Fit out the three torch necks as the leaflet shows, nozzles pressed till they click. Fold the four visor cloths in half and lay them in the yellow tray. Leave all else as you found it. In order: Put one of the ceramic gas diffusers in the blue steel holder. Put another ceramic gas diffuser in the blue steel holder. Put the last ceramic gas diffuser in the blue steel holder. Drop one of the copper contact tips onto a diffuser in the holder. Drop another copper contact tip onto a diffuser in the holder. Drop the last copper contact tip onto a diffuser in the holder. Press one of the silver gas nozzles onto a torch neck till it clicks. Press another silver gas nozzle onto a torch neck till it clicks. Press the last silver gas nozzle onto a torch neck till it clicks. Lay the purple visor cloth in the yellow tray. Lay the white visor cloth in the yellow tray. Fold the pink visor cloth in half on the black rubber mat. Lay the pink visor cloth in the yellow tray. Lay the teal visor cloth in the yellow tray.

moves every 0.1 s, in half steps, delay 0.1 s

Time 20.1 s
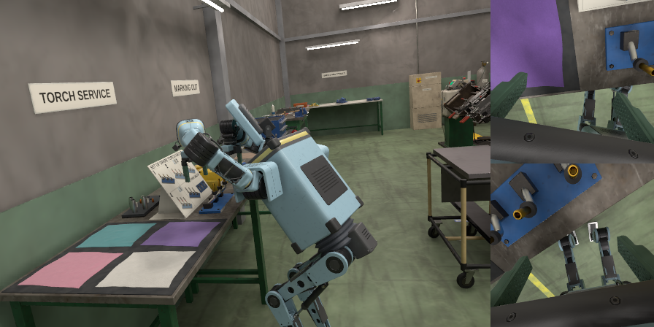C512 R475601715501600500554500584110e503581778 L436592655500600499554501584110e457550582

hold
R500496500 L500496500
R500488500e502490498 L500488500e506484500
R502476500e504478498 L502478500e512470500
R502468500e506466498 L502466500e512460500
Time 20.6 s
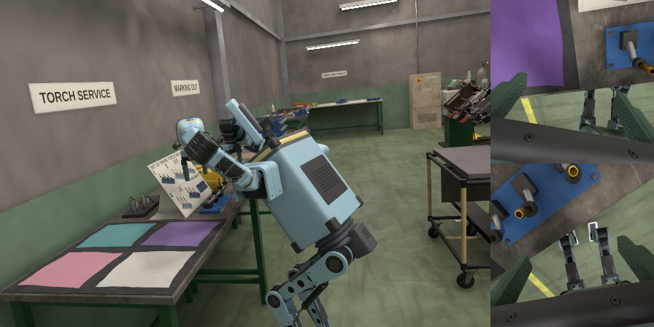C512 R475599715501600500554500584110e503580778 L436590655500600499554501584110e457549582

R500458500e506458496 L500458498e512454500
R500450500e506452494 L500450500500500502500e514450502
R500452500500500502500e506454494 L500452500e512452502
R500458500e506458496 L500458500e508456500
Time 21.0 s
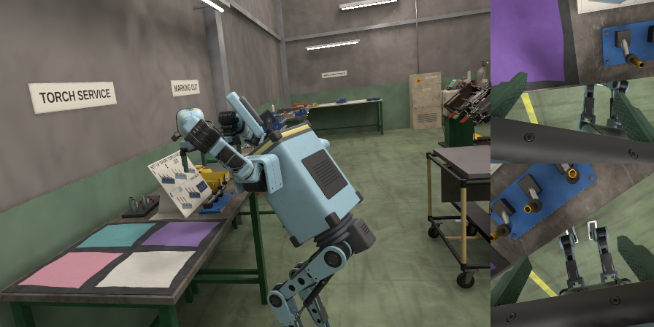C512 R475588715500600500554500584110e505568777 L436579655499600499554501584110e461536583

R500456500e506458496 L500456500e508456500
R500460500e506458496 L500460500e508456500
R500460500e506460496 L500462500e508456500
R500458500e506458494 L500458500e508456500
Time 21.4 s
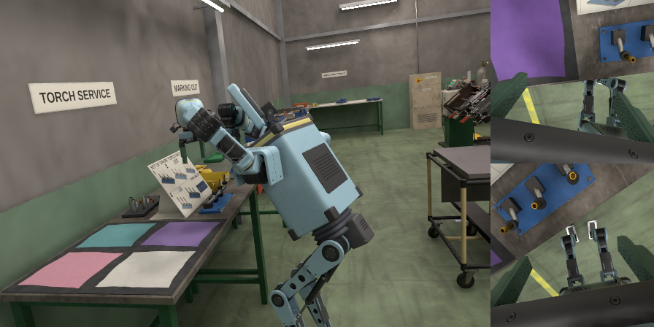C512 R475580715500600500554500584110e506561777 L436571655499600499554501584110e462529583

R500460500502500500500e506458496 L500458500e508456500
R502460500e506458496 L502460500e508456500
R500460498e506460496 L500460500e508456498
R500460500e508460496 L500458500502500500500e508454498
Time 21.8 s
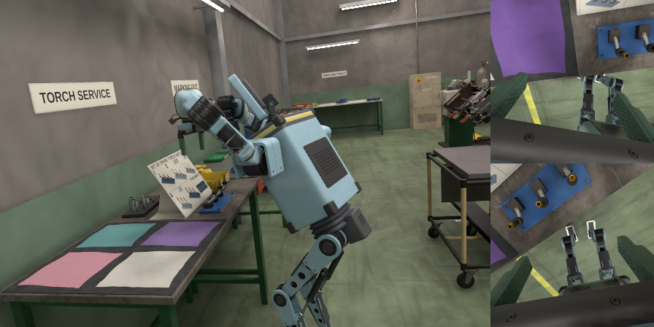C512 R475571715500600501554499584110e507552776 L437562655499600499554501584110e464519584

R500458500e510458498 L500458500e510452498
R502460500e510458496 L500460500e510452500
R502460500e510460496 L500460500e508452502
R500460500e510460494 L500460500500500502500e508452500
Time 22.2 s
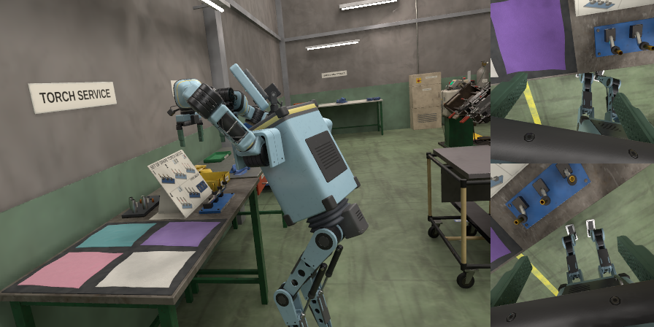C512 R475562715500600501554499584110e509543775 L437552655499600500554500584110e466508584

R500460500e512460494 L500462500e510450500
R500462500e514460494 L500462500500500500500e510448502
R498468502e516464494 L500468500e508450504
R498478502e518468496 L498478502500500498500e506452506
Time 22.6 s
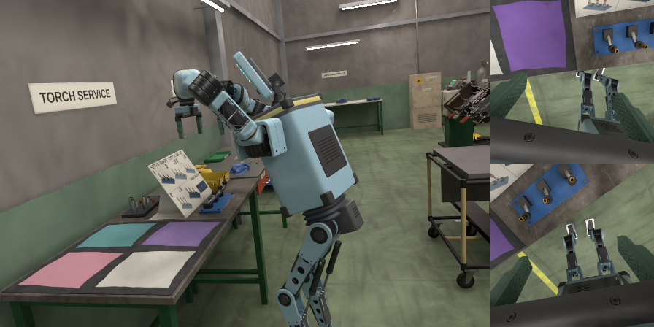C512 R475553715500600501554499584110e511534773 L437544655499600500554501584110e468497584

R496492502498500498500e510486498 L496492502498500498500e500470506
R496502502 L496502502
hold
hold
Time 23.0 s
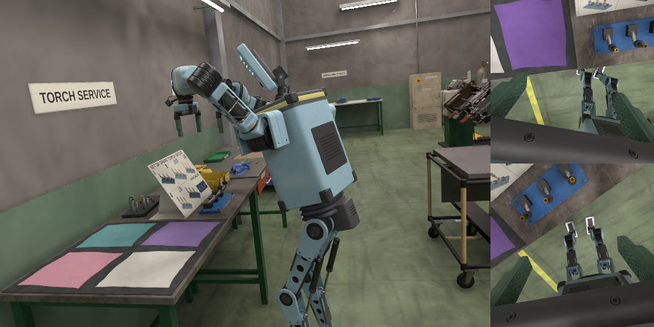C512 R475552716501600500554500584110e514530773 L436543655500600499554501584110e468491585

hold
hold
hold
hold
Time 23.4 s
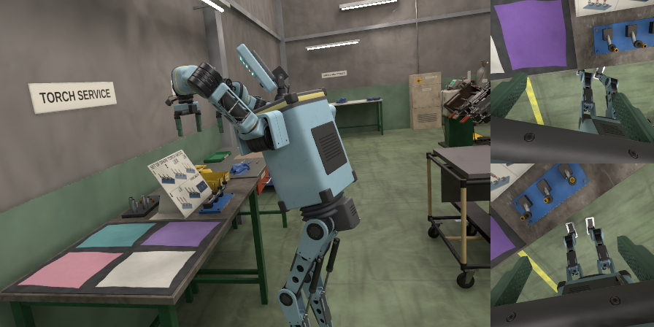C512 R475552716501600500554500584110e514530773 L436542655499600499554501584110e468491585

hold
hold
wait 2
B500500504
B501500510
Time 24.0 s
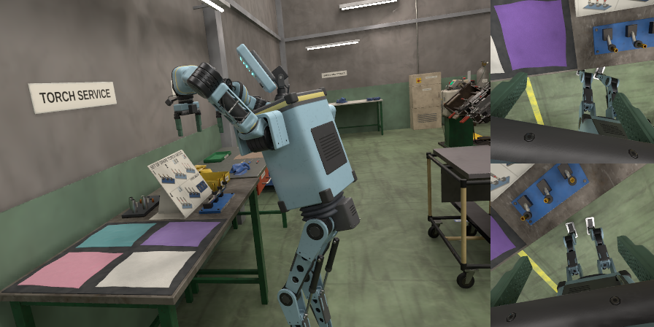C512 R475552716501600500554500584110e514530773 L436542655499600499554501584110e468491585

B502499517
B503499524
B504498530
B504498536
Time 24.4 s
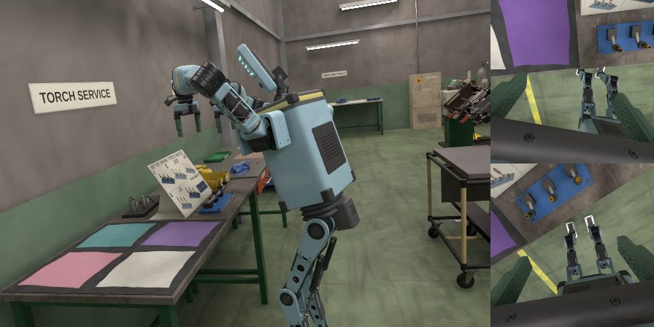C512 R472552712501600500550500586110e508530771 L436542650499600499550501586110e472491582

B505498542
B505498548
B506498554
B507498559
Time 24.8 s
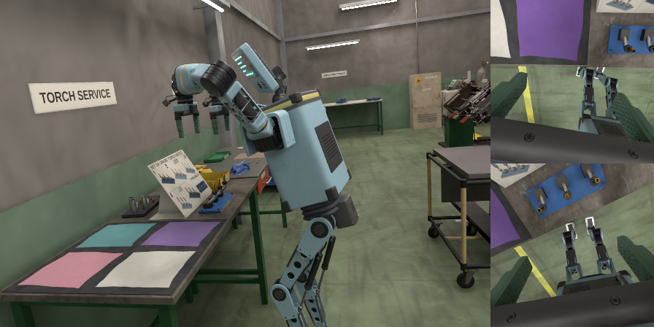C512 R466551704501600500539500592110e494530767 L439542637500600499539501592110e482491574

B507497563
B507497567
B508497572
B509497575
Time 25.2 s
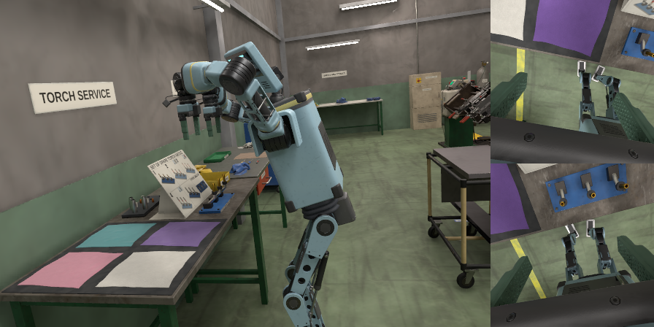C512 R459552687501600500518500598110e470530752 L446542616500600499518501598110e506491563

B509497578
B509497580
B510497582
B510497581
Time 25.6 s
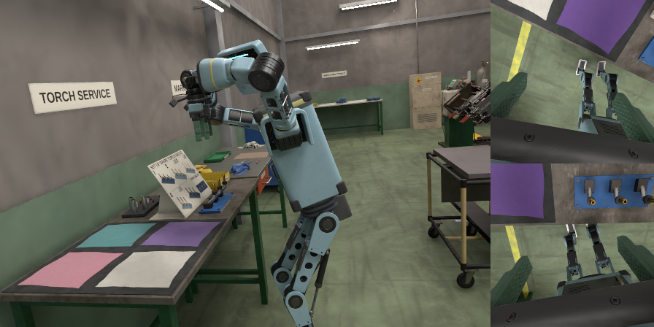C512 R455552669501600500497500600110e454530738 L458542597500600499497501600110e524491558

B509497582
B509496584
B509496583
B510497583
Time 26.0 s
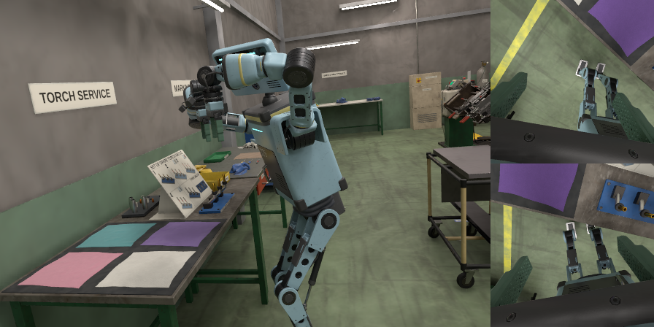C512 R455552648501600501472500596110e437530715 L476542579500600499472501596110e550491558

B510497580
B509497578
B508497576
B508497572
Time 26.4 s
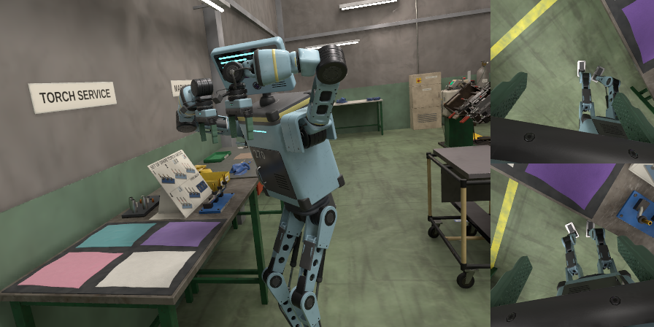C512 R461552627500600501449500586110e427530688 L498542566500600499449501586110e575491564

B508497568
B507497565
B507498560
B506498555
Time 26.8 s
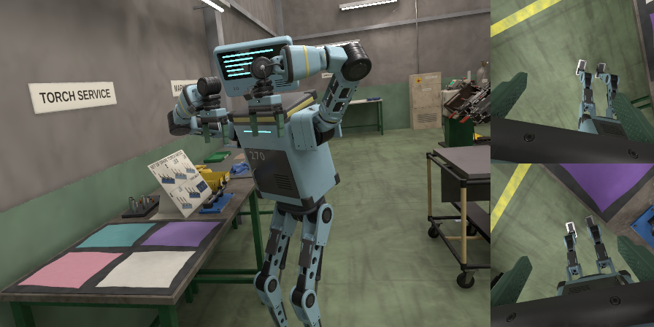C512 R470551612500600501432500573110e424530663 L519542560500600499432501573110e595491574

B506498550
B505498544
B504498538
B504498532
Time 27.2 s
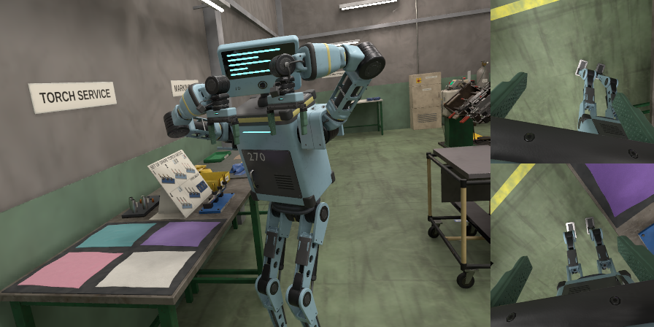C512 R479551602500600501421500561110e425530645 L535542558501600499421501561110e608491584

B503499526
B502499520
B501500513
hold
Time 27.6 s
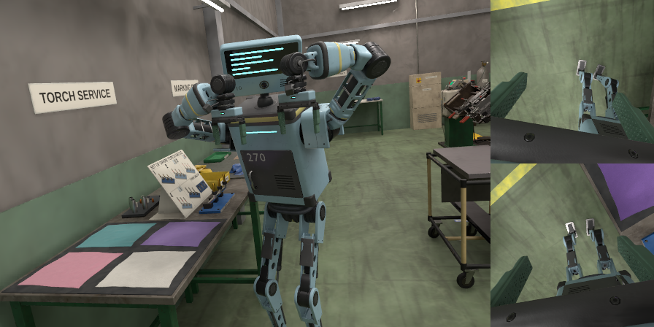C512 R484551597500600501416500555110e427530636 L544542558501600499416501555110e614491590

hold
hold
hold
hold
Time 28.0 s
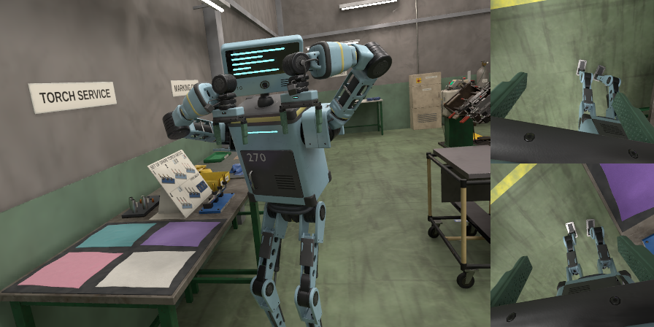C512 R484551596500600501416500554110e427530635 L545542558501600499416501554110e615491591

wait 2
R498500500
R492500500500502498500
R486500502500506498500
R478500502500510496500
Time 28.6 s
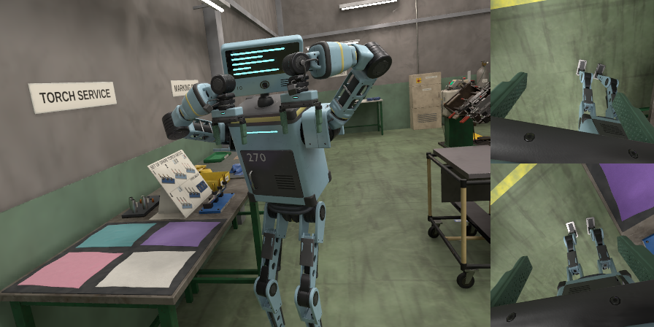C512 R483551596501600501417500556110e426530636 L545542558501600499416501554110e615491591

R472500502500512496500
R466500503500514496500
R458500505500516494500
R452502507500518492500
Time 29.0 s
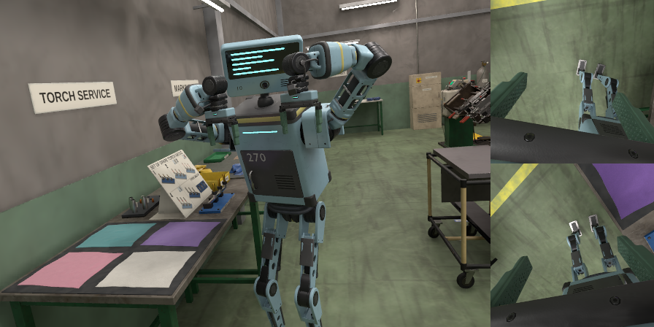C512 R475551597505600500424504564110e420532640 L545542558501600499416501554110e615491591

R448502509500520492500
R442504511500524492500
R438504515500526492500
R432506519502530490500
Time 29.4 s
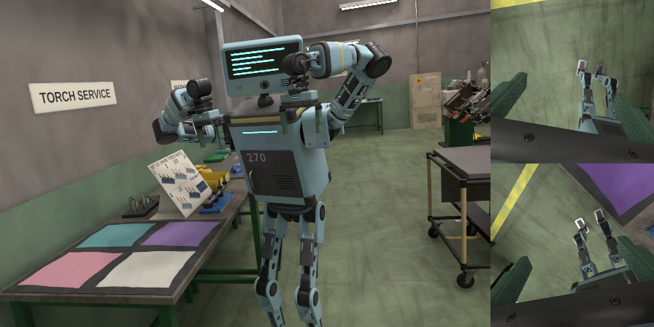C512 R465552599510599499434507575110e413535645 L545542558501600499416501554110e615491591

R428508523502532490500
R423510529502532490500
R423510533502534490500
R421512539502536492500
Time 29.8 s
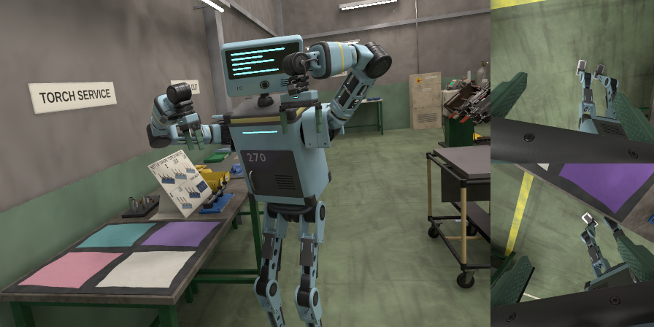C512 R448554605518598497455511589110e402540658 L545542558501600499416501554110e615491591

R421514545502538492500
R421516551502540492500
R421518555504542492500
R425516561504542492500
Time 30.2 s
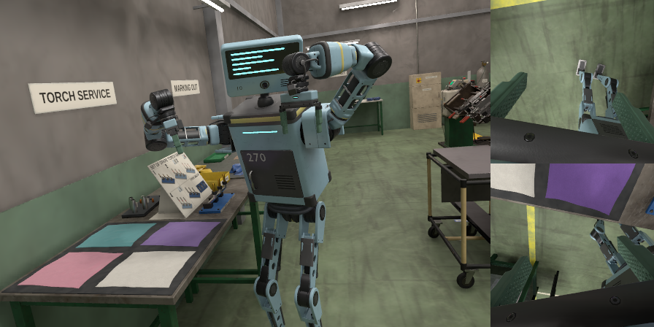C512 R431557615522597493485511598110e393545675 L545542558501600499416501554110e615491591

R429516567504542492500
R431518571506542494500
R435518575506544496500
R441516581508546496500
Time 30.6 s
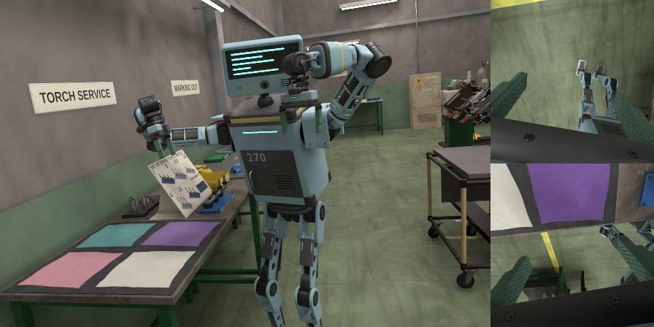C512 R415561630524596488518507598110e388549697 L545542558501600499416501554110e615491591

R449514583508544496500
R453512585506544496500
R459510585508544498500
R464510587510542498500
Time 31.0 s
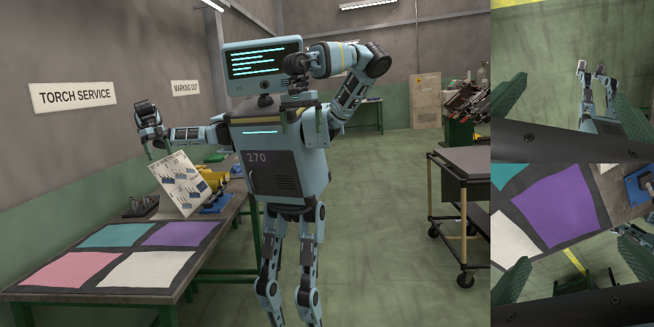C512 R403564650522597485554501584110e391550725 L545542558501600499416501554110e615491591

R470508587508542500500
R476506586508542500500
R483502584510542500500
R487500580510540502500
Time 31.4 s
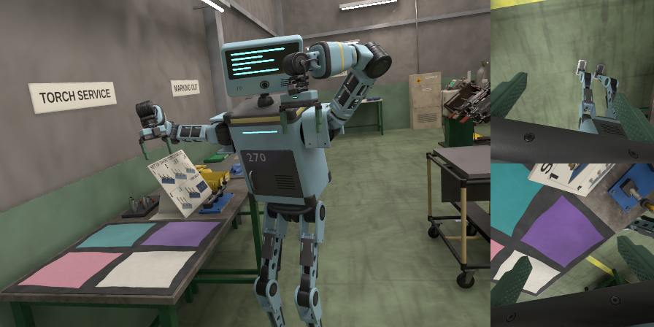C512 R398566667518597485576496565110e398548741 L545542558501600499416501554110e615491591

R491498576510538504500e551476571
R497496574510536502500
R501496570510534502500
R503494566508532504500e553476551
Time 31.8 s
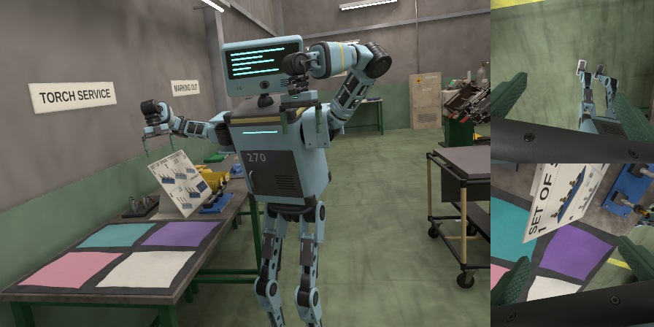C512 R396565686511599489593494537110e412542759 L545542558501600499416501554110e615491591

R505492560508530504500e553472545
R507492554508528504500e551472539
R509494550508526504500e547476531
R509492544508524504500e544476525
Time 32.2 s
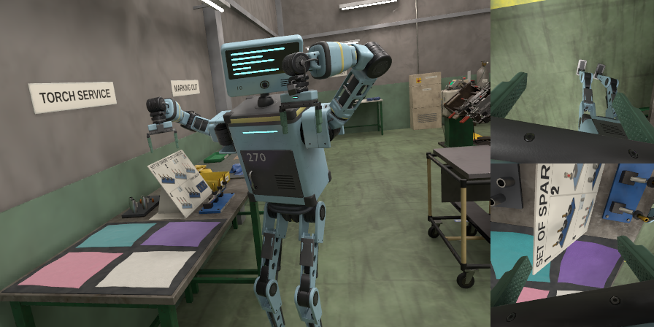C512 R398564697506600492598496518110e420538767 L545542558501600499416501554110e615491591

R509492540508522502500e540476521
R509492534506518502500e538480519
R510492528506516504500e534482515
R508494524506514504500e528484510
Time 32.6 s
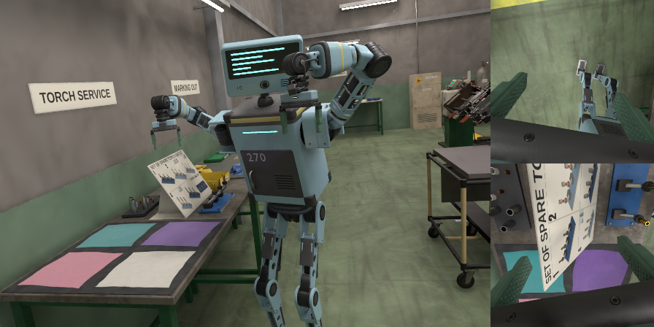C512 R400562705502600497600498502110e430533772 L545542558501600499416501554110e615491591

R508494520504512502500e524488510
R506496514502508500500e518490506
R504498510502506500500
hold
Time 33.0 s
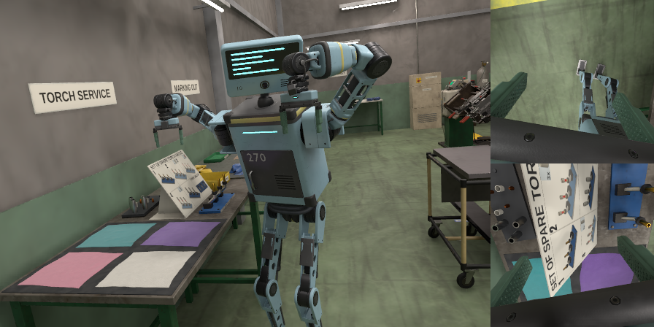C512 R401561709500600500600500494110e436530774 L545542558501600499416501554110e615491591

hold
R500500500
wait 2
R480502504500504500460e502484496
R456504505500508500460e502468490
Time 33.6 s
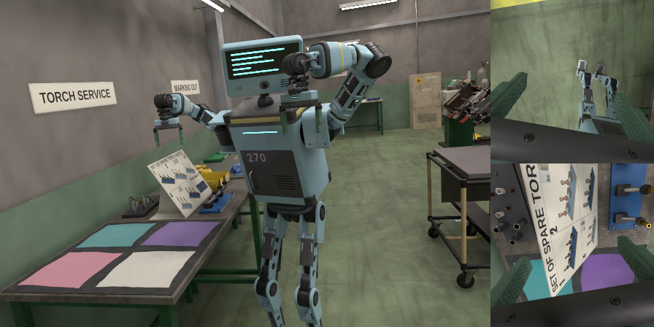C512 R401561709500600500600500493110e436530774 L545542558501600499416501554110e615491591

R438504507500510500460e496458484
R426504507500510502460e484466480
R418506509500512502460
R414508508500512500470
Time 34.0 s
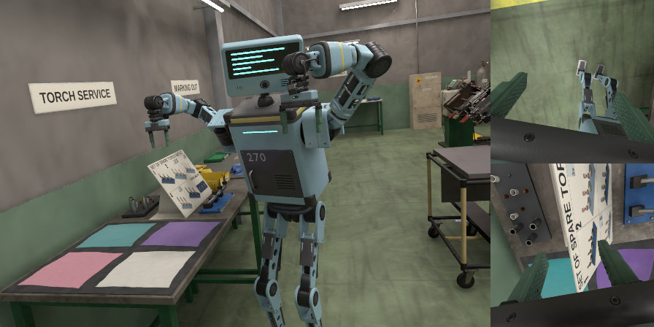C512 R386562711500600500599500485057e435522771 L545542558501600499416501554110e615491591

R414508508500512500500
R418510509500514502500
R424516509500514502500
R430522509502512502500
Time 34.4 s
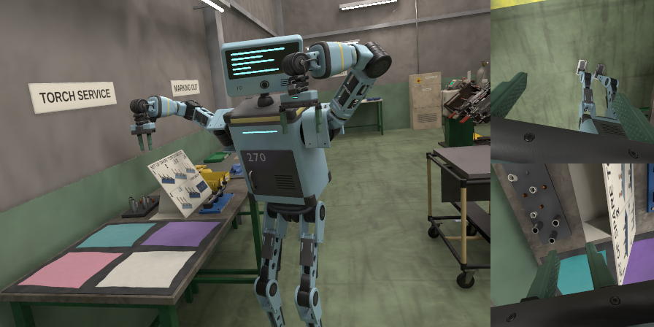C512 R368564713500600500597499475034e425523765 L545542558501600499416501554110e615491591

R436528509502512500500
R440536511500514500500
R444546511500514502500
R450556511500514502500
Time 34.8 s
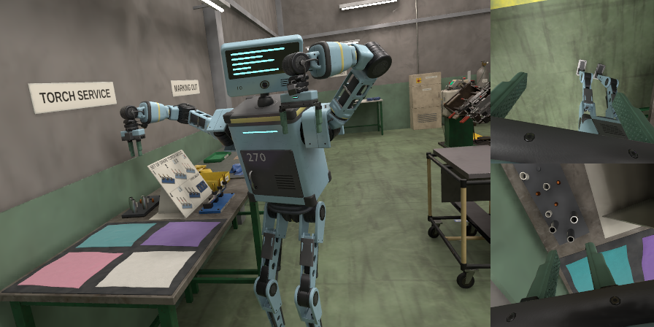C512 R354571715501600500594499466034e417526760 L545542558501600499416501554110e615491591

R460566513500514502500
R468572513500514502500
R474578514500514502500
R478582514500512500500
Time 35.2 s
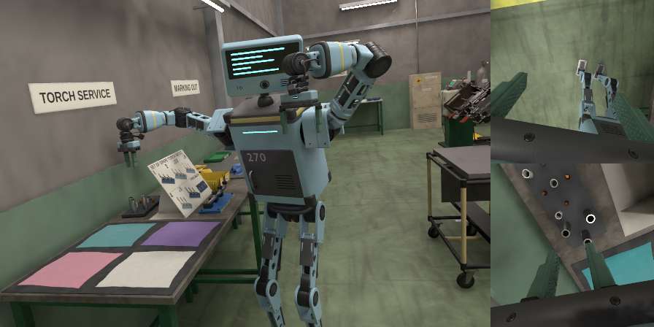C512 R345588718500600500589500455034e412531757 L545542558501600499416501554110e615491591

R482574514500510500500
R484564512500510500500
R488546508500508502500
R492532506502506502500
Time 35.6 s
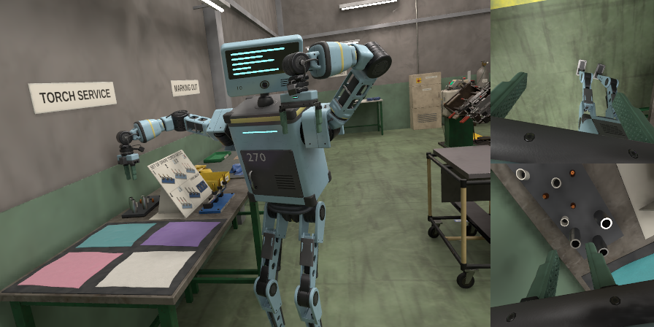C512 R342602721501600500586499449034e410534755 L545542558501600499416501554110e615491591

R496516504
hold
hold
hold
R500512502
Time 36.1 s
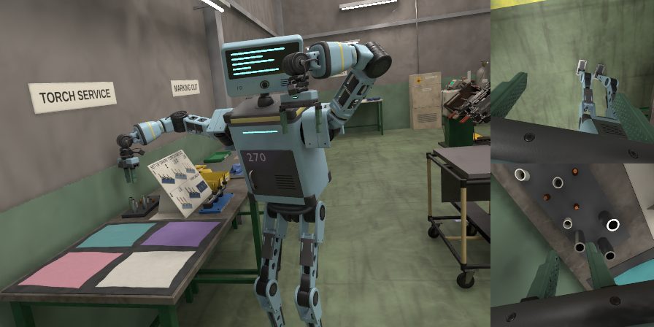C512 R341605721500600500585500447034e409535755 L545542558501600499416501554110e615491591

R498526504e498512500
R498538506
R498544508
R498548510
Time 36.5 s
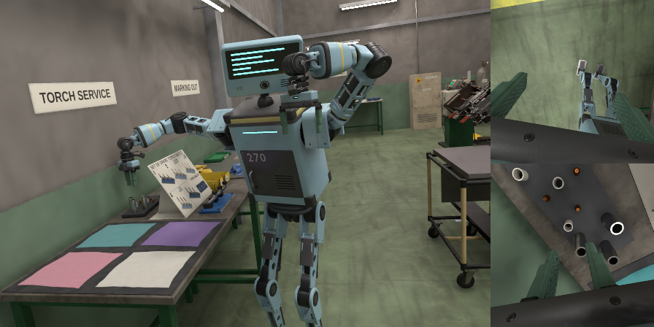C512 R341611722500600500585500447034e408537754 L545542558501600499416501554110e615491591

R498552508
R498552506
R498552504
R500552500
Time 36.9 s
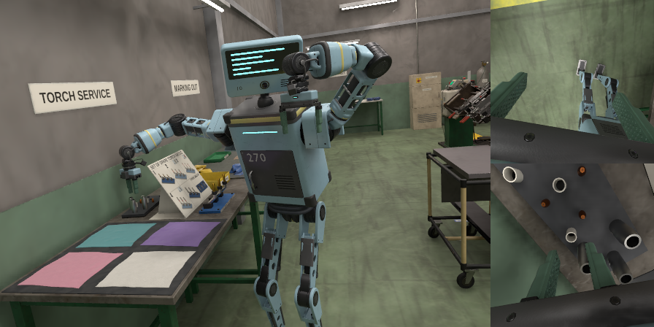C512 R340621724500600500585500447034e407540753 L545542558501600499416501554110e615491591

R500552500
R498548500
R500542500
R500530500
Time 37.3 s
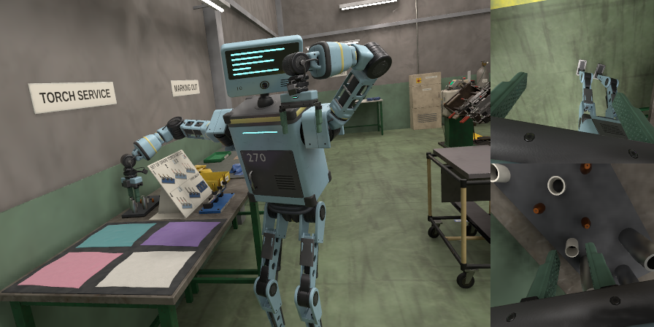C512 R340632724500600500585500447034e404543751 L545542558501600499416501554110e615491591

R500520500
R500510500
hold
R500500500
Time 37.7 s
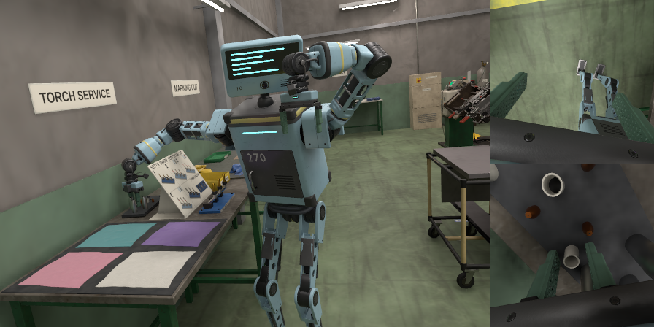C512 R340637724500600500585500447034e403545750 L545542558501600499416501554110e615491591

hold
R500500500500500500496
hold
R500500500500500500496
hold
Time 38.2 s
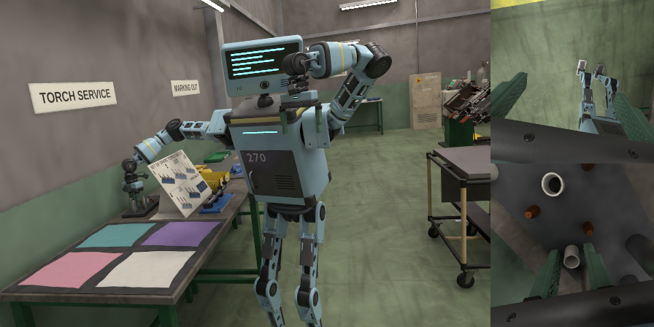C512 R340637724500600500585500447030e403545750 L545542558501600499416501554110e615491591

R500500500500500500496
hold
R500500500500500500496
hold
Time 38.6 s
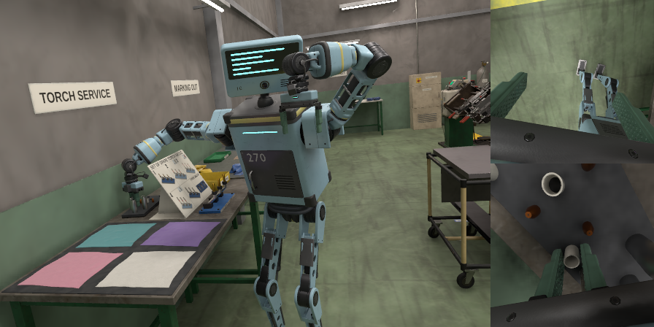C512 R340637724500600500585500447022e403545750 L545542558501600499416501554110e615491591

R500500500500500500496
hold
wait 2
R500492500
R500486500
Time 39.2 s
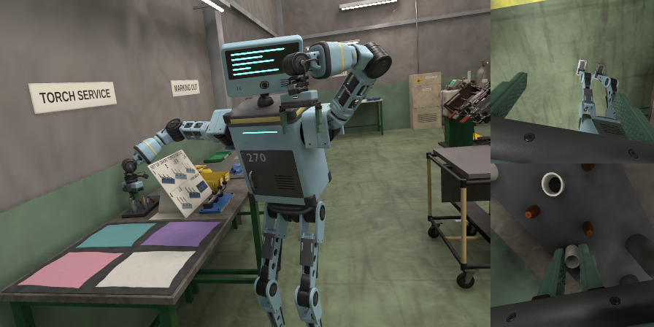C512 R340637724500600500585500447018e403545750 L545542558501600499416501554110e615491591

R500482500
R500480500
R500470500
R502458500
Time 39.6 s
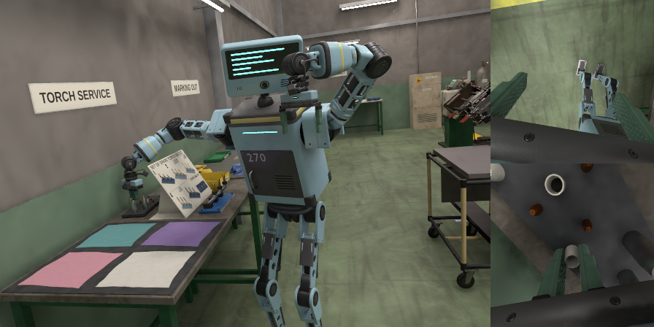C512 R340633724500600500585500447018e404544750 L545542558501600499416501554110e615491591

R502442500
R504428498e514482516
R506420496
R510420494
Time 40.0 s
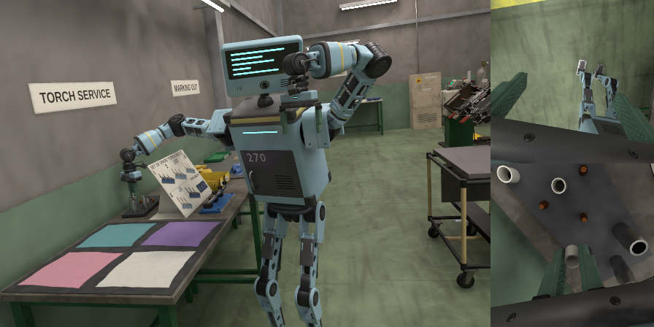C512 R341621724500600500585500447018e407539753 L545542558501600499416501554110e615491591

R512420492
R514420492
R514418492
R514418492498500498500
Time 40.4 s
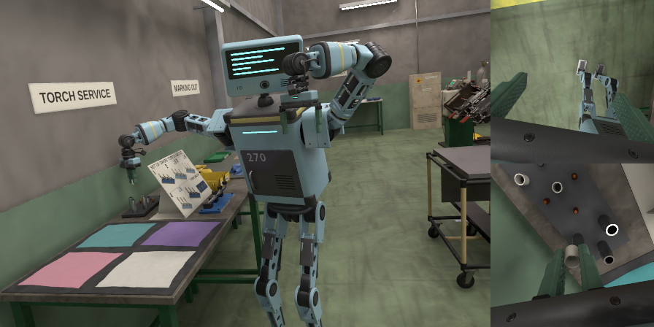C512 R343601722499600501585501447018e412532757 L545542558501600499416501554110e615491591

R514420490e510490506
R514420490
R518422490
R522428490
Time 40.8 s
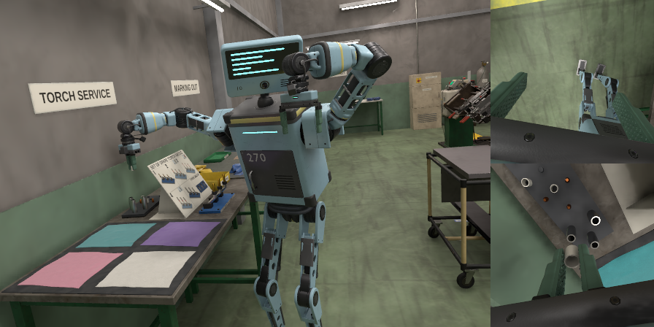C512 R346585720500600500585500447018e414530758 L545542558501600499416501554110e615491591

R528438486
R534448485
R542456483
R552464479e522488516
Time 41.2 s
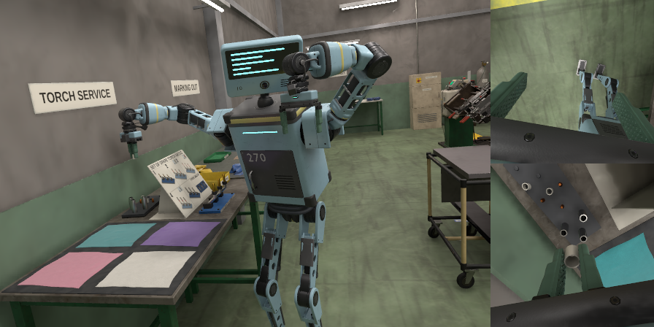C512 R352571717500600500585500447018e417526759 L545542558501600499416501554110e615491591

R560476477
R566486475
R574494473
R574496473
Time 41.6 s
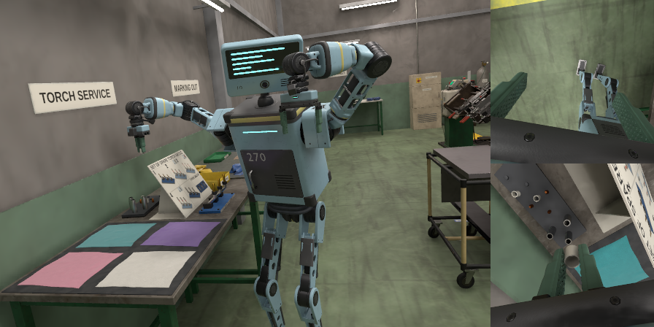C512 R367565712500600500585501447018e425521764 L545542558501600499416501554110e615491591

R570500475
R560500477
R546500483
R530500489
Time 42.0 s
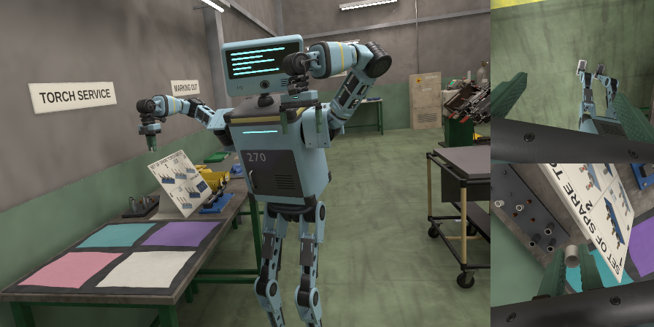C512 R381565707500600500585500447018e429520767 L545542558501600499416501554110e615491591

R514500494
R504500498
hold
hold
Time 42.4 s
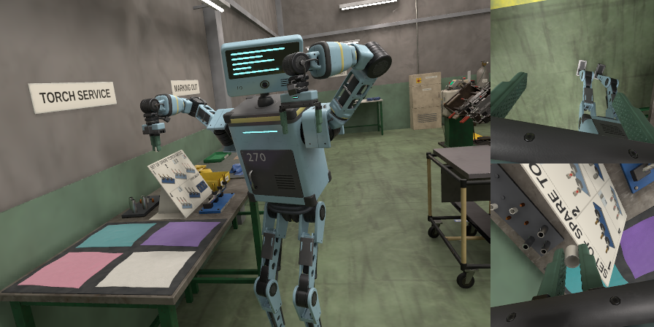C512 R385565706500600500585500447018e431519767 L545542558501600499416501554110e615491591

B500501500
B499504500
B497509500
B495514500
B494518500
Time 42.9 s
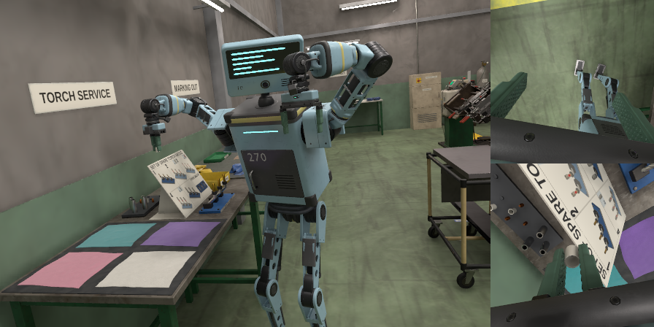C512 R386565705501600500585500447018e432519767 L546542558501600499416501554110e617491590

B493522500
B492525500
B491528501
R502500500 B490531501
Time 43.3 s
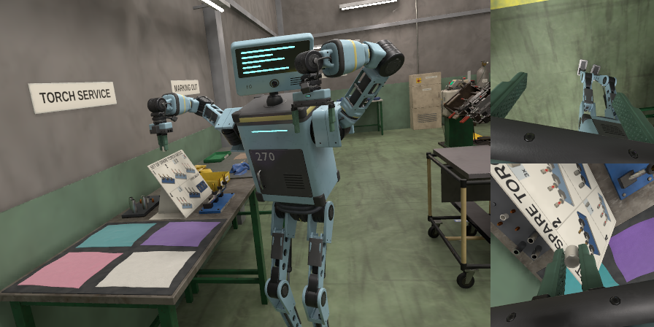C512 R396565703500600500585500447018e442519764 L556542555501600499416501554110e626491588

B490534500
B489535500
B489536501
B488537501
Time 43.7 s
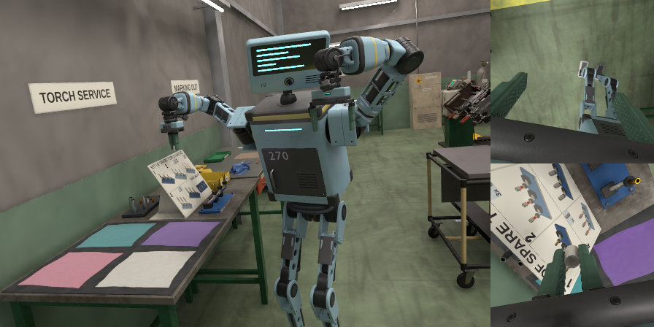C512 R413565698500600500585500448018e460519759 L573542550501600499416501554110e645491583

B488537500
B488537500
B489535501
B490534501
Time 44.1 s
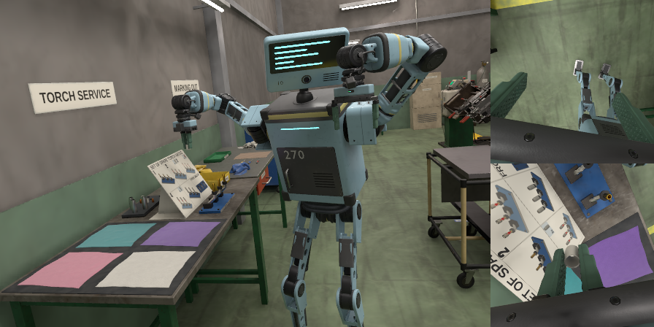C512 R429565693500600500585500448018e477519754 L590542546501600499416501554110e662491578

B491531500
B491528500
B492525500
B493521501
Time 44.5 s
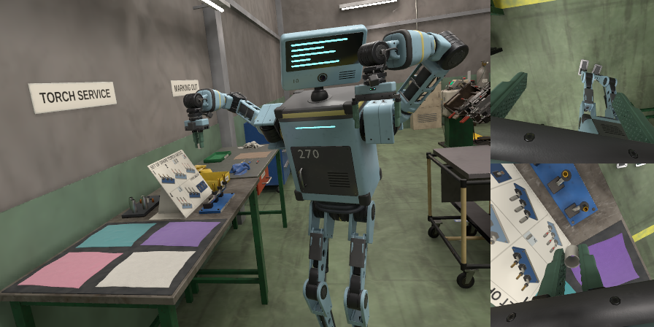C512 R443565689500600500585500448018e490519751 L604542542501600499416501553110e674491575

B494517500
B496513500
B498509500
B499504500
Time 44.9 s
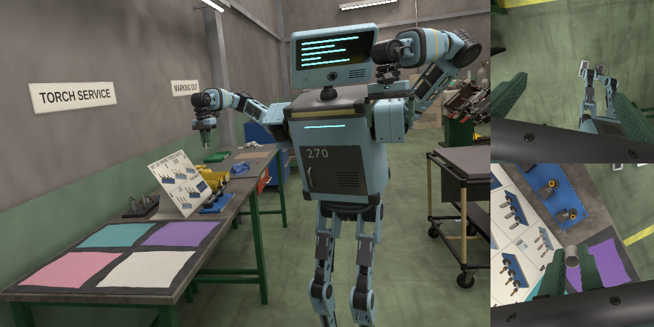C512 R450564688500600500585500448018e495519749 L611542541501600499415501553110e680491573

hold
hold
hold
hold
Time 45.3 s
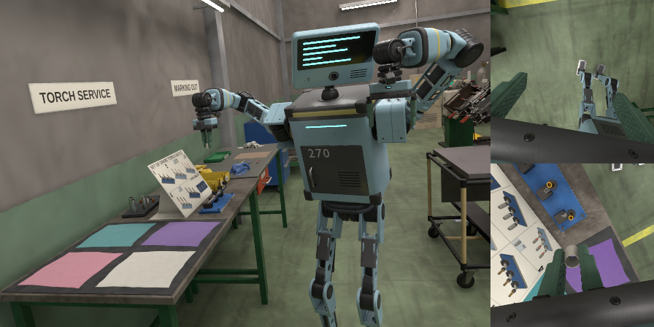C512 R450565687500600500585500448018e496519749 L611542540501600499415501553110e681491573

hold
hold
hold
R500516500
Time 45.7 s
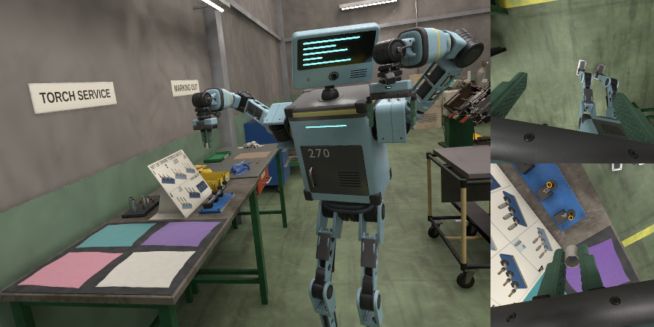C512 R450565687500600500585500448018e496519749 L611542540501600499415501553110e681491573

R500534500
R498550502
R498560502
R500564502
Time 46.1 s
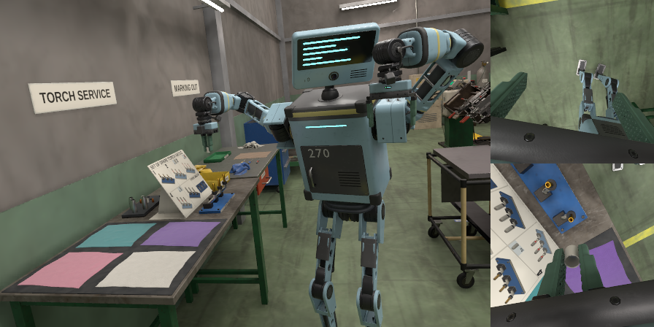C512 R450571687500600500585500448018e496520750 L611542540501600499415501553110e681491573

R500568502
R500568502500502502500
R500568502
R500562500
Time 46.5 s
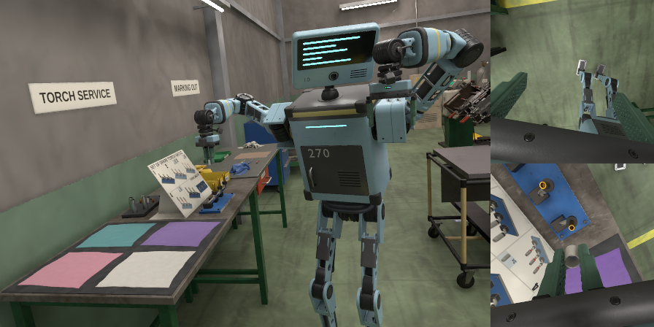C512 R450588688500600500585500447018e495522750 L611542540501600499415501553110e681491573

R500554500
R500538502
R500526502
R500514500e496508502
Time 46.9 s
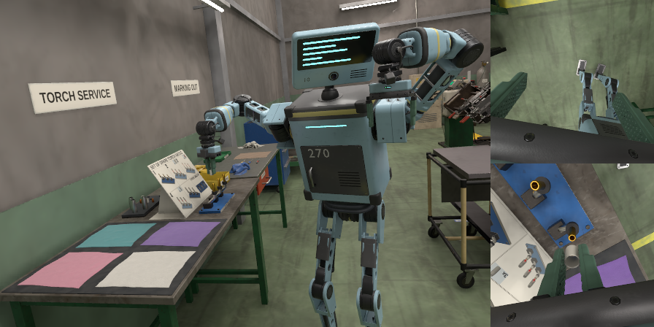C512 R450598688500600500585500447018e493523749 L611542540501600499415501553110e681491573

hold
hold
hold
R500512500
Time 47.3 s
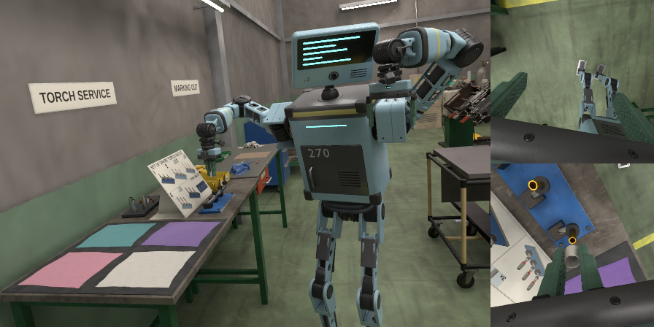C512 R450600688500600500585500447018e493524750 L611542540501600499415501553110e681491573

R500526500
R500530500
R500528500
R500520500
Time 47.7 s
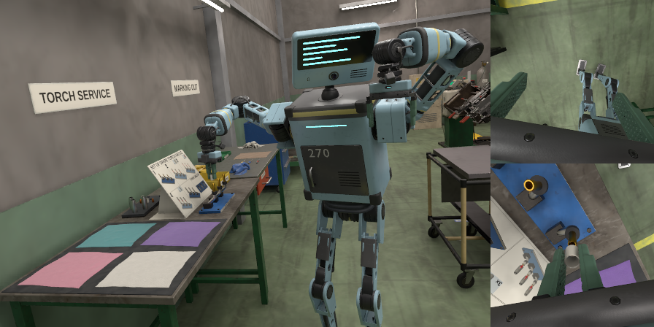C512 R450604688500600500585500447018e492525749 L611542540501600499415501553110e681491573

R500512500
R500510500
R500512500
R500514500
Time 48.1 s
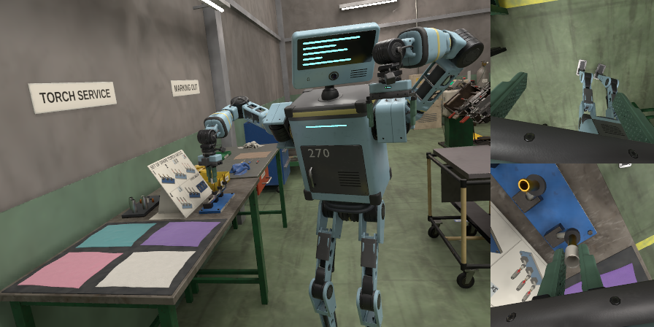C512 R451608688500600500585500447018e491525748 L611542540501600499415501553110e681491573

R498516498
R498516498
R498514500
R498516500
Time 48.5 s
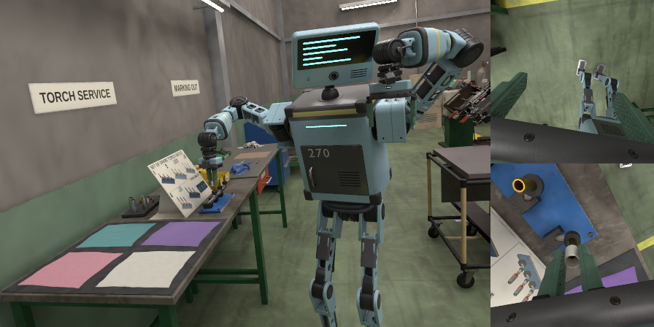C512 R451611688500600500585500447018e489526748 L611542540501600499416501553110e681491573

R498516498
R498516498
R498516500
R498514498
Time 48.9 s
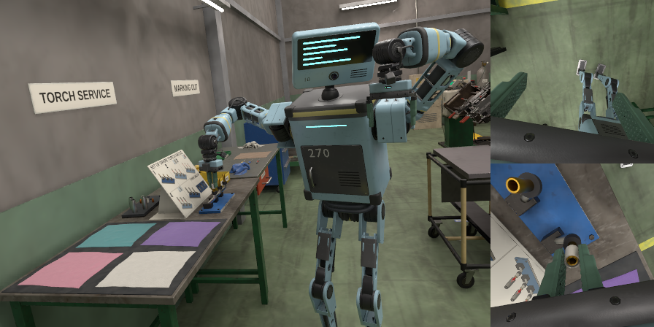C512 R451614688500600500585500447018e488527747 L611542540501600499416501553110e681491573

R498512498
R498510498
R498506498
hold
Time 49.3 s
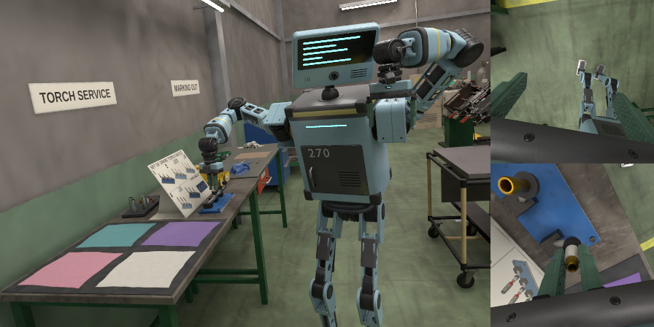C512 R451617688500600500585500447018e487527747 L611542540501600499415501553110e681491573

hold
R498502498500500500514
hold
hold
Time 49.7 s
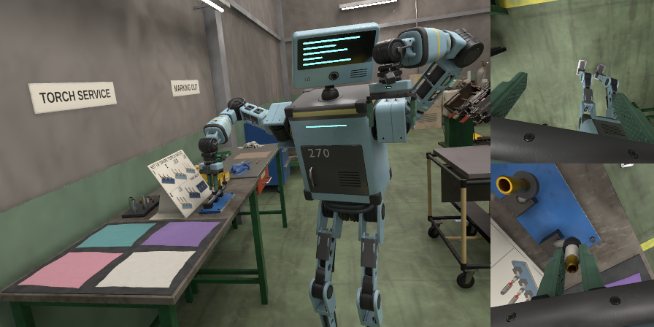C512 R451617688500600500585500447026e487527746 L611542540501600499415501553110e681491573

R500498502
hold
hold
hold
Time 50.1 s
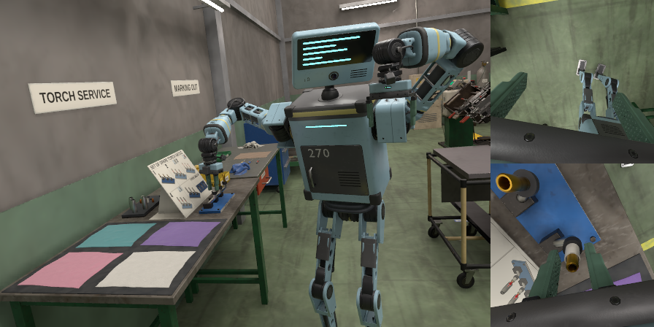C512 R450617688500600500585500447032e487527746 L611542540501600499415501553110e681491573

R500482500
R500460500e516496510
R502444500e522494512
R502436500500496500500e522490510
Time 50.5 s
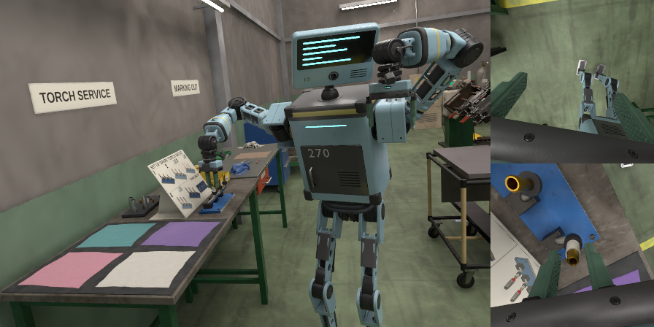C512 R450613688500600500585500447032e489527747 L611542540501600499415501553110e681491573

R502438500500486500500e518490510
R500444500500476500500
R500450500500470500500
R500452500500468500500
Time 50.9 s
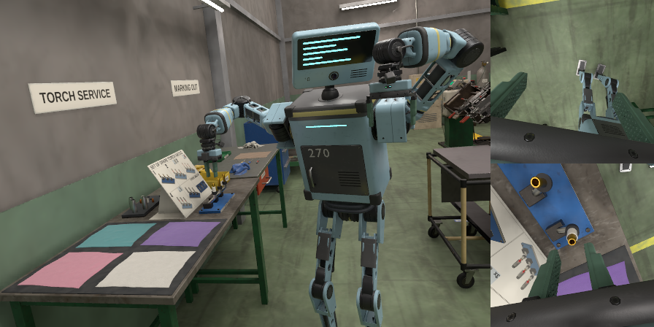C512 R450599688500600500590500456032e493525750 L611542540501600499415501553110e681490573

R500450500500470500500
R502450500500470500500
R500450500500470500500
R500450500502470500500
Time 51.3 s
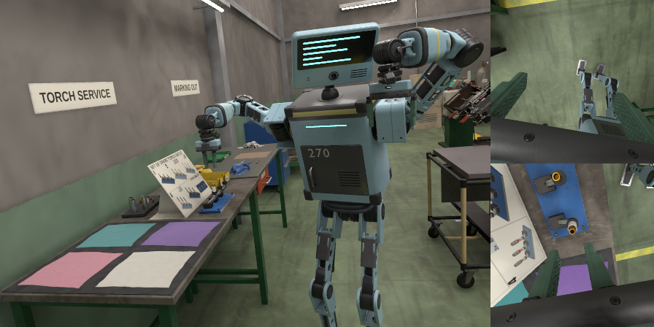C512 R451589688500600499598500478032e495524751 L611542540501600499415501553110e681490573

R500450500502470498500e498506500
R500450500500470498500e498508500
R500450500500470500500e498506500
R502450500500470500500
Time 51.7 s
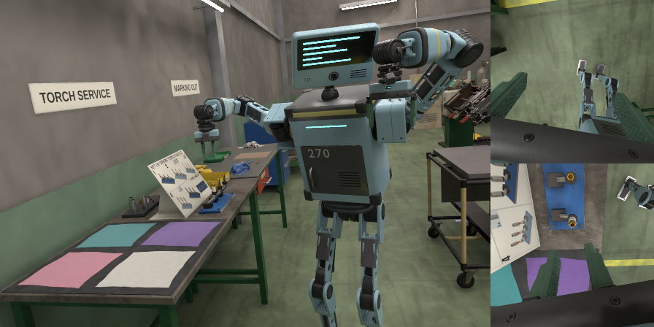C512 R450577688500600500600500502032e495524751 L611542540501600499415501553110e681491573

R502454500500472500500
R500462500500476500500
R500472500500484500500
R500480500500488500500
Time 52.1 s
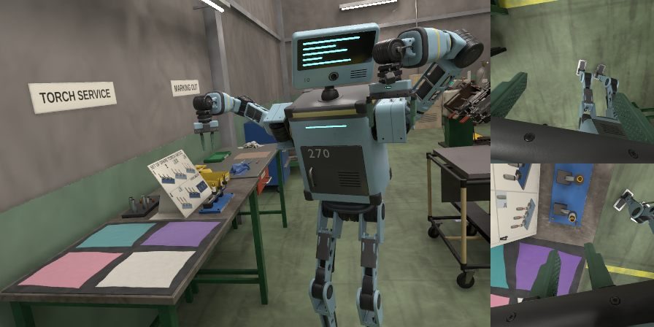C512 R451567688500600500597500522032e495525751 L611542540501600499415501553110e681491573

hold
hold
R500500500
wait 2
B500498500
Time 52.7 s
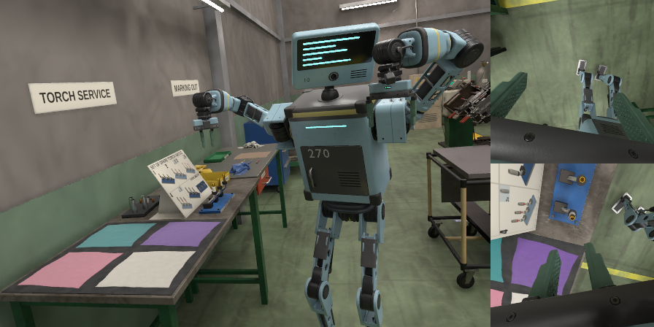C512 R451565688500600500596500528032e494525750 L611542540501600499415501553110e681491573

B500494500
B499490500
B499487500
B499483500
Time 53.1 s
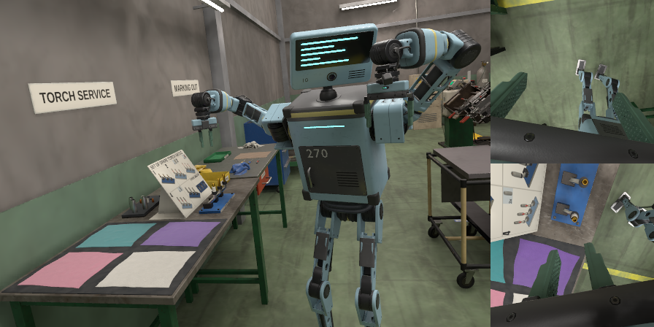C512 R448565690500600500596500528032e492525752 L609542542501600499415501553110e679491575

B499479501
B499476501
B498473500
B498470500
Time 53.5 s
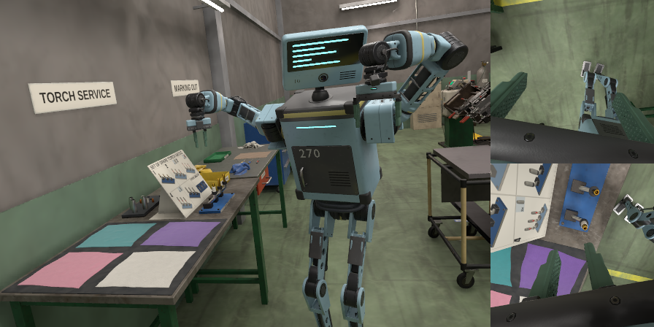C512 R440565695500600500596500528032e485525757 L601542547501600499415501553110e672491580

B498469501
B498467501
B498465501
B498463500
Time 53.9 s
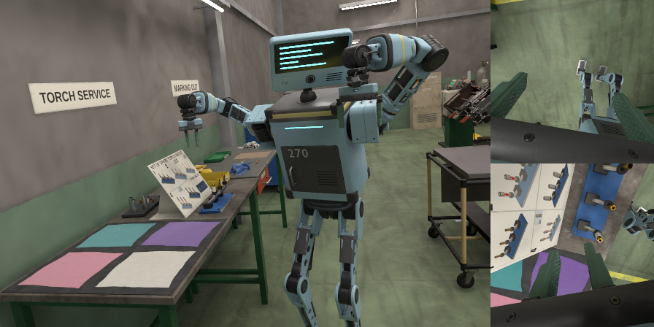C512 R429565703500600500596500528032e474525765 L590542556501600499415501553110e661491588

B498463500
B498462501
B498462501
B498463501
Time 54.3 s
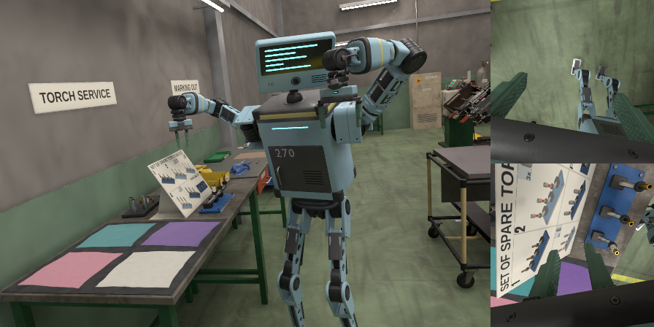C512 R415565713500600500596500528032e460525774 L576542566501600499415501553110e648491598

B497464501
B497465501
B498466500
R500500500 B499468500
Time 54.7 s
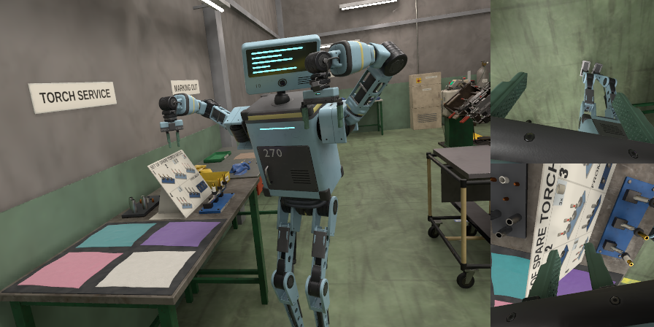C512 R402565722500600500596500528032e447525783 L564542575501600499415501553110e635491608

B499471500
B498474501
B498477501
B499480500
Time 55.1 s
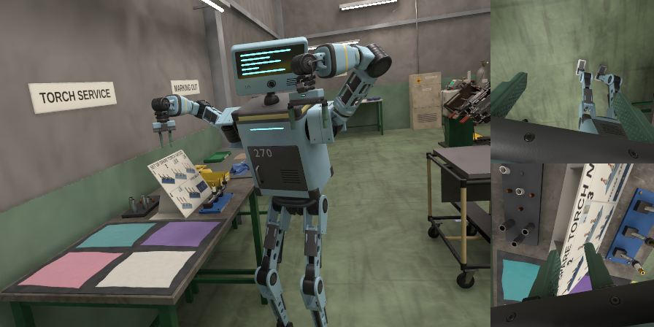C512 R391565729500600500596500528032e434525792 L553542583501600499415501553110e622491617

B499484500
B499487500
B499491500
B500495500
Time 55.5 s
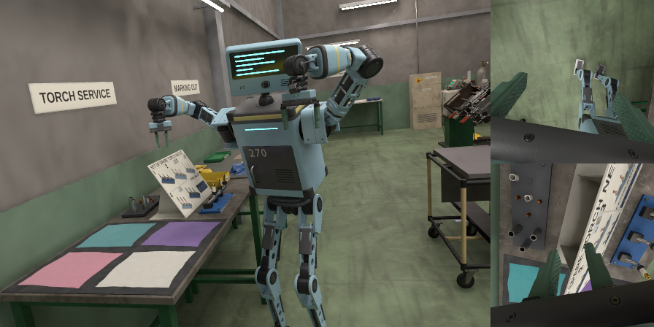C512 R386565733500600500596500528032e429525796 L548542587501600499415501553110e617491620

hold
hold
hold
hold
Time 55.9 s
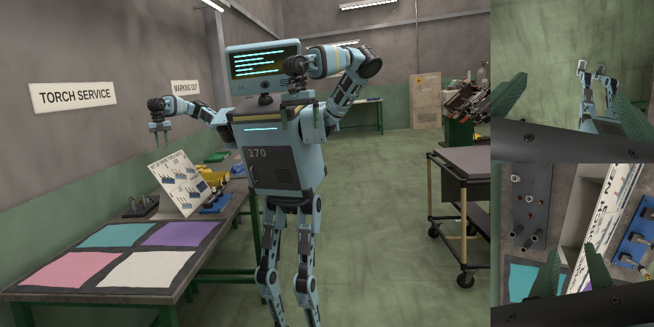C512 R386565733500600500596500528032e429525796 L548542587501600499415501553110e617491620

hold
hold
hold
R486500504500492500504
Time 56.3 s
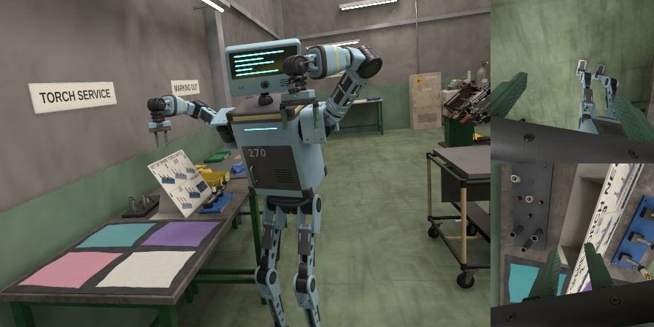C512 R386565733500600500596500528032e429525796 L548542587501600499415501553110e617491620

R470502507500484500500
R458504509500480500497
R450506510500474500500
R444506512502470500500e481496483
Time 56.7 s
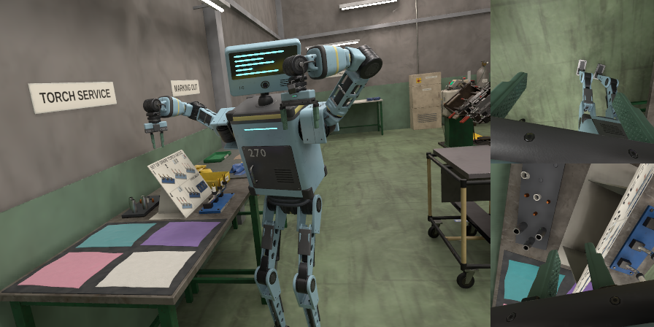C512 R378565735500600499592500540033e426526795 L548542587501600499415501553110e617491620

R442504514502470500500e481490481
R444506512500470502500
R446510512500470502500
R450520510502468500500
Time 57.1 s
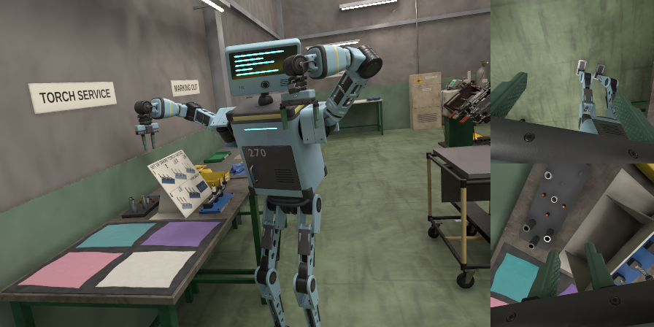C512 R366566737500600499580500561033e421526791 L548542587501600499415501553110e617491620

R456524511502470500500
R462532509500476502500
R468538507500480502500
R472548507
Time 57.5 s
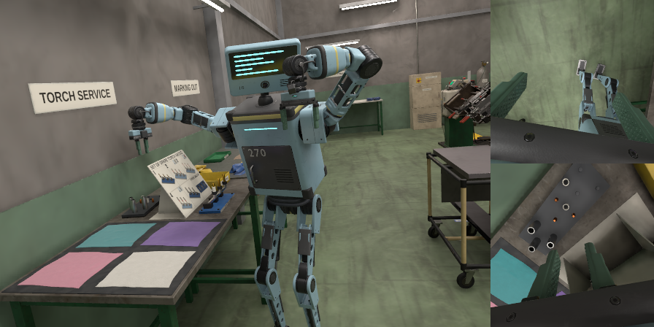C512 R356574740500600500564500577033e415530787 L548542587501600499415501553110e617491620

R478556503
R484564503
R490570502
R496574500
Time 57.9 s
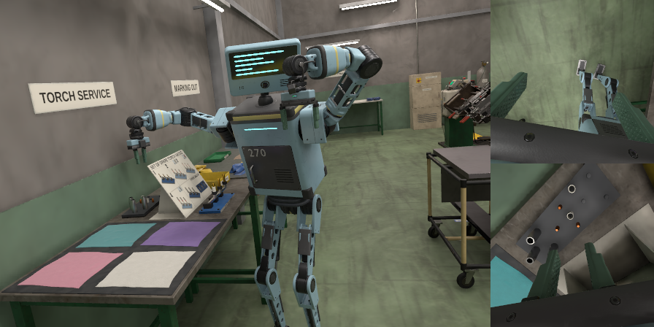C512 R352586740500600500563500577033e414532786 L548542587501600499415501553110e617491620

R498578500
R498582500
R498582500500498500500
R500574500e492518496
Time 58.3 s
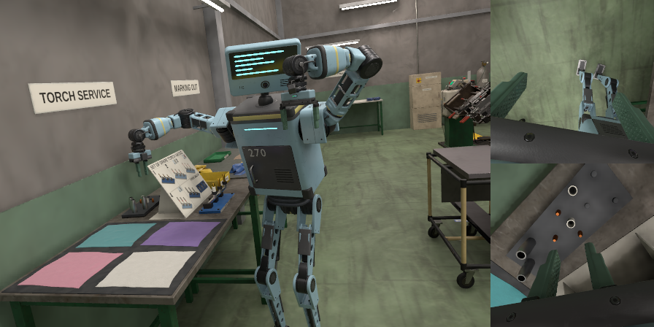C512 R352606740501600500563500578033e412535785 L548542587501600499415501553110e617491620

R500562500500500502500
R500544498
R500530500
R500516502
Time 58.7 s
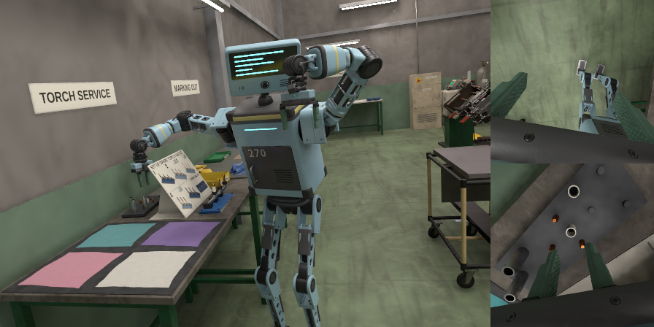C512 R352616740500600500563500578033e411537784 L548542587501600499415501553110e617491620

hold
R500500500
hold
R500502500
R500510500
R498518500
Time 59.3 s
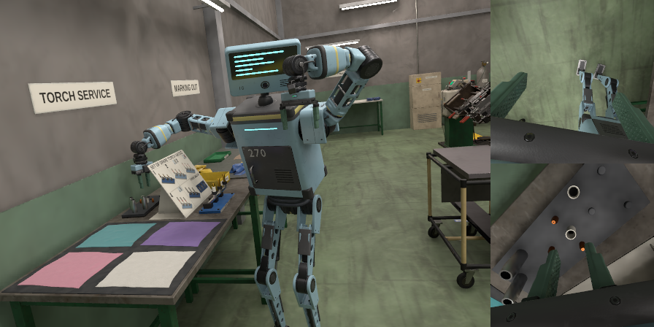C512 R352617740500600500563500578033e411537784 L548542587501600499415501553110e617491620

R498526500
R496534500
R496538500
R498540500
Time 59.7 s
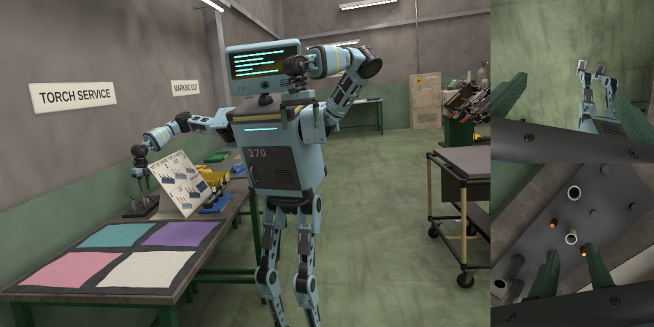C512 R351624740500600500563500578033e409540782 L548542587501600499415501553110e617491620

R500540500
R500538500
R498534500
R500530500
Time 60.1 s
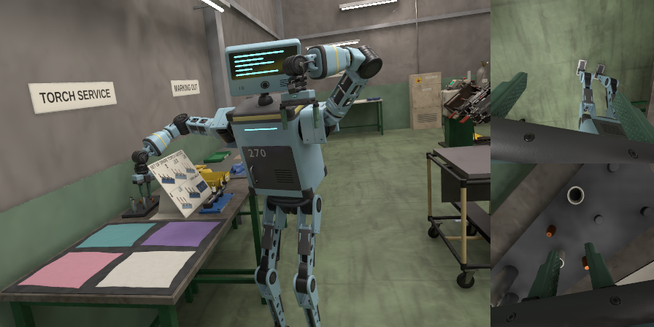C512 R351631740500600500563500578033e407541781 L548542587501600499415501553110e617491620

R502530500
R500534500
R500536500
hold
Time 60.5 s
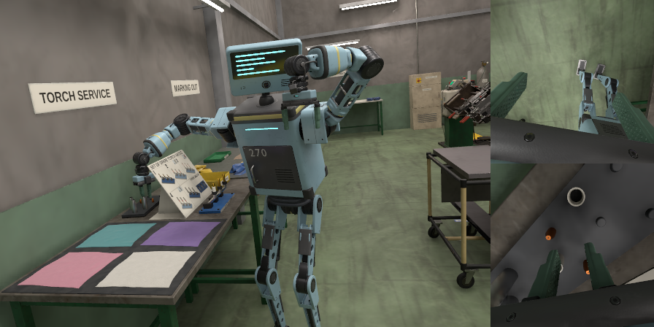C512 R351633741498600498563503577032e407542781 L549542587500600499415501553110e617491620

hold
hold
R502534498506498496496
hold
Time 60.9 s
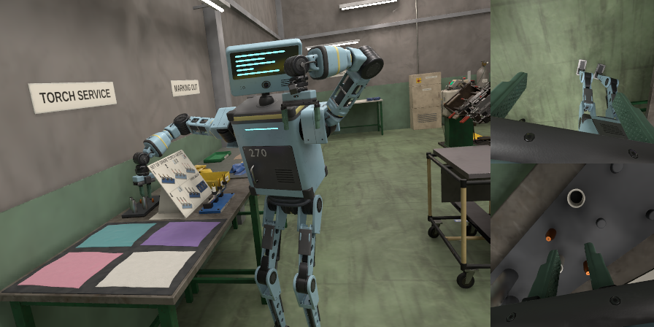C512 R351633741498600497563503577032e407542781 L549543587501600500415501553110e617491620

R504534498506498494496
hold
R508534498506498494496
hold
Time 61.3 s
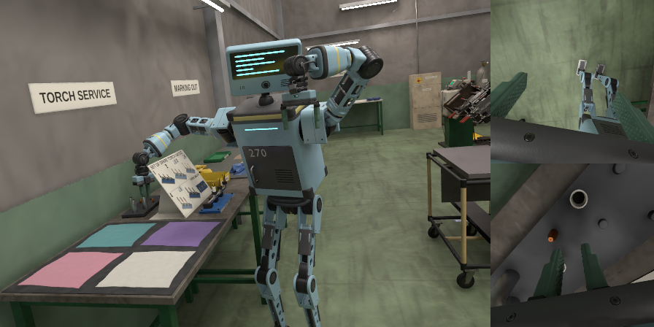C512 R350633740498600498563503577020e407542780 L548542587501600499415501553110e617491620

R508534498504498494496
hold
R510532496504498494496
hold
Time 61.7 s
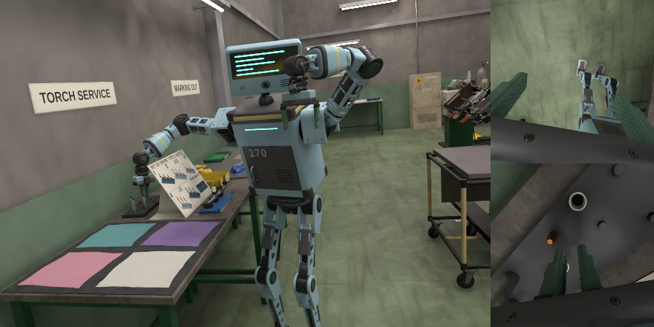C512 R350633741498600498564503577016e407542781 L548542587501600499415501553110e617491620

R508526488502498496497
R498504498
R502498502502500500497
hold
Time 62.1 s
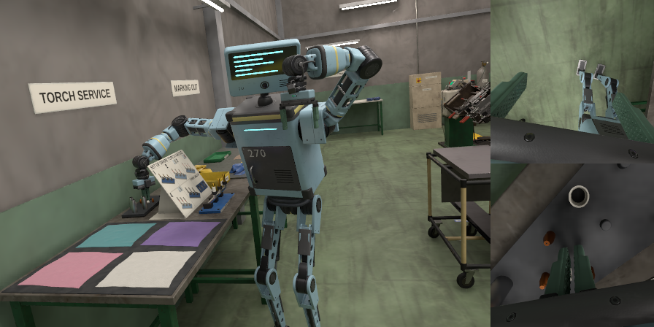C512 R351637740500600500563501578007e406543779 L548542587501600499415501553110e617491620

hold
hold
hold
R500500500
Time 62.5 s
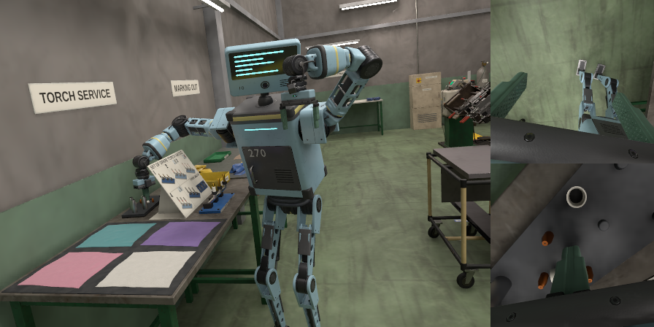C512 R351637740500600500563500578000e406543779 L548542587501600499415501553110e617491620

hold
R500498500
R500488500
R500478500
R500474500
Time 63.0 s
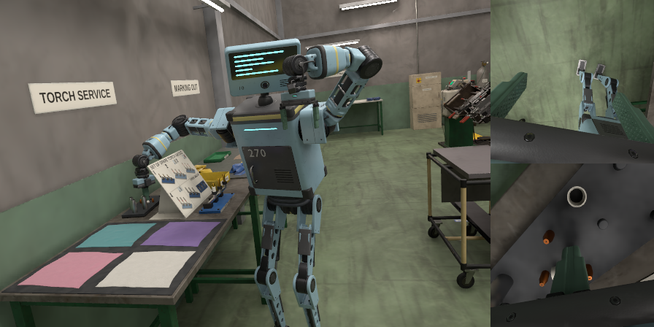C512 R351635740500600500563500578000e406543780 L548542587501600499415501553110e617491620

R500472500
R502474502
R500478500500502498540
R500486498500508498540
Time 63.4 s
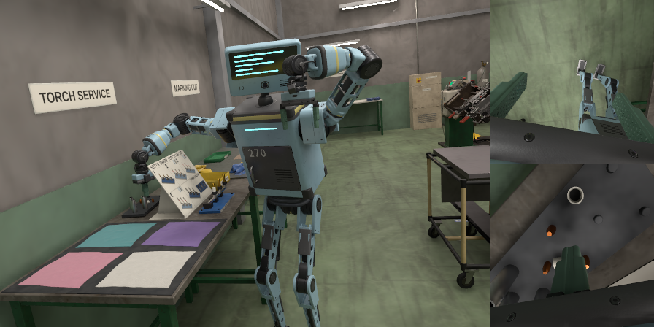C512 R351629740500600500564500577002e407540781 L548542587501600499415501553110e617491620

R500494496500518500540
R500498496500524500528
R500498496500528500500e502506504
R502496494498532500500
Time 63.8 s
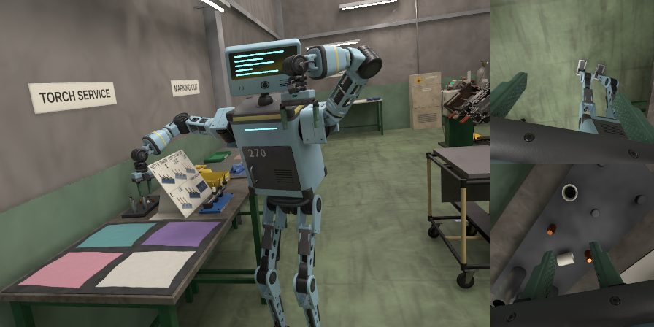C512 R351628740500600500574500568045e407540781 L548542587501600499415501553110e617491620

R502496494498534500500
R502498496500534500500
R500496494500532500500
R500496494500532500500
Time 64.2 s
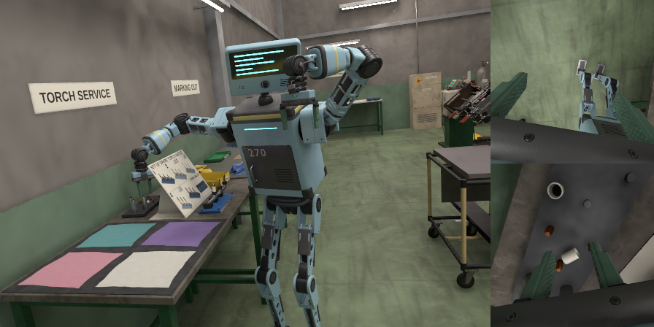C512 R351627738500600500589500546045e408541782 L548542587501600499415501553110e617491620

R500496494500534500500
R502496494500534500500
R502496494500532500500
R500496494500532500500
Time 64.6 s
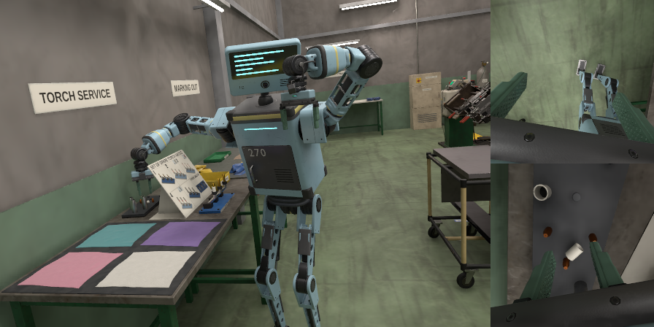C512 R352626737500600500597500523045e407540781 L548542587501600499415501553110e617491620

R500496494500534500500
R500496494500534500500
R502496494500532500500
R502496494500532500500
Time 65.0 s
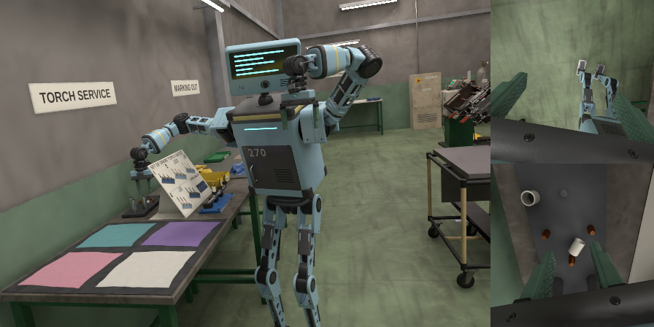C512 R352625736500600500600500494045e407540781 L548542587501600499415501553110e617491620

R500494494500534500500
R500494494500534500500
R502496494498532500500
R502498494498532500500
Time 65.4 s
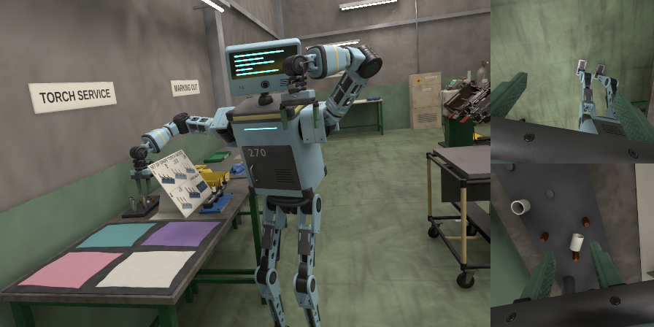C512 R352623734500600500596500472045e407540781 L548542587501600499415501553110e617491620

R500496494500534500500
R500496494500532500500e500510502
R500496494500532500500
R502496494500530500500
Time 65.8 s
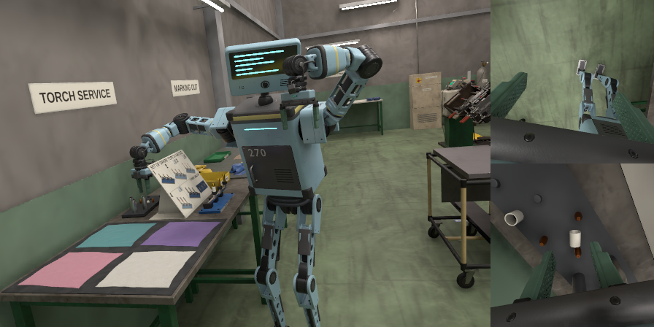C512 R352623733500600500584500446045e407541781 L548542587501600499415501553110e617491620

R502496496500524500500
R500498498500518500500
R500498498500512500500
hold
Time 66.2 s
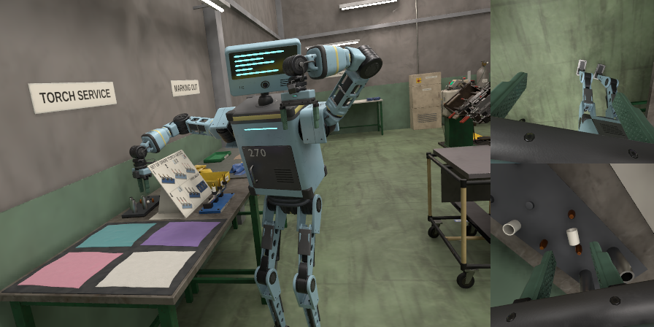C512 R352622732500600500576500435045e407541781 L548542587501600499415501553110e617491620

hold
R500506500
R500514500
R500522500
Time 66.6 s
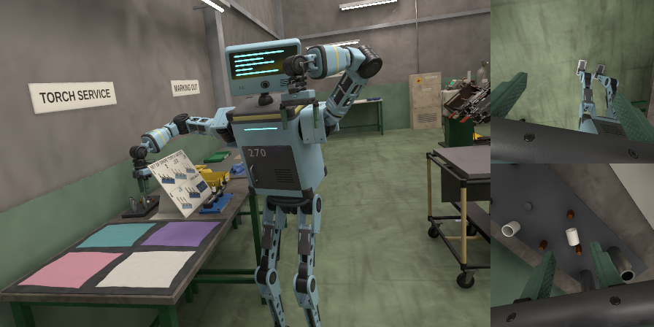C512 R353623732500600500575500434045e407541780 L548542587501600499415501553110e617491620

R502524500
R502526500
R500526500
R500518500
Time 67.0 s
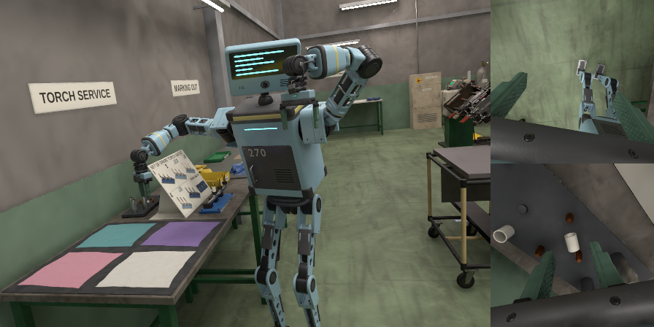C512 R353629732500600500575500434045e405542779 L548542587501600499415501553110e617491620

R500512500
R500508500
R500508500
R500510500
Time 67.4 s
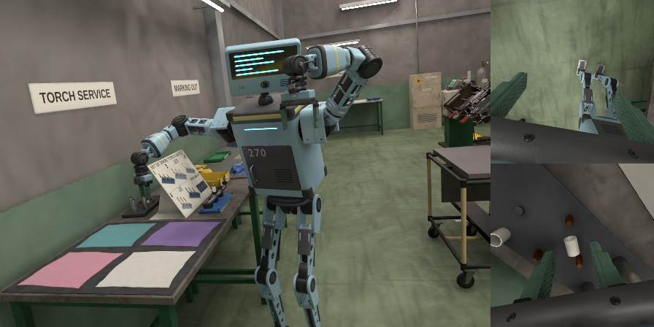C512 R353631732500600500575500434045e405543779 L548542587501600499415501553110e617491620

R500512500
R500514500
R500514500
R500514500
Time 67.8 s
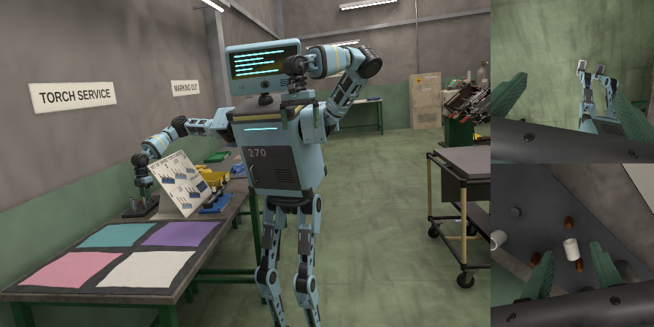C512 R353634732500600500575500434045e405544778 L548542587501600499415501553110e617491620

R500514500
R500514500
R500512500
R500508500
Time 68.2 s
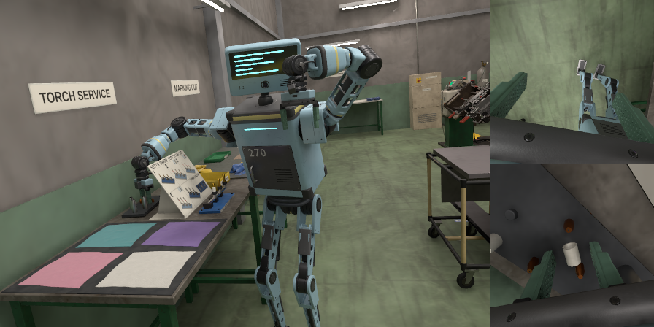C512 R353637732500600500575500434045e404545777 L548542587501600499415501553110e617491620

R500506500
hold
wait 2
R500500500500500500495
hold
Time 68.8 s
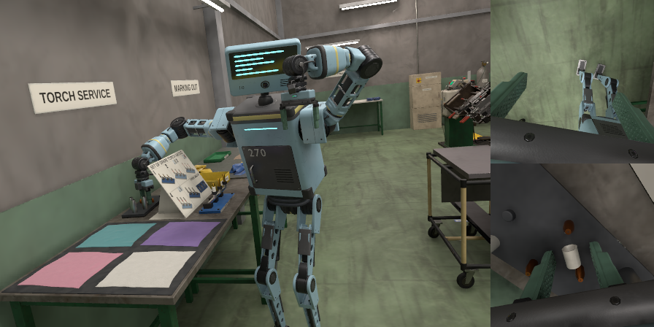C512 R353638732500600500575500434045e404545777 L548542587501600499415501553110e617491620

R500500500500500500495
R500500500500500500495
hold
R500500500500500500495
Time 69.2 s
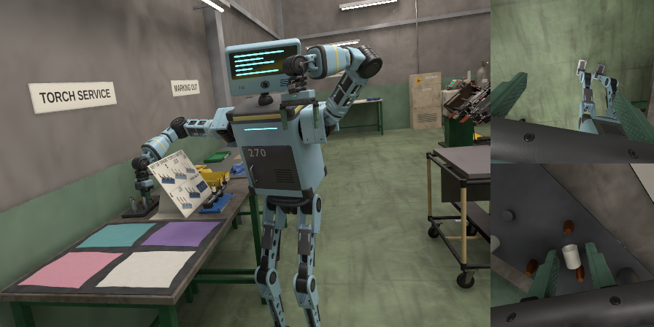C512 R353638732500600500575500434035e404545777 L548542587501600499415501553110e617491620

hold
R500500500500500500495
hold
R500500500500500500495
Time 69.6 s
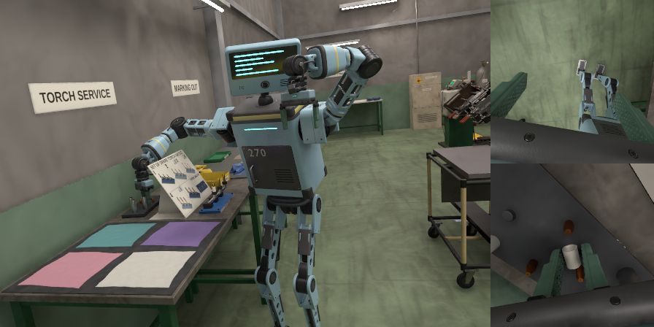C512 R353638732500600500575500434025e404545777 L548542587501600499415501553110e617491620

hold
R500500500500500500495
hold
R500500500500500500495
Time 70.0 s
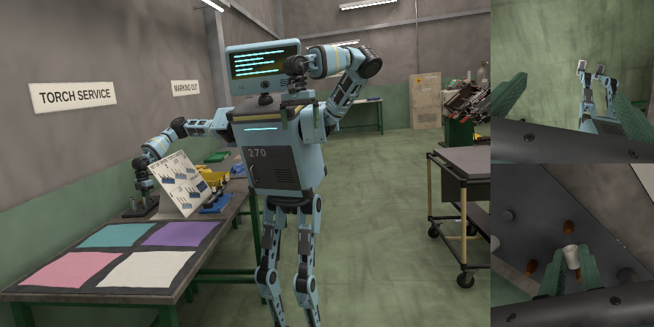C512 R353638732500600500575500434017e404545777 L548542587501600499415501553110e617491620

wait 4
R500490500
R500482500
R500478500
R500480500
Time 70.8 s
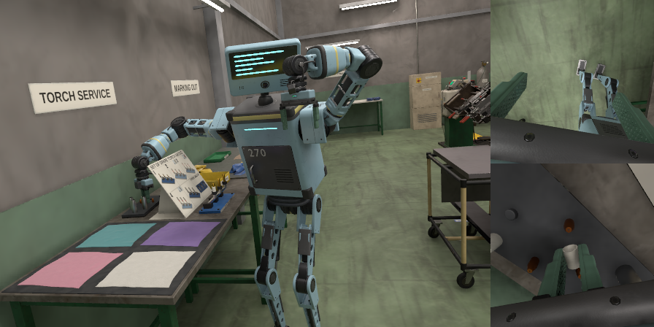C512 R353636732500600500575500434017e404544777 L548542587501600499415501553110e617491620

R500480500
R500482500
R500480500
R500478500
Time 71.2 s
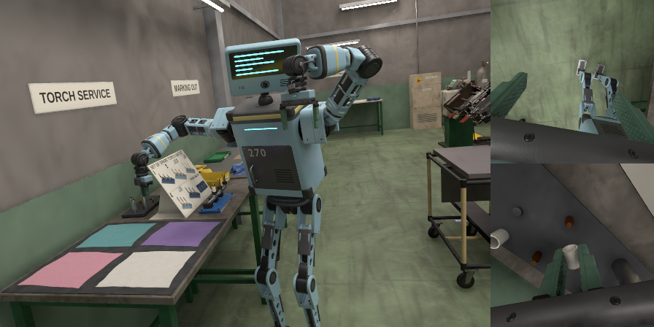C512 R353632732500600500575500434017e405543778 L548542587501600499415501553110e617491620

R500468500
R500458500
R500442500
R502430500
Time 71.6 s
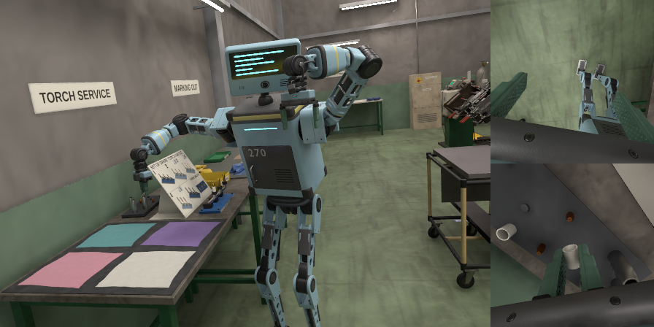C512 R353624732500600500575500434017e406540780 L548542587501600499415501553110e617491620

R502420500
R500418500e512492512
R500418500500500498500
R500418500
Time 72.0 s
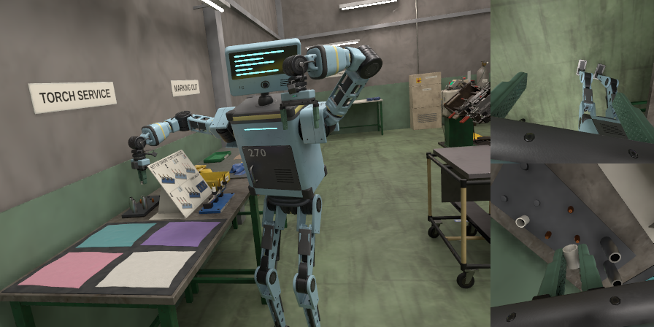C512 R353605732500600500575500434017e410537783 L548542587501600499415501553110e617491620

R502418500
R502418500
R504420500
R506424500
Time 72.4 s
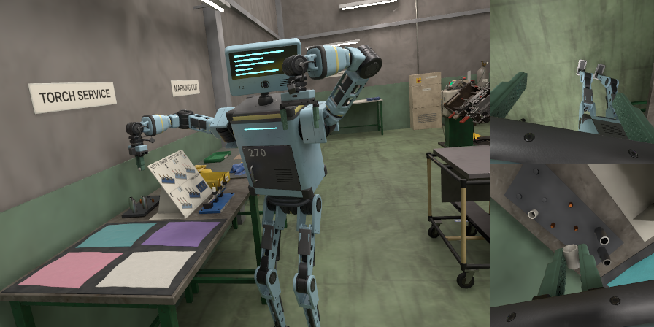C512 R353589732500600500575500434017e411535784 L548542587501600499415501553110e617491620

R510434500
R518440501e502500502
R526446501e510490506
R536452501498500500500e524466513
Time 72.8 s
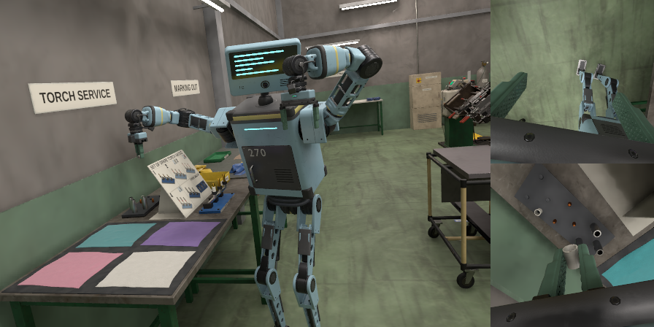C512 R355574732500600501575500434017e411534784 L548542587501600499415501553110e617491620

R550462502e539446519
R562472502e545450523
R574486502
R578494502
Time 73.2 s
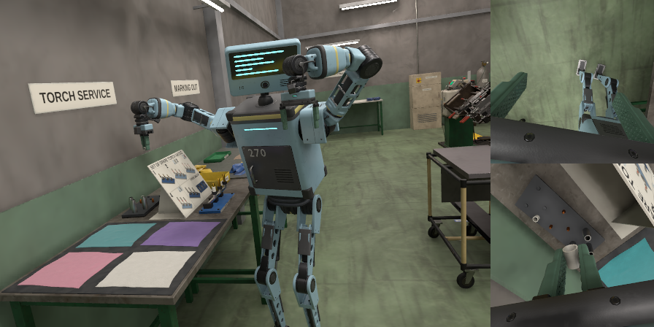C512 R366565733500600500575500434017e418525788 L548542587501600499415501553110e617491620

R574498502
R564500502
R548500502
R532500501
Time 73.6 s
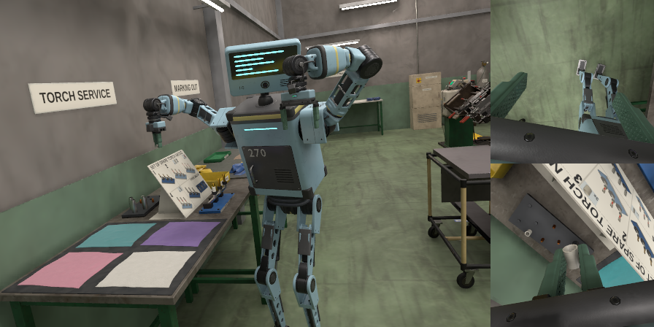C512 R382564733500600500575500434017e429521794 L548542587501600499415501553110e617491620

R516500501
hold
hold
hold
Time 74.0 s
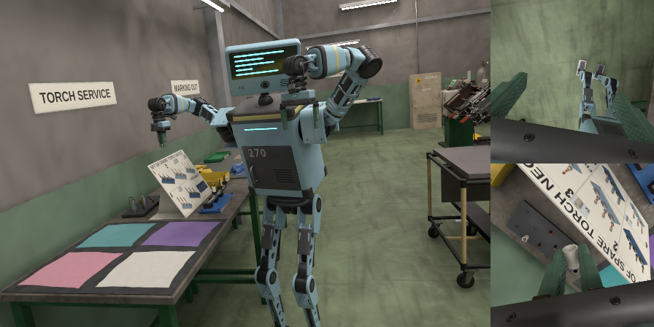C512 R386564733500600500575500434017e431521796 L548542587501600499415501553110e617491620

B499501500
B496504500
B493508500
B489511500
B485515500
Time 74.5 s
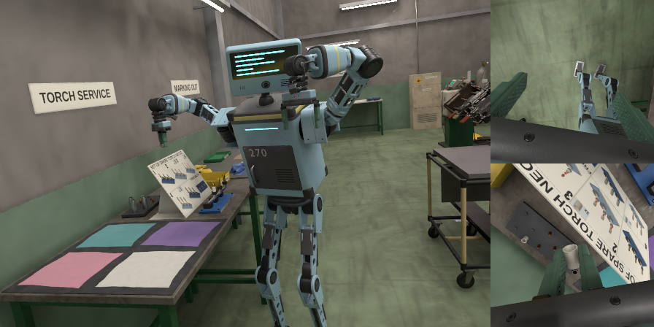C512 R388565734500600500575500434017e433521796 L549542587501600499415501553110e619491621

B481519500
B477523500
B474525501
B472528501
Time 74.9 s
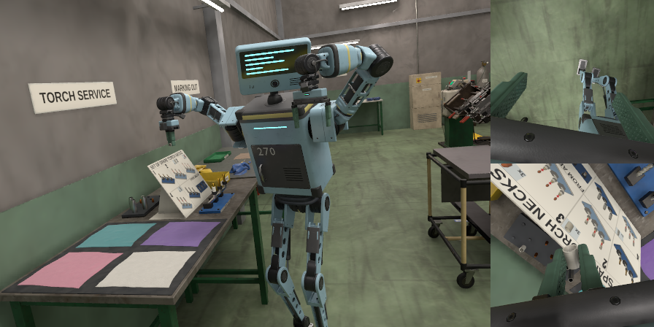C512 R399565736500600500575500434017e444521799 L561542590501600499415501553110e630491623

B470531500
B467533500
B466534500
B464536500
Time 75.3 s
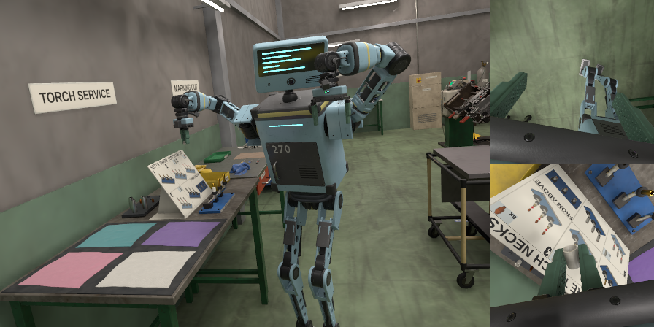C512 R418564740500600500575500434017e463521803 L579542594501600499415501553110e649491628

B463537500
B462538501
B462538501
B463537500
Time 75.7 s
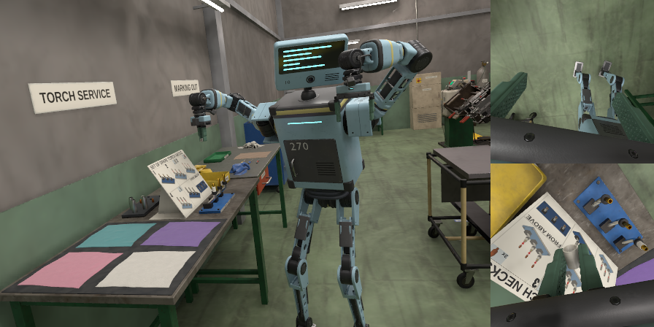C512 R443564746500600500575500434017e491521809 L605542600501600499415501552110e677491635

B464536500
B465535500
B466534501
B467533501
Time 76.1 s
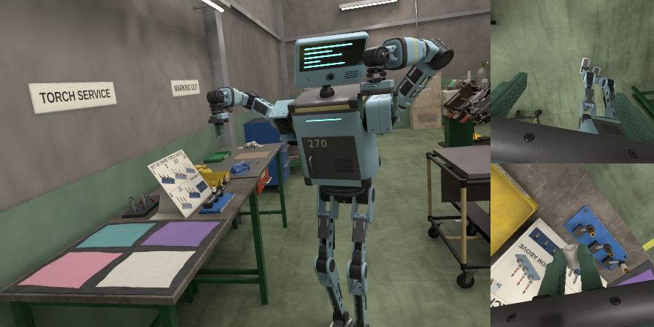C512 R465564751500600500575500434017e513521814 L627542605501600499415501552110e699491640

B470530500
B473528500
B475525500
B478522500
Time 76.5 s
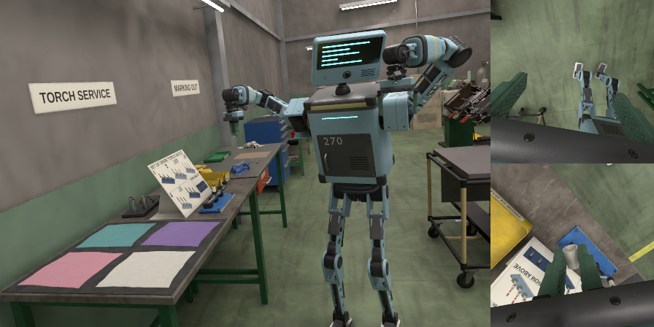C512 R482564755500600500575500434017e526521817 L644542609501600499415501552110e713491643

B482518500
B485515500
B489511500
B493507500
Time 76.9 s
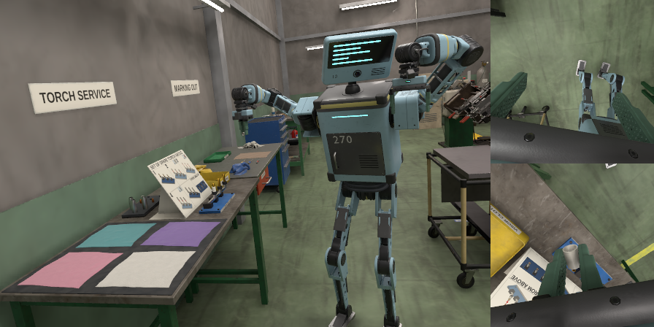C512 R493564758500600500575500434017e538521820 L656542612501600499415501552110e724491646

hold
hold
hold
hold
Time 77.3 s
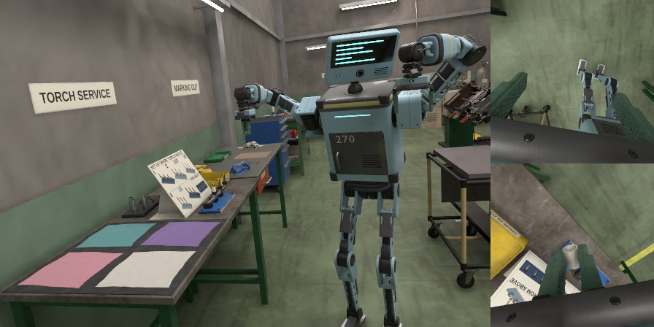C512 R496564758500600500575500434017e540521820 L658542612501600499415501552110e727491646

hold
R488512488494500504500
R469526473486502507500
R453540460478502511500
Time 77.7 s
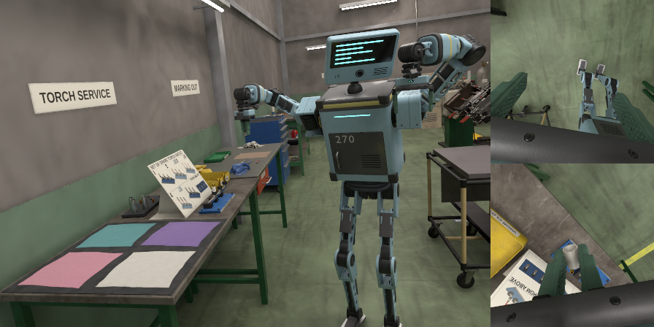C512 R494565757499600498575499434017e539521820 L658542612501600499415501552110e727491646

R444546452474502513500
R442546452473502517500
R444542454473502519500
R446540454471502519500
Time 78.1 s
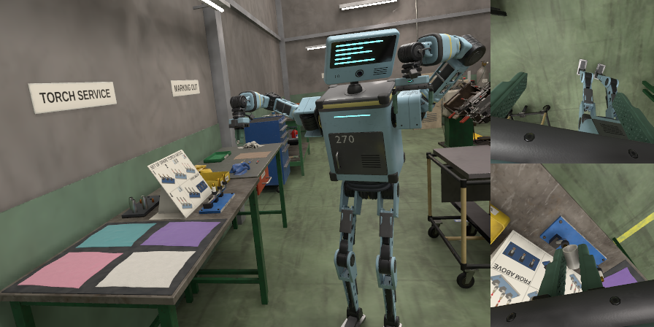C512 R483575747490598480574494433017e535527820 L657542612501600499415501552110e727491646

R447538458473502519500
R449536462475500519500
R449534466475500519500
R451532468475502521500
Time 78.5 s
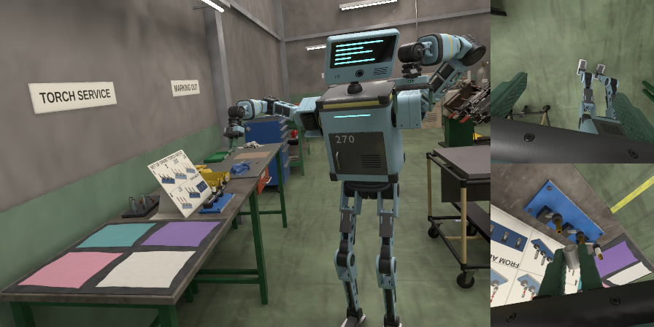C512 R472583738477589461575491434017e532532820 L657542612501600499415501552110e727491646

R457528470475502521500e494524502
R461526473477500521500
R463524477477500521500
R467524481477500521500
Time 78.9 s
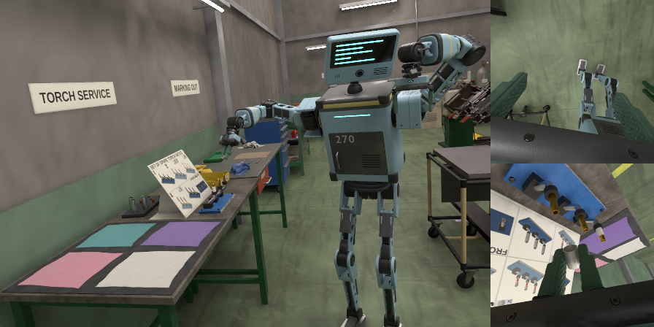C512 R462590731465577446576490435017e531537820 L657542612501600499415501552110e727491646

R471518485477500521500
R476516487479500521500
R480516489479500523500
R484514491479498523500e498516500
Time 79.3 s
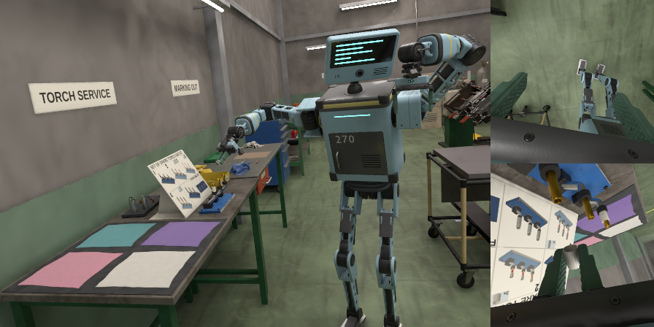C512 R455594727454560435577491437017e530540819 L657542612501600499415501552110e727491646

R488510496479498521500e502530506
R492508498479498521500e509552514
R496506500479498521500e513566517
R502508502479498519500e517566515
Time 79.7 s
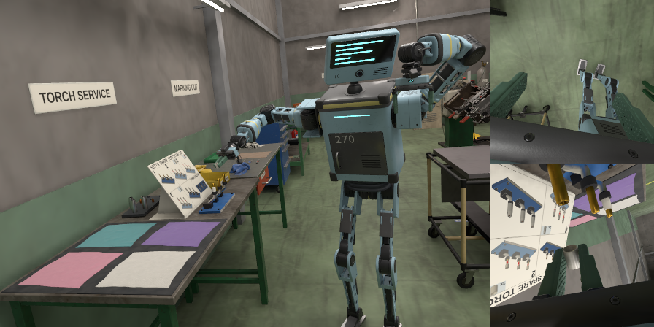C512 R453597726446540426579494439017e530546821 L657542612501600499415501552110e727491646

R508504504479498519500e520554513
R514504507481496521500e518536511
R518502509481496521500e514526507
R518498511481496517500e512516506
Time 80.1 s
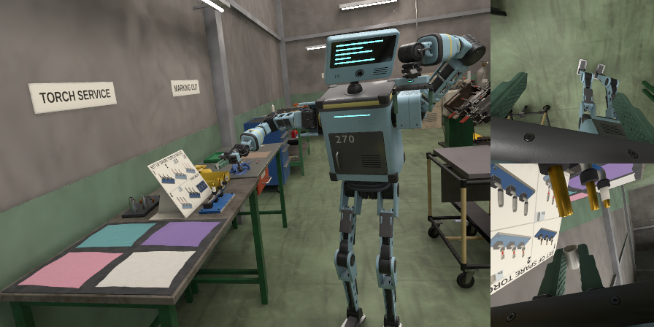C512 R455597727443516419581498442017e535560824 L657542612501600499415501552110e727491646

R518498511483496515500
R514496511488496512500
R510500508492498508500
R506500504
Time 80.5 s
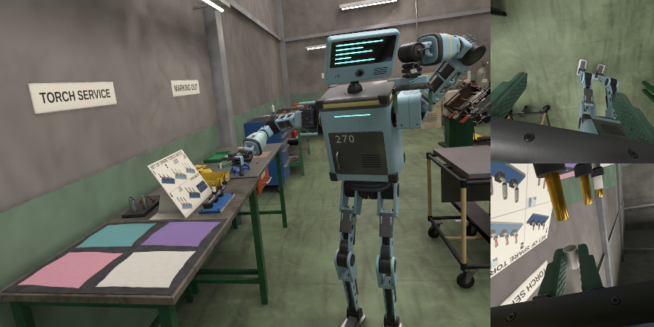C512 R458597729444502417583500444017e536561824 L657542612501600499415501552110e727491646

hold
hold
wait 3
R498500498
hold
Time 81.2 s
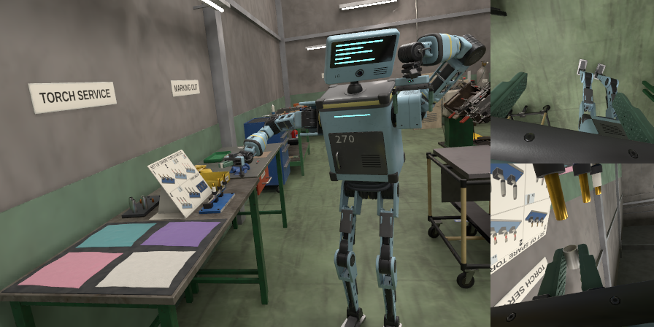C512 R458597730444500417583500444017e536561825 L657542612501600499415501552110e727491646

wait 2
R502502502
R502506502
R502510502
R502512502
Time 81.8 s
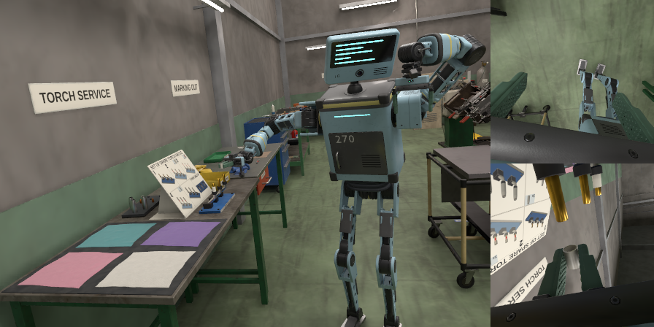C512 R459598730444500417583500444017e536562824 L658542612501600499415501552110e727491646

R504514502
R504514502
R502508502
R500506502
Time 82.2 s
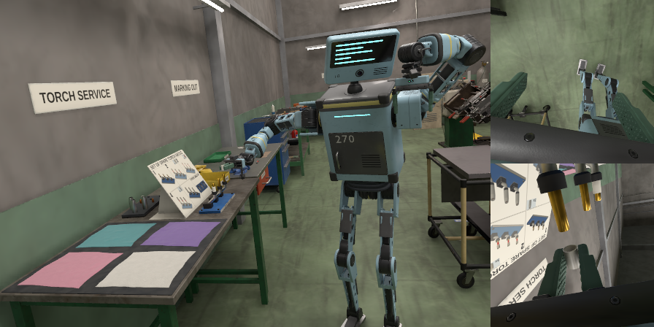C512 R459600730444500417583500444017e536562824 L657542612501600499415501552110e727491646

R500504502
hold
hold
R500504500
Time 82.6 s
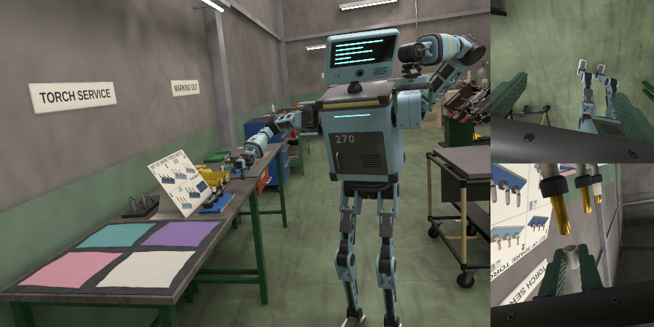C512 R459601731444500417583500444017e536562824 L657542612501600499415501552110e727491646

R500508502
R500506500
R500506500
R500508500
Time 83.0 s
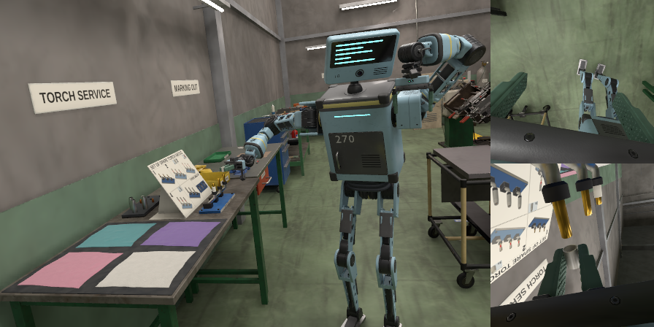C512 R459602731444500417583500444017e535562824 L657542612501600499415501552110e727491646

R500510500
R502510498
R500510500
R500512500
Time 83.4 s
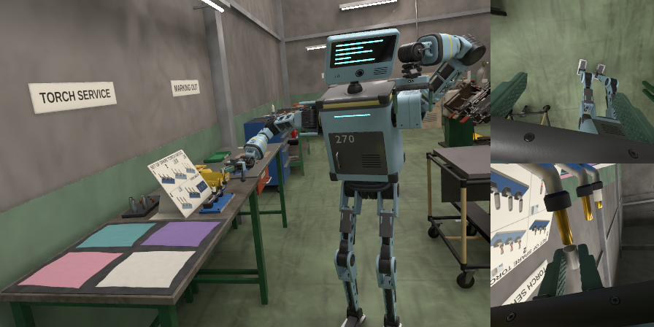C512 R459605731444500417583500444017e535563823 L657542612501600499415501552110e727491646

R500512500e500510498
R500512500
R500516500
R500520500
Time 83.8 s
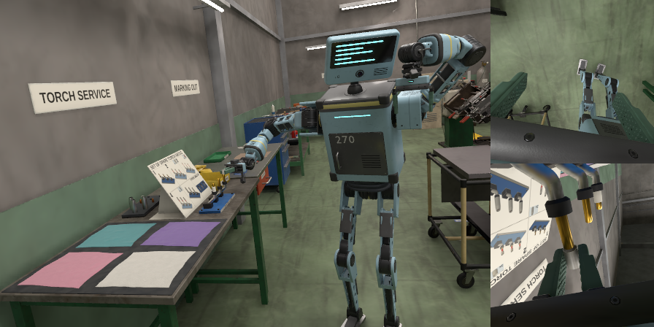C512 R459606731444498417583500444017e534564823 L658542612501600499415501552110e727491646

R500526500
R500530500
R500534500
R500538500
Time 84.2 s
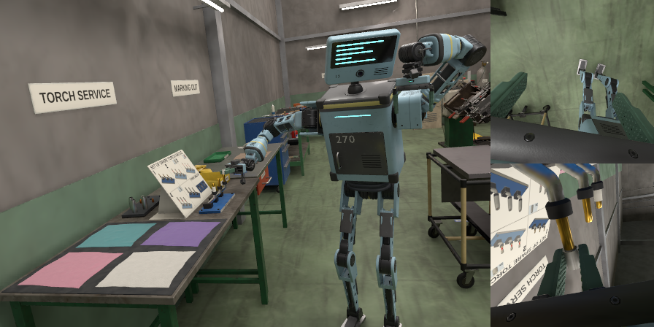C512 R460607731444496417583501444017e534565822 L658542612501600499415501552110e727491646

R500532498
R504526500
R504528500
R504532500
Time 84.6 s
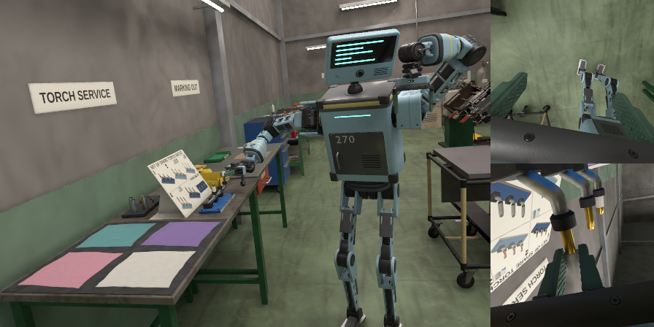C512 R459609731444496417583500444017e532566821 L658542612501600499415501552110e727491646

R504536502
R504520500
R504506500
hold
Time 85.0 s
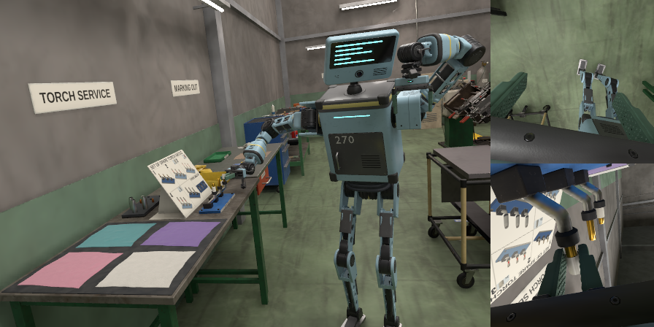C512 R459614731444500417583500444017e531566820 L657542612501600499415501552110e727491646

hold
hold
R504502502500500500517
hold
hold
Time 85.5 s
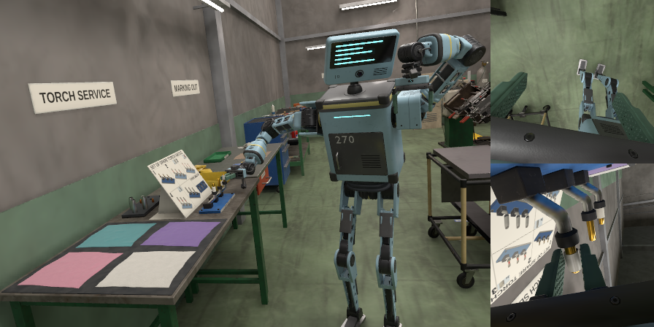C512 R459614731444500417583499444028e531566820 L657542612501600499415501552110e727491646

hold
hold
hold
R508494510
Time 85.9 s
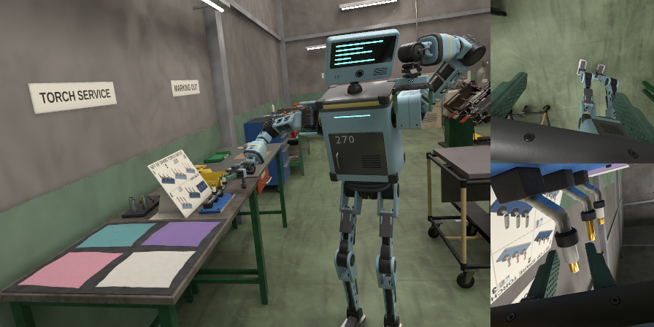C512 R459614731444500417583500444034e531566820 L657542612501600499415501552110e727491646

R515486523
R521476531
R523466531e539480529
R517456527e539478527
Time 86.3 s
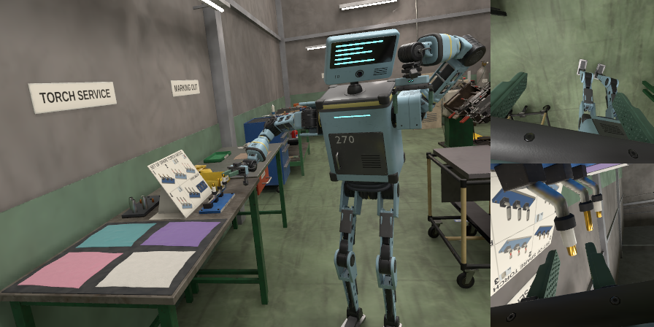C512 R463609737444500417583500444034e538562825 L658542612501600499415501552110e727491646

R513446522e535470523
R513444519e533466521
R511440516e531466519
R511440518e531464517
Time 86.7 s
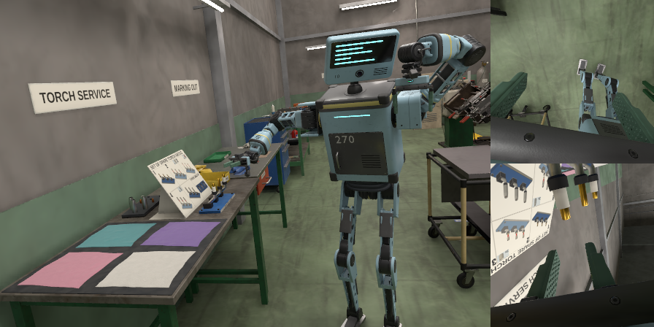C512 R466598741444500417583500444034e544557829 L657542612501600499415501552110e727491646

R511444518e530464513
R509448514e528466511
R510452512e524470509
R508464510e518476507
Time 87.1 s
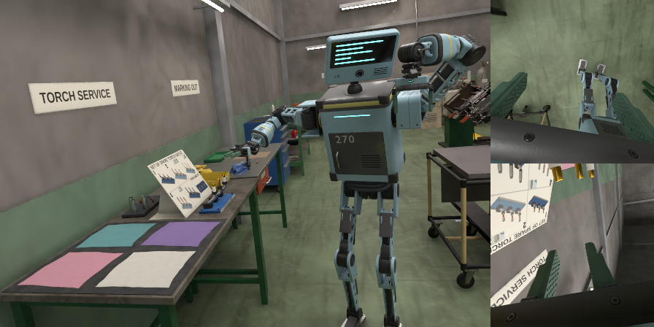C512 R468586744444500417583500444034e550549832 L658542612501600499415501552110e727491646

R504476506e512484502
R500490504
hold
R500498500
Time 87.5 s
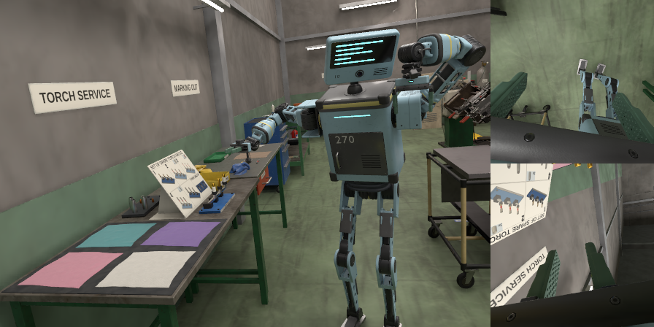C512 R469582745444500417583500444034e553545833 L657542612501600499415501552110e727491646

hold
hold
R498500500502500500500
R494498498504502502500
R488494498506502502500
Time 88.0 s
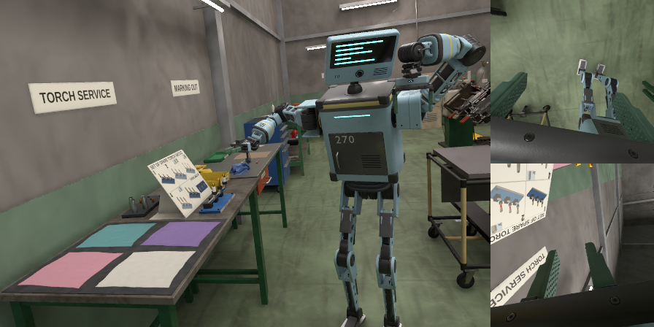C512 R468581745443501418582501443034e553545833 L657542612501600499415501552110e727491646

R482488495508504502500
R478486495512506500500
R474484493516506501500e488484496
R470480491520508503500e486480493
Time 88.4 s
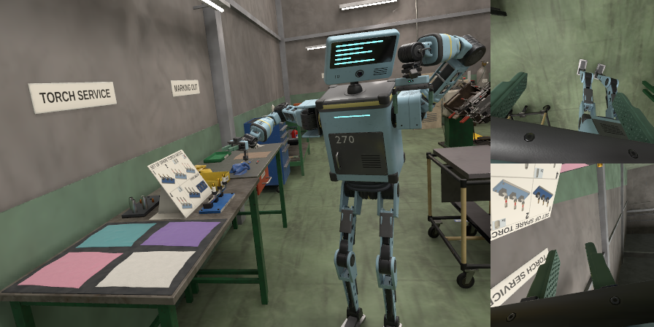C512 R465579744441506419581506441034e552545833 L657542612501600499415501552110e727491646

R470476489522508503500e486482491
R473474485524508501500e486482491
R475470483526506501500
R479470481528504499500
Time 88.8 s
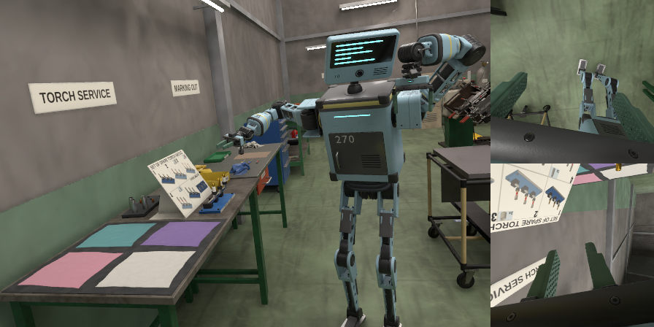C512 R458574741437519425577518439034e549540831 L657542612501600499415501552110e727491646

R484474487530506495500e486484489
R490486498530508489500e490486492
R498500512531508483500e494480492
R503510524531510477500e496474492
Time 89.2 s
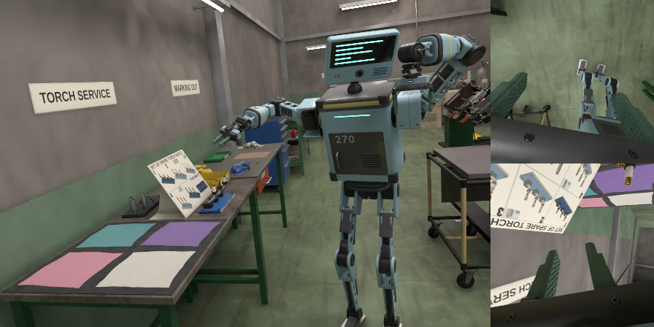C512 R455570739435539434576528441034e546535829 L657542612501600499415501552110e727491646

R511514526531510473500e496472492
R521512527533508471500e496470490
R531510525533504471500e496470488
R539506525531502469500e498472488
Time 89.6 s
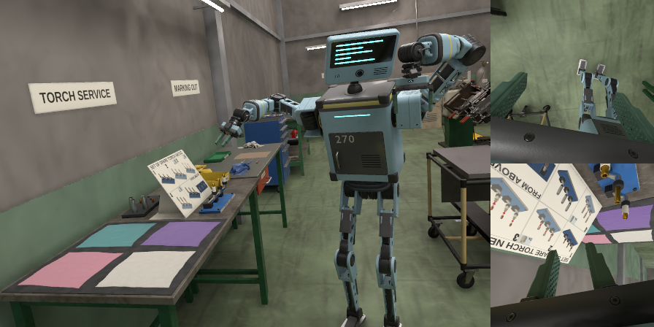C512 R459573745443566451578526444034e545529827 L657542612501600499415501552110e727491646

R547502524531500469500e496472488
R553500522531498469500e496474488
R557494520529496469500e496474488
R559492518527494469500e494476488
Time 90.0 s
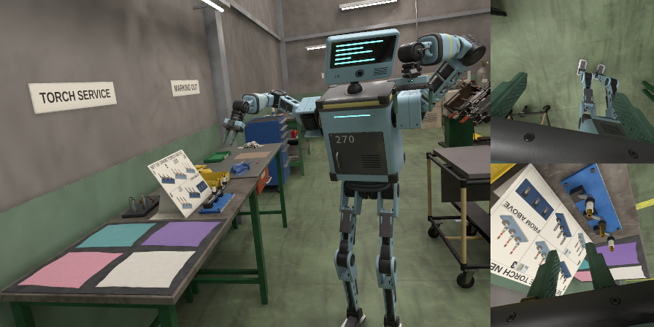C512 R470573750460587469584521450034e545523824 L657542612501600499415501552110e727491646

R559488518525492471500e496478488
R557486516523490473500e496480488
R556484514521490477500e496482488
R552482514519492479500e496484490
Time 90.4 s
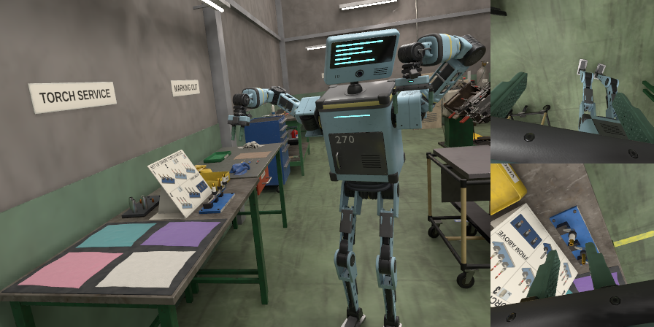C512 R483570754481597485590511459034e544518821 L657542612501600499415501552110e727491646

R544484514517492481500e494486490
R538484511515492483500e494488490
R532486509513494484500e496492492
R524490507508494488500
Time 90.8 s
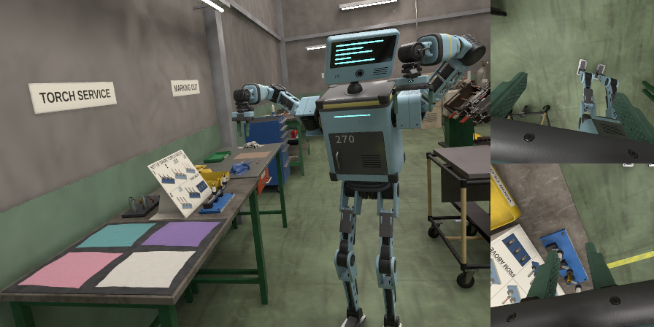C512 R492566757495600496594503465034e543515820 L657542612501600499415501552110e727491646

R516492505506496492500
hold
hold
R500500500
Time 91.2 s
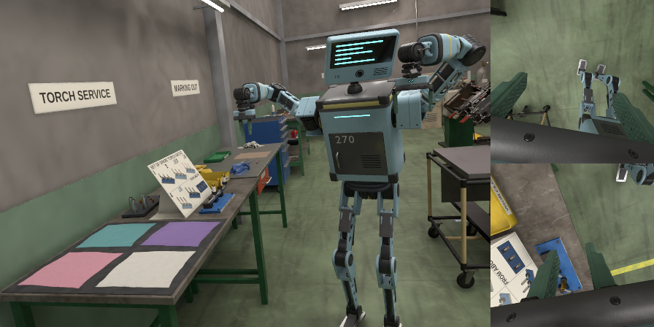C512 R495564758500600500594500467034e543514818 L658542612501600499415501552110e727491646

B502498500
B505495500
B509492500
B513488500
B517483499
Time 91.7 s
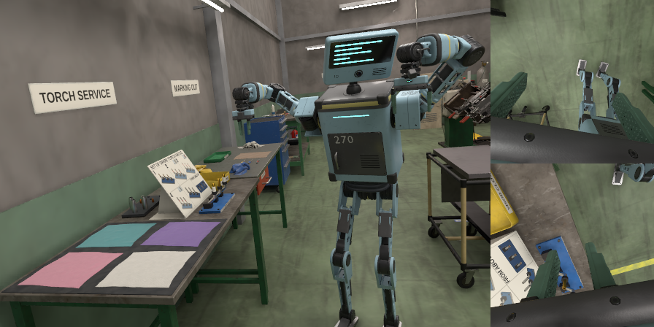C512 R492564757500600500594500467034e538514817 L654542611501600499415501552110e722491645

B521479499
R496502500 B524477499
B527474500
B530471500
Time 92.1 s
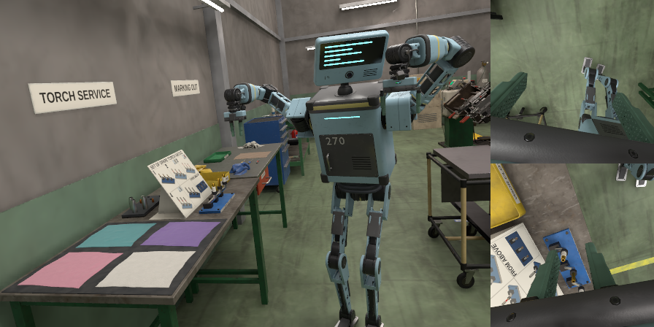C512 R481564755500600500594500467034e529514815 L643542609501600499415501552110e712491642

B532469499
B535466499
B537464499
B537464499
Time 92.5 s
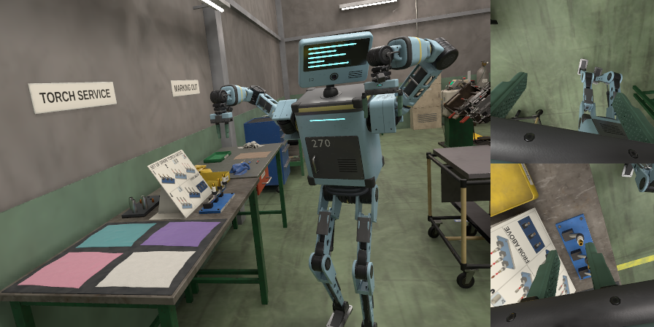C512 R462564750500600500594500467034e510514810 L624542604501600499415501553110e693491637

B538463499
B539462499
B539463499
B538464499
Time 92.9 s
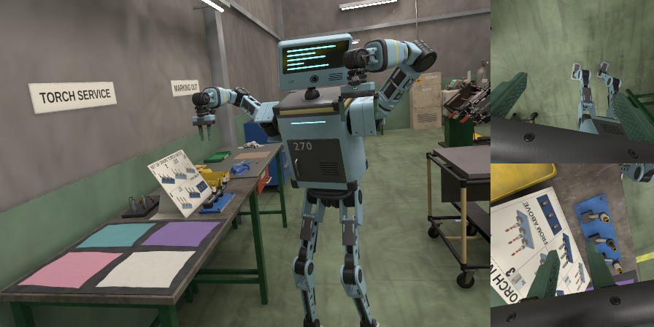C512 R438564745500600500594500466034e487514805 L600542598501600499415501553110e669491631

B537464499
B535465499
B533467499
B532470500
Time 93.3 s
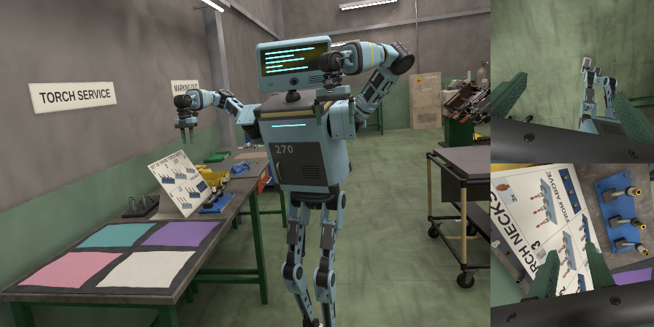C512 R416564740500600500594500466034e465514800 L577542592501600499415501553110e647491626

B530472500
B526474499
B523477499
B519481500
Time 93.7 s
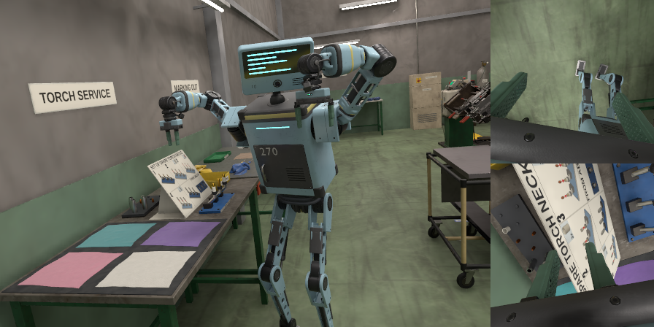C512 R398564735500600500594500466034e447514796 L559542588501600499415501553110e629491621

B516485500
B512489500
B508493500
B504496500
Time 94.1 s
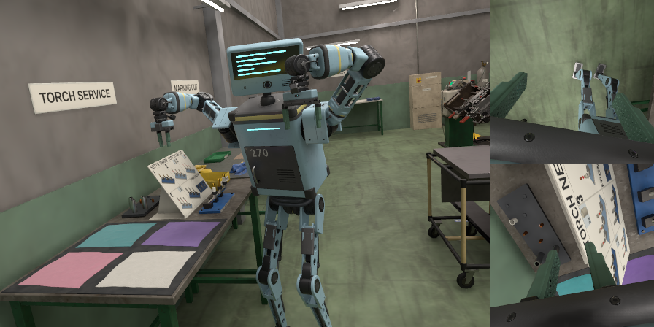C512 R388565733500600500594500466034e437514793 L549542586501600499415501553110e619491619

hold
hold
hold
hold
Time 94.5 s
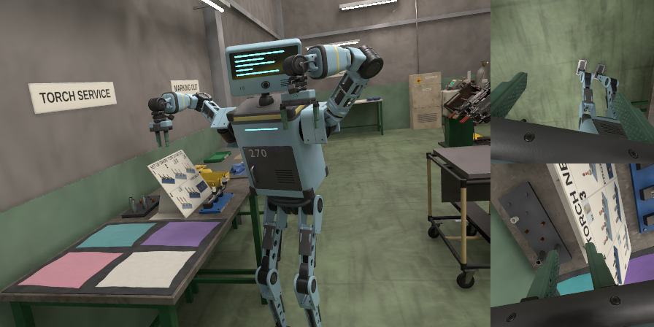C512 R387564733500600500594500466034e436514793 L548542586501600499415501553110e617491618

hold
hold
hold
R494500504500492500512
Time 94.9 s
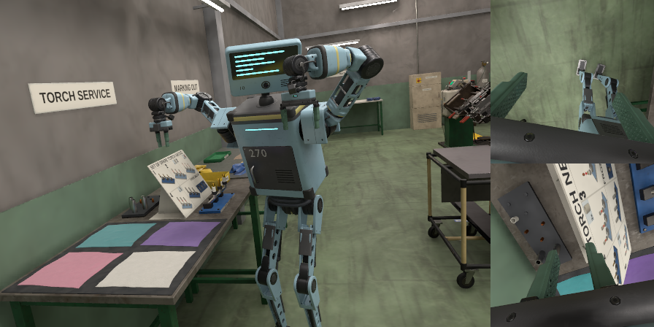C512 R387564733500600500594500466034e436514793 L548542585501600499415501553110e617491618

R486502508500484500500
R478502511500476500500
R474502515500472500500
R472502517500470500500
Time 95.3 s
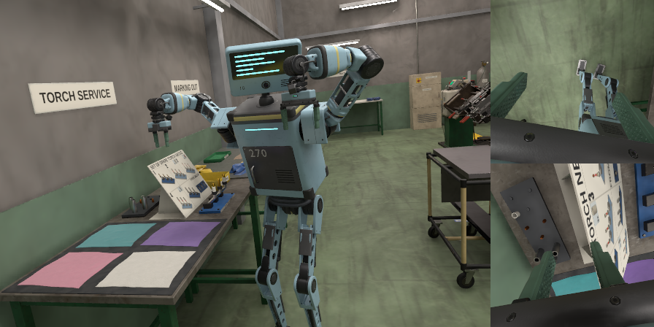C512 R384565735500600500597500477046e435516793 L548542585501600499415501553110e617491618

R470504517502468500500
R470504517502466500500
R470502517500468500500
R470502517500468502500
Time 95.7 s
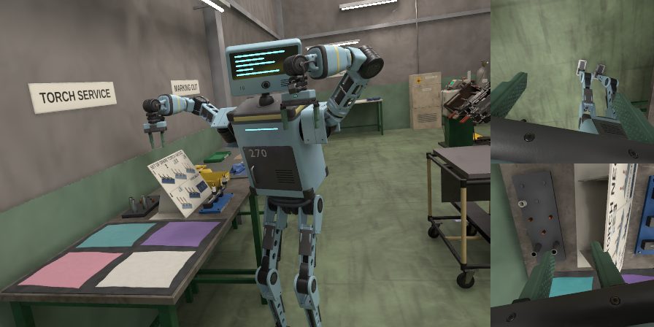C512 R378565738500600500600500501046e431519793 L548542585501600499415501553110e617491618

R472502517500468502500
R472502517500468500500
R470504515500468500500
R470506515502468500500
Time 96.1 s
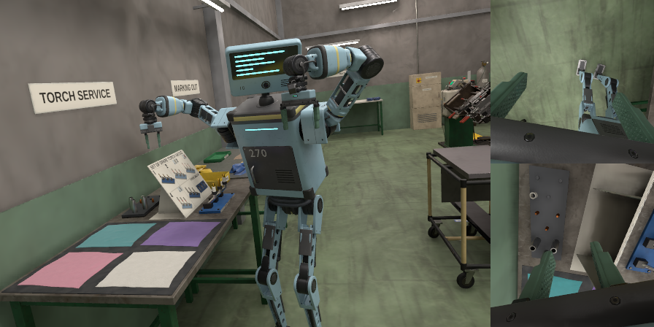C512 R370566743500600499596500529046e428523792 L548542585501600499415501553110e618491618

R472506515502466500500
R474508513500466500500
R474510513500468502500
R476512513500468502500
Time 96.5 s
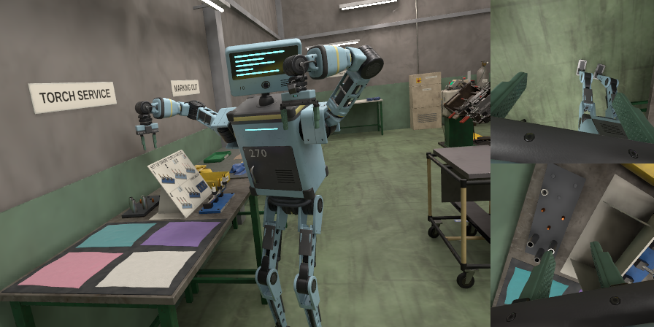C512 R365567745501600500587500549046e425525791 L548542585501600499415501553110e617491618

R476514513500466500500
R478516511502468500500
R478520509502470502500
R474530511500478502500
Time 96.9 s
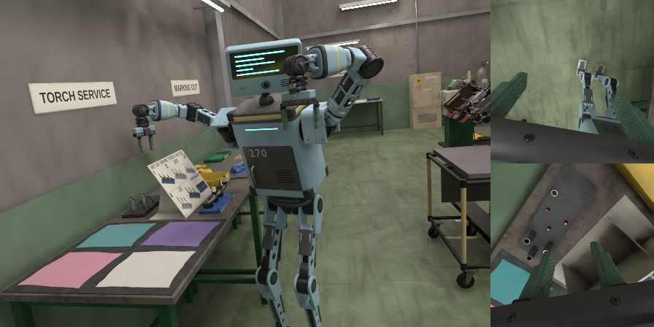C512 R359570748500600500572500569046e423527790 L548542585501600499415501553110e617491618

R470540515500486500500
R470552515
R470564513
R474572509e486524496
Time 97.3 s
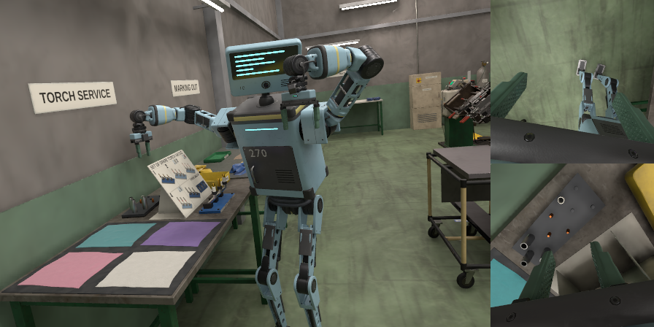C512 R352581751500600500563500578046e419531789 L548542585501600499415501553110e617491618

R478580505
R480582506
R482584506
R482584506
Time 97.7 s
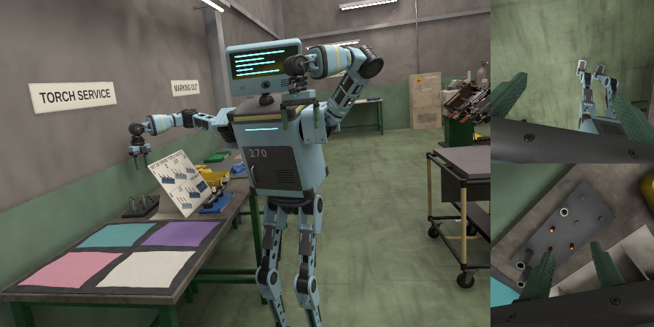C512 R348596753500600500563500578046e416535787 L548542585501600499415501553110e618491618

R482584504
R482576504
R486566504
R490548502
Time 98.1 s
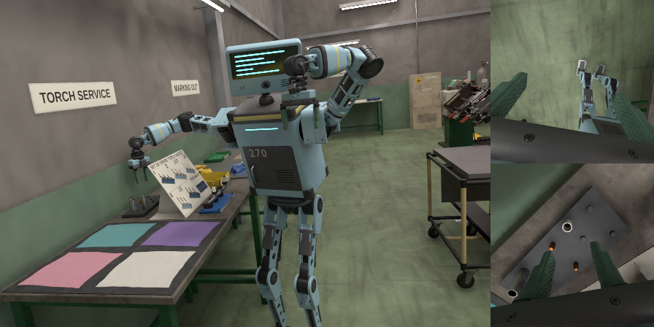C512 R344614754500600500563500578046e412539784 L548542585501600499415501553110e618491618

R492532502
R496516500
hold
R500500500
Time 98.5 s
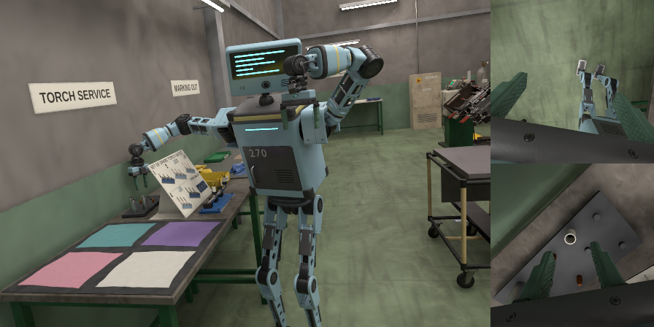C512 R342622754500600500563500578046e410542782 L548542585501600499415501553110e617491618

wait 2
R500506500
R498512500
R498518500
R498522500
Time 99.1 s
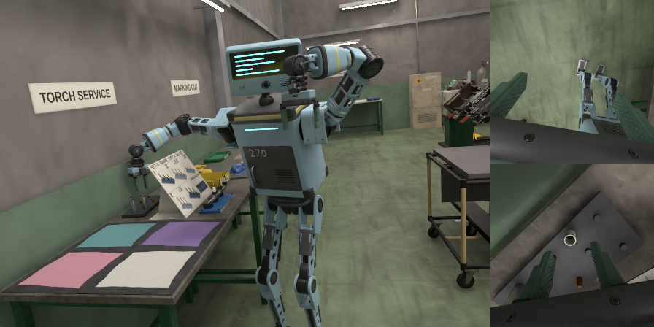C512 R342623754500600500563500577046e409542781 L548542585501600499415501553110e617491618

R498526498
R496524498
R498518500
R500512500
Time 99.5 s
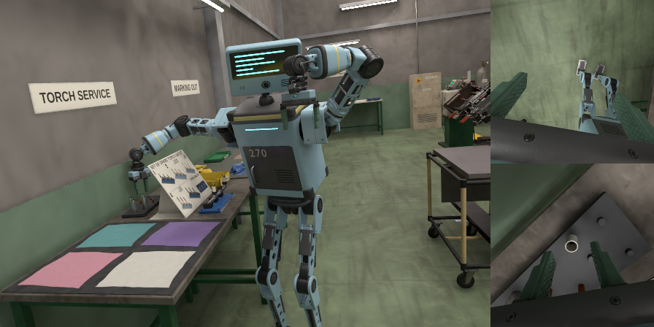C512 R341629754500600500563500577046e408544780 L548542585501600499415501553110e617491618

R500508500
R500508500
R500510500
R500512500
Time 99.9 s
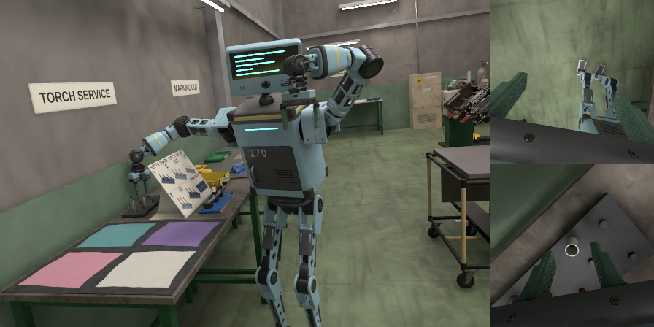C512 R342631754500600499563500577046e407544779 L548542585501600499415501553110e617491618

R500512500
R498512500
R498514500
R500514500
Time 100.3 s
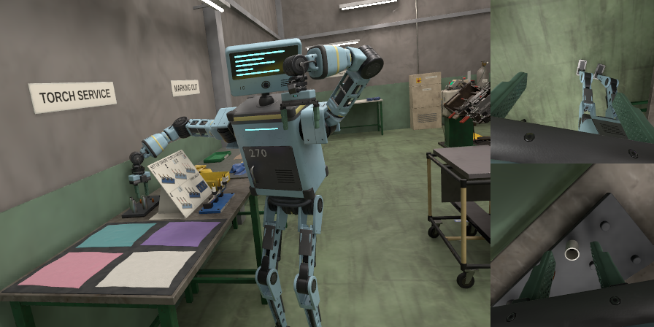C512 R341634754500600500563500577046e406546778 L548542585501600499415501553110e617491618

R502512500
R500510500
R500508500
R500506500
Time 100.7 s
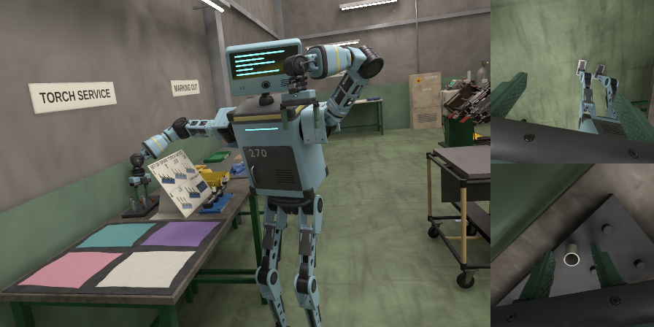C512 R342636754500600500563500577046e406546778 L548542585501600499415501553110e617491618

hold
hold
R500500500
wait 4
R502500500
hold
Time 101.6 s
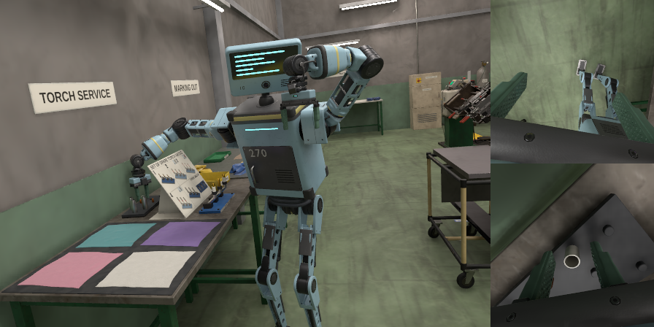C512 R342637754500600499563500577046e406547778 L548542585501600499415501553110e617491618

hold
hold
R500500500500500500495
hold
R500500500500500500495
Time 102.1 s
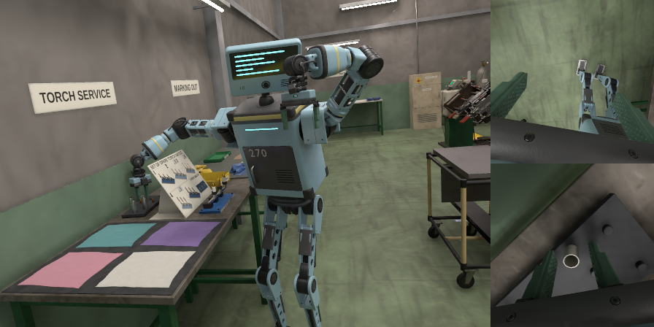C512 R342637754500600500563500577041e406546778 L548542585501600499415501553110e617491618

hold
R500500500500500500495
hold
R500500500500500500495
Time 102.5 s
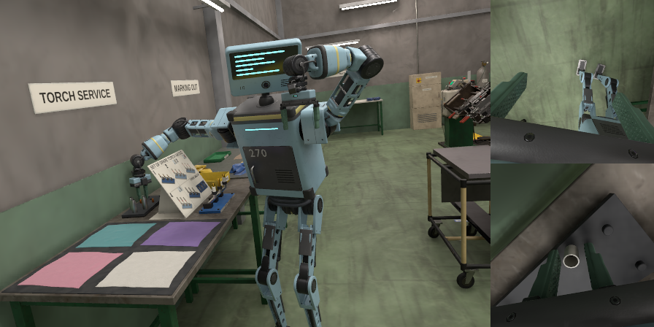C512 R342637754500600500563500577031e406546778 L548542585501600499415501553110e617491618

hold
R500500500500500500495
hold
R500500500500500500495
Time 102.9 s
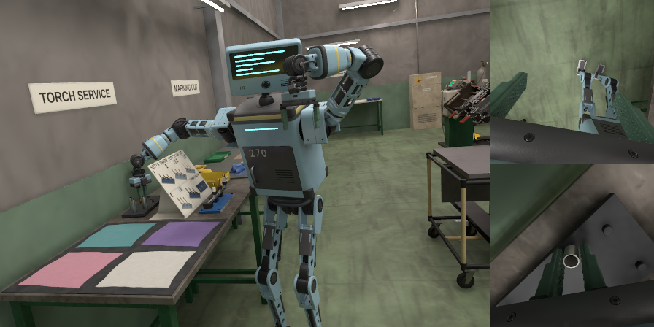C512 R342637754500600500563500577021e406546778 L548542585501600499415501553110e617491618

hold
R500500500500500500495
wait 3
R500488500
R500476500
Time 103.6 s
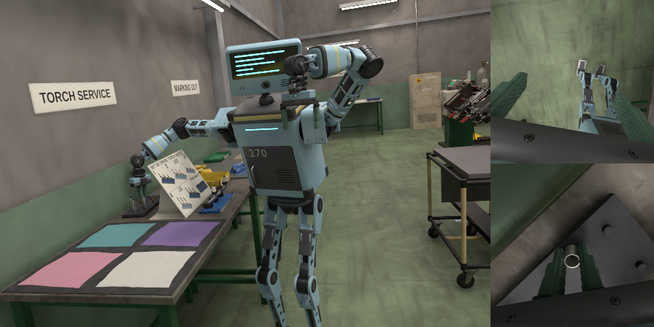C512 R342637754500600500563500577017e406546778 L548542585501600499415501553110e617491618

R500472500
R500474500
R500474500e508500510
R502472500e508496510
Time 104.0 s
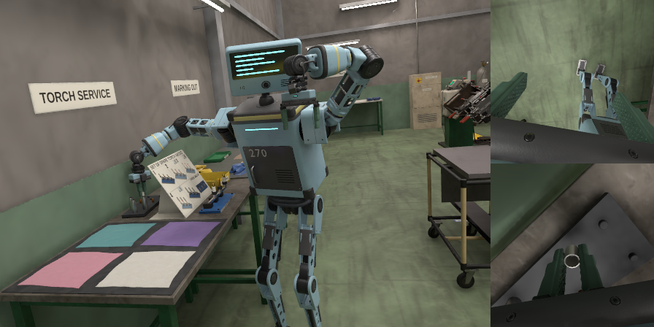C512 R342631754500600500563500577017e407544779 L548542585501600499415501553110e617491618

R508466496500506500500e512488512
R514458494500514500500
R518444490500522500500
R524432487500526500500
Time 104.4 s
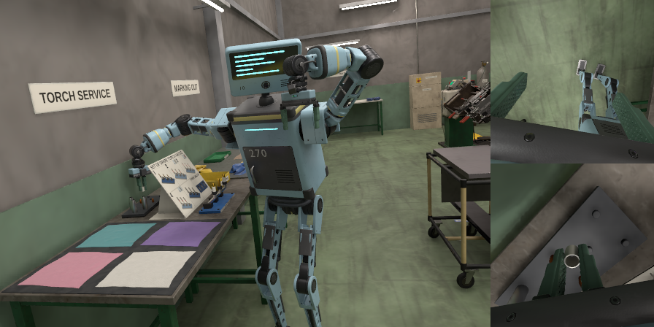C512 R344622753500600500569500573017e410542782 L548542585501600499415501553110e617491618

R526426485500528498500
R526422487500530498500
R526422487498530500500
R524422487498530500500e520482514
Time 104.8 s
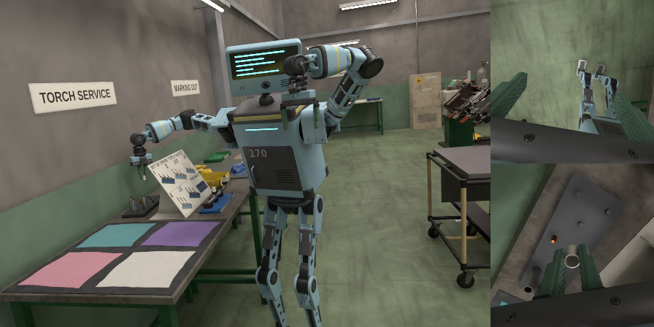C512 R349605750500600500583500556017e415536786 L548542585501600499415501553110e617491618

R522422489500530498500
R520420488500530498500
R518422488500532498500
R516424488498532500500
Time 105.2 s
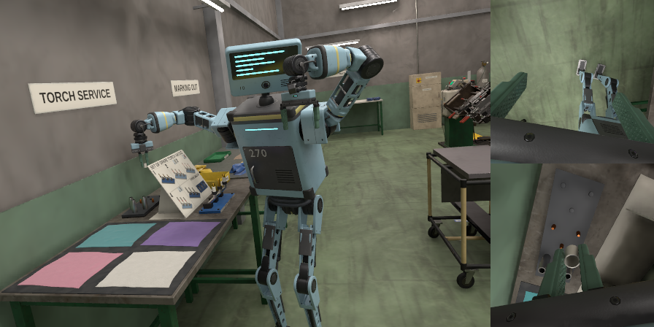C512 R354588747500600500594500535017e419531789 L548542585501600499415501553110e617491618

R516426488498532500500
R520432488500532500500e504488500
R528442485500532498500
R536452483500530498500
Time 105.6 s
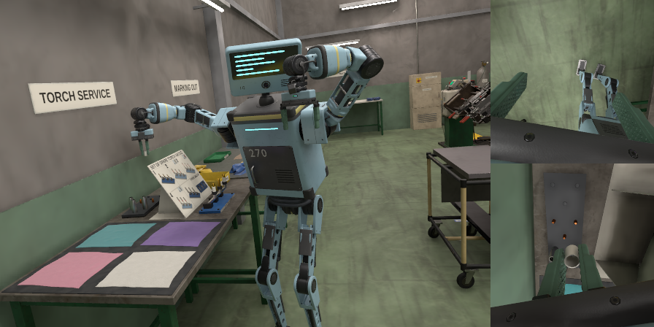C512 R358572745499600500599501511017e421528789 L548542585501600499415501553110e617491618

R548466481500526500500
R559474477498522500500
R571484474498520500500
R575494472500520500500
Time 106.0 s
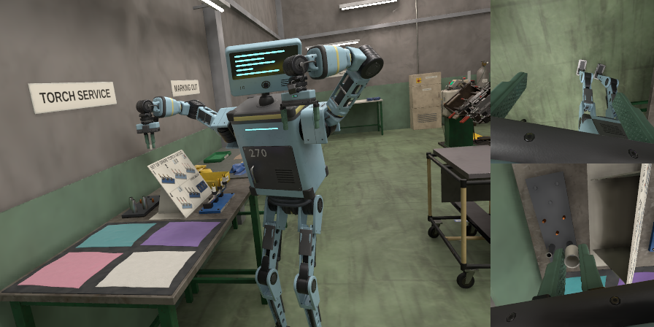C512 R372565739499600500599501489017e428523792 L548542585501600499415501553110e617491618

R571500472500518498500
R561500475498514498500
R546500483498512498500
R534500489498508498500
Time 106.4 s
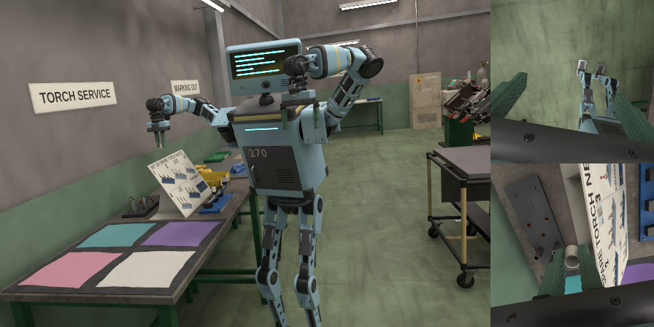C512 R385564735500600500598500479017e432520794 L548542585501600499415501553110e617491618

R516500494500504500500
R504500498
hold
hold
B500501500
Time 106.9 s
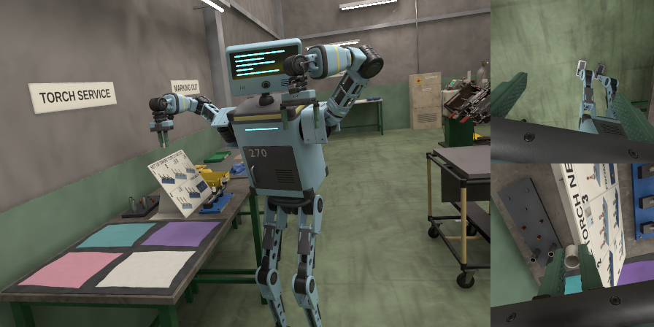C512 R388564734500600500597500476017e434519795 L548542585501600499415501553110e617491618

B499504500
B498508500
B497513500
B496517500
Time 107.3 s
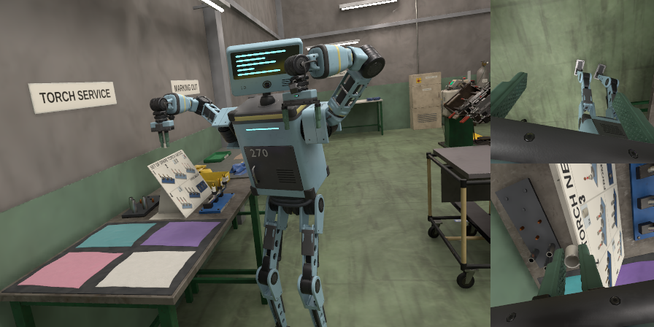C512 R391565733500600500597500476017e437519794 L551542584501600499415501553110e621491617

B495521500
B494525500
B494527500
B493530500
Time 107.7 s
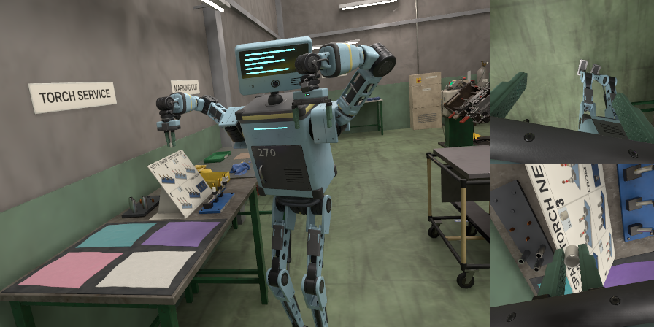C512 R399565730500600500597500476017e445519791 L560542581501600499415501553110e628491615

B492532500
B492534500
B492536500
B492537500
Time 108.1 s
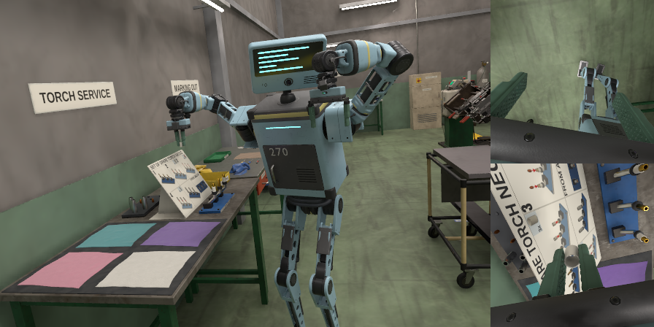C512 R414565725500600500597500476017e458519787 L574542577501600499415501553110e642491610

B491538500
B491538500
B491536500
B492535500
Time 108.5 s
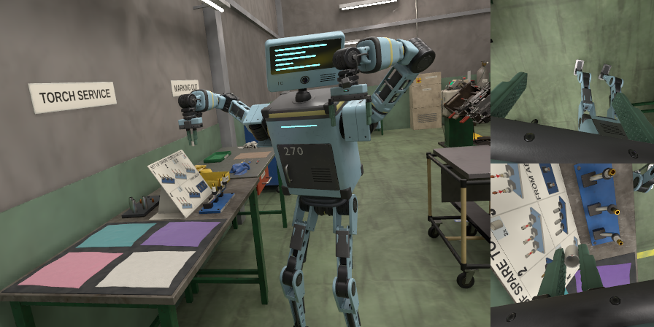C512 R430564719500600500597500476017e474519781 L590542571501600499415501553110e658491604

B492534500
B493532500
B493529500
R500500500 B494526500
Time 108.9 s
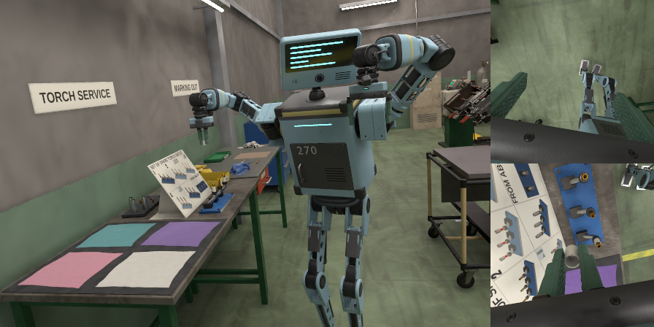C512 R446564713500600500597500476017e492519775 L606542565501600499415501553110e675491598

B495523500
B495519500
B496515500
B498511500
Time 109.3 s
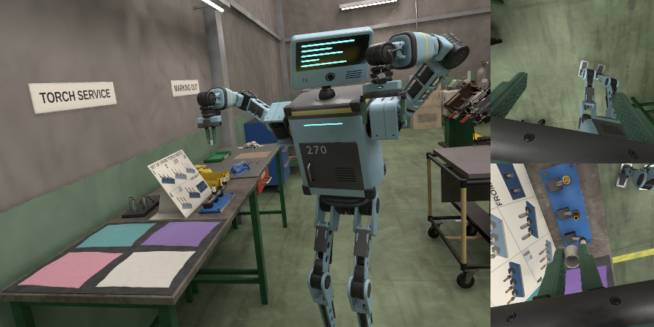C512 R454564710500600500597500476017e500519772 L614542562501600499415501553110e684491595

B499507500
hold
hold
hold
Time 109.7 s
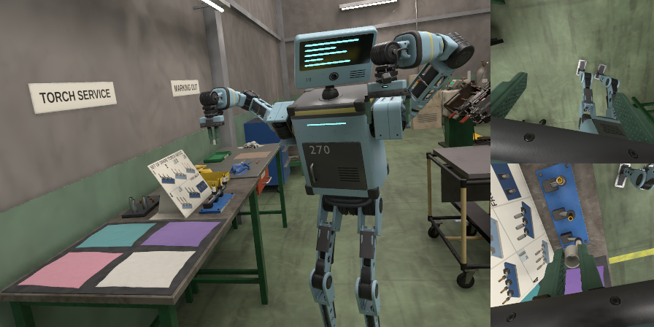C512 R456564710500600500597500476017e502519771 L616542561501600499415501553110e685491595

hold
hold
hold
R500516500
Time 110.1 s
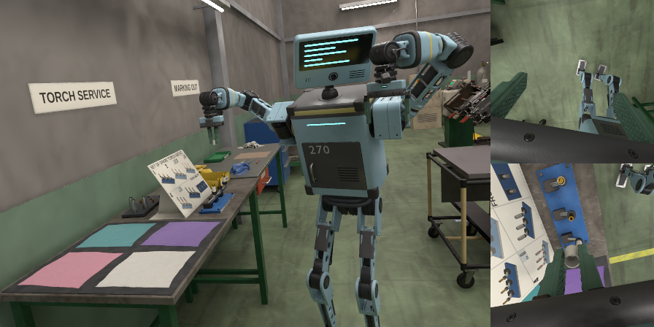C512 R456564710500600500597500476017e502519771 L616542562501600499415501553110e685491595

R498534500
R498548500
R498558500
R500564500
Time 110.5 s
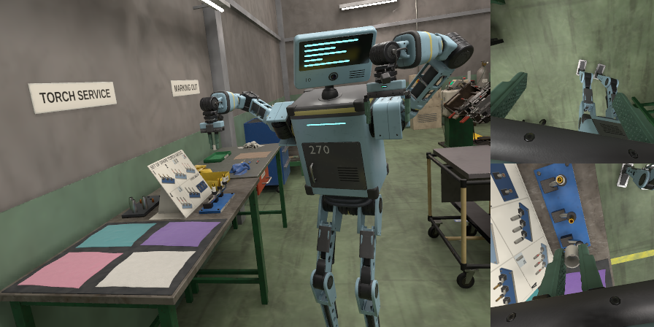C512 R456574710500600500597500476017e502521772 L616542562501600499415501553110e685491595

R498566500
R498566500
R498566500
R498560500
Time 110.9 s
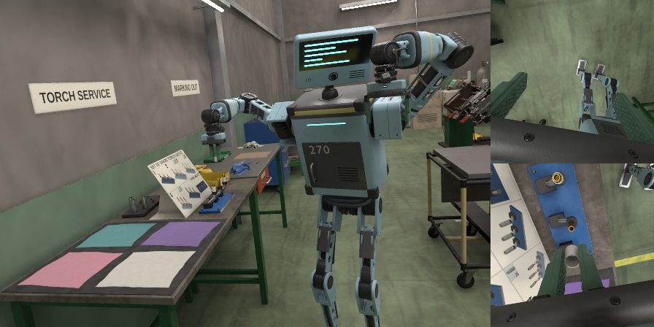C512 R455587710500600500597500476017e501522772 L616542562501600499415501553110e685491595

R498552500
R500538500
R500526500
R500512500
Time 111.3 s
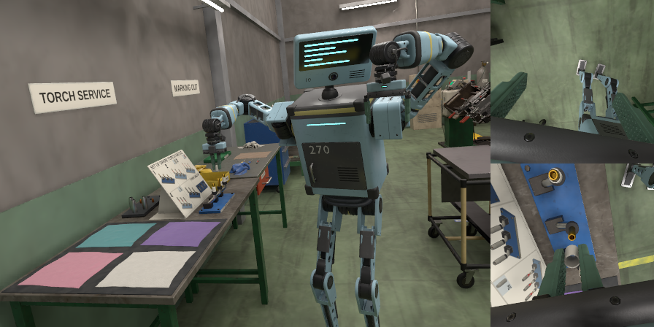C512 R455598710500600500597500476017e499524771 L616542562501600499415501553110e685491595

hold
R500500500
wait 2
R500504500
R500510500
R500516500502500500500
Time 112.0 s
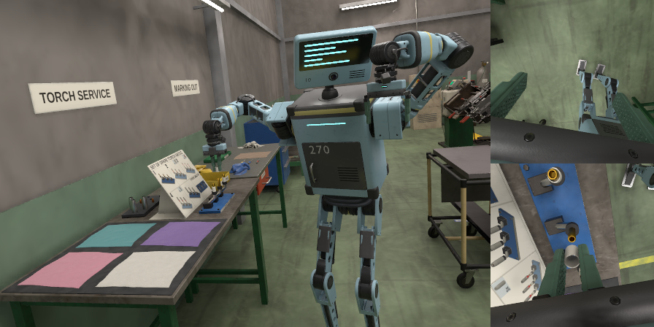C512 R455599710500600500597500476017e498524771 L616542562501600499415501553110e685491595

R498518500
R498520500e494510500
R500518500
R500514500
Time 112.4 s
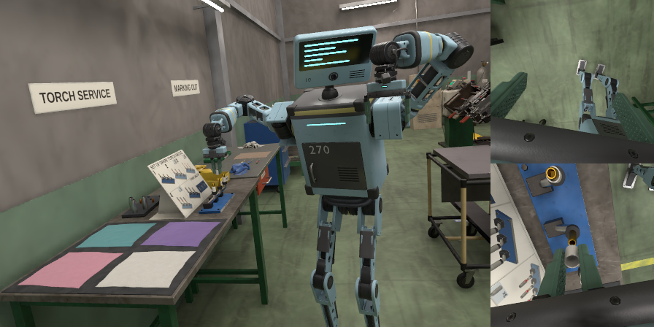C512 R455603710500600500597500476017e497525770 L616542562501600499415501553110e685491595

R500510500
R500508498
R500508500
R500510500
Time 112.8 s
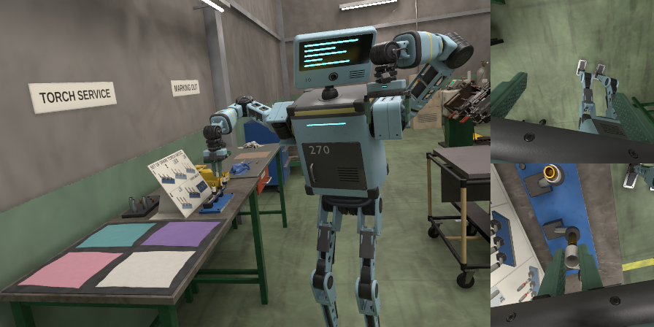C512 R455605710500600500597500476017e496526770 L616542562501600499415501553110e685491595

R500512500
R500512500
R500514500
R500514500
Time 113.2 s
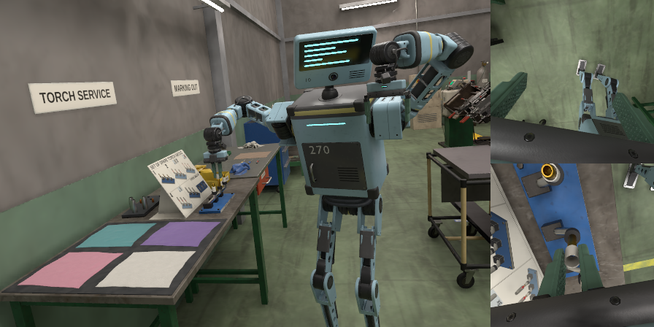C512 R455608710500600501597500476017e495526770 L616542562501600499415501553110e685491595

R498518498
R498516498
R498514498
R498514498
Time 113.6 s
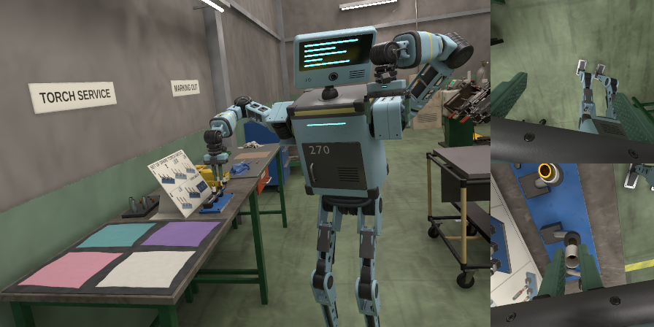C512 R455611710500600500597500475017e494526769 L616542562501600499415501553110e685491595

R498514498
R498514498
R498514498
R498512498
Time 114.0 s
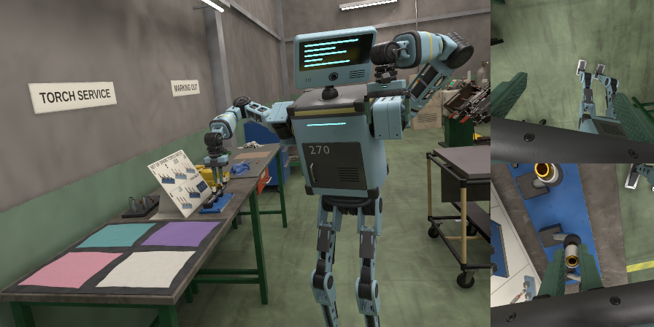C512 R455614710500600500597500476017e493527768 L616542562501600499415501553110e685491595

R498512498
R498510498
hold
R498504498
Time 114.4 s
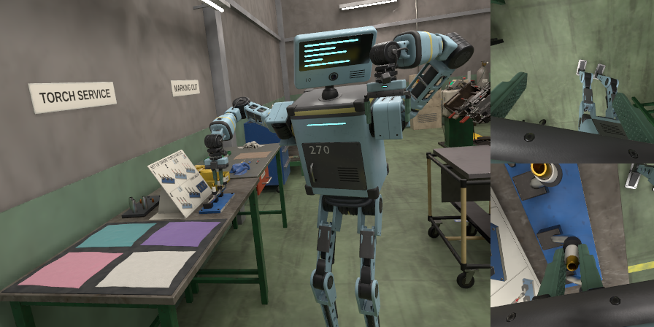C512 R455617710500600501597500476017e492527768 L616542562501600499415501553110e685491595

R498502498
hold
hold
R498500498500498502519
hold
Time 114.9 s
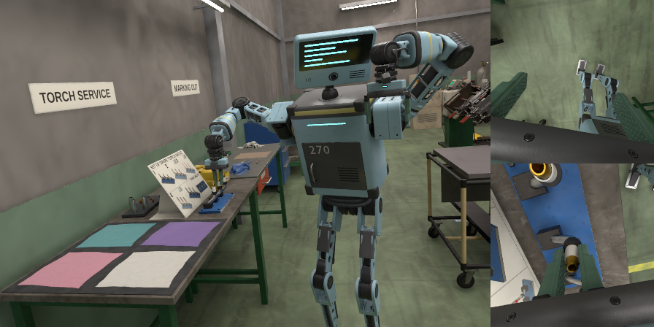C512 R455617710500600500597500476017e492527768 L616542562501600499415501553110e685491595

R498500498500500500500
R500500500
hold
hold
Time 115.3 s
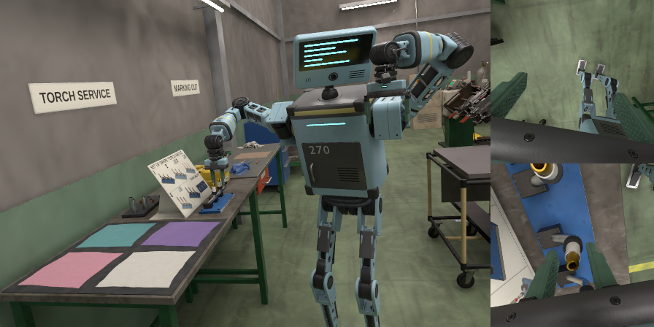C512 R455617710500600500597500476036e492528768 L616542562501600499415501553110e685491595

hold
R500480500
R502458500
R502440500e522492513
R500428500e522494515
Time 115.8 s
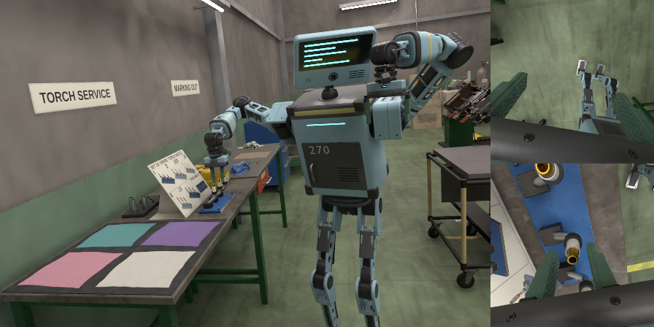C512 R455611710500600501597500476036e495526770 L616542562501600499415501553110e685491595

R500420500
R500416500
R502416500
R502414500
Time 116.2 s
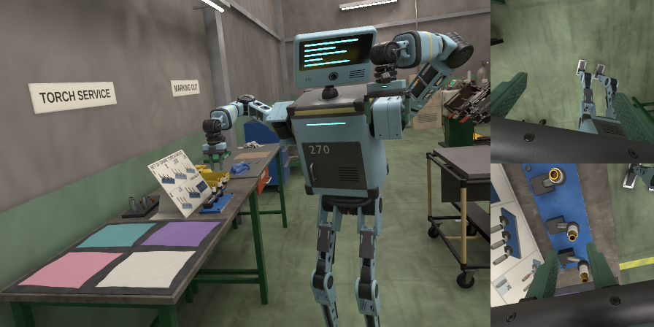C512 R455595710499600501597501476036e499524771 L616542562501600499415501553110e685491595

R502416500
R500416500e504494500
R500426498
R500438498
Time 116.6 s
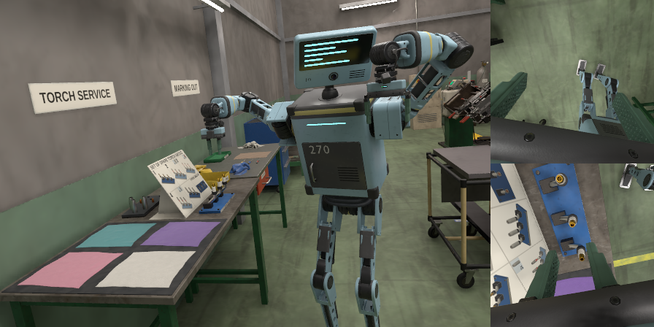C512 R455574710499600501597501476036e501521772 L616542562501600499415501553110e685491595

R500454500
R500466500
R500482500
hold
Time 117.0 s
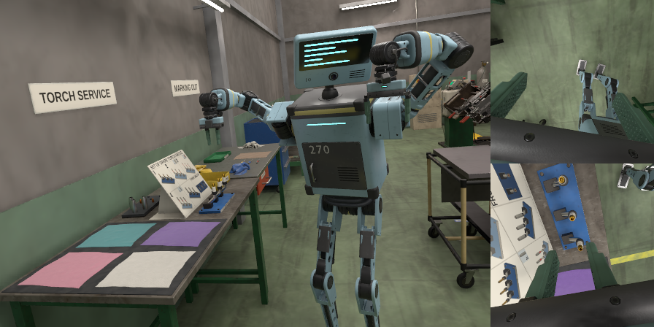C512 R455565709499600501597501476036e501519771 L616542562501600499415501553110e685491595

hold
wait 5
B500499500
B502496500
R498500502 B503491500
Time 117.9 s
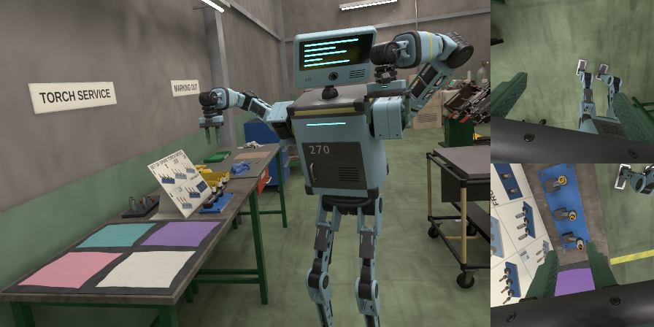C512 R455565710499600501597501476036e501519771 L616542562501600499415501553110e685491595

B505487500
B507483500
B508479500
B509476500
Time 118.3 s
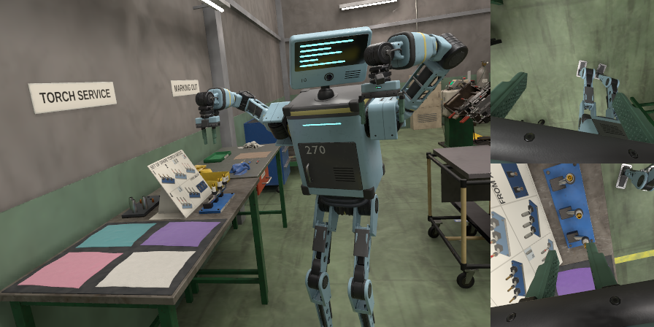C512 R449564711499600501597501476036e496519772 L610542563501600499415501553110e680491596

B511473500
B512470500
B513467500
R498502500 B513466500
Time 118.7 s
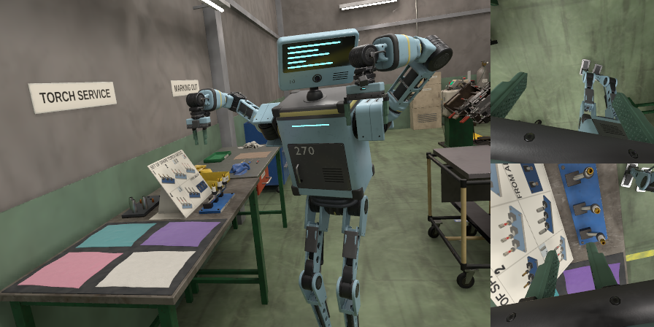C512 R435564714499600501597501476036e479519775 L596542565501600499415501553110e663491599

B514464500
B515463500
B515463500
B514463500
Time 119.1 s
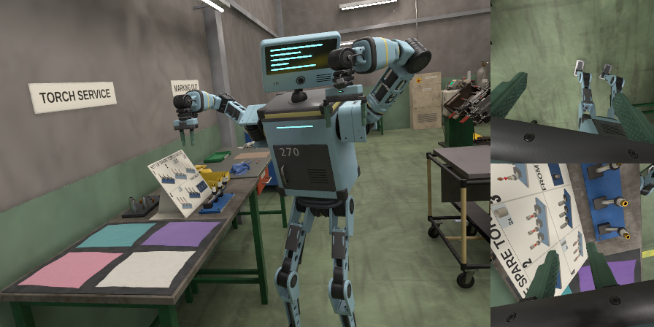C512 R420564717499600501597501476036e466519778 L581542569501600499415501553110e650491601

B514464500
R502500502498500500500 B514465500
R500500500 B513467501
B512468501
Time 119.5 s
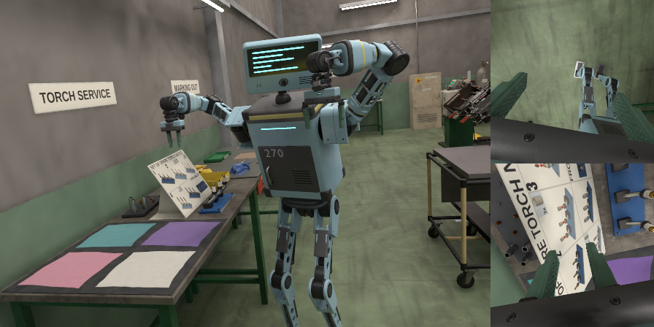C512 R403565720500600501597501476036e450519781 L564542572501600499415501553110e634491605

B511471500
B510474499
B509477500
B507481500
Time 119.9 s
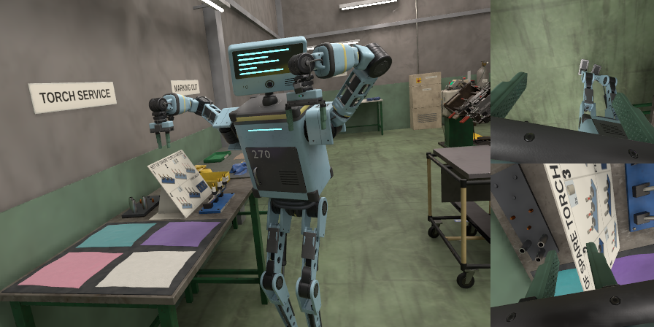C512 R389565723500600500597500476036e436519784 L550542575501600499415501553110e620491607

B506486500
B505490500
B503494500
hold
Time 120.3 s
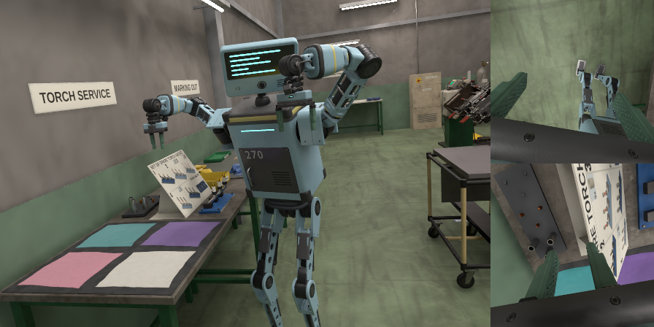C512 R382565724500600500597500476036e429519785 L543542576501600499415501553110e613491609

hold
hold
hold
hold
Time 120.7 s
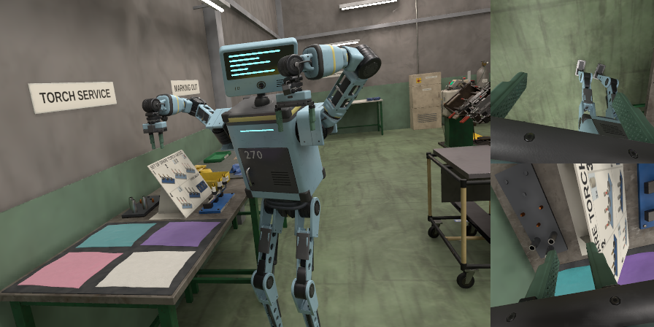C512 R382565724500600500597501476036e428519785 L543542576501600499415501553110e612491609

R496500500500500500505
R480502502
R462504505500500500497
R442506507
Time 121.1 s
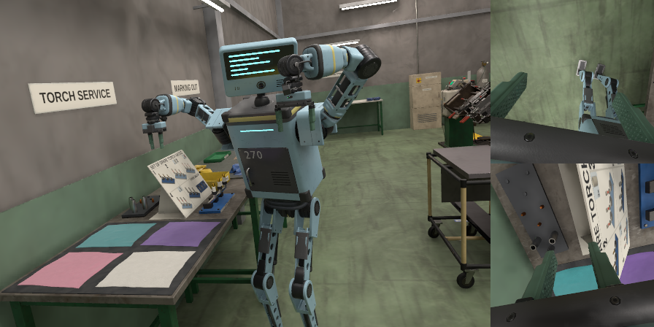C512 R380565724499600500597501476041e427520785 L543542576501600499415501553110e612491609

R430506506
R424510506
R426514506498500500500
R434526506
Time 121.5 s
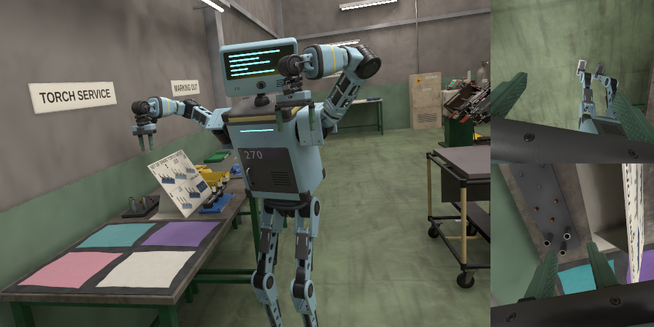C512 R365566725500600500597500476038e419522780 L542542576501600499415501553110e612491609

R442540505
R456548503
R470552503
R480558502
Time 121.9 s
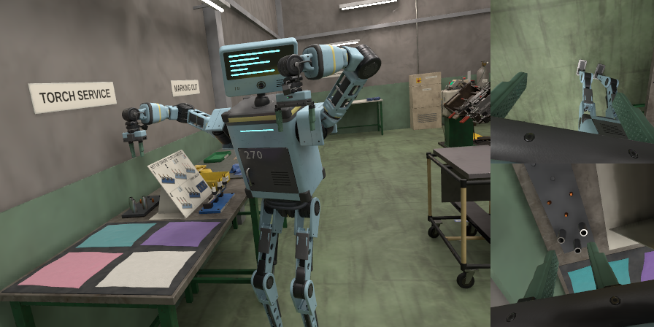C512 R353574726500600499597499476038e412526776 L542542576501600499415501553110e612491609

R486564500
R492572500
R496580500
R498582500
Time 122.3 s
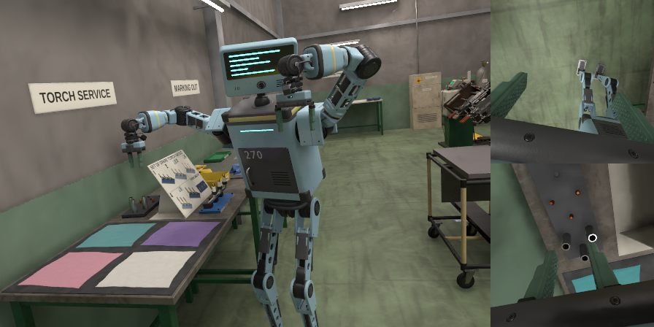C512 R349589726500600499597500476038e410529775 L543542576501600499415501553110e612491609

R500584500
R500584498
R500582498e486526494
R500576500
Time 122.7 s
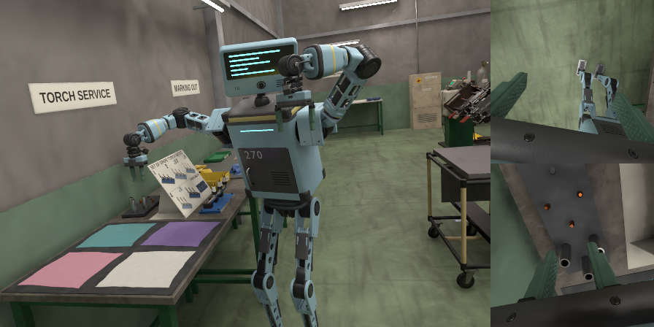C512 R349609726500600499597499476038e407534773 L543542576501600499415501553110e612491609

R498562500
R500546500
R500532498502500500500
R500518500
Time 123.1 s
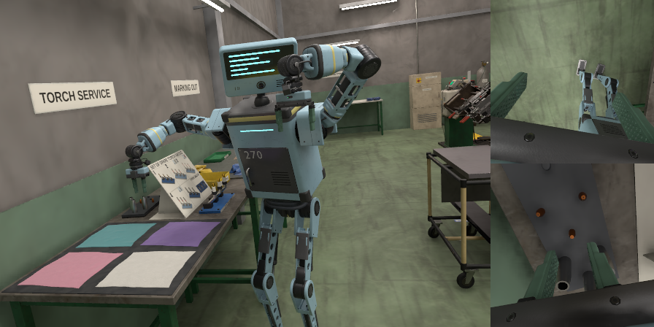C512 R349621726500600499597499476038e405537772 L542542576501600499415501553110e612491609

hold
hold
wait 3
R502498500
hold
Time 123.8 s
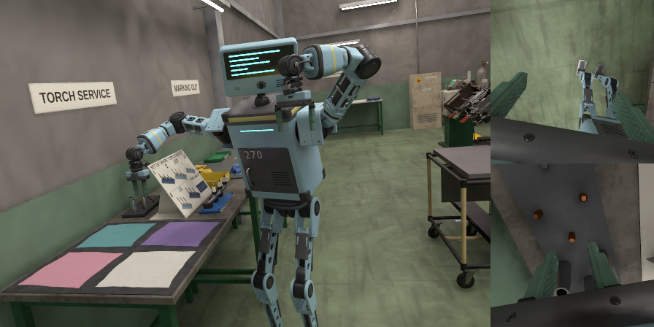C512 R349623726500600500597500476038e404537771 L543542576501600499415501553110e612491609

hold
hold
R500506500
R500512500
R500518500
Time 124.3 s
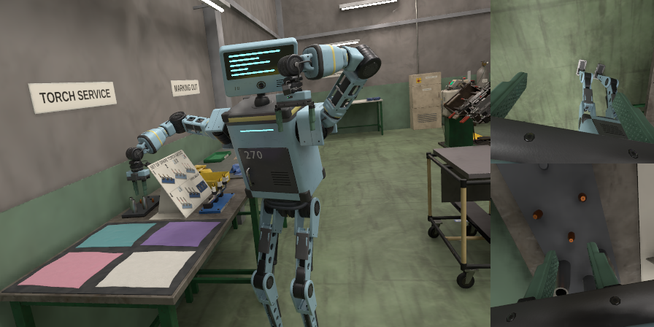C512 R350624726500600499597500476038e404537771 L543542576501600499415501553110e612491609

R498522500
R498524502
R500524502
R500516500
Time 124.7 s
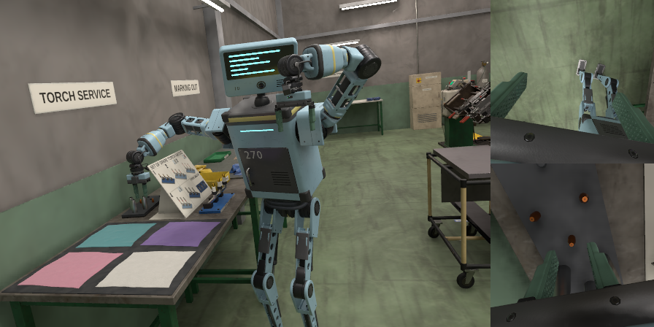C512 R349628726500600499597499476038e403539770 L543542576501600499415501553110e612491609

R500510500
R500508500
R500508500
R500510500
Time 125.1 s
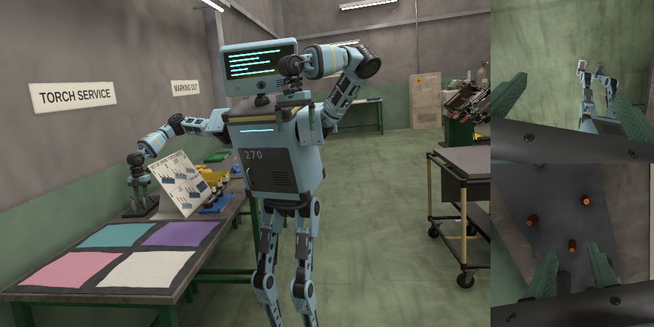C512 R349631726500600499597500476038e402540769 L543542576501600499415501553110e612491609

R500512500
R500514500
R500514500
R500514500
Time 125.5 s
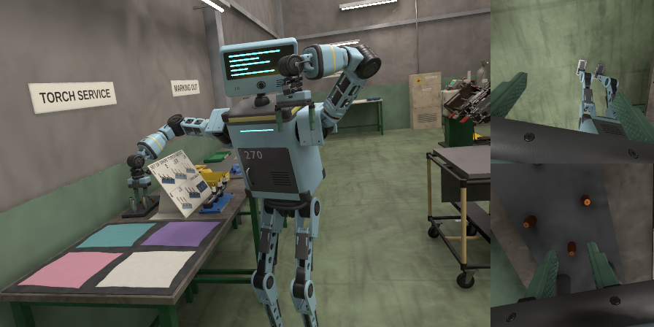C512 R349634726500600499597499476038e402541769 L543542576501600499415501553110e612491609

R500514500
R500512500
R500510500
R500508500
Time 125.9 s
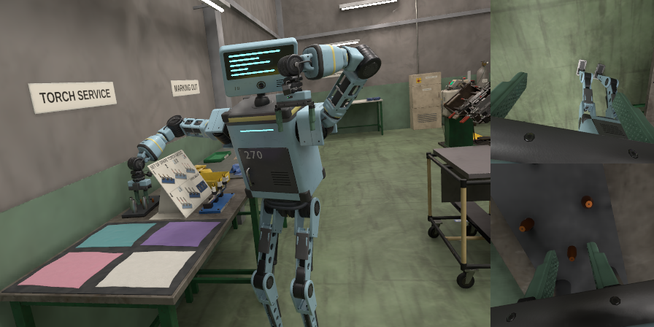C512 R349637726500600499597499476038e401542768 L543542576501600499415501553110e612491609

R500506500
hold
hold
hold
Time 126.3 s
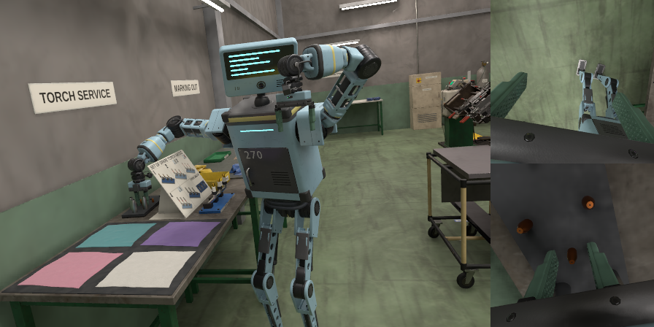C512 R349638726500600499597499476038e401542768 L543542576501600499415501553110e612491609

R500500500500500500494
hold
R500500500500500500494
hold
R500500500500500500494
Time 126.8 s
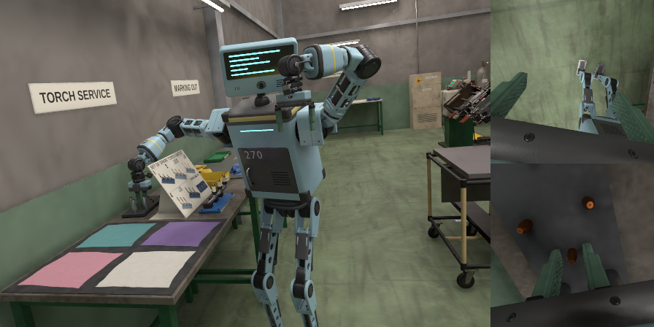C512 R349638726500600499597499476026e401542768 L543542576501600499415501553110e612491609

hold
R500500500500500500494
hold
R500500500500500500495
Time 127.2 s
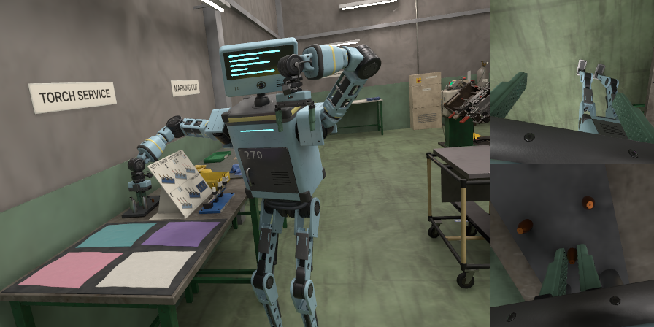C512 R349638726500600499597499476014e401542768 L543542576501600499415501553110e612491609

hold
R500500500500500500496
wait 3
R500494500
R500488500
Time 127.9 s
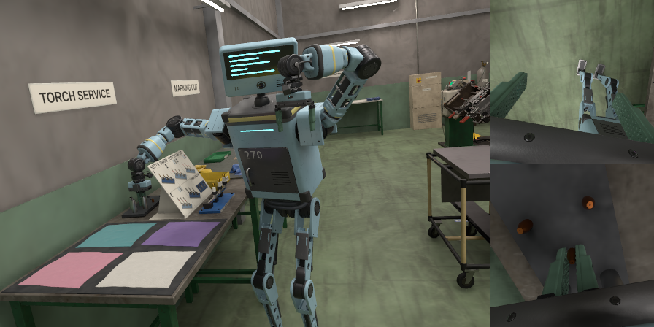C512 R349638726500600499597499476011e401542768 L543542576501600499415501553110e612491609

R500484500
R502486498
R500486498
R500486500
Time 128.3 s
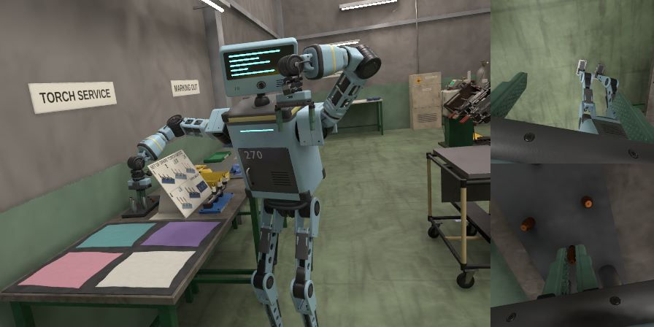C512 R350635726500600499597500476011e401541768 L543542576501600499415501553110e612491609

R500486502
R500484502
R500472500
R500458500
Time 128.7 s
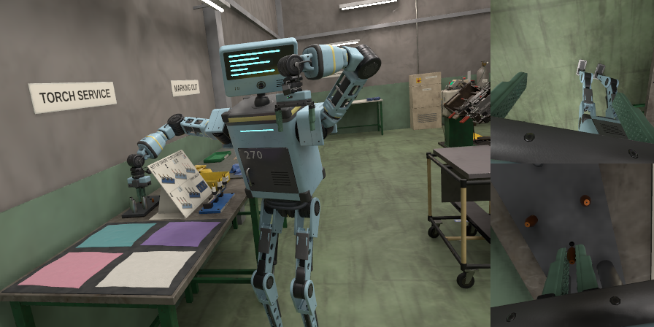C512 R349631727500600499597500476011e403539770 L542542576501600499415501553110e612491609

R502440502
R502428504e520480518
R500420502
R500416502
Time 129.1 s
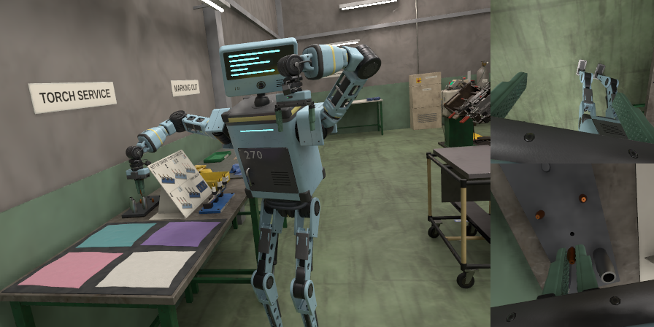C512 R349619727500600500597500476011e405535772 L542542576501600499415501553110e612491609

R502418502
R502416502
R502416502
R502416502
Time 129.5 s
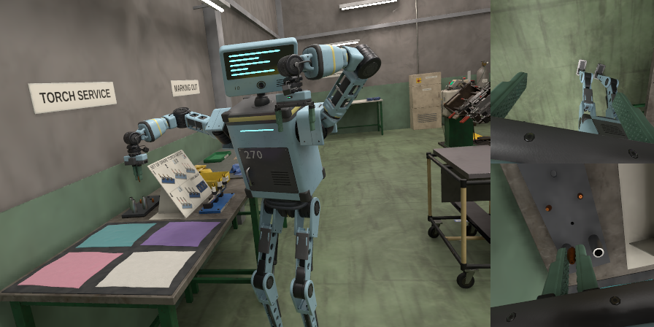C512 R350601727500600500597500476011e409531775 L542542576501600499415501553110e612491609

R502418504e508492504
R504422502498500500500
R508428500
R514436498
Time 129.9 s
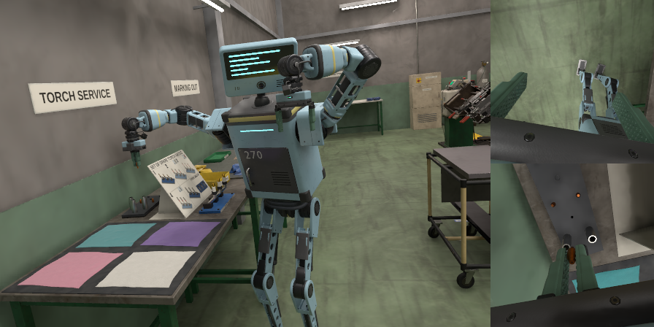C512 R350582728500600499597500476011e411528776 L542542576501600499415501553110e612491609

R522442497
R532450495
R544458493
R558466489
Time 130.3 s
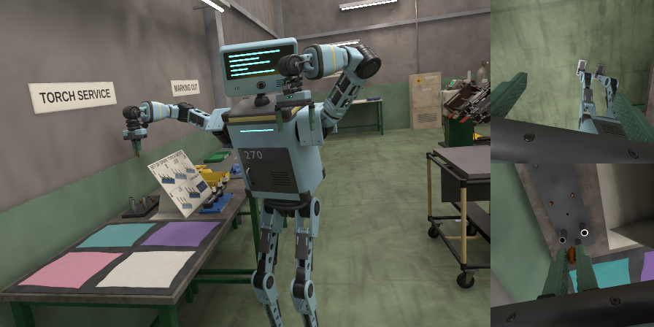C512 R355569727500600499597500476011e414524777 L542542576501600499415501553110e612491609

R570480486e531490521
R576492484
R570500484
R562500486
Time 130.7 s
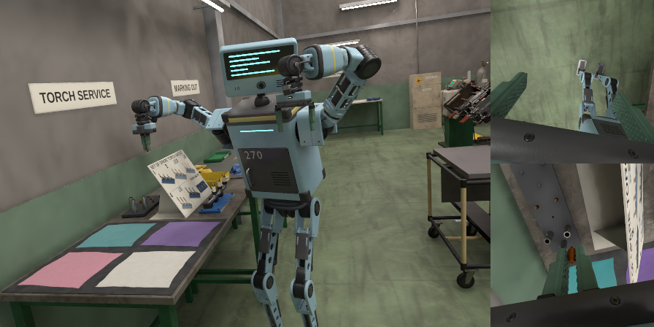C512 R369564724499600500597501476011e421521781 L543542576501600499415501553110e612491609

R548500489
R532500493
R516500496
hold
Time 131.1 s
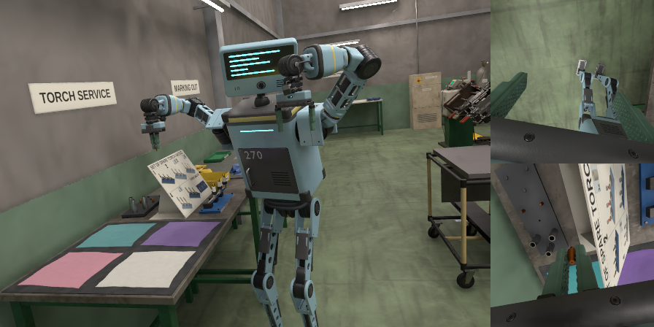C512 R380564722499600499597500476011e426520784 L543542576501600499415501553110e612491609

hold
R500500500
hold
B500502500
B499506500
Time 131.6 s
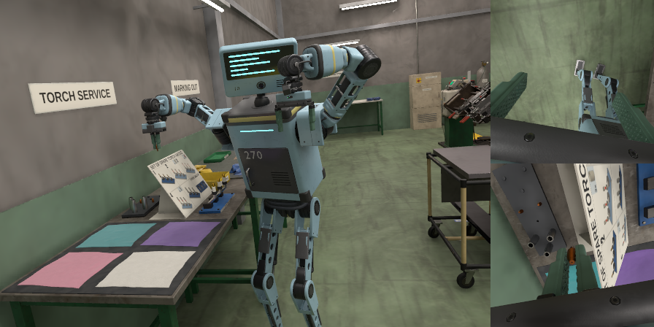C512 R381564722500600499597500476011e426520784 L543542576501600499415501553110e612491609

B498510500
B498514500
B498518500
B498521500
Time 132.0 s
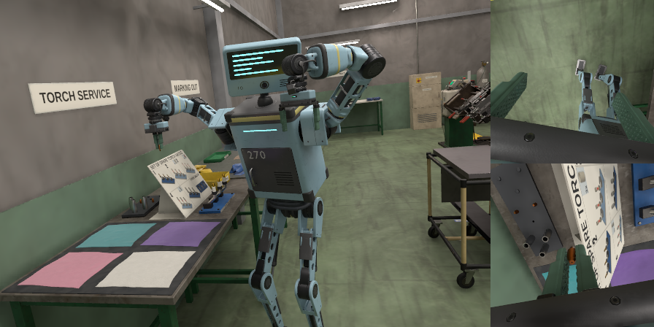C512 R386564720500600499597500476011e430520782 L547542574501600499415501553110e616491607

B497524500
B497527500
R502500500 B496530500
B496532500
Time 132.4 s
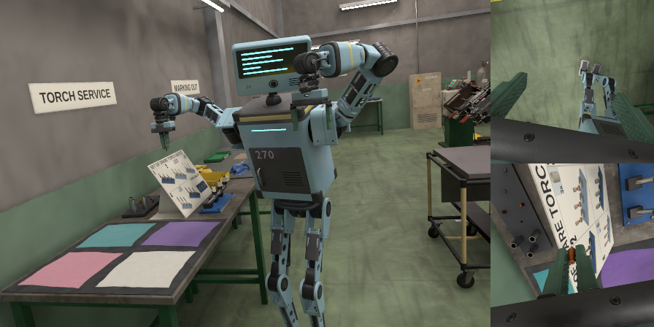C512 R395565715500600499597500476011e440520778 L557542569501600499415501553110e625491603

B496534500
B496536500
B495537501
B495537501
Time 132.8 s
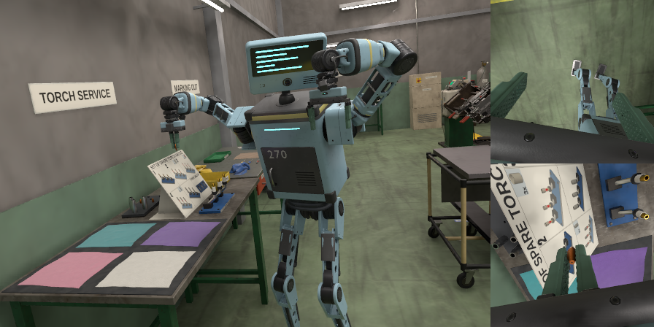C512 R410565708500600499597500476011e453520771 L571542562501600499415501553110e639491596

B495537500
B495538500
B496538500
B496536500
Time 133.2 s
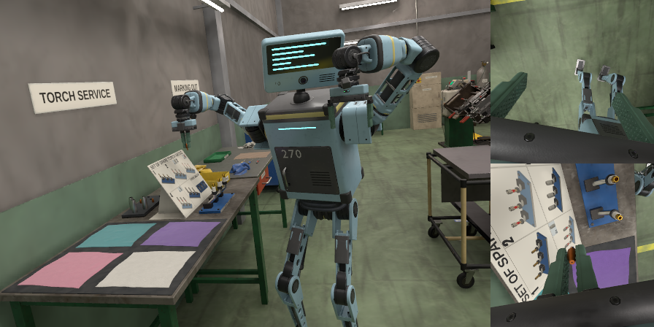C512 R425565701500600499597500476011e468520764 L587542555501600499415501553110e654491589

B496534500
B496532500
B496531500
B496528500
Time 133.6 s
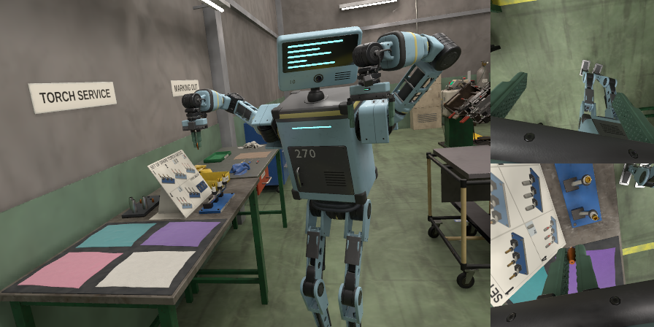C512 R439565694500600499597500476011e482520757 L600542549501600499415501553110e668491582

B497525500
B498522500
B498518500
B498514500
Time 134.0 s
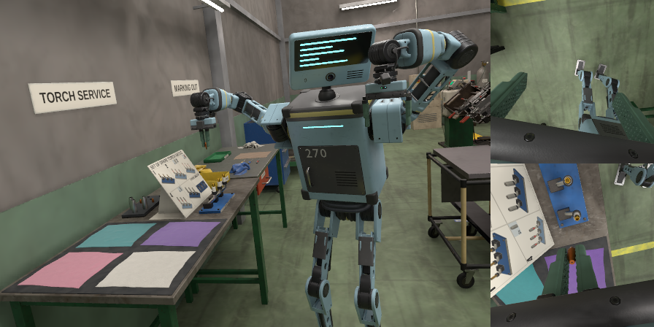C512 R449564689500600499597500476011e493520753 L610542544501600499415501553110e679491578

B498511500
B499507500
hold
hold
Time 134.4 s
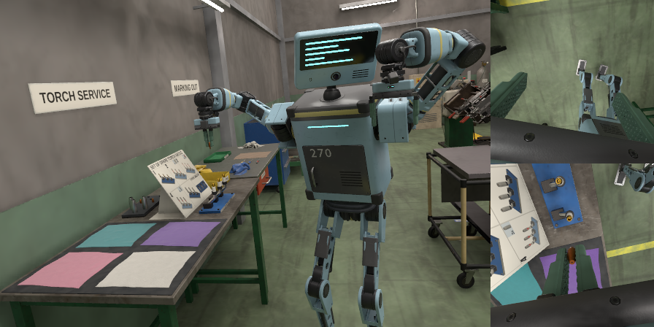C512 R453564688500600499597500476011e497520750 L614542542501600499415501553110e683491575

hold
hold
hold
hold
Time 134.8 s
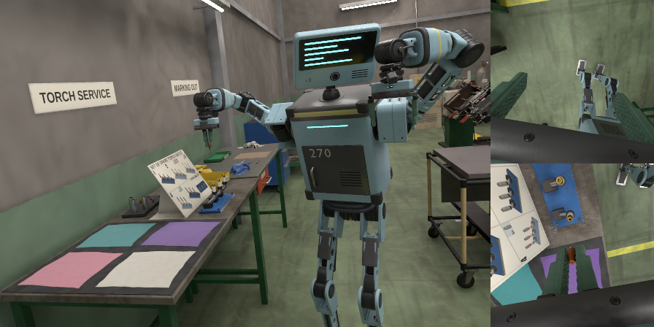C512 R452565688500600499597500476011e497520750 L613542542501600499415501553110e683491575

hold
hold
R498516500
R498532500
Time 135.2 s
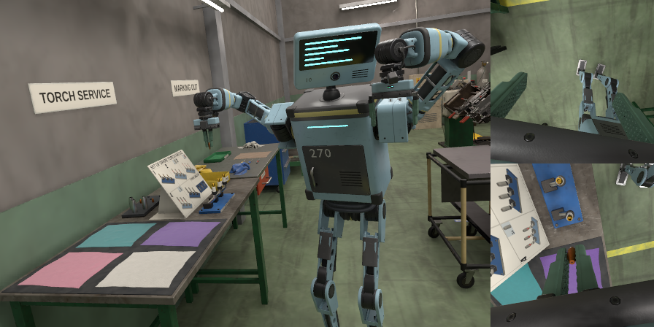C512 R452566688500600499597500476011e497520751 L614542542501600499415501553110e683491575

R498544498
R496552500
R496560500
R496562498
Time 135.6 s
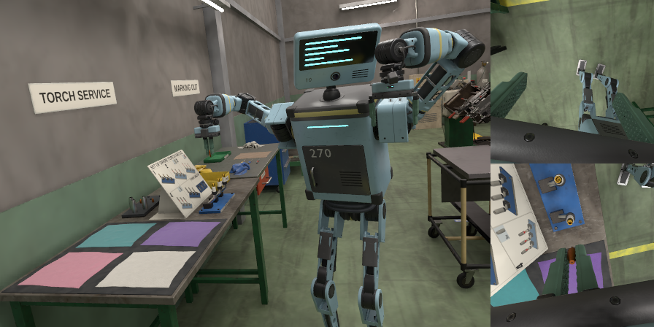C512 R451575688500600499597500476011e497521751 L614542542501600499415501553110e683491575

R496562498
R496562500
R496562500
R496560500
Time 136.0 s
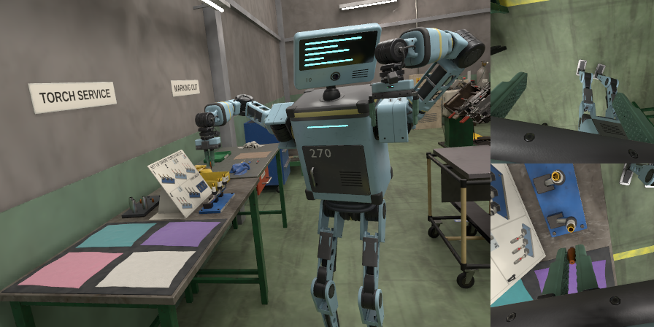C512 R451589688500600499597500476011e495523751 L614542542501600499415501553110e683491575

R496556500
R498548500
R500536500
R500524500
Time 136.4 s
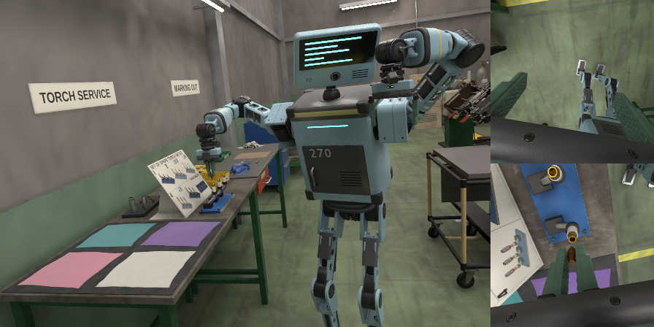C512 R450602688500600499597500476011e492525749 L614542542501600499415501553110e683491575

R500512500
hold
hold
R502502500502500500500
Re498506500
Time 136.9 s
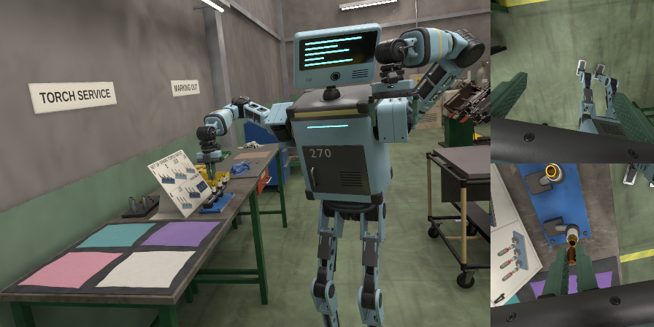C512 R450603688500600499597500476011e492525749 L614542542501600499415501553110e683491575

R502504500502502500500
R502506500
R500504500
R500504500
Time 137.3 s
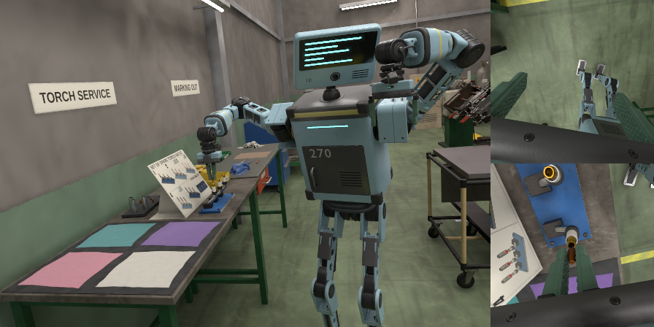C512 R451604688500600500597500475011e491526749 L614542542501600499415501553110e683491575

R500504500
R500506500
R500508500
R500508500
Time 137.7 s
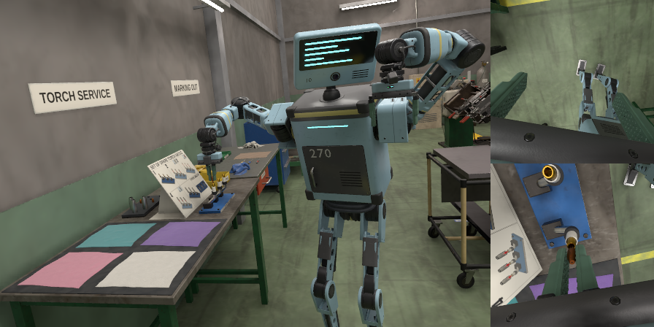C512 R451605688500600500597500475011e491526749 L614542542501600499415501553110e683491575

R500506500
R500508498
R500510498
R500508498
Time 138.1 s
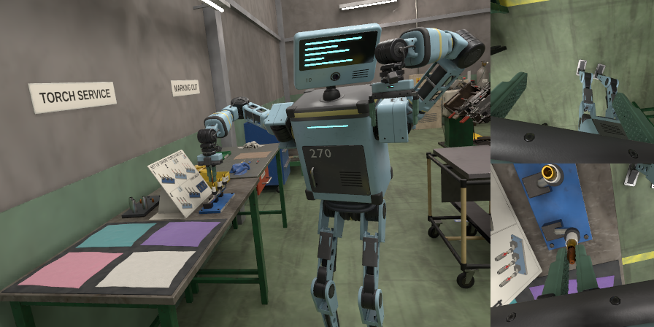C512 R451607688500600501597500475011e491526749 L614542542501600499415501553110e683491575

R500504498
R500502498
hold
hold
R500502498
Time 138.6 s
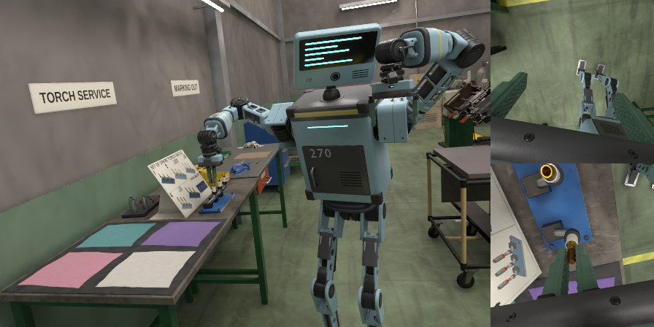C512 R451608688500600500597500475011e490526748 L614542542501600499415501553110e683491575

hold
R500504498
hold
hold
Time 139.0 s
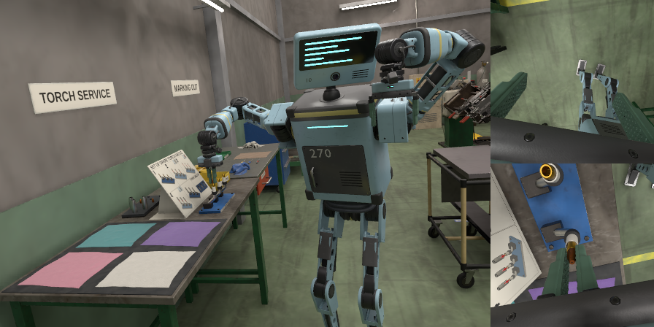C512 R451608688500600500597500475011e490526748 L614542542501600499415501553110e683491575

R500502498500500500523
hold
hold
hold
hold
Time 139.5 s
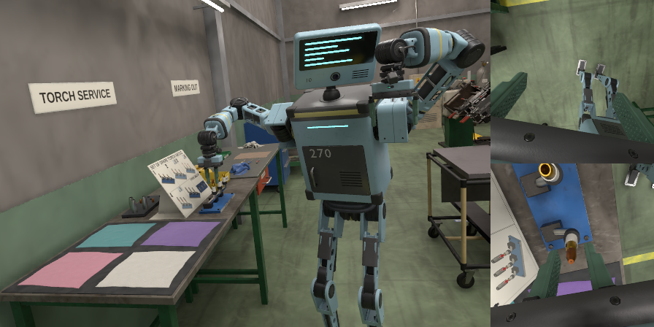C512 R451609687500600500597500475034e490527748 L614542542501600499415501553110e683491575

hold
R500478500
R500456500
R500438500
R502426500e518492510
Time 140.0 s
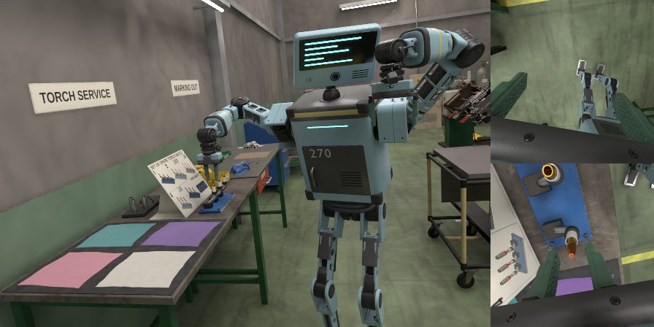C512 R451602688500600500597500475034e492525749 L614542542501600499415501553110e683491575

R502418500e518494510
R500412500e514492506
R500412500
R502414500
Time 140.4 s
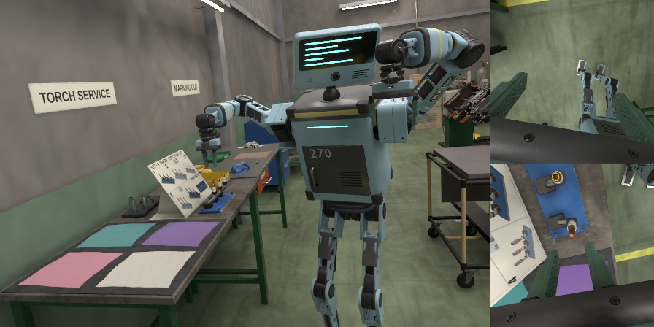C512 R451586688500600501597501475034e495524750 L614542542501600499415501553110e683491575

R502422500
R502434500498500500500
R500450500
R500466500
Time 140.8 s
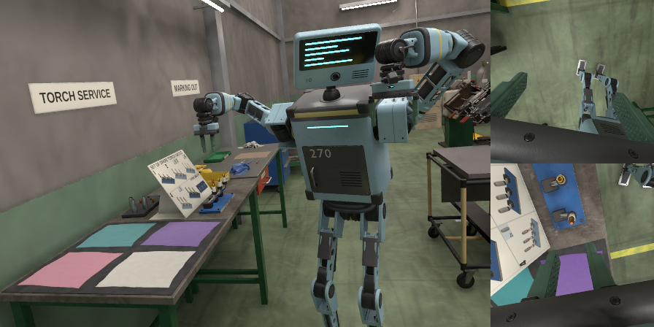C512 R451569687499600500597501475034e496521750 L614542542501600499415501553110e683491575

R500484500
R500496500
hold
hold
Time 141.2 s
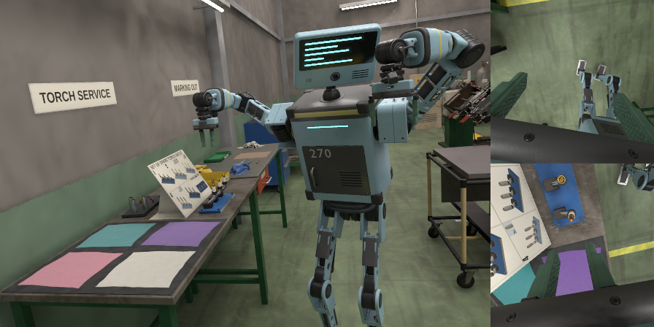C512 R451564688499600500597501475034e496520750 L614542542501600499415501553110e683491575

hold
B500498500
B500494500
B501490500
B501486500
B501483500
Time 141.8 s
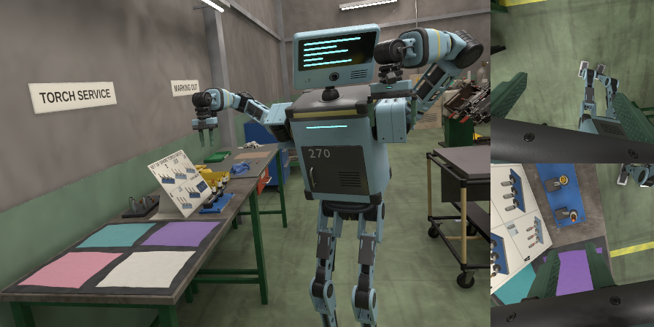C512 R449564689499600500597501475034e494520751 L612542543501600499415501553110e681491576

B501480499
B501476499
B501473500
B501470500
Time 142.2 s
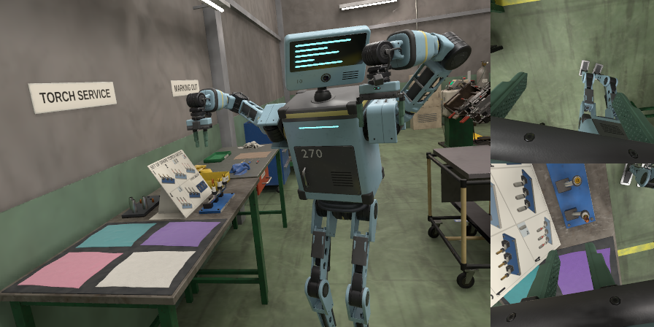C512 R440564694499600500597501475034e484520757 L603542548501600499415501553110e671491582

B501468499
B502466499
B502465500
B502464500
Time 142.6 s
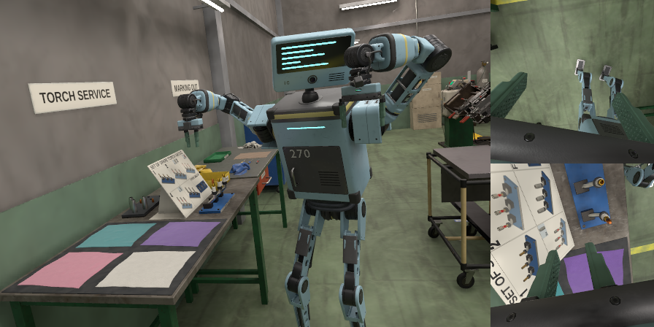C512 R429564701499600500597501475034e475520762 L592542555501600499415501553110e661491588

B502462499
B502462499
B501463499
B501463500
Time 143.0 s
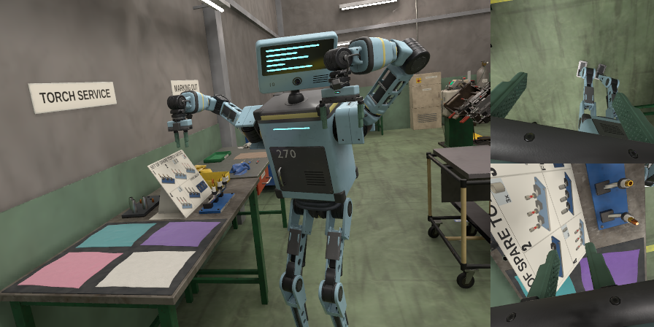C512 R413565710499600500597500475034e457520773 L575542564501600499416501554110e643491598

B502463500
B502465499
B502466499
B501469499
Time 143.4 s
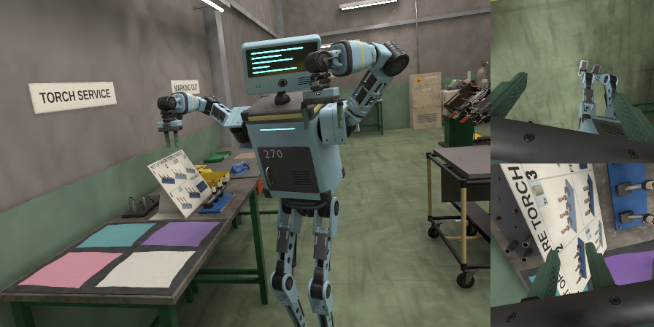C512 R401564717499600500597501475034e447520779 L563542571501600499416501554110e633491603

B501472500
B501474500
B501477500
B501481499
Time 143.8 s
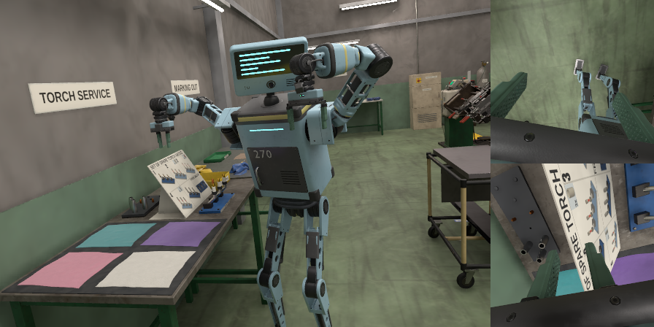C512 R389564725499600500597501475034e434520787 L550542578501600499416501554110e619491611

B501484499
B501488500
B500492500
B500495500
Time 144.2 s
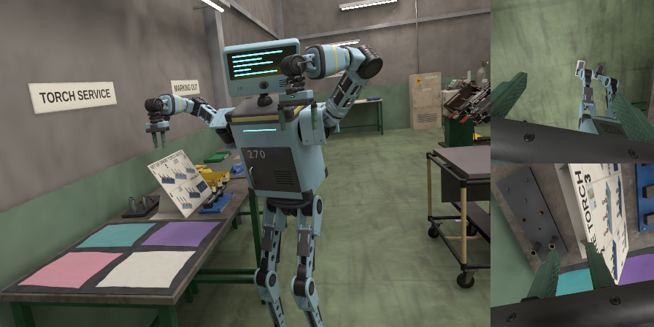C512 R383565728500600500597500475034e430520789 L545542581501600499416501554110e615491613

hold
hold
hold
R482502506500500500504
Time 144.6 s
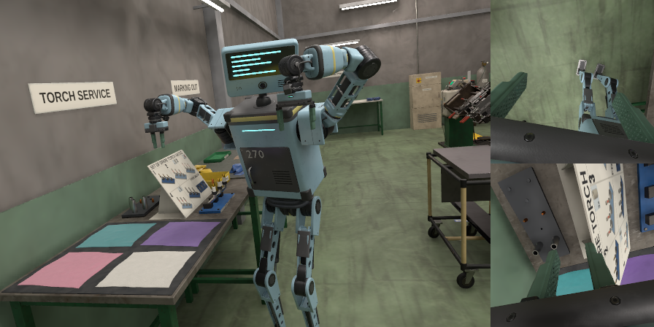C512 R382564728499600500597500475034e429520790 L544542582501600499416501554110e614491614

R460504513
R442506519
R432506523
R426510523
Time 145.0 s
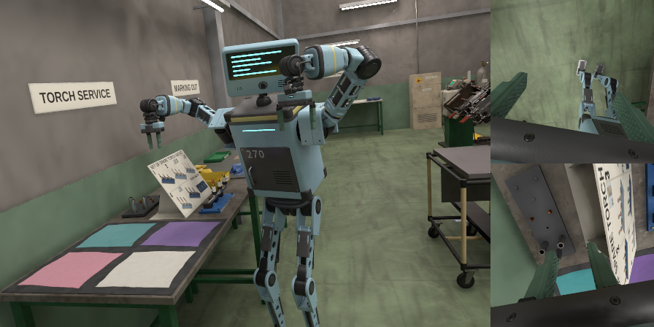C512 R375565731500600500597500475038e426521788 L544542582501600499416501554110e614491614

R426514523
R432526523
R438538519
R450546515
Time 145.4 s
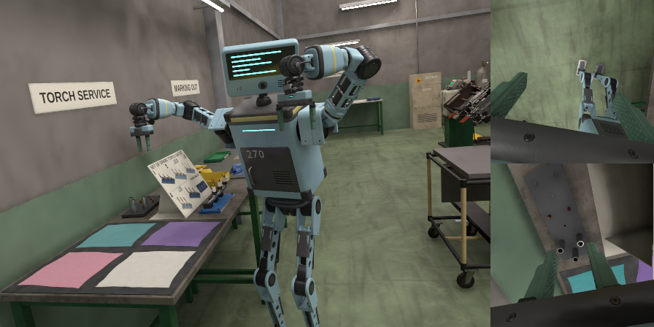C512 R359569736500600500597500475038e419524784 L544542582501600499416501554110e614491614

R464552511
R472558508
R476566506502498500500
R480574506
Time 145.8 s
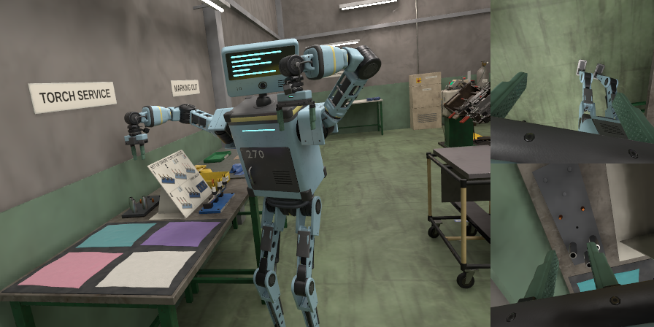C512 R349582738500600500597500475038e413529781 L544542582501600499416501554110e614491614

R484580504
R486584502
R486582502
R486582504500500502500e486528494
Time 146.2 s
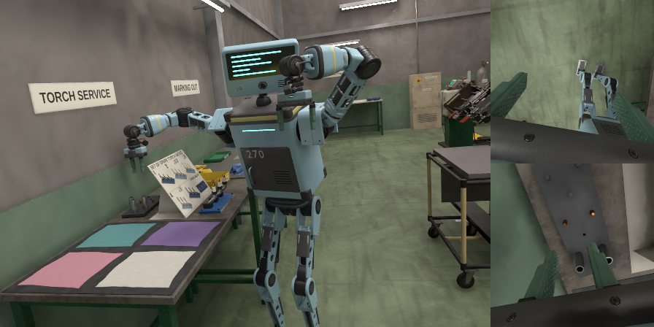C512 R346597739500600500597500475038e411532780 L544542582501600499416501554110e614491614

R488582504
R488574502
R490564502
R492546502
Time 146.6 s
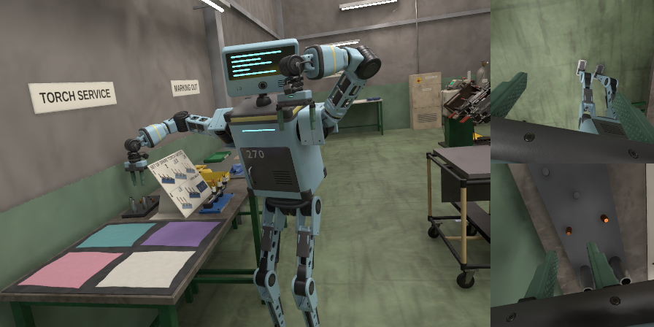C512 R343617740500600500597500475038e406539777 L544542582501600499416501554110e614491614

R496534502
R498516500
hold
hold
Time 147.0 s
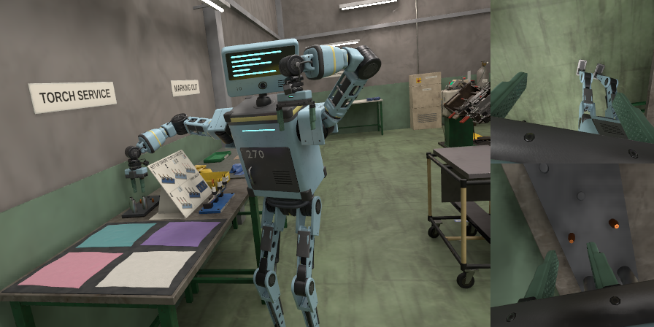C512 R342623740500600500597500475038e405540776 L544542582501600499416501554110e614491614

R500506500
R498512500
R498518500
R498522500
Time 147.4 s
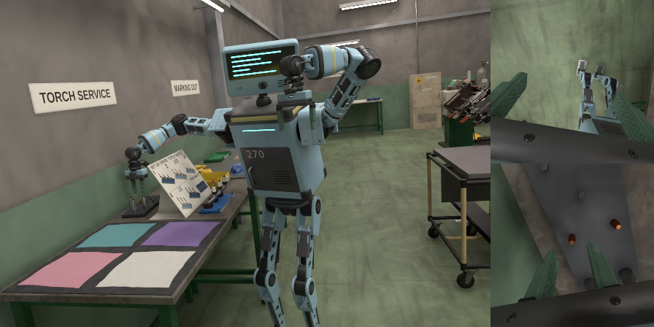C512 R342625740500600500597500475038e405541776 L544542582501600499416501554110e614491614

R500524500
R500522500
R500518500
R500512500
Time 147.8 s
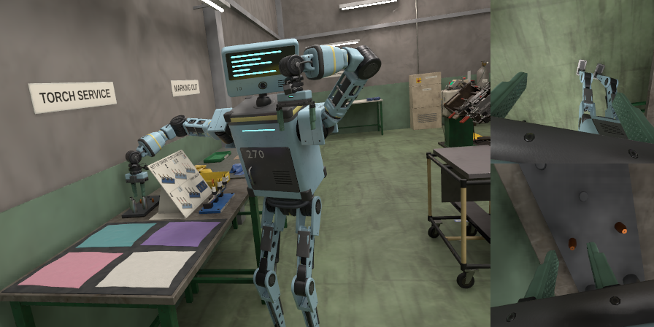C512 R342630740500600500597500475038e404542775 L544542582501600499416501554110e614491614

R500508500
R500506500
R500510500
R498512500
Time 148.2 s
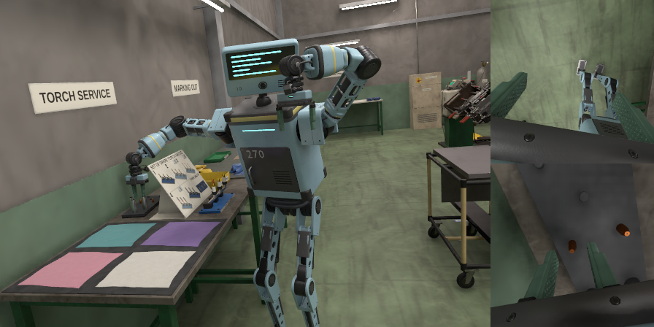C512 R342632740500600500597500475038e403543774 L544542582501600499416501554110e614491614

R498514500
R500514500
R502514500
R500514500
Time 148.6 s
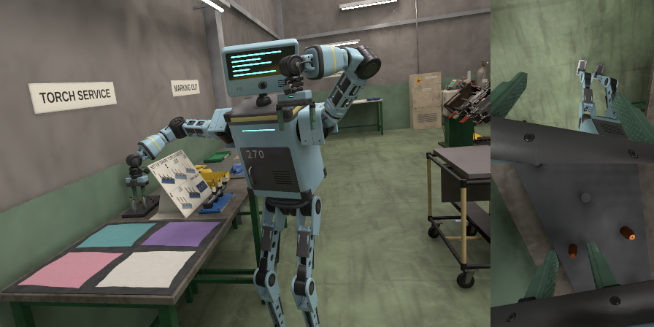C512 R342635740500600500597500475038e403544773 L544542582501600499416501554110e614491614

R500512500
R500510500
R500508500
R500506500
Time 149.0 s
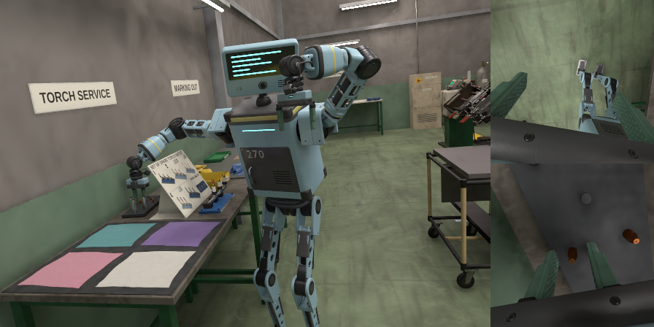C512 R342637740500600500597500475038e402546773 L544542582501600499416501554110e614491614

hold
hold
hold
R500500500500500500494
hold
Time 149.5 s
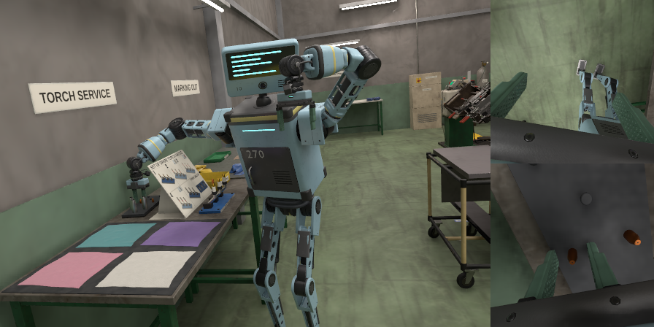C512 R342638740500600500597500475038e402546773 L544542582501600499416501554110e614491614

R500500500500500500494
hold
R500500500500500500494
hold
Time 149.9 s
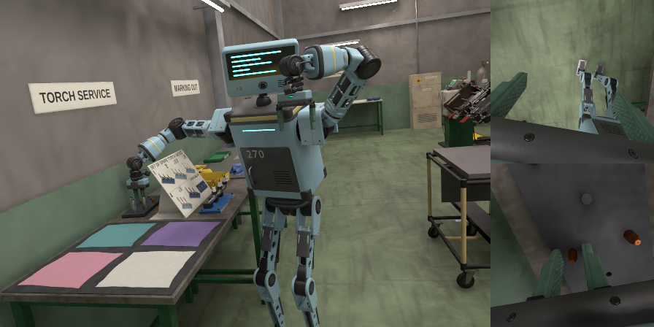C512 R342638740500600500597500475026e402546773 L544542582501600499416501554110e614491614

R500500500500500500494
hold
R500500500500500500495
hold
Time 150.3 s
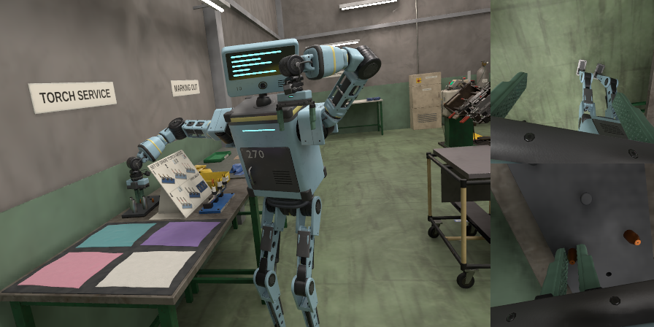C512 R342638740500600500597500475014e402546773 L544542582501600499416501554110e614491614

R500500500500500500496
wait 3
R500494500
R500488500
R500484500
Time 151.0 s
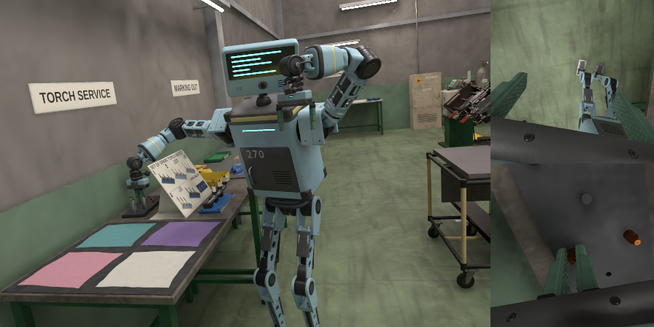C512 R342637740500600500597500475011e402546773 L544542582501600499416501554110e614491614

R500484500
R500486500
R500486500
R500486500
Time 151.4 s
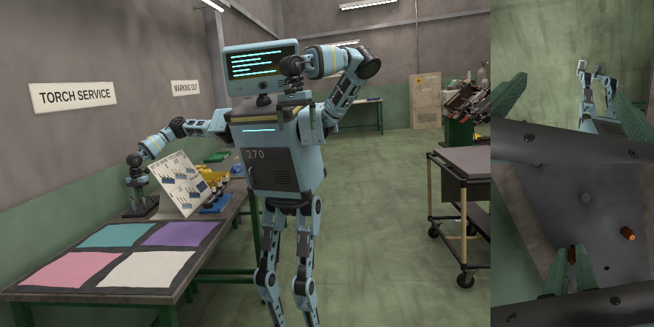C512 R342634740500600500597500475011e403544773 L544542582501600499416501554110e614491614

R500484500
R504472498
R506454498
R508438498
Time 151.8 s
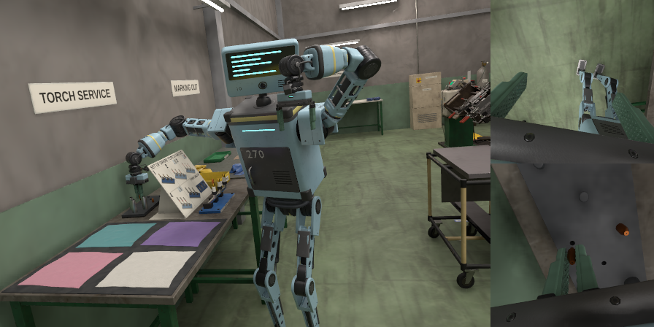C512 R342630740500600500597500475011e404542775 L544542582501600499416501554110e614491614

R510428498e518480518
R512418496
R512414496
R512414498
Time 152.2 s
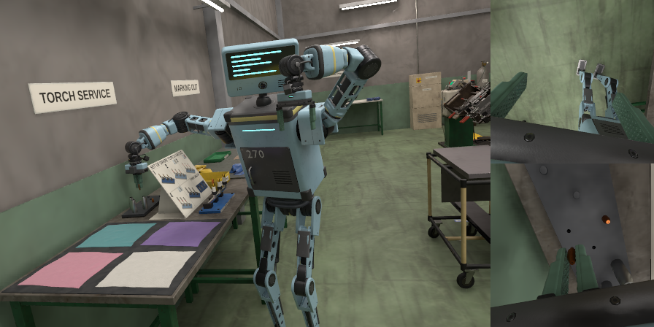C512 R345612739499600500597501475011e409535779 L544542582501600499416501554110e614491614

R512414496
R512414496
R512414496
R514416496e510490506
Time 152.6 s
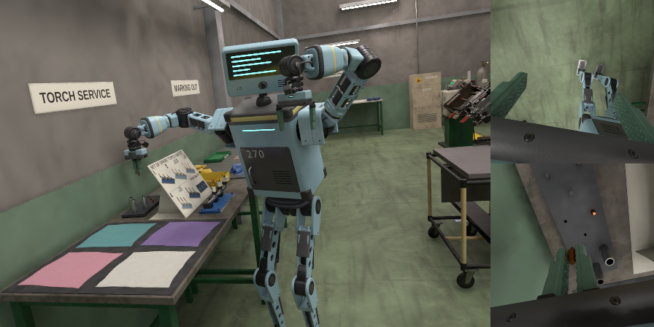C512 R347595739499600500597501475011e412531781 L544542582501600499416501554110e614491614

R516420496
R520428494
R526436492
R536444491498500498500
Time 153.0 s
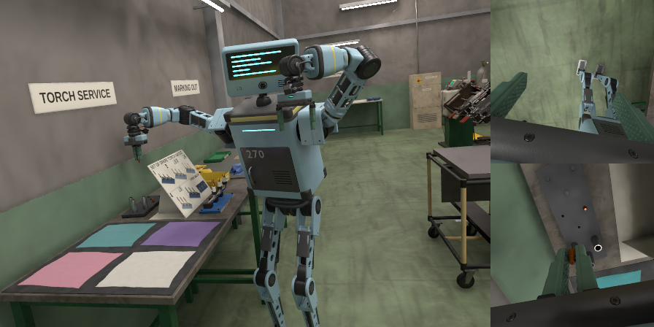C512 R350577738499600500597501475011e414528782 L544542582501600499416501554110e614491614

R544452489
R554464485
R564474481
R574484477
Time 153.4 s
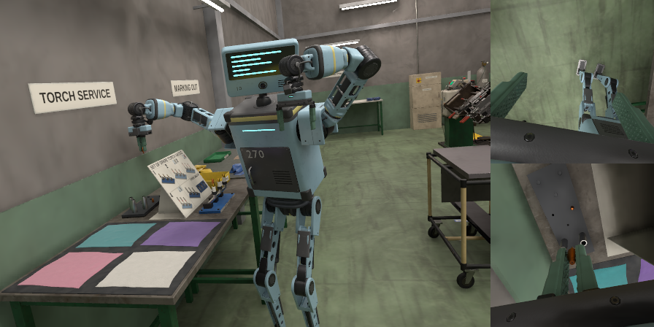C512 R362566735500600500597500475011e420523786 L544542582501600499416501554110e614491614

R580494477
R574500479e532496521
R564502483
R548502487
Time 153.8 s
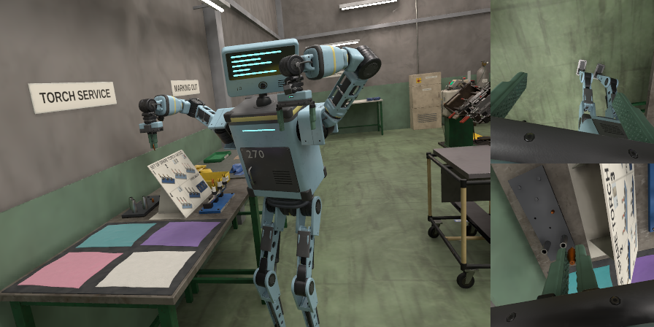C512 R377564731499600500597501475010e426521789 L544542582501600499416501554110e614491614

R534500491
R516500494500500500500
hold
hold
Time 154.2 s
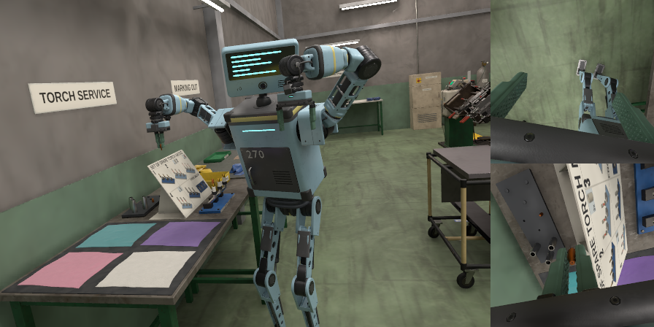C512 R385564729500600500597500475011e430520791 L544542582501600499416501554110e614491614

R500500500
hold
B500501500
B499504500
B497508500
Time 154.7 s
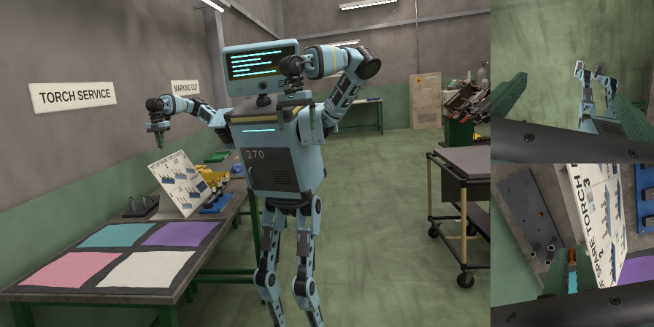C512 R385565729500600500597500475011e430520791 L544542582501600499416501554110e614491614

B496513500
B495517500
B493521500
B492524499
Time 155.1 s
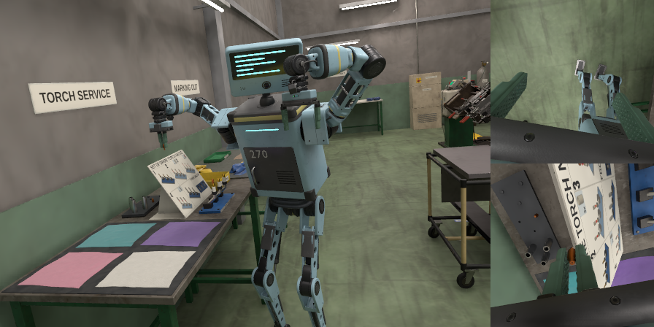C512 R391565727500600500597500475011e437520789 L550542580501600499416501554110e622491612

B491527499
B490531500
B490533500
B489534499
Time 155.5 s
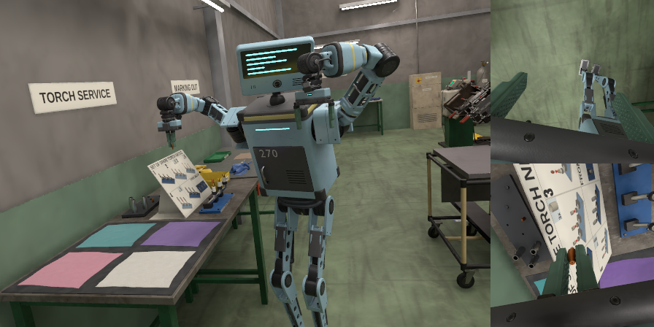C512 R402565724500600500597500475011e447520786 L561542577501600499416501554110e631491609

B489536499
B488537500
B488537500
B488537499
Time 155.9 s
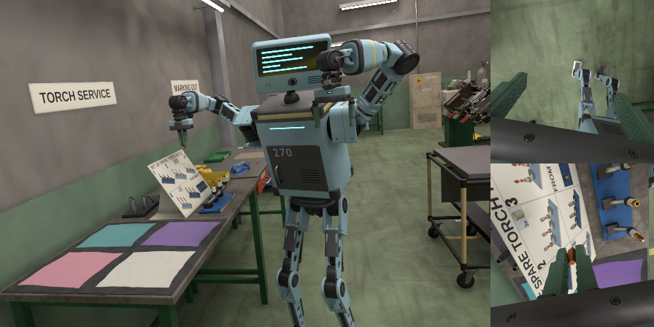C512 R418565720500600500597500475011e463520782 L577542572501600499416501554110e647491605

B489536499
B489535500
B489534500
B490532500
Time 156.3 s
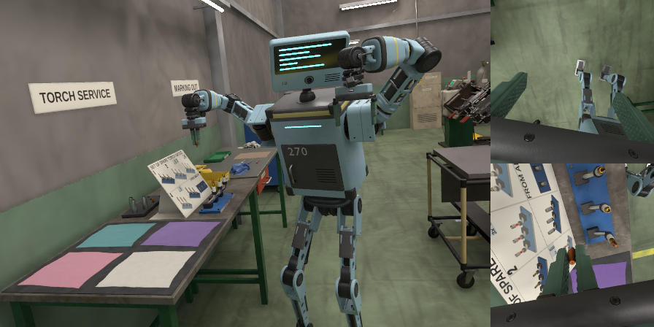C512 R436564715500600500597500475011e483520777 L595542567501600499416501554110e667491599

B491529499
B492525499
B493522500
B494519500
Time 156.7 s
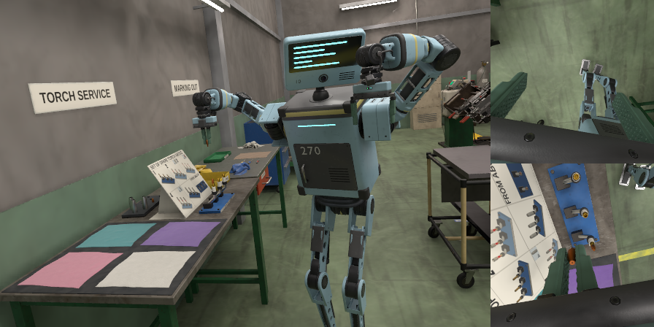C512 R448564712500600500597500475010e493520774 L606542564501600499416501554110e676491596

B495515500
B497510500
B498506500
hold
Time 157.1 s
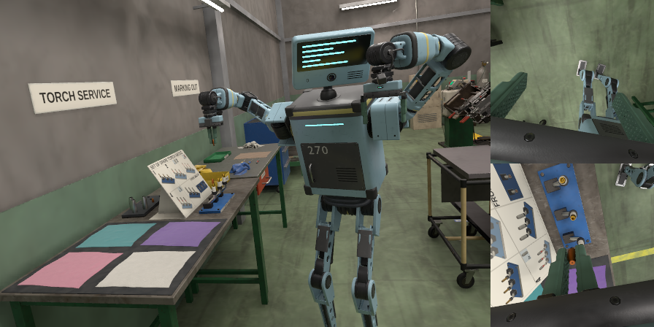C512 R455564710499600500597501475010e500520772 L614542562501600499416501554110e683491594

hold
hold
hold
hold
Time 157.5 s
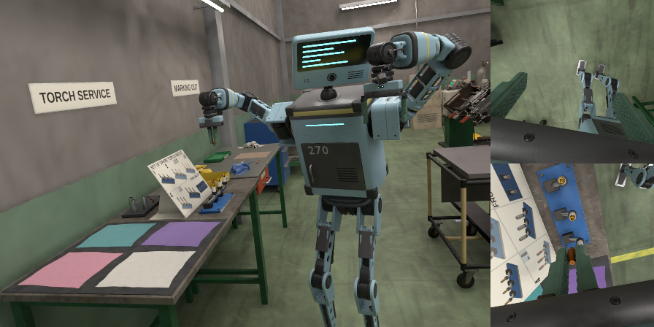C512 R455565710500600500597500475010e500520772 L613542562501600499416501554110e683491594

R500514500
R500532500
R500546500
R498554500
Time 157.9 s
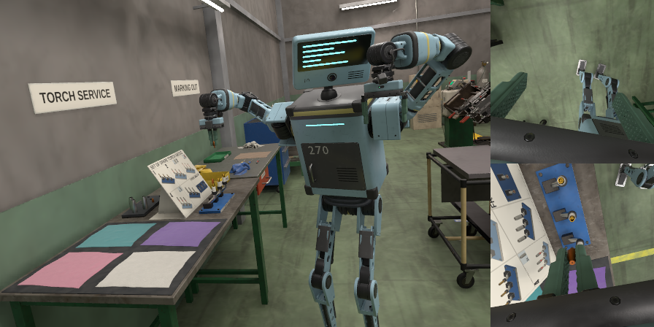C512 R455568710500600500597500475010e500521772 L614542562501600499416501554110e683491594

R500558500
R500560500
R498562500500498500500
R498564498
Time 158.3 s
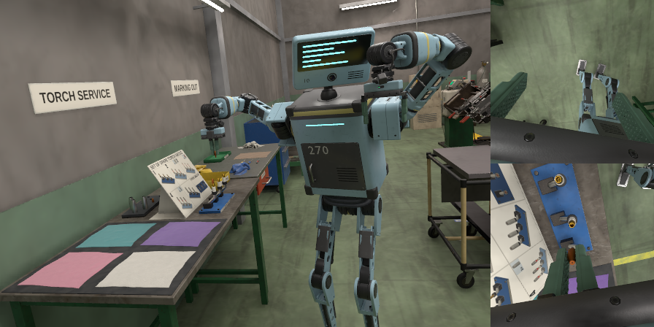C512 R455580710500600500597500475010e500523773 L614542562501600499416501554110e684491594

R500564498
R500560500
R500554500500500502500
R500548500
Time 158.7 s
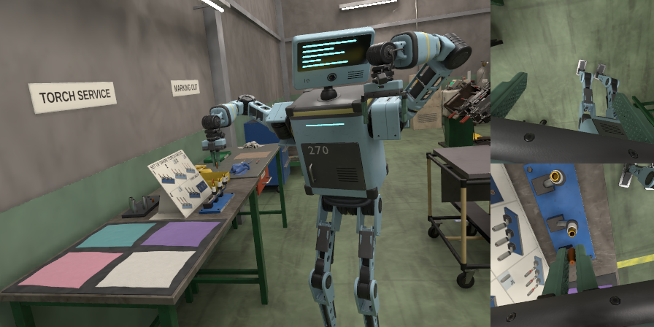C512 R455594710500600500597500476010e498524773 L613542562501600499416501554110e684491594

R500538500e490512498
R500526500
R500512500
hold
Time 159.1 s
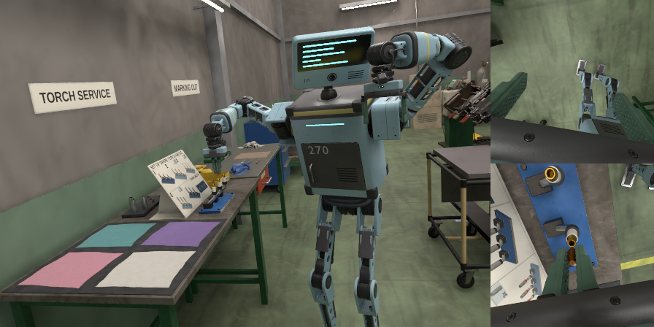C512 R455603710500600500597500476010e496526772 L613542562501600499416501554110e684491594

hold
R500500502
R498502502
R498504500
R500506500
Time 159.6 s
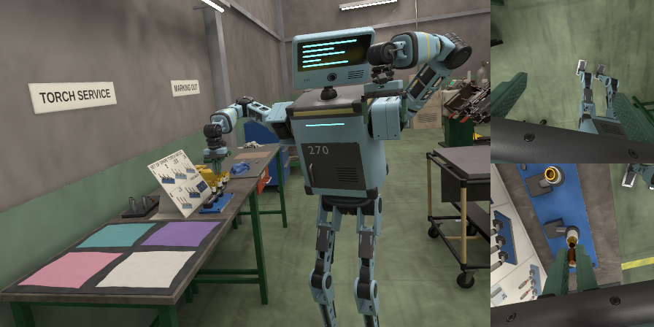C512 R455604710500600500597500476010e496526772 L614542562501600499416501554110e684491594

hold
R500504500
R500506500
R500506500
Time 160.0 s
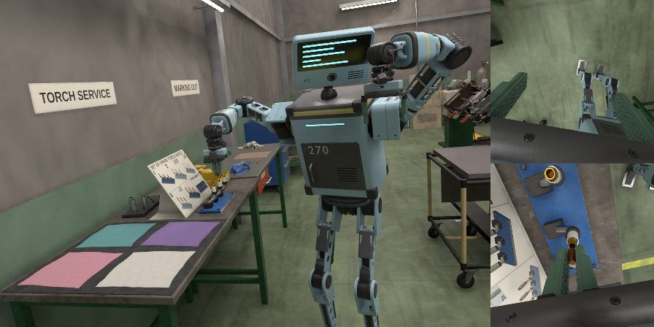C512 R455605710500600500597500476010e496526772 L614542562501600499416501554110e683491594

R500506500
R500506500
R500506500
R500508500
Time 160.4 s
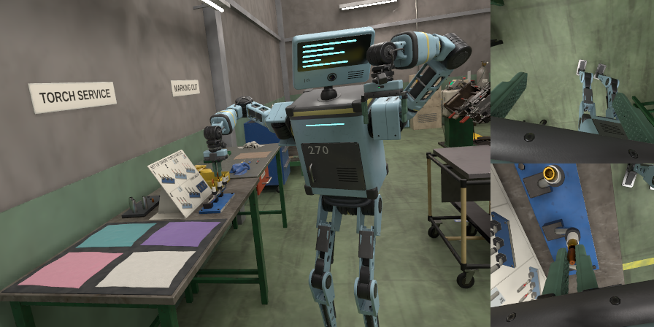C512 R455606710500600500597500475010e495527772 L614542562501600499416501554110e683491594

R500508500
R500506500
R500506500
R500506498
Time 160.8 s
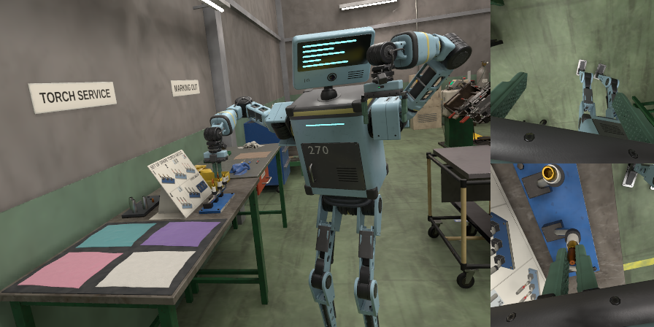C512 R455608710500600500597500476010e495527771 L613542562501600499416501554110e683491594

hold
R500502500
hold
hold
R500502500502500500524
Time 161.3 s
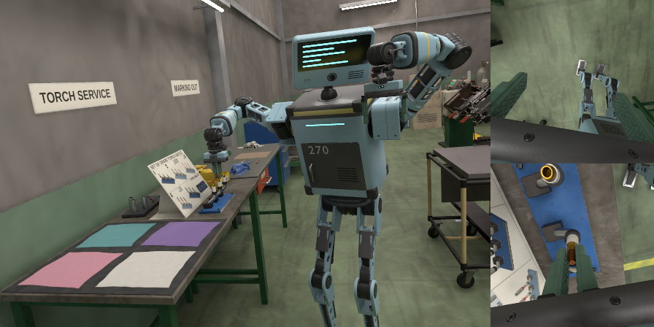C512 R455608710500600500597500475010e495527771 L614542562501600499416501554110e684491594

hold
hold
hold
hold
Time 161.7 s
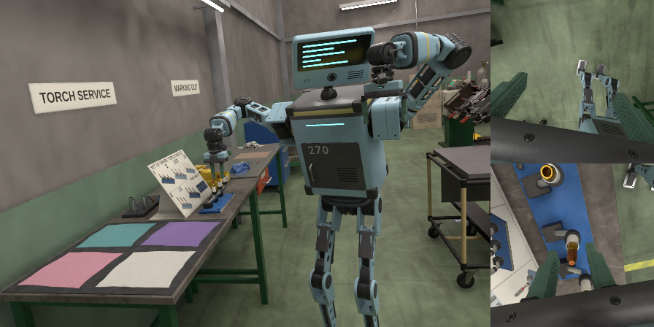C512 R455609710500600501597501475034e494527771 L614542562501600499416501554110e683491594

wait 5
R498500500
hold
hold
hold
R500480500
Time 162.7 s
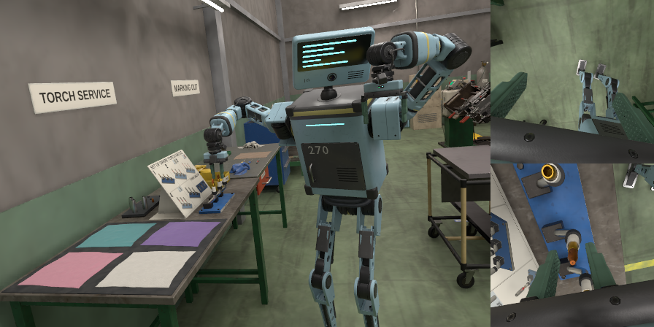C512 R455609710500600501597501475034e494527771 L613542562501600499416501554110e684491594

R500456500
R502436502
R502426502
R500418500e516496508
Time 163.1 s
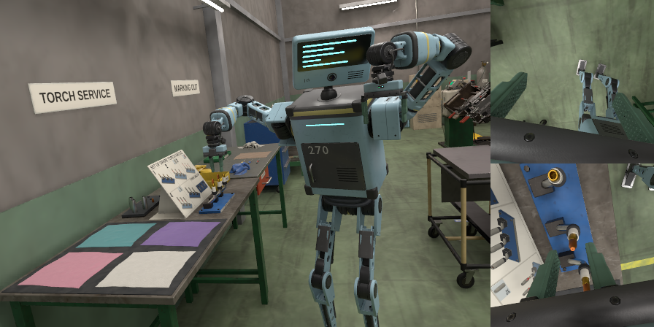C512 R455596710499600501597501476034e498524772 L614542562501600499416501554110e683491594

R500414498498500498500
R502412500
R502414500
R502422500
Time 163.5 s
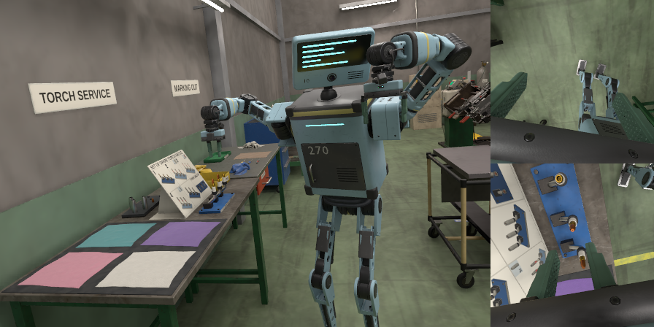C512 R455579710500600500597500476034e500523773 L613542562501600499416501554110e683491594

R500434500
R500450500
R500466500
R500482500
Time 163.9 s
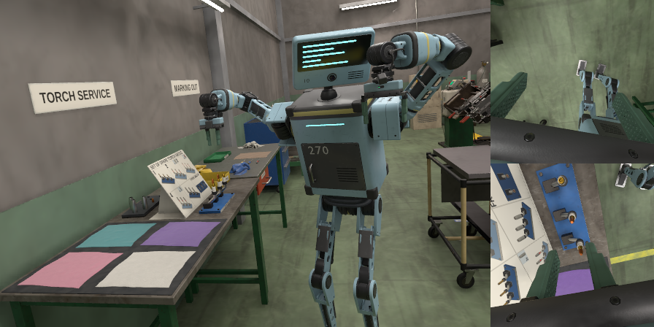C512 R455565710500600500597500476034e501520772 L613542562501600499416501554110e683491594

hold
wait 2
B500498500
B501494500
B502489500
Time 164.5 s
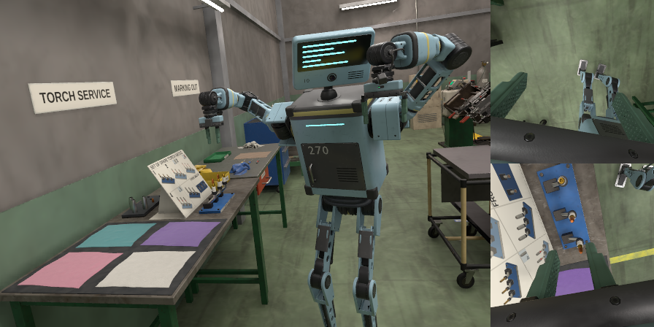C512 R455564710500600500597500476034e500520772 L613542562501600499416501554110e683491594

B502485500
B503482501
B504479501
B504475500
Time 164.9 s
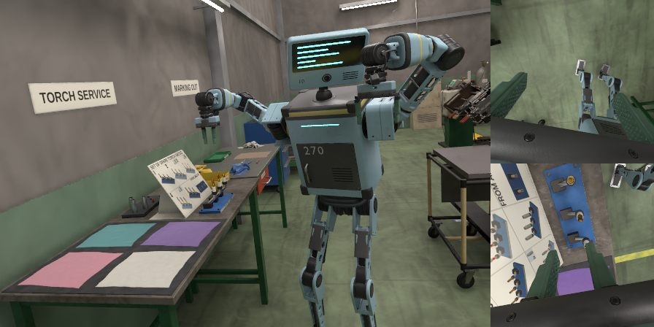C512 R449564713500600500597500476034e495520774 L608542565501600499416501554110e678492597

B504472500
B505469501
B505467501
B505465501
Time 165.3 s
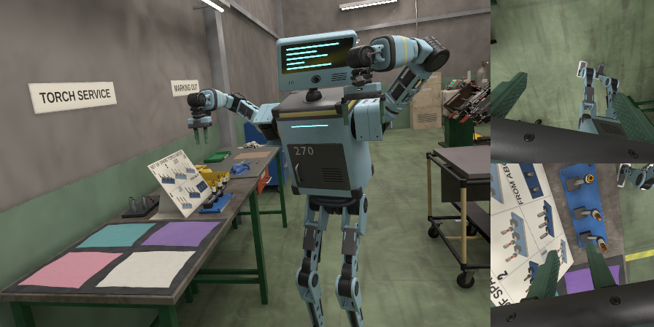C512 R438564717500600500597500476034e483520779 L597542570501600499416501554110e667492602

B506464500
B506463500
B506463501
B506463501
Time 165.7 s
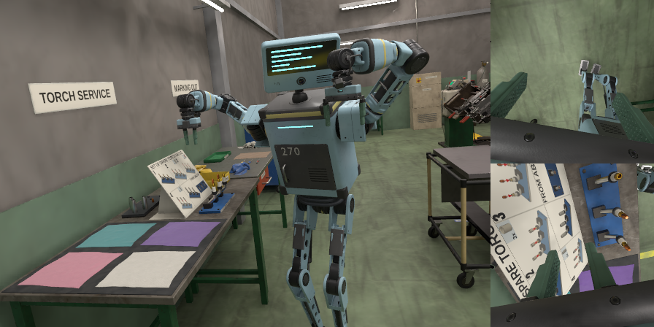C512 R423564724500600500597500476034e468520786 L582542576501600499416501554110e652491609

B506463501
B506464501
B505465501
B505467500
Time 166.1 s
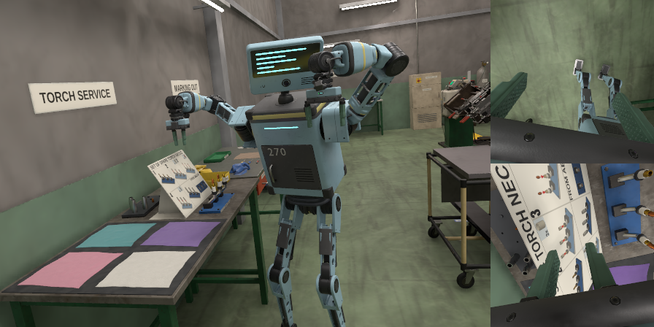C512 R408564730500600500597500476034e453520792 L568542583501600499416501554110e637491616

B505470500
B504473501
B504476501
B504478500
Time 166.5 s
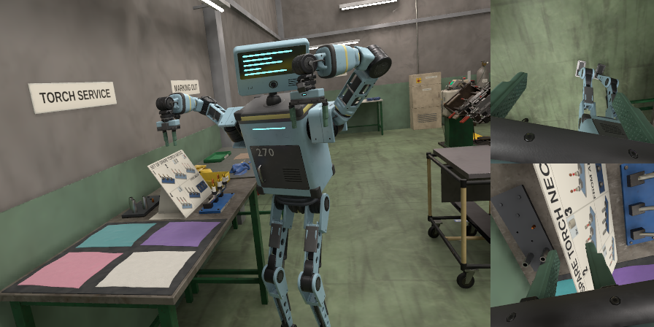C512 R395565735500600500597500476034e440520798 L555542589501600499416501554110e625491621

B503482500
B502486500
B501490500
B501494500
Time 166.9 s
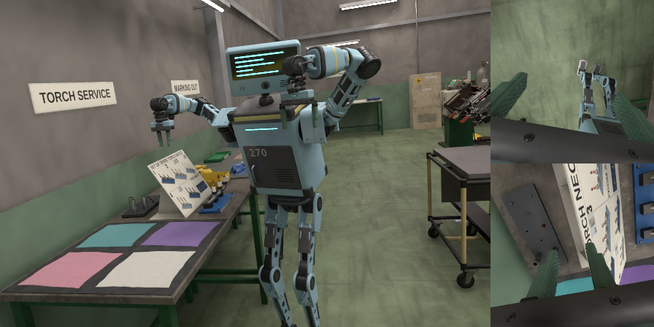C512 R387565739500600500597500476034e433520801 L547542592501600499416501554110e617491625

hold
hold
hold
hold
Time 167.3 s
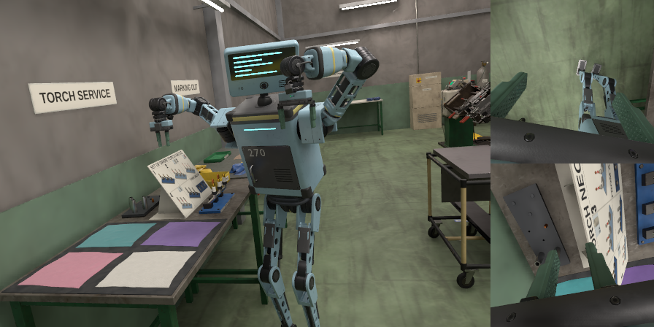C512 R386565739500600500597500476034e431520801 L546542593501600499416501554110e616491625

hold
hold
hold
hold
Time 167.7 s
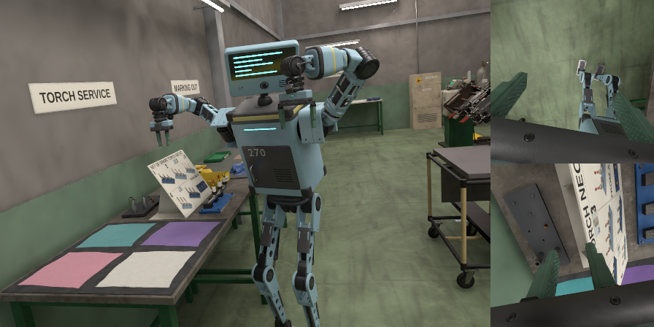C512 R386564739500600500597500477034e431520801 L546542593501600499416501554110e616491625

R480502500500500500504
R456504499
R436506497
R426510496500502500500
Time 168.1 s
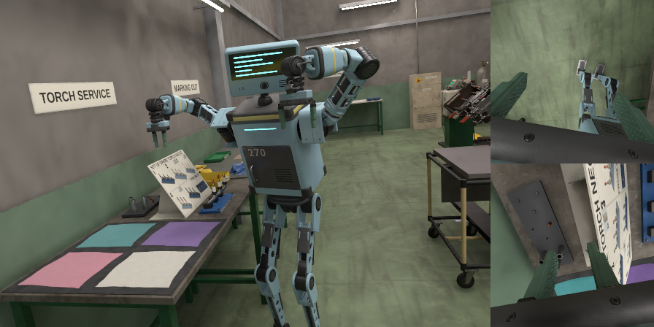C512 R380565739500600500597500476038e428521800 L546542593501600499416501554110e616491625

R424520496
R430530497
R446544497
R462554499
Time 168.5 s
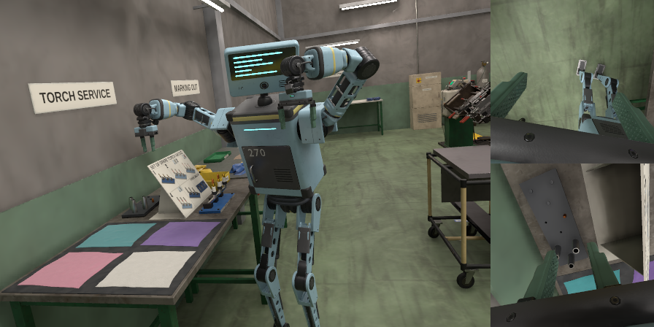C512 R364570738501600500597499476038e418524794 L546542593501600499416501554110e616491625

R474562499
R482568500
R490574500
R494582500
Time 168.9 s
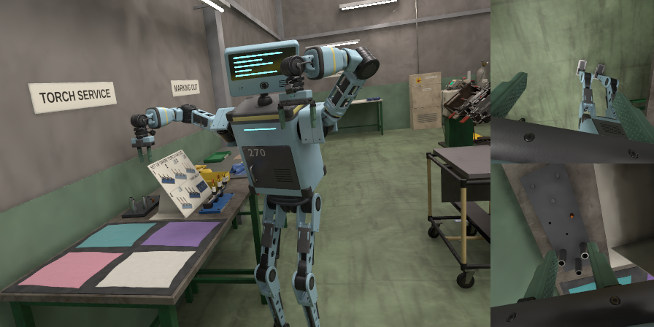C512 R359585738500600500597500476038e415528792 L546542593501600499416501554110e616491625

R498586498
R500588500
R500588500502500502500
R498586500
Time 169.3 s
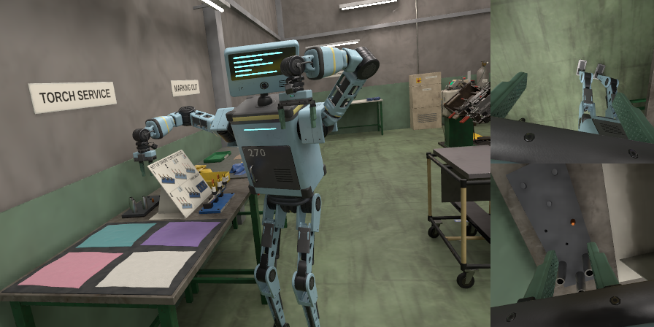C512 R359604738500600500597500476038e413531791 L546542593501600499416501554110e616492625

R498578500
R500568500e488524494
R500550500
R500532500
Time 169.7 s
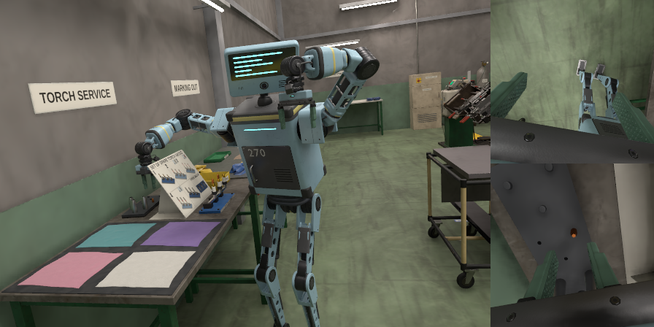C512 R359620738500600500597500475038e410535789 L546542593501600499416501554110e616492625

R500518500
R500506500
hold
hold
R500504500
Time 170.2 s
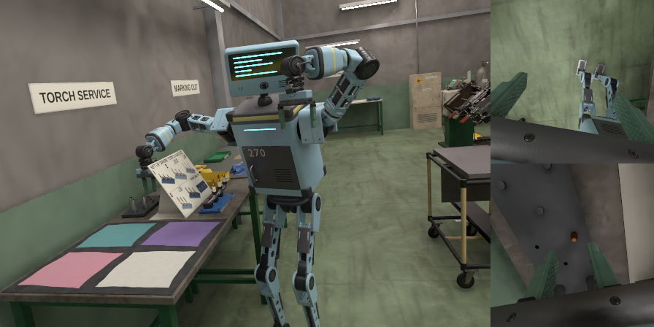C512 R359623738500600500597500475038e409537788 L546542593501600499416501554110e616492625

R502510500
R502518500
R502522500
R502522502
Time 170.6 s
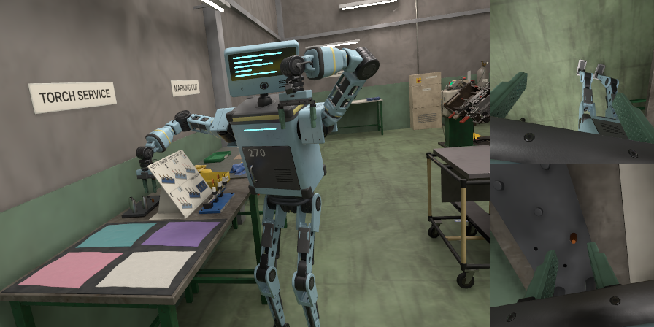C512 R359625738500600500597500475038e408537788 L546542593501600499416501554110e616492625

R504522502
R504518500
R502512500
R500508500
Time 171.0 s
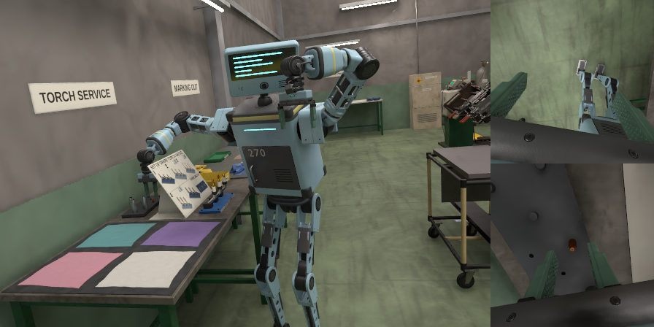C512 R360630738500600500597500475038e407538787 L546542593501600499416501554110e616492625

R500506500
R500508500
R498512500
R498514500
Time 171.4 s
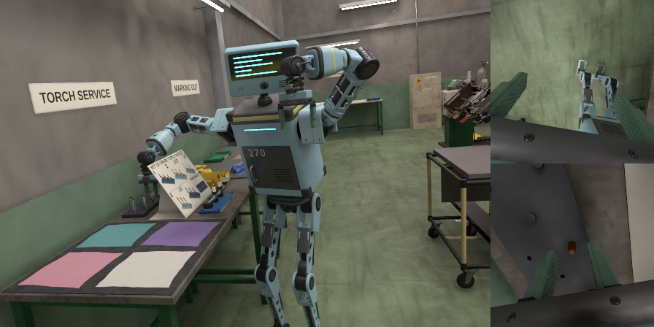C512 R360632738500600500597500475038e407539786 L546542593501600499416501554110e616492625

R500514500
R500514500
R500514500
R500514500
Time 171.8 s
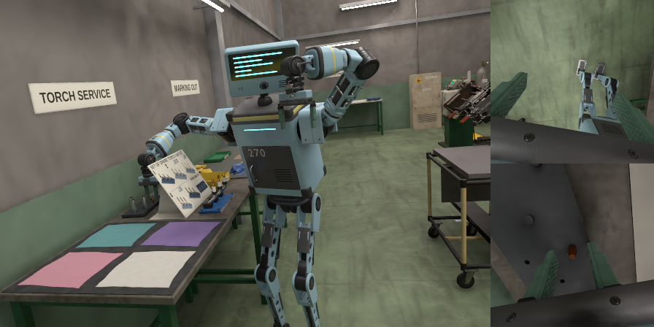C512 R360635738500600500597500475038e406540786 L546542593501600499416501554110e616492625

R500512500
R500508500
R500504500
hold
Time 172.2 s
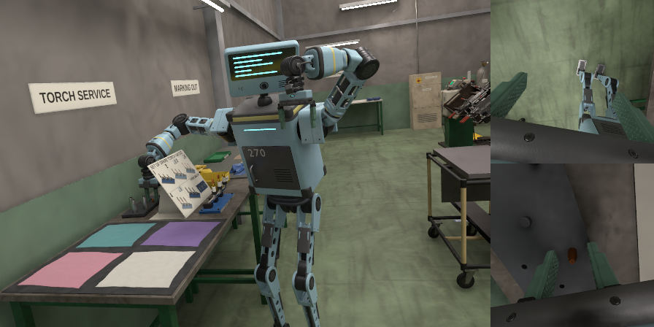C512 R360637738500600500597500475038e405542785 L546542593501600499416501554110e616492625

hold
R500500500500500500494
hold
R500500500500500500494
R500500500500500500494
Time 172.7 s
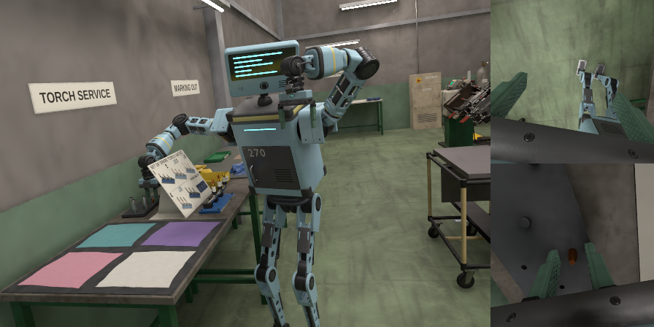C512 R360638738500600500597500475032e405542785 L546542593501600499416501554110e616492625

hold
R500500500500500500494
hold
R500500500500500500494
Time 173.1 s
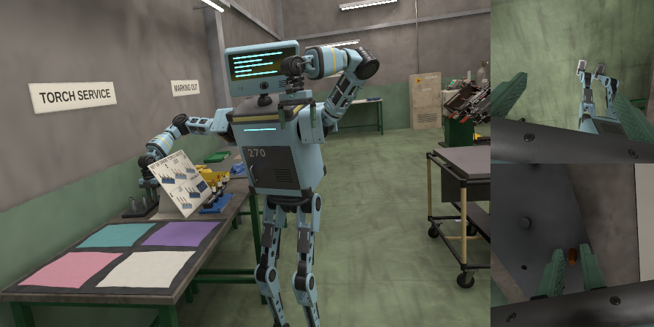C512 R360638738500600500597500475020e405542785 L546542593501600499416501554110e616492625

hold
R500500500500500500495
hold
R500500500500500500496
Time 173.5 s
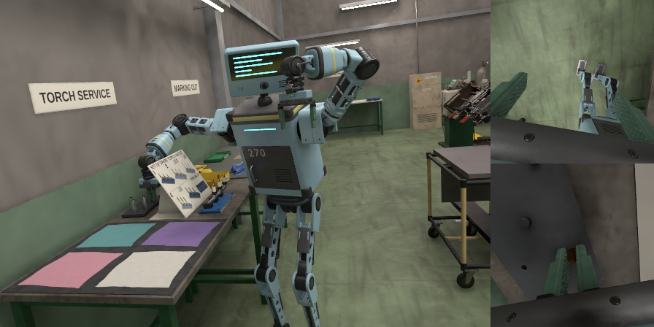C512 R360638738500600500597500475011e405542785 L546542593501600499416501554110e616492625

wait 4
R500494500
R500488500
R500486500
R502486500
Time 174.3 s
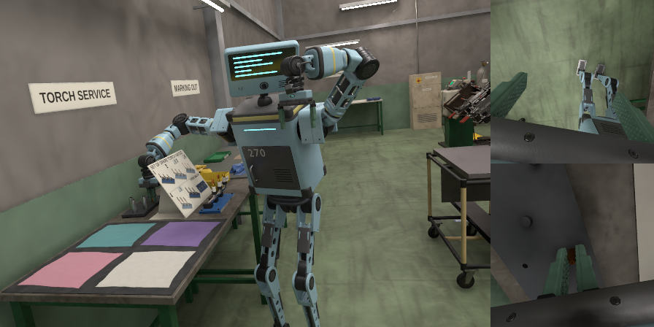C512 R360636738500600500597500475011e406541785 L546542593501600499416501554110e616492625

R502486500
R500486500
R498486500
R500484500
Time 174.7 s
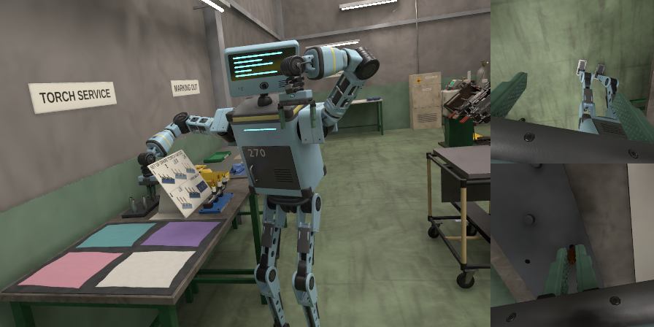C512 R360633738500600500597500475011e407539786 L546542593501600499416501554110e616492625

R500470502
R500456504
R502440504
R502426502e520476516
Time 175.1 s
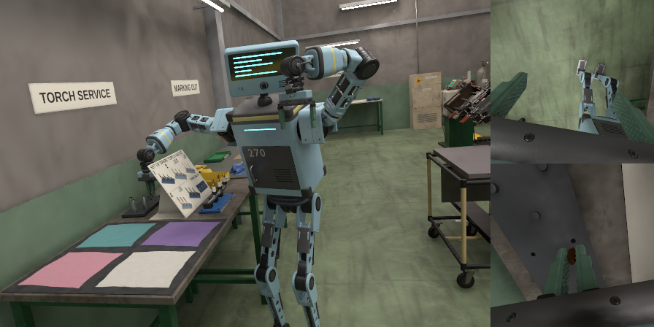C512 R360627739500600500597500475011e408537787 L546542593501600499416501554110e616492625

R502418504e522480518
R502416506
R504414506500500498500
R502412504
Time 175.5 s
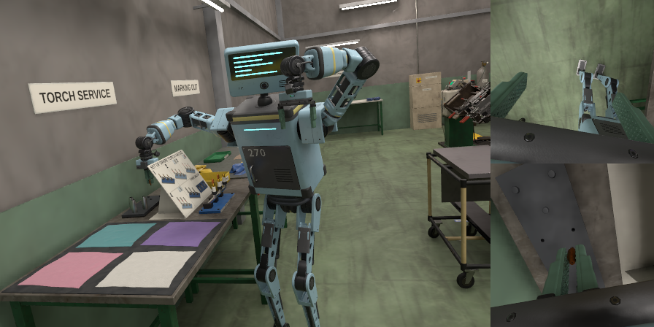C512 R360610740499600500597501476011e413531791 L546542593501600499416501554110e616492625

R502412504
R502416504
R504416506
R506422506e510492506
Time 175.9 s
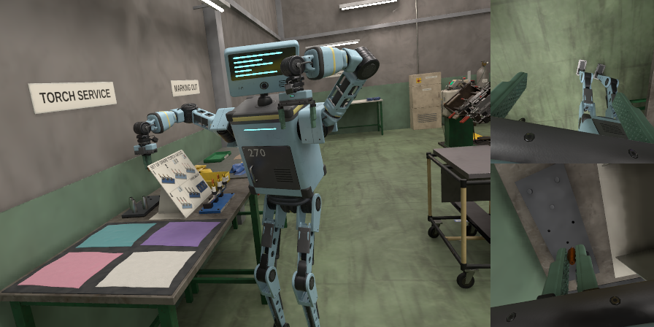C512 R360590740500600500597500476011e417527793 L546542593501600499416501554110e616492625

R510428504
R514436500498500500500
R522440500
R534446501
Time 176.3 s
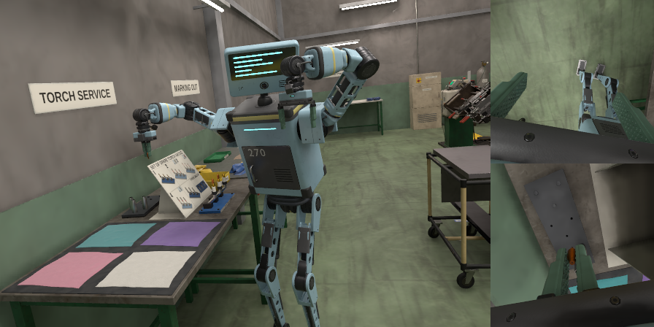C512 R362574741500600500597500476011e419524794 L546542593501600499416501554110e616491625

R552460497
R568474493
R570488493
R564496495
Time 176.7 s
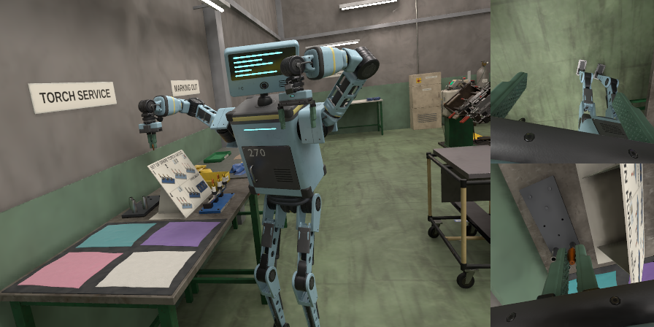C512 R373565741499600500597501476011e426520797 L546542593501600499416501554110e616491625

R550500495
R534500497
R518500498
hold
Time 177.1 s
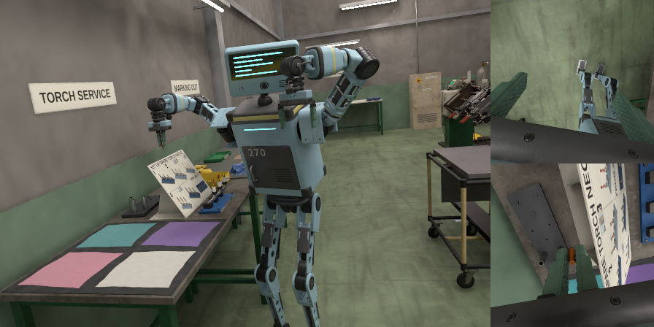C512 R385564740500600500597500475011e432518801 L546542593501600499416501554110e616491625

hold
hold
B499501500
B498504500
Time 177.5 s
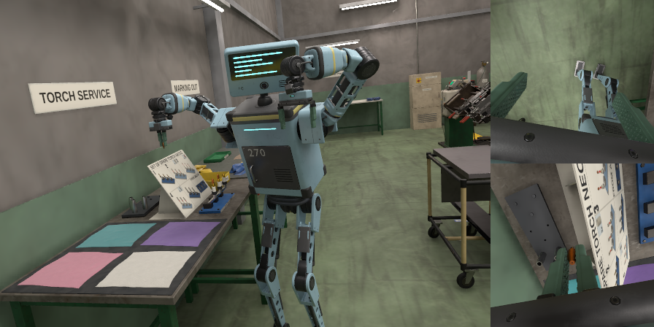C512 R385564740500600500597500475011e432518801 L546542593501600499416501554110e616491625

B496509500
B493513500
R504498498 B491518500
B489522500
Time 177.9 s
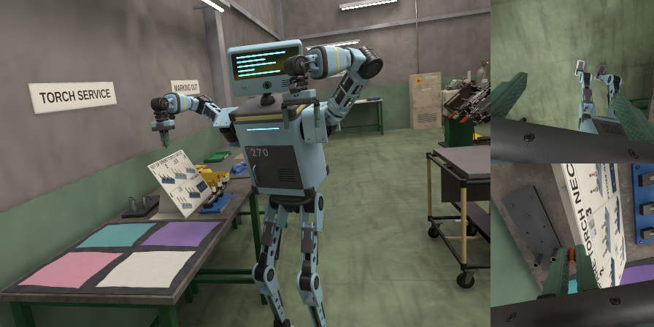C512 R391564739500600500597500475011e438518800 L552542592501600499416501554110e622491625

B487525501
B486528501
B484531500
B483534500
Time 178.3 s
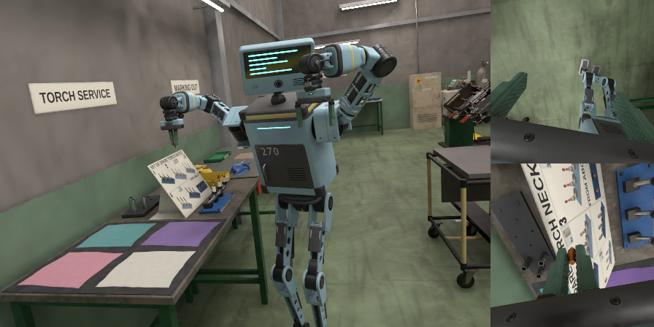C512 R405565738500600500597500476011e452518799 L566542591501600499416501554110e636491623

B482535501
B482536501
B481537500
B481537500
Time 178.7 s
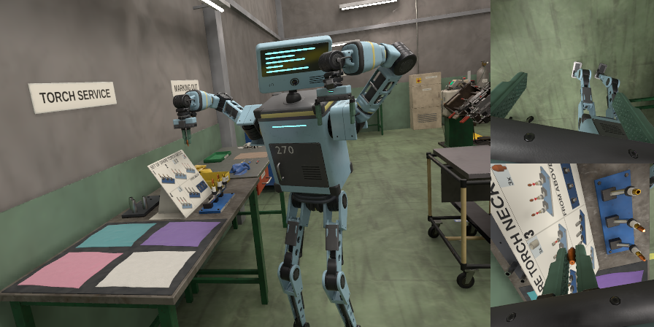C512 R420564736500600500597500476011e465518797 L582542589501600499415501553110e649491622

B481536501
B482535501
B483534500
B484532500
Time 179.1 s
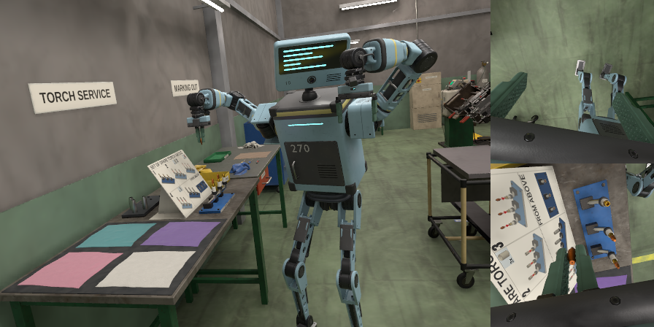C512 R438564734500600500597500476011e483518795 L600542588501600499415501553110e667491621

B485529500
B487526501
B489523501
B491518500
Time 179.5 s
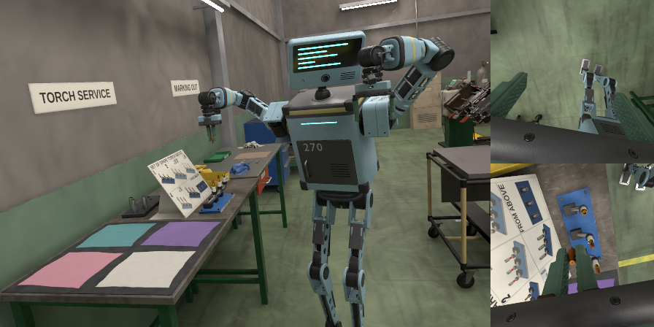C512 R452564732500600500597500476011e497518794 L614542586501600499415501553110e682492619

B492514500
B494510500
B497506500
hold
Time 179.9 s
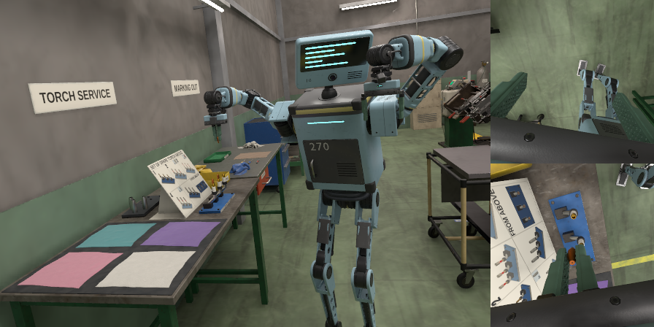C512 R459564732500600500597500476011e505518793 L621542586501600499415501553110e690492619

hold
hold
hold
hold
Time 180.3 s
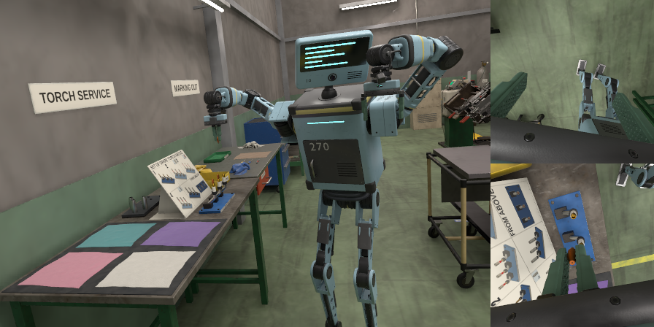C512 R458565732500600500597500476011e505518793 L620542586501600499415501553110e690492619

hold
hold
hold
hold
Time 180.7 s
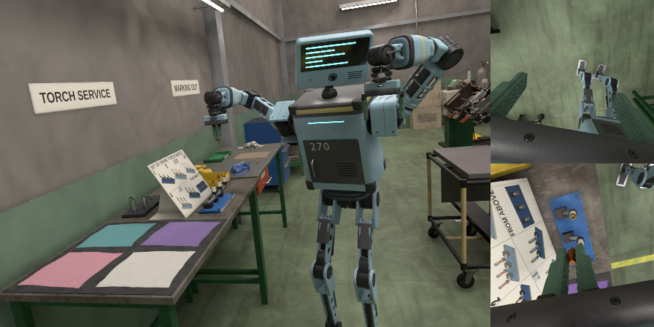C512 R459564732500600500597500476011e505518793 L621542586501600499415501553110e690491619

hold
R500514500
R500532500
R502546500
R502552500
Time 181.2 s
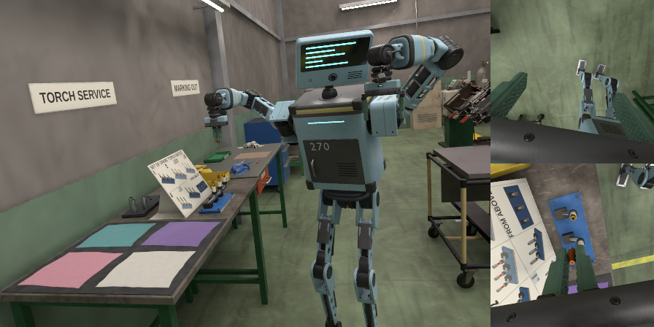C512 R459568732500600500597500476011e505519793 L621542586501600499415501553110e690492619

R500558500
R502562500
R502564502
R500564502
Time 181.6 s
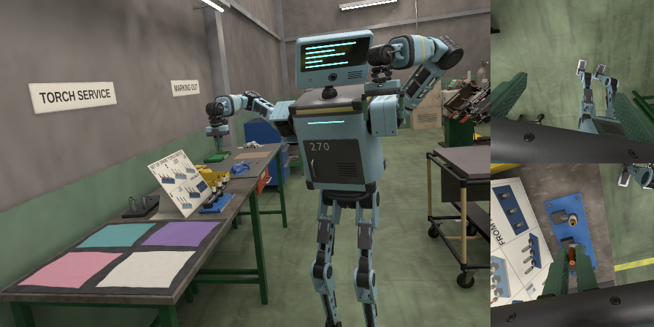C512 R459582732500600500597500476011e505521794 L621542586501600499415501553110e690492619

R500562500
R502560500
R502556500
R500548500
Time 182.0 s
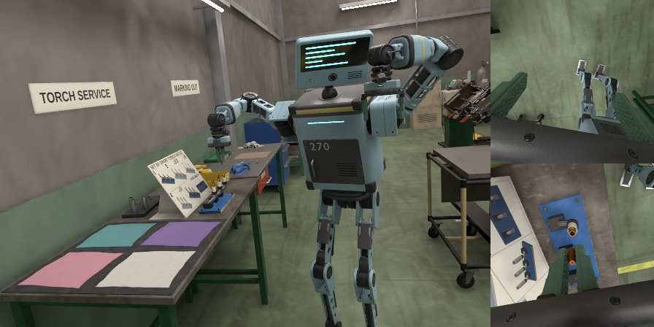C512 R460594732500600500597500476011e503522794 L621542586501600499415501553110e690492619

R500536500
R500524500
R500512500
hold
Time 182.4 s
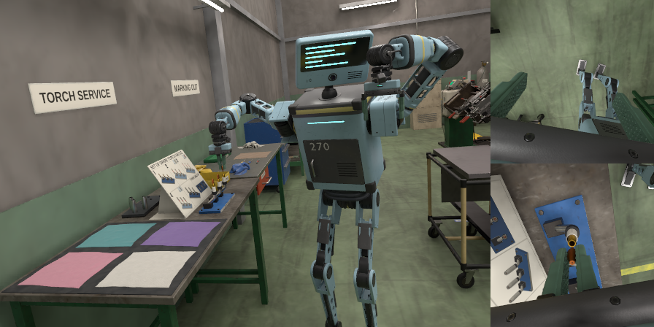C512 R460603732500600499597500476011e501523793 L621542586501600499415501553110e690492619

hold
hold
R500502500502502500500
R498504500
R498504500
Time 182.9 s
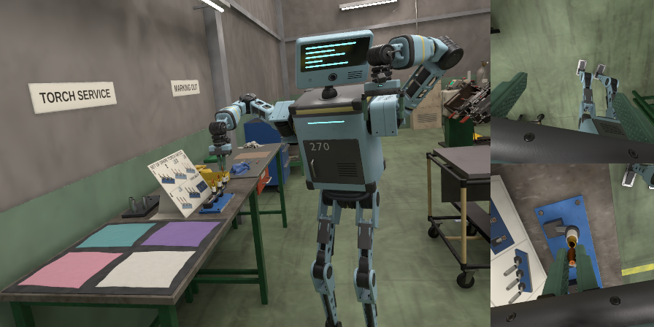C512 R460603732500600500597500475011e501523793 L621542586501600499415501553110e690491619

R500504500
R500504500
R500504500
R500506500
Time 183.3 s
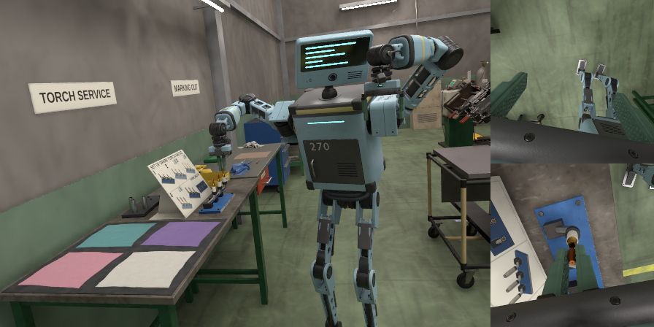C512 R460604732500600500597500475011e500524792 L621542586501600499415501553110e690491619

R500506500e500508504
R500506500
R500506500
R500508500
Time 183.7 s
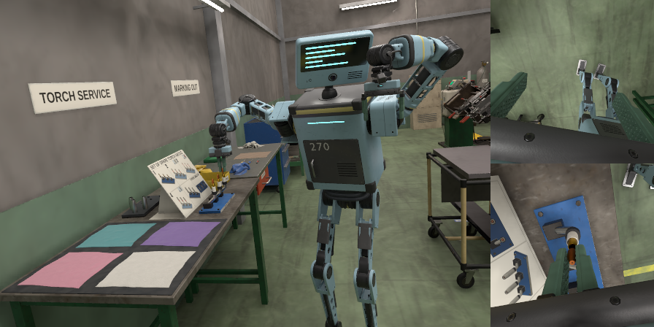C512 R460606732500600500597500475011e500525793 L621542586501600499415501553110e690492619

R500508500
R498508500
R498506500
R500506500
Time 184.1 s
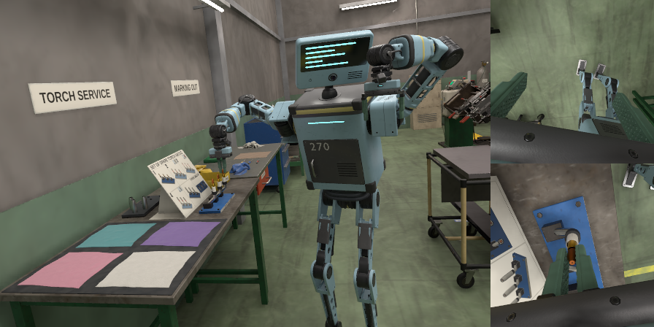C512 R460607732500600500597500475011e499525792 L621542586501600499415501553110e690492619

R500506498
hold
R498502500
hold
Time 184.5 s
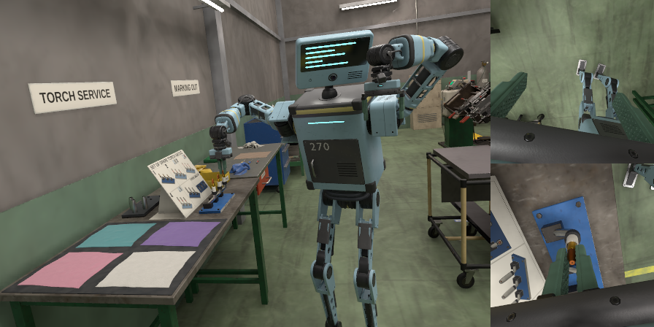C512 R460608732500600500597500475011e499525792 L621542586501600499415501553110e690492619

hold
hold
R500502498500500502523
hold
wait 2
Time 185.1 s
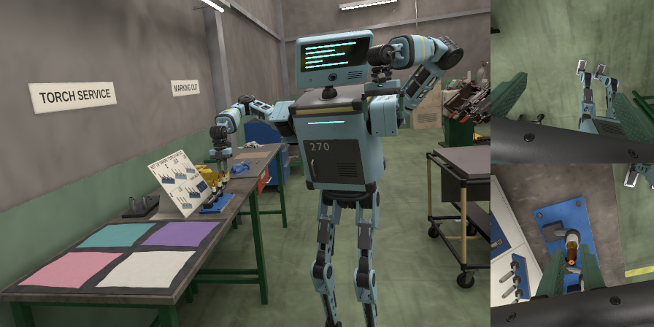C512 R460609732499600500597501475028e499525792 L621542586501600499415501553110e690492619

R500500502
hold
hold
hold
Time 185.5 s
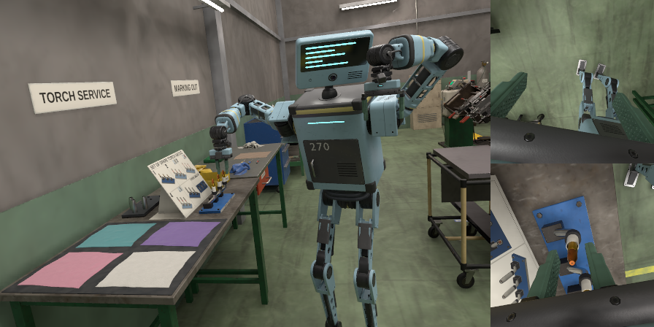C512 R460609732499600500597501475034e499525792 L621542586501600499415501553110e690492619

R500480500
R500456500
R502436500
R502426498
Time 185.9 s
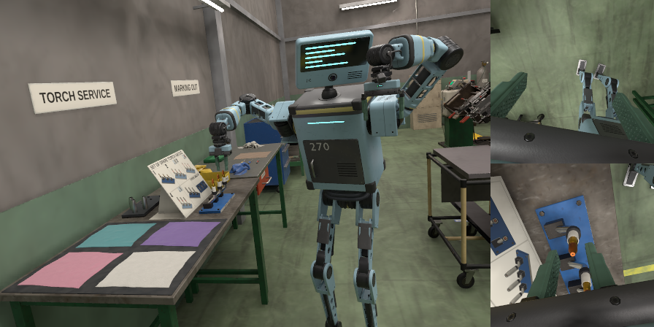C512 R460602732499600500597501475034e501524793 L621542586501600499415501553110e690492619

R500418500e518492508
R500414500498500498500
R502412500
R502414500
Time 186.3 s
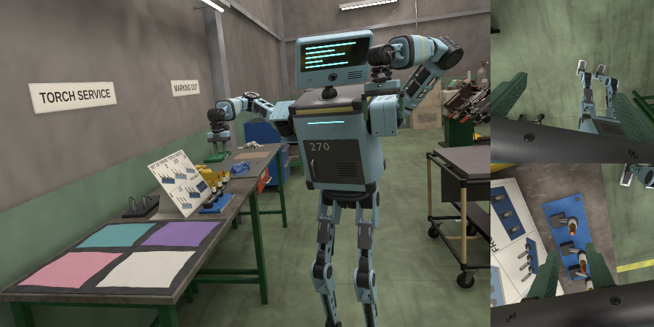C512 R460584732500600500597500475034e505522795 L621542586501600499415501553110e690492619

R502424500
R500434500
R500450500
R500466500
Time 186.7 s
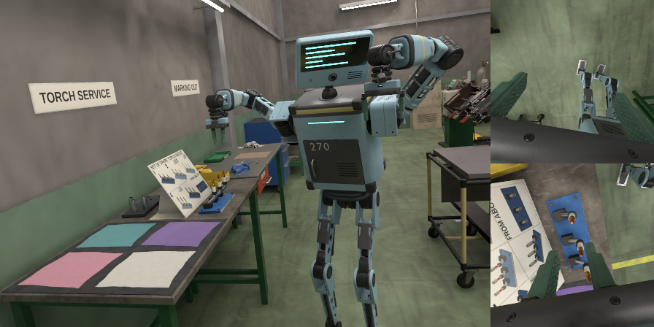C512 R460568732500600500597500475034e506518794 L621542586501600499415501553110e690492619

R500484500
R500496500
R500500500
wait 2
B503497500
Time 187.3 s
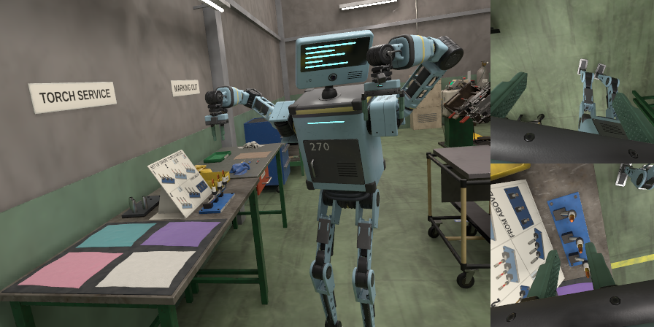C512 R460564732500600500597500475034e507517793 L621542586501600499415501553110e690492619

B508493500
B513488500
B518483500
B523478500
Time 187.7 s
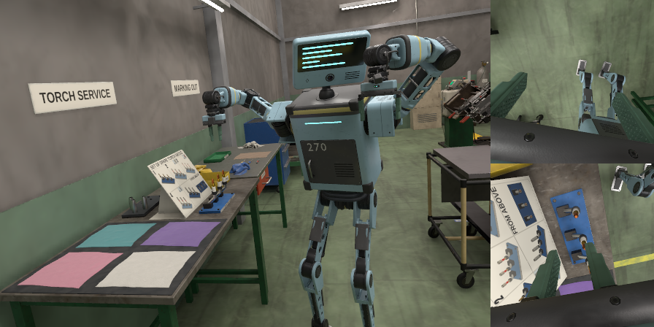C512 R455564731500600500597500475034e503517792 L616542584501600499415501553110e686492618

B527474499
B530471499
B533468499
B536466500
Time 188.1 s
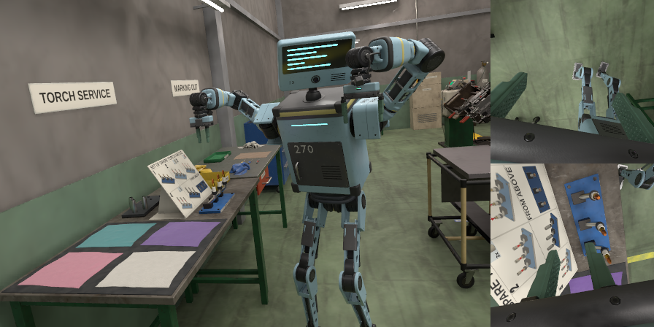C512 R438564727500600500597500475034e487517789 L599542580501600499415501553110e671492614

B538465500
B538464500
B538463499
B537464499
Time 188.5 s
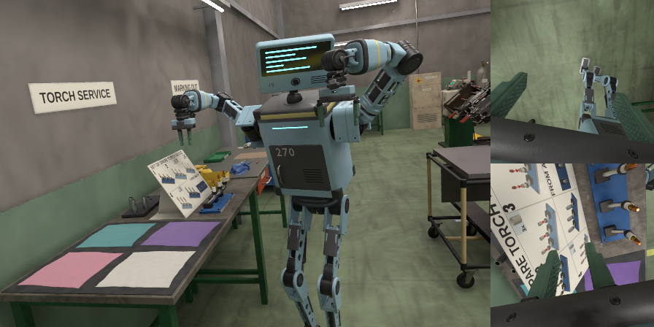C512 R416564721500600500597500475034e465517783 L576542574501600499415501553110e649492608

B537466499
B535468500
B532470500
B528473500
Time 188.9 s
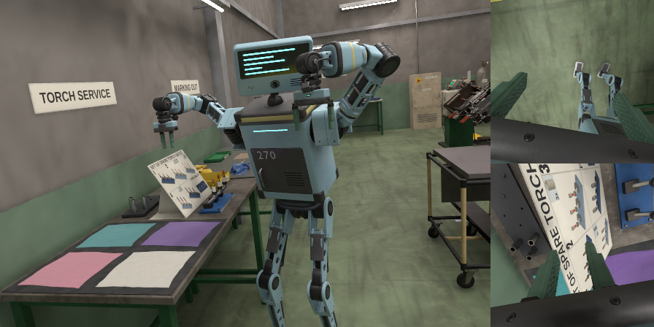C512 R395565716500600500597500475034e444517778 L555542569501600499416501554110e627492602

B524477499
B519481499
B514486500
B510491500
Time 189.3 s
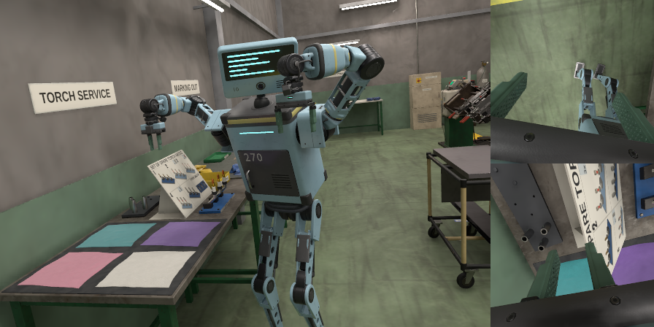C512 R381565713500600500597500475034e430517775 L541542566501600499416501554110e612492599

hold
hold
hold
hold
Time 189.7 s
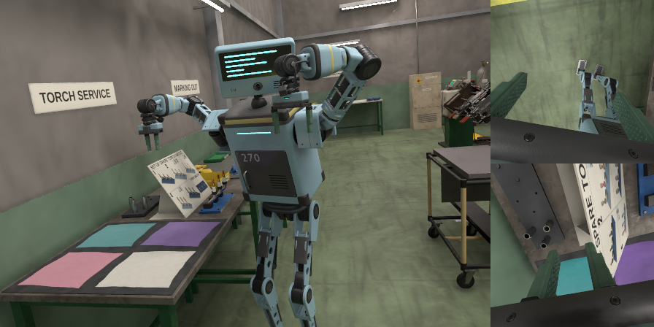C512 R379564713500600500597500475034e426517774 L539542565501600499416501554110e609492598

hold
hold
hold
hold
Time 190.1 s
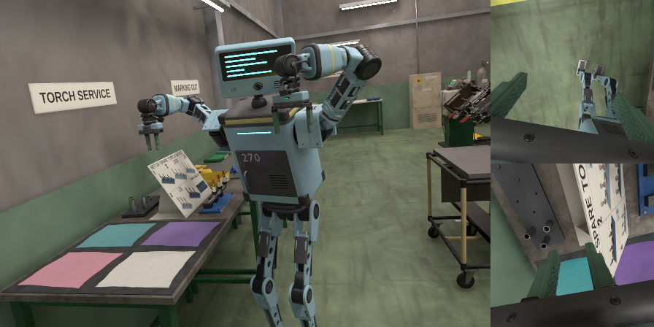C512 R379565713500600500597500475034e426517774 L539542565501600499416501554110e609492598

R482502502500500500514
R458504501
R438506501
R428506501
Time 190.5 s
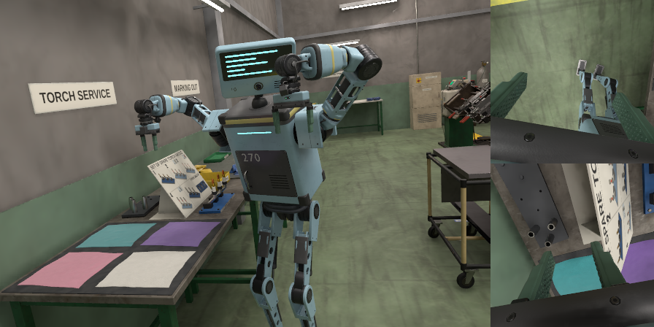C512 R373565713500600500597500475048e424518773 L539542565501600499416501554110e609492598

R422508500
R422510500
R426520501
R434532501
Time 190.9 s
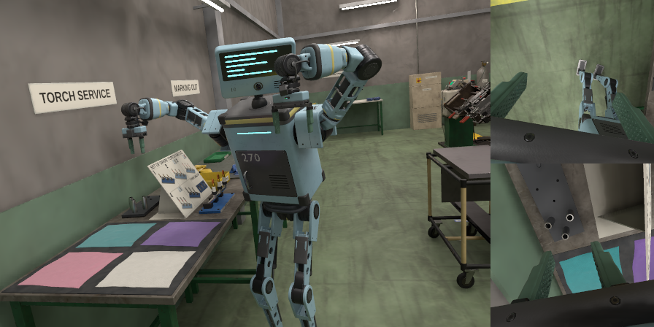C512 R354568713500600500597500475048e411522765 L539542565501600499416501554110e609492598

R446542501
R458550503
R468556503
R474562501
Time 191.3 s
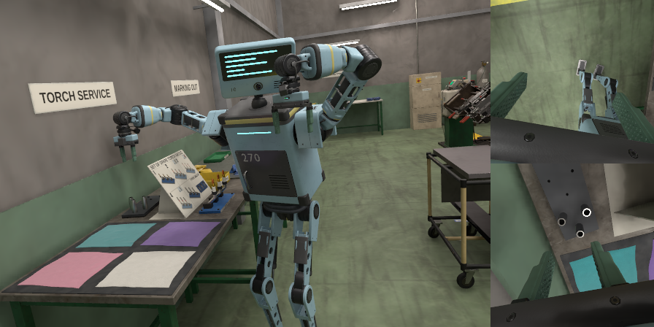C512 R345577713500600500597500475048e406526762 L539542565501600499416501554110e609492598

R480572502
R486578502
R488580502
R490582502500498500500
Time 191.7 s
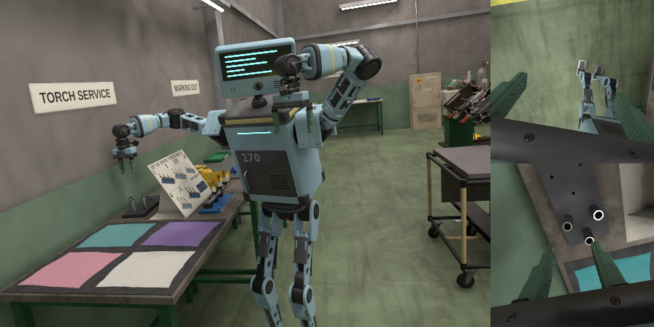C512 R341595714500600500597500475048e402532760 L539542565501600499416501554110e609492598

R492574502
R492564502
R494548502
R496534502
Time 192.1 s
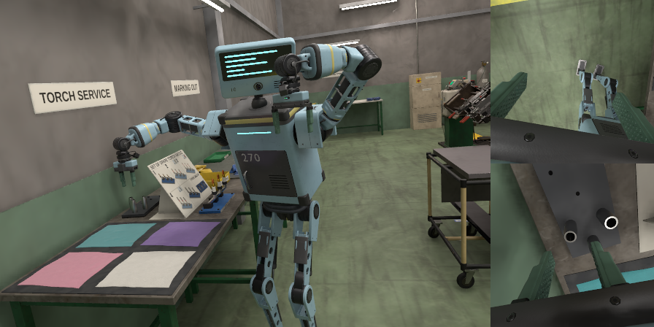C512 R339609714501600500597499475048e400535759 L539542565501600499416501554110e609492598

R498516500
hold
R500500500
hold
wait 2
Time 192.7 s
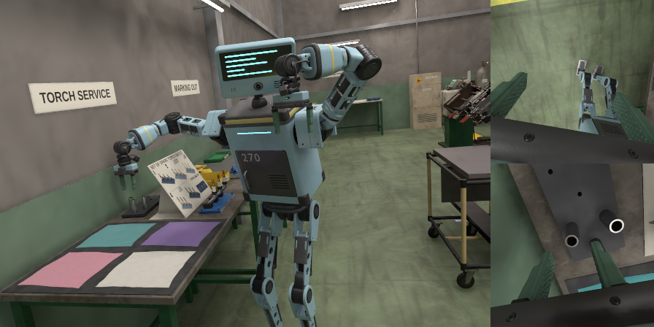C512 R339612714500600500597500475048e400536758 L539542565501600499416501554110e609492598

R500504500
R500510500
R498518498
R498522498502500502500
R500524500
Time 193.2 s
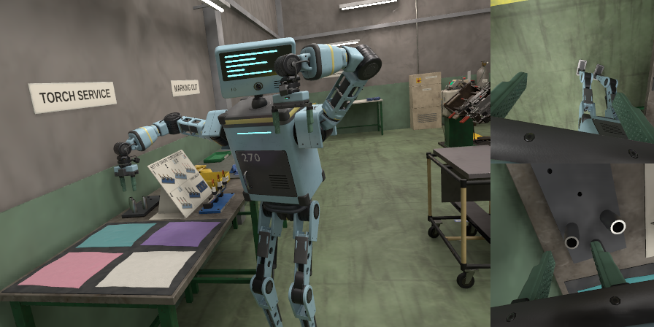C512 R339614714500600499597500475048e399537758 L539542565501600499416501554110e609492598

R500522500500500500500
R498516500
R498512500
R500510500
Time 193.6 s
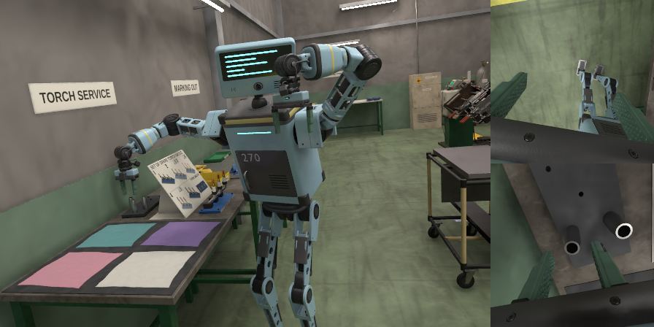C512 R339619714500600500597500475048e398538757 L539542565501600499416501554110e609492598

R500510500
R500512500
R500516500
R500518500
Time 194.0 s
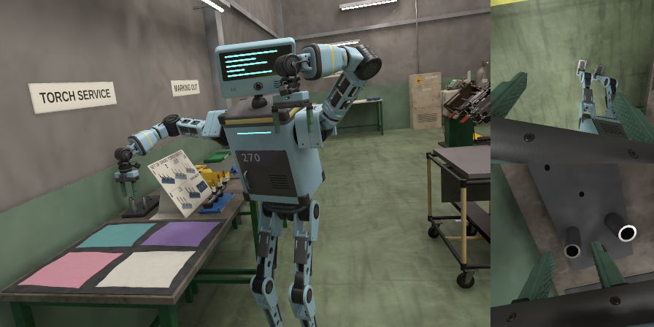C512 R339621714500600500597500475048e398539756 L539542565501600499416501554110e609492598

R500520500
R500520500
R500520500
R500518500
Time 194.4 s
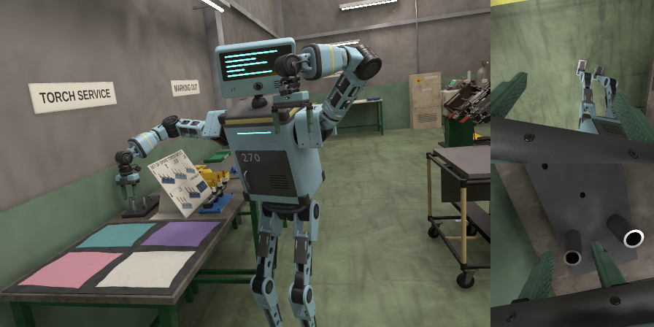C512 R339625714500600500597500475048e397541756 L539542565501600499416501554110e609492598

R500518500
R500518500
R500518500
R500518500
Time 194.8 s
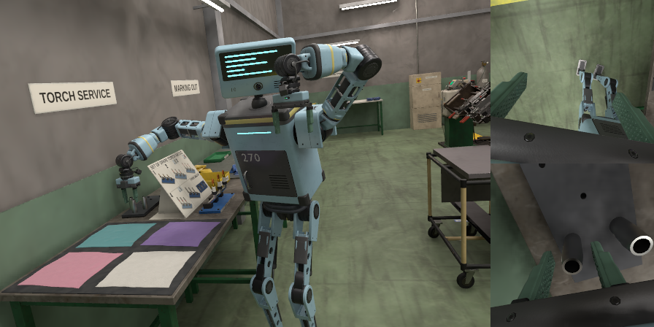C512 R339630714500600500597500475048e396542755 L539542565501600499416501554110e609492598

R500516500
R498510500
R500506500
R500504500
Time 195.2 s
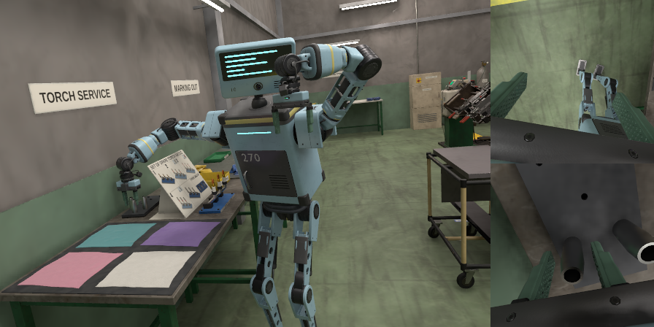C512 R339633714500600500597500475048e396544754 L539542565501600499416501554110e609492598

hold
hold
hold
R500500500500500500460
R500500500500500500460
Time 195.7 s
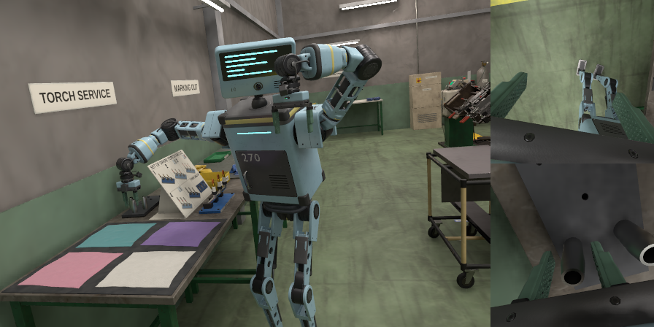C512 R339633714500600500597500475048e396544754 L539542565501600499416501554110e609492598

R500500500500500500460
R500500500500500500472
hold
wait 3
R500490500
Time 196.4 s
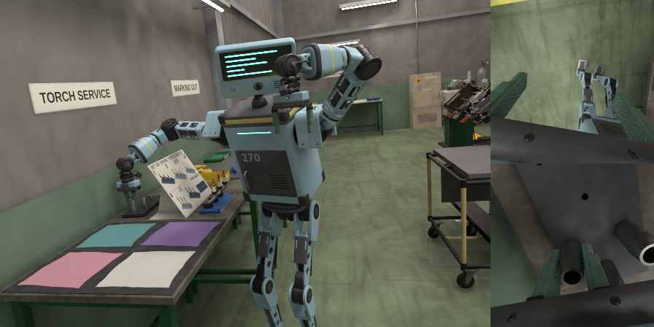C512 R339633714500600500597500475026e396544754 L539542565501600499416501554110e609492598

R500480500
R500476500
R502476500
R500476500
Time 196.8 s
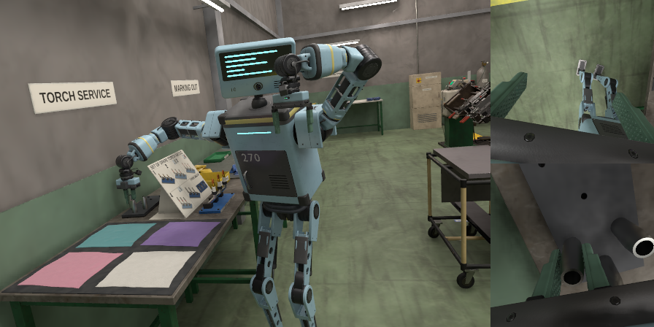C512 R339630714500600500597500475026e396543755 L539542565501600499416501554110e609492598

R500474500
R502466500e508494510
R504454500
R506438502
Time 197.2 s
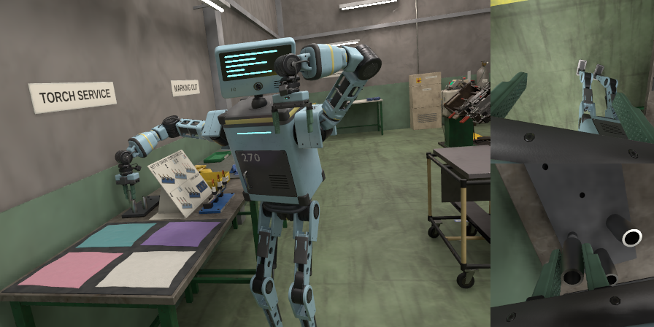C512 R339623714500600500597500475026e397541756 L539542565501600499416501554110e609492598

R508426504
R510418504
R510414504
R510414502
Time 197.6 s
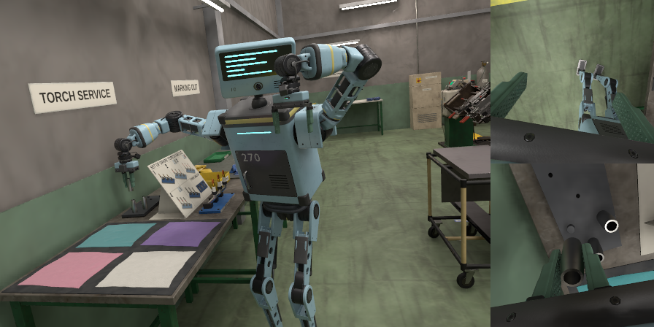C512 R341606715499600500597501475026e401535759 L539542565501600499416501554110e609491598

R510414502
R508412504
R510412504
R510416504e510486504
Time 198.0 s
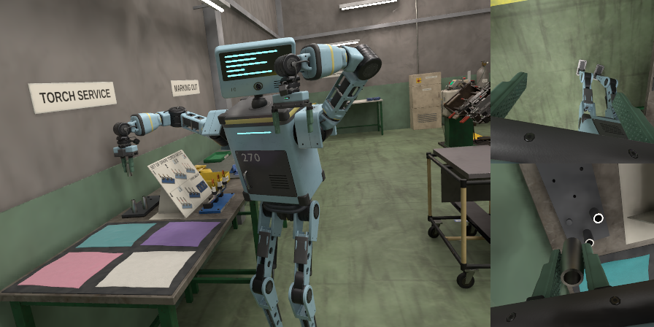C512 R343587716499600500597501476026e405529761 L539542565501600499416501554110e609491598

R512420504e508488502
R518426502
R524434500
R532440499
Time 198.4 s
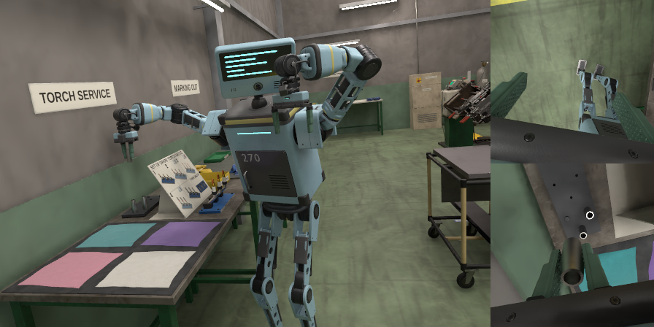C512 R346568716499600500597501476026e408524762 L539542565501600499416501554110e609492598

R540450497
R552462495
R564470493
R576482491
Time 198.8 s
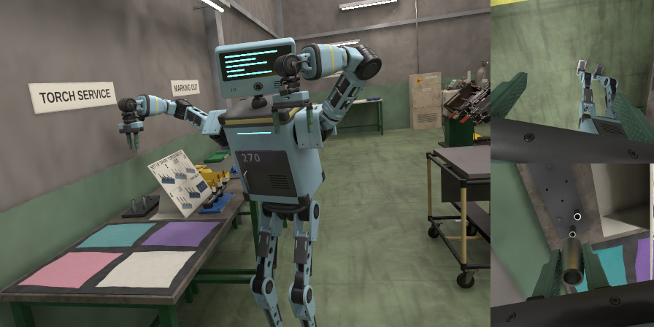C512 R358559715499600501597501476026e415519766 L539542565501600499416501554110e609492598

R580492490498500498500
R576498489
R566500489
R550502493
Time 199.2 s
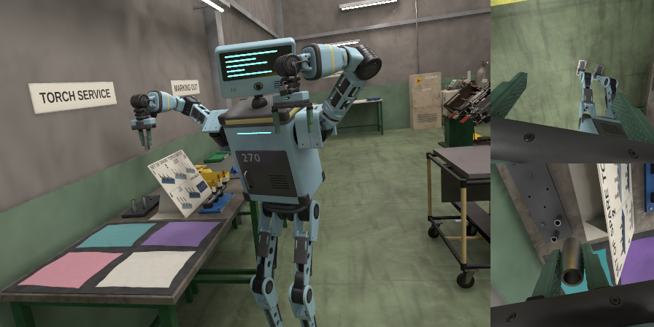C512 R373558713499600500597501476026e422517771 L539542565501600499416501554110e609492598

R534500495
R518500496
hold
hold
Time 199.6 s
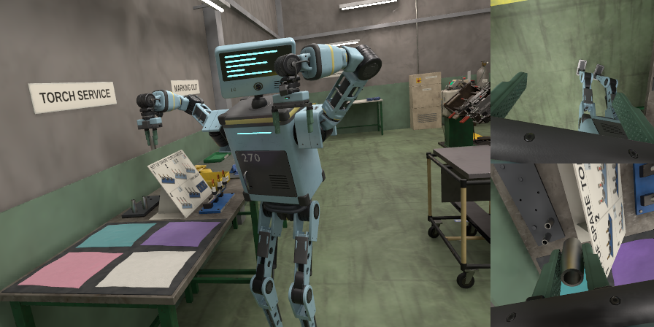C512 R379558712500600500597500475026e426516773 L539542565501600499416501554110e609492598

hold
B499501500
B495505500
B490510500
B484515500
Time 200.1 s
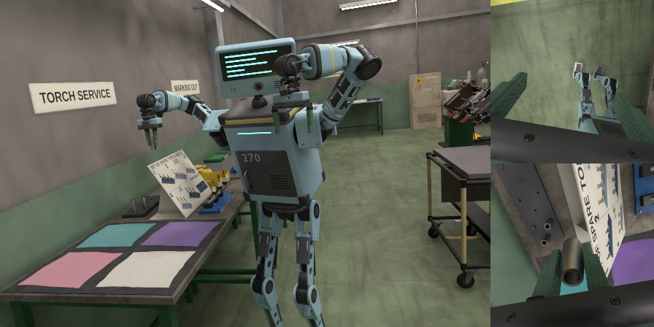C512 R379559713500600500597500476026e427516773 L540542565501600499416501554110e610492598

B479519500
B475523500
R502498502 B472527499
B469530499
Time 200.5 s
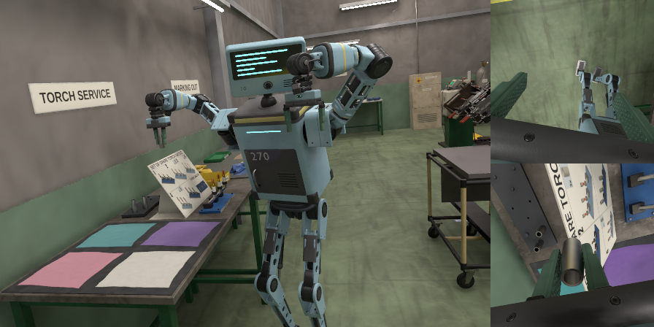C512 R391558716500600500597500476026e438516776 L551542569501600499416501554110e621492601

B466533500
B464535500
B462536500
B461536500
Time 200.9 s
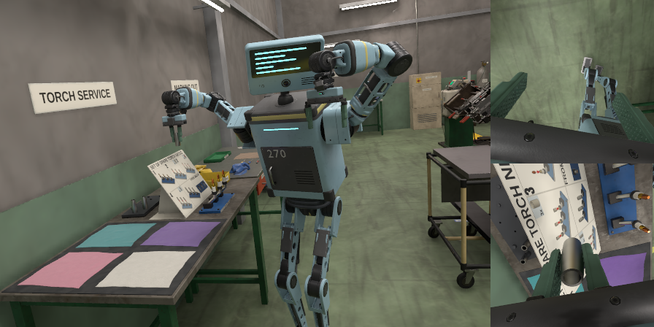C512 R411558721500600500597500475026e459516781 L571542573501600499416501554110e641492606

B462536500
B463535499
B466533499
B468531500
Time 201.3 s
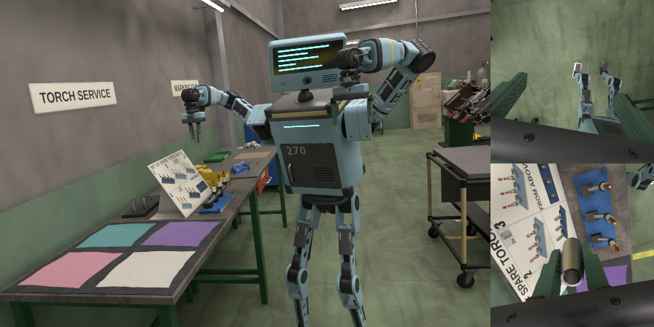C512 R437558727500600500597500475026e486516788 L597542579501600499416501554110e669492612

B471528500
B474524500
B478520500
B483516500
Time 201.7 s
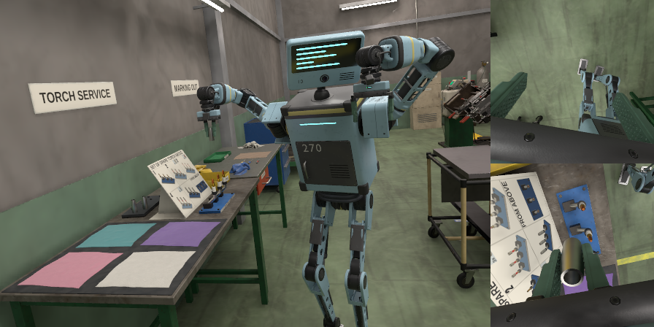C512 R452558731500600500597500475026e499516791 L612542583501600499416501554110e681492615

B488512499
B494507499
hold
hold
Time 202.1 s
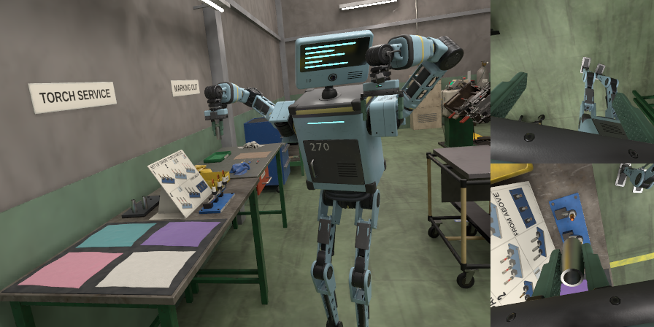C512 R460558733500600500597500475026e507516793 L620542585501600499416501554110e689492617

hold
hold
hold
hold
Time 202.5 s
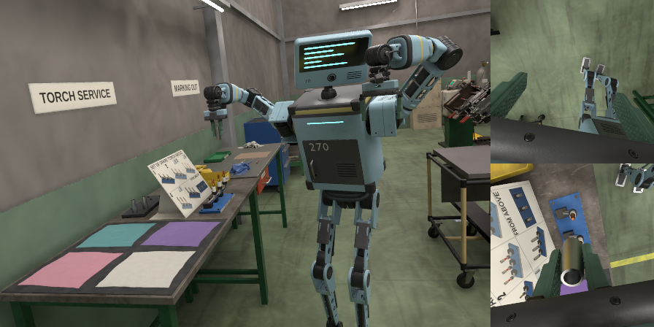C512 R459558733500600500597500475026e507516793 L619542585501600499416501554110e689492617

hold
hold
R500514500
R500530500
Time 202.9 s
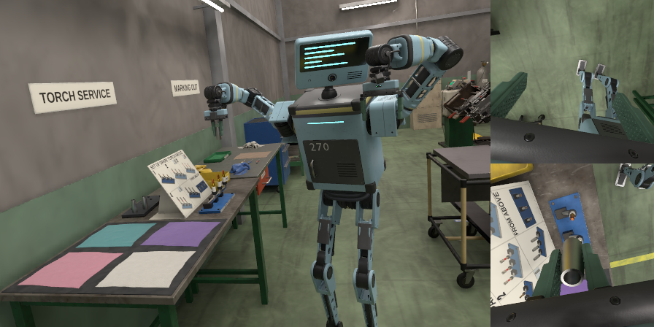C512 R460558733500600500597500475026e507516793 L619542585501600499416501554110e689492617

R500542498
R500550498
R500556498
R498558500
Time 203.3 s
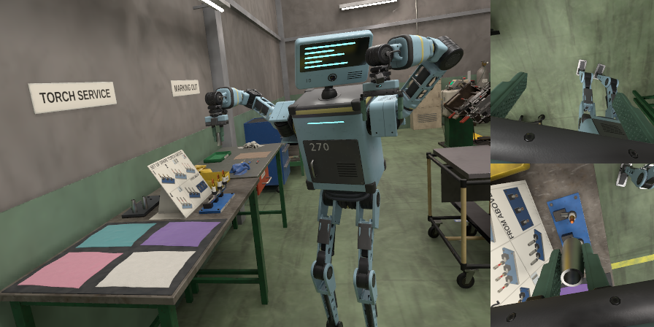C512 R460567732500600500597500475026e507518794 L619542585501600499416501554110e689492617

R498560498
R500558498
R500560498
R500558498
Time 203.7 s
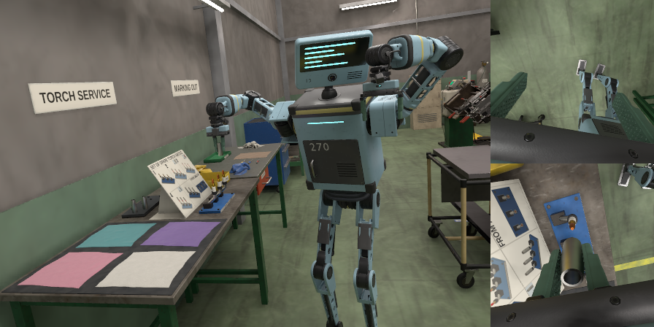C512 R460580732500600500597500475026e506520794 L619542585501600499416501554110e689492617

R500554500
R500546500
R500534500
R500522500
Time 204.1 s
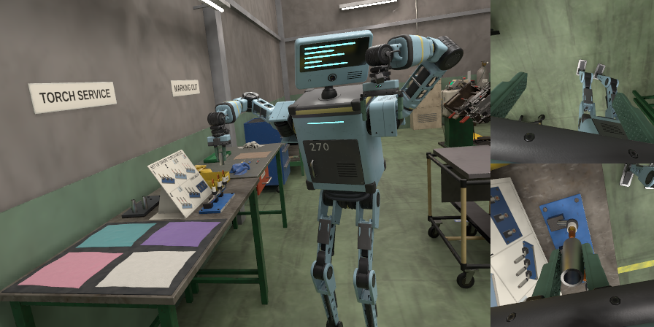C512 R460592732500600500597500475026e504522794 L619542585501600499416501554110e689492617

R500510500
hold
hold
hold
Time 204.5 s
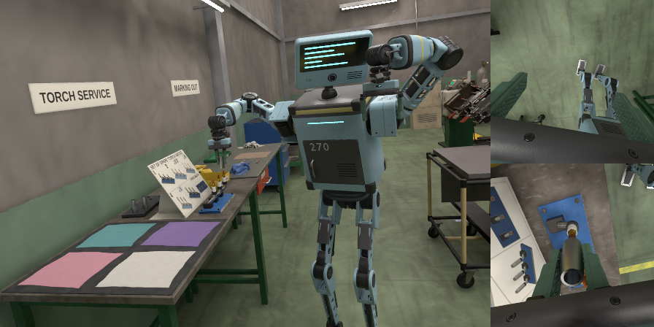C512 R460595732500600500597500475026e503522794 L619542585501600499416501554110e689492617

R500506500502498500500
R500512500
R502516500
R500516500
R500516500
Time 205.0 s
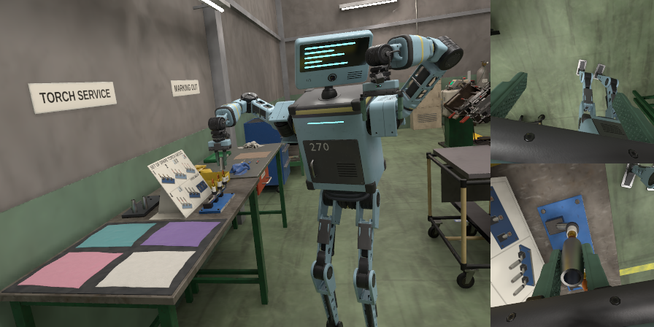C512 R460598732500600500597500476026e502523793 L619542585501600499416501554110e689492617

R500514500
R500514500
R500514502
R500516500
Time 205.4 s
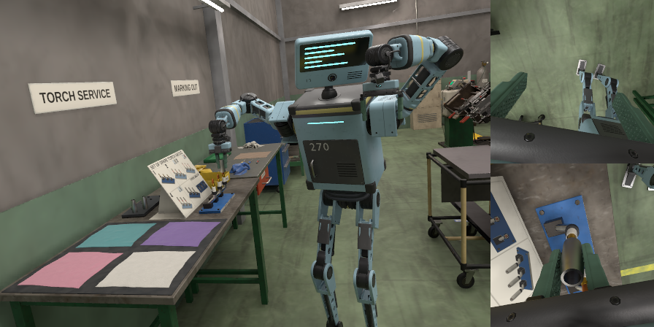C512 R460601732500600500597500476026e501523793 L619542585501600499416501554110e689492617

R500516500e496510502
R500514500
R500514500
R500510500
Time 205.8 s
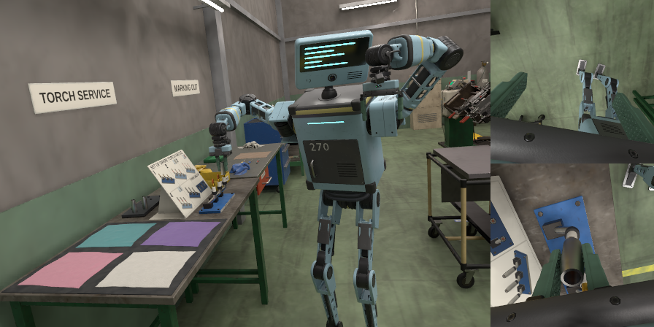C512 R460605732500600500597500476026e500525793 L619542585501600499416501554110e689492617

R500506500
R500506500
R500506500
R500506500
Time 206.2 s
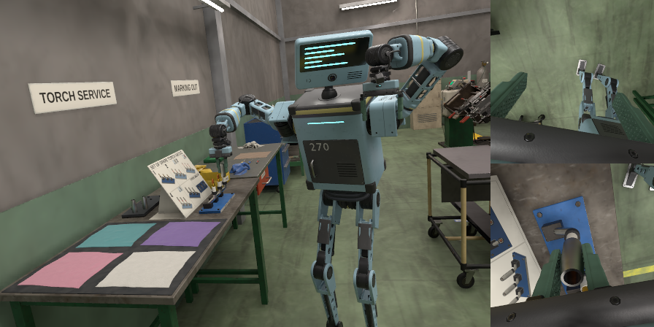C512 R460607732500600500597500476026e500525792 L619542585501600499416501554110e689492617

R500508500
R500508500
R500510500
R500512500
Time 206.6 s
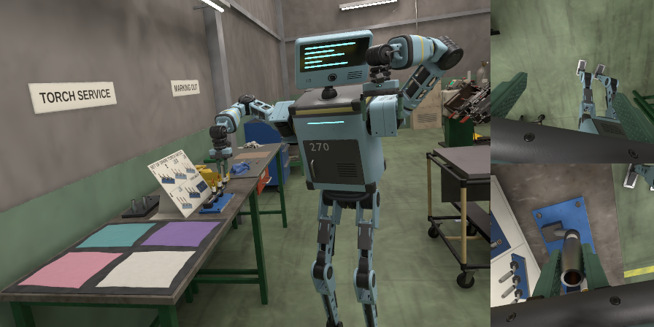C512 R460608732500600500597500476026e499525792 L619542585501600499416501554110e689492617

R500512500
R500510500
R500510500
R500512500
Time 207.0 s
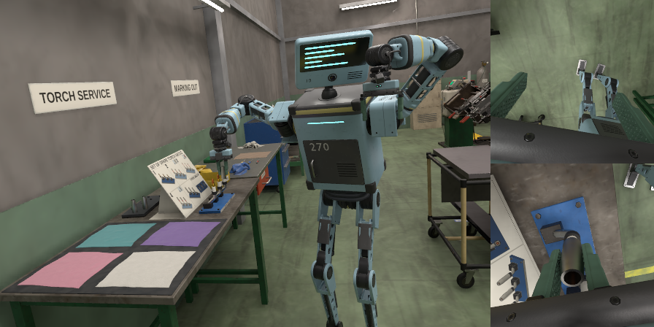C512 R460610732500600500597500476026e499525792 L619542585501600499416501554110e689492617

R500514500500500500500
R500514500
R500512500
hold
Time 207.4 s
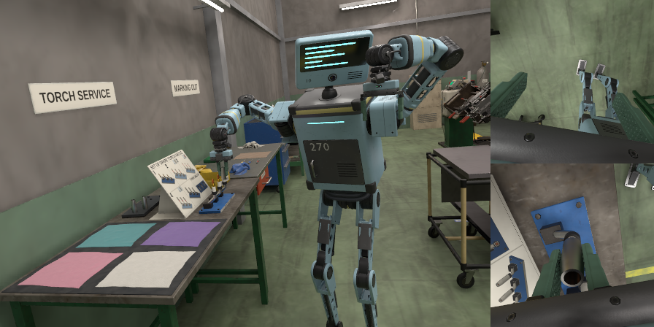C512 R460611732500600500597500476026e499525792 L619542585501600499416501554110e689492617

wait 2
R500508500
R500510500
R500512500
R498512500
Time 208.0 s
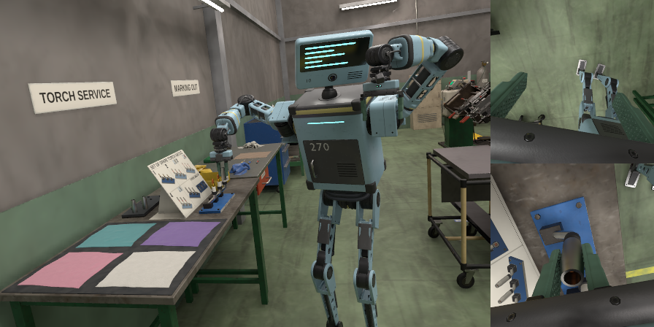C512 R460612732500600500597500476026e498526792 L619542585501600499416501554110e689492617

R498512500
R500512500
R500512500
hold
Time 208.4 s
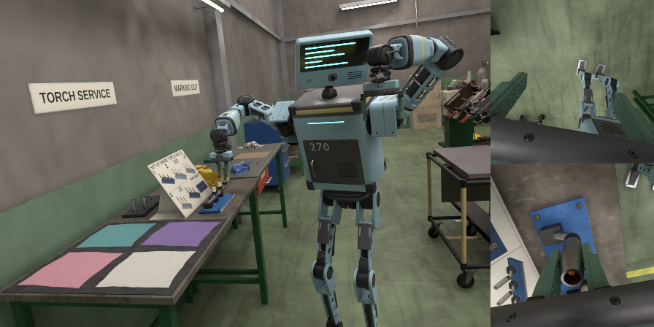C512 R460613732500600500597500476026e498526791 L619542585501600499416501554110e689492617

R500510500
hold
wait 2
R500508500
R500510500
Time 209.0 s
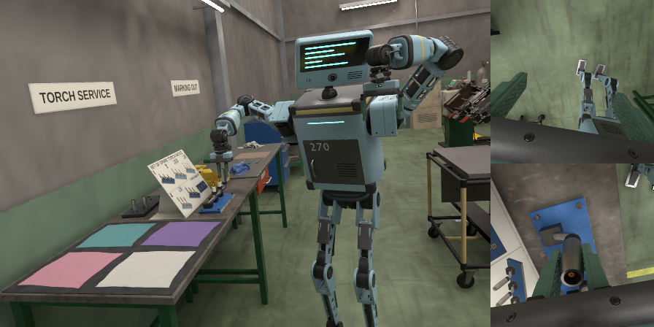C512 R460613732500600500597500476026e498526791 L619542585501600499416501554110e689492617

hold
R500510500
R500512500
R500512500
R500514500
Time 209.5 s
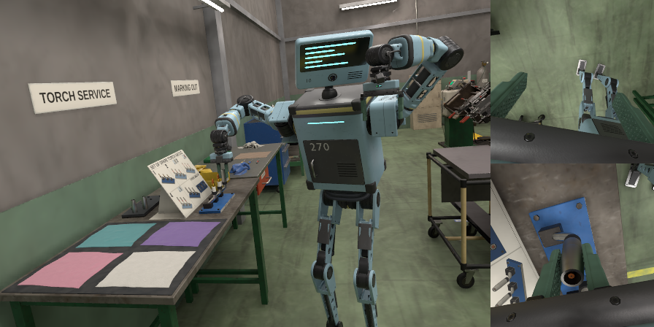C512 R460614732500600500597500476026e497526791 L619542585501600499416501554110e689492617

R500516500
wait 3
R500512500
R500508500
R500504500
R500500500
R500496500
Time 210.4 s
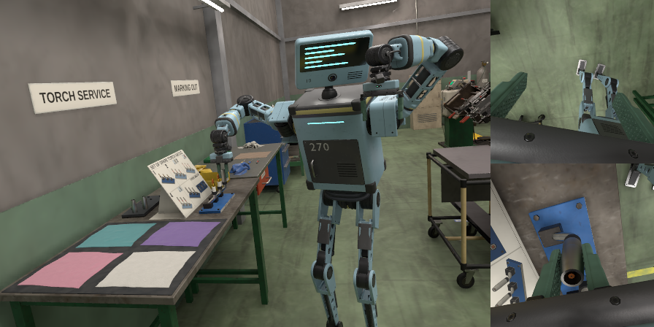C512 R460614732500600500597500476026e498526791 L619542585501600499416501554110e689492617

R500494500
hold
R500492500
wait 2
R500494500
R500498500500500500522
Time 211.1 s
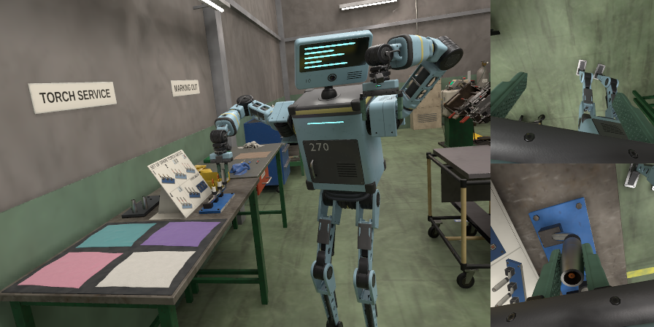C512 R460614732500600500597500476026e498526791 L619542585501600499416501554110e689492617

hold
R500500500
hold
hold
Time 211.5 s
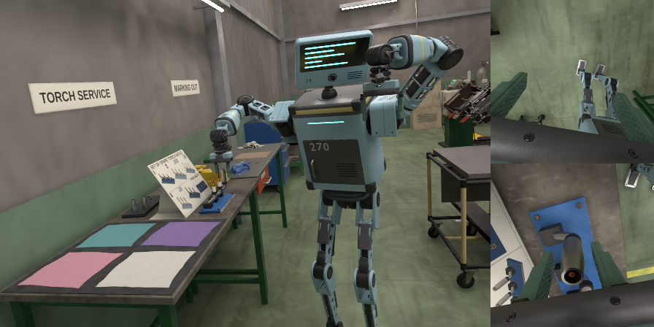C512 R460613732500600500597500476048e498526791 L619542585501600499416501554110e689492617

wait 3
R500500500
R500496500
R500480500
R500462500
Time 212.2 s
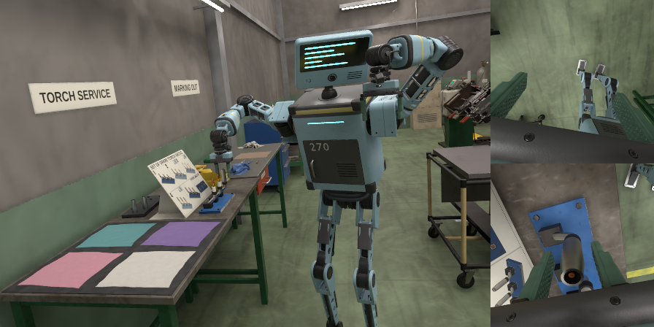C512 R460613732500600500597500476048e498526791 L619542585501600499416501554110e689492617

R500444500e518494510
R502434500e520494512
R502424500
R500422500
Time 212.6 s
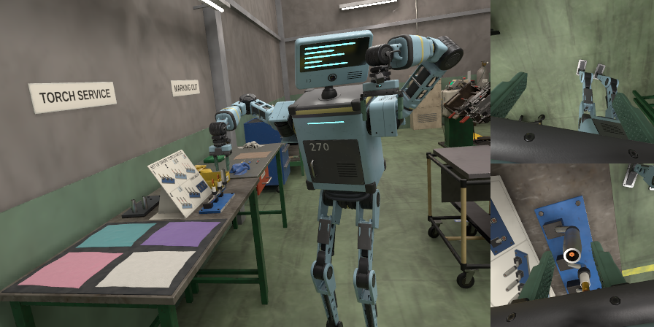C512 R460602732500600500597500476048e502524793 L619542585501600499416501554110e689492617

R500422500
R502422498
R502420500
R500420500
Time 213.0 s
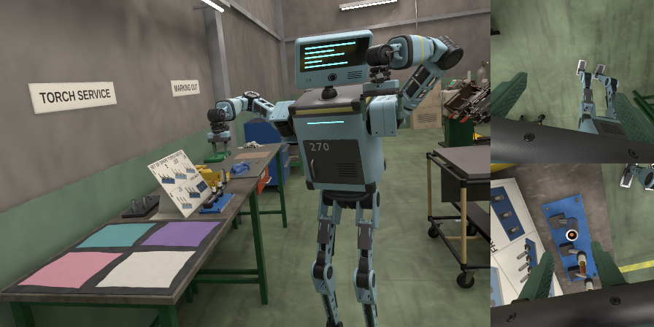C512 R460582732500600500597500476048e506520794 L619542585501600499416501554110e689492617

R500430500e502494498
R500440500
R500454500
R500470500
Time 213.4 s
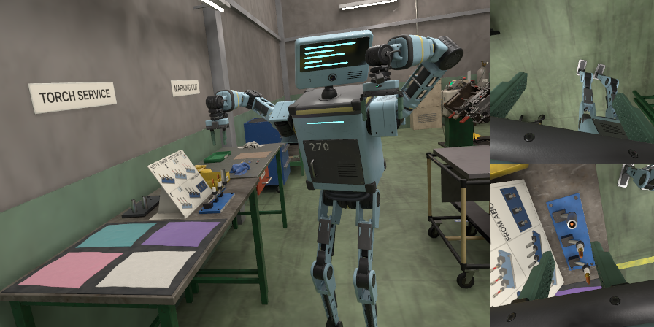C512 R460569732500600501597500476048e506519794 L619542585501600499416501554110e689492617

R500484500
hold
R500500500
hold
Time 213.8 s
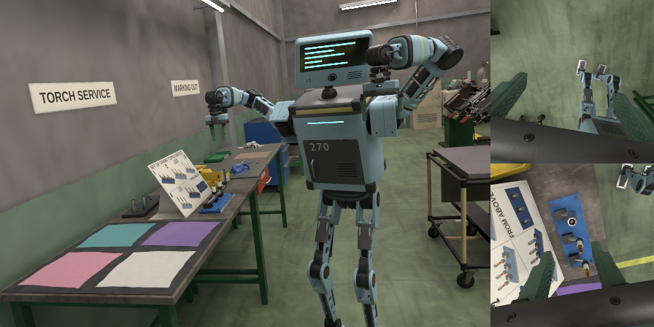C512 R460564732500600501597500476048e506518793 L619542585501600499416501554110e689492617

hold
R500500500498500500500 B503497500
B509493500
B515488501
B521482501
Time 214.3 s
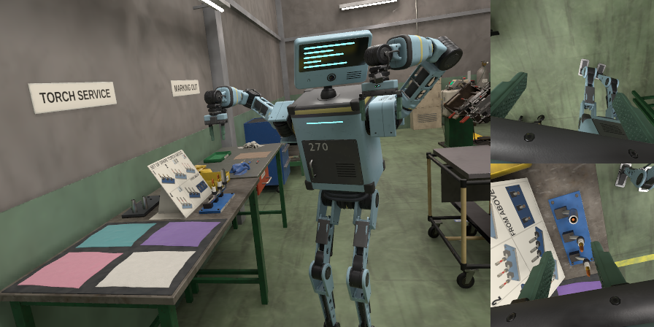C512 R456564731500600500597500476048e502518792 L616542584500600499416501554110e685492616

B527478501
B532474501
B535471501
B538468501
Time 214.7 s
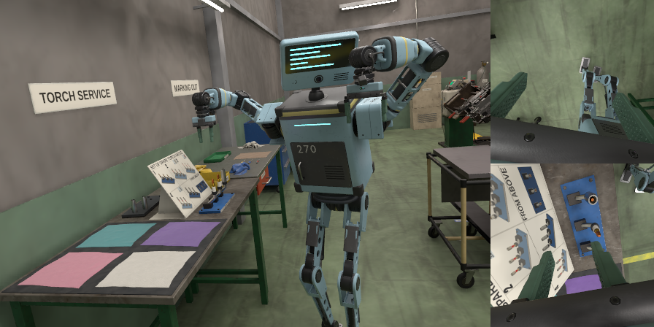C512 R439564725500600500597500476048e485518787 L599542578501600499416501554110e668492611

B541466501
B543465502
B543465502
B544464501
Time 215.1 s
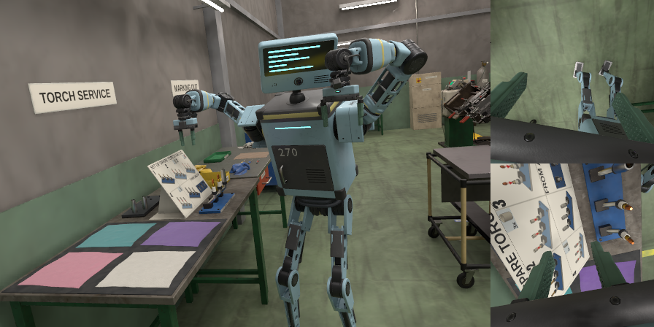C512 R419564718500600500597500477048e468518781 L579542572501600499415501553110e652492605

B543465501
B540467501
B537469501
B534471501
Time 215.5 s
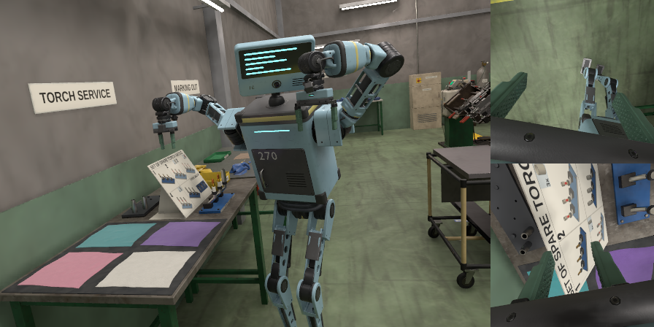C512 R393564709500600500597500477048e439518771 L554542563501600499415501553110e624492597

B530475502
R502500500 B525480501
B519484501
B514489500
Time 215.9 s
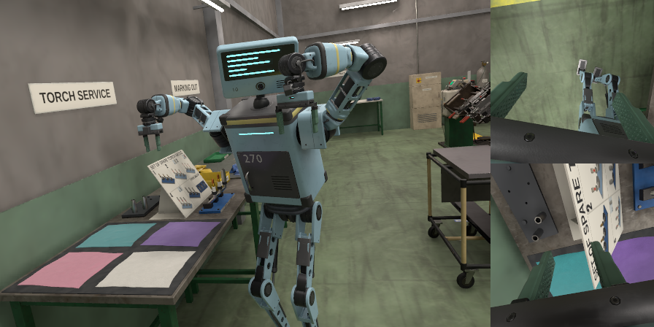C512 R380565704500600500597500477048e427518767 L541542559501600499415501553110e612492593

B508494500
hold
hold
hold
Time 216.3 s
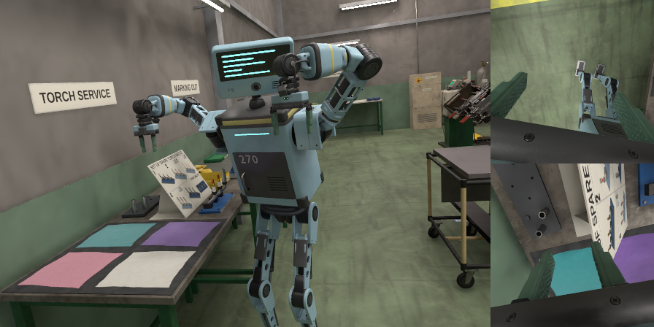C512 R377565703500600500597500477048e422518765 L538542558501600499415501553110e607492591

hold
hold
R478502499
R460502499
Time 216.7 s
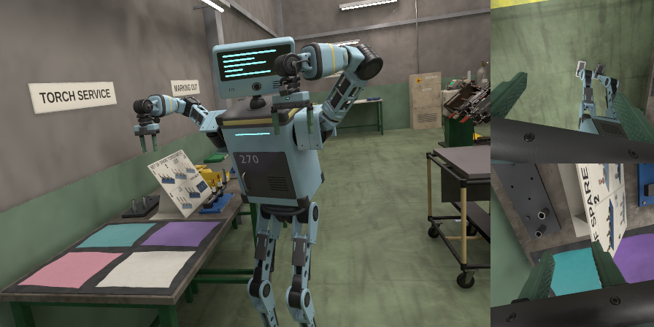C512 R376564703500600500597500477048e423518765 L538542558501600499415501553110e608492591

R444502496500502500500
R430502496
R424506496
R426512498500502500500
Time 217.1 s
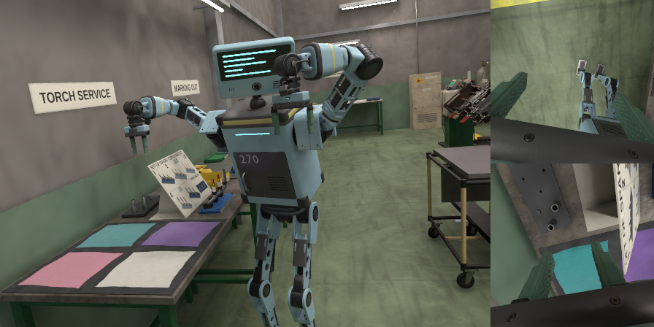C512 R363565702500600500597500476048e415519761 L538542558501600499415501553110e608492591

R434522498
R444530498
R458542499
R468550499
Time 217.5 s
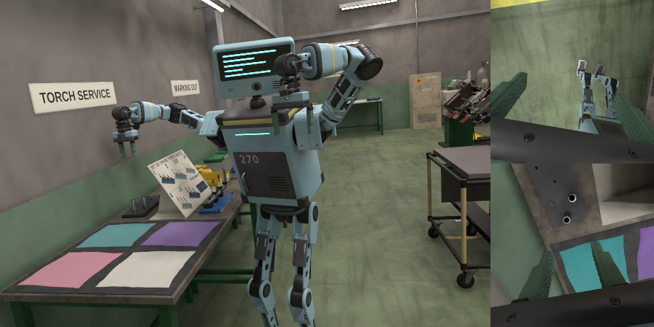C512 R349570702501600499597499476048e406524755 L538542558501600499415501553110e608492591

R480560497
R488570498
R494578500
R498580500
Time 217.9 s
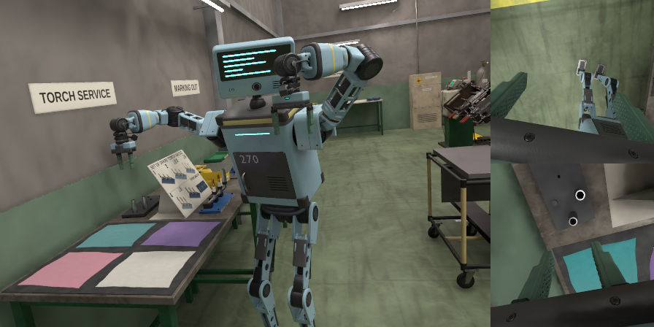C512 R345585701500600499597499476048e403527753 L538542558501600499415501553110e608492591

R500582500502500502500
R498582500
R500572498
R500562500
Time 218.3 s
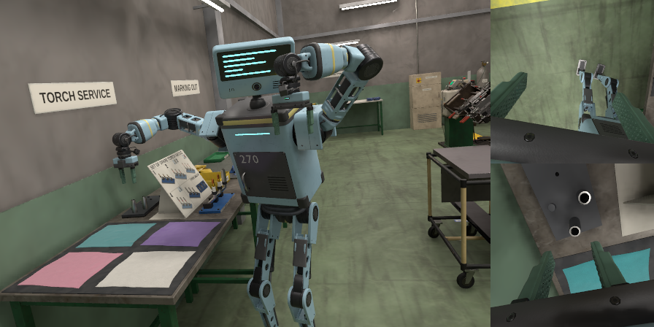C512 R345603701500600500597500476048e401530753 L538542558501600499415501553110e608492591

R500548500
R500534500
R500516500
hold
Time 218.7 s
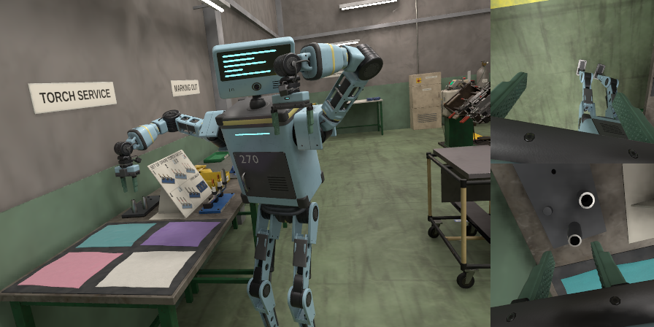C512 R345612701500600500597500476048e399533751 L538542558501600499415501553110e608492591

hold
R500500500
hold
hold
R502500500
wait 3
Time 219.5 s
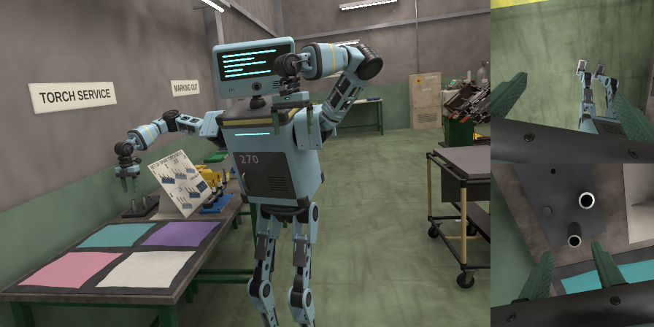C512 R346612701500600500597500476048e399533751 L538542558501600499415501553110e608492591

R500506500
R500512500
R502518498
R502520498
R502522498
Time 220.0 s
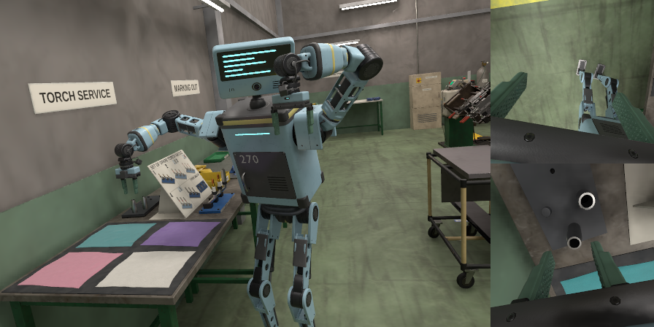C512 R346614701500600500597500476048e399533751 L538542558501600499415501553110e608492591

R502522498
R500516498
R500512498
R500510500
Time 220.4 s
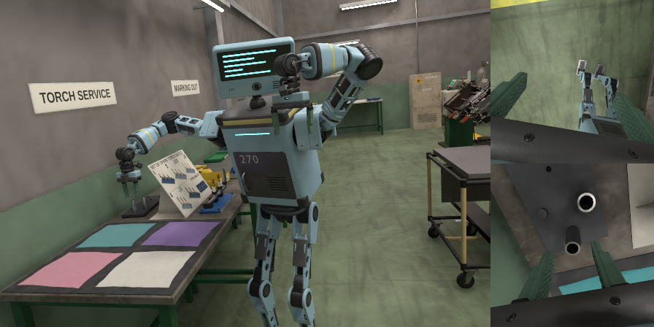C512 R346619701500600500597500476048e398535750 L538542558501600499415501553110e608492591

R500510500
R500512500
R500516500
R500518500
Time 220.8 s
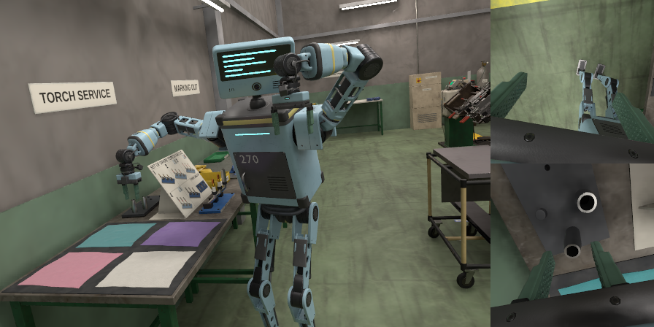C512 R346621701500600500597500476048e397536750 L538542558501600499415501553110e608492591

R500520500
R500520500
R500520500
R500518500
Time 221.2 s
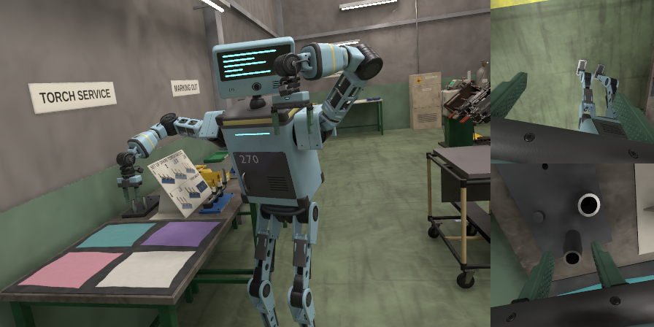C512 R346625701500600500597500476048e396537749 L538542558501600499415501553110e608492591

R500518500
R500518500
R500520500
R500518500
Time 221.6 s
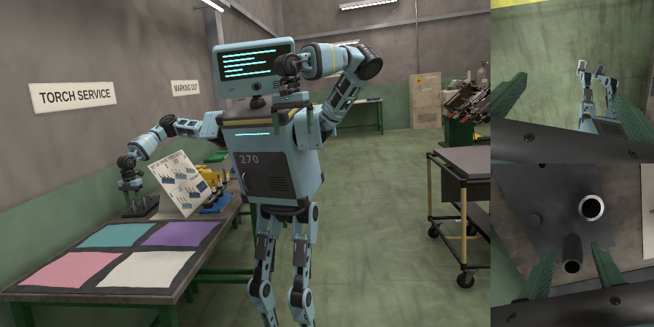C512 R346630701500600500597500476048e395539748 L538542558501600499415501553110e608492591

R500514500
R500510500
R500508500
hold
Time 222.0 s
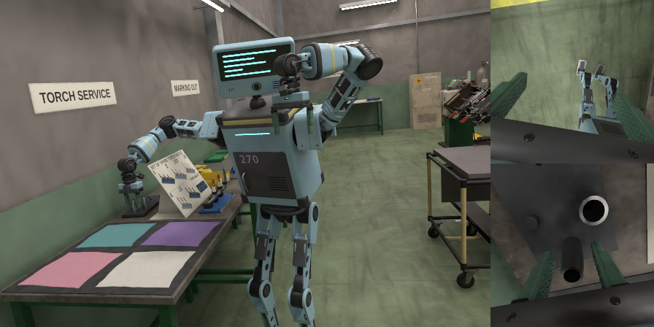C512 R346633701500600500597500475048e395540748 L538542558501600499415501553110e608492591

hold
hold
R500500500500500500460
R500500500500500500460
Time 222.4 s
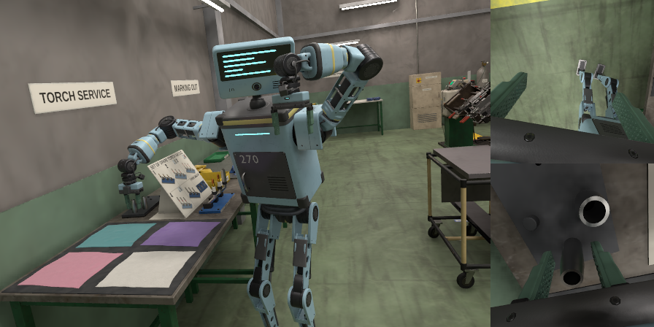C512 R346633701500600500597500475047e395540748 L538542558501600499415501553110e608492591

R500500500500500500461
hold
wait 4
R500490500
R500480500
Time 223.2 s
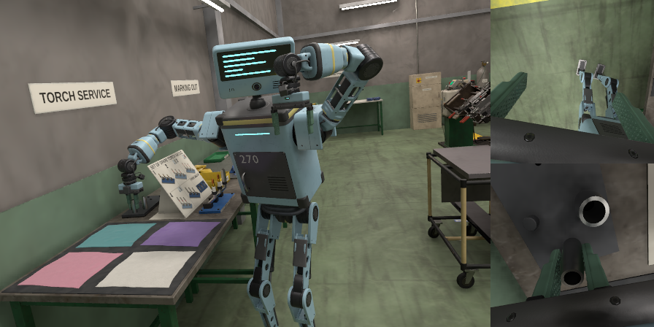C512 R346633701500600500597500475026e395540748 L538542558501600499415501553110e608492591

R500476500e506498508
R500476500
R500476500
R500476500
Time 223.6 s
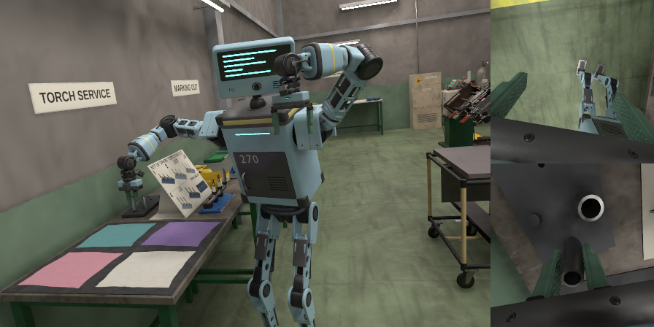C512 R346629701500600500597500476026e396539749 L538542558501600499415501553110e608492591

R500468500
R502456504
R502440506
R502428506
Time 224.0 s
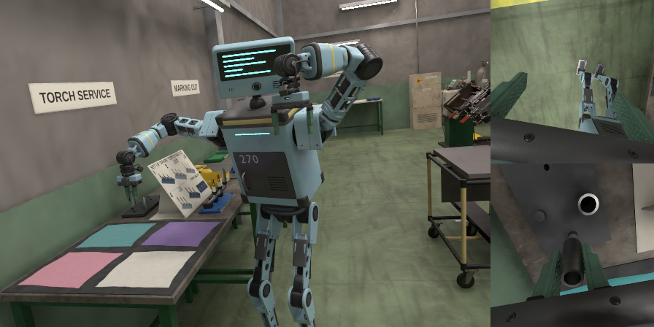C512 R346622701500600500597500476026e398536751 L538542558501600499415501553110e608492591

R502422506
R504420506
R504418506
R502416506
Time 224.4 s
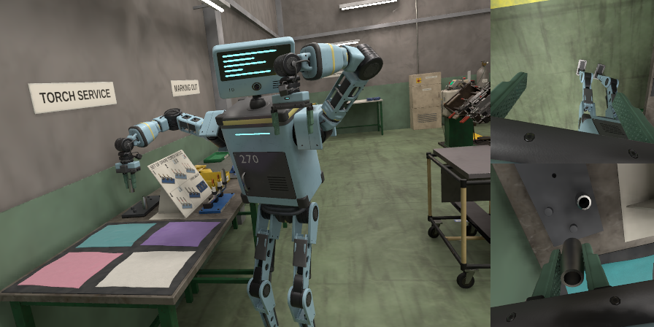C512 R347605703499600500597501476026e402530753 L538542558501600499415501553110e608492591

R502416508
R504418508e510490506
R504418506498502498500
R504420506
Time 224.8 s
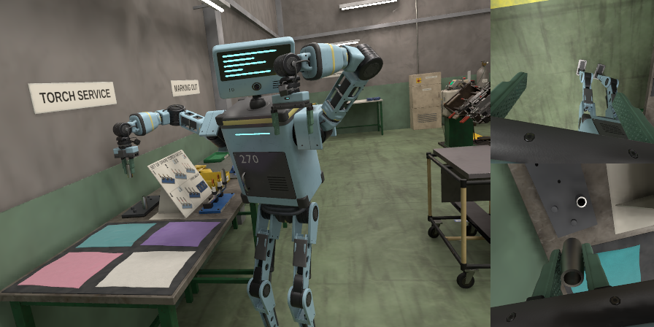C512 R347584704500600500597500476026e406525755 L538542558501600499415501553110e608491591

R508426506
R512434504
R518440505
R526448503
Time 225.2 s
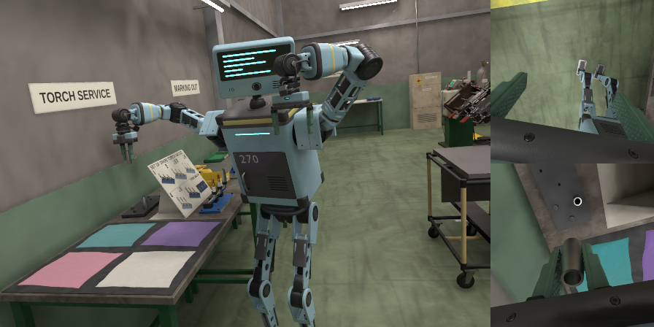C512 R349568705500600500597500475026e408521756 L538542558501600499415501553110e608491591

R540454501
R554460500
R568474498
R574488496
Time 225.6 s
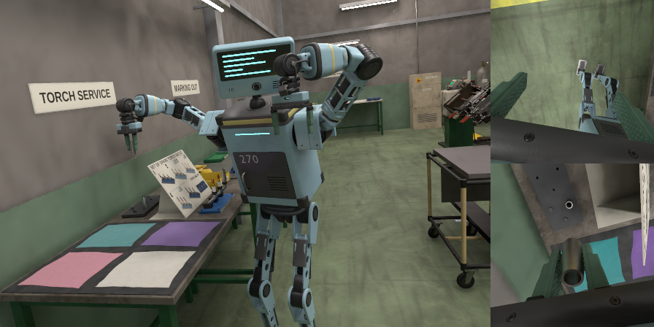C512 R357560706500600500597500475026e413518758 L538542558501600499415501553110e608491591

R572496494
R564500494
R548500495
R532500497
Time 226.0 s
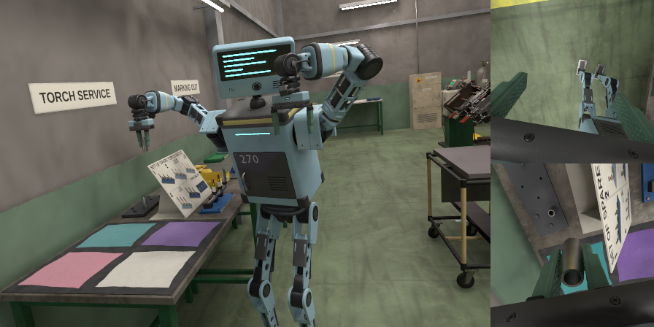C512 R373558705500600500597500475026e422515763 L538542558501600499415501553110e608492591

R516500498
R504500500
hold
hold
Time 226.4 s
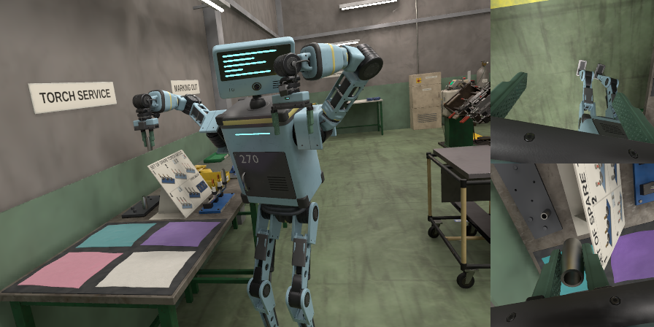C512 R377558704500600500597500475026e424515765 L538542558501600499415501553110e608492591

B499501500
B496505500
B493509500
B490514500
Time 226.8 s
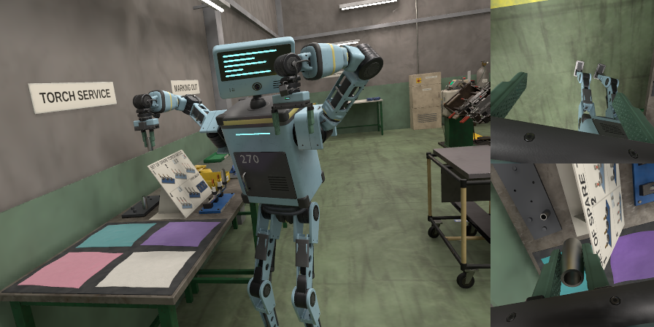C512 R378559705501600500597499475026e425515765 L539542558501600499415501553110e609492592

B487518500
B483523500
B480526500
B478529500
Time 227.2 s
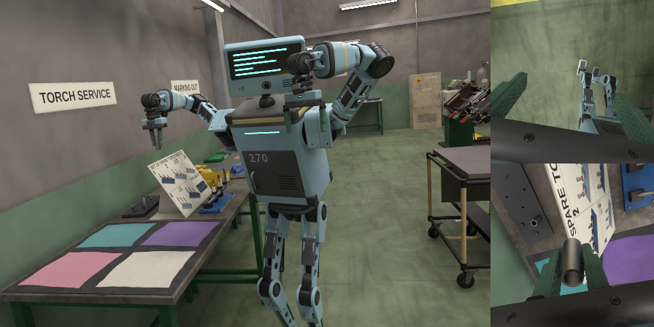C512 R389558705501600500597499475026e435515766 L550542559501600499415501553110e618491592

B477532500
B475534500
B474535500
B473536500
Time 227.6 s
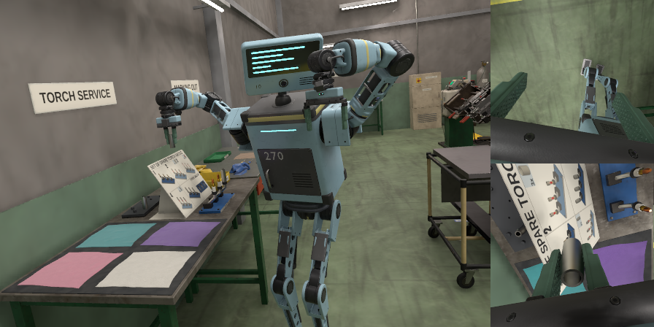C512 R407558707500600500597500475026e452515767 L568542560501600499415501553110e635491594

B473537500
B473537500
B473535500
B474534500
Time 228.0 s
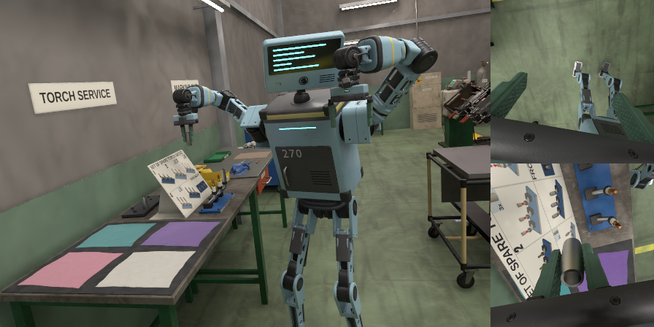C512 R427558708500600500597500475026e472515768 L589542562501600499415501553110e655491595

B476532500
B479529500
B481526501
B483522501
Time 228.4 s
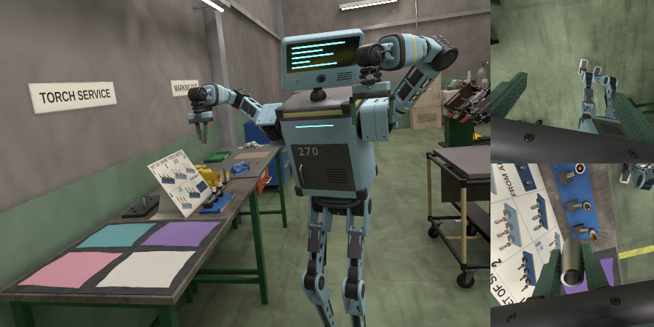C512 R446558710500600500597500475026e493515770 L608542564501600499415501553110e677492597

B486518500
B490514499
B493510500
B496505500
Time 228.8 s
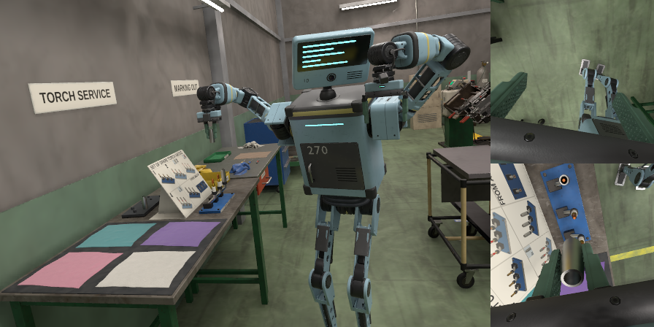C512 R455558711500600500597500475026e501515771 L616542564501600499415501553110e685492598

hold
hold
hold
hold
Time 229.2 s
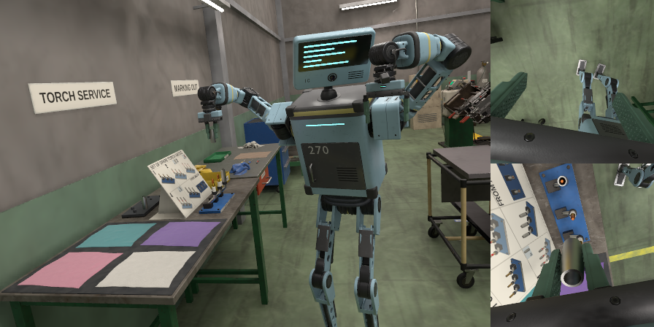C512 R454558711500600500597500475026e502515771 L616542565501600499415501553110e685492598

hold
hold
hold
hold
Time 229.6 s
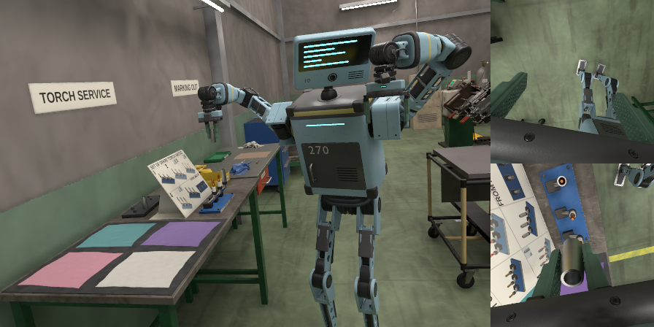C512 R455558711500600500597500475026e502515771 L616542564501600499415501553110e685492598

R500514500
R500530498
R502542498
R500550500
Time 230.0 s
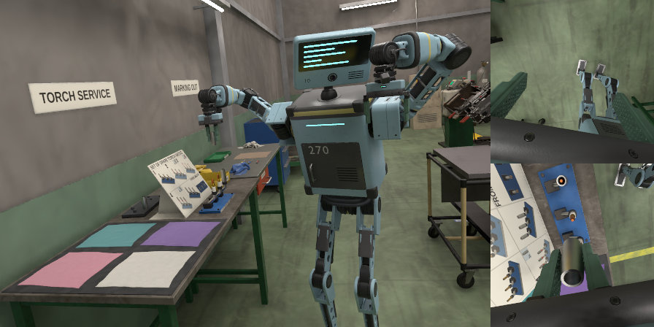C512 R455563710500600500597500475026e502516771 L616542564501600499415501553110e685492598

R500556500
R500558498
R500558498
R502560498
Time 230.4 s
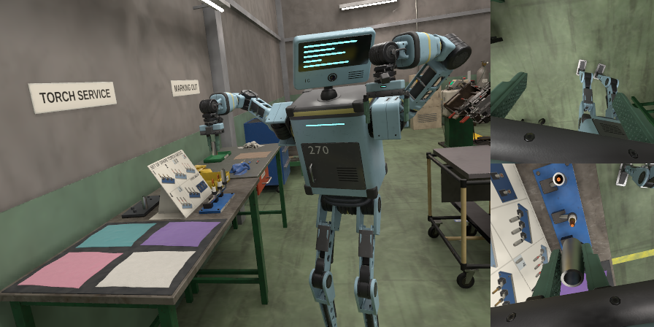C512 R455577710501600500597499475026e501519772 L616542564501600499415501553110e685492598

R502560498
R500558500
R500552500
R500546500
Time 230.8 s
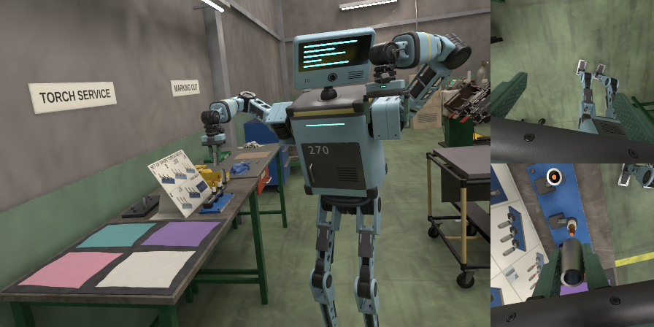C512 R455589710501600500597499475026e500520772 L616542564501600499415501553110e685492598

R500534498
R500522500
R500512500
hold
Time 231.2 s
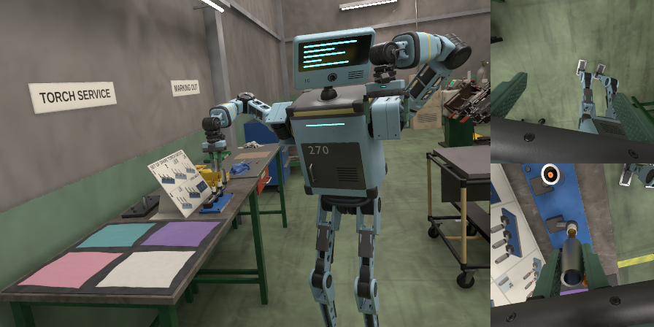C512 R455595710501600499597499475026e498521772 L616542564501600499415501553110e685492598

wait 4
R500498500
hold
hold
hold
R500506500
R500512502502500500500
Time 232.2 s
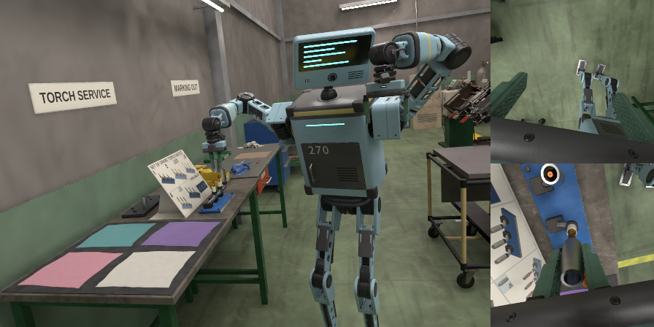C512 R455595710501600499597499475026e498521772 L616542564501600499415501553110e685492598

R500514502
R500516500
R500516498
R500516500
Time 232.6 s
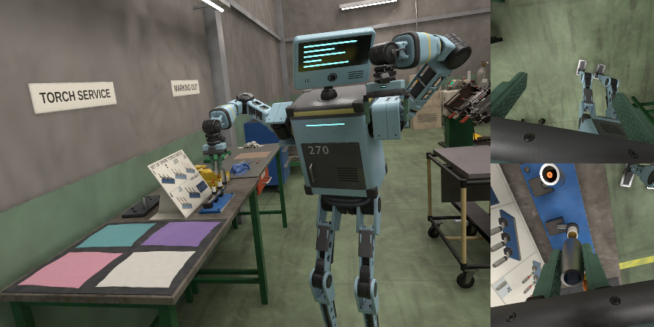C512 R455599710501600500597499475026e496522771 L616542564501600499415501553110e685492598

R500514500
R500514500
R500516500
R500516500
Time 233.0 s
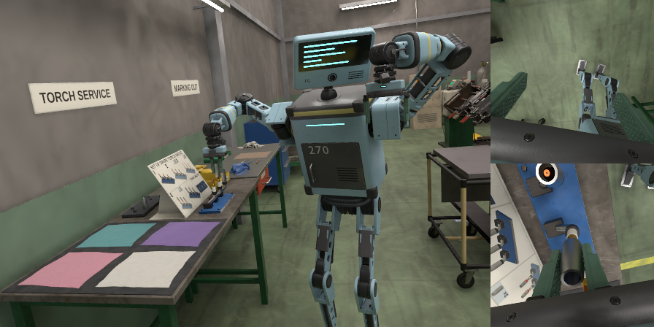C512 R455602710501600500597499475026e496522771 L616542564501600499415501553110e685492598

R500514500
R500514500e498508502
R500512500e498508502
R500506500e498504502
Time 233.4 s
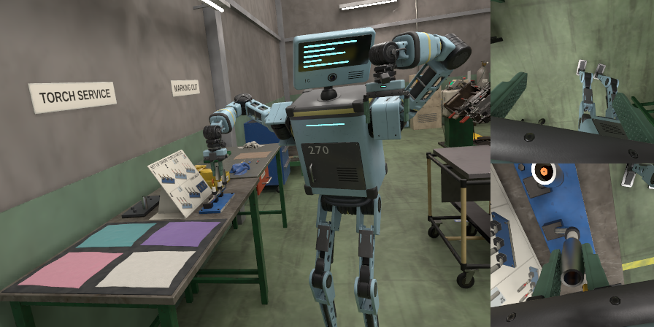C512 R455606710501600500597499475026e495523771 L616542564501600499415501553110e685492598

R500504500
R500506500
R500508500
R500506500
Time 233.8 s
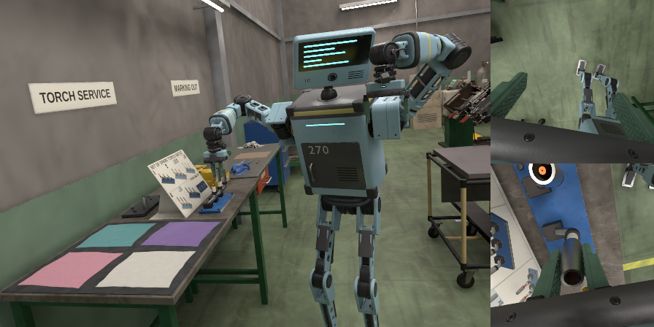C512 R455607710501600500597499475026e494524770 L616542564501600499415501553110e685491598

R500506498
R500506498
hold
R500504500
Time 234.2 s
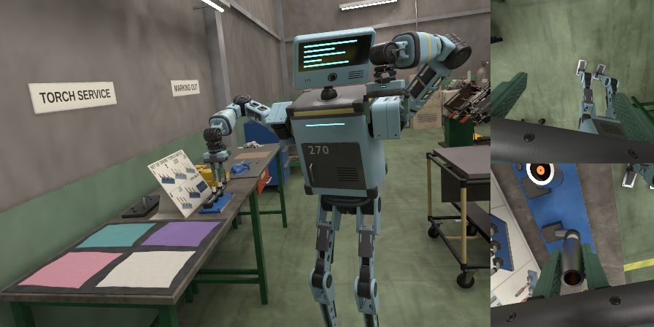C512 R455608710501600500597500475026e494524770 L616542565501600499415501553110e685491598

hold
hold
R500502498
R500506498
R500508498
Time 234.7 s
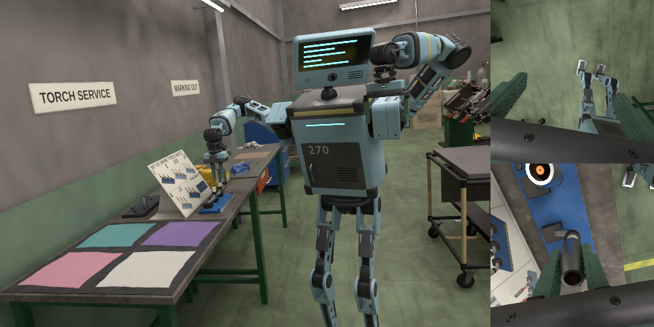C512 R455609710501600500597500475026e493524770 L616542564501600499415501553110e685491598

R500508500
R500510500
R500510500
R500512498
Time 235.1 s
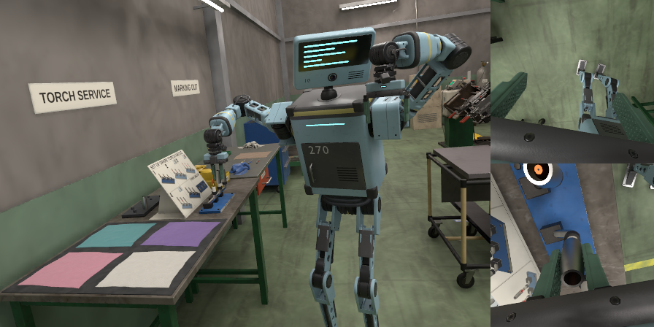C512 R455610710500600500597500475026e493525770 L616542564501600499415501553110e685491598

R500516498500500500500
R498518498
R498518500
R500516498
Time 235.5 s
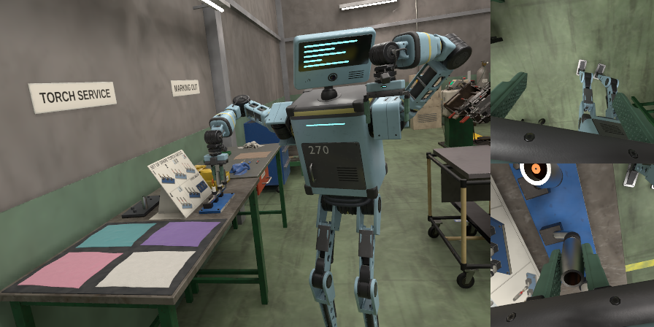C512 R455611710500600500597500475026e492525770 L616542564501600499415501553110e685491598

R500516498
R500516498
R500516498
R500516498
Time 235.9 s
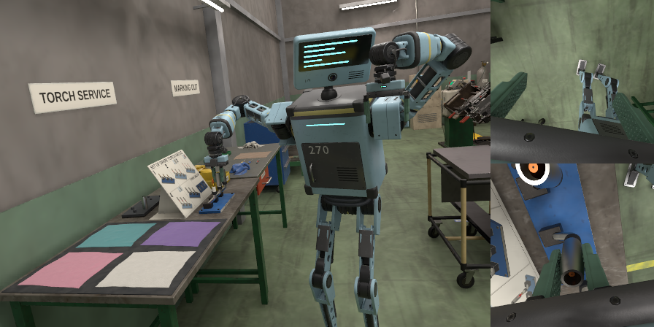C512 R455613710500600500597500475026e492525769 L616542565501600499415501553110e685491598

R500514498
R500516498
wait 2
R500512498
R500508498
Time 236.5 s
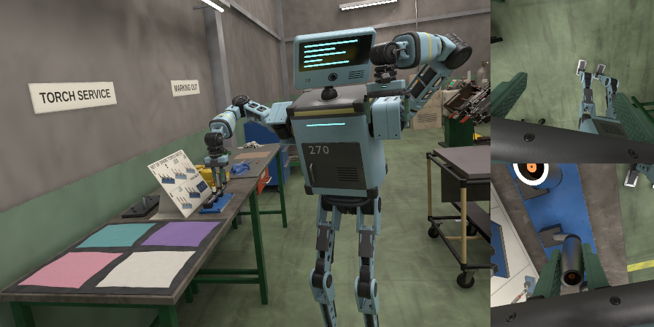C512 R455614710500600500597500475026e492525769 L616542564501600499415501553110e685491598

R500504498
R500500498
R500496498
R500494498
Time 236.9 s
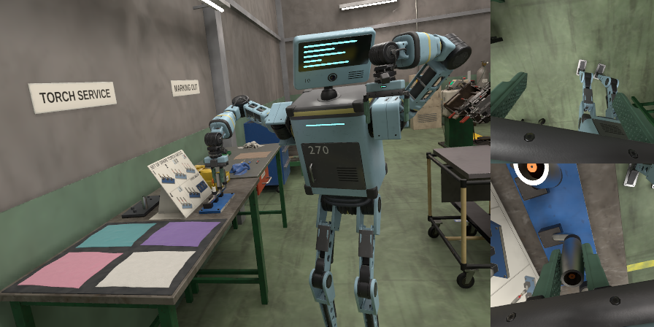C512 R455614710500600500597500475026e492525769 L616542565501600499415501553110e685492598

R500492498
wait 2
R500494498
R500496498500500500522
hold
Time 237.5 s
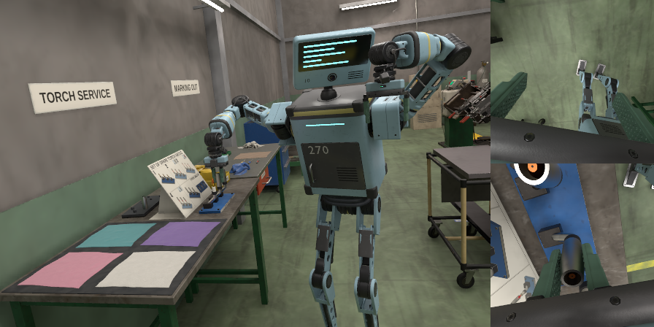C512 R455614710501600500597500475026e492525769 L616542565501600499415501553110e685491598

R500498498
hold
R500502502
hold
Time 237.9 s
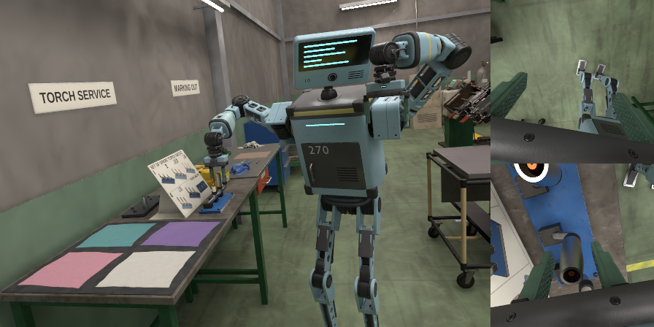C512 R455613710500600500597500475048e492525769 L616542564501600499415501553110e685491598

hold
hold
R500482500
R500460500
R502442500
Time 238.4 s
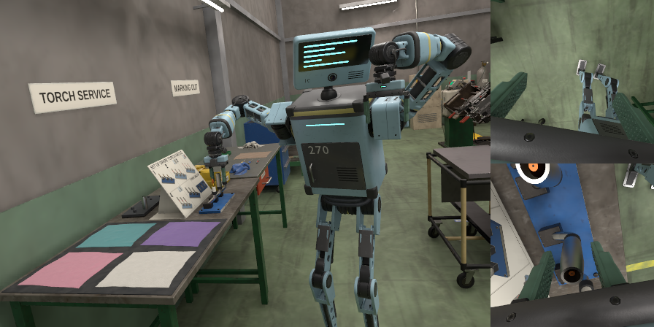C512 R455612710501600500597500475048e492525769 L616542564501600499415501553110e685491598

R502432500e524492513
R502426500e524494513
R500422500
R500420500498500500500
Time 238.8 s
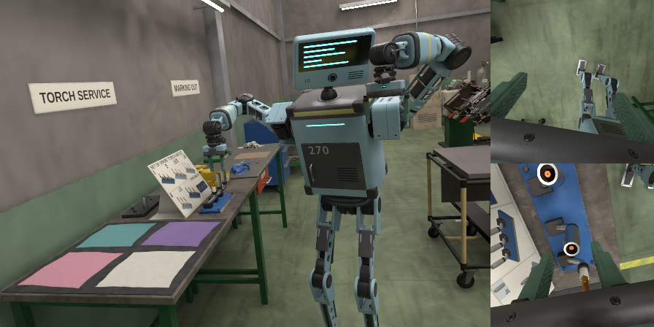C512 R455598710500600500597500475048e497522772 L616542564501600499415501553110e685492598

R500422500
R500422500
R500422500
R502428500
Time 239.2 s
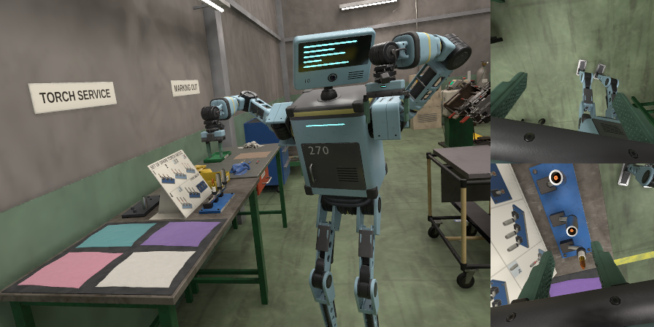C512 R455578710500600500597500475048e501518772 L616542564501600499415501553110e685492598

R502442500
R500456500e496496498
R500468500
R498484500
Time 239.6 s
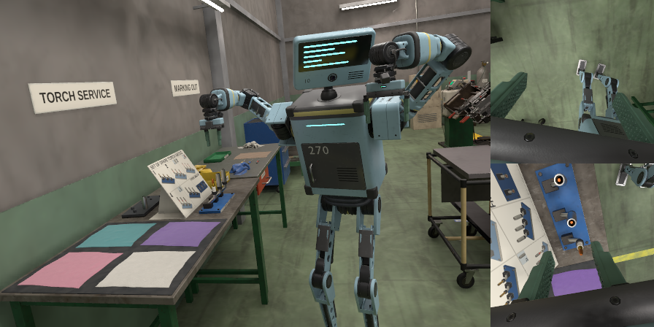C512 R455566710500600500597500475048e502517772 L616542564501600499415501553110e685492598

hold
hold
hold
B501499500
B502496500
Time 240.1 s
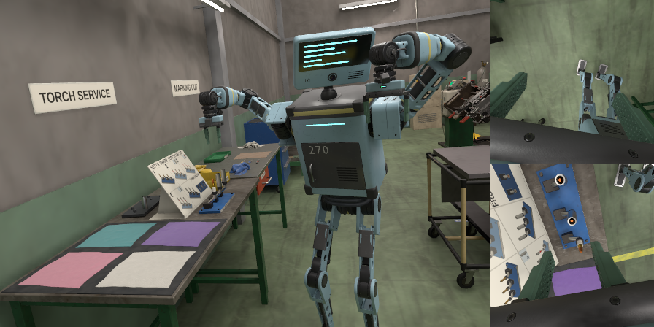C512 R455564710500600500597500475048e501517772 L616542564501600499415501553110e685491598

B504491500
R498502500 B506487500
B509483499
B511478499
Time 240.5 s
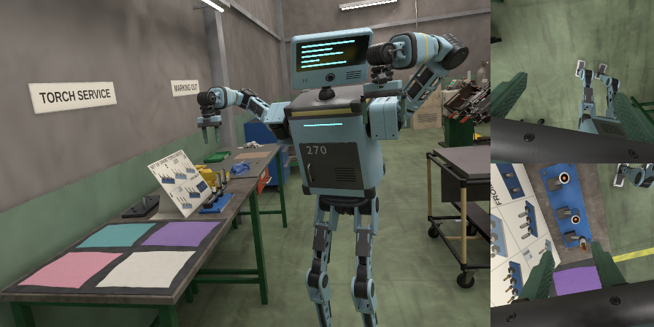C512 R452564710500600500597500475048e498517772 L613542565501600499415501553110e682491598

B512475499
B513472499
B515469499
B516467499
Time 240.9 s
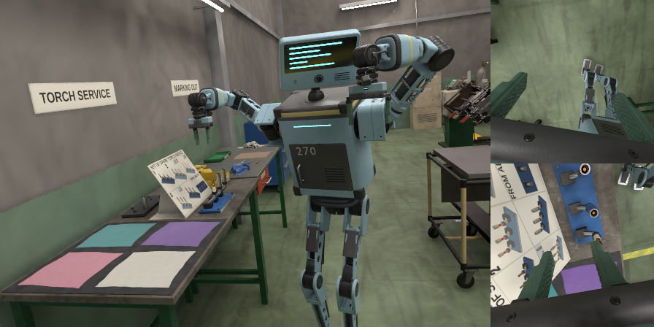C512 R440564712500600500597500475048e486517774 L600542566501600499415501553110e669491599

B517466499
B518464499
B518463499
B518463499
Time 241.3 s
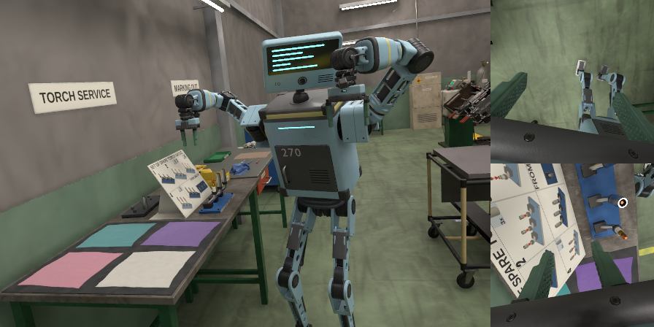C512 R423564714500600500597500474048e470517776 L583542568501600499415501553110e652491601

B518463499
B517464499
B517466499
B516468499
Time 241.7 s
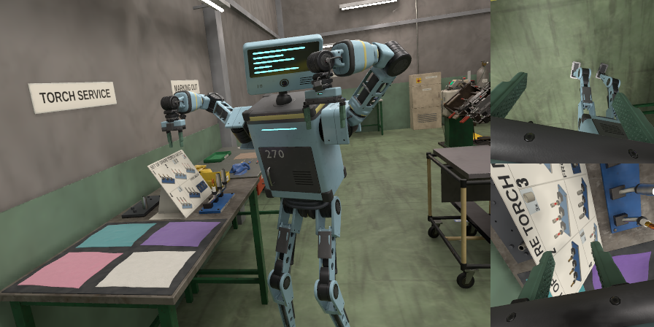C512 R405564717500600500597500474048e452517778 L564542570501600499416501554110e634491603

B514470499
B513473500
B512477500
B510480499
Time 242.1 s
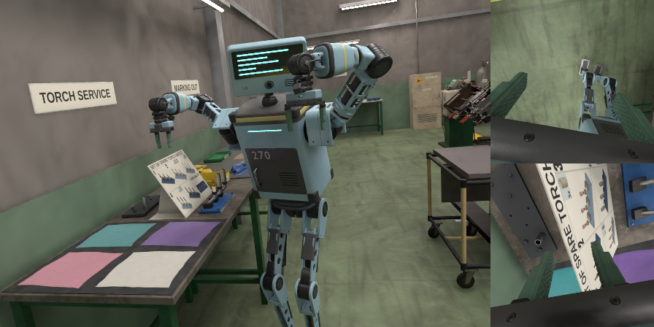C512 R390564719500600500597500474048e437517780 L549542572501600499416501554110e619491604

B507484499
B505488500
B503493500
hold
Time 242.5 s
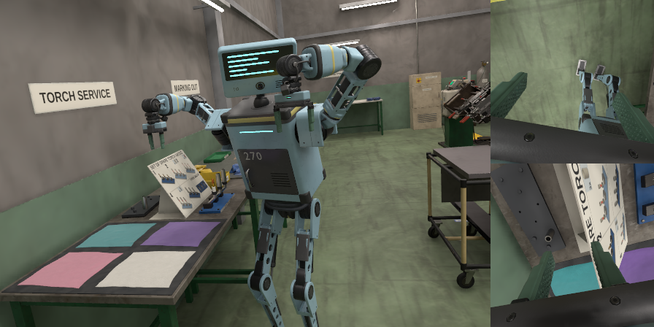C512 R382565720500600500596500474048e429517781 L541542573501600499416501554110e611491605

hold
hold
hold
hold
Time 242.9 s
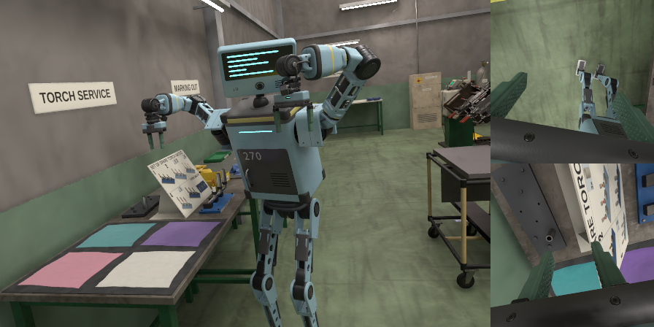C512 R382564720500600500596500474048e429517782 L541542573501600499416501554110e610491605

R478502494
R458502487
R442502483
R430506479500498500500
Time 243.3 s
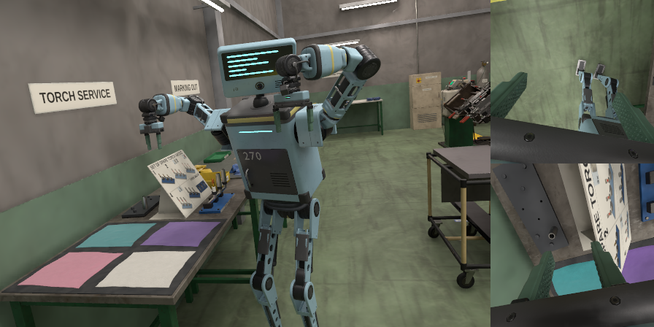C512 R377565719500600500596500474048e425517780 L541542573501600499416501554110e610491605

R428516479
R434526481
R448538485
R464550489
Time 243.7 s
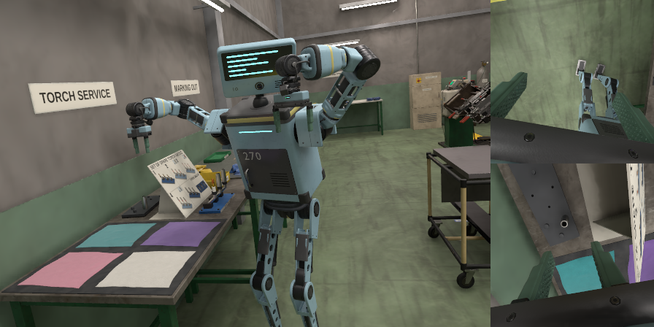C512 R362568715501600500597499475048e413521772 L540542573501600499416501554110e610491605

R476560494
R486570496
R494580496
R498584498
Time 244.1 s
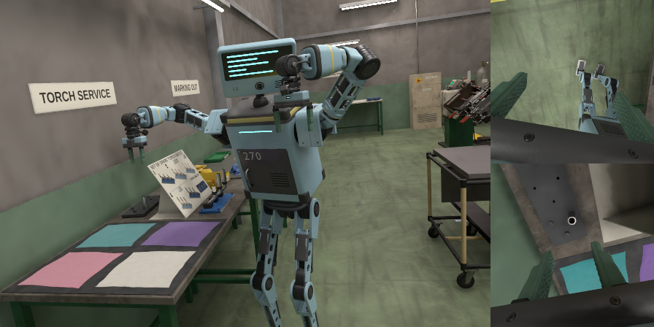C512 R356583713501600500597499475048e408526770 L540542573501600499416501554110e610491605

R498586500
R498586500
R500578500
R500566500502500502500
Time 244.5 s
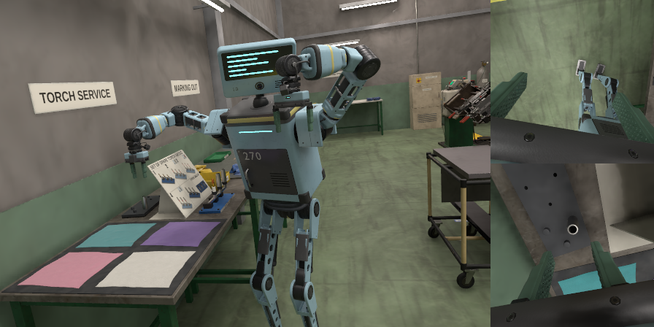C512 R356600713501600500597499475048e406529769 L540542573501600499416501554110e610491605

R500550500
R500534500
R500516500
hold
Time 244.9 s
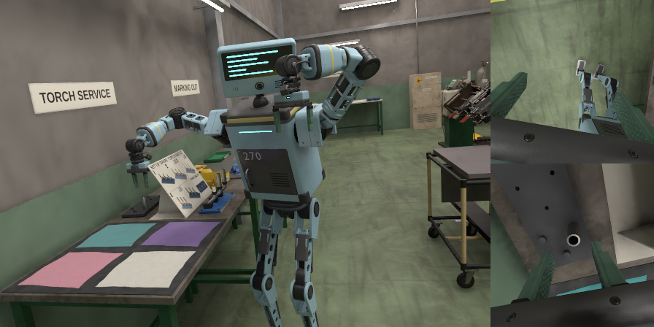C512 R356611713500600500597500475048e404531768 L540542573501600499416501554110e610491605

R500500500
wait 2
R500504500
R500512498
R500518498
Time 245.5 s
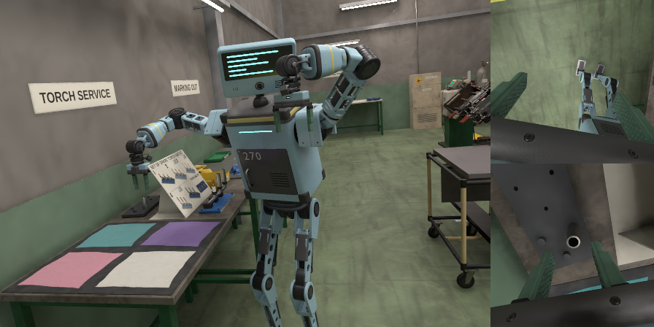C512 R356613713500600500597500475048e404531768 L540542573501600499416501554110e610491605

R500522498
R500522500
R502522500
R502516498
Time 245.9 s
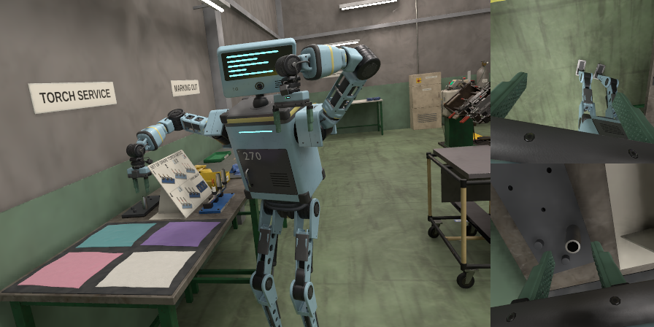C512 R356618712500600500597500475048e403533767 L540542573501600499416501554110e610491605

R500510498
R500510500500498500500
R500512500
R500514500
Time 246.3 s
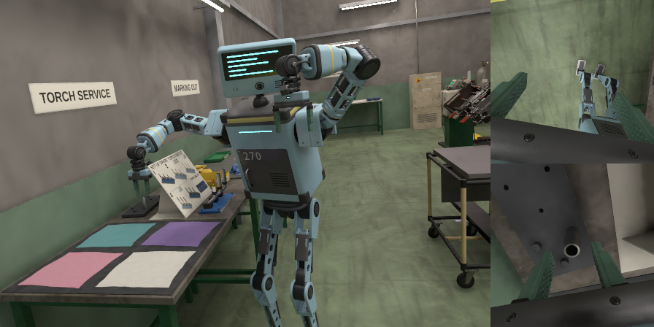C512 R357621712500600500597500475048e402534766 L540542573501600499416501554110e610491605

R500516500
R500518500
R500518500
R498518500
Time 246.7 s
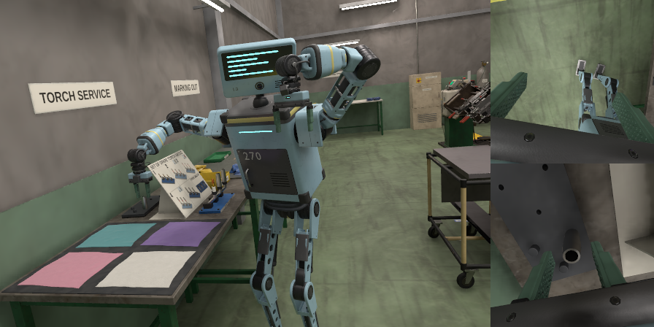C512 R357624712500600500597500475048e402535766 L540542573501600499416501554110e610491605

R498518500
R500520500
R500520500
R500518500
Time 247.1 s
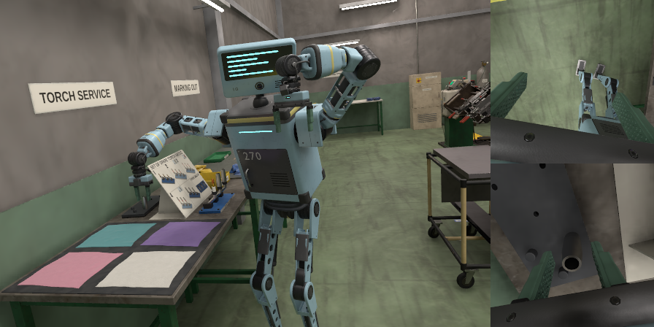C512 R357628712500600500597500475048e400537765 L540542573501600499416501554110e610491605

R500518500
R500518500
R500516500
R500510500
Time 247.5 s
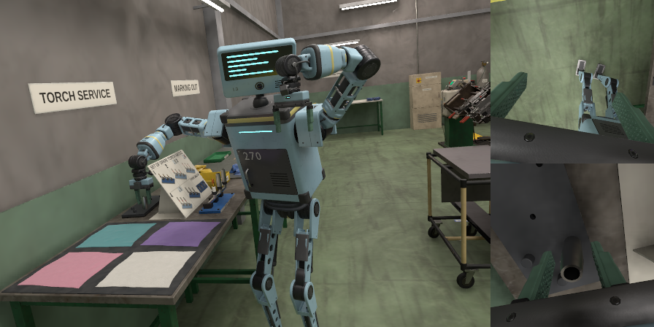C512 R357633712500600500597500475048e399539764 L540542573501600499416501554110e610491605

R500506500
R500504500
hold
hold
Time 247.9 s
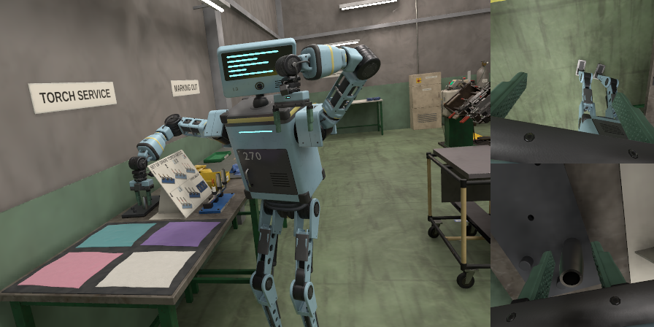C512 R357634712500600500597500475048e399540764 L540542573501600499416501554110e610491605

hold
R500500500500500500460
R500500500500500500460
R500500500500500500460
R500500500500500500466
hold
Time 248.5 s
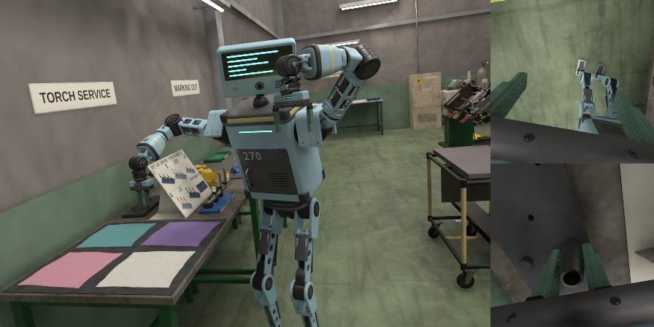C512 R357634712500600500597500475026e399540764 L540542573501600499416501554110e610491605

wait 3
R500490500
R500480500
R500474500
R500474500
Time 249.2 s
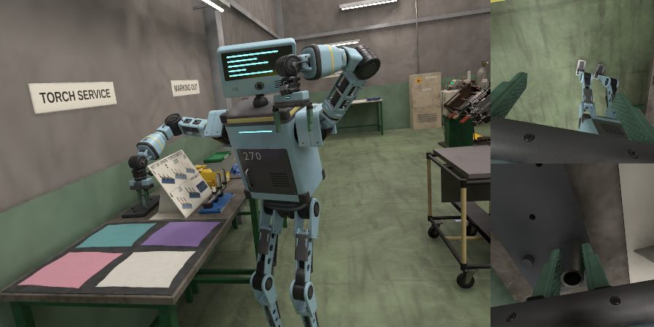C512 R357632712500600500597500475026e400539764 L540542573501600499416501554110e610491605

R500476498e506498508
R500476500
R502468502
R502456504
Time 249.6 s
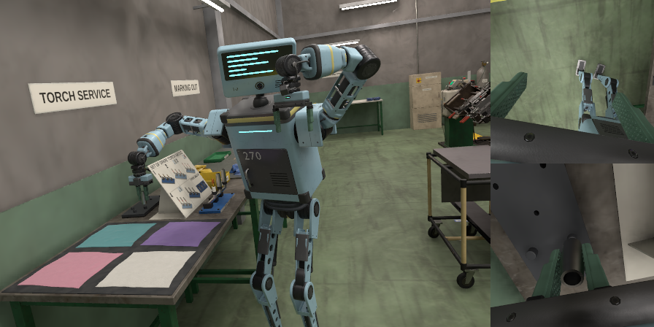C512 R356626712500600500597500475026e401537766 L540542573501600499416501554110e610491605

R502438506
R504426508
R502418508
R502416508
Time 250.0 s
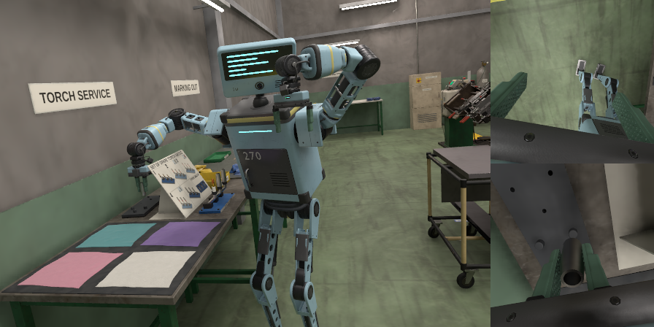C512 R357613713500600500597500475026e405531768 L540542573501600499416501554110e610491605

R504414510
R504416510
R502414508498500498500e518486510
R502414508
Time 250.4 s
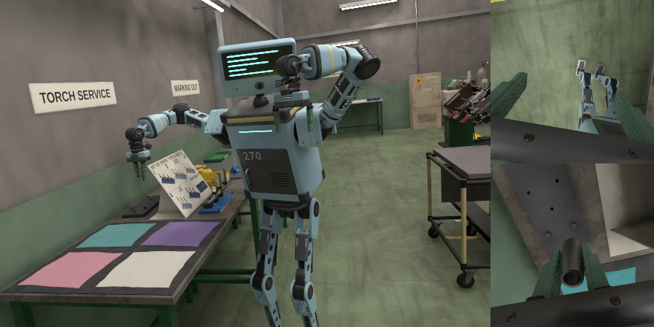C512 R357595715500600500597501475026e409525771 L540542573501600499416501554110e610491605

R504416510
R506418510
R510426508
R512434506
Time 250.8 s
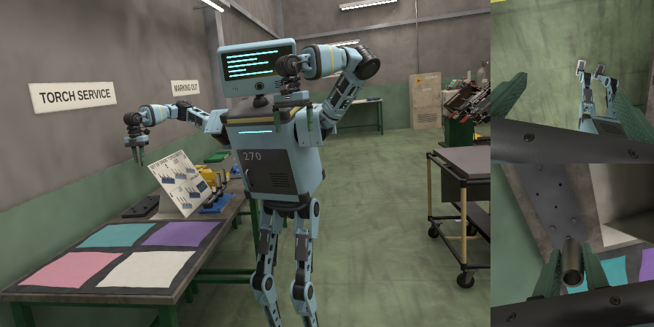C512 R358576717500600500597500475026e413521772 L540542573501600499416501554110e610491605

R518440506
R530444509
R548454509
R564468507
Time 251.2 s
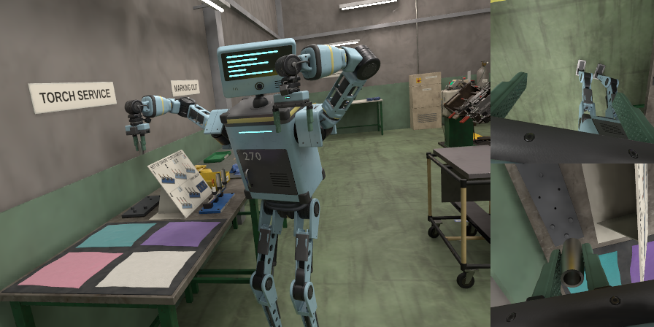C512 R362563719500600500597500475026e417517773 L540542573501600499416501554110e610491605

R568484505
R564494505
R550500503
R534500501
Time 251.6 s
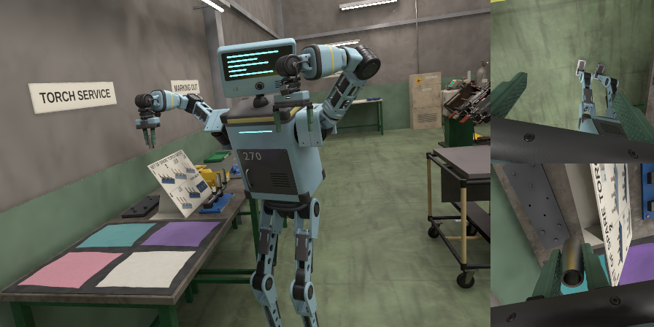C512 R378558720500600500597500475026e428514779 L540542573501600499416501554110e610491605

R516500500
hold
R500500500
hold
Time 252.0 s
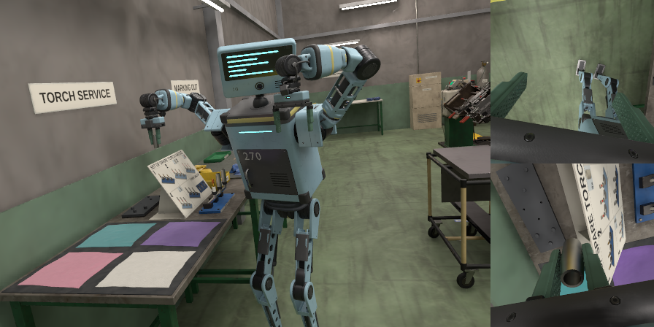C512 R381558721500600500597500475026e429514780 L540542573501600499416501554110e610491605

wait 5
R502500500 B500501500
B499504500
B499508500
B498512500
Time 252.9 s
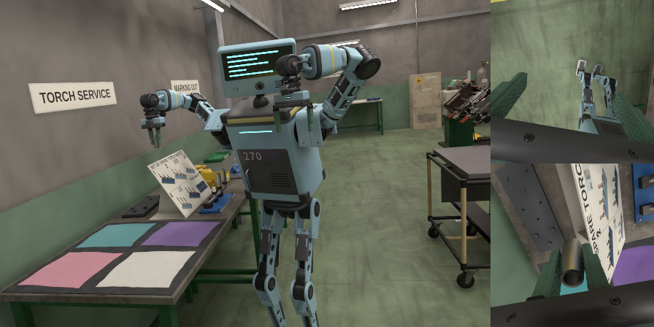C512 R382559720501600500597499475026e430514780 L541542572501600499416501554110e611491605

B498516500
B497520500
B497524500
B496527500
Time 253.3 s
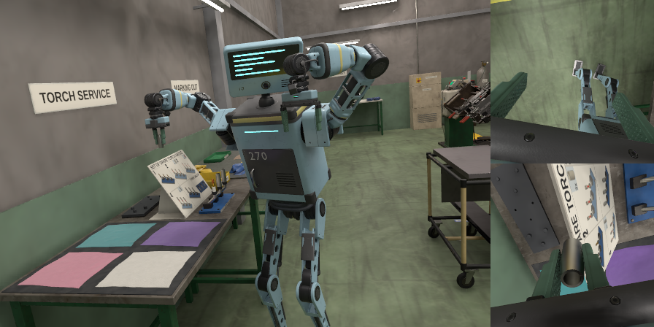C512 R389558717501600500597499475026e436514777 L548542569501600499416501554110e617491602

B496529500
B496531500
B495534500
B495535499
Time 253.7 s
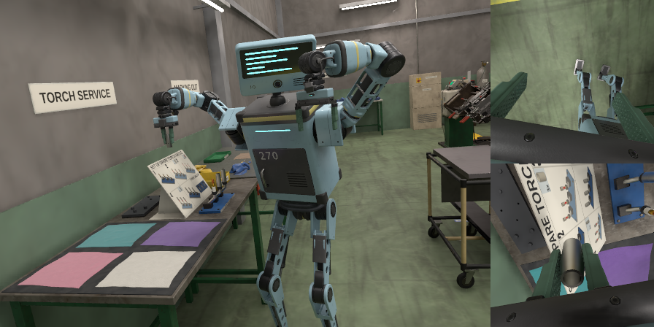C512 R401558711500600500597500475026e448514772 L560542563501600499416501554110e629491597

B495536499
R500498500 B495537500
B495538500
B495538500
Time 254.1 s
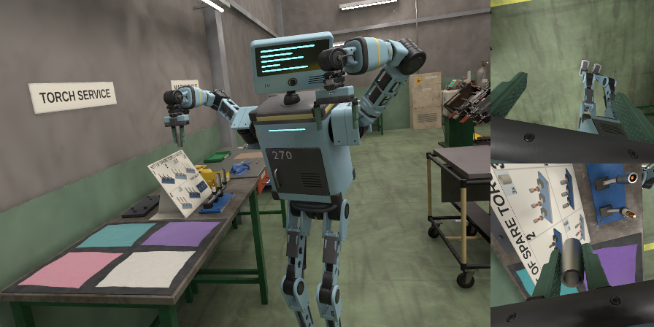C512 R416558704500600500597500475026e463514765 L575542556501600499416501554110e643491590

B495537500
B495535500
B495534500
B495532500
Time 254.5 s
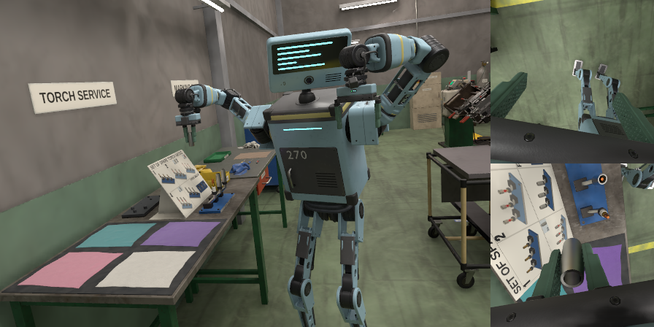C512 R431558697500600500597500475026e478514758 L590542549501600499416501554110e658491583

B496529500
B496527500
B497524500
B497520500
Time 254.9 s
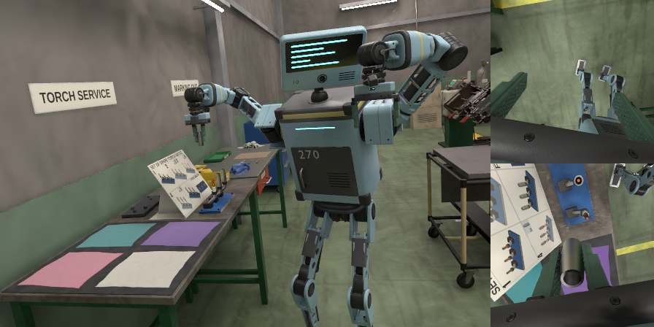C512 R444558691500600500597500475026e492514751 L603542543501600499416501554110e673491576

B498517499
B498513499
B499509500
B499505501
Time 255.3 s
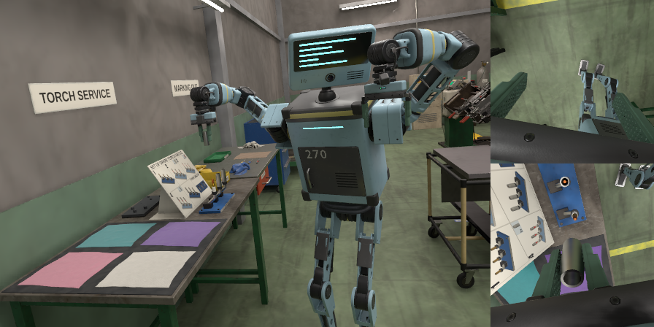C512 R449558689500600500597500475026e497514749 L608542541501600499416501554110e677491573

hold
hold
hold
hold
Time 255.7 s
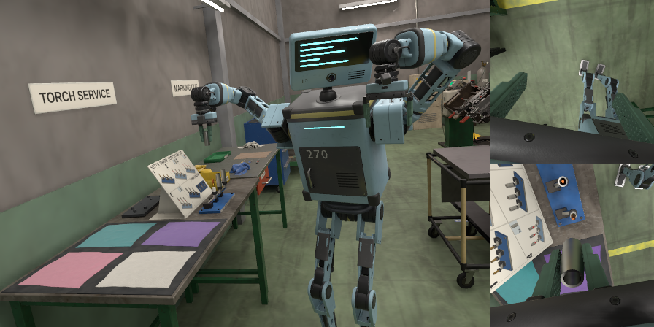C512 R450558689500600500597500475026e498514748 L609542541501600499416501554110e679491573

hold
R502514498
R500530498
R500542500
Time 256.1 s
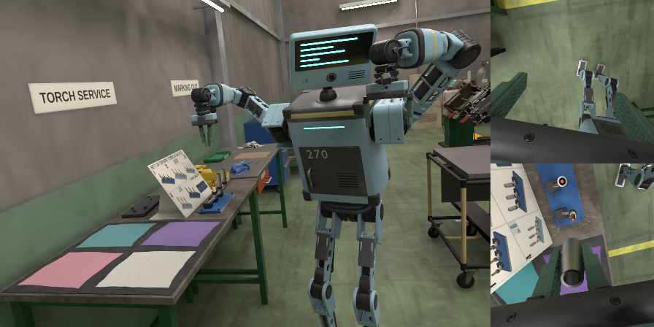C512 R450561689500600500597500475026e498514749 L609542541501600499416501554110e679491573

R502550498
R502556498
R502558496
R500558496
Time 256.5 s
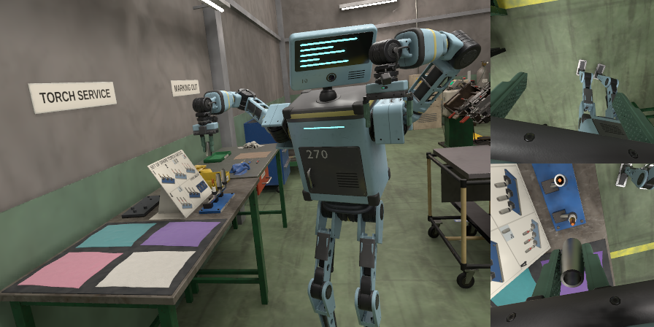C512 R450572688500600500597500475026e497516750 L609542541501600499416501554110e679491573

R500558498
R502560498
R502558498
R502554498
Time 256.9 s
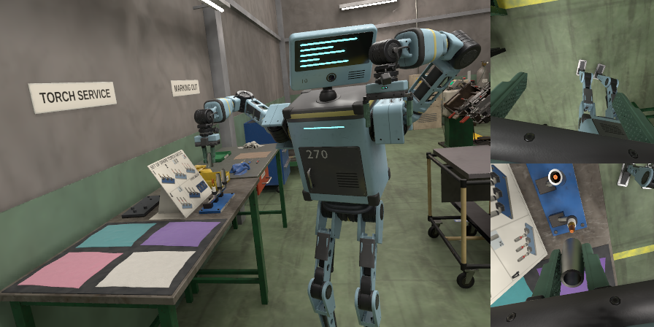C512 R451585688501600500597499475026e496519750 L609542541501600499416501554110e679491573

R500546498
R500534500
R500522500
R502510500
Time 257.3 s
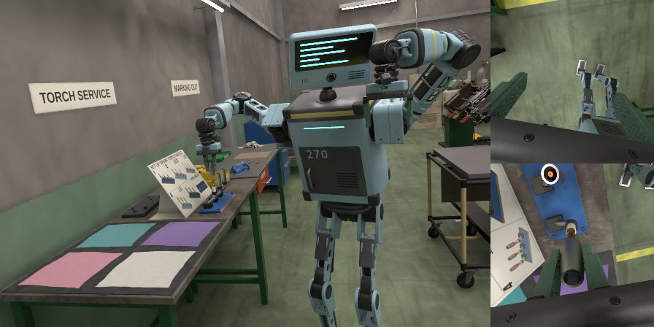C512 R451595688501600499597499475026e493520749 L609542541501600499416501554110e679491573

hold
hold
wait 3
R496500500
hold
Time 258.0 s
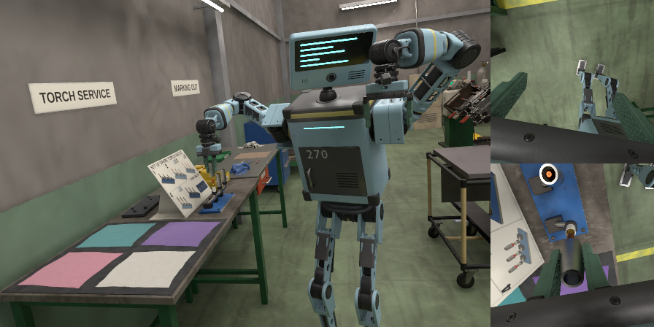C512 R451595688501600500597499475026e493520749 L609542541501600499416501554110e679491573

hold
hold
R502504502
R502512502502500500500
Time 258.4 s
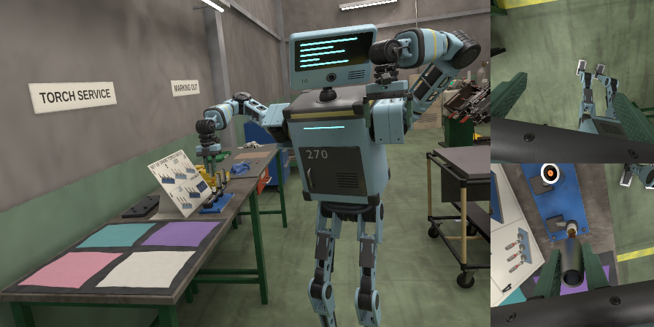C512 R450596688501600499597499475026e493520749 L609542541501600499416501554110e679491573

R500516502
R500516500
R500514500
R500514500
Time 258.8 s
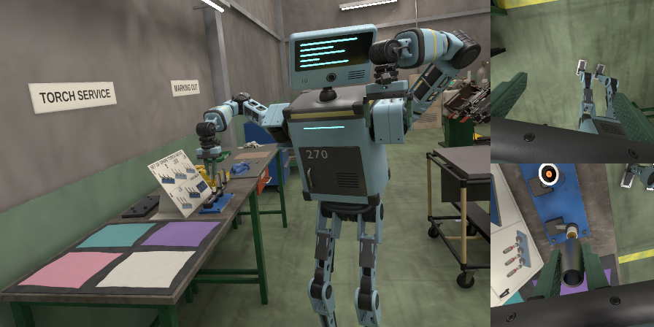C512 R451599688501600500597499475026e492521748 L609542541501600499416501554110e679491573

R500516500
R500516500
R500516500
R500514500
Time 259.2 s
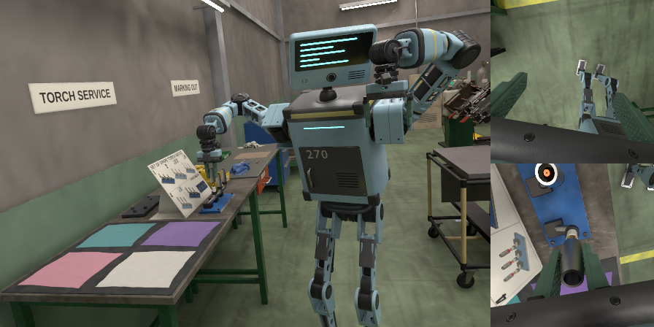C512 R451603688501600500597499475026e491521748 L609542541501600499416501554110e679491573

R500514500
R502514500
R500512500
R500508500
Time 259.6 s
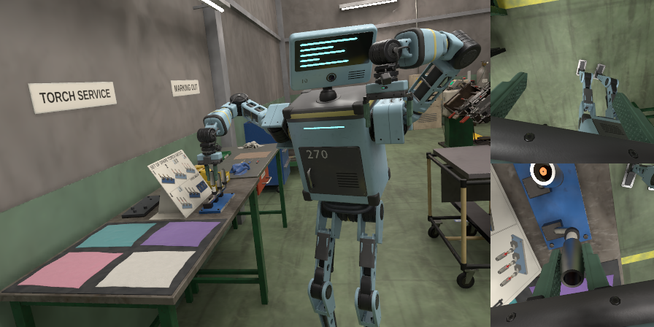C512 R451606688501600500597499475026e490522748 L609542541501600499416501554110e679491573

R500506500
R500506500
R500506500e498508504
R500506500
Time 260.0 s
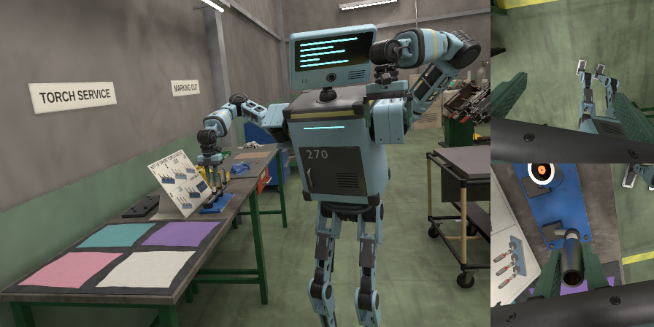C512 R451607688501600500597499475026e489522747 L609542541501600499416501554110e679491573

R500506500
R500506500
hold
hold
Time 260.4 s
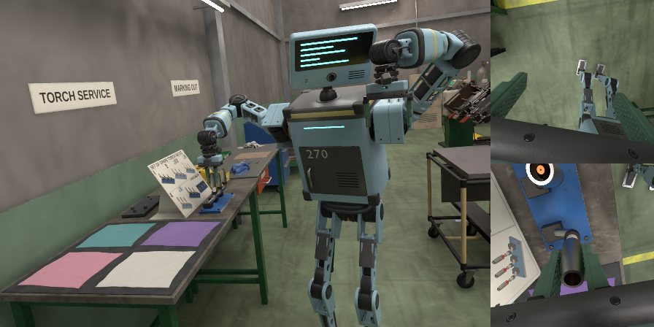C512 R451608688501600500597500475026e489523748 L609542541501600499416501554110e679491573

R500504500
R500506500
R500510500
R500510500
R500510500
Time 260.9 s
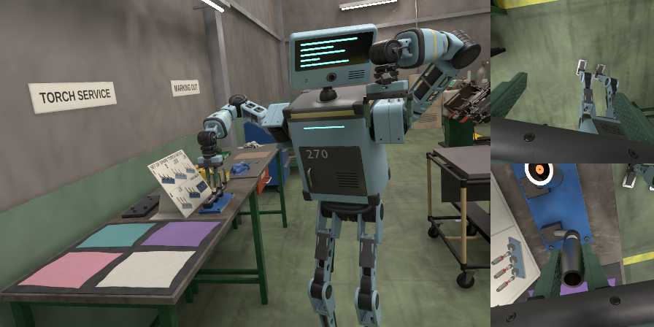C512 R451610688501600500597499475026e489523747 L609542541501600499416501554110e679491573

R500510500
R500512500
R500514500
R500516500500500500500
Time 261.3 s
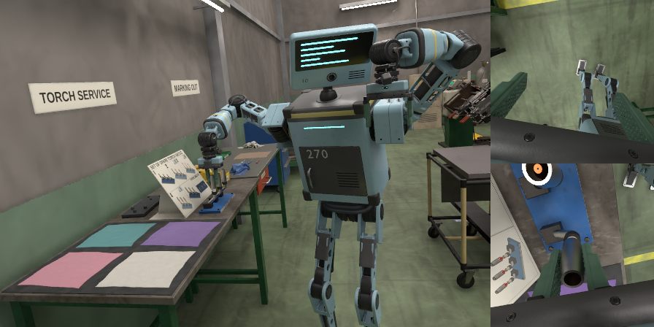C512 R451610688500600500597500475026e488523747 L609542541501600499416501554110e679491573

R500518500
R500516498
R500516498
R500516498
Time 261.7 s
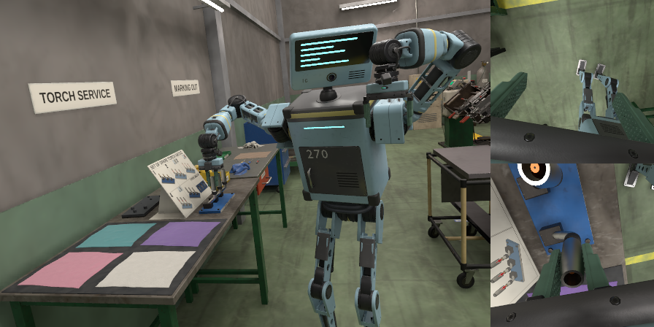C512 R451612688500600500597500475026e488524747 L609542541501600499416501554110e679491573

R500516498
R500514498
R500514498
hold
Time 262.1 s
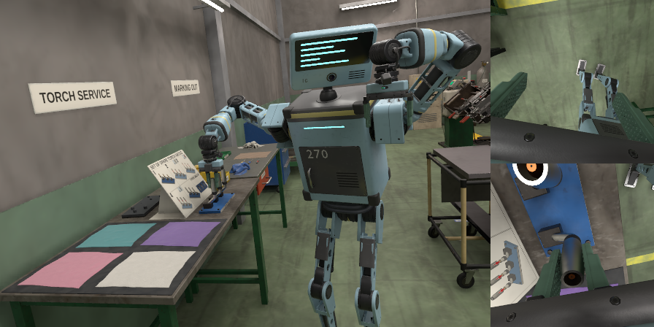C512 R451614688500600500597500475026e487524747 L609542541501600499416501554110e679491573

R500514498
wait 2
R500510498
R500506498
R500502498
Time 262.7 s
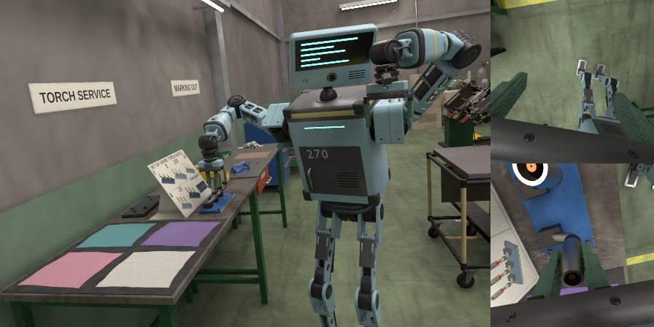C512 R451614688500600500597500475026e487524747 L609542541501600499416501554110e679491573

R500498498
R500496498
R500494498
R500492498
R500490498
hold
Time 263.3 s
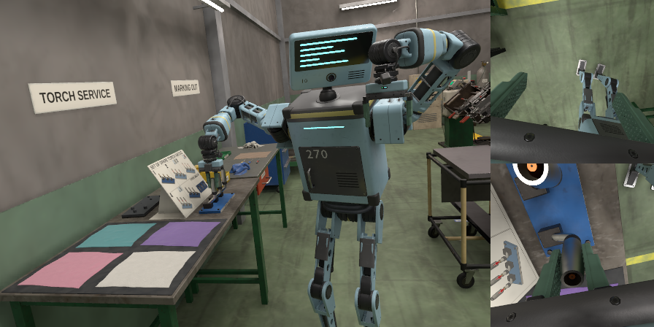C512 R451614688500600500597500475026e487524747 L609542541501600499416501554110e679491573

hold
hold
R500494498
R500498498500500500522
hold
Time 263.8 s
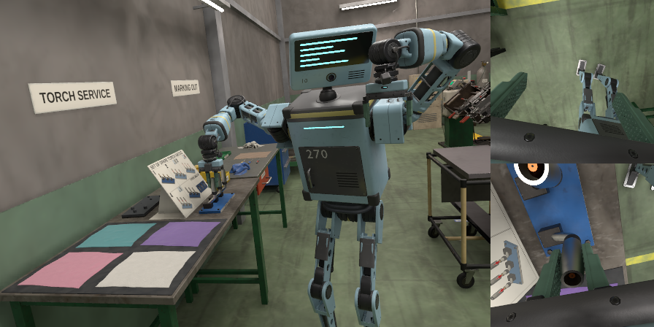C512 R451614688500600500597500475031e487524747 L609542541501600499416501554110e679491573

hold
hold
hold
hold
hold
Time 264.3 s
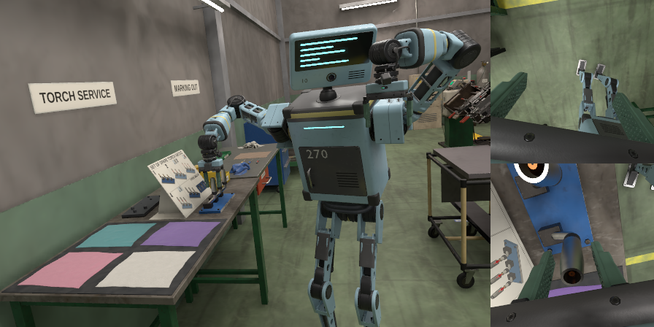C512 R451613688500600500597500475048e487524747 L609542541501600499416501554110e679491573

hold
R500482500
R500460500
R502442500
R502432502e526490512
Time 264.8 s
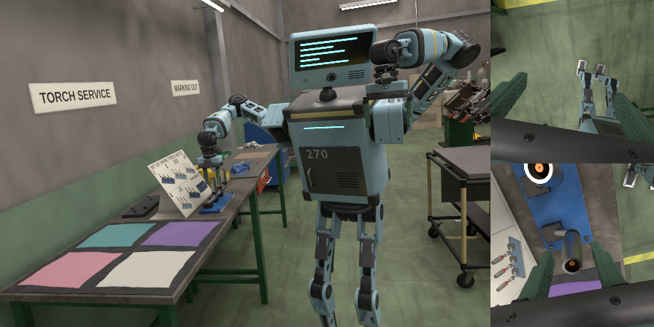C512 R451608688500600500597500475048e489523747 L609542541501600499416501554110e679491573

R500426500
R500422500
R500418500
R500420500
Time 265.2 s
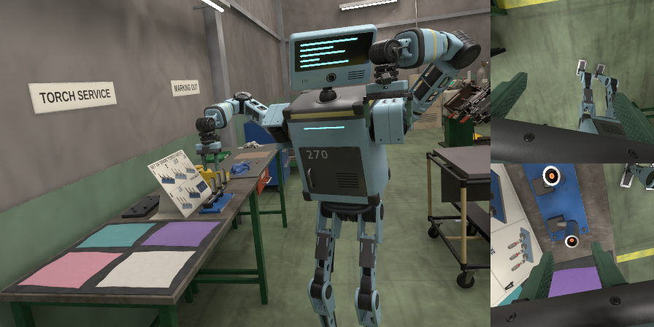C512 R451589688500600500597500475048e495519749 L609542541501600499416501554110e679492573

R502420500
R502422500498500500500
R500430500
R500438500e500494498
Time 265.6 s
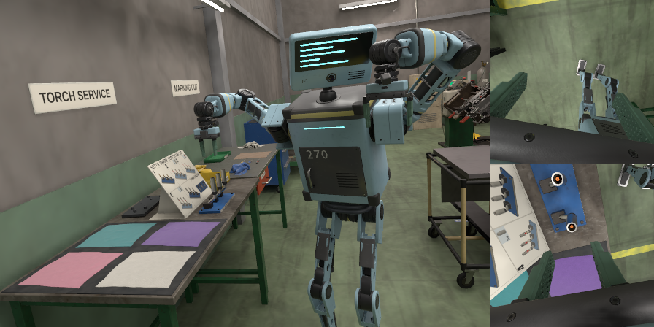C512 R451574688500600500597500475048e498517750 L609542541501600499416501554110e679492573

R500454500
R500470500
R500486500
hold
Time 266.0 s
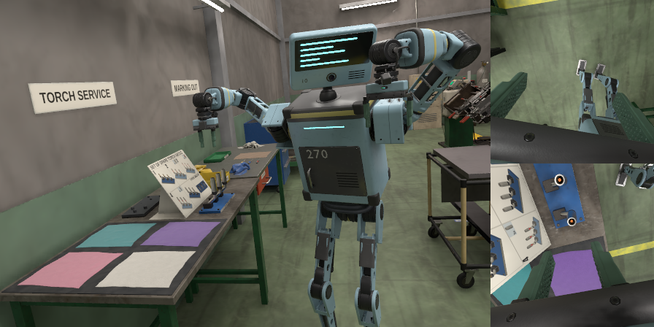C512 R451564688500600500597500475048e498515749 L609542541501600499416501554110e679491573

R500500500
hold
E498500
E483501
E455503
E421504
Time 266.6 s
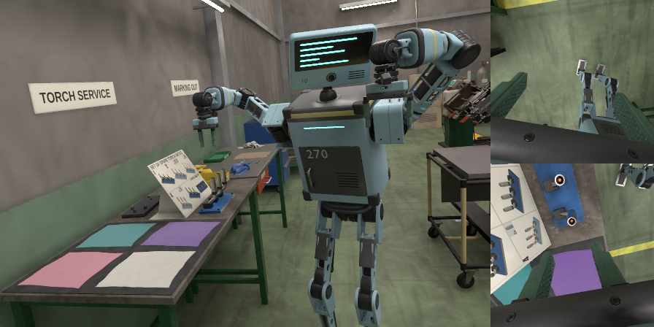C512 R451564688500600500597500475048e498515749 L609542541501600499416501554110e679491573

E391506
E371507
E365508
E373507
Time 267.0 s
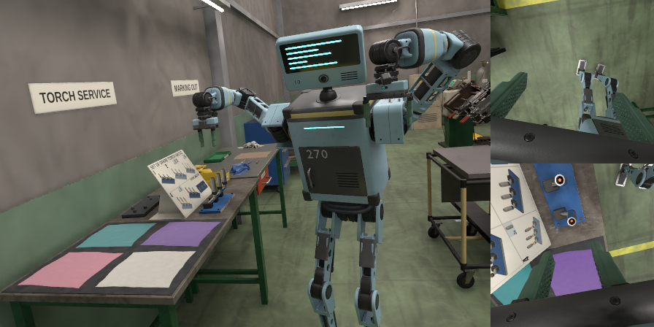C512 R451564688500600500597500475048e498515749 L609542541501600499416501554110e679491573

E395506
E428504
hold
hold
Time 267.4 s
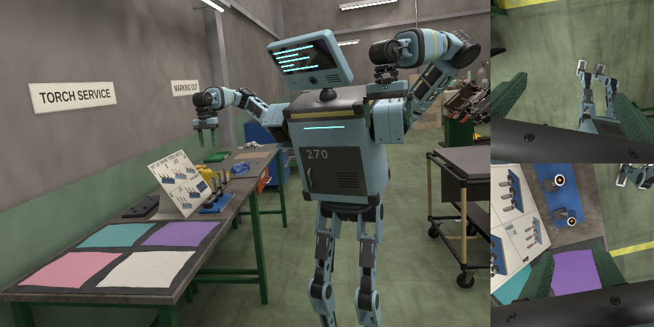C512 R451564688500600500597500475048e498515749 L609542541501600499416501554110e679491573

hold
hold
hold
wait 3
R501500496498500499500
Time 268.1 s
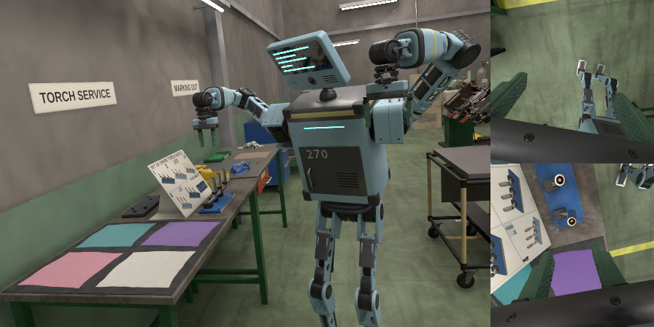C512 R451564688500600500597500475048e498515749 L609542541501600499416501554110e679491573

R503502492495500497500
R504502488492498494500
R504502481487498494500e488522504
R506504475484498491500e484530506
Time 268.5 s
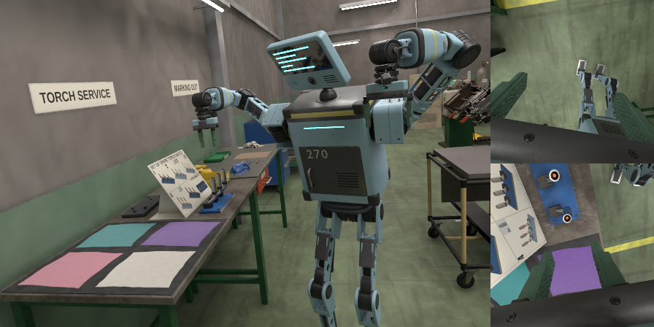C512 R451565686503600495597496476048e497516749 L609542541501600499416501554110e679491573

R506502470482498490500e482532505
R508500464479496488500e481534503
R511496456475494487500e477538501
R512492452471494485500e474542502
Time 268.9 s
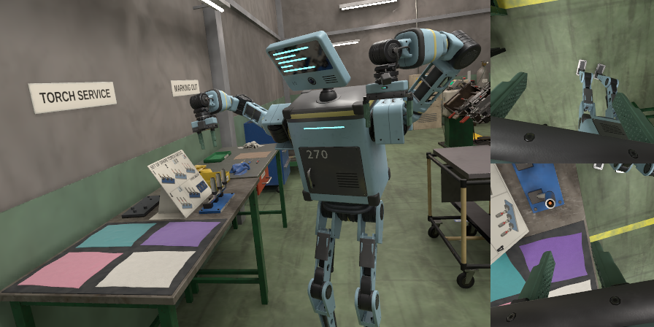C512 R453565679511597481597485480048e493523750 L609542541501600499416501554110e679492573

R515488447470492484500e471546497
R519482442469490481500e467546491
R520474436468488480500e462548485
R521464434465486480500e459548481
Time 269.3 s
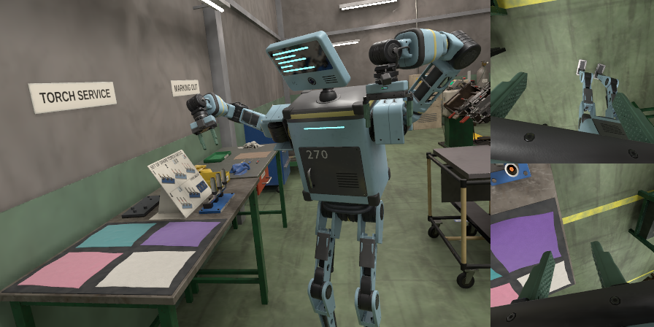C512 R457561666526588461594468491048e487533749 L609542541501600499416501554110e679492573

R527458433463484479500e460548477
R530446433464482478500e457542467
R533436435464478478500e454540461
R539426437464476478500e451534451
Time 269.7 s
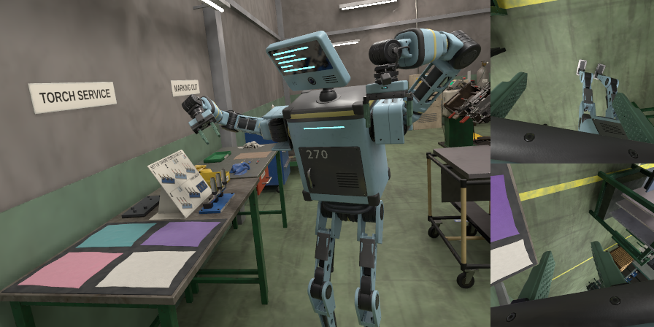C512 R463551652545569444588454513048e477543744 L609542541501600499416501554110e679492573

R542418439467474477500e453524448
R540422440476476478500e450514436
R534434438487480481500
R530448436499482484500
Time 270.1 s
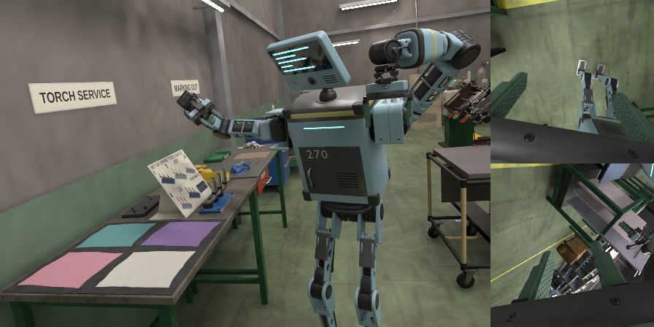C512 R471534639565548442575446539048e466548731 L609542541501600499416501554110e679491573

R525462430510488485500e455488410
R519486418521494488500e462476408
R510510409531500490500e471476406
R509528404539506493500e477480403
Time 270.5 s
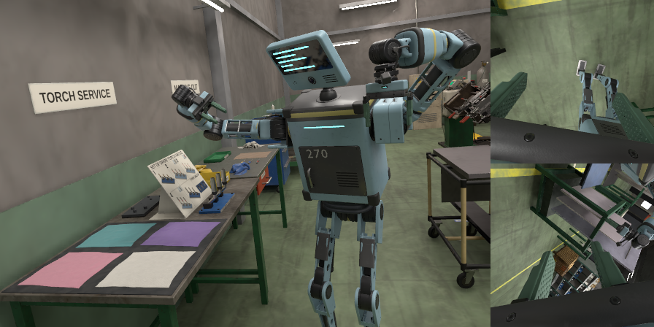C512 R476528622574547452565434538048e457546712 L609542541501600499416501554110e679491573

R513528404540508499500e486474405
R519530406542510503500
R524536410541512504500
R530534409540512506500
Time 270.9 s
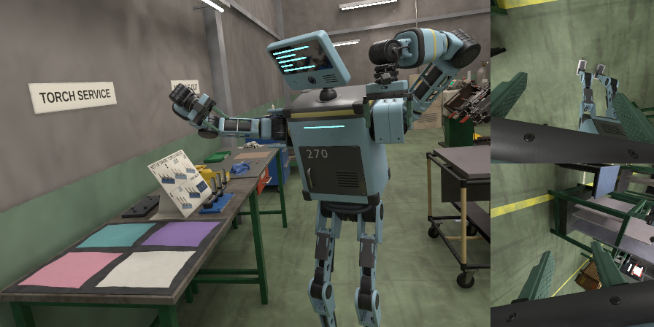C512 R480535601572560465566426511048e453540689 L609542541501600499416501554110e679491573

R531532414539514510500
R533532421538516515500
R537530426535516517500e528458415
R537530430532518520500e533460418
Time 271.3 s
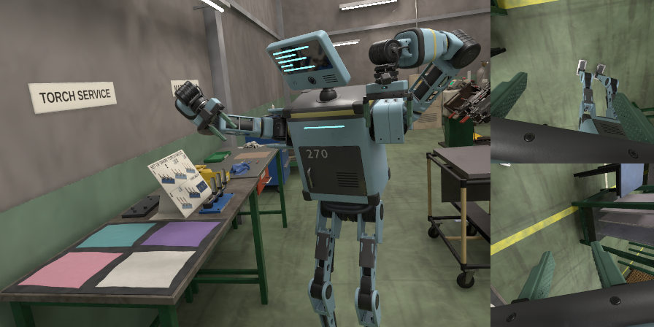C512 R487542583563574478572433483048e456534668 L609542541501600499416501554110e679491573

R535528436530520523500e537466423
R534526441526520523500e541466428
R532524447523520523500e543468435
R531520453520520524500
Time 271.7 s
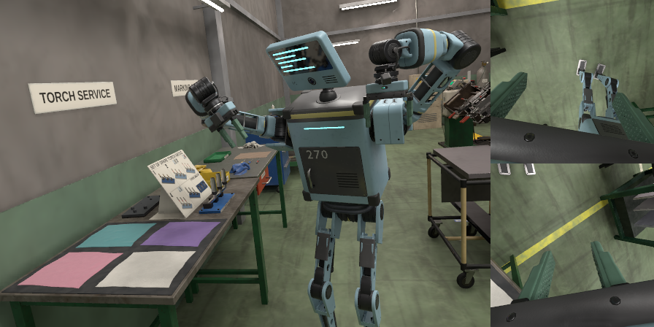C512 R495548569547587488578452459048e464526650 L609542541501600499416501554110e679492573

R530520457520520524500
R528516461517518524500
R525514464513518524500
R522510469508518523500
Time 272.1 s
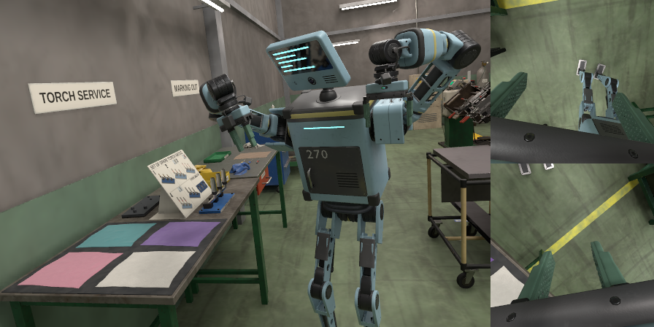C512 R501552560529596496577474442048e475520637 L609542541501600499416501554110e679491573

R518508474507516522500
R517506475505514521500
R515504479505514518500
R514504483504512515500
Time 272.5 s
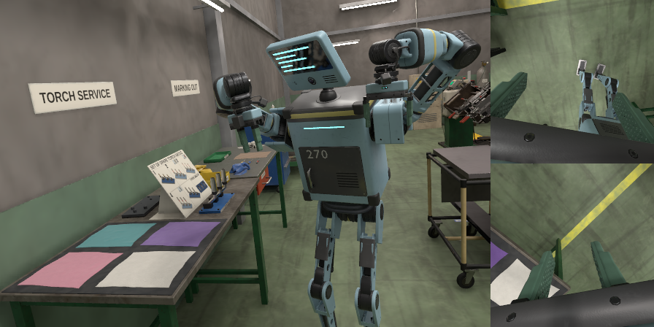C512 R505554554513599498573490432048e484516630 L609542541501600499416501554110e679491573

R510502485502510514500
R509500487501508513500
R507500490500506510500
R506502495501504506500
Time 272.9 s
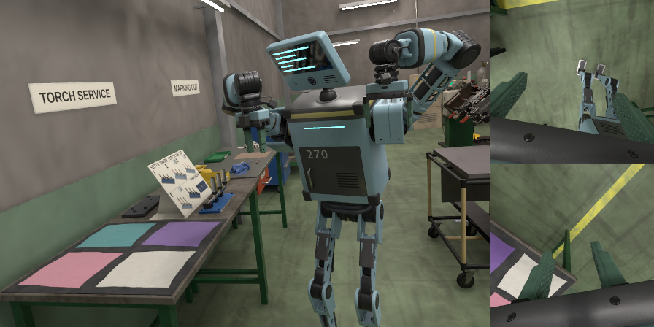C512 R507554551502600500568498427048e490515626 L609542541501600499416501554110e679491573

R502500497500502503500
hold
R500500500
hold
hold
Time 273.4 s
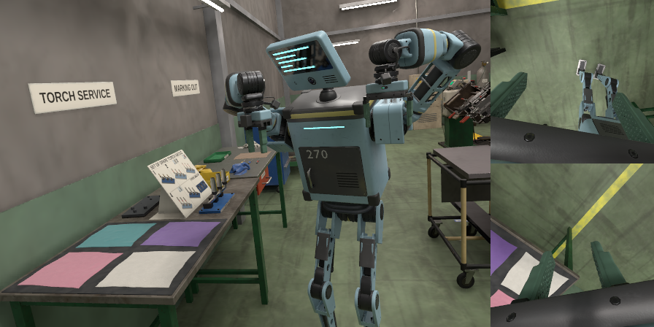C512 R508554550500600500567500426048e492514624 L609542541501600499416501554110e679491573

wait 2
L504498498500498500500
L510498497500496503500
L516498494499494504500
L522496493499494504500e520506509
L526496491499492504500e522508513
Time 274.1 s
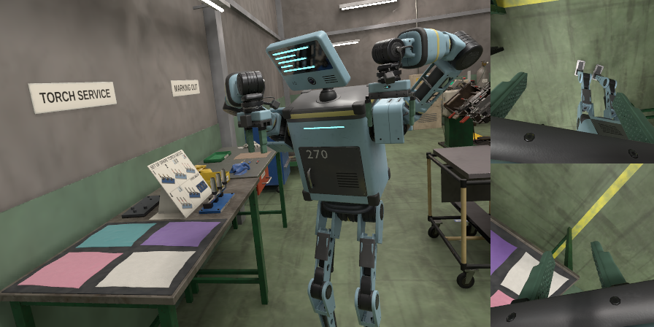C512 R508554550500600500567500426048e492514624 L611542540499600499414500552110e681493574

L529496491500488507500e528512512
L533498491501488508500e534518511
L539496490501488508500e537520514
L541502490503486510500e540526513
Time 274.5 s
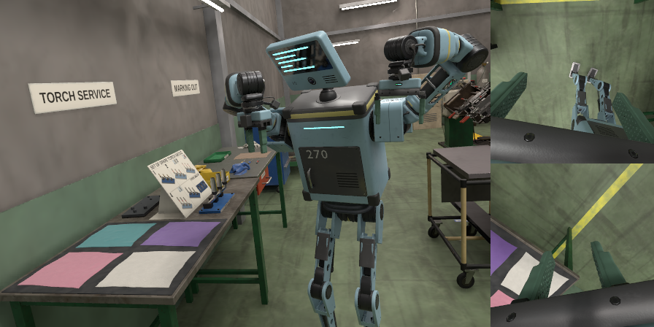C512 R508554550500600500567500426048e492514625 L617541538494600499411495545110e687495576

L541502490502486511500e543530515
L542504493504486512500e544534514
L541508494505486513500e545540512
L539514493505486513500e544544511
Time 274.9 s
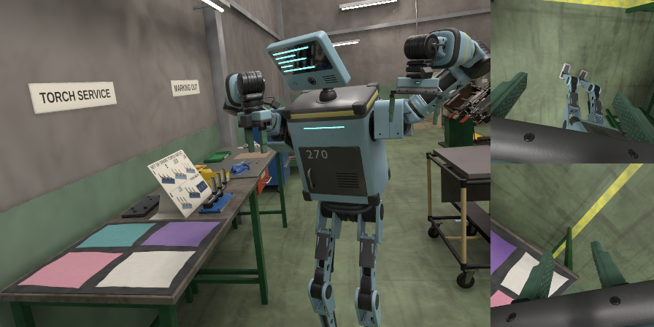C512 R508554550500600500567500426048e492514624 L626542536485599500407486535110e697502579

L536518494507488515500e540550509
L532520496509490516500e540554506
L526524498509490516500
L517528500509492516500
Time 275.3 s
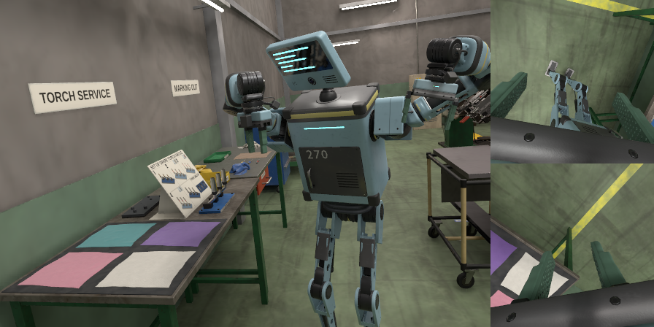C512 R508555550500600500567500426048e492514624 L635545535473596504407473525110e706513581

L510532500510496517500
L500532500512498518500e519568487
L492532501511500515500e513572478
L483532503510504514500e505568472
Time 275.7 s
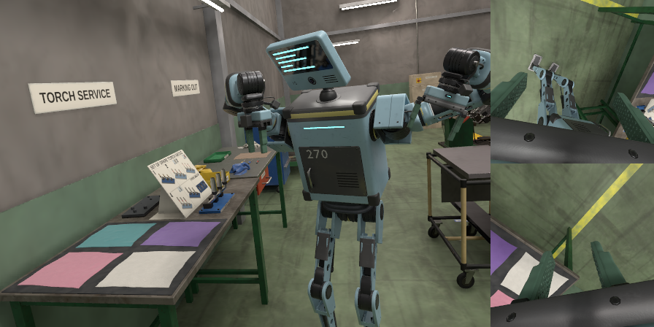C512 R508554550500600500567500426048e492514624 L637552535460591510411459519110e712528580

L474528506510506514500e497562469
L465530508511510512500e488558462
L459526510510512510500e483554459
L453522508507514507500e475548456
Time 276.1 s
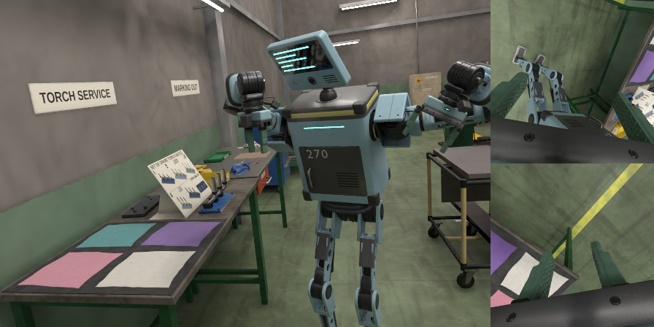C512 R508555550500600500567500426048e492514624 L632559536451585519417448519110e712542573

L448518508505516506500e470544449
Re498502499 L444520510505518503500e462536449
L442512513502518501500e460522450
L440508516498520499500e454512451
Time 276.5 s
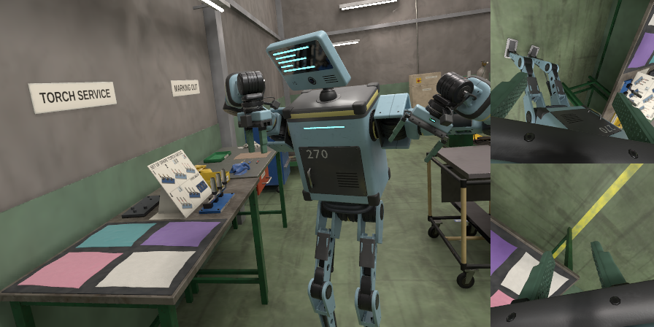C512 R508554550500600500567500426048e492514624 L619564538451582530422443527110e703552560

L440508519498522496500e448506449
L442500520493520495500e449496454
L445504520493518493500e448488459
L449500520491518491500e444480461
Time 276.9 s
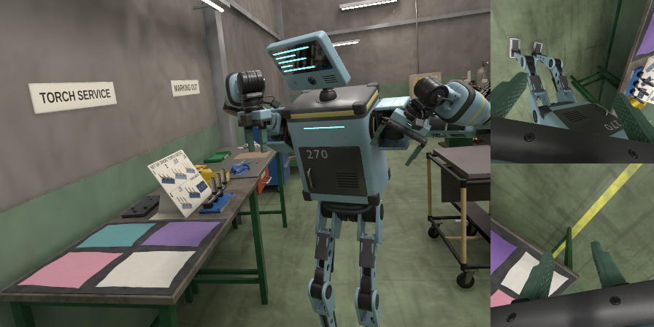C512 R508554550500600500567500426048e492515624 L607565542457584534425446539110e694553551

L455496519490518490500e450472467
L459500520489516488500e452470471
L461498517486514488500e450466474
L466500510485514487500e453464479
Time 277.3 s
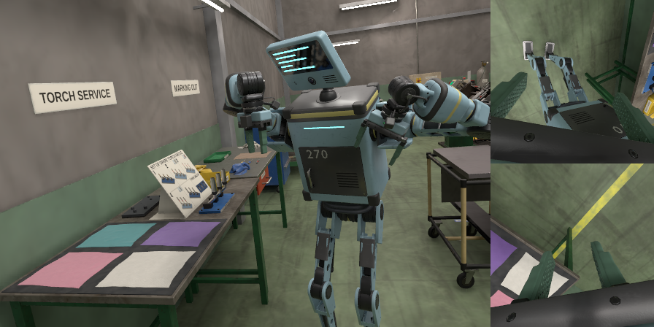C512 R508555550500600500567500426048e492515624 L597565546469589533427456553110e682547544

L470502501483514486500e455460483
L471502492482512487500e455456488
L475504487480510486500e458462490
L479502485480508486500e459464493
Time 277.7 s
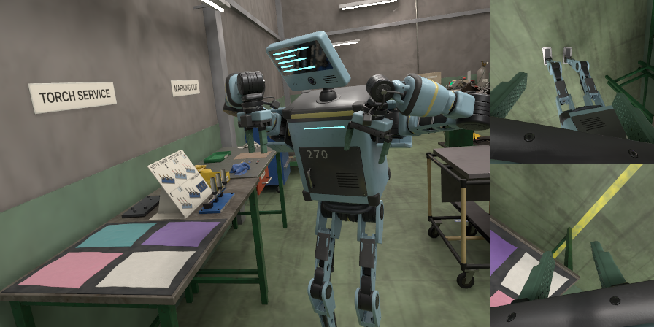C512 R508555550500600500567500426048e492515624 L589565547482595523429471564110e672538540

L481502485480508486500e463464496
L486498485482506487500e470460501
L488498486485504490500e474468502
L490498486486504492500e480480501
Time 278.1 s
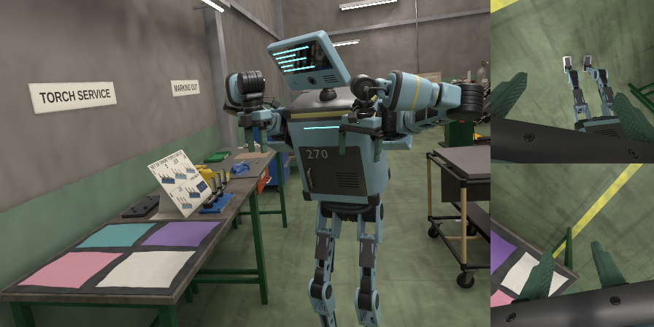C512 R508554550500600500567500426048e492515624 L585565543493599510431488572110e664530539

L494496488487504494500e483478503
L496500492492502494500e486482502
L496498495493500495500
hold
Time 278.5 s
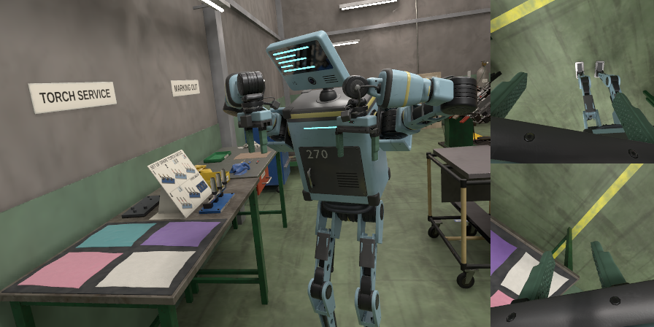C512 R508555550500600500567500426048e492515624 L583565541499600501433499574110e659525539

hold
hold
hold
B503500495
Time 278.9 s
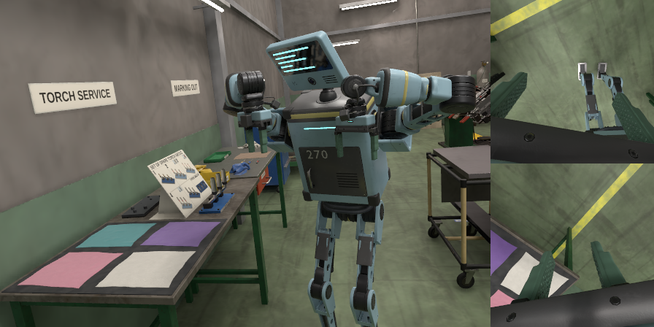C512 R508554550500600500567500426048e492515624 L583565541500600500433500574110e659525539

B508501486
B513502476
B519503467
B524503458
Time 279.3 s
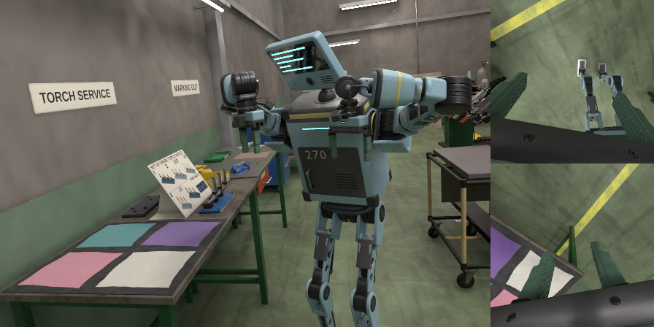C512 R499554551500600500562500422048e488515626 L573564537500600500438500578110e649525530

B528503450
L498500499 B532504442
B536504436
B540504431
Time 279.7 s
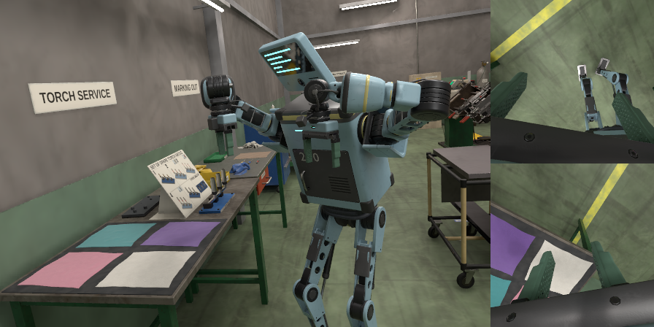C512 R479554556500600500550500413048e480515631 L551564530500600500450500586110e629525516

B542504426
B543504424
B544504421
B545504420
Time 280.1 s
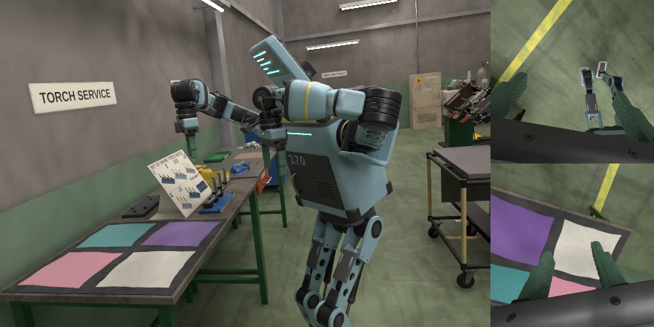C512 R449554568500600500529500404048e468515641 L513565527500600500471500596110e587525496

B545504420
B543504423
B541504427
B539504430
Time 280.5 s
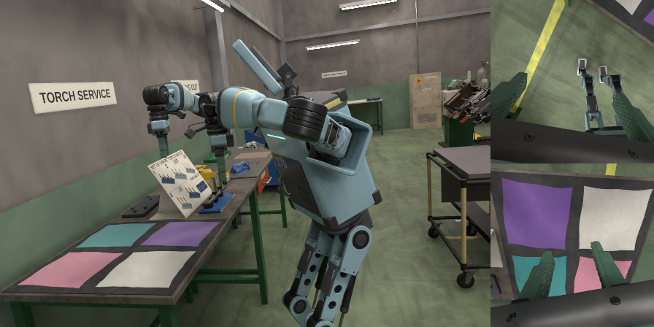C512 R421555588500600500505500400048e457515655 L474565533500600500495500600110e538525485

B536504435
B533504442
B529504449
B524503457
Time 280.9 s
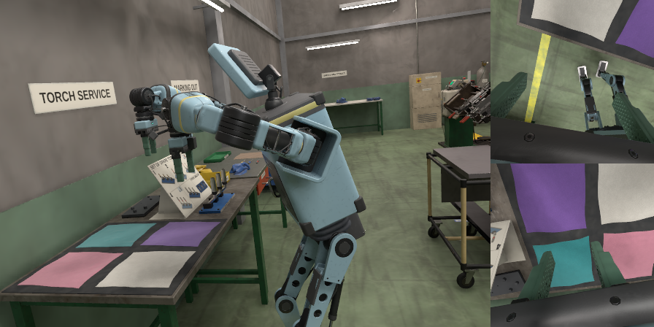C512 R404554609500600499486499401048e451515667 L445565545500600500514500599110e496525485

B519502466
B514502474
B509502484
hold
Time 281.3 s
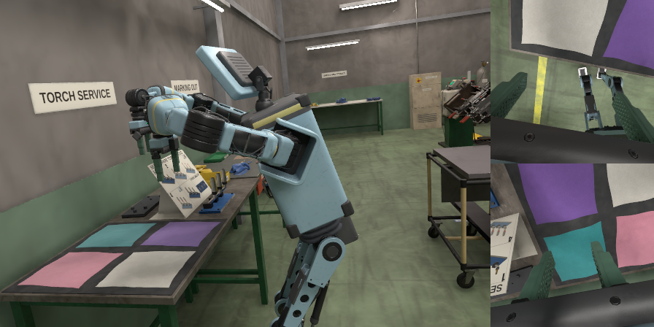C512 R396555621500600499476499403048e449515675 L431565553500600500523500597110e474525489

hold
hold
hold
L498500501
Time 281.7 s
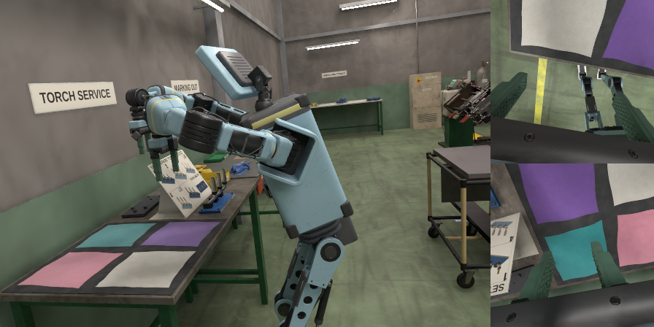C512 R397554621500600500476500403048e449515676 L431564553500600500524500597110e472525489

hold
hold
hold
E501502
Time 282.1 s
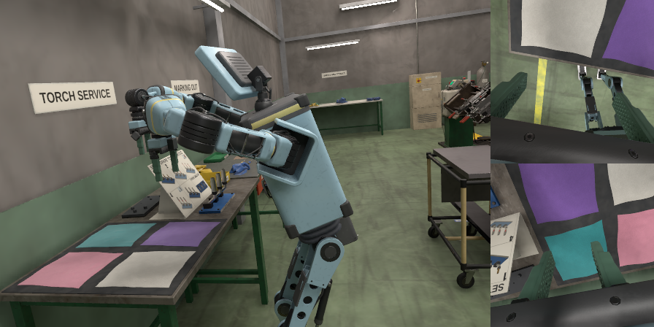C512 R396554621500600500476500403048e449515676 L430565553500600500524500597110e472525489

E510518
E524543
E536564
E538567
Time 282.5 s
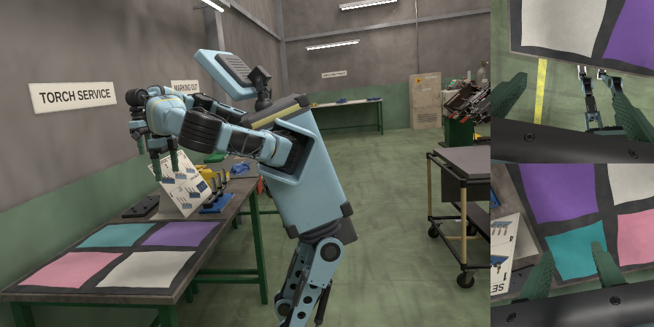C512 R396554621500600500476500403048e449515676 L430565553500600500524500597110e472525489

E527549
hold
hold
hold
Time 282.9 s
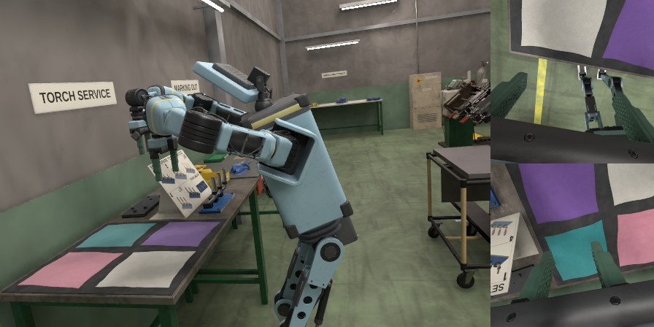C512 R396554621500600500476500403048e449515676 L430565553500600500524500597110e472525489

hold
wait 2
R500514500500500500503 L503510514500500500494
R500530502 L506522529500500500487
R499544504 L508532543
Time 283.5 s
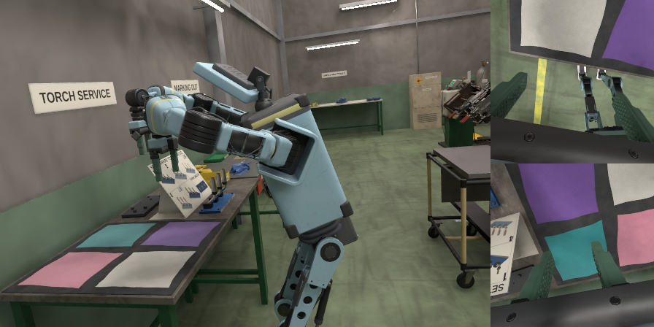C512 R396556621500600500476500403051e448516677 L431566555500600500524500597100e470525491

R497550505 L510538553500502500493
R498558502500502500500 L512542559
R498558502 L512544561500500500493
R499560504 L512544561e467502541
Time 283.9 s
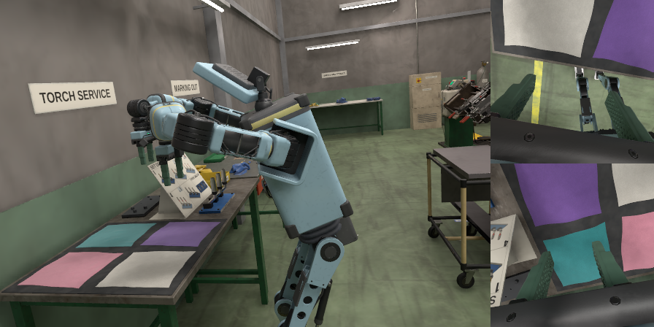C512 R396566622500600500475500403051e447520680 L433573565500600500525500597090e465526496

R499558504 L512542561502502500493e470500543
R499558504 L514542560
R498560502500502500500 L514544560500502500493
R500562502 L512544561
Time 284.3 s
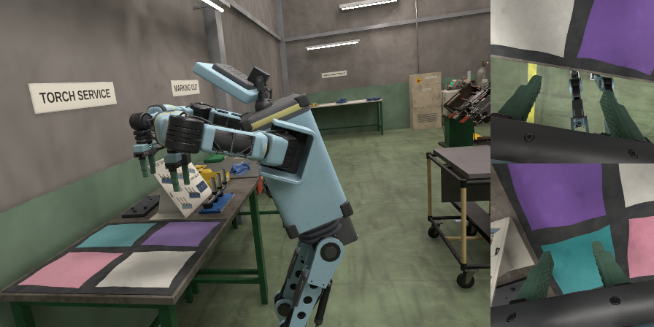C512 R396581623500600500475500403051e445527683 L436584580500600500525500597070e456528508

R499560504 L510544561502502500493
R499558504 L512544561
R499560504 L514544560500502500493
R499560504 L512544561
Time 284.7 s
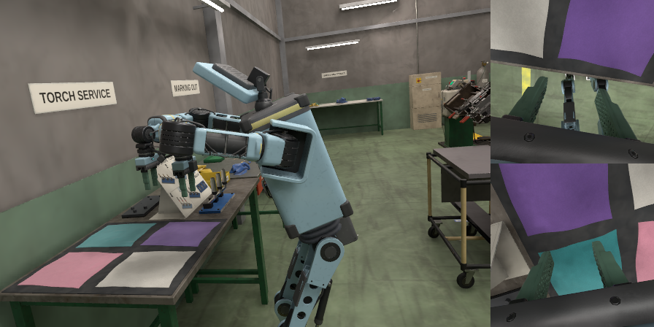C512 R396594623500600500474500403051e443533684 L438594594500600500527500596056e449532520

R498560502500502502500 L512544559500500500495e479514557
R498560502 L511546555e482516554
R501560504 L509548547502502500500e485522546
R501560504 L507556537
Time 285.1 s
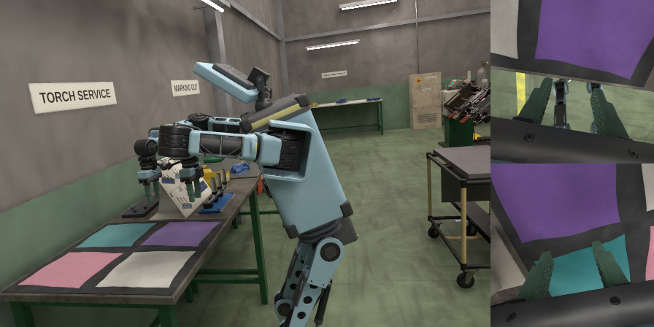C512 R396608624499600500473500404051e442539685 L441604607500600500527500596050e445536532

R498560502 L505560527
R498560502502502500500 L503566518
R498558502 L502570510
R499552504e497522494 L500566502
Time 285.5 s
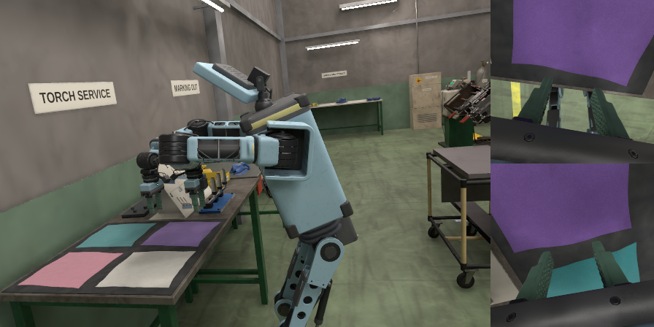C512 R396619625500600500473500404051e441545684 L442616612500600500528500596050e443542537

R499546504e499518496 L500558502
R500532502 L500542500
R500524502 L500528500
R500514500 L500516500
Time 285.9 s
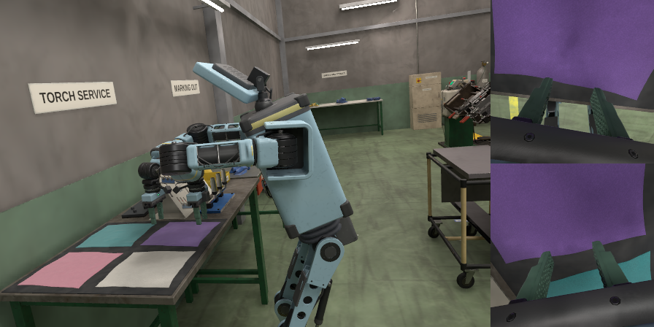C512 R396630625500600501472500404051e441550683 L442630612500600500528500596050e442550539

hold
L500500500
hold
R500502500
R499510504 L498510500
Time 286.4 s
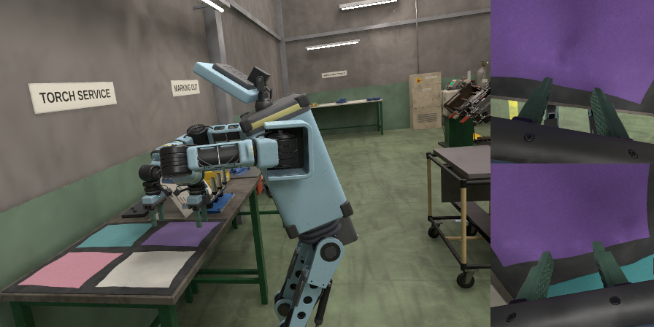C512 R396631625500600500472500404051e441550683 L442631612500600500528500596050e442551539

R497520507 L496520501
R498526509 L494522503
R498526509 L493522504e500506508
R498526509500502500500 L494524501
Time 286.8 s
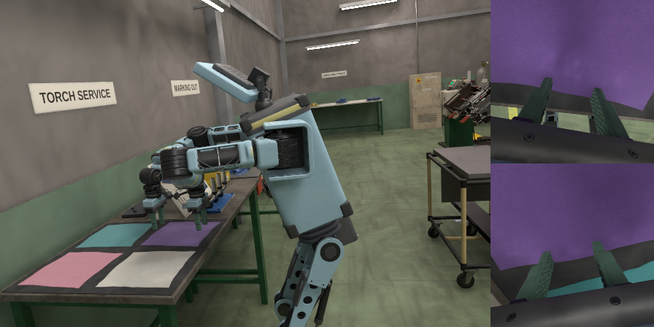C512 R395636627500600500472500404051e441553683 L441636613500600500528500596050e442553540

R498524509 L496522501
R499518504 L498516500
R498510502 L498510500
R500506500 L500506500
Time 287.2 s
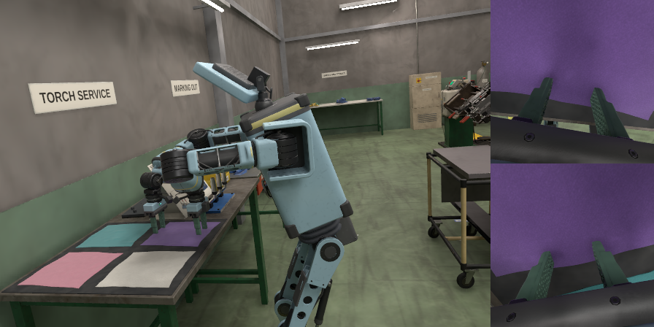C512 R395640628500600500472500404051e441555683 L440639613500600500528500596050e442555541

R500506500 L500506500
R500508500 L500506500
R500508500 L500508500
R500506500 L500508500
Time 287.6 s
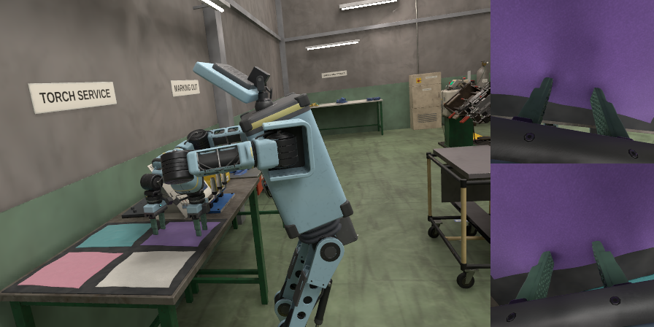C512 R395642628500600500472500404051e441557683 L440641613500600500528500596050e442556541

R500506500 L500506500
hold
hold
R500502500
R500502500500500500493 L500504500500500500494
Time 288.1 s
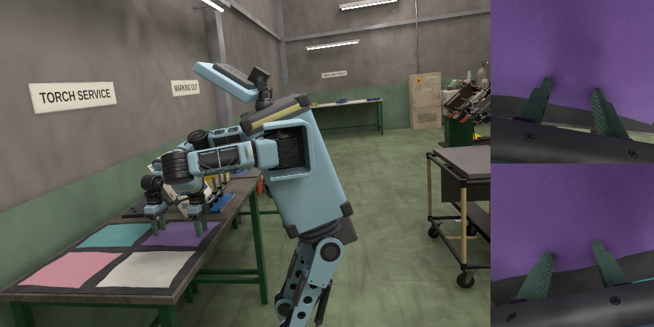C512 R395642628500600500472500404051e441557683 L440641613500600500528500596050e442557542

hold
hold
R500504500500500500504
R500504500500500500514
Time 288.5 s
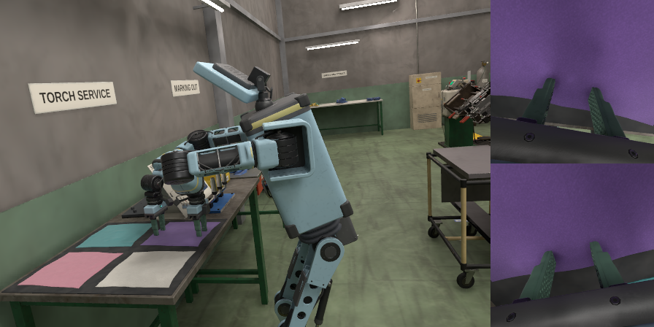C512 R395642628500600500472500404044e441557683 L440641612500600499528501596044e442556542

hold
R500502500500500500490 L501502504502500500504
R500502500500500500490
R500502500500500500490
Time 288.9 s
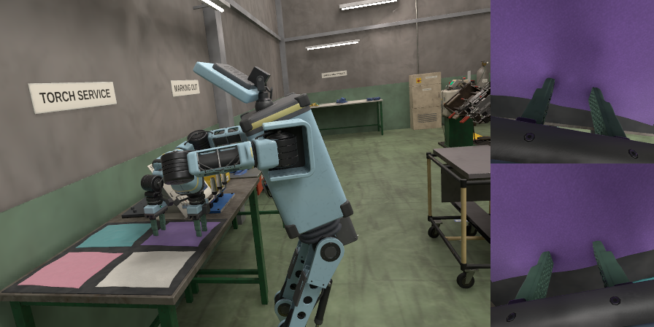C512 R395642628500600500472500404049e441557683 L440641613500600499528501596049e442557542

R500504502500500500495 L500502500502500500496
hold
hold
R500502502500500500497 L500504502500500500495
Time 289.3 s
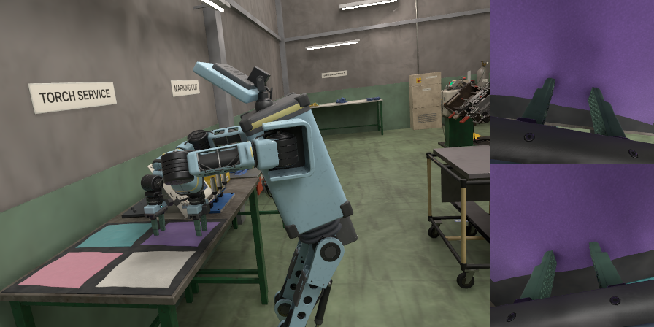C512 R395642628499600500472500404044e441557683 L440641613500600500528500596045e442557541

hold
hold
hold
R500504500500500500494 L500502502502502500495
hold
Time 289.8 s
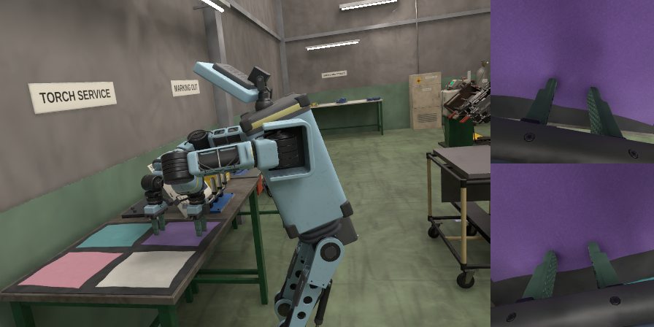C512 R395642628499600500472500404041e441557683 L440641613500600499528501596040e442556542

hold
R500504500500500498496 L500502502502500500495
hold
hold
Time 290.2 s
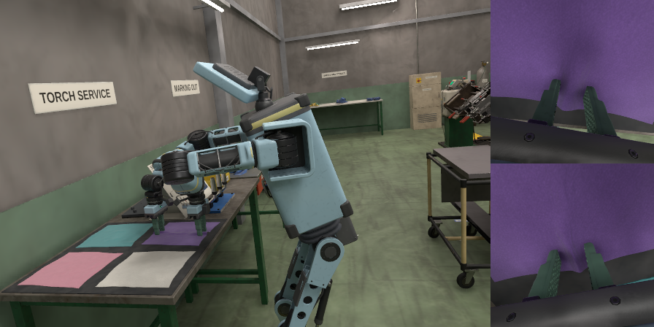C512 R395642628500600500472500404032e441557683 L440641613500600500529500596031e442557541

hold
R500502500500500500494 L500504502500500498495
hold
hold
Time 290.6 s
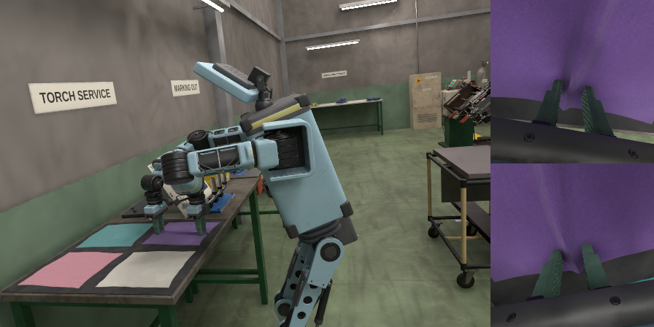C512 R395642628500600500472500404026e441557683 L440641613500600499529501596026e442557542

hold
R500504500500500500496 L500502502502500500495
hold
hold
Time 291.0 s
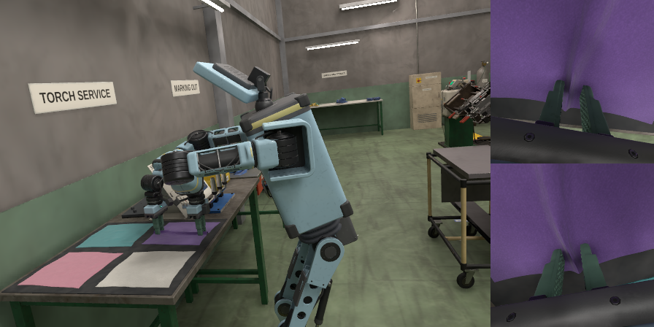C512 R395642628500600500472500404022e441557683 L440641613500600500529500596022e442557542

hold
R500502500500500500495 L500502502502500500496
hold
hold
hold
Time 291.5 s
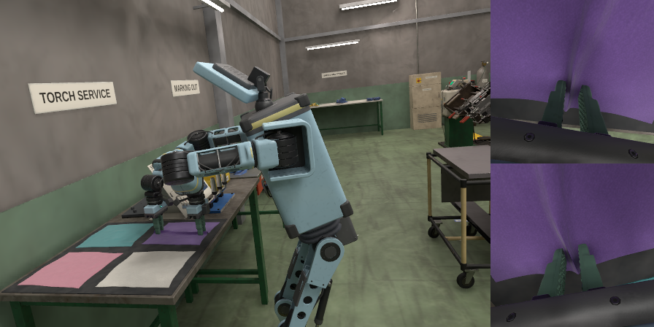C512 R395642628500600500472500404018e441557683 L440641613500600500529500596018e442557541

R500504500500500500495 L500502502500500500494
hold
hold
hold
R500502500500500500496 L500502502500500500497
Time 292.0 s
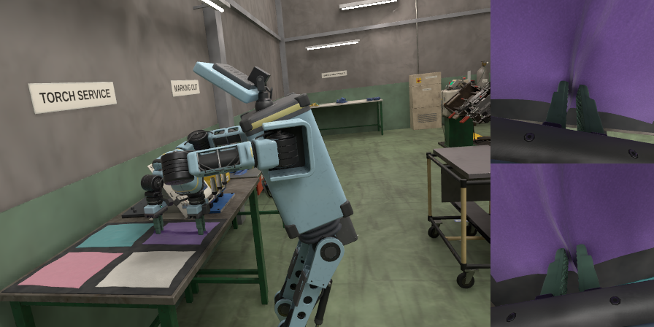C512 R395642628500600500472500404013e441557683 L440641613500600500529500596012e442557541

hold
hold
hold
R500504502500500500495 L500502500502500500495
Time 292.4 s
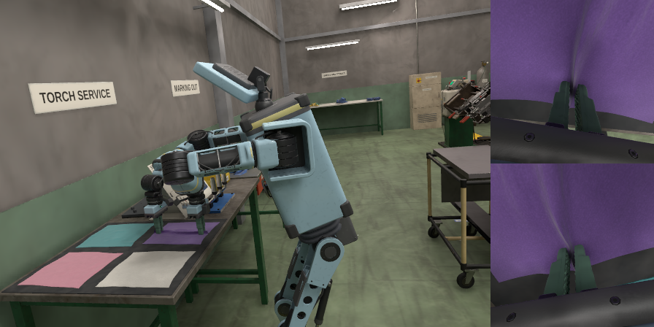C512 R395642628500600500472500404008e441557683 L440641613500600499529501596009e442557542

hold
hold
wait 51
R500498500 L500498500
R500492500 L500492500
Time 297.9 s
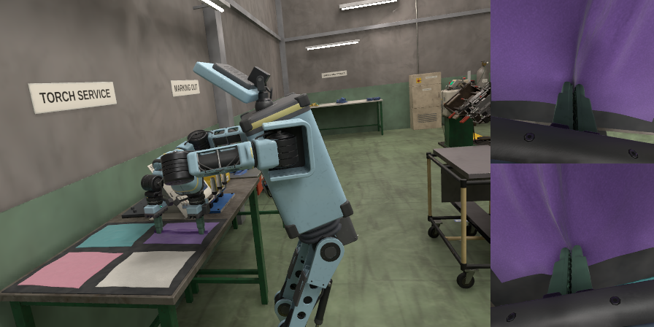C512 R395642628499600500472500404002e441557683 L440641613500600500529500596002e442557541

R500486500 L500486500
R500480500 L500480500
R500476500 L500476500
R500472500 L500472500
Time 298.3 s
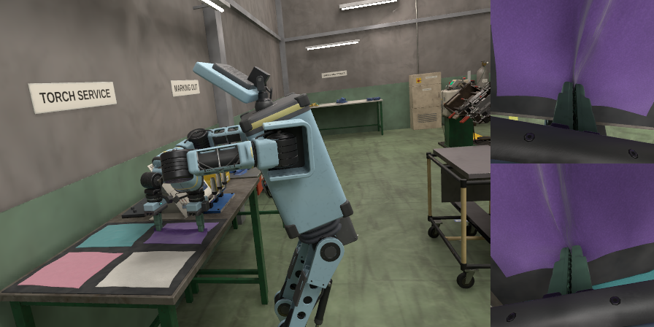C512 R395639628499600500472500404002e441555684 L440637613500600500529500596002e442555541

R500468500 L500468500
R500464500 L500464500e500472498
R500458500 L500460500
R500456500 L502456502
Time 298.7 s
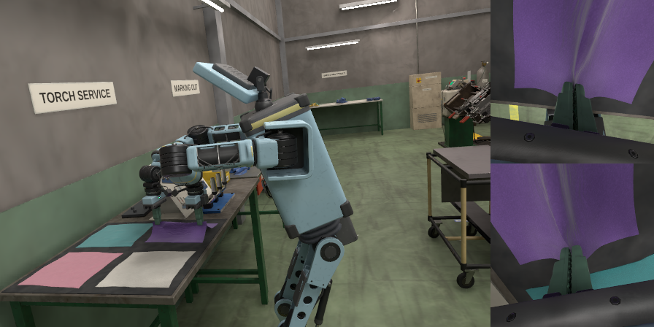C512 R395631628499600500472500404002e441551685 L440630613500600500529500596002e442551540

R500456500 L500456500
R502456500 L500458498
R500454500 L500456500
R500456500 L500456500
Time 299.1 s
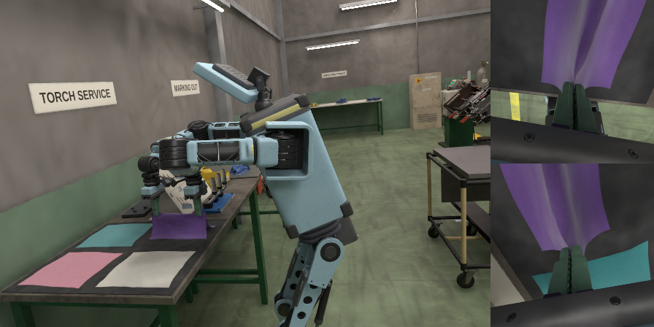C512 R395619628499600500472500404002e441545687 L440619613500600500529500596002e443544538

R502458500 L500456500
R502456500e504470499 L500456500
R500458500 L500460500
R500462500 L500464500
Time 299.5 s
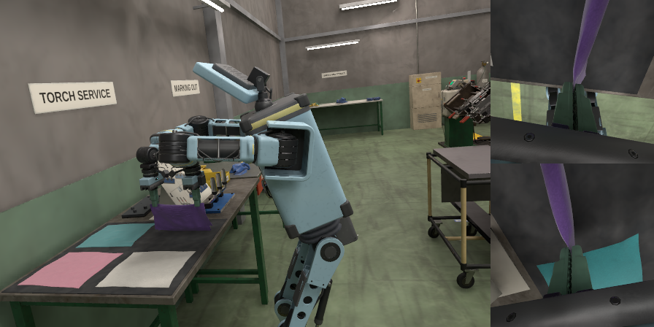C512 R395611628499600500472500404002e442540687 L440610613500600501528499596002e443540537

R500472500500500498500 L500472500
R500478500 L500478500e503482504
R500488500 L500486500
R500496500
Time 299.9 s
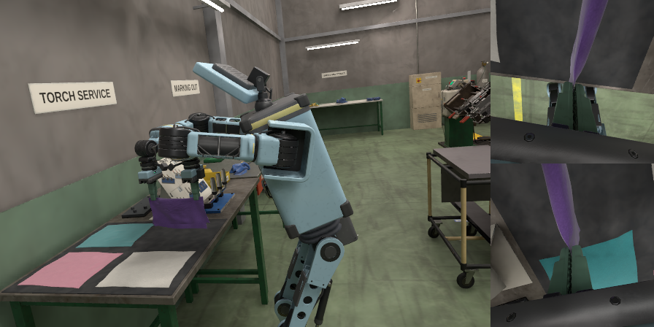C512 R395605628500600500472500404002e443537688 L440604613500600500529500596002e444535537

hold
hold
hold
hold
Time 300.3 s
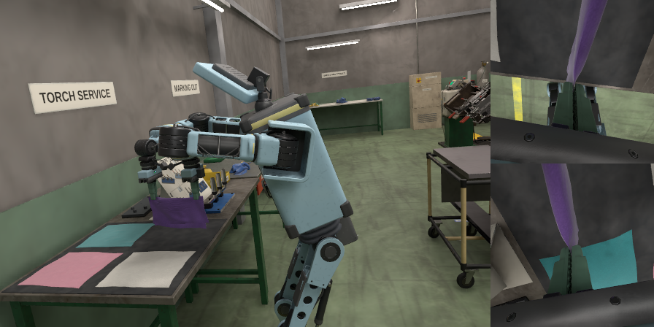C512 R395605628500600500472500404002e443537688 L440604613500600500529499596002e444535537

hold
R502502500
hold
hold
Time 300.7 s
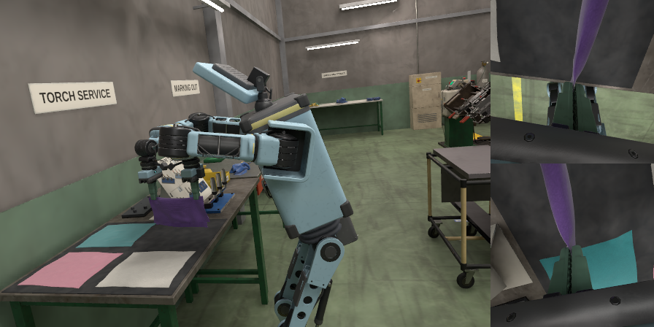C512 R395605628500600500472500404002e443537688 L440604613500600500528499596002e444535537

hold
hold
hold
hold
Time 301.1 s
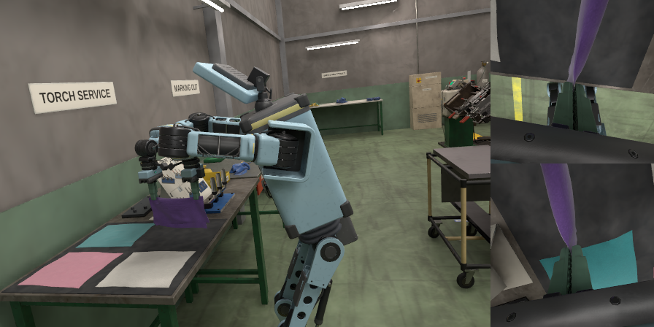C512 R395605628500600500472500404002e443537688 L440604613500600500529499596002e444535537

hold
hold
hold
hold
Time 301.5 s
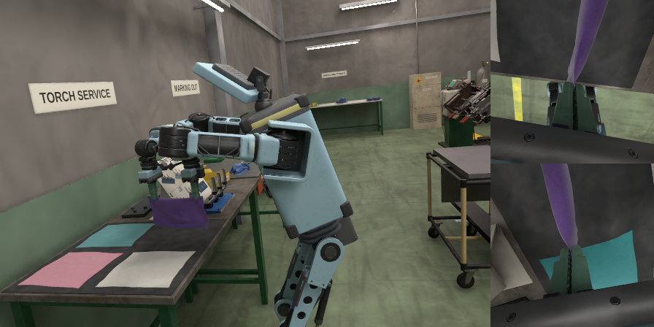C512 R395605628500600500472500404002e443537688 L440604613500600500529499596002e444535537

hold
hold
hold
hold
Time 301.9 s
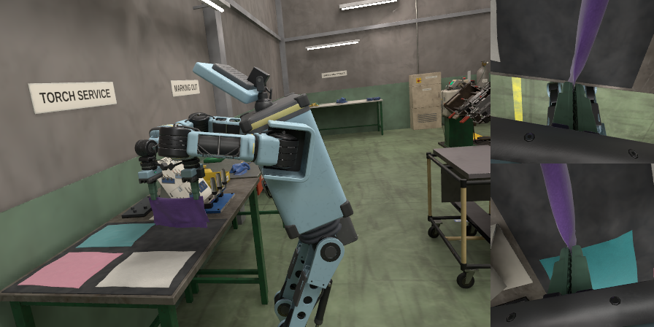C512 R395605628500600500472500404002e443537688 L440604613500600500529499596002e444535537

hold
hold
hold
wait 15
Le498518498
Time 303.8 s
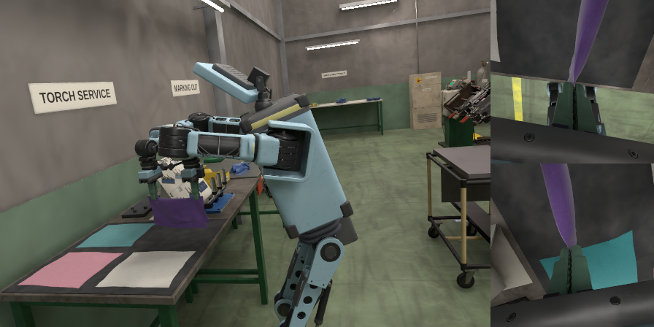C512 R395605628500600500472500404002e443537688 L440604613500600500529499596002e444535537

Le493540495
Le493552495
Le493556497
R498494500 L498494500e497546496
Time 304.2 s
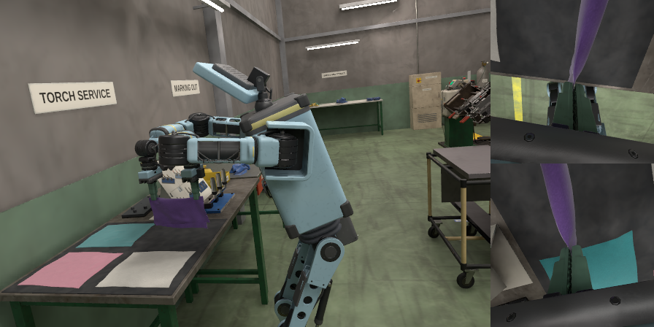C512 R395605628500600500472500404002e443536688 L440604613501600500528500596002e443545535

R502486500 L502486502e498522502
R506468497 L506468501498498502500e500492502
R509454496500498500500 L510454500e500476502
R511444496500496500500 L510444500500498500500e502468502
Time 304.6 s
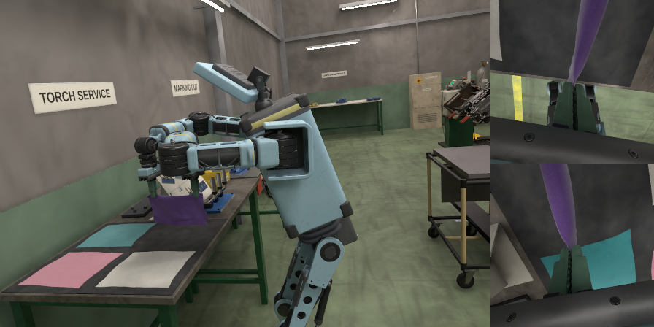C512 R396601628500600500472500404002e443533688 L441599613500600500528500596002e443546536

R509436496 L510438500
R511432494500498500500 L510434500500496500500
R511434496500496500500 L512434500
R511432496 L510432500500498500500
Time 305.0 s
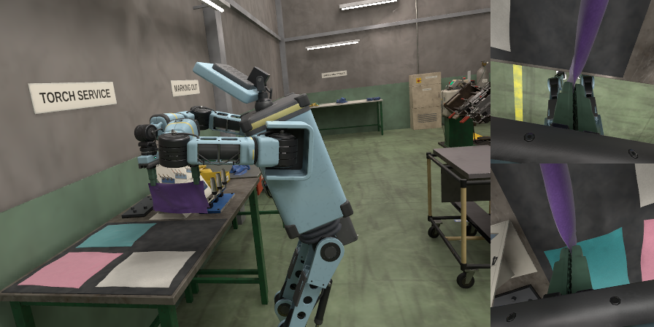C512 R398588627500600500474500404002e445528688 L443587613500600500526500597002e444540536

R511434496500498498500 L511434502500496498500
R511434494500498498500 L512434500
R511432496500496500500 L512434500500498500500
R511432496 L513434502500498500500
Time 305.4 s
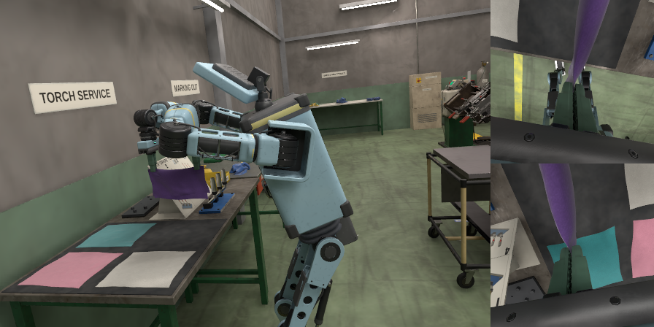C512 R400572626500600500476500403002e448520687 L446570613500600500524500597002e446530537

R511432496500498500500 L513434502498496500500
R511434496500498500500 L510434500
R511434496500496500500 L510434500500498500500
R511434496 L510434500500498500500
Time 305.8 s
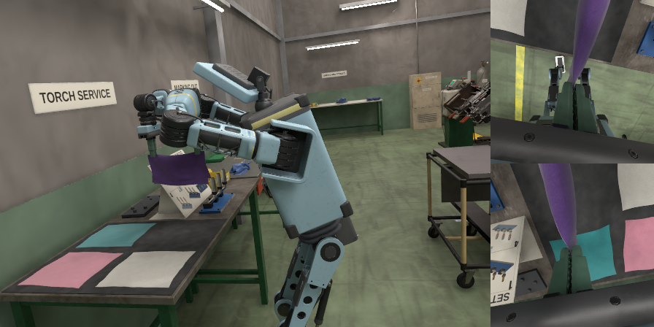C512 R402558625499600500478500402002e450515685 L448557613500600500522500598002e447524539

R509442496500498500500 L510440500500498500500
R507448496500498500500 L508448500500498500500
R506462497 L506462501500498500500
R506474497 L504474501500498500500
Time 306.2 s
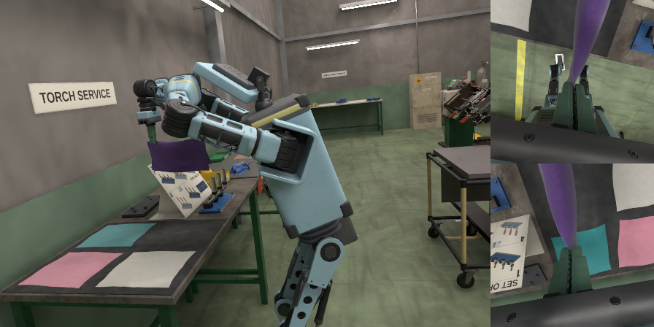C512 R404545624499600500480500402002e452510682 L450544613500600500520500598002e450517541

R502488500 L502488500
hold
L500500500
hold
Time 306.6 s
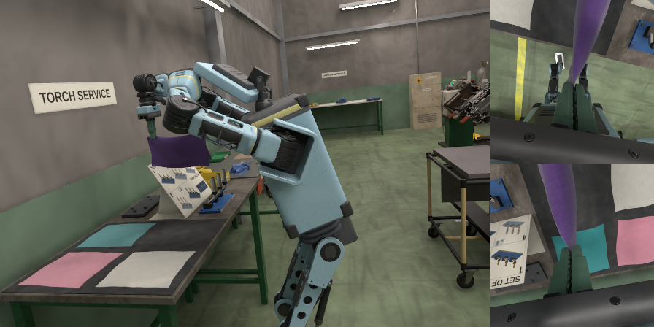C512 R405542624500600500480500402002e453508681 L451540613500600500519500598002e451515542

hold
R500500500500498500500
B500497500
R500500500 B500494500
B500492500
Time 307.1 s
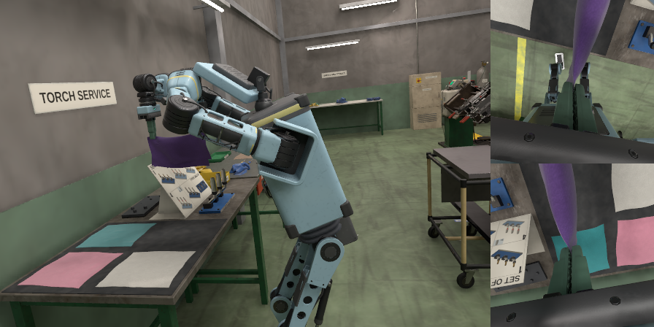C512 R405542625500600500481500402002e453508682 L451540614500600500519500598002e451515543

B500489500
B500486499
B499484499
B499482500
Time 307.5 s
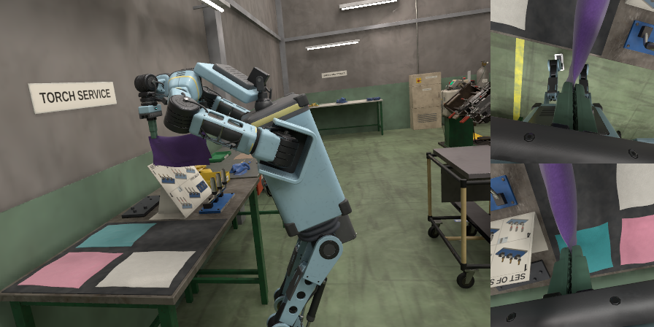C512 R405542630500600500481500402002e453508686 L451540619500600500520500598002e451515547

B500479500
B500477499
B500474499
B499472499
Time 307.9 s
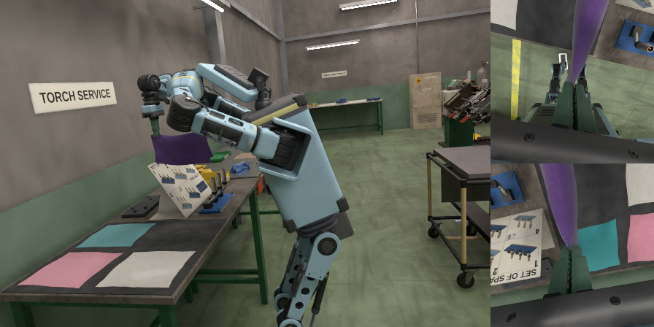C512 R405542640500600500481500402002e453508695 L451540629500600500520500598002e451515556

B499471499
B499469499
B500467499
B500465499
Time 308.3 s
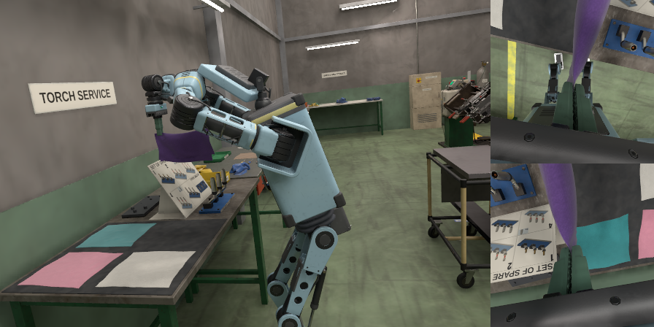C512 R405542653499600500480500402002e454508708 L451540642500600500520500598002e451515569

B500465499
B499463499
B499463499
B499462499
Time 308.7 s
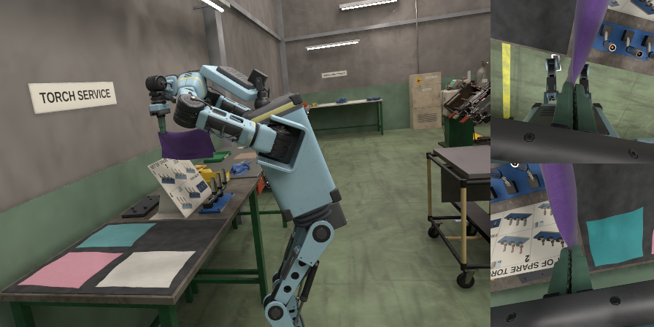C512 R405542670500600500480500402002e454508724 L451540659500600500520500598002e451515585

B499461499
B500461499
B500461499
B499461499
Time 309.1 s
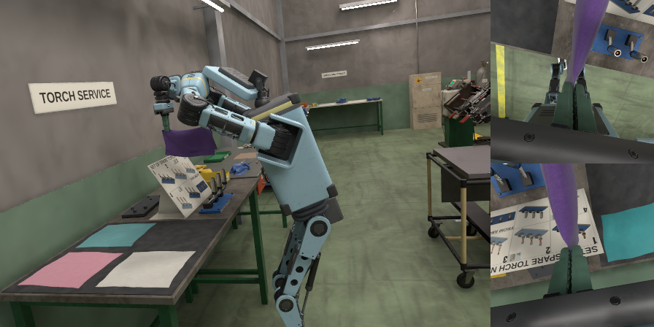C512 R406542690500600500480500402002e454508746 L451540678500600500521500598002e450515607

B499461499
B499461499
B499462499
B500463499
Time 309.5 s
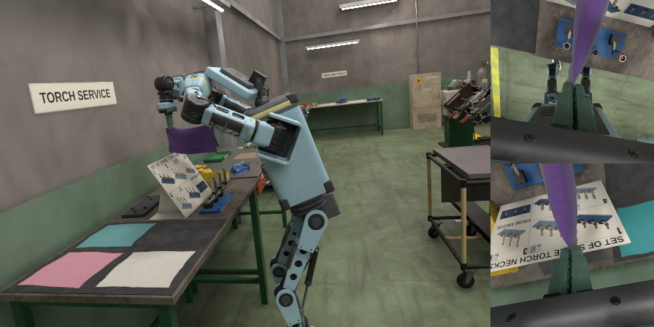C512 R406542705499600500479500402002e455508759 L452540694500600500521500598002e451515620

B500464499
B499465499
B499467499
B500469499
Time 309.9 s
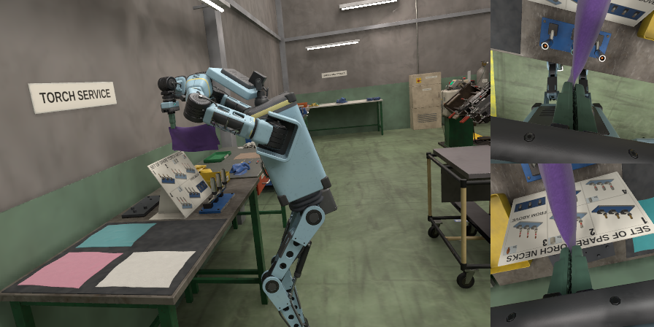C512 R406542721500600500479500402002e455508775 L452540709500600500521500598002e451515636

B500470499
B499472499
B499474499
B500476499
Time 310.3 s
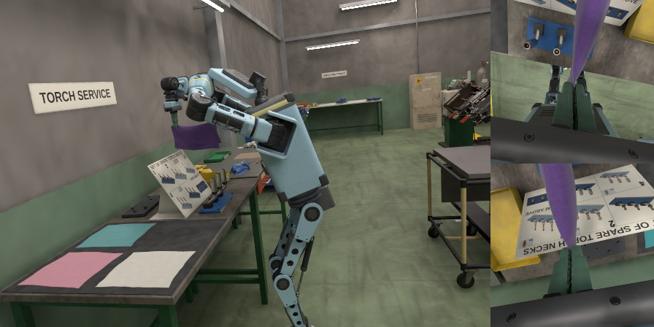C512 R407542736500600500479500402002e456508792 L452540724500600500522500598002e451515653

B500479499
B500481500
B500483500
B499486500
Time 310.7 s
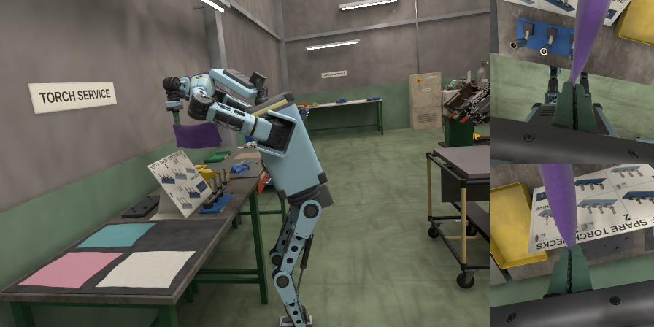C512 R407542744500600500479500402002e456508799 L452540732500600500522500598002e451515660

B499489499
B500492499
B500494500
hold
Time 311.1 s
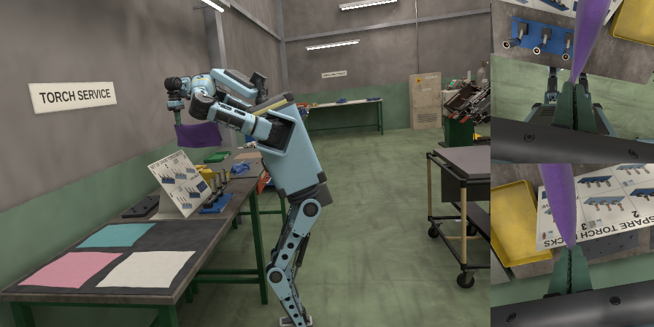C512 R407542749499600500479500402002e456508804 L452540737500600500522500598002e451515666

hold
B500499500
B500498500
B500497500
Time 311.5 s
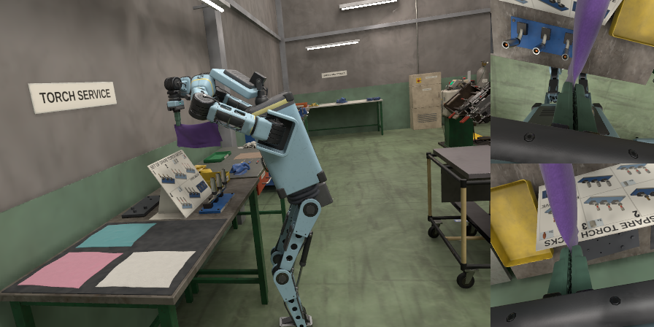C512 R407542749499600500479500402002e456508805 L453540737500600500522500598002e451515666

B500496500
B500495500
B500495499
B500494499
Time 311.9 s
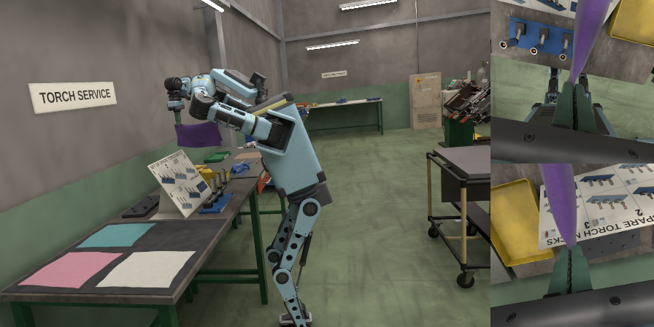C512 R407542751500600500479500402002e456508806 L452540739500600500522500598002e451515668

B500493500
B500492500
B500492500
B500492500
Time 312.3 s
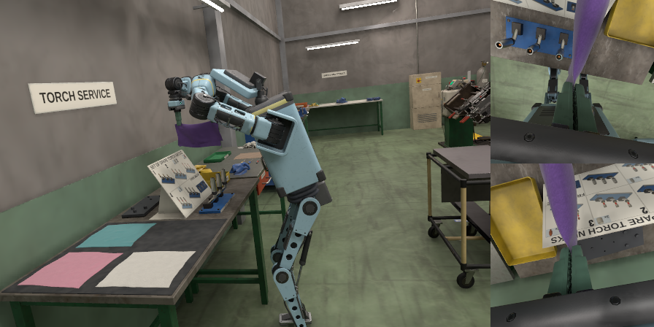C512 R407542754500600500478500402002e456508809 L452540742500600500522500598002e451515671

B500491500
B500490500
B500490500
B500490499
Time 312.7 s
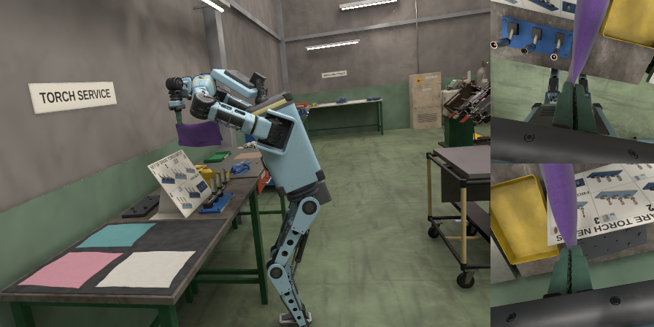C512 R407542758500600500478500402002e456508813 L453540746500600500522500598002e451515675

B499489499
B499489500
B500490500
B500490500
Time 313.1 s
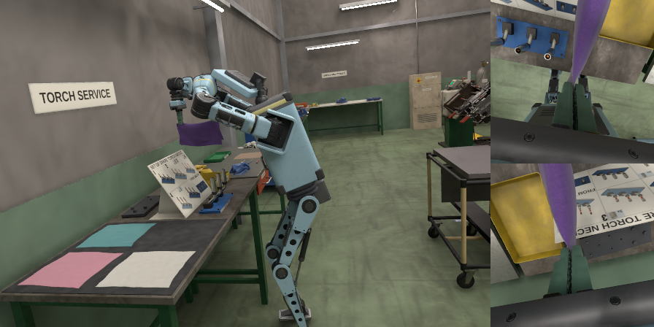C512 R408542763499600500478500402002e457508818 L453540751500600500522500598002e451515679

B500489500
B500489500
B500490499
B500491499
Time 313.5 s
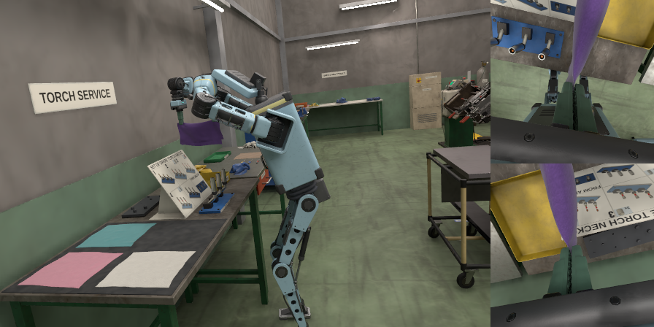C512 R407542769500600500478500402002e457508824 L453540757500600500522500598002e451515685

B500491500
B500491500
B500492500
B500493500
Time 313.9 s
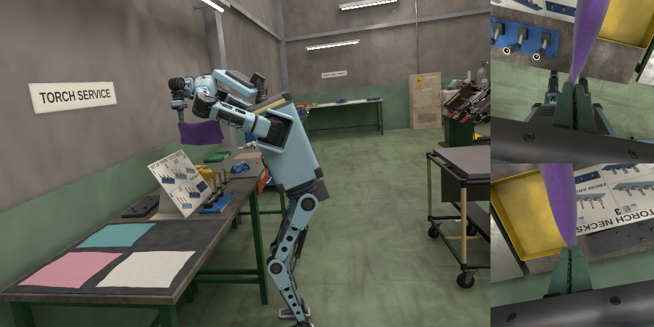C512 R407542772500600500478500402002e457508827 L453540760500600500522500597002e451515688

B500494500
B500494499
B500495499
B499496500
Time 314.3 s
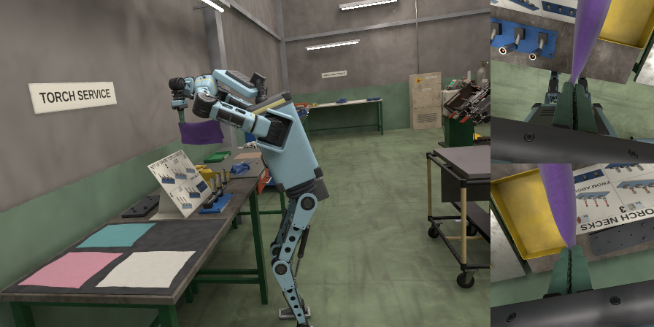C512 R408542775500600500478500402002e457508830 L453540763500600500522500597002e451515691

B499496500
hold
B500498500
hold
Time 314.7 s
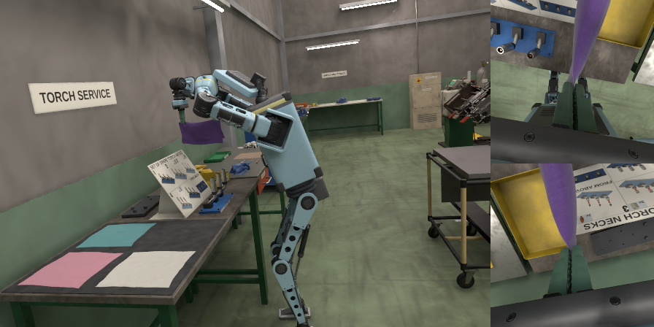C512 R408542776499600500478500402002e458508832 L453540764500600500522500597002e451515693

hold
hold
hold
hold
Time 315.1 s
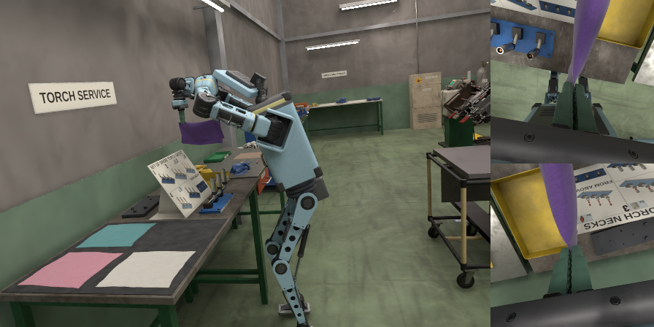C512 R408542777500600500478500402002e457508832 L453540764500600500522500597002e451515693

hold
hold
hold
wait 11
B500500496
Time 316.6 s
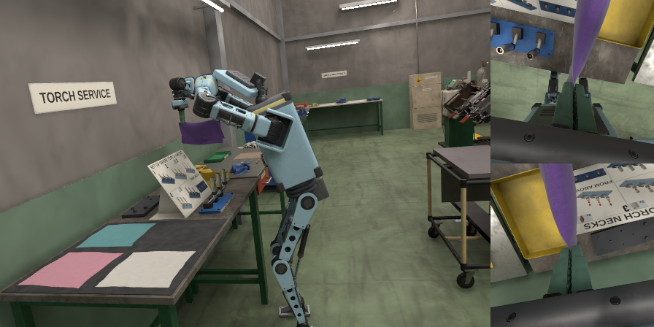C512 R408542777500600500478500402002e457508832 L453540764500600500522500597002e451515693

B500500483
B500500465
B500500453
B500500453
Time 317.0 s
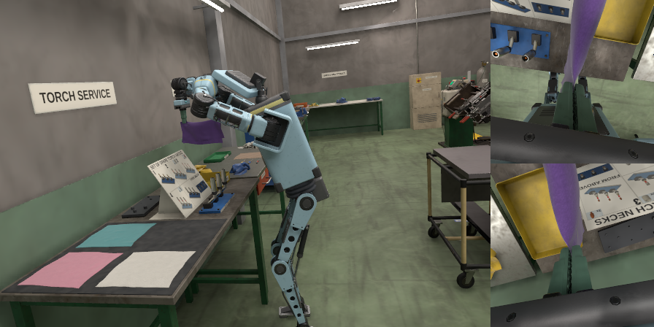C512 R409542785500600500471500404002e461508836 L454540770500600500529500596002e448515698

B500500462
B500500480
hold
hold
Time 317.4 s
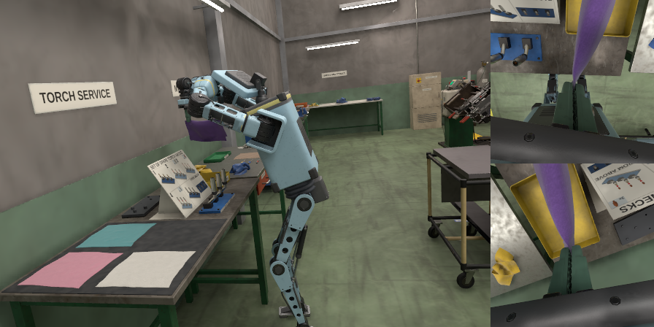C512 R413542798499600500462500407002e471508844 L455540778500600500538500592002e442515708

hold
hold
hold
hold
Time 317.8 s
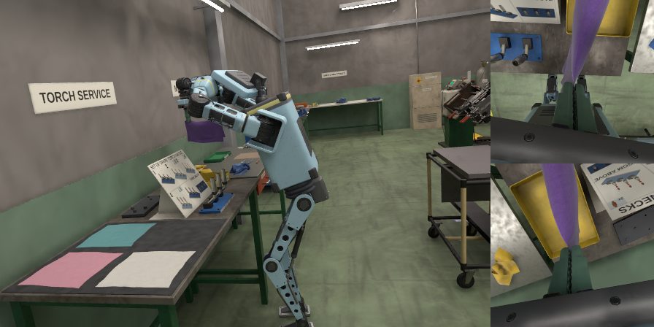C512 R412542797500600500462500407002e470508844 L455540778500600500538500593002e442515708

hold
hold
hold
hold
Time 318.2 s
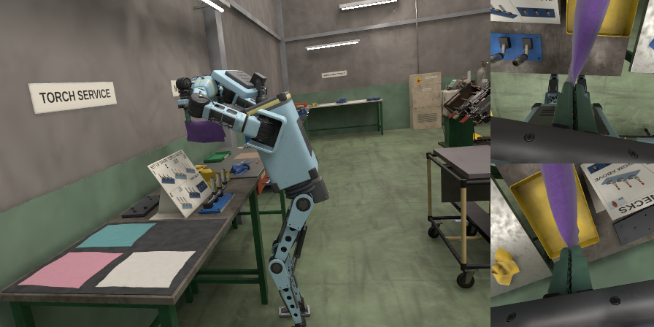C512 R412542797500600500462500407002e470508844 L455540778500600500538500593002e442515708

hold
hold
hold
hold
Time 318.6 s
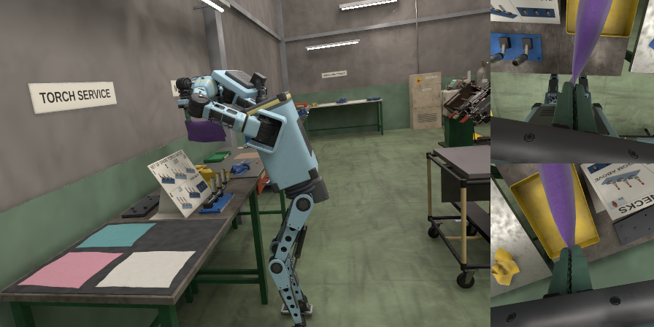C512 R412542797500600500462500407002e470508844 L455540778500600500538500593002e442515708

hold
hold
hold
hold
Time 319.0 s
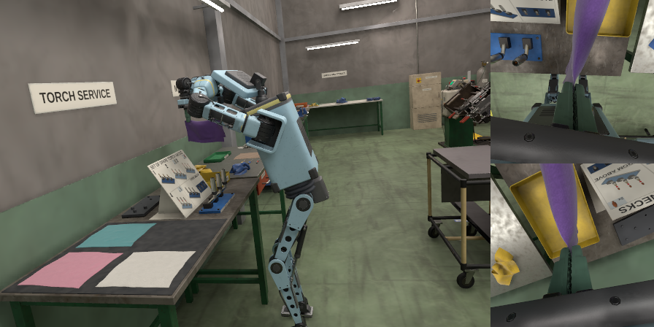C512 R412542797500600500462500407002e470508844 L455540778500600500538500593002e442515708

hold
hold
hold
hold
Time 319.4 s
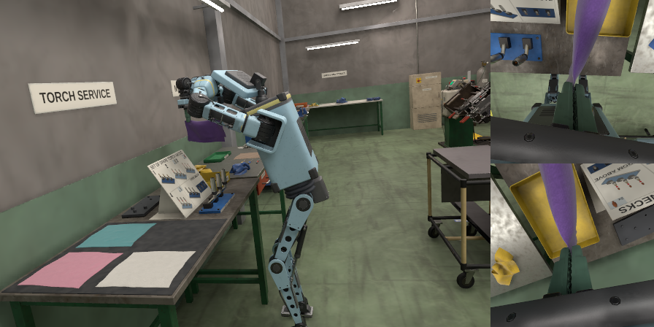C512 R412542797500600500462500407002e470508844 L455540778500600500538500593002e442515708

hold
hold
hold
hold
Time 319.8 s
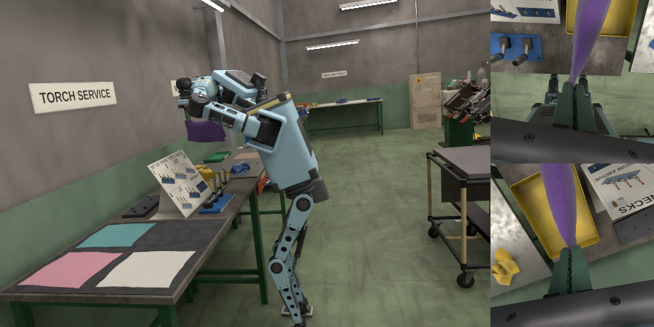C512 R412542797500600500462500407002e470508844 L455540778500600500538500593002e442515708

R491512504 L492512506e503492497
R481524508500498500500 L484524513500498500500e505488496
R473536513500496500500 L477534518500496500500e506488493
R467540515500494500500 L472540520500494500500e503494501
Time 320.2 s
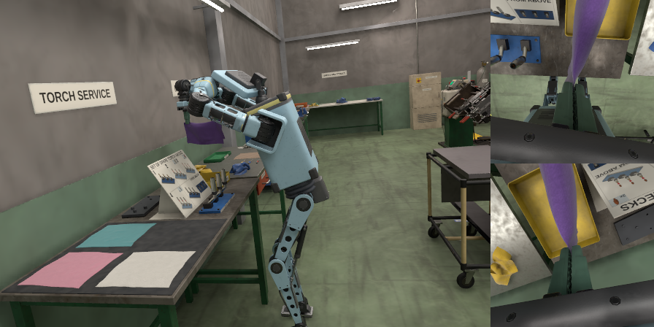C512 R410545798500600500463500407002e469510844 L453544780500600500537500593002e442514707

R465546514500494500500 L468544522500494500500e495510509
R463548515500496500500 L467548524500494500500
R464548517500496500500 L467548524500496500500
R464546517501494502500 L468548526503496501500
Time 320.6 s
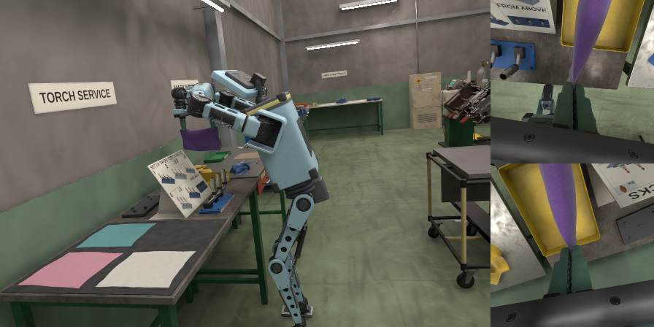C512 R402555802500600500467500406002e466516843 L446554784500600500533500594002e442516709

R465550514501494502500 L469550524501494502500
R466550512500494500500 L470550521500494500500
R470552510500496500500 L472552516500496500500
R473556507 L476554510
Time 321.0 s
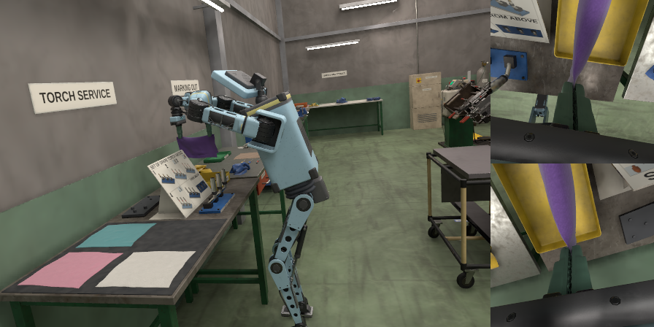C512 R394568805500600500472500404002e462524840 L438566790500600500529500596002e439524714

R478558500 L480556504e492522497
R481558497 L484558498
R483558496 L484558493
R485562495 L486562493
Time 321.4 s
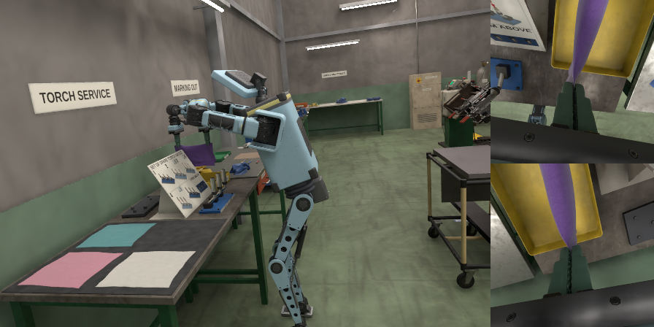C512 R390579805499600500472500404002e460529839 L435578790500600500529500596002e437527713

R487558495 L489558494
R489556494 L489556494e489542489
R492560490 L491560493e489544489
R493564488 L494564490e491538489
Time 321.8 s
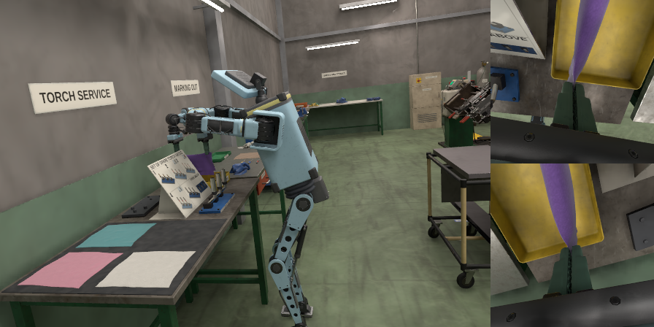C512 R387592803499600500471500404002e457536837 L432591788500600500529500596002e435536712

R494558490 L495556489500498500500e494528490
R495546493 L497546493
R498534494 L500534494
R500526496 L500526496
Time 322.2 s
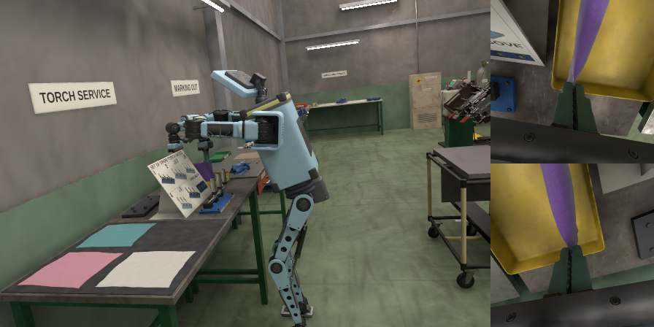C512 R386604801500600500472500404002e456543835 L431603786500600500528500596002e433543710

R501520502 L501522502
R502522510 L502520510
R502522516 L502520516
R503522518500498500500 L503522518
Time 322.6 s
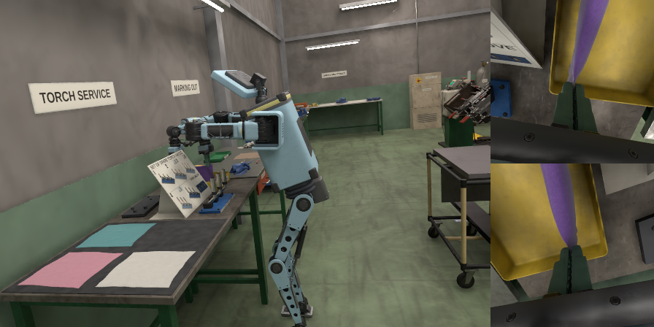C512 R387609803499600500472500404002e456546837 L432608788500600500528500596002e433547711

R502522521 L504524520
R503522523 L504522520
R505522522 L505520522
R505522524 L505522524
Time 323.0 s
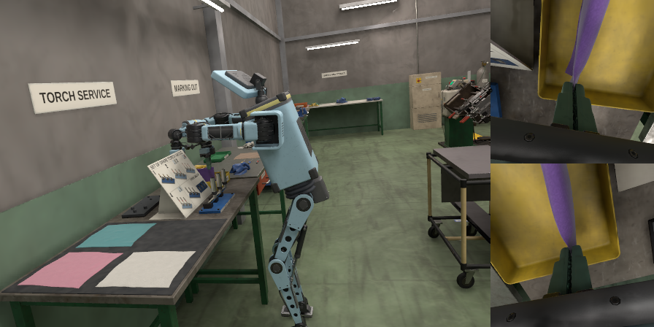C512 R387614807499600500472500404002e456548840 L432612792500600500528500596002e434549715

R505522524 L506522526
R504522526 L504522524
R504522524 L504522524
R504524524 L505524524
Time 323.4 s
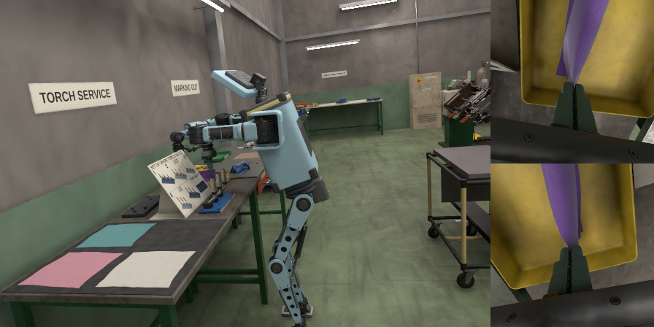C512 R388619812499600500472499404002e457550845 L433617797500600500528500596002e435552720

R504524524 L505524524e508508525
R504524524 L504524524e510508524
R504524524 L504524526
R505524524 L505524524
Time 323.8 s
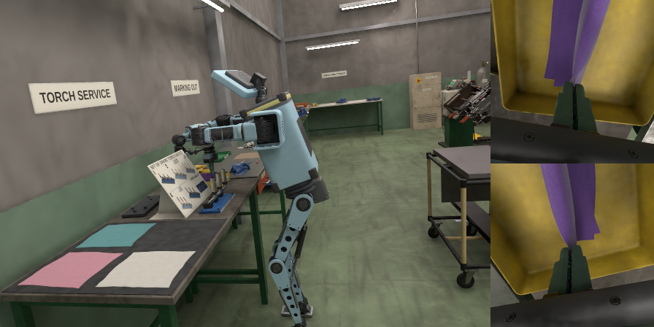C512 R389624818499600500472499404002e459553849 L435623803500600500528500596002e437556727

R506526526502500499500 L505524524
R504524524 L505524524502500499500
R503524523 L504524524
R503524523 L503524523
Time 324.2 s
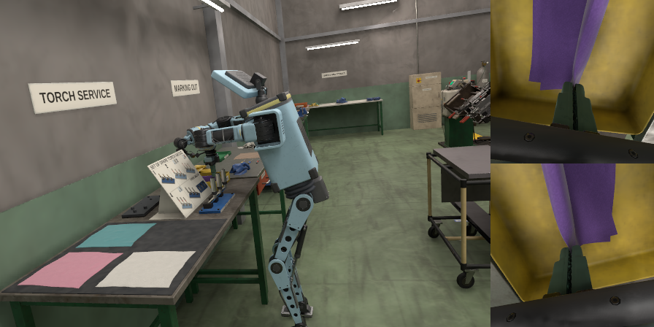C512 R390629823500600500472500404002e460555851 L436628808500600500528500596002e439559731

R505526524 L505524522
R505526524 L505524522
R504522520 L505524522
R503522518 L503524518
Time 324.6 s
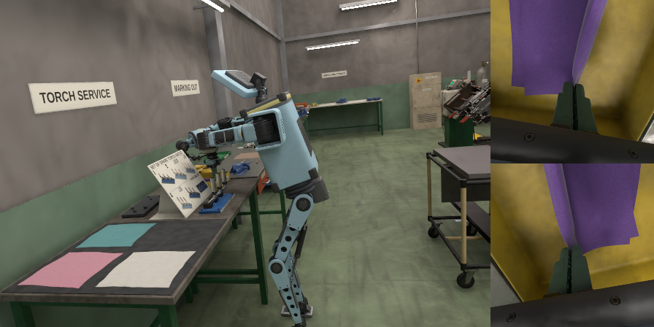C512 R391635828500600500472500404002e461558854 L436634813500600500528500596002e442562737

R502520516 L502520516
R502516514 L502516514
R500512511 L502510510
R501508508 L500508506
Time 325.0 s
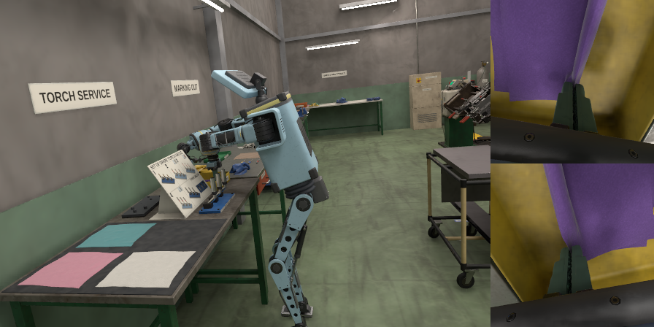C512 R392639831500600500472500404002e462560855 L437638816500600500528500596002e445566741

R502504504
L501502502
hold
hold
hold
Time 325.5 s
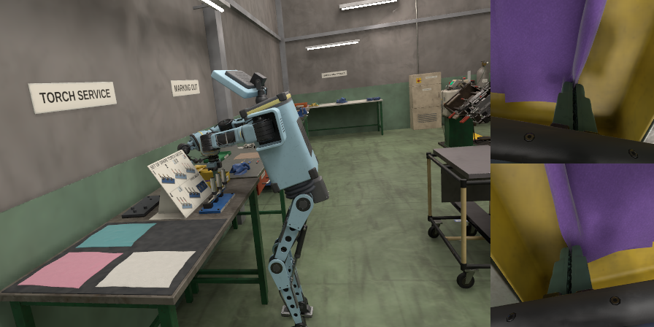C512 R392640832500600500472500404002e462561856 L437638817500600500528500596002e446566742

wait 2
R501500502500500500507 L501500502500500500507
R502500504500500500514 L502500504500500500514
R500500506 L503500507
R501500508500500500507 L501500508500500500507
R502498510 L501500508
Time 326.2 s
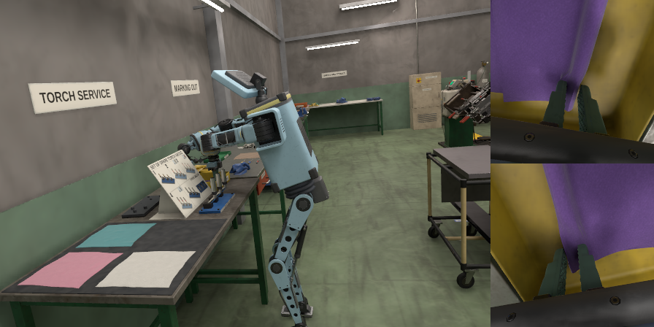C512 R392640833500600500472500404016e462561856 L438638818500600500528500596016e446566743

R503498507 L501500508
R502498506 L502498506e503512503
R501500502 Le503522497
R500500500500500500503 L500500500501500502503e503524497
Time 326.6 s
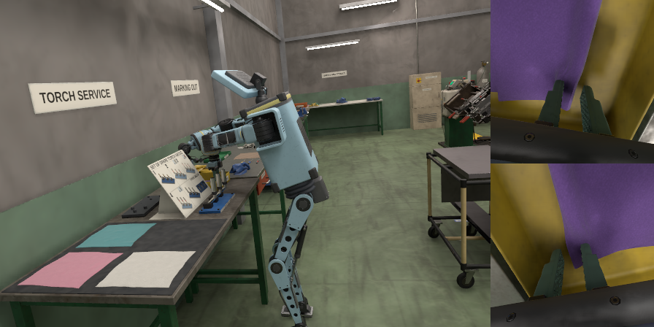C512 R393639834500600500472500404023e463560858 L438638819500600500528500596023e447568744

R500496500 L499496503e504518498
R501494502 L501492502500500500500e503512501
R501484502 L501484502
R501476502 L501476502
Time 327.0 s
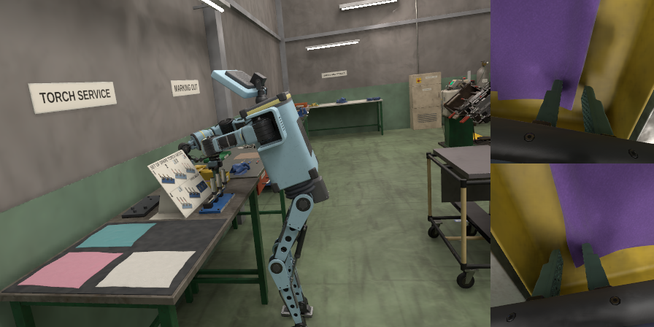C512 R393638835500600500472500404026e463559858 L438637820500600500528500596026e448571744

R500468500 L500468500
R498460496 L498462496
R500458489 L498460490
R501460480500500500504 L499462481500500500504
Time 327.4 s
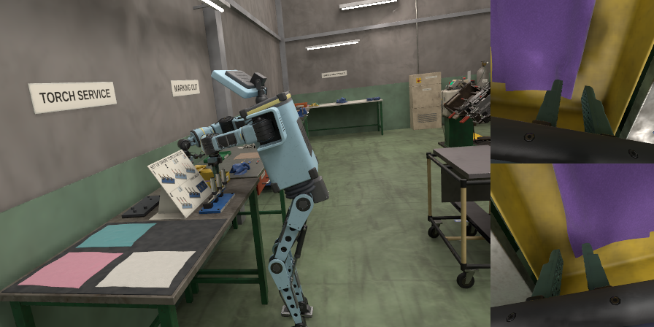C512 R393632834499600500472500404026e463556859 L438631819500600500528500596026e447569743

R499458472e497470493 L501458471
R501448465500500500504 L501448465500500500504
R501440461 L499440460
R500438457499500498504 L500438459499500498504
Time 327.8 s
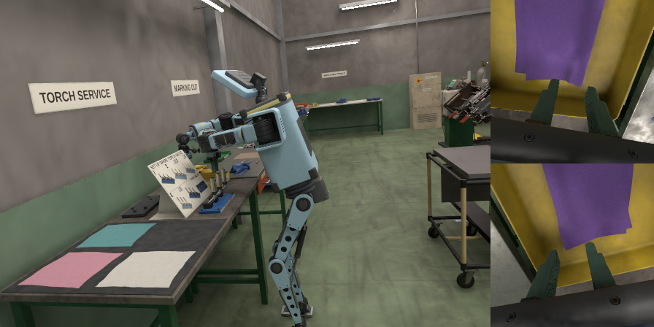C512 R393622829499600500472500404034e463550858 L438620814499600501528500596034e442564736

R500434457 L500436457e480464461
R500434459 L500436457
R503434460 L502434462
R505434465 L506434467
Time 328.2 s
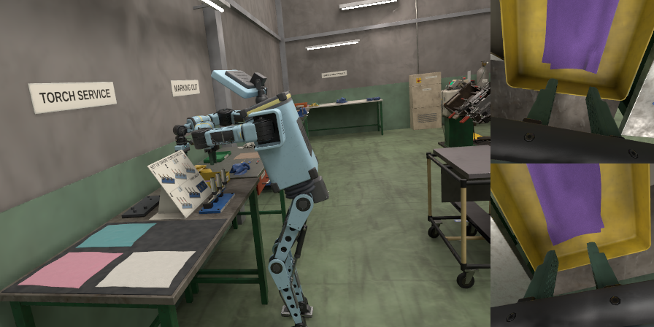C512 R393607820500600500472500404038e461542854 L438606804500600501528499596038e437557727

R510432472 L510432472
R514430477 L512430476498500501500
R516428481 L514428481e498452490
R517426484498500501500 L517426484e502434488
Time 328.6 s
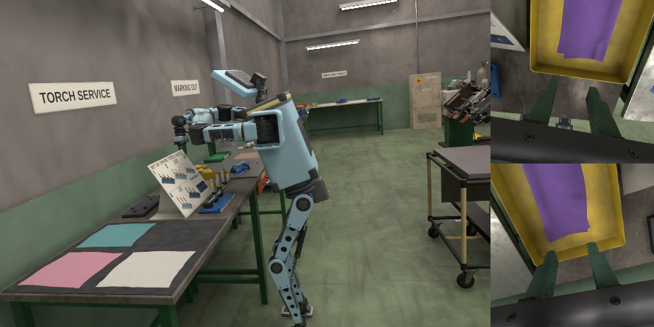C512 R395592813500600500472500404038e462535851 L440591798500600501528499596038e436550722

R520428485 L517428484e506432489
R519426484 L517428484e510430487
R519432477 L520434481e509438485
R519436473500498500500 L521436476499498498500e510442483
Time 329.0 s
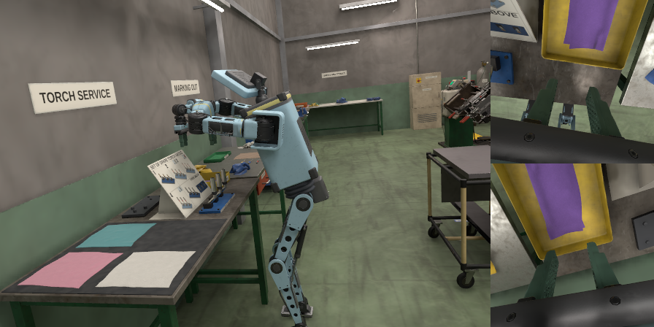C512 R399576810499600500472500404038e464526851 L443575795499600501528500596038e437535719

R521444466500494500500 L522444474499494498500e512444476
R519452458500490500500 L523452471500490500500e511452474
R517468463502492499500 L520468475500492500500e506472478
R512476471500494500500 L516478481499494498500
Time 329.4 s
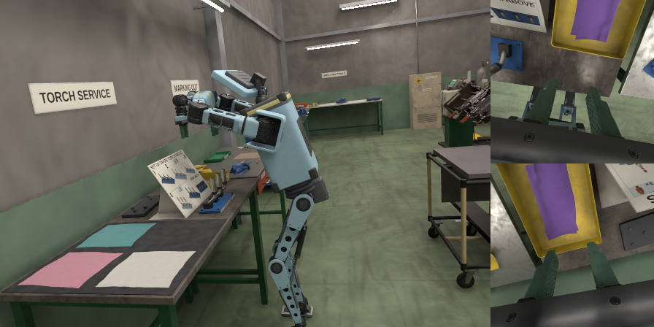C512 R403564802499600500476500403038e465520847 L448562789500600500524500597038e439523714

R507488484 L509488490
R502498495
L500500500
hold
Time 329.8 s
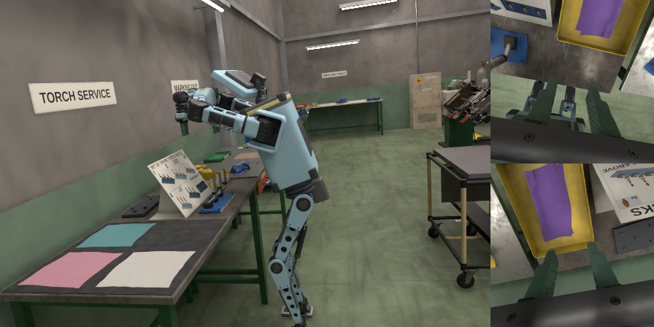C512 R405560798499600500479500402038e465518845 L451559786500600500522500598038e440521712

hold
hold
B500502500
B500503500
B500505500
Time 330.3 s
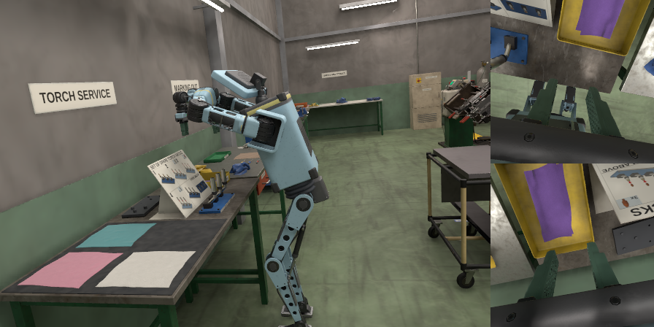C512 R405560798499600500479500402038e465518845 L451559786500600500522500598038e439521712

B499506500
B499508500
L500500500 B499509500
B499510500
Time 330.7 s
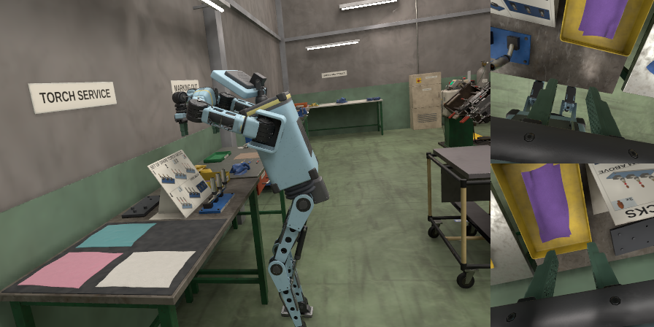C512 R405560795499600500479500402038e465518841 L450559783500600500522500598038e439521708

B499512500
B499514500
B499515500
B499516500
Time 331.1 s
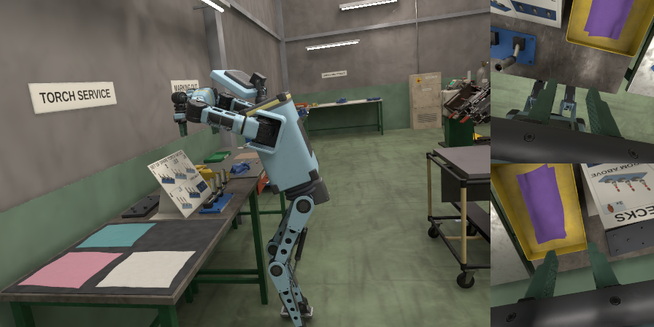C512 R404560790499600500479500402038e465518837 L450559778500600500522500598038e439521704

B499517500
B499518500
B498520500
B498522500
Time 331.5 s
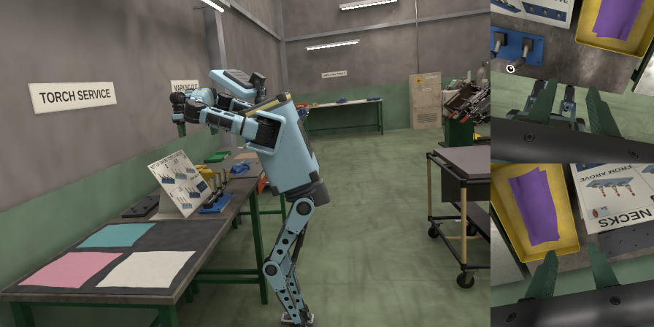C512 R403560783499600500479500402038e464518829 L449559771500600500522500598038e438521696

B498523500
B498524501
B498525501
B498526500
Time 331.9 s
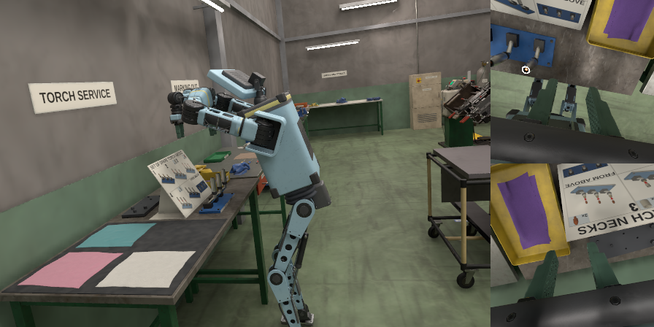C512 R402560771499600500479500402038e462518816 L448559759500600500521500598038e437521683

B498527500
B498528500
B498529500
B498530500
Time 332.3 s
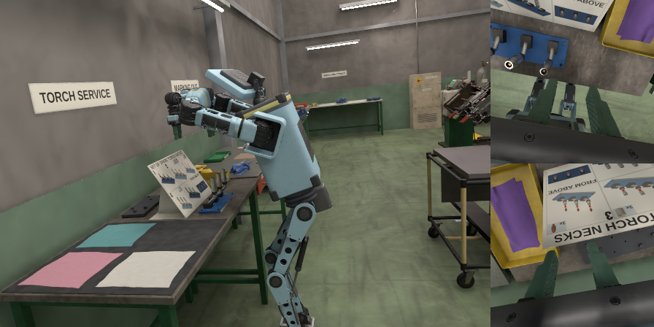C512 R401560760499600500479500402038e461518807 L447559749500600500521500598038e436521674

B498531500
B497533500
B497533500
B497534500
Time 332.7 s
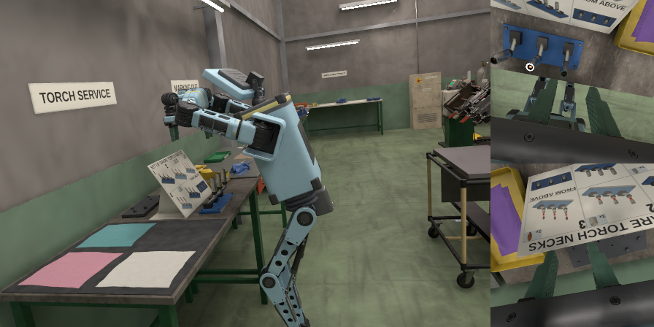C512 R399560745499600500479500402038e460518790 L445559733501600500521500598038e434521657

B497535500
B498536500
B498536500
B497537500
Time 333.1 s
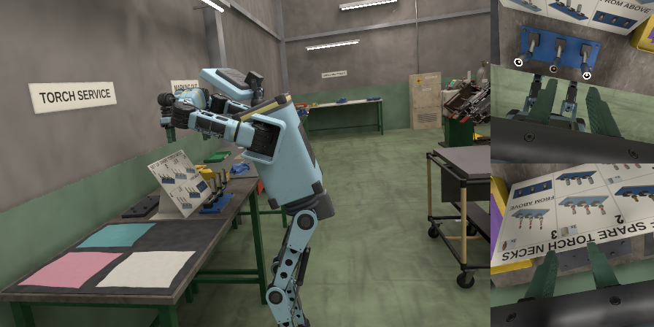C512 R398560729499600500479500402038e458518774 L443559718500600500521500598038e432521641

B497538500
B497538500
B497538500
B497539500
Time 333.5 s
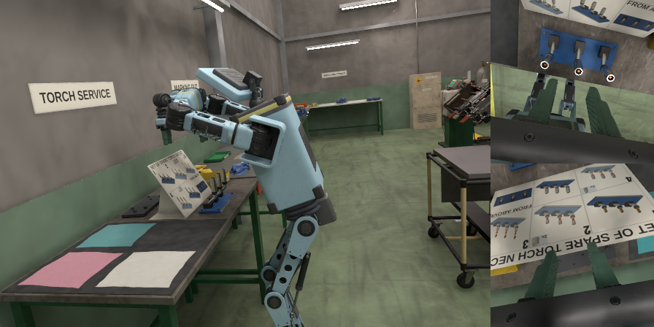C512 R396560715499600500479500402038e457518762 L442559703500600500521500598038e431521628

B497540501
B497540501
B497540500
B497540500
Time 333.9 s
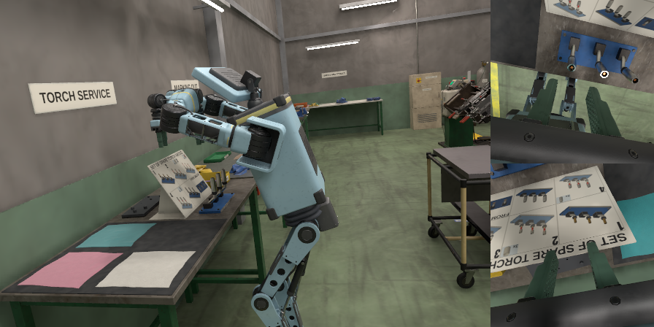C512 R395560697499600500479500402038e455518744 L440559685500600500521500598038e430521611

B497540500
B496541500
B496541500
B497541500
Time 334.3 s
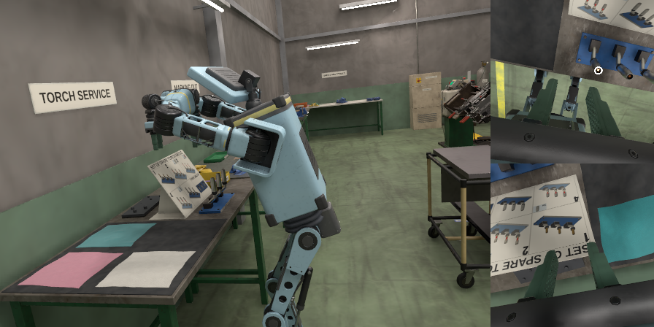C512 R393560679499600500479500402038e453518726 L438559668501600500521500598038e428521593

B497541500
R498500501 B497540500
B497540500
B497540500
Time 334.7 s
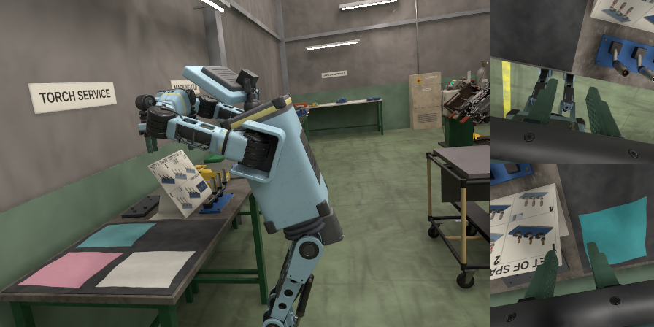C512 R391560661499600500479500402038e452518708 L437559650501600500521500598038e426521575

B497541500
B497540500
B497539500
B497539500
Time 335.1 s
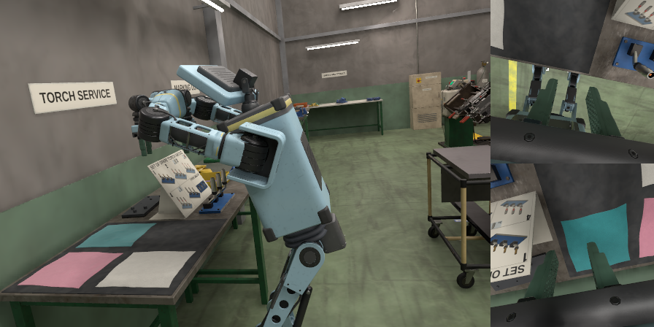C512 R389560643499600500479500402038e450518690 L435559632500600500521500598038e424521557

B497538501
B497538501
B497537500
B497537500
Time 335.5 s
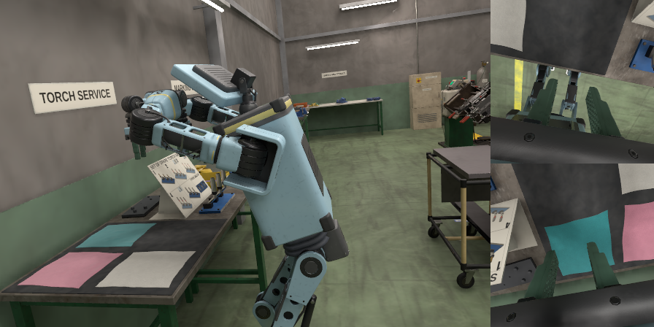C512 R388560626499600500479500402038e448518673 L433559615500600500521500598038e423521540

B497537500
B497536500
B497535500
B498533500
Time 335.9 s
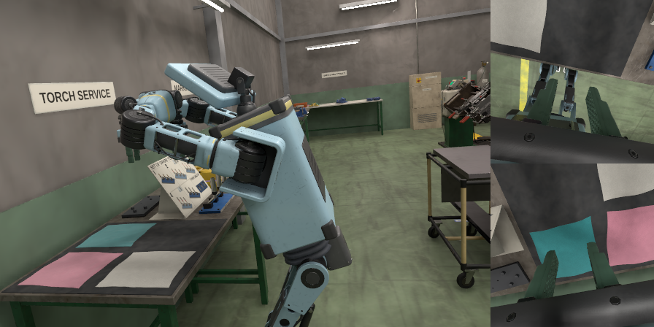C512 R386560610499600500479500402038e446518657 L432559598500600500521500598038e421521524

B498533500
B497532500
B497531500
B498531500
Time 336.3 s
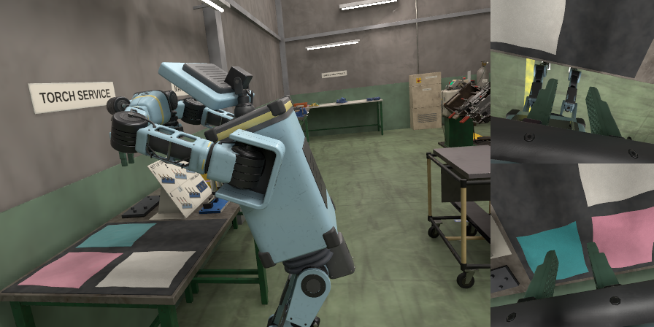C512 R384560594499600500479500402038e445518639 L430559582501600500521500598038e419521506

B498530500
B498529500
B498527500
B498525500
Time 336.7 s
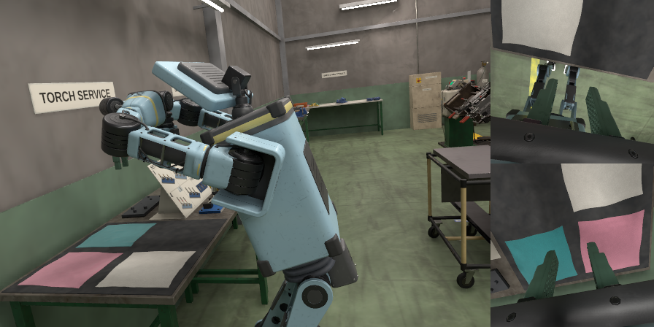C512 R383560582499600500479500402038e444518629 L429559571501600500521500598038e418521496

B498524500
B498524500
B498523500
B498522500
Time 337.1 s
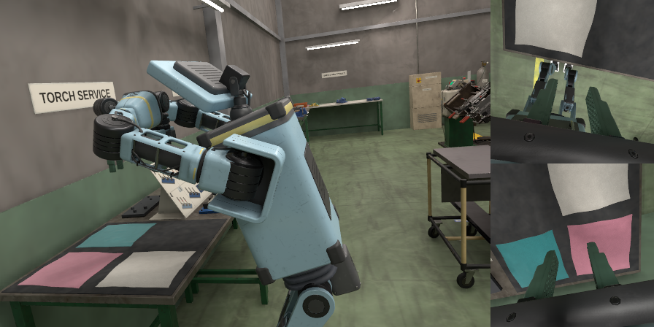C512 R382560570499600500479500402038e442518616 L428559559500600500521500598038e417521483

B498520500
B499518500
B499517501
B499516500
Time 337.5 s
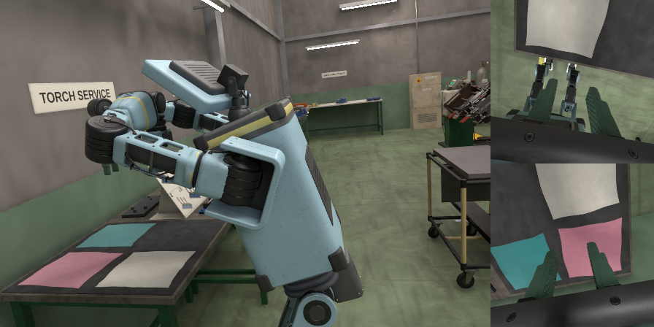C512 R382560562499600500479500402038e442518609 L427559551500600500521500598038e417521476

B499515500
B499514500
B499512500
B499510500
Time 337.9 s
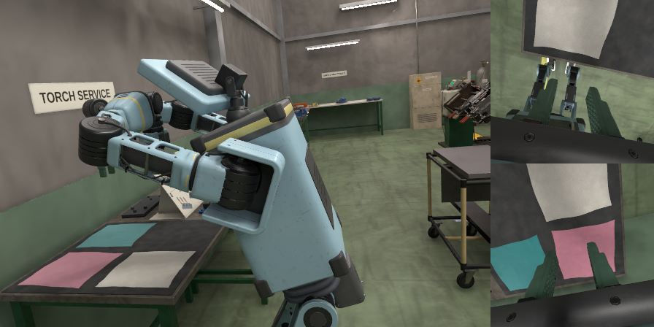C512 R381560555499600500479500402038e441518603 L426559544500600500521500598038e416521469

B499509500
B499507500
B500506500
B500505500
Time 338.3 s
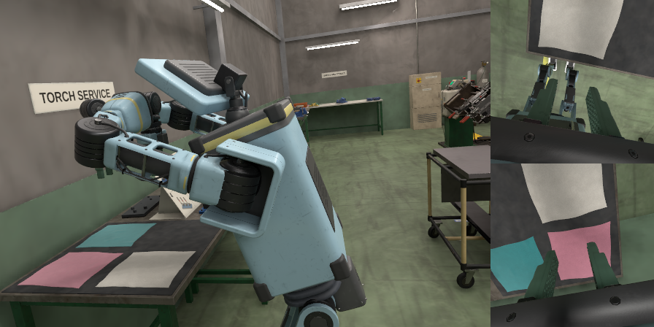C512 R380560551499600500479500402038e441518599 L426559540500600500521500598038e416521466

hold
B500501500
hold
hold
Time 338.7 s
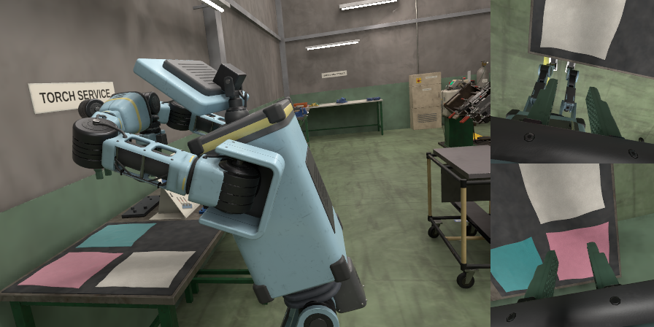C512 R380560550499600500479500402038e440518597 L426559539500600500521500598038e415521464

hold
R500518500 L500518500
R498538501 L501538502
R496556501 L499554503
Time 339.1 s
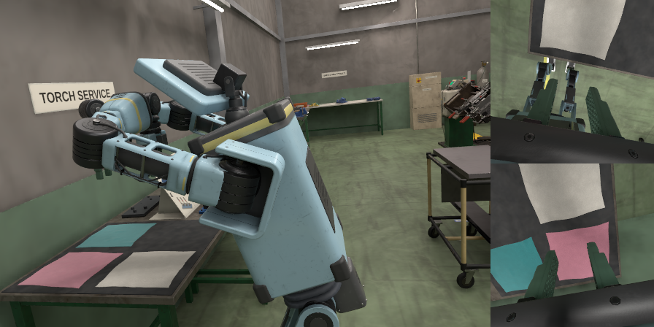C512 R380561550499600500479500402038e440519598 L426560539500600500521500598038e415522464

R496562501 L499562503
R496570501 L501570502
R496574501 L501574502
R498576501 L501576502
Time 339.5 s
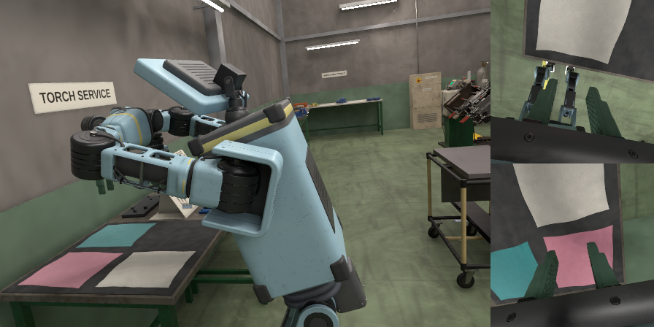C512 R380575550499600500479500402038e439525601 L426574539500600500521500598038e413529464

R496576501 L499576503e491534499
R496576501 L499576503e494534500
R496576501 L499574503e494538500
R496572501 L501572502e494538502
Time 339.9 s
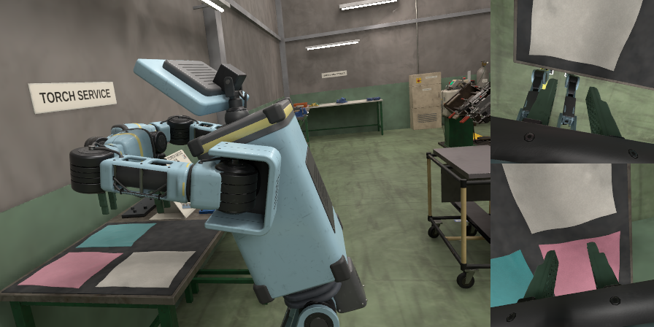C512 R379594551499600500479500402038e437535603 L426593540500600500521500598038e410540464

R499578503 L501576502e494542502
R496574501 L500576504500498500500e497540503
R496574501501498502500 L500574504e498540505
R498578501 L501576502e498542505
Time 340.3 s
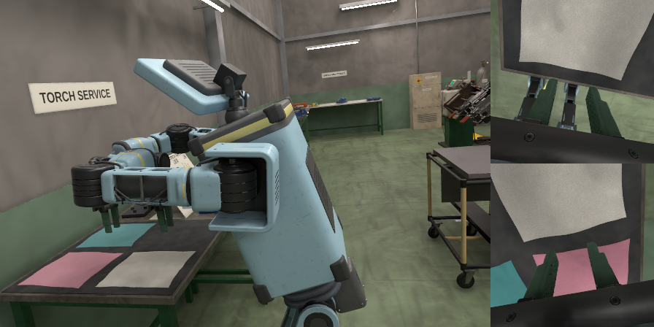C512 R378611551499600500479499402038e435543602 L426610541500600500520500598038e410549466

R498574501 L501574502e500540504
R496566501 L499566503
R496558501500500500500 L499556503502500499500
R498544501 L501544502
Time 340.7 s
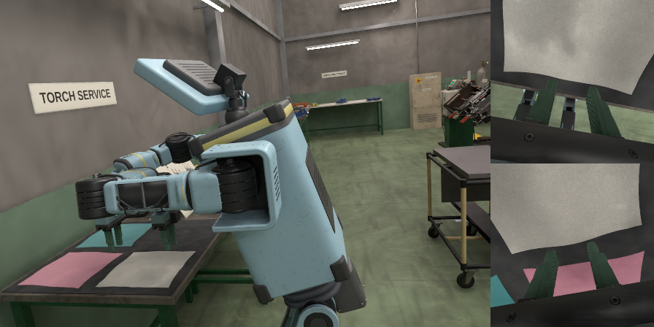C512 R378626551499600500480500402038e434552601 L426625541500600500520500598038e410557467

R498528501 L500530500
R500514500 L500514500
hold
hold
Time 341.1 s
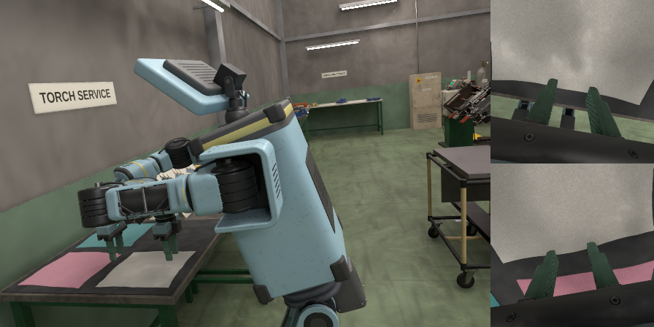C512 R378632551499600500480500402038e434554600 L426631541501600500520500598038e410560467

hold
R501512502 L499510503
R503522503 L499522503
R503526503 L499526503
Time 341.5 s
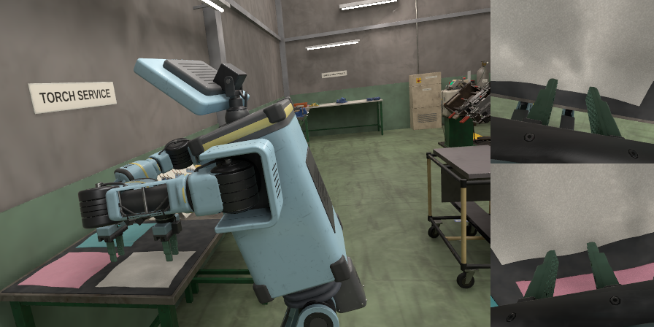C512 R378634551499600500480500402038e434554600 L426632541501600500520500598038e410560467

R503522501500502500500 L497524503
R504524500 L499524503
R505524502 L499522503
R501516504502500499500 L499516503499500503500
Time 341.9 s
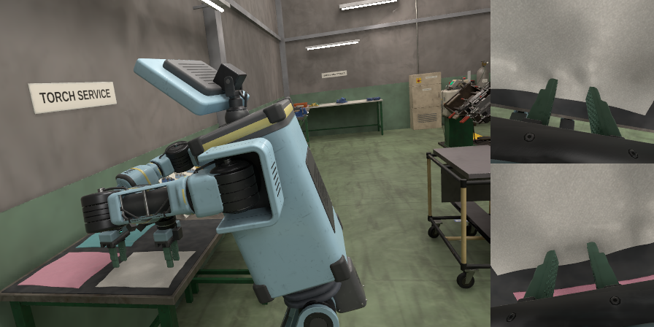C512 R379639552499600500479500402038e434557600 L425638542501600500520500598038e411564468

R501510502 L498510501
R500506500 L500506500500500500500
R500506500 L500506500
R500506500 L500506500
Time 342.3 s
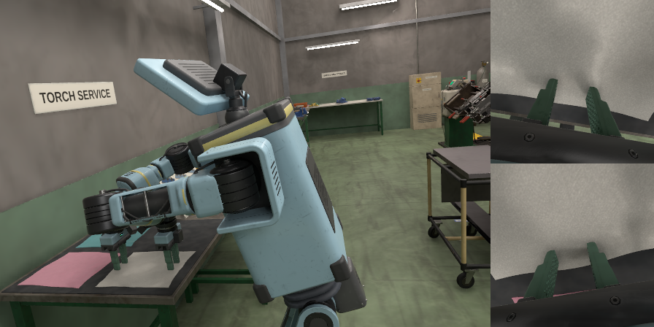C512 R379641552500600501479501402038e434559600 L425640542500600500520500598038e411565469

R500508500 L500506500
R500506500 L500506500e499496503
R500506500 L500506500
hold
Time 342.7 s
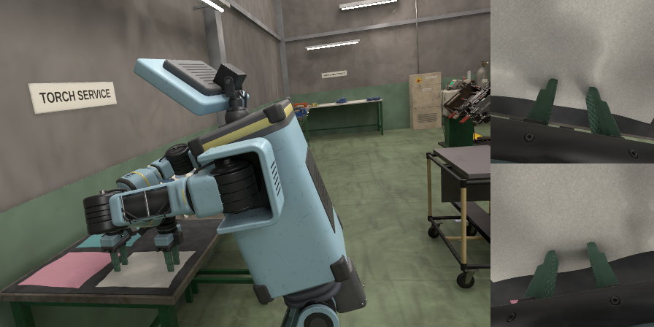C512 R379642552500600501479500402038e434560600 L425641542500600500520500598038e411565469

hold
R500504500499500498495 L500504500500500500496
hold
hold
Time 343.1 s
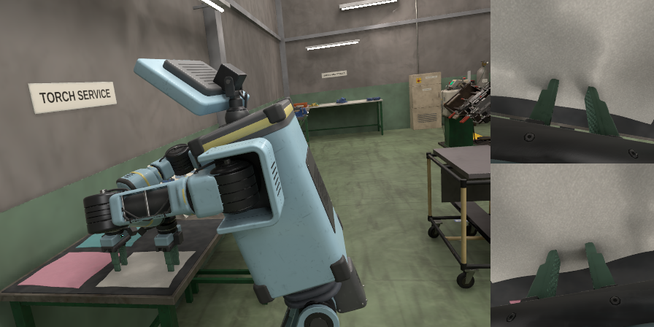C512 R379642552500600500479500402033e434560600 L425641542500600499520501598034e411565469

hold
R501504502500500500497 L501502502502500499496
hold
hold
hold
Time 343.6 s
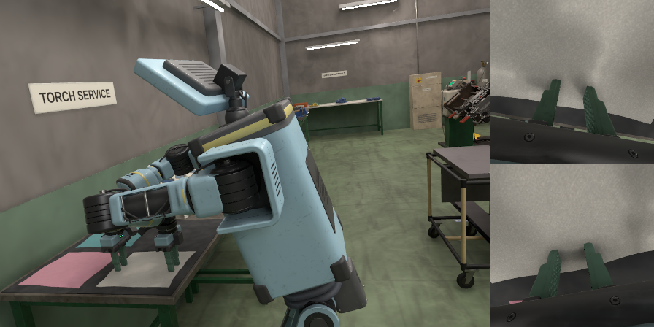C512 R379642552500600500479500402031e434560600 L425641542500600500520500598031e411565469

R501504502502500499496 L501504502500500500496
hold
hold
R501504502500500500500
R501504502500500500497 L501502502502500499497
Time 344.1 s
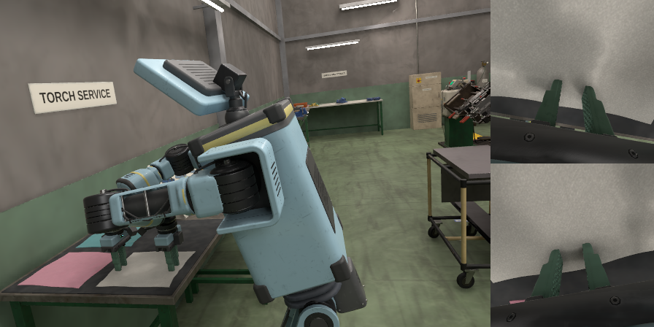C512 R379642552500600500479500402027e434560599 L425641542500600499520501598027e411565470

hold
hold
hold
R499504503500500500496 L501504502500500500496
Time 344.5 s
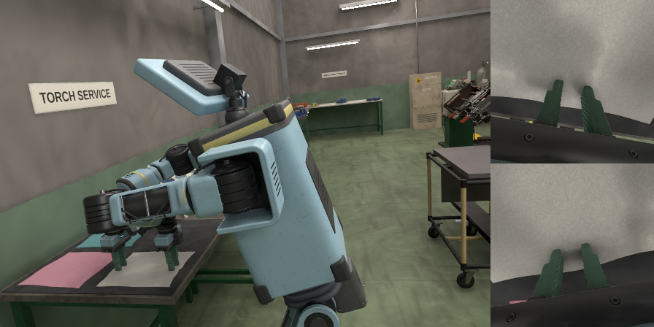C512 R379642552500600500479500402025e434560600 L425641542500600500520500598025e411565469

hold
hold
hold
R501504502502500499496 L501502502502500499496
hold
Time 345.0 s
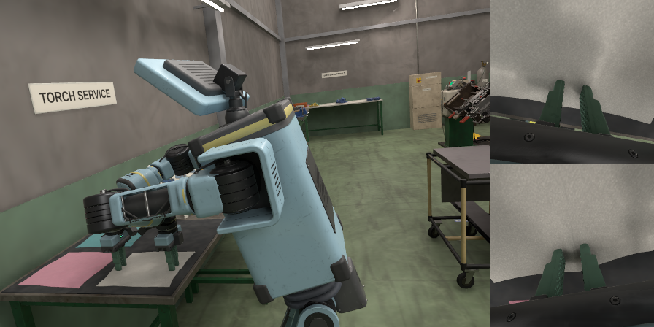C512 R379642552500600500479500402021e434560600 L425641542500600499520501598021e411565470

hold
R501504502500500500500
R499504503500500500497 L501504502500500500497
hold
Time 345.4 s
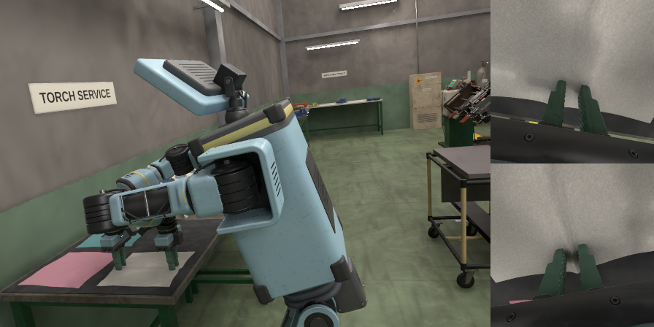C512 R379642552500600500479500402015e434560599 L425641542500600500520500598015e411565469

hold
hold
R501504502500500500496 L501502502502500499495
hold
hold
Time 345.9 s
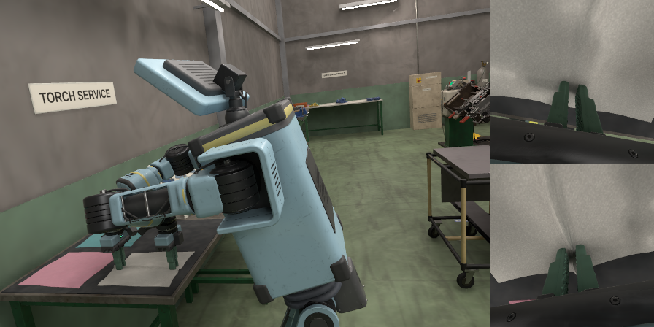C512 R379642552500600500480500402011e434560600 L425641542500600500520500598010e411565469

hold
R500504504502500499497 L501504502500500500497
hold
R501504502500500500503 L501502502500500500504
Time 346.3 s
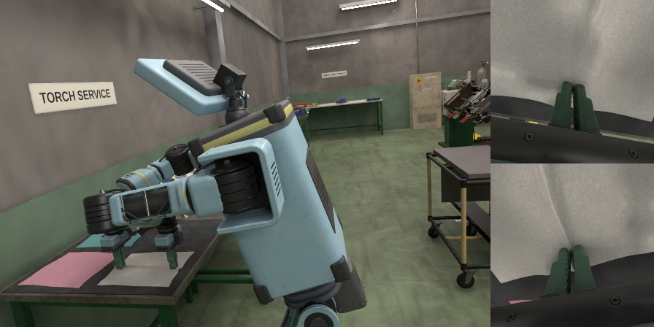C512 R379642552500600500480500402007e434560600 L425641542500600500520500598005e411565469

hold
R499504503500500500497
L500502500500500500497
hold
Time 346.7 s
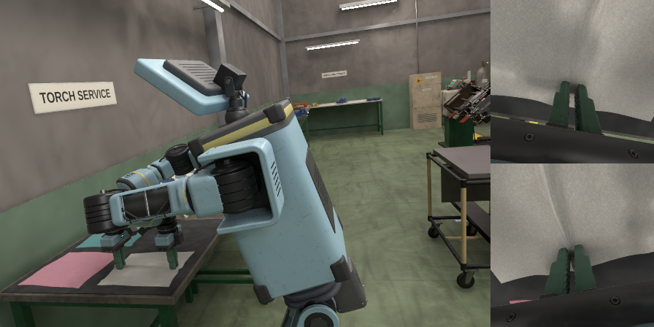C512 R379642552500600500480500402003e434560600 L425641542500600500520500598008e411565469

R501504502500500500505 L500502500500500500505
hold
hold
R500504500500500500495 L500504500500500500495
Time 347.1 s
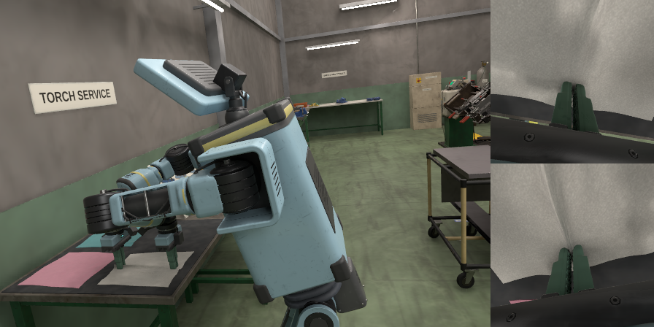C512 R379642552500600500480500402005e434560600 L425641542499600500520500598004e411565470

hold
hold
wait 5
L500498500
L500494500
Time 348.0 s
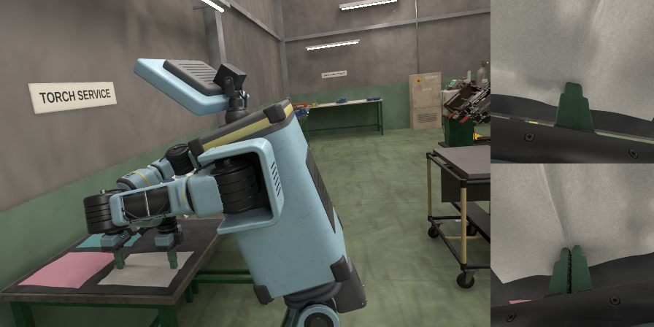C512 R379642552499600500480500402002e434560600 L425641542499600500520500598000e411565469

L498490501
L498488501500500500520
L500492500
hold
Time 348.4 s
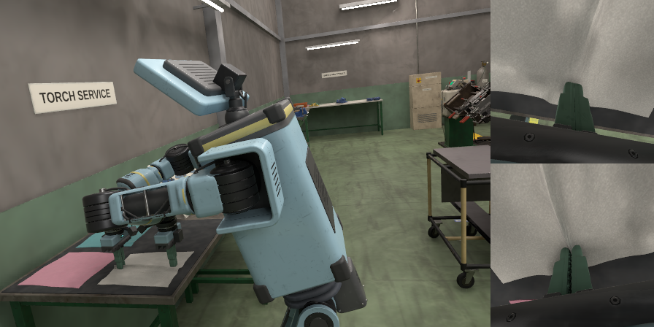C512 R379642552500600500480500402002e434560600 L425639542499600500520500598013e411564469

hold
L500500500500500500520
hold
hold
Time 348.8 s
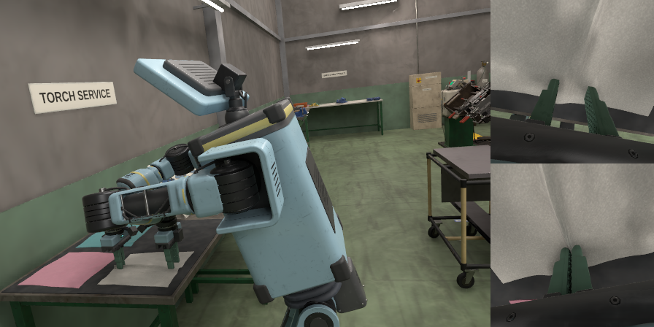C512 R379642552500600500480500402002e434560600 L425639542499600500520500598040e411564469

hold
L498500501499500498510
hold
hold
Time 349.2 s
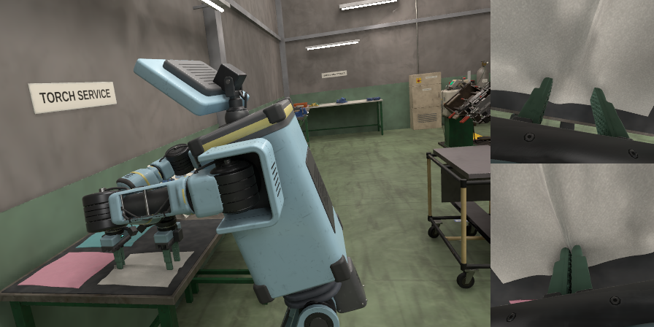C512 R379642552500600500480500402002e434560600 L425639542500600499520500598050e411564469

hold
L500502500
L500506500
L500508500
L500508500
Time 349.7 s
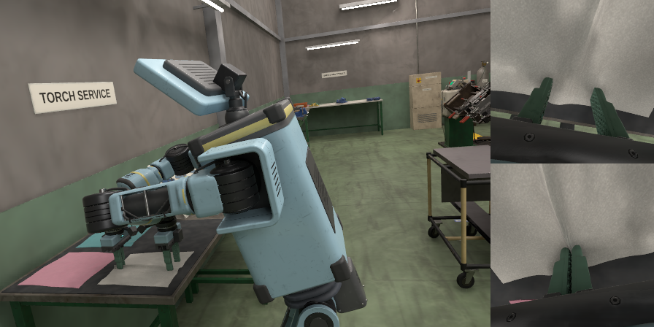C512 R379642552500600500480500402002e434560600 L425639542500600499520501598050e411564469

L500508500
L500506500
L500506500
hold
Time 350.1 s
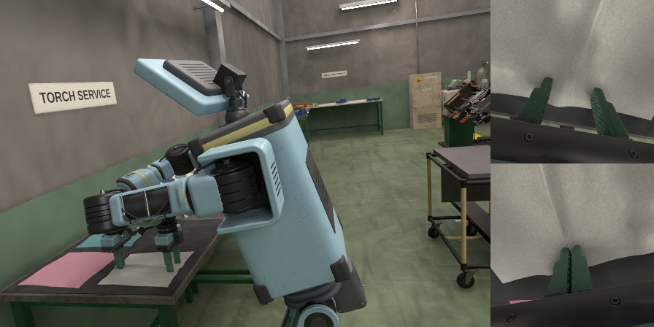C512 R379642552500600500480500402002e434560600 L425641542500600499520500598050e411565469

L500504500
hold
hold
L500504500502500499494
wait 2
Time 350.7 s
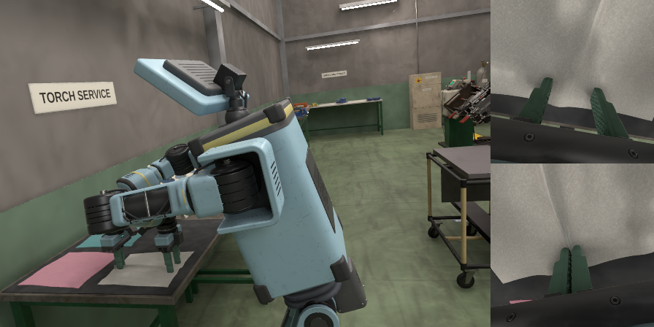C512 R379642552499600500480500402002e434560600 L425641542500600499520501598045e411566469

hold
L499504503500500500496
hold
hold
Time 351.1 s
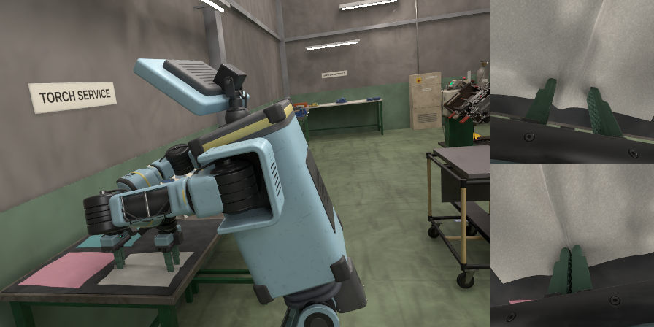C512 R379642552499600500480500402002e434560600 L425641542500600499520501598041e411566469

hold
L501504502502500499494
hold
hold
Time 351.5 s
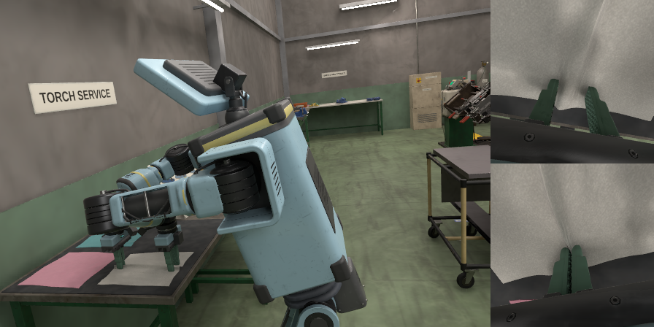C512 R379642552500600500480500402002e434560600 L425641542500600499521501598035e411566469

hold
L501504502502500499496
hold
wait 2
L501504502500500500494
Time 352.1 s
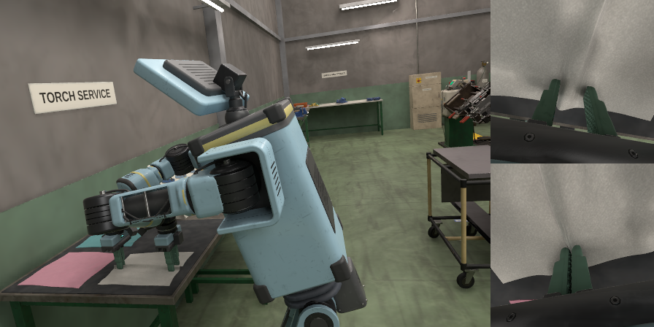C512 R379642552500600500480500402002e434560600 L425641542500600500521500598032e411566469

hold
hold
hold
L501504502502500499496
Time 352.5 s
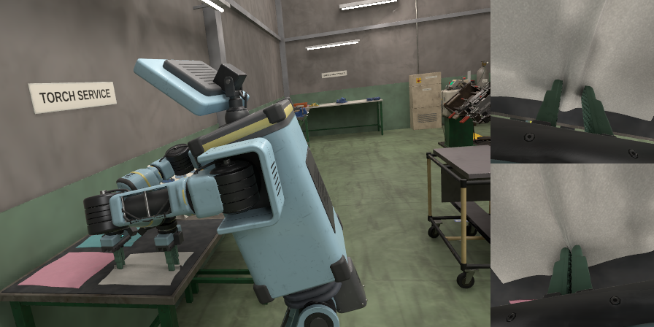C512 R379642552499600500480500402002e434560600 L425641542500600499521501598026e411566470

hold
hold
hold
L500504500502500499494
hold
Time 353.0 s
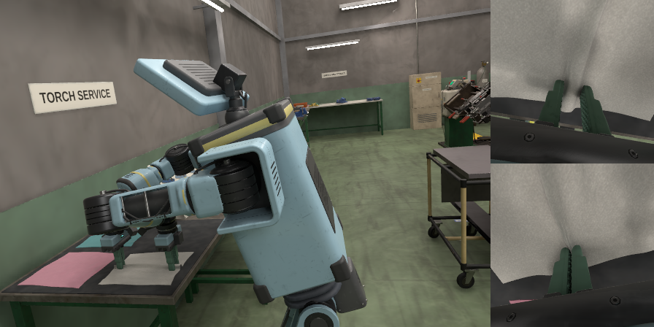C512 R379642552499600500480500402002e434560600 L425641542500600499521500598022e411566469

hold
L501504502500500500500
L501504502500500500496
hold
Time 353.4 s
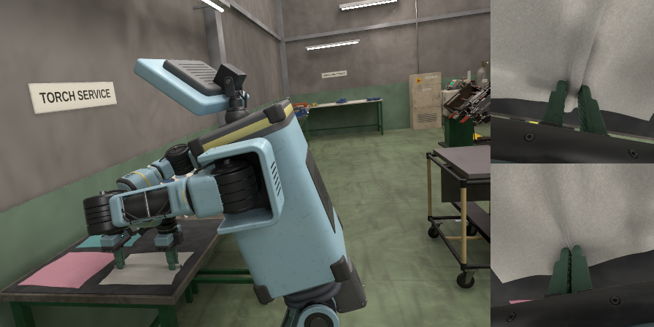C512 R379642552499600500480500402002e434560600 L425641542500600500521500598013e411566469

hold
hold
L499504503500500500496
hold
hold
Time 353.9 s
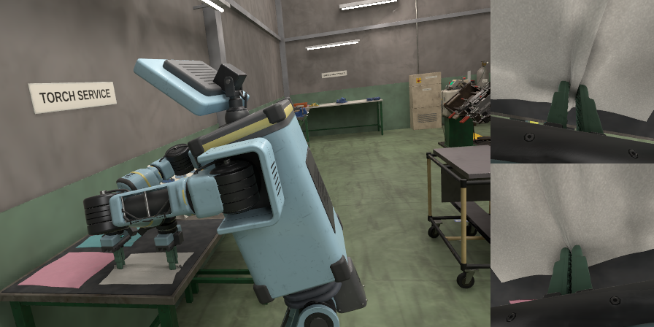C512 R379642552499600500480500402002e434560600 L425641542500600499521501598011e411566470

hold
L500504500502500499495
L500504500502500499495
L500504500500500500495
L500504500500500500495
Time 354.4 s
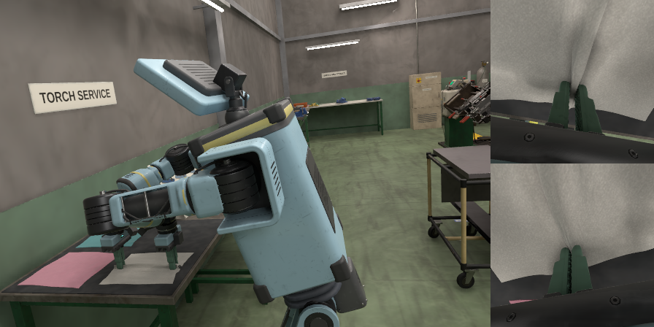C512 R379642552499600500480500402002e434560600 L425641542500600500521500598008e411566469

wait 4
R500502500 L501502502
R500498500 L501498502
R500494500 L500494500
R500486500 L500486500
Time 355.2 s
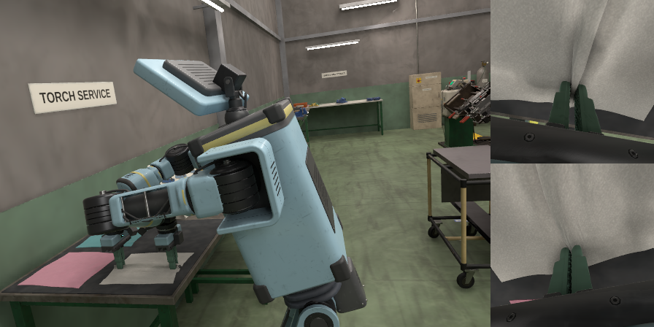C512 R379642552500600500480500402002e434560600 L425641542500600500521500598008e411566469

R500480500 L500480500
R500476500 L500476500
R500472500 L500474500
R500468500e500474500 L500468500e497476499
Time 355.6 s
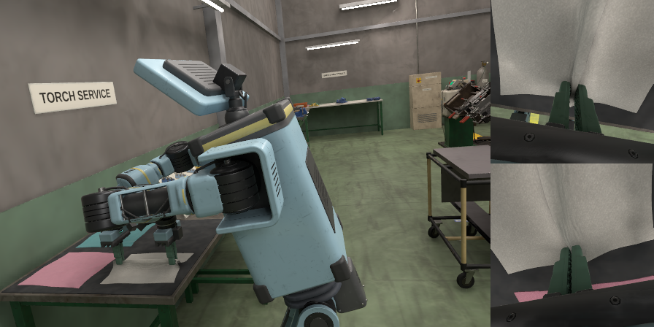C512 R379637552500600500480500402002e434557601 L425636542500600500521500598008e411564469

R502464499 L500464500e497472497
R502460499 L500460500
R502458499 L499458498
R500454500 L498454501
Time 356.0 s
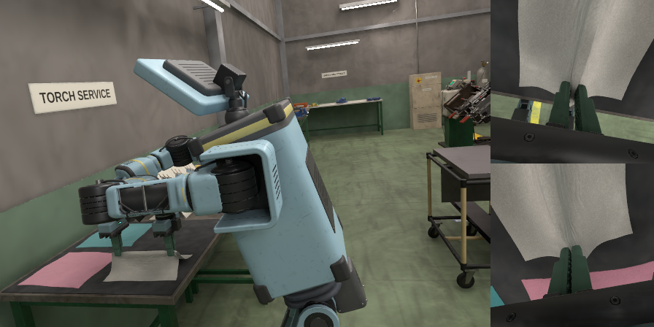C512 R379629552499600500480500402002e434552602 L425628542500600500520500598008e410558468

R500456500 L502456499
R500456500 L502456499
R500456500 L500456500
R500454500 L498456501
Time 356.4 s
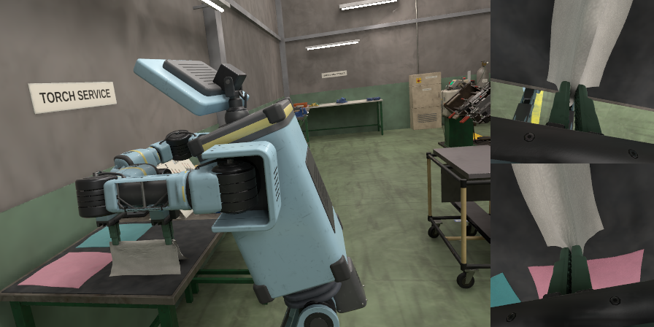C512 R379617552499600500480500402002e435545603 L425616542500600500520500598008e410552467

R501456497 L500458500
R502458499 L500460500e502472499
R500464500 L500464500
R500470500 L500470500
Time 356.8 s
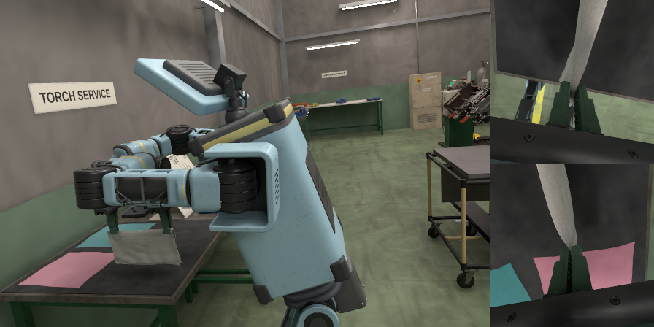C512 R379609552499600500480500402002e435542604 L425608542500600500520500598008e410548467

R500478500 L500478500
R500488500 L500488500
hold
hold
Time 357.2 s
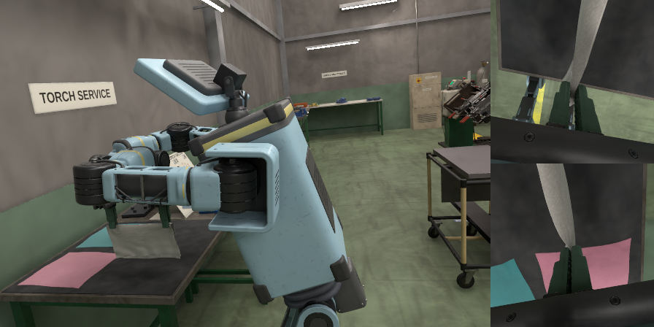C512 R379605552500600500480500402002e436539604 L425604542500600500520500598008e410545467

hold
hold
hold
hold
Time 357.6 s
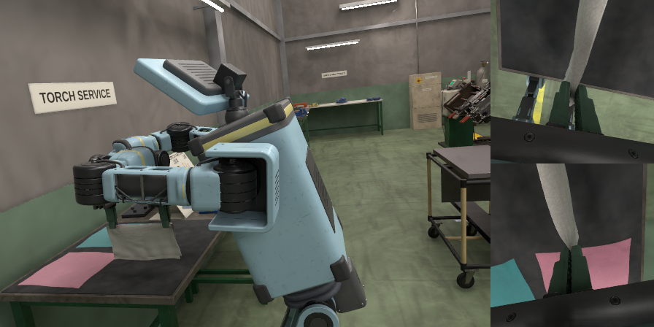C512 R379605552500600500480500402002e436539604 L425604542500600500520500598008e410545467

hold
hold
hold
hold
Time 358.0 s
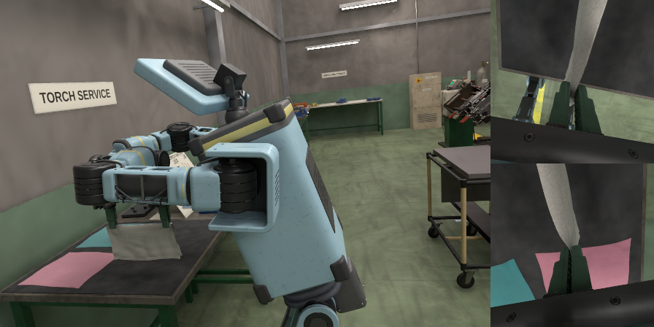C512 R379605552500600500480500402002e436539604 L425604542500600500520500598008e410545467

hold
hold
hold
hold
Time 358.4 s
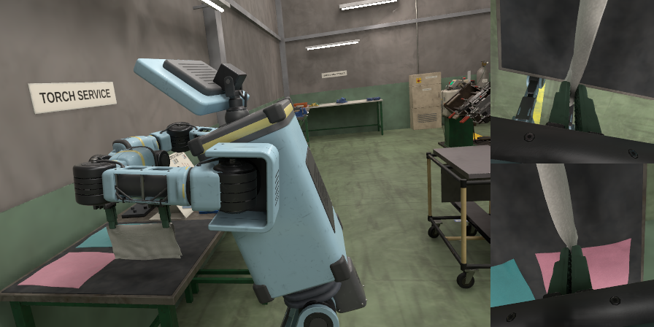C512 R379605552500600500480500402002e436539604 L425604542500600500520500598008e410545467

hold
hold
hold
hold
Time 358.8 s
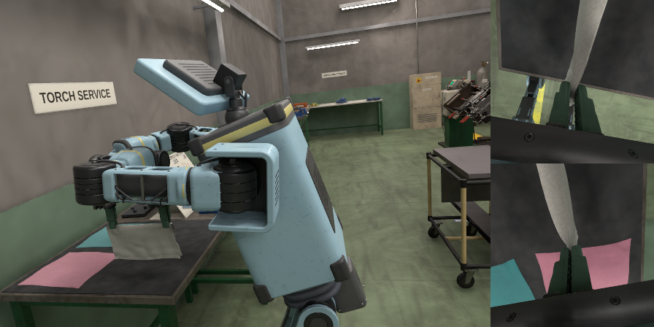C512 R379605552500600500480500402002e436539604 L425604542500600500520500598008e410545467

hold
hold
Le498520501
Le497536499
R500498500 L500498500e498536501
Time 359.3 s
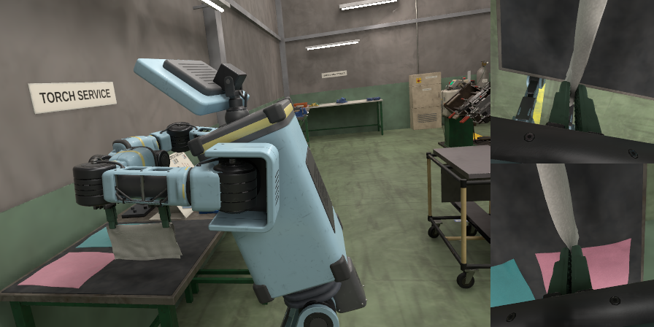C512 R379605552500600500480500402002e436539604 L425604542500600500520500598008e410547467

R502484499 L500484500e500514500
R504468499500502500500 L503468497501502502500
R506450498 L507452495
R509444496 L509446494
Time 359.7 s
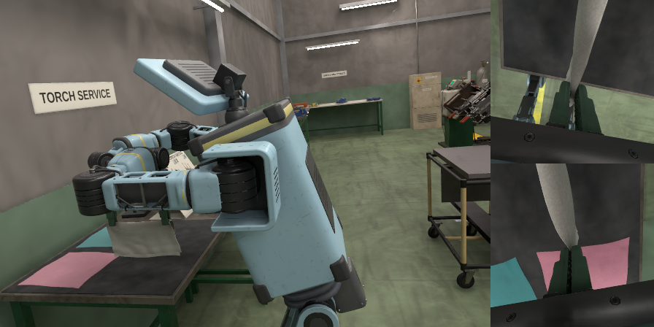C512 R380601552499600500479500402002e436537604 L425600542500600500521500598008e410550466

R509438494499502498500 L508438493
R509436496 L508434493497502499500
R509432496500502500500 L507434495
R509432496 L509434494500502500500
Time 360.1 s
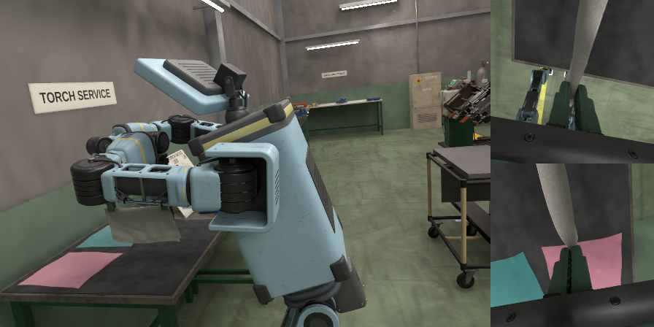C512 R381588551500600500478500402002e438531604 L427587540500600500522500598008e410543466

R509432496500502500500 L508432493
R510432494 L508432493500502500500e511444496
R509434494 L506436493e516430491
R509434496500502500500 L509434494500502500500e516440491
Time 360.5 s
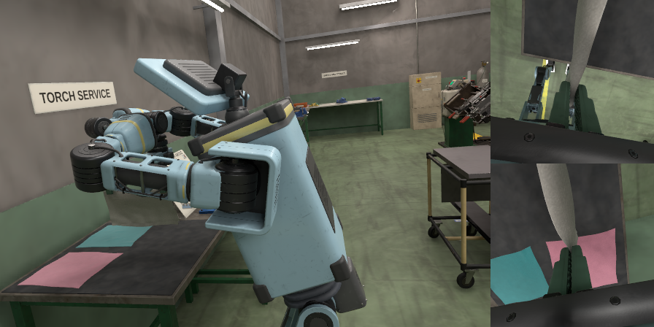C512 R383573550500600500477500403002e440524603 L429572539500600500523500597008e412533466

R509434496 L509434494e519442494
R509434496500502500500 L507434495500502500500e522442495
R509432496 L506432493e518458501
R509436496499502498500 L508436493500502500500e511478506
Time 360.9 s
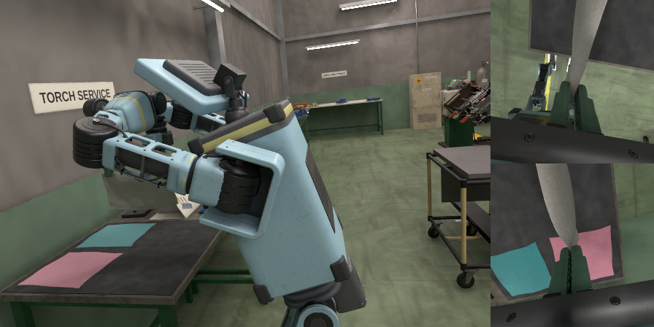C512 R385558549499600500476500403002e442517600 L431557538500600500524500597008e416520464

R509440494 L509442494
R507448495 L505450496
R506464498 L503462497
R504474499500502500500 L504474499498502501500
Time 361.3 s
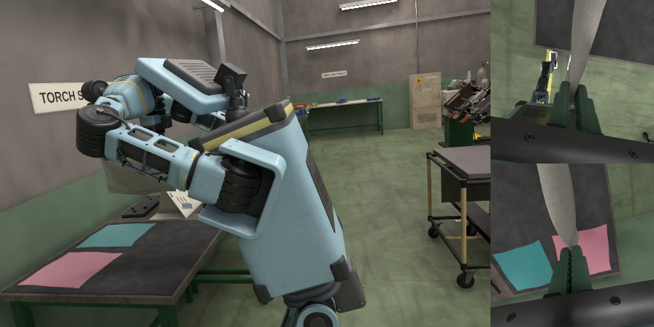C512 R387545548500600500475500403002e444511596 L432544536500600501525500597008e419515465

R500488500 L502486499
R500496500 L500496500500500500500
hold
hold
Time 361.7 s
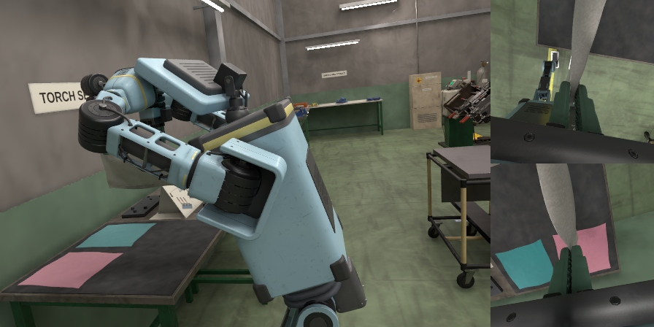C512 R387541548500600500474500403002e444510595 L433540536500600500526500597008e420513465

hold
Le494510507
Re500500500 Le488528513
Le486538523
L500498500e489534520
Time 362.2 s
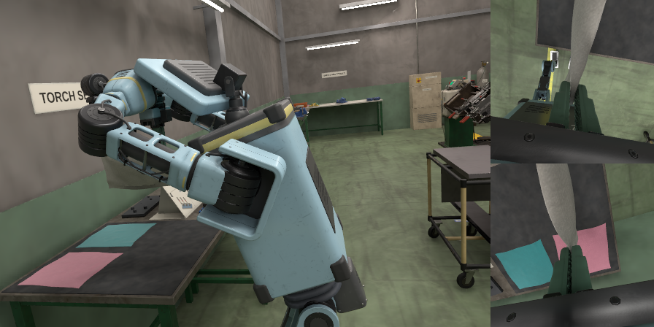C512 R387542548500600500474500403002e444510595 L433541536500600500526500597008e418516467

Le494520511
hold
hold
hold
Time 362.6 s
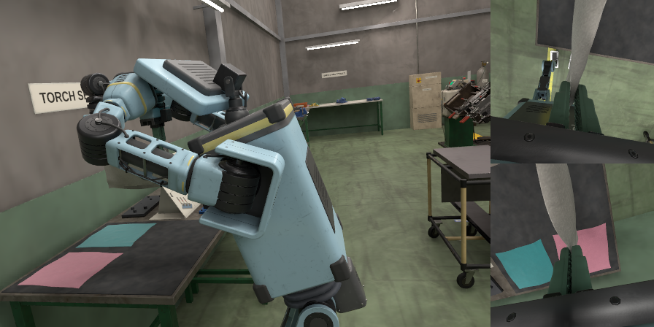C512 R387541548500600500474500403002e444510594 L433540536500600500526500597008e417520469

hold
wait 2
B500498500
B500496500
B500495500
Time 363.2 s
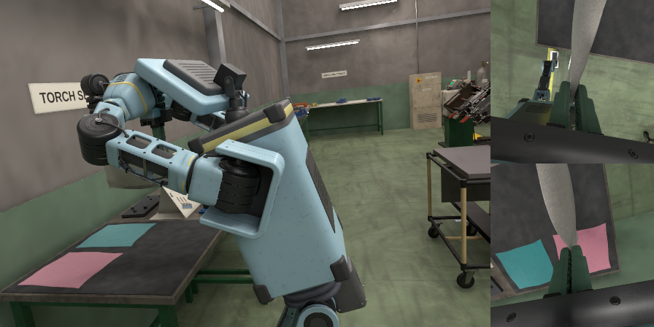C512 R387541548500600500474500403002e444510595 L433540536500600500526500597008e417520470

B501494500
B501493500
B501491500
B501489499
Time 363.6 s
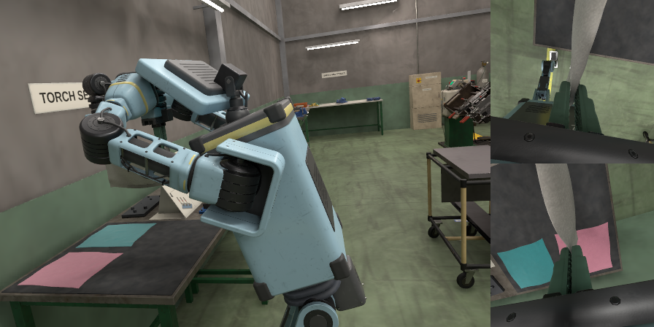C512 R387541551500600500474500403002e445510598 L433540539500600500526500597008e417520473

B501488499
B501487500
B501485500
B501484500
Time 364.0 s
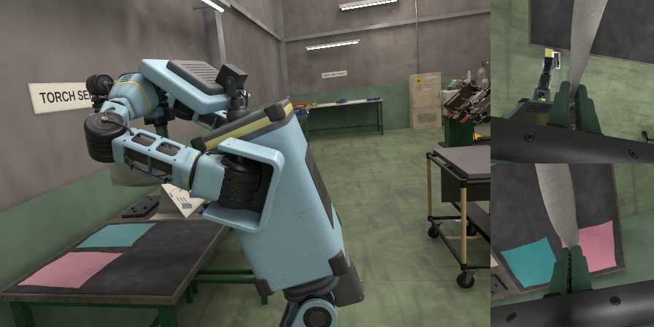C512 R388541557500600500474500404002e445510603 L433540544500600500526500597008e418520477

B501483499
B502482499
B502480500
B502479500
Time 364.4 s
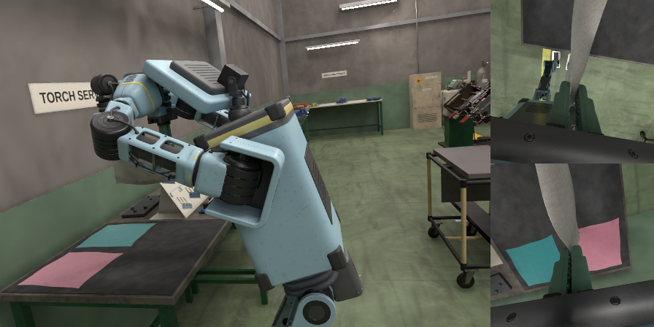C512 R389541564500600500474500404002e446510610 L434540552500600500526500597008e418520485

B502477499
B502476499
B502475500
B502474500
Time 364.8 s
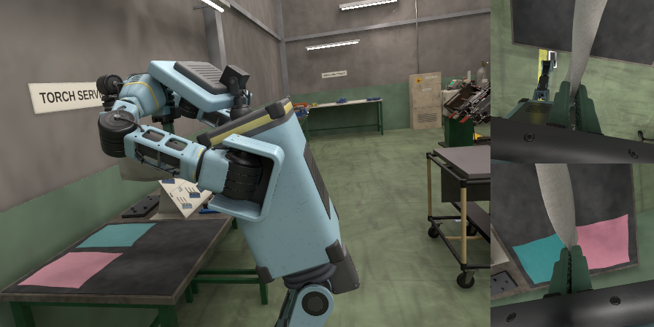C512 R390541574500600500473500404002e447510620 L435540562500600500526500597008e419520495

R500500500 B502473499
B502472499
B502471499
B503470499
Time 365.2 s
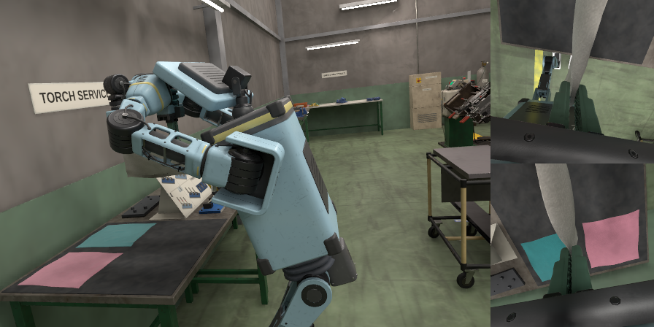C512 R391541586500600500473500404002e449510633 L436540574500600500526500596008e420520507

B503469499
B503468499
B503467499
B503466500
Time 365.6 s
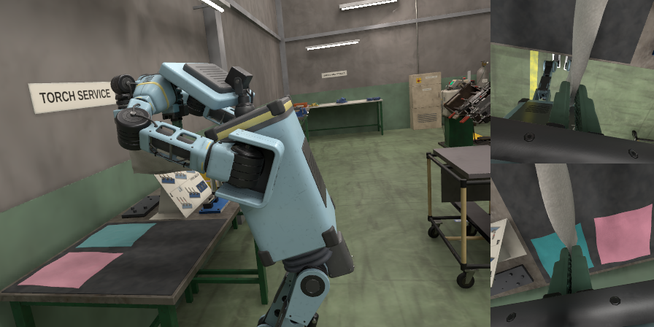C512 R392542600500600500473500404002e450510646 L437540588500600500527500596008e421520521

B503465500
B503464499
B502465499
B503464499
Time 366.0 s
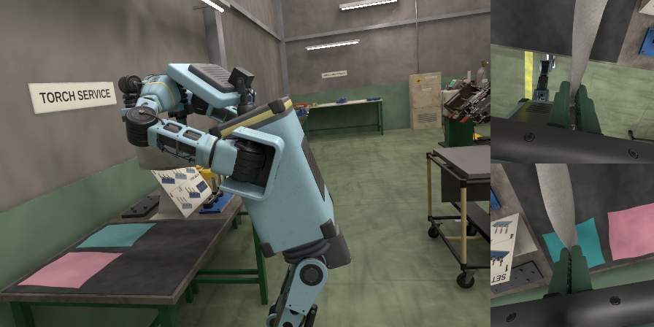C512 R394541618500600500473500404002e452510666 L439540606500600500527500596008e423520541

B503463499
B503462499
B503461499
B503460499
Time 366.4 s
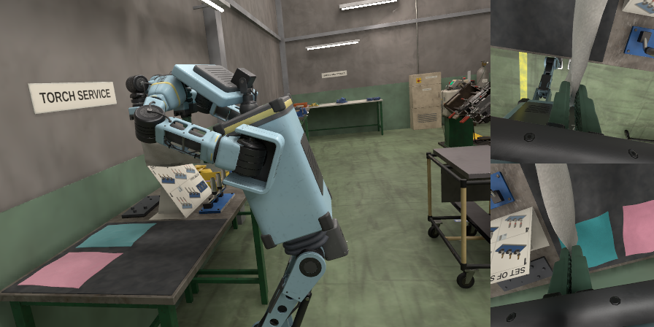C512 R396542635500600500472500404002e454510683 L441540622500600500527500596008e425520558

B503461499
B504461499
B504460499
B503460499
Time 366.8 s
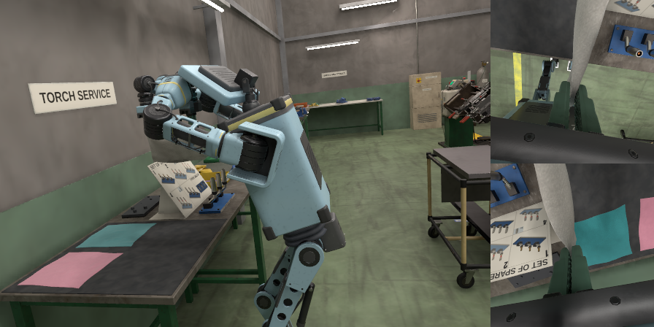C512 R398541651500600500472500404002e456510696 L443540638500600500527500596008e426520571

B503460499
B503459499
B503459499
B504459499
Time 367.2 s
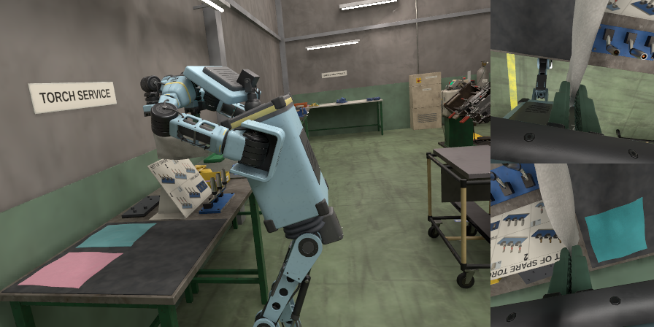C512 R400541669500600500472500404002e458510714 L445540656500600500528500596008e428520589

B504460499
B503460499
B503459499
B503460499
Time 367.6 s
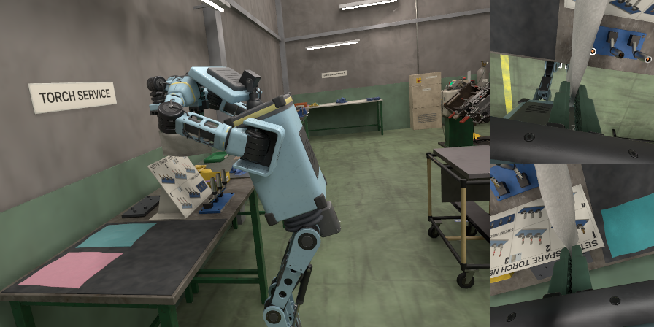C512 R402542689500600500472500404002e461510737 L447541676500600500528500596008e430520612

B504460499
B504460499
B503460499
B503461499
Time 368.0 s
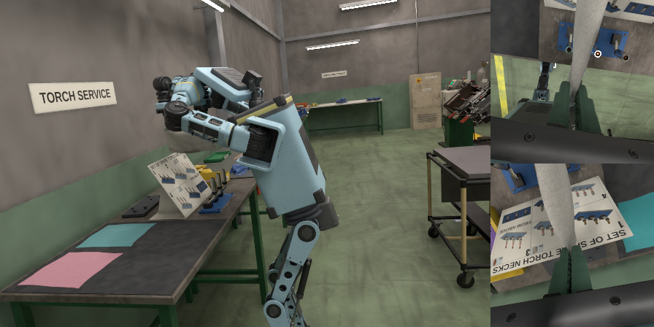C512 R404541705500600500471500404002e462510750 L449540692500600500528500596008e431520626

B503461499
B503462499
B503462499
B503463499
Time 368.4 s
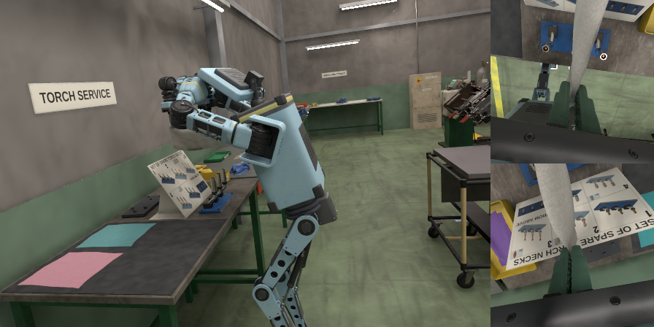C512 R406541723500600500471500404002e465510768 L451540710500600500529500596008e434520643

B503463499
B503464499
B503465499
B503465499
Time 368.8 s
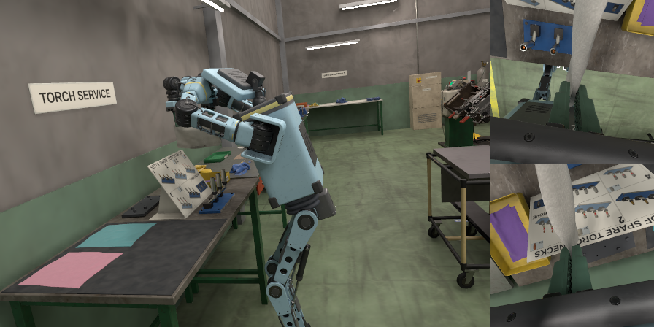C512 R409541740500600500471500404002e467510784 L453540726500600500529500596008e435520660

B503466500
B503467500
B503468499
B502469499
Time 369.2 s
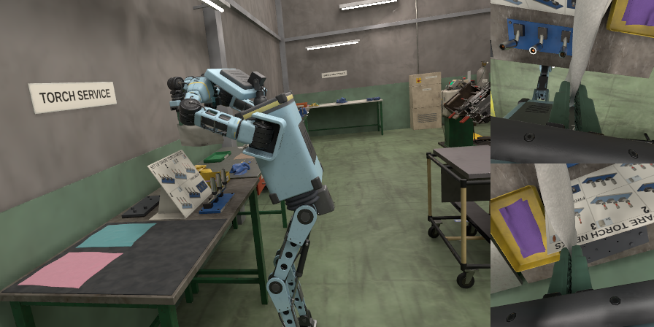C512 R410541755500600500471500404002e469510799 L455540741500600500529500596008e437520675

B502470499
B503471499
B503472499
B502473500
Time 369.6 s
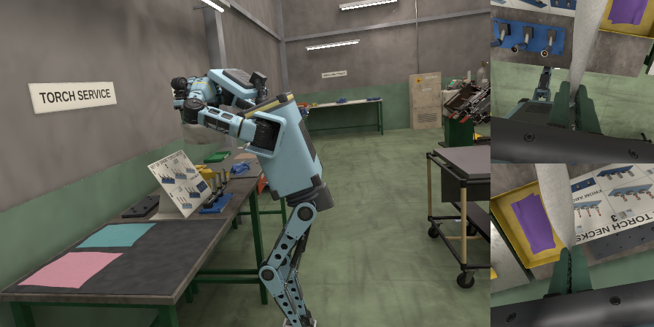C512 R412541769500600500470500405002e471510813 L457540755500600500529500596008e439520689

B502474500
B502475499
B502477499
B502478499
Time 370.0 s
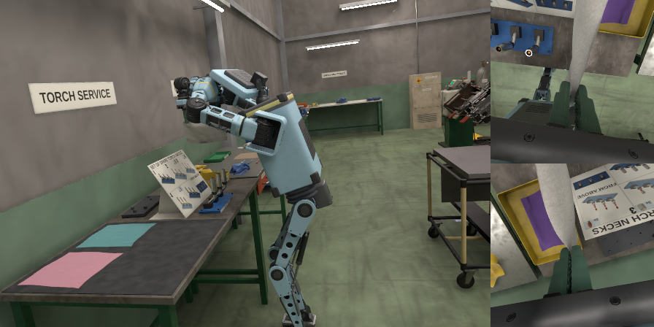C512 R414541780500600500470500405002e473510824 L459540766500600500529500596008e440520700

B502479500
B502480500
B501482500
B501483499
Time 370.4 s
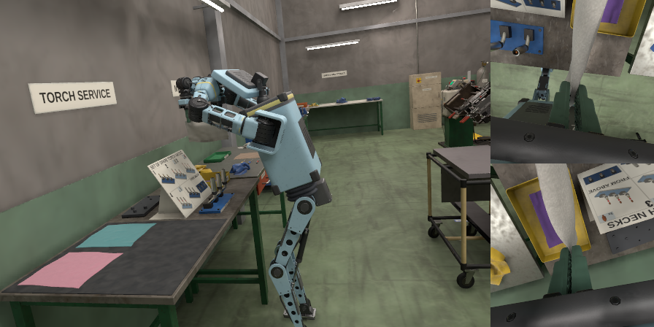C512 R415541791500600500470500405002e474510836 L460540777500600500530500596008e441520712

B501484499
B501485500
B501487500
B501489500
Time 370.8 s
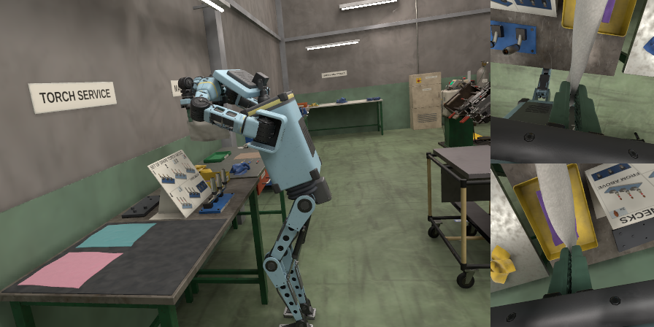C512 R416541797500600500470500405002e475510841 L461540783500600500530500595008e442520717

B501490500
B501491500
B501493499
B501494499
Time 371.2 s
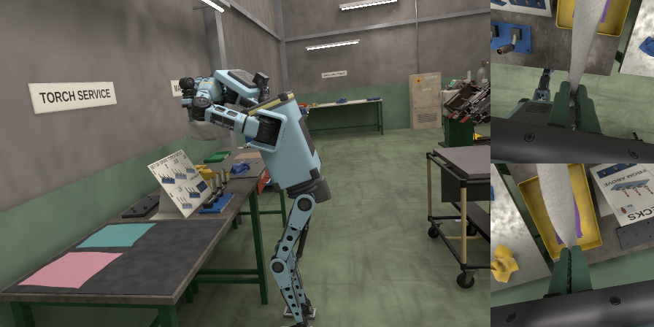C512 R417541802500600500470500405002e476510846 L461540788500600500530500595008e443520721

B500495500
B500497500
hold
hold
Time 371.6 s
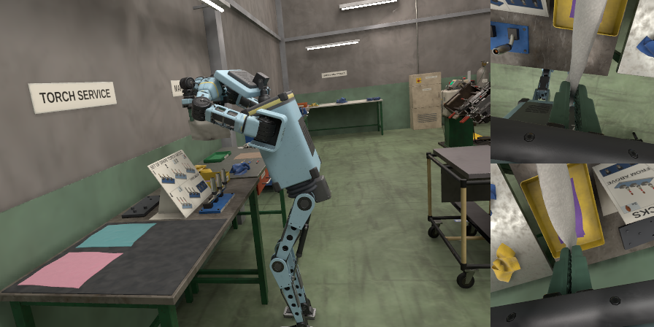C512 R417542804500600500470500405002e476510848 L462540790500600500530500595008e443520724

hold
hold
hold
hold
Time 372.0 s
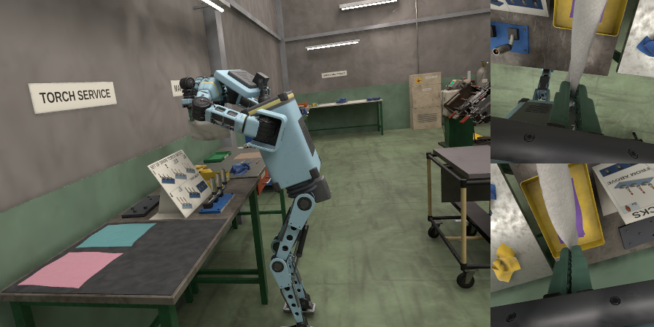C512 R417541804500600500470500405002e476510848 L461540790500600500530500595008e443520724

hold
hold
hold
hold
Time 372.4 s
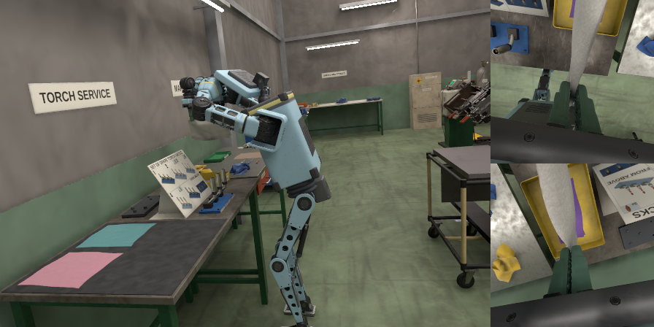C512 R417541804500600500470500405002e476510848 L462540790500600500530500595008e443520724

hold
hold
hold
hold
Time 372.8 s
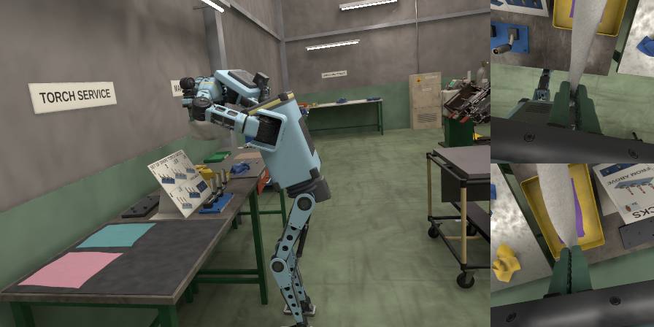C512 R417541804500600500470500405002e476510848 L462540790500600500530500595008e443520724

R492512501 L492512501e499498492
R482524504 L482524504e499492483
R474536505 L474536505e499492483
R468540506 L470542507e498494481
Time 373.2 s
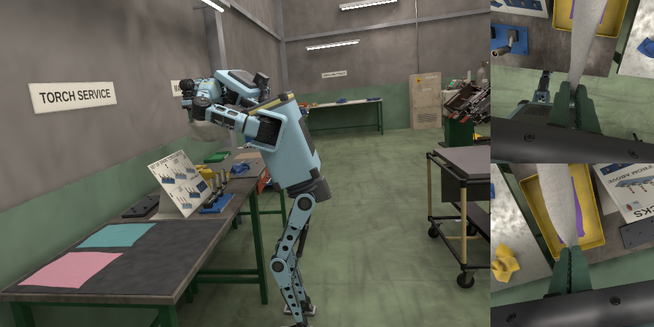C512 R415544804500600500470500405002e475511847 L460543790500600500530500595008e443520722

R466548507 L466546507e500490480
R464552508 L464550508500498500500e501490482
R463546506501498502500 L464546508e501492488
R463552506 L464550508e492514493
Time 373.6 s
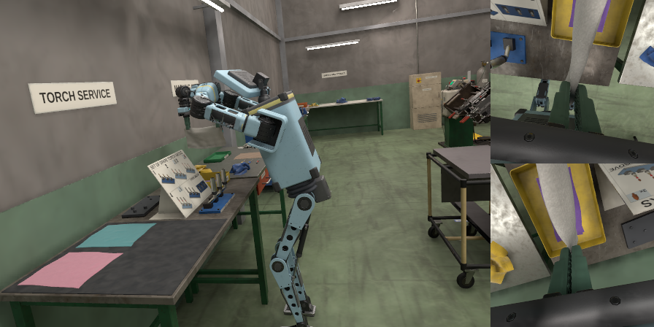C512 R407555806500600500470500405002e470518845 L452555792500600499529501596008e443518718

R465550505 L466548507e489524494
R469554505 L467552504e488528497
R470548502 L470550502
R475556498 L475556498
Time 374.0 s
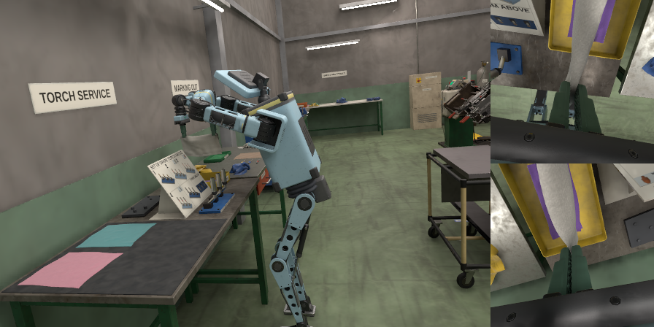C512 R399567807500600500471500404002e467525841 L444565793500600500529500596008e440523717

R478558495 L478558495
R480556494 L481556493
R481556493 L483556492
R483558492 L483558492
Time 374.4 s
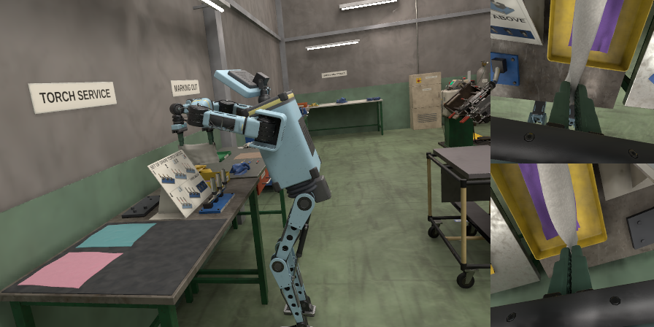C512 R395578806500600500471500404002e465530839 L440577792500600499529501596008e438529716

R483558492 L485556491
R483554492 L486554493502500499500
R485558491 L485558491
R485562491 L484562490
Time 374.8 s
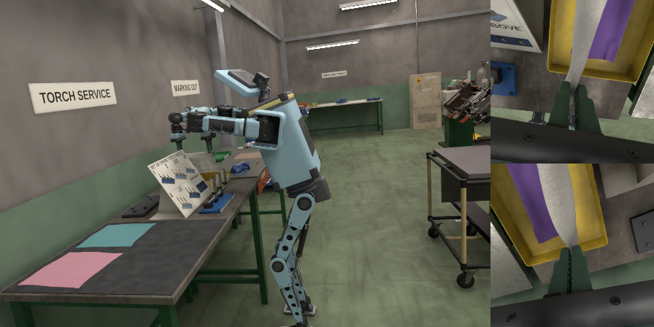C512 R392590804500600500471500404002e462538835 L436589790500600500529500596008e436536713

R486556493 L487556491
R488546492 L489546494
R493534494 L492532497
R497526497 L497526497
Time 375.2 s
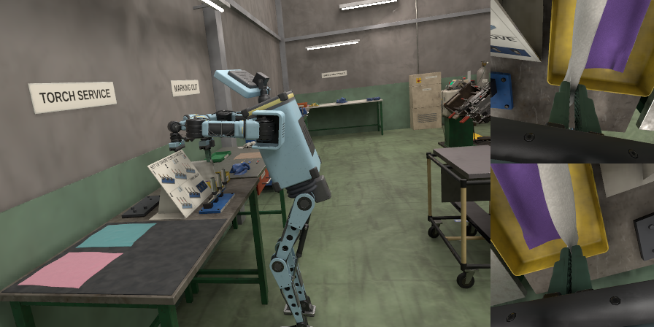C512 R389602802500600500471500404002e461545830 L433601789500600500529500596008e434543711

R497520503 L499520503
R500520509 L501520508
R502522514 L502520514
R504520518 L504520518
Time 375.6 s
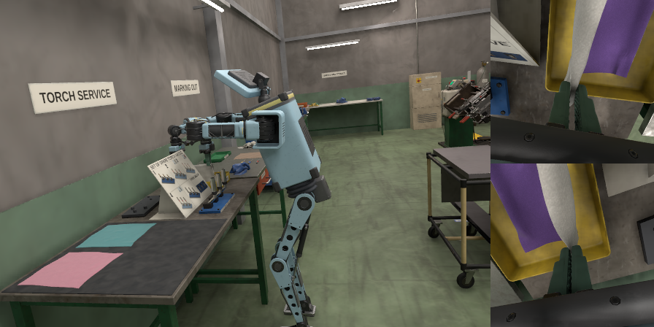C512 R388608803500600500471500404002e461548829 L433607789500600500529500596008e434546712

R505520520 L505520520
R505520520 L505520520
R504520523 L505522522
R504522523 L504522523
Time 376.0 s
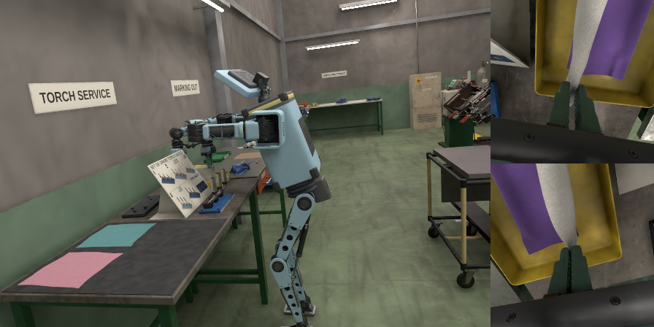C512 R389612807500600500471500404002e461550835 L434611793500600500529500596008e435549716

R504524524 L504522524
R506522524 L504522524
R504522524 L504522524
R504522524 L504522523
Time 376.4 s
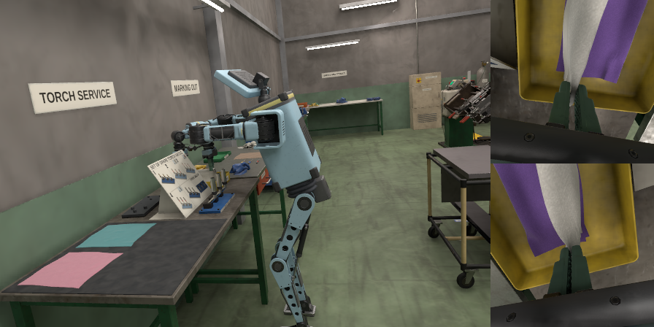C512 R390618813500600500471500404002e462552841 L435617799500600500529500596008e436553723

R504524524 L504524523
R504524523 L504524524
R504524524 L506524524
R504524524 L506524524
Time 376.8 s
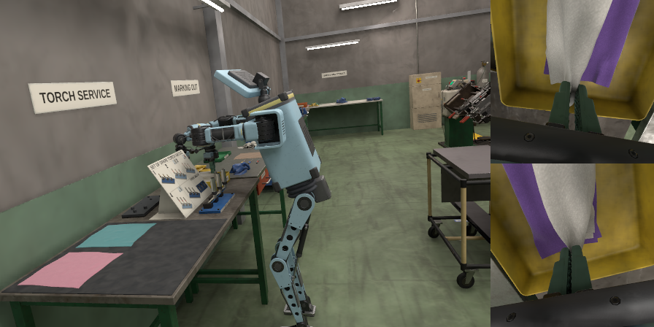C512 R391622817500600500471500404002e463554844 L436621804500600500529500596008e437556727

R506526524 L504524524
R505526522 L504524524e510508526
R504524523 L504524523
R504524523 L503524521
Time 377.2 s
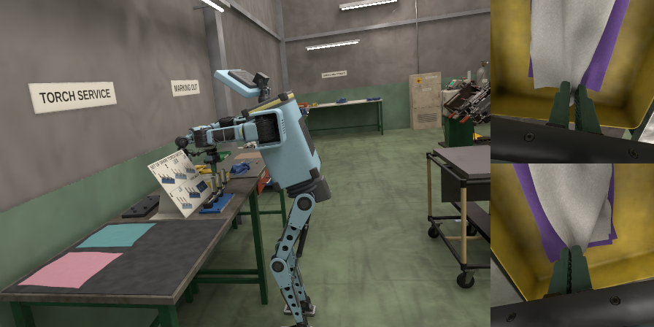C512 R392629823500600500471500404002e464557849 L437627809500600500529500596008e440559734

R504524523 L503524521
R505524522 L505526522
R505522520 L505524520
R504520518502500499500 L504520518
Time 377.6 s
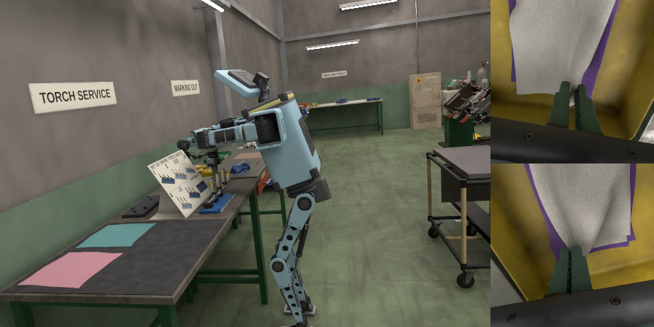C512 R393633827500600500471500404002e465559851 L438632814500600500529500596008e442562738

R503518516 L503518516
R501516513 L501516513
R502512510 L502512510
R501508506 L501508508
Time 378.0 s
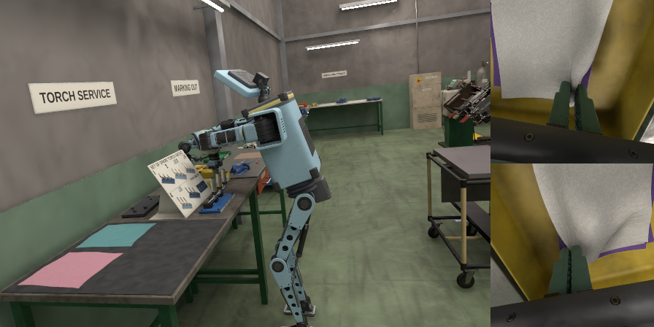C512 R394637831500600500471500404002e465561852 L438636817500600500529500596008e444565742

R500504504
hold
L500500500
hold
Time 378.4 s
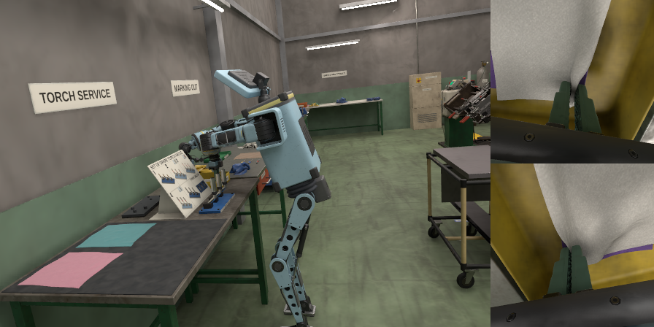C512 R394638832500600500471500404002e465562852 L439637818500600500529500596008e445566743

hold
R501500502 L501500502
R502500505500500500514 L502500505500500500514
R503500507500500500509 L503500507500500500503
R502500510500500500510 L502500510500500500503
R502498510 L502498510
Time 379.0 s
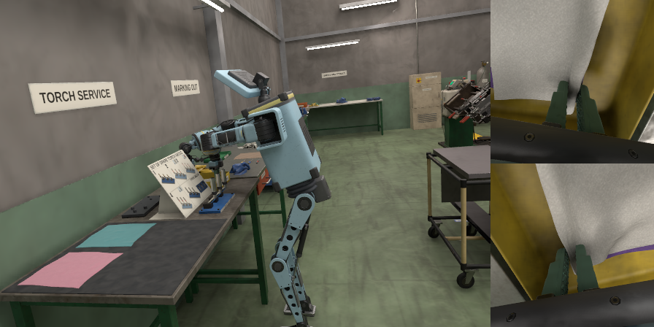C512 R395639833500600500471500404011e466562853 L439638819500600500529500596013e446566744

R501498508500500500510 L503498507500500500506
R502496505 L502496505
R502496504 L501496506
R501492502 L500492504
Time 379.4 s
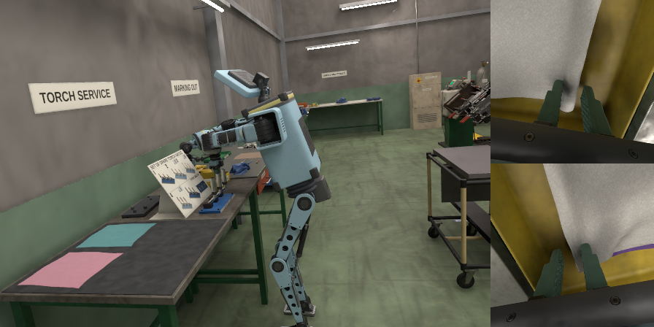C512 R395638835500600500471500404024e466561855 L440637821500600500529500596024e447566746

R501488502 L500488500
R500480500 L499480498
R499476498 L501476497
R498466496 L500468496
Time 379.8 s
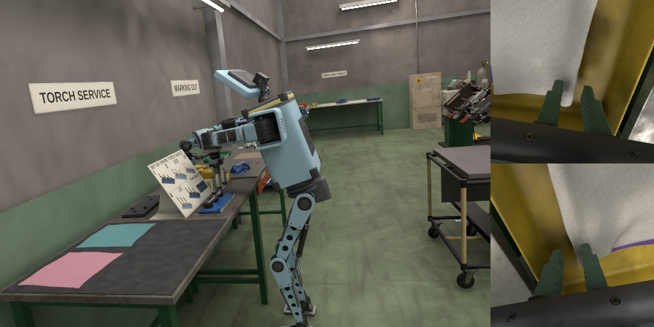C512 R395635835500600500471500404024e467560856 L440633821500600500529500596024e446564746

R500458496 L498460495e491470491
R501454497500496500500 L497456488500502500500
R504454498500490500504 L496458482500504500504
R505442502500486500500 L496450476500506500500
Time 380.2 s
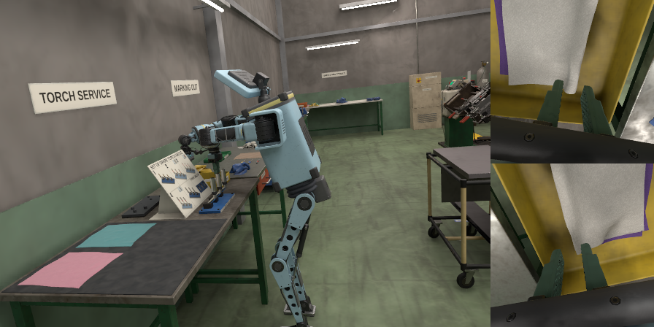C512 R395625834500600500473500404024e467555857 L439625819500600500530500595024e444559744

R506430504500482500506 L493438470500508500504
R510422502499480498500e510452513 L493430466500510500500
R512424501499480498504 L493432466500512500504
R512430501500476500500 L491434467498516501500
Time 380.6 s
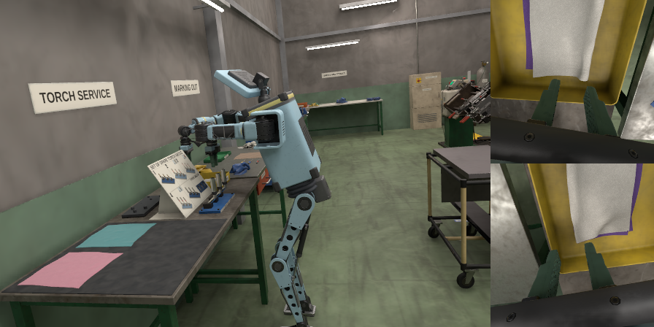C512 R397610835500600500486500401036e468547861 L438611812499600500536500593036e440552736

R515444500500472500504 L491442471497522499504e492464473
R516452501499470498500 L493446475499526498500
R516454501499470498504 L492450477500528500504
R517456499500470500500 L492452477500530500500
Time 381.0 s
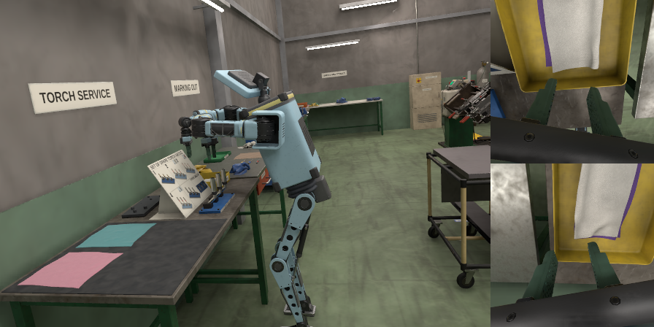C512 R400598835500600500508500400044e471539864 L436598806500600500552500585044e438544730

R520456500500468500504 L491452476500532500504
R520456500500468500500 L492454477500530500500
R518454501500468500500 L490452478498530501500
R520456500502470499500 L490454478498530501500
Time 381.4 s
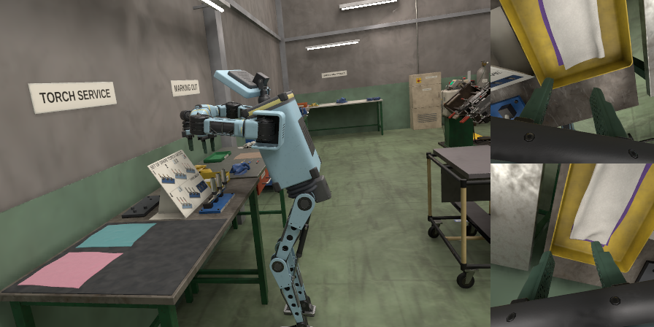C512 R405586835500600500535500406048e475534868 L434586800500600500573500569048e437539724

R521456497500470500500 L489452476500530500500e501472478
R523458496499468498500 L487456475500530500500
R522460495499468498505 L485458476500530500505
R522466495500468500500 L482466475500530500500
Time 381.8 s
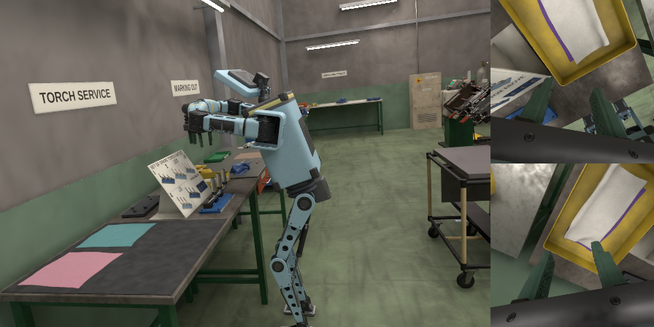C512 R409578835500600500554500416048e477530870 L431577796500600500585500553048e437534720

R521470493500470500497 L481470478500532500500
R523472492502470499500 L479474479498532501497
R523474492500468500500 L477476479498530501500
R524476491500468500500 L477476478500530500500
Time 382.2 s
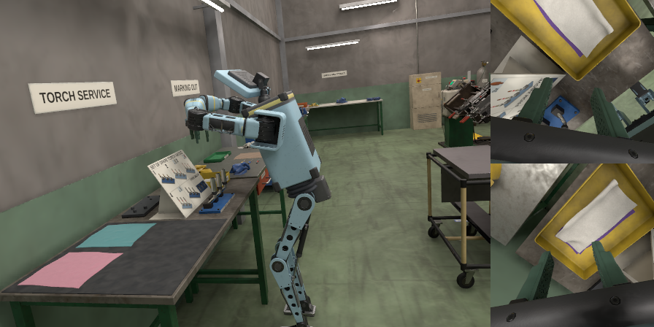C512 R414571833500600500574500433050e480527872 L427570790500600500596500528050e437532716

R524476489499470498500 L476476476501530502500
R523478487499470498500 L473478475501530502500e501488482
R525478487500468500500 L474478477500530500500e504476485
R525476488500468500500 L474478477500530500500e506472484
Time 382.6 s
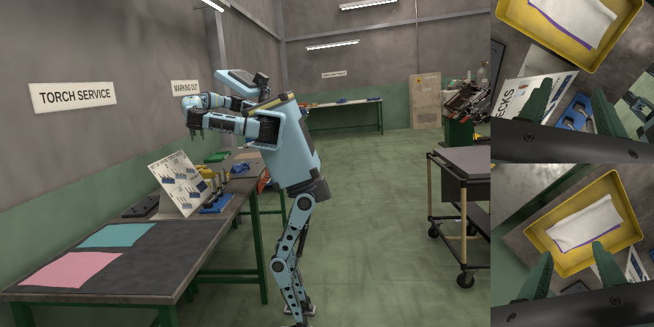C512 R419565830500600500588500453050e482525874 L421565785500600500600500505050e437529712

R526478490502470499500 L477480478500530500500e504482485
R522478490500474500500 L477480479498526501500
R518484492499476498500 L481484482498522501500
R515488493500482500500 L485486487501518502500
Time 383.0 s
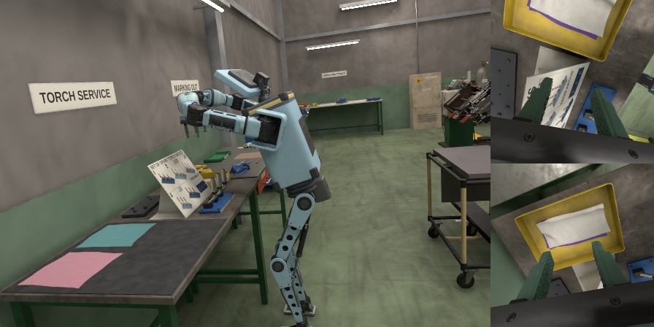C512 R424561829500600500595500470050e483523875 L417561781500600500599500486050e438527710

R509490496500488500500 L489490490501512502500
R505496498 L495496494500506500500
R501500497500498500500
hold
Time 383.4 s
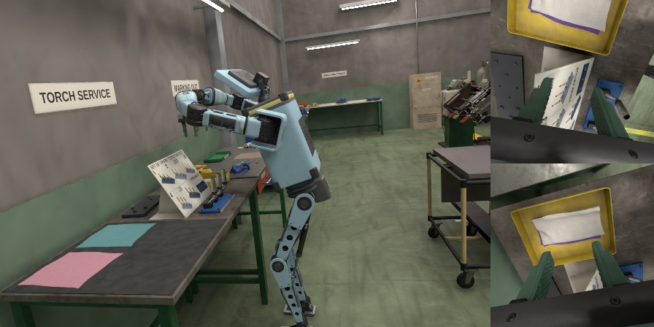C512 R426560828500600500598500478050e484523875 L415559779500600500598500479050e438526708

R500500500
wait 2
B500502500
B501505500
B501507500
B501508500
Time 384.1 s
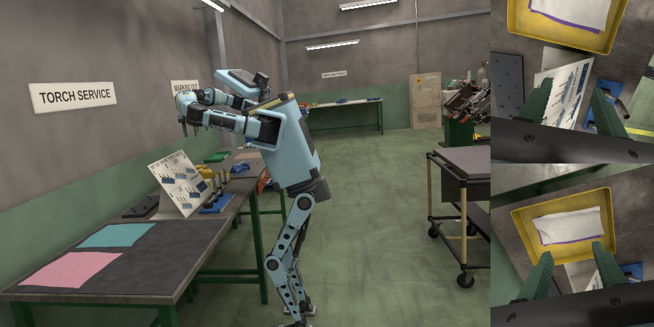C512 R426560827500600500598500478050e484523874 L415559778500600500598500479050e438526708

B502510500
B502512500
L498500501 B502513500
B502515501
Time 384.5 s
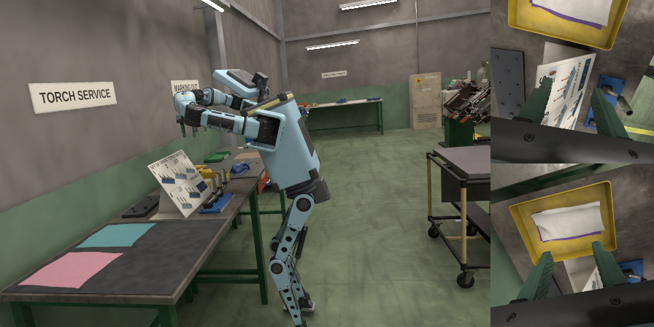C512 R424560823500600500598500478050e482523870 L413559774500600500598500479050e436526703

B503517501
B503518500
B503520500
B503521500
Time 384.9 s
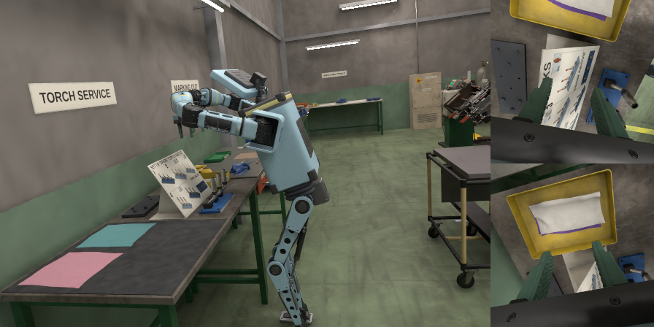C512 R421560816500600500598500478050e479523863 L410559767500600500598500479050e433526697

B504523500
B504525500
B504526501
B504527501
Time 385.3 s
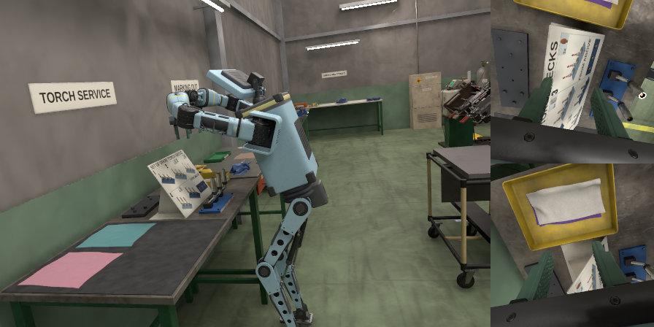C512 R418560806500600500598500478050e476523854 L406559758500600500598500479050e430526687

B505528501
B505530500
B505531500
B505532500
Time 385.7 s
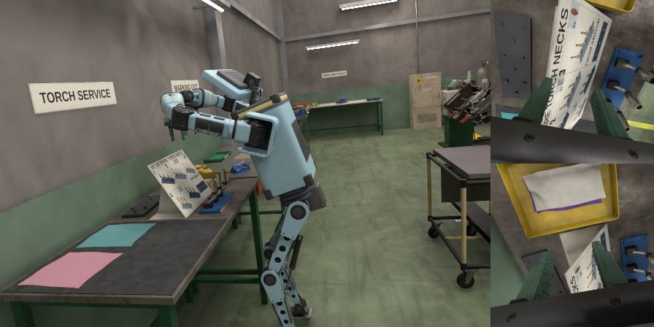C512 R413560794500600500598500478050e471523842 L402559746500600500598500479050e425526675

B505533501
B505534501
B506535501
B506536500
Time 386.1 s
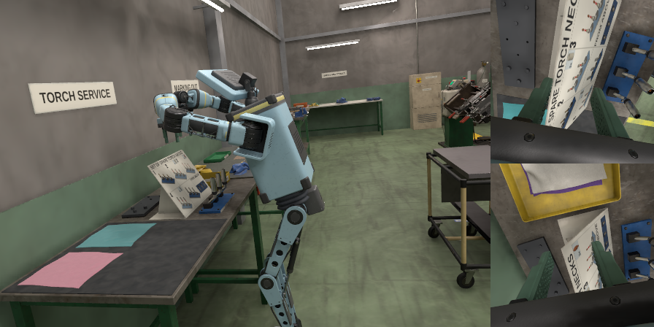C512 R407560780500600500598500478050e465523828 L396559731500600500598500479050e420526661

B506537500
B506538501
B506538501
B506538500
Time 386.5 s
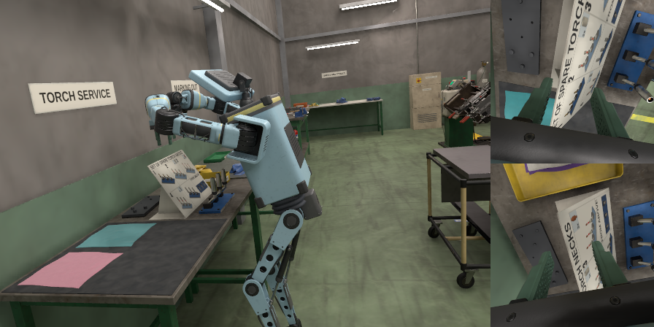C512 R400560762500600500598500479050e457523809 L390559714500600500598500479050e413526642

B506539500
B506540501
B506540501
B506540501
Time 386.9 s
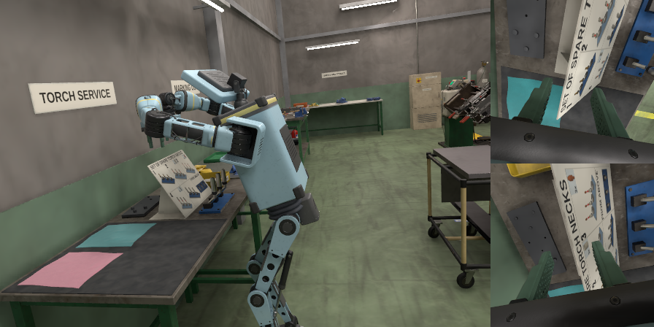C512 R395560748500600500598500479050e453523796 L384559699500600500598500480050e408526629

B507541501
B507541500
B506540500
B506540501
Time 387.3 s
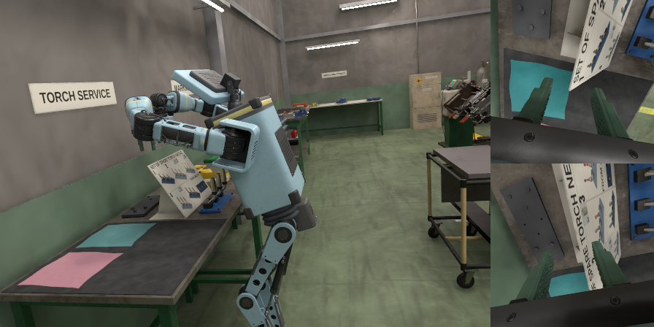C512 R388560731500600500598500479050e446523779 L378559682500600500598500480050e402526612

B506540501
B507540501
B507540500
B506540500
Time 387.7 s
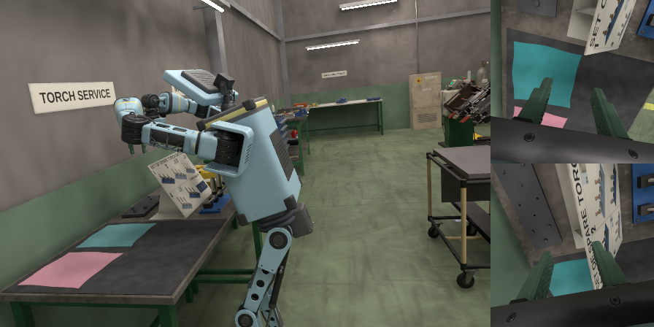C512 R382560714500600500598500479050e439523762 L371559665500600500598500480050e395526595

B506539501
B506538501
B506537501
B506536500
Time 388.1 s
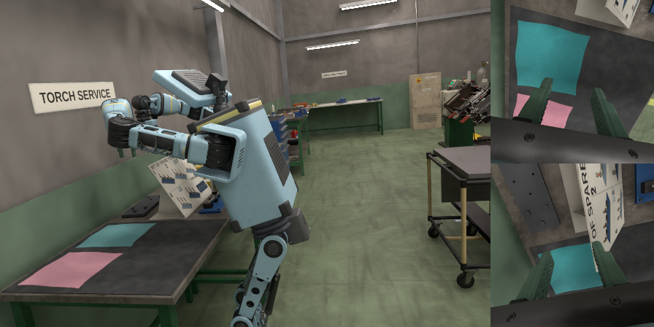C512 R375560695500600500598500479050e431523742 L364559646500600500598500480050e388526575

B506535500
B505535500
B505534501
B505533501
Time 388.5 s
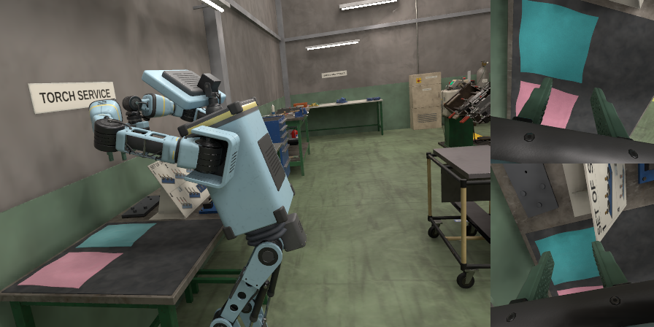C512 R370560682500600500598500479050e427523731 L359560633500600500598500480050e384526563

B505532501
B505531500
B505529500
B505529500
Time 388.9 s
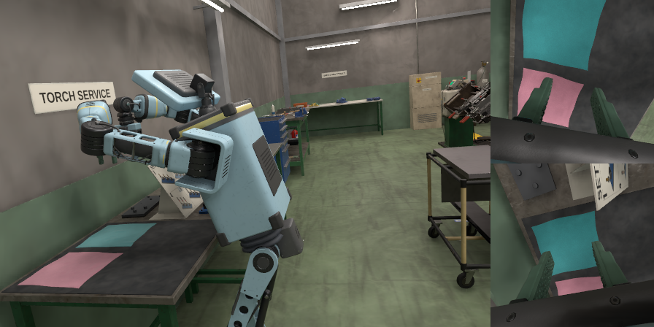C512 R364560667500600500598500480050e421523714 L354560618500600500598500480050e378526547

B504527501
B504525501
B504524500
B503523500
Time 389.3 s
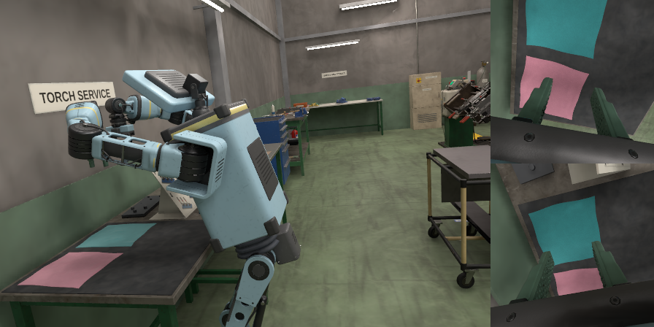C512 R360560655500600500598500480050e416523703 L350559606500600500598500481050e374526536

B503521500
B503520501
B503518501
B503516500
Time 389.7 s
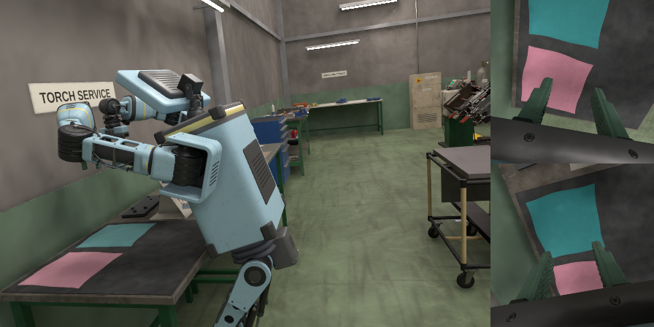C512 R357560647500600500598500480050e413523695 L346559598500600500598500481050e371526527

B502514500
B502513500
B502511500
B502509500
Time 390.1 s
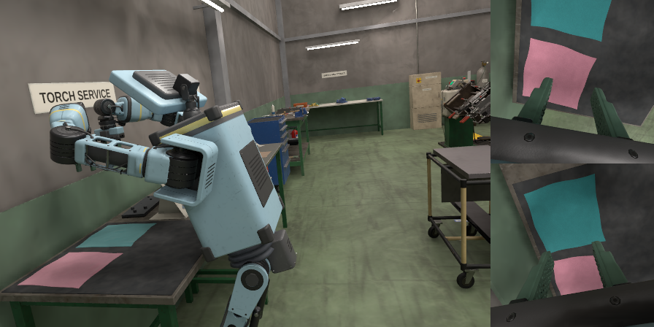C512 R355560641500600500598500480050e412523690 L344560593500600500598500481050e369526523

B501508500
B501506500
B501504500
hold
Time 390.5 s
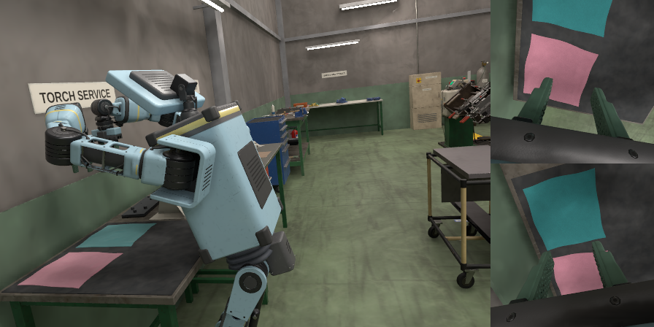C512 R353560638500600500598500480050e410523687 L343560589500600500598500481050e368526519

hold
hold
hold
hold
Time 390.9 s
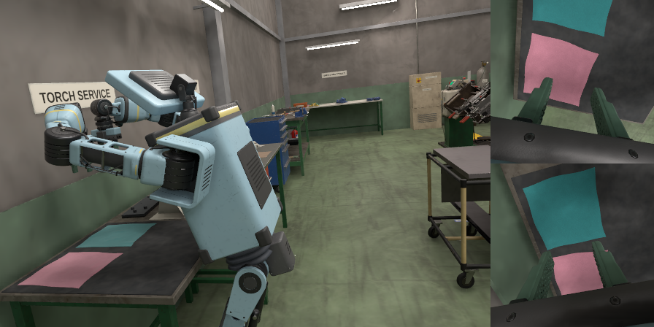C512 R353560638500600500598500480050e410523687 L343559589500600500598500481050e368526519

R496510485 L494510485
R489524470 L487522471
R484534457500502500500 L482534458500502500500
R482538447 L479540450
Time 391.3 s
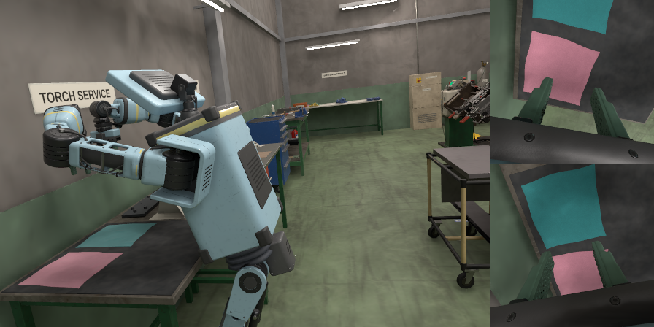C512 R352562635500600500598500480050e408523685 L342562586500600500598500481050e367528516

R481544441500502500500 L478544444500502500500
R481546441 L477544442500502500500
R481546441500502500500 L477544442500502500500e501522447
R481546441 L477544442500502500500
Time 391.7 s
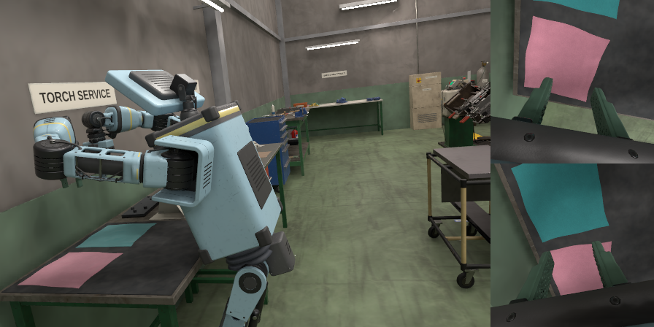C512 R348573621500600500598500478050e400528674 L336573572500600500598500479050e366535502

R480546439500502500500 L476544443500502500500
R480546439501502502500 L476546443500502500500
R480546439499502503500 L476546443500502500500
R481546441 L477544442500502500500
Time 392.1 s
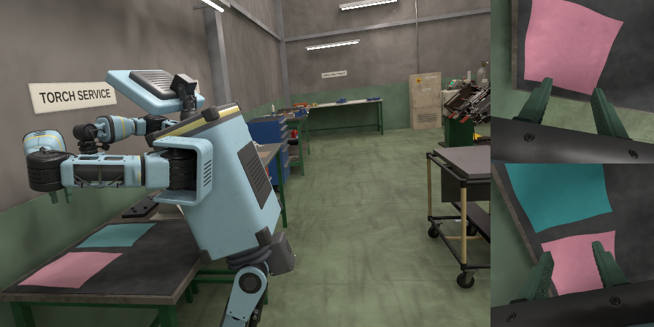C512 R344582609500600500597500477050e395532666 L332581561500600500597500477050e367540494

R481546441500502500500 L477544440500502500500
R481546441 L476546443500502500500e513518460
R480548443500502500500 L477548447500502500500
R482550449 L479550450500502500500
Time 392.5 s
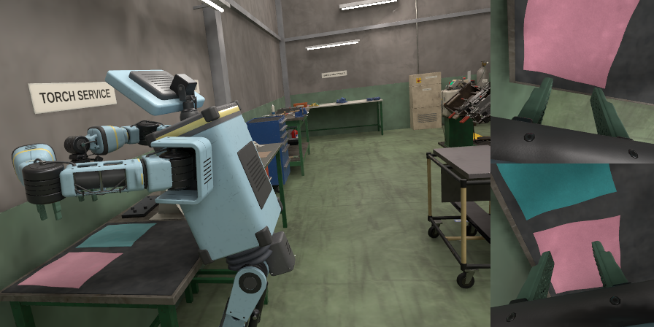C512 R340592596500600500597500476050e391537654 L327591548500600500597500476050e369545485

R486556458500502500500 L485556461500502500500
R488560468 L487560471
R493568479 L491566480
R495572489 L495570489
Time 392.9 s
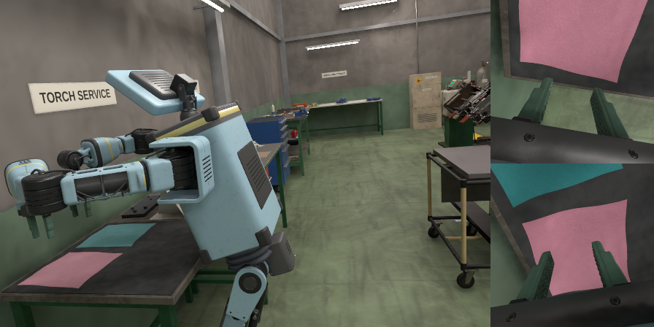C512 R337604586501600500597499474050e388544643 L323604539500600500597500474050e371551479

R497576497 L498574496e502526499
R499576498 L500576500
R500570500 L501568502
R500560500 L500560500
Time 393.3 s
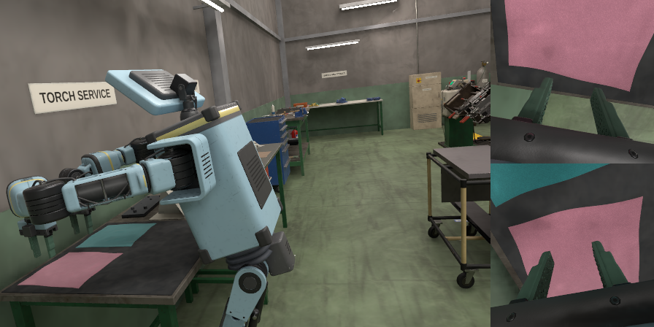C512 R336621584501600500597499474050e388553640 L322620538500600500597500474050e372558479

R498544501501500502500 L500544500
R500532500 L500530500
R500516500 L500516500
hold
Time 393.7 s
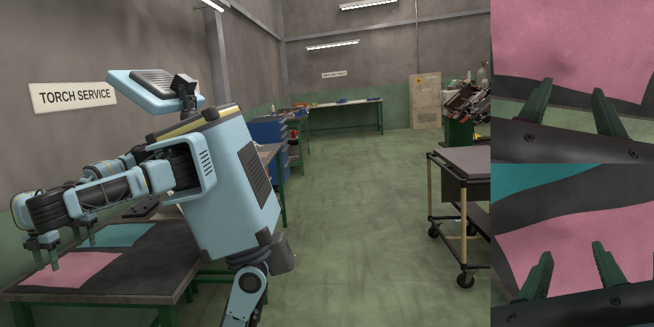C512 R336631584500600500597500474050e388559639 L322630538500600500597500474050e372563480

hold
hold
R503510503 L501510502
R505520507 L501518502
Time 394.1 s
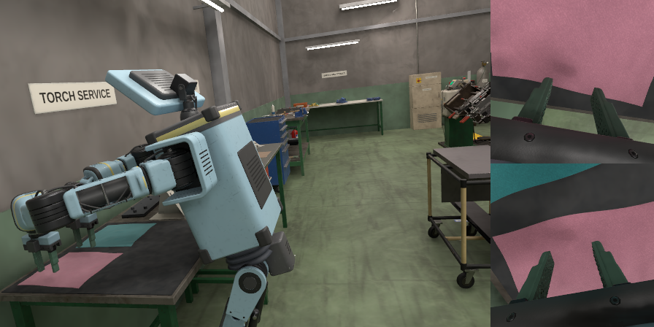C512 R336632584500600500597500474050e388560639 L322632538500600500597500474050e372563480

R505524507 L501524502
R504522505 L500522500
R506522504 L502522499
R505522507 L503522501
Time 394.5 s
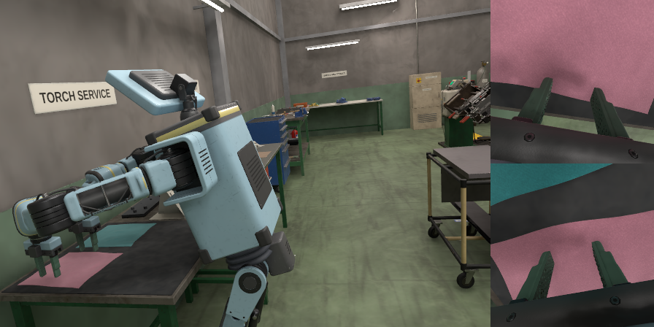C512 R337637585500600500597500474050e388562640 L323636538500600500597500474050e372565480

R502516506 L501516502
R501510502 L499508503
R500506500 L500506500
R500508500 L500508500
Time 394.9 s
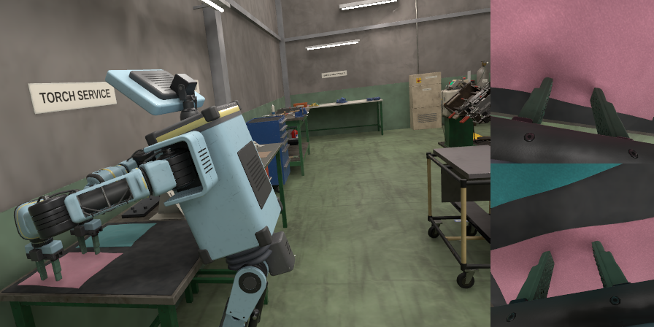C512 R338640586500600500597500474050e389564640 L323639538500600500597500474050e372567481

R500508500 L500508500
R500508500 L500506500
R500506500 L500506500
R500506500 L500506500
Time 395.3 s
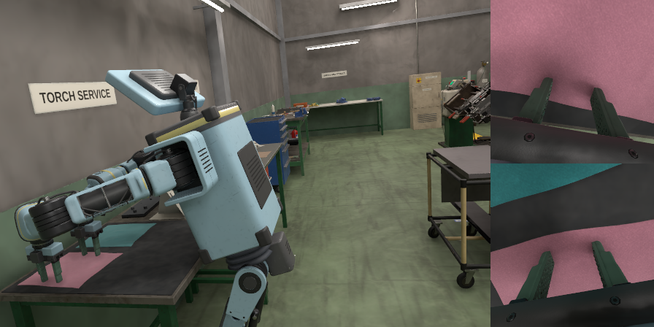C512 R338642586500600500597500474050e389565640 L323641538500600500597500474050e372568481

hold
hold
L499502498
R500502500498502501496 L500502500500502500494
Le499494498
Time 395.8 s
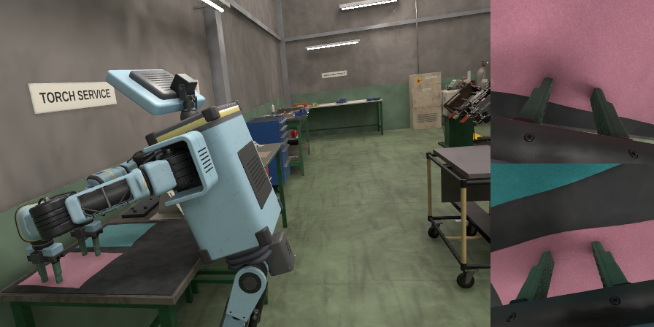C512 R338642586500600500597500474050e389565640 L323641538500600500597500474050e372568481

R498502501500500500497e497494499
hold
R498502501501500502500 L497502499
hold
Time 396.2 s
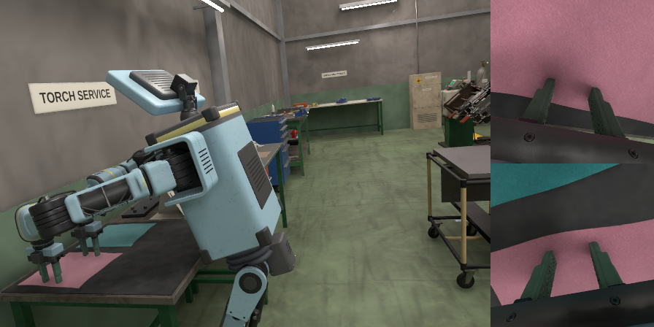C512 R338642586501600500596499474044e389564640 L323641538500600500596500473044e371567481

R496502502501500502497 L497502499501498502496
hold
hold
hold
R498502501500500500494 L498502501500502500495
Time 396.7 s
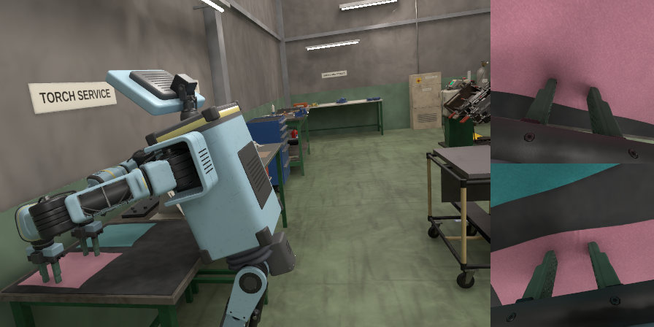C512 R338642586500600500597500474041e389564640 L323641538500600500597500474040e372567481

hold
hold
hold
R496502502501500502496 L498502501501500502495
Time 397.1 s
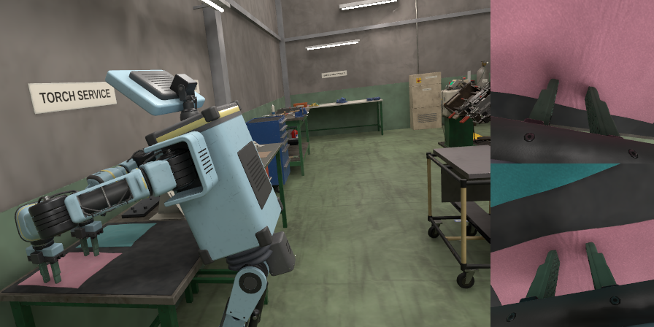C512 R338642586500600500597499474035e389564640 L323641538500600500596500474036e372567481

hold
hold
hold
R498502501500500500495 L498502501500500500496
hold
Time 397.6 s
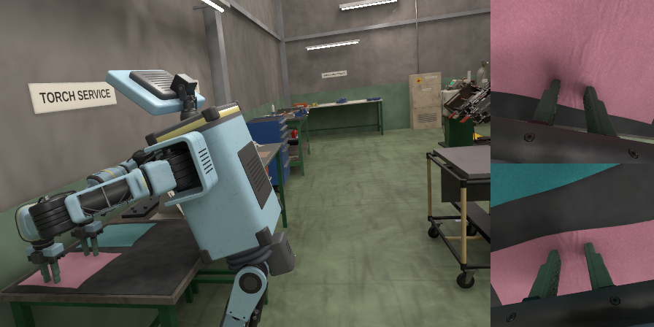C512 R338642586500600500597500474027e389564640 L323641538500600500596500474027e372567481

hold
hold
R498502501500500500495 L496502502500500500494
hold
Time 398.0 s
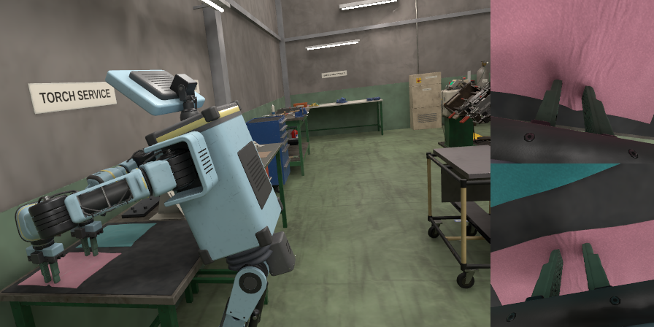C512 R338642586500600500597500474022e389564640 L323641538500600500596500474022e372567481

L498502501
hold
R498502501501500502495 L498502501503500501496
hold
hold
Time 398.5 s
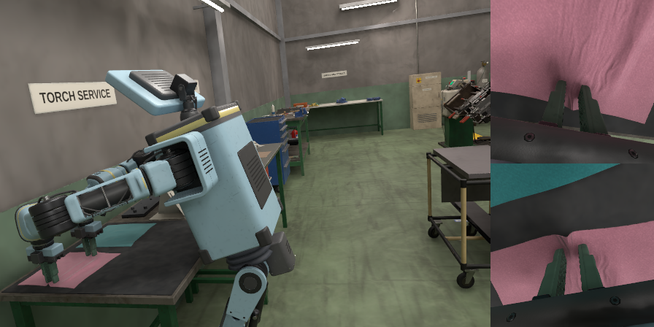C512 R338642586500600500597500474017e389564640 L323641538500600500597500474018e372567481

hold
R498502501500500500496 L497502499500500500495
hold
hold
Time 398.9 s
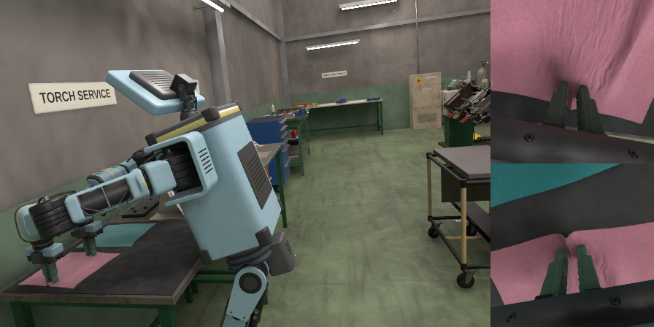C512 R338642586500600500597500474014e389564640 L323641538500600500597500474013e372568481

hold
R500502500500500500496 L498502501500500500496
hold
hold
hold
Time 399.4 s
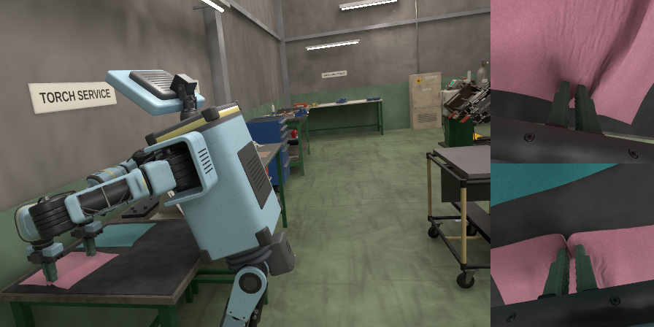C512 R338642586500600500597500474010e389564640 L323641538500600500597500474009e372568481

R498502501500500500495 L499502498500500500495
R498502501500500500495 L499502498500500500495
R501504502
hold
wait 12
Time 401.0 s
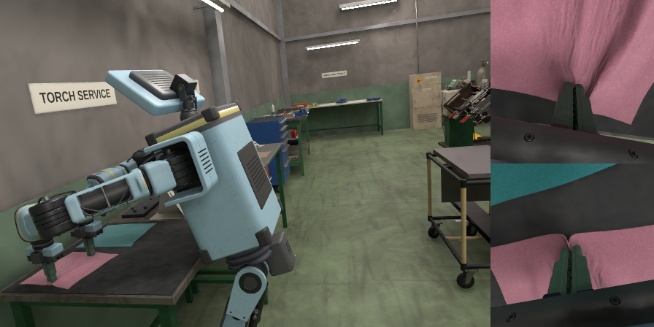C512 R338642586499600500597500474002e389564640 L323641538500600501596500474002e372568481

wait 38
R500500500 L499500498
R500498500 L500498500
R500494500 L500494500
R501490502 L499490498
R501484502 L499484498
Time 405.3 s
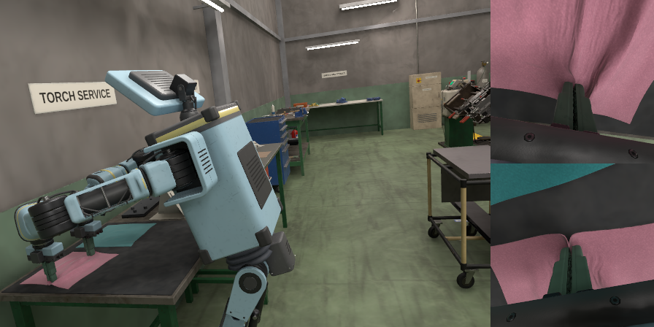C512 R338641586500600500597500474002e388564640 L323640538500600501597500474002e372567481

R500482500 L499480498
R500476500 L498474496498500501500
R500472500 L498468494
R500466500 L497460493
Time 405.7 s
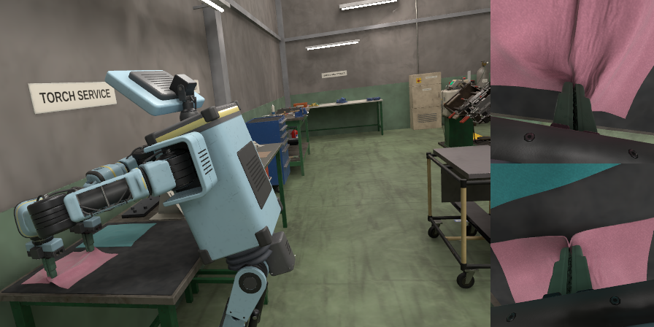C512 R338636586500600500597500474002e388561641 L323637540501600501596500473002e371566481

R504464498 L496452491
R504460498 L497444493
R502456499 L497438493e499466494
R502456499 L499442494
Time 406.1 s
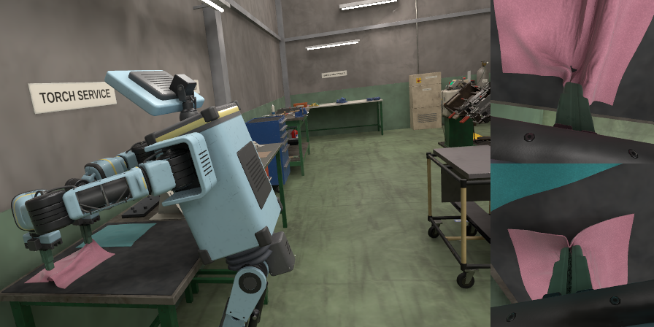C512 R338628586499600500597500474002e388557643 L323627538500600502596501474000e372563479

R503458501 L502458499
R500458504 L501458502
R500452504 L501454502
R501452508 L501454502
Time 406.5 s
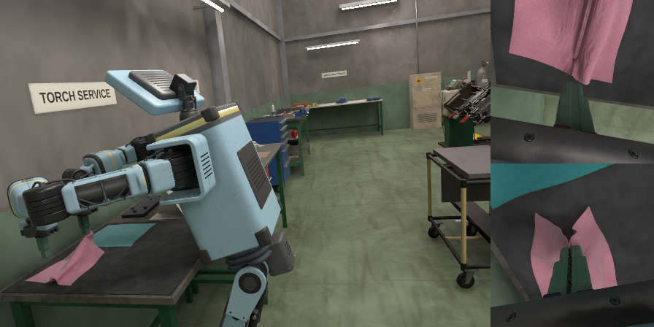C512 R338618585500600499597500474002e388551643 L323617538500600500597500474000e372557478

R501450513502502499500 L501456502
R502452514 L501460502
R502458514 L501464502
R501464513 L503470501
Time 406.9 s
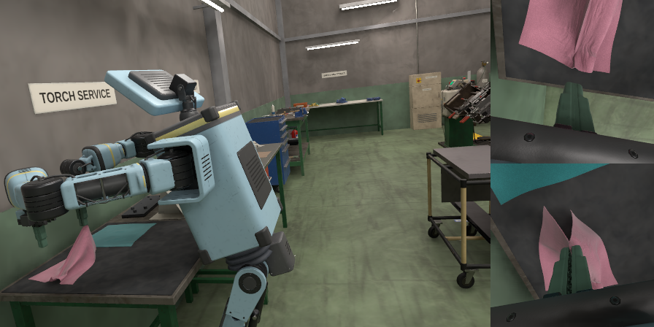C512 R338609584500600498597500474002e388547644 L323608538500600500597500474000e372554478

R500472511 L503478501
R500480511 L503490501
hold
hold
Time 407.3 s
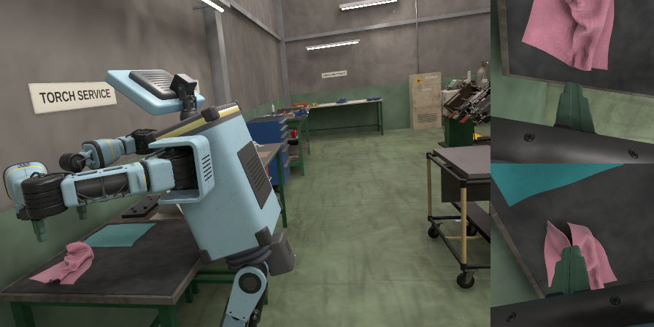C512 R338604586500600499596500474000e389544645 L323604538500600500597500474000e372552478

L498502501
hold
hold
R500500500500500500509 L502500499500500500509
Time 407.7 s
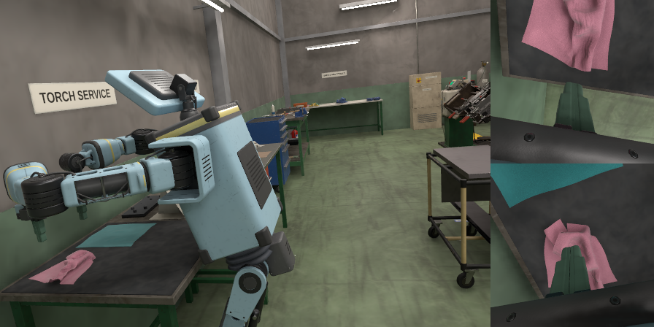C512 R338605586500600500596500474000e388544645 L323604538500600500597500474000e371552478

R500502500500496500500 L504502498500494500500e502494495
R500504500500490500510 L504506494500486500514
R499504503500486500500 L507508491500480500500
R499504503500482500508 L509510490500476500508
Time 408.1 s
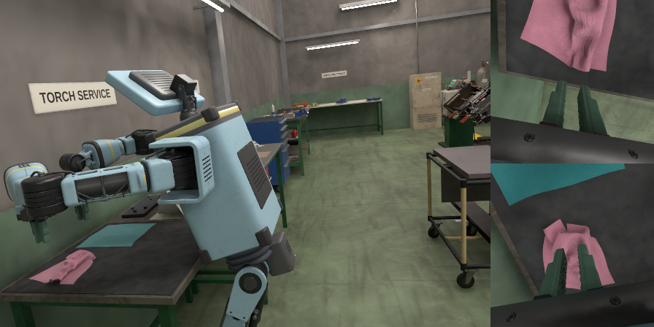C512 R338605586500600500598500478016e388544645 L324605537500600500598500481016e372551478

R501506502500480500500 L510514489500474500500
R499506503500480500508 L510514489500472500508
R500506504500480500500 L512514488500470500500
R500506504500482500508 L512514488500470500508
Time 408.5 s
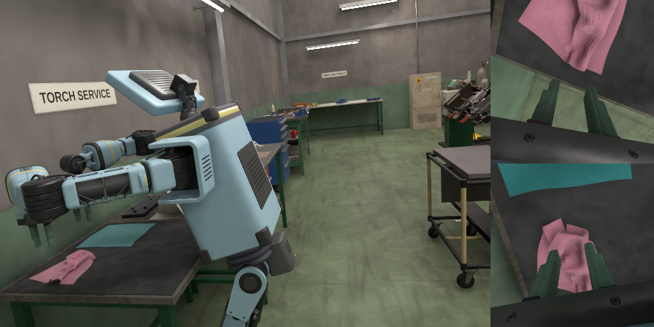C512 R338607587500600500600500493032e388545645 L326608535500600500600500501032e373553474

R499506503500482500500 L510514489500472500500
R499506503500480500508 L510512489500472500508
R499506503502480499500 L511512491500472500500
R500508504502480499500 L510514493502472499508e507500491
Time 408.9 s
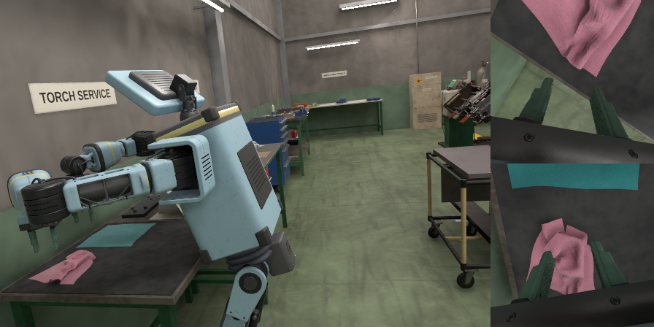C512 R338608588500600499600500508048e388546646 L328611532499600500597501524048e375554471

R501508502500480500500 L511516495502472499500
R499506503500480500500 L511516495499472498504
R500506504500480500500 L510516498499472498500
R500506504500480500505 L508514499500472500500
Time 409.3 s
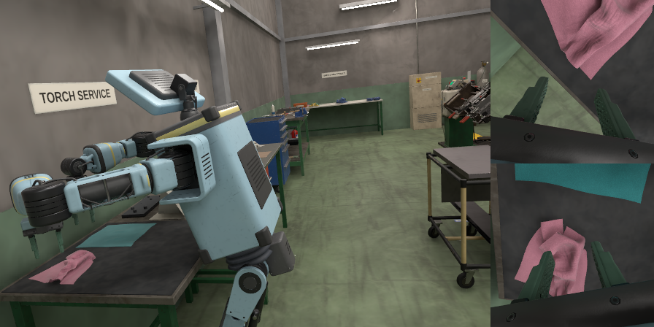C512 R338610588500600500597500524048e388547646 L331614531500600500590500544060e377555469

R499506503500480500500 L509512501500472500500
R500506500500480500500 L509512501500472500500
R501506502500480500500 L507512501500470500500
R499508503500480500505 L508514503502470499500
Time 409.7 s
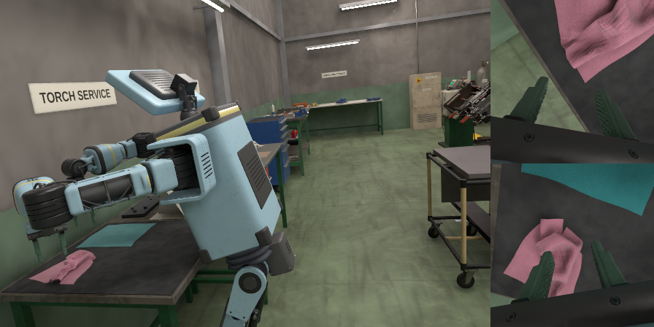C512 R338611589500600500592500538048e388548646 L333617531499600500578501563060e377557469

R499508503501480502505 L508512503502472499500
R500508500501480502497 L508512503500472500500
R500508500500482500500 L507514506500472500500e499500503
R500508500500482500500 L508514508499472498500
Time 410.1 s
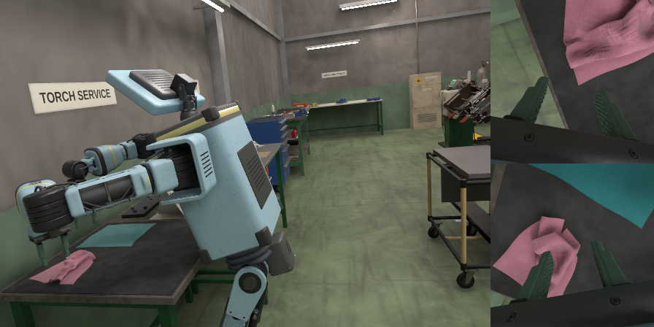C512 R338613589499600500585501552050e388549647 L334620532499600500562501578060e378558468

R500508500500480500500 L508512508500472500500
R501508502502480499500 L509516507500472500500
R500508500502480499500 L508514508502472499500
R499510498500480500500 L508514508502472499500
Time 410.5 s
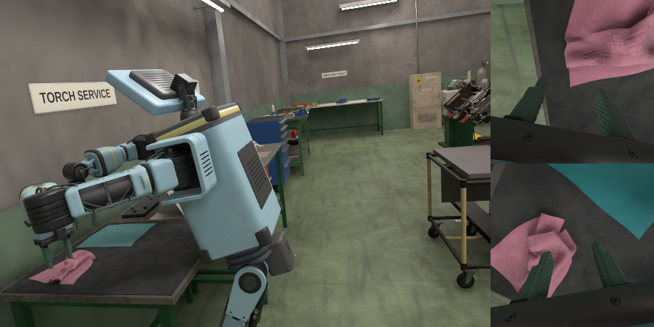C512 R338614589500600500577500564050e388550647 L336623534499600500544501590060e377559469

R500522496500480500500 L508514508500470500500
R500534496500480500500 L508514508500470500500
R502540490500480500500 L508514508499472498500
R501540487500480500500 L508514508499472498500
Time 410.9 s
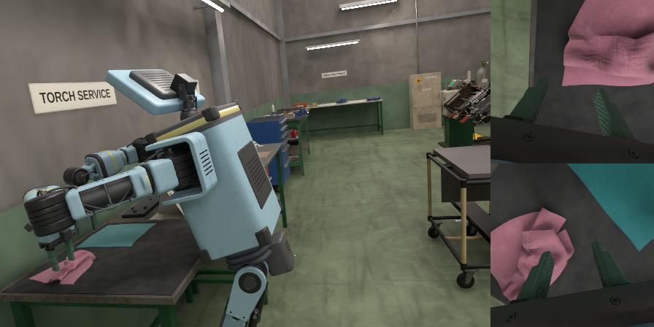C512 R338620588500600500566500575050e388553646 L338626535499600500522500598060e377561469

R501538487500482500500 L507512506500474500500
R502534488500486500500 L507510506502478499500e498500501
R502524490500490500500 L504506505502484499500
R501516493500492500500 L503506503500490500500
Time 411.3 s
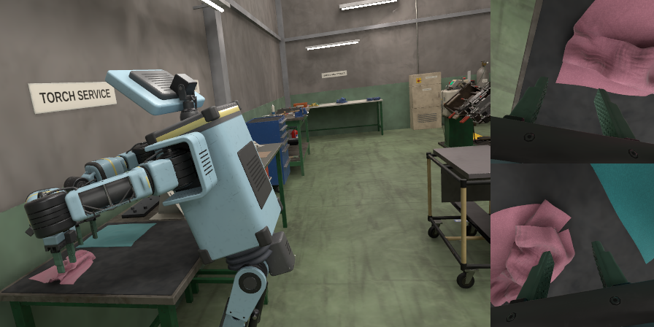C512 R338628585500600500556500583050e388558643 L339629537500600500504500600060e377562470

R500508496
R499504498500498500500 L500502500500498500500
R500500500
hold
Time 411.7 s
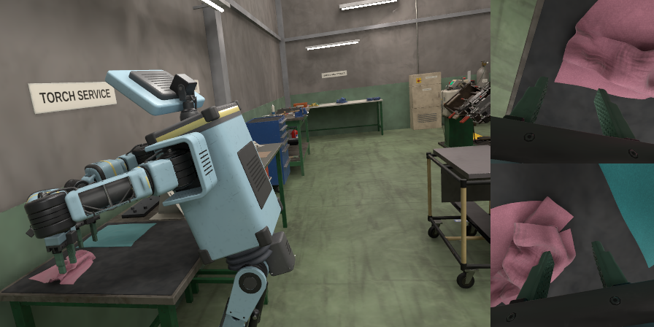C512 R338630585500600500553500585050e388559642 L339630537500600500500500600060e377563470

hold
R500508500 L500508500
R498516501 L500516500
R498520501 L499520503
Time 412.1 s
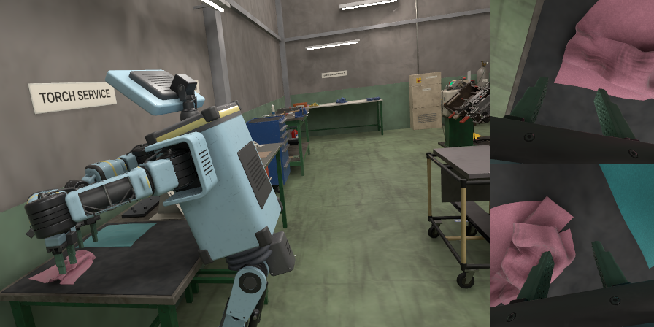C512 R338631585500600500553500585050e388560641 L339631537500600500500500600060e377564471

R498518501 L498518501
R500520500 L498518501
R499520498 L498518501
R499520498 L501520502
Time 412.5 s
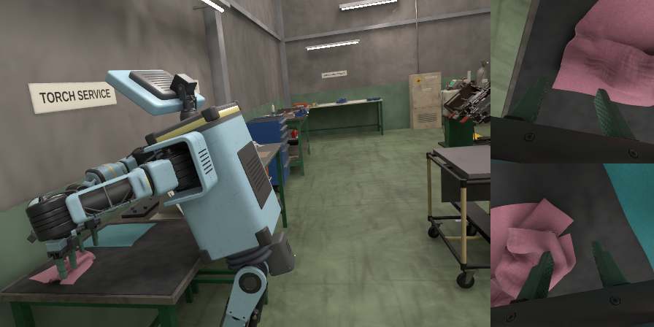C512 R338635585500600500553500585050e388562641 L339635537500600500500500600060e376565471

R500518500 L501518502
R500512500 L500514500
R498508501 L500508500
R500508500 L500506500
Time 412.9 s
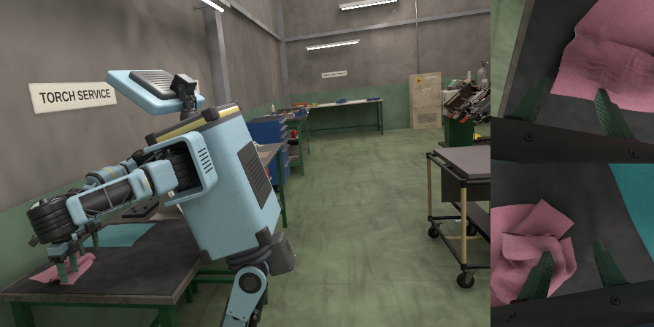C512 R338638584500600500553500585050e389564640 L339638537500600500500500600060e376567472

R500508500 L500506500
R500508500 L500506500
R500508500502502499500 L500506500
R500506500 L500506500
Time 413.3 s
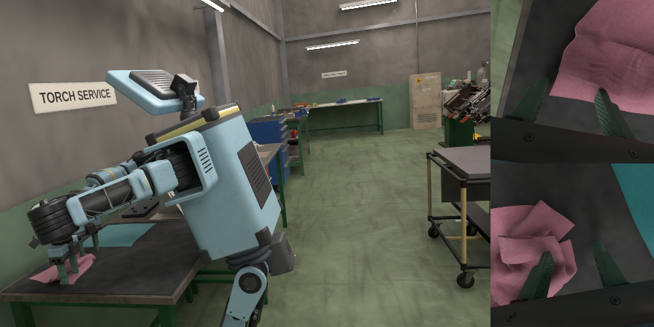C512 R338640584500600500553500585050e389565639 L339640538500600500500500600060e376567472

R500506500 L498506501
R500508500 L498506501
R500508500 L500506500
hold
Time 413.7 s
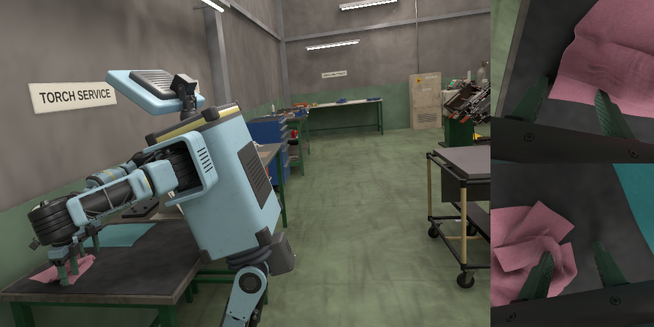C512 R338642584500600500554499584050e389566638 L339641538500600500500500600060e376568472

hold
hold
L500502500502500499500
R500502500500500500495 L500504500504500500496
L501502502
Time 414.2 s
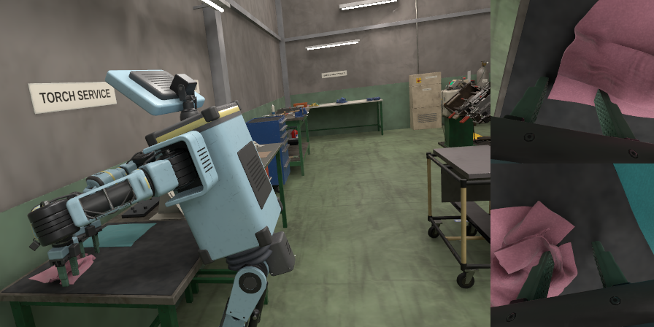C512 R338642584500600500554500584050e389566638 L339641538500600500500500600060e376568472

hold
hold
R501502502500500500496 L500502504502500499495
hold
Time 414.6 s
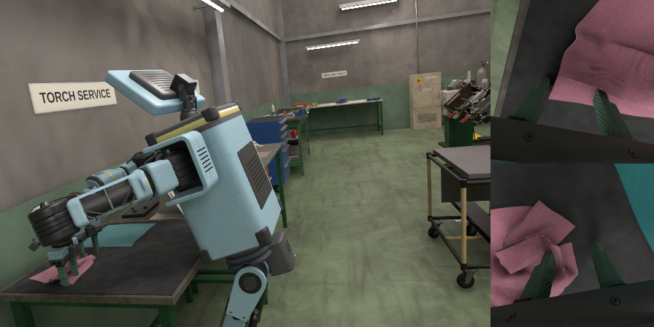C512 R338642584500600500554500584041e389566638 L339641538499600501500499600052e377568472

L501502506502500499497
hold
R501502502502498499495 L501502506500502500497
hold
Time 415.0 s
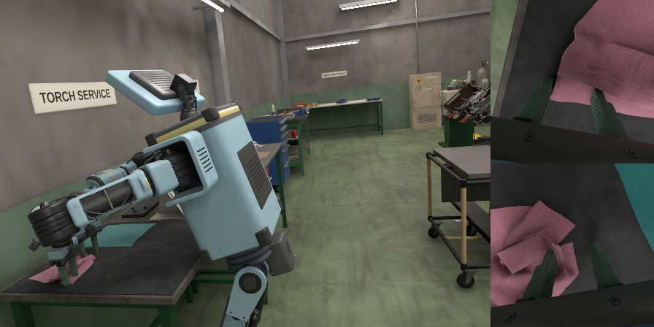C512 R338642584500600500554500584037e389566639 L339641538500600502500498600047e377569472

L500502504
hold
R501502502500502500495 L500502504502500499494
hold
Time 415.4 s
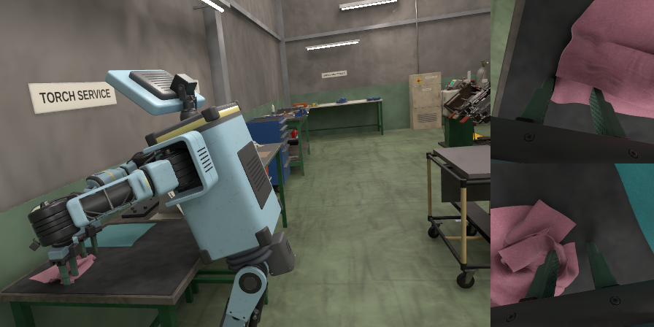C512 R338642584500600500553500584032e389566638 L339641539500600502501498600041e376569473

L500502504
hold
R501502502501500497496 L500502504501500502496
hold
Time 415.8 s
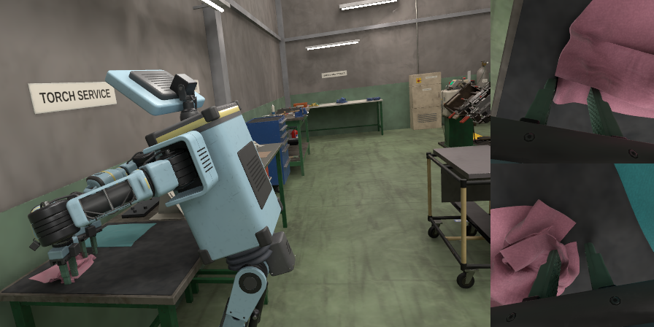C512 R338642584499600500554500584028e389566639 L339641539500600502501498600037e376569473

R501502502500500500500 L502502504
hold
R501502502500500500495 L502502504502500499495
hold
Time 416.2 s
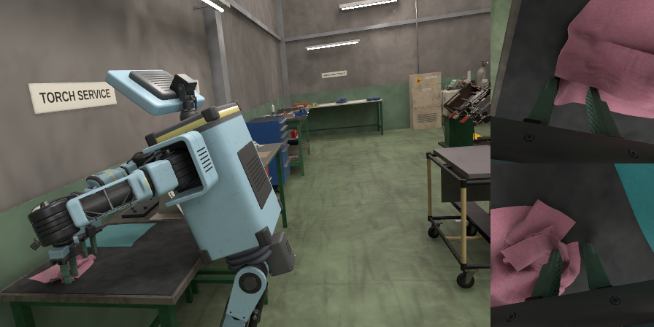C512 R338642584500600500554500584023e389566639 L339641539499600502501498600033e376569473

L499502503
hold
R499502503502500499493 L500502504500500500495
hold
hold
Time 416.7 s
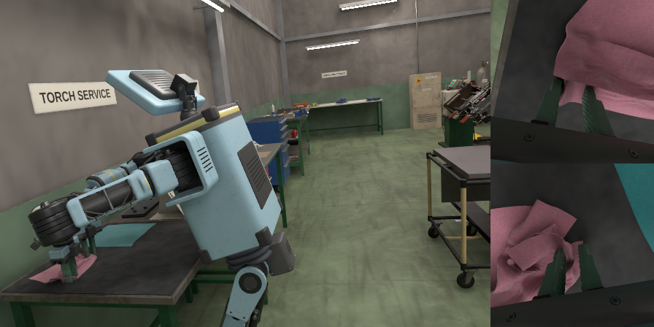C512 R338642584500600500554500584016e389566639 L339641540500600502501498600027e376569473

L501502502
R500502500500500500497 L500502504500500500496
hold
hold
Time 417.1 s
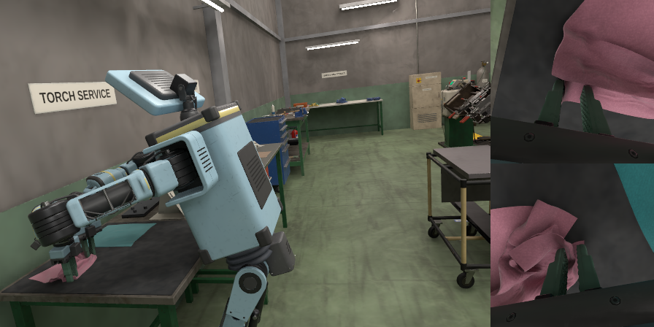C512 R338642584500600500554500584014e389566639 L339641540500600502501498600023e376569474

L499502503
R501502502500500500496 L499502503500500500496
L500502504
hold
hold
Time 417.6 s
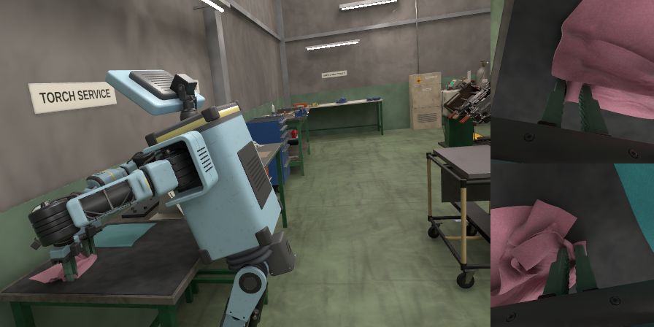C512 R338642584499600500554500584009e389566639 L339641541500600502501498600019e376569474

R499502503501500497495 L501502502500500500495
R499502503499500498495 L500502504
R500504500500500500500
hold
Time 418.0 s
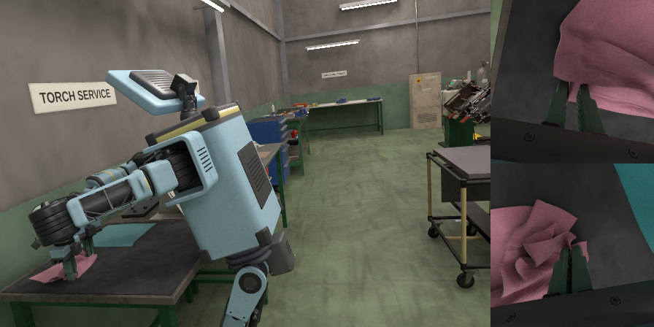C512 R338642584500600500554500584003e389566639 L339641541500600502501498600014e375569474

L501502502500500500496
L499502503
L499502503
hold
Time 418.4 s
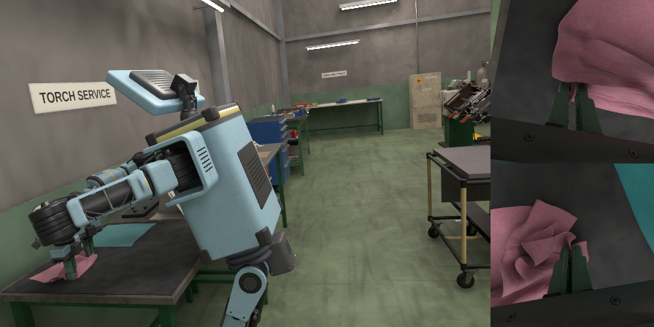C512 R338642584500600500554500584003e389566639 L339641542500600502501498600009e375569474

L501502502500500500497
L499502503
L499502503500500500504
hold
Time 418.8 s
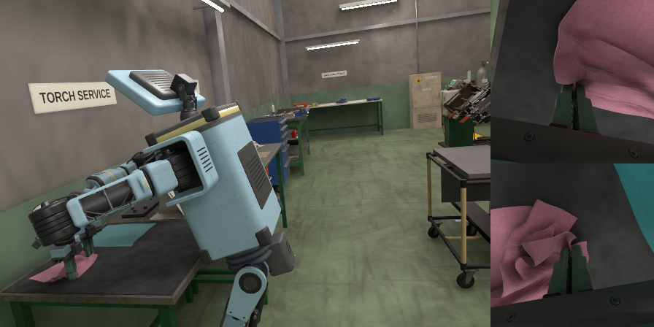C512 R338642584500600500554500584003e389566639 L339641542500600502501498600004e375569475

L499502503500500500495
hold
L499502503
hold
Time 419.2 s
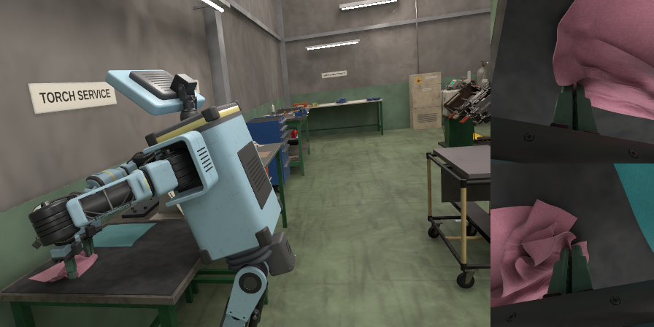C512 R338642584500600500554500584003e389566639 L339641542500600502501498600002e375569475

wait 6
R506496499500504500500 L501498502
R515490500500508500500 L504494500498500501500
R523484499500512500500 L506488498
R527482497500514500500 L509486496497500499500e498486496
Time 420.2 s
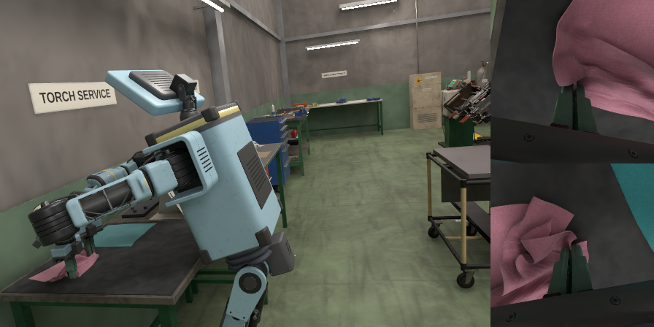C512 R340640584500600500557500582002e389564642 L340640542500600501501499600002e375569475

R526486495500516500500 L511486495
R523492497500516500500 L514490496
R521496498499516498500e500488511 L515494496498502501500
R523498497499516498500 L515496496498504501500
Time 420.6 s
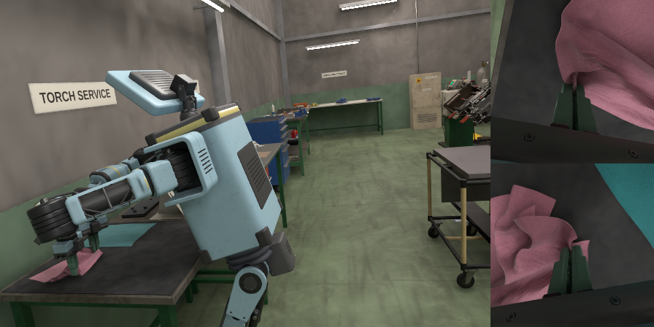C512 R345637584499600501566500575002e388563644 L342638542500600501501499600002e375567474

R524498496500518500500 L516496497
R525498498500518500500 L516496497500502500500
R525498498500516500500 L518498497500504500500
R525498498500516500500 L519498498
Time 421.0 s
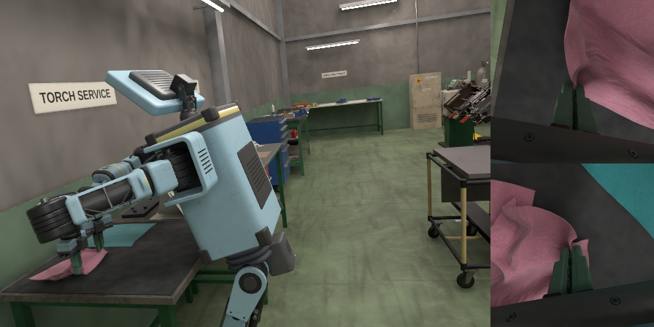C512 R350637583500600500575500566002e389561647 L345637541499600500503500600002e376566472

R524498496499518498500 L519498498499504498500
R525498498499518498500 L520498496
R525498498500516500500 L520498496500502500500
R525498498500516500500 L521498498500504500500
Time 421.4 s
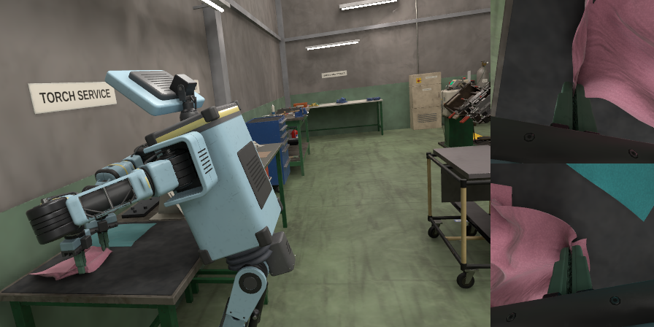C512 R356636582500600500583500556003e389560649 L349636540500600500506500600002e377566470

R525498498500516500500 L521496498
R526498500502516499500 L523496497499504498500
R529498501502518499500 L525496498
R530498500500518500500 L530496498501504497500
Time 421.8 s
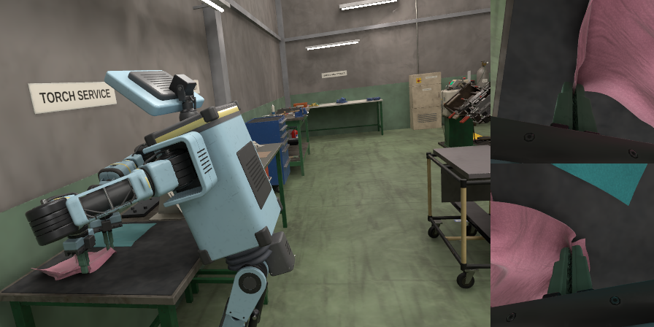C512 R361636581500600500590500543003e389559651 L352636539499600500508500600002e379566468

R530496500500516500500 L534496498
R530496500502516499500 L539494499500504496500
R533496501501516497500 L542494497498504494500
R536496502501516497500 L544494496498504494500
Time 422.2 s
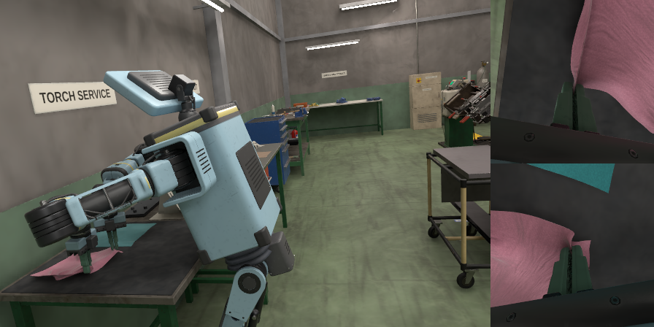C512 R365635581499600500595501532003e389559652 L354636539497600501510499600002e380566466

R532496504502514499500 L545494498499504494500
R529496503502514499500 L540494498499504494500
R525498502502510499500 L536494498
R519498503504506498500 L534494498
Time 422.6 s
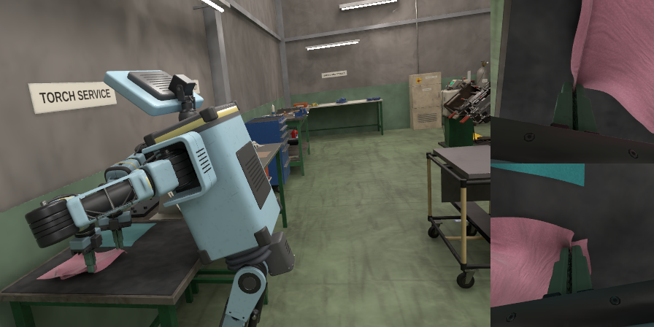C512 R370635580499600499598501521003e389559653 L358635539497600501512500599002e381566465

R515498504 Le498492501
hold
hold
hold
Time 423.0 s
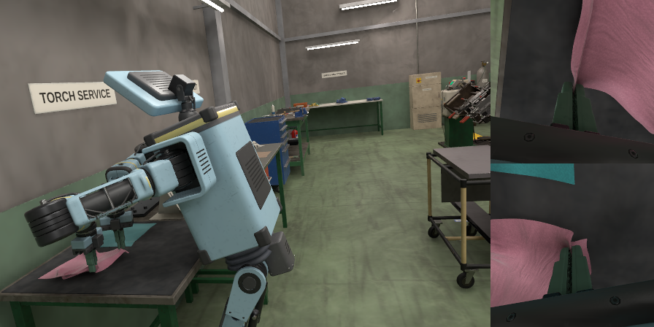C512 R372635580500600500598500518003e389559653 L359635538497600501512500599002e381565465

hold
R509494505502498499500 L522488499
R507488506502494499500 L520478500498500494500
R506484504502490499500 L516470502498496494500
R506480504501488497500 L514466503499496494500
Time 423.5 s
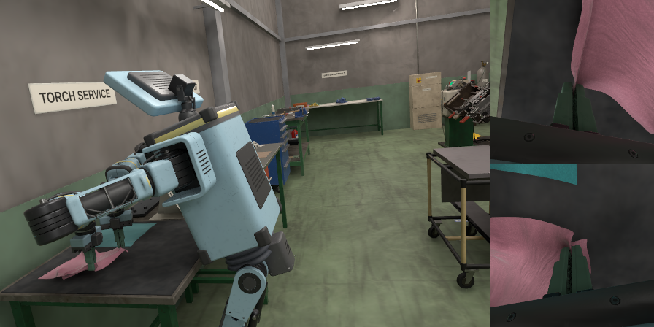C512 R371633580499600499597501522003e389558653 L358632539497600500510500599002e380564465

R506478504503486497500 L513462501499496494500
R504476505504484498500 L510458502498496496500
R506476504502484499500 L511456504498496496500
R506474504502486499500 L511456504
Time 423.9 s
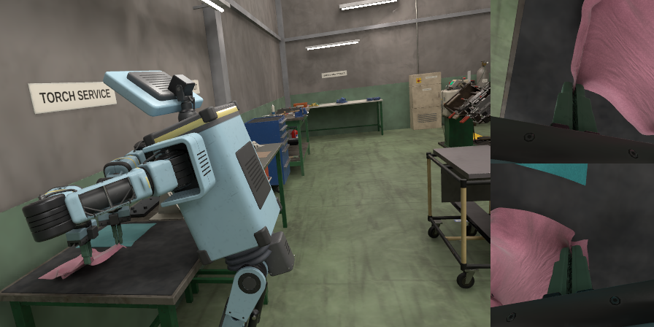C512 R370629580500600500595500531003e389556653 L356627539498600500507500600002e380562465

R504474505502488499500 L511454504
R502472506502488499500 L511452504
R501468506 L511450504
R501464506504496498500 L511446504
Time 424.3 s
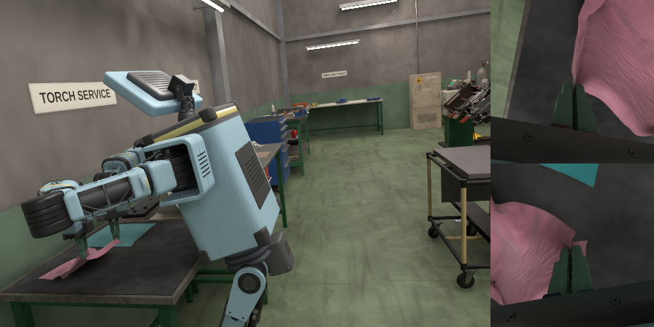C512 R368624580499600499592501539003e389553654 L353621539498600500506500600002e379560466

R499462509 L511444504
R499460507502496499500 L509442505
R499460509 L507440506
R498460512 L508438508e494468507
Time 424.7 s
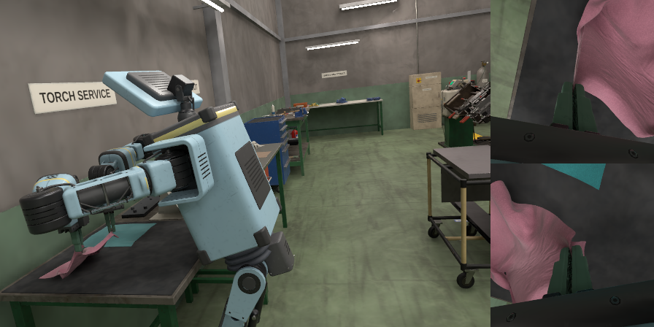C512 R365617580499600499591501541003e389550653 L350616540499600500506500600002e378558467

R498458512501498497500 L508436508499500498500
R500458511503496497500 L508434508
R501456513504496498500 L508432508
R501454513 L508430508
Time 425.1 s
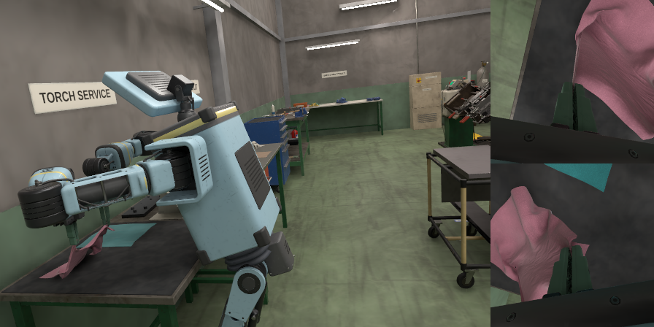C512 R361609580500600499591501542003e389545653 L347609540499600500506500600002e377554469

R499454513 L506430508
R501454513504498498500 L504428509
R498456512 L504426509
R498454512502498499500e505472496 L504424509
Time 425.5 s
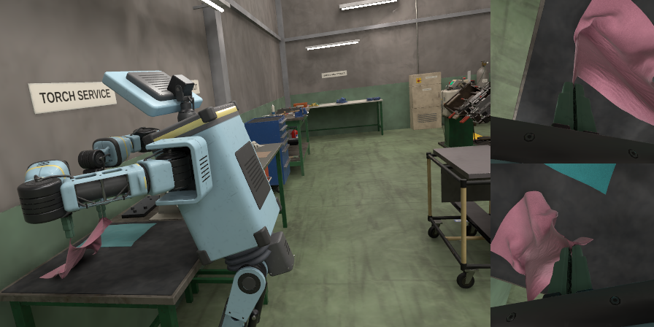C512 R358602581500600499590501543003e390542653 L344602541499600500506500600001e376551470

R500452515 L504424509
R498454510502498499500 L503422512
R490472502 L490466502
R478468499 L478474501
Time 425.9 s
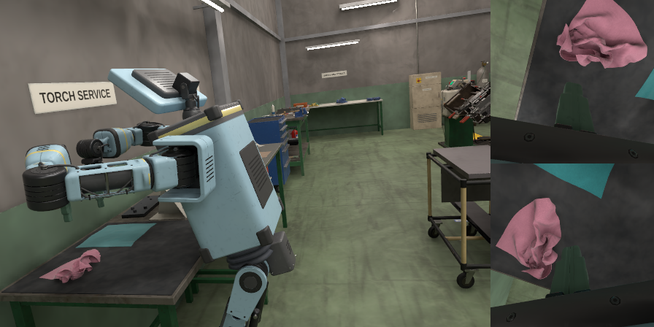C512 R358593583500600500590500544000e391537652 L345590543499600500506500600000e376546472

R478464501 L481470502
R488460503 L488466503
R491460504 L491464504
R486462504 L488466503
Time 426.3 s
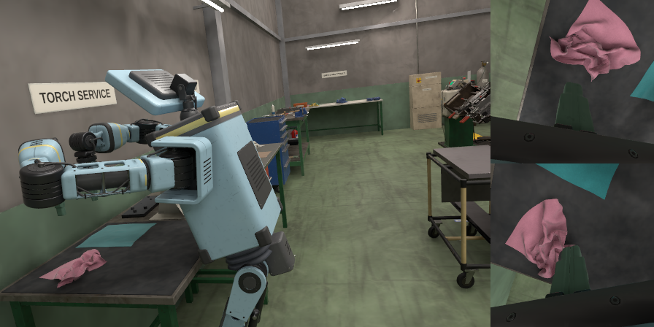C512 R354586583500600501590499544000e391534650 L341584543500600500506500600000e374544474

R486468502 L486472502
R488472503 L487476501
R492476501 L492478501
R496484500 L496484502
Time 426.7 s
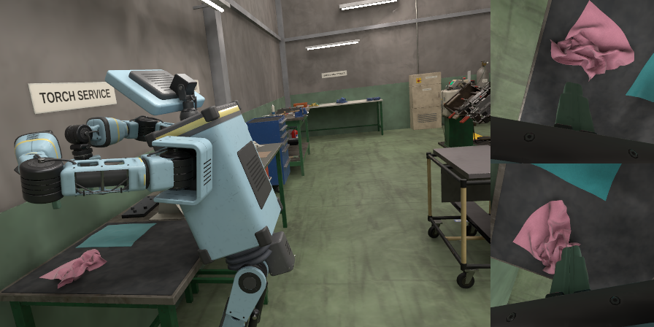C512 R350579584501600501590499544000e391531649 L338578543500600500506500600000e373542477

R498492501 L498492501
hold
L500498500
hold
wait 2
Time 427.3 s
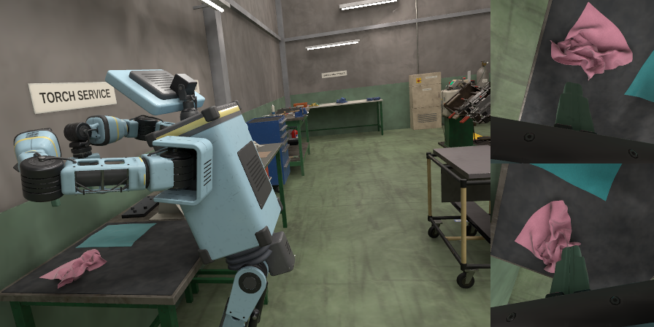C512 R350578584500600501590499544000e391531648 L338577543500600500506500600000e373541477

R500496500
hold
hold
R500498500
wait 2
R502502499500496500509 L498504496500508500514
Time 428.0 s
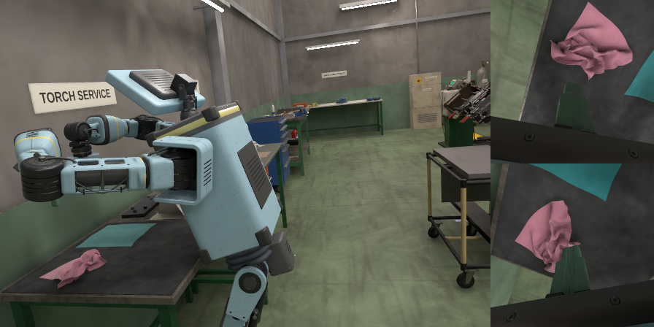C512 R350578584500600501590499544000e391530648 L338577543500600500506500600000e373541477

R503506497500494500516 L499508492500516500516
R503510497500492500500 L498514490500522500500
R503512497500488500509 L497516488501528502511e504504489
R505514496500488500500 L496518486501530502500e507504486
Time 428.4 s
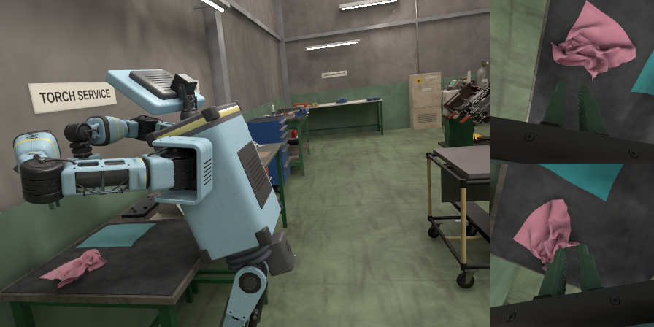C512 R351579584500600501588499548016e391531648 L338579542500600500516500599016e373542476

R505514496500488500508 L497516484498530501508
R505514496498488501500 L497518484498532501500
R505516496500488500508 L498522486500534500508
R505514496500488500500 L496520486500532500500
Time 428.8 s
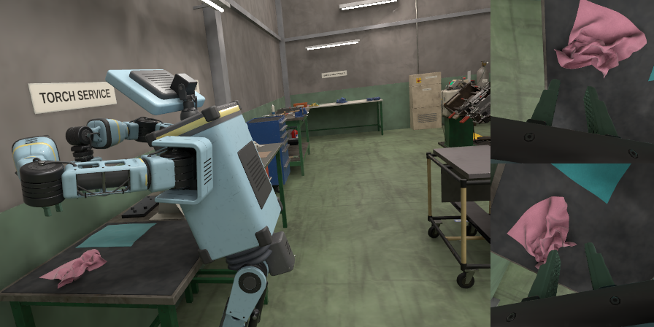C512 R352582583500600500583500556032e391533649 L337583538500600500539500592032e375544473

R506514493500486500500 L496518485501532502508
R505514496500486500500 L497518484500532500500
R505514496500488500500 L498518486500532500500
R505514496500488500500 L496520486500532500500
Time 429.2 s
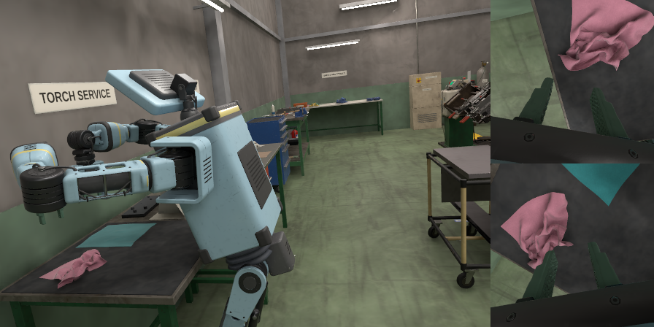C512 R353585582500600500577500564040e390535649 L336587535500600500561500579048e376547471

R505514496500488500500 L496520485500532500500
R505514496500488500500 L496518485501530502500
R505516496500488500500 L498518486501532502505e508502488
R505516496500486500500 L499520487498532501500
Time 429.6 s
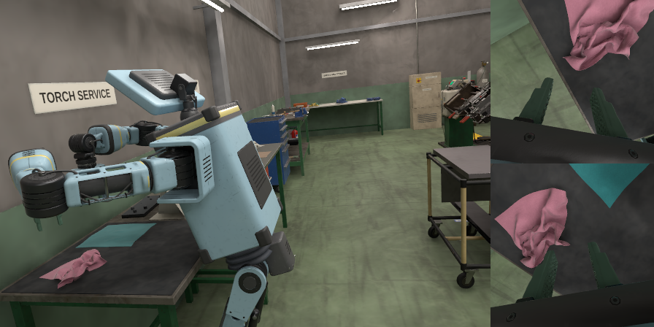C512 R354588581500600500570500571040e390537649 L335592532500600500578500562048e377549468

R505514496500486500500 L497520488498532501497
R505514496500488500500 L498522490500532500500
R504514494500488500500 L498522490500532500500
R504514494500488500500 L501520491500532500500
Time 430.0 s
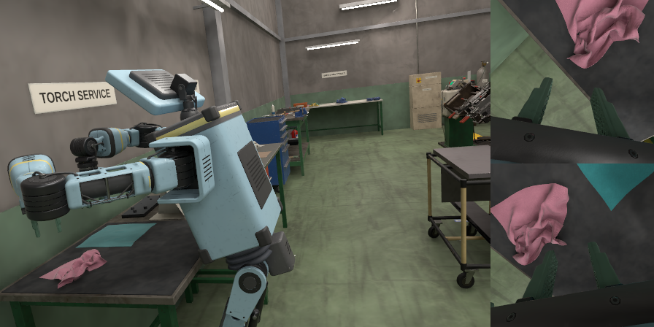C512 R355592580500600500563500578040e390539649 L335596529500600500591500541050e379551466

R504514494500488500500 L501520493501532502500
R504514494500488500500 L500518496501532502500
R504514494500488500500 L499516498500530500500
R504514494501486502500 L499516498500530500500
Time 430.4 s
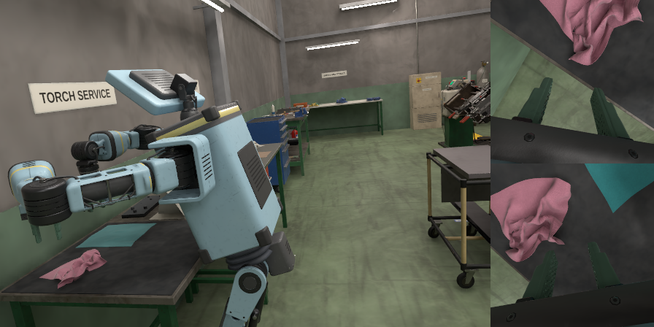C512 R356595578500600500555500583040e389540648 L335601528500600500599500517050e380553465

R504514494500486500500 L501518497500532500500
R504514494500488500500 L502518499500532500500
R503516492500488500500 L502518499498532501500e501500497
R503520488500490500500 L502518499499532503500
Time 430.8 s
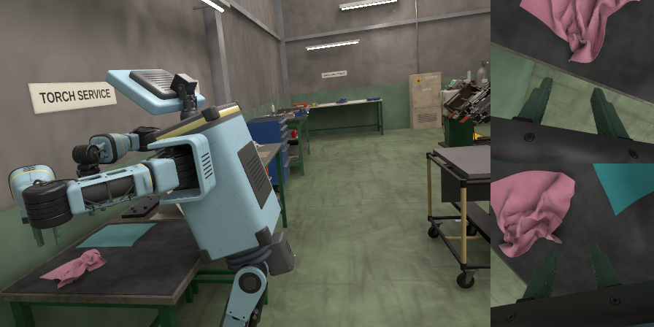C512 R357598577500600500546500589040e389543647 L335605527500600500599500490050e380554465

R503526486500490500500 L503518501501532502500
R504528483500490500500 L503518503500532500500
R504528483500490500500 L503518503500532500500
R503526481500492500500 L503518503500532500500
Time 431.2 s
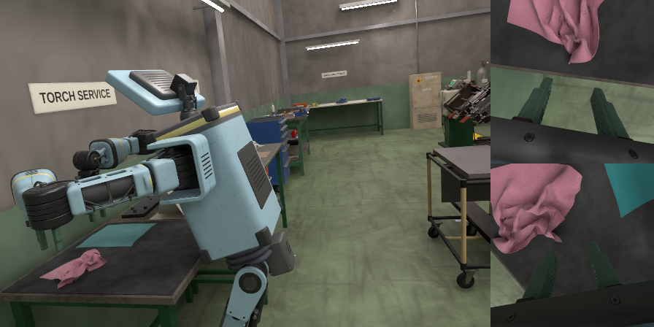C512 R358603574500600500539500592040e388545645 L336609527500600500595500468050e380555464

R502526480500492500500 L503518501500532500500
R500526480500490500500 L501518502500532500500
R500528480500490500500 L502518504500532500500
R502528480500490500500 L503520503500530500500
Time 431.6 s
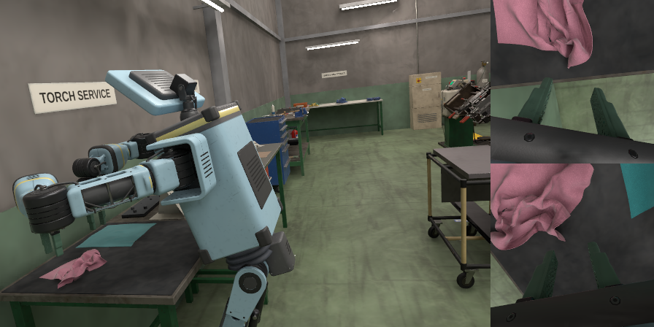C512 R358610569500600500532500595040e388550640 L336613528500600500582500443050e380558465

R502526480501490502500 L503520503501532502500
R502526480501490502500 L503518503501532502500e500500500
R503526481500492500500 L503518503500530500500
R501524482500492500500 L502516504500528500500
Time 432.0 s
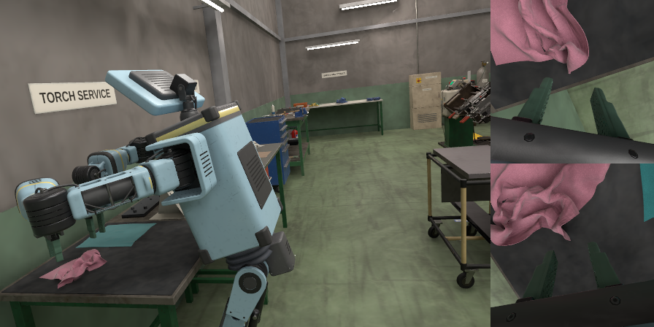C512 R359616565500600500525500597040e388553635 L337618529500600500566500425050e380559465

R500520485500492500500 L501514502500524500500
R500516489 L503510501498518501500
R501510491498496501500 L503508501500514500500
R500506496
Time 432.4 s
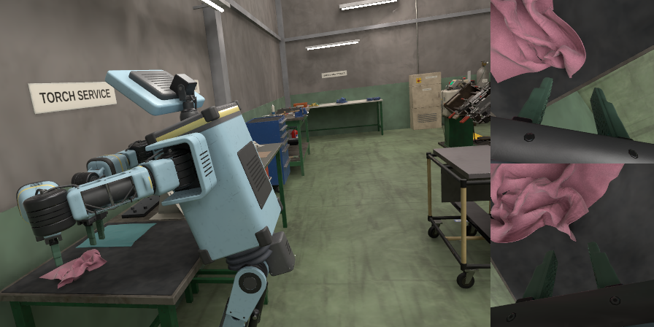C512 R359620562500600500521500598040e388555633 L337620529500600500554500416050e380560465

hold
hold
hold
R500502500 L499504498500492500497
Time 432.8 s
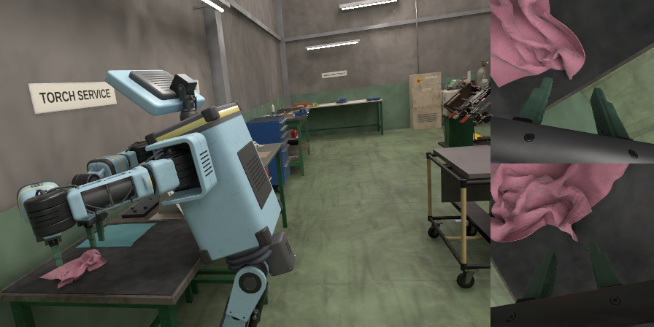C512 R359621561499600499519501598040e388555632 L338621529500600500551500414050e380560465

R500508500 L499508498500484500500
R500512500502500499500 L500512496500478500500
R500514500 L500514496500474500500
R500516500 L500516496500472500500
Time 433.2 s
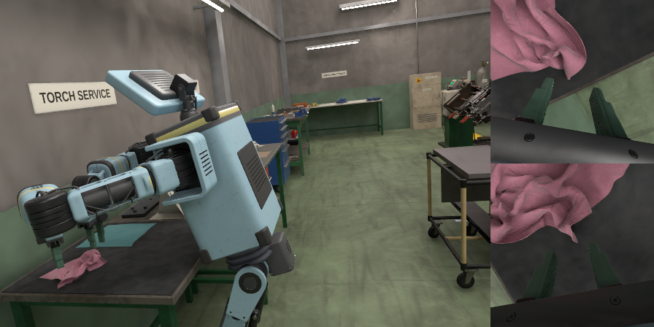C512 R359622561500600500519500598040e388556632 L338623529500600500562500421047e380561465

R500518500 L500516496500470500500
R500518500 L500516496500468500500
R502518499 L500516496500468500500
R501516497 L499516494500470500500
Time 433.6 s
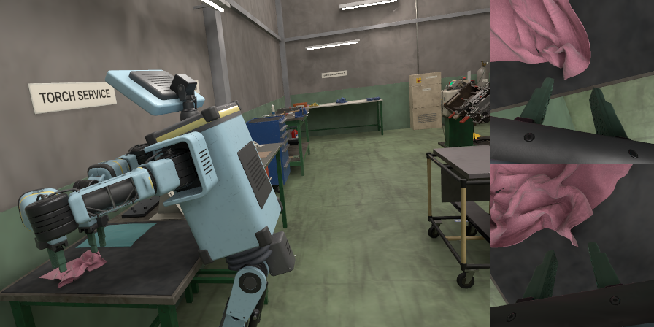C512 R359626561500600500519500598040e388558632 L338626528500600500578500438047e381563464

R500516500 L499516494500470500500e502500499
R500516500502502499500 L500514496500472500500
R500514500 L501512497500476500500
R500510500 L501510497499482498500
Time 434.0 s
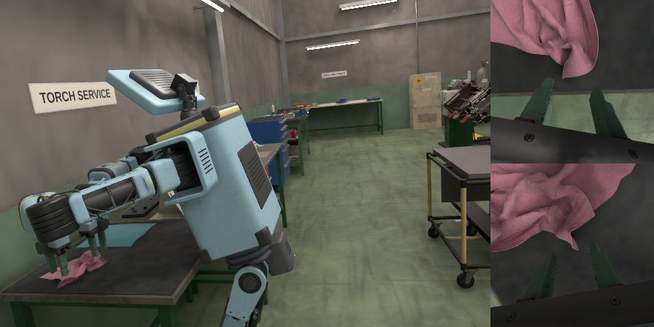C512 R359630561500600501520499598040e389560631 L338630527499600500590501457047e381563464

R500506500 L499506498500488500500
R500510500 L500510500500494500500
R500514500 L502514499
R500516500 L500514500
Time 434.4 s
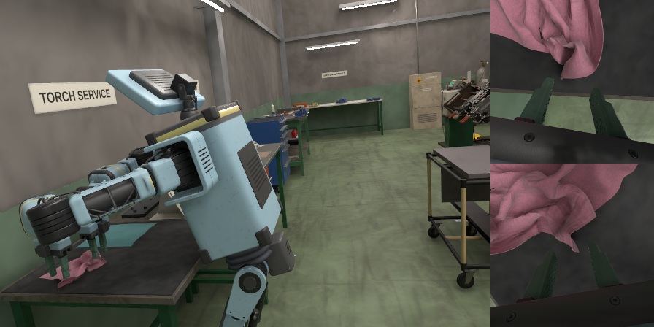C512 R359632561500600501520499598040e389562630 L338632526500600500593500464047e382565464

R500516500 L500514500
R500514500 L500514500
R500514500 L500514500
R500514500 L500516500
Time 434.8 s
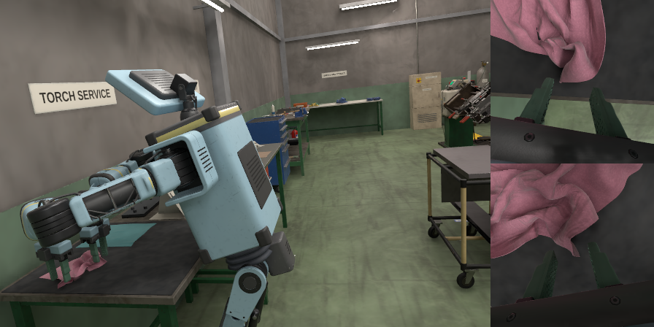C512 R359636561500600501520499598040e389563630 L338635526500600500593500464047e382566464

R500516500 L500516500
R500516500 L500514500
R500516500 L500514500
R498514501 L500514500
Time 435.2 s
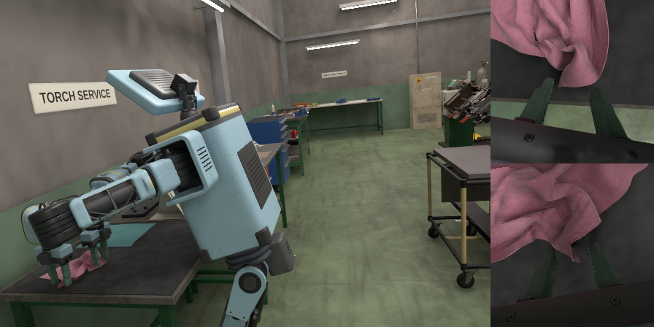C512 R359639561500600501520499598040e389565629 L338638526500600500593500464047e382567465

R498514501 L500514500
R500508500
hold
hold
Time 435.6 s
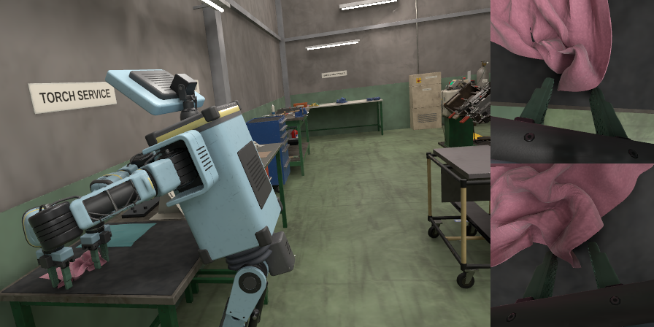C512 R359641561500600501520499598040e390566629 L338640526500600500593500464047e382568465

L500500500
L500500500500500500495
hold
R498500501 L502500499500500500492
L504500500
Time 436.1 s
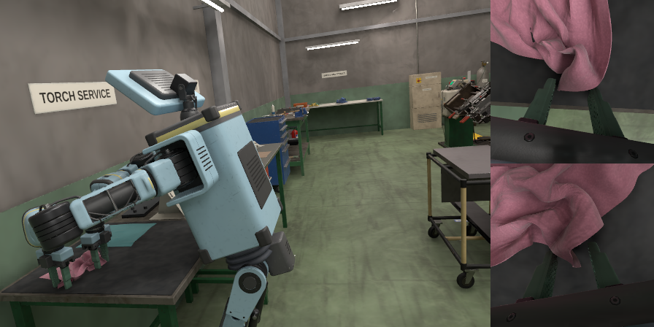C512 R359641561500600501520499598040e390566629 L338640526500600500593500464037e382568465

R498500501 L504500500500500500497
R498500501 L504500498
R498500501 L504500498
hold
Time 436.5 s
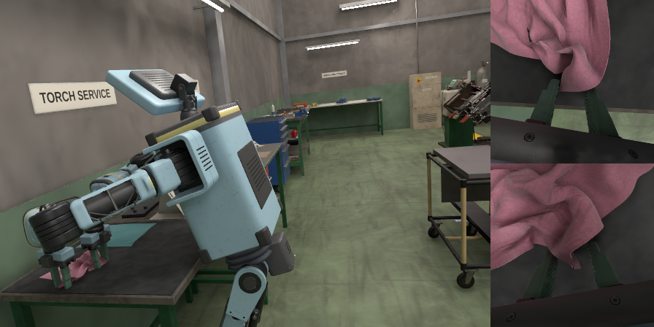C512 R358641561500600501520499598040e390566629 L339640526500600500593500464034e382568464

R500500500500500500496
L502500504
R498500501500500500494 L503500507
L505500511
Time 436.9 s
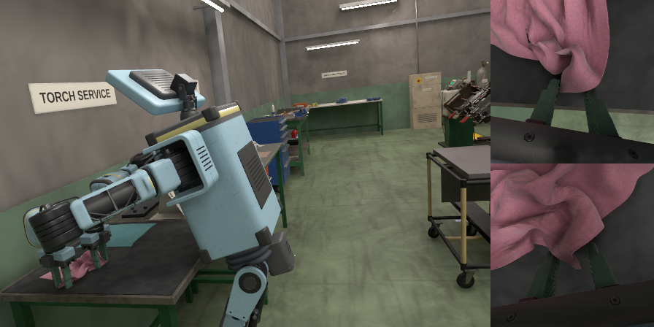C512 R358641561500600501520499598032e390566629 L339640526500600500593500464034e382568464

L504500509
L502500506
hold
hold
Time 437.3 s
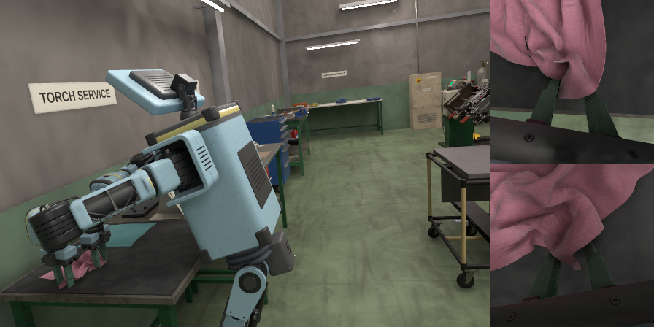C512 R358641561500600501520499598032e390566629 L340640528500600500593500464034e381569465

R500500500500500500495 L500500500500500500492
hold
L500500500500500500490
hold
L500500500500500500510
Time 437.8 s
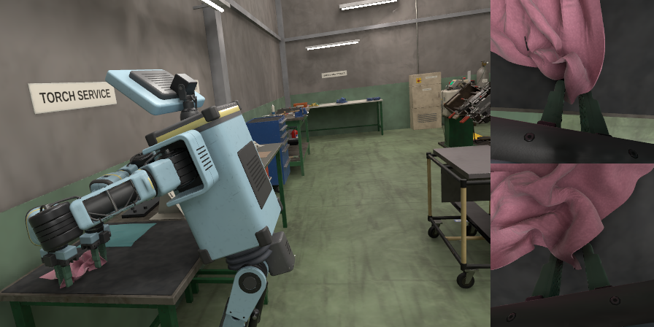C512 R358641561500600501520499598027e390566629 L340640528500600500593500464018e381569465

hold
hold
hold
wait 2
R500500500500500500495 L500500500500500500492
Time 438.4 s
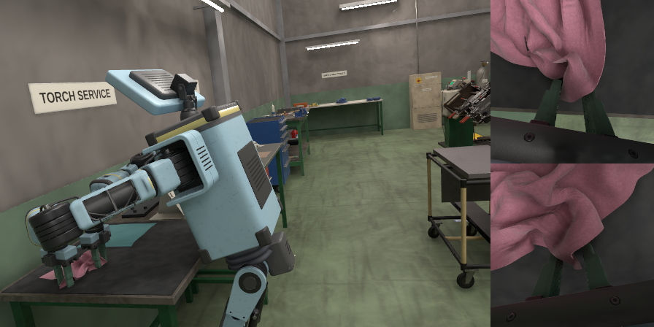C512 R358641561500600501520499598027e390566629 L340640528500600500593500464028e381569465

hold
hold
hold
R500500500500500500494 L500500500500500500494
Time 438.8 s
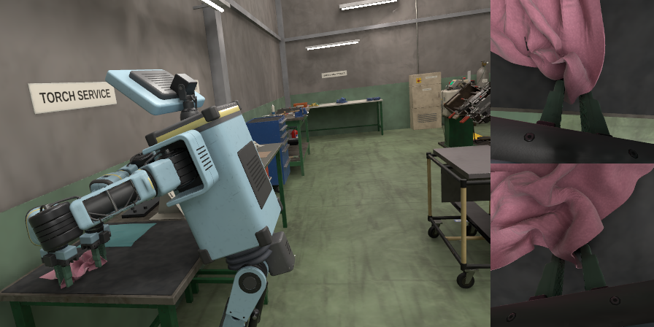C512 R358641561500600501520499598022e390566629 L340640528500600500593500464020e381569465

hold
hold
hold
R500500500500500500493 L500500500500500500495
hold
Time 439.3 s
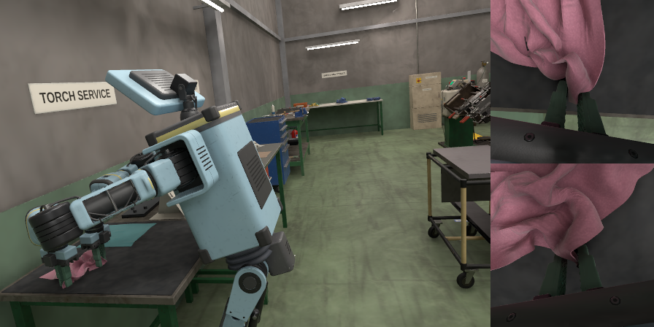C512 R358641561500600501520499598009e390566629 L340640528500600500593500464009e381569465

hold
hold
R500500500500500500497 L500500500500500500497
hold
hold
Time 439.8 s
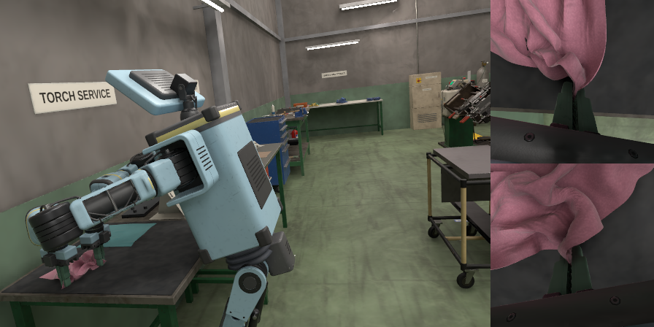C512 R358641561500600501520499598002e390566629 L340640528500600500593500464003e381569465

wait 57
R500502500
hold
hold
hold
R499500498 L496500495500492500500
R501498497 L494500492500486500500
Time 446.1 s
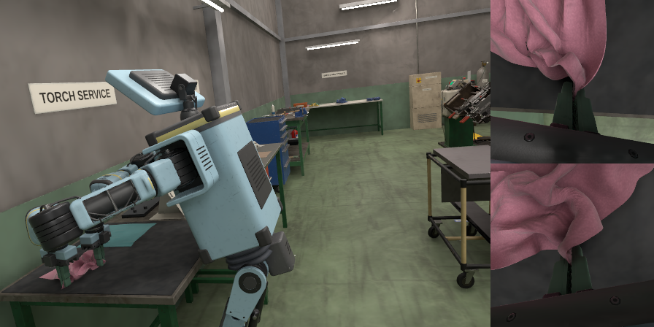C512 R358641561500600501520499598002e390567629 L340640528500600500594500466003e381569465

R502498495 L493500488500480500500
R502496495 L492500486500476500500
R502496495 L490498482500474500500
R502494495500498500500 L490498482500472500500e503492492
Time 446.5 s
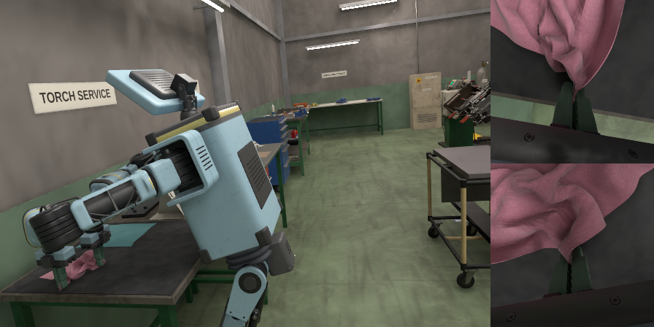C512 R359640560500600501520499598002e390566628 L338640525500600500598500483003e382569464

R502494495 L490498482502470499500
R504496494 L490498482502472499500
R502496495 L490498482500472500500
R502496495 L491498484500472500500
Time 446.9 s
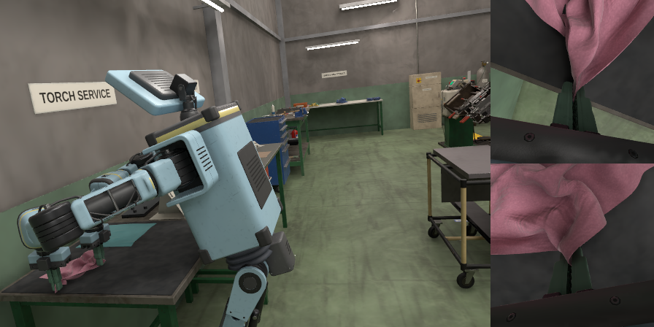C512 R359639559500600501519499598002e390566627 L336640521500600500600500502003e383568463

R502496495 L491498484500474500500
R503496497 L492498486500478500500
R502498499500500500500 L493500488500484500500
R502498499 L493500490500488500500
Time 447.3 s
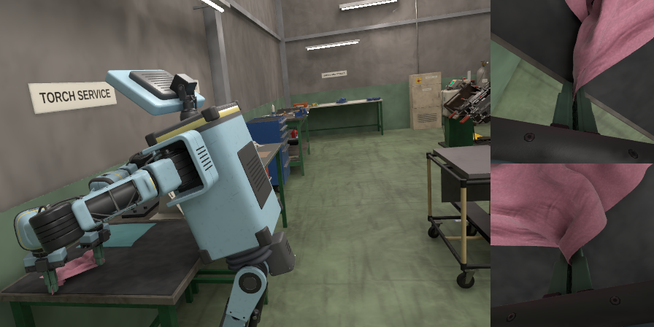C512 R360638558500600500519500598003e390565627 L335639518500600500598500520003e384568461

R503500501500500500500 L495498489
R503500501 L499498487
R503502501499500498500 L500500489
R502502499 L500500489
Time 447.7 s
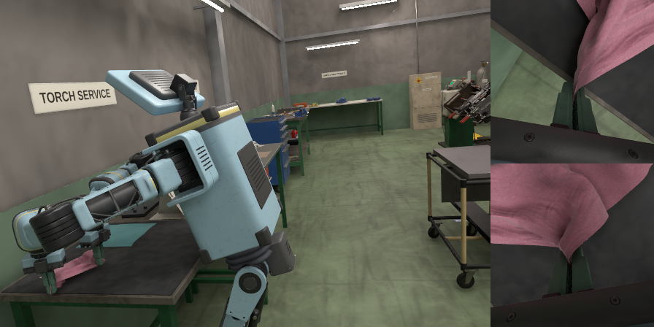C512 R360638556499600498519502598003e390565627 L334640517500600501597500524003e385568461

R503502501500500500500 L499498487
R503500501 L499498487
R503500501 L499500487
R502502499499500498500 L499500487
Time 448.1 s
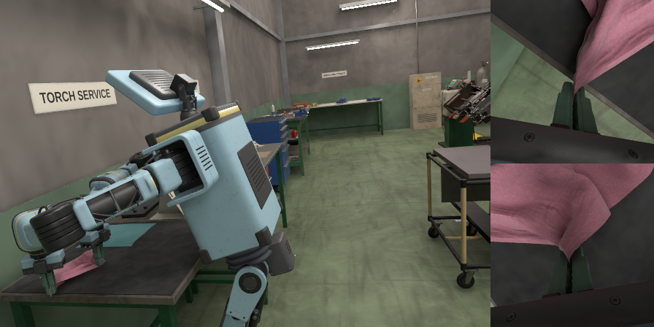C512 R360638556499600498519503598003e390565627 L335639515500600501597500524003e386568460

R502502499 L499500487
R503502501 L499498487
R504500500500498500500 L499498487
R503500501 L499500487
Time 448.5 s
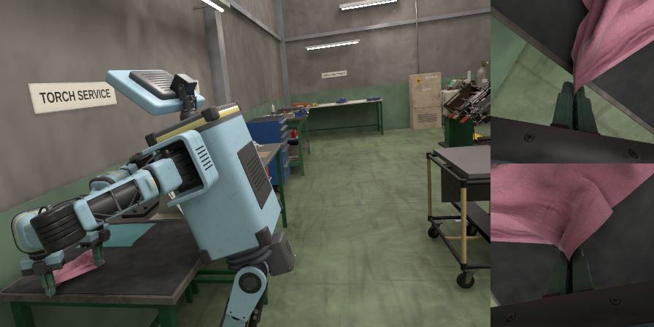C512 R360638555499600496518504598004e390566626 L335639514500600501597500524003e387567459

R503502501 L499500487
R503502501501500497500 L501500487
R504502500499500498500 L500498485
R504502500 L500498485
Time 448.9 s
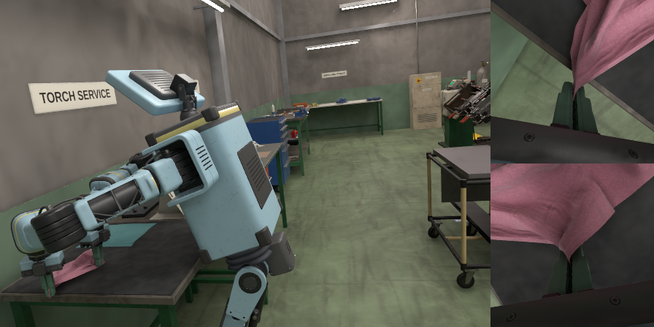C512 R361637553499600494517506598003e390566627 L336640512500600501597500523003e388567457

R503502501 L500498485
R502502499500500500500 L500500485
R504502498 L500500485
R504502498 L501500487
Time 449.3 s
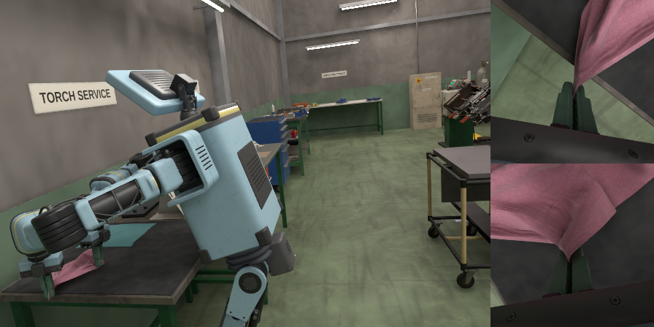C512 R361637553498600493517507598003e390566626 L336640511500600501597500524002e388567457

R504500498499500498500 L501500487
R504500498 L502500484
R504502498 L502498484
R503502497500498500500 L502500488
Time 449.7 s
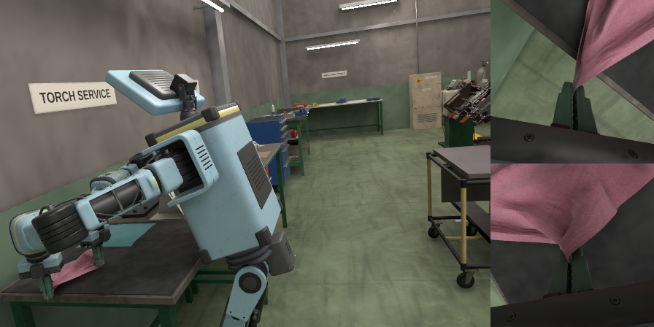C512 R361637552499600492517508598002e390566627 L336639509500600501597500524002e389567456

hold
R500500500500500500500 L501500493
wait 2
R501500497 L501500491
R503500497500500500500 L502500488
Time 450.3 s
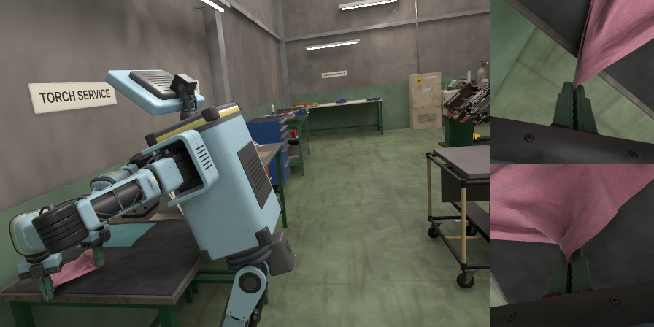C512 R362637552499600492516508598002e390566626 L336639509500600501597500524002e390567455

R502500495 L502500488
R502500495498500501500 L502502488
R502500495 L503502488
L503500488
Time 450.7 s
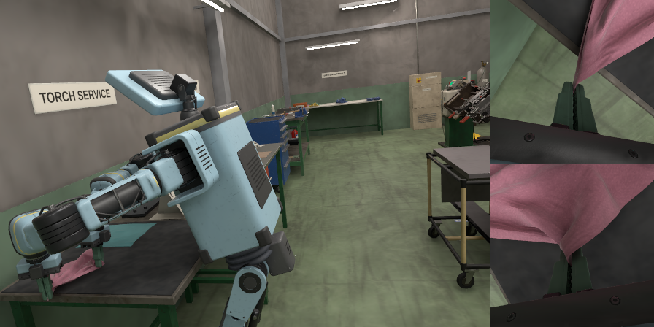C512 R362637551498600491516509598002e390566626 L336639508499600501597500524002e390567455

R502498495497498499500 L502500488
R502498495 L502500488
R502500495 L503500488
R502500495 L503500488
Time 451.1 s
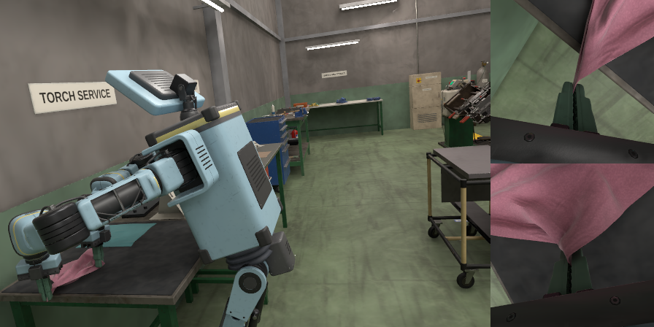C512 R362637550499599489515511598002e390566626 L336639507499600501597500524002e391566454

R502500495498500501500 L503500488
R500498496 L502500488
R500498496 L502502488
R501500493498498501500 L502502488
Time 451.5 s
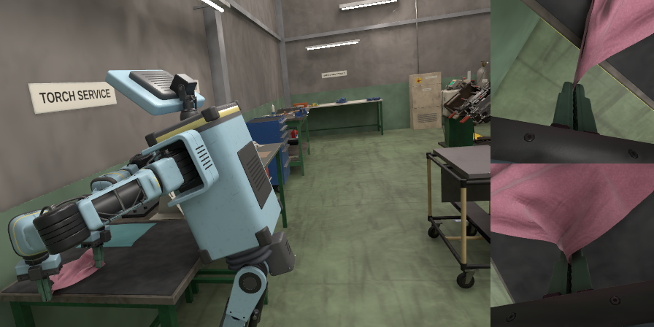C512 R362637549499599489515512598002e390567626 L337639506499600501597500524002e392566453

R501500493 L503500488
R502500495
R502498495498500501500 L502500490
L502502488
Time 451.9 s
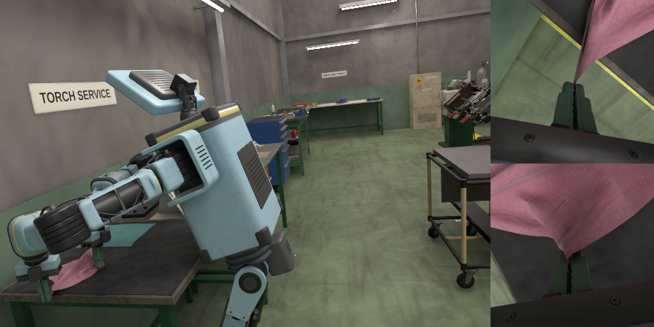C512 R363637548498599488514513598002e390567626 L337639505500600501597500524002e392566453

R500500496 L502500488
R502500495498498501500 L502500488
R502500495 L503500488
R500500496 L503500488
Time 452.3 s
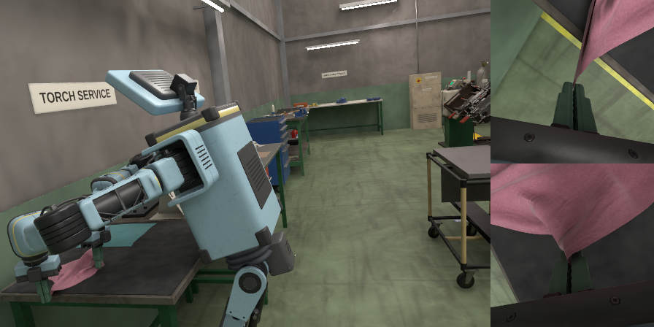C512 R363637547498599486513514598002e390567626 L337639503500600501597500524002e393566452

R502498495497500499500 L501500493
R503498497 L501500497
R500500500
L500500500
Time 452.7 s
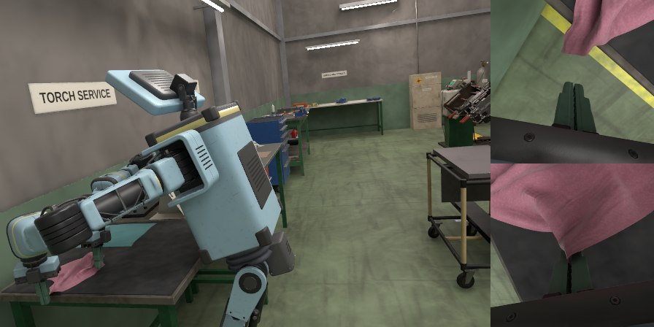C512 R363637546498599485513515598002e390567626 L338639501500600500597500524001e394566451

hold
hold
L496490506500504500509
L494480511500508500517
L489470516500510500500
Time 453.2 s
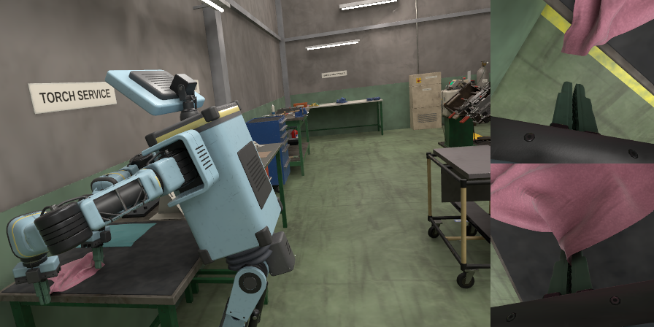C512 R363637546498599485513515598002e390567626 L338639502500600500597500523009e393566452

L488466518498514501509e483484512
L487466521498516501500
L485466526500516500509
L486470528499516498500
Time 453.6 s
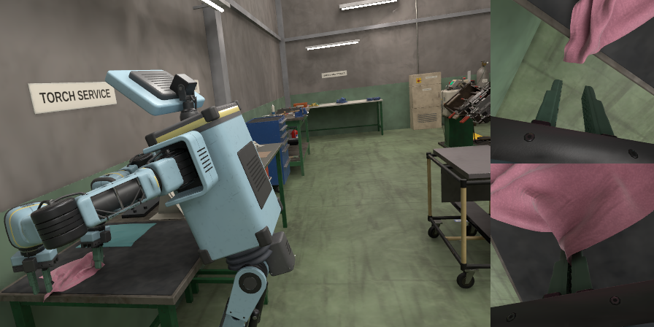C512 R363637546498599485513515598002e390567626 L335631507500600500599500511033e389563455

L486474528500518500509
L487480530500518500500
L487484530500518500509
L486486532500518500500
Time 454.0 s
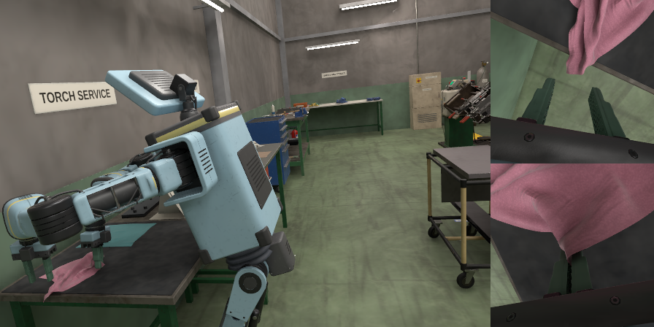C512 R363637546498599485513515598002e390567626 L332626512500600500600500500045e386562458

L486488532500518500506
L487490530500516500500
L489492524500514500500
L493494518500510500500
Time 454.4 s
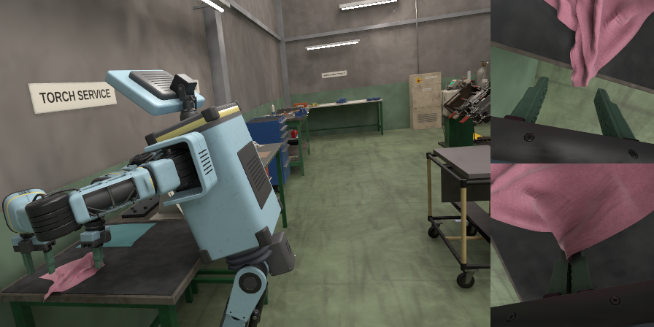C512 R363637546498599485513515598002e390567626 L329623519500600500599500486060e381562463

L495494513500506500500
hold
hold
hold
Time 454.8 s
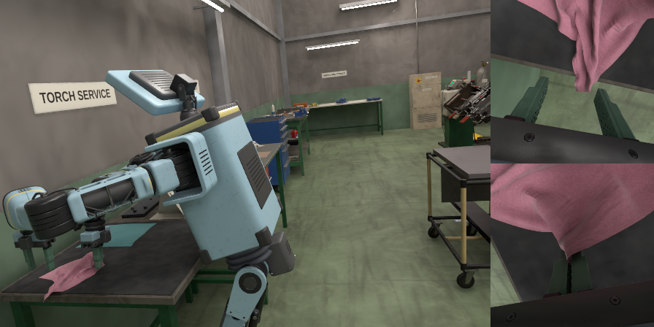C512 R363637546498599485513515598002e390567626 L327622522501600500598499481060e379562466

L505510496
L509518492501496502500
L514526487501494502500
L518532486500494500500
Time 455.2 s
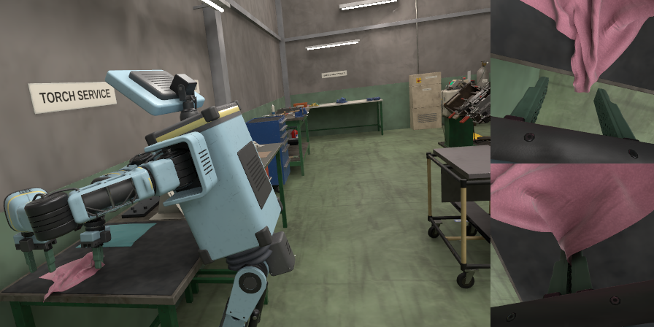C512 R363637546498599485513515598002e390567626 L329624521500600500598500483060e381563464

L522536484500492500500
L519534483500492500500
L514526487
L509518492500498500500
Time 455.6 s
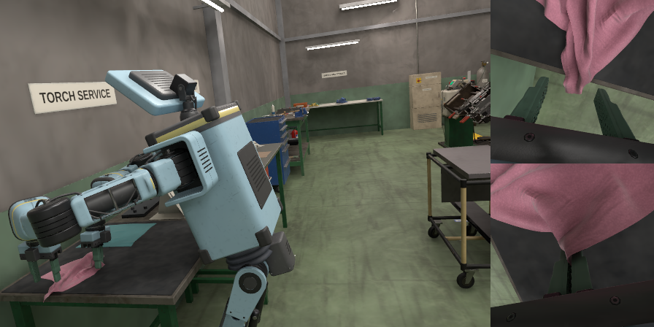C512 R363637546498599485513515598002e390567626 L333631518500600500599500487060e384565461

L505516496
L500518500e498500501
L498518501
L500518500
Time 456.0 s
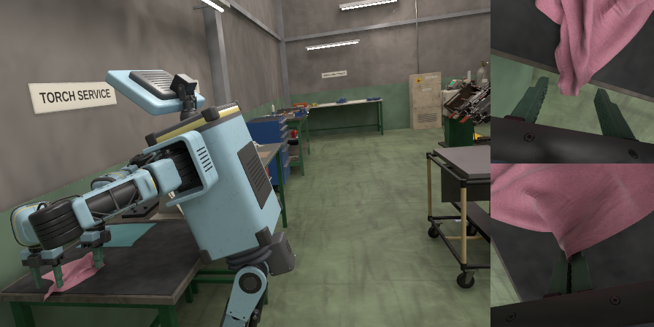C512 R363637546498599485513515598002e390567626 L334636517500600500599500488060e384566461

L500516500
L500514500
L500512500
L500510500
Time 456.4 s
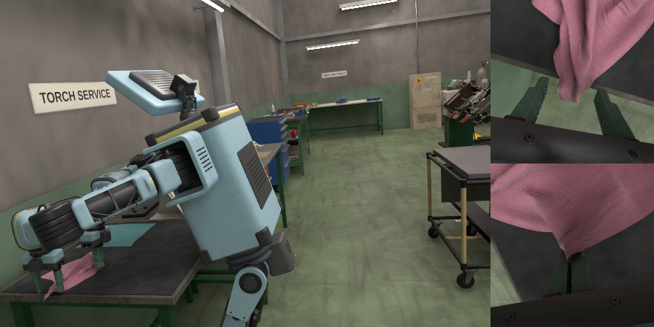C512 R363637546498599485513515598002e390567626 L334639517500600500599500488060e384567461

L501508502
L501506502
L500502500500498500500
hold
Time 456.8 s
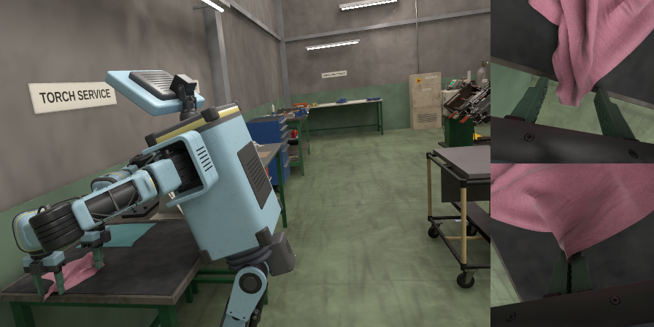C512 R363637546498599485513515598002e390567626 L334641517500600500599500488060e384568461

hold
hold
L500500500500500500492
hold
hold
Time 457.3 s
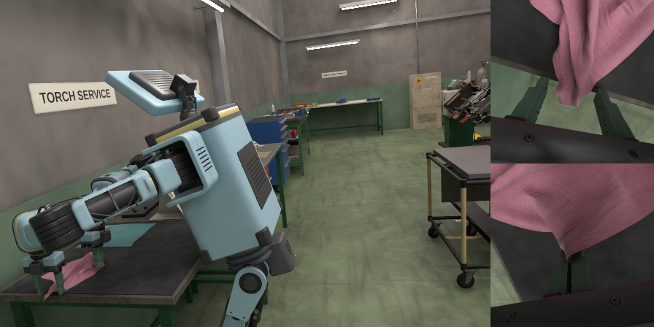C512 R363637546498599485513515598002e390567626 L334641517500600500599500489053e384568461

hold
L500500500500500500492
hold
hold
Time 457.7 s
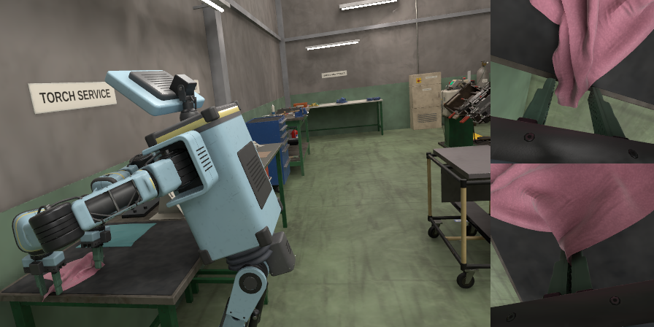C512 R363637546498599485513515598002e390567626 L334641517500600500599500489044e384568461

hold
L500500500500500500492
hold
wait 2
L500500500500500500490
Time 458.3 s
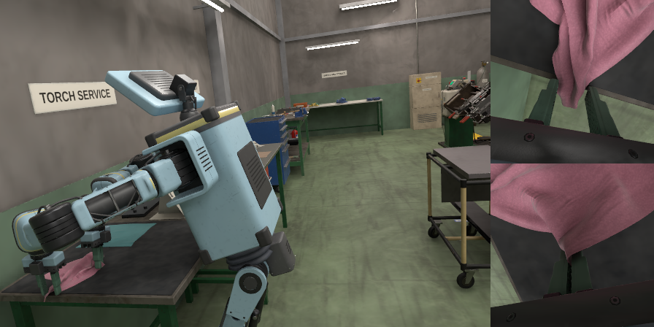C512 R363637546498599485513515598002e390567626 L334641517500600500599500489036e384568461

L500500500500500500490
hold
hold
L500500500500500500492
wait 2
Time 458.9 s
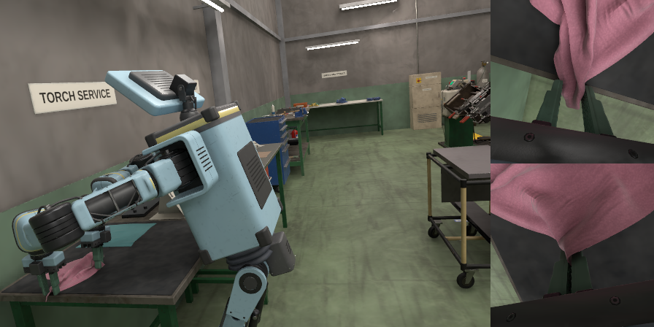C512 R363637546498599485513515598002e390567626 L334641517500600500599500489023e384568461

hold
L500498500500500500492
hold
hold
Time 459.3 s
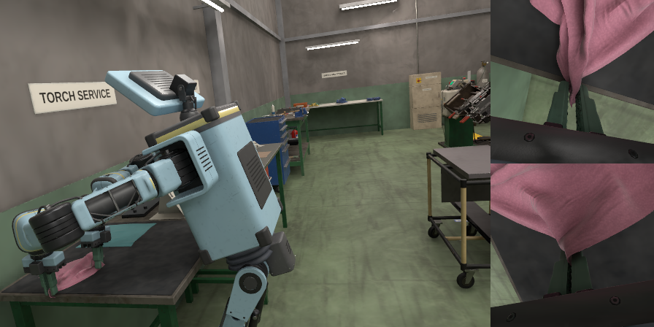C512 R363637546498599485513515598002e390567626 L334641517500600500599500489009e384568461

hold
L500500500500500500497
hold
hold
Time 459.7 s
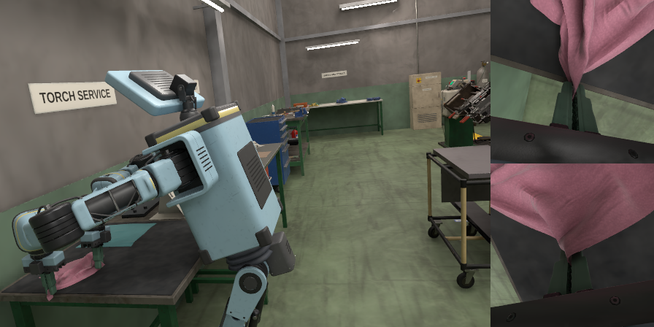C512 R363637546498599485513515598002e390567626 L334640517500600500599500489003e384568461

hold
L500500500500500500495
hold
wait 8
R502500499498500501500 L499498503500514500500
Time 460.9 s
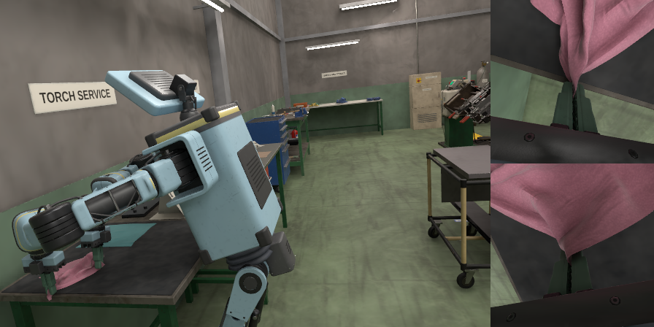C512 R363637546498599485513515598002e390567626 L334640517500600500599500489002e384568461

R503500501496500502500 L501498506500528500500
R502500504496500502500 L499498509500532500500
R502500504496500500500 L499498507500532500500
R503498503496498500500 L498498505500532500500
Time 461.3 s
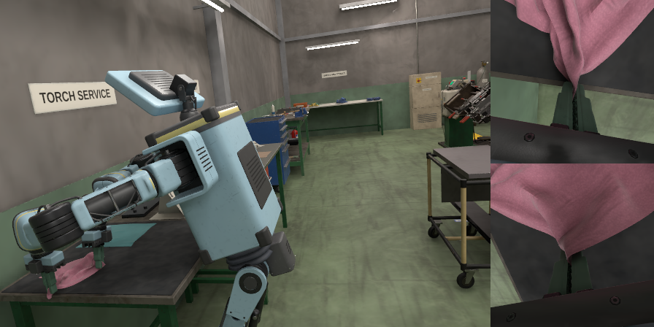C512 R364637547498598483513518598002e390567628 L334640518500600500595500470002e384568462

R503498503494498501500 L499500507501532502500
R503500503 L499500507499532503500
R503500503496500502500 L501498506498532501500
R503500503496500502500 L501498506500532500500e494492507
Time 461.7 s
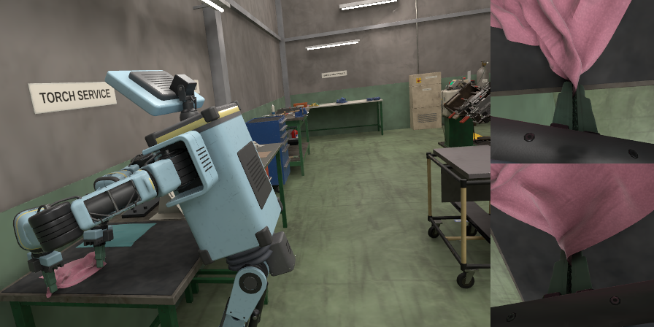C512 R365636547497598479512521597002e389568631 L333640520499600500585500448002e383568463

R502500504496500500500 L499500507500532500500
R501500502 L498498505500534500500
R500500500498500501500 L501500502500536500500
L501500502500534500500
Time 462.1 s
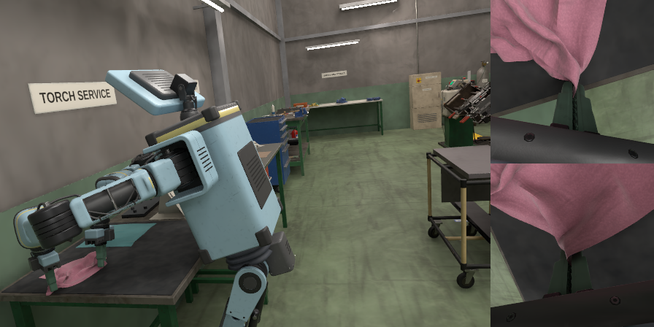C512 R365636548497597477512524596002e389568633 L333640521500600500569500428002e382567464

L499500503500534500500
L499500503500536500500
L499500503501536502500
L501500502501536502500
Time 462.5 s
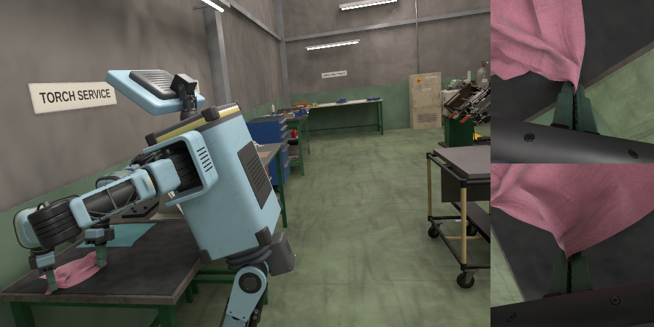C512 R365636548497597476512524596002e389568633 L333639521500600500544500410002e382567464

L500500500500536500500
L498500501500536500500
L499500503498536501500e496492502
L499500503499536503500
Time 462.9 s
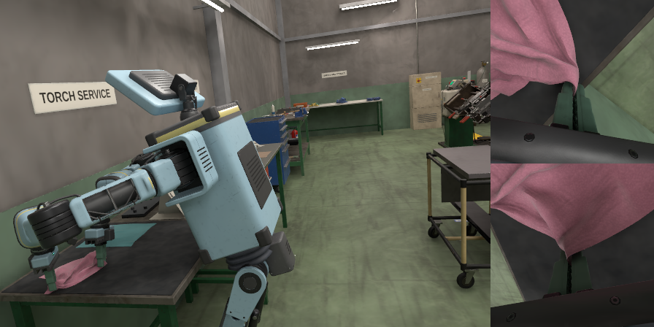C512 R365636548497597476512524596002e389568633 L333639522500600500521500402002e382567464

L501500502500536500500
R500500500 L500500500500534500500
L500500500500532500500
R501500497 L502502499500520500500
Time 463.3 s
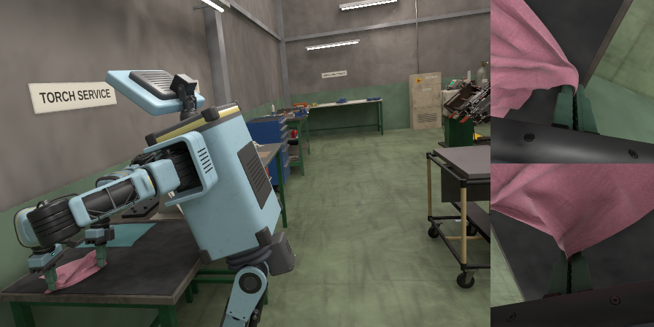C512 R365636548497597476512524596002e389568633 L333639522500600500495500400002e381566465

R500500496498500501500 L500500496
R499500494 L501500493
R499500494497498499500 L501500493
R501498493 L502500490
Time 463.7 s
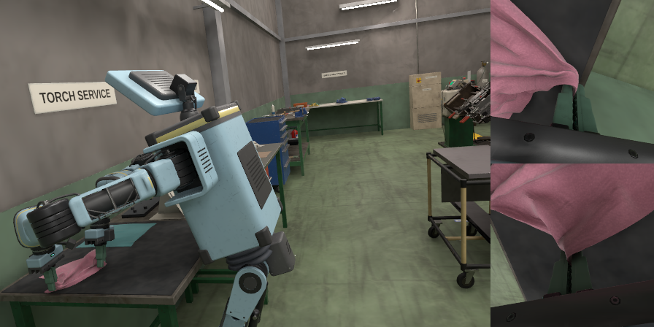C512 R365636547497597475512525596002e389568633 L333639521500600500489500401002e381566464

R499498494498500501500 L502500490
R499498494498500501500 L502500490
R501500493498498501500 L504502489500498500500
R501500493498498501500 L503500488
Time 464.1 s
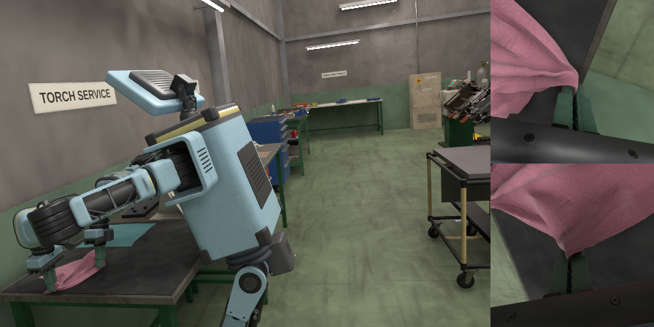C512 R365636545497596474511526596002e389569632 L333639520499600501490501401002e382566463

R499500494 L503500488
R499498494497500499500 L503500488497500499500
R501498493 L504500485
R501500493498498501500 L505500482
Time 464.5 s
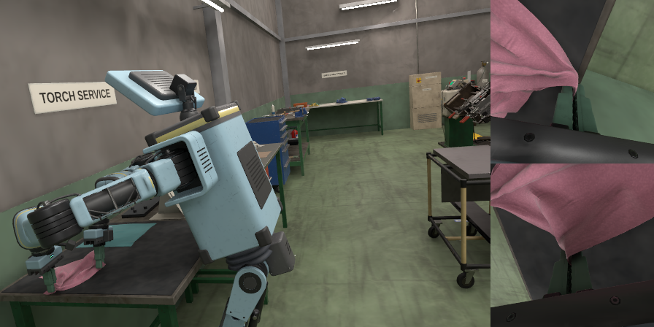C512 R365636544497596472511528595002e390569632 L333640519499600501491501400003e383566462

R501500491496498502500 L505500482
R501500491 L505500482
R501498493 L507500480497500497500
R503498492498500501500 L508500477
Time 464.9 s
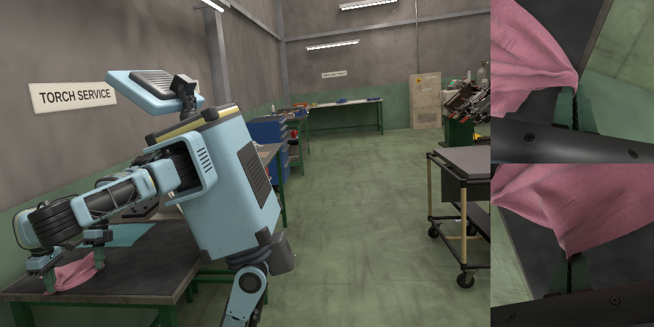C512 R365636543497595470510530595002e390570631 L334639519499600502491502400003e384566461

R502498490498498501500 L507500475
R501500491498498501500 L507500475495500498500
R501498491 L509500475
L509502475
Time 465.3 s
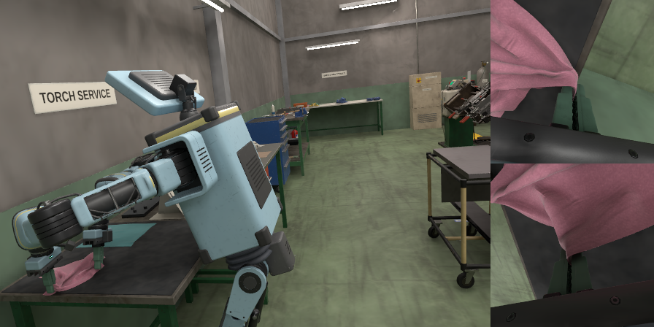C512 R365635542497595469509531595002e390570631 L334639518498600502492502400003e384566461

hold
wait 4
R504500494
hold
R504500494
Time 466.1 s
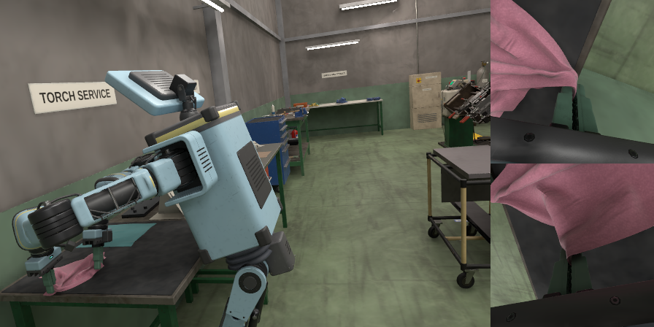C512 R365635541497595469509531595002e390570630 L334640518498600502492502400003e384566460

hold
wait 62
R502500495 L508500473
R501500493498500501500
L508500473495500498500
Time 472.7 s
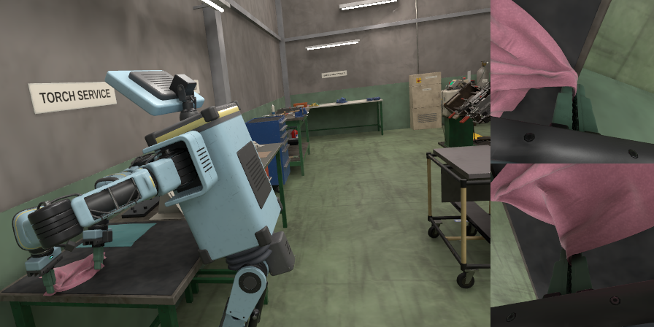C512 R365635541497595469509531595002e390570630 L334640518498600502492502400003e385566460

hold
hold
hold
R502498495 L510500472
R501498493500498500500
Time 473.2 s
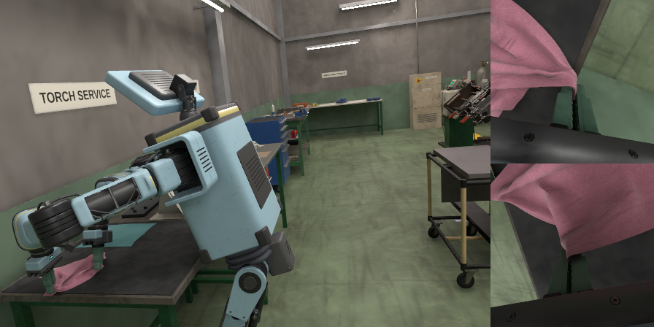C512 R365635541497595468509532594002e390570630 L334639518498600502493502400004e385566460

hold
R502500495500500500500 L508502473
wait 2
R502500495 L509500470
hold
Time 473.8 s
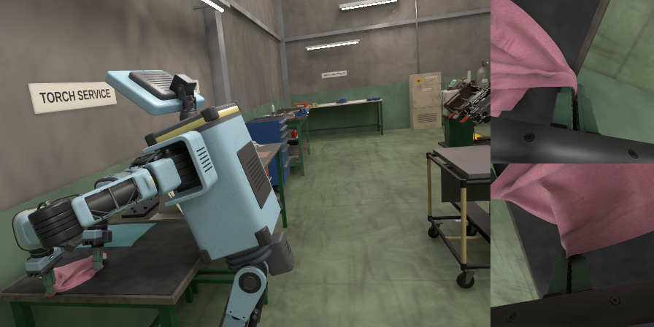C512 R365635540497595468508533594002e390570630 L334640518498600502493502400004e385566460

R502500495 L509500470
hold
L510500472494500496500
hold
hold
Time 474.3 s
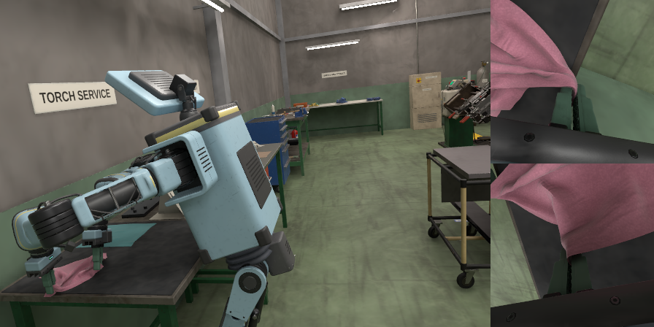C512 R365635540497595468508532594002e390570630 L334639517498600502494502400005e385566459

R502498495498500501500 L509500470
R501498493 L510500467
hold
R504500494500498500500
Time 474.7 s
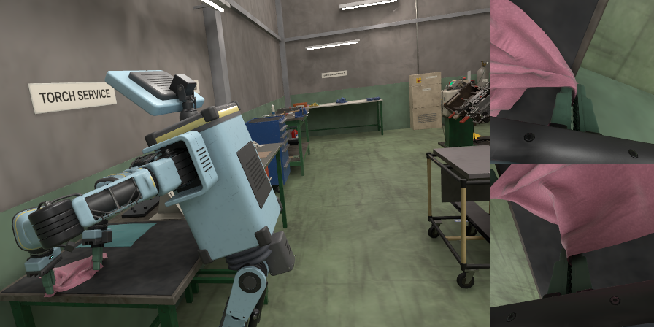C512 R365635540497594467508534594002e390570630 L334639517498600503494502400005e385566459

hold
hold
R502500495 L510500467
R501498493500500500500
L510502467
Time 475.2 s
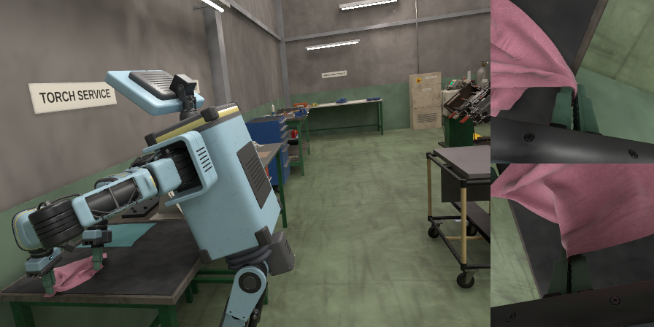C512 R365635539497594466508534594002e390570630 L334639517498600503494502400005e386566459

hold
hold
R503502501 L508500473
R502502506504502500500 L508500477
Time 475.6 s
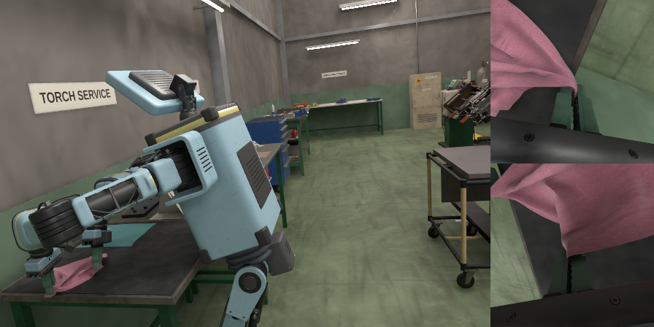C512 R365635539497594466508534594002e390571630 L334640517498600503494502400005e386566459

R502502510504504500500 L507500482494502496500
R502500510504502500500 L506500484
R500502511504502500500 L505500487
R501500508504504498500 L503500488495502498500
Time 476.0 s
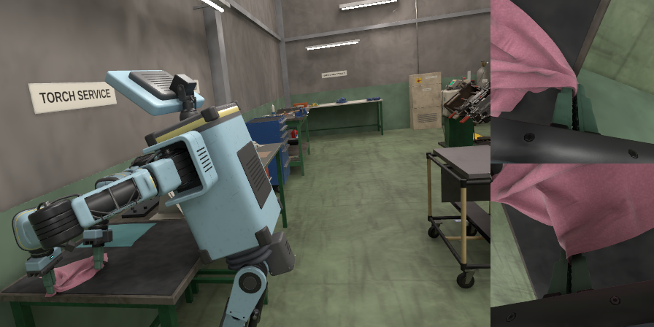C512 R365635542497595469509531595002e390570631 L334640518499600502493502400003e385566460

R502500510504504498500 L502500490
R500500511504502500500 L504500494497504497500
R499502507 L503500492497516497500
R501502502 L503500492497526499500e496490502
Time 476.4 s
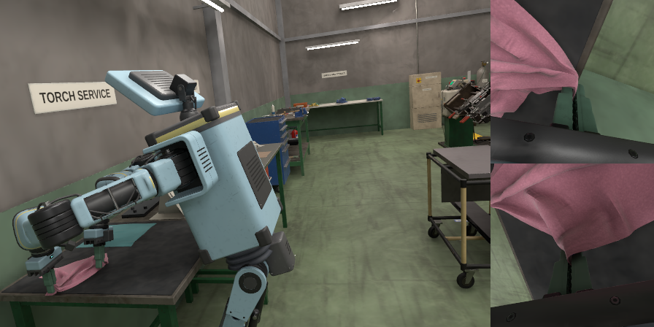C512 R365636544496596472511528595002e390569632 L334640519499600501491501400003e384566461

L503500492497530499500
R502500499 L503500492497532499500
L504502489497532499500
R500500500 L504500489497532499500
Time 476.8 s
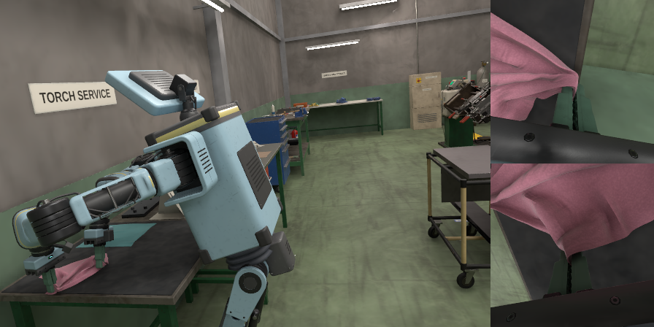C512 R365636545496596472511528595002e389569633 L333640520499600501469501405003e383565462

L504500489496532500500
R502498499502502499500 L504500489496532500500
R503498501 L505500487497534499500
L505500487497532499500
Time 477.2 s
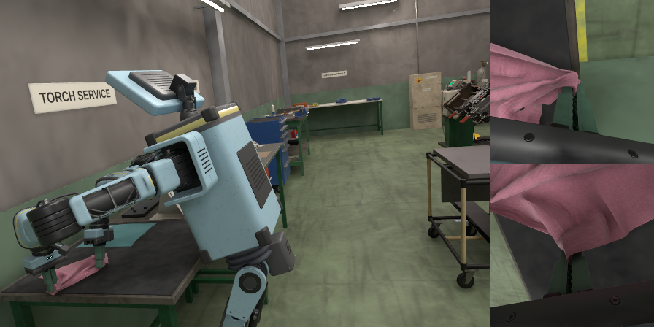C512 R365636545497596473512528595002e389569633 L333640520499600501447500415003e383565462

hold
L504500483495508498500
hold
hold
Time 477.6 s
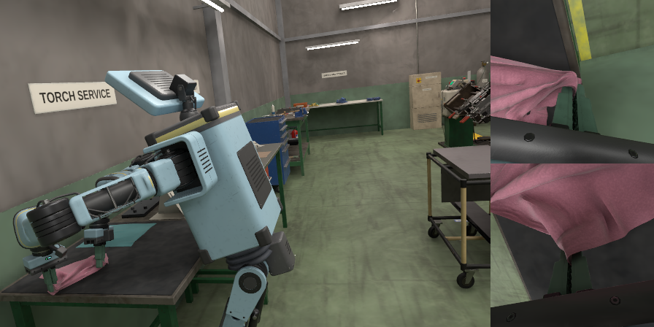C512 R365636546497596473512528595002e389569633 L333640521499600502438500421003e383565462

R502500495500498500500 L507500480497500497500
R501500493498498501500 L507500475
R502498490 L508500473
R502498490498500501500 L509500470495500498500
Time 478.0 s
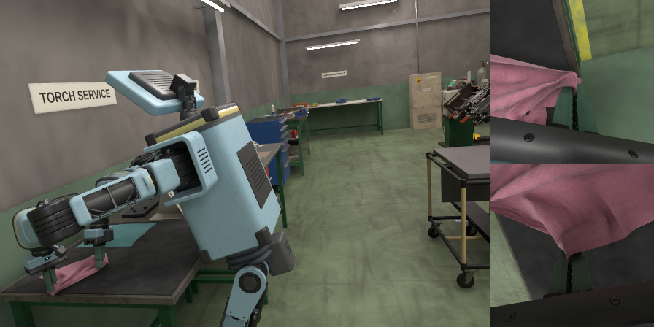C512 R365636545497596471511529595002e390569633 L333640520499600502439501421003e383565462

hold
hold
hold
R502500495 L510500472
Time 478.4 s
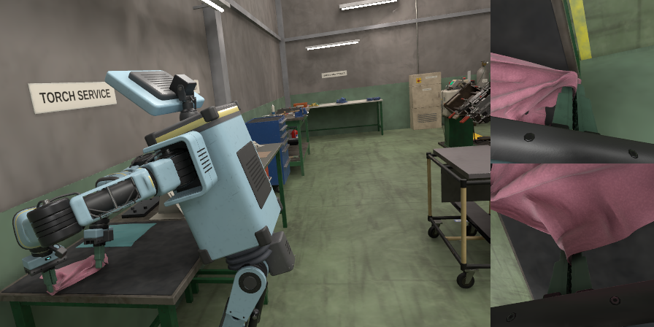C512 R365636544496596471511530595002e390569632 L333640520498600503439501421003e383565462

R501500493 L511500469494500496500
R503498492500498500500 L510500467
R503498492498498501500 L509500466
hold
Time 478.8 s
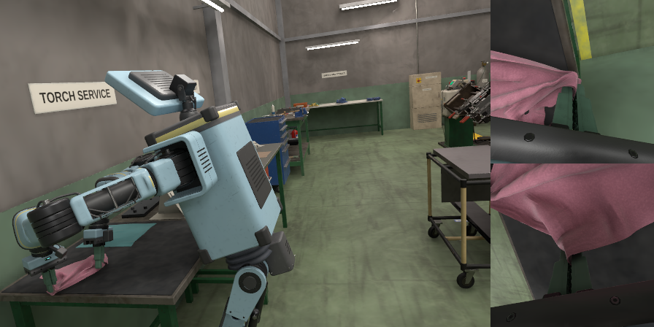C512 R365635543497595470510530595002e390570632 L333640519498600503440501420003e384565461

hold
L511500469
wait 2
R502500495 L510500467
R501500493500500500500 L511500465492500497500
R502498490 L511500465
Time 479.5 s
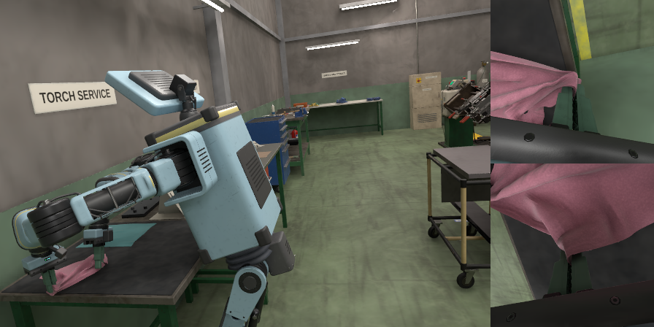C512 R365636543497595470510531595002e390570632 L333640519498600503440501420003e384565461

R502498490 L511500465
hold
hold
R505500496498498501500
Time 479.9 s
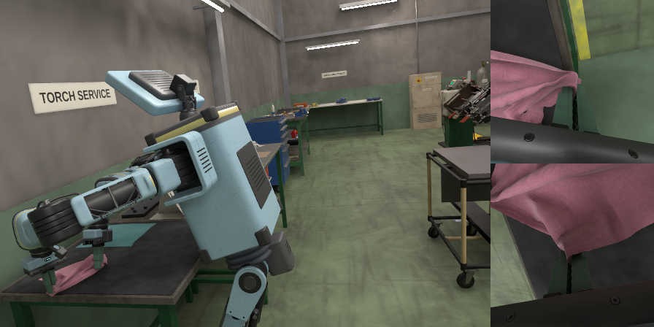C512 R364635543497595469510531595002e390570631 L334640518498600503441501420003e384565460

L510500467
R502498495500500500500
R500498496
hold
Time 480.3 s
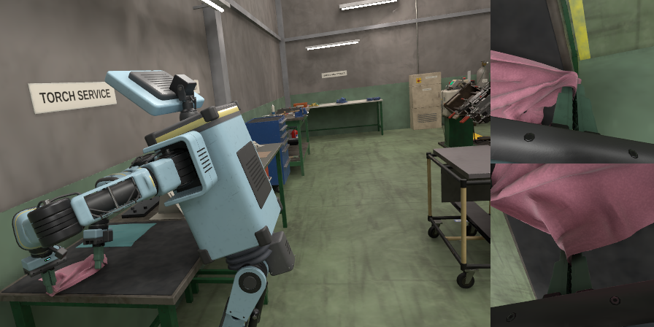C512 R365635542497595468510532594002e390570632 L334640518498600503441501420003e385565460

hold
R502500495 L510500467
R503500492 L511500465494500496500
L511500465
R503498492498500501500 L511500465
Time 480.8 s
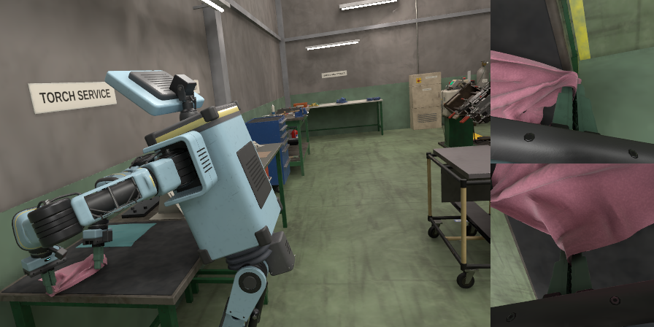C512 R365635542497595469510532594002e390570631 L334640518498600503441501419003e385565460

R503498492
L510500467
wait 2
R502500495 L510500467
R501500493500498500500 L511500465
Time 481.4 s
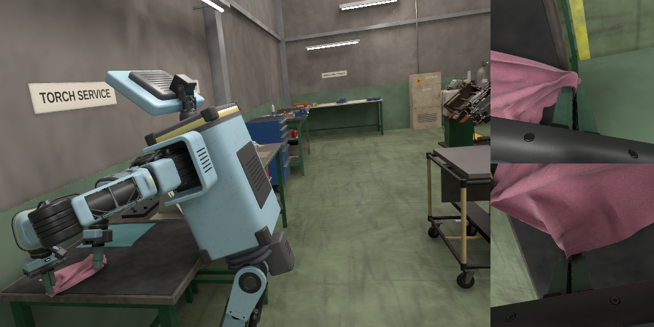C512 R365635542497595468510533594002e390570632 L334640517498600503441501419003e385565459

R502498490 L510500463
L510500463492500497500
hold
R502500495
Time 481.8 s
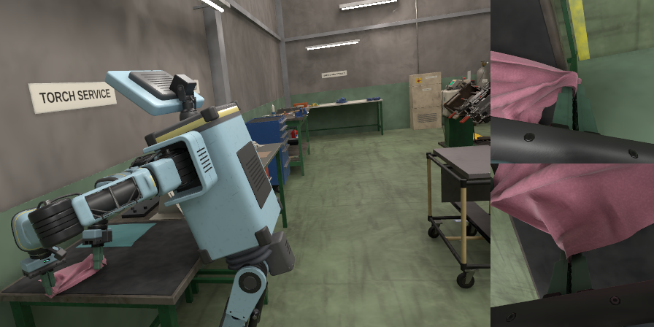C512 R365635541497594467509533594002e390570631 L334640516498600503442501419003e386565459

L511500469
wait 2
R504500494498500501500 L510500467
R503498492 L511500465
R501498493 L510500463493500494500
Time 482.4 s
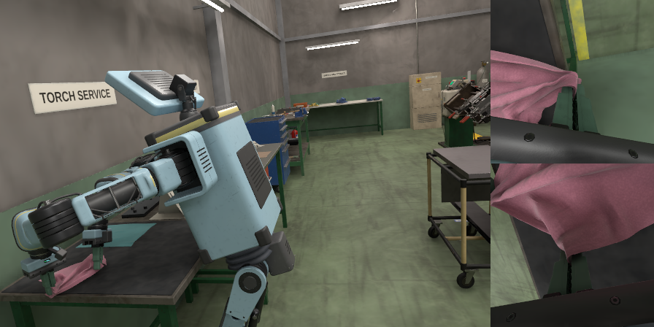C512 R365635541497594467509534594002e390570631 L334640516498600503442501419003e386565458

R503498492500498500500 L510500463
hold
R502500495
hold
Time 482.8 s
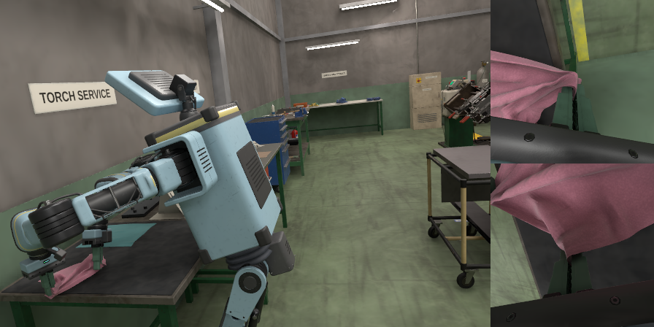C512 R365635540497594466508534594002e390571631 L334640515498600503443502418003e386565458

hold
R502500495 L509500466
R503498492498500501500 L511500465
R502498490 L512500462
L510500463492500497500
hold
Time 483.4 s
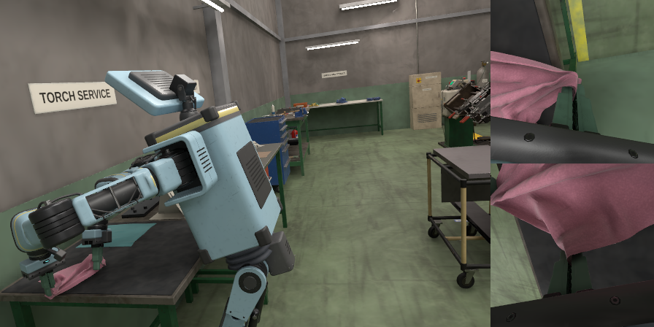C512 R365635539497594465508535593002e390571630 L335640514498600503443502418003e387565458

R502500495
hold
hold
R504500494 L512498467
R503498492498498501500 L511498465
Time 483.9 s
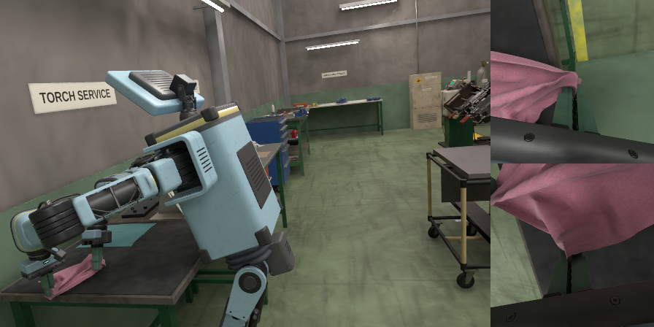C512 R365635539497594465508535593002e390571630 L335640514498600503443501418003e387565457

R502498490 L510500463
L510500463494500496500
hold
R502500495
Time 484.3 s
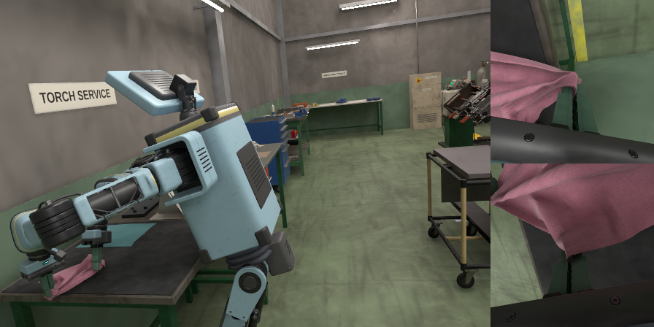C512 R365635538497593464507536593002e390571630 L335640513498600503444502417003e388565457

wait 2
R502500495 L509500466
R503498492498500501500 L511500465
R502498490 L510500463
L510500463
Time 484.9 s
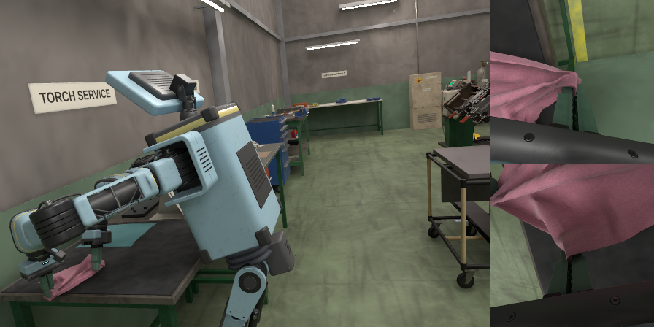C512 R365635538497593463507537593002e390571630 L335640512498600503444502417003e388565456

hold
R502500495
hold
hold
R504500494500498500500 L509500466492500497500
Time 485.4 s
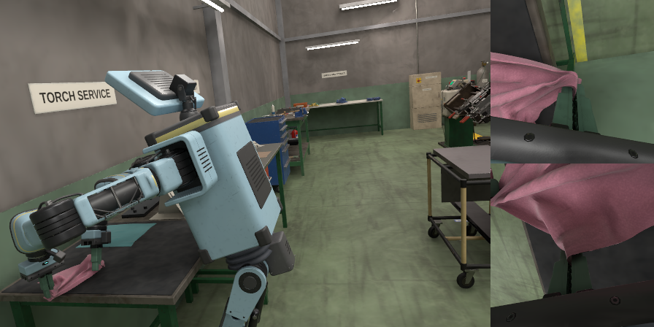C512 R365635537497593463507537593002e390571629 L335640512498600503444502417003e388564456

R503498492498498501500 L511500465
R502498490 L510500463
L510500463
R501500493 L509500466494500496500
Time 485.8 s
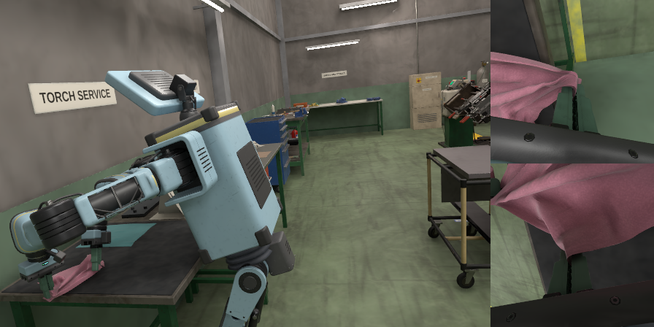C512 R365634536497592462507538592002e390572629 L335640511498600503445501417003e389564455

L510500467
hold
hold
R504498494 L509500466
R503498492498498501500
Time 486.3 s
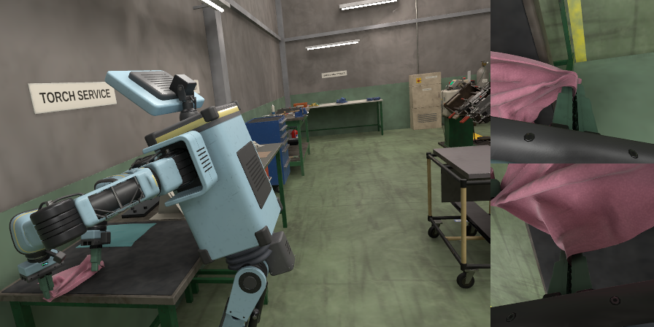C512 R365634536497592462507538592002e390572629 L336640511498600503445502416003e389564455

L510500463
R501500493 L510500463492500497500
R502500490 L510500463
R502500490498500501500 L510500463
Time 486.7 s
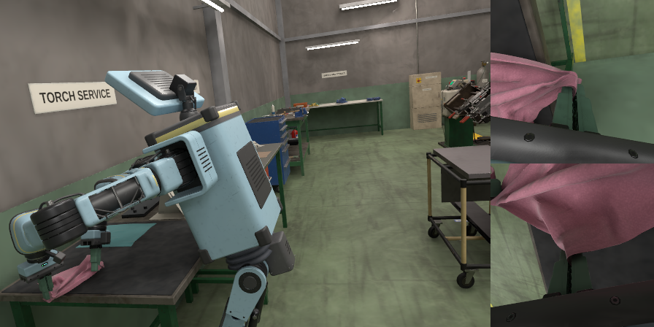C512 R365634536497592461506539592002e390572629 L336640510498600503446501416003e390564454

R503498492 L510500463493500494500
R503498492 L511500465
hold
L509500466
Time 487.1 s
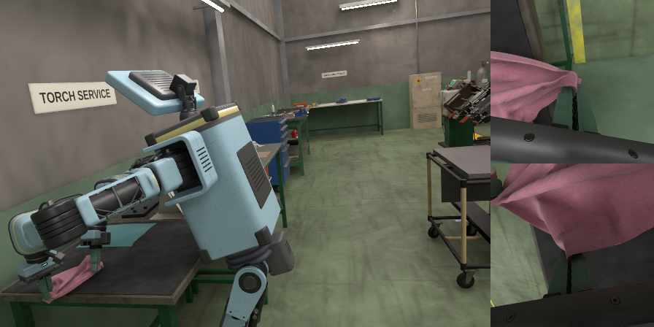C512 R365634535497592460506540591002e390572629 L336640509499600503446502416003e390564454

hold
hold
R501500493500498500500 L509500466
L510500463
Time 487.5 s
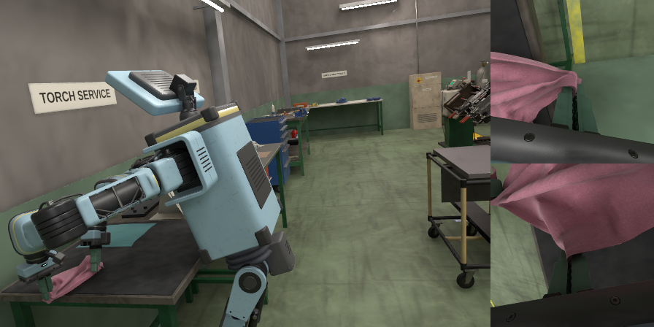C512 R365634535497592460505540591002e391572628 L336640508499600503446502416003e390564454

R503498492498500501500 L510500463492500497500
R503498492498500501500 L510500463
R501500493 L510500463
R501500491 L510500463494500496500
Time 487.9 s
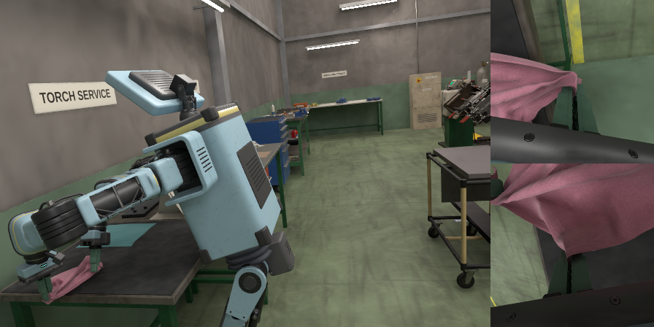C512 R365634534498591459505541591002e391572628 L336640507498600503447501415003e391564453

R502498490498498501500 L510500463
R503498492
R502500495500500500500
L510498467
hold
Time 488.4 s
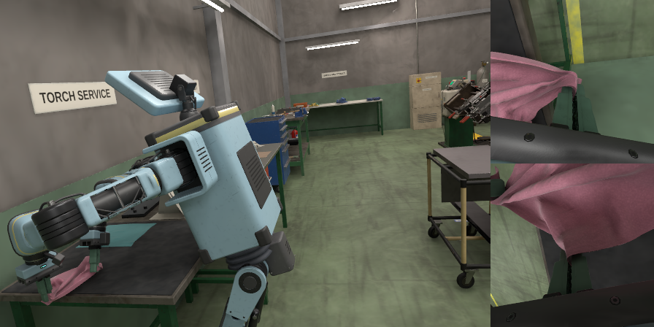C512 R365634533498591458504542591002e391573628 L337640506498600503447502415003e391564453

hold
R502500495 L509500466
R503500492 L508500464492500497500
R502498490498498501500 L510500463
L510500463
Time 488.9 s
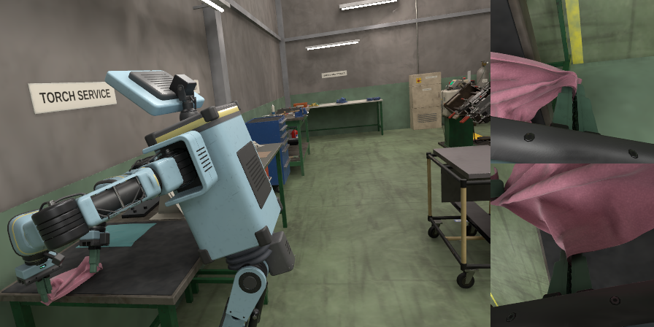C512 R365634532498591458504542591002e391573627 L337640506498600503448501415003e392564453

R501500493 L510500463e508488492
R503500492 L510500463494500496500
R502500490498500501500 L510500463
R503500492 L510500463
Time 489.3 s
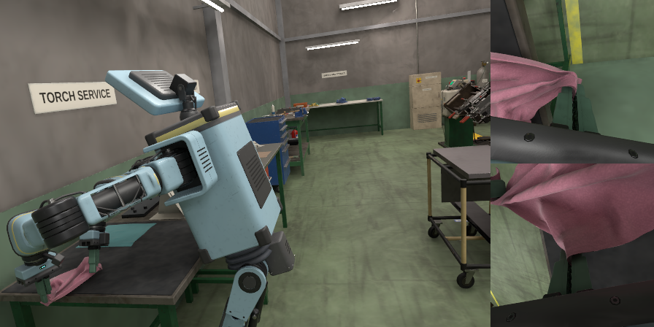C512 R365634532498590457503543590002e391573627 L337640505498600503449502414003e392563452

hold
hold
hold
R501500493500498500500 L509500466492500497500
L510500463
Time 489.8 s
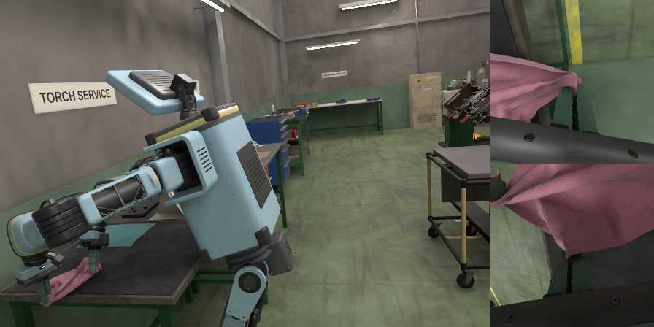C512 R365634531498590456503544590002e391573627 L337640504498600503449502414003e393563452

R502500490 L510500463
R502500490498500501500 L510500463
R503500492 L510500463494500496500
R501498493 L510500463
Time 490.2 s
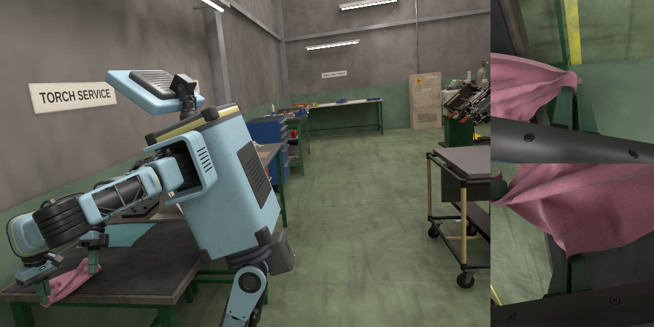C512 R365634530498589455503545589002e391573626 L337640503498600503449502414003e393563451

R503498492500498500500 L510498463
R503498492 L510498463
R501500493499500498500
hold
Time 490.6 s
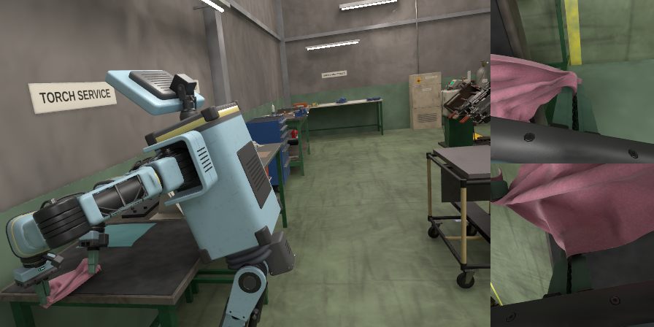C512 R365633530499589455502545589002e391573626 L338640502499600503450502413003e394562451

hold
hold
R505500496501500502500
hold
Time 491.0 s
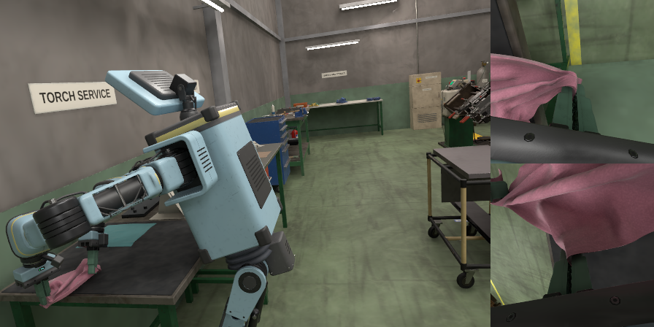C512 R365633529499589454502546589002e391574626 L338640502499600503450502413003e394562450

R502500495 L509500466492500497500
R501498493498500501500 L508500464
R501498491 L510500463
R501500493 L510500463
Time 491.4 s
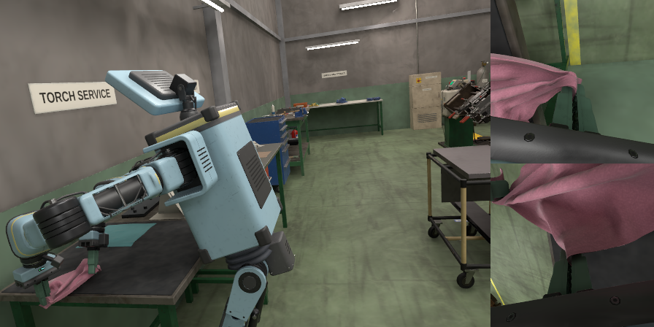C512 R365633529499589453502547588002e391574626 L338640501499600503451502413003e394562450

R503500492500498500500 L510498463
R502500490 L509498461494500496500
R502498490498500501500
L508500464492500497500
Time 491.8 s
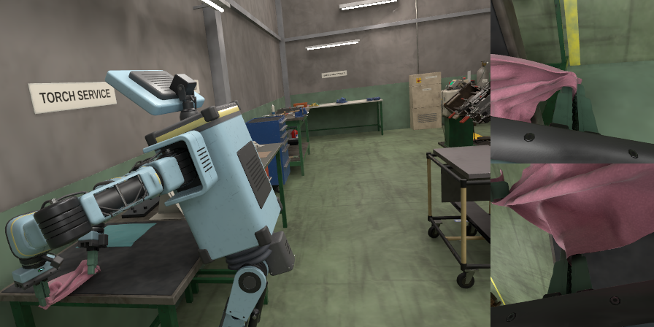C512 R365633528499588453502547588002e392574625 L338640500499600503451502413003e395562450

R502500495
hold
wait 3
R503498492500498500500 L509500466
L510500463
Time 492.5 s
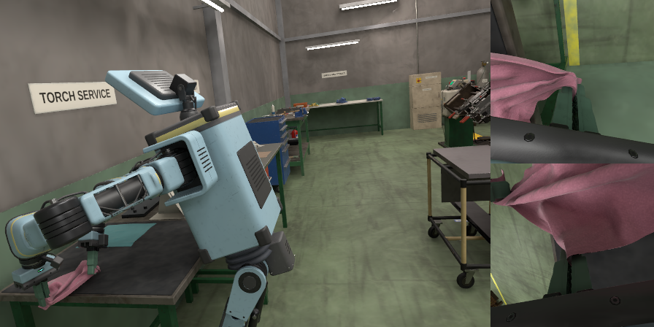C512 R365633528499588452502548588002e392574626 L338640500499600503452502412003e395562450

R502500490 L509500461
R502500490498500501500 L509498461494500496500
L511498460
R501500493 L511500460492500497500
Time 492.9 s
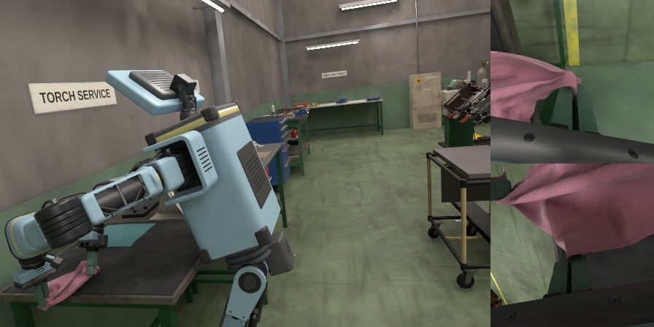C512 R365633527499587452501548587002e392574625 L338640499499600503452502412004e396562449

R502500490499498498500 L509500461
L509500461
R502500495498500501500
R502498495
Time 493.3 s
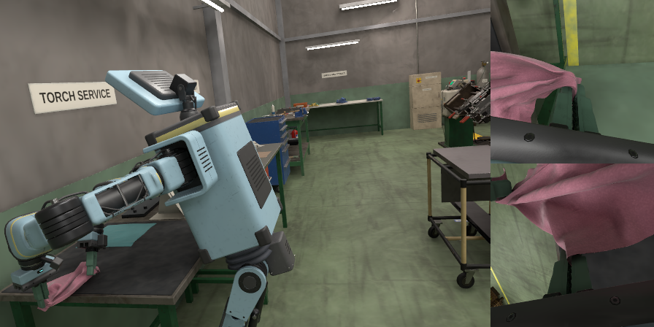C512 R365633526500587451501549587002e392575624 L338640498499600503453502412004e396562449

hold
hold
hold
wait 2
R503500492
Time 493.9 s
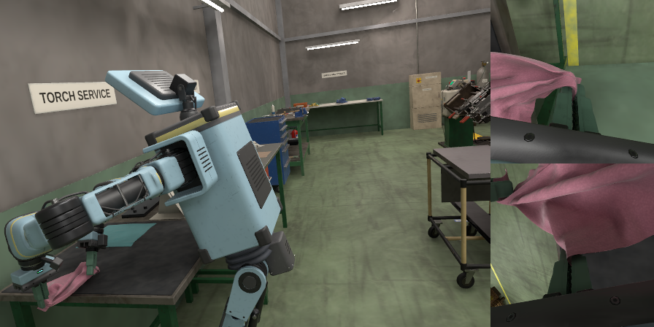C512 R365633526500587450501550587002e392575625 L339640498499600503453502412004e396562449

hold
R502502495
hold
hold
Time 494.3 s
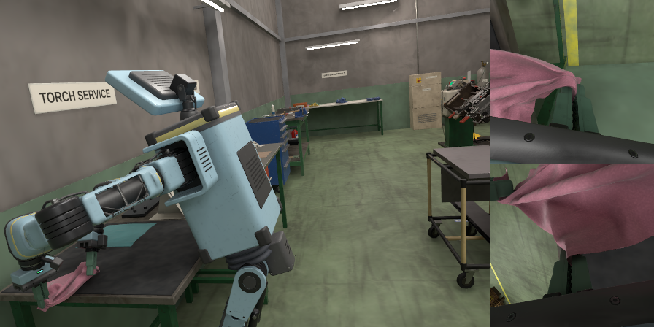C512 R365633526500587450501550587002e392575624 L339640498499600503453502412004e396562449

R502498495 L510500463492500497500
R503498492 L511500460
R502498490 L510498458
R502500490500498500500 L510498458
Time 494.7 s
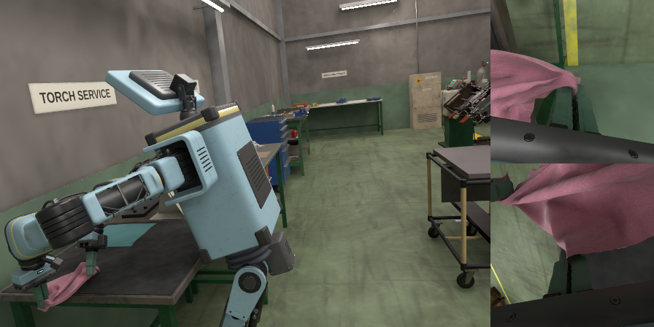C512 R365633525500587450501550587002e392575624 L339640498498600503453502411004e397562448

R502500490498498501500 L510500458
R502500495500500500500 L502500495500500500500
R502500499503502501500
hold
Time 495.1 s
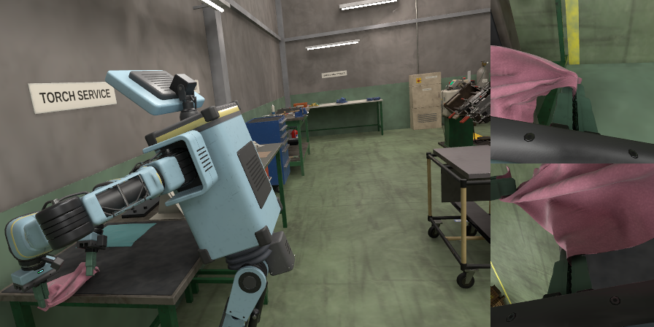C512 R365632525500586450500550586002e392575624 L338640499497600505454503411003e397562448

R501500497
hold
hold
L505500481
R500500496497500499500 L503500477494500496500
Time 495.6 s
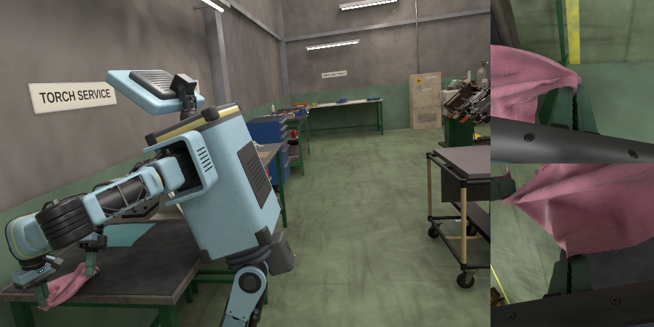C512 R365633525499587450500550587002e392575624 L338640499497600505454503411003e397562448

R499500494 L504502474491500495500
R499500494497500499500 L505502472
R501500493 L506500469490500498500
R499500494498500501500 L505500467489500496500
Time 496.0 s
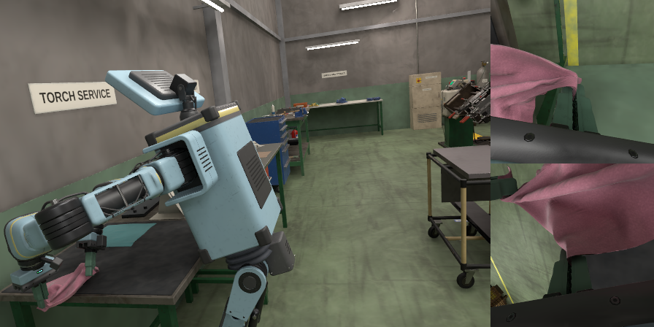C512 R365633524500586448501552586002e392576624 L338640498499600502454501411003e396562449

hold
L506500469
hold
hold
hold
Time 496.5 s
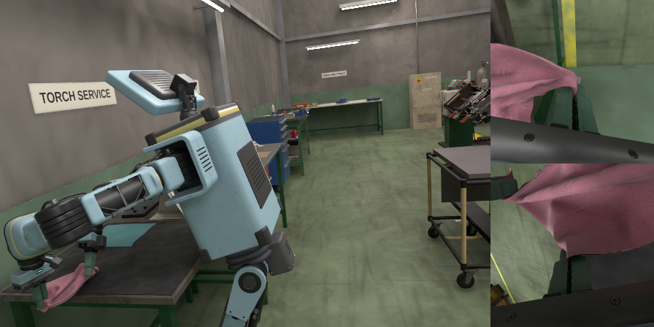C512 R365632524500585448501552585002e392576624 L338640498499600501454501411003e396562449

R502500495498500501500 L505500467
R501500493 L507502465
L507502465
R501500493497500499500 L506500463
hold
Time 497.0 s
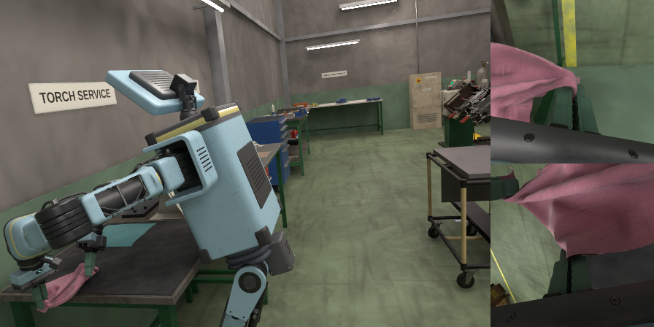C512 R365632524500584446501554584002e393576624 L338640497499600502454501411004e396562449

hold
hold
R501500493 L508502462
L507502460
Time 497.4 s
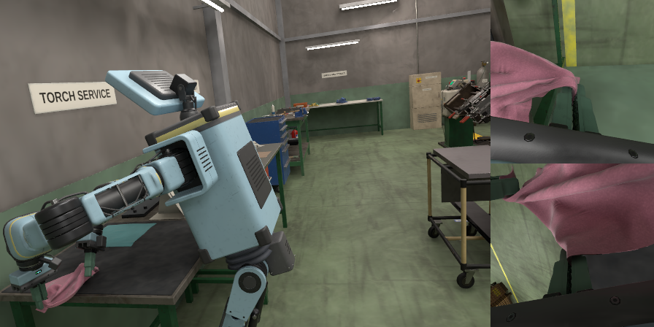C512 R365632523500584446501554584002e393577624 L338640497499600502454501411004e396562449

R501500493498500501500 L508500457
R501502493 L508500457
hold
R501500493
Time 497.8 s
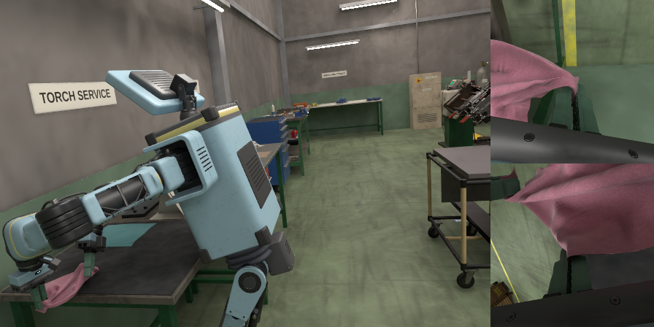C512 R364633523500583445501555583002e393577624 L338640497499600502455502411005e396563449

hold
hold
L508500457
R501500493 L509502455
hold
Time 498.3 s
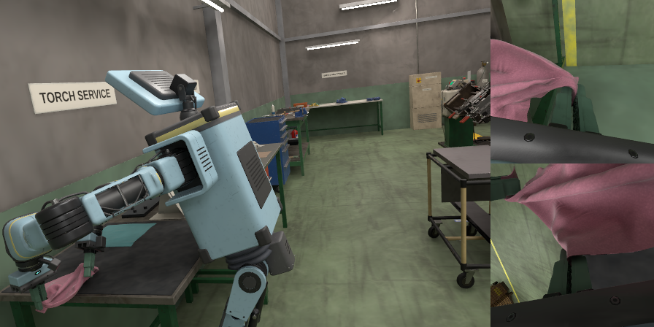C512 R364632523500583445501555583002e393577624 L338640497499600502455502411005e396562449

R501500493498500501500 L509500455
hold
L510500457489500496500
hold
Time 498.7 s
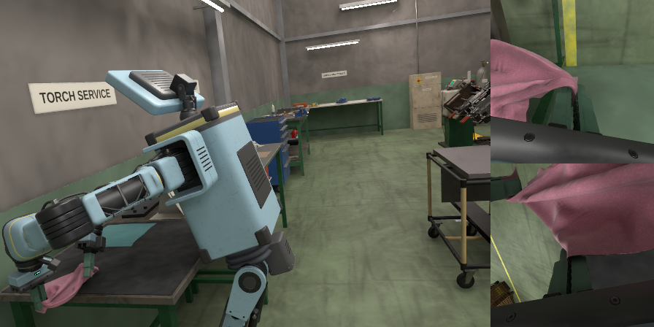C512 R364632523500583444501556583002e393577624 L337640496499600503455502411005e396562449

hold
L507502456
L508502453
R501500493
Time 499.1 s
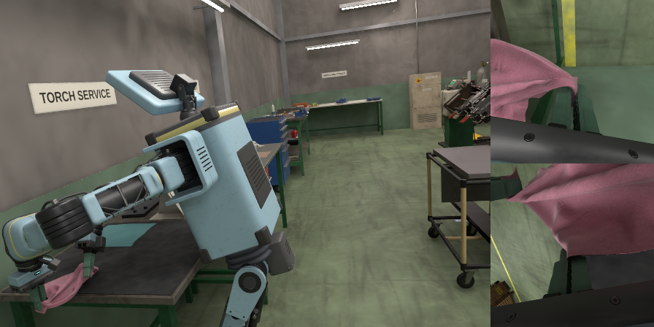C512 R364632523500583444501556583002e393577624 L337640496499600502455501410005e396563449

R503500492500500500500 L508500453
R502500495 L502500495500500500500
hold
L505500481
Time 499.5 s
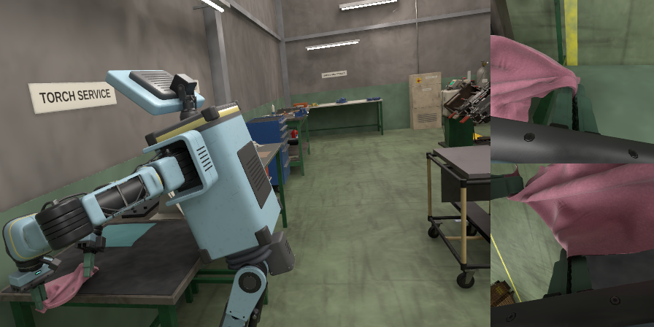C512 R364632522500583444501556583002e393577624 L337641498499600504456503410003e396563449

hold
L504500479
hold
R501500493
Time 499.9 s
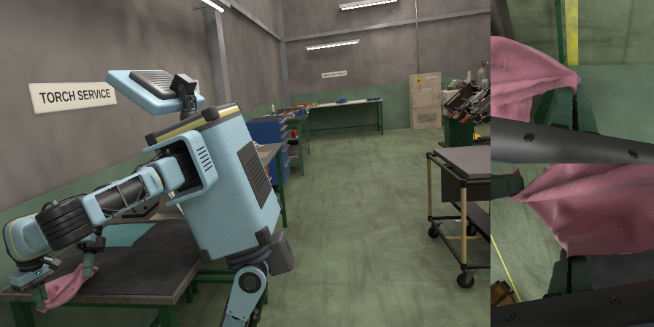C512 R364632522500583444501556583002e393577624 L337641498499600504456503410003e396563449

R497500488494500501500
R495502483489500500500
R492502482487500501500
R493500479486500502500
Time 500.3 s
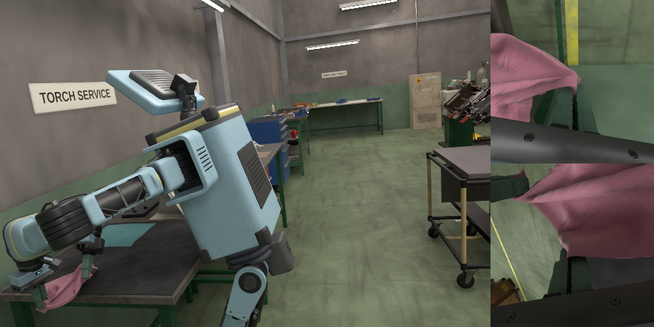C512 R363632520500578438501562578002e394580623 L337641498499600504456503410003e396563449

R494502481485500500500
R494500481487500499500
R494500481487500501500
R493500479486500502500
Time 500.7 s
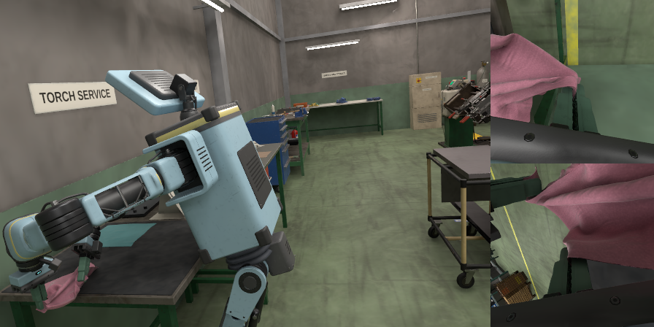C512 R361632516499572430501570572002e395584623 L337641498499600504456503410003e396563449

R493500479485500500500
R495500483487500501500
R497502488
R499500494498500501500
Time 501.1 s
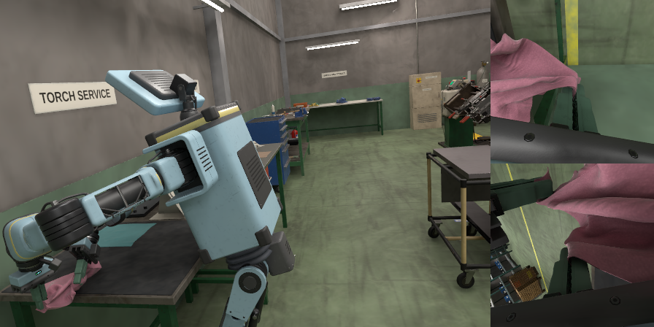C512 R360633513499565424500576565002e397587621 L337641498499600504456503410003e396563449

hold
hold
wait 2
R500500500
R498500501
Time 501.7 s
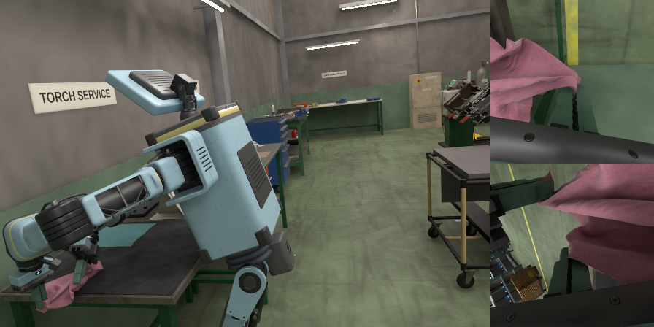C512 R360632513499565424500576565002e397587622 L337641498499600504456503410003e396563449

hold
hold
hold
L505500476
L505498472495500498500
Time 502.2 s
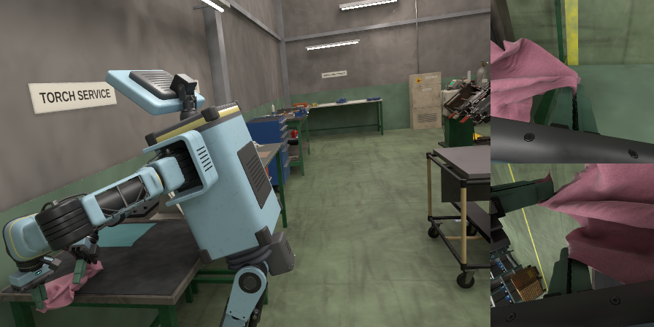C512 R359632513499565424500576565002e397587622 L337641498499600504456503410003e396563449

L504498470492502497500
L505498467
L507500465492502497500
L506500463
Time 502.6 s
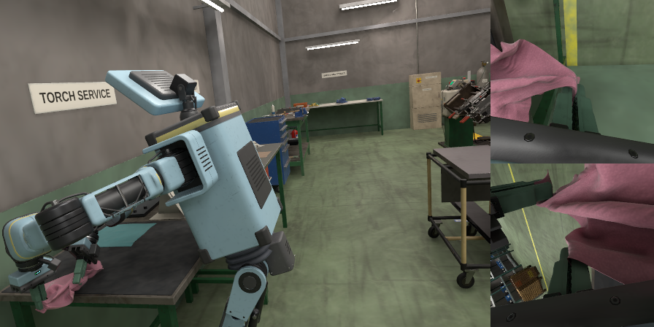C512 R359632513499565424500576565002e397587622 L337640497499600503455502411004e396563449

L507500460490500498500
L509498459489502496500
L507498460
hold
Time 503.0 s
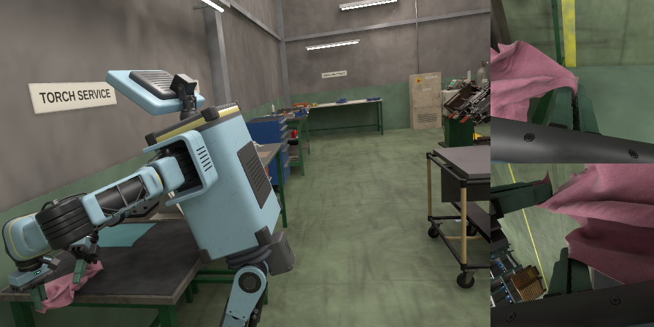C512 R359632514499565424500576565002e397587622 L337640496500600502455501411005e396563449

hold
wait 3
R503502492
hold
hold
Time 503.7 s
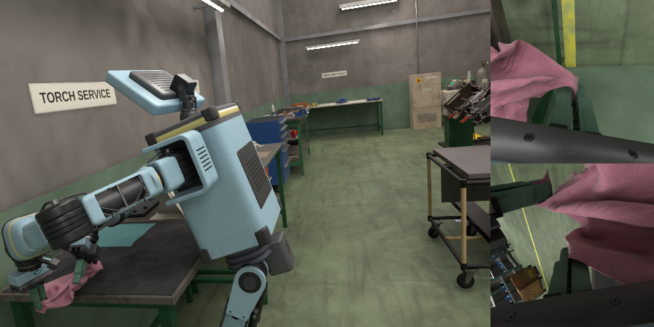C512 R359633513499565424500576565002e397587621 L337640496500600502455501411005e396563449

hold
L509500459
L508500457
L507498456
L509498455
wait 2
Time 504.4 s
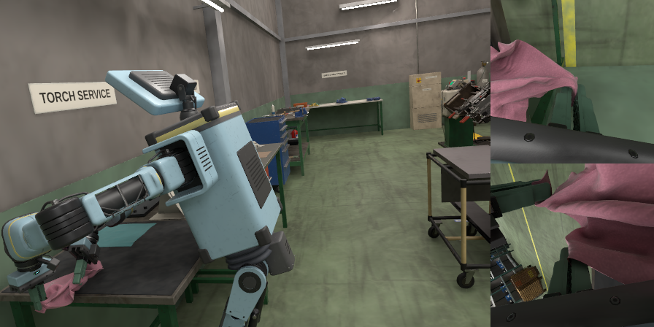C512 R359633513499565424500576565002e397587621 L337640496500600502455502411005e396563449

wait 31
L508504462
L507506466
L507508471
L505510476
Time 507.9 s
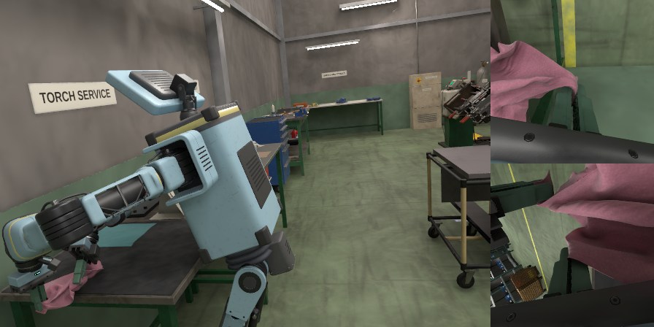C512 R359633513499565424500576565002e397587621 L337641496500600502455501411005e396563449

R502500495 L505510481
L506510484
L505510487
L503510492
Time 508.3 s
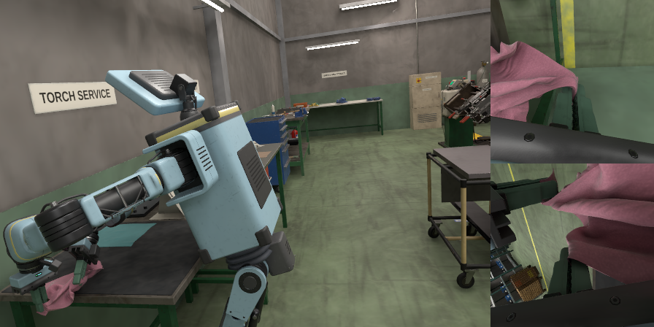C512 R360633513499565424500576565002e397587621 L338642497500600500455500411003e395564450

L502512495
L503512497
hold
hold
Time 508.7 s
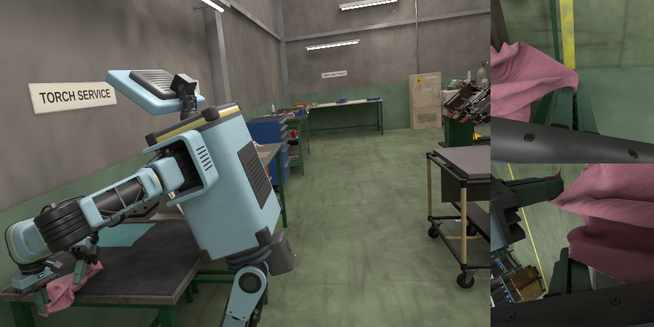C512 R360633512499565424500576565002e397587621 L338644498501600499455500411003e393565452

hold
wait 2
R499500503
R497500503
hold
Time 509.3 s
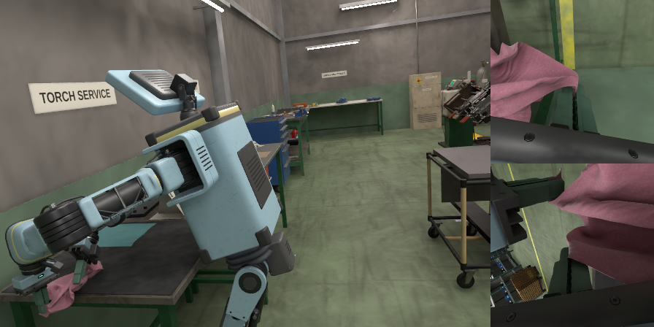C512 R360633513499565424500576565002e397587622 L338645499501600499454499411002e393565452

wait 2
L502502490
L503502486
L504502483
L505502481
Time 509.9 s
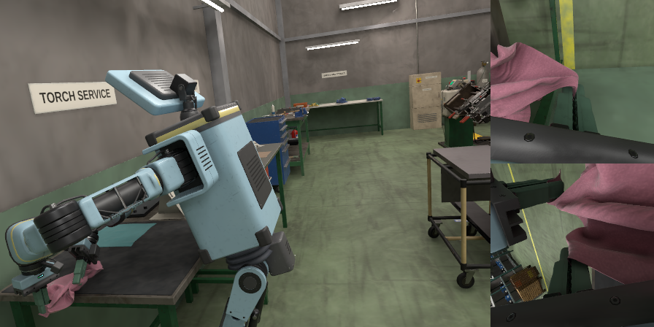C512 R359633513499565424500576565002e397587622 L338644498501600499454500411003e393565451

L506502478
L505502476
L506504473
R501500497 L505504472
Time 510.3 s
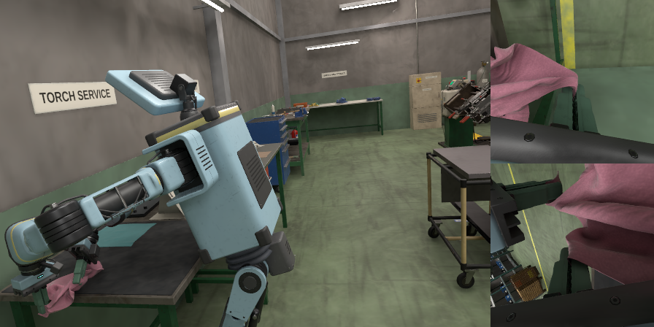C512 R359633513499565424500576565002e397587622 L338644498500600500454500411003e394565451

L506504473
hold
R501500497
L506504473
hold
L507504471
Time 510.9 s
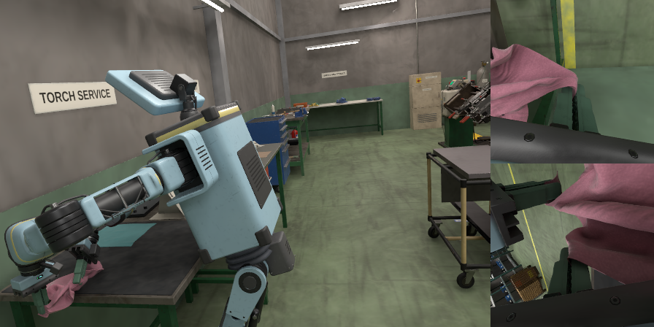C512 R359632514499565424500576565002e397587622 L338644497500600501455501411003e395565450

hold
L508504468
L507504466
hold
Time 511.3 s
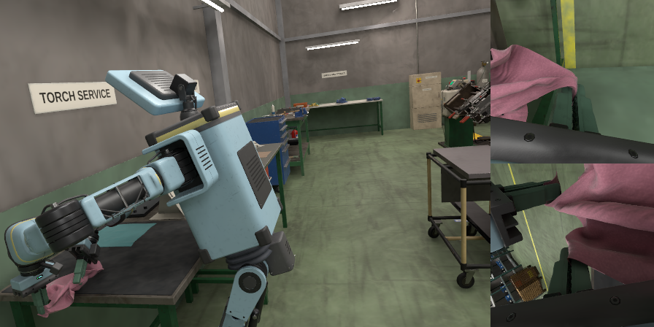C512 R359632514499565424500576565002e397587622 L338644497500600501455501411004e395565450

hold
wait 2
R501500493
R503500492
hold
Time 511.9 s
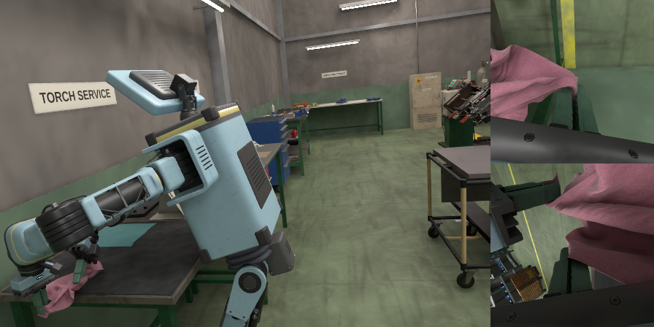C512 R359632513499565424500576565002e397587622 L338644496500600501455501411004e395565450

hold
R500502496
hold
L508504468
hold
L509504466
L508504464
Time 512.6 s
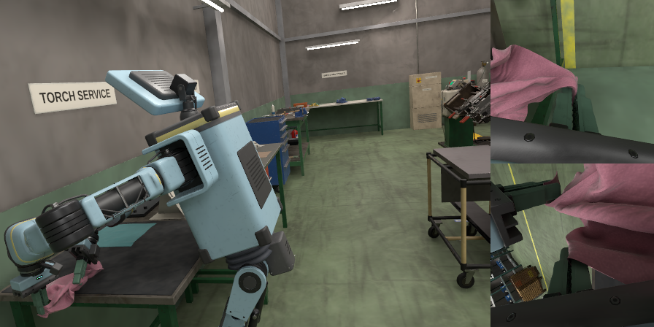C512 R359633513499565424500576565002e397587621 L338644496500600501455501411004e396565450

L508504464
hold
hold
L509504466
L510504463
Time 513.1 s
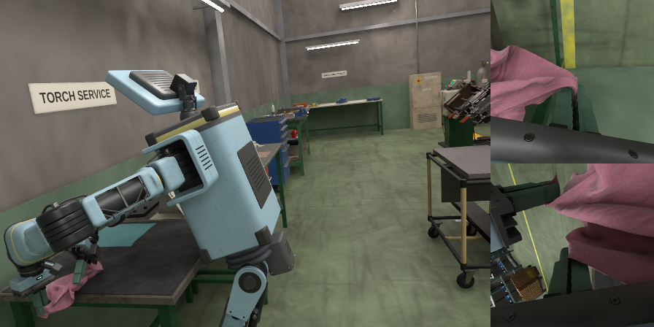C512 R359633513499565424500576565002e397587621 L338644496500600501455501411004e396564449

L509504461
L509504461
hold
hold
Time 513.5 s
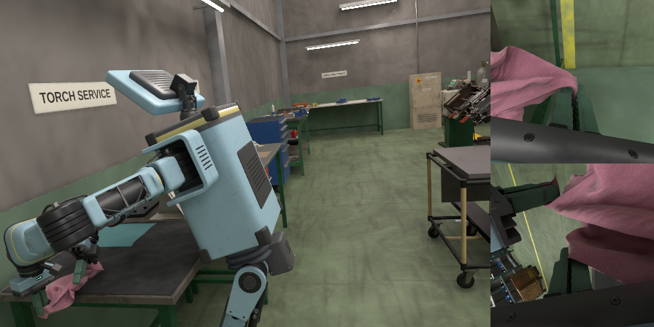C512 R359633513499565424500576565002e397587621 L338644495500600501455501411004e396564449

hold
L509506461
hold
L508504464
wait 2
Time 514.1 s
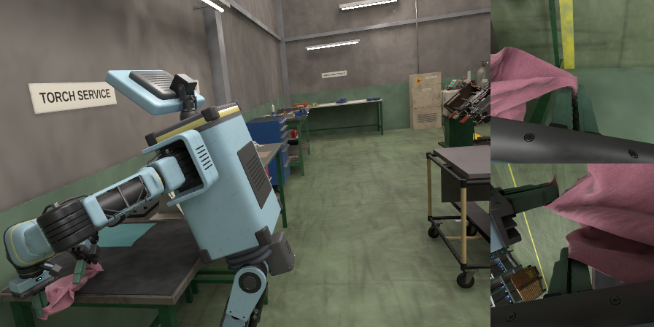C512 R360633513499565424500576565002e397587621 L339644493500600500455500411002e397564448

hold
hold
hold
hold
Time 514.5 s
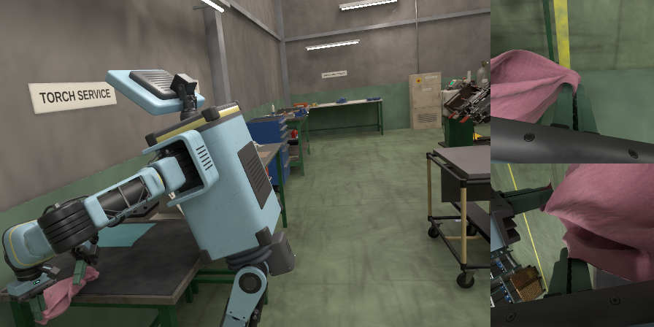C512 R360633512499565424500576565002e397587621 L340645490501600498454499411002e398564448

R500500500
R500500504 L499500503
R498500505 L499500503
hold
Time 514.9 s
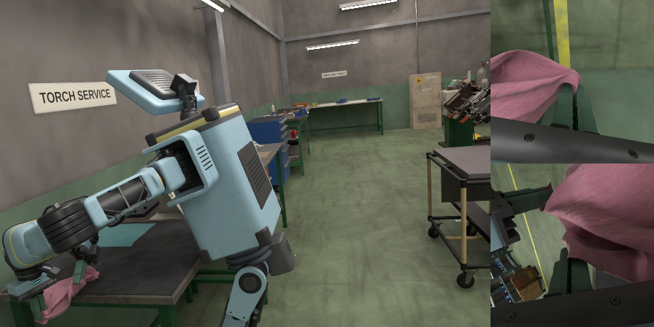C512 R360633513499565424500576565002e397587622 L340645490501600498454499411002e398564448

hold
R502498499 L500498500500496500500
R501488506506498499500 L502486504500486500500
R500480515511496500500 L503472507501476502500
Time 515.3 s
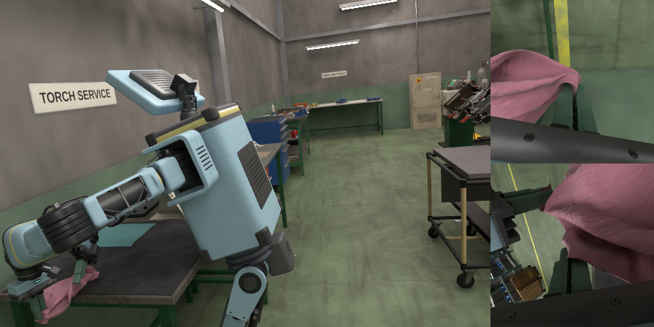C512 R360632513499565424500576565002e397586622 L340644490501600498457499410002e398564448

R503474516513494499500 L504466509503472501500
R503476516513494499500 L504466509502472499500
R502474514513496499500 L503466507500470500500
R501476517513496501500 L503468507500470500500e503484497
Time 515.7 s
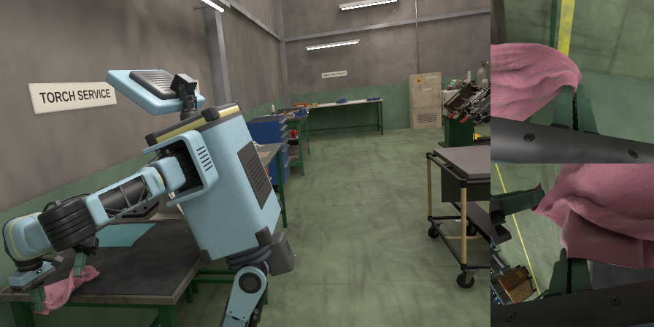C512 R360627516502572430498570571002e394581623 L340638492500600499474499404002e399562447

R501474517513496501500 L504466509502470499500
R503476516513496499500 L504468509502474499500
R502486510508496499500 L502482506500484500500
L500494500500494500500
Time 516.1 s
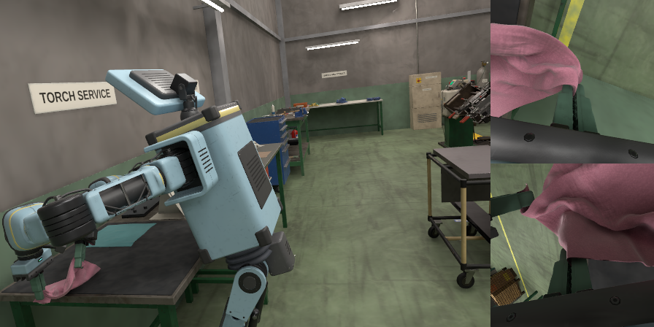C512 R360622520504578438496562578002e392575623 L341630494500600500496500400002e399559446

hold
hold
R497484519507496501500 L499480513500484500500
R495468539514492503500 L497462529500468500500
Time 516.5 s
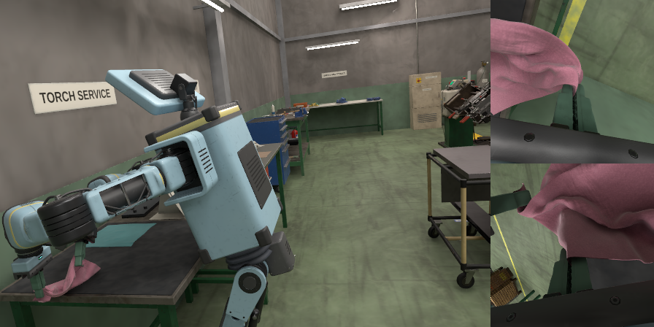C512 R360622521505579439495561579002e392574623 L341630494500600500498500400002e399559446

R493460551516490502500 L498454536500462500500
R495464550516490502500 L499456533499462498500
R494464546516490502500 L496454532500462500500
R494464546516490502500 L498456531502462499500
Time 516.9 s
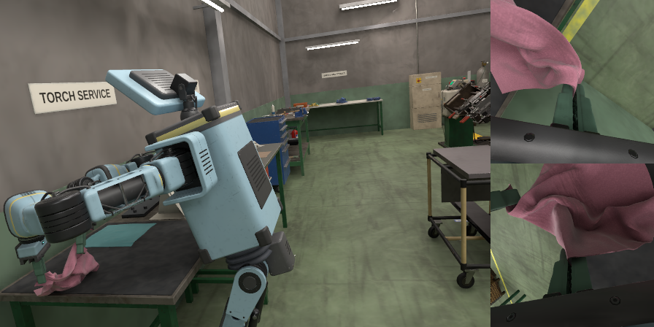C512 R359613532507586450487551585002e389565629 L340619502500600500528500404002e396557449

R495462548516490502500 L498456531502462499500
R493462549516490502500 L496456532499462498500
R493464549517490504500 L497456534499462498500e477482518
R492464547517490504500 L496456532500462500500
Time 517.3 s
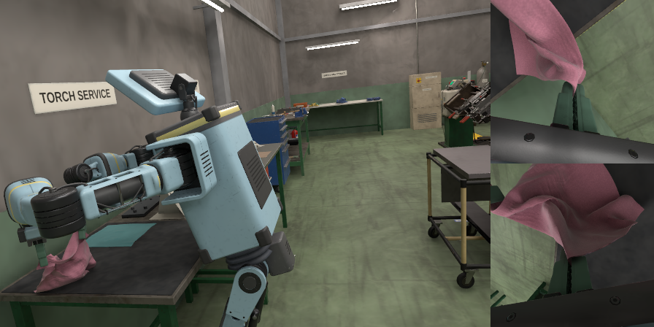C512 R357606541509591460481541589002e388559632 L340610508500600500552500414002e392556451

R487466547516490502500 L493458535502462499500
R485468546514492503500 L487462536501464497500
R480470545512492503500 L483466538499464498500
R480468545513490505500 L483464538500464500500
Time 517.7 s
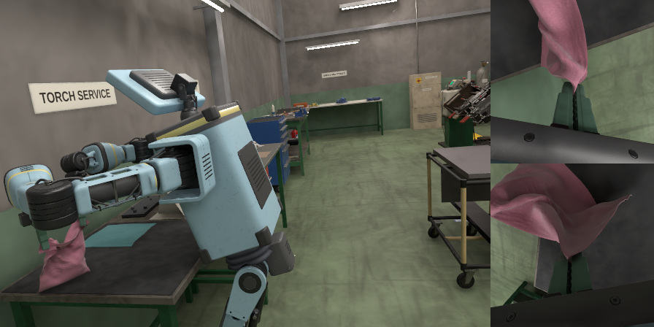C512 R355599551509595471473530591002e388552634 L338601516500600500574500433002e387552456

R481468547513490505500 L485464537500464500500
R481468547515490504500 L485464537500464500500
R481470547514492503500 L484464539500464500500
R480470545512492503500 L483464538500464500500e476476534
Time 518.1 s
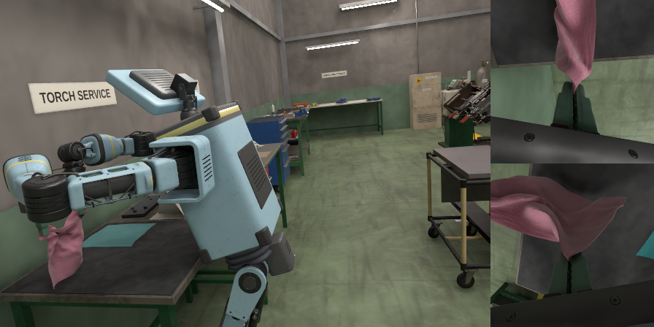C512 R350591563507598483464519592002e388544637 L334592525500600500591500458002e380549465

R479468546513490505500 L485464537500462500500
R480468545513490505500 L485464537500464500500
R481474541511492504500 L486472532500466500500
R480484535505492502500 L485484526500468500500
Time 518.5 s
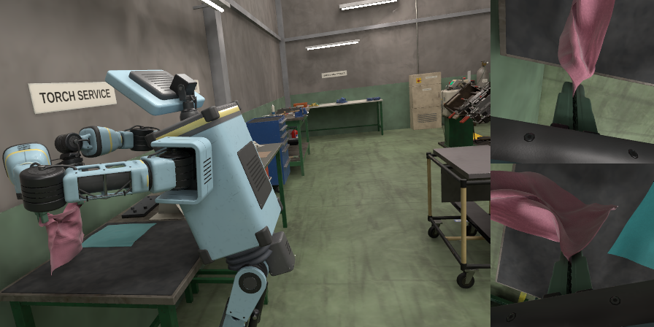C512 R346585572504599491458510590002e389540638 L331585532500600500598500482002e376545471

R480488530505492502500 L486488523502470499500
R480486528505492502500 L486486523502470499500
R480486530505492502500 L485486522500470500500
R481488532503492503500 L486486523500470500500
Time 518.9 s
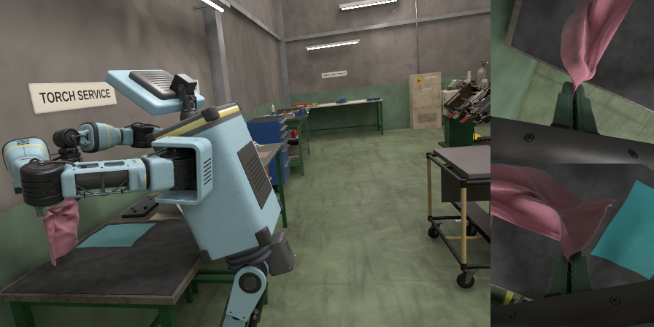C512 R341581580503600496452505588002e389537640 L328581538500600500600500508002e372543478

R481488532503492503500 L486486523500470500500
R480486530505492502500 L486486523500470500500
R480486530505492502500 L485486522500470500500
R482488529505492502500 L486488519500472500500e493484525
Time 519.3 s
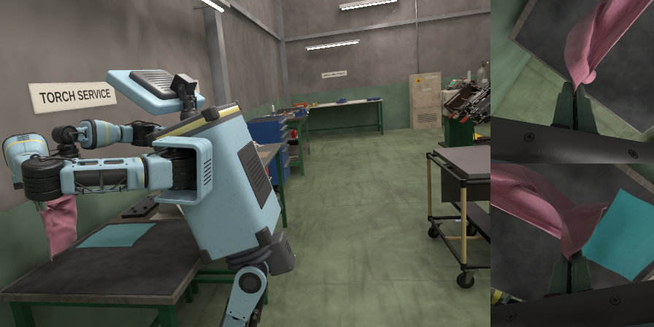C512 R337579586501600498447502585002e389536641 L325579543500600500596500528002e370542483

R489492520 L492492512500482500500
hold
L498502496
hold
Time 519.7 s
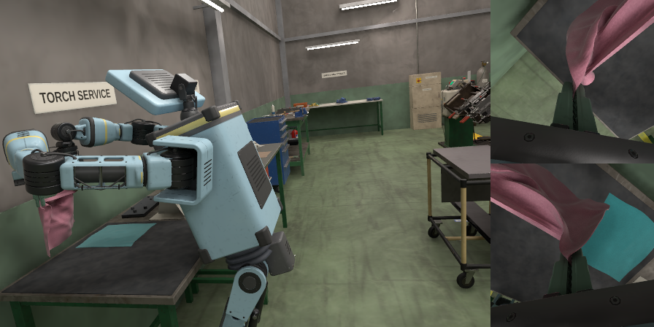C512 R334577589500600500444500583002e390535641 L323577547500600501591500541002e369539487

hold
hold
hold
hold
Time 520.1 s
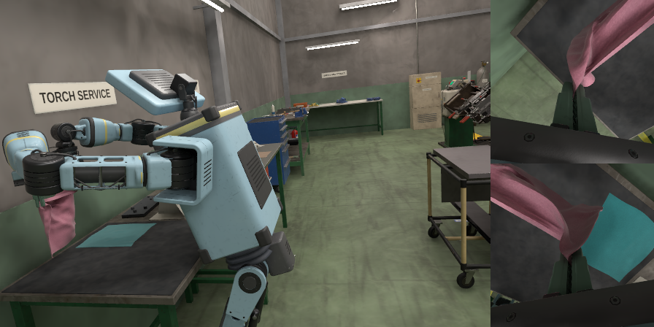C512 R334577589500600500444500583002e390535641 L323577546500600501591500541002e369539487

hold
hold
hold
hold
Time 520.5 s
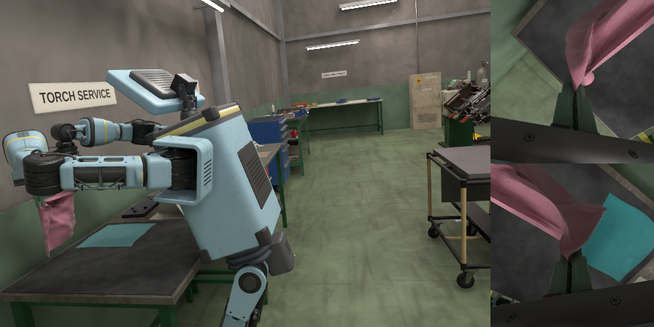C512 R334577589500600500444500583002e390535641 L323577546500600501591500541002e369539487

hold
hold
hold
hold
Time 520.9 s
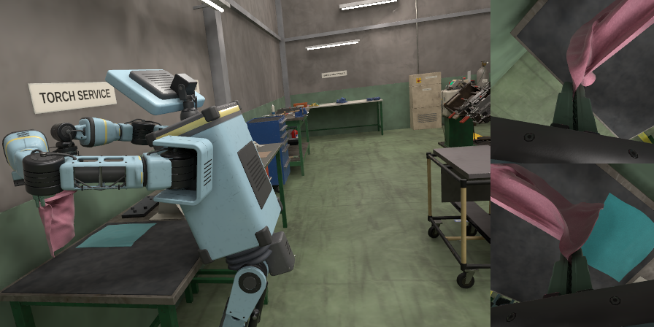C512 R334577589500600500444500583002e390535641 L323577546500600501591500541002e369539487

hold
hold
hold
hold
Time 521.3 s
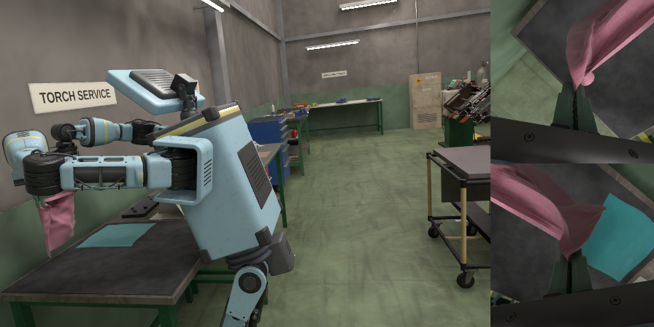C512 R334577589500600500444500583002e390535641 L323577546500600501591500541002e369539487

hold
hold
hold
hold
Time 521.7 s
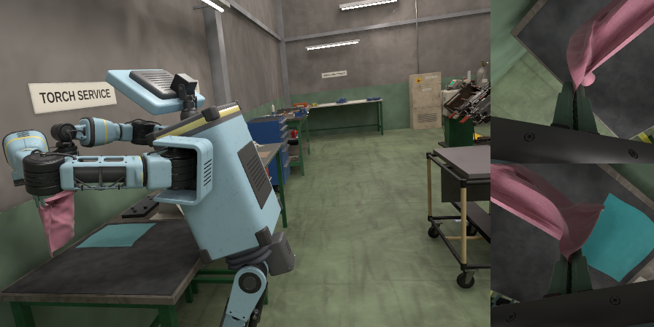C512 R334577589500600500444500583002e390535641 L323577546500600501591500541002e369539487

hold
hold
hold
hold
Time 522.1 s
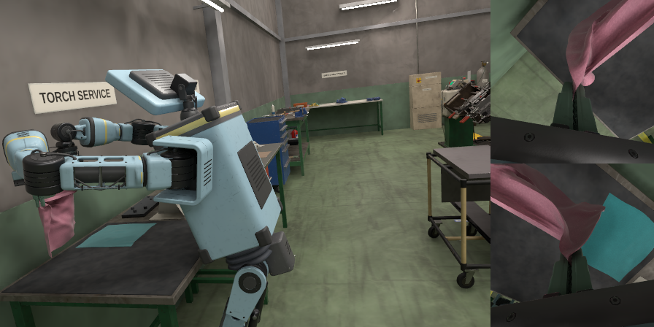C512 R334577589500600500444500583002e390535641 L323577546500600501591500541002e369539487

hold
hold
hold
hold
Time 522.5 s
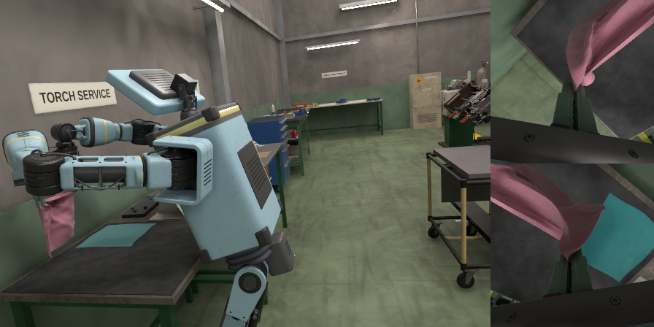C512 R334577589500600500444500583002e390535641 L323577546500600501591500541002e369539487

hold
hold
R498514494 L497510493498498501500
R493530490 L495522489
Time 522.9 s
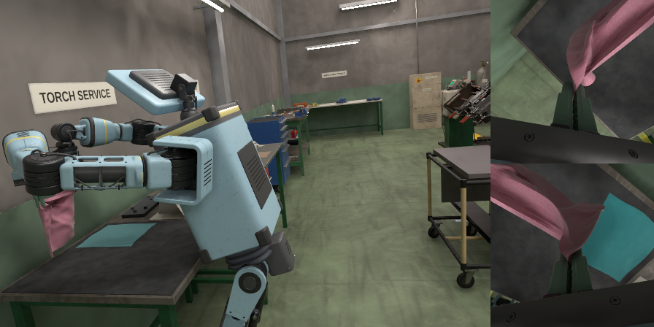C512 R334577589500600500444500583002e390535641 L323577546500600501591500541002e369539487

R495542493 L496538491500496500500
R499550498500502500500 L498548496500496500500
R504556500 L506554498500496500500
R513558499 L511558495500496500500
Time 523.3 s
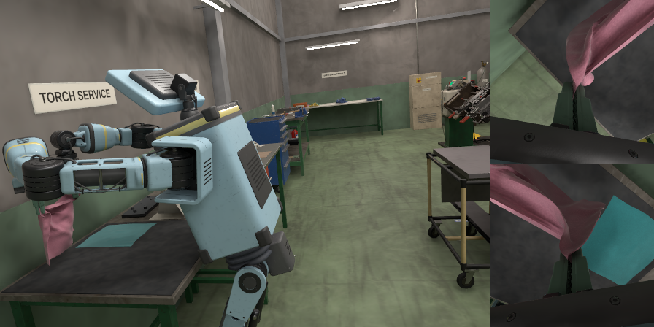C512 R333585588500600500444500583002e389539640 L323584545500600500590500543002e369543485

R520556496502502499500 L518558492500494500500
R526556495502504499500 L525556492
R531552496 L531552491500496500500
R534550494500502500500 L535550491500496500500e510516474
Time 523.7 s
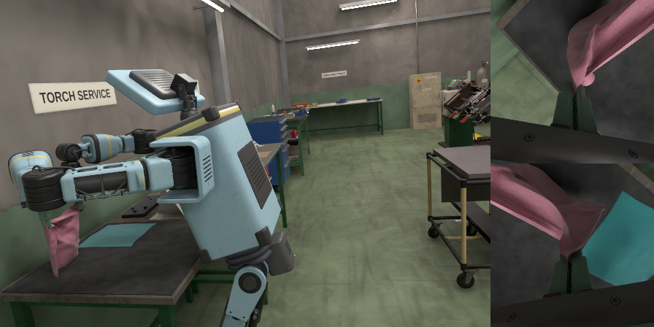C512 R337597587500600500446500584002e388545644 L326596545500600500588500547002e370549481

R539548494 L539546490500496500500
R541546493 L541544489499496498500
R543542493500502500500 L543544488499496498500
R544544492 L545544489500496500500
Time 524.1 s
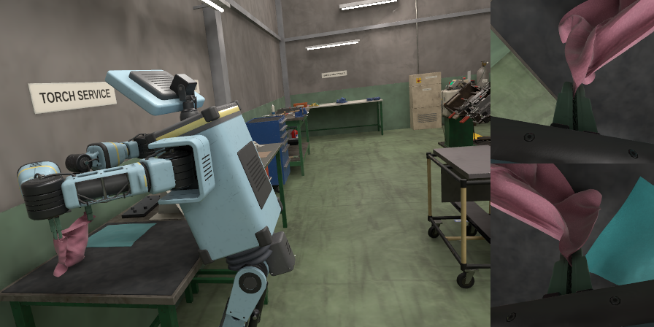C512 R346608585500600500446500584002e389551651 L335607543500600500587500550002e373554475

R543544493 L544542490
R543544493502502499500 L543542488
R544544490 L543542488499500498500
R544542492 L545542487
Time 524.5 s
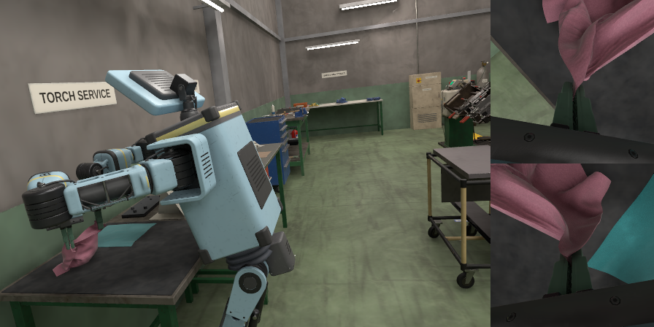C512 R354616584500600500447500585002e389555653 L344615541499600501586500551002e376558471

R544542492 L545542489
R544540492 L544540490e513510484
R544540492 L545540489
R544538492 L544536490500500500500
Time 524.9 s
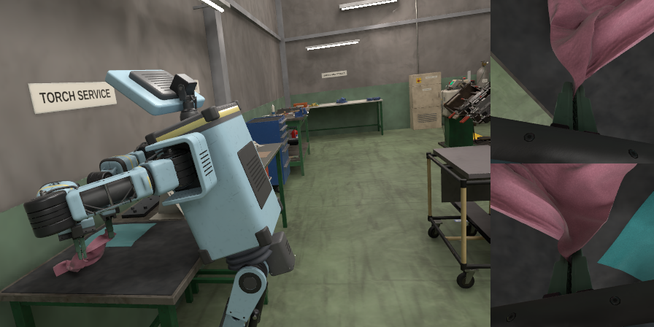C512 R364625582500600500447500585002e390560654 L353624539500600500586500551002e379561467

R544536492 L544536490
R544534492 L544532490
R544530492e502510499 L544530490
R543526493 L541526489
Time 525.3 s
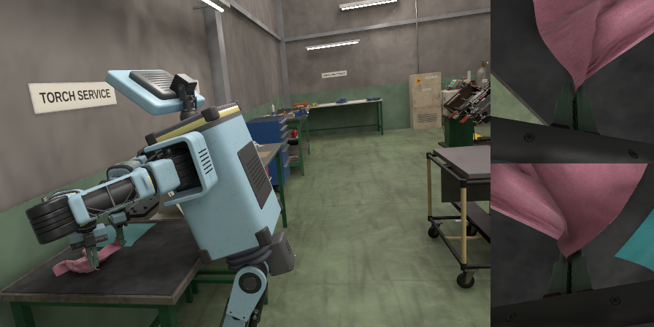C512 R373633580500600500447500585002e390564654 L362632538500600500586500551002e381564464

R540522492 L541522489
R538520492 L539518490
R534514494 L535514491
R533510495 L532510493
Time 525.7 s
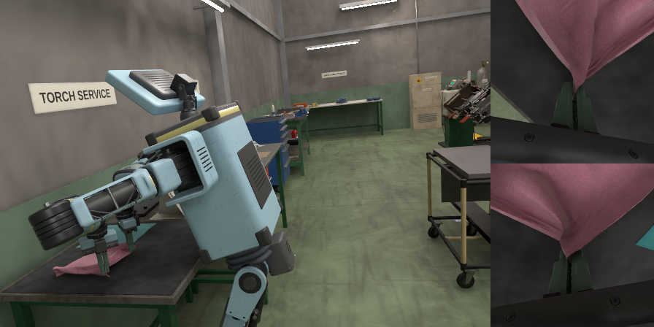C512 R382637578500600500447500585002e390566653 L371637536499600500586500551002e384567461

R530506494 L530506494
R526504495 L527504493
R521502498 L521502493
R516502497 L517500495
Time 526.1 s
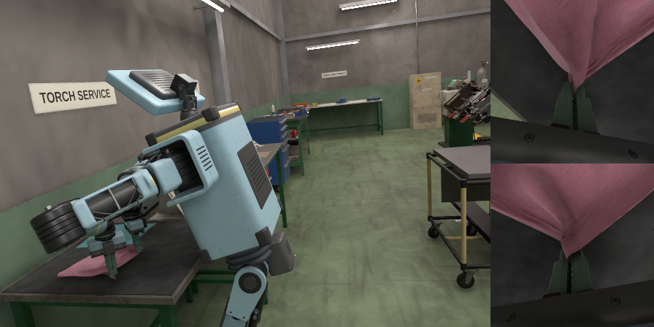C512 R388639577500600500447500585002e391567653 L377638535499600500586501551002e386568459

R512500497 L512500497
R508500499 L507500497
R504500500 L504500498
L502500499
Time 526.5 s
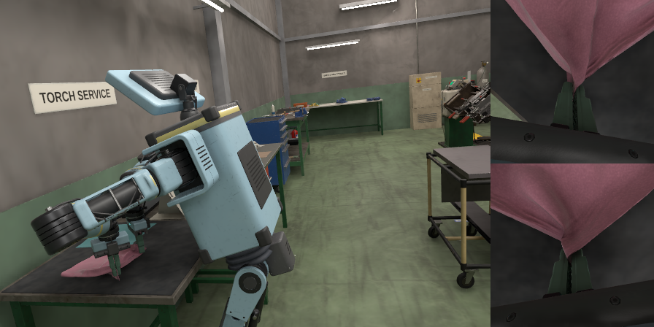C512 R391639577500600500447500585002e390568652 L380638534499600500586500551002e387568458

hold
hold
R500500500500500500510 L499500498499500498515
L500500500500500500510
hold
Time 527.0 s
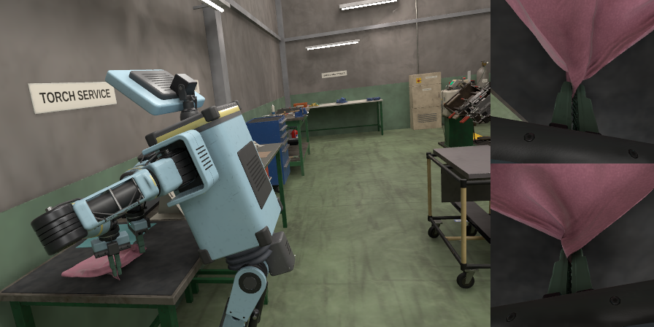C512 R391639577500600500447500585006e391568652 L380638534500600500586500551011e387568458

L500500500
hold
hold
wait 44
R500500500500500500510 L500500500500500500510
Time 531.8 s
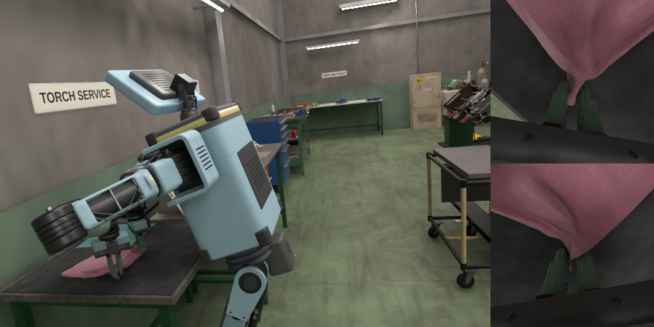C512 R391639577500600500447500585012e390568652 L380638534499600500586500551012e387568458

R501500502 L502500499
R503500503500500500518 L503500497500500500509
R506498504 L504498494
R509496505500500500520 L505496491
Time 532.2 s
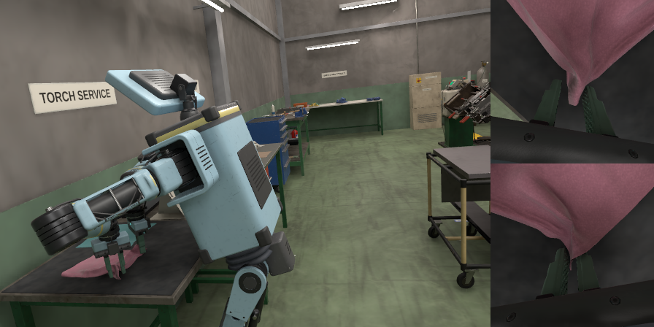C512 R392639577500600500447500585012e391568653 L380638533499600500586500551030e387568458

R511490506 L506492489
R512486508 L508486488
R512478508 L508478488
R509470505 L505470491500500500505
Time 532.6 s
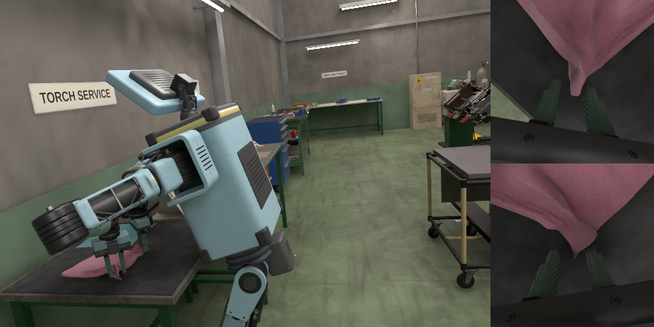C512 R394636579500600500447500585032e391566655 L382636531499600500586500551030e390566455

R503460501 L501460497e500476496
R497458499500502500504 L498458501e496474500
R494470501500512500500 L494470502499504498500
R490484502500526500504 L490486502499508498505
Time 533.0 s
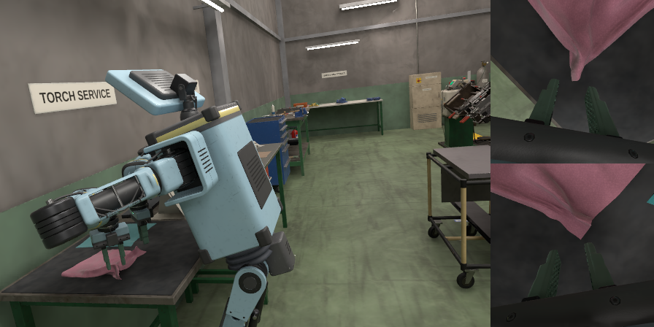C512 R394628579500600500449500586036e390562655 L382628530499600500586500551035e390562454

R486490502500532500500 L486492504500510500500
R484492503500534500504 L486494502500510500504
R484494503500534500500 L487494501500510500500
R486494504500534500504 L488494503500510500504
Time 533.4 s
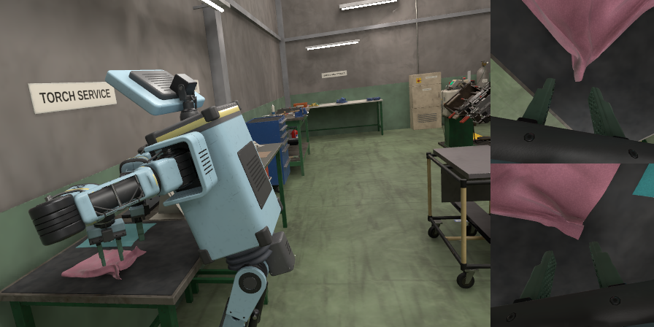C512 R392626579500600500468500595044e390562656 L380626531500600500589500545044e389561455

R486492504500532500500 L486494504501510502500
R486492502498532501500 L486494504499512503500
R486492502498534501500 L488492503498512501500
R486494504500534500500 L488492503500510500500
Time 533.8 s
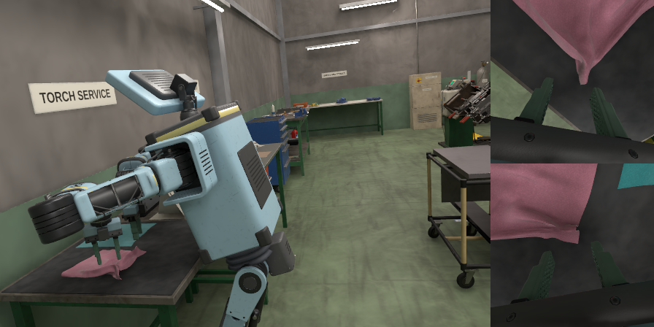C512 R389624580500600500493500600048e390561657 L377625531499600500593501538048e388561456

R486494504500534500500 L487494501500510500500
R486494502500532500505 L487496501500510500505
R486496502500532500500 L486496504500510500500
R486496504500534500497 L486494504500510500497
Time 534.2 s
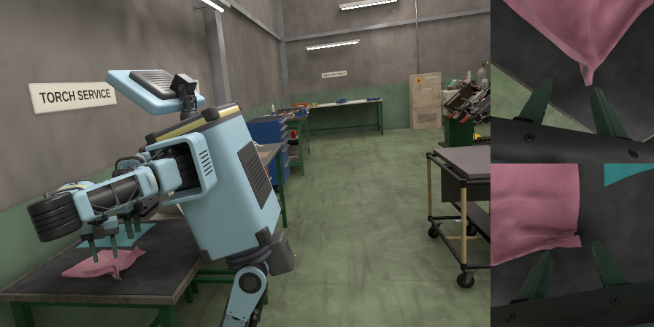C512 R385623581500600500522500598053e391562657 L374623532500600500596500529053e387560457

R486496504500534500500 L488496503500510500500
R486498502500532500500 L488496503500510500500
R486500502500532500500 L486498504500512500500
R486500504498534501500 L486498504500512500500
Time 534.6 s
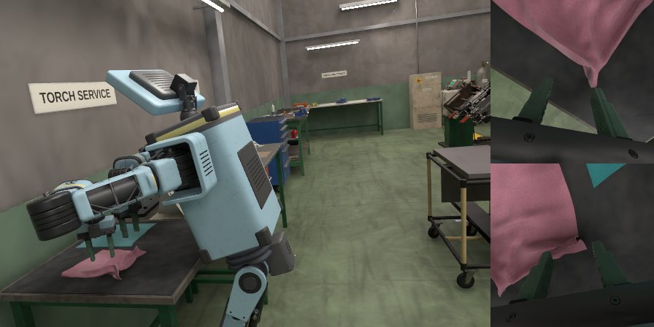C512 R382622581501600500543499590050e391562658 L371622533500600500597500523050e386559457

R486500504498534501500 L488498503501510502500
R486500504501534502500 L488500503501510502500
R486502504501532502500 L486502504500510500500
R486504504500532500500 L486502504500510500500
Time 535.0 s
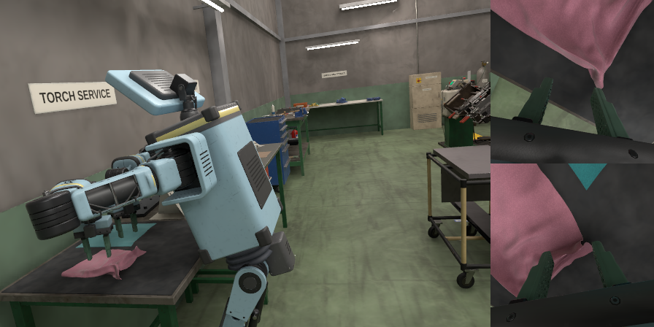C512 R379623582500600500565500576050e391562658 L369622533499600500599501514050e385559458

R485506504500534500500 L485502504500510500500
R485506504500534500500 L483504505500510500500
R486506504500532500500 L485506506500512500500
R486508504500534500500 L485508506500512500500
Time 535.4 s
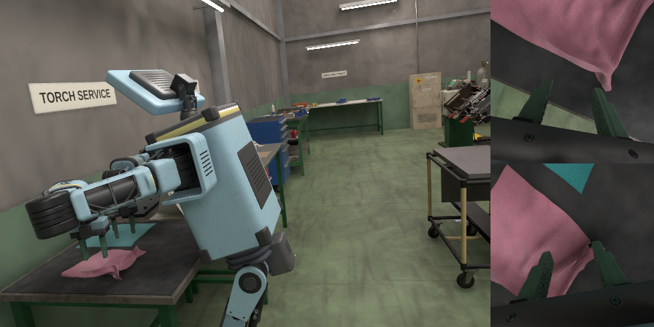C512 R376624583500600500584499554050e391564658 L365623534500600500600500505050e384560460

R486508504500534500500 L485508504500510500500
R486508504500532500500 L485510504500510500500
R486510504498532501500 L485510506501510502500
R486510504498534501500 L485510506501510502500
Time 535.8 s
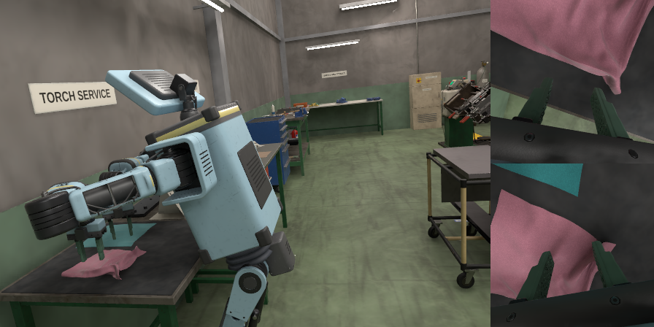C512 R373625583501600500594499534050e391565658 L362624535500600500600500498050e383560462

R486510504501534502500 L485512506500510500500
R486510504501532502500 L485512506500510500500
R486512504500532500500 L483512505500510500500e491498510
R486510504500534500500 L483512507500510500500
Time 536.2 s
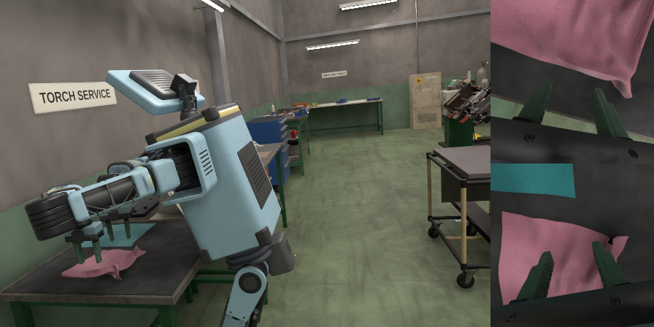C512 R370628584500600500600500509050e392567658 L359627537500600500599500490050e381562464

R486510504500534500500 L485512506500510500500
R488510503500532500500 L485510506501510502500
R492506501500520500500 L491506504501508502500
hold
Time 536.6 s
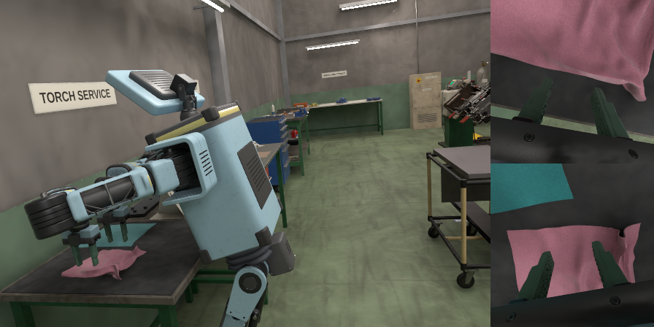C512 R367630585501600500599499484050e392569658 L355629538500600500598500482050e380562466

R500500500
hold
hold
hold
R493498503500492500500 L506500498500490500500
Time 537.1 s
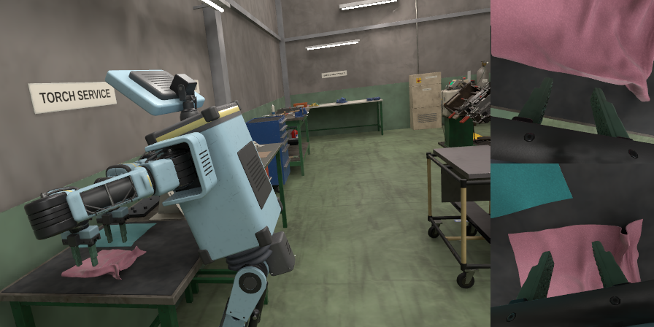C512 R367630585501600500598500481050e392569657 L355630538500600501598500481050e379562466

R485498504500482500500 L512498497499482498500
R477496503500474500500 L519496498499474498500
R474496500500470500500 L523496499500470500500
R471496497500466500500 L526496500500466500500
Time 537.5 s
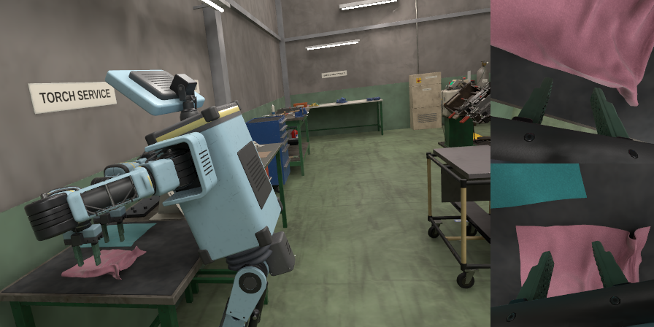C512 R363630586500600500600500496050e391568657 L358629538500600500600500496050e380562465

R471496497500464500500 L527496502500464500500
R470496496500464500500 L528498503499464498500
R469496494500464500500 L527498506499464498500
R471498493500464500500 L525498509500464500500e499498503
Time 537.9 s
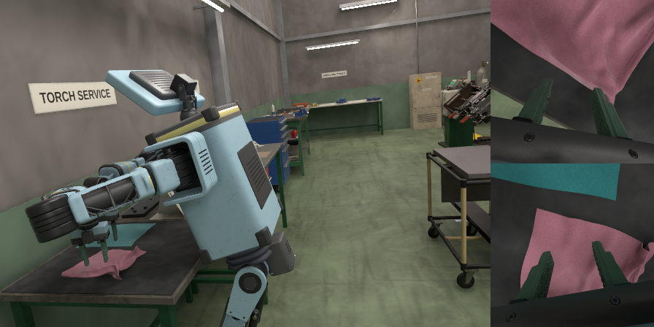C512 R355629584501600500597499526050e390566653 L364628539500600500596500526050e381563464

R472498490500464500500 L525498509500464500500
R473500488500464500500 L524500511499464498500
R473502488500464500500 L525502513501464497500
R474500485500464500500 L522500515502466499500
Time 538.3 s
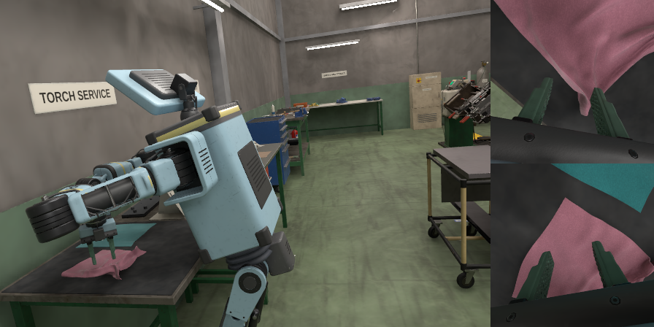C512 R349629582501600500586499552050e389565647 L370628541500600500585500552050e380564465

R475500482500464500500 L522500517500466500500
R476502480500466500500 L520502517499464498500
R476502480500464500500 L519504520499464498500
R478504479501464502500 L518504521500464500500
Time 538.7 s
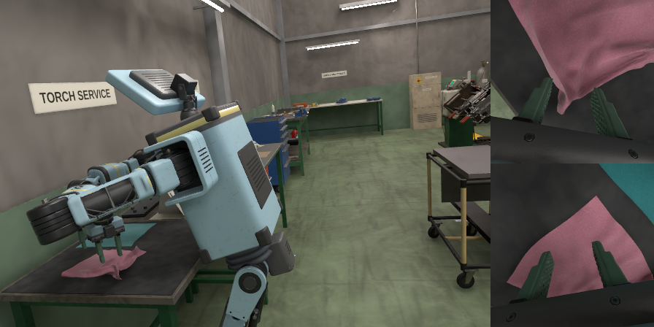C512 R344629578501600500571499571050e389565641 L374629545500600500570500571050e379566467

R480504478501464502500 L516504522500464500500e487506521
R483504475500464500500 L515504524500464500500
R485504476500464500500 L513504525500464500500
R488504477500468500500 L510504524501468497500
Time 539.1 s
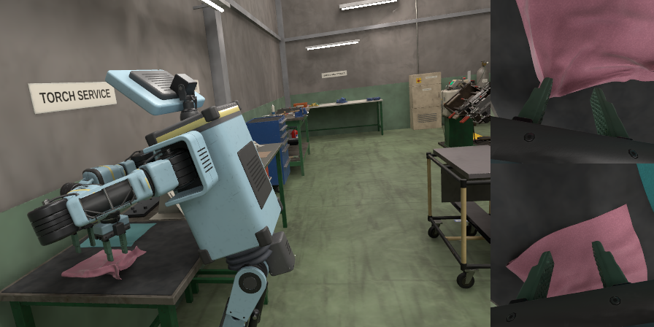C512 R340630573501600500549500587050e389565633 L377629550499600500548501587050e376568472

R489506479500472500500 L506506519501472497500
R491504484500478500500 L504504515500478500500
R495502489500484500500 L503502512500484500500
hold
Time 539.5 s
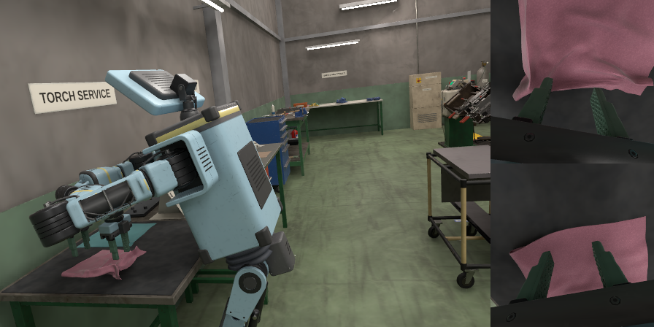C512 R338631569501600500531500595050e390565625 L379630554500600500531500595050e375570477

R499502498 L501500502
hold
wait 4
L501500497
hold
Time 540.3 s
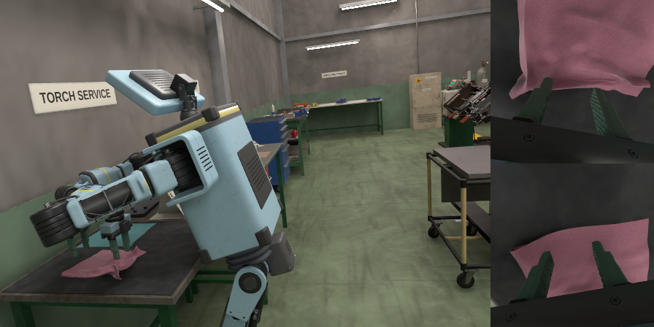C512 R338631569501600500529500596050e390565624 L379630554500600500529500596050e374571477

hold
hold
R499510494501498506500 L501512497501498506500
R500522489503498512500 L499522494503498512500
R502528488506500513500 L501526491506500513500
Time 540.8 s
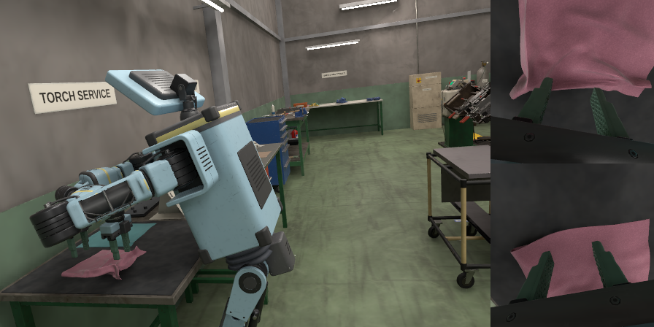C512 R337632568499600500528500596050e390566624 L379631554498600500528500596050e375571477

R501524487504500514500 L501524491505500511500
R501522491 L499522494501498508500
R499520498501500502500 L499520498
R500518500 L501518502
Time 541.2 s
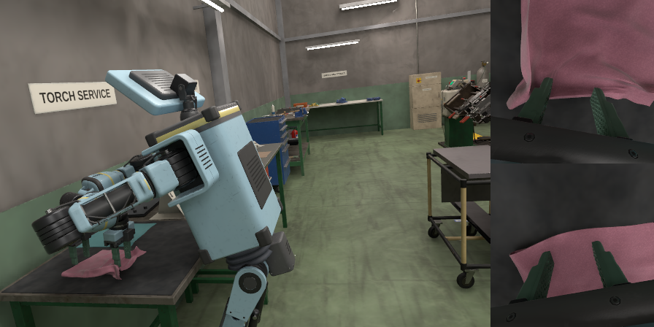C512 R338637566490600503528500596050e391568623 L379637552490599503527500596050e377574474

R500516500 L500518500
R500512500 L500514500
R500508500 L500508500e498496501
R500506500 L500506500
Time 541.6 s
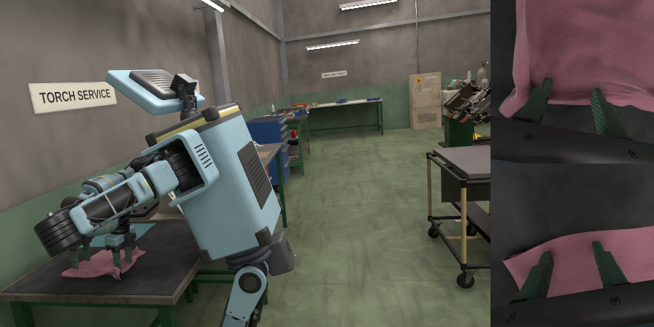C512 R338641566490600503528500596050e391570622 L379641552489599503527500596050e378576474

R501506502 L498504501
hold
hold
R500504500500500500493 L498504501502500499494
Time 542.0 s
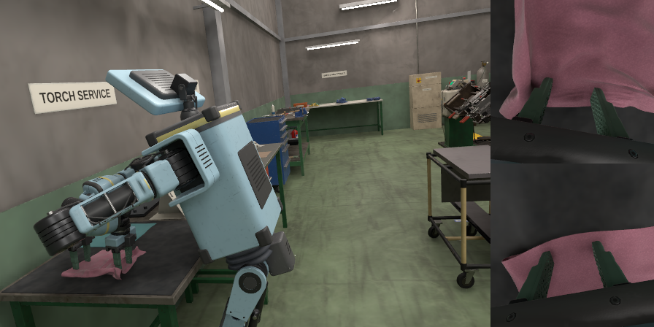C512 R338642566490599503528500596050e391570622 L379641552489599502527501596050e377576475

R500502500
R501502502502500499490 L500504500502500499493
hold
hold
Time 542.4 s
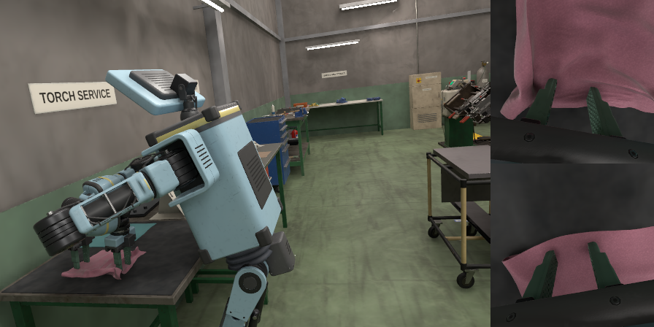C512 R338642566490599503528500596041e391570622 L379641552490599502527500596040e377576474

hold
R501502502500500500495 L501504502502502499496
hold
hold
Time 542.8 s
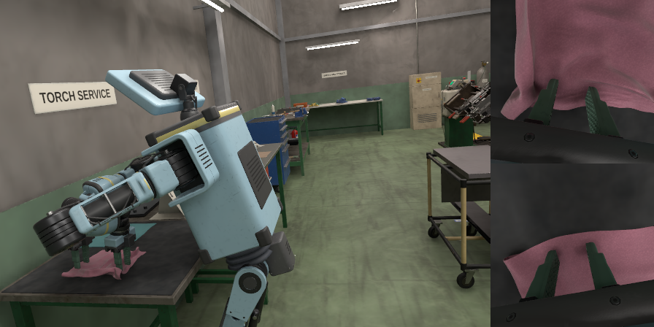C512 R338642566490599503528500596036e391570622 L379641552490599503528500596036e377575474

hold
R499502503502500499495 L502504504500500500494
hold
L501504502502500499500
hold
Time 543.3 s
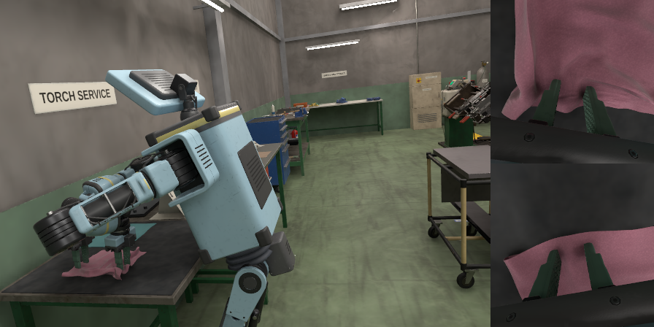C512 R338642566490599503528500596031e391570622 L379641552489599502528501596030e377576475

R501502502500500500495 L501504502502500499496
hold
hold
hold
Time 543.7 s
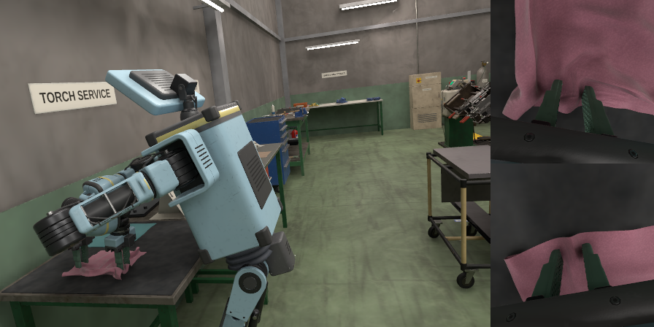C512 R338642566490599503528500596026e391570622 L379641552490599502528500596027e377576474

R498502501500500500496 L501504502502500499495
hold
hold
hold
R501502502500500500495 L501504502500500500495
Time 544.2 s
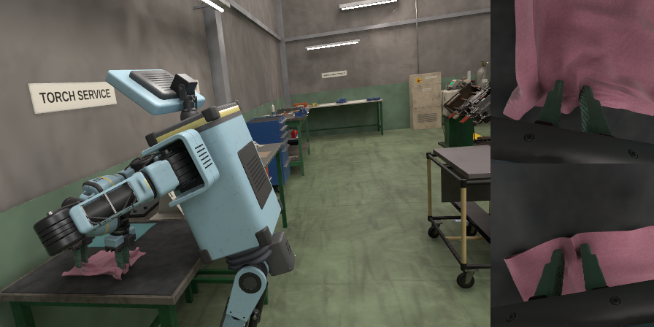C512 R338642566490599503528500596022e391570622 L379641552490599503528500596022e377576474

hold
hold
hold
R500502500502500499495 L501504502502500499495
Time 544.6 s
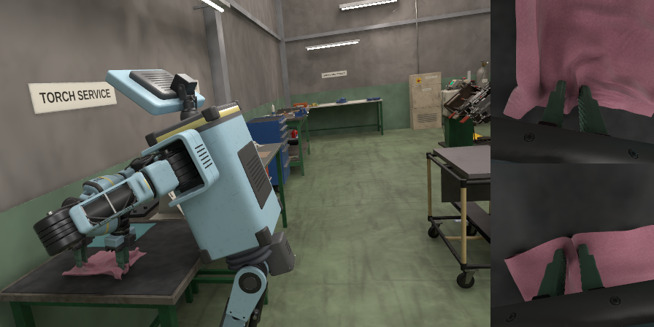C512 R338642566490599503528500596018e391570623 L379641552490599502528501596018e377576474

hold
hold
hold
R500502500500500500497 L501504502500500500496
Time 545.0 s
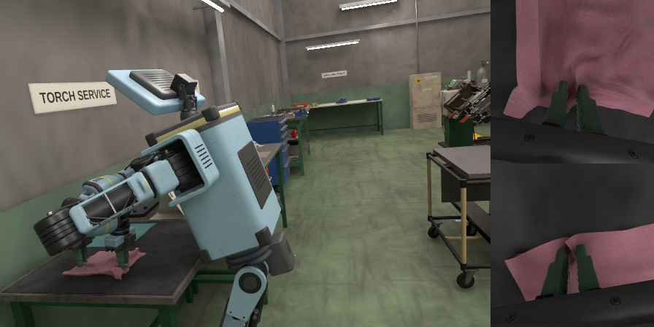C512 R338642566490599503528500596013e391570622 L379641552490599503528500596013e377576474

R500502500500500500505
R500502500500500500490
hold
R498502501500500500505 L501502502502500499496
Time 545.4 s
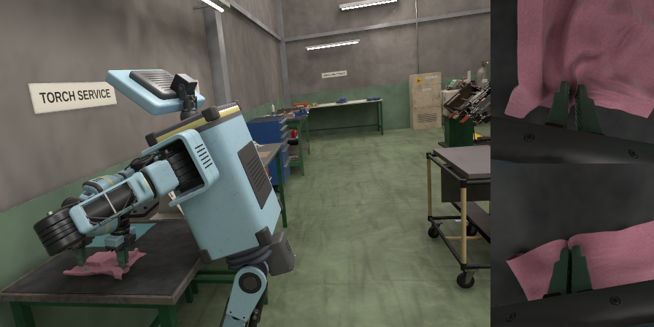C512 R338642566490599503528500596002e391570622 L379641552490599503528500596010e377576474

R498500501
L500502500500500500504
R500500500 L500500500
R500498500 L500498500
R500494500 L500496500
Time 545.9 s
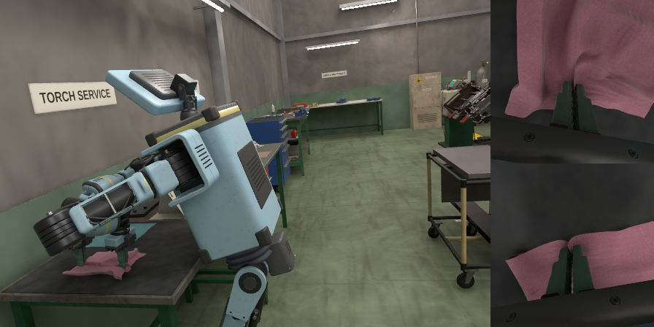C512 R338641566490599503528500596005e391570622 L379641552490599503528500596004e377576474

R500490500 L500492500
R500488500 L500488500
R500488500499500498495 L500486500500500500495
R500486500 L500486500
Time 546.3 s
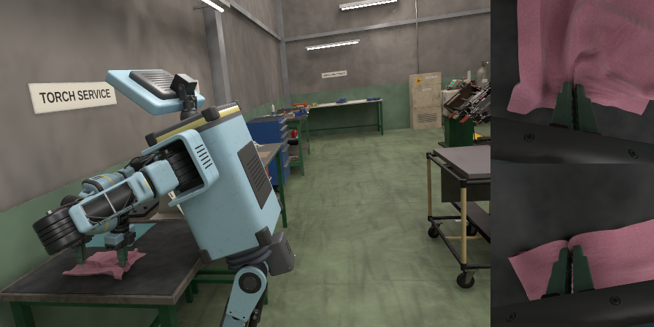C512 R338639566490599503528500596004e391569623 L379638552490599503528500596002e377574474

R500486500 L502486499
R500486500 L502488499
R500488500 L502488499
R498490501 L502490499
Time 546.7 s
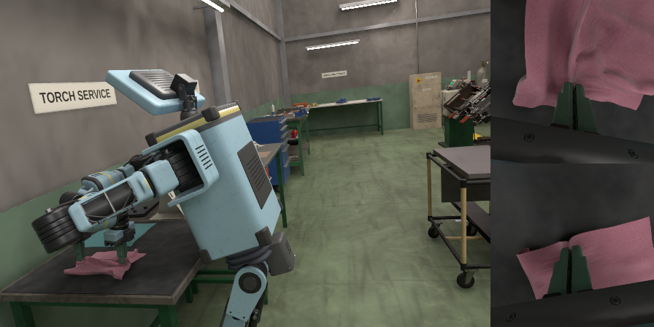C512 R338636566491600503528500596002e390567623 L379635552490599503528500596002e377573474

R498494501 L500494500
hold
L500500500
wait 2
R500494500 L502494499
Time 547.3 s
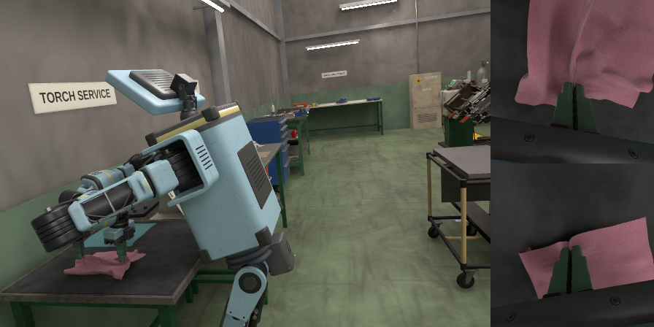C512 R338635566491600503528500596002e390566623 L379635552490599503528500596002e377573474

R498488501 L502488499
R498480501 L503480501
R501474502 L503476503
R503468503 L503468503
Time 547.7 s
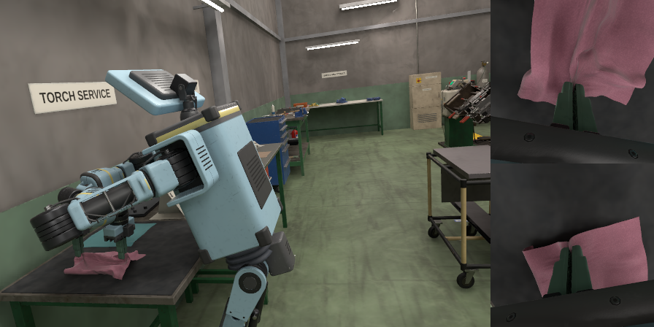C512 R337632566491600503528500596002e390565624 L380631552490599503528500596002e377572474

R503464503 L503464503
R503460503 L503460503
R503456503 L503456503
R503454503 L503454503e490470507
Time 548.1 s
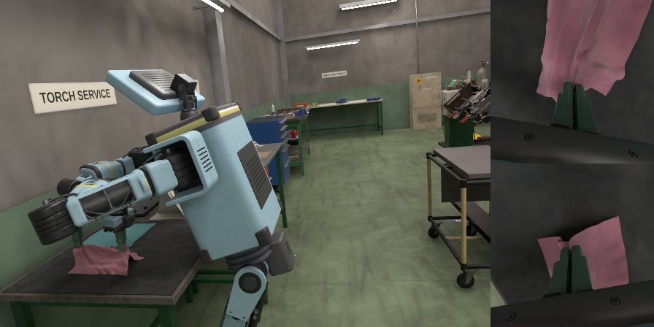C512 R338623567491600503528500596002e389561626 L380623553489599503528500596002e375568474

R502456504 L502456504
R502456504 L501456502
R503454501 L503456501
R503454503 L503456503
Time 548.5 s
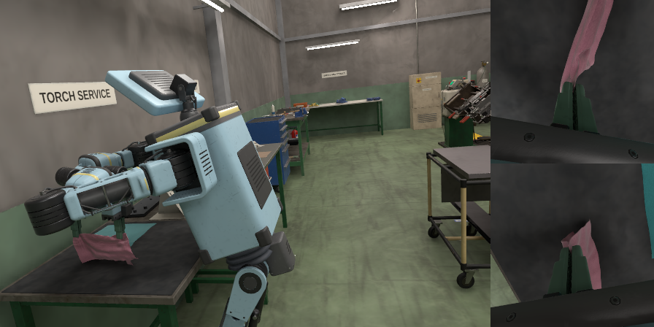C512 R338613568491600503528500596002e388555628 L381613553489599503528500596002e373562475

R503456503 L503456503
R503458503 L502458504
R502460504 L502462504
R502466504 L503466503
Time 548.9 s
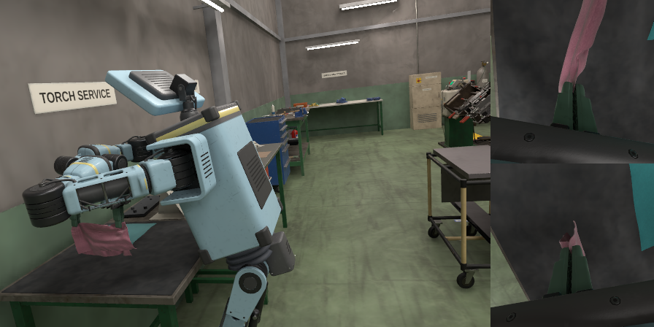C512 R339602568491600503528499596002e388549630 L382602554490599503528500596002e372556477

R503472501 L503472503
R503480501 L502480504
R502486504 L501488502
L501494502
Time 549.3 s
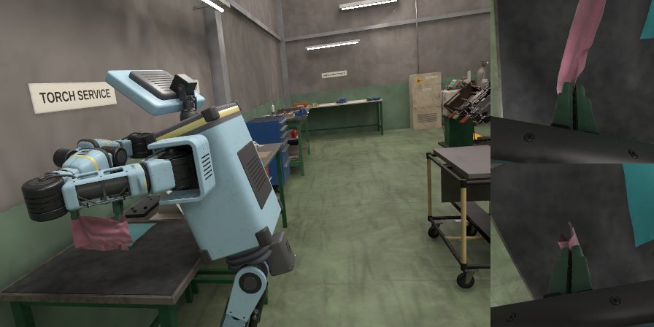C512 R339598569491600503528499596002e388547630 L382597555490599504528499596002e372554478

hold
L500500500
hold
hold
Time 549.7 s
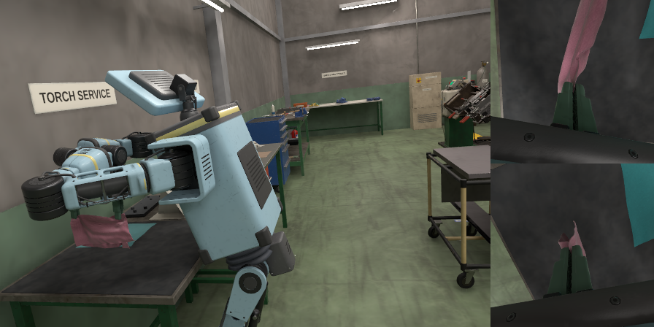C512 R340597569491600503528499596002e388546631 L382597555490599503528500596002e371553479

hold
hold
hold
hold
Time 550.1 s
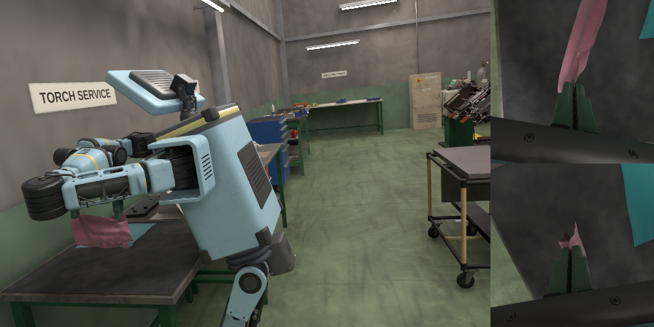C512 R339597569491600503528499596002e388546631 L382597555490599503528499596002e371553478

hold
hold
hold
hold
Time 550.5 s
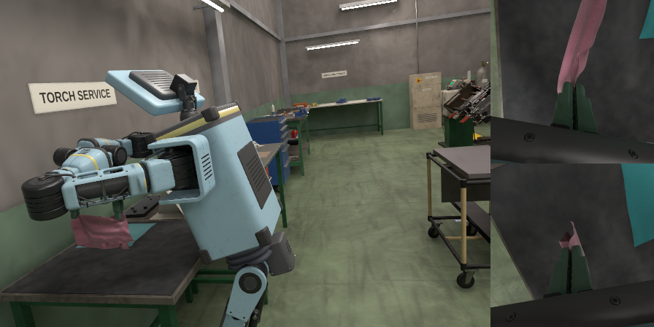C512 R340597569491600503528499596002e388546631 L382597555490599503528499596002e371553478

hold
hold
hold
hold
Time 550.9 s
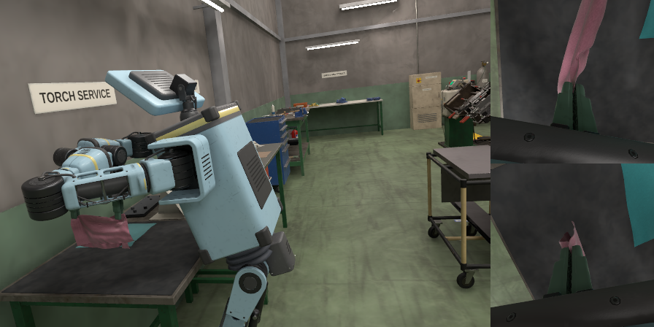C512 R340597569491600503528499596002e388546631 L382597555490599503528499596002e371553478

R498486512 L502488510
R499472524 L505474522
R500460535498500501500 L503462533498500501500
R502456540 L502456540
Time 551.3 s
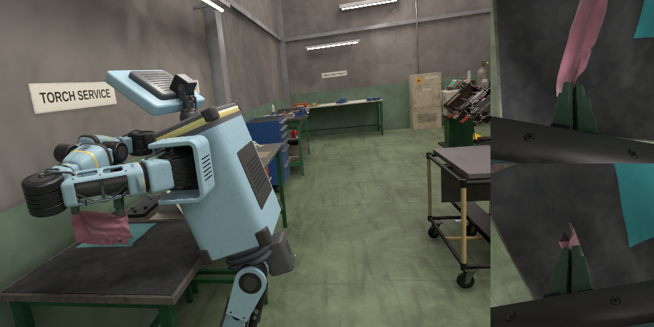C512 R339593572490599503528500596002e388544633 L383593558490599503528500596002e370552481

R502450545 L504450544e485460552
R502448545 L504446544
R502446545 L502446545e493452549
R505448546 L503450547e497440545
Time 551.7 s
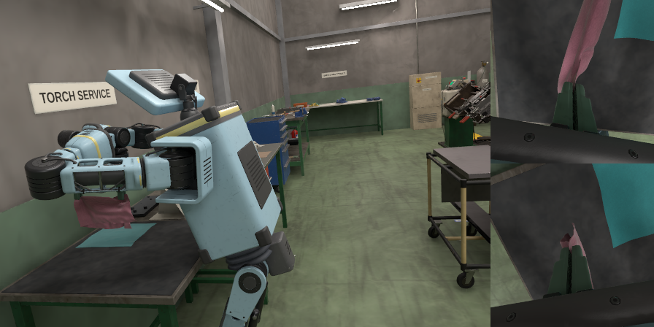C512 R340582582490599503528500596002e389539642 L383582568489599503528500596002e367543493

R503446547 L503448547e502442545
R503446547 L503446547e503454547
R503446547 L503448547
R502450545 L502450545
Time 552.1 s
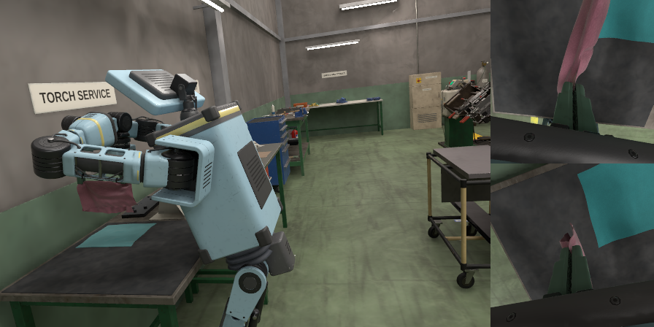C512 R340570592490599503528500596002e391533650 L384570578490599503528500596002e367531503

R502444545e518458527 L501446548e514444544
R503446547e521454528 L501446548e521438539
R505446546e520462526 L503446547
R503448547e524460525 L503448547
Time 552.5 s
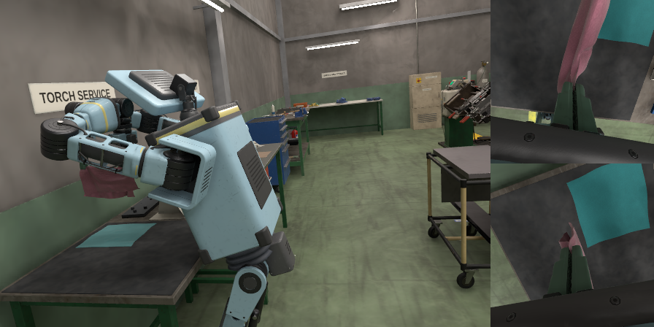C512 R341557604490599503528500596002e395523658 L384557590490599503528500596002e370519516

R501446548e524460520 L501446548e512474549
R502448545e523462518 L502448545e514484553
R502454540e523462514 L502454540
R504456535 L502460536
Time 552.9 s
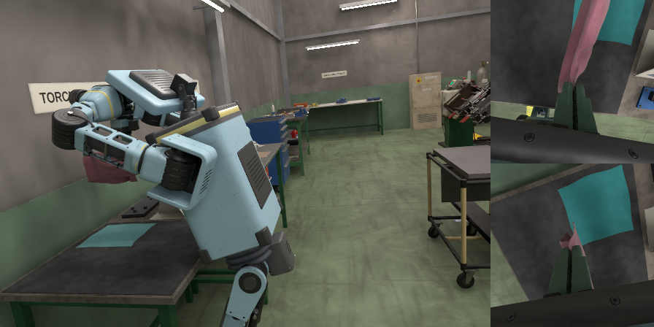C512 R341547613490599503528500596002e399517661 L385547599490599503528500596002e373515524

R503468527 L501470528
R501478517e510486502 L501478517
R499490507e509488501 L499490509
hold
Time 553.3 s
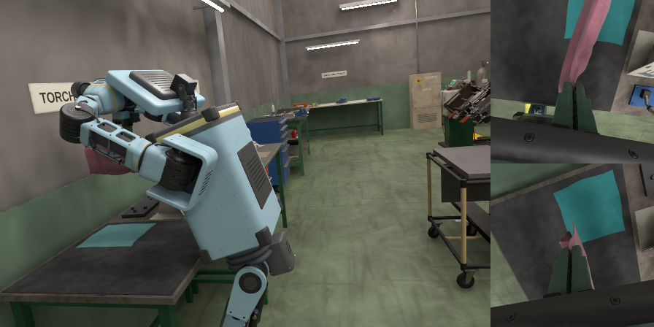C512 R341541618490599503528500596002e403511663 L385541604490599503528500596002e376512531

R500500500
hold
hold
Le494510502
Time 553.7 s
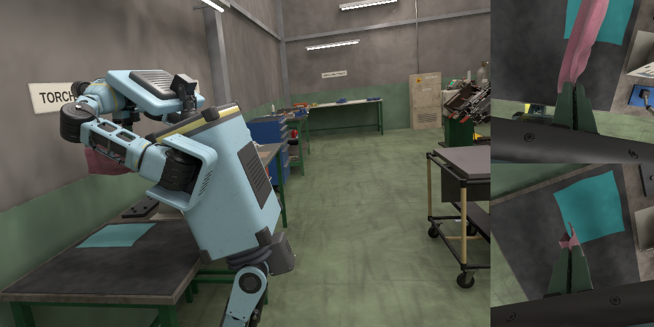C512 R341541618490599503528500596002e403511663 L385541604490599503528500596002e376512531

Le488526512
L500500500e498502501
Le506486493
hold
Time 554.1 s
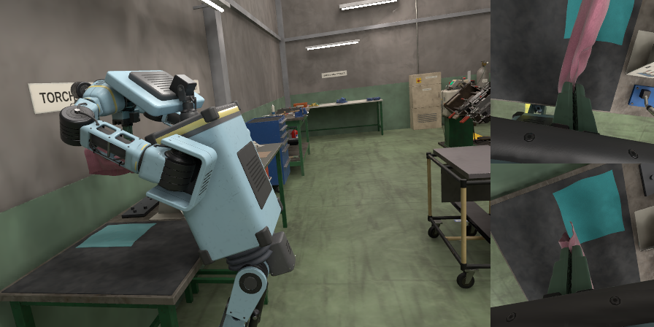C512 R341540618490599503528500596002e403510663 L385540604489599503528500596002e376512532

hold
hold
hold
hold
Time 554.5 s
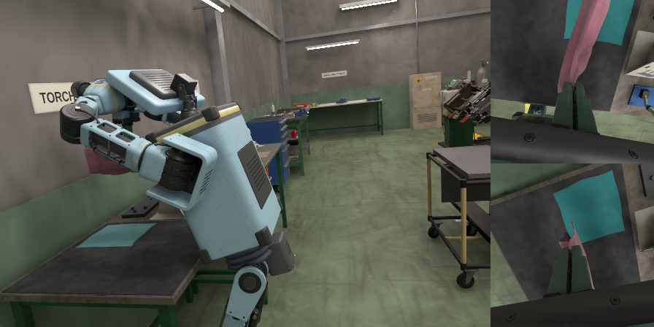C512 R341541618490599503528500596002e403511663 L385541604490599503528500596002e376512532

hold
hold
hold
hold
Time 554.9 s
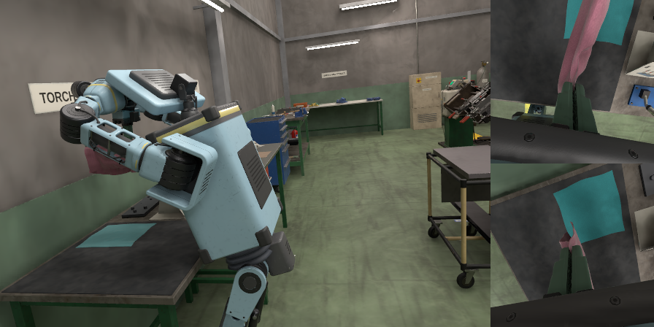C512 R341541618490599503528500596002e403511663 L385540604490599503528500596002e376512532

hold
hold
hold
R495504504500496500500 L495504509500498500500
R491508508500494500500 L489508520500494500500e507492510
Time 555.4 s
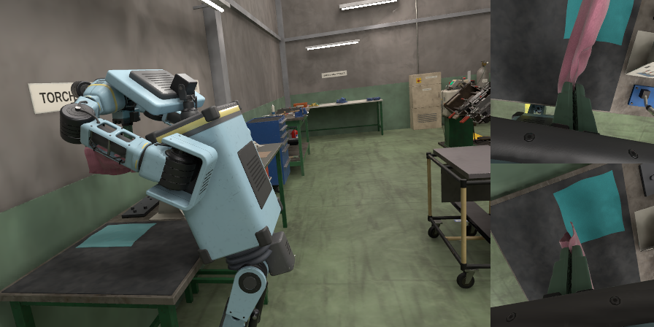C512 R341541618490599503528500596002e403511663 L385540604490599503528500596002e376512532

R482512514500492500500 L483512531500490500500e516482517
R477514518500488500500 L482514538500488500500e520476517
R477518518500486500500 L480518539500488500500e519482524
R478510516501488502500 L481510537503488501500e516488528
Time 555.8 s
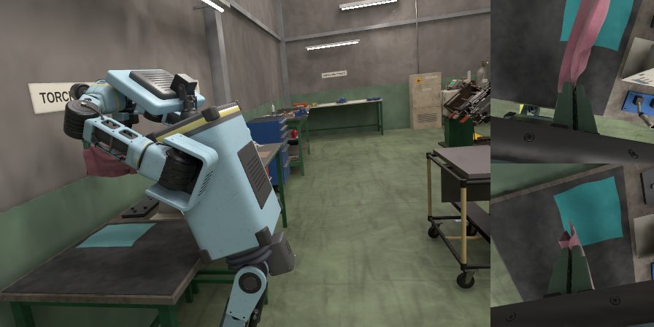C512 R338544621491600503521499598002e402513663 L382543610490600502521500598002e378509535

R483512512500492500500 L486512528503490501500
R488510507500494500500 L490508517500494500500
hold
hold
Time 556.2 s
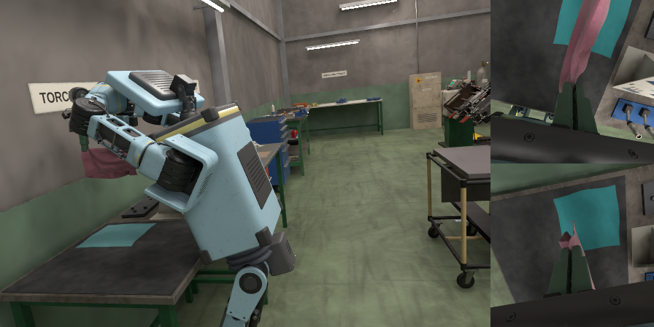C512 R334546624490599502514500599002e401515663 L379545616490599502514500599002e381508540

hold
hold
hold
hold
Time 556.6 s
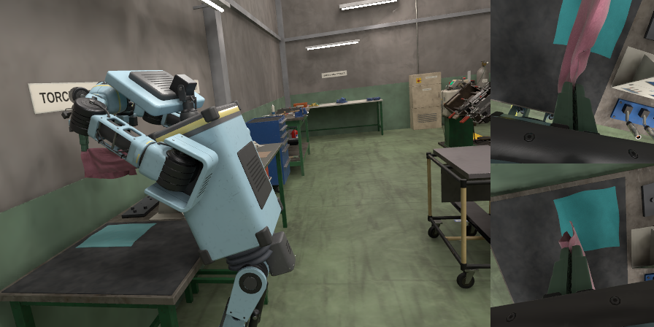C512 R334546624490599502514500599002e401515663 L379545616490599502514500599002e381509541

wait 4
B500499500
B500498500
B499496500
R501500502 B499494500
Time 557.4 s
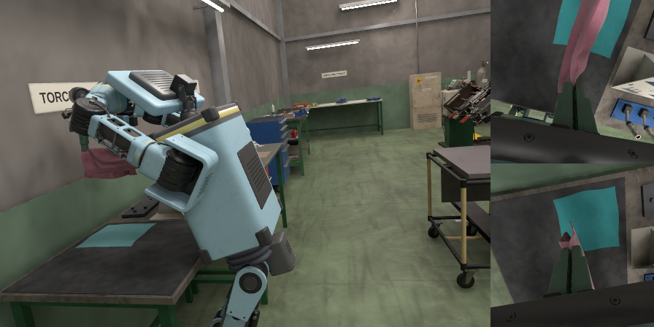C512 R334546624490599502514500599002e401515663 L379545617490599502514500599002e381509541

L501500502 B499492500
B498490500
B498488500
B498486500
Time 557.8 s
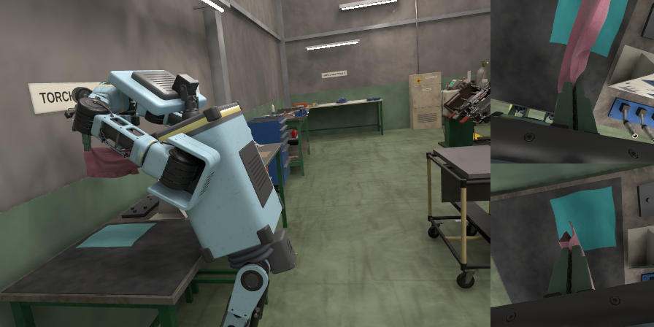C512 R335546628490599502514500599002e402515667 L380545620490599502514500599002e382509544

B498485500
B497484500
B497482500
B497480499
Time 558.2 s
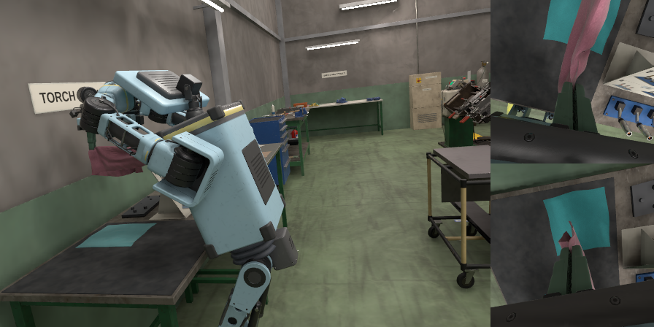C512 R338546635490599502514500599002e405515675 L383545628490599502514500599002e385509552

B497478499
B496477500
B496475500
B496474500
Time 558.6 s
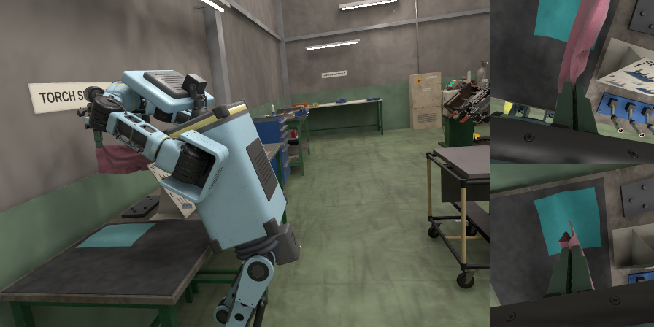C512 R342546645490599502514500599002e409515685 L386545638490599502514500599002e389509562

B496472500
B495471500
B495470500
B495469499
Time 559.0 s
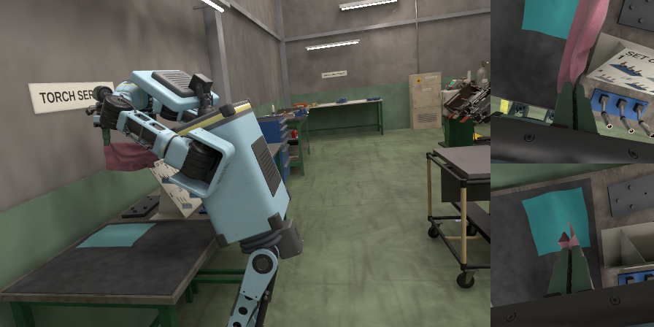C512 R346546656490599502514500599002e412515694 L390546649490599502514500599002e392509571

B495468499
B495466500
B495465500
B494465500
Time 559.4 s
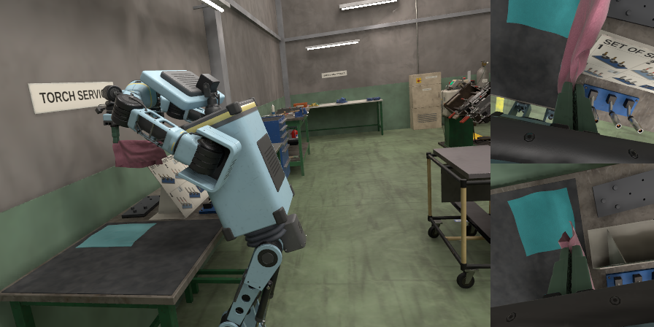C512 R352546672490599502515500599002e419515711 L396545664490599502514500599002e398509589

B494464500
B494463500
B494462499
B494462499
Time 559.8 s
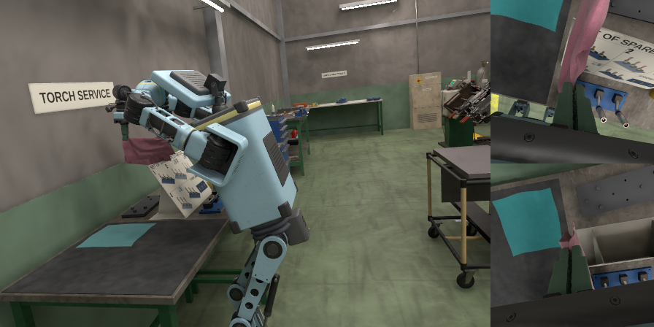C512 R357546685490599502515500599002e423515722 L401545678490599502514500599002e402509600

B494461500
B494461500
B494460500
B493460499
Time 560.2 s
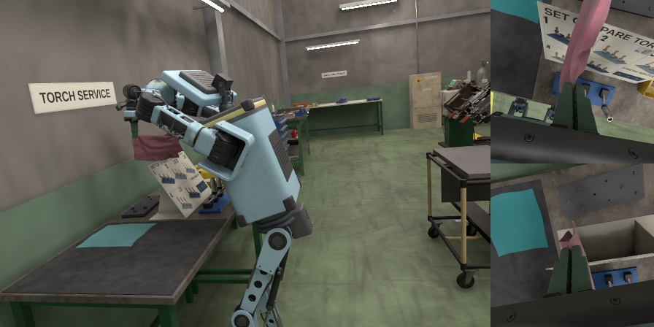C512 R364546704490599502515500599002e431515743 L408545696490599502515500599002e410509621

B493460499
B494460500
B494460500
B494460500
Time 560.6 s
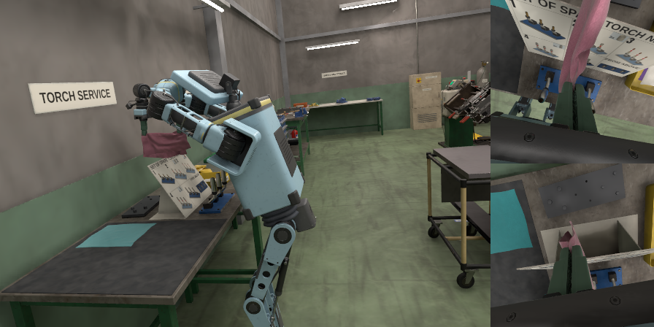C512 R370546719490599502515500599002e436515756 L414545711490599502515500599002e415509633

B494460500
B493460499
B493460499
B494461500
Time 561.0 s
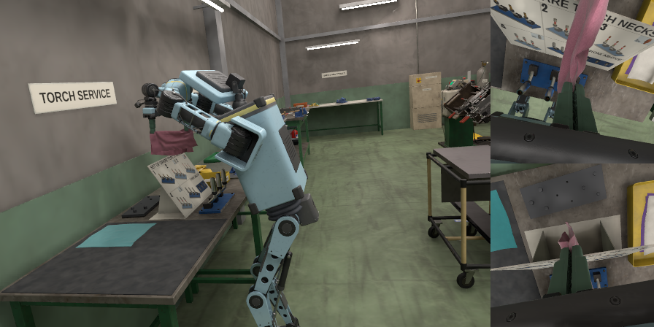C512 R376546736490599502515500599002e442515773 L420545728490599502515500599002e421509650

B494462500
B494462500
B494463500
B494463499
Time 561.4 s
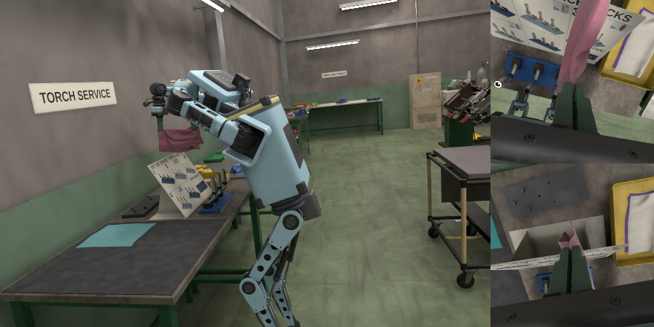C512 R382546752490599502515500599002e448515789 L426545744490599502515500599002e427509667

B495465499
B495466500
B495466500
B494467500
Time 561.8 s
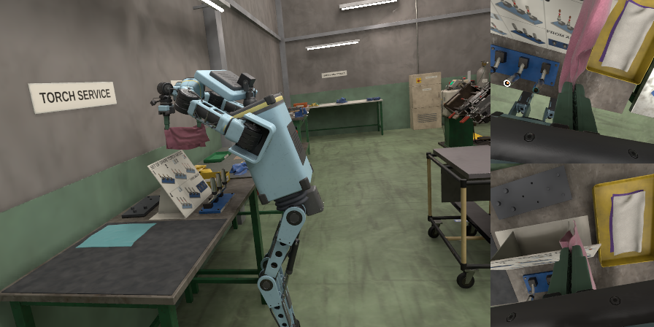C512 R387546767490599502515500599002e454515804 L432545759490599502515500599002e433509682

B495467500
B495469500
B495471499
B495472499
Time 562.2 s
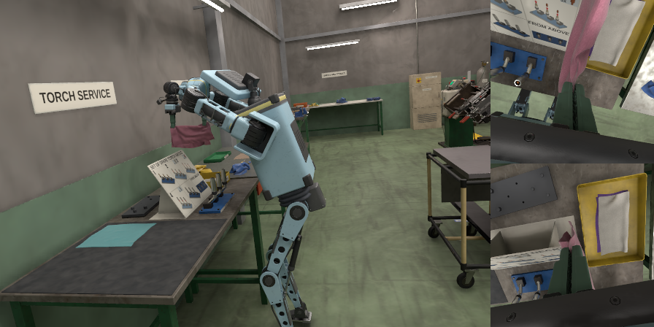C512 R393546781490599502515500599002e459515818 L437545773490599502515500599002e438509695

B496473500
B496474500
B496476500
B497478500
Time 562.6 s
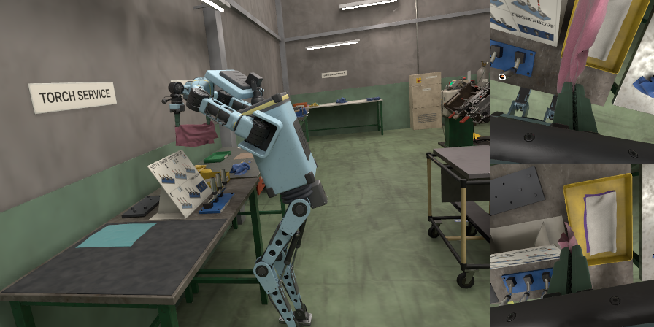C512 R397546792490599502515500599002e464515829 L441545784490599502515500599002e442509707

B497480500
B497481500
B497482500
B497484500
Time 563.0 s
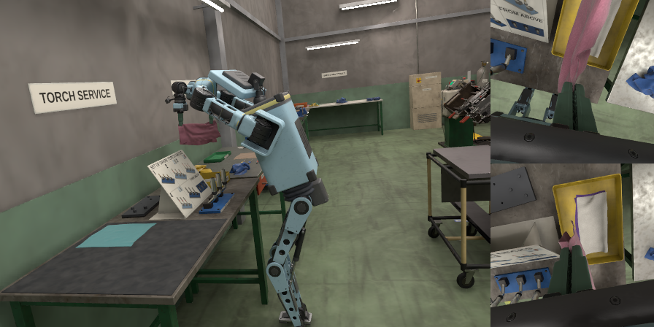C512 R401546801490599502515500599002e468515840 L445545793490599502515500599002e446509718

B498486499
B498487499
B498489500
B499491500
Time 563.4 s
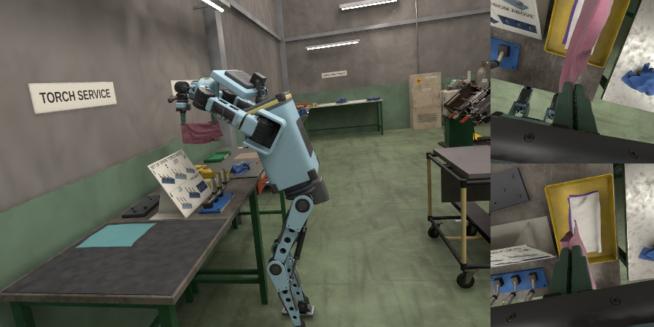C512 R402546806490599502516500599002e470515844 L447545799490599502515500599002e448509722

B499493500
B499495500
B499497500
hold
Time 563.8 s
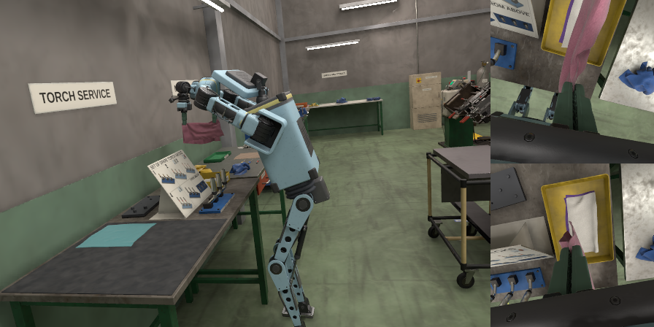C512 R404546809490599502516500599002e471515848 L448545801490599502515500599002e449509725

hold
hold
hold
hold
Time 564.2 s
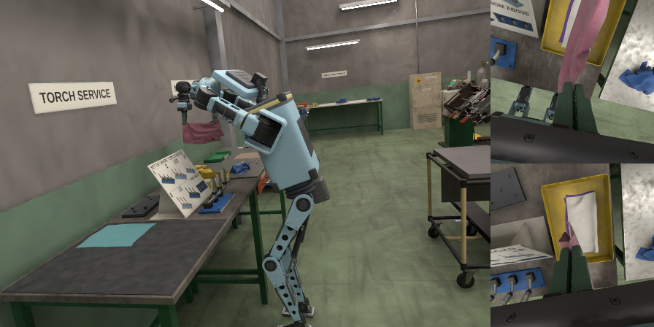C512 R404546809490599502516500599002e471515848 L448545801490599502515500599002e449509725

hold
hold
hold
hold
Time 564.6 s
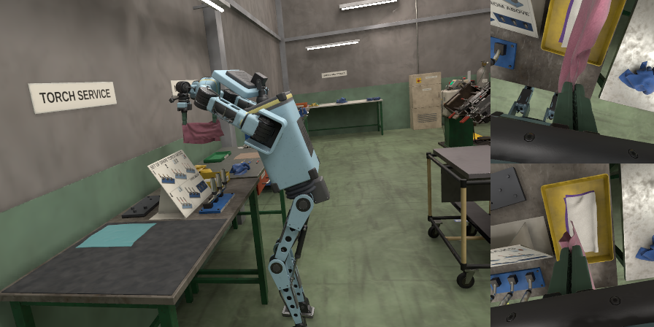C512 R404546809490599502516500599002e471515848 L448545801490599502515500599002e449509725

hold
hold
hold
hold
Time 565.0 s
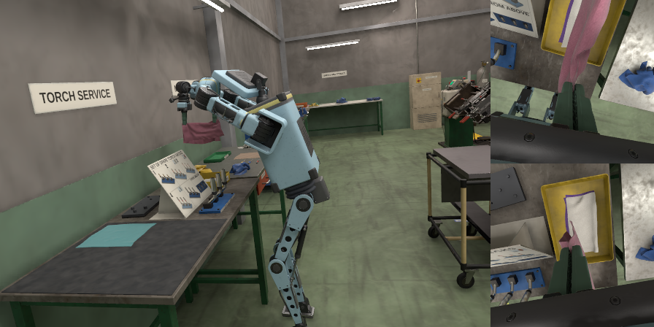C512 R404546809490599502516500599002e471515848 L448545801490599502515500599002e449509725

hold
R494514501500502500500 L495514498500502500500
R487530501500504500500 L487530495500504500500
R481544502500504500500 L479542492500504500500
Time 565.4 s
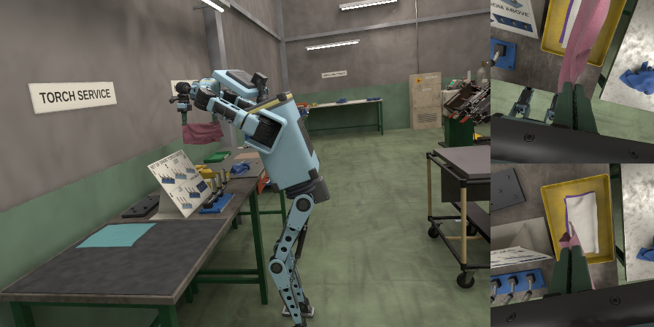C512 R403549809490599502517500599002e470517848 L447549801490599502517500599002e448510725

R477550502500506500500 L474550492500506500500
R475554502500506500500 L474554492500506500500
R475556502500506500500 L476556491500506500500
R476558500500506500500 L475558487500506500500
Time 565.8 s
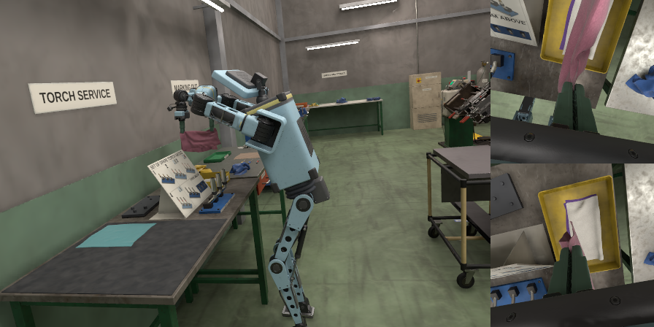C512 R398559810490599503521500598002e468521847 L442559799490599502521500598002e444515722

R477558497501506502500 L475558487502506499500e481526478
R479560496501506502500 L477560488500504500500
R482560493 L481560487500504500500
R481560491500502500500 L483560486
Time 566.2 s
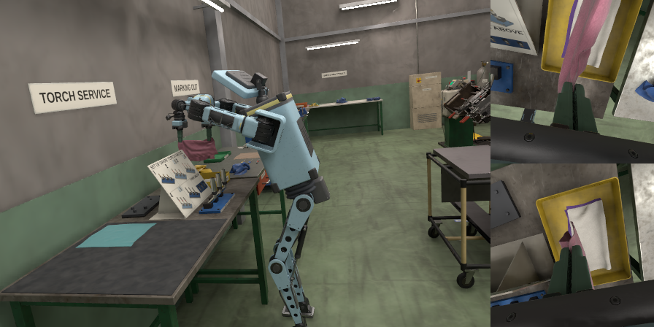C512 R393572809490599503525499597002e465528846 L437572796490599502525500597002e440522718

R483560490500502500500 L483560486500502500500
R483558490500502500500 L483558486500502500500
R485556491500502500500 L485556487500502500500
R485562491500502500500 L485560487500502500500e491526489
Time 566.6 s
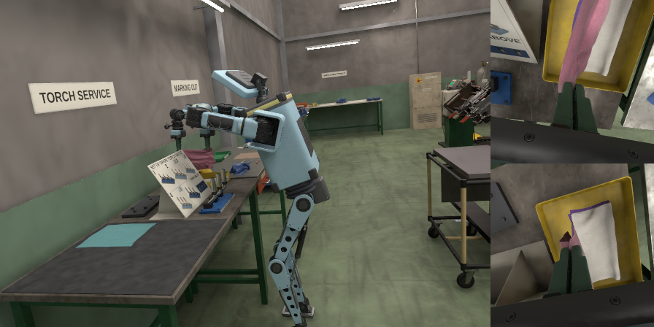C512 R389587806490599503527499596002e462537842 L432587793490599503526500596002e436531714

R484564489 L485562487
R486558489 L486556489
R488550492 L490550491
R491536495 L493536494
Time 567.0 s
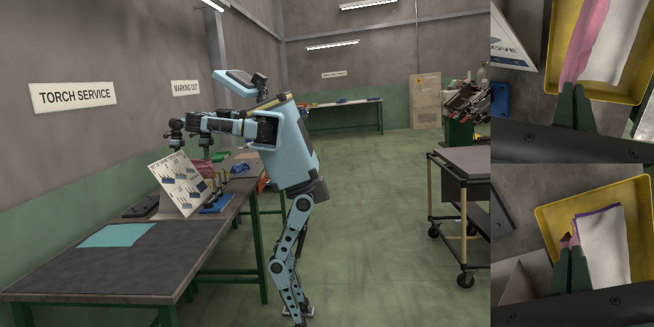C512 R386599804491600503527499596002e460542839 L430598791490599503527500596002e434536712

R497524497 L497526497
R499520503 L499520503
R501520508 L501520508
R502520514 L504520514
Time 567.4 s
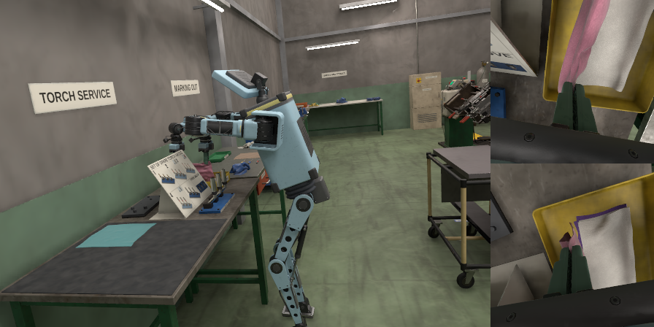C512 R386604804490599503527500596002e459546838 L429604790490599503527500596002e434540712

R504520518 L504520518
R504520520 L502520519
R503520523500502500500 L504520520
R503522523 L505520522
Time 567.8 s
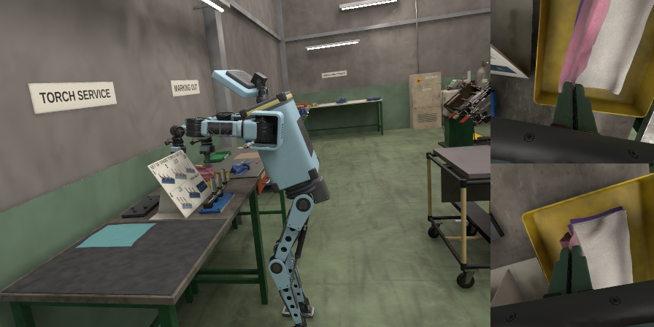C512 R386609808490599503527500596002e460548842 L430609794490599503527500596002e434542716

R505522522 L506522524
R504522524 L504522524e507508525
R504524524 L504522524e507508525
R504524524 L504522524e506512524
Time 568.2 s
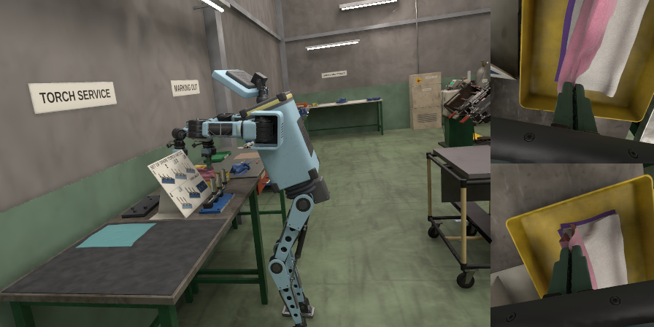C512 R387614813490599503528500596002e461550846 L431613799490599503527500596002e435545721

R506524524 L506524524e506516524
R504520524 L504522524e507514521
R504524524 L506524524
R506528524 L506526524
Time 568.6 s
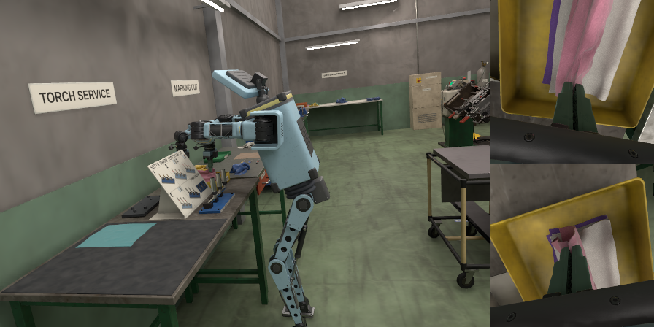C512 R388619819490599503528500596002e462552850 L432619805490599503527500596002e436548727

R504524524 L504524524
R504524524 L503524523
R503524523 L505524522
R503524523 L506524524
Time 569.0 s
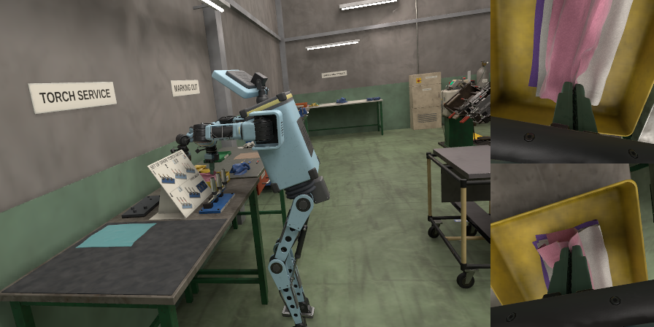C512 R390625824490599503528500596002e464555853 L433624810490599502527500596002e439552732

R505522522 L505522522
R505522522 L505522522
R504522520 L504522520
R504522520 L504520520
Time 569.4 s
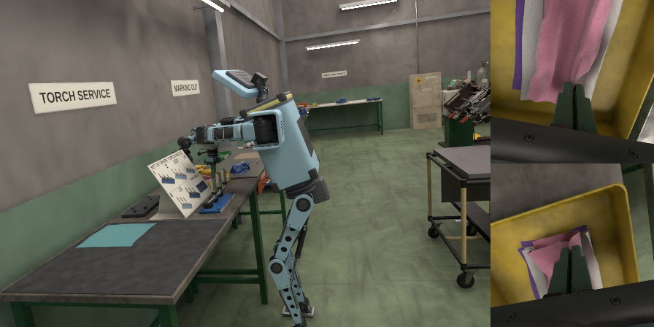C512 R390630829490599503528500596002e465558856 L434629815490599503527500596002e441556738

R504518518 L502518519
R503514516 L503516516
R502512514 L503512512
R500508511 L502508510
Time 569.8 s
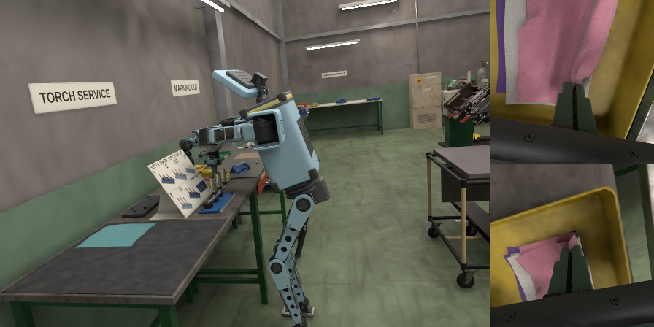C512 R391633832490599503528500596002e466560858 L435633818490599502527500596002e444559742

R501506506 L501506508
hold
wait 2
R500500500
hold
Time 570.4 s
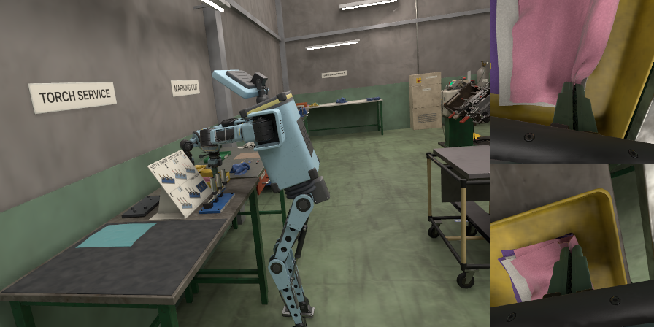C512 R391634834490599503528500596002e467560859 L435634820490599503527500596002e445560744

R502500499
hold
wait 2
R497500503502500499500 L499500503502500499500
R496500506504500500500 L497500508504500498500
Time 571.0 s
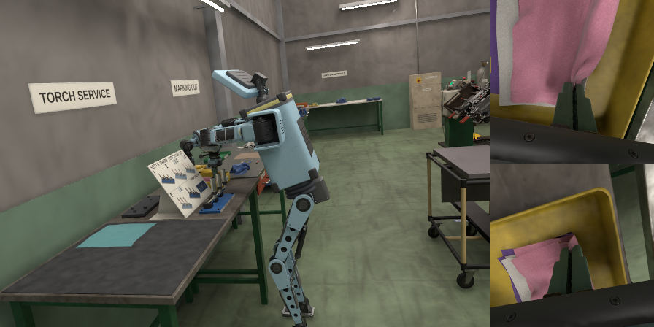C512 R392634834490599503528500596002e467560859 L435634820490599503527500596002e445560744

R495500509506500499500 L494500511505500498500
R494500511505500498500 L494500511506500499500
R493500514505500498500 L494500511506500499500
R494500511506500499500 L492498512506500499500
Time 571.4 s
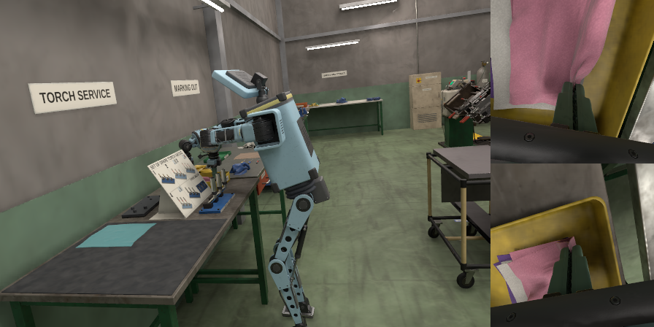C512 R390634836492599508528495596002e465560857 L434634822491599507527495596002e445561743

R495498509 L494498511505500498500
R496498506504500498500 L497498508
R498498505 Le501494502
hold
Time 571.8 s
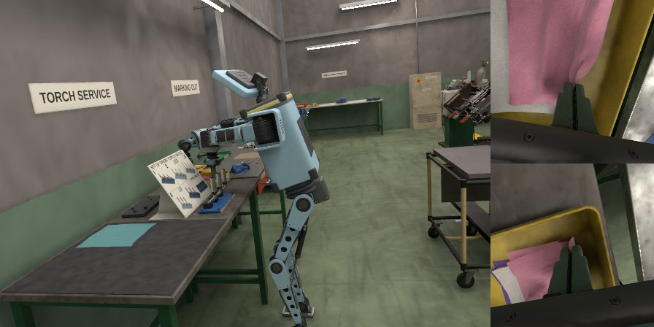C512 R389634838492599510528492596002e465560856 L433634824492599510527493596002e445562744

hold
R500500500
R500500500500500500514 L500500500500500500514
R500500500500500500509 L500500500500500500509
hold
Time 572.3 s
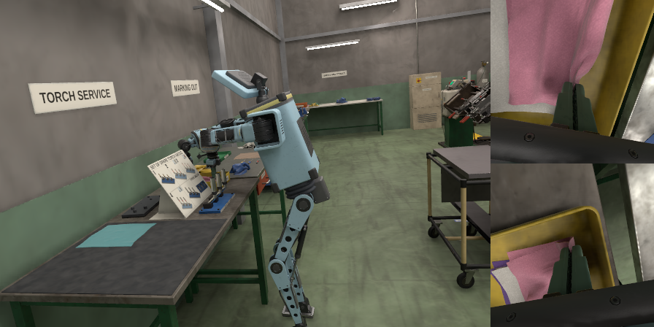C512 R389634838492599510528492596002e465560855 L433634824492599510527493596008e445561744

hold
hold
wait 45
R500500500500500500507 L500500500500500500507
hold
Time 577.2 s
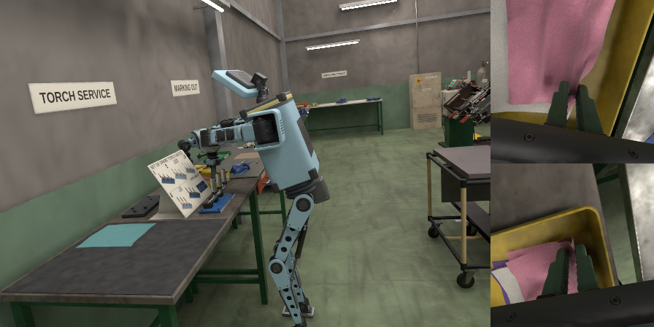C512 R389634838492599510528492596011e465560855 L433634824492599510527493596011e445561744

hold
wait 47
R500500500500500500506 L500500500500500500506
R500498500 L500498500
R500496500 L500494500
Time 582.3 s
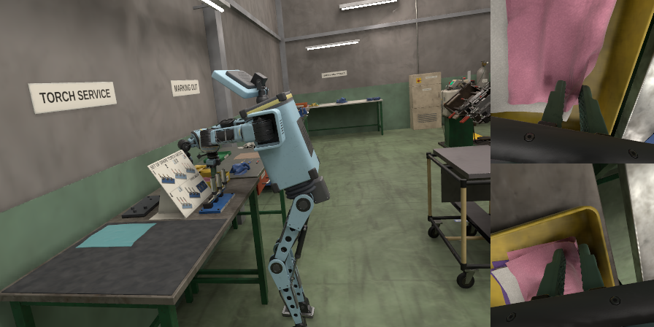C512 R389634838492599510528492596024e465560855 L433634824492599510527493596024e445561744

R500490500 L500490500
R499486498498500501500e501486502 L500486500
R499480498 L499482498
R499474498498500501500 L498476496498500501500
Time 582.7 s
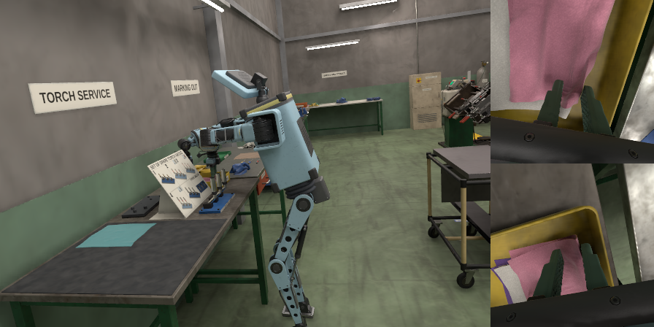C512 R389632838492599510528493596024e465559856 L433632824492599510527493596024e445560744

R500468496496500500500 L500468496496500502500
R500460496 L500460496496500502500
R503458492498500501500 L501458493
R506458489498498501505 L505458491498500501505
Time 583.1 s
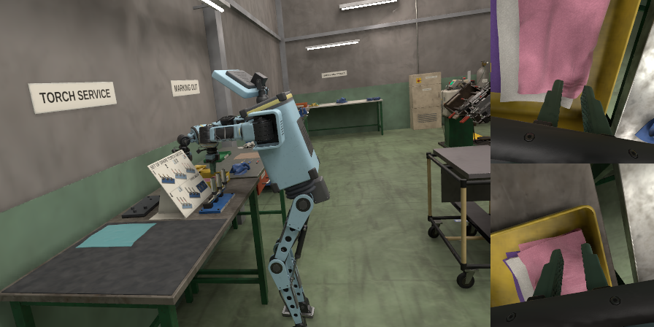C512 R389625837492599508528495596024e465555857 L433624823491599508527495596024e444556743

R510448487 L509448490498498501500
R512436484498498501507 L515438489497498499510e495456489
R513430481 L516432486497498499500
R516428482497498499505 L515428485498496501505
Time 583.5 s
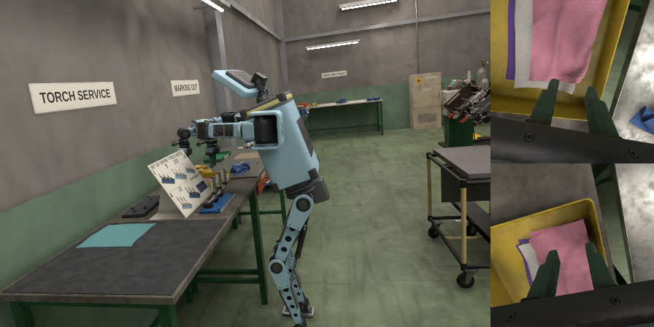C512 R391613834490599507526496596034e467548860 L435613821491599507526496596034e443549741

R513426481497496499500 L513426485
R513426481500496500505 L513426485497498499505
R513426481500498500500 L513426485497498499500e504454489
R515426480497498499505 L516426486498498501505
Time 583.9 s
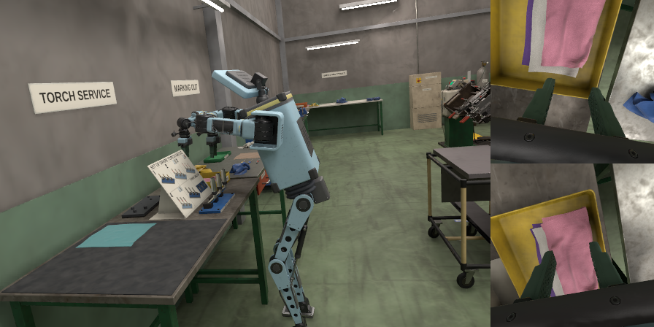C512 R395595829490599506524497597044e469538862 L438595817491599505524497597044e443537737

R515428480497496499500 L516428486498498501500
R515428480 L515428485497496499500
R513426479498498501500 L513426485497496499500
R513426481498498501500 L513428485498498501500
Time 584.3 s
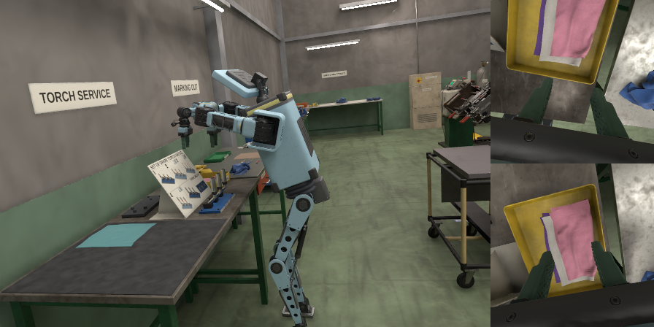C512 R397581826490599504522498597049e470532861 L441580815490599504522498598049e444530736

R514434483498498501500 L512436488498498501500e513458494
R511444486498498501504e507466490 L510444489498498501500
R509458490499498498500 L508456492
R506470493500498500497 L506470495
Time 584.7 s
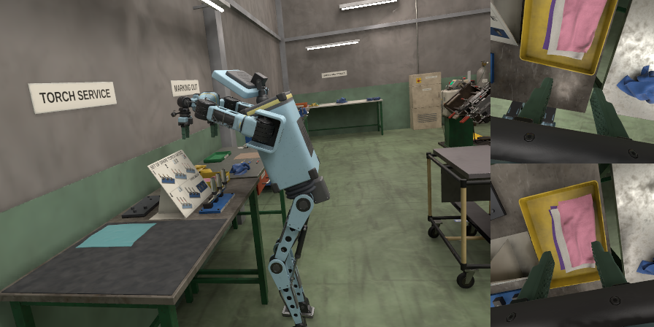C512 R400566822489599503521500598053e471525859 L444566812490599503520499598049e446521734

R502488495 L503488497
R500494500500500500500 L500496500
hold
R500500500
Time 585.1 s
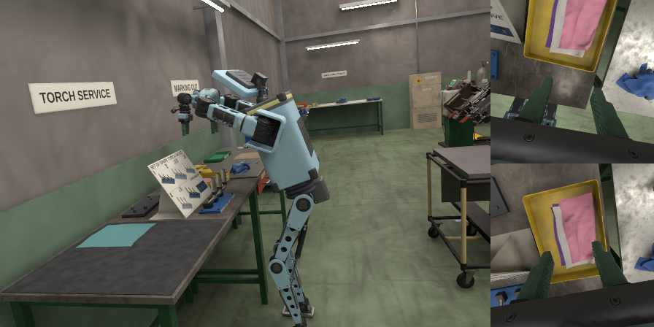C512 R401562821490599503520499598050e472523858 L445562811490599503520499598049e447520734

L500500500500498500500
hold
hold
hold
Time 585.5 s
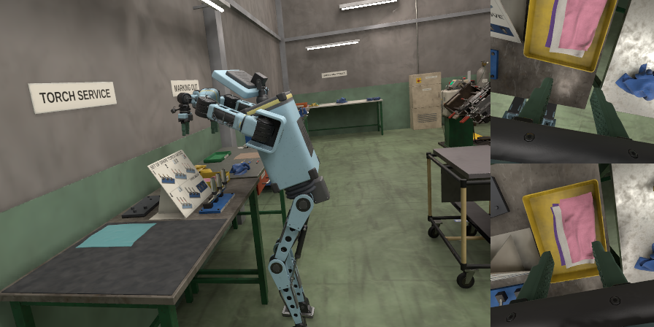C512 R401562821490599503520499598050e472523858 L445562811490599503519500598049e447519734

B500501500
B500503500
B501505500
B501506500
B502508500
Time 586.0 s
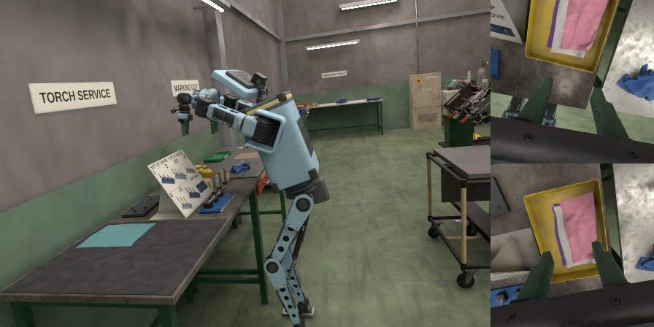C512 R400562819490599503520499598050e471523856 L444562809490599503519500598049e446519732

B502510500
B502512500
B502514500
B502515500
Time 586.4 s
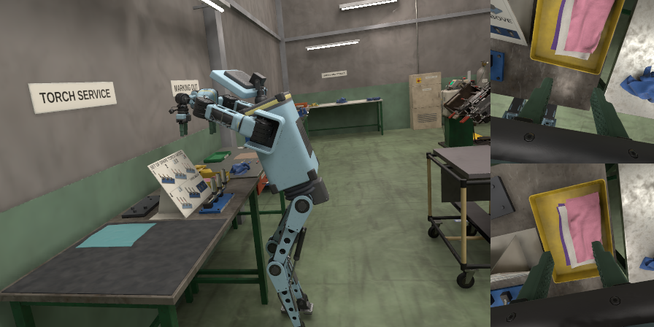C512 R399562815490599503520500598050e470523853 L442562806490599502519500598049e445519729

B503517500
B503519500
B504520500
B504522500
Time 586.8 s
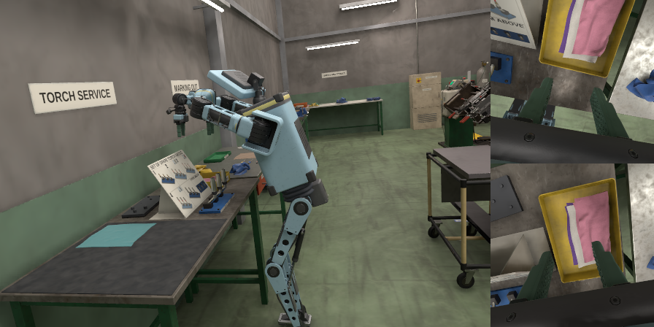C512 R396562808490599503520500598050e467523846 L440562798490599502519500598049e442519722

B504524500
B504525500
B504526500
B504527500
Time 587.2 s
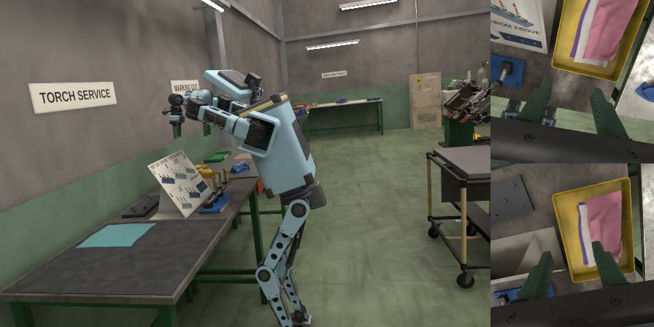C512 R392562798490599503520499598050e463523836 L436562788490599503519500598049e438519712

B505529500
B506531500
B505532500
B505533500
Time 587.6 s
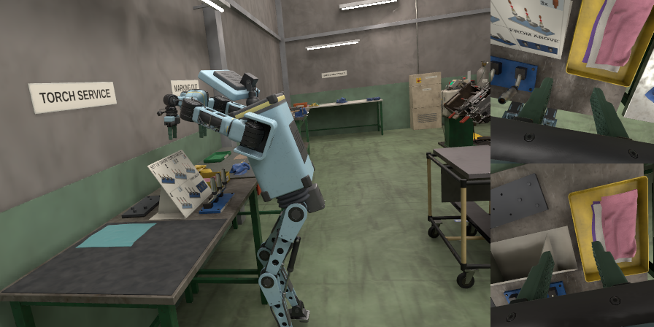C512 R387562786490599503520500598050e458523824 L431562776490599502519500598049e434519700

B506533500
B506534500
B506535500
B506537500
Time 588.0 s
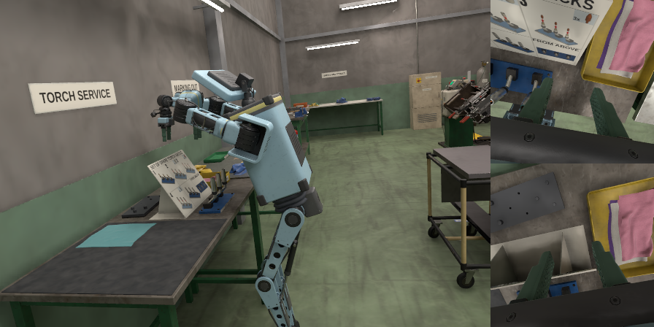C512 R381562772490599503520500598050e453523810 L425562762490599502519500598049e428519686

B506538500
B506538500
R500500500 B507539500
B507539500
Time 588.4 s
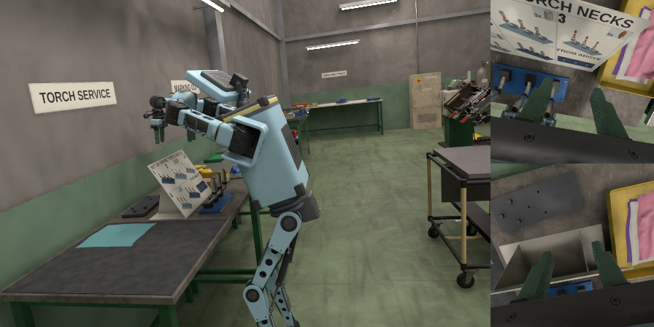C512 R375562755490599503520499598050e447523794 L419562746490599503519500598049e422519670

B507539500
B506539500
B506540500
B507540500
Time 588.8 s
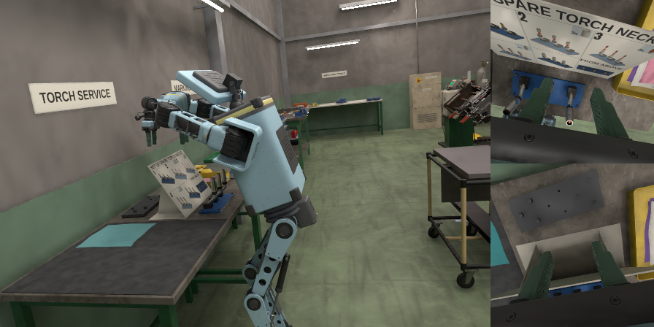C512 R368562737490599503520499598050e439523774 L412562727490599503519500598049e414519650

B507541500
B507540500
B507540501
B506539501
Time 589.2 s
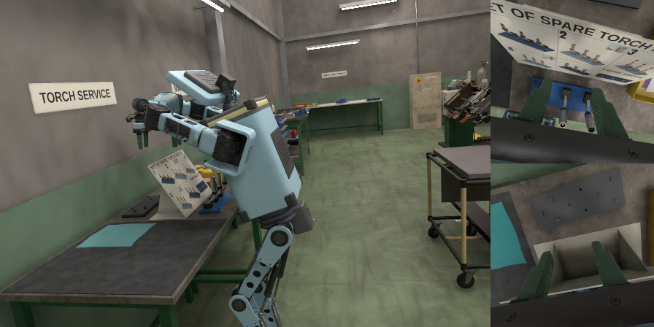C512 R362562722490599503520499598050e434523761 L406562712490599503519499598049e409519637

B506540500
B507540499
B507539500
B506538500
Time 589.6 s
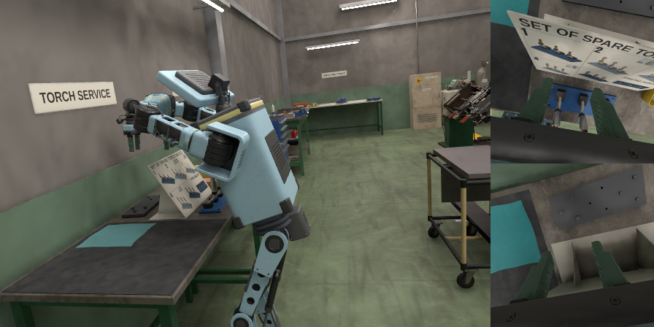C512 R356562705490599503520499598050e427523744 L400561696490599503519499598049e402519620

B506538500
B506538500
B506537500
B506535500
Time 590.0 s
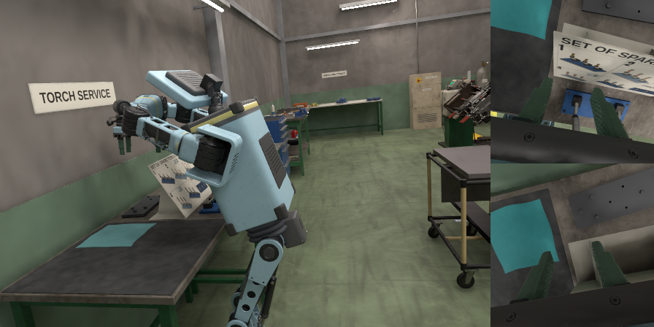C512 R349562689490599503520499598050e421523728 L393562680490599503519499598049e396519604

B506534500
B506534500
B506533500
B505531500
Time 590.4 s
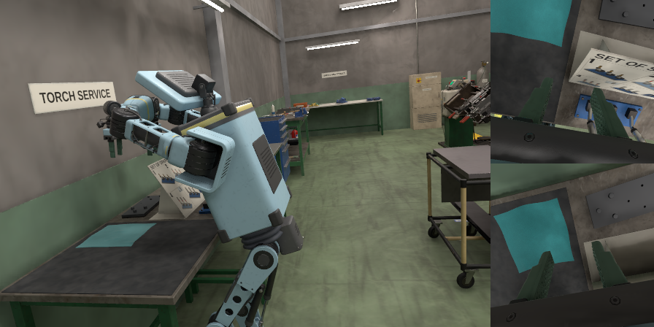C512 R344562675490599503520499598050e415523714 L388562666490599502519500598049e390519590

B505530500
B505529500
B505528500
B504527500
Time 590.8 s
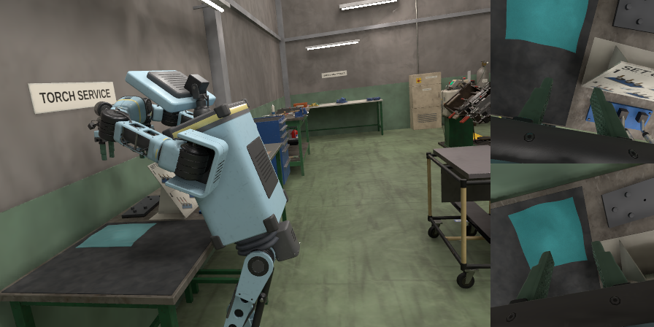C512 R339562663490599503520499598050e410523701 L383562653490599503519500598049e385519577

B504525500
B504523500
B504522500
B503520500
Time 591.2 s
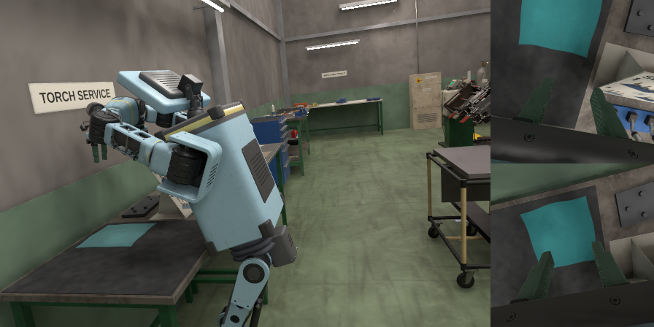C512 R335562652490599503520499598050e406523691 L379561643490599503519499598049e381519567

B503519500
B503517500
B503515500
B502513500
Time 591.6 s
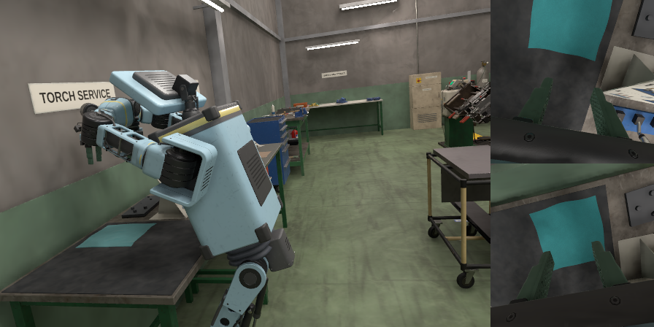C512 R332562645490599503520499598050e403523683 L376561635490599503519499598049e378519559

B502512500
B502510500
B501508500
B501506500
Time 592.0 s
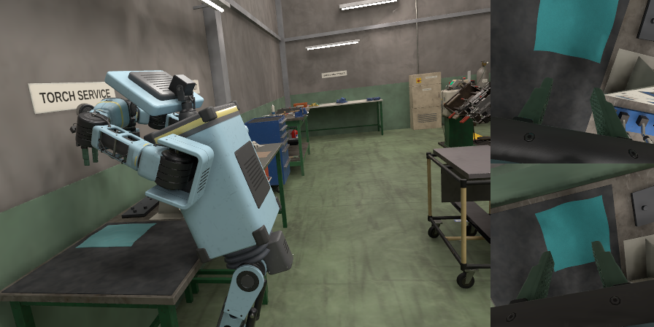C512 R330562640490599503520499598050e401523677 L374562630490599503519499598049e376519553

B501505500
hold
hold
hold
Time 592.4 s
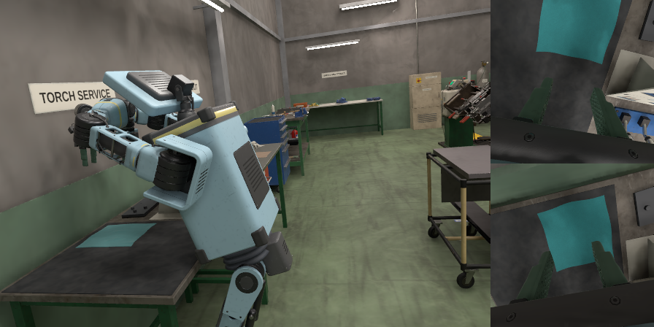C512 R329562639490599503520499598050e400523676 L373562629490599503519499598049e375519552

hold
Re504490498
Re506476493
Re512468492
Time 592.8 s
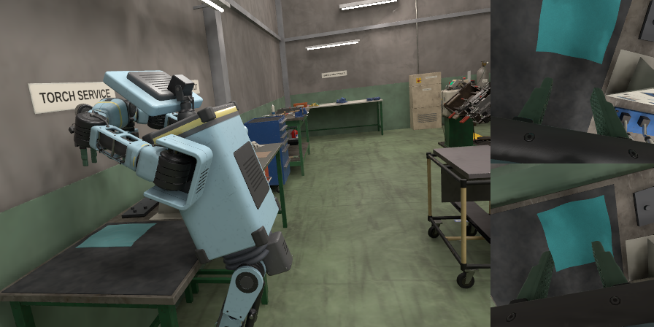C512 R329562639490599503520499598050e401522676 L373562629490599503519500598049e375519552

R500498500e510466489
R500498500e510468489
Re510470489
Re511470486 Le501496497
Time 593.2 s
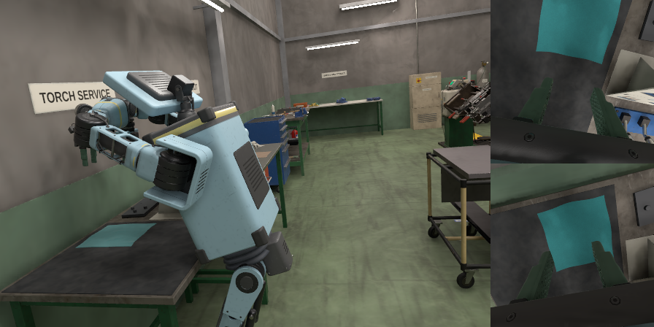C512 R329562639490599503520499598050e403513673 L373561629490599502519500598049e376519552

hold
hold
hold
hold
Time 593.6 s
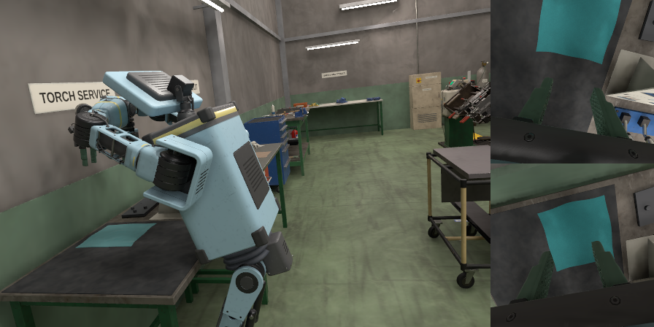C512 R329562639490599503520499598050e404511671 L373561629490599503519499598049e376519551

hold
R496520502 L498522501
R492544501 L496544500
R488566503 L492564501
R488578503 L489576500
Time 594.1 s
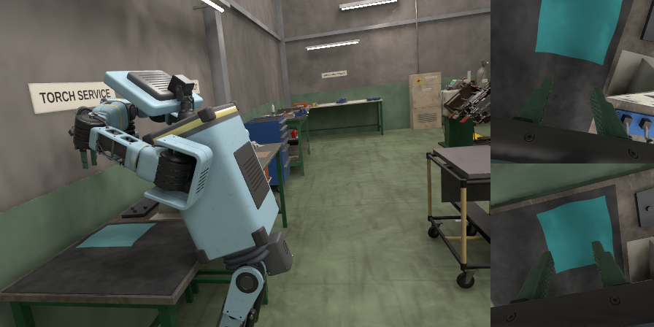C512 R328569639490599503520499598050e403515673 L373568629490599502519500598049e373523551

R487588501501498502500e485532505 L489584500
R486590502e486534504 L490588502
R487590501e485536500 L492588501
R487592501 L492590501
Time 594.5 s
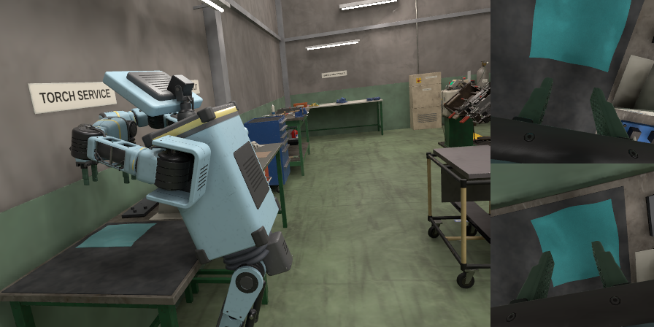C512 R326585639489599503519499598050e400521673 L371584629490599502519500598049e371531551

R486588502 L489588500
R486592504 L489590500
R486582504 L492580501
R490568502 L494568501e498532505
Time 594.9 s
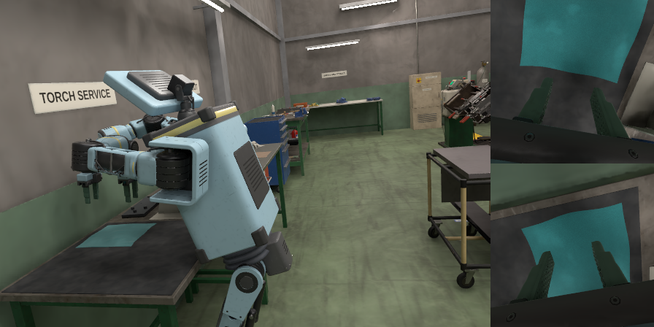C512 R323605640490599503519499598050e396531673 L368604630490599502519500598049e369542552

R494552501 L494550501500498500500e500522504
R496536500 L496534500e499516503
R496518502 L498518501
hold
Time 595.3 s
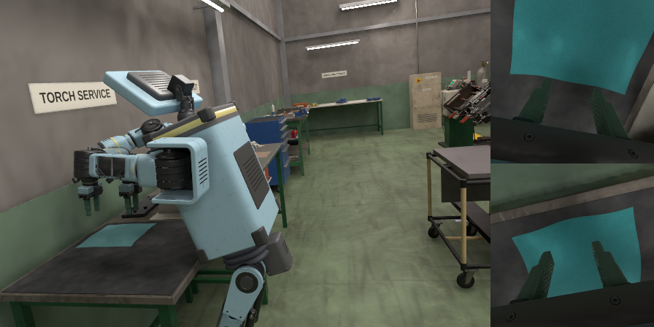C512 R322617640490599502519500598050e393538671 L367616630490599502519500598049e368547553

hold
hold
R499524498 L501524502
R499548498 L501548502
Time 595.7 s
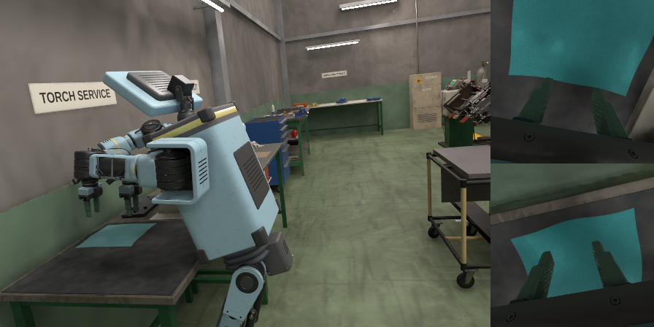C512 R321618640489599502519500598050e393539671 L367617630489599502519500598049e368548553

R499560498 L501558502
R497554497 L498554501
R498556496e494528485 L501554502502500499500
R499554498 L501554502
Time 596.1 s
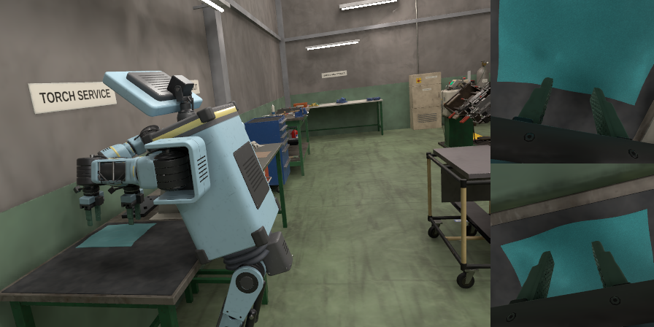C512 R321629640490599502519500598050e392546670 L367628630490599502519500598049e369555554

R499540498 L501542502
R500528500 L500528500
R499518503 L500518500
R500518500 L502518499e504504505
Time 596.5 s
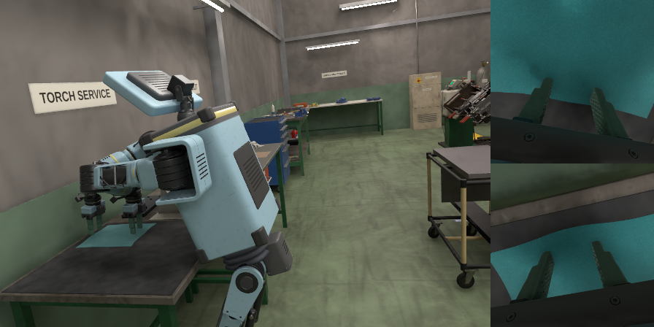C512 R321638639489599502519500598050e391551667 L367637630490599502519500598049e370560555

R500514500 L500514500e502502505
R500508500 L498508501
R502508499 L500508500
R500502500 L500504500
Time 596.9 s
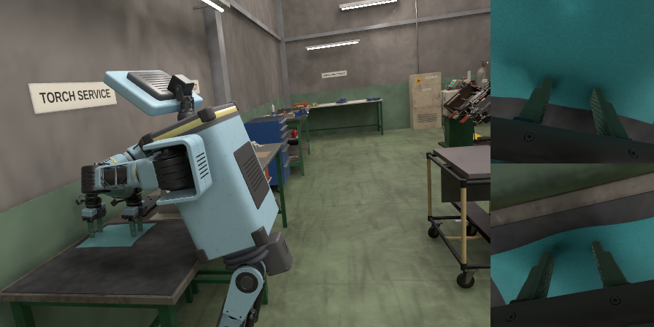C512 R321642639490599502519500598050e390553667 L367641630490599502519500598049e370562556

R500502500
hold
hold
R498504501
R498506501
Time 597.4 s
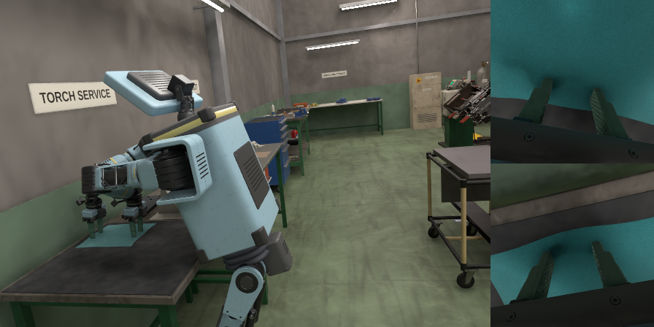C512 R321642639489599502519500598050e390553667 L367641630490599502519500598049e370562556

hold
hold
R500506500500500500494 L500502500500500500495
R500504500500500500490 L500504500500500500490
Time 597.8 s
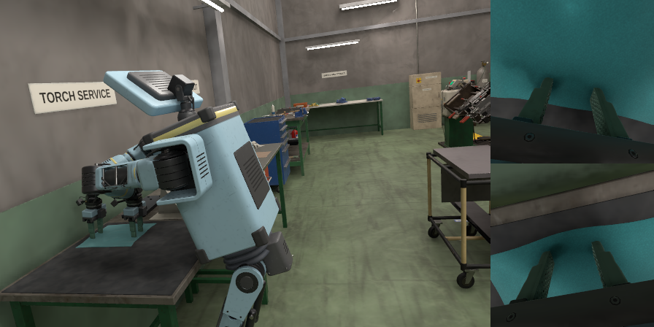C512 R321642639489599502519500598050e390554667 L367641630490599502519500598047e370562556

hold
hold
hold
R499504503502500499495 L501502502502500499496
hold
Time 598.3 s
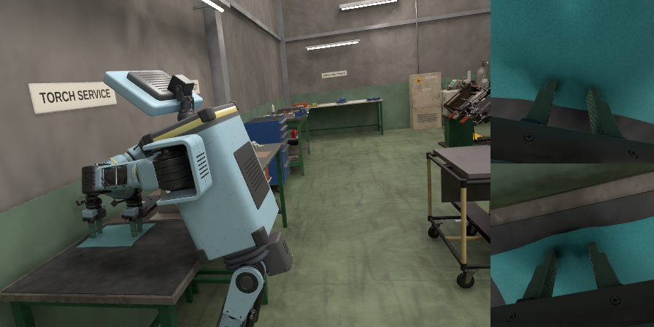C512 R321642639489599502519500598040e390554667 L367641630489599502519500598040e370562556

hold
R499504503501500502496 L499502503500500500495
hold
hold
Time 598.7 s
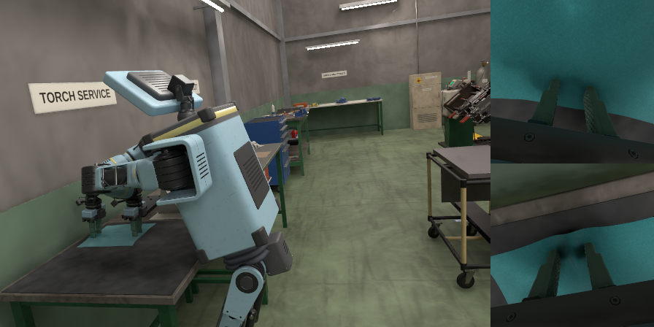C512 R321642639489599502519500598032e390554667 L367641630490599502519500598031e370562556

L501502502502500499500
R501504502502500499494 L501502502502500499495
hold
hold
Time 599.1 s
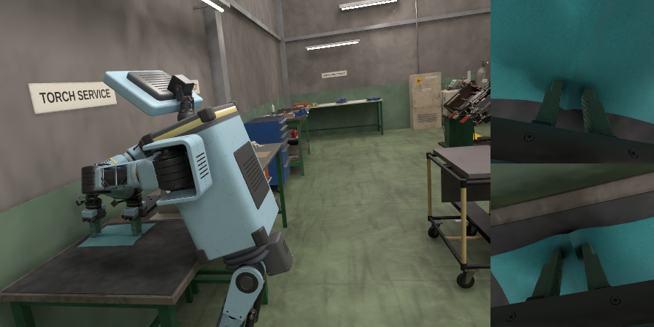C512 R321642639489599502519500598026e390553667 L367641630490599502519500598026e370562556

hold
R500504504500500500496 L501502502500500500495
hold
hold
hold
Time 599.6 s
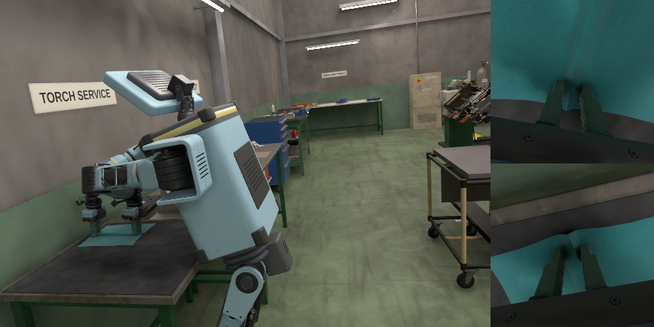C512 R321642639489599502519500598022e390553667 L367641630490599502519500598022e370562556

R501504502502500499495 L499502503502500499496
hold
hold
hold
R502504504500500500495 L500502500500500500494
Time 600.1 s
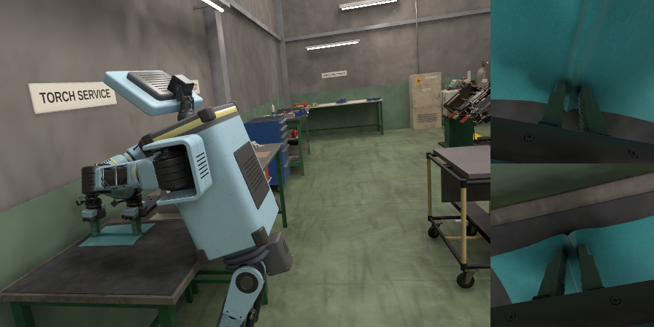C512 R321642639489599502519500598017e390553666 L367641630490599502519500598018e370562556

hold
hold
hold
R499504503502500499497 L501502502500500500497
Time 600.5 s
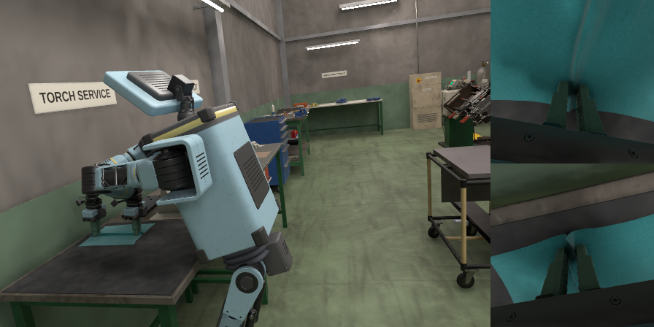C512 R321642639489599502519500598013e390553667 L367641630490599502519500598012e370562556

R499504503502500499505
R501504502500500500509
hold
R499504503500502500496 L500502500500500500497
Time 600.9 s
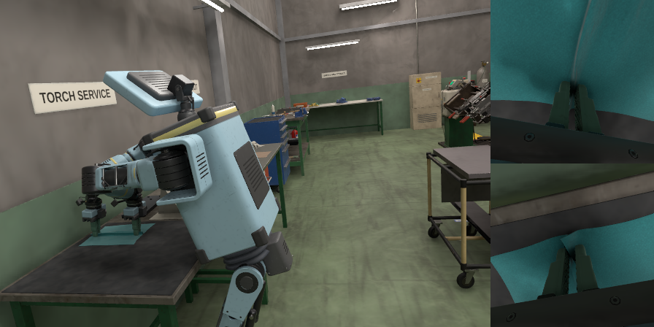C512 R321642639489599502518500598010e390553667 L367641630490599502519500598009e370562556

R501502502
L500500500502500499505
R499500503
R499498503 L498498501
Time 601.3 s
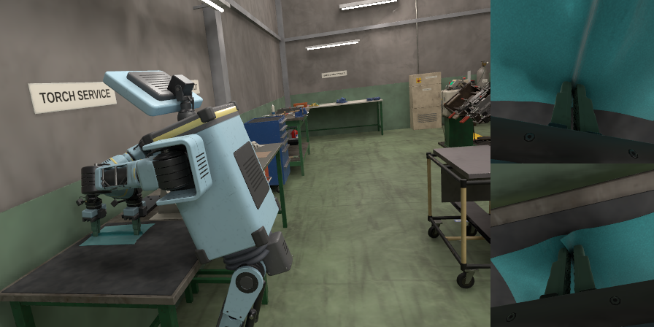C512 R321642639489599502519500598007e390553667 L367641630490599503519499598005e370562556

R500496500 L498494501500500500497
R500492500 L500492500
R500490500 L500490500500500500505
R500488500 L500486500500500500495
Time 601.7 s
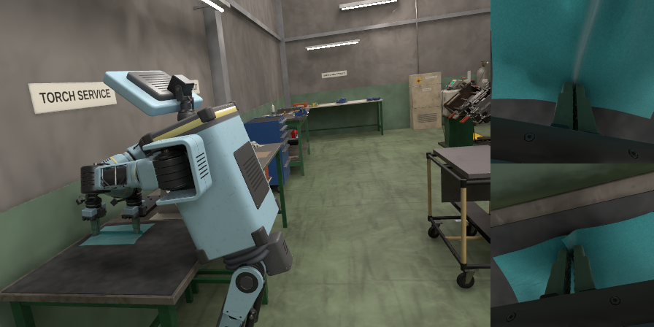C512 R321641639489599502519500598006e390553667 L367639630490599503519499598002e370561555

R500486500 L500486500
R502484499 L500486500
R502486499 L500486500
R500488500 L500488500
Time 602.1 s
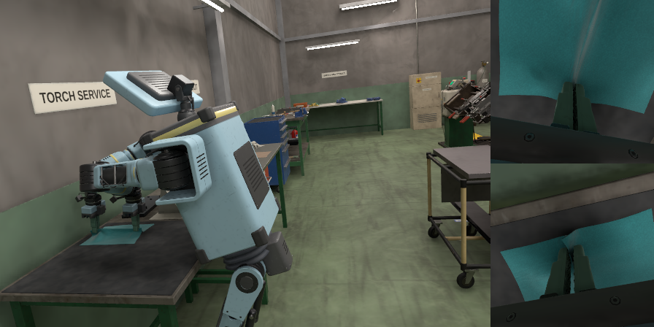C512 R321638639489599502519500598006e391551668 L367636630490599503519499598002e370560555

R500490500 L500490500
L500492500
R502498499
hold
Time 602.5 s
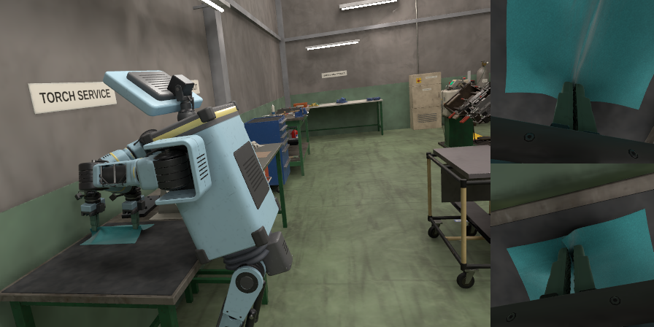C512 R321636639489599502519500598006e391549668 L367634630490599503519499598002e369558555

hold
hold
R500494500 L498496501
R502488499 L498488501
R501480497 L501480497
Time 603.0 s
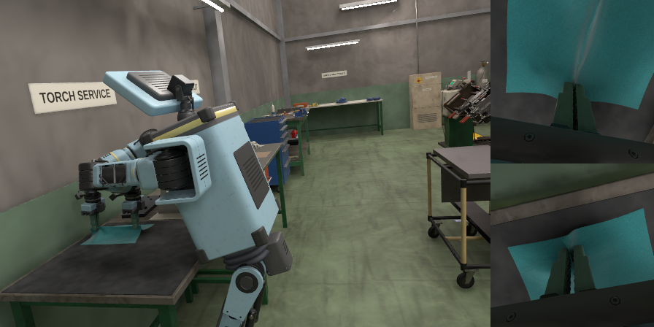C512 R322634639489599502519500598006e391548669 L367633631490599503519499598002e369558555

R503474497 L503476497
R503468497 L503468497e497476499
R503464497 L503462497
R504458498 L503460497497500499500
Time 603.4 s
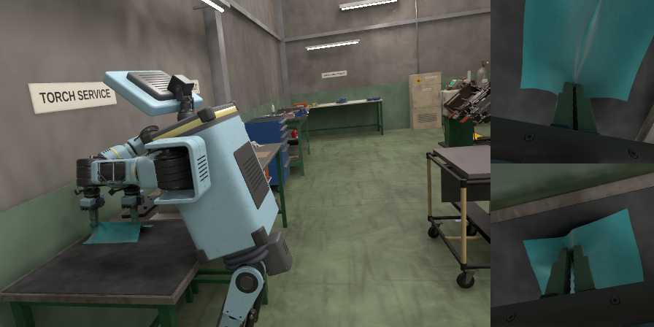C512 R322629639489599502519500598006e392545670 L367627630490599503519499598002e369554554

R504458498 L503458497
R503456497 L504456498500500500500
R505456496e507468501 L503456497
R505454496 L503456497
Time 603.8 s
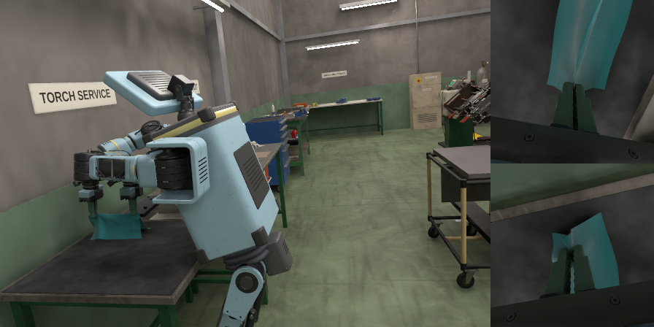C512 R323619638489599502519500598006e393540671 L368618629490599502519500598002e368549552

R503454497 L503454497
R503458497 L503456497
R503456497 L501456497e502468495
R503456497 L503458497
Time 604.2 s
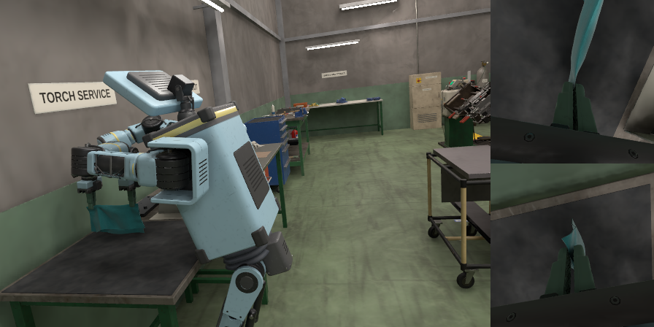C512 R323609637489599503519500598006e395533671 L369607628490599502519500598002e368544551

R504458498 L503460497
R504466498 L503466497
R503472497 L503472497
R503480497 L504480498
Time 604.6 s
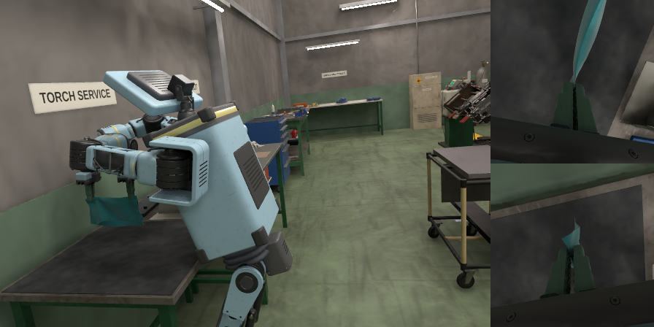C512 R324601637489599503519499598006e396529672 L369599628490599503519499598002e368538550

R503488497 L502488499
R501494497 L499494498
L499498498
R500500500
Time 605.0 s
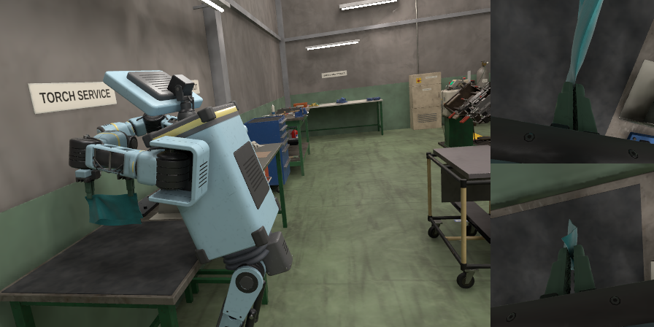C512 R324598636489599503519499598006e396527672 L370597627490599502519500598002e368537549

hold
hold
hold
hold
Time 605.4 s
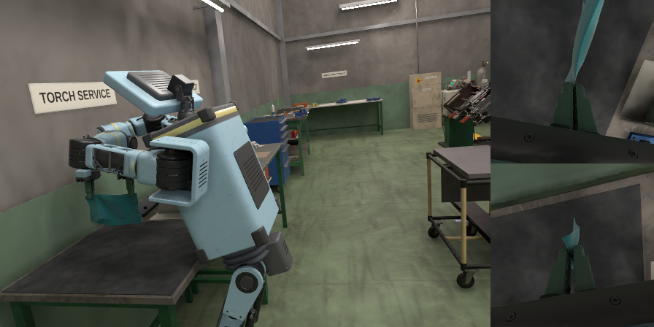C512 R324598636489599503519499598006e397527672 L370597627490599502519500598002e368537549

hold
hold
hold
hold
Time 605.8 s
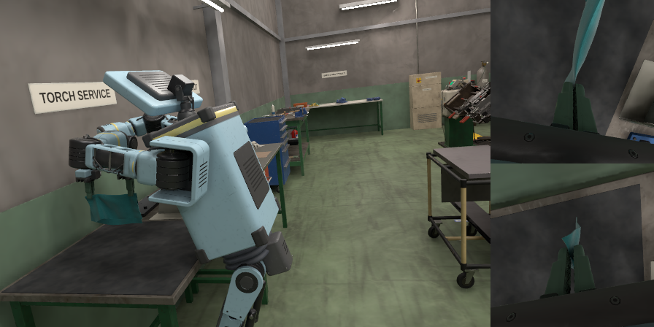C512 R324598636489599503519499598006e397527672 L370597627490599502519499598002e368537549

hold
hold
hold
hold
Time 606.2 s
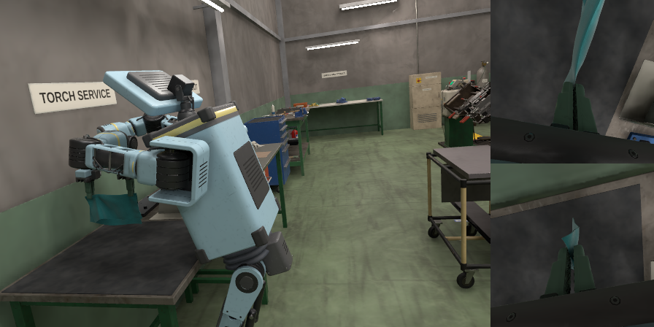C512 R324598636489599503519499598006e397527672 L370597627490599502519499598002e368537549

hold
hold
R503482497 L504482498
R505462496 L505462496
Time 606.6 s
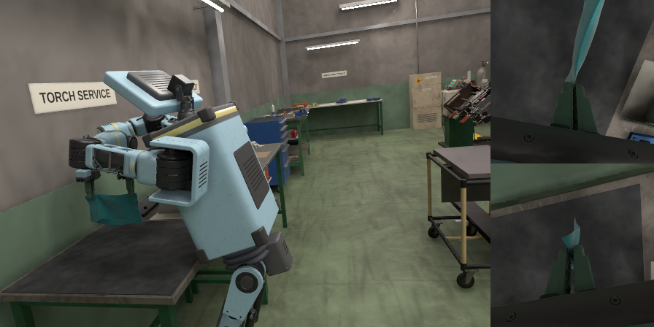C512 R325598636489599503519499598006e397527672 L370596627490599502519500598002e368537549

R508444492 L507446490
R509438491e510466493 L508438488500502500500
R509430490499502498500e514462492 L508430488e509458490
R510426489e516464491 L508428488
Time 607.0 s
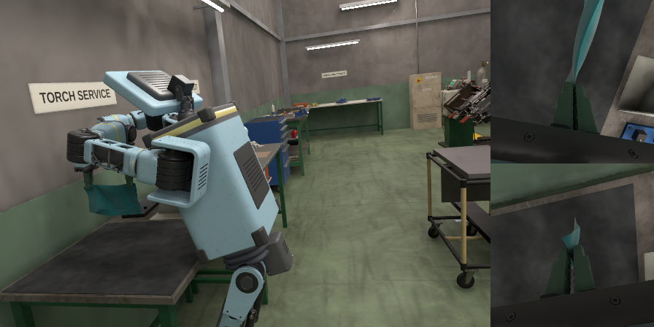C512 R326586635489599503519499598006e399522671 L371584625490599503520499598002e369532547

R510424489 L509424490498502501500
R511430491500502500500 L510428489
R509424491 L508426488
R511422491 L508424488500502500500
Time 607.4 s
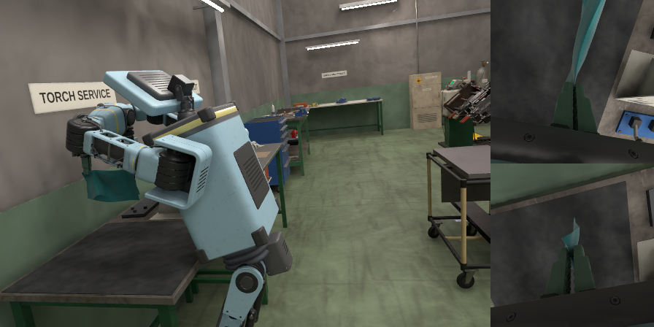C512 R328569633489599503521500598006e401514669 L373567623490599502521500598002e371523546

R510426489500502500500 L508426488e515462495
R510428489 L508428488e517460495
R509436491 L509434490e514464498
R508440492 L508440492500502500500
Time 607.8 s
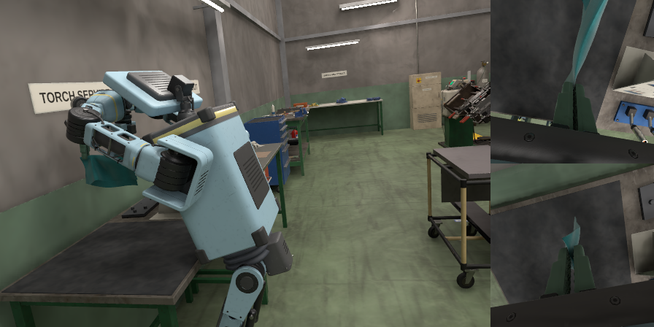C512 R331551630489599503522500598006e404507665 L375549620490599503522499598002e375513544

R507458495499502498500 L504460494
R503474497 L502474495
R501486497500500500500 L501486497
L500494500
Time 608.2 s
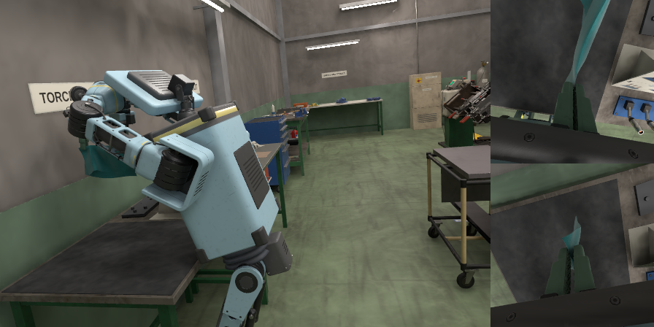C512 R331544629490599503523500597006e405505662 L376543619490599503522500597002e377510543

hold
hold
hold
hold
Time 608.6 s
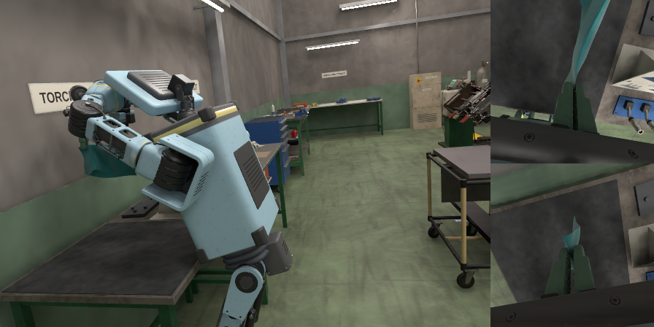C512 R331544629490599503523500597006e405505662 L376542619490599503522500597002e377510544

B500498500
B499496500
B499494500
B499492500
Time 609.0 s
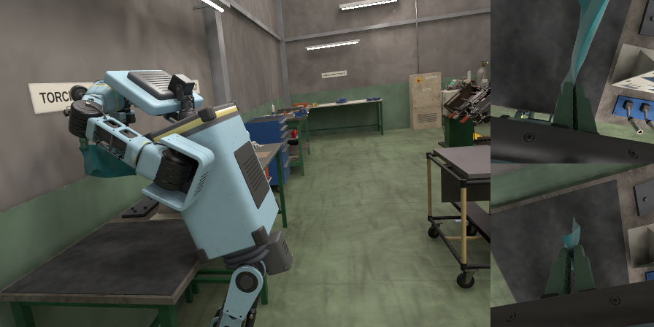C512 R332544630490599503523500597006e405505663 L376542620490599503522499597002e377510544

B498490500
R499500503 B498489500
B498487500
B498485500
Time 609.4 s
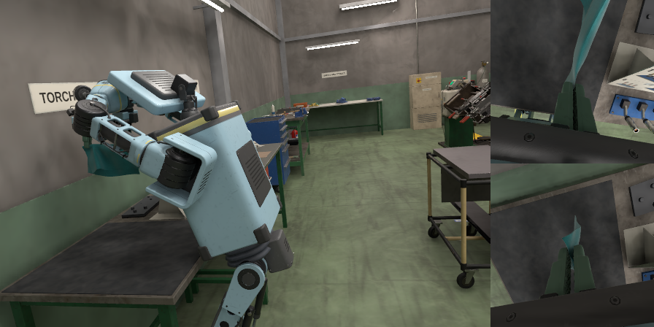C512 R333544635490599503523500597006e407505667 L378542624490599503522499597002e379510548

B497483500
B497482499
B497481499
B496479500
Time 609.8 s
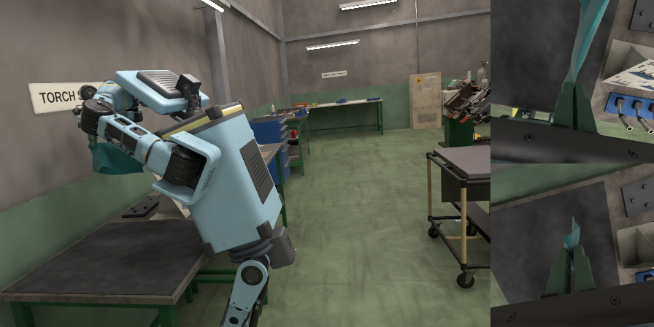C512 R336544642490599503523500597006e409505674 L381542631490599503523500597002e381510555

B496476500
B496475500
B496474500
B496473500
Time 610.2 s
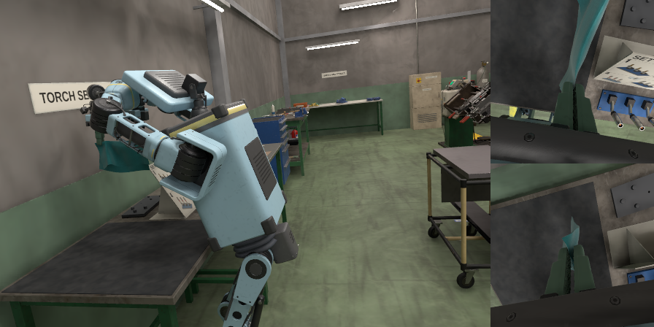C512 R340544652490599503523500597006e413505683 L385542641490599503523500597002e385510565

B495471499
B495470499
B495469500
B495467500
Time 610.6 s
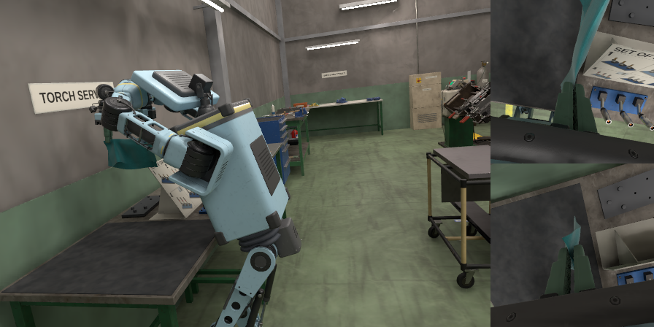C512 R346544666490599503523500597006e419505699 L390542655490599503523500597002e391510580

B494466499
B494466499
B494465500
B494464500
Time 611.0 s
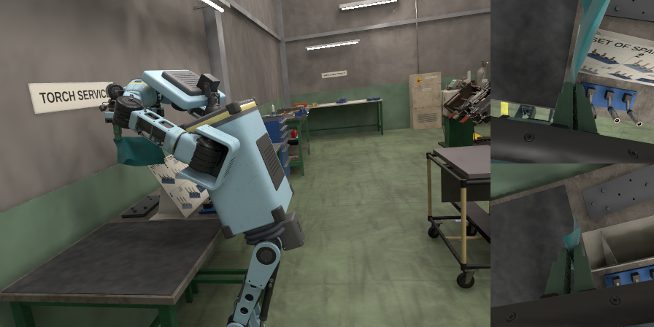C512 R351544681490599503523500597006e425505713 L396542670490599503523500597002e397510594

B494462500
B494462499
L501500502 B494462499
B493461499
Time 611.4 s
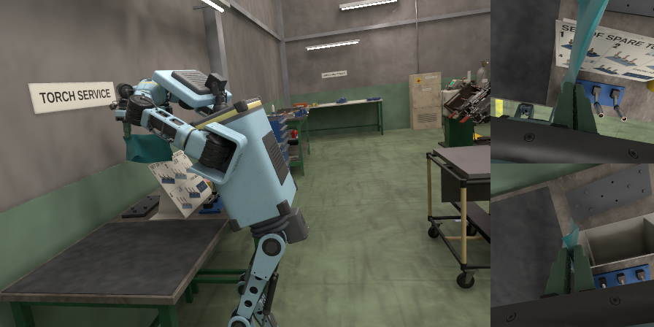C512 R357544695490599503523500597006e430505725 L401542684490599503523500597002e401510606

B493460500
B494461500
R500500500 B494460500
B493460499
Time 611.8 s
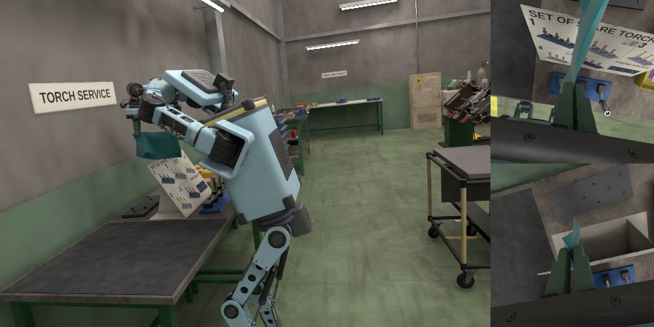C512 R364544713490599503523500597006e438505745 L409542702490599503523500597002e409510627

B493459499
B493460499
B493460500
B494460500
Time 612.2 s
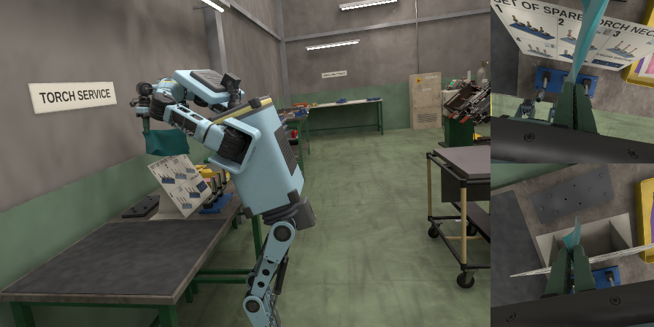C512 R370544728490599503523500597006e443505758 L415542717490599503523500597002e414510640

B494460500
B494461499
B493461499
B493461500
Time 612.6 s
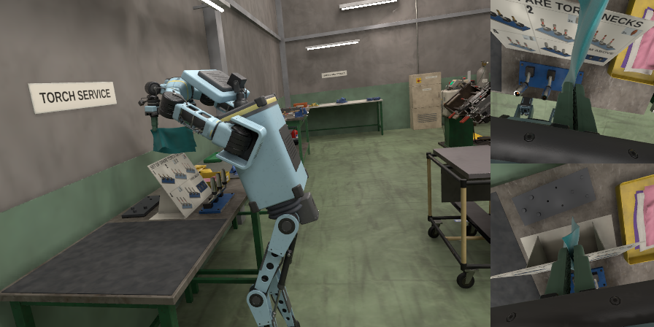C512 R377544745490599503524500597006e450505775 L421542734490599503523500597002e421510657

B494462500
B494463499
B494464499
B494464500
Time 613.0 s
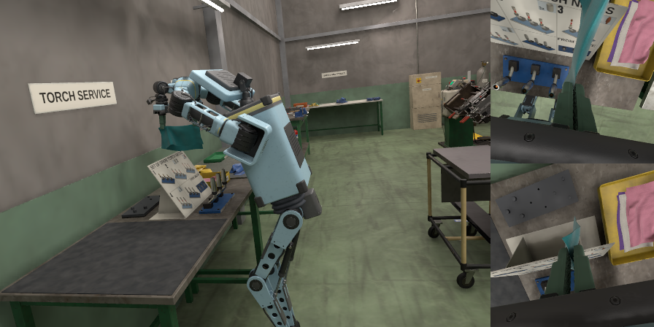C512 R383544761490599503524500597006e456505791 L428542750490599503524500597002e427510673

B494465500
B494466500
B495468499
B495468499
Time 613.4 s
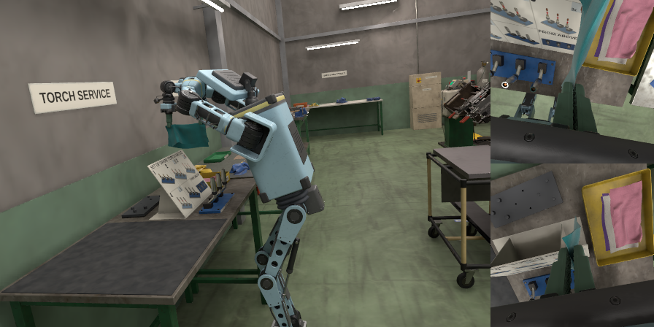C512 R389544776490599503524500597006e462505805 L434542764490599503524500597002e433510687

B495469500
B495471500
B495472500
B496474499
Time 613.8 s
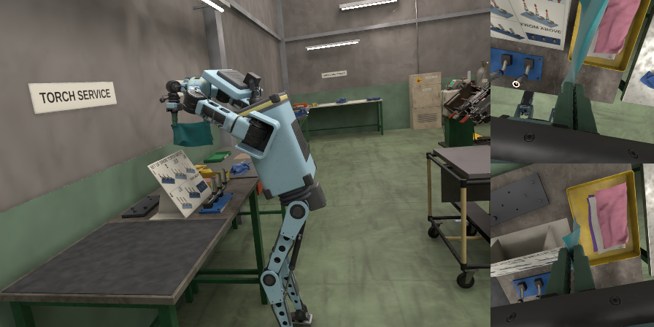C512 R395544790490599503524500597006e469505821 L440542779490599503524500597002e439510703

B496475500
B496476500
B496478500
B497480499
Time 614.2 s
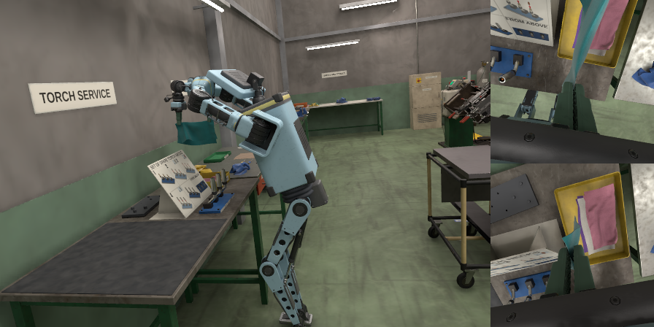C512 R399544799490599503524500597006e472505829 L443542787490599503524500597002e443510711

B497481499
B497483500
B498485500
B498486500
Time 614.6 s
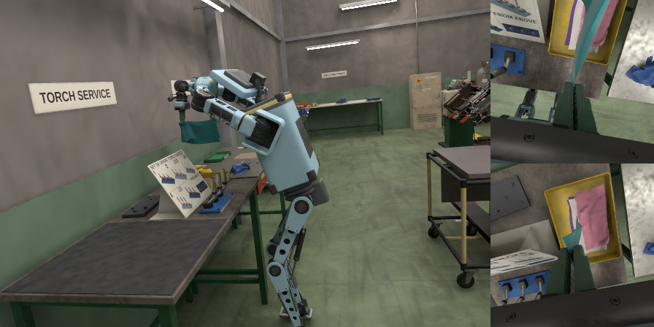C512 R402544806490599503524500597006e475505837 L446542795490599503524500597002e446510719

B498488500
B498490500
B499492500
B499493500
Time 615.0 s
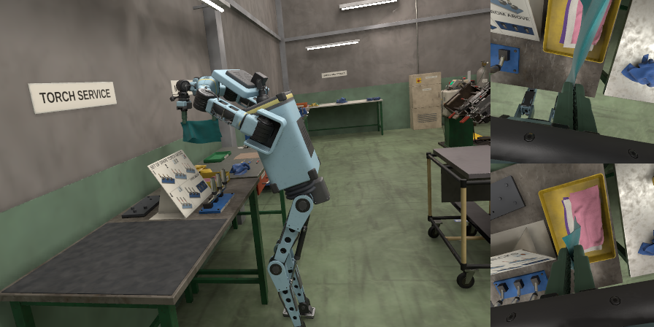C512 R404544811490599503524500597006e477505842 L448542800490599503524500597002e448510724

B499495500
hold
B500499500
hold
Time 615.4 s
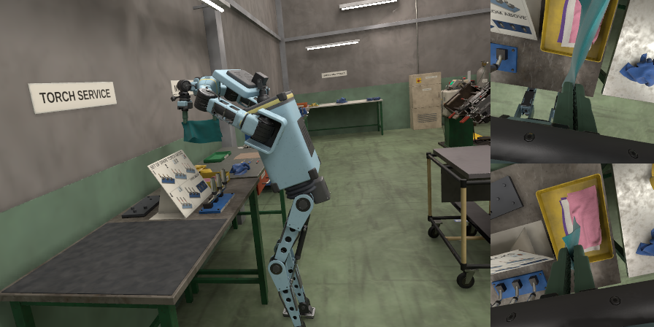C512 R404544813490599503524500597006e478505844 L449542802490599503524500597002e449510726

hold
hold
hold
hold
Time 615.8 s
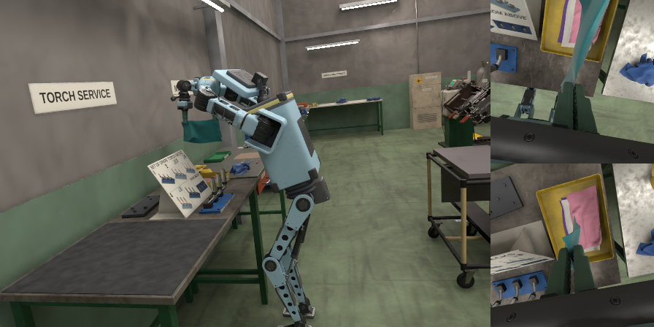C512 R404544813490599503524500597006e478505844 L449542801490599503524500597002e449510726

hold
hold
hold
hold
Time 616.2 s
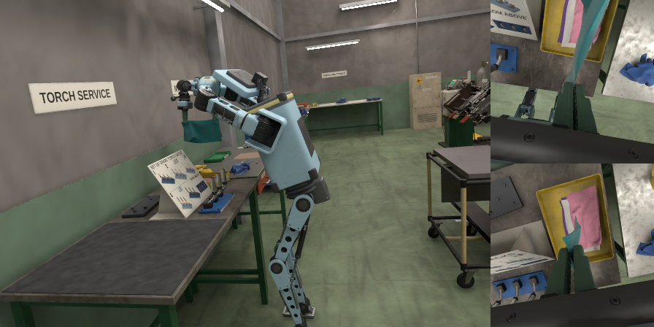C512 R404544813490599503524500597006e478505844 L449542801490599503524500597002e449510726

hold
hold
hold
hold
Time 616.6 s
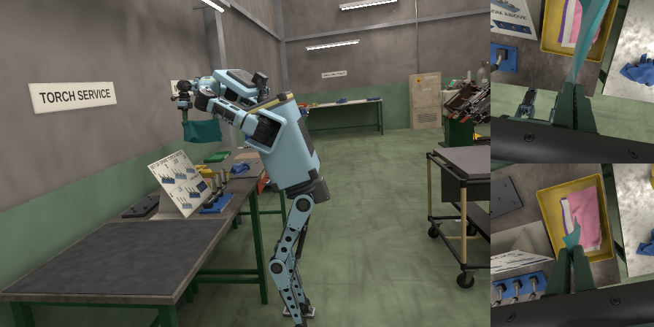C512 R404544813490599503524500597006e478505844 L449542801490599503524500597002e449510726

hold
hold
R495514498 L494514496
R488530499500502500500 L489530494500502500500
R481546498500504500500 L481544493500504500500
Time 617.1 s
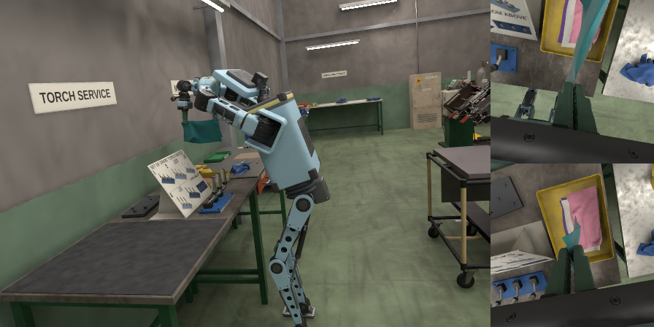C512 R404545813489599503524500597006e478505844 L448543801490599503524500597002e448511726

R479554497500504500500 L478554490500504500500
R476558496500504500500 L477558489500504500500
R476560496500504500500 L476560487500504500500
R478560495500504500500 L475562485500504500500
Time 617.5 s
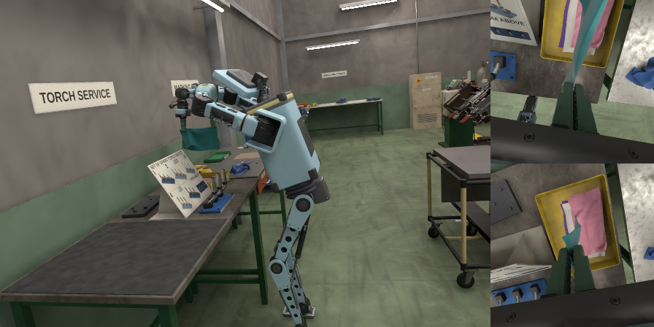C512 R399558812490599503527500596006e473512844 L443556799490599503527500596002e442519721

R478560490500504500500 L478562486500504500500e482528480
R479562488 L478560486
R478562486 L481558482
R479560483 L481560482
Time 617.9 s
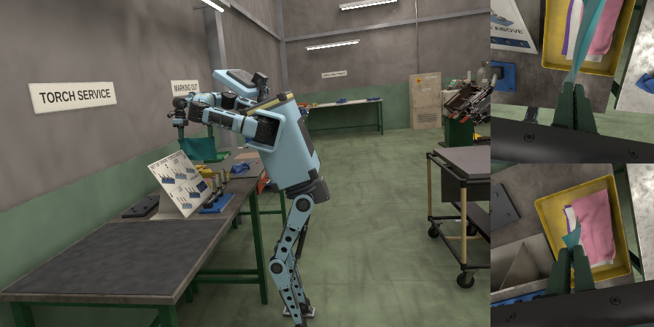C512 R395570810490599503529500596006e470518842 L439568796490599503529500596002e439524718

R480560481e485526478 L481562482
R481560482 L483560482
R483558482 L484558481
R483560483 L483560482
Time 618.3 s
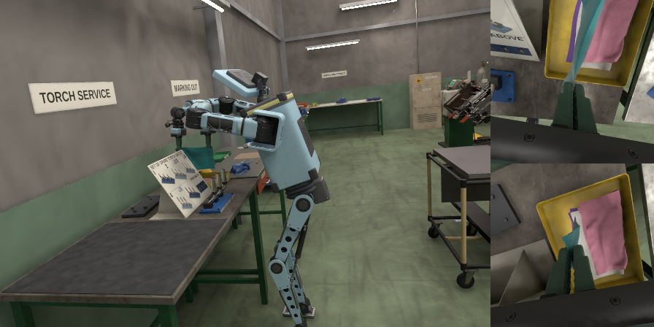C512 R391584806490599503529500596006e466524837 L435582792490599503529500596002e435531713

R483562483 L483562483e492528482
R484560485 L486558484e492526484
R487550486501500502500 L490548487e494524487
R493538490 L493538490e495520489
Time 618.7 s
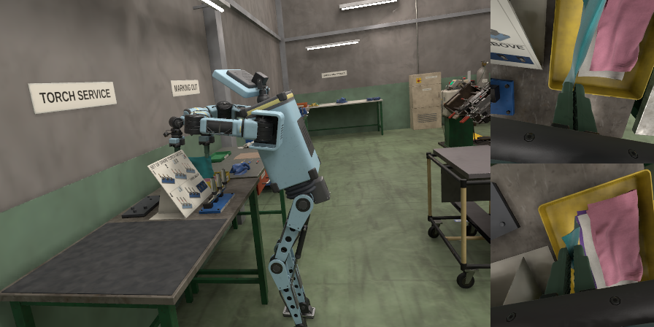C512 R387598802490599503529500596006e462535831 L431597788490599503529500596002e433540709

R495522494 L495524494e497512495
R499522503 L499522503e498512501
R500520509 L502520508e500510509
R502520514 L502520514e501510513
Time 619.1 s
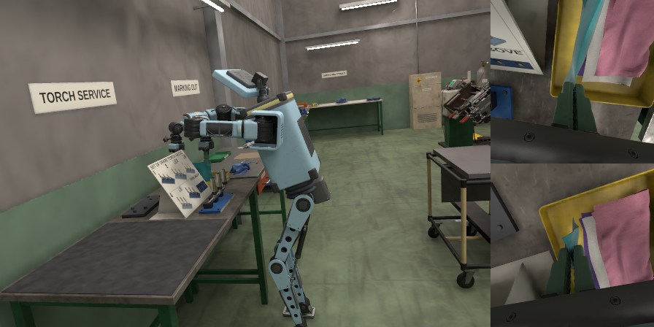C512 R386604801490599504529499596006e461537831 L430602787490599503529500596002e433542708

R504520518 L504518518
R505522520 L505520520
R505522520 L505522520
R504520522 L504520522
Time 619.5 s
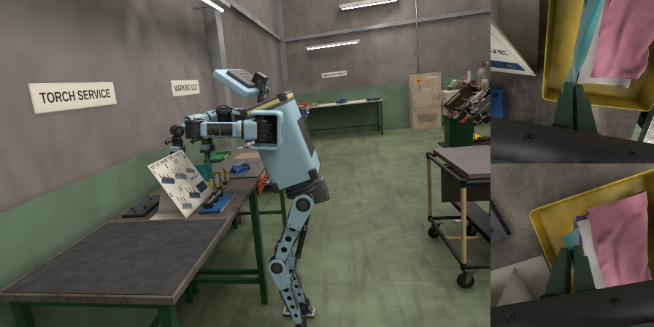C512 R387608804490599504529500596006e461538834 L431606791490599503529500596002e433544712

R505520524 L505522524
R505522524 L505522524
R505522524 L506522523
R505522524 L505522524
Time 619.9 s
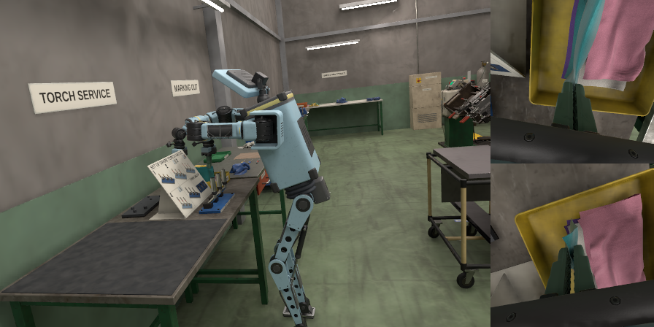C512 R388613810490599504529500596006e462540838 L432611796490599503529500596002e434547717

R505522524 L505522524
R504524522 L504522522
R504524522 L506524522
R505524524 L506524523
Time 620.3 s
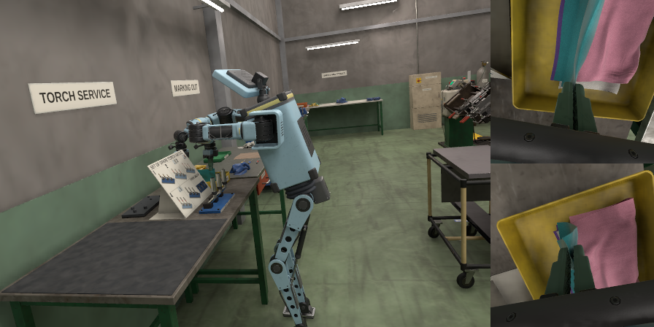C512 R389619815490599503529500596006e463543843 L433617802490599503529500596002e435552724

R505524524 L505524524
R505526524 L505524524e509510524
R505526524 L505526524e509510524
R506522522 L504524522e508512523
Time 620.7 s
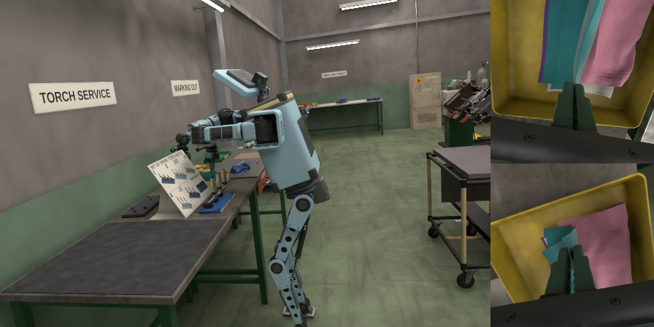C512 R390623820490599503529500596006e464544846 L434622806490599503529500596002e437554728

R506520522 L506522522e510514522
R504520522 L506520522
R504520522 L504518522
R505522520 L505520520502500499500
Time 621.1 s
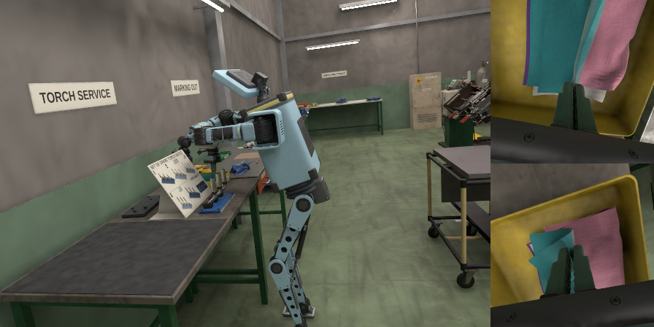C512 R391628825490599503529500596006e464547849 L435627811490599503529500596002e439557734

R504516518 L504516518
R502512514 L502512514
R503510512 L501510513
R502506510 L502506510
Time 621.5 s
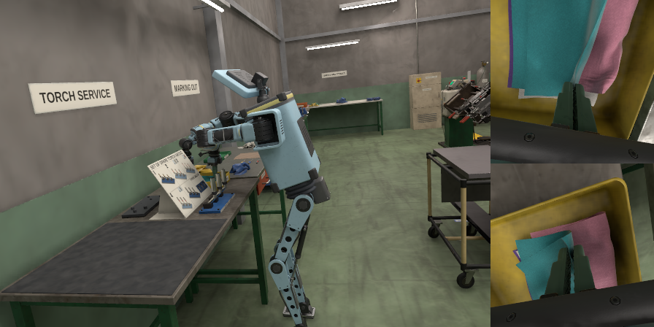C512 R392632829490599503529500596006e465549852 L436631815490599504529499596002e442560738

R502504508 L502504508
L500502504
R501502502
hold
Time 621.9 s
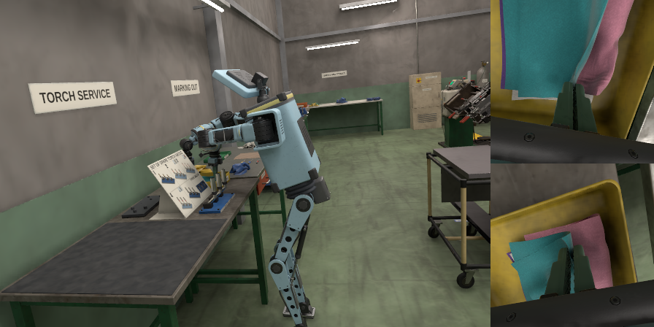C512 R392633831490599503529500596006e465549853 L436631817490599504529499596002e442561739

hold
R498500501500502500500 L498500496500502500500
R496502502500504500500 L496502495500506500500
R495502503500506500500 L492502493500508500500
R495502504500508500500 L491502491500508500500
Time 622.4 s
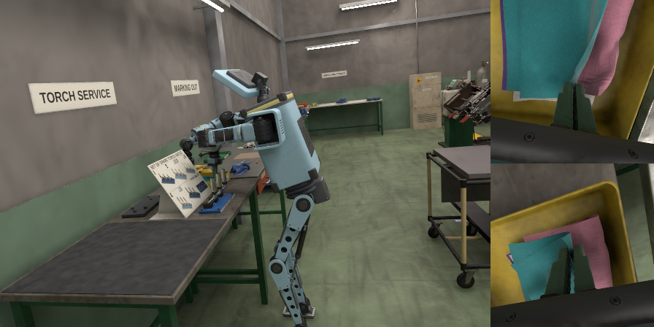C512 R392633831490599504531500595006e465550852 L436632816490599504531499595002e442561739

R495502504500508500500 L492502493500508500500
R496502506500508500500 L492502493500508500500
R497502503500508500500 L492502493500506500500
R497502503500506500500 L493502494500506500500
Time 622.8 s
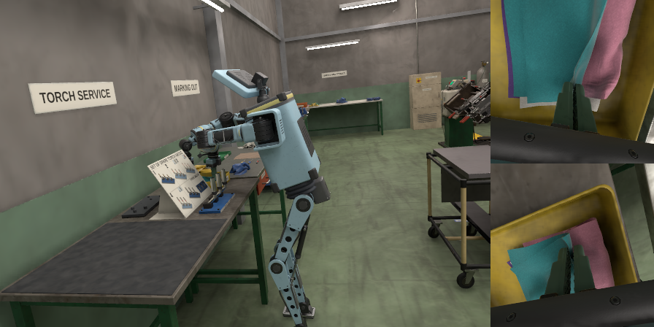C512 R391634832490599504537500593006e465551851 L434632814490599505537499593002e441561736

L497502497
hold
hold
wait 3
R500498500500498500500 L502500504500498500500
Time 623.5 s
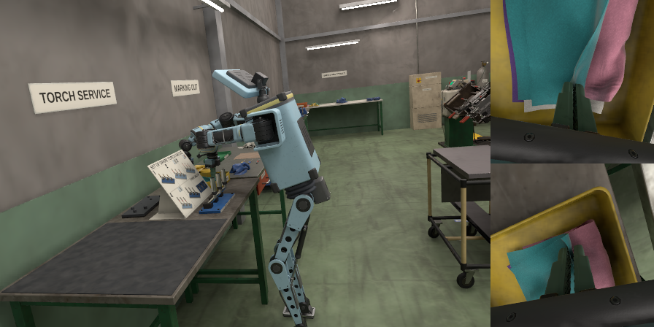C512 R390634832490599505539500592006e465551851 L433632814491599505539499592002e441561736

R498498501500496500500 L502500508500496500500
R499500503500496500500 L502498510498496501500
R499502503500494500500 L503500512500494500500
R499500503500492500500 L502500514500492500500
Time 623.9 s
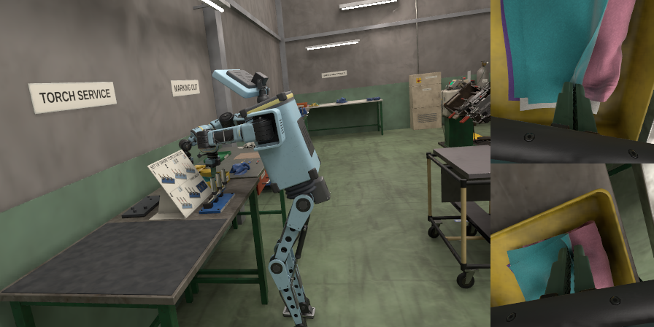C512 R390634833490599504536500593006e465551851 L434632816490599504535500593002e442561738

R499500503500494500500 L501502513500494500500
R499502503500494500500 L501502511500496500500
L501502511500496500500
R500502500500498500500
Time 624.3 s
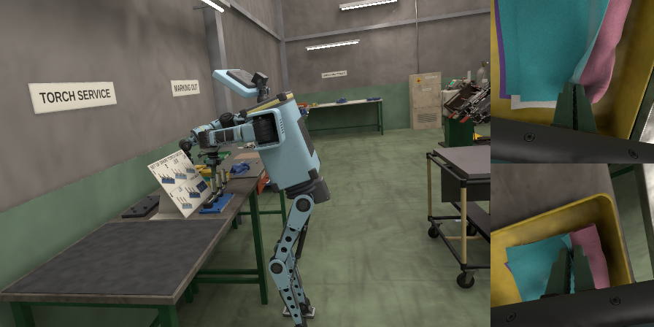C512 R390634833490599504532500595006e465551851 L434633818490599504532500595002e443562740

L501500502500498500500
R500500500
hold
R500500500500500500506 L500500500500500500514
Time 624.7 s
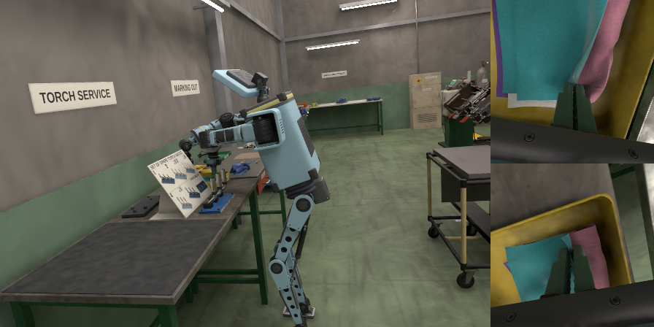C512 R390634833490599504531500595006e465552851 L434633819490599503531500595002e444562741

L500500500500500500510
R501500502500500500511 L500500500500500500512
R502500504 L499500503
R500500504500500500505 L500500504500500500509
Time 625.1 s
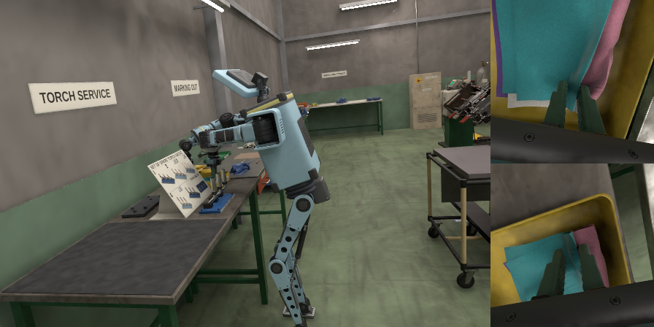C512 R390634834490599504531500595019e465552852 L434633819490599503531500595019e444562741

R500498504 L503498505
R502496504 L503494505
R502490504 L502490504
R502484504 L501486502e499484503
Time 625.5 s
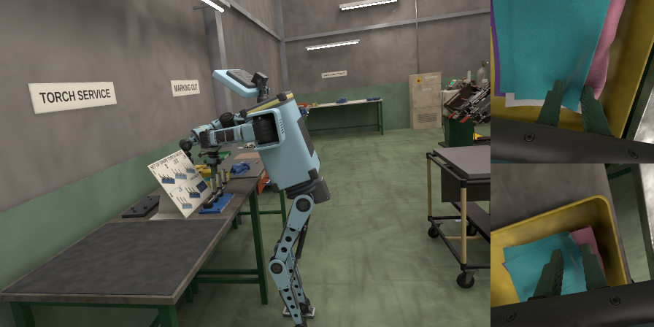C512 R390634834490599504531500595024e465551852 L434632820490599504531500595024e444562742

R501480502 L500480500
R500474500e502480499 L500476500
R498466496e502474499 L499466498
R499460494e503472501 L500460496
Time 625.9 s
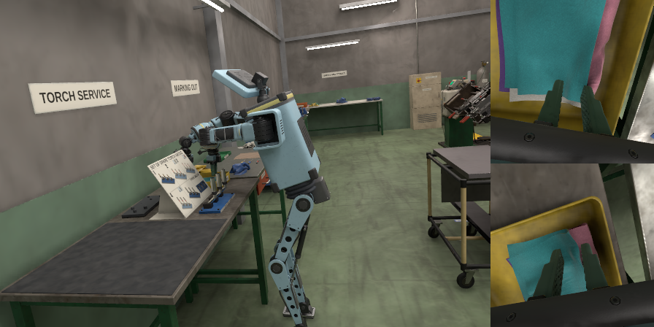C512 R390627835489599504531500595024e466546853 L434626820490599504531499595024e444557742

R507462490 L505460491
R508454490500500500505 L508456490500500500505
R516452486 L513452485
R517440483500500500505 L517442483500500500505
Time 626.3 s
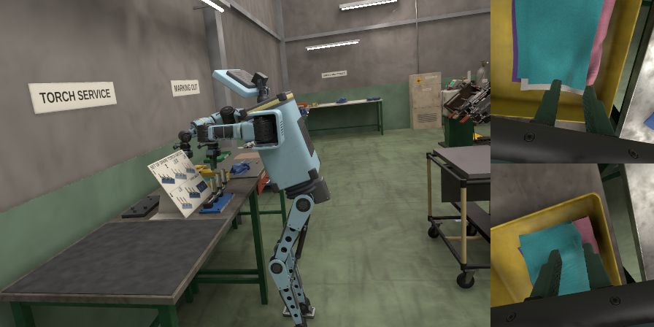C512 R392619832490599504531499595029e467542854 L436617818490599504531499595029e442553740

R518432481 L518434483
R521432479500498500505 L522432481500500500505e494456483
R521430479 L521430479
R521428479499500498505 L521428479499498498505
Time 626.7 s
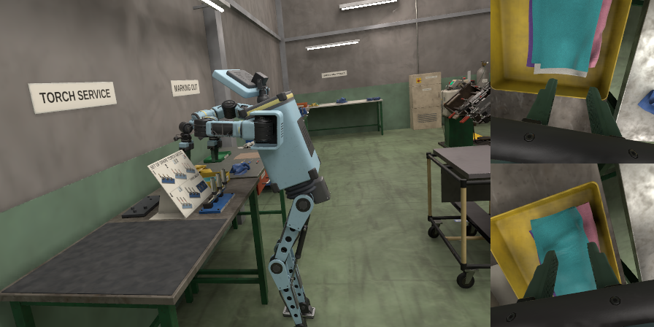C512 R396604828489599504530499595039e470532856 L440603814490599504531499595039e440545735

R521430479499500498500 L519430480
R521430479500498500505 L520430482498500501505
R521430479e515456495 L520430482
R521430479e517458494 L520430482
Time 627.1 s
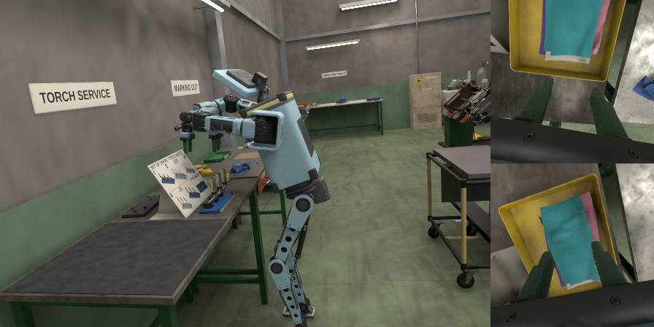C512 R400589824489599504530499595049e474523857 L444587810490599504530500595049e440537732

R521430479e517462494 L519430480499498498500e507454486
R519432480e516466492 L519432480e507458486
R518436481e514468491 L518438483e507464486
R517448483499500498504e512476492 L516448486500500500504e507472490
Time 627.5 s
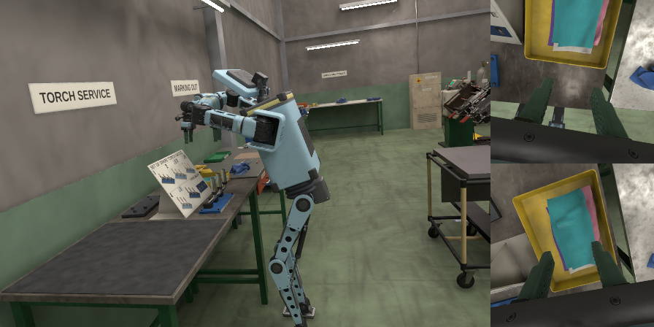C512 R405572819490599504530499595049e478513856 L449570805490599504529499596049e441526728

R512458488 L511458490
R507474492500498500497 L507474492500500500497
R505486496 L503486497
hold
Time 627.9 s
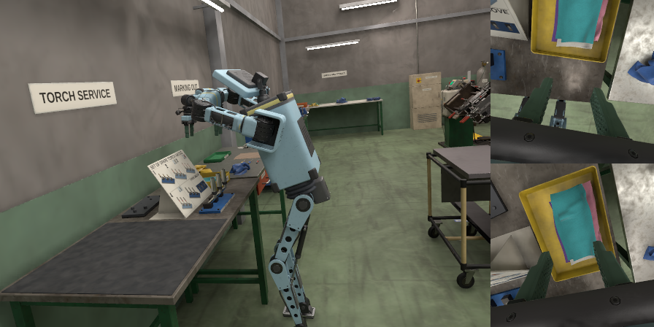C512 R407565817489599504529499596050e479510855 L451564803490599504529499596050e442523727

L500500500
hold
hold
hold
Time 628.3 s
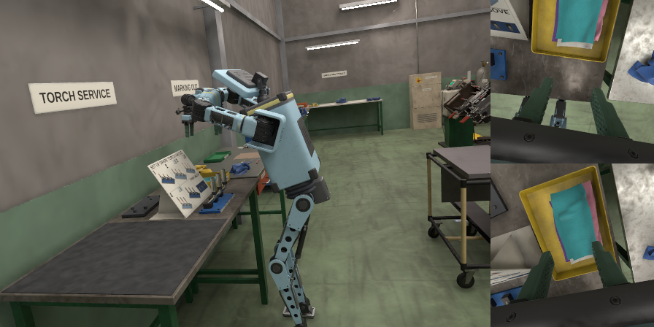C512 R407565817490599504529499596050e480509855 L451563803490599504529499596050e442522727

hold
hold
hold
hold
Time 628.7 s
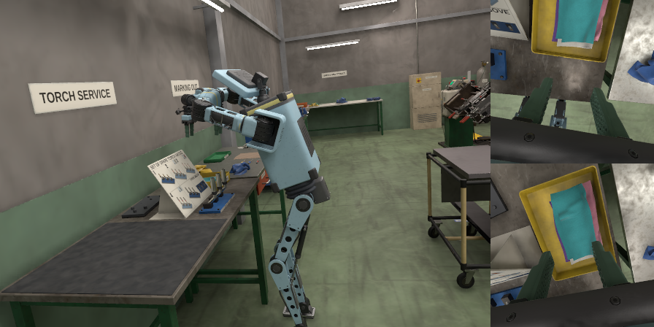C512 R407565817490599504529499596050e480509855 L451563803490599504529499596050e442522727

done
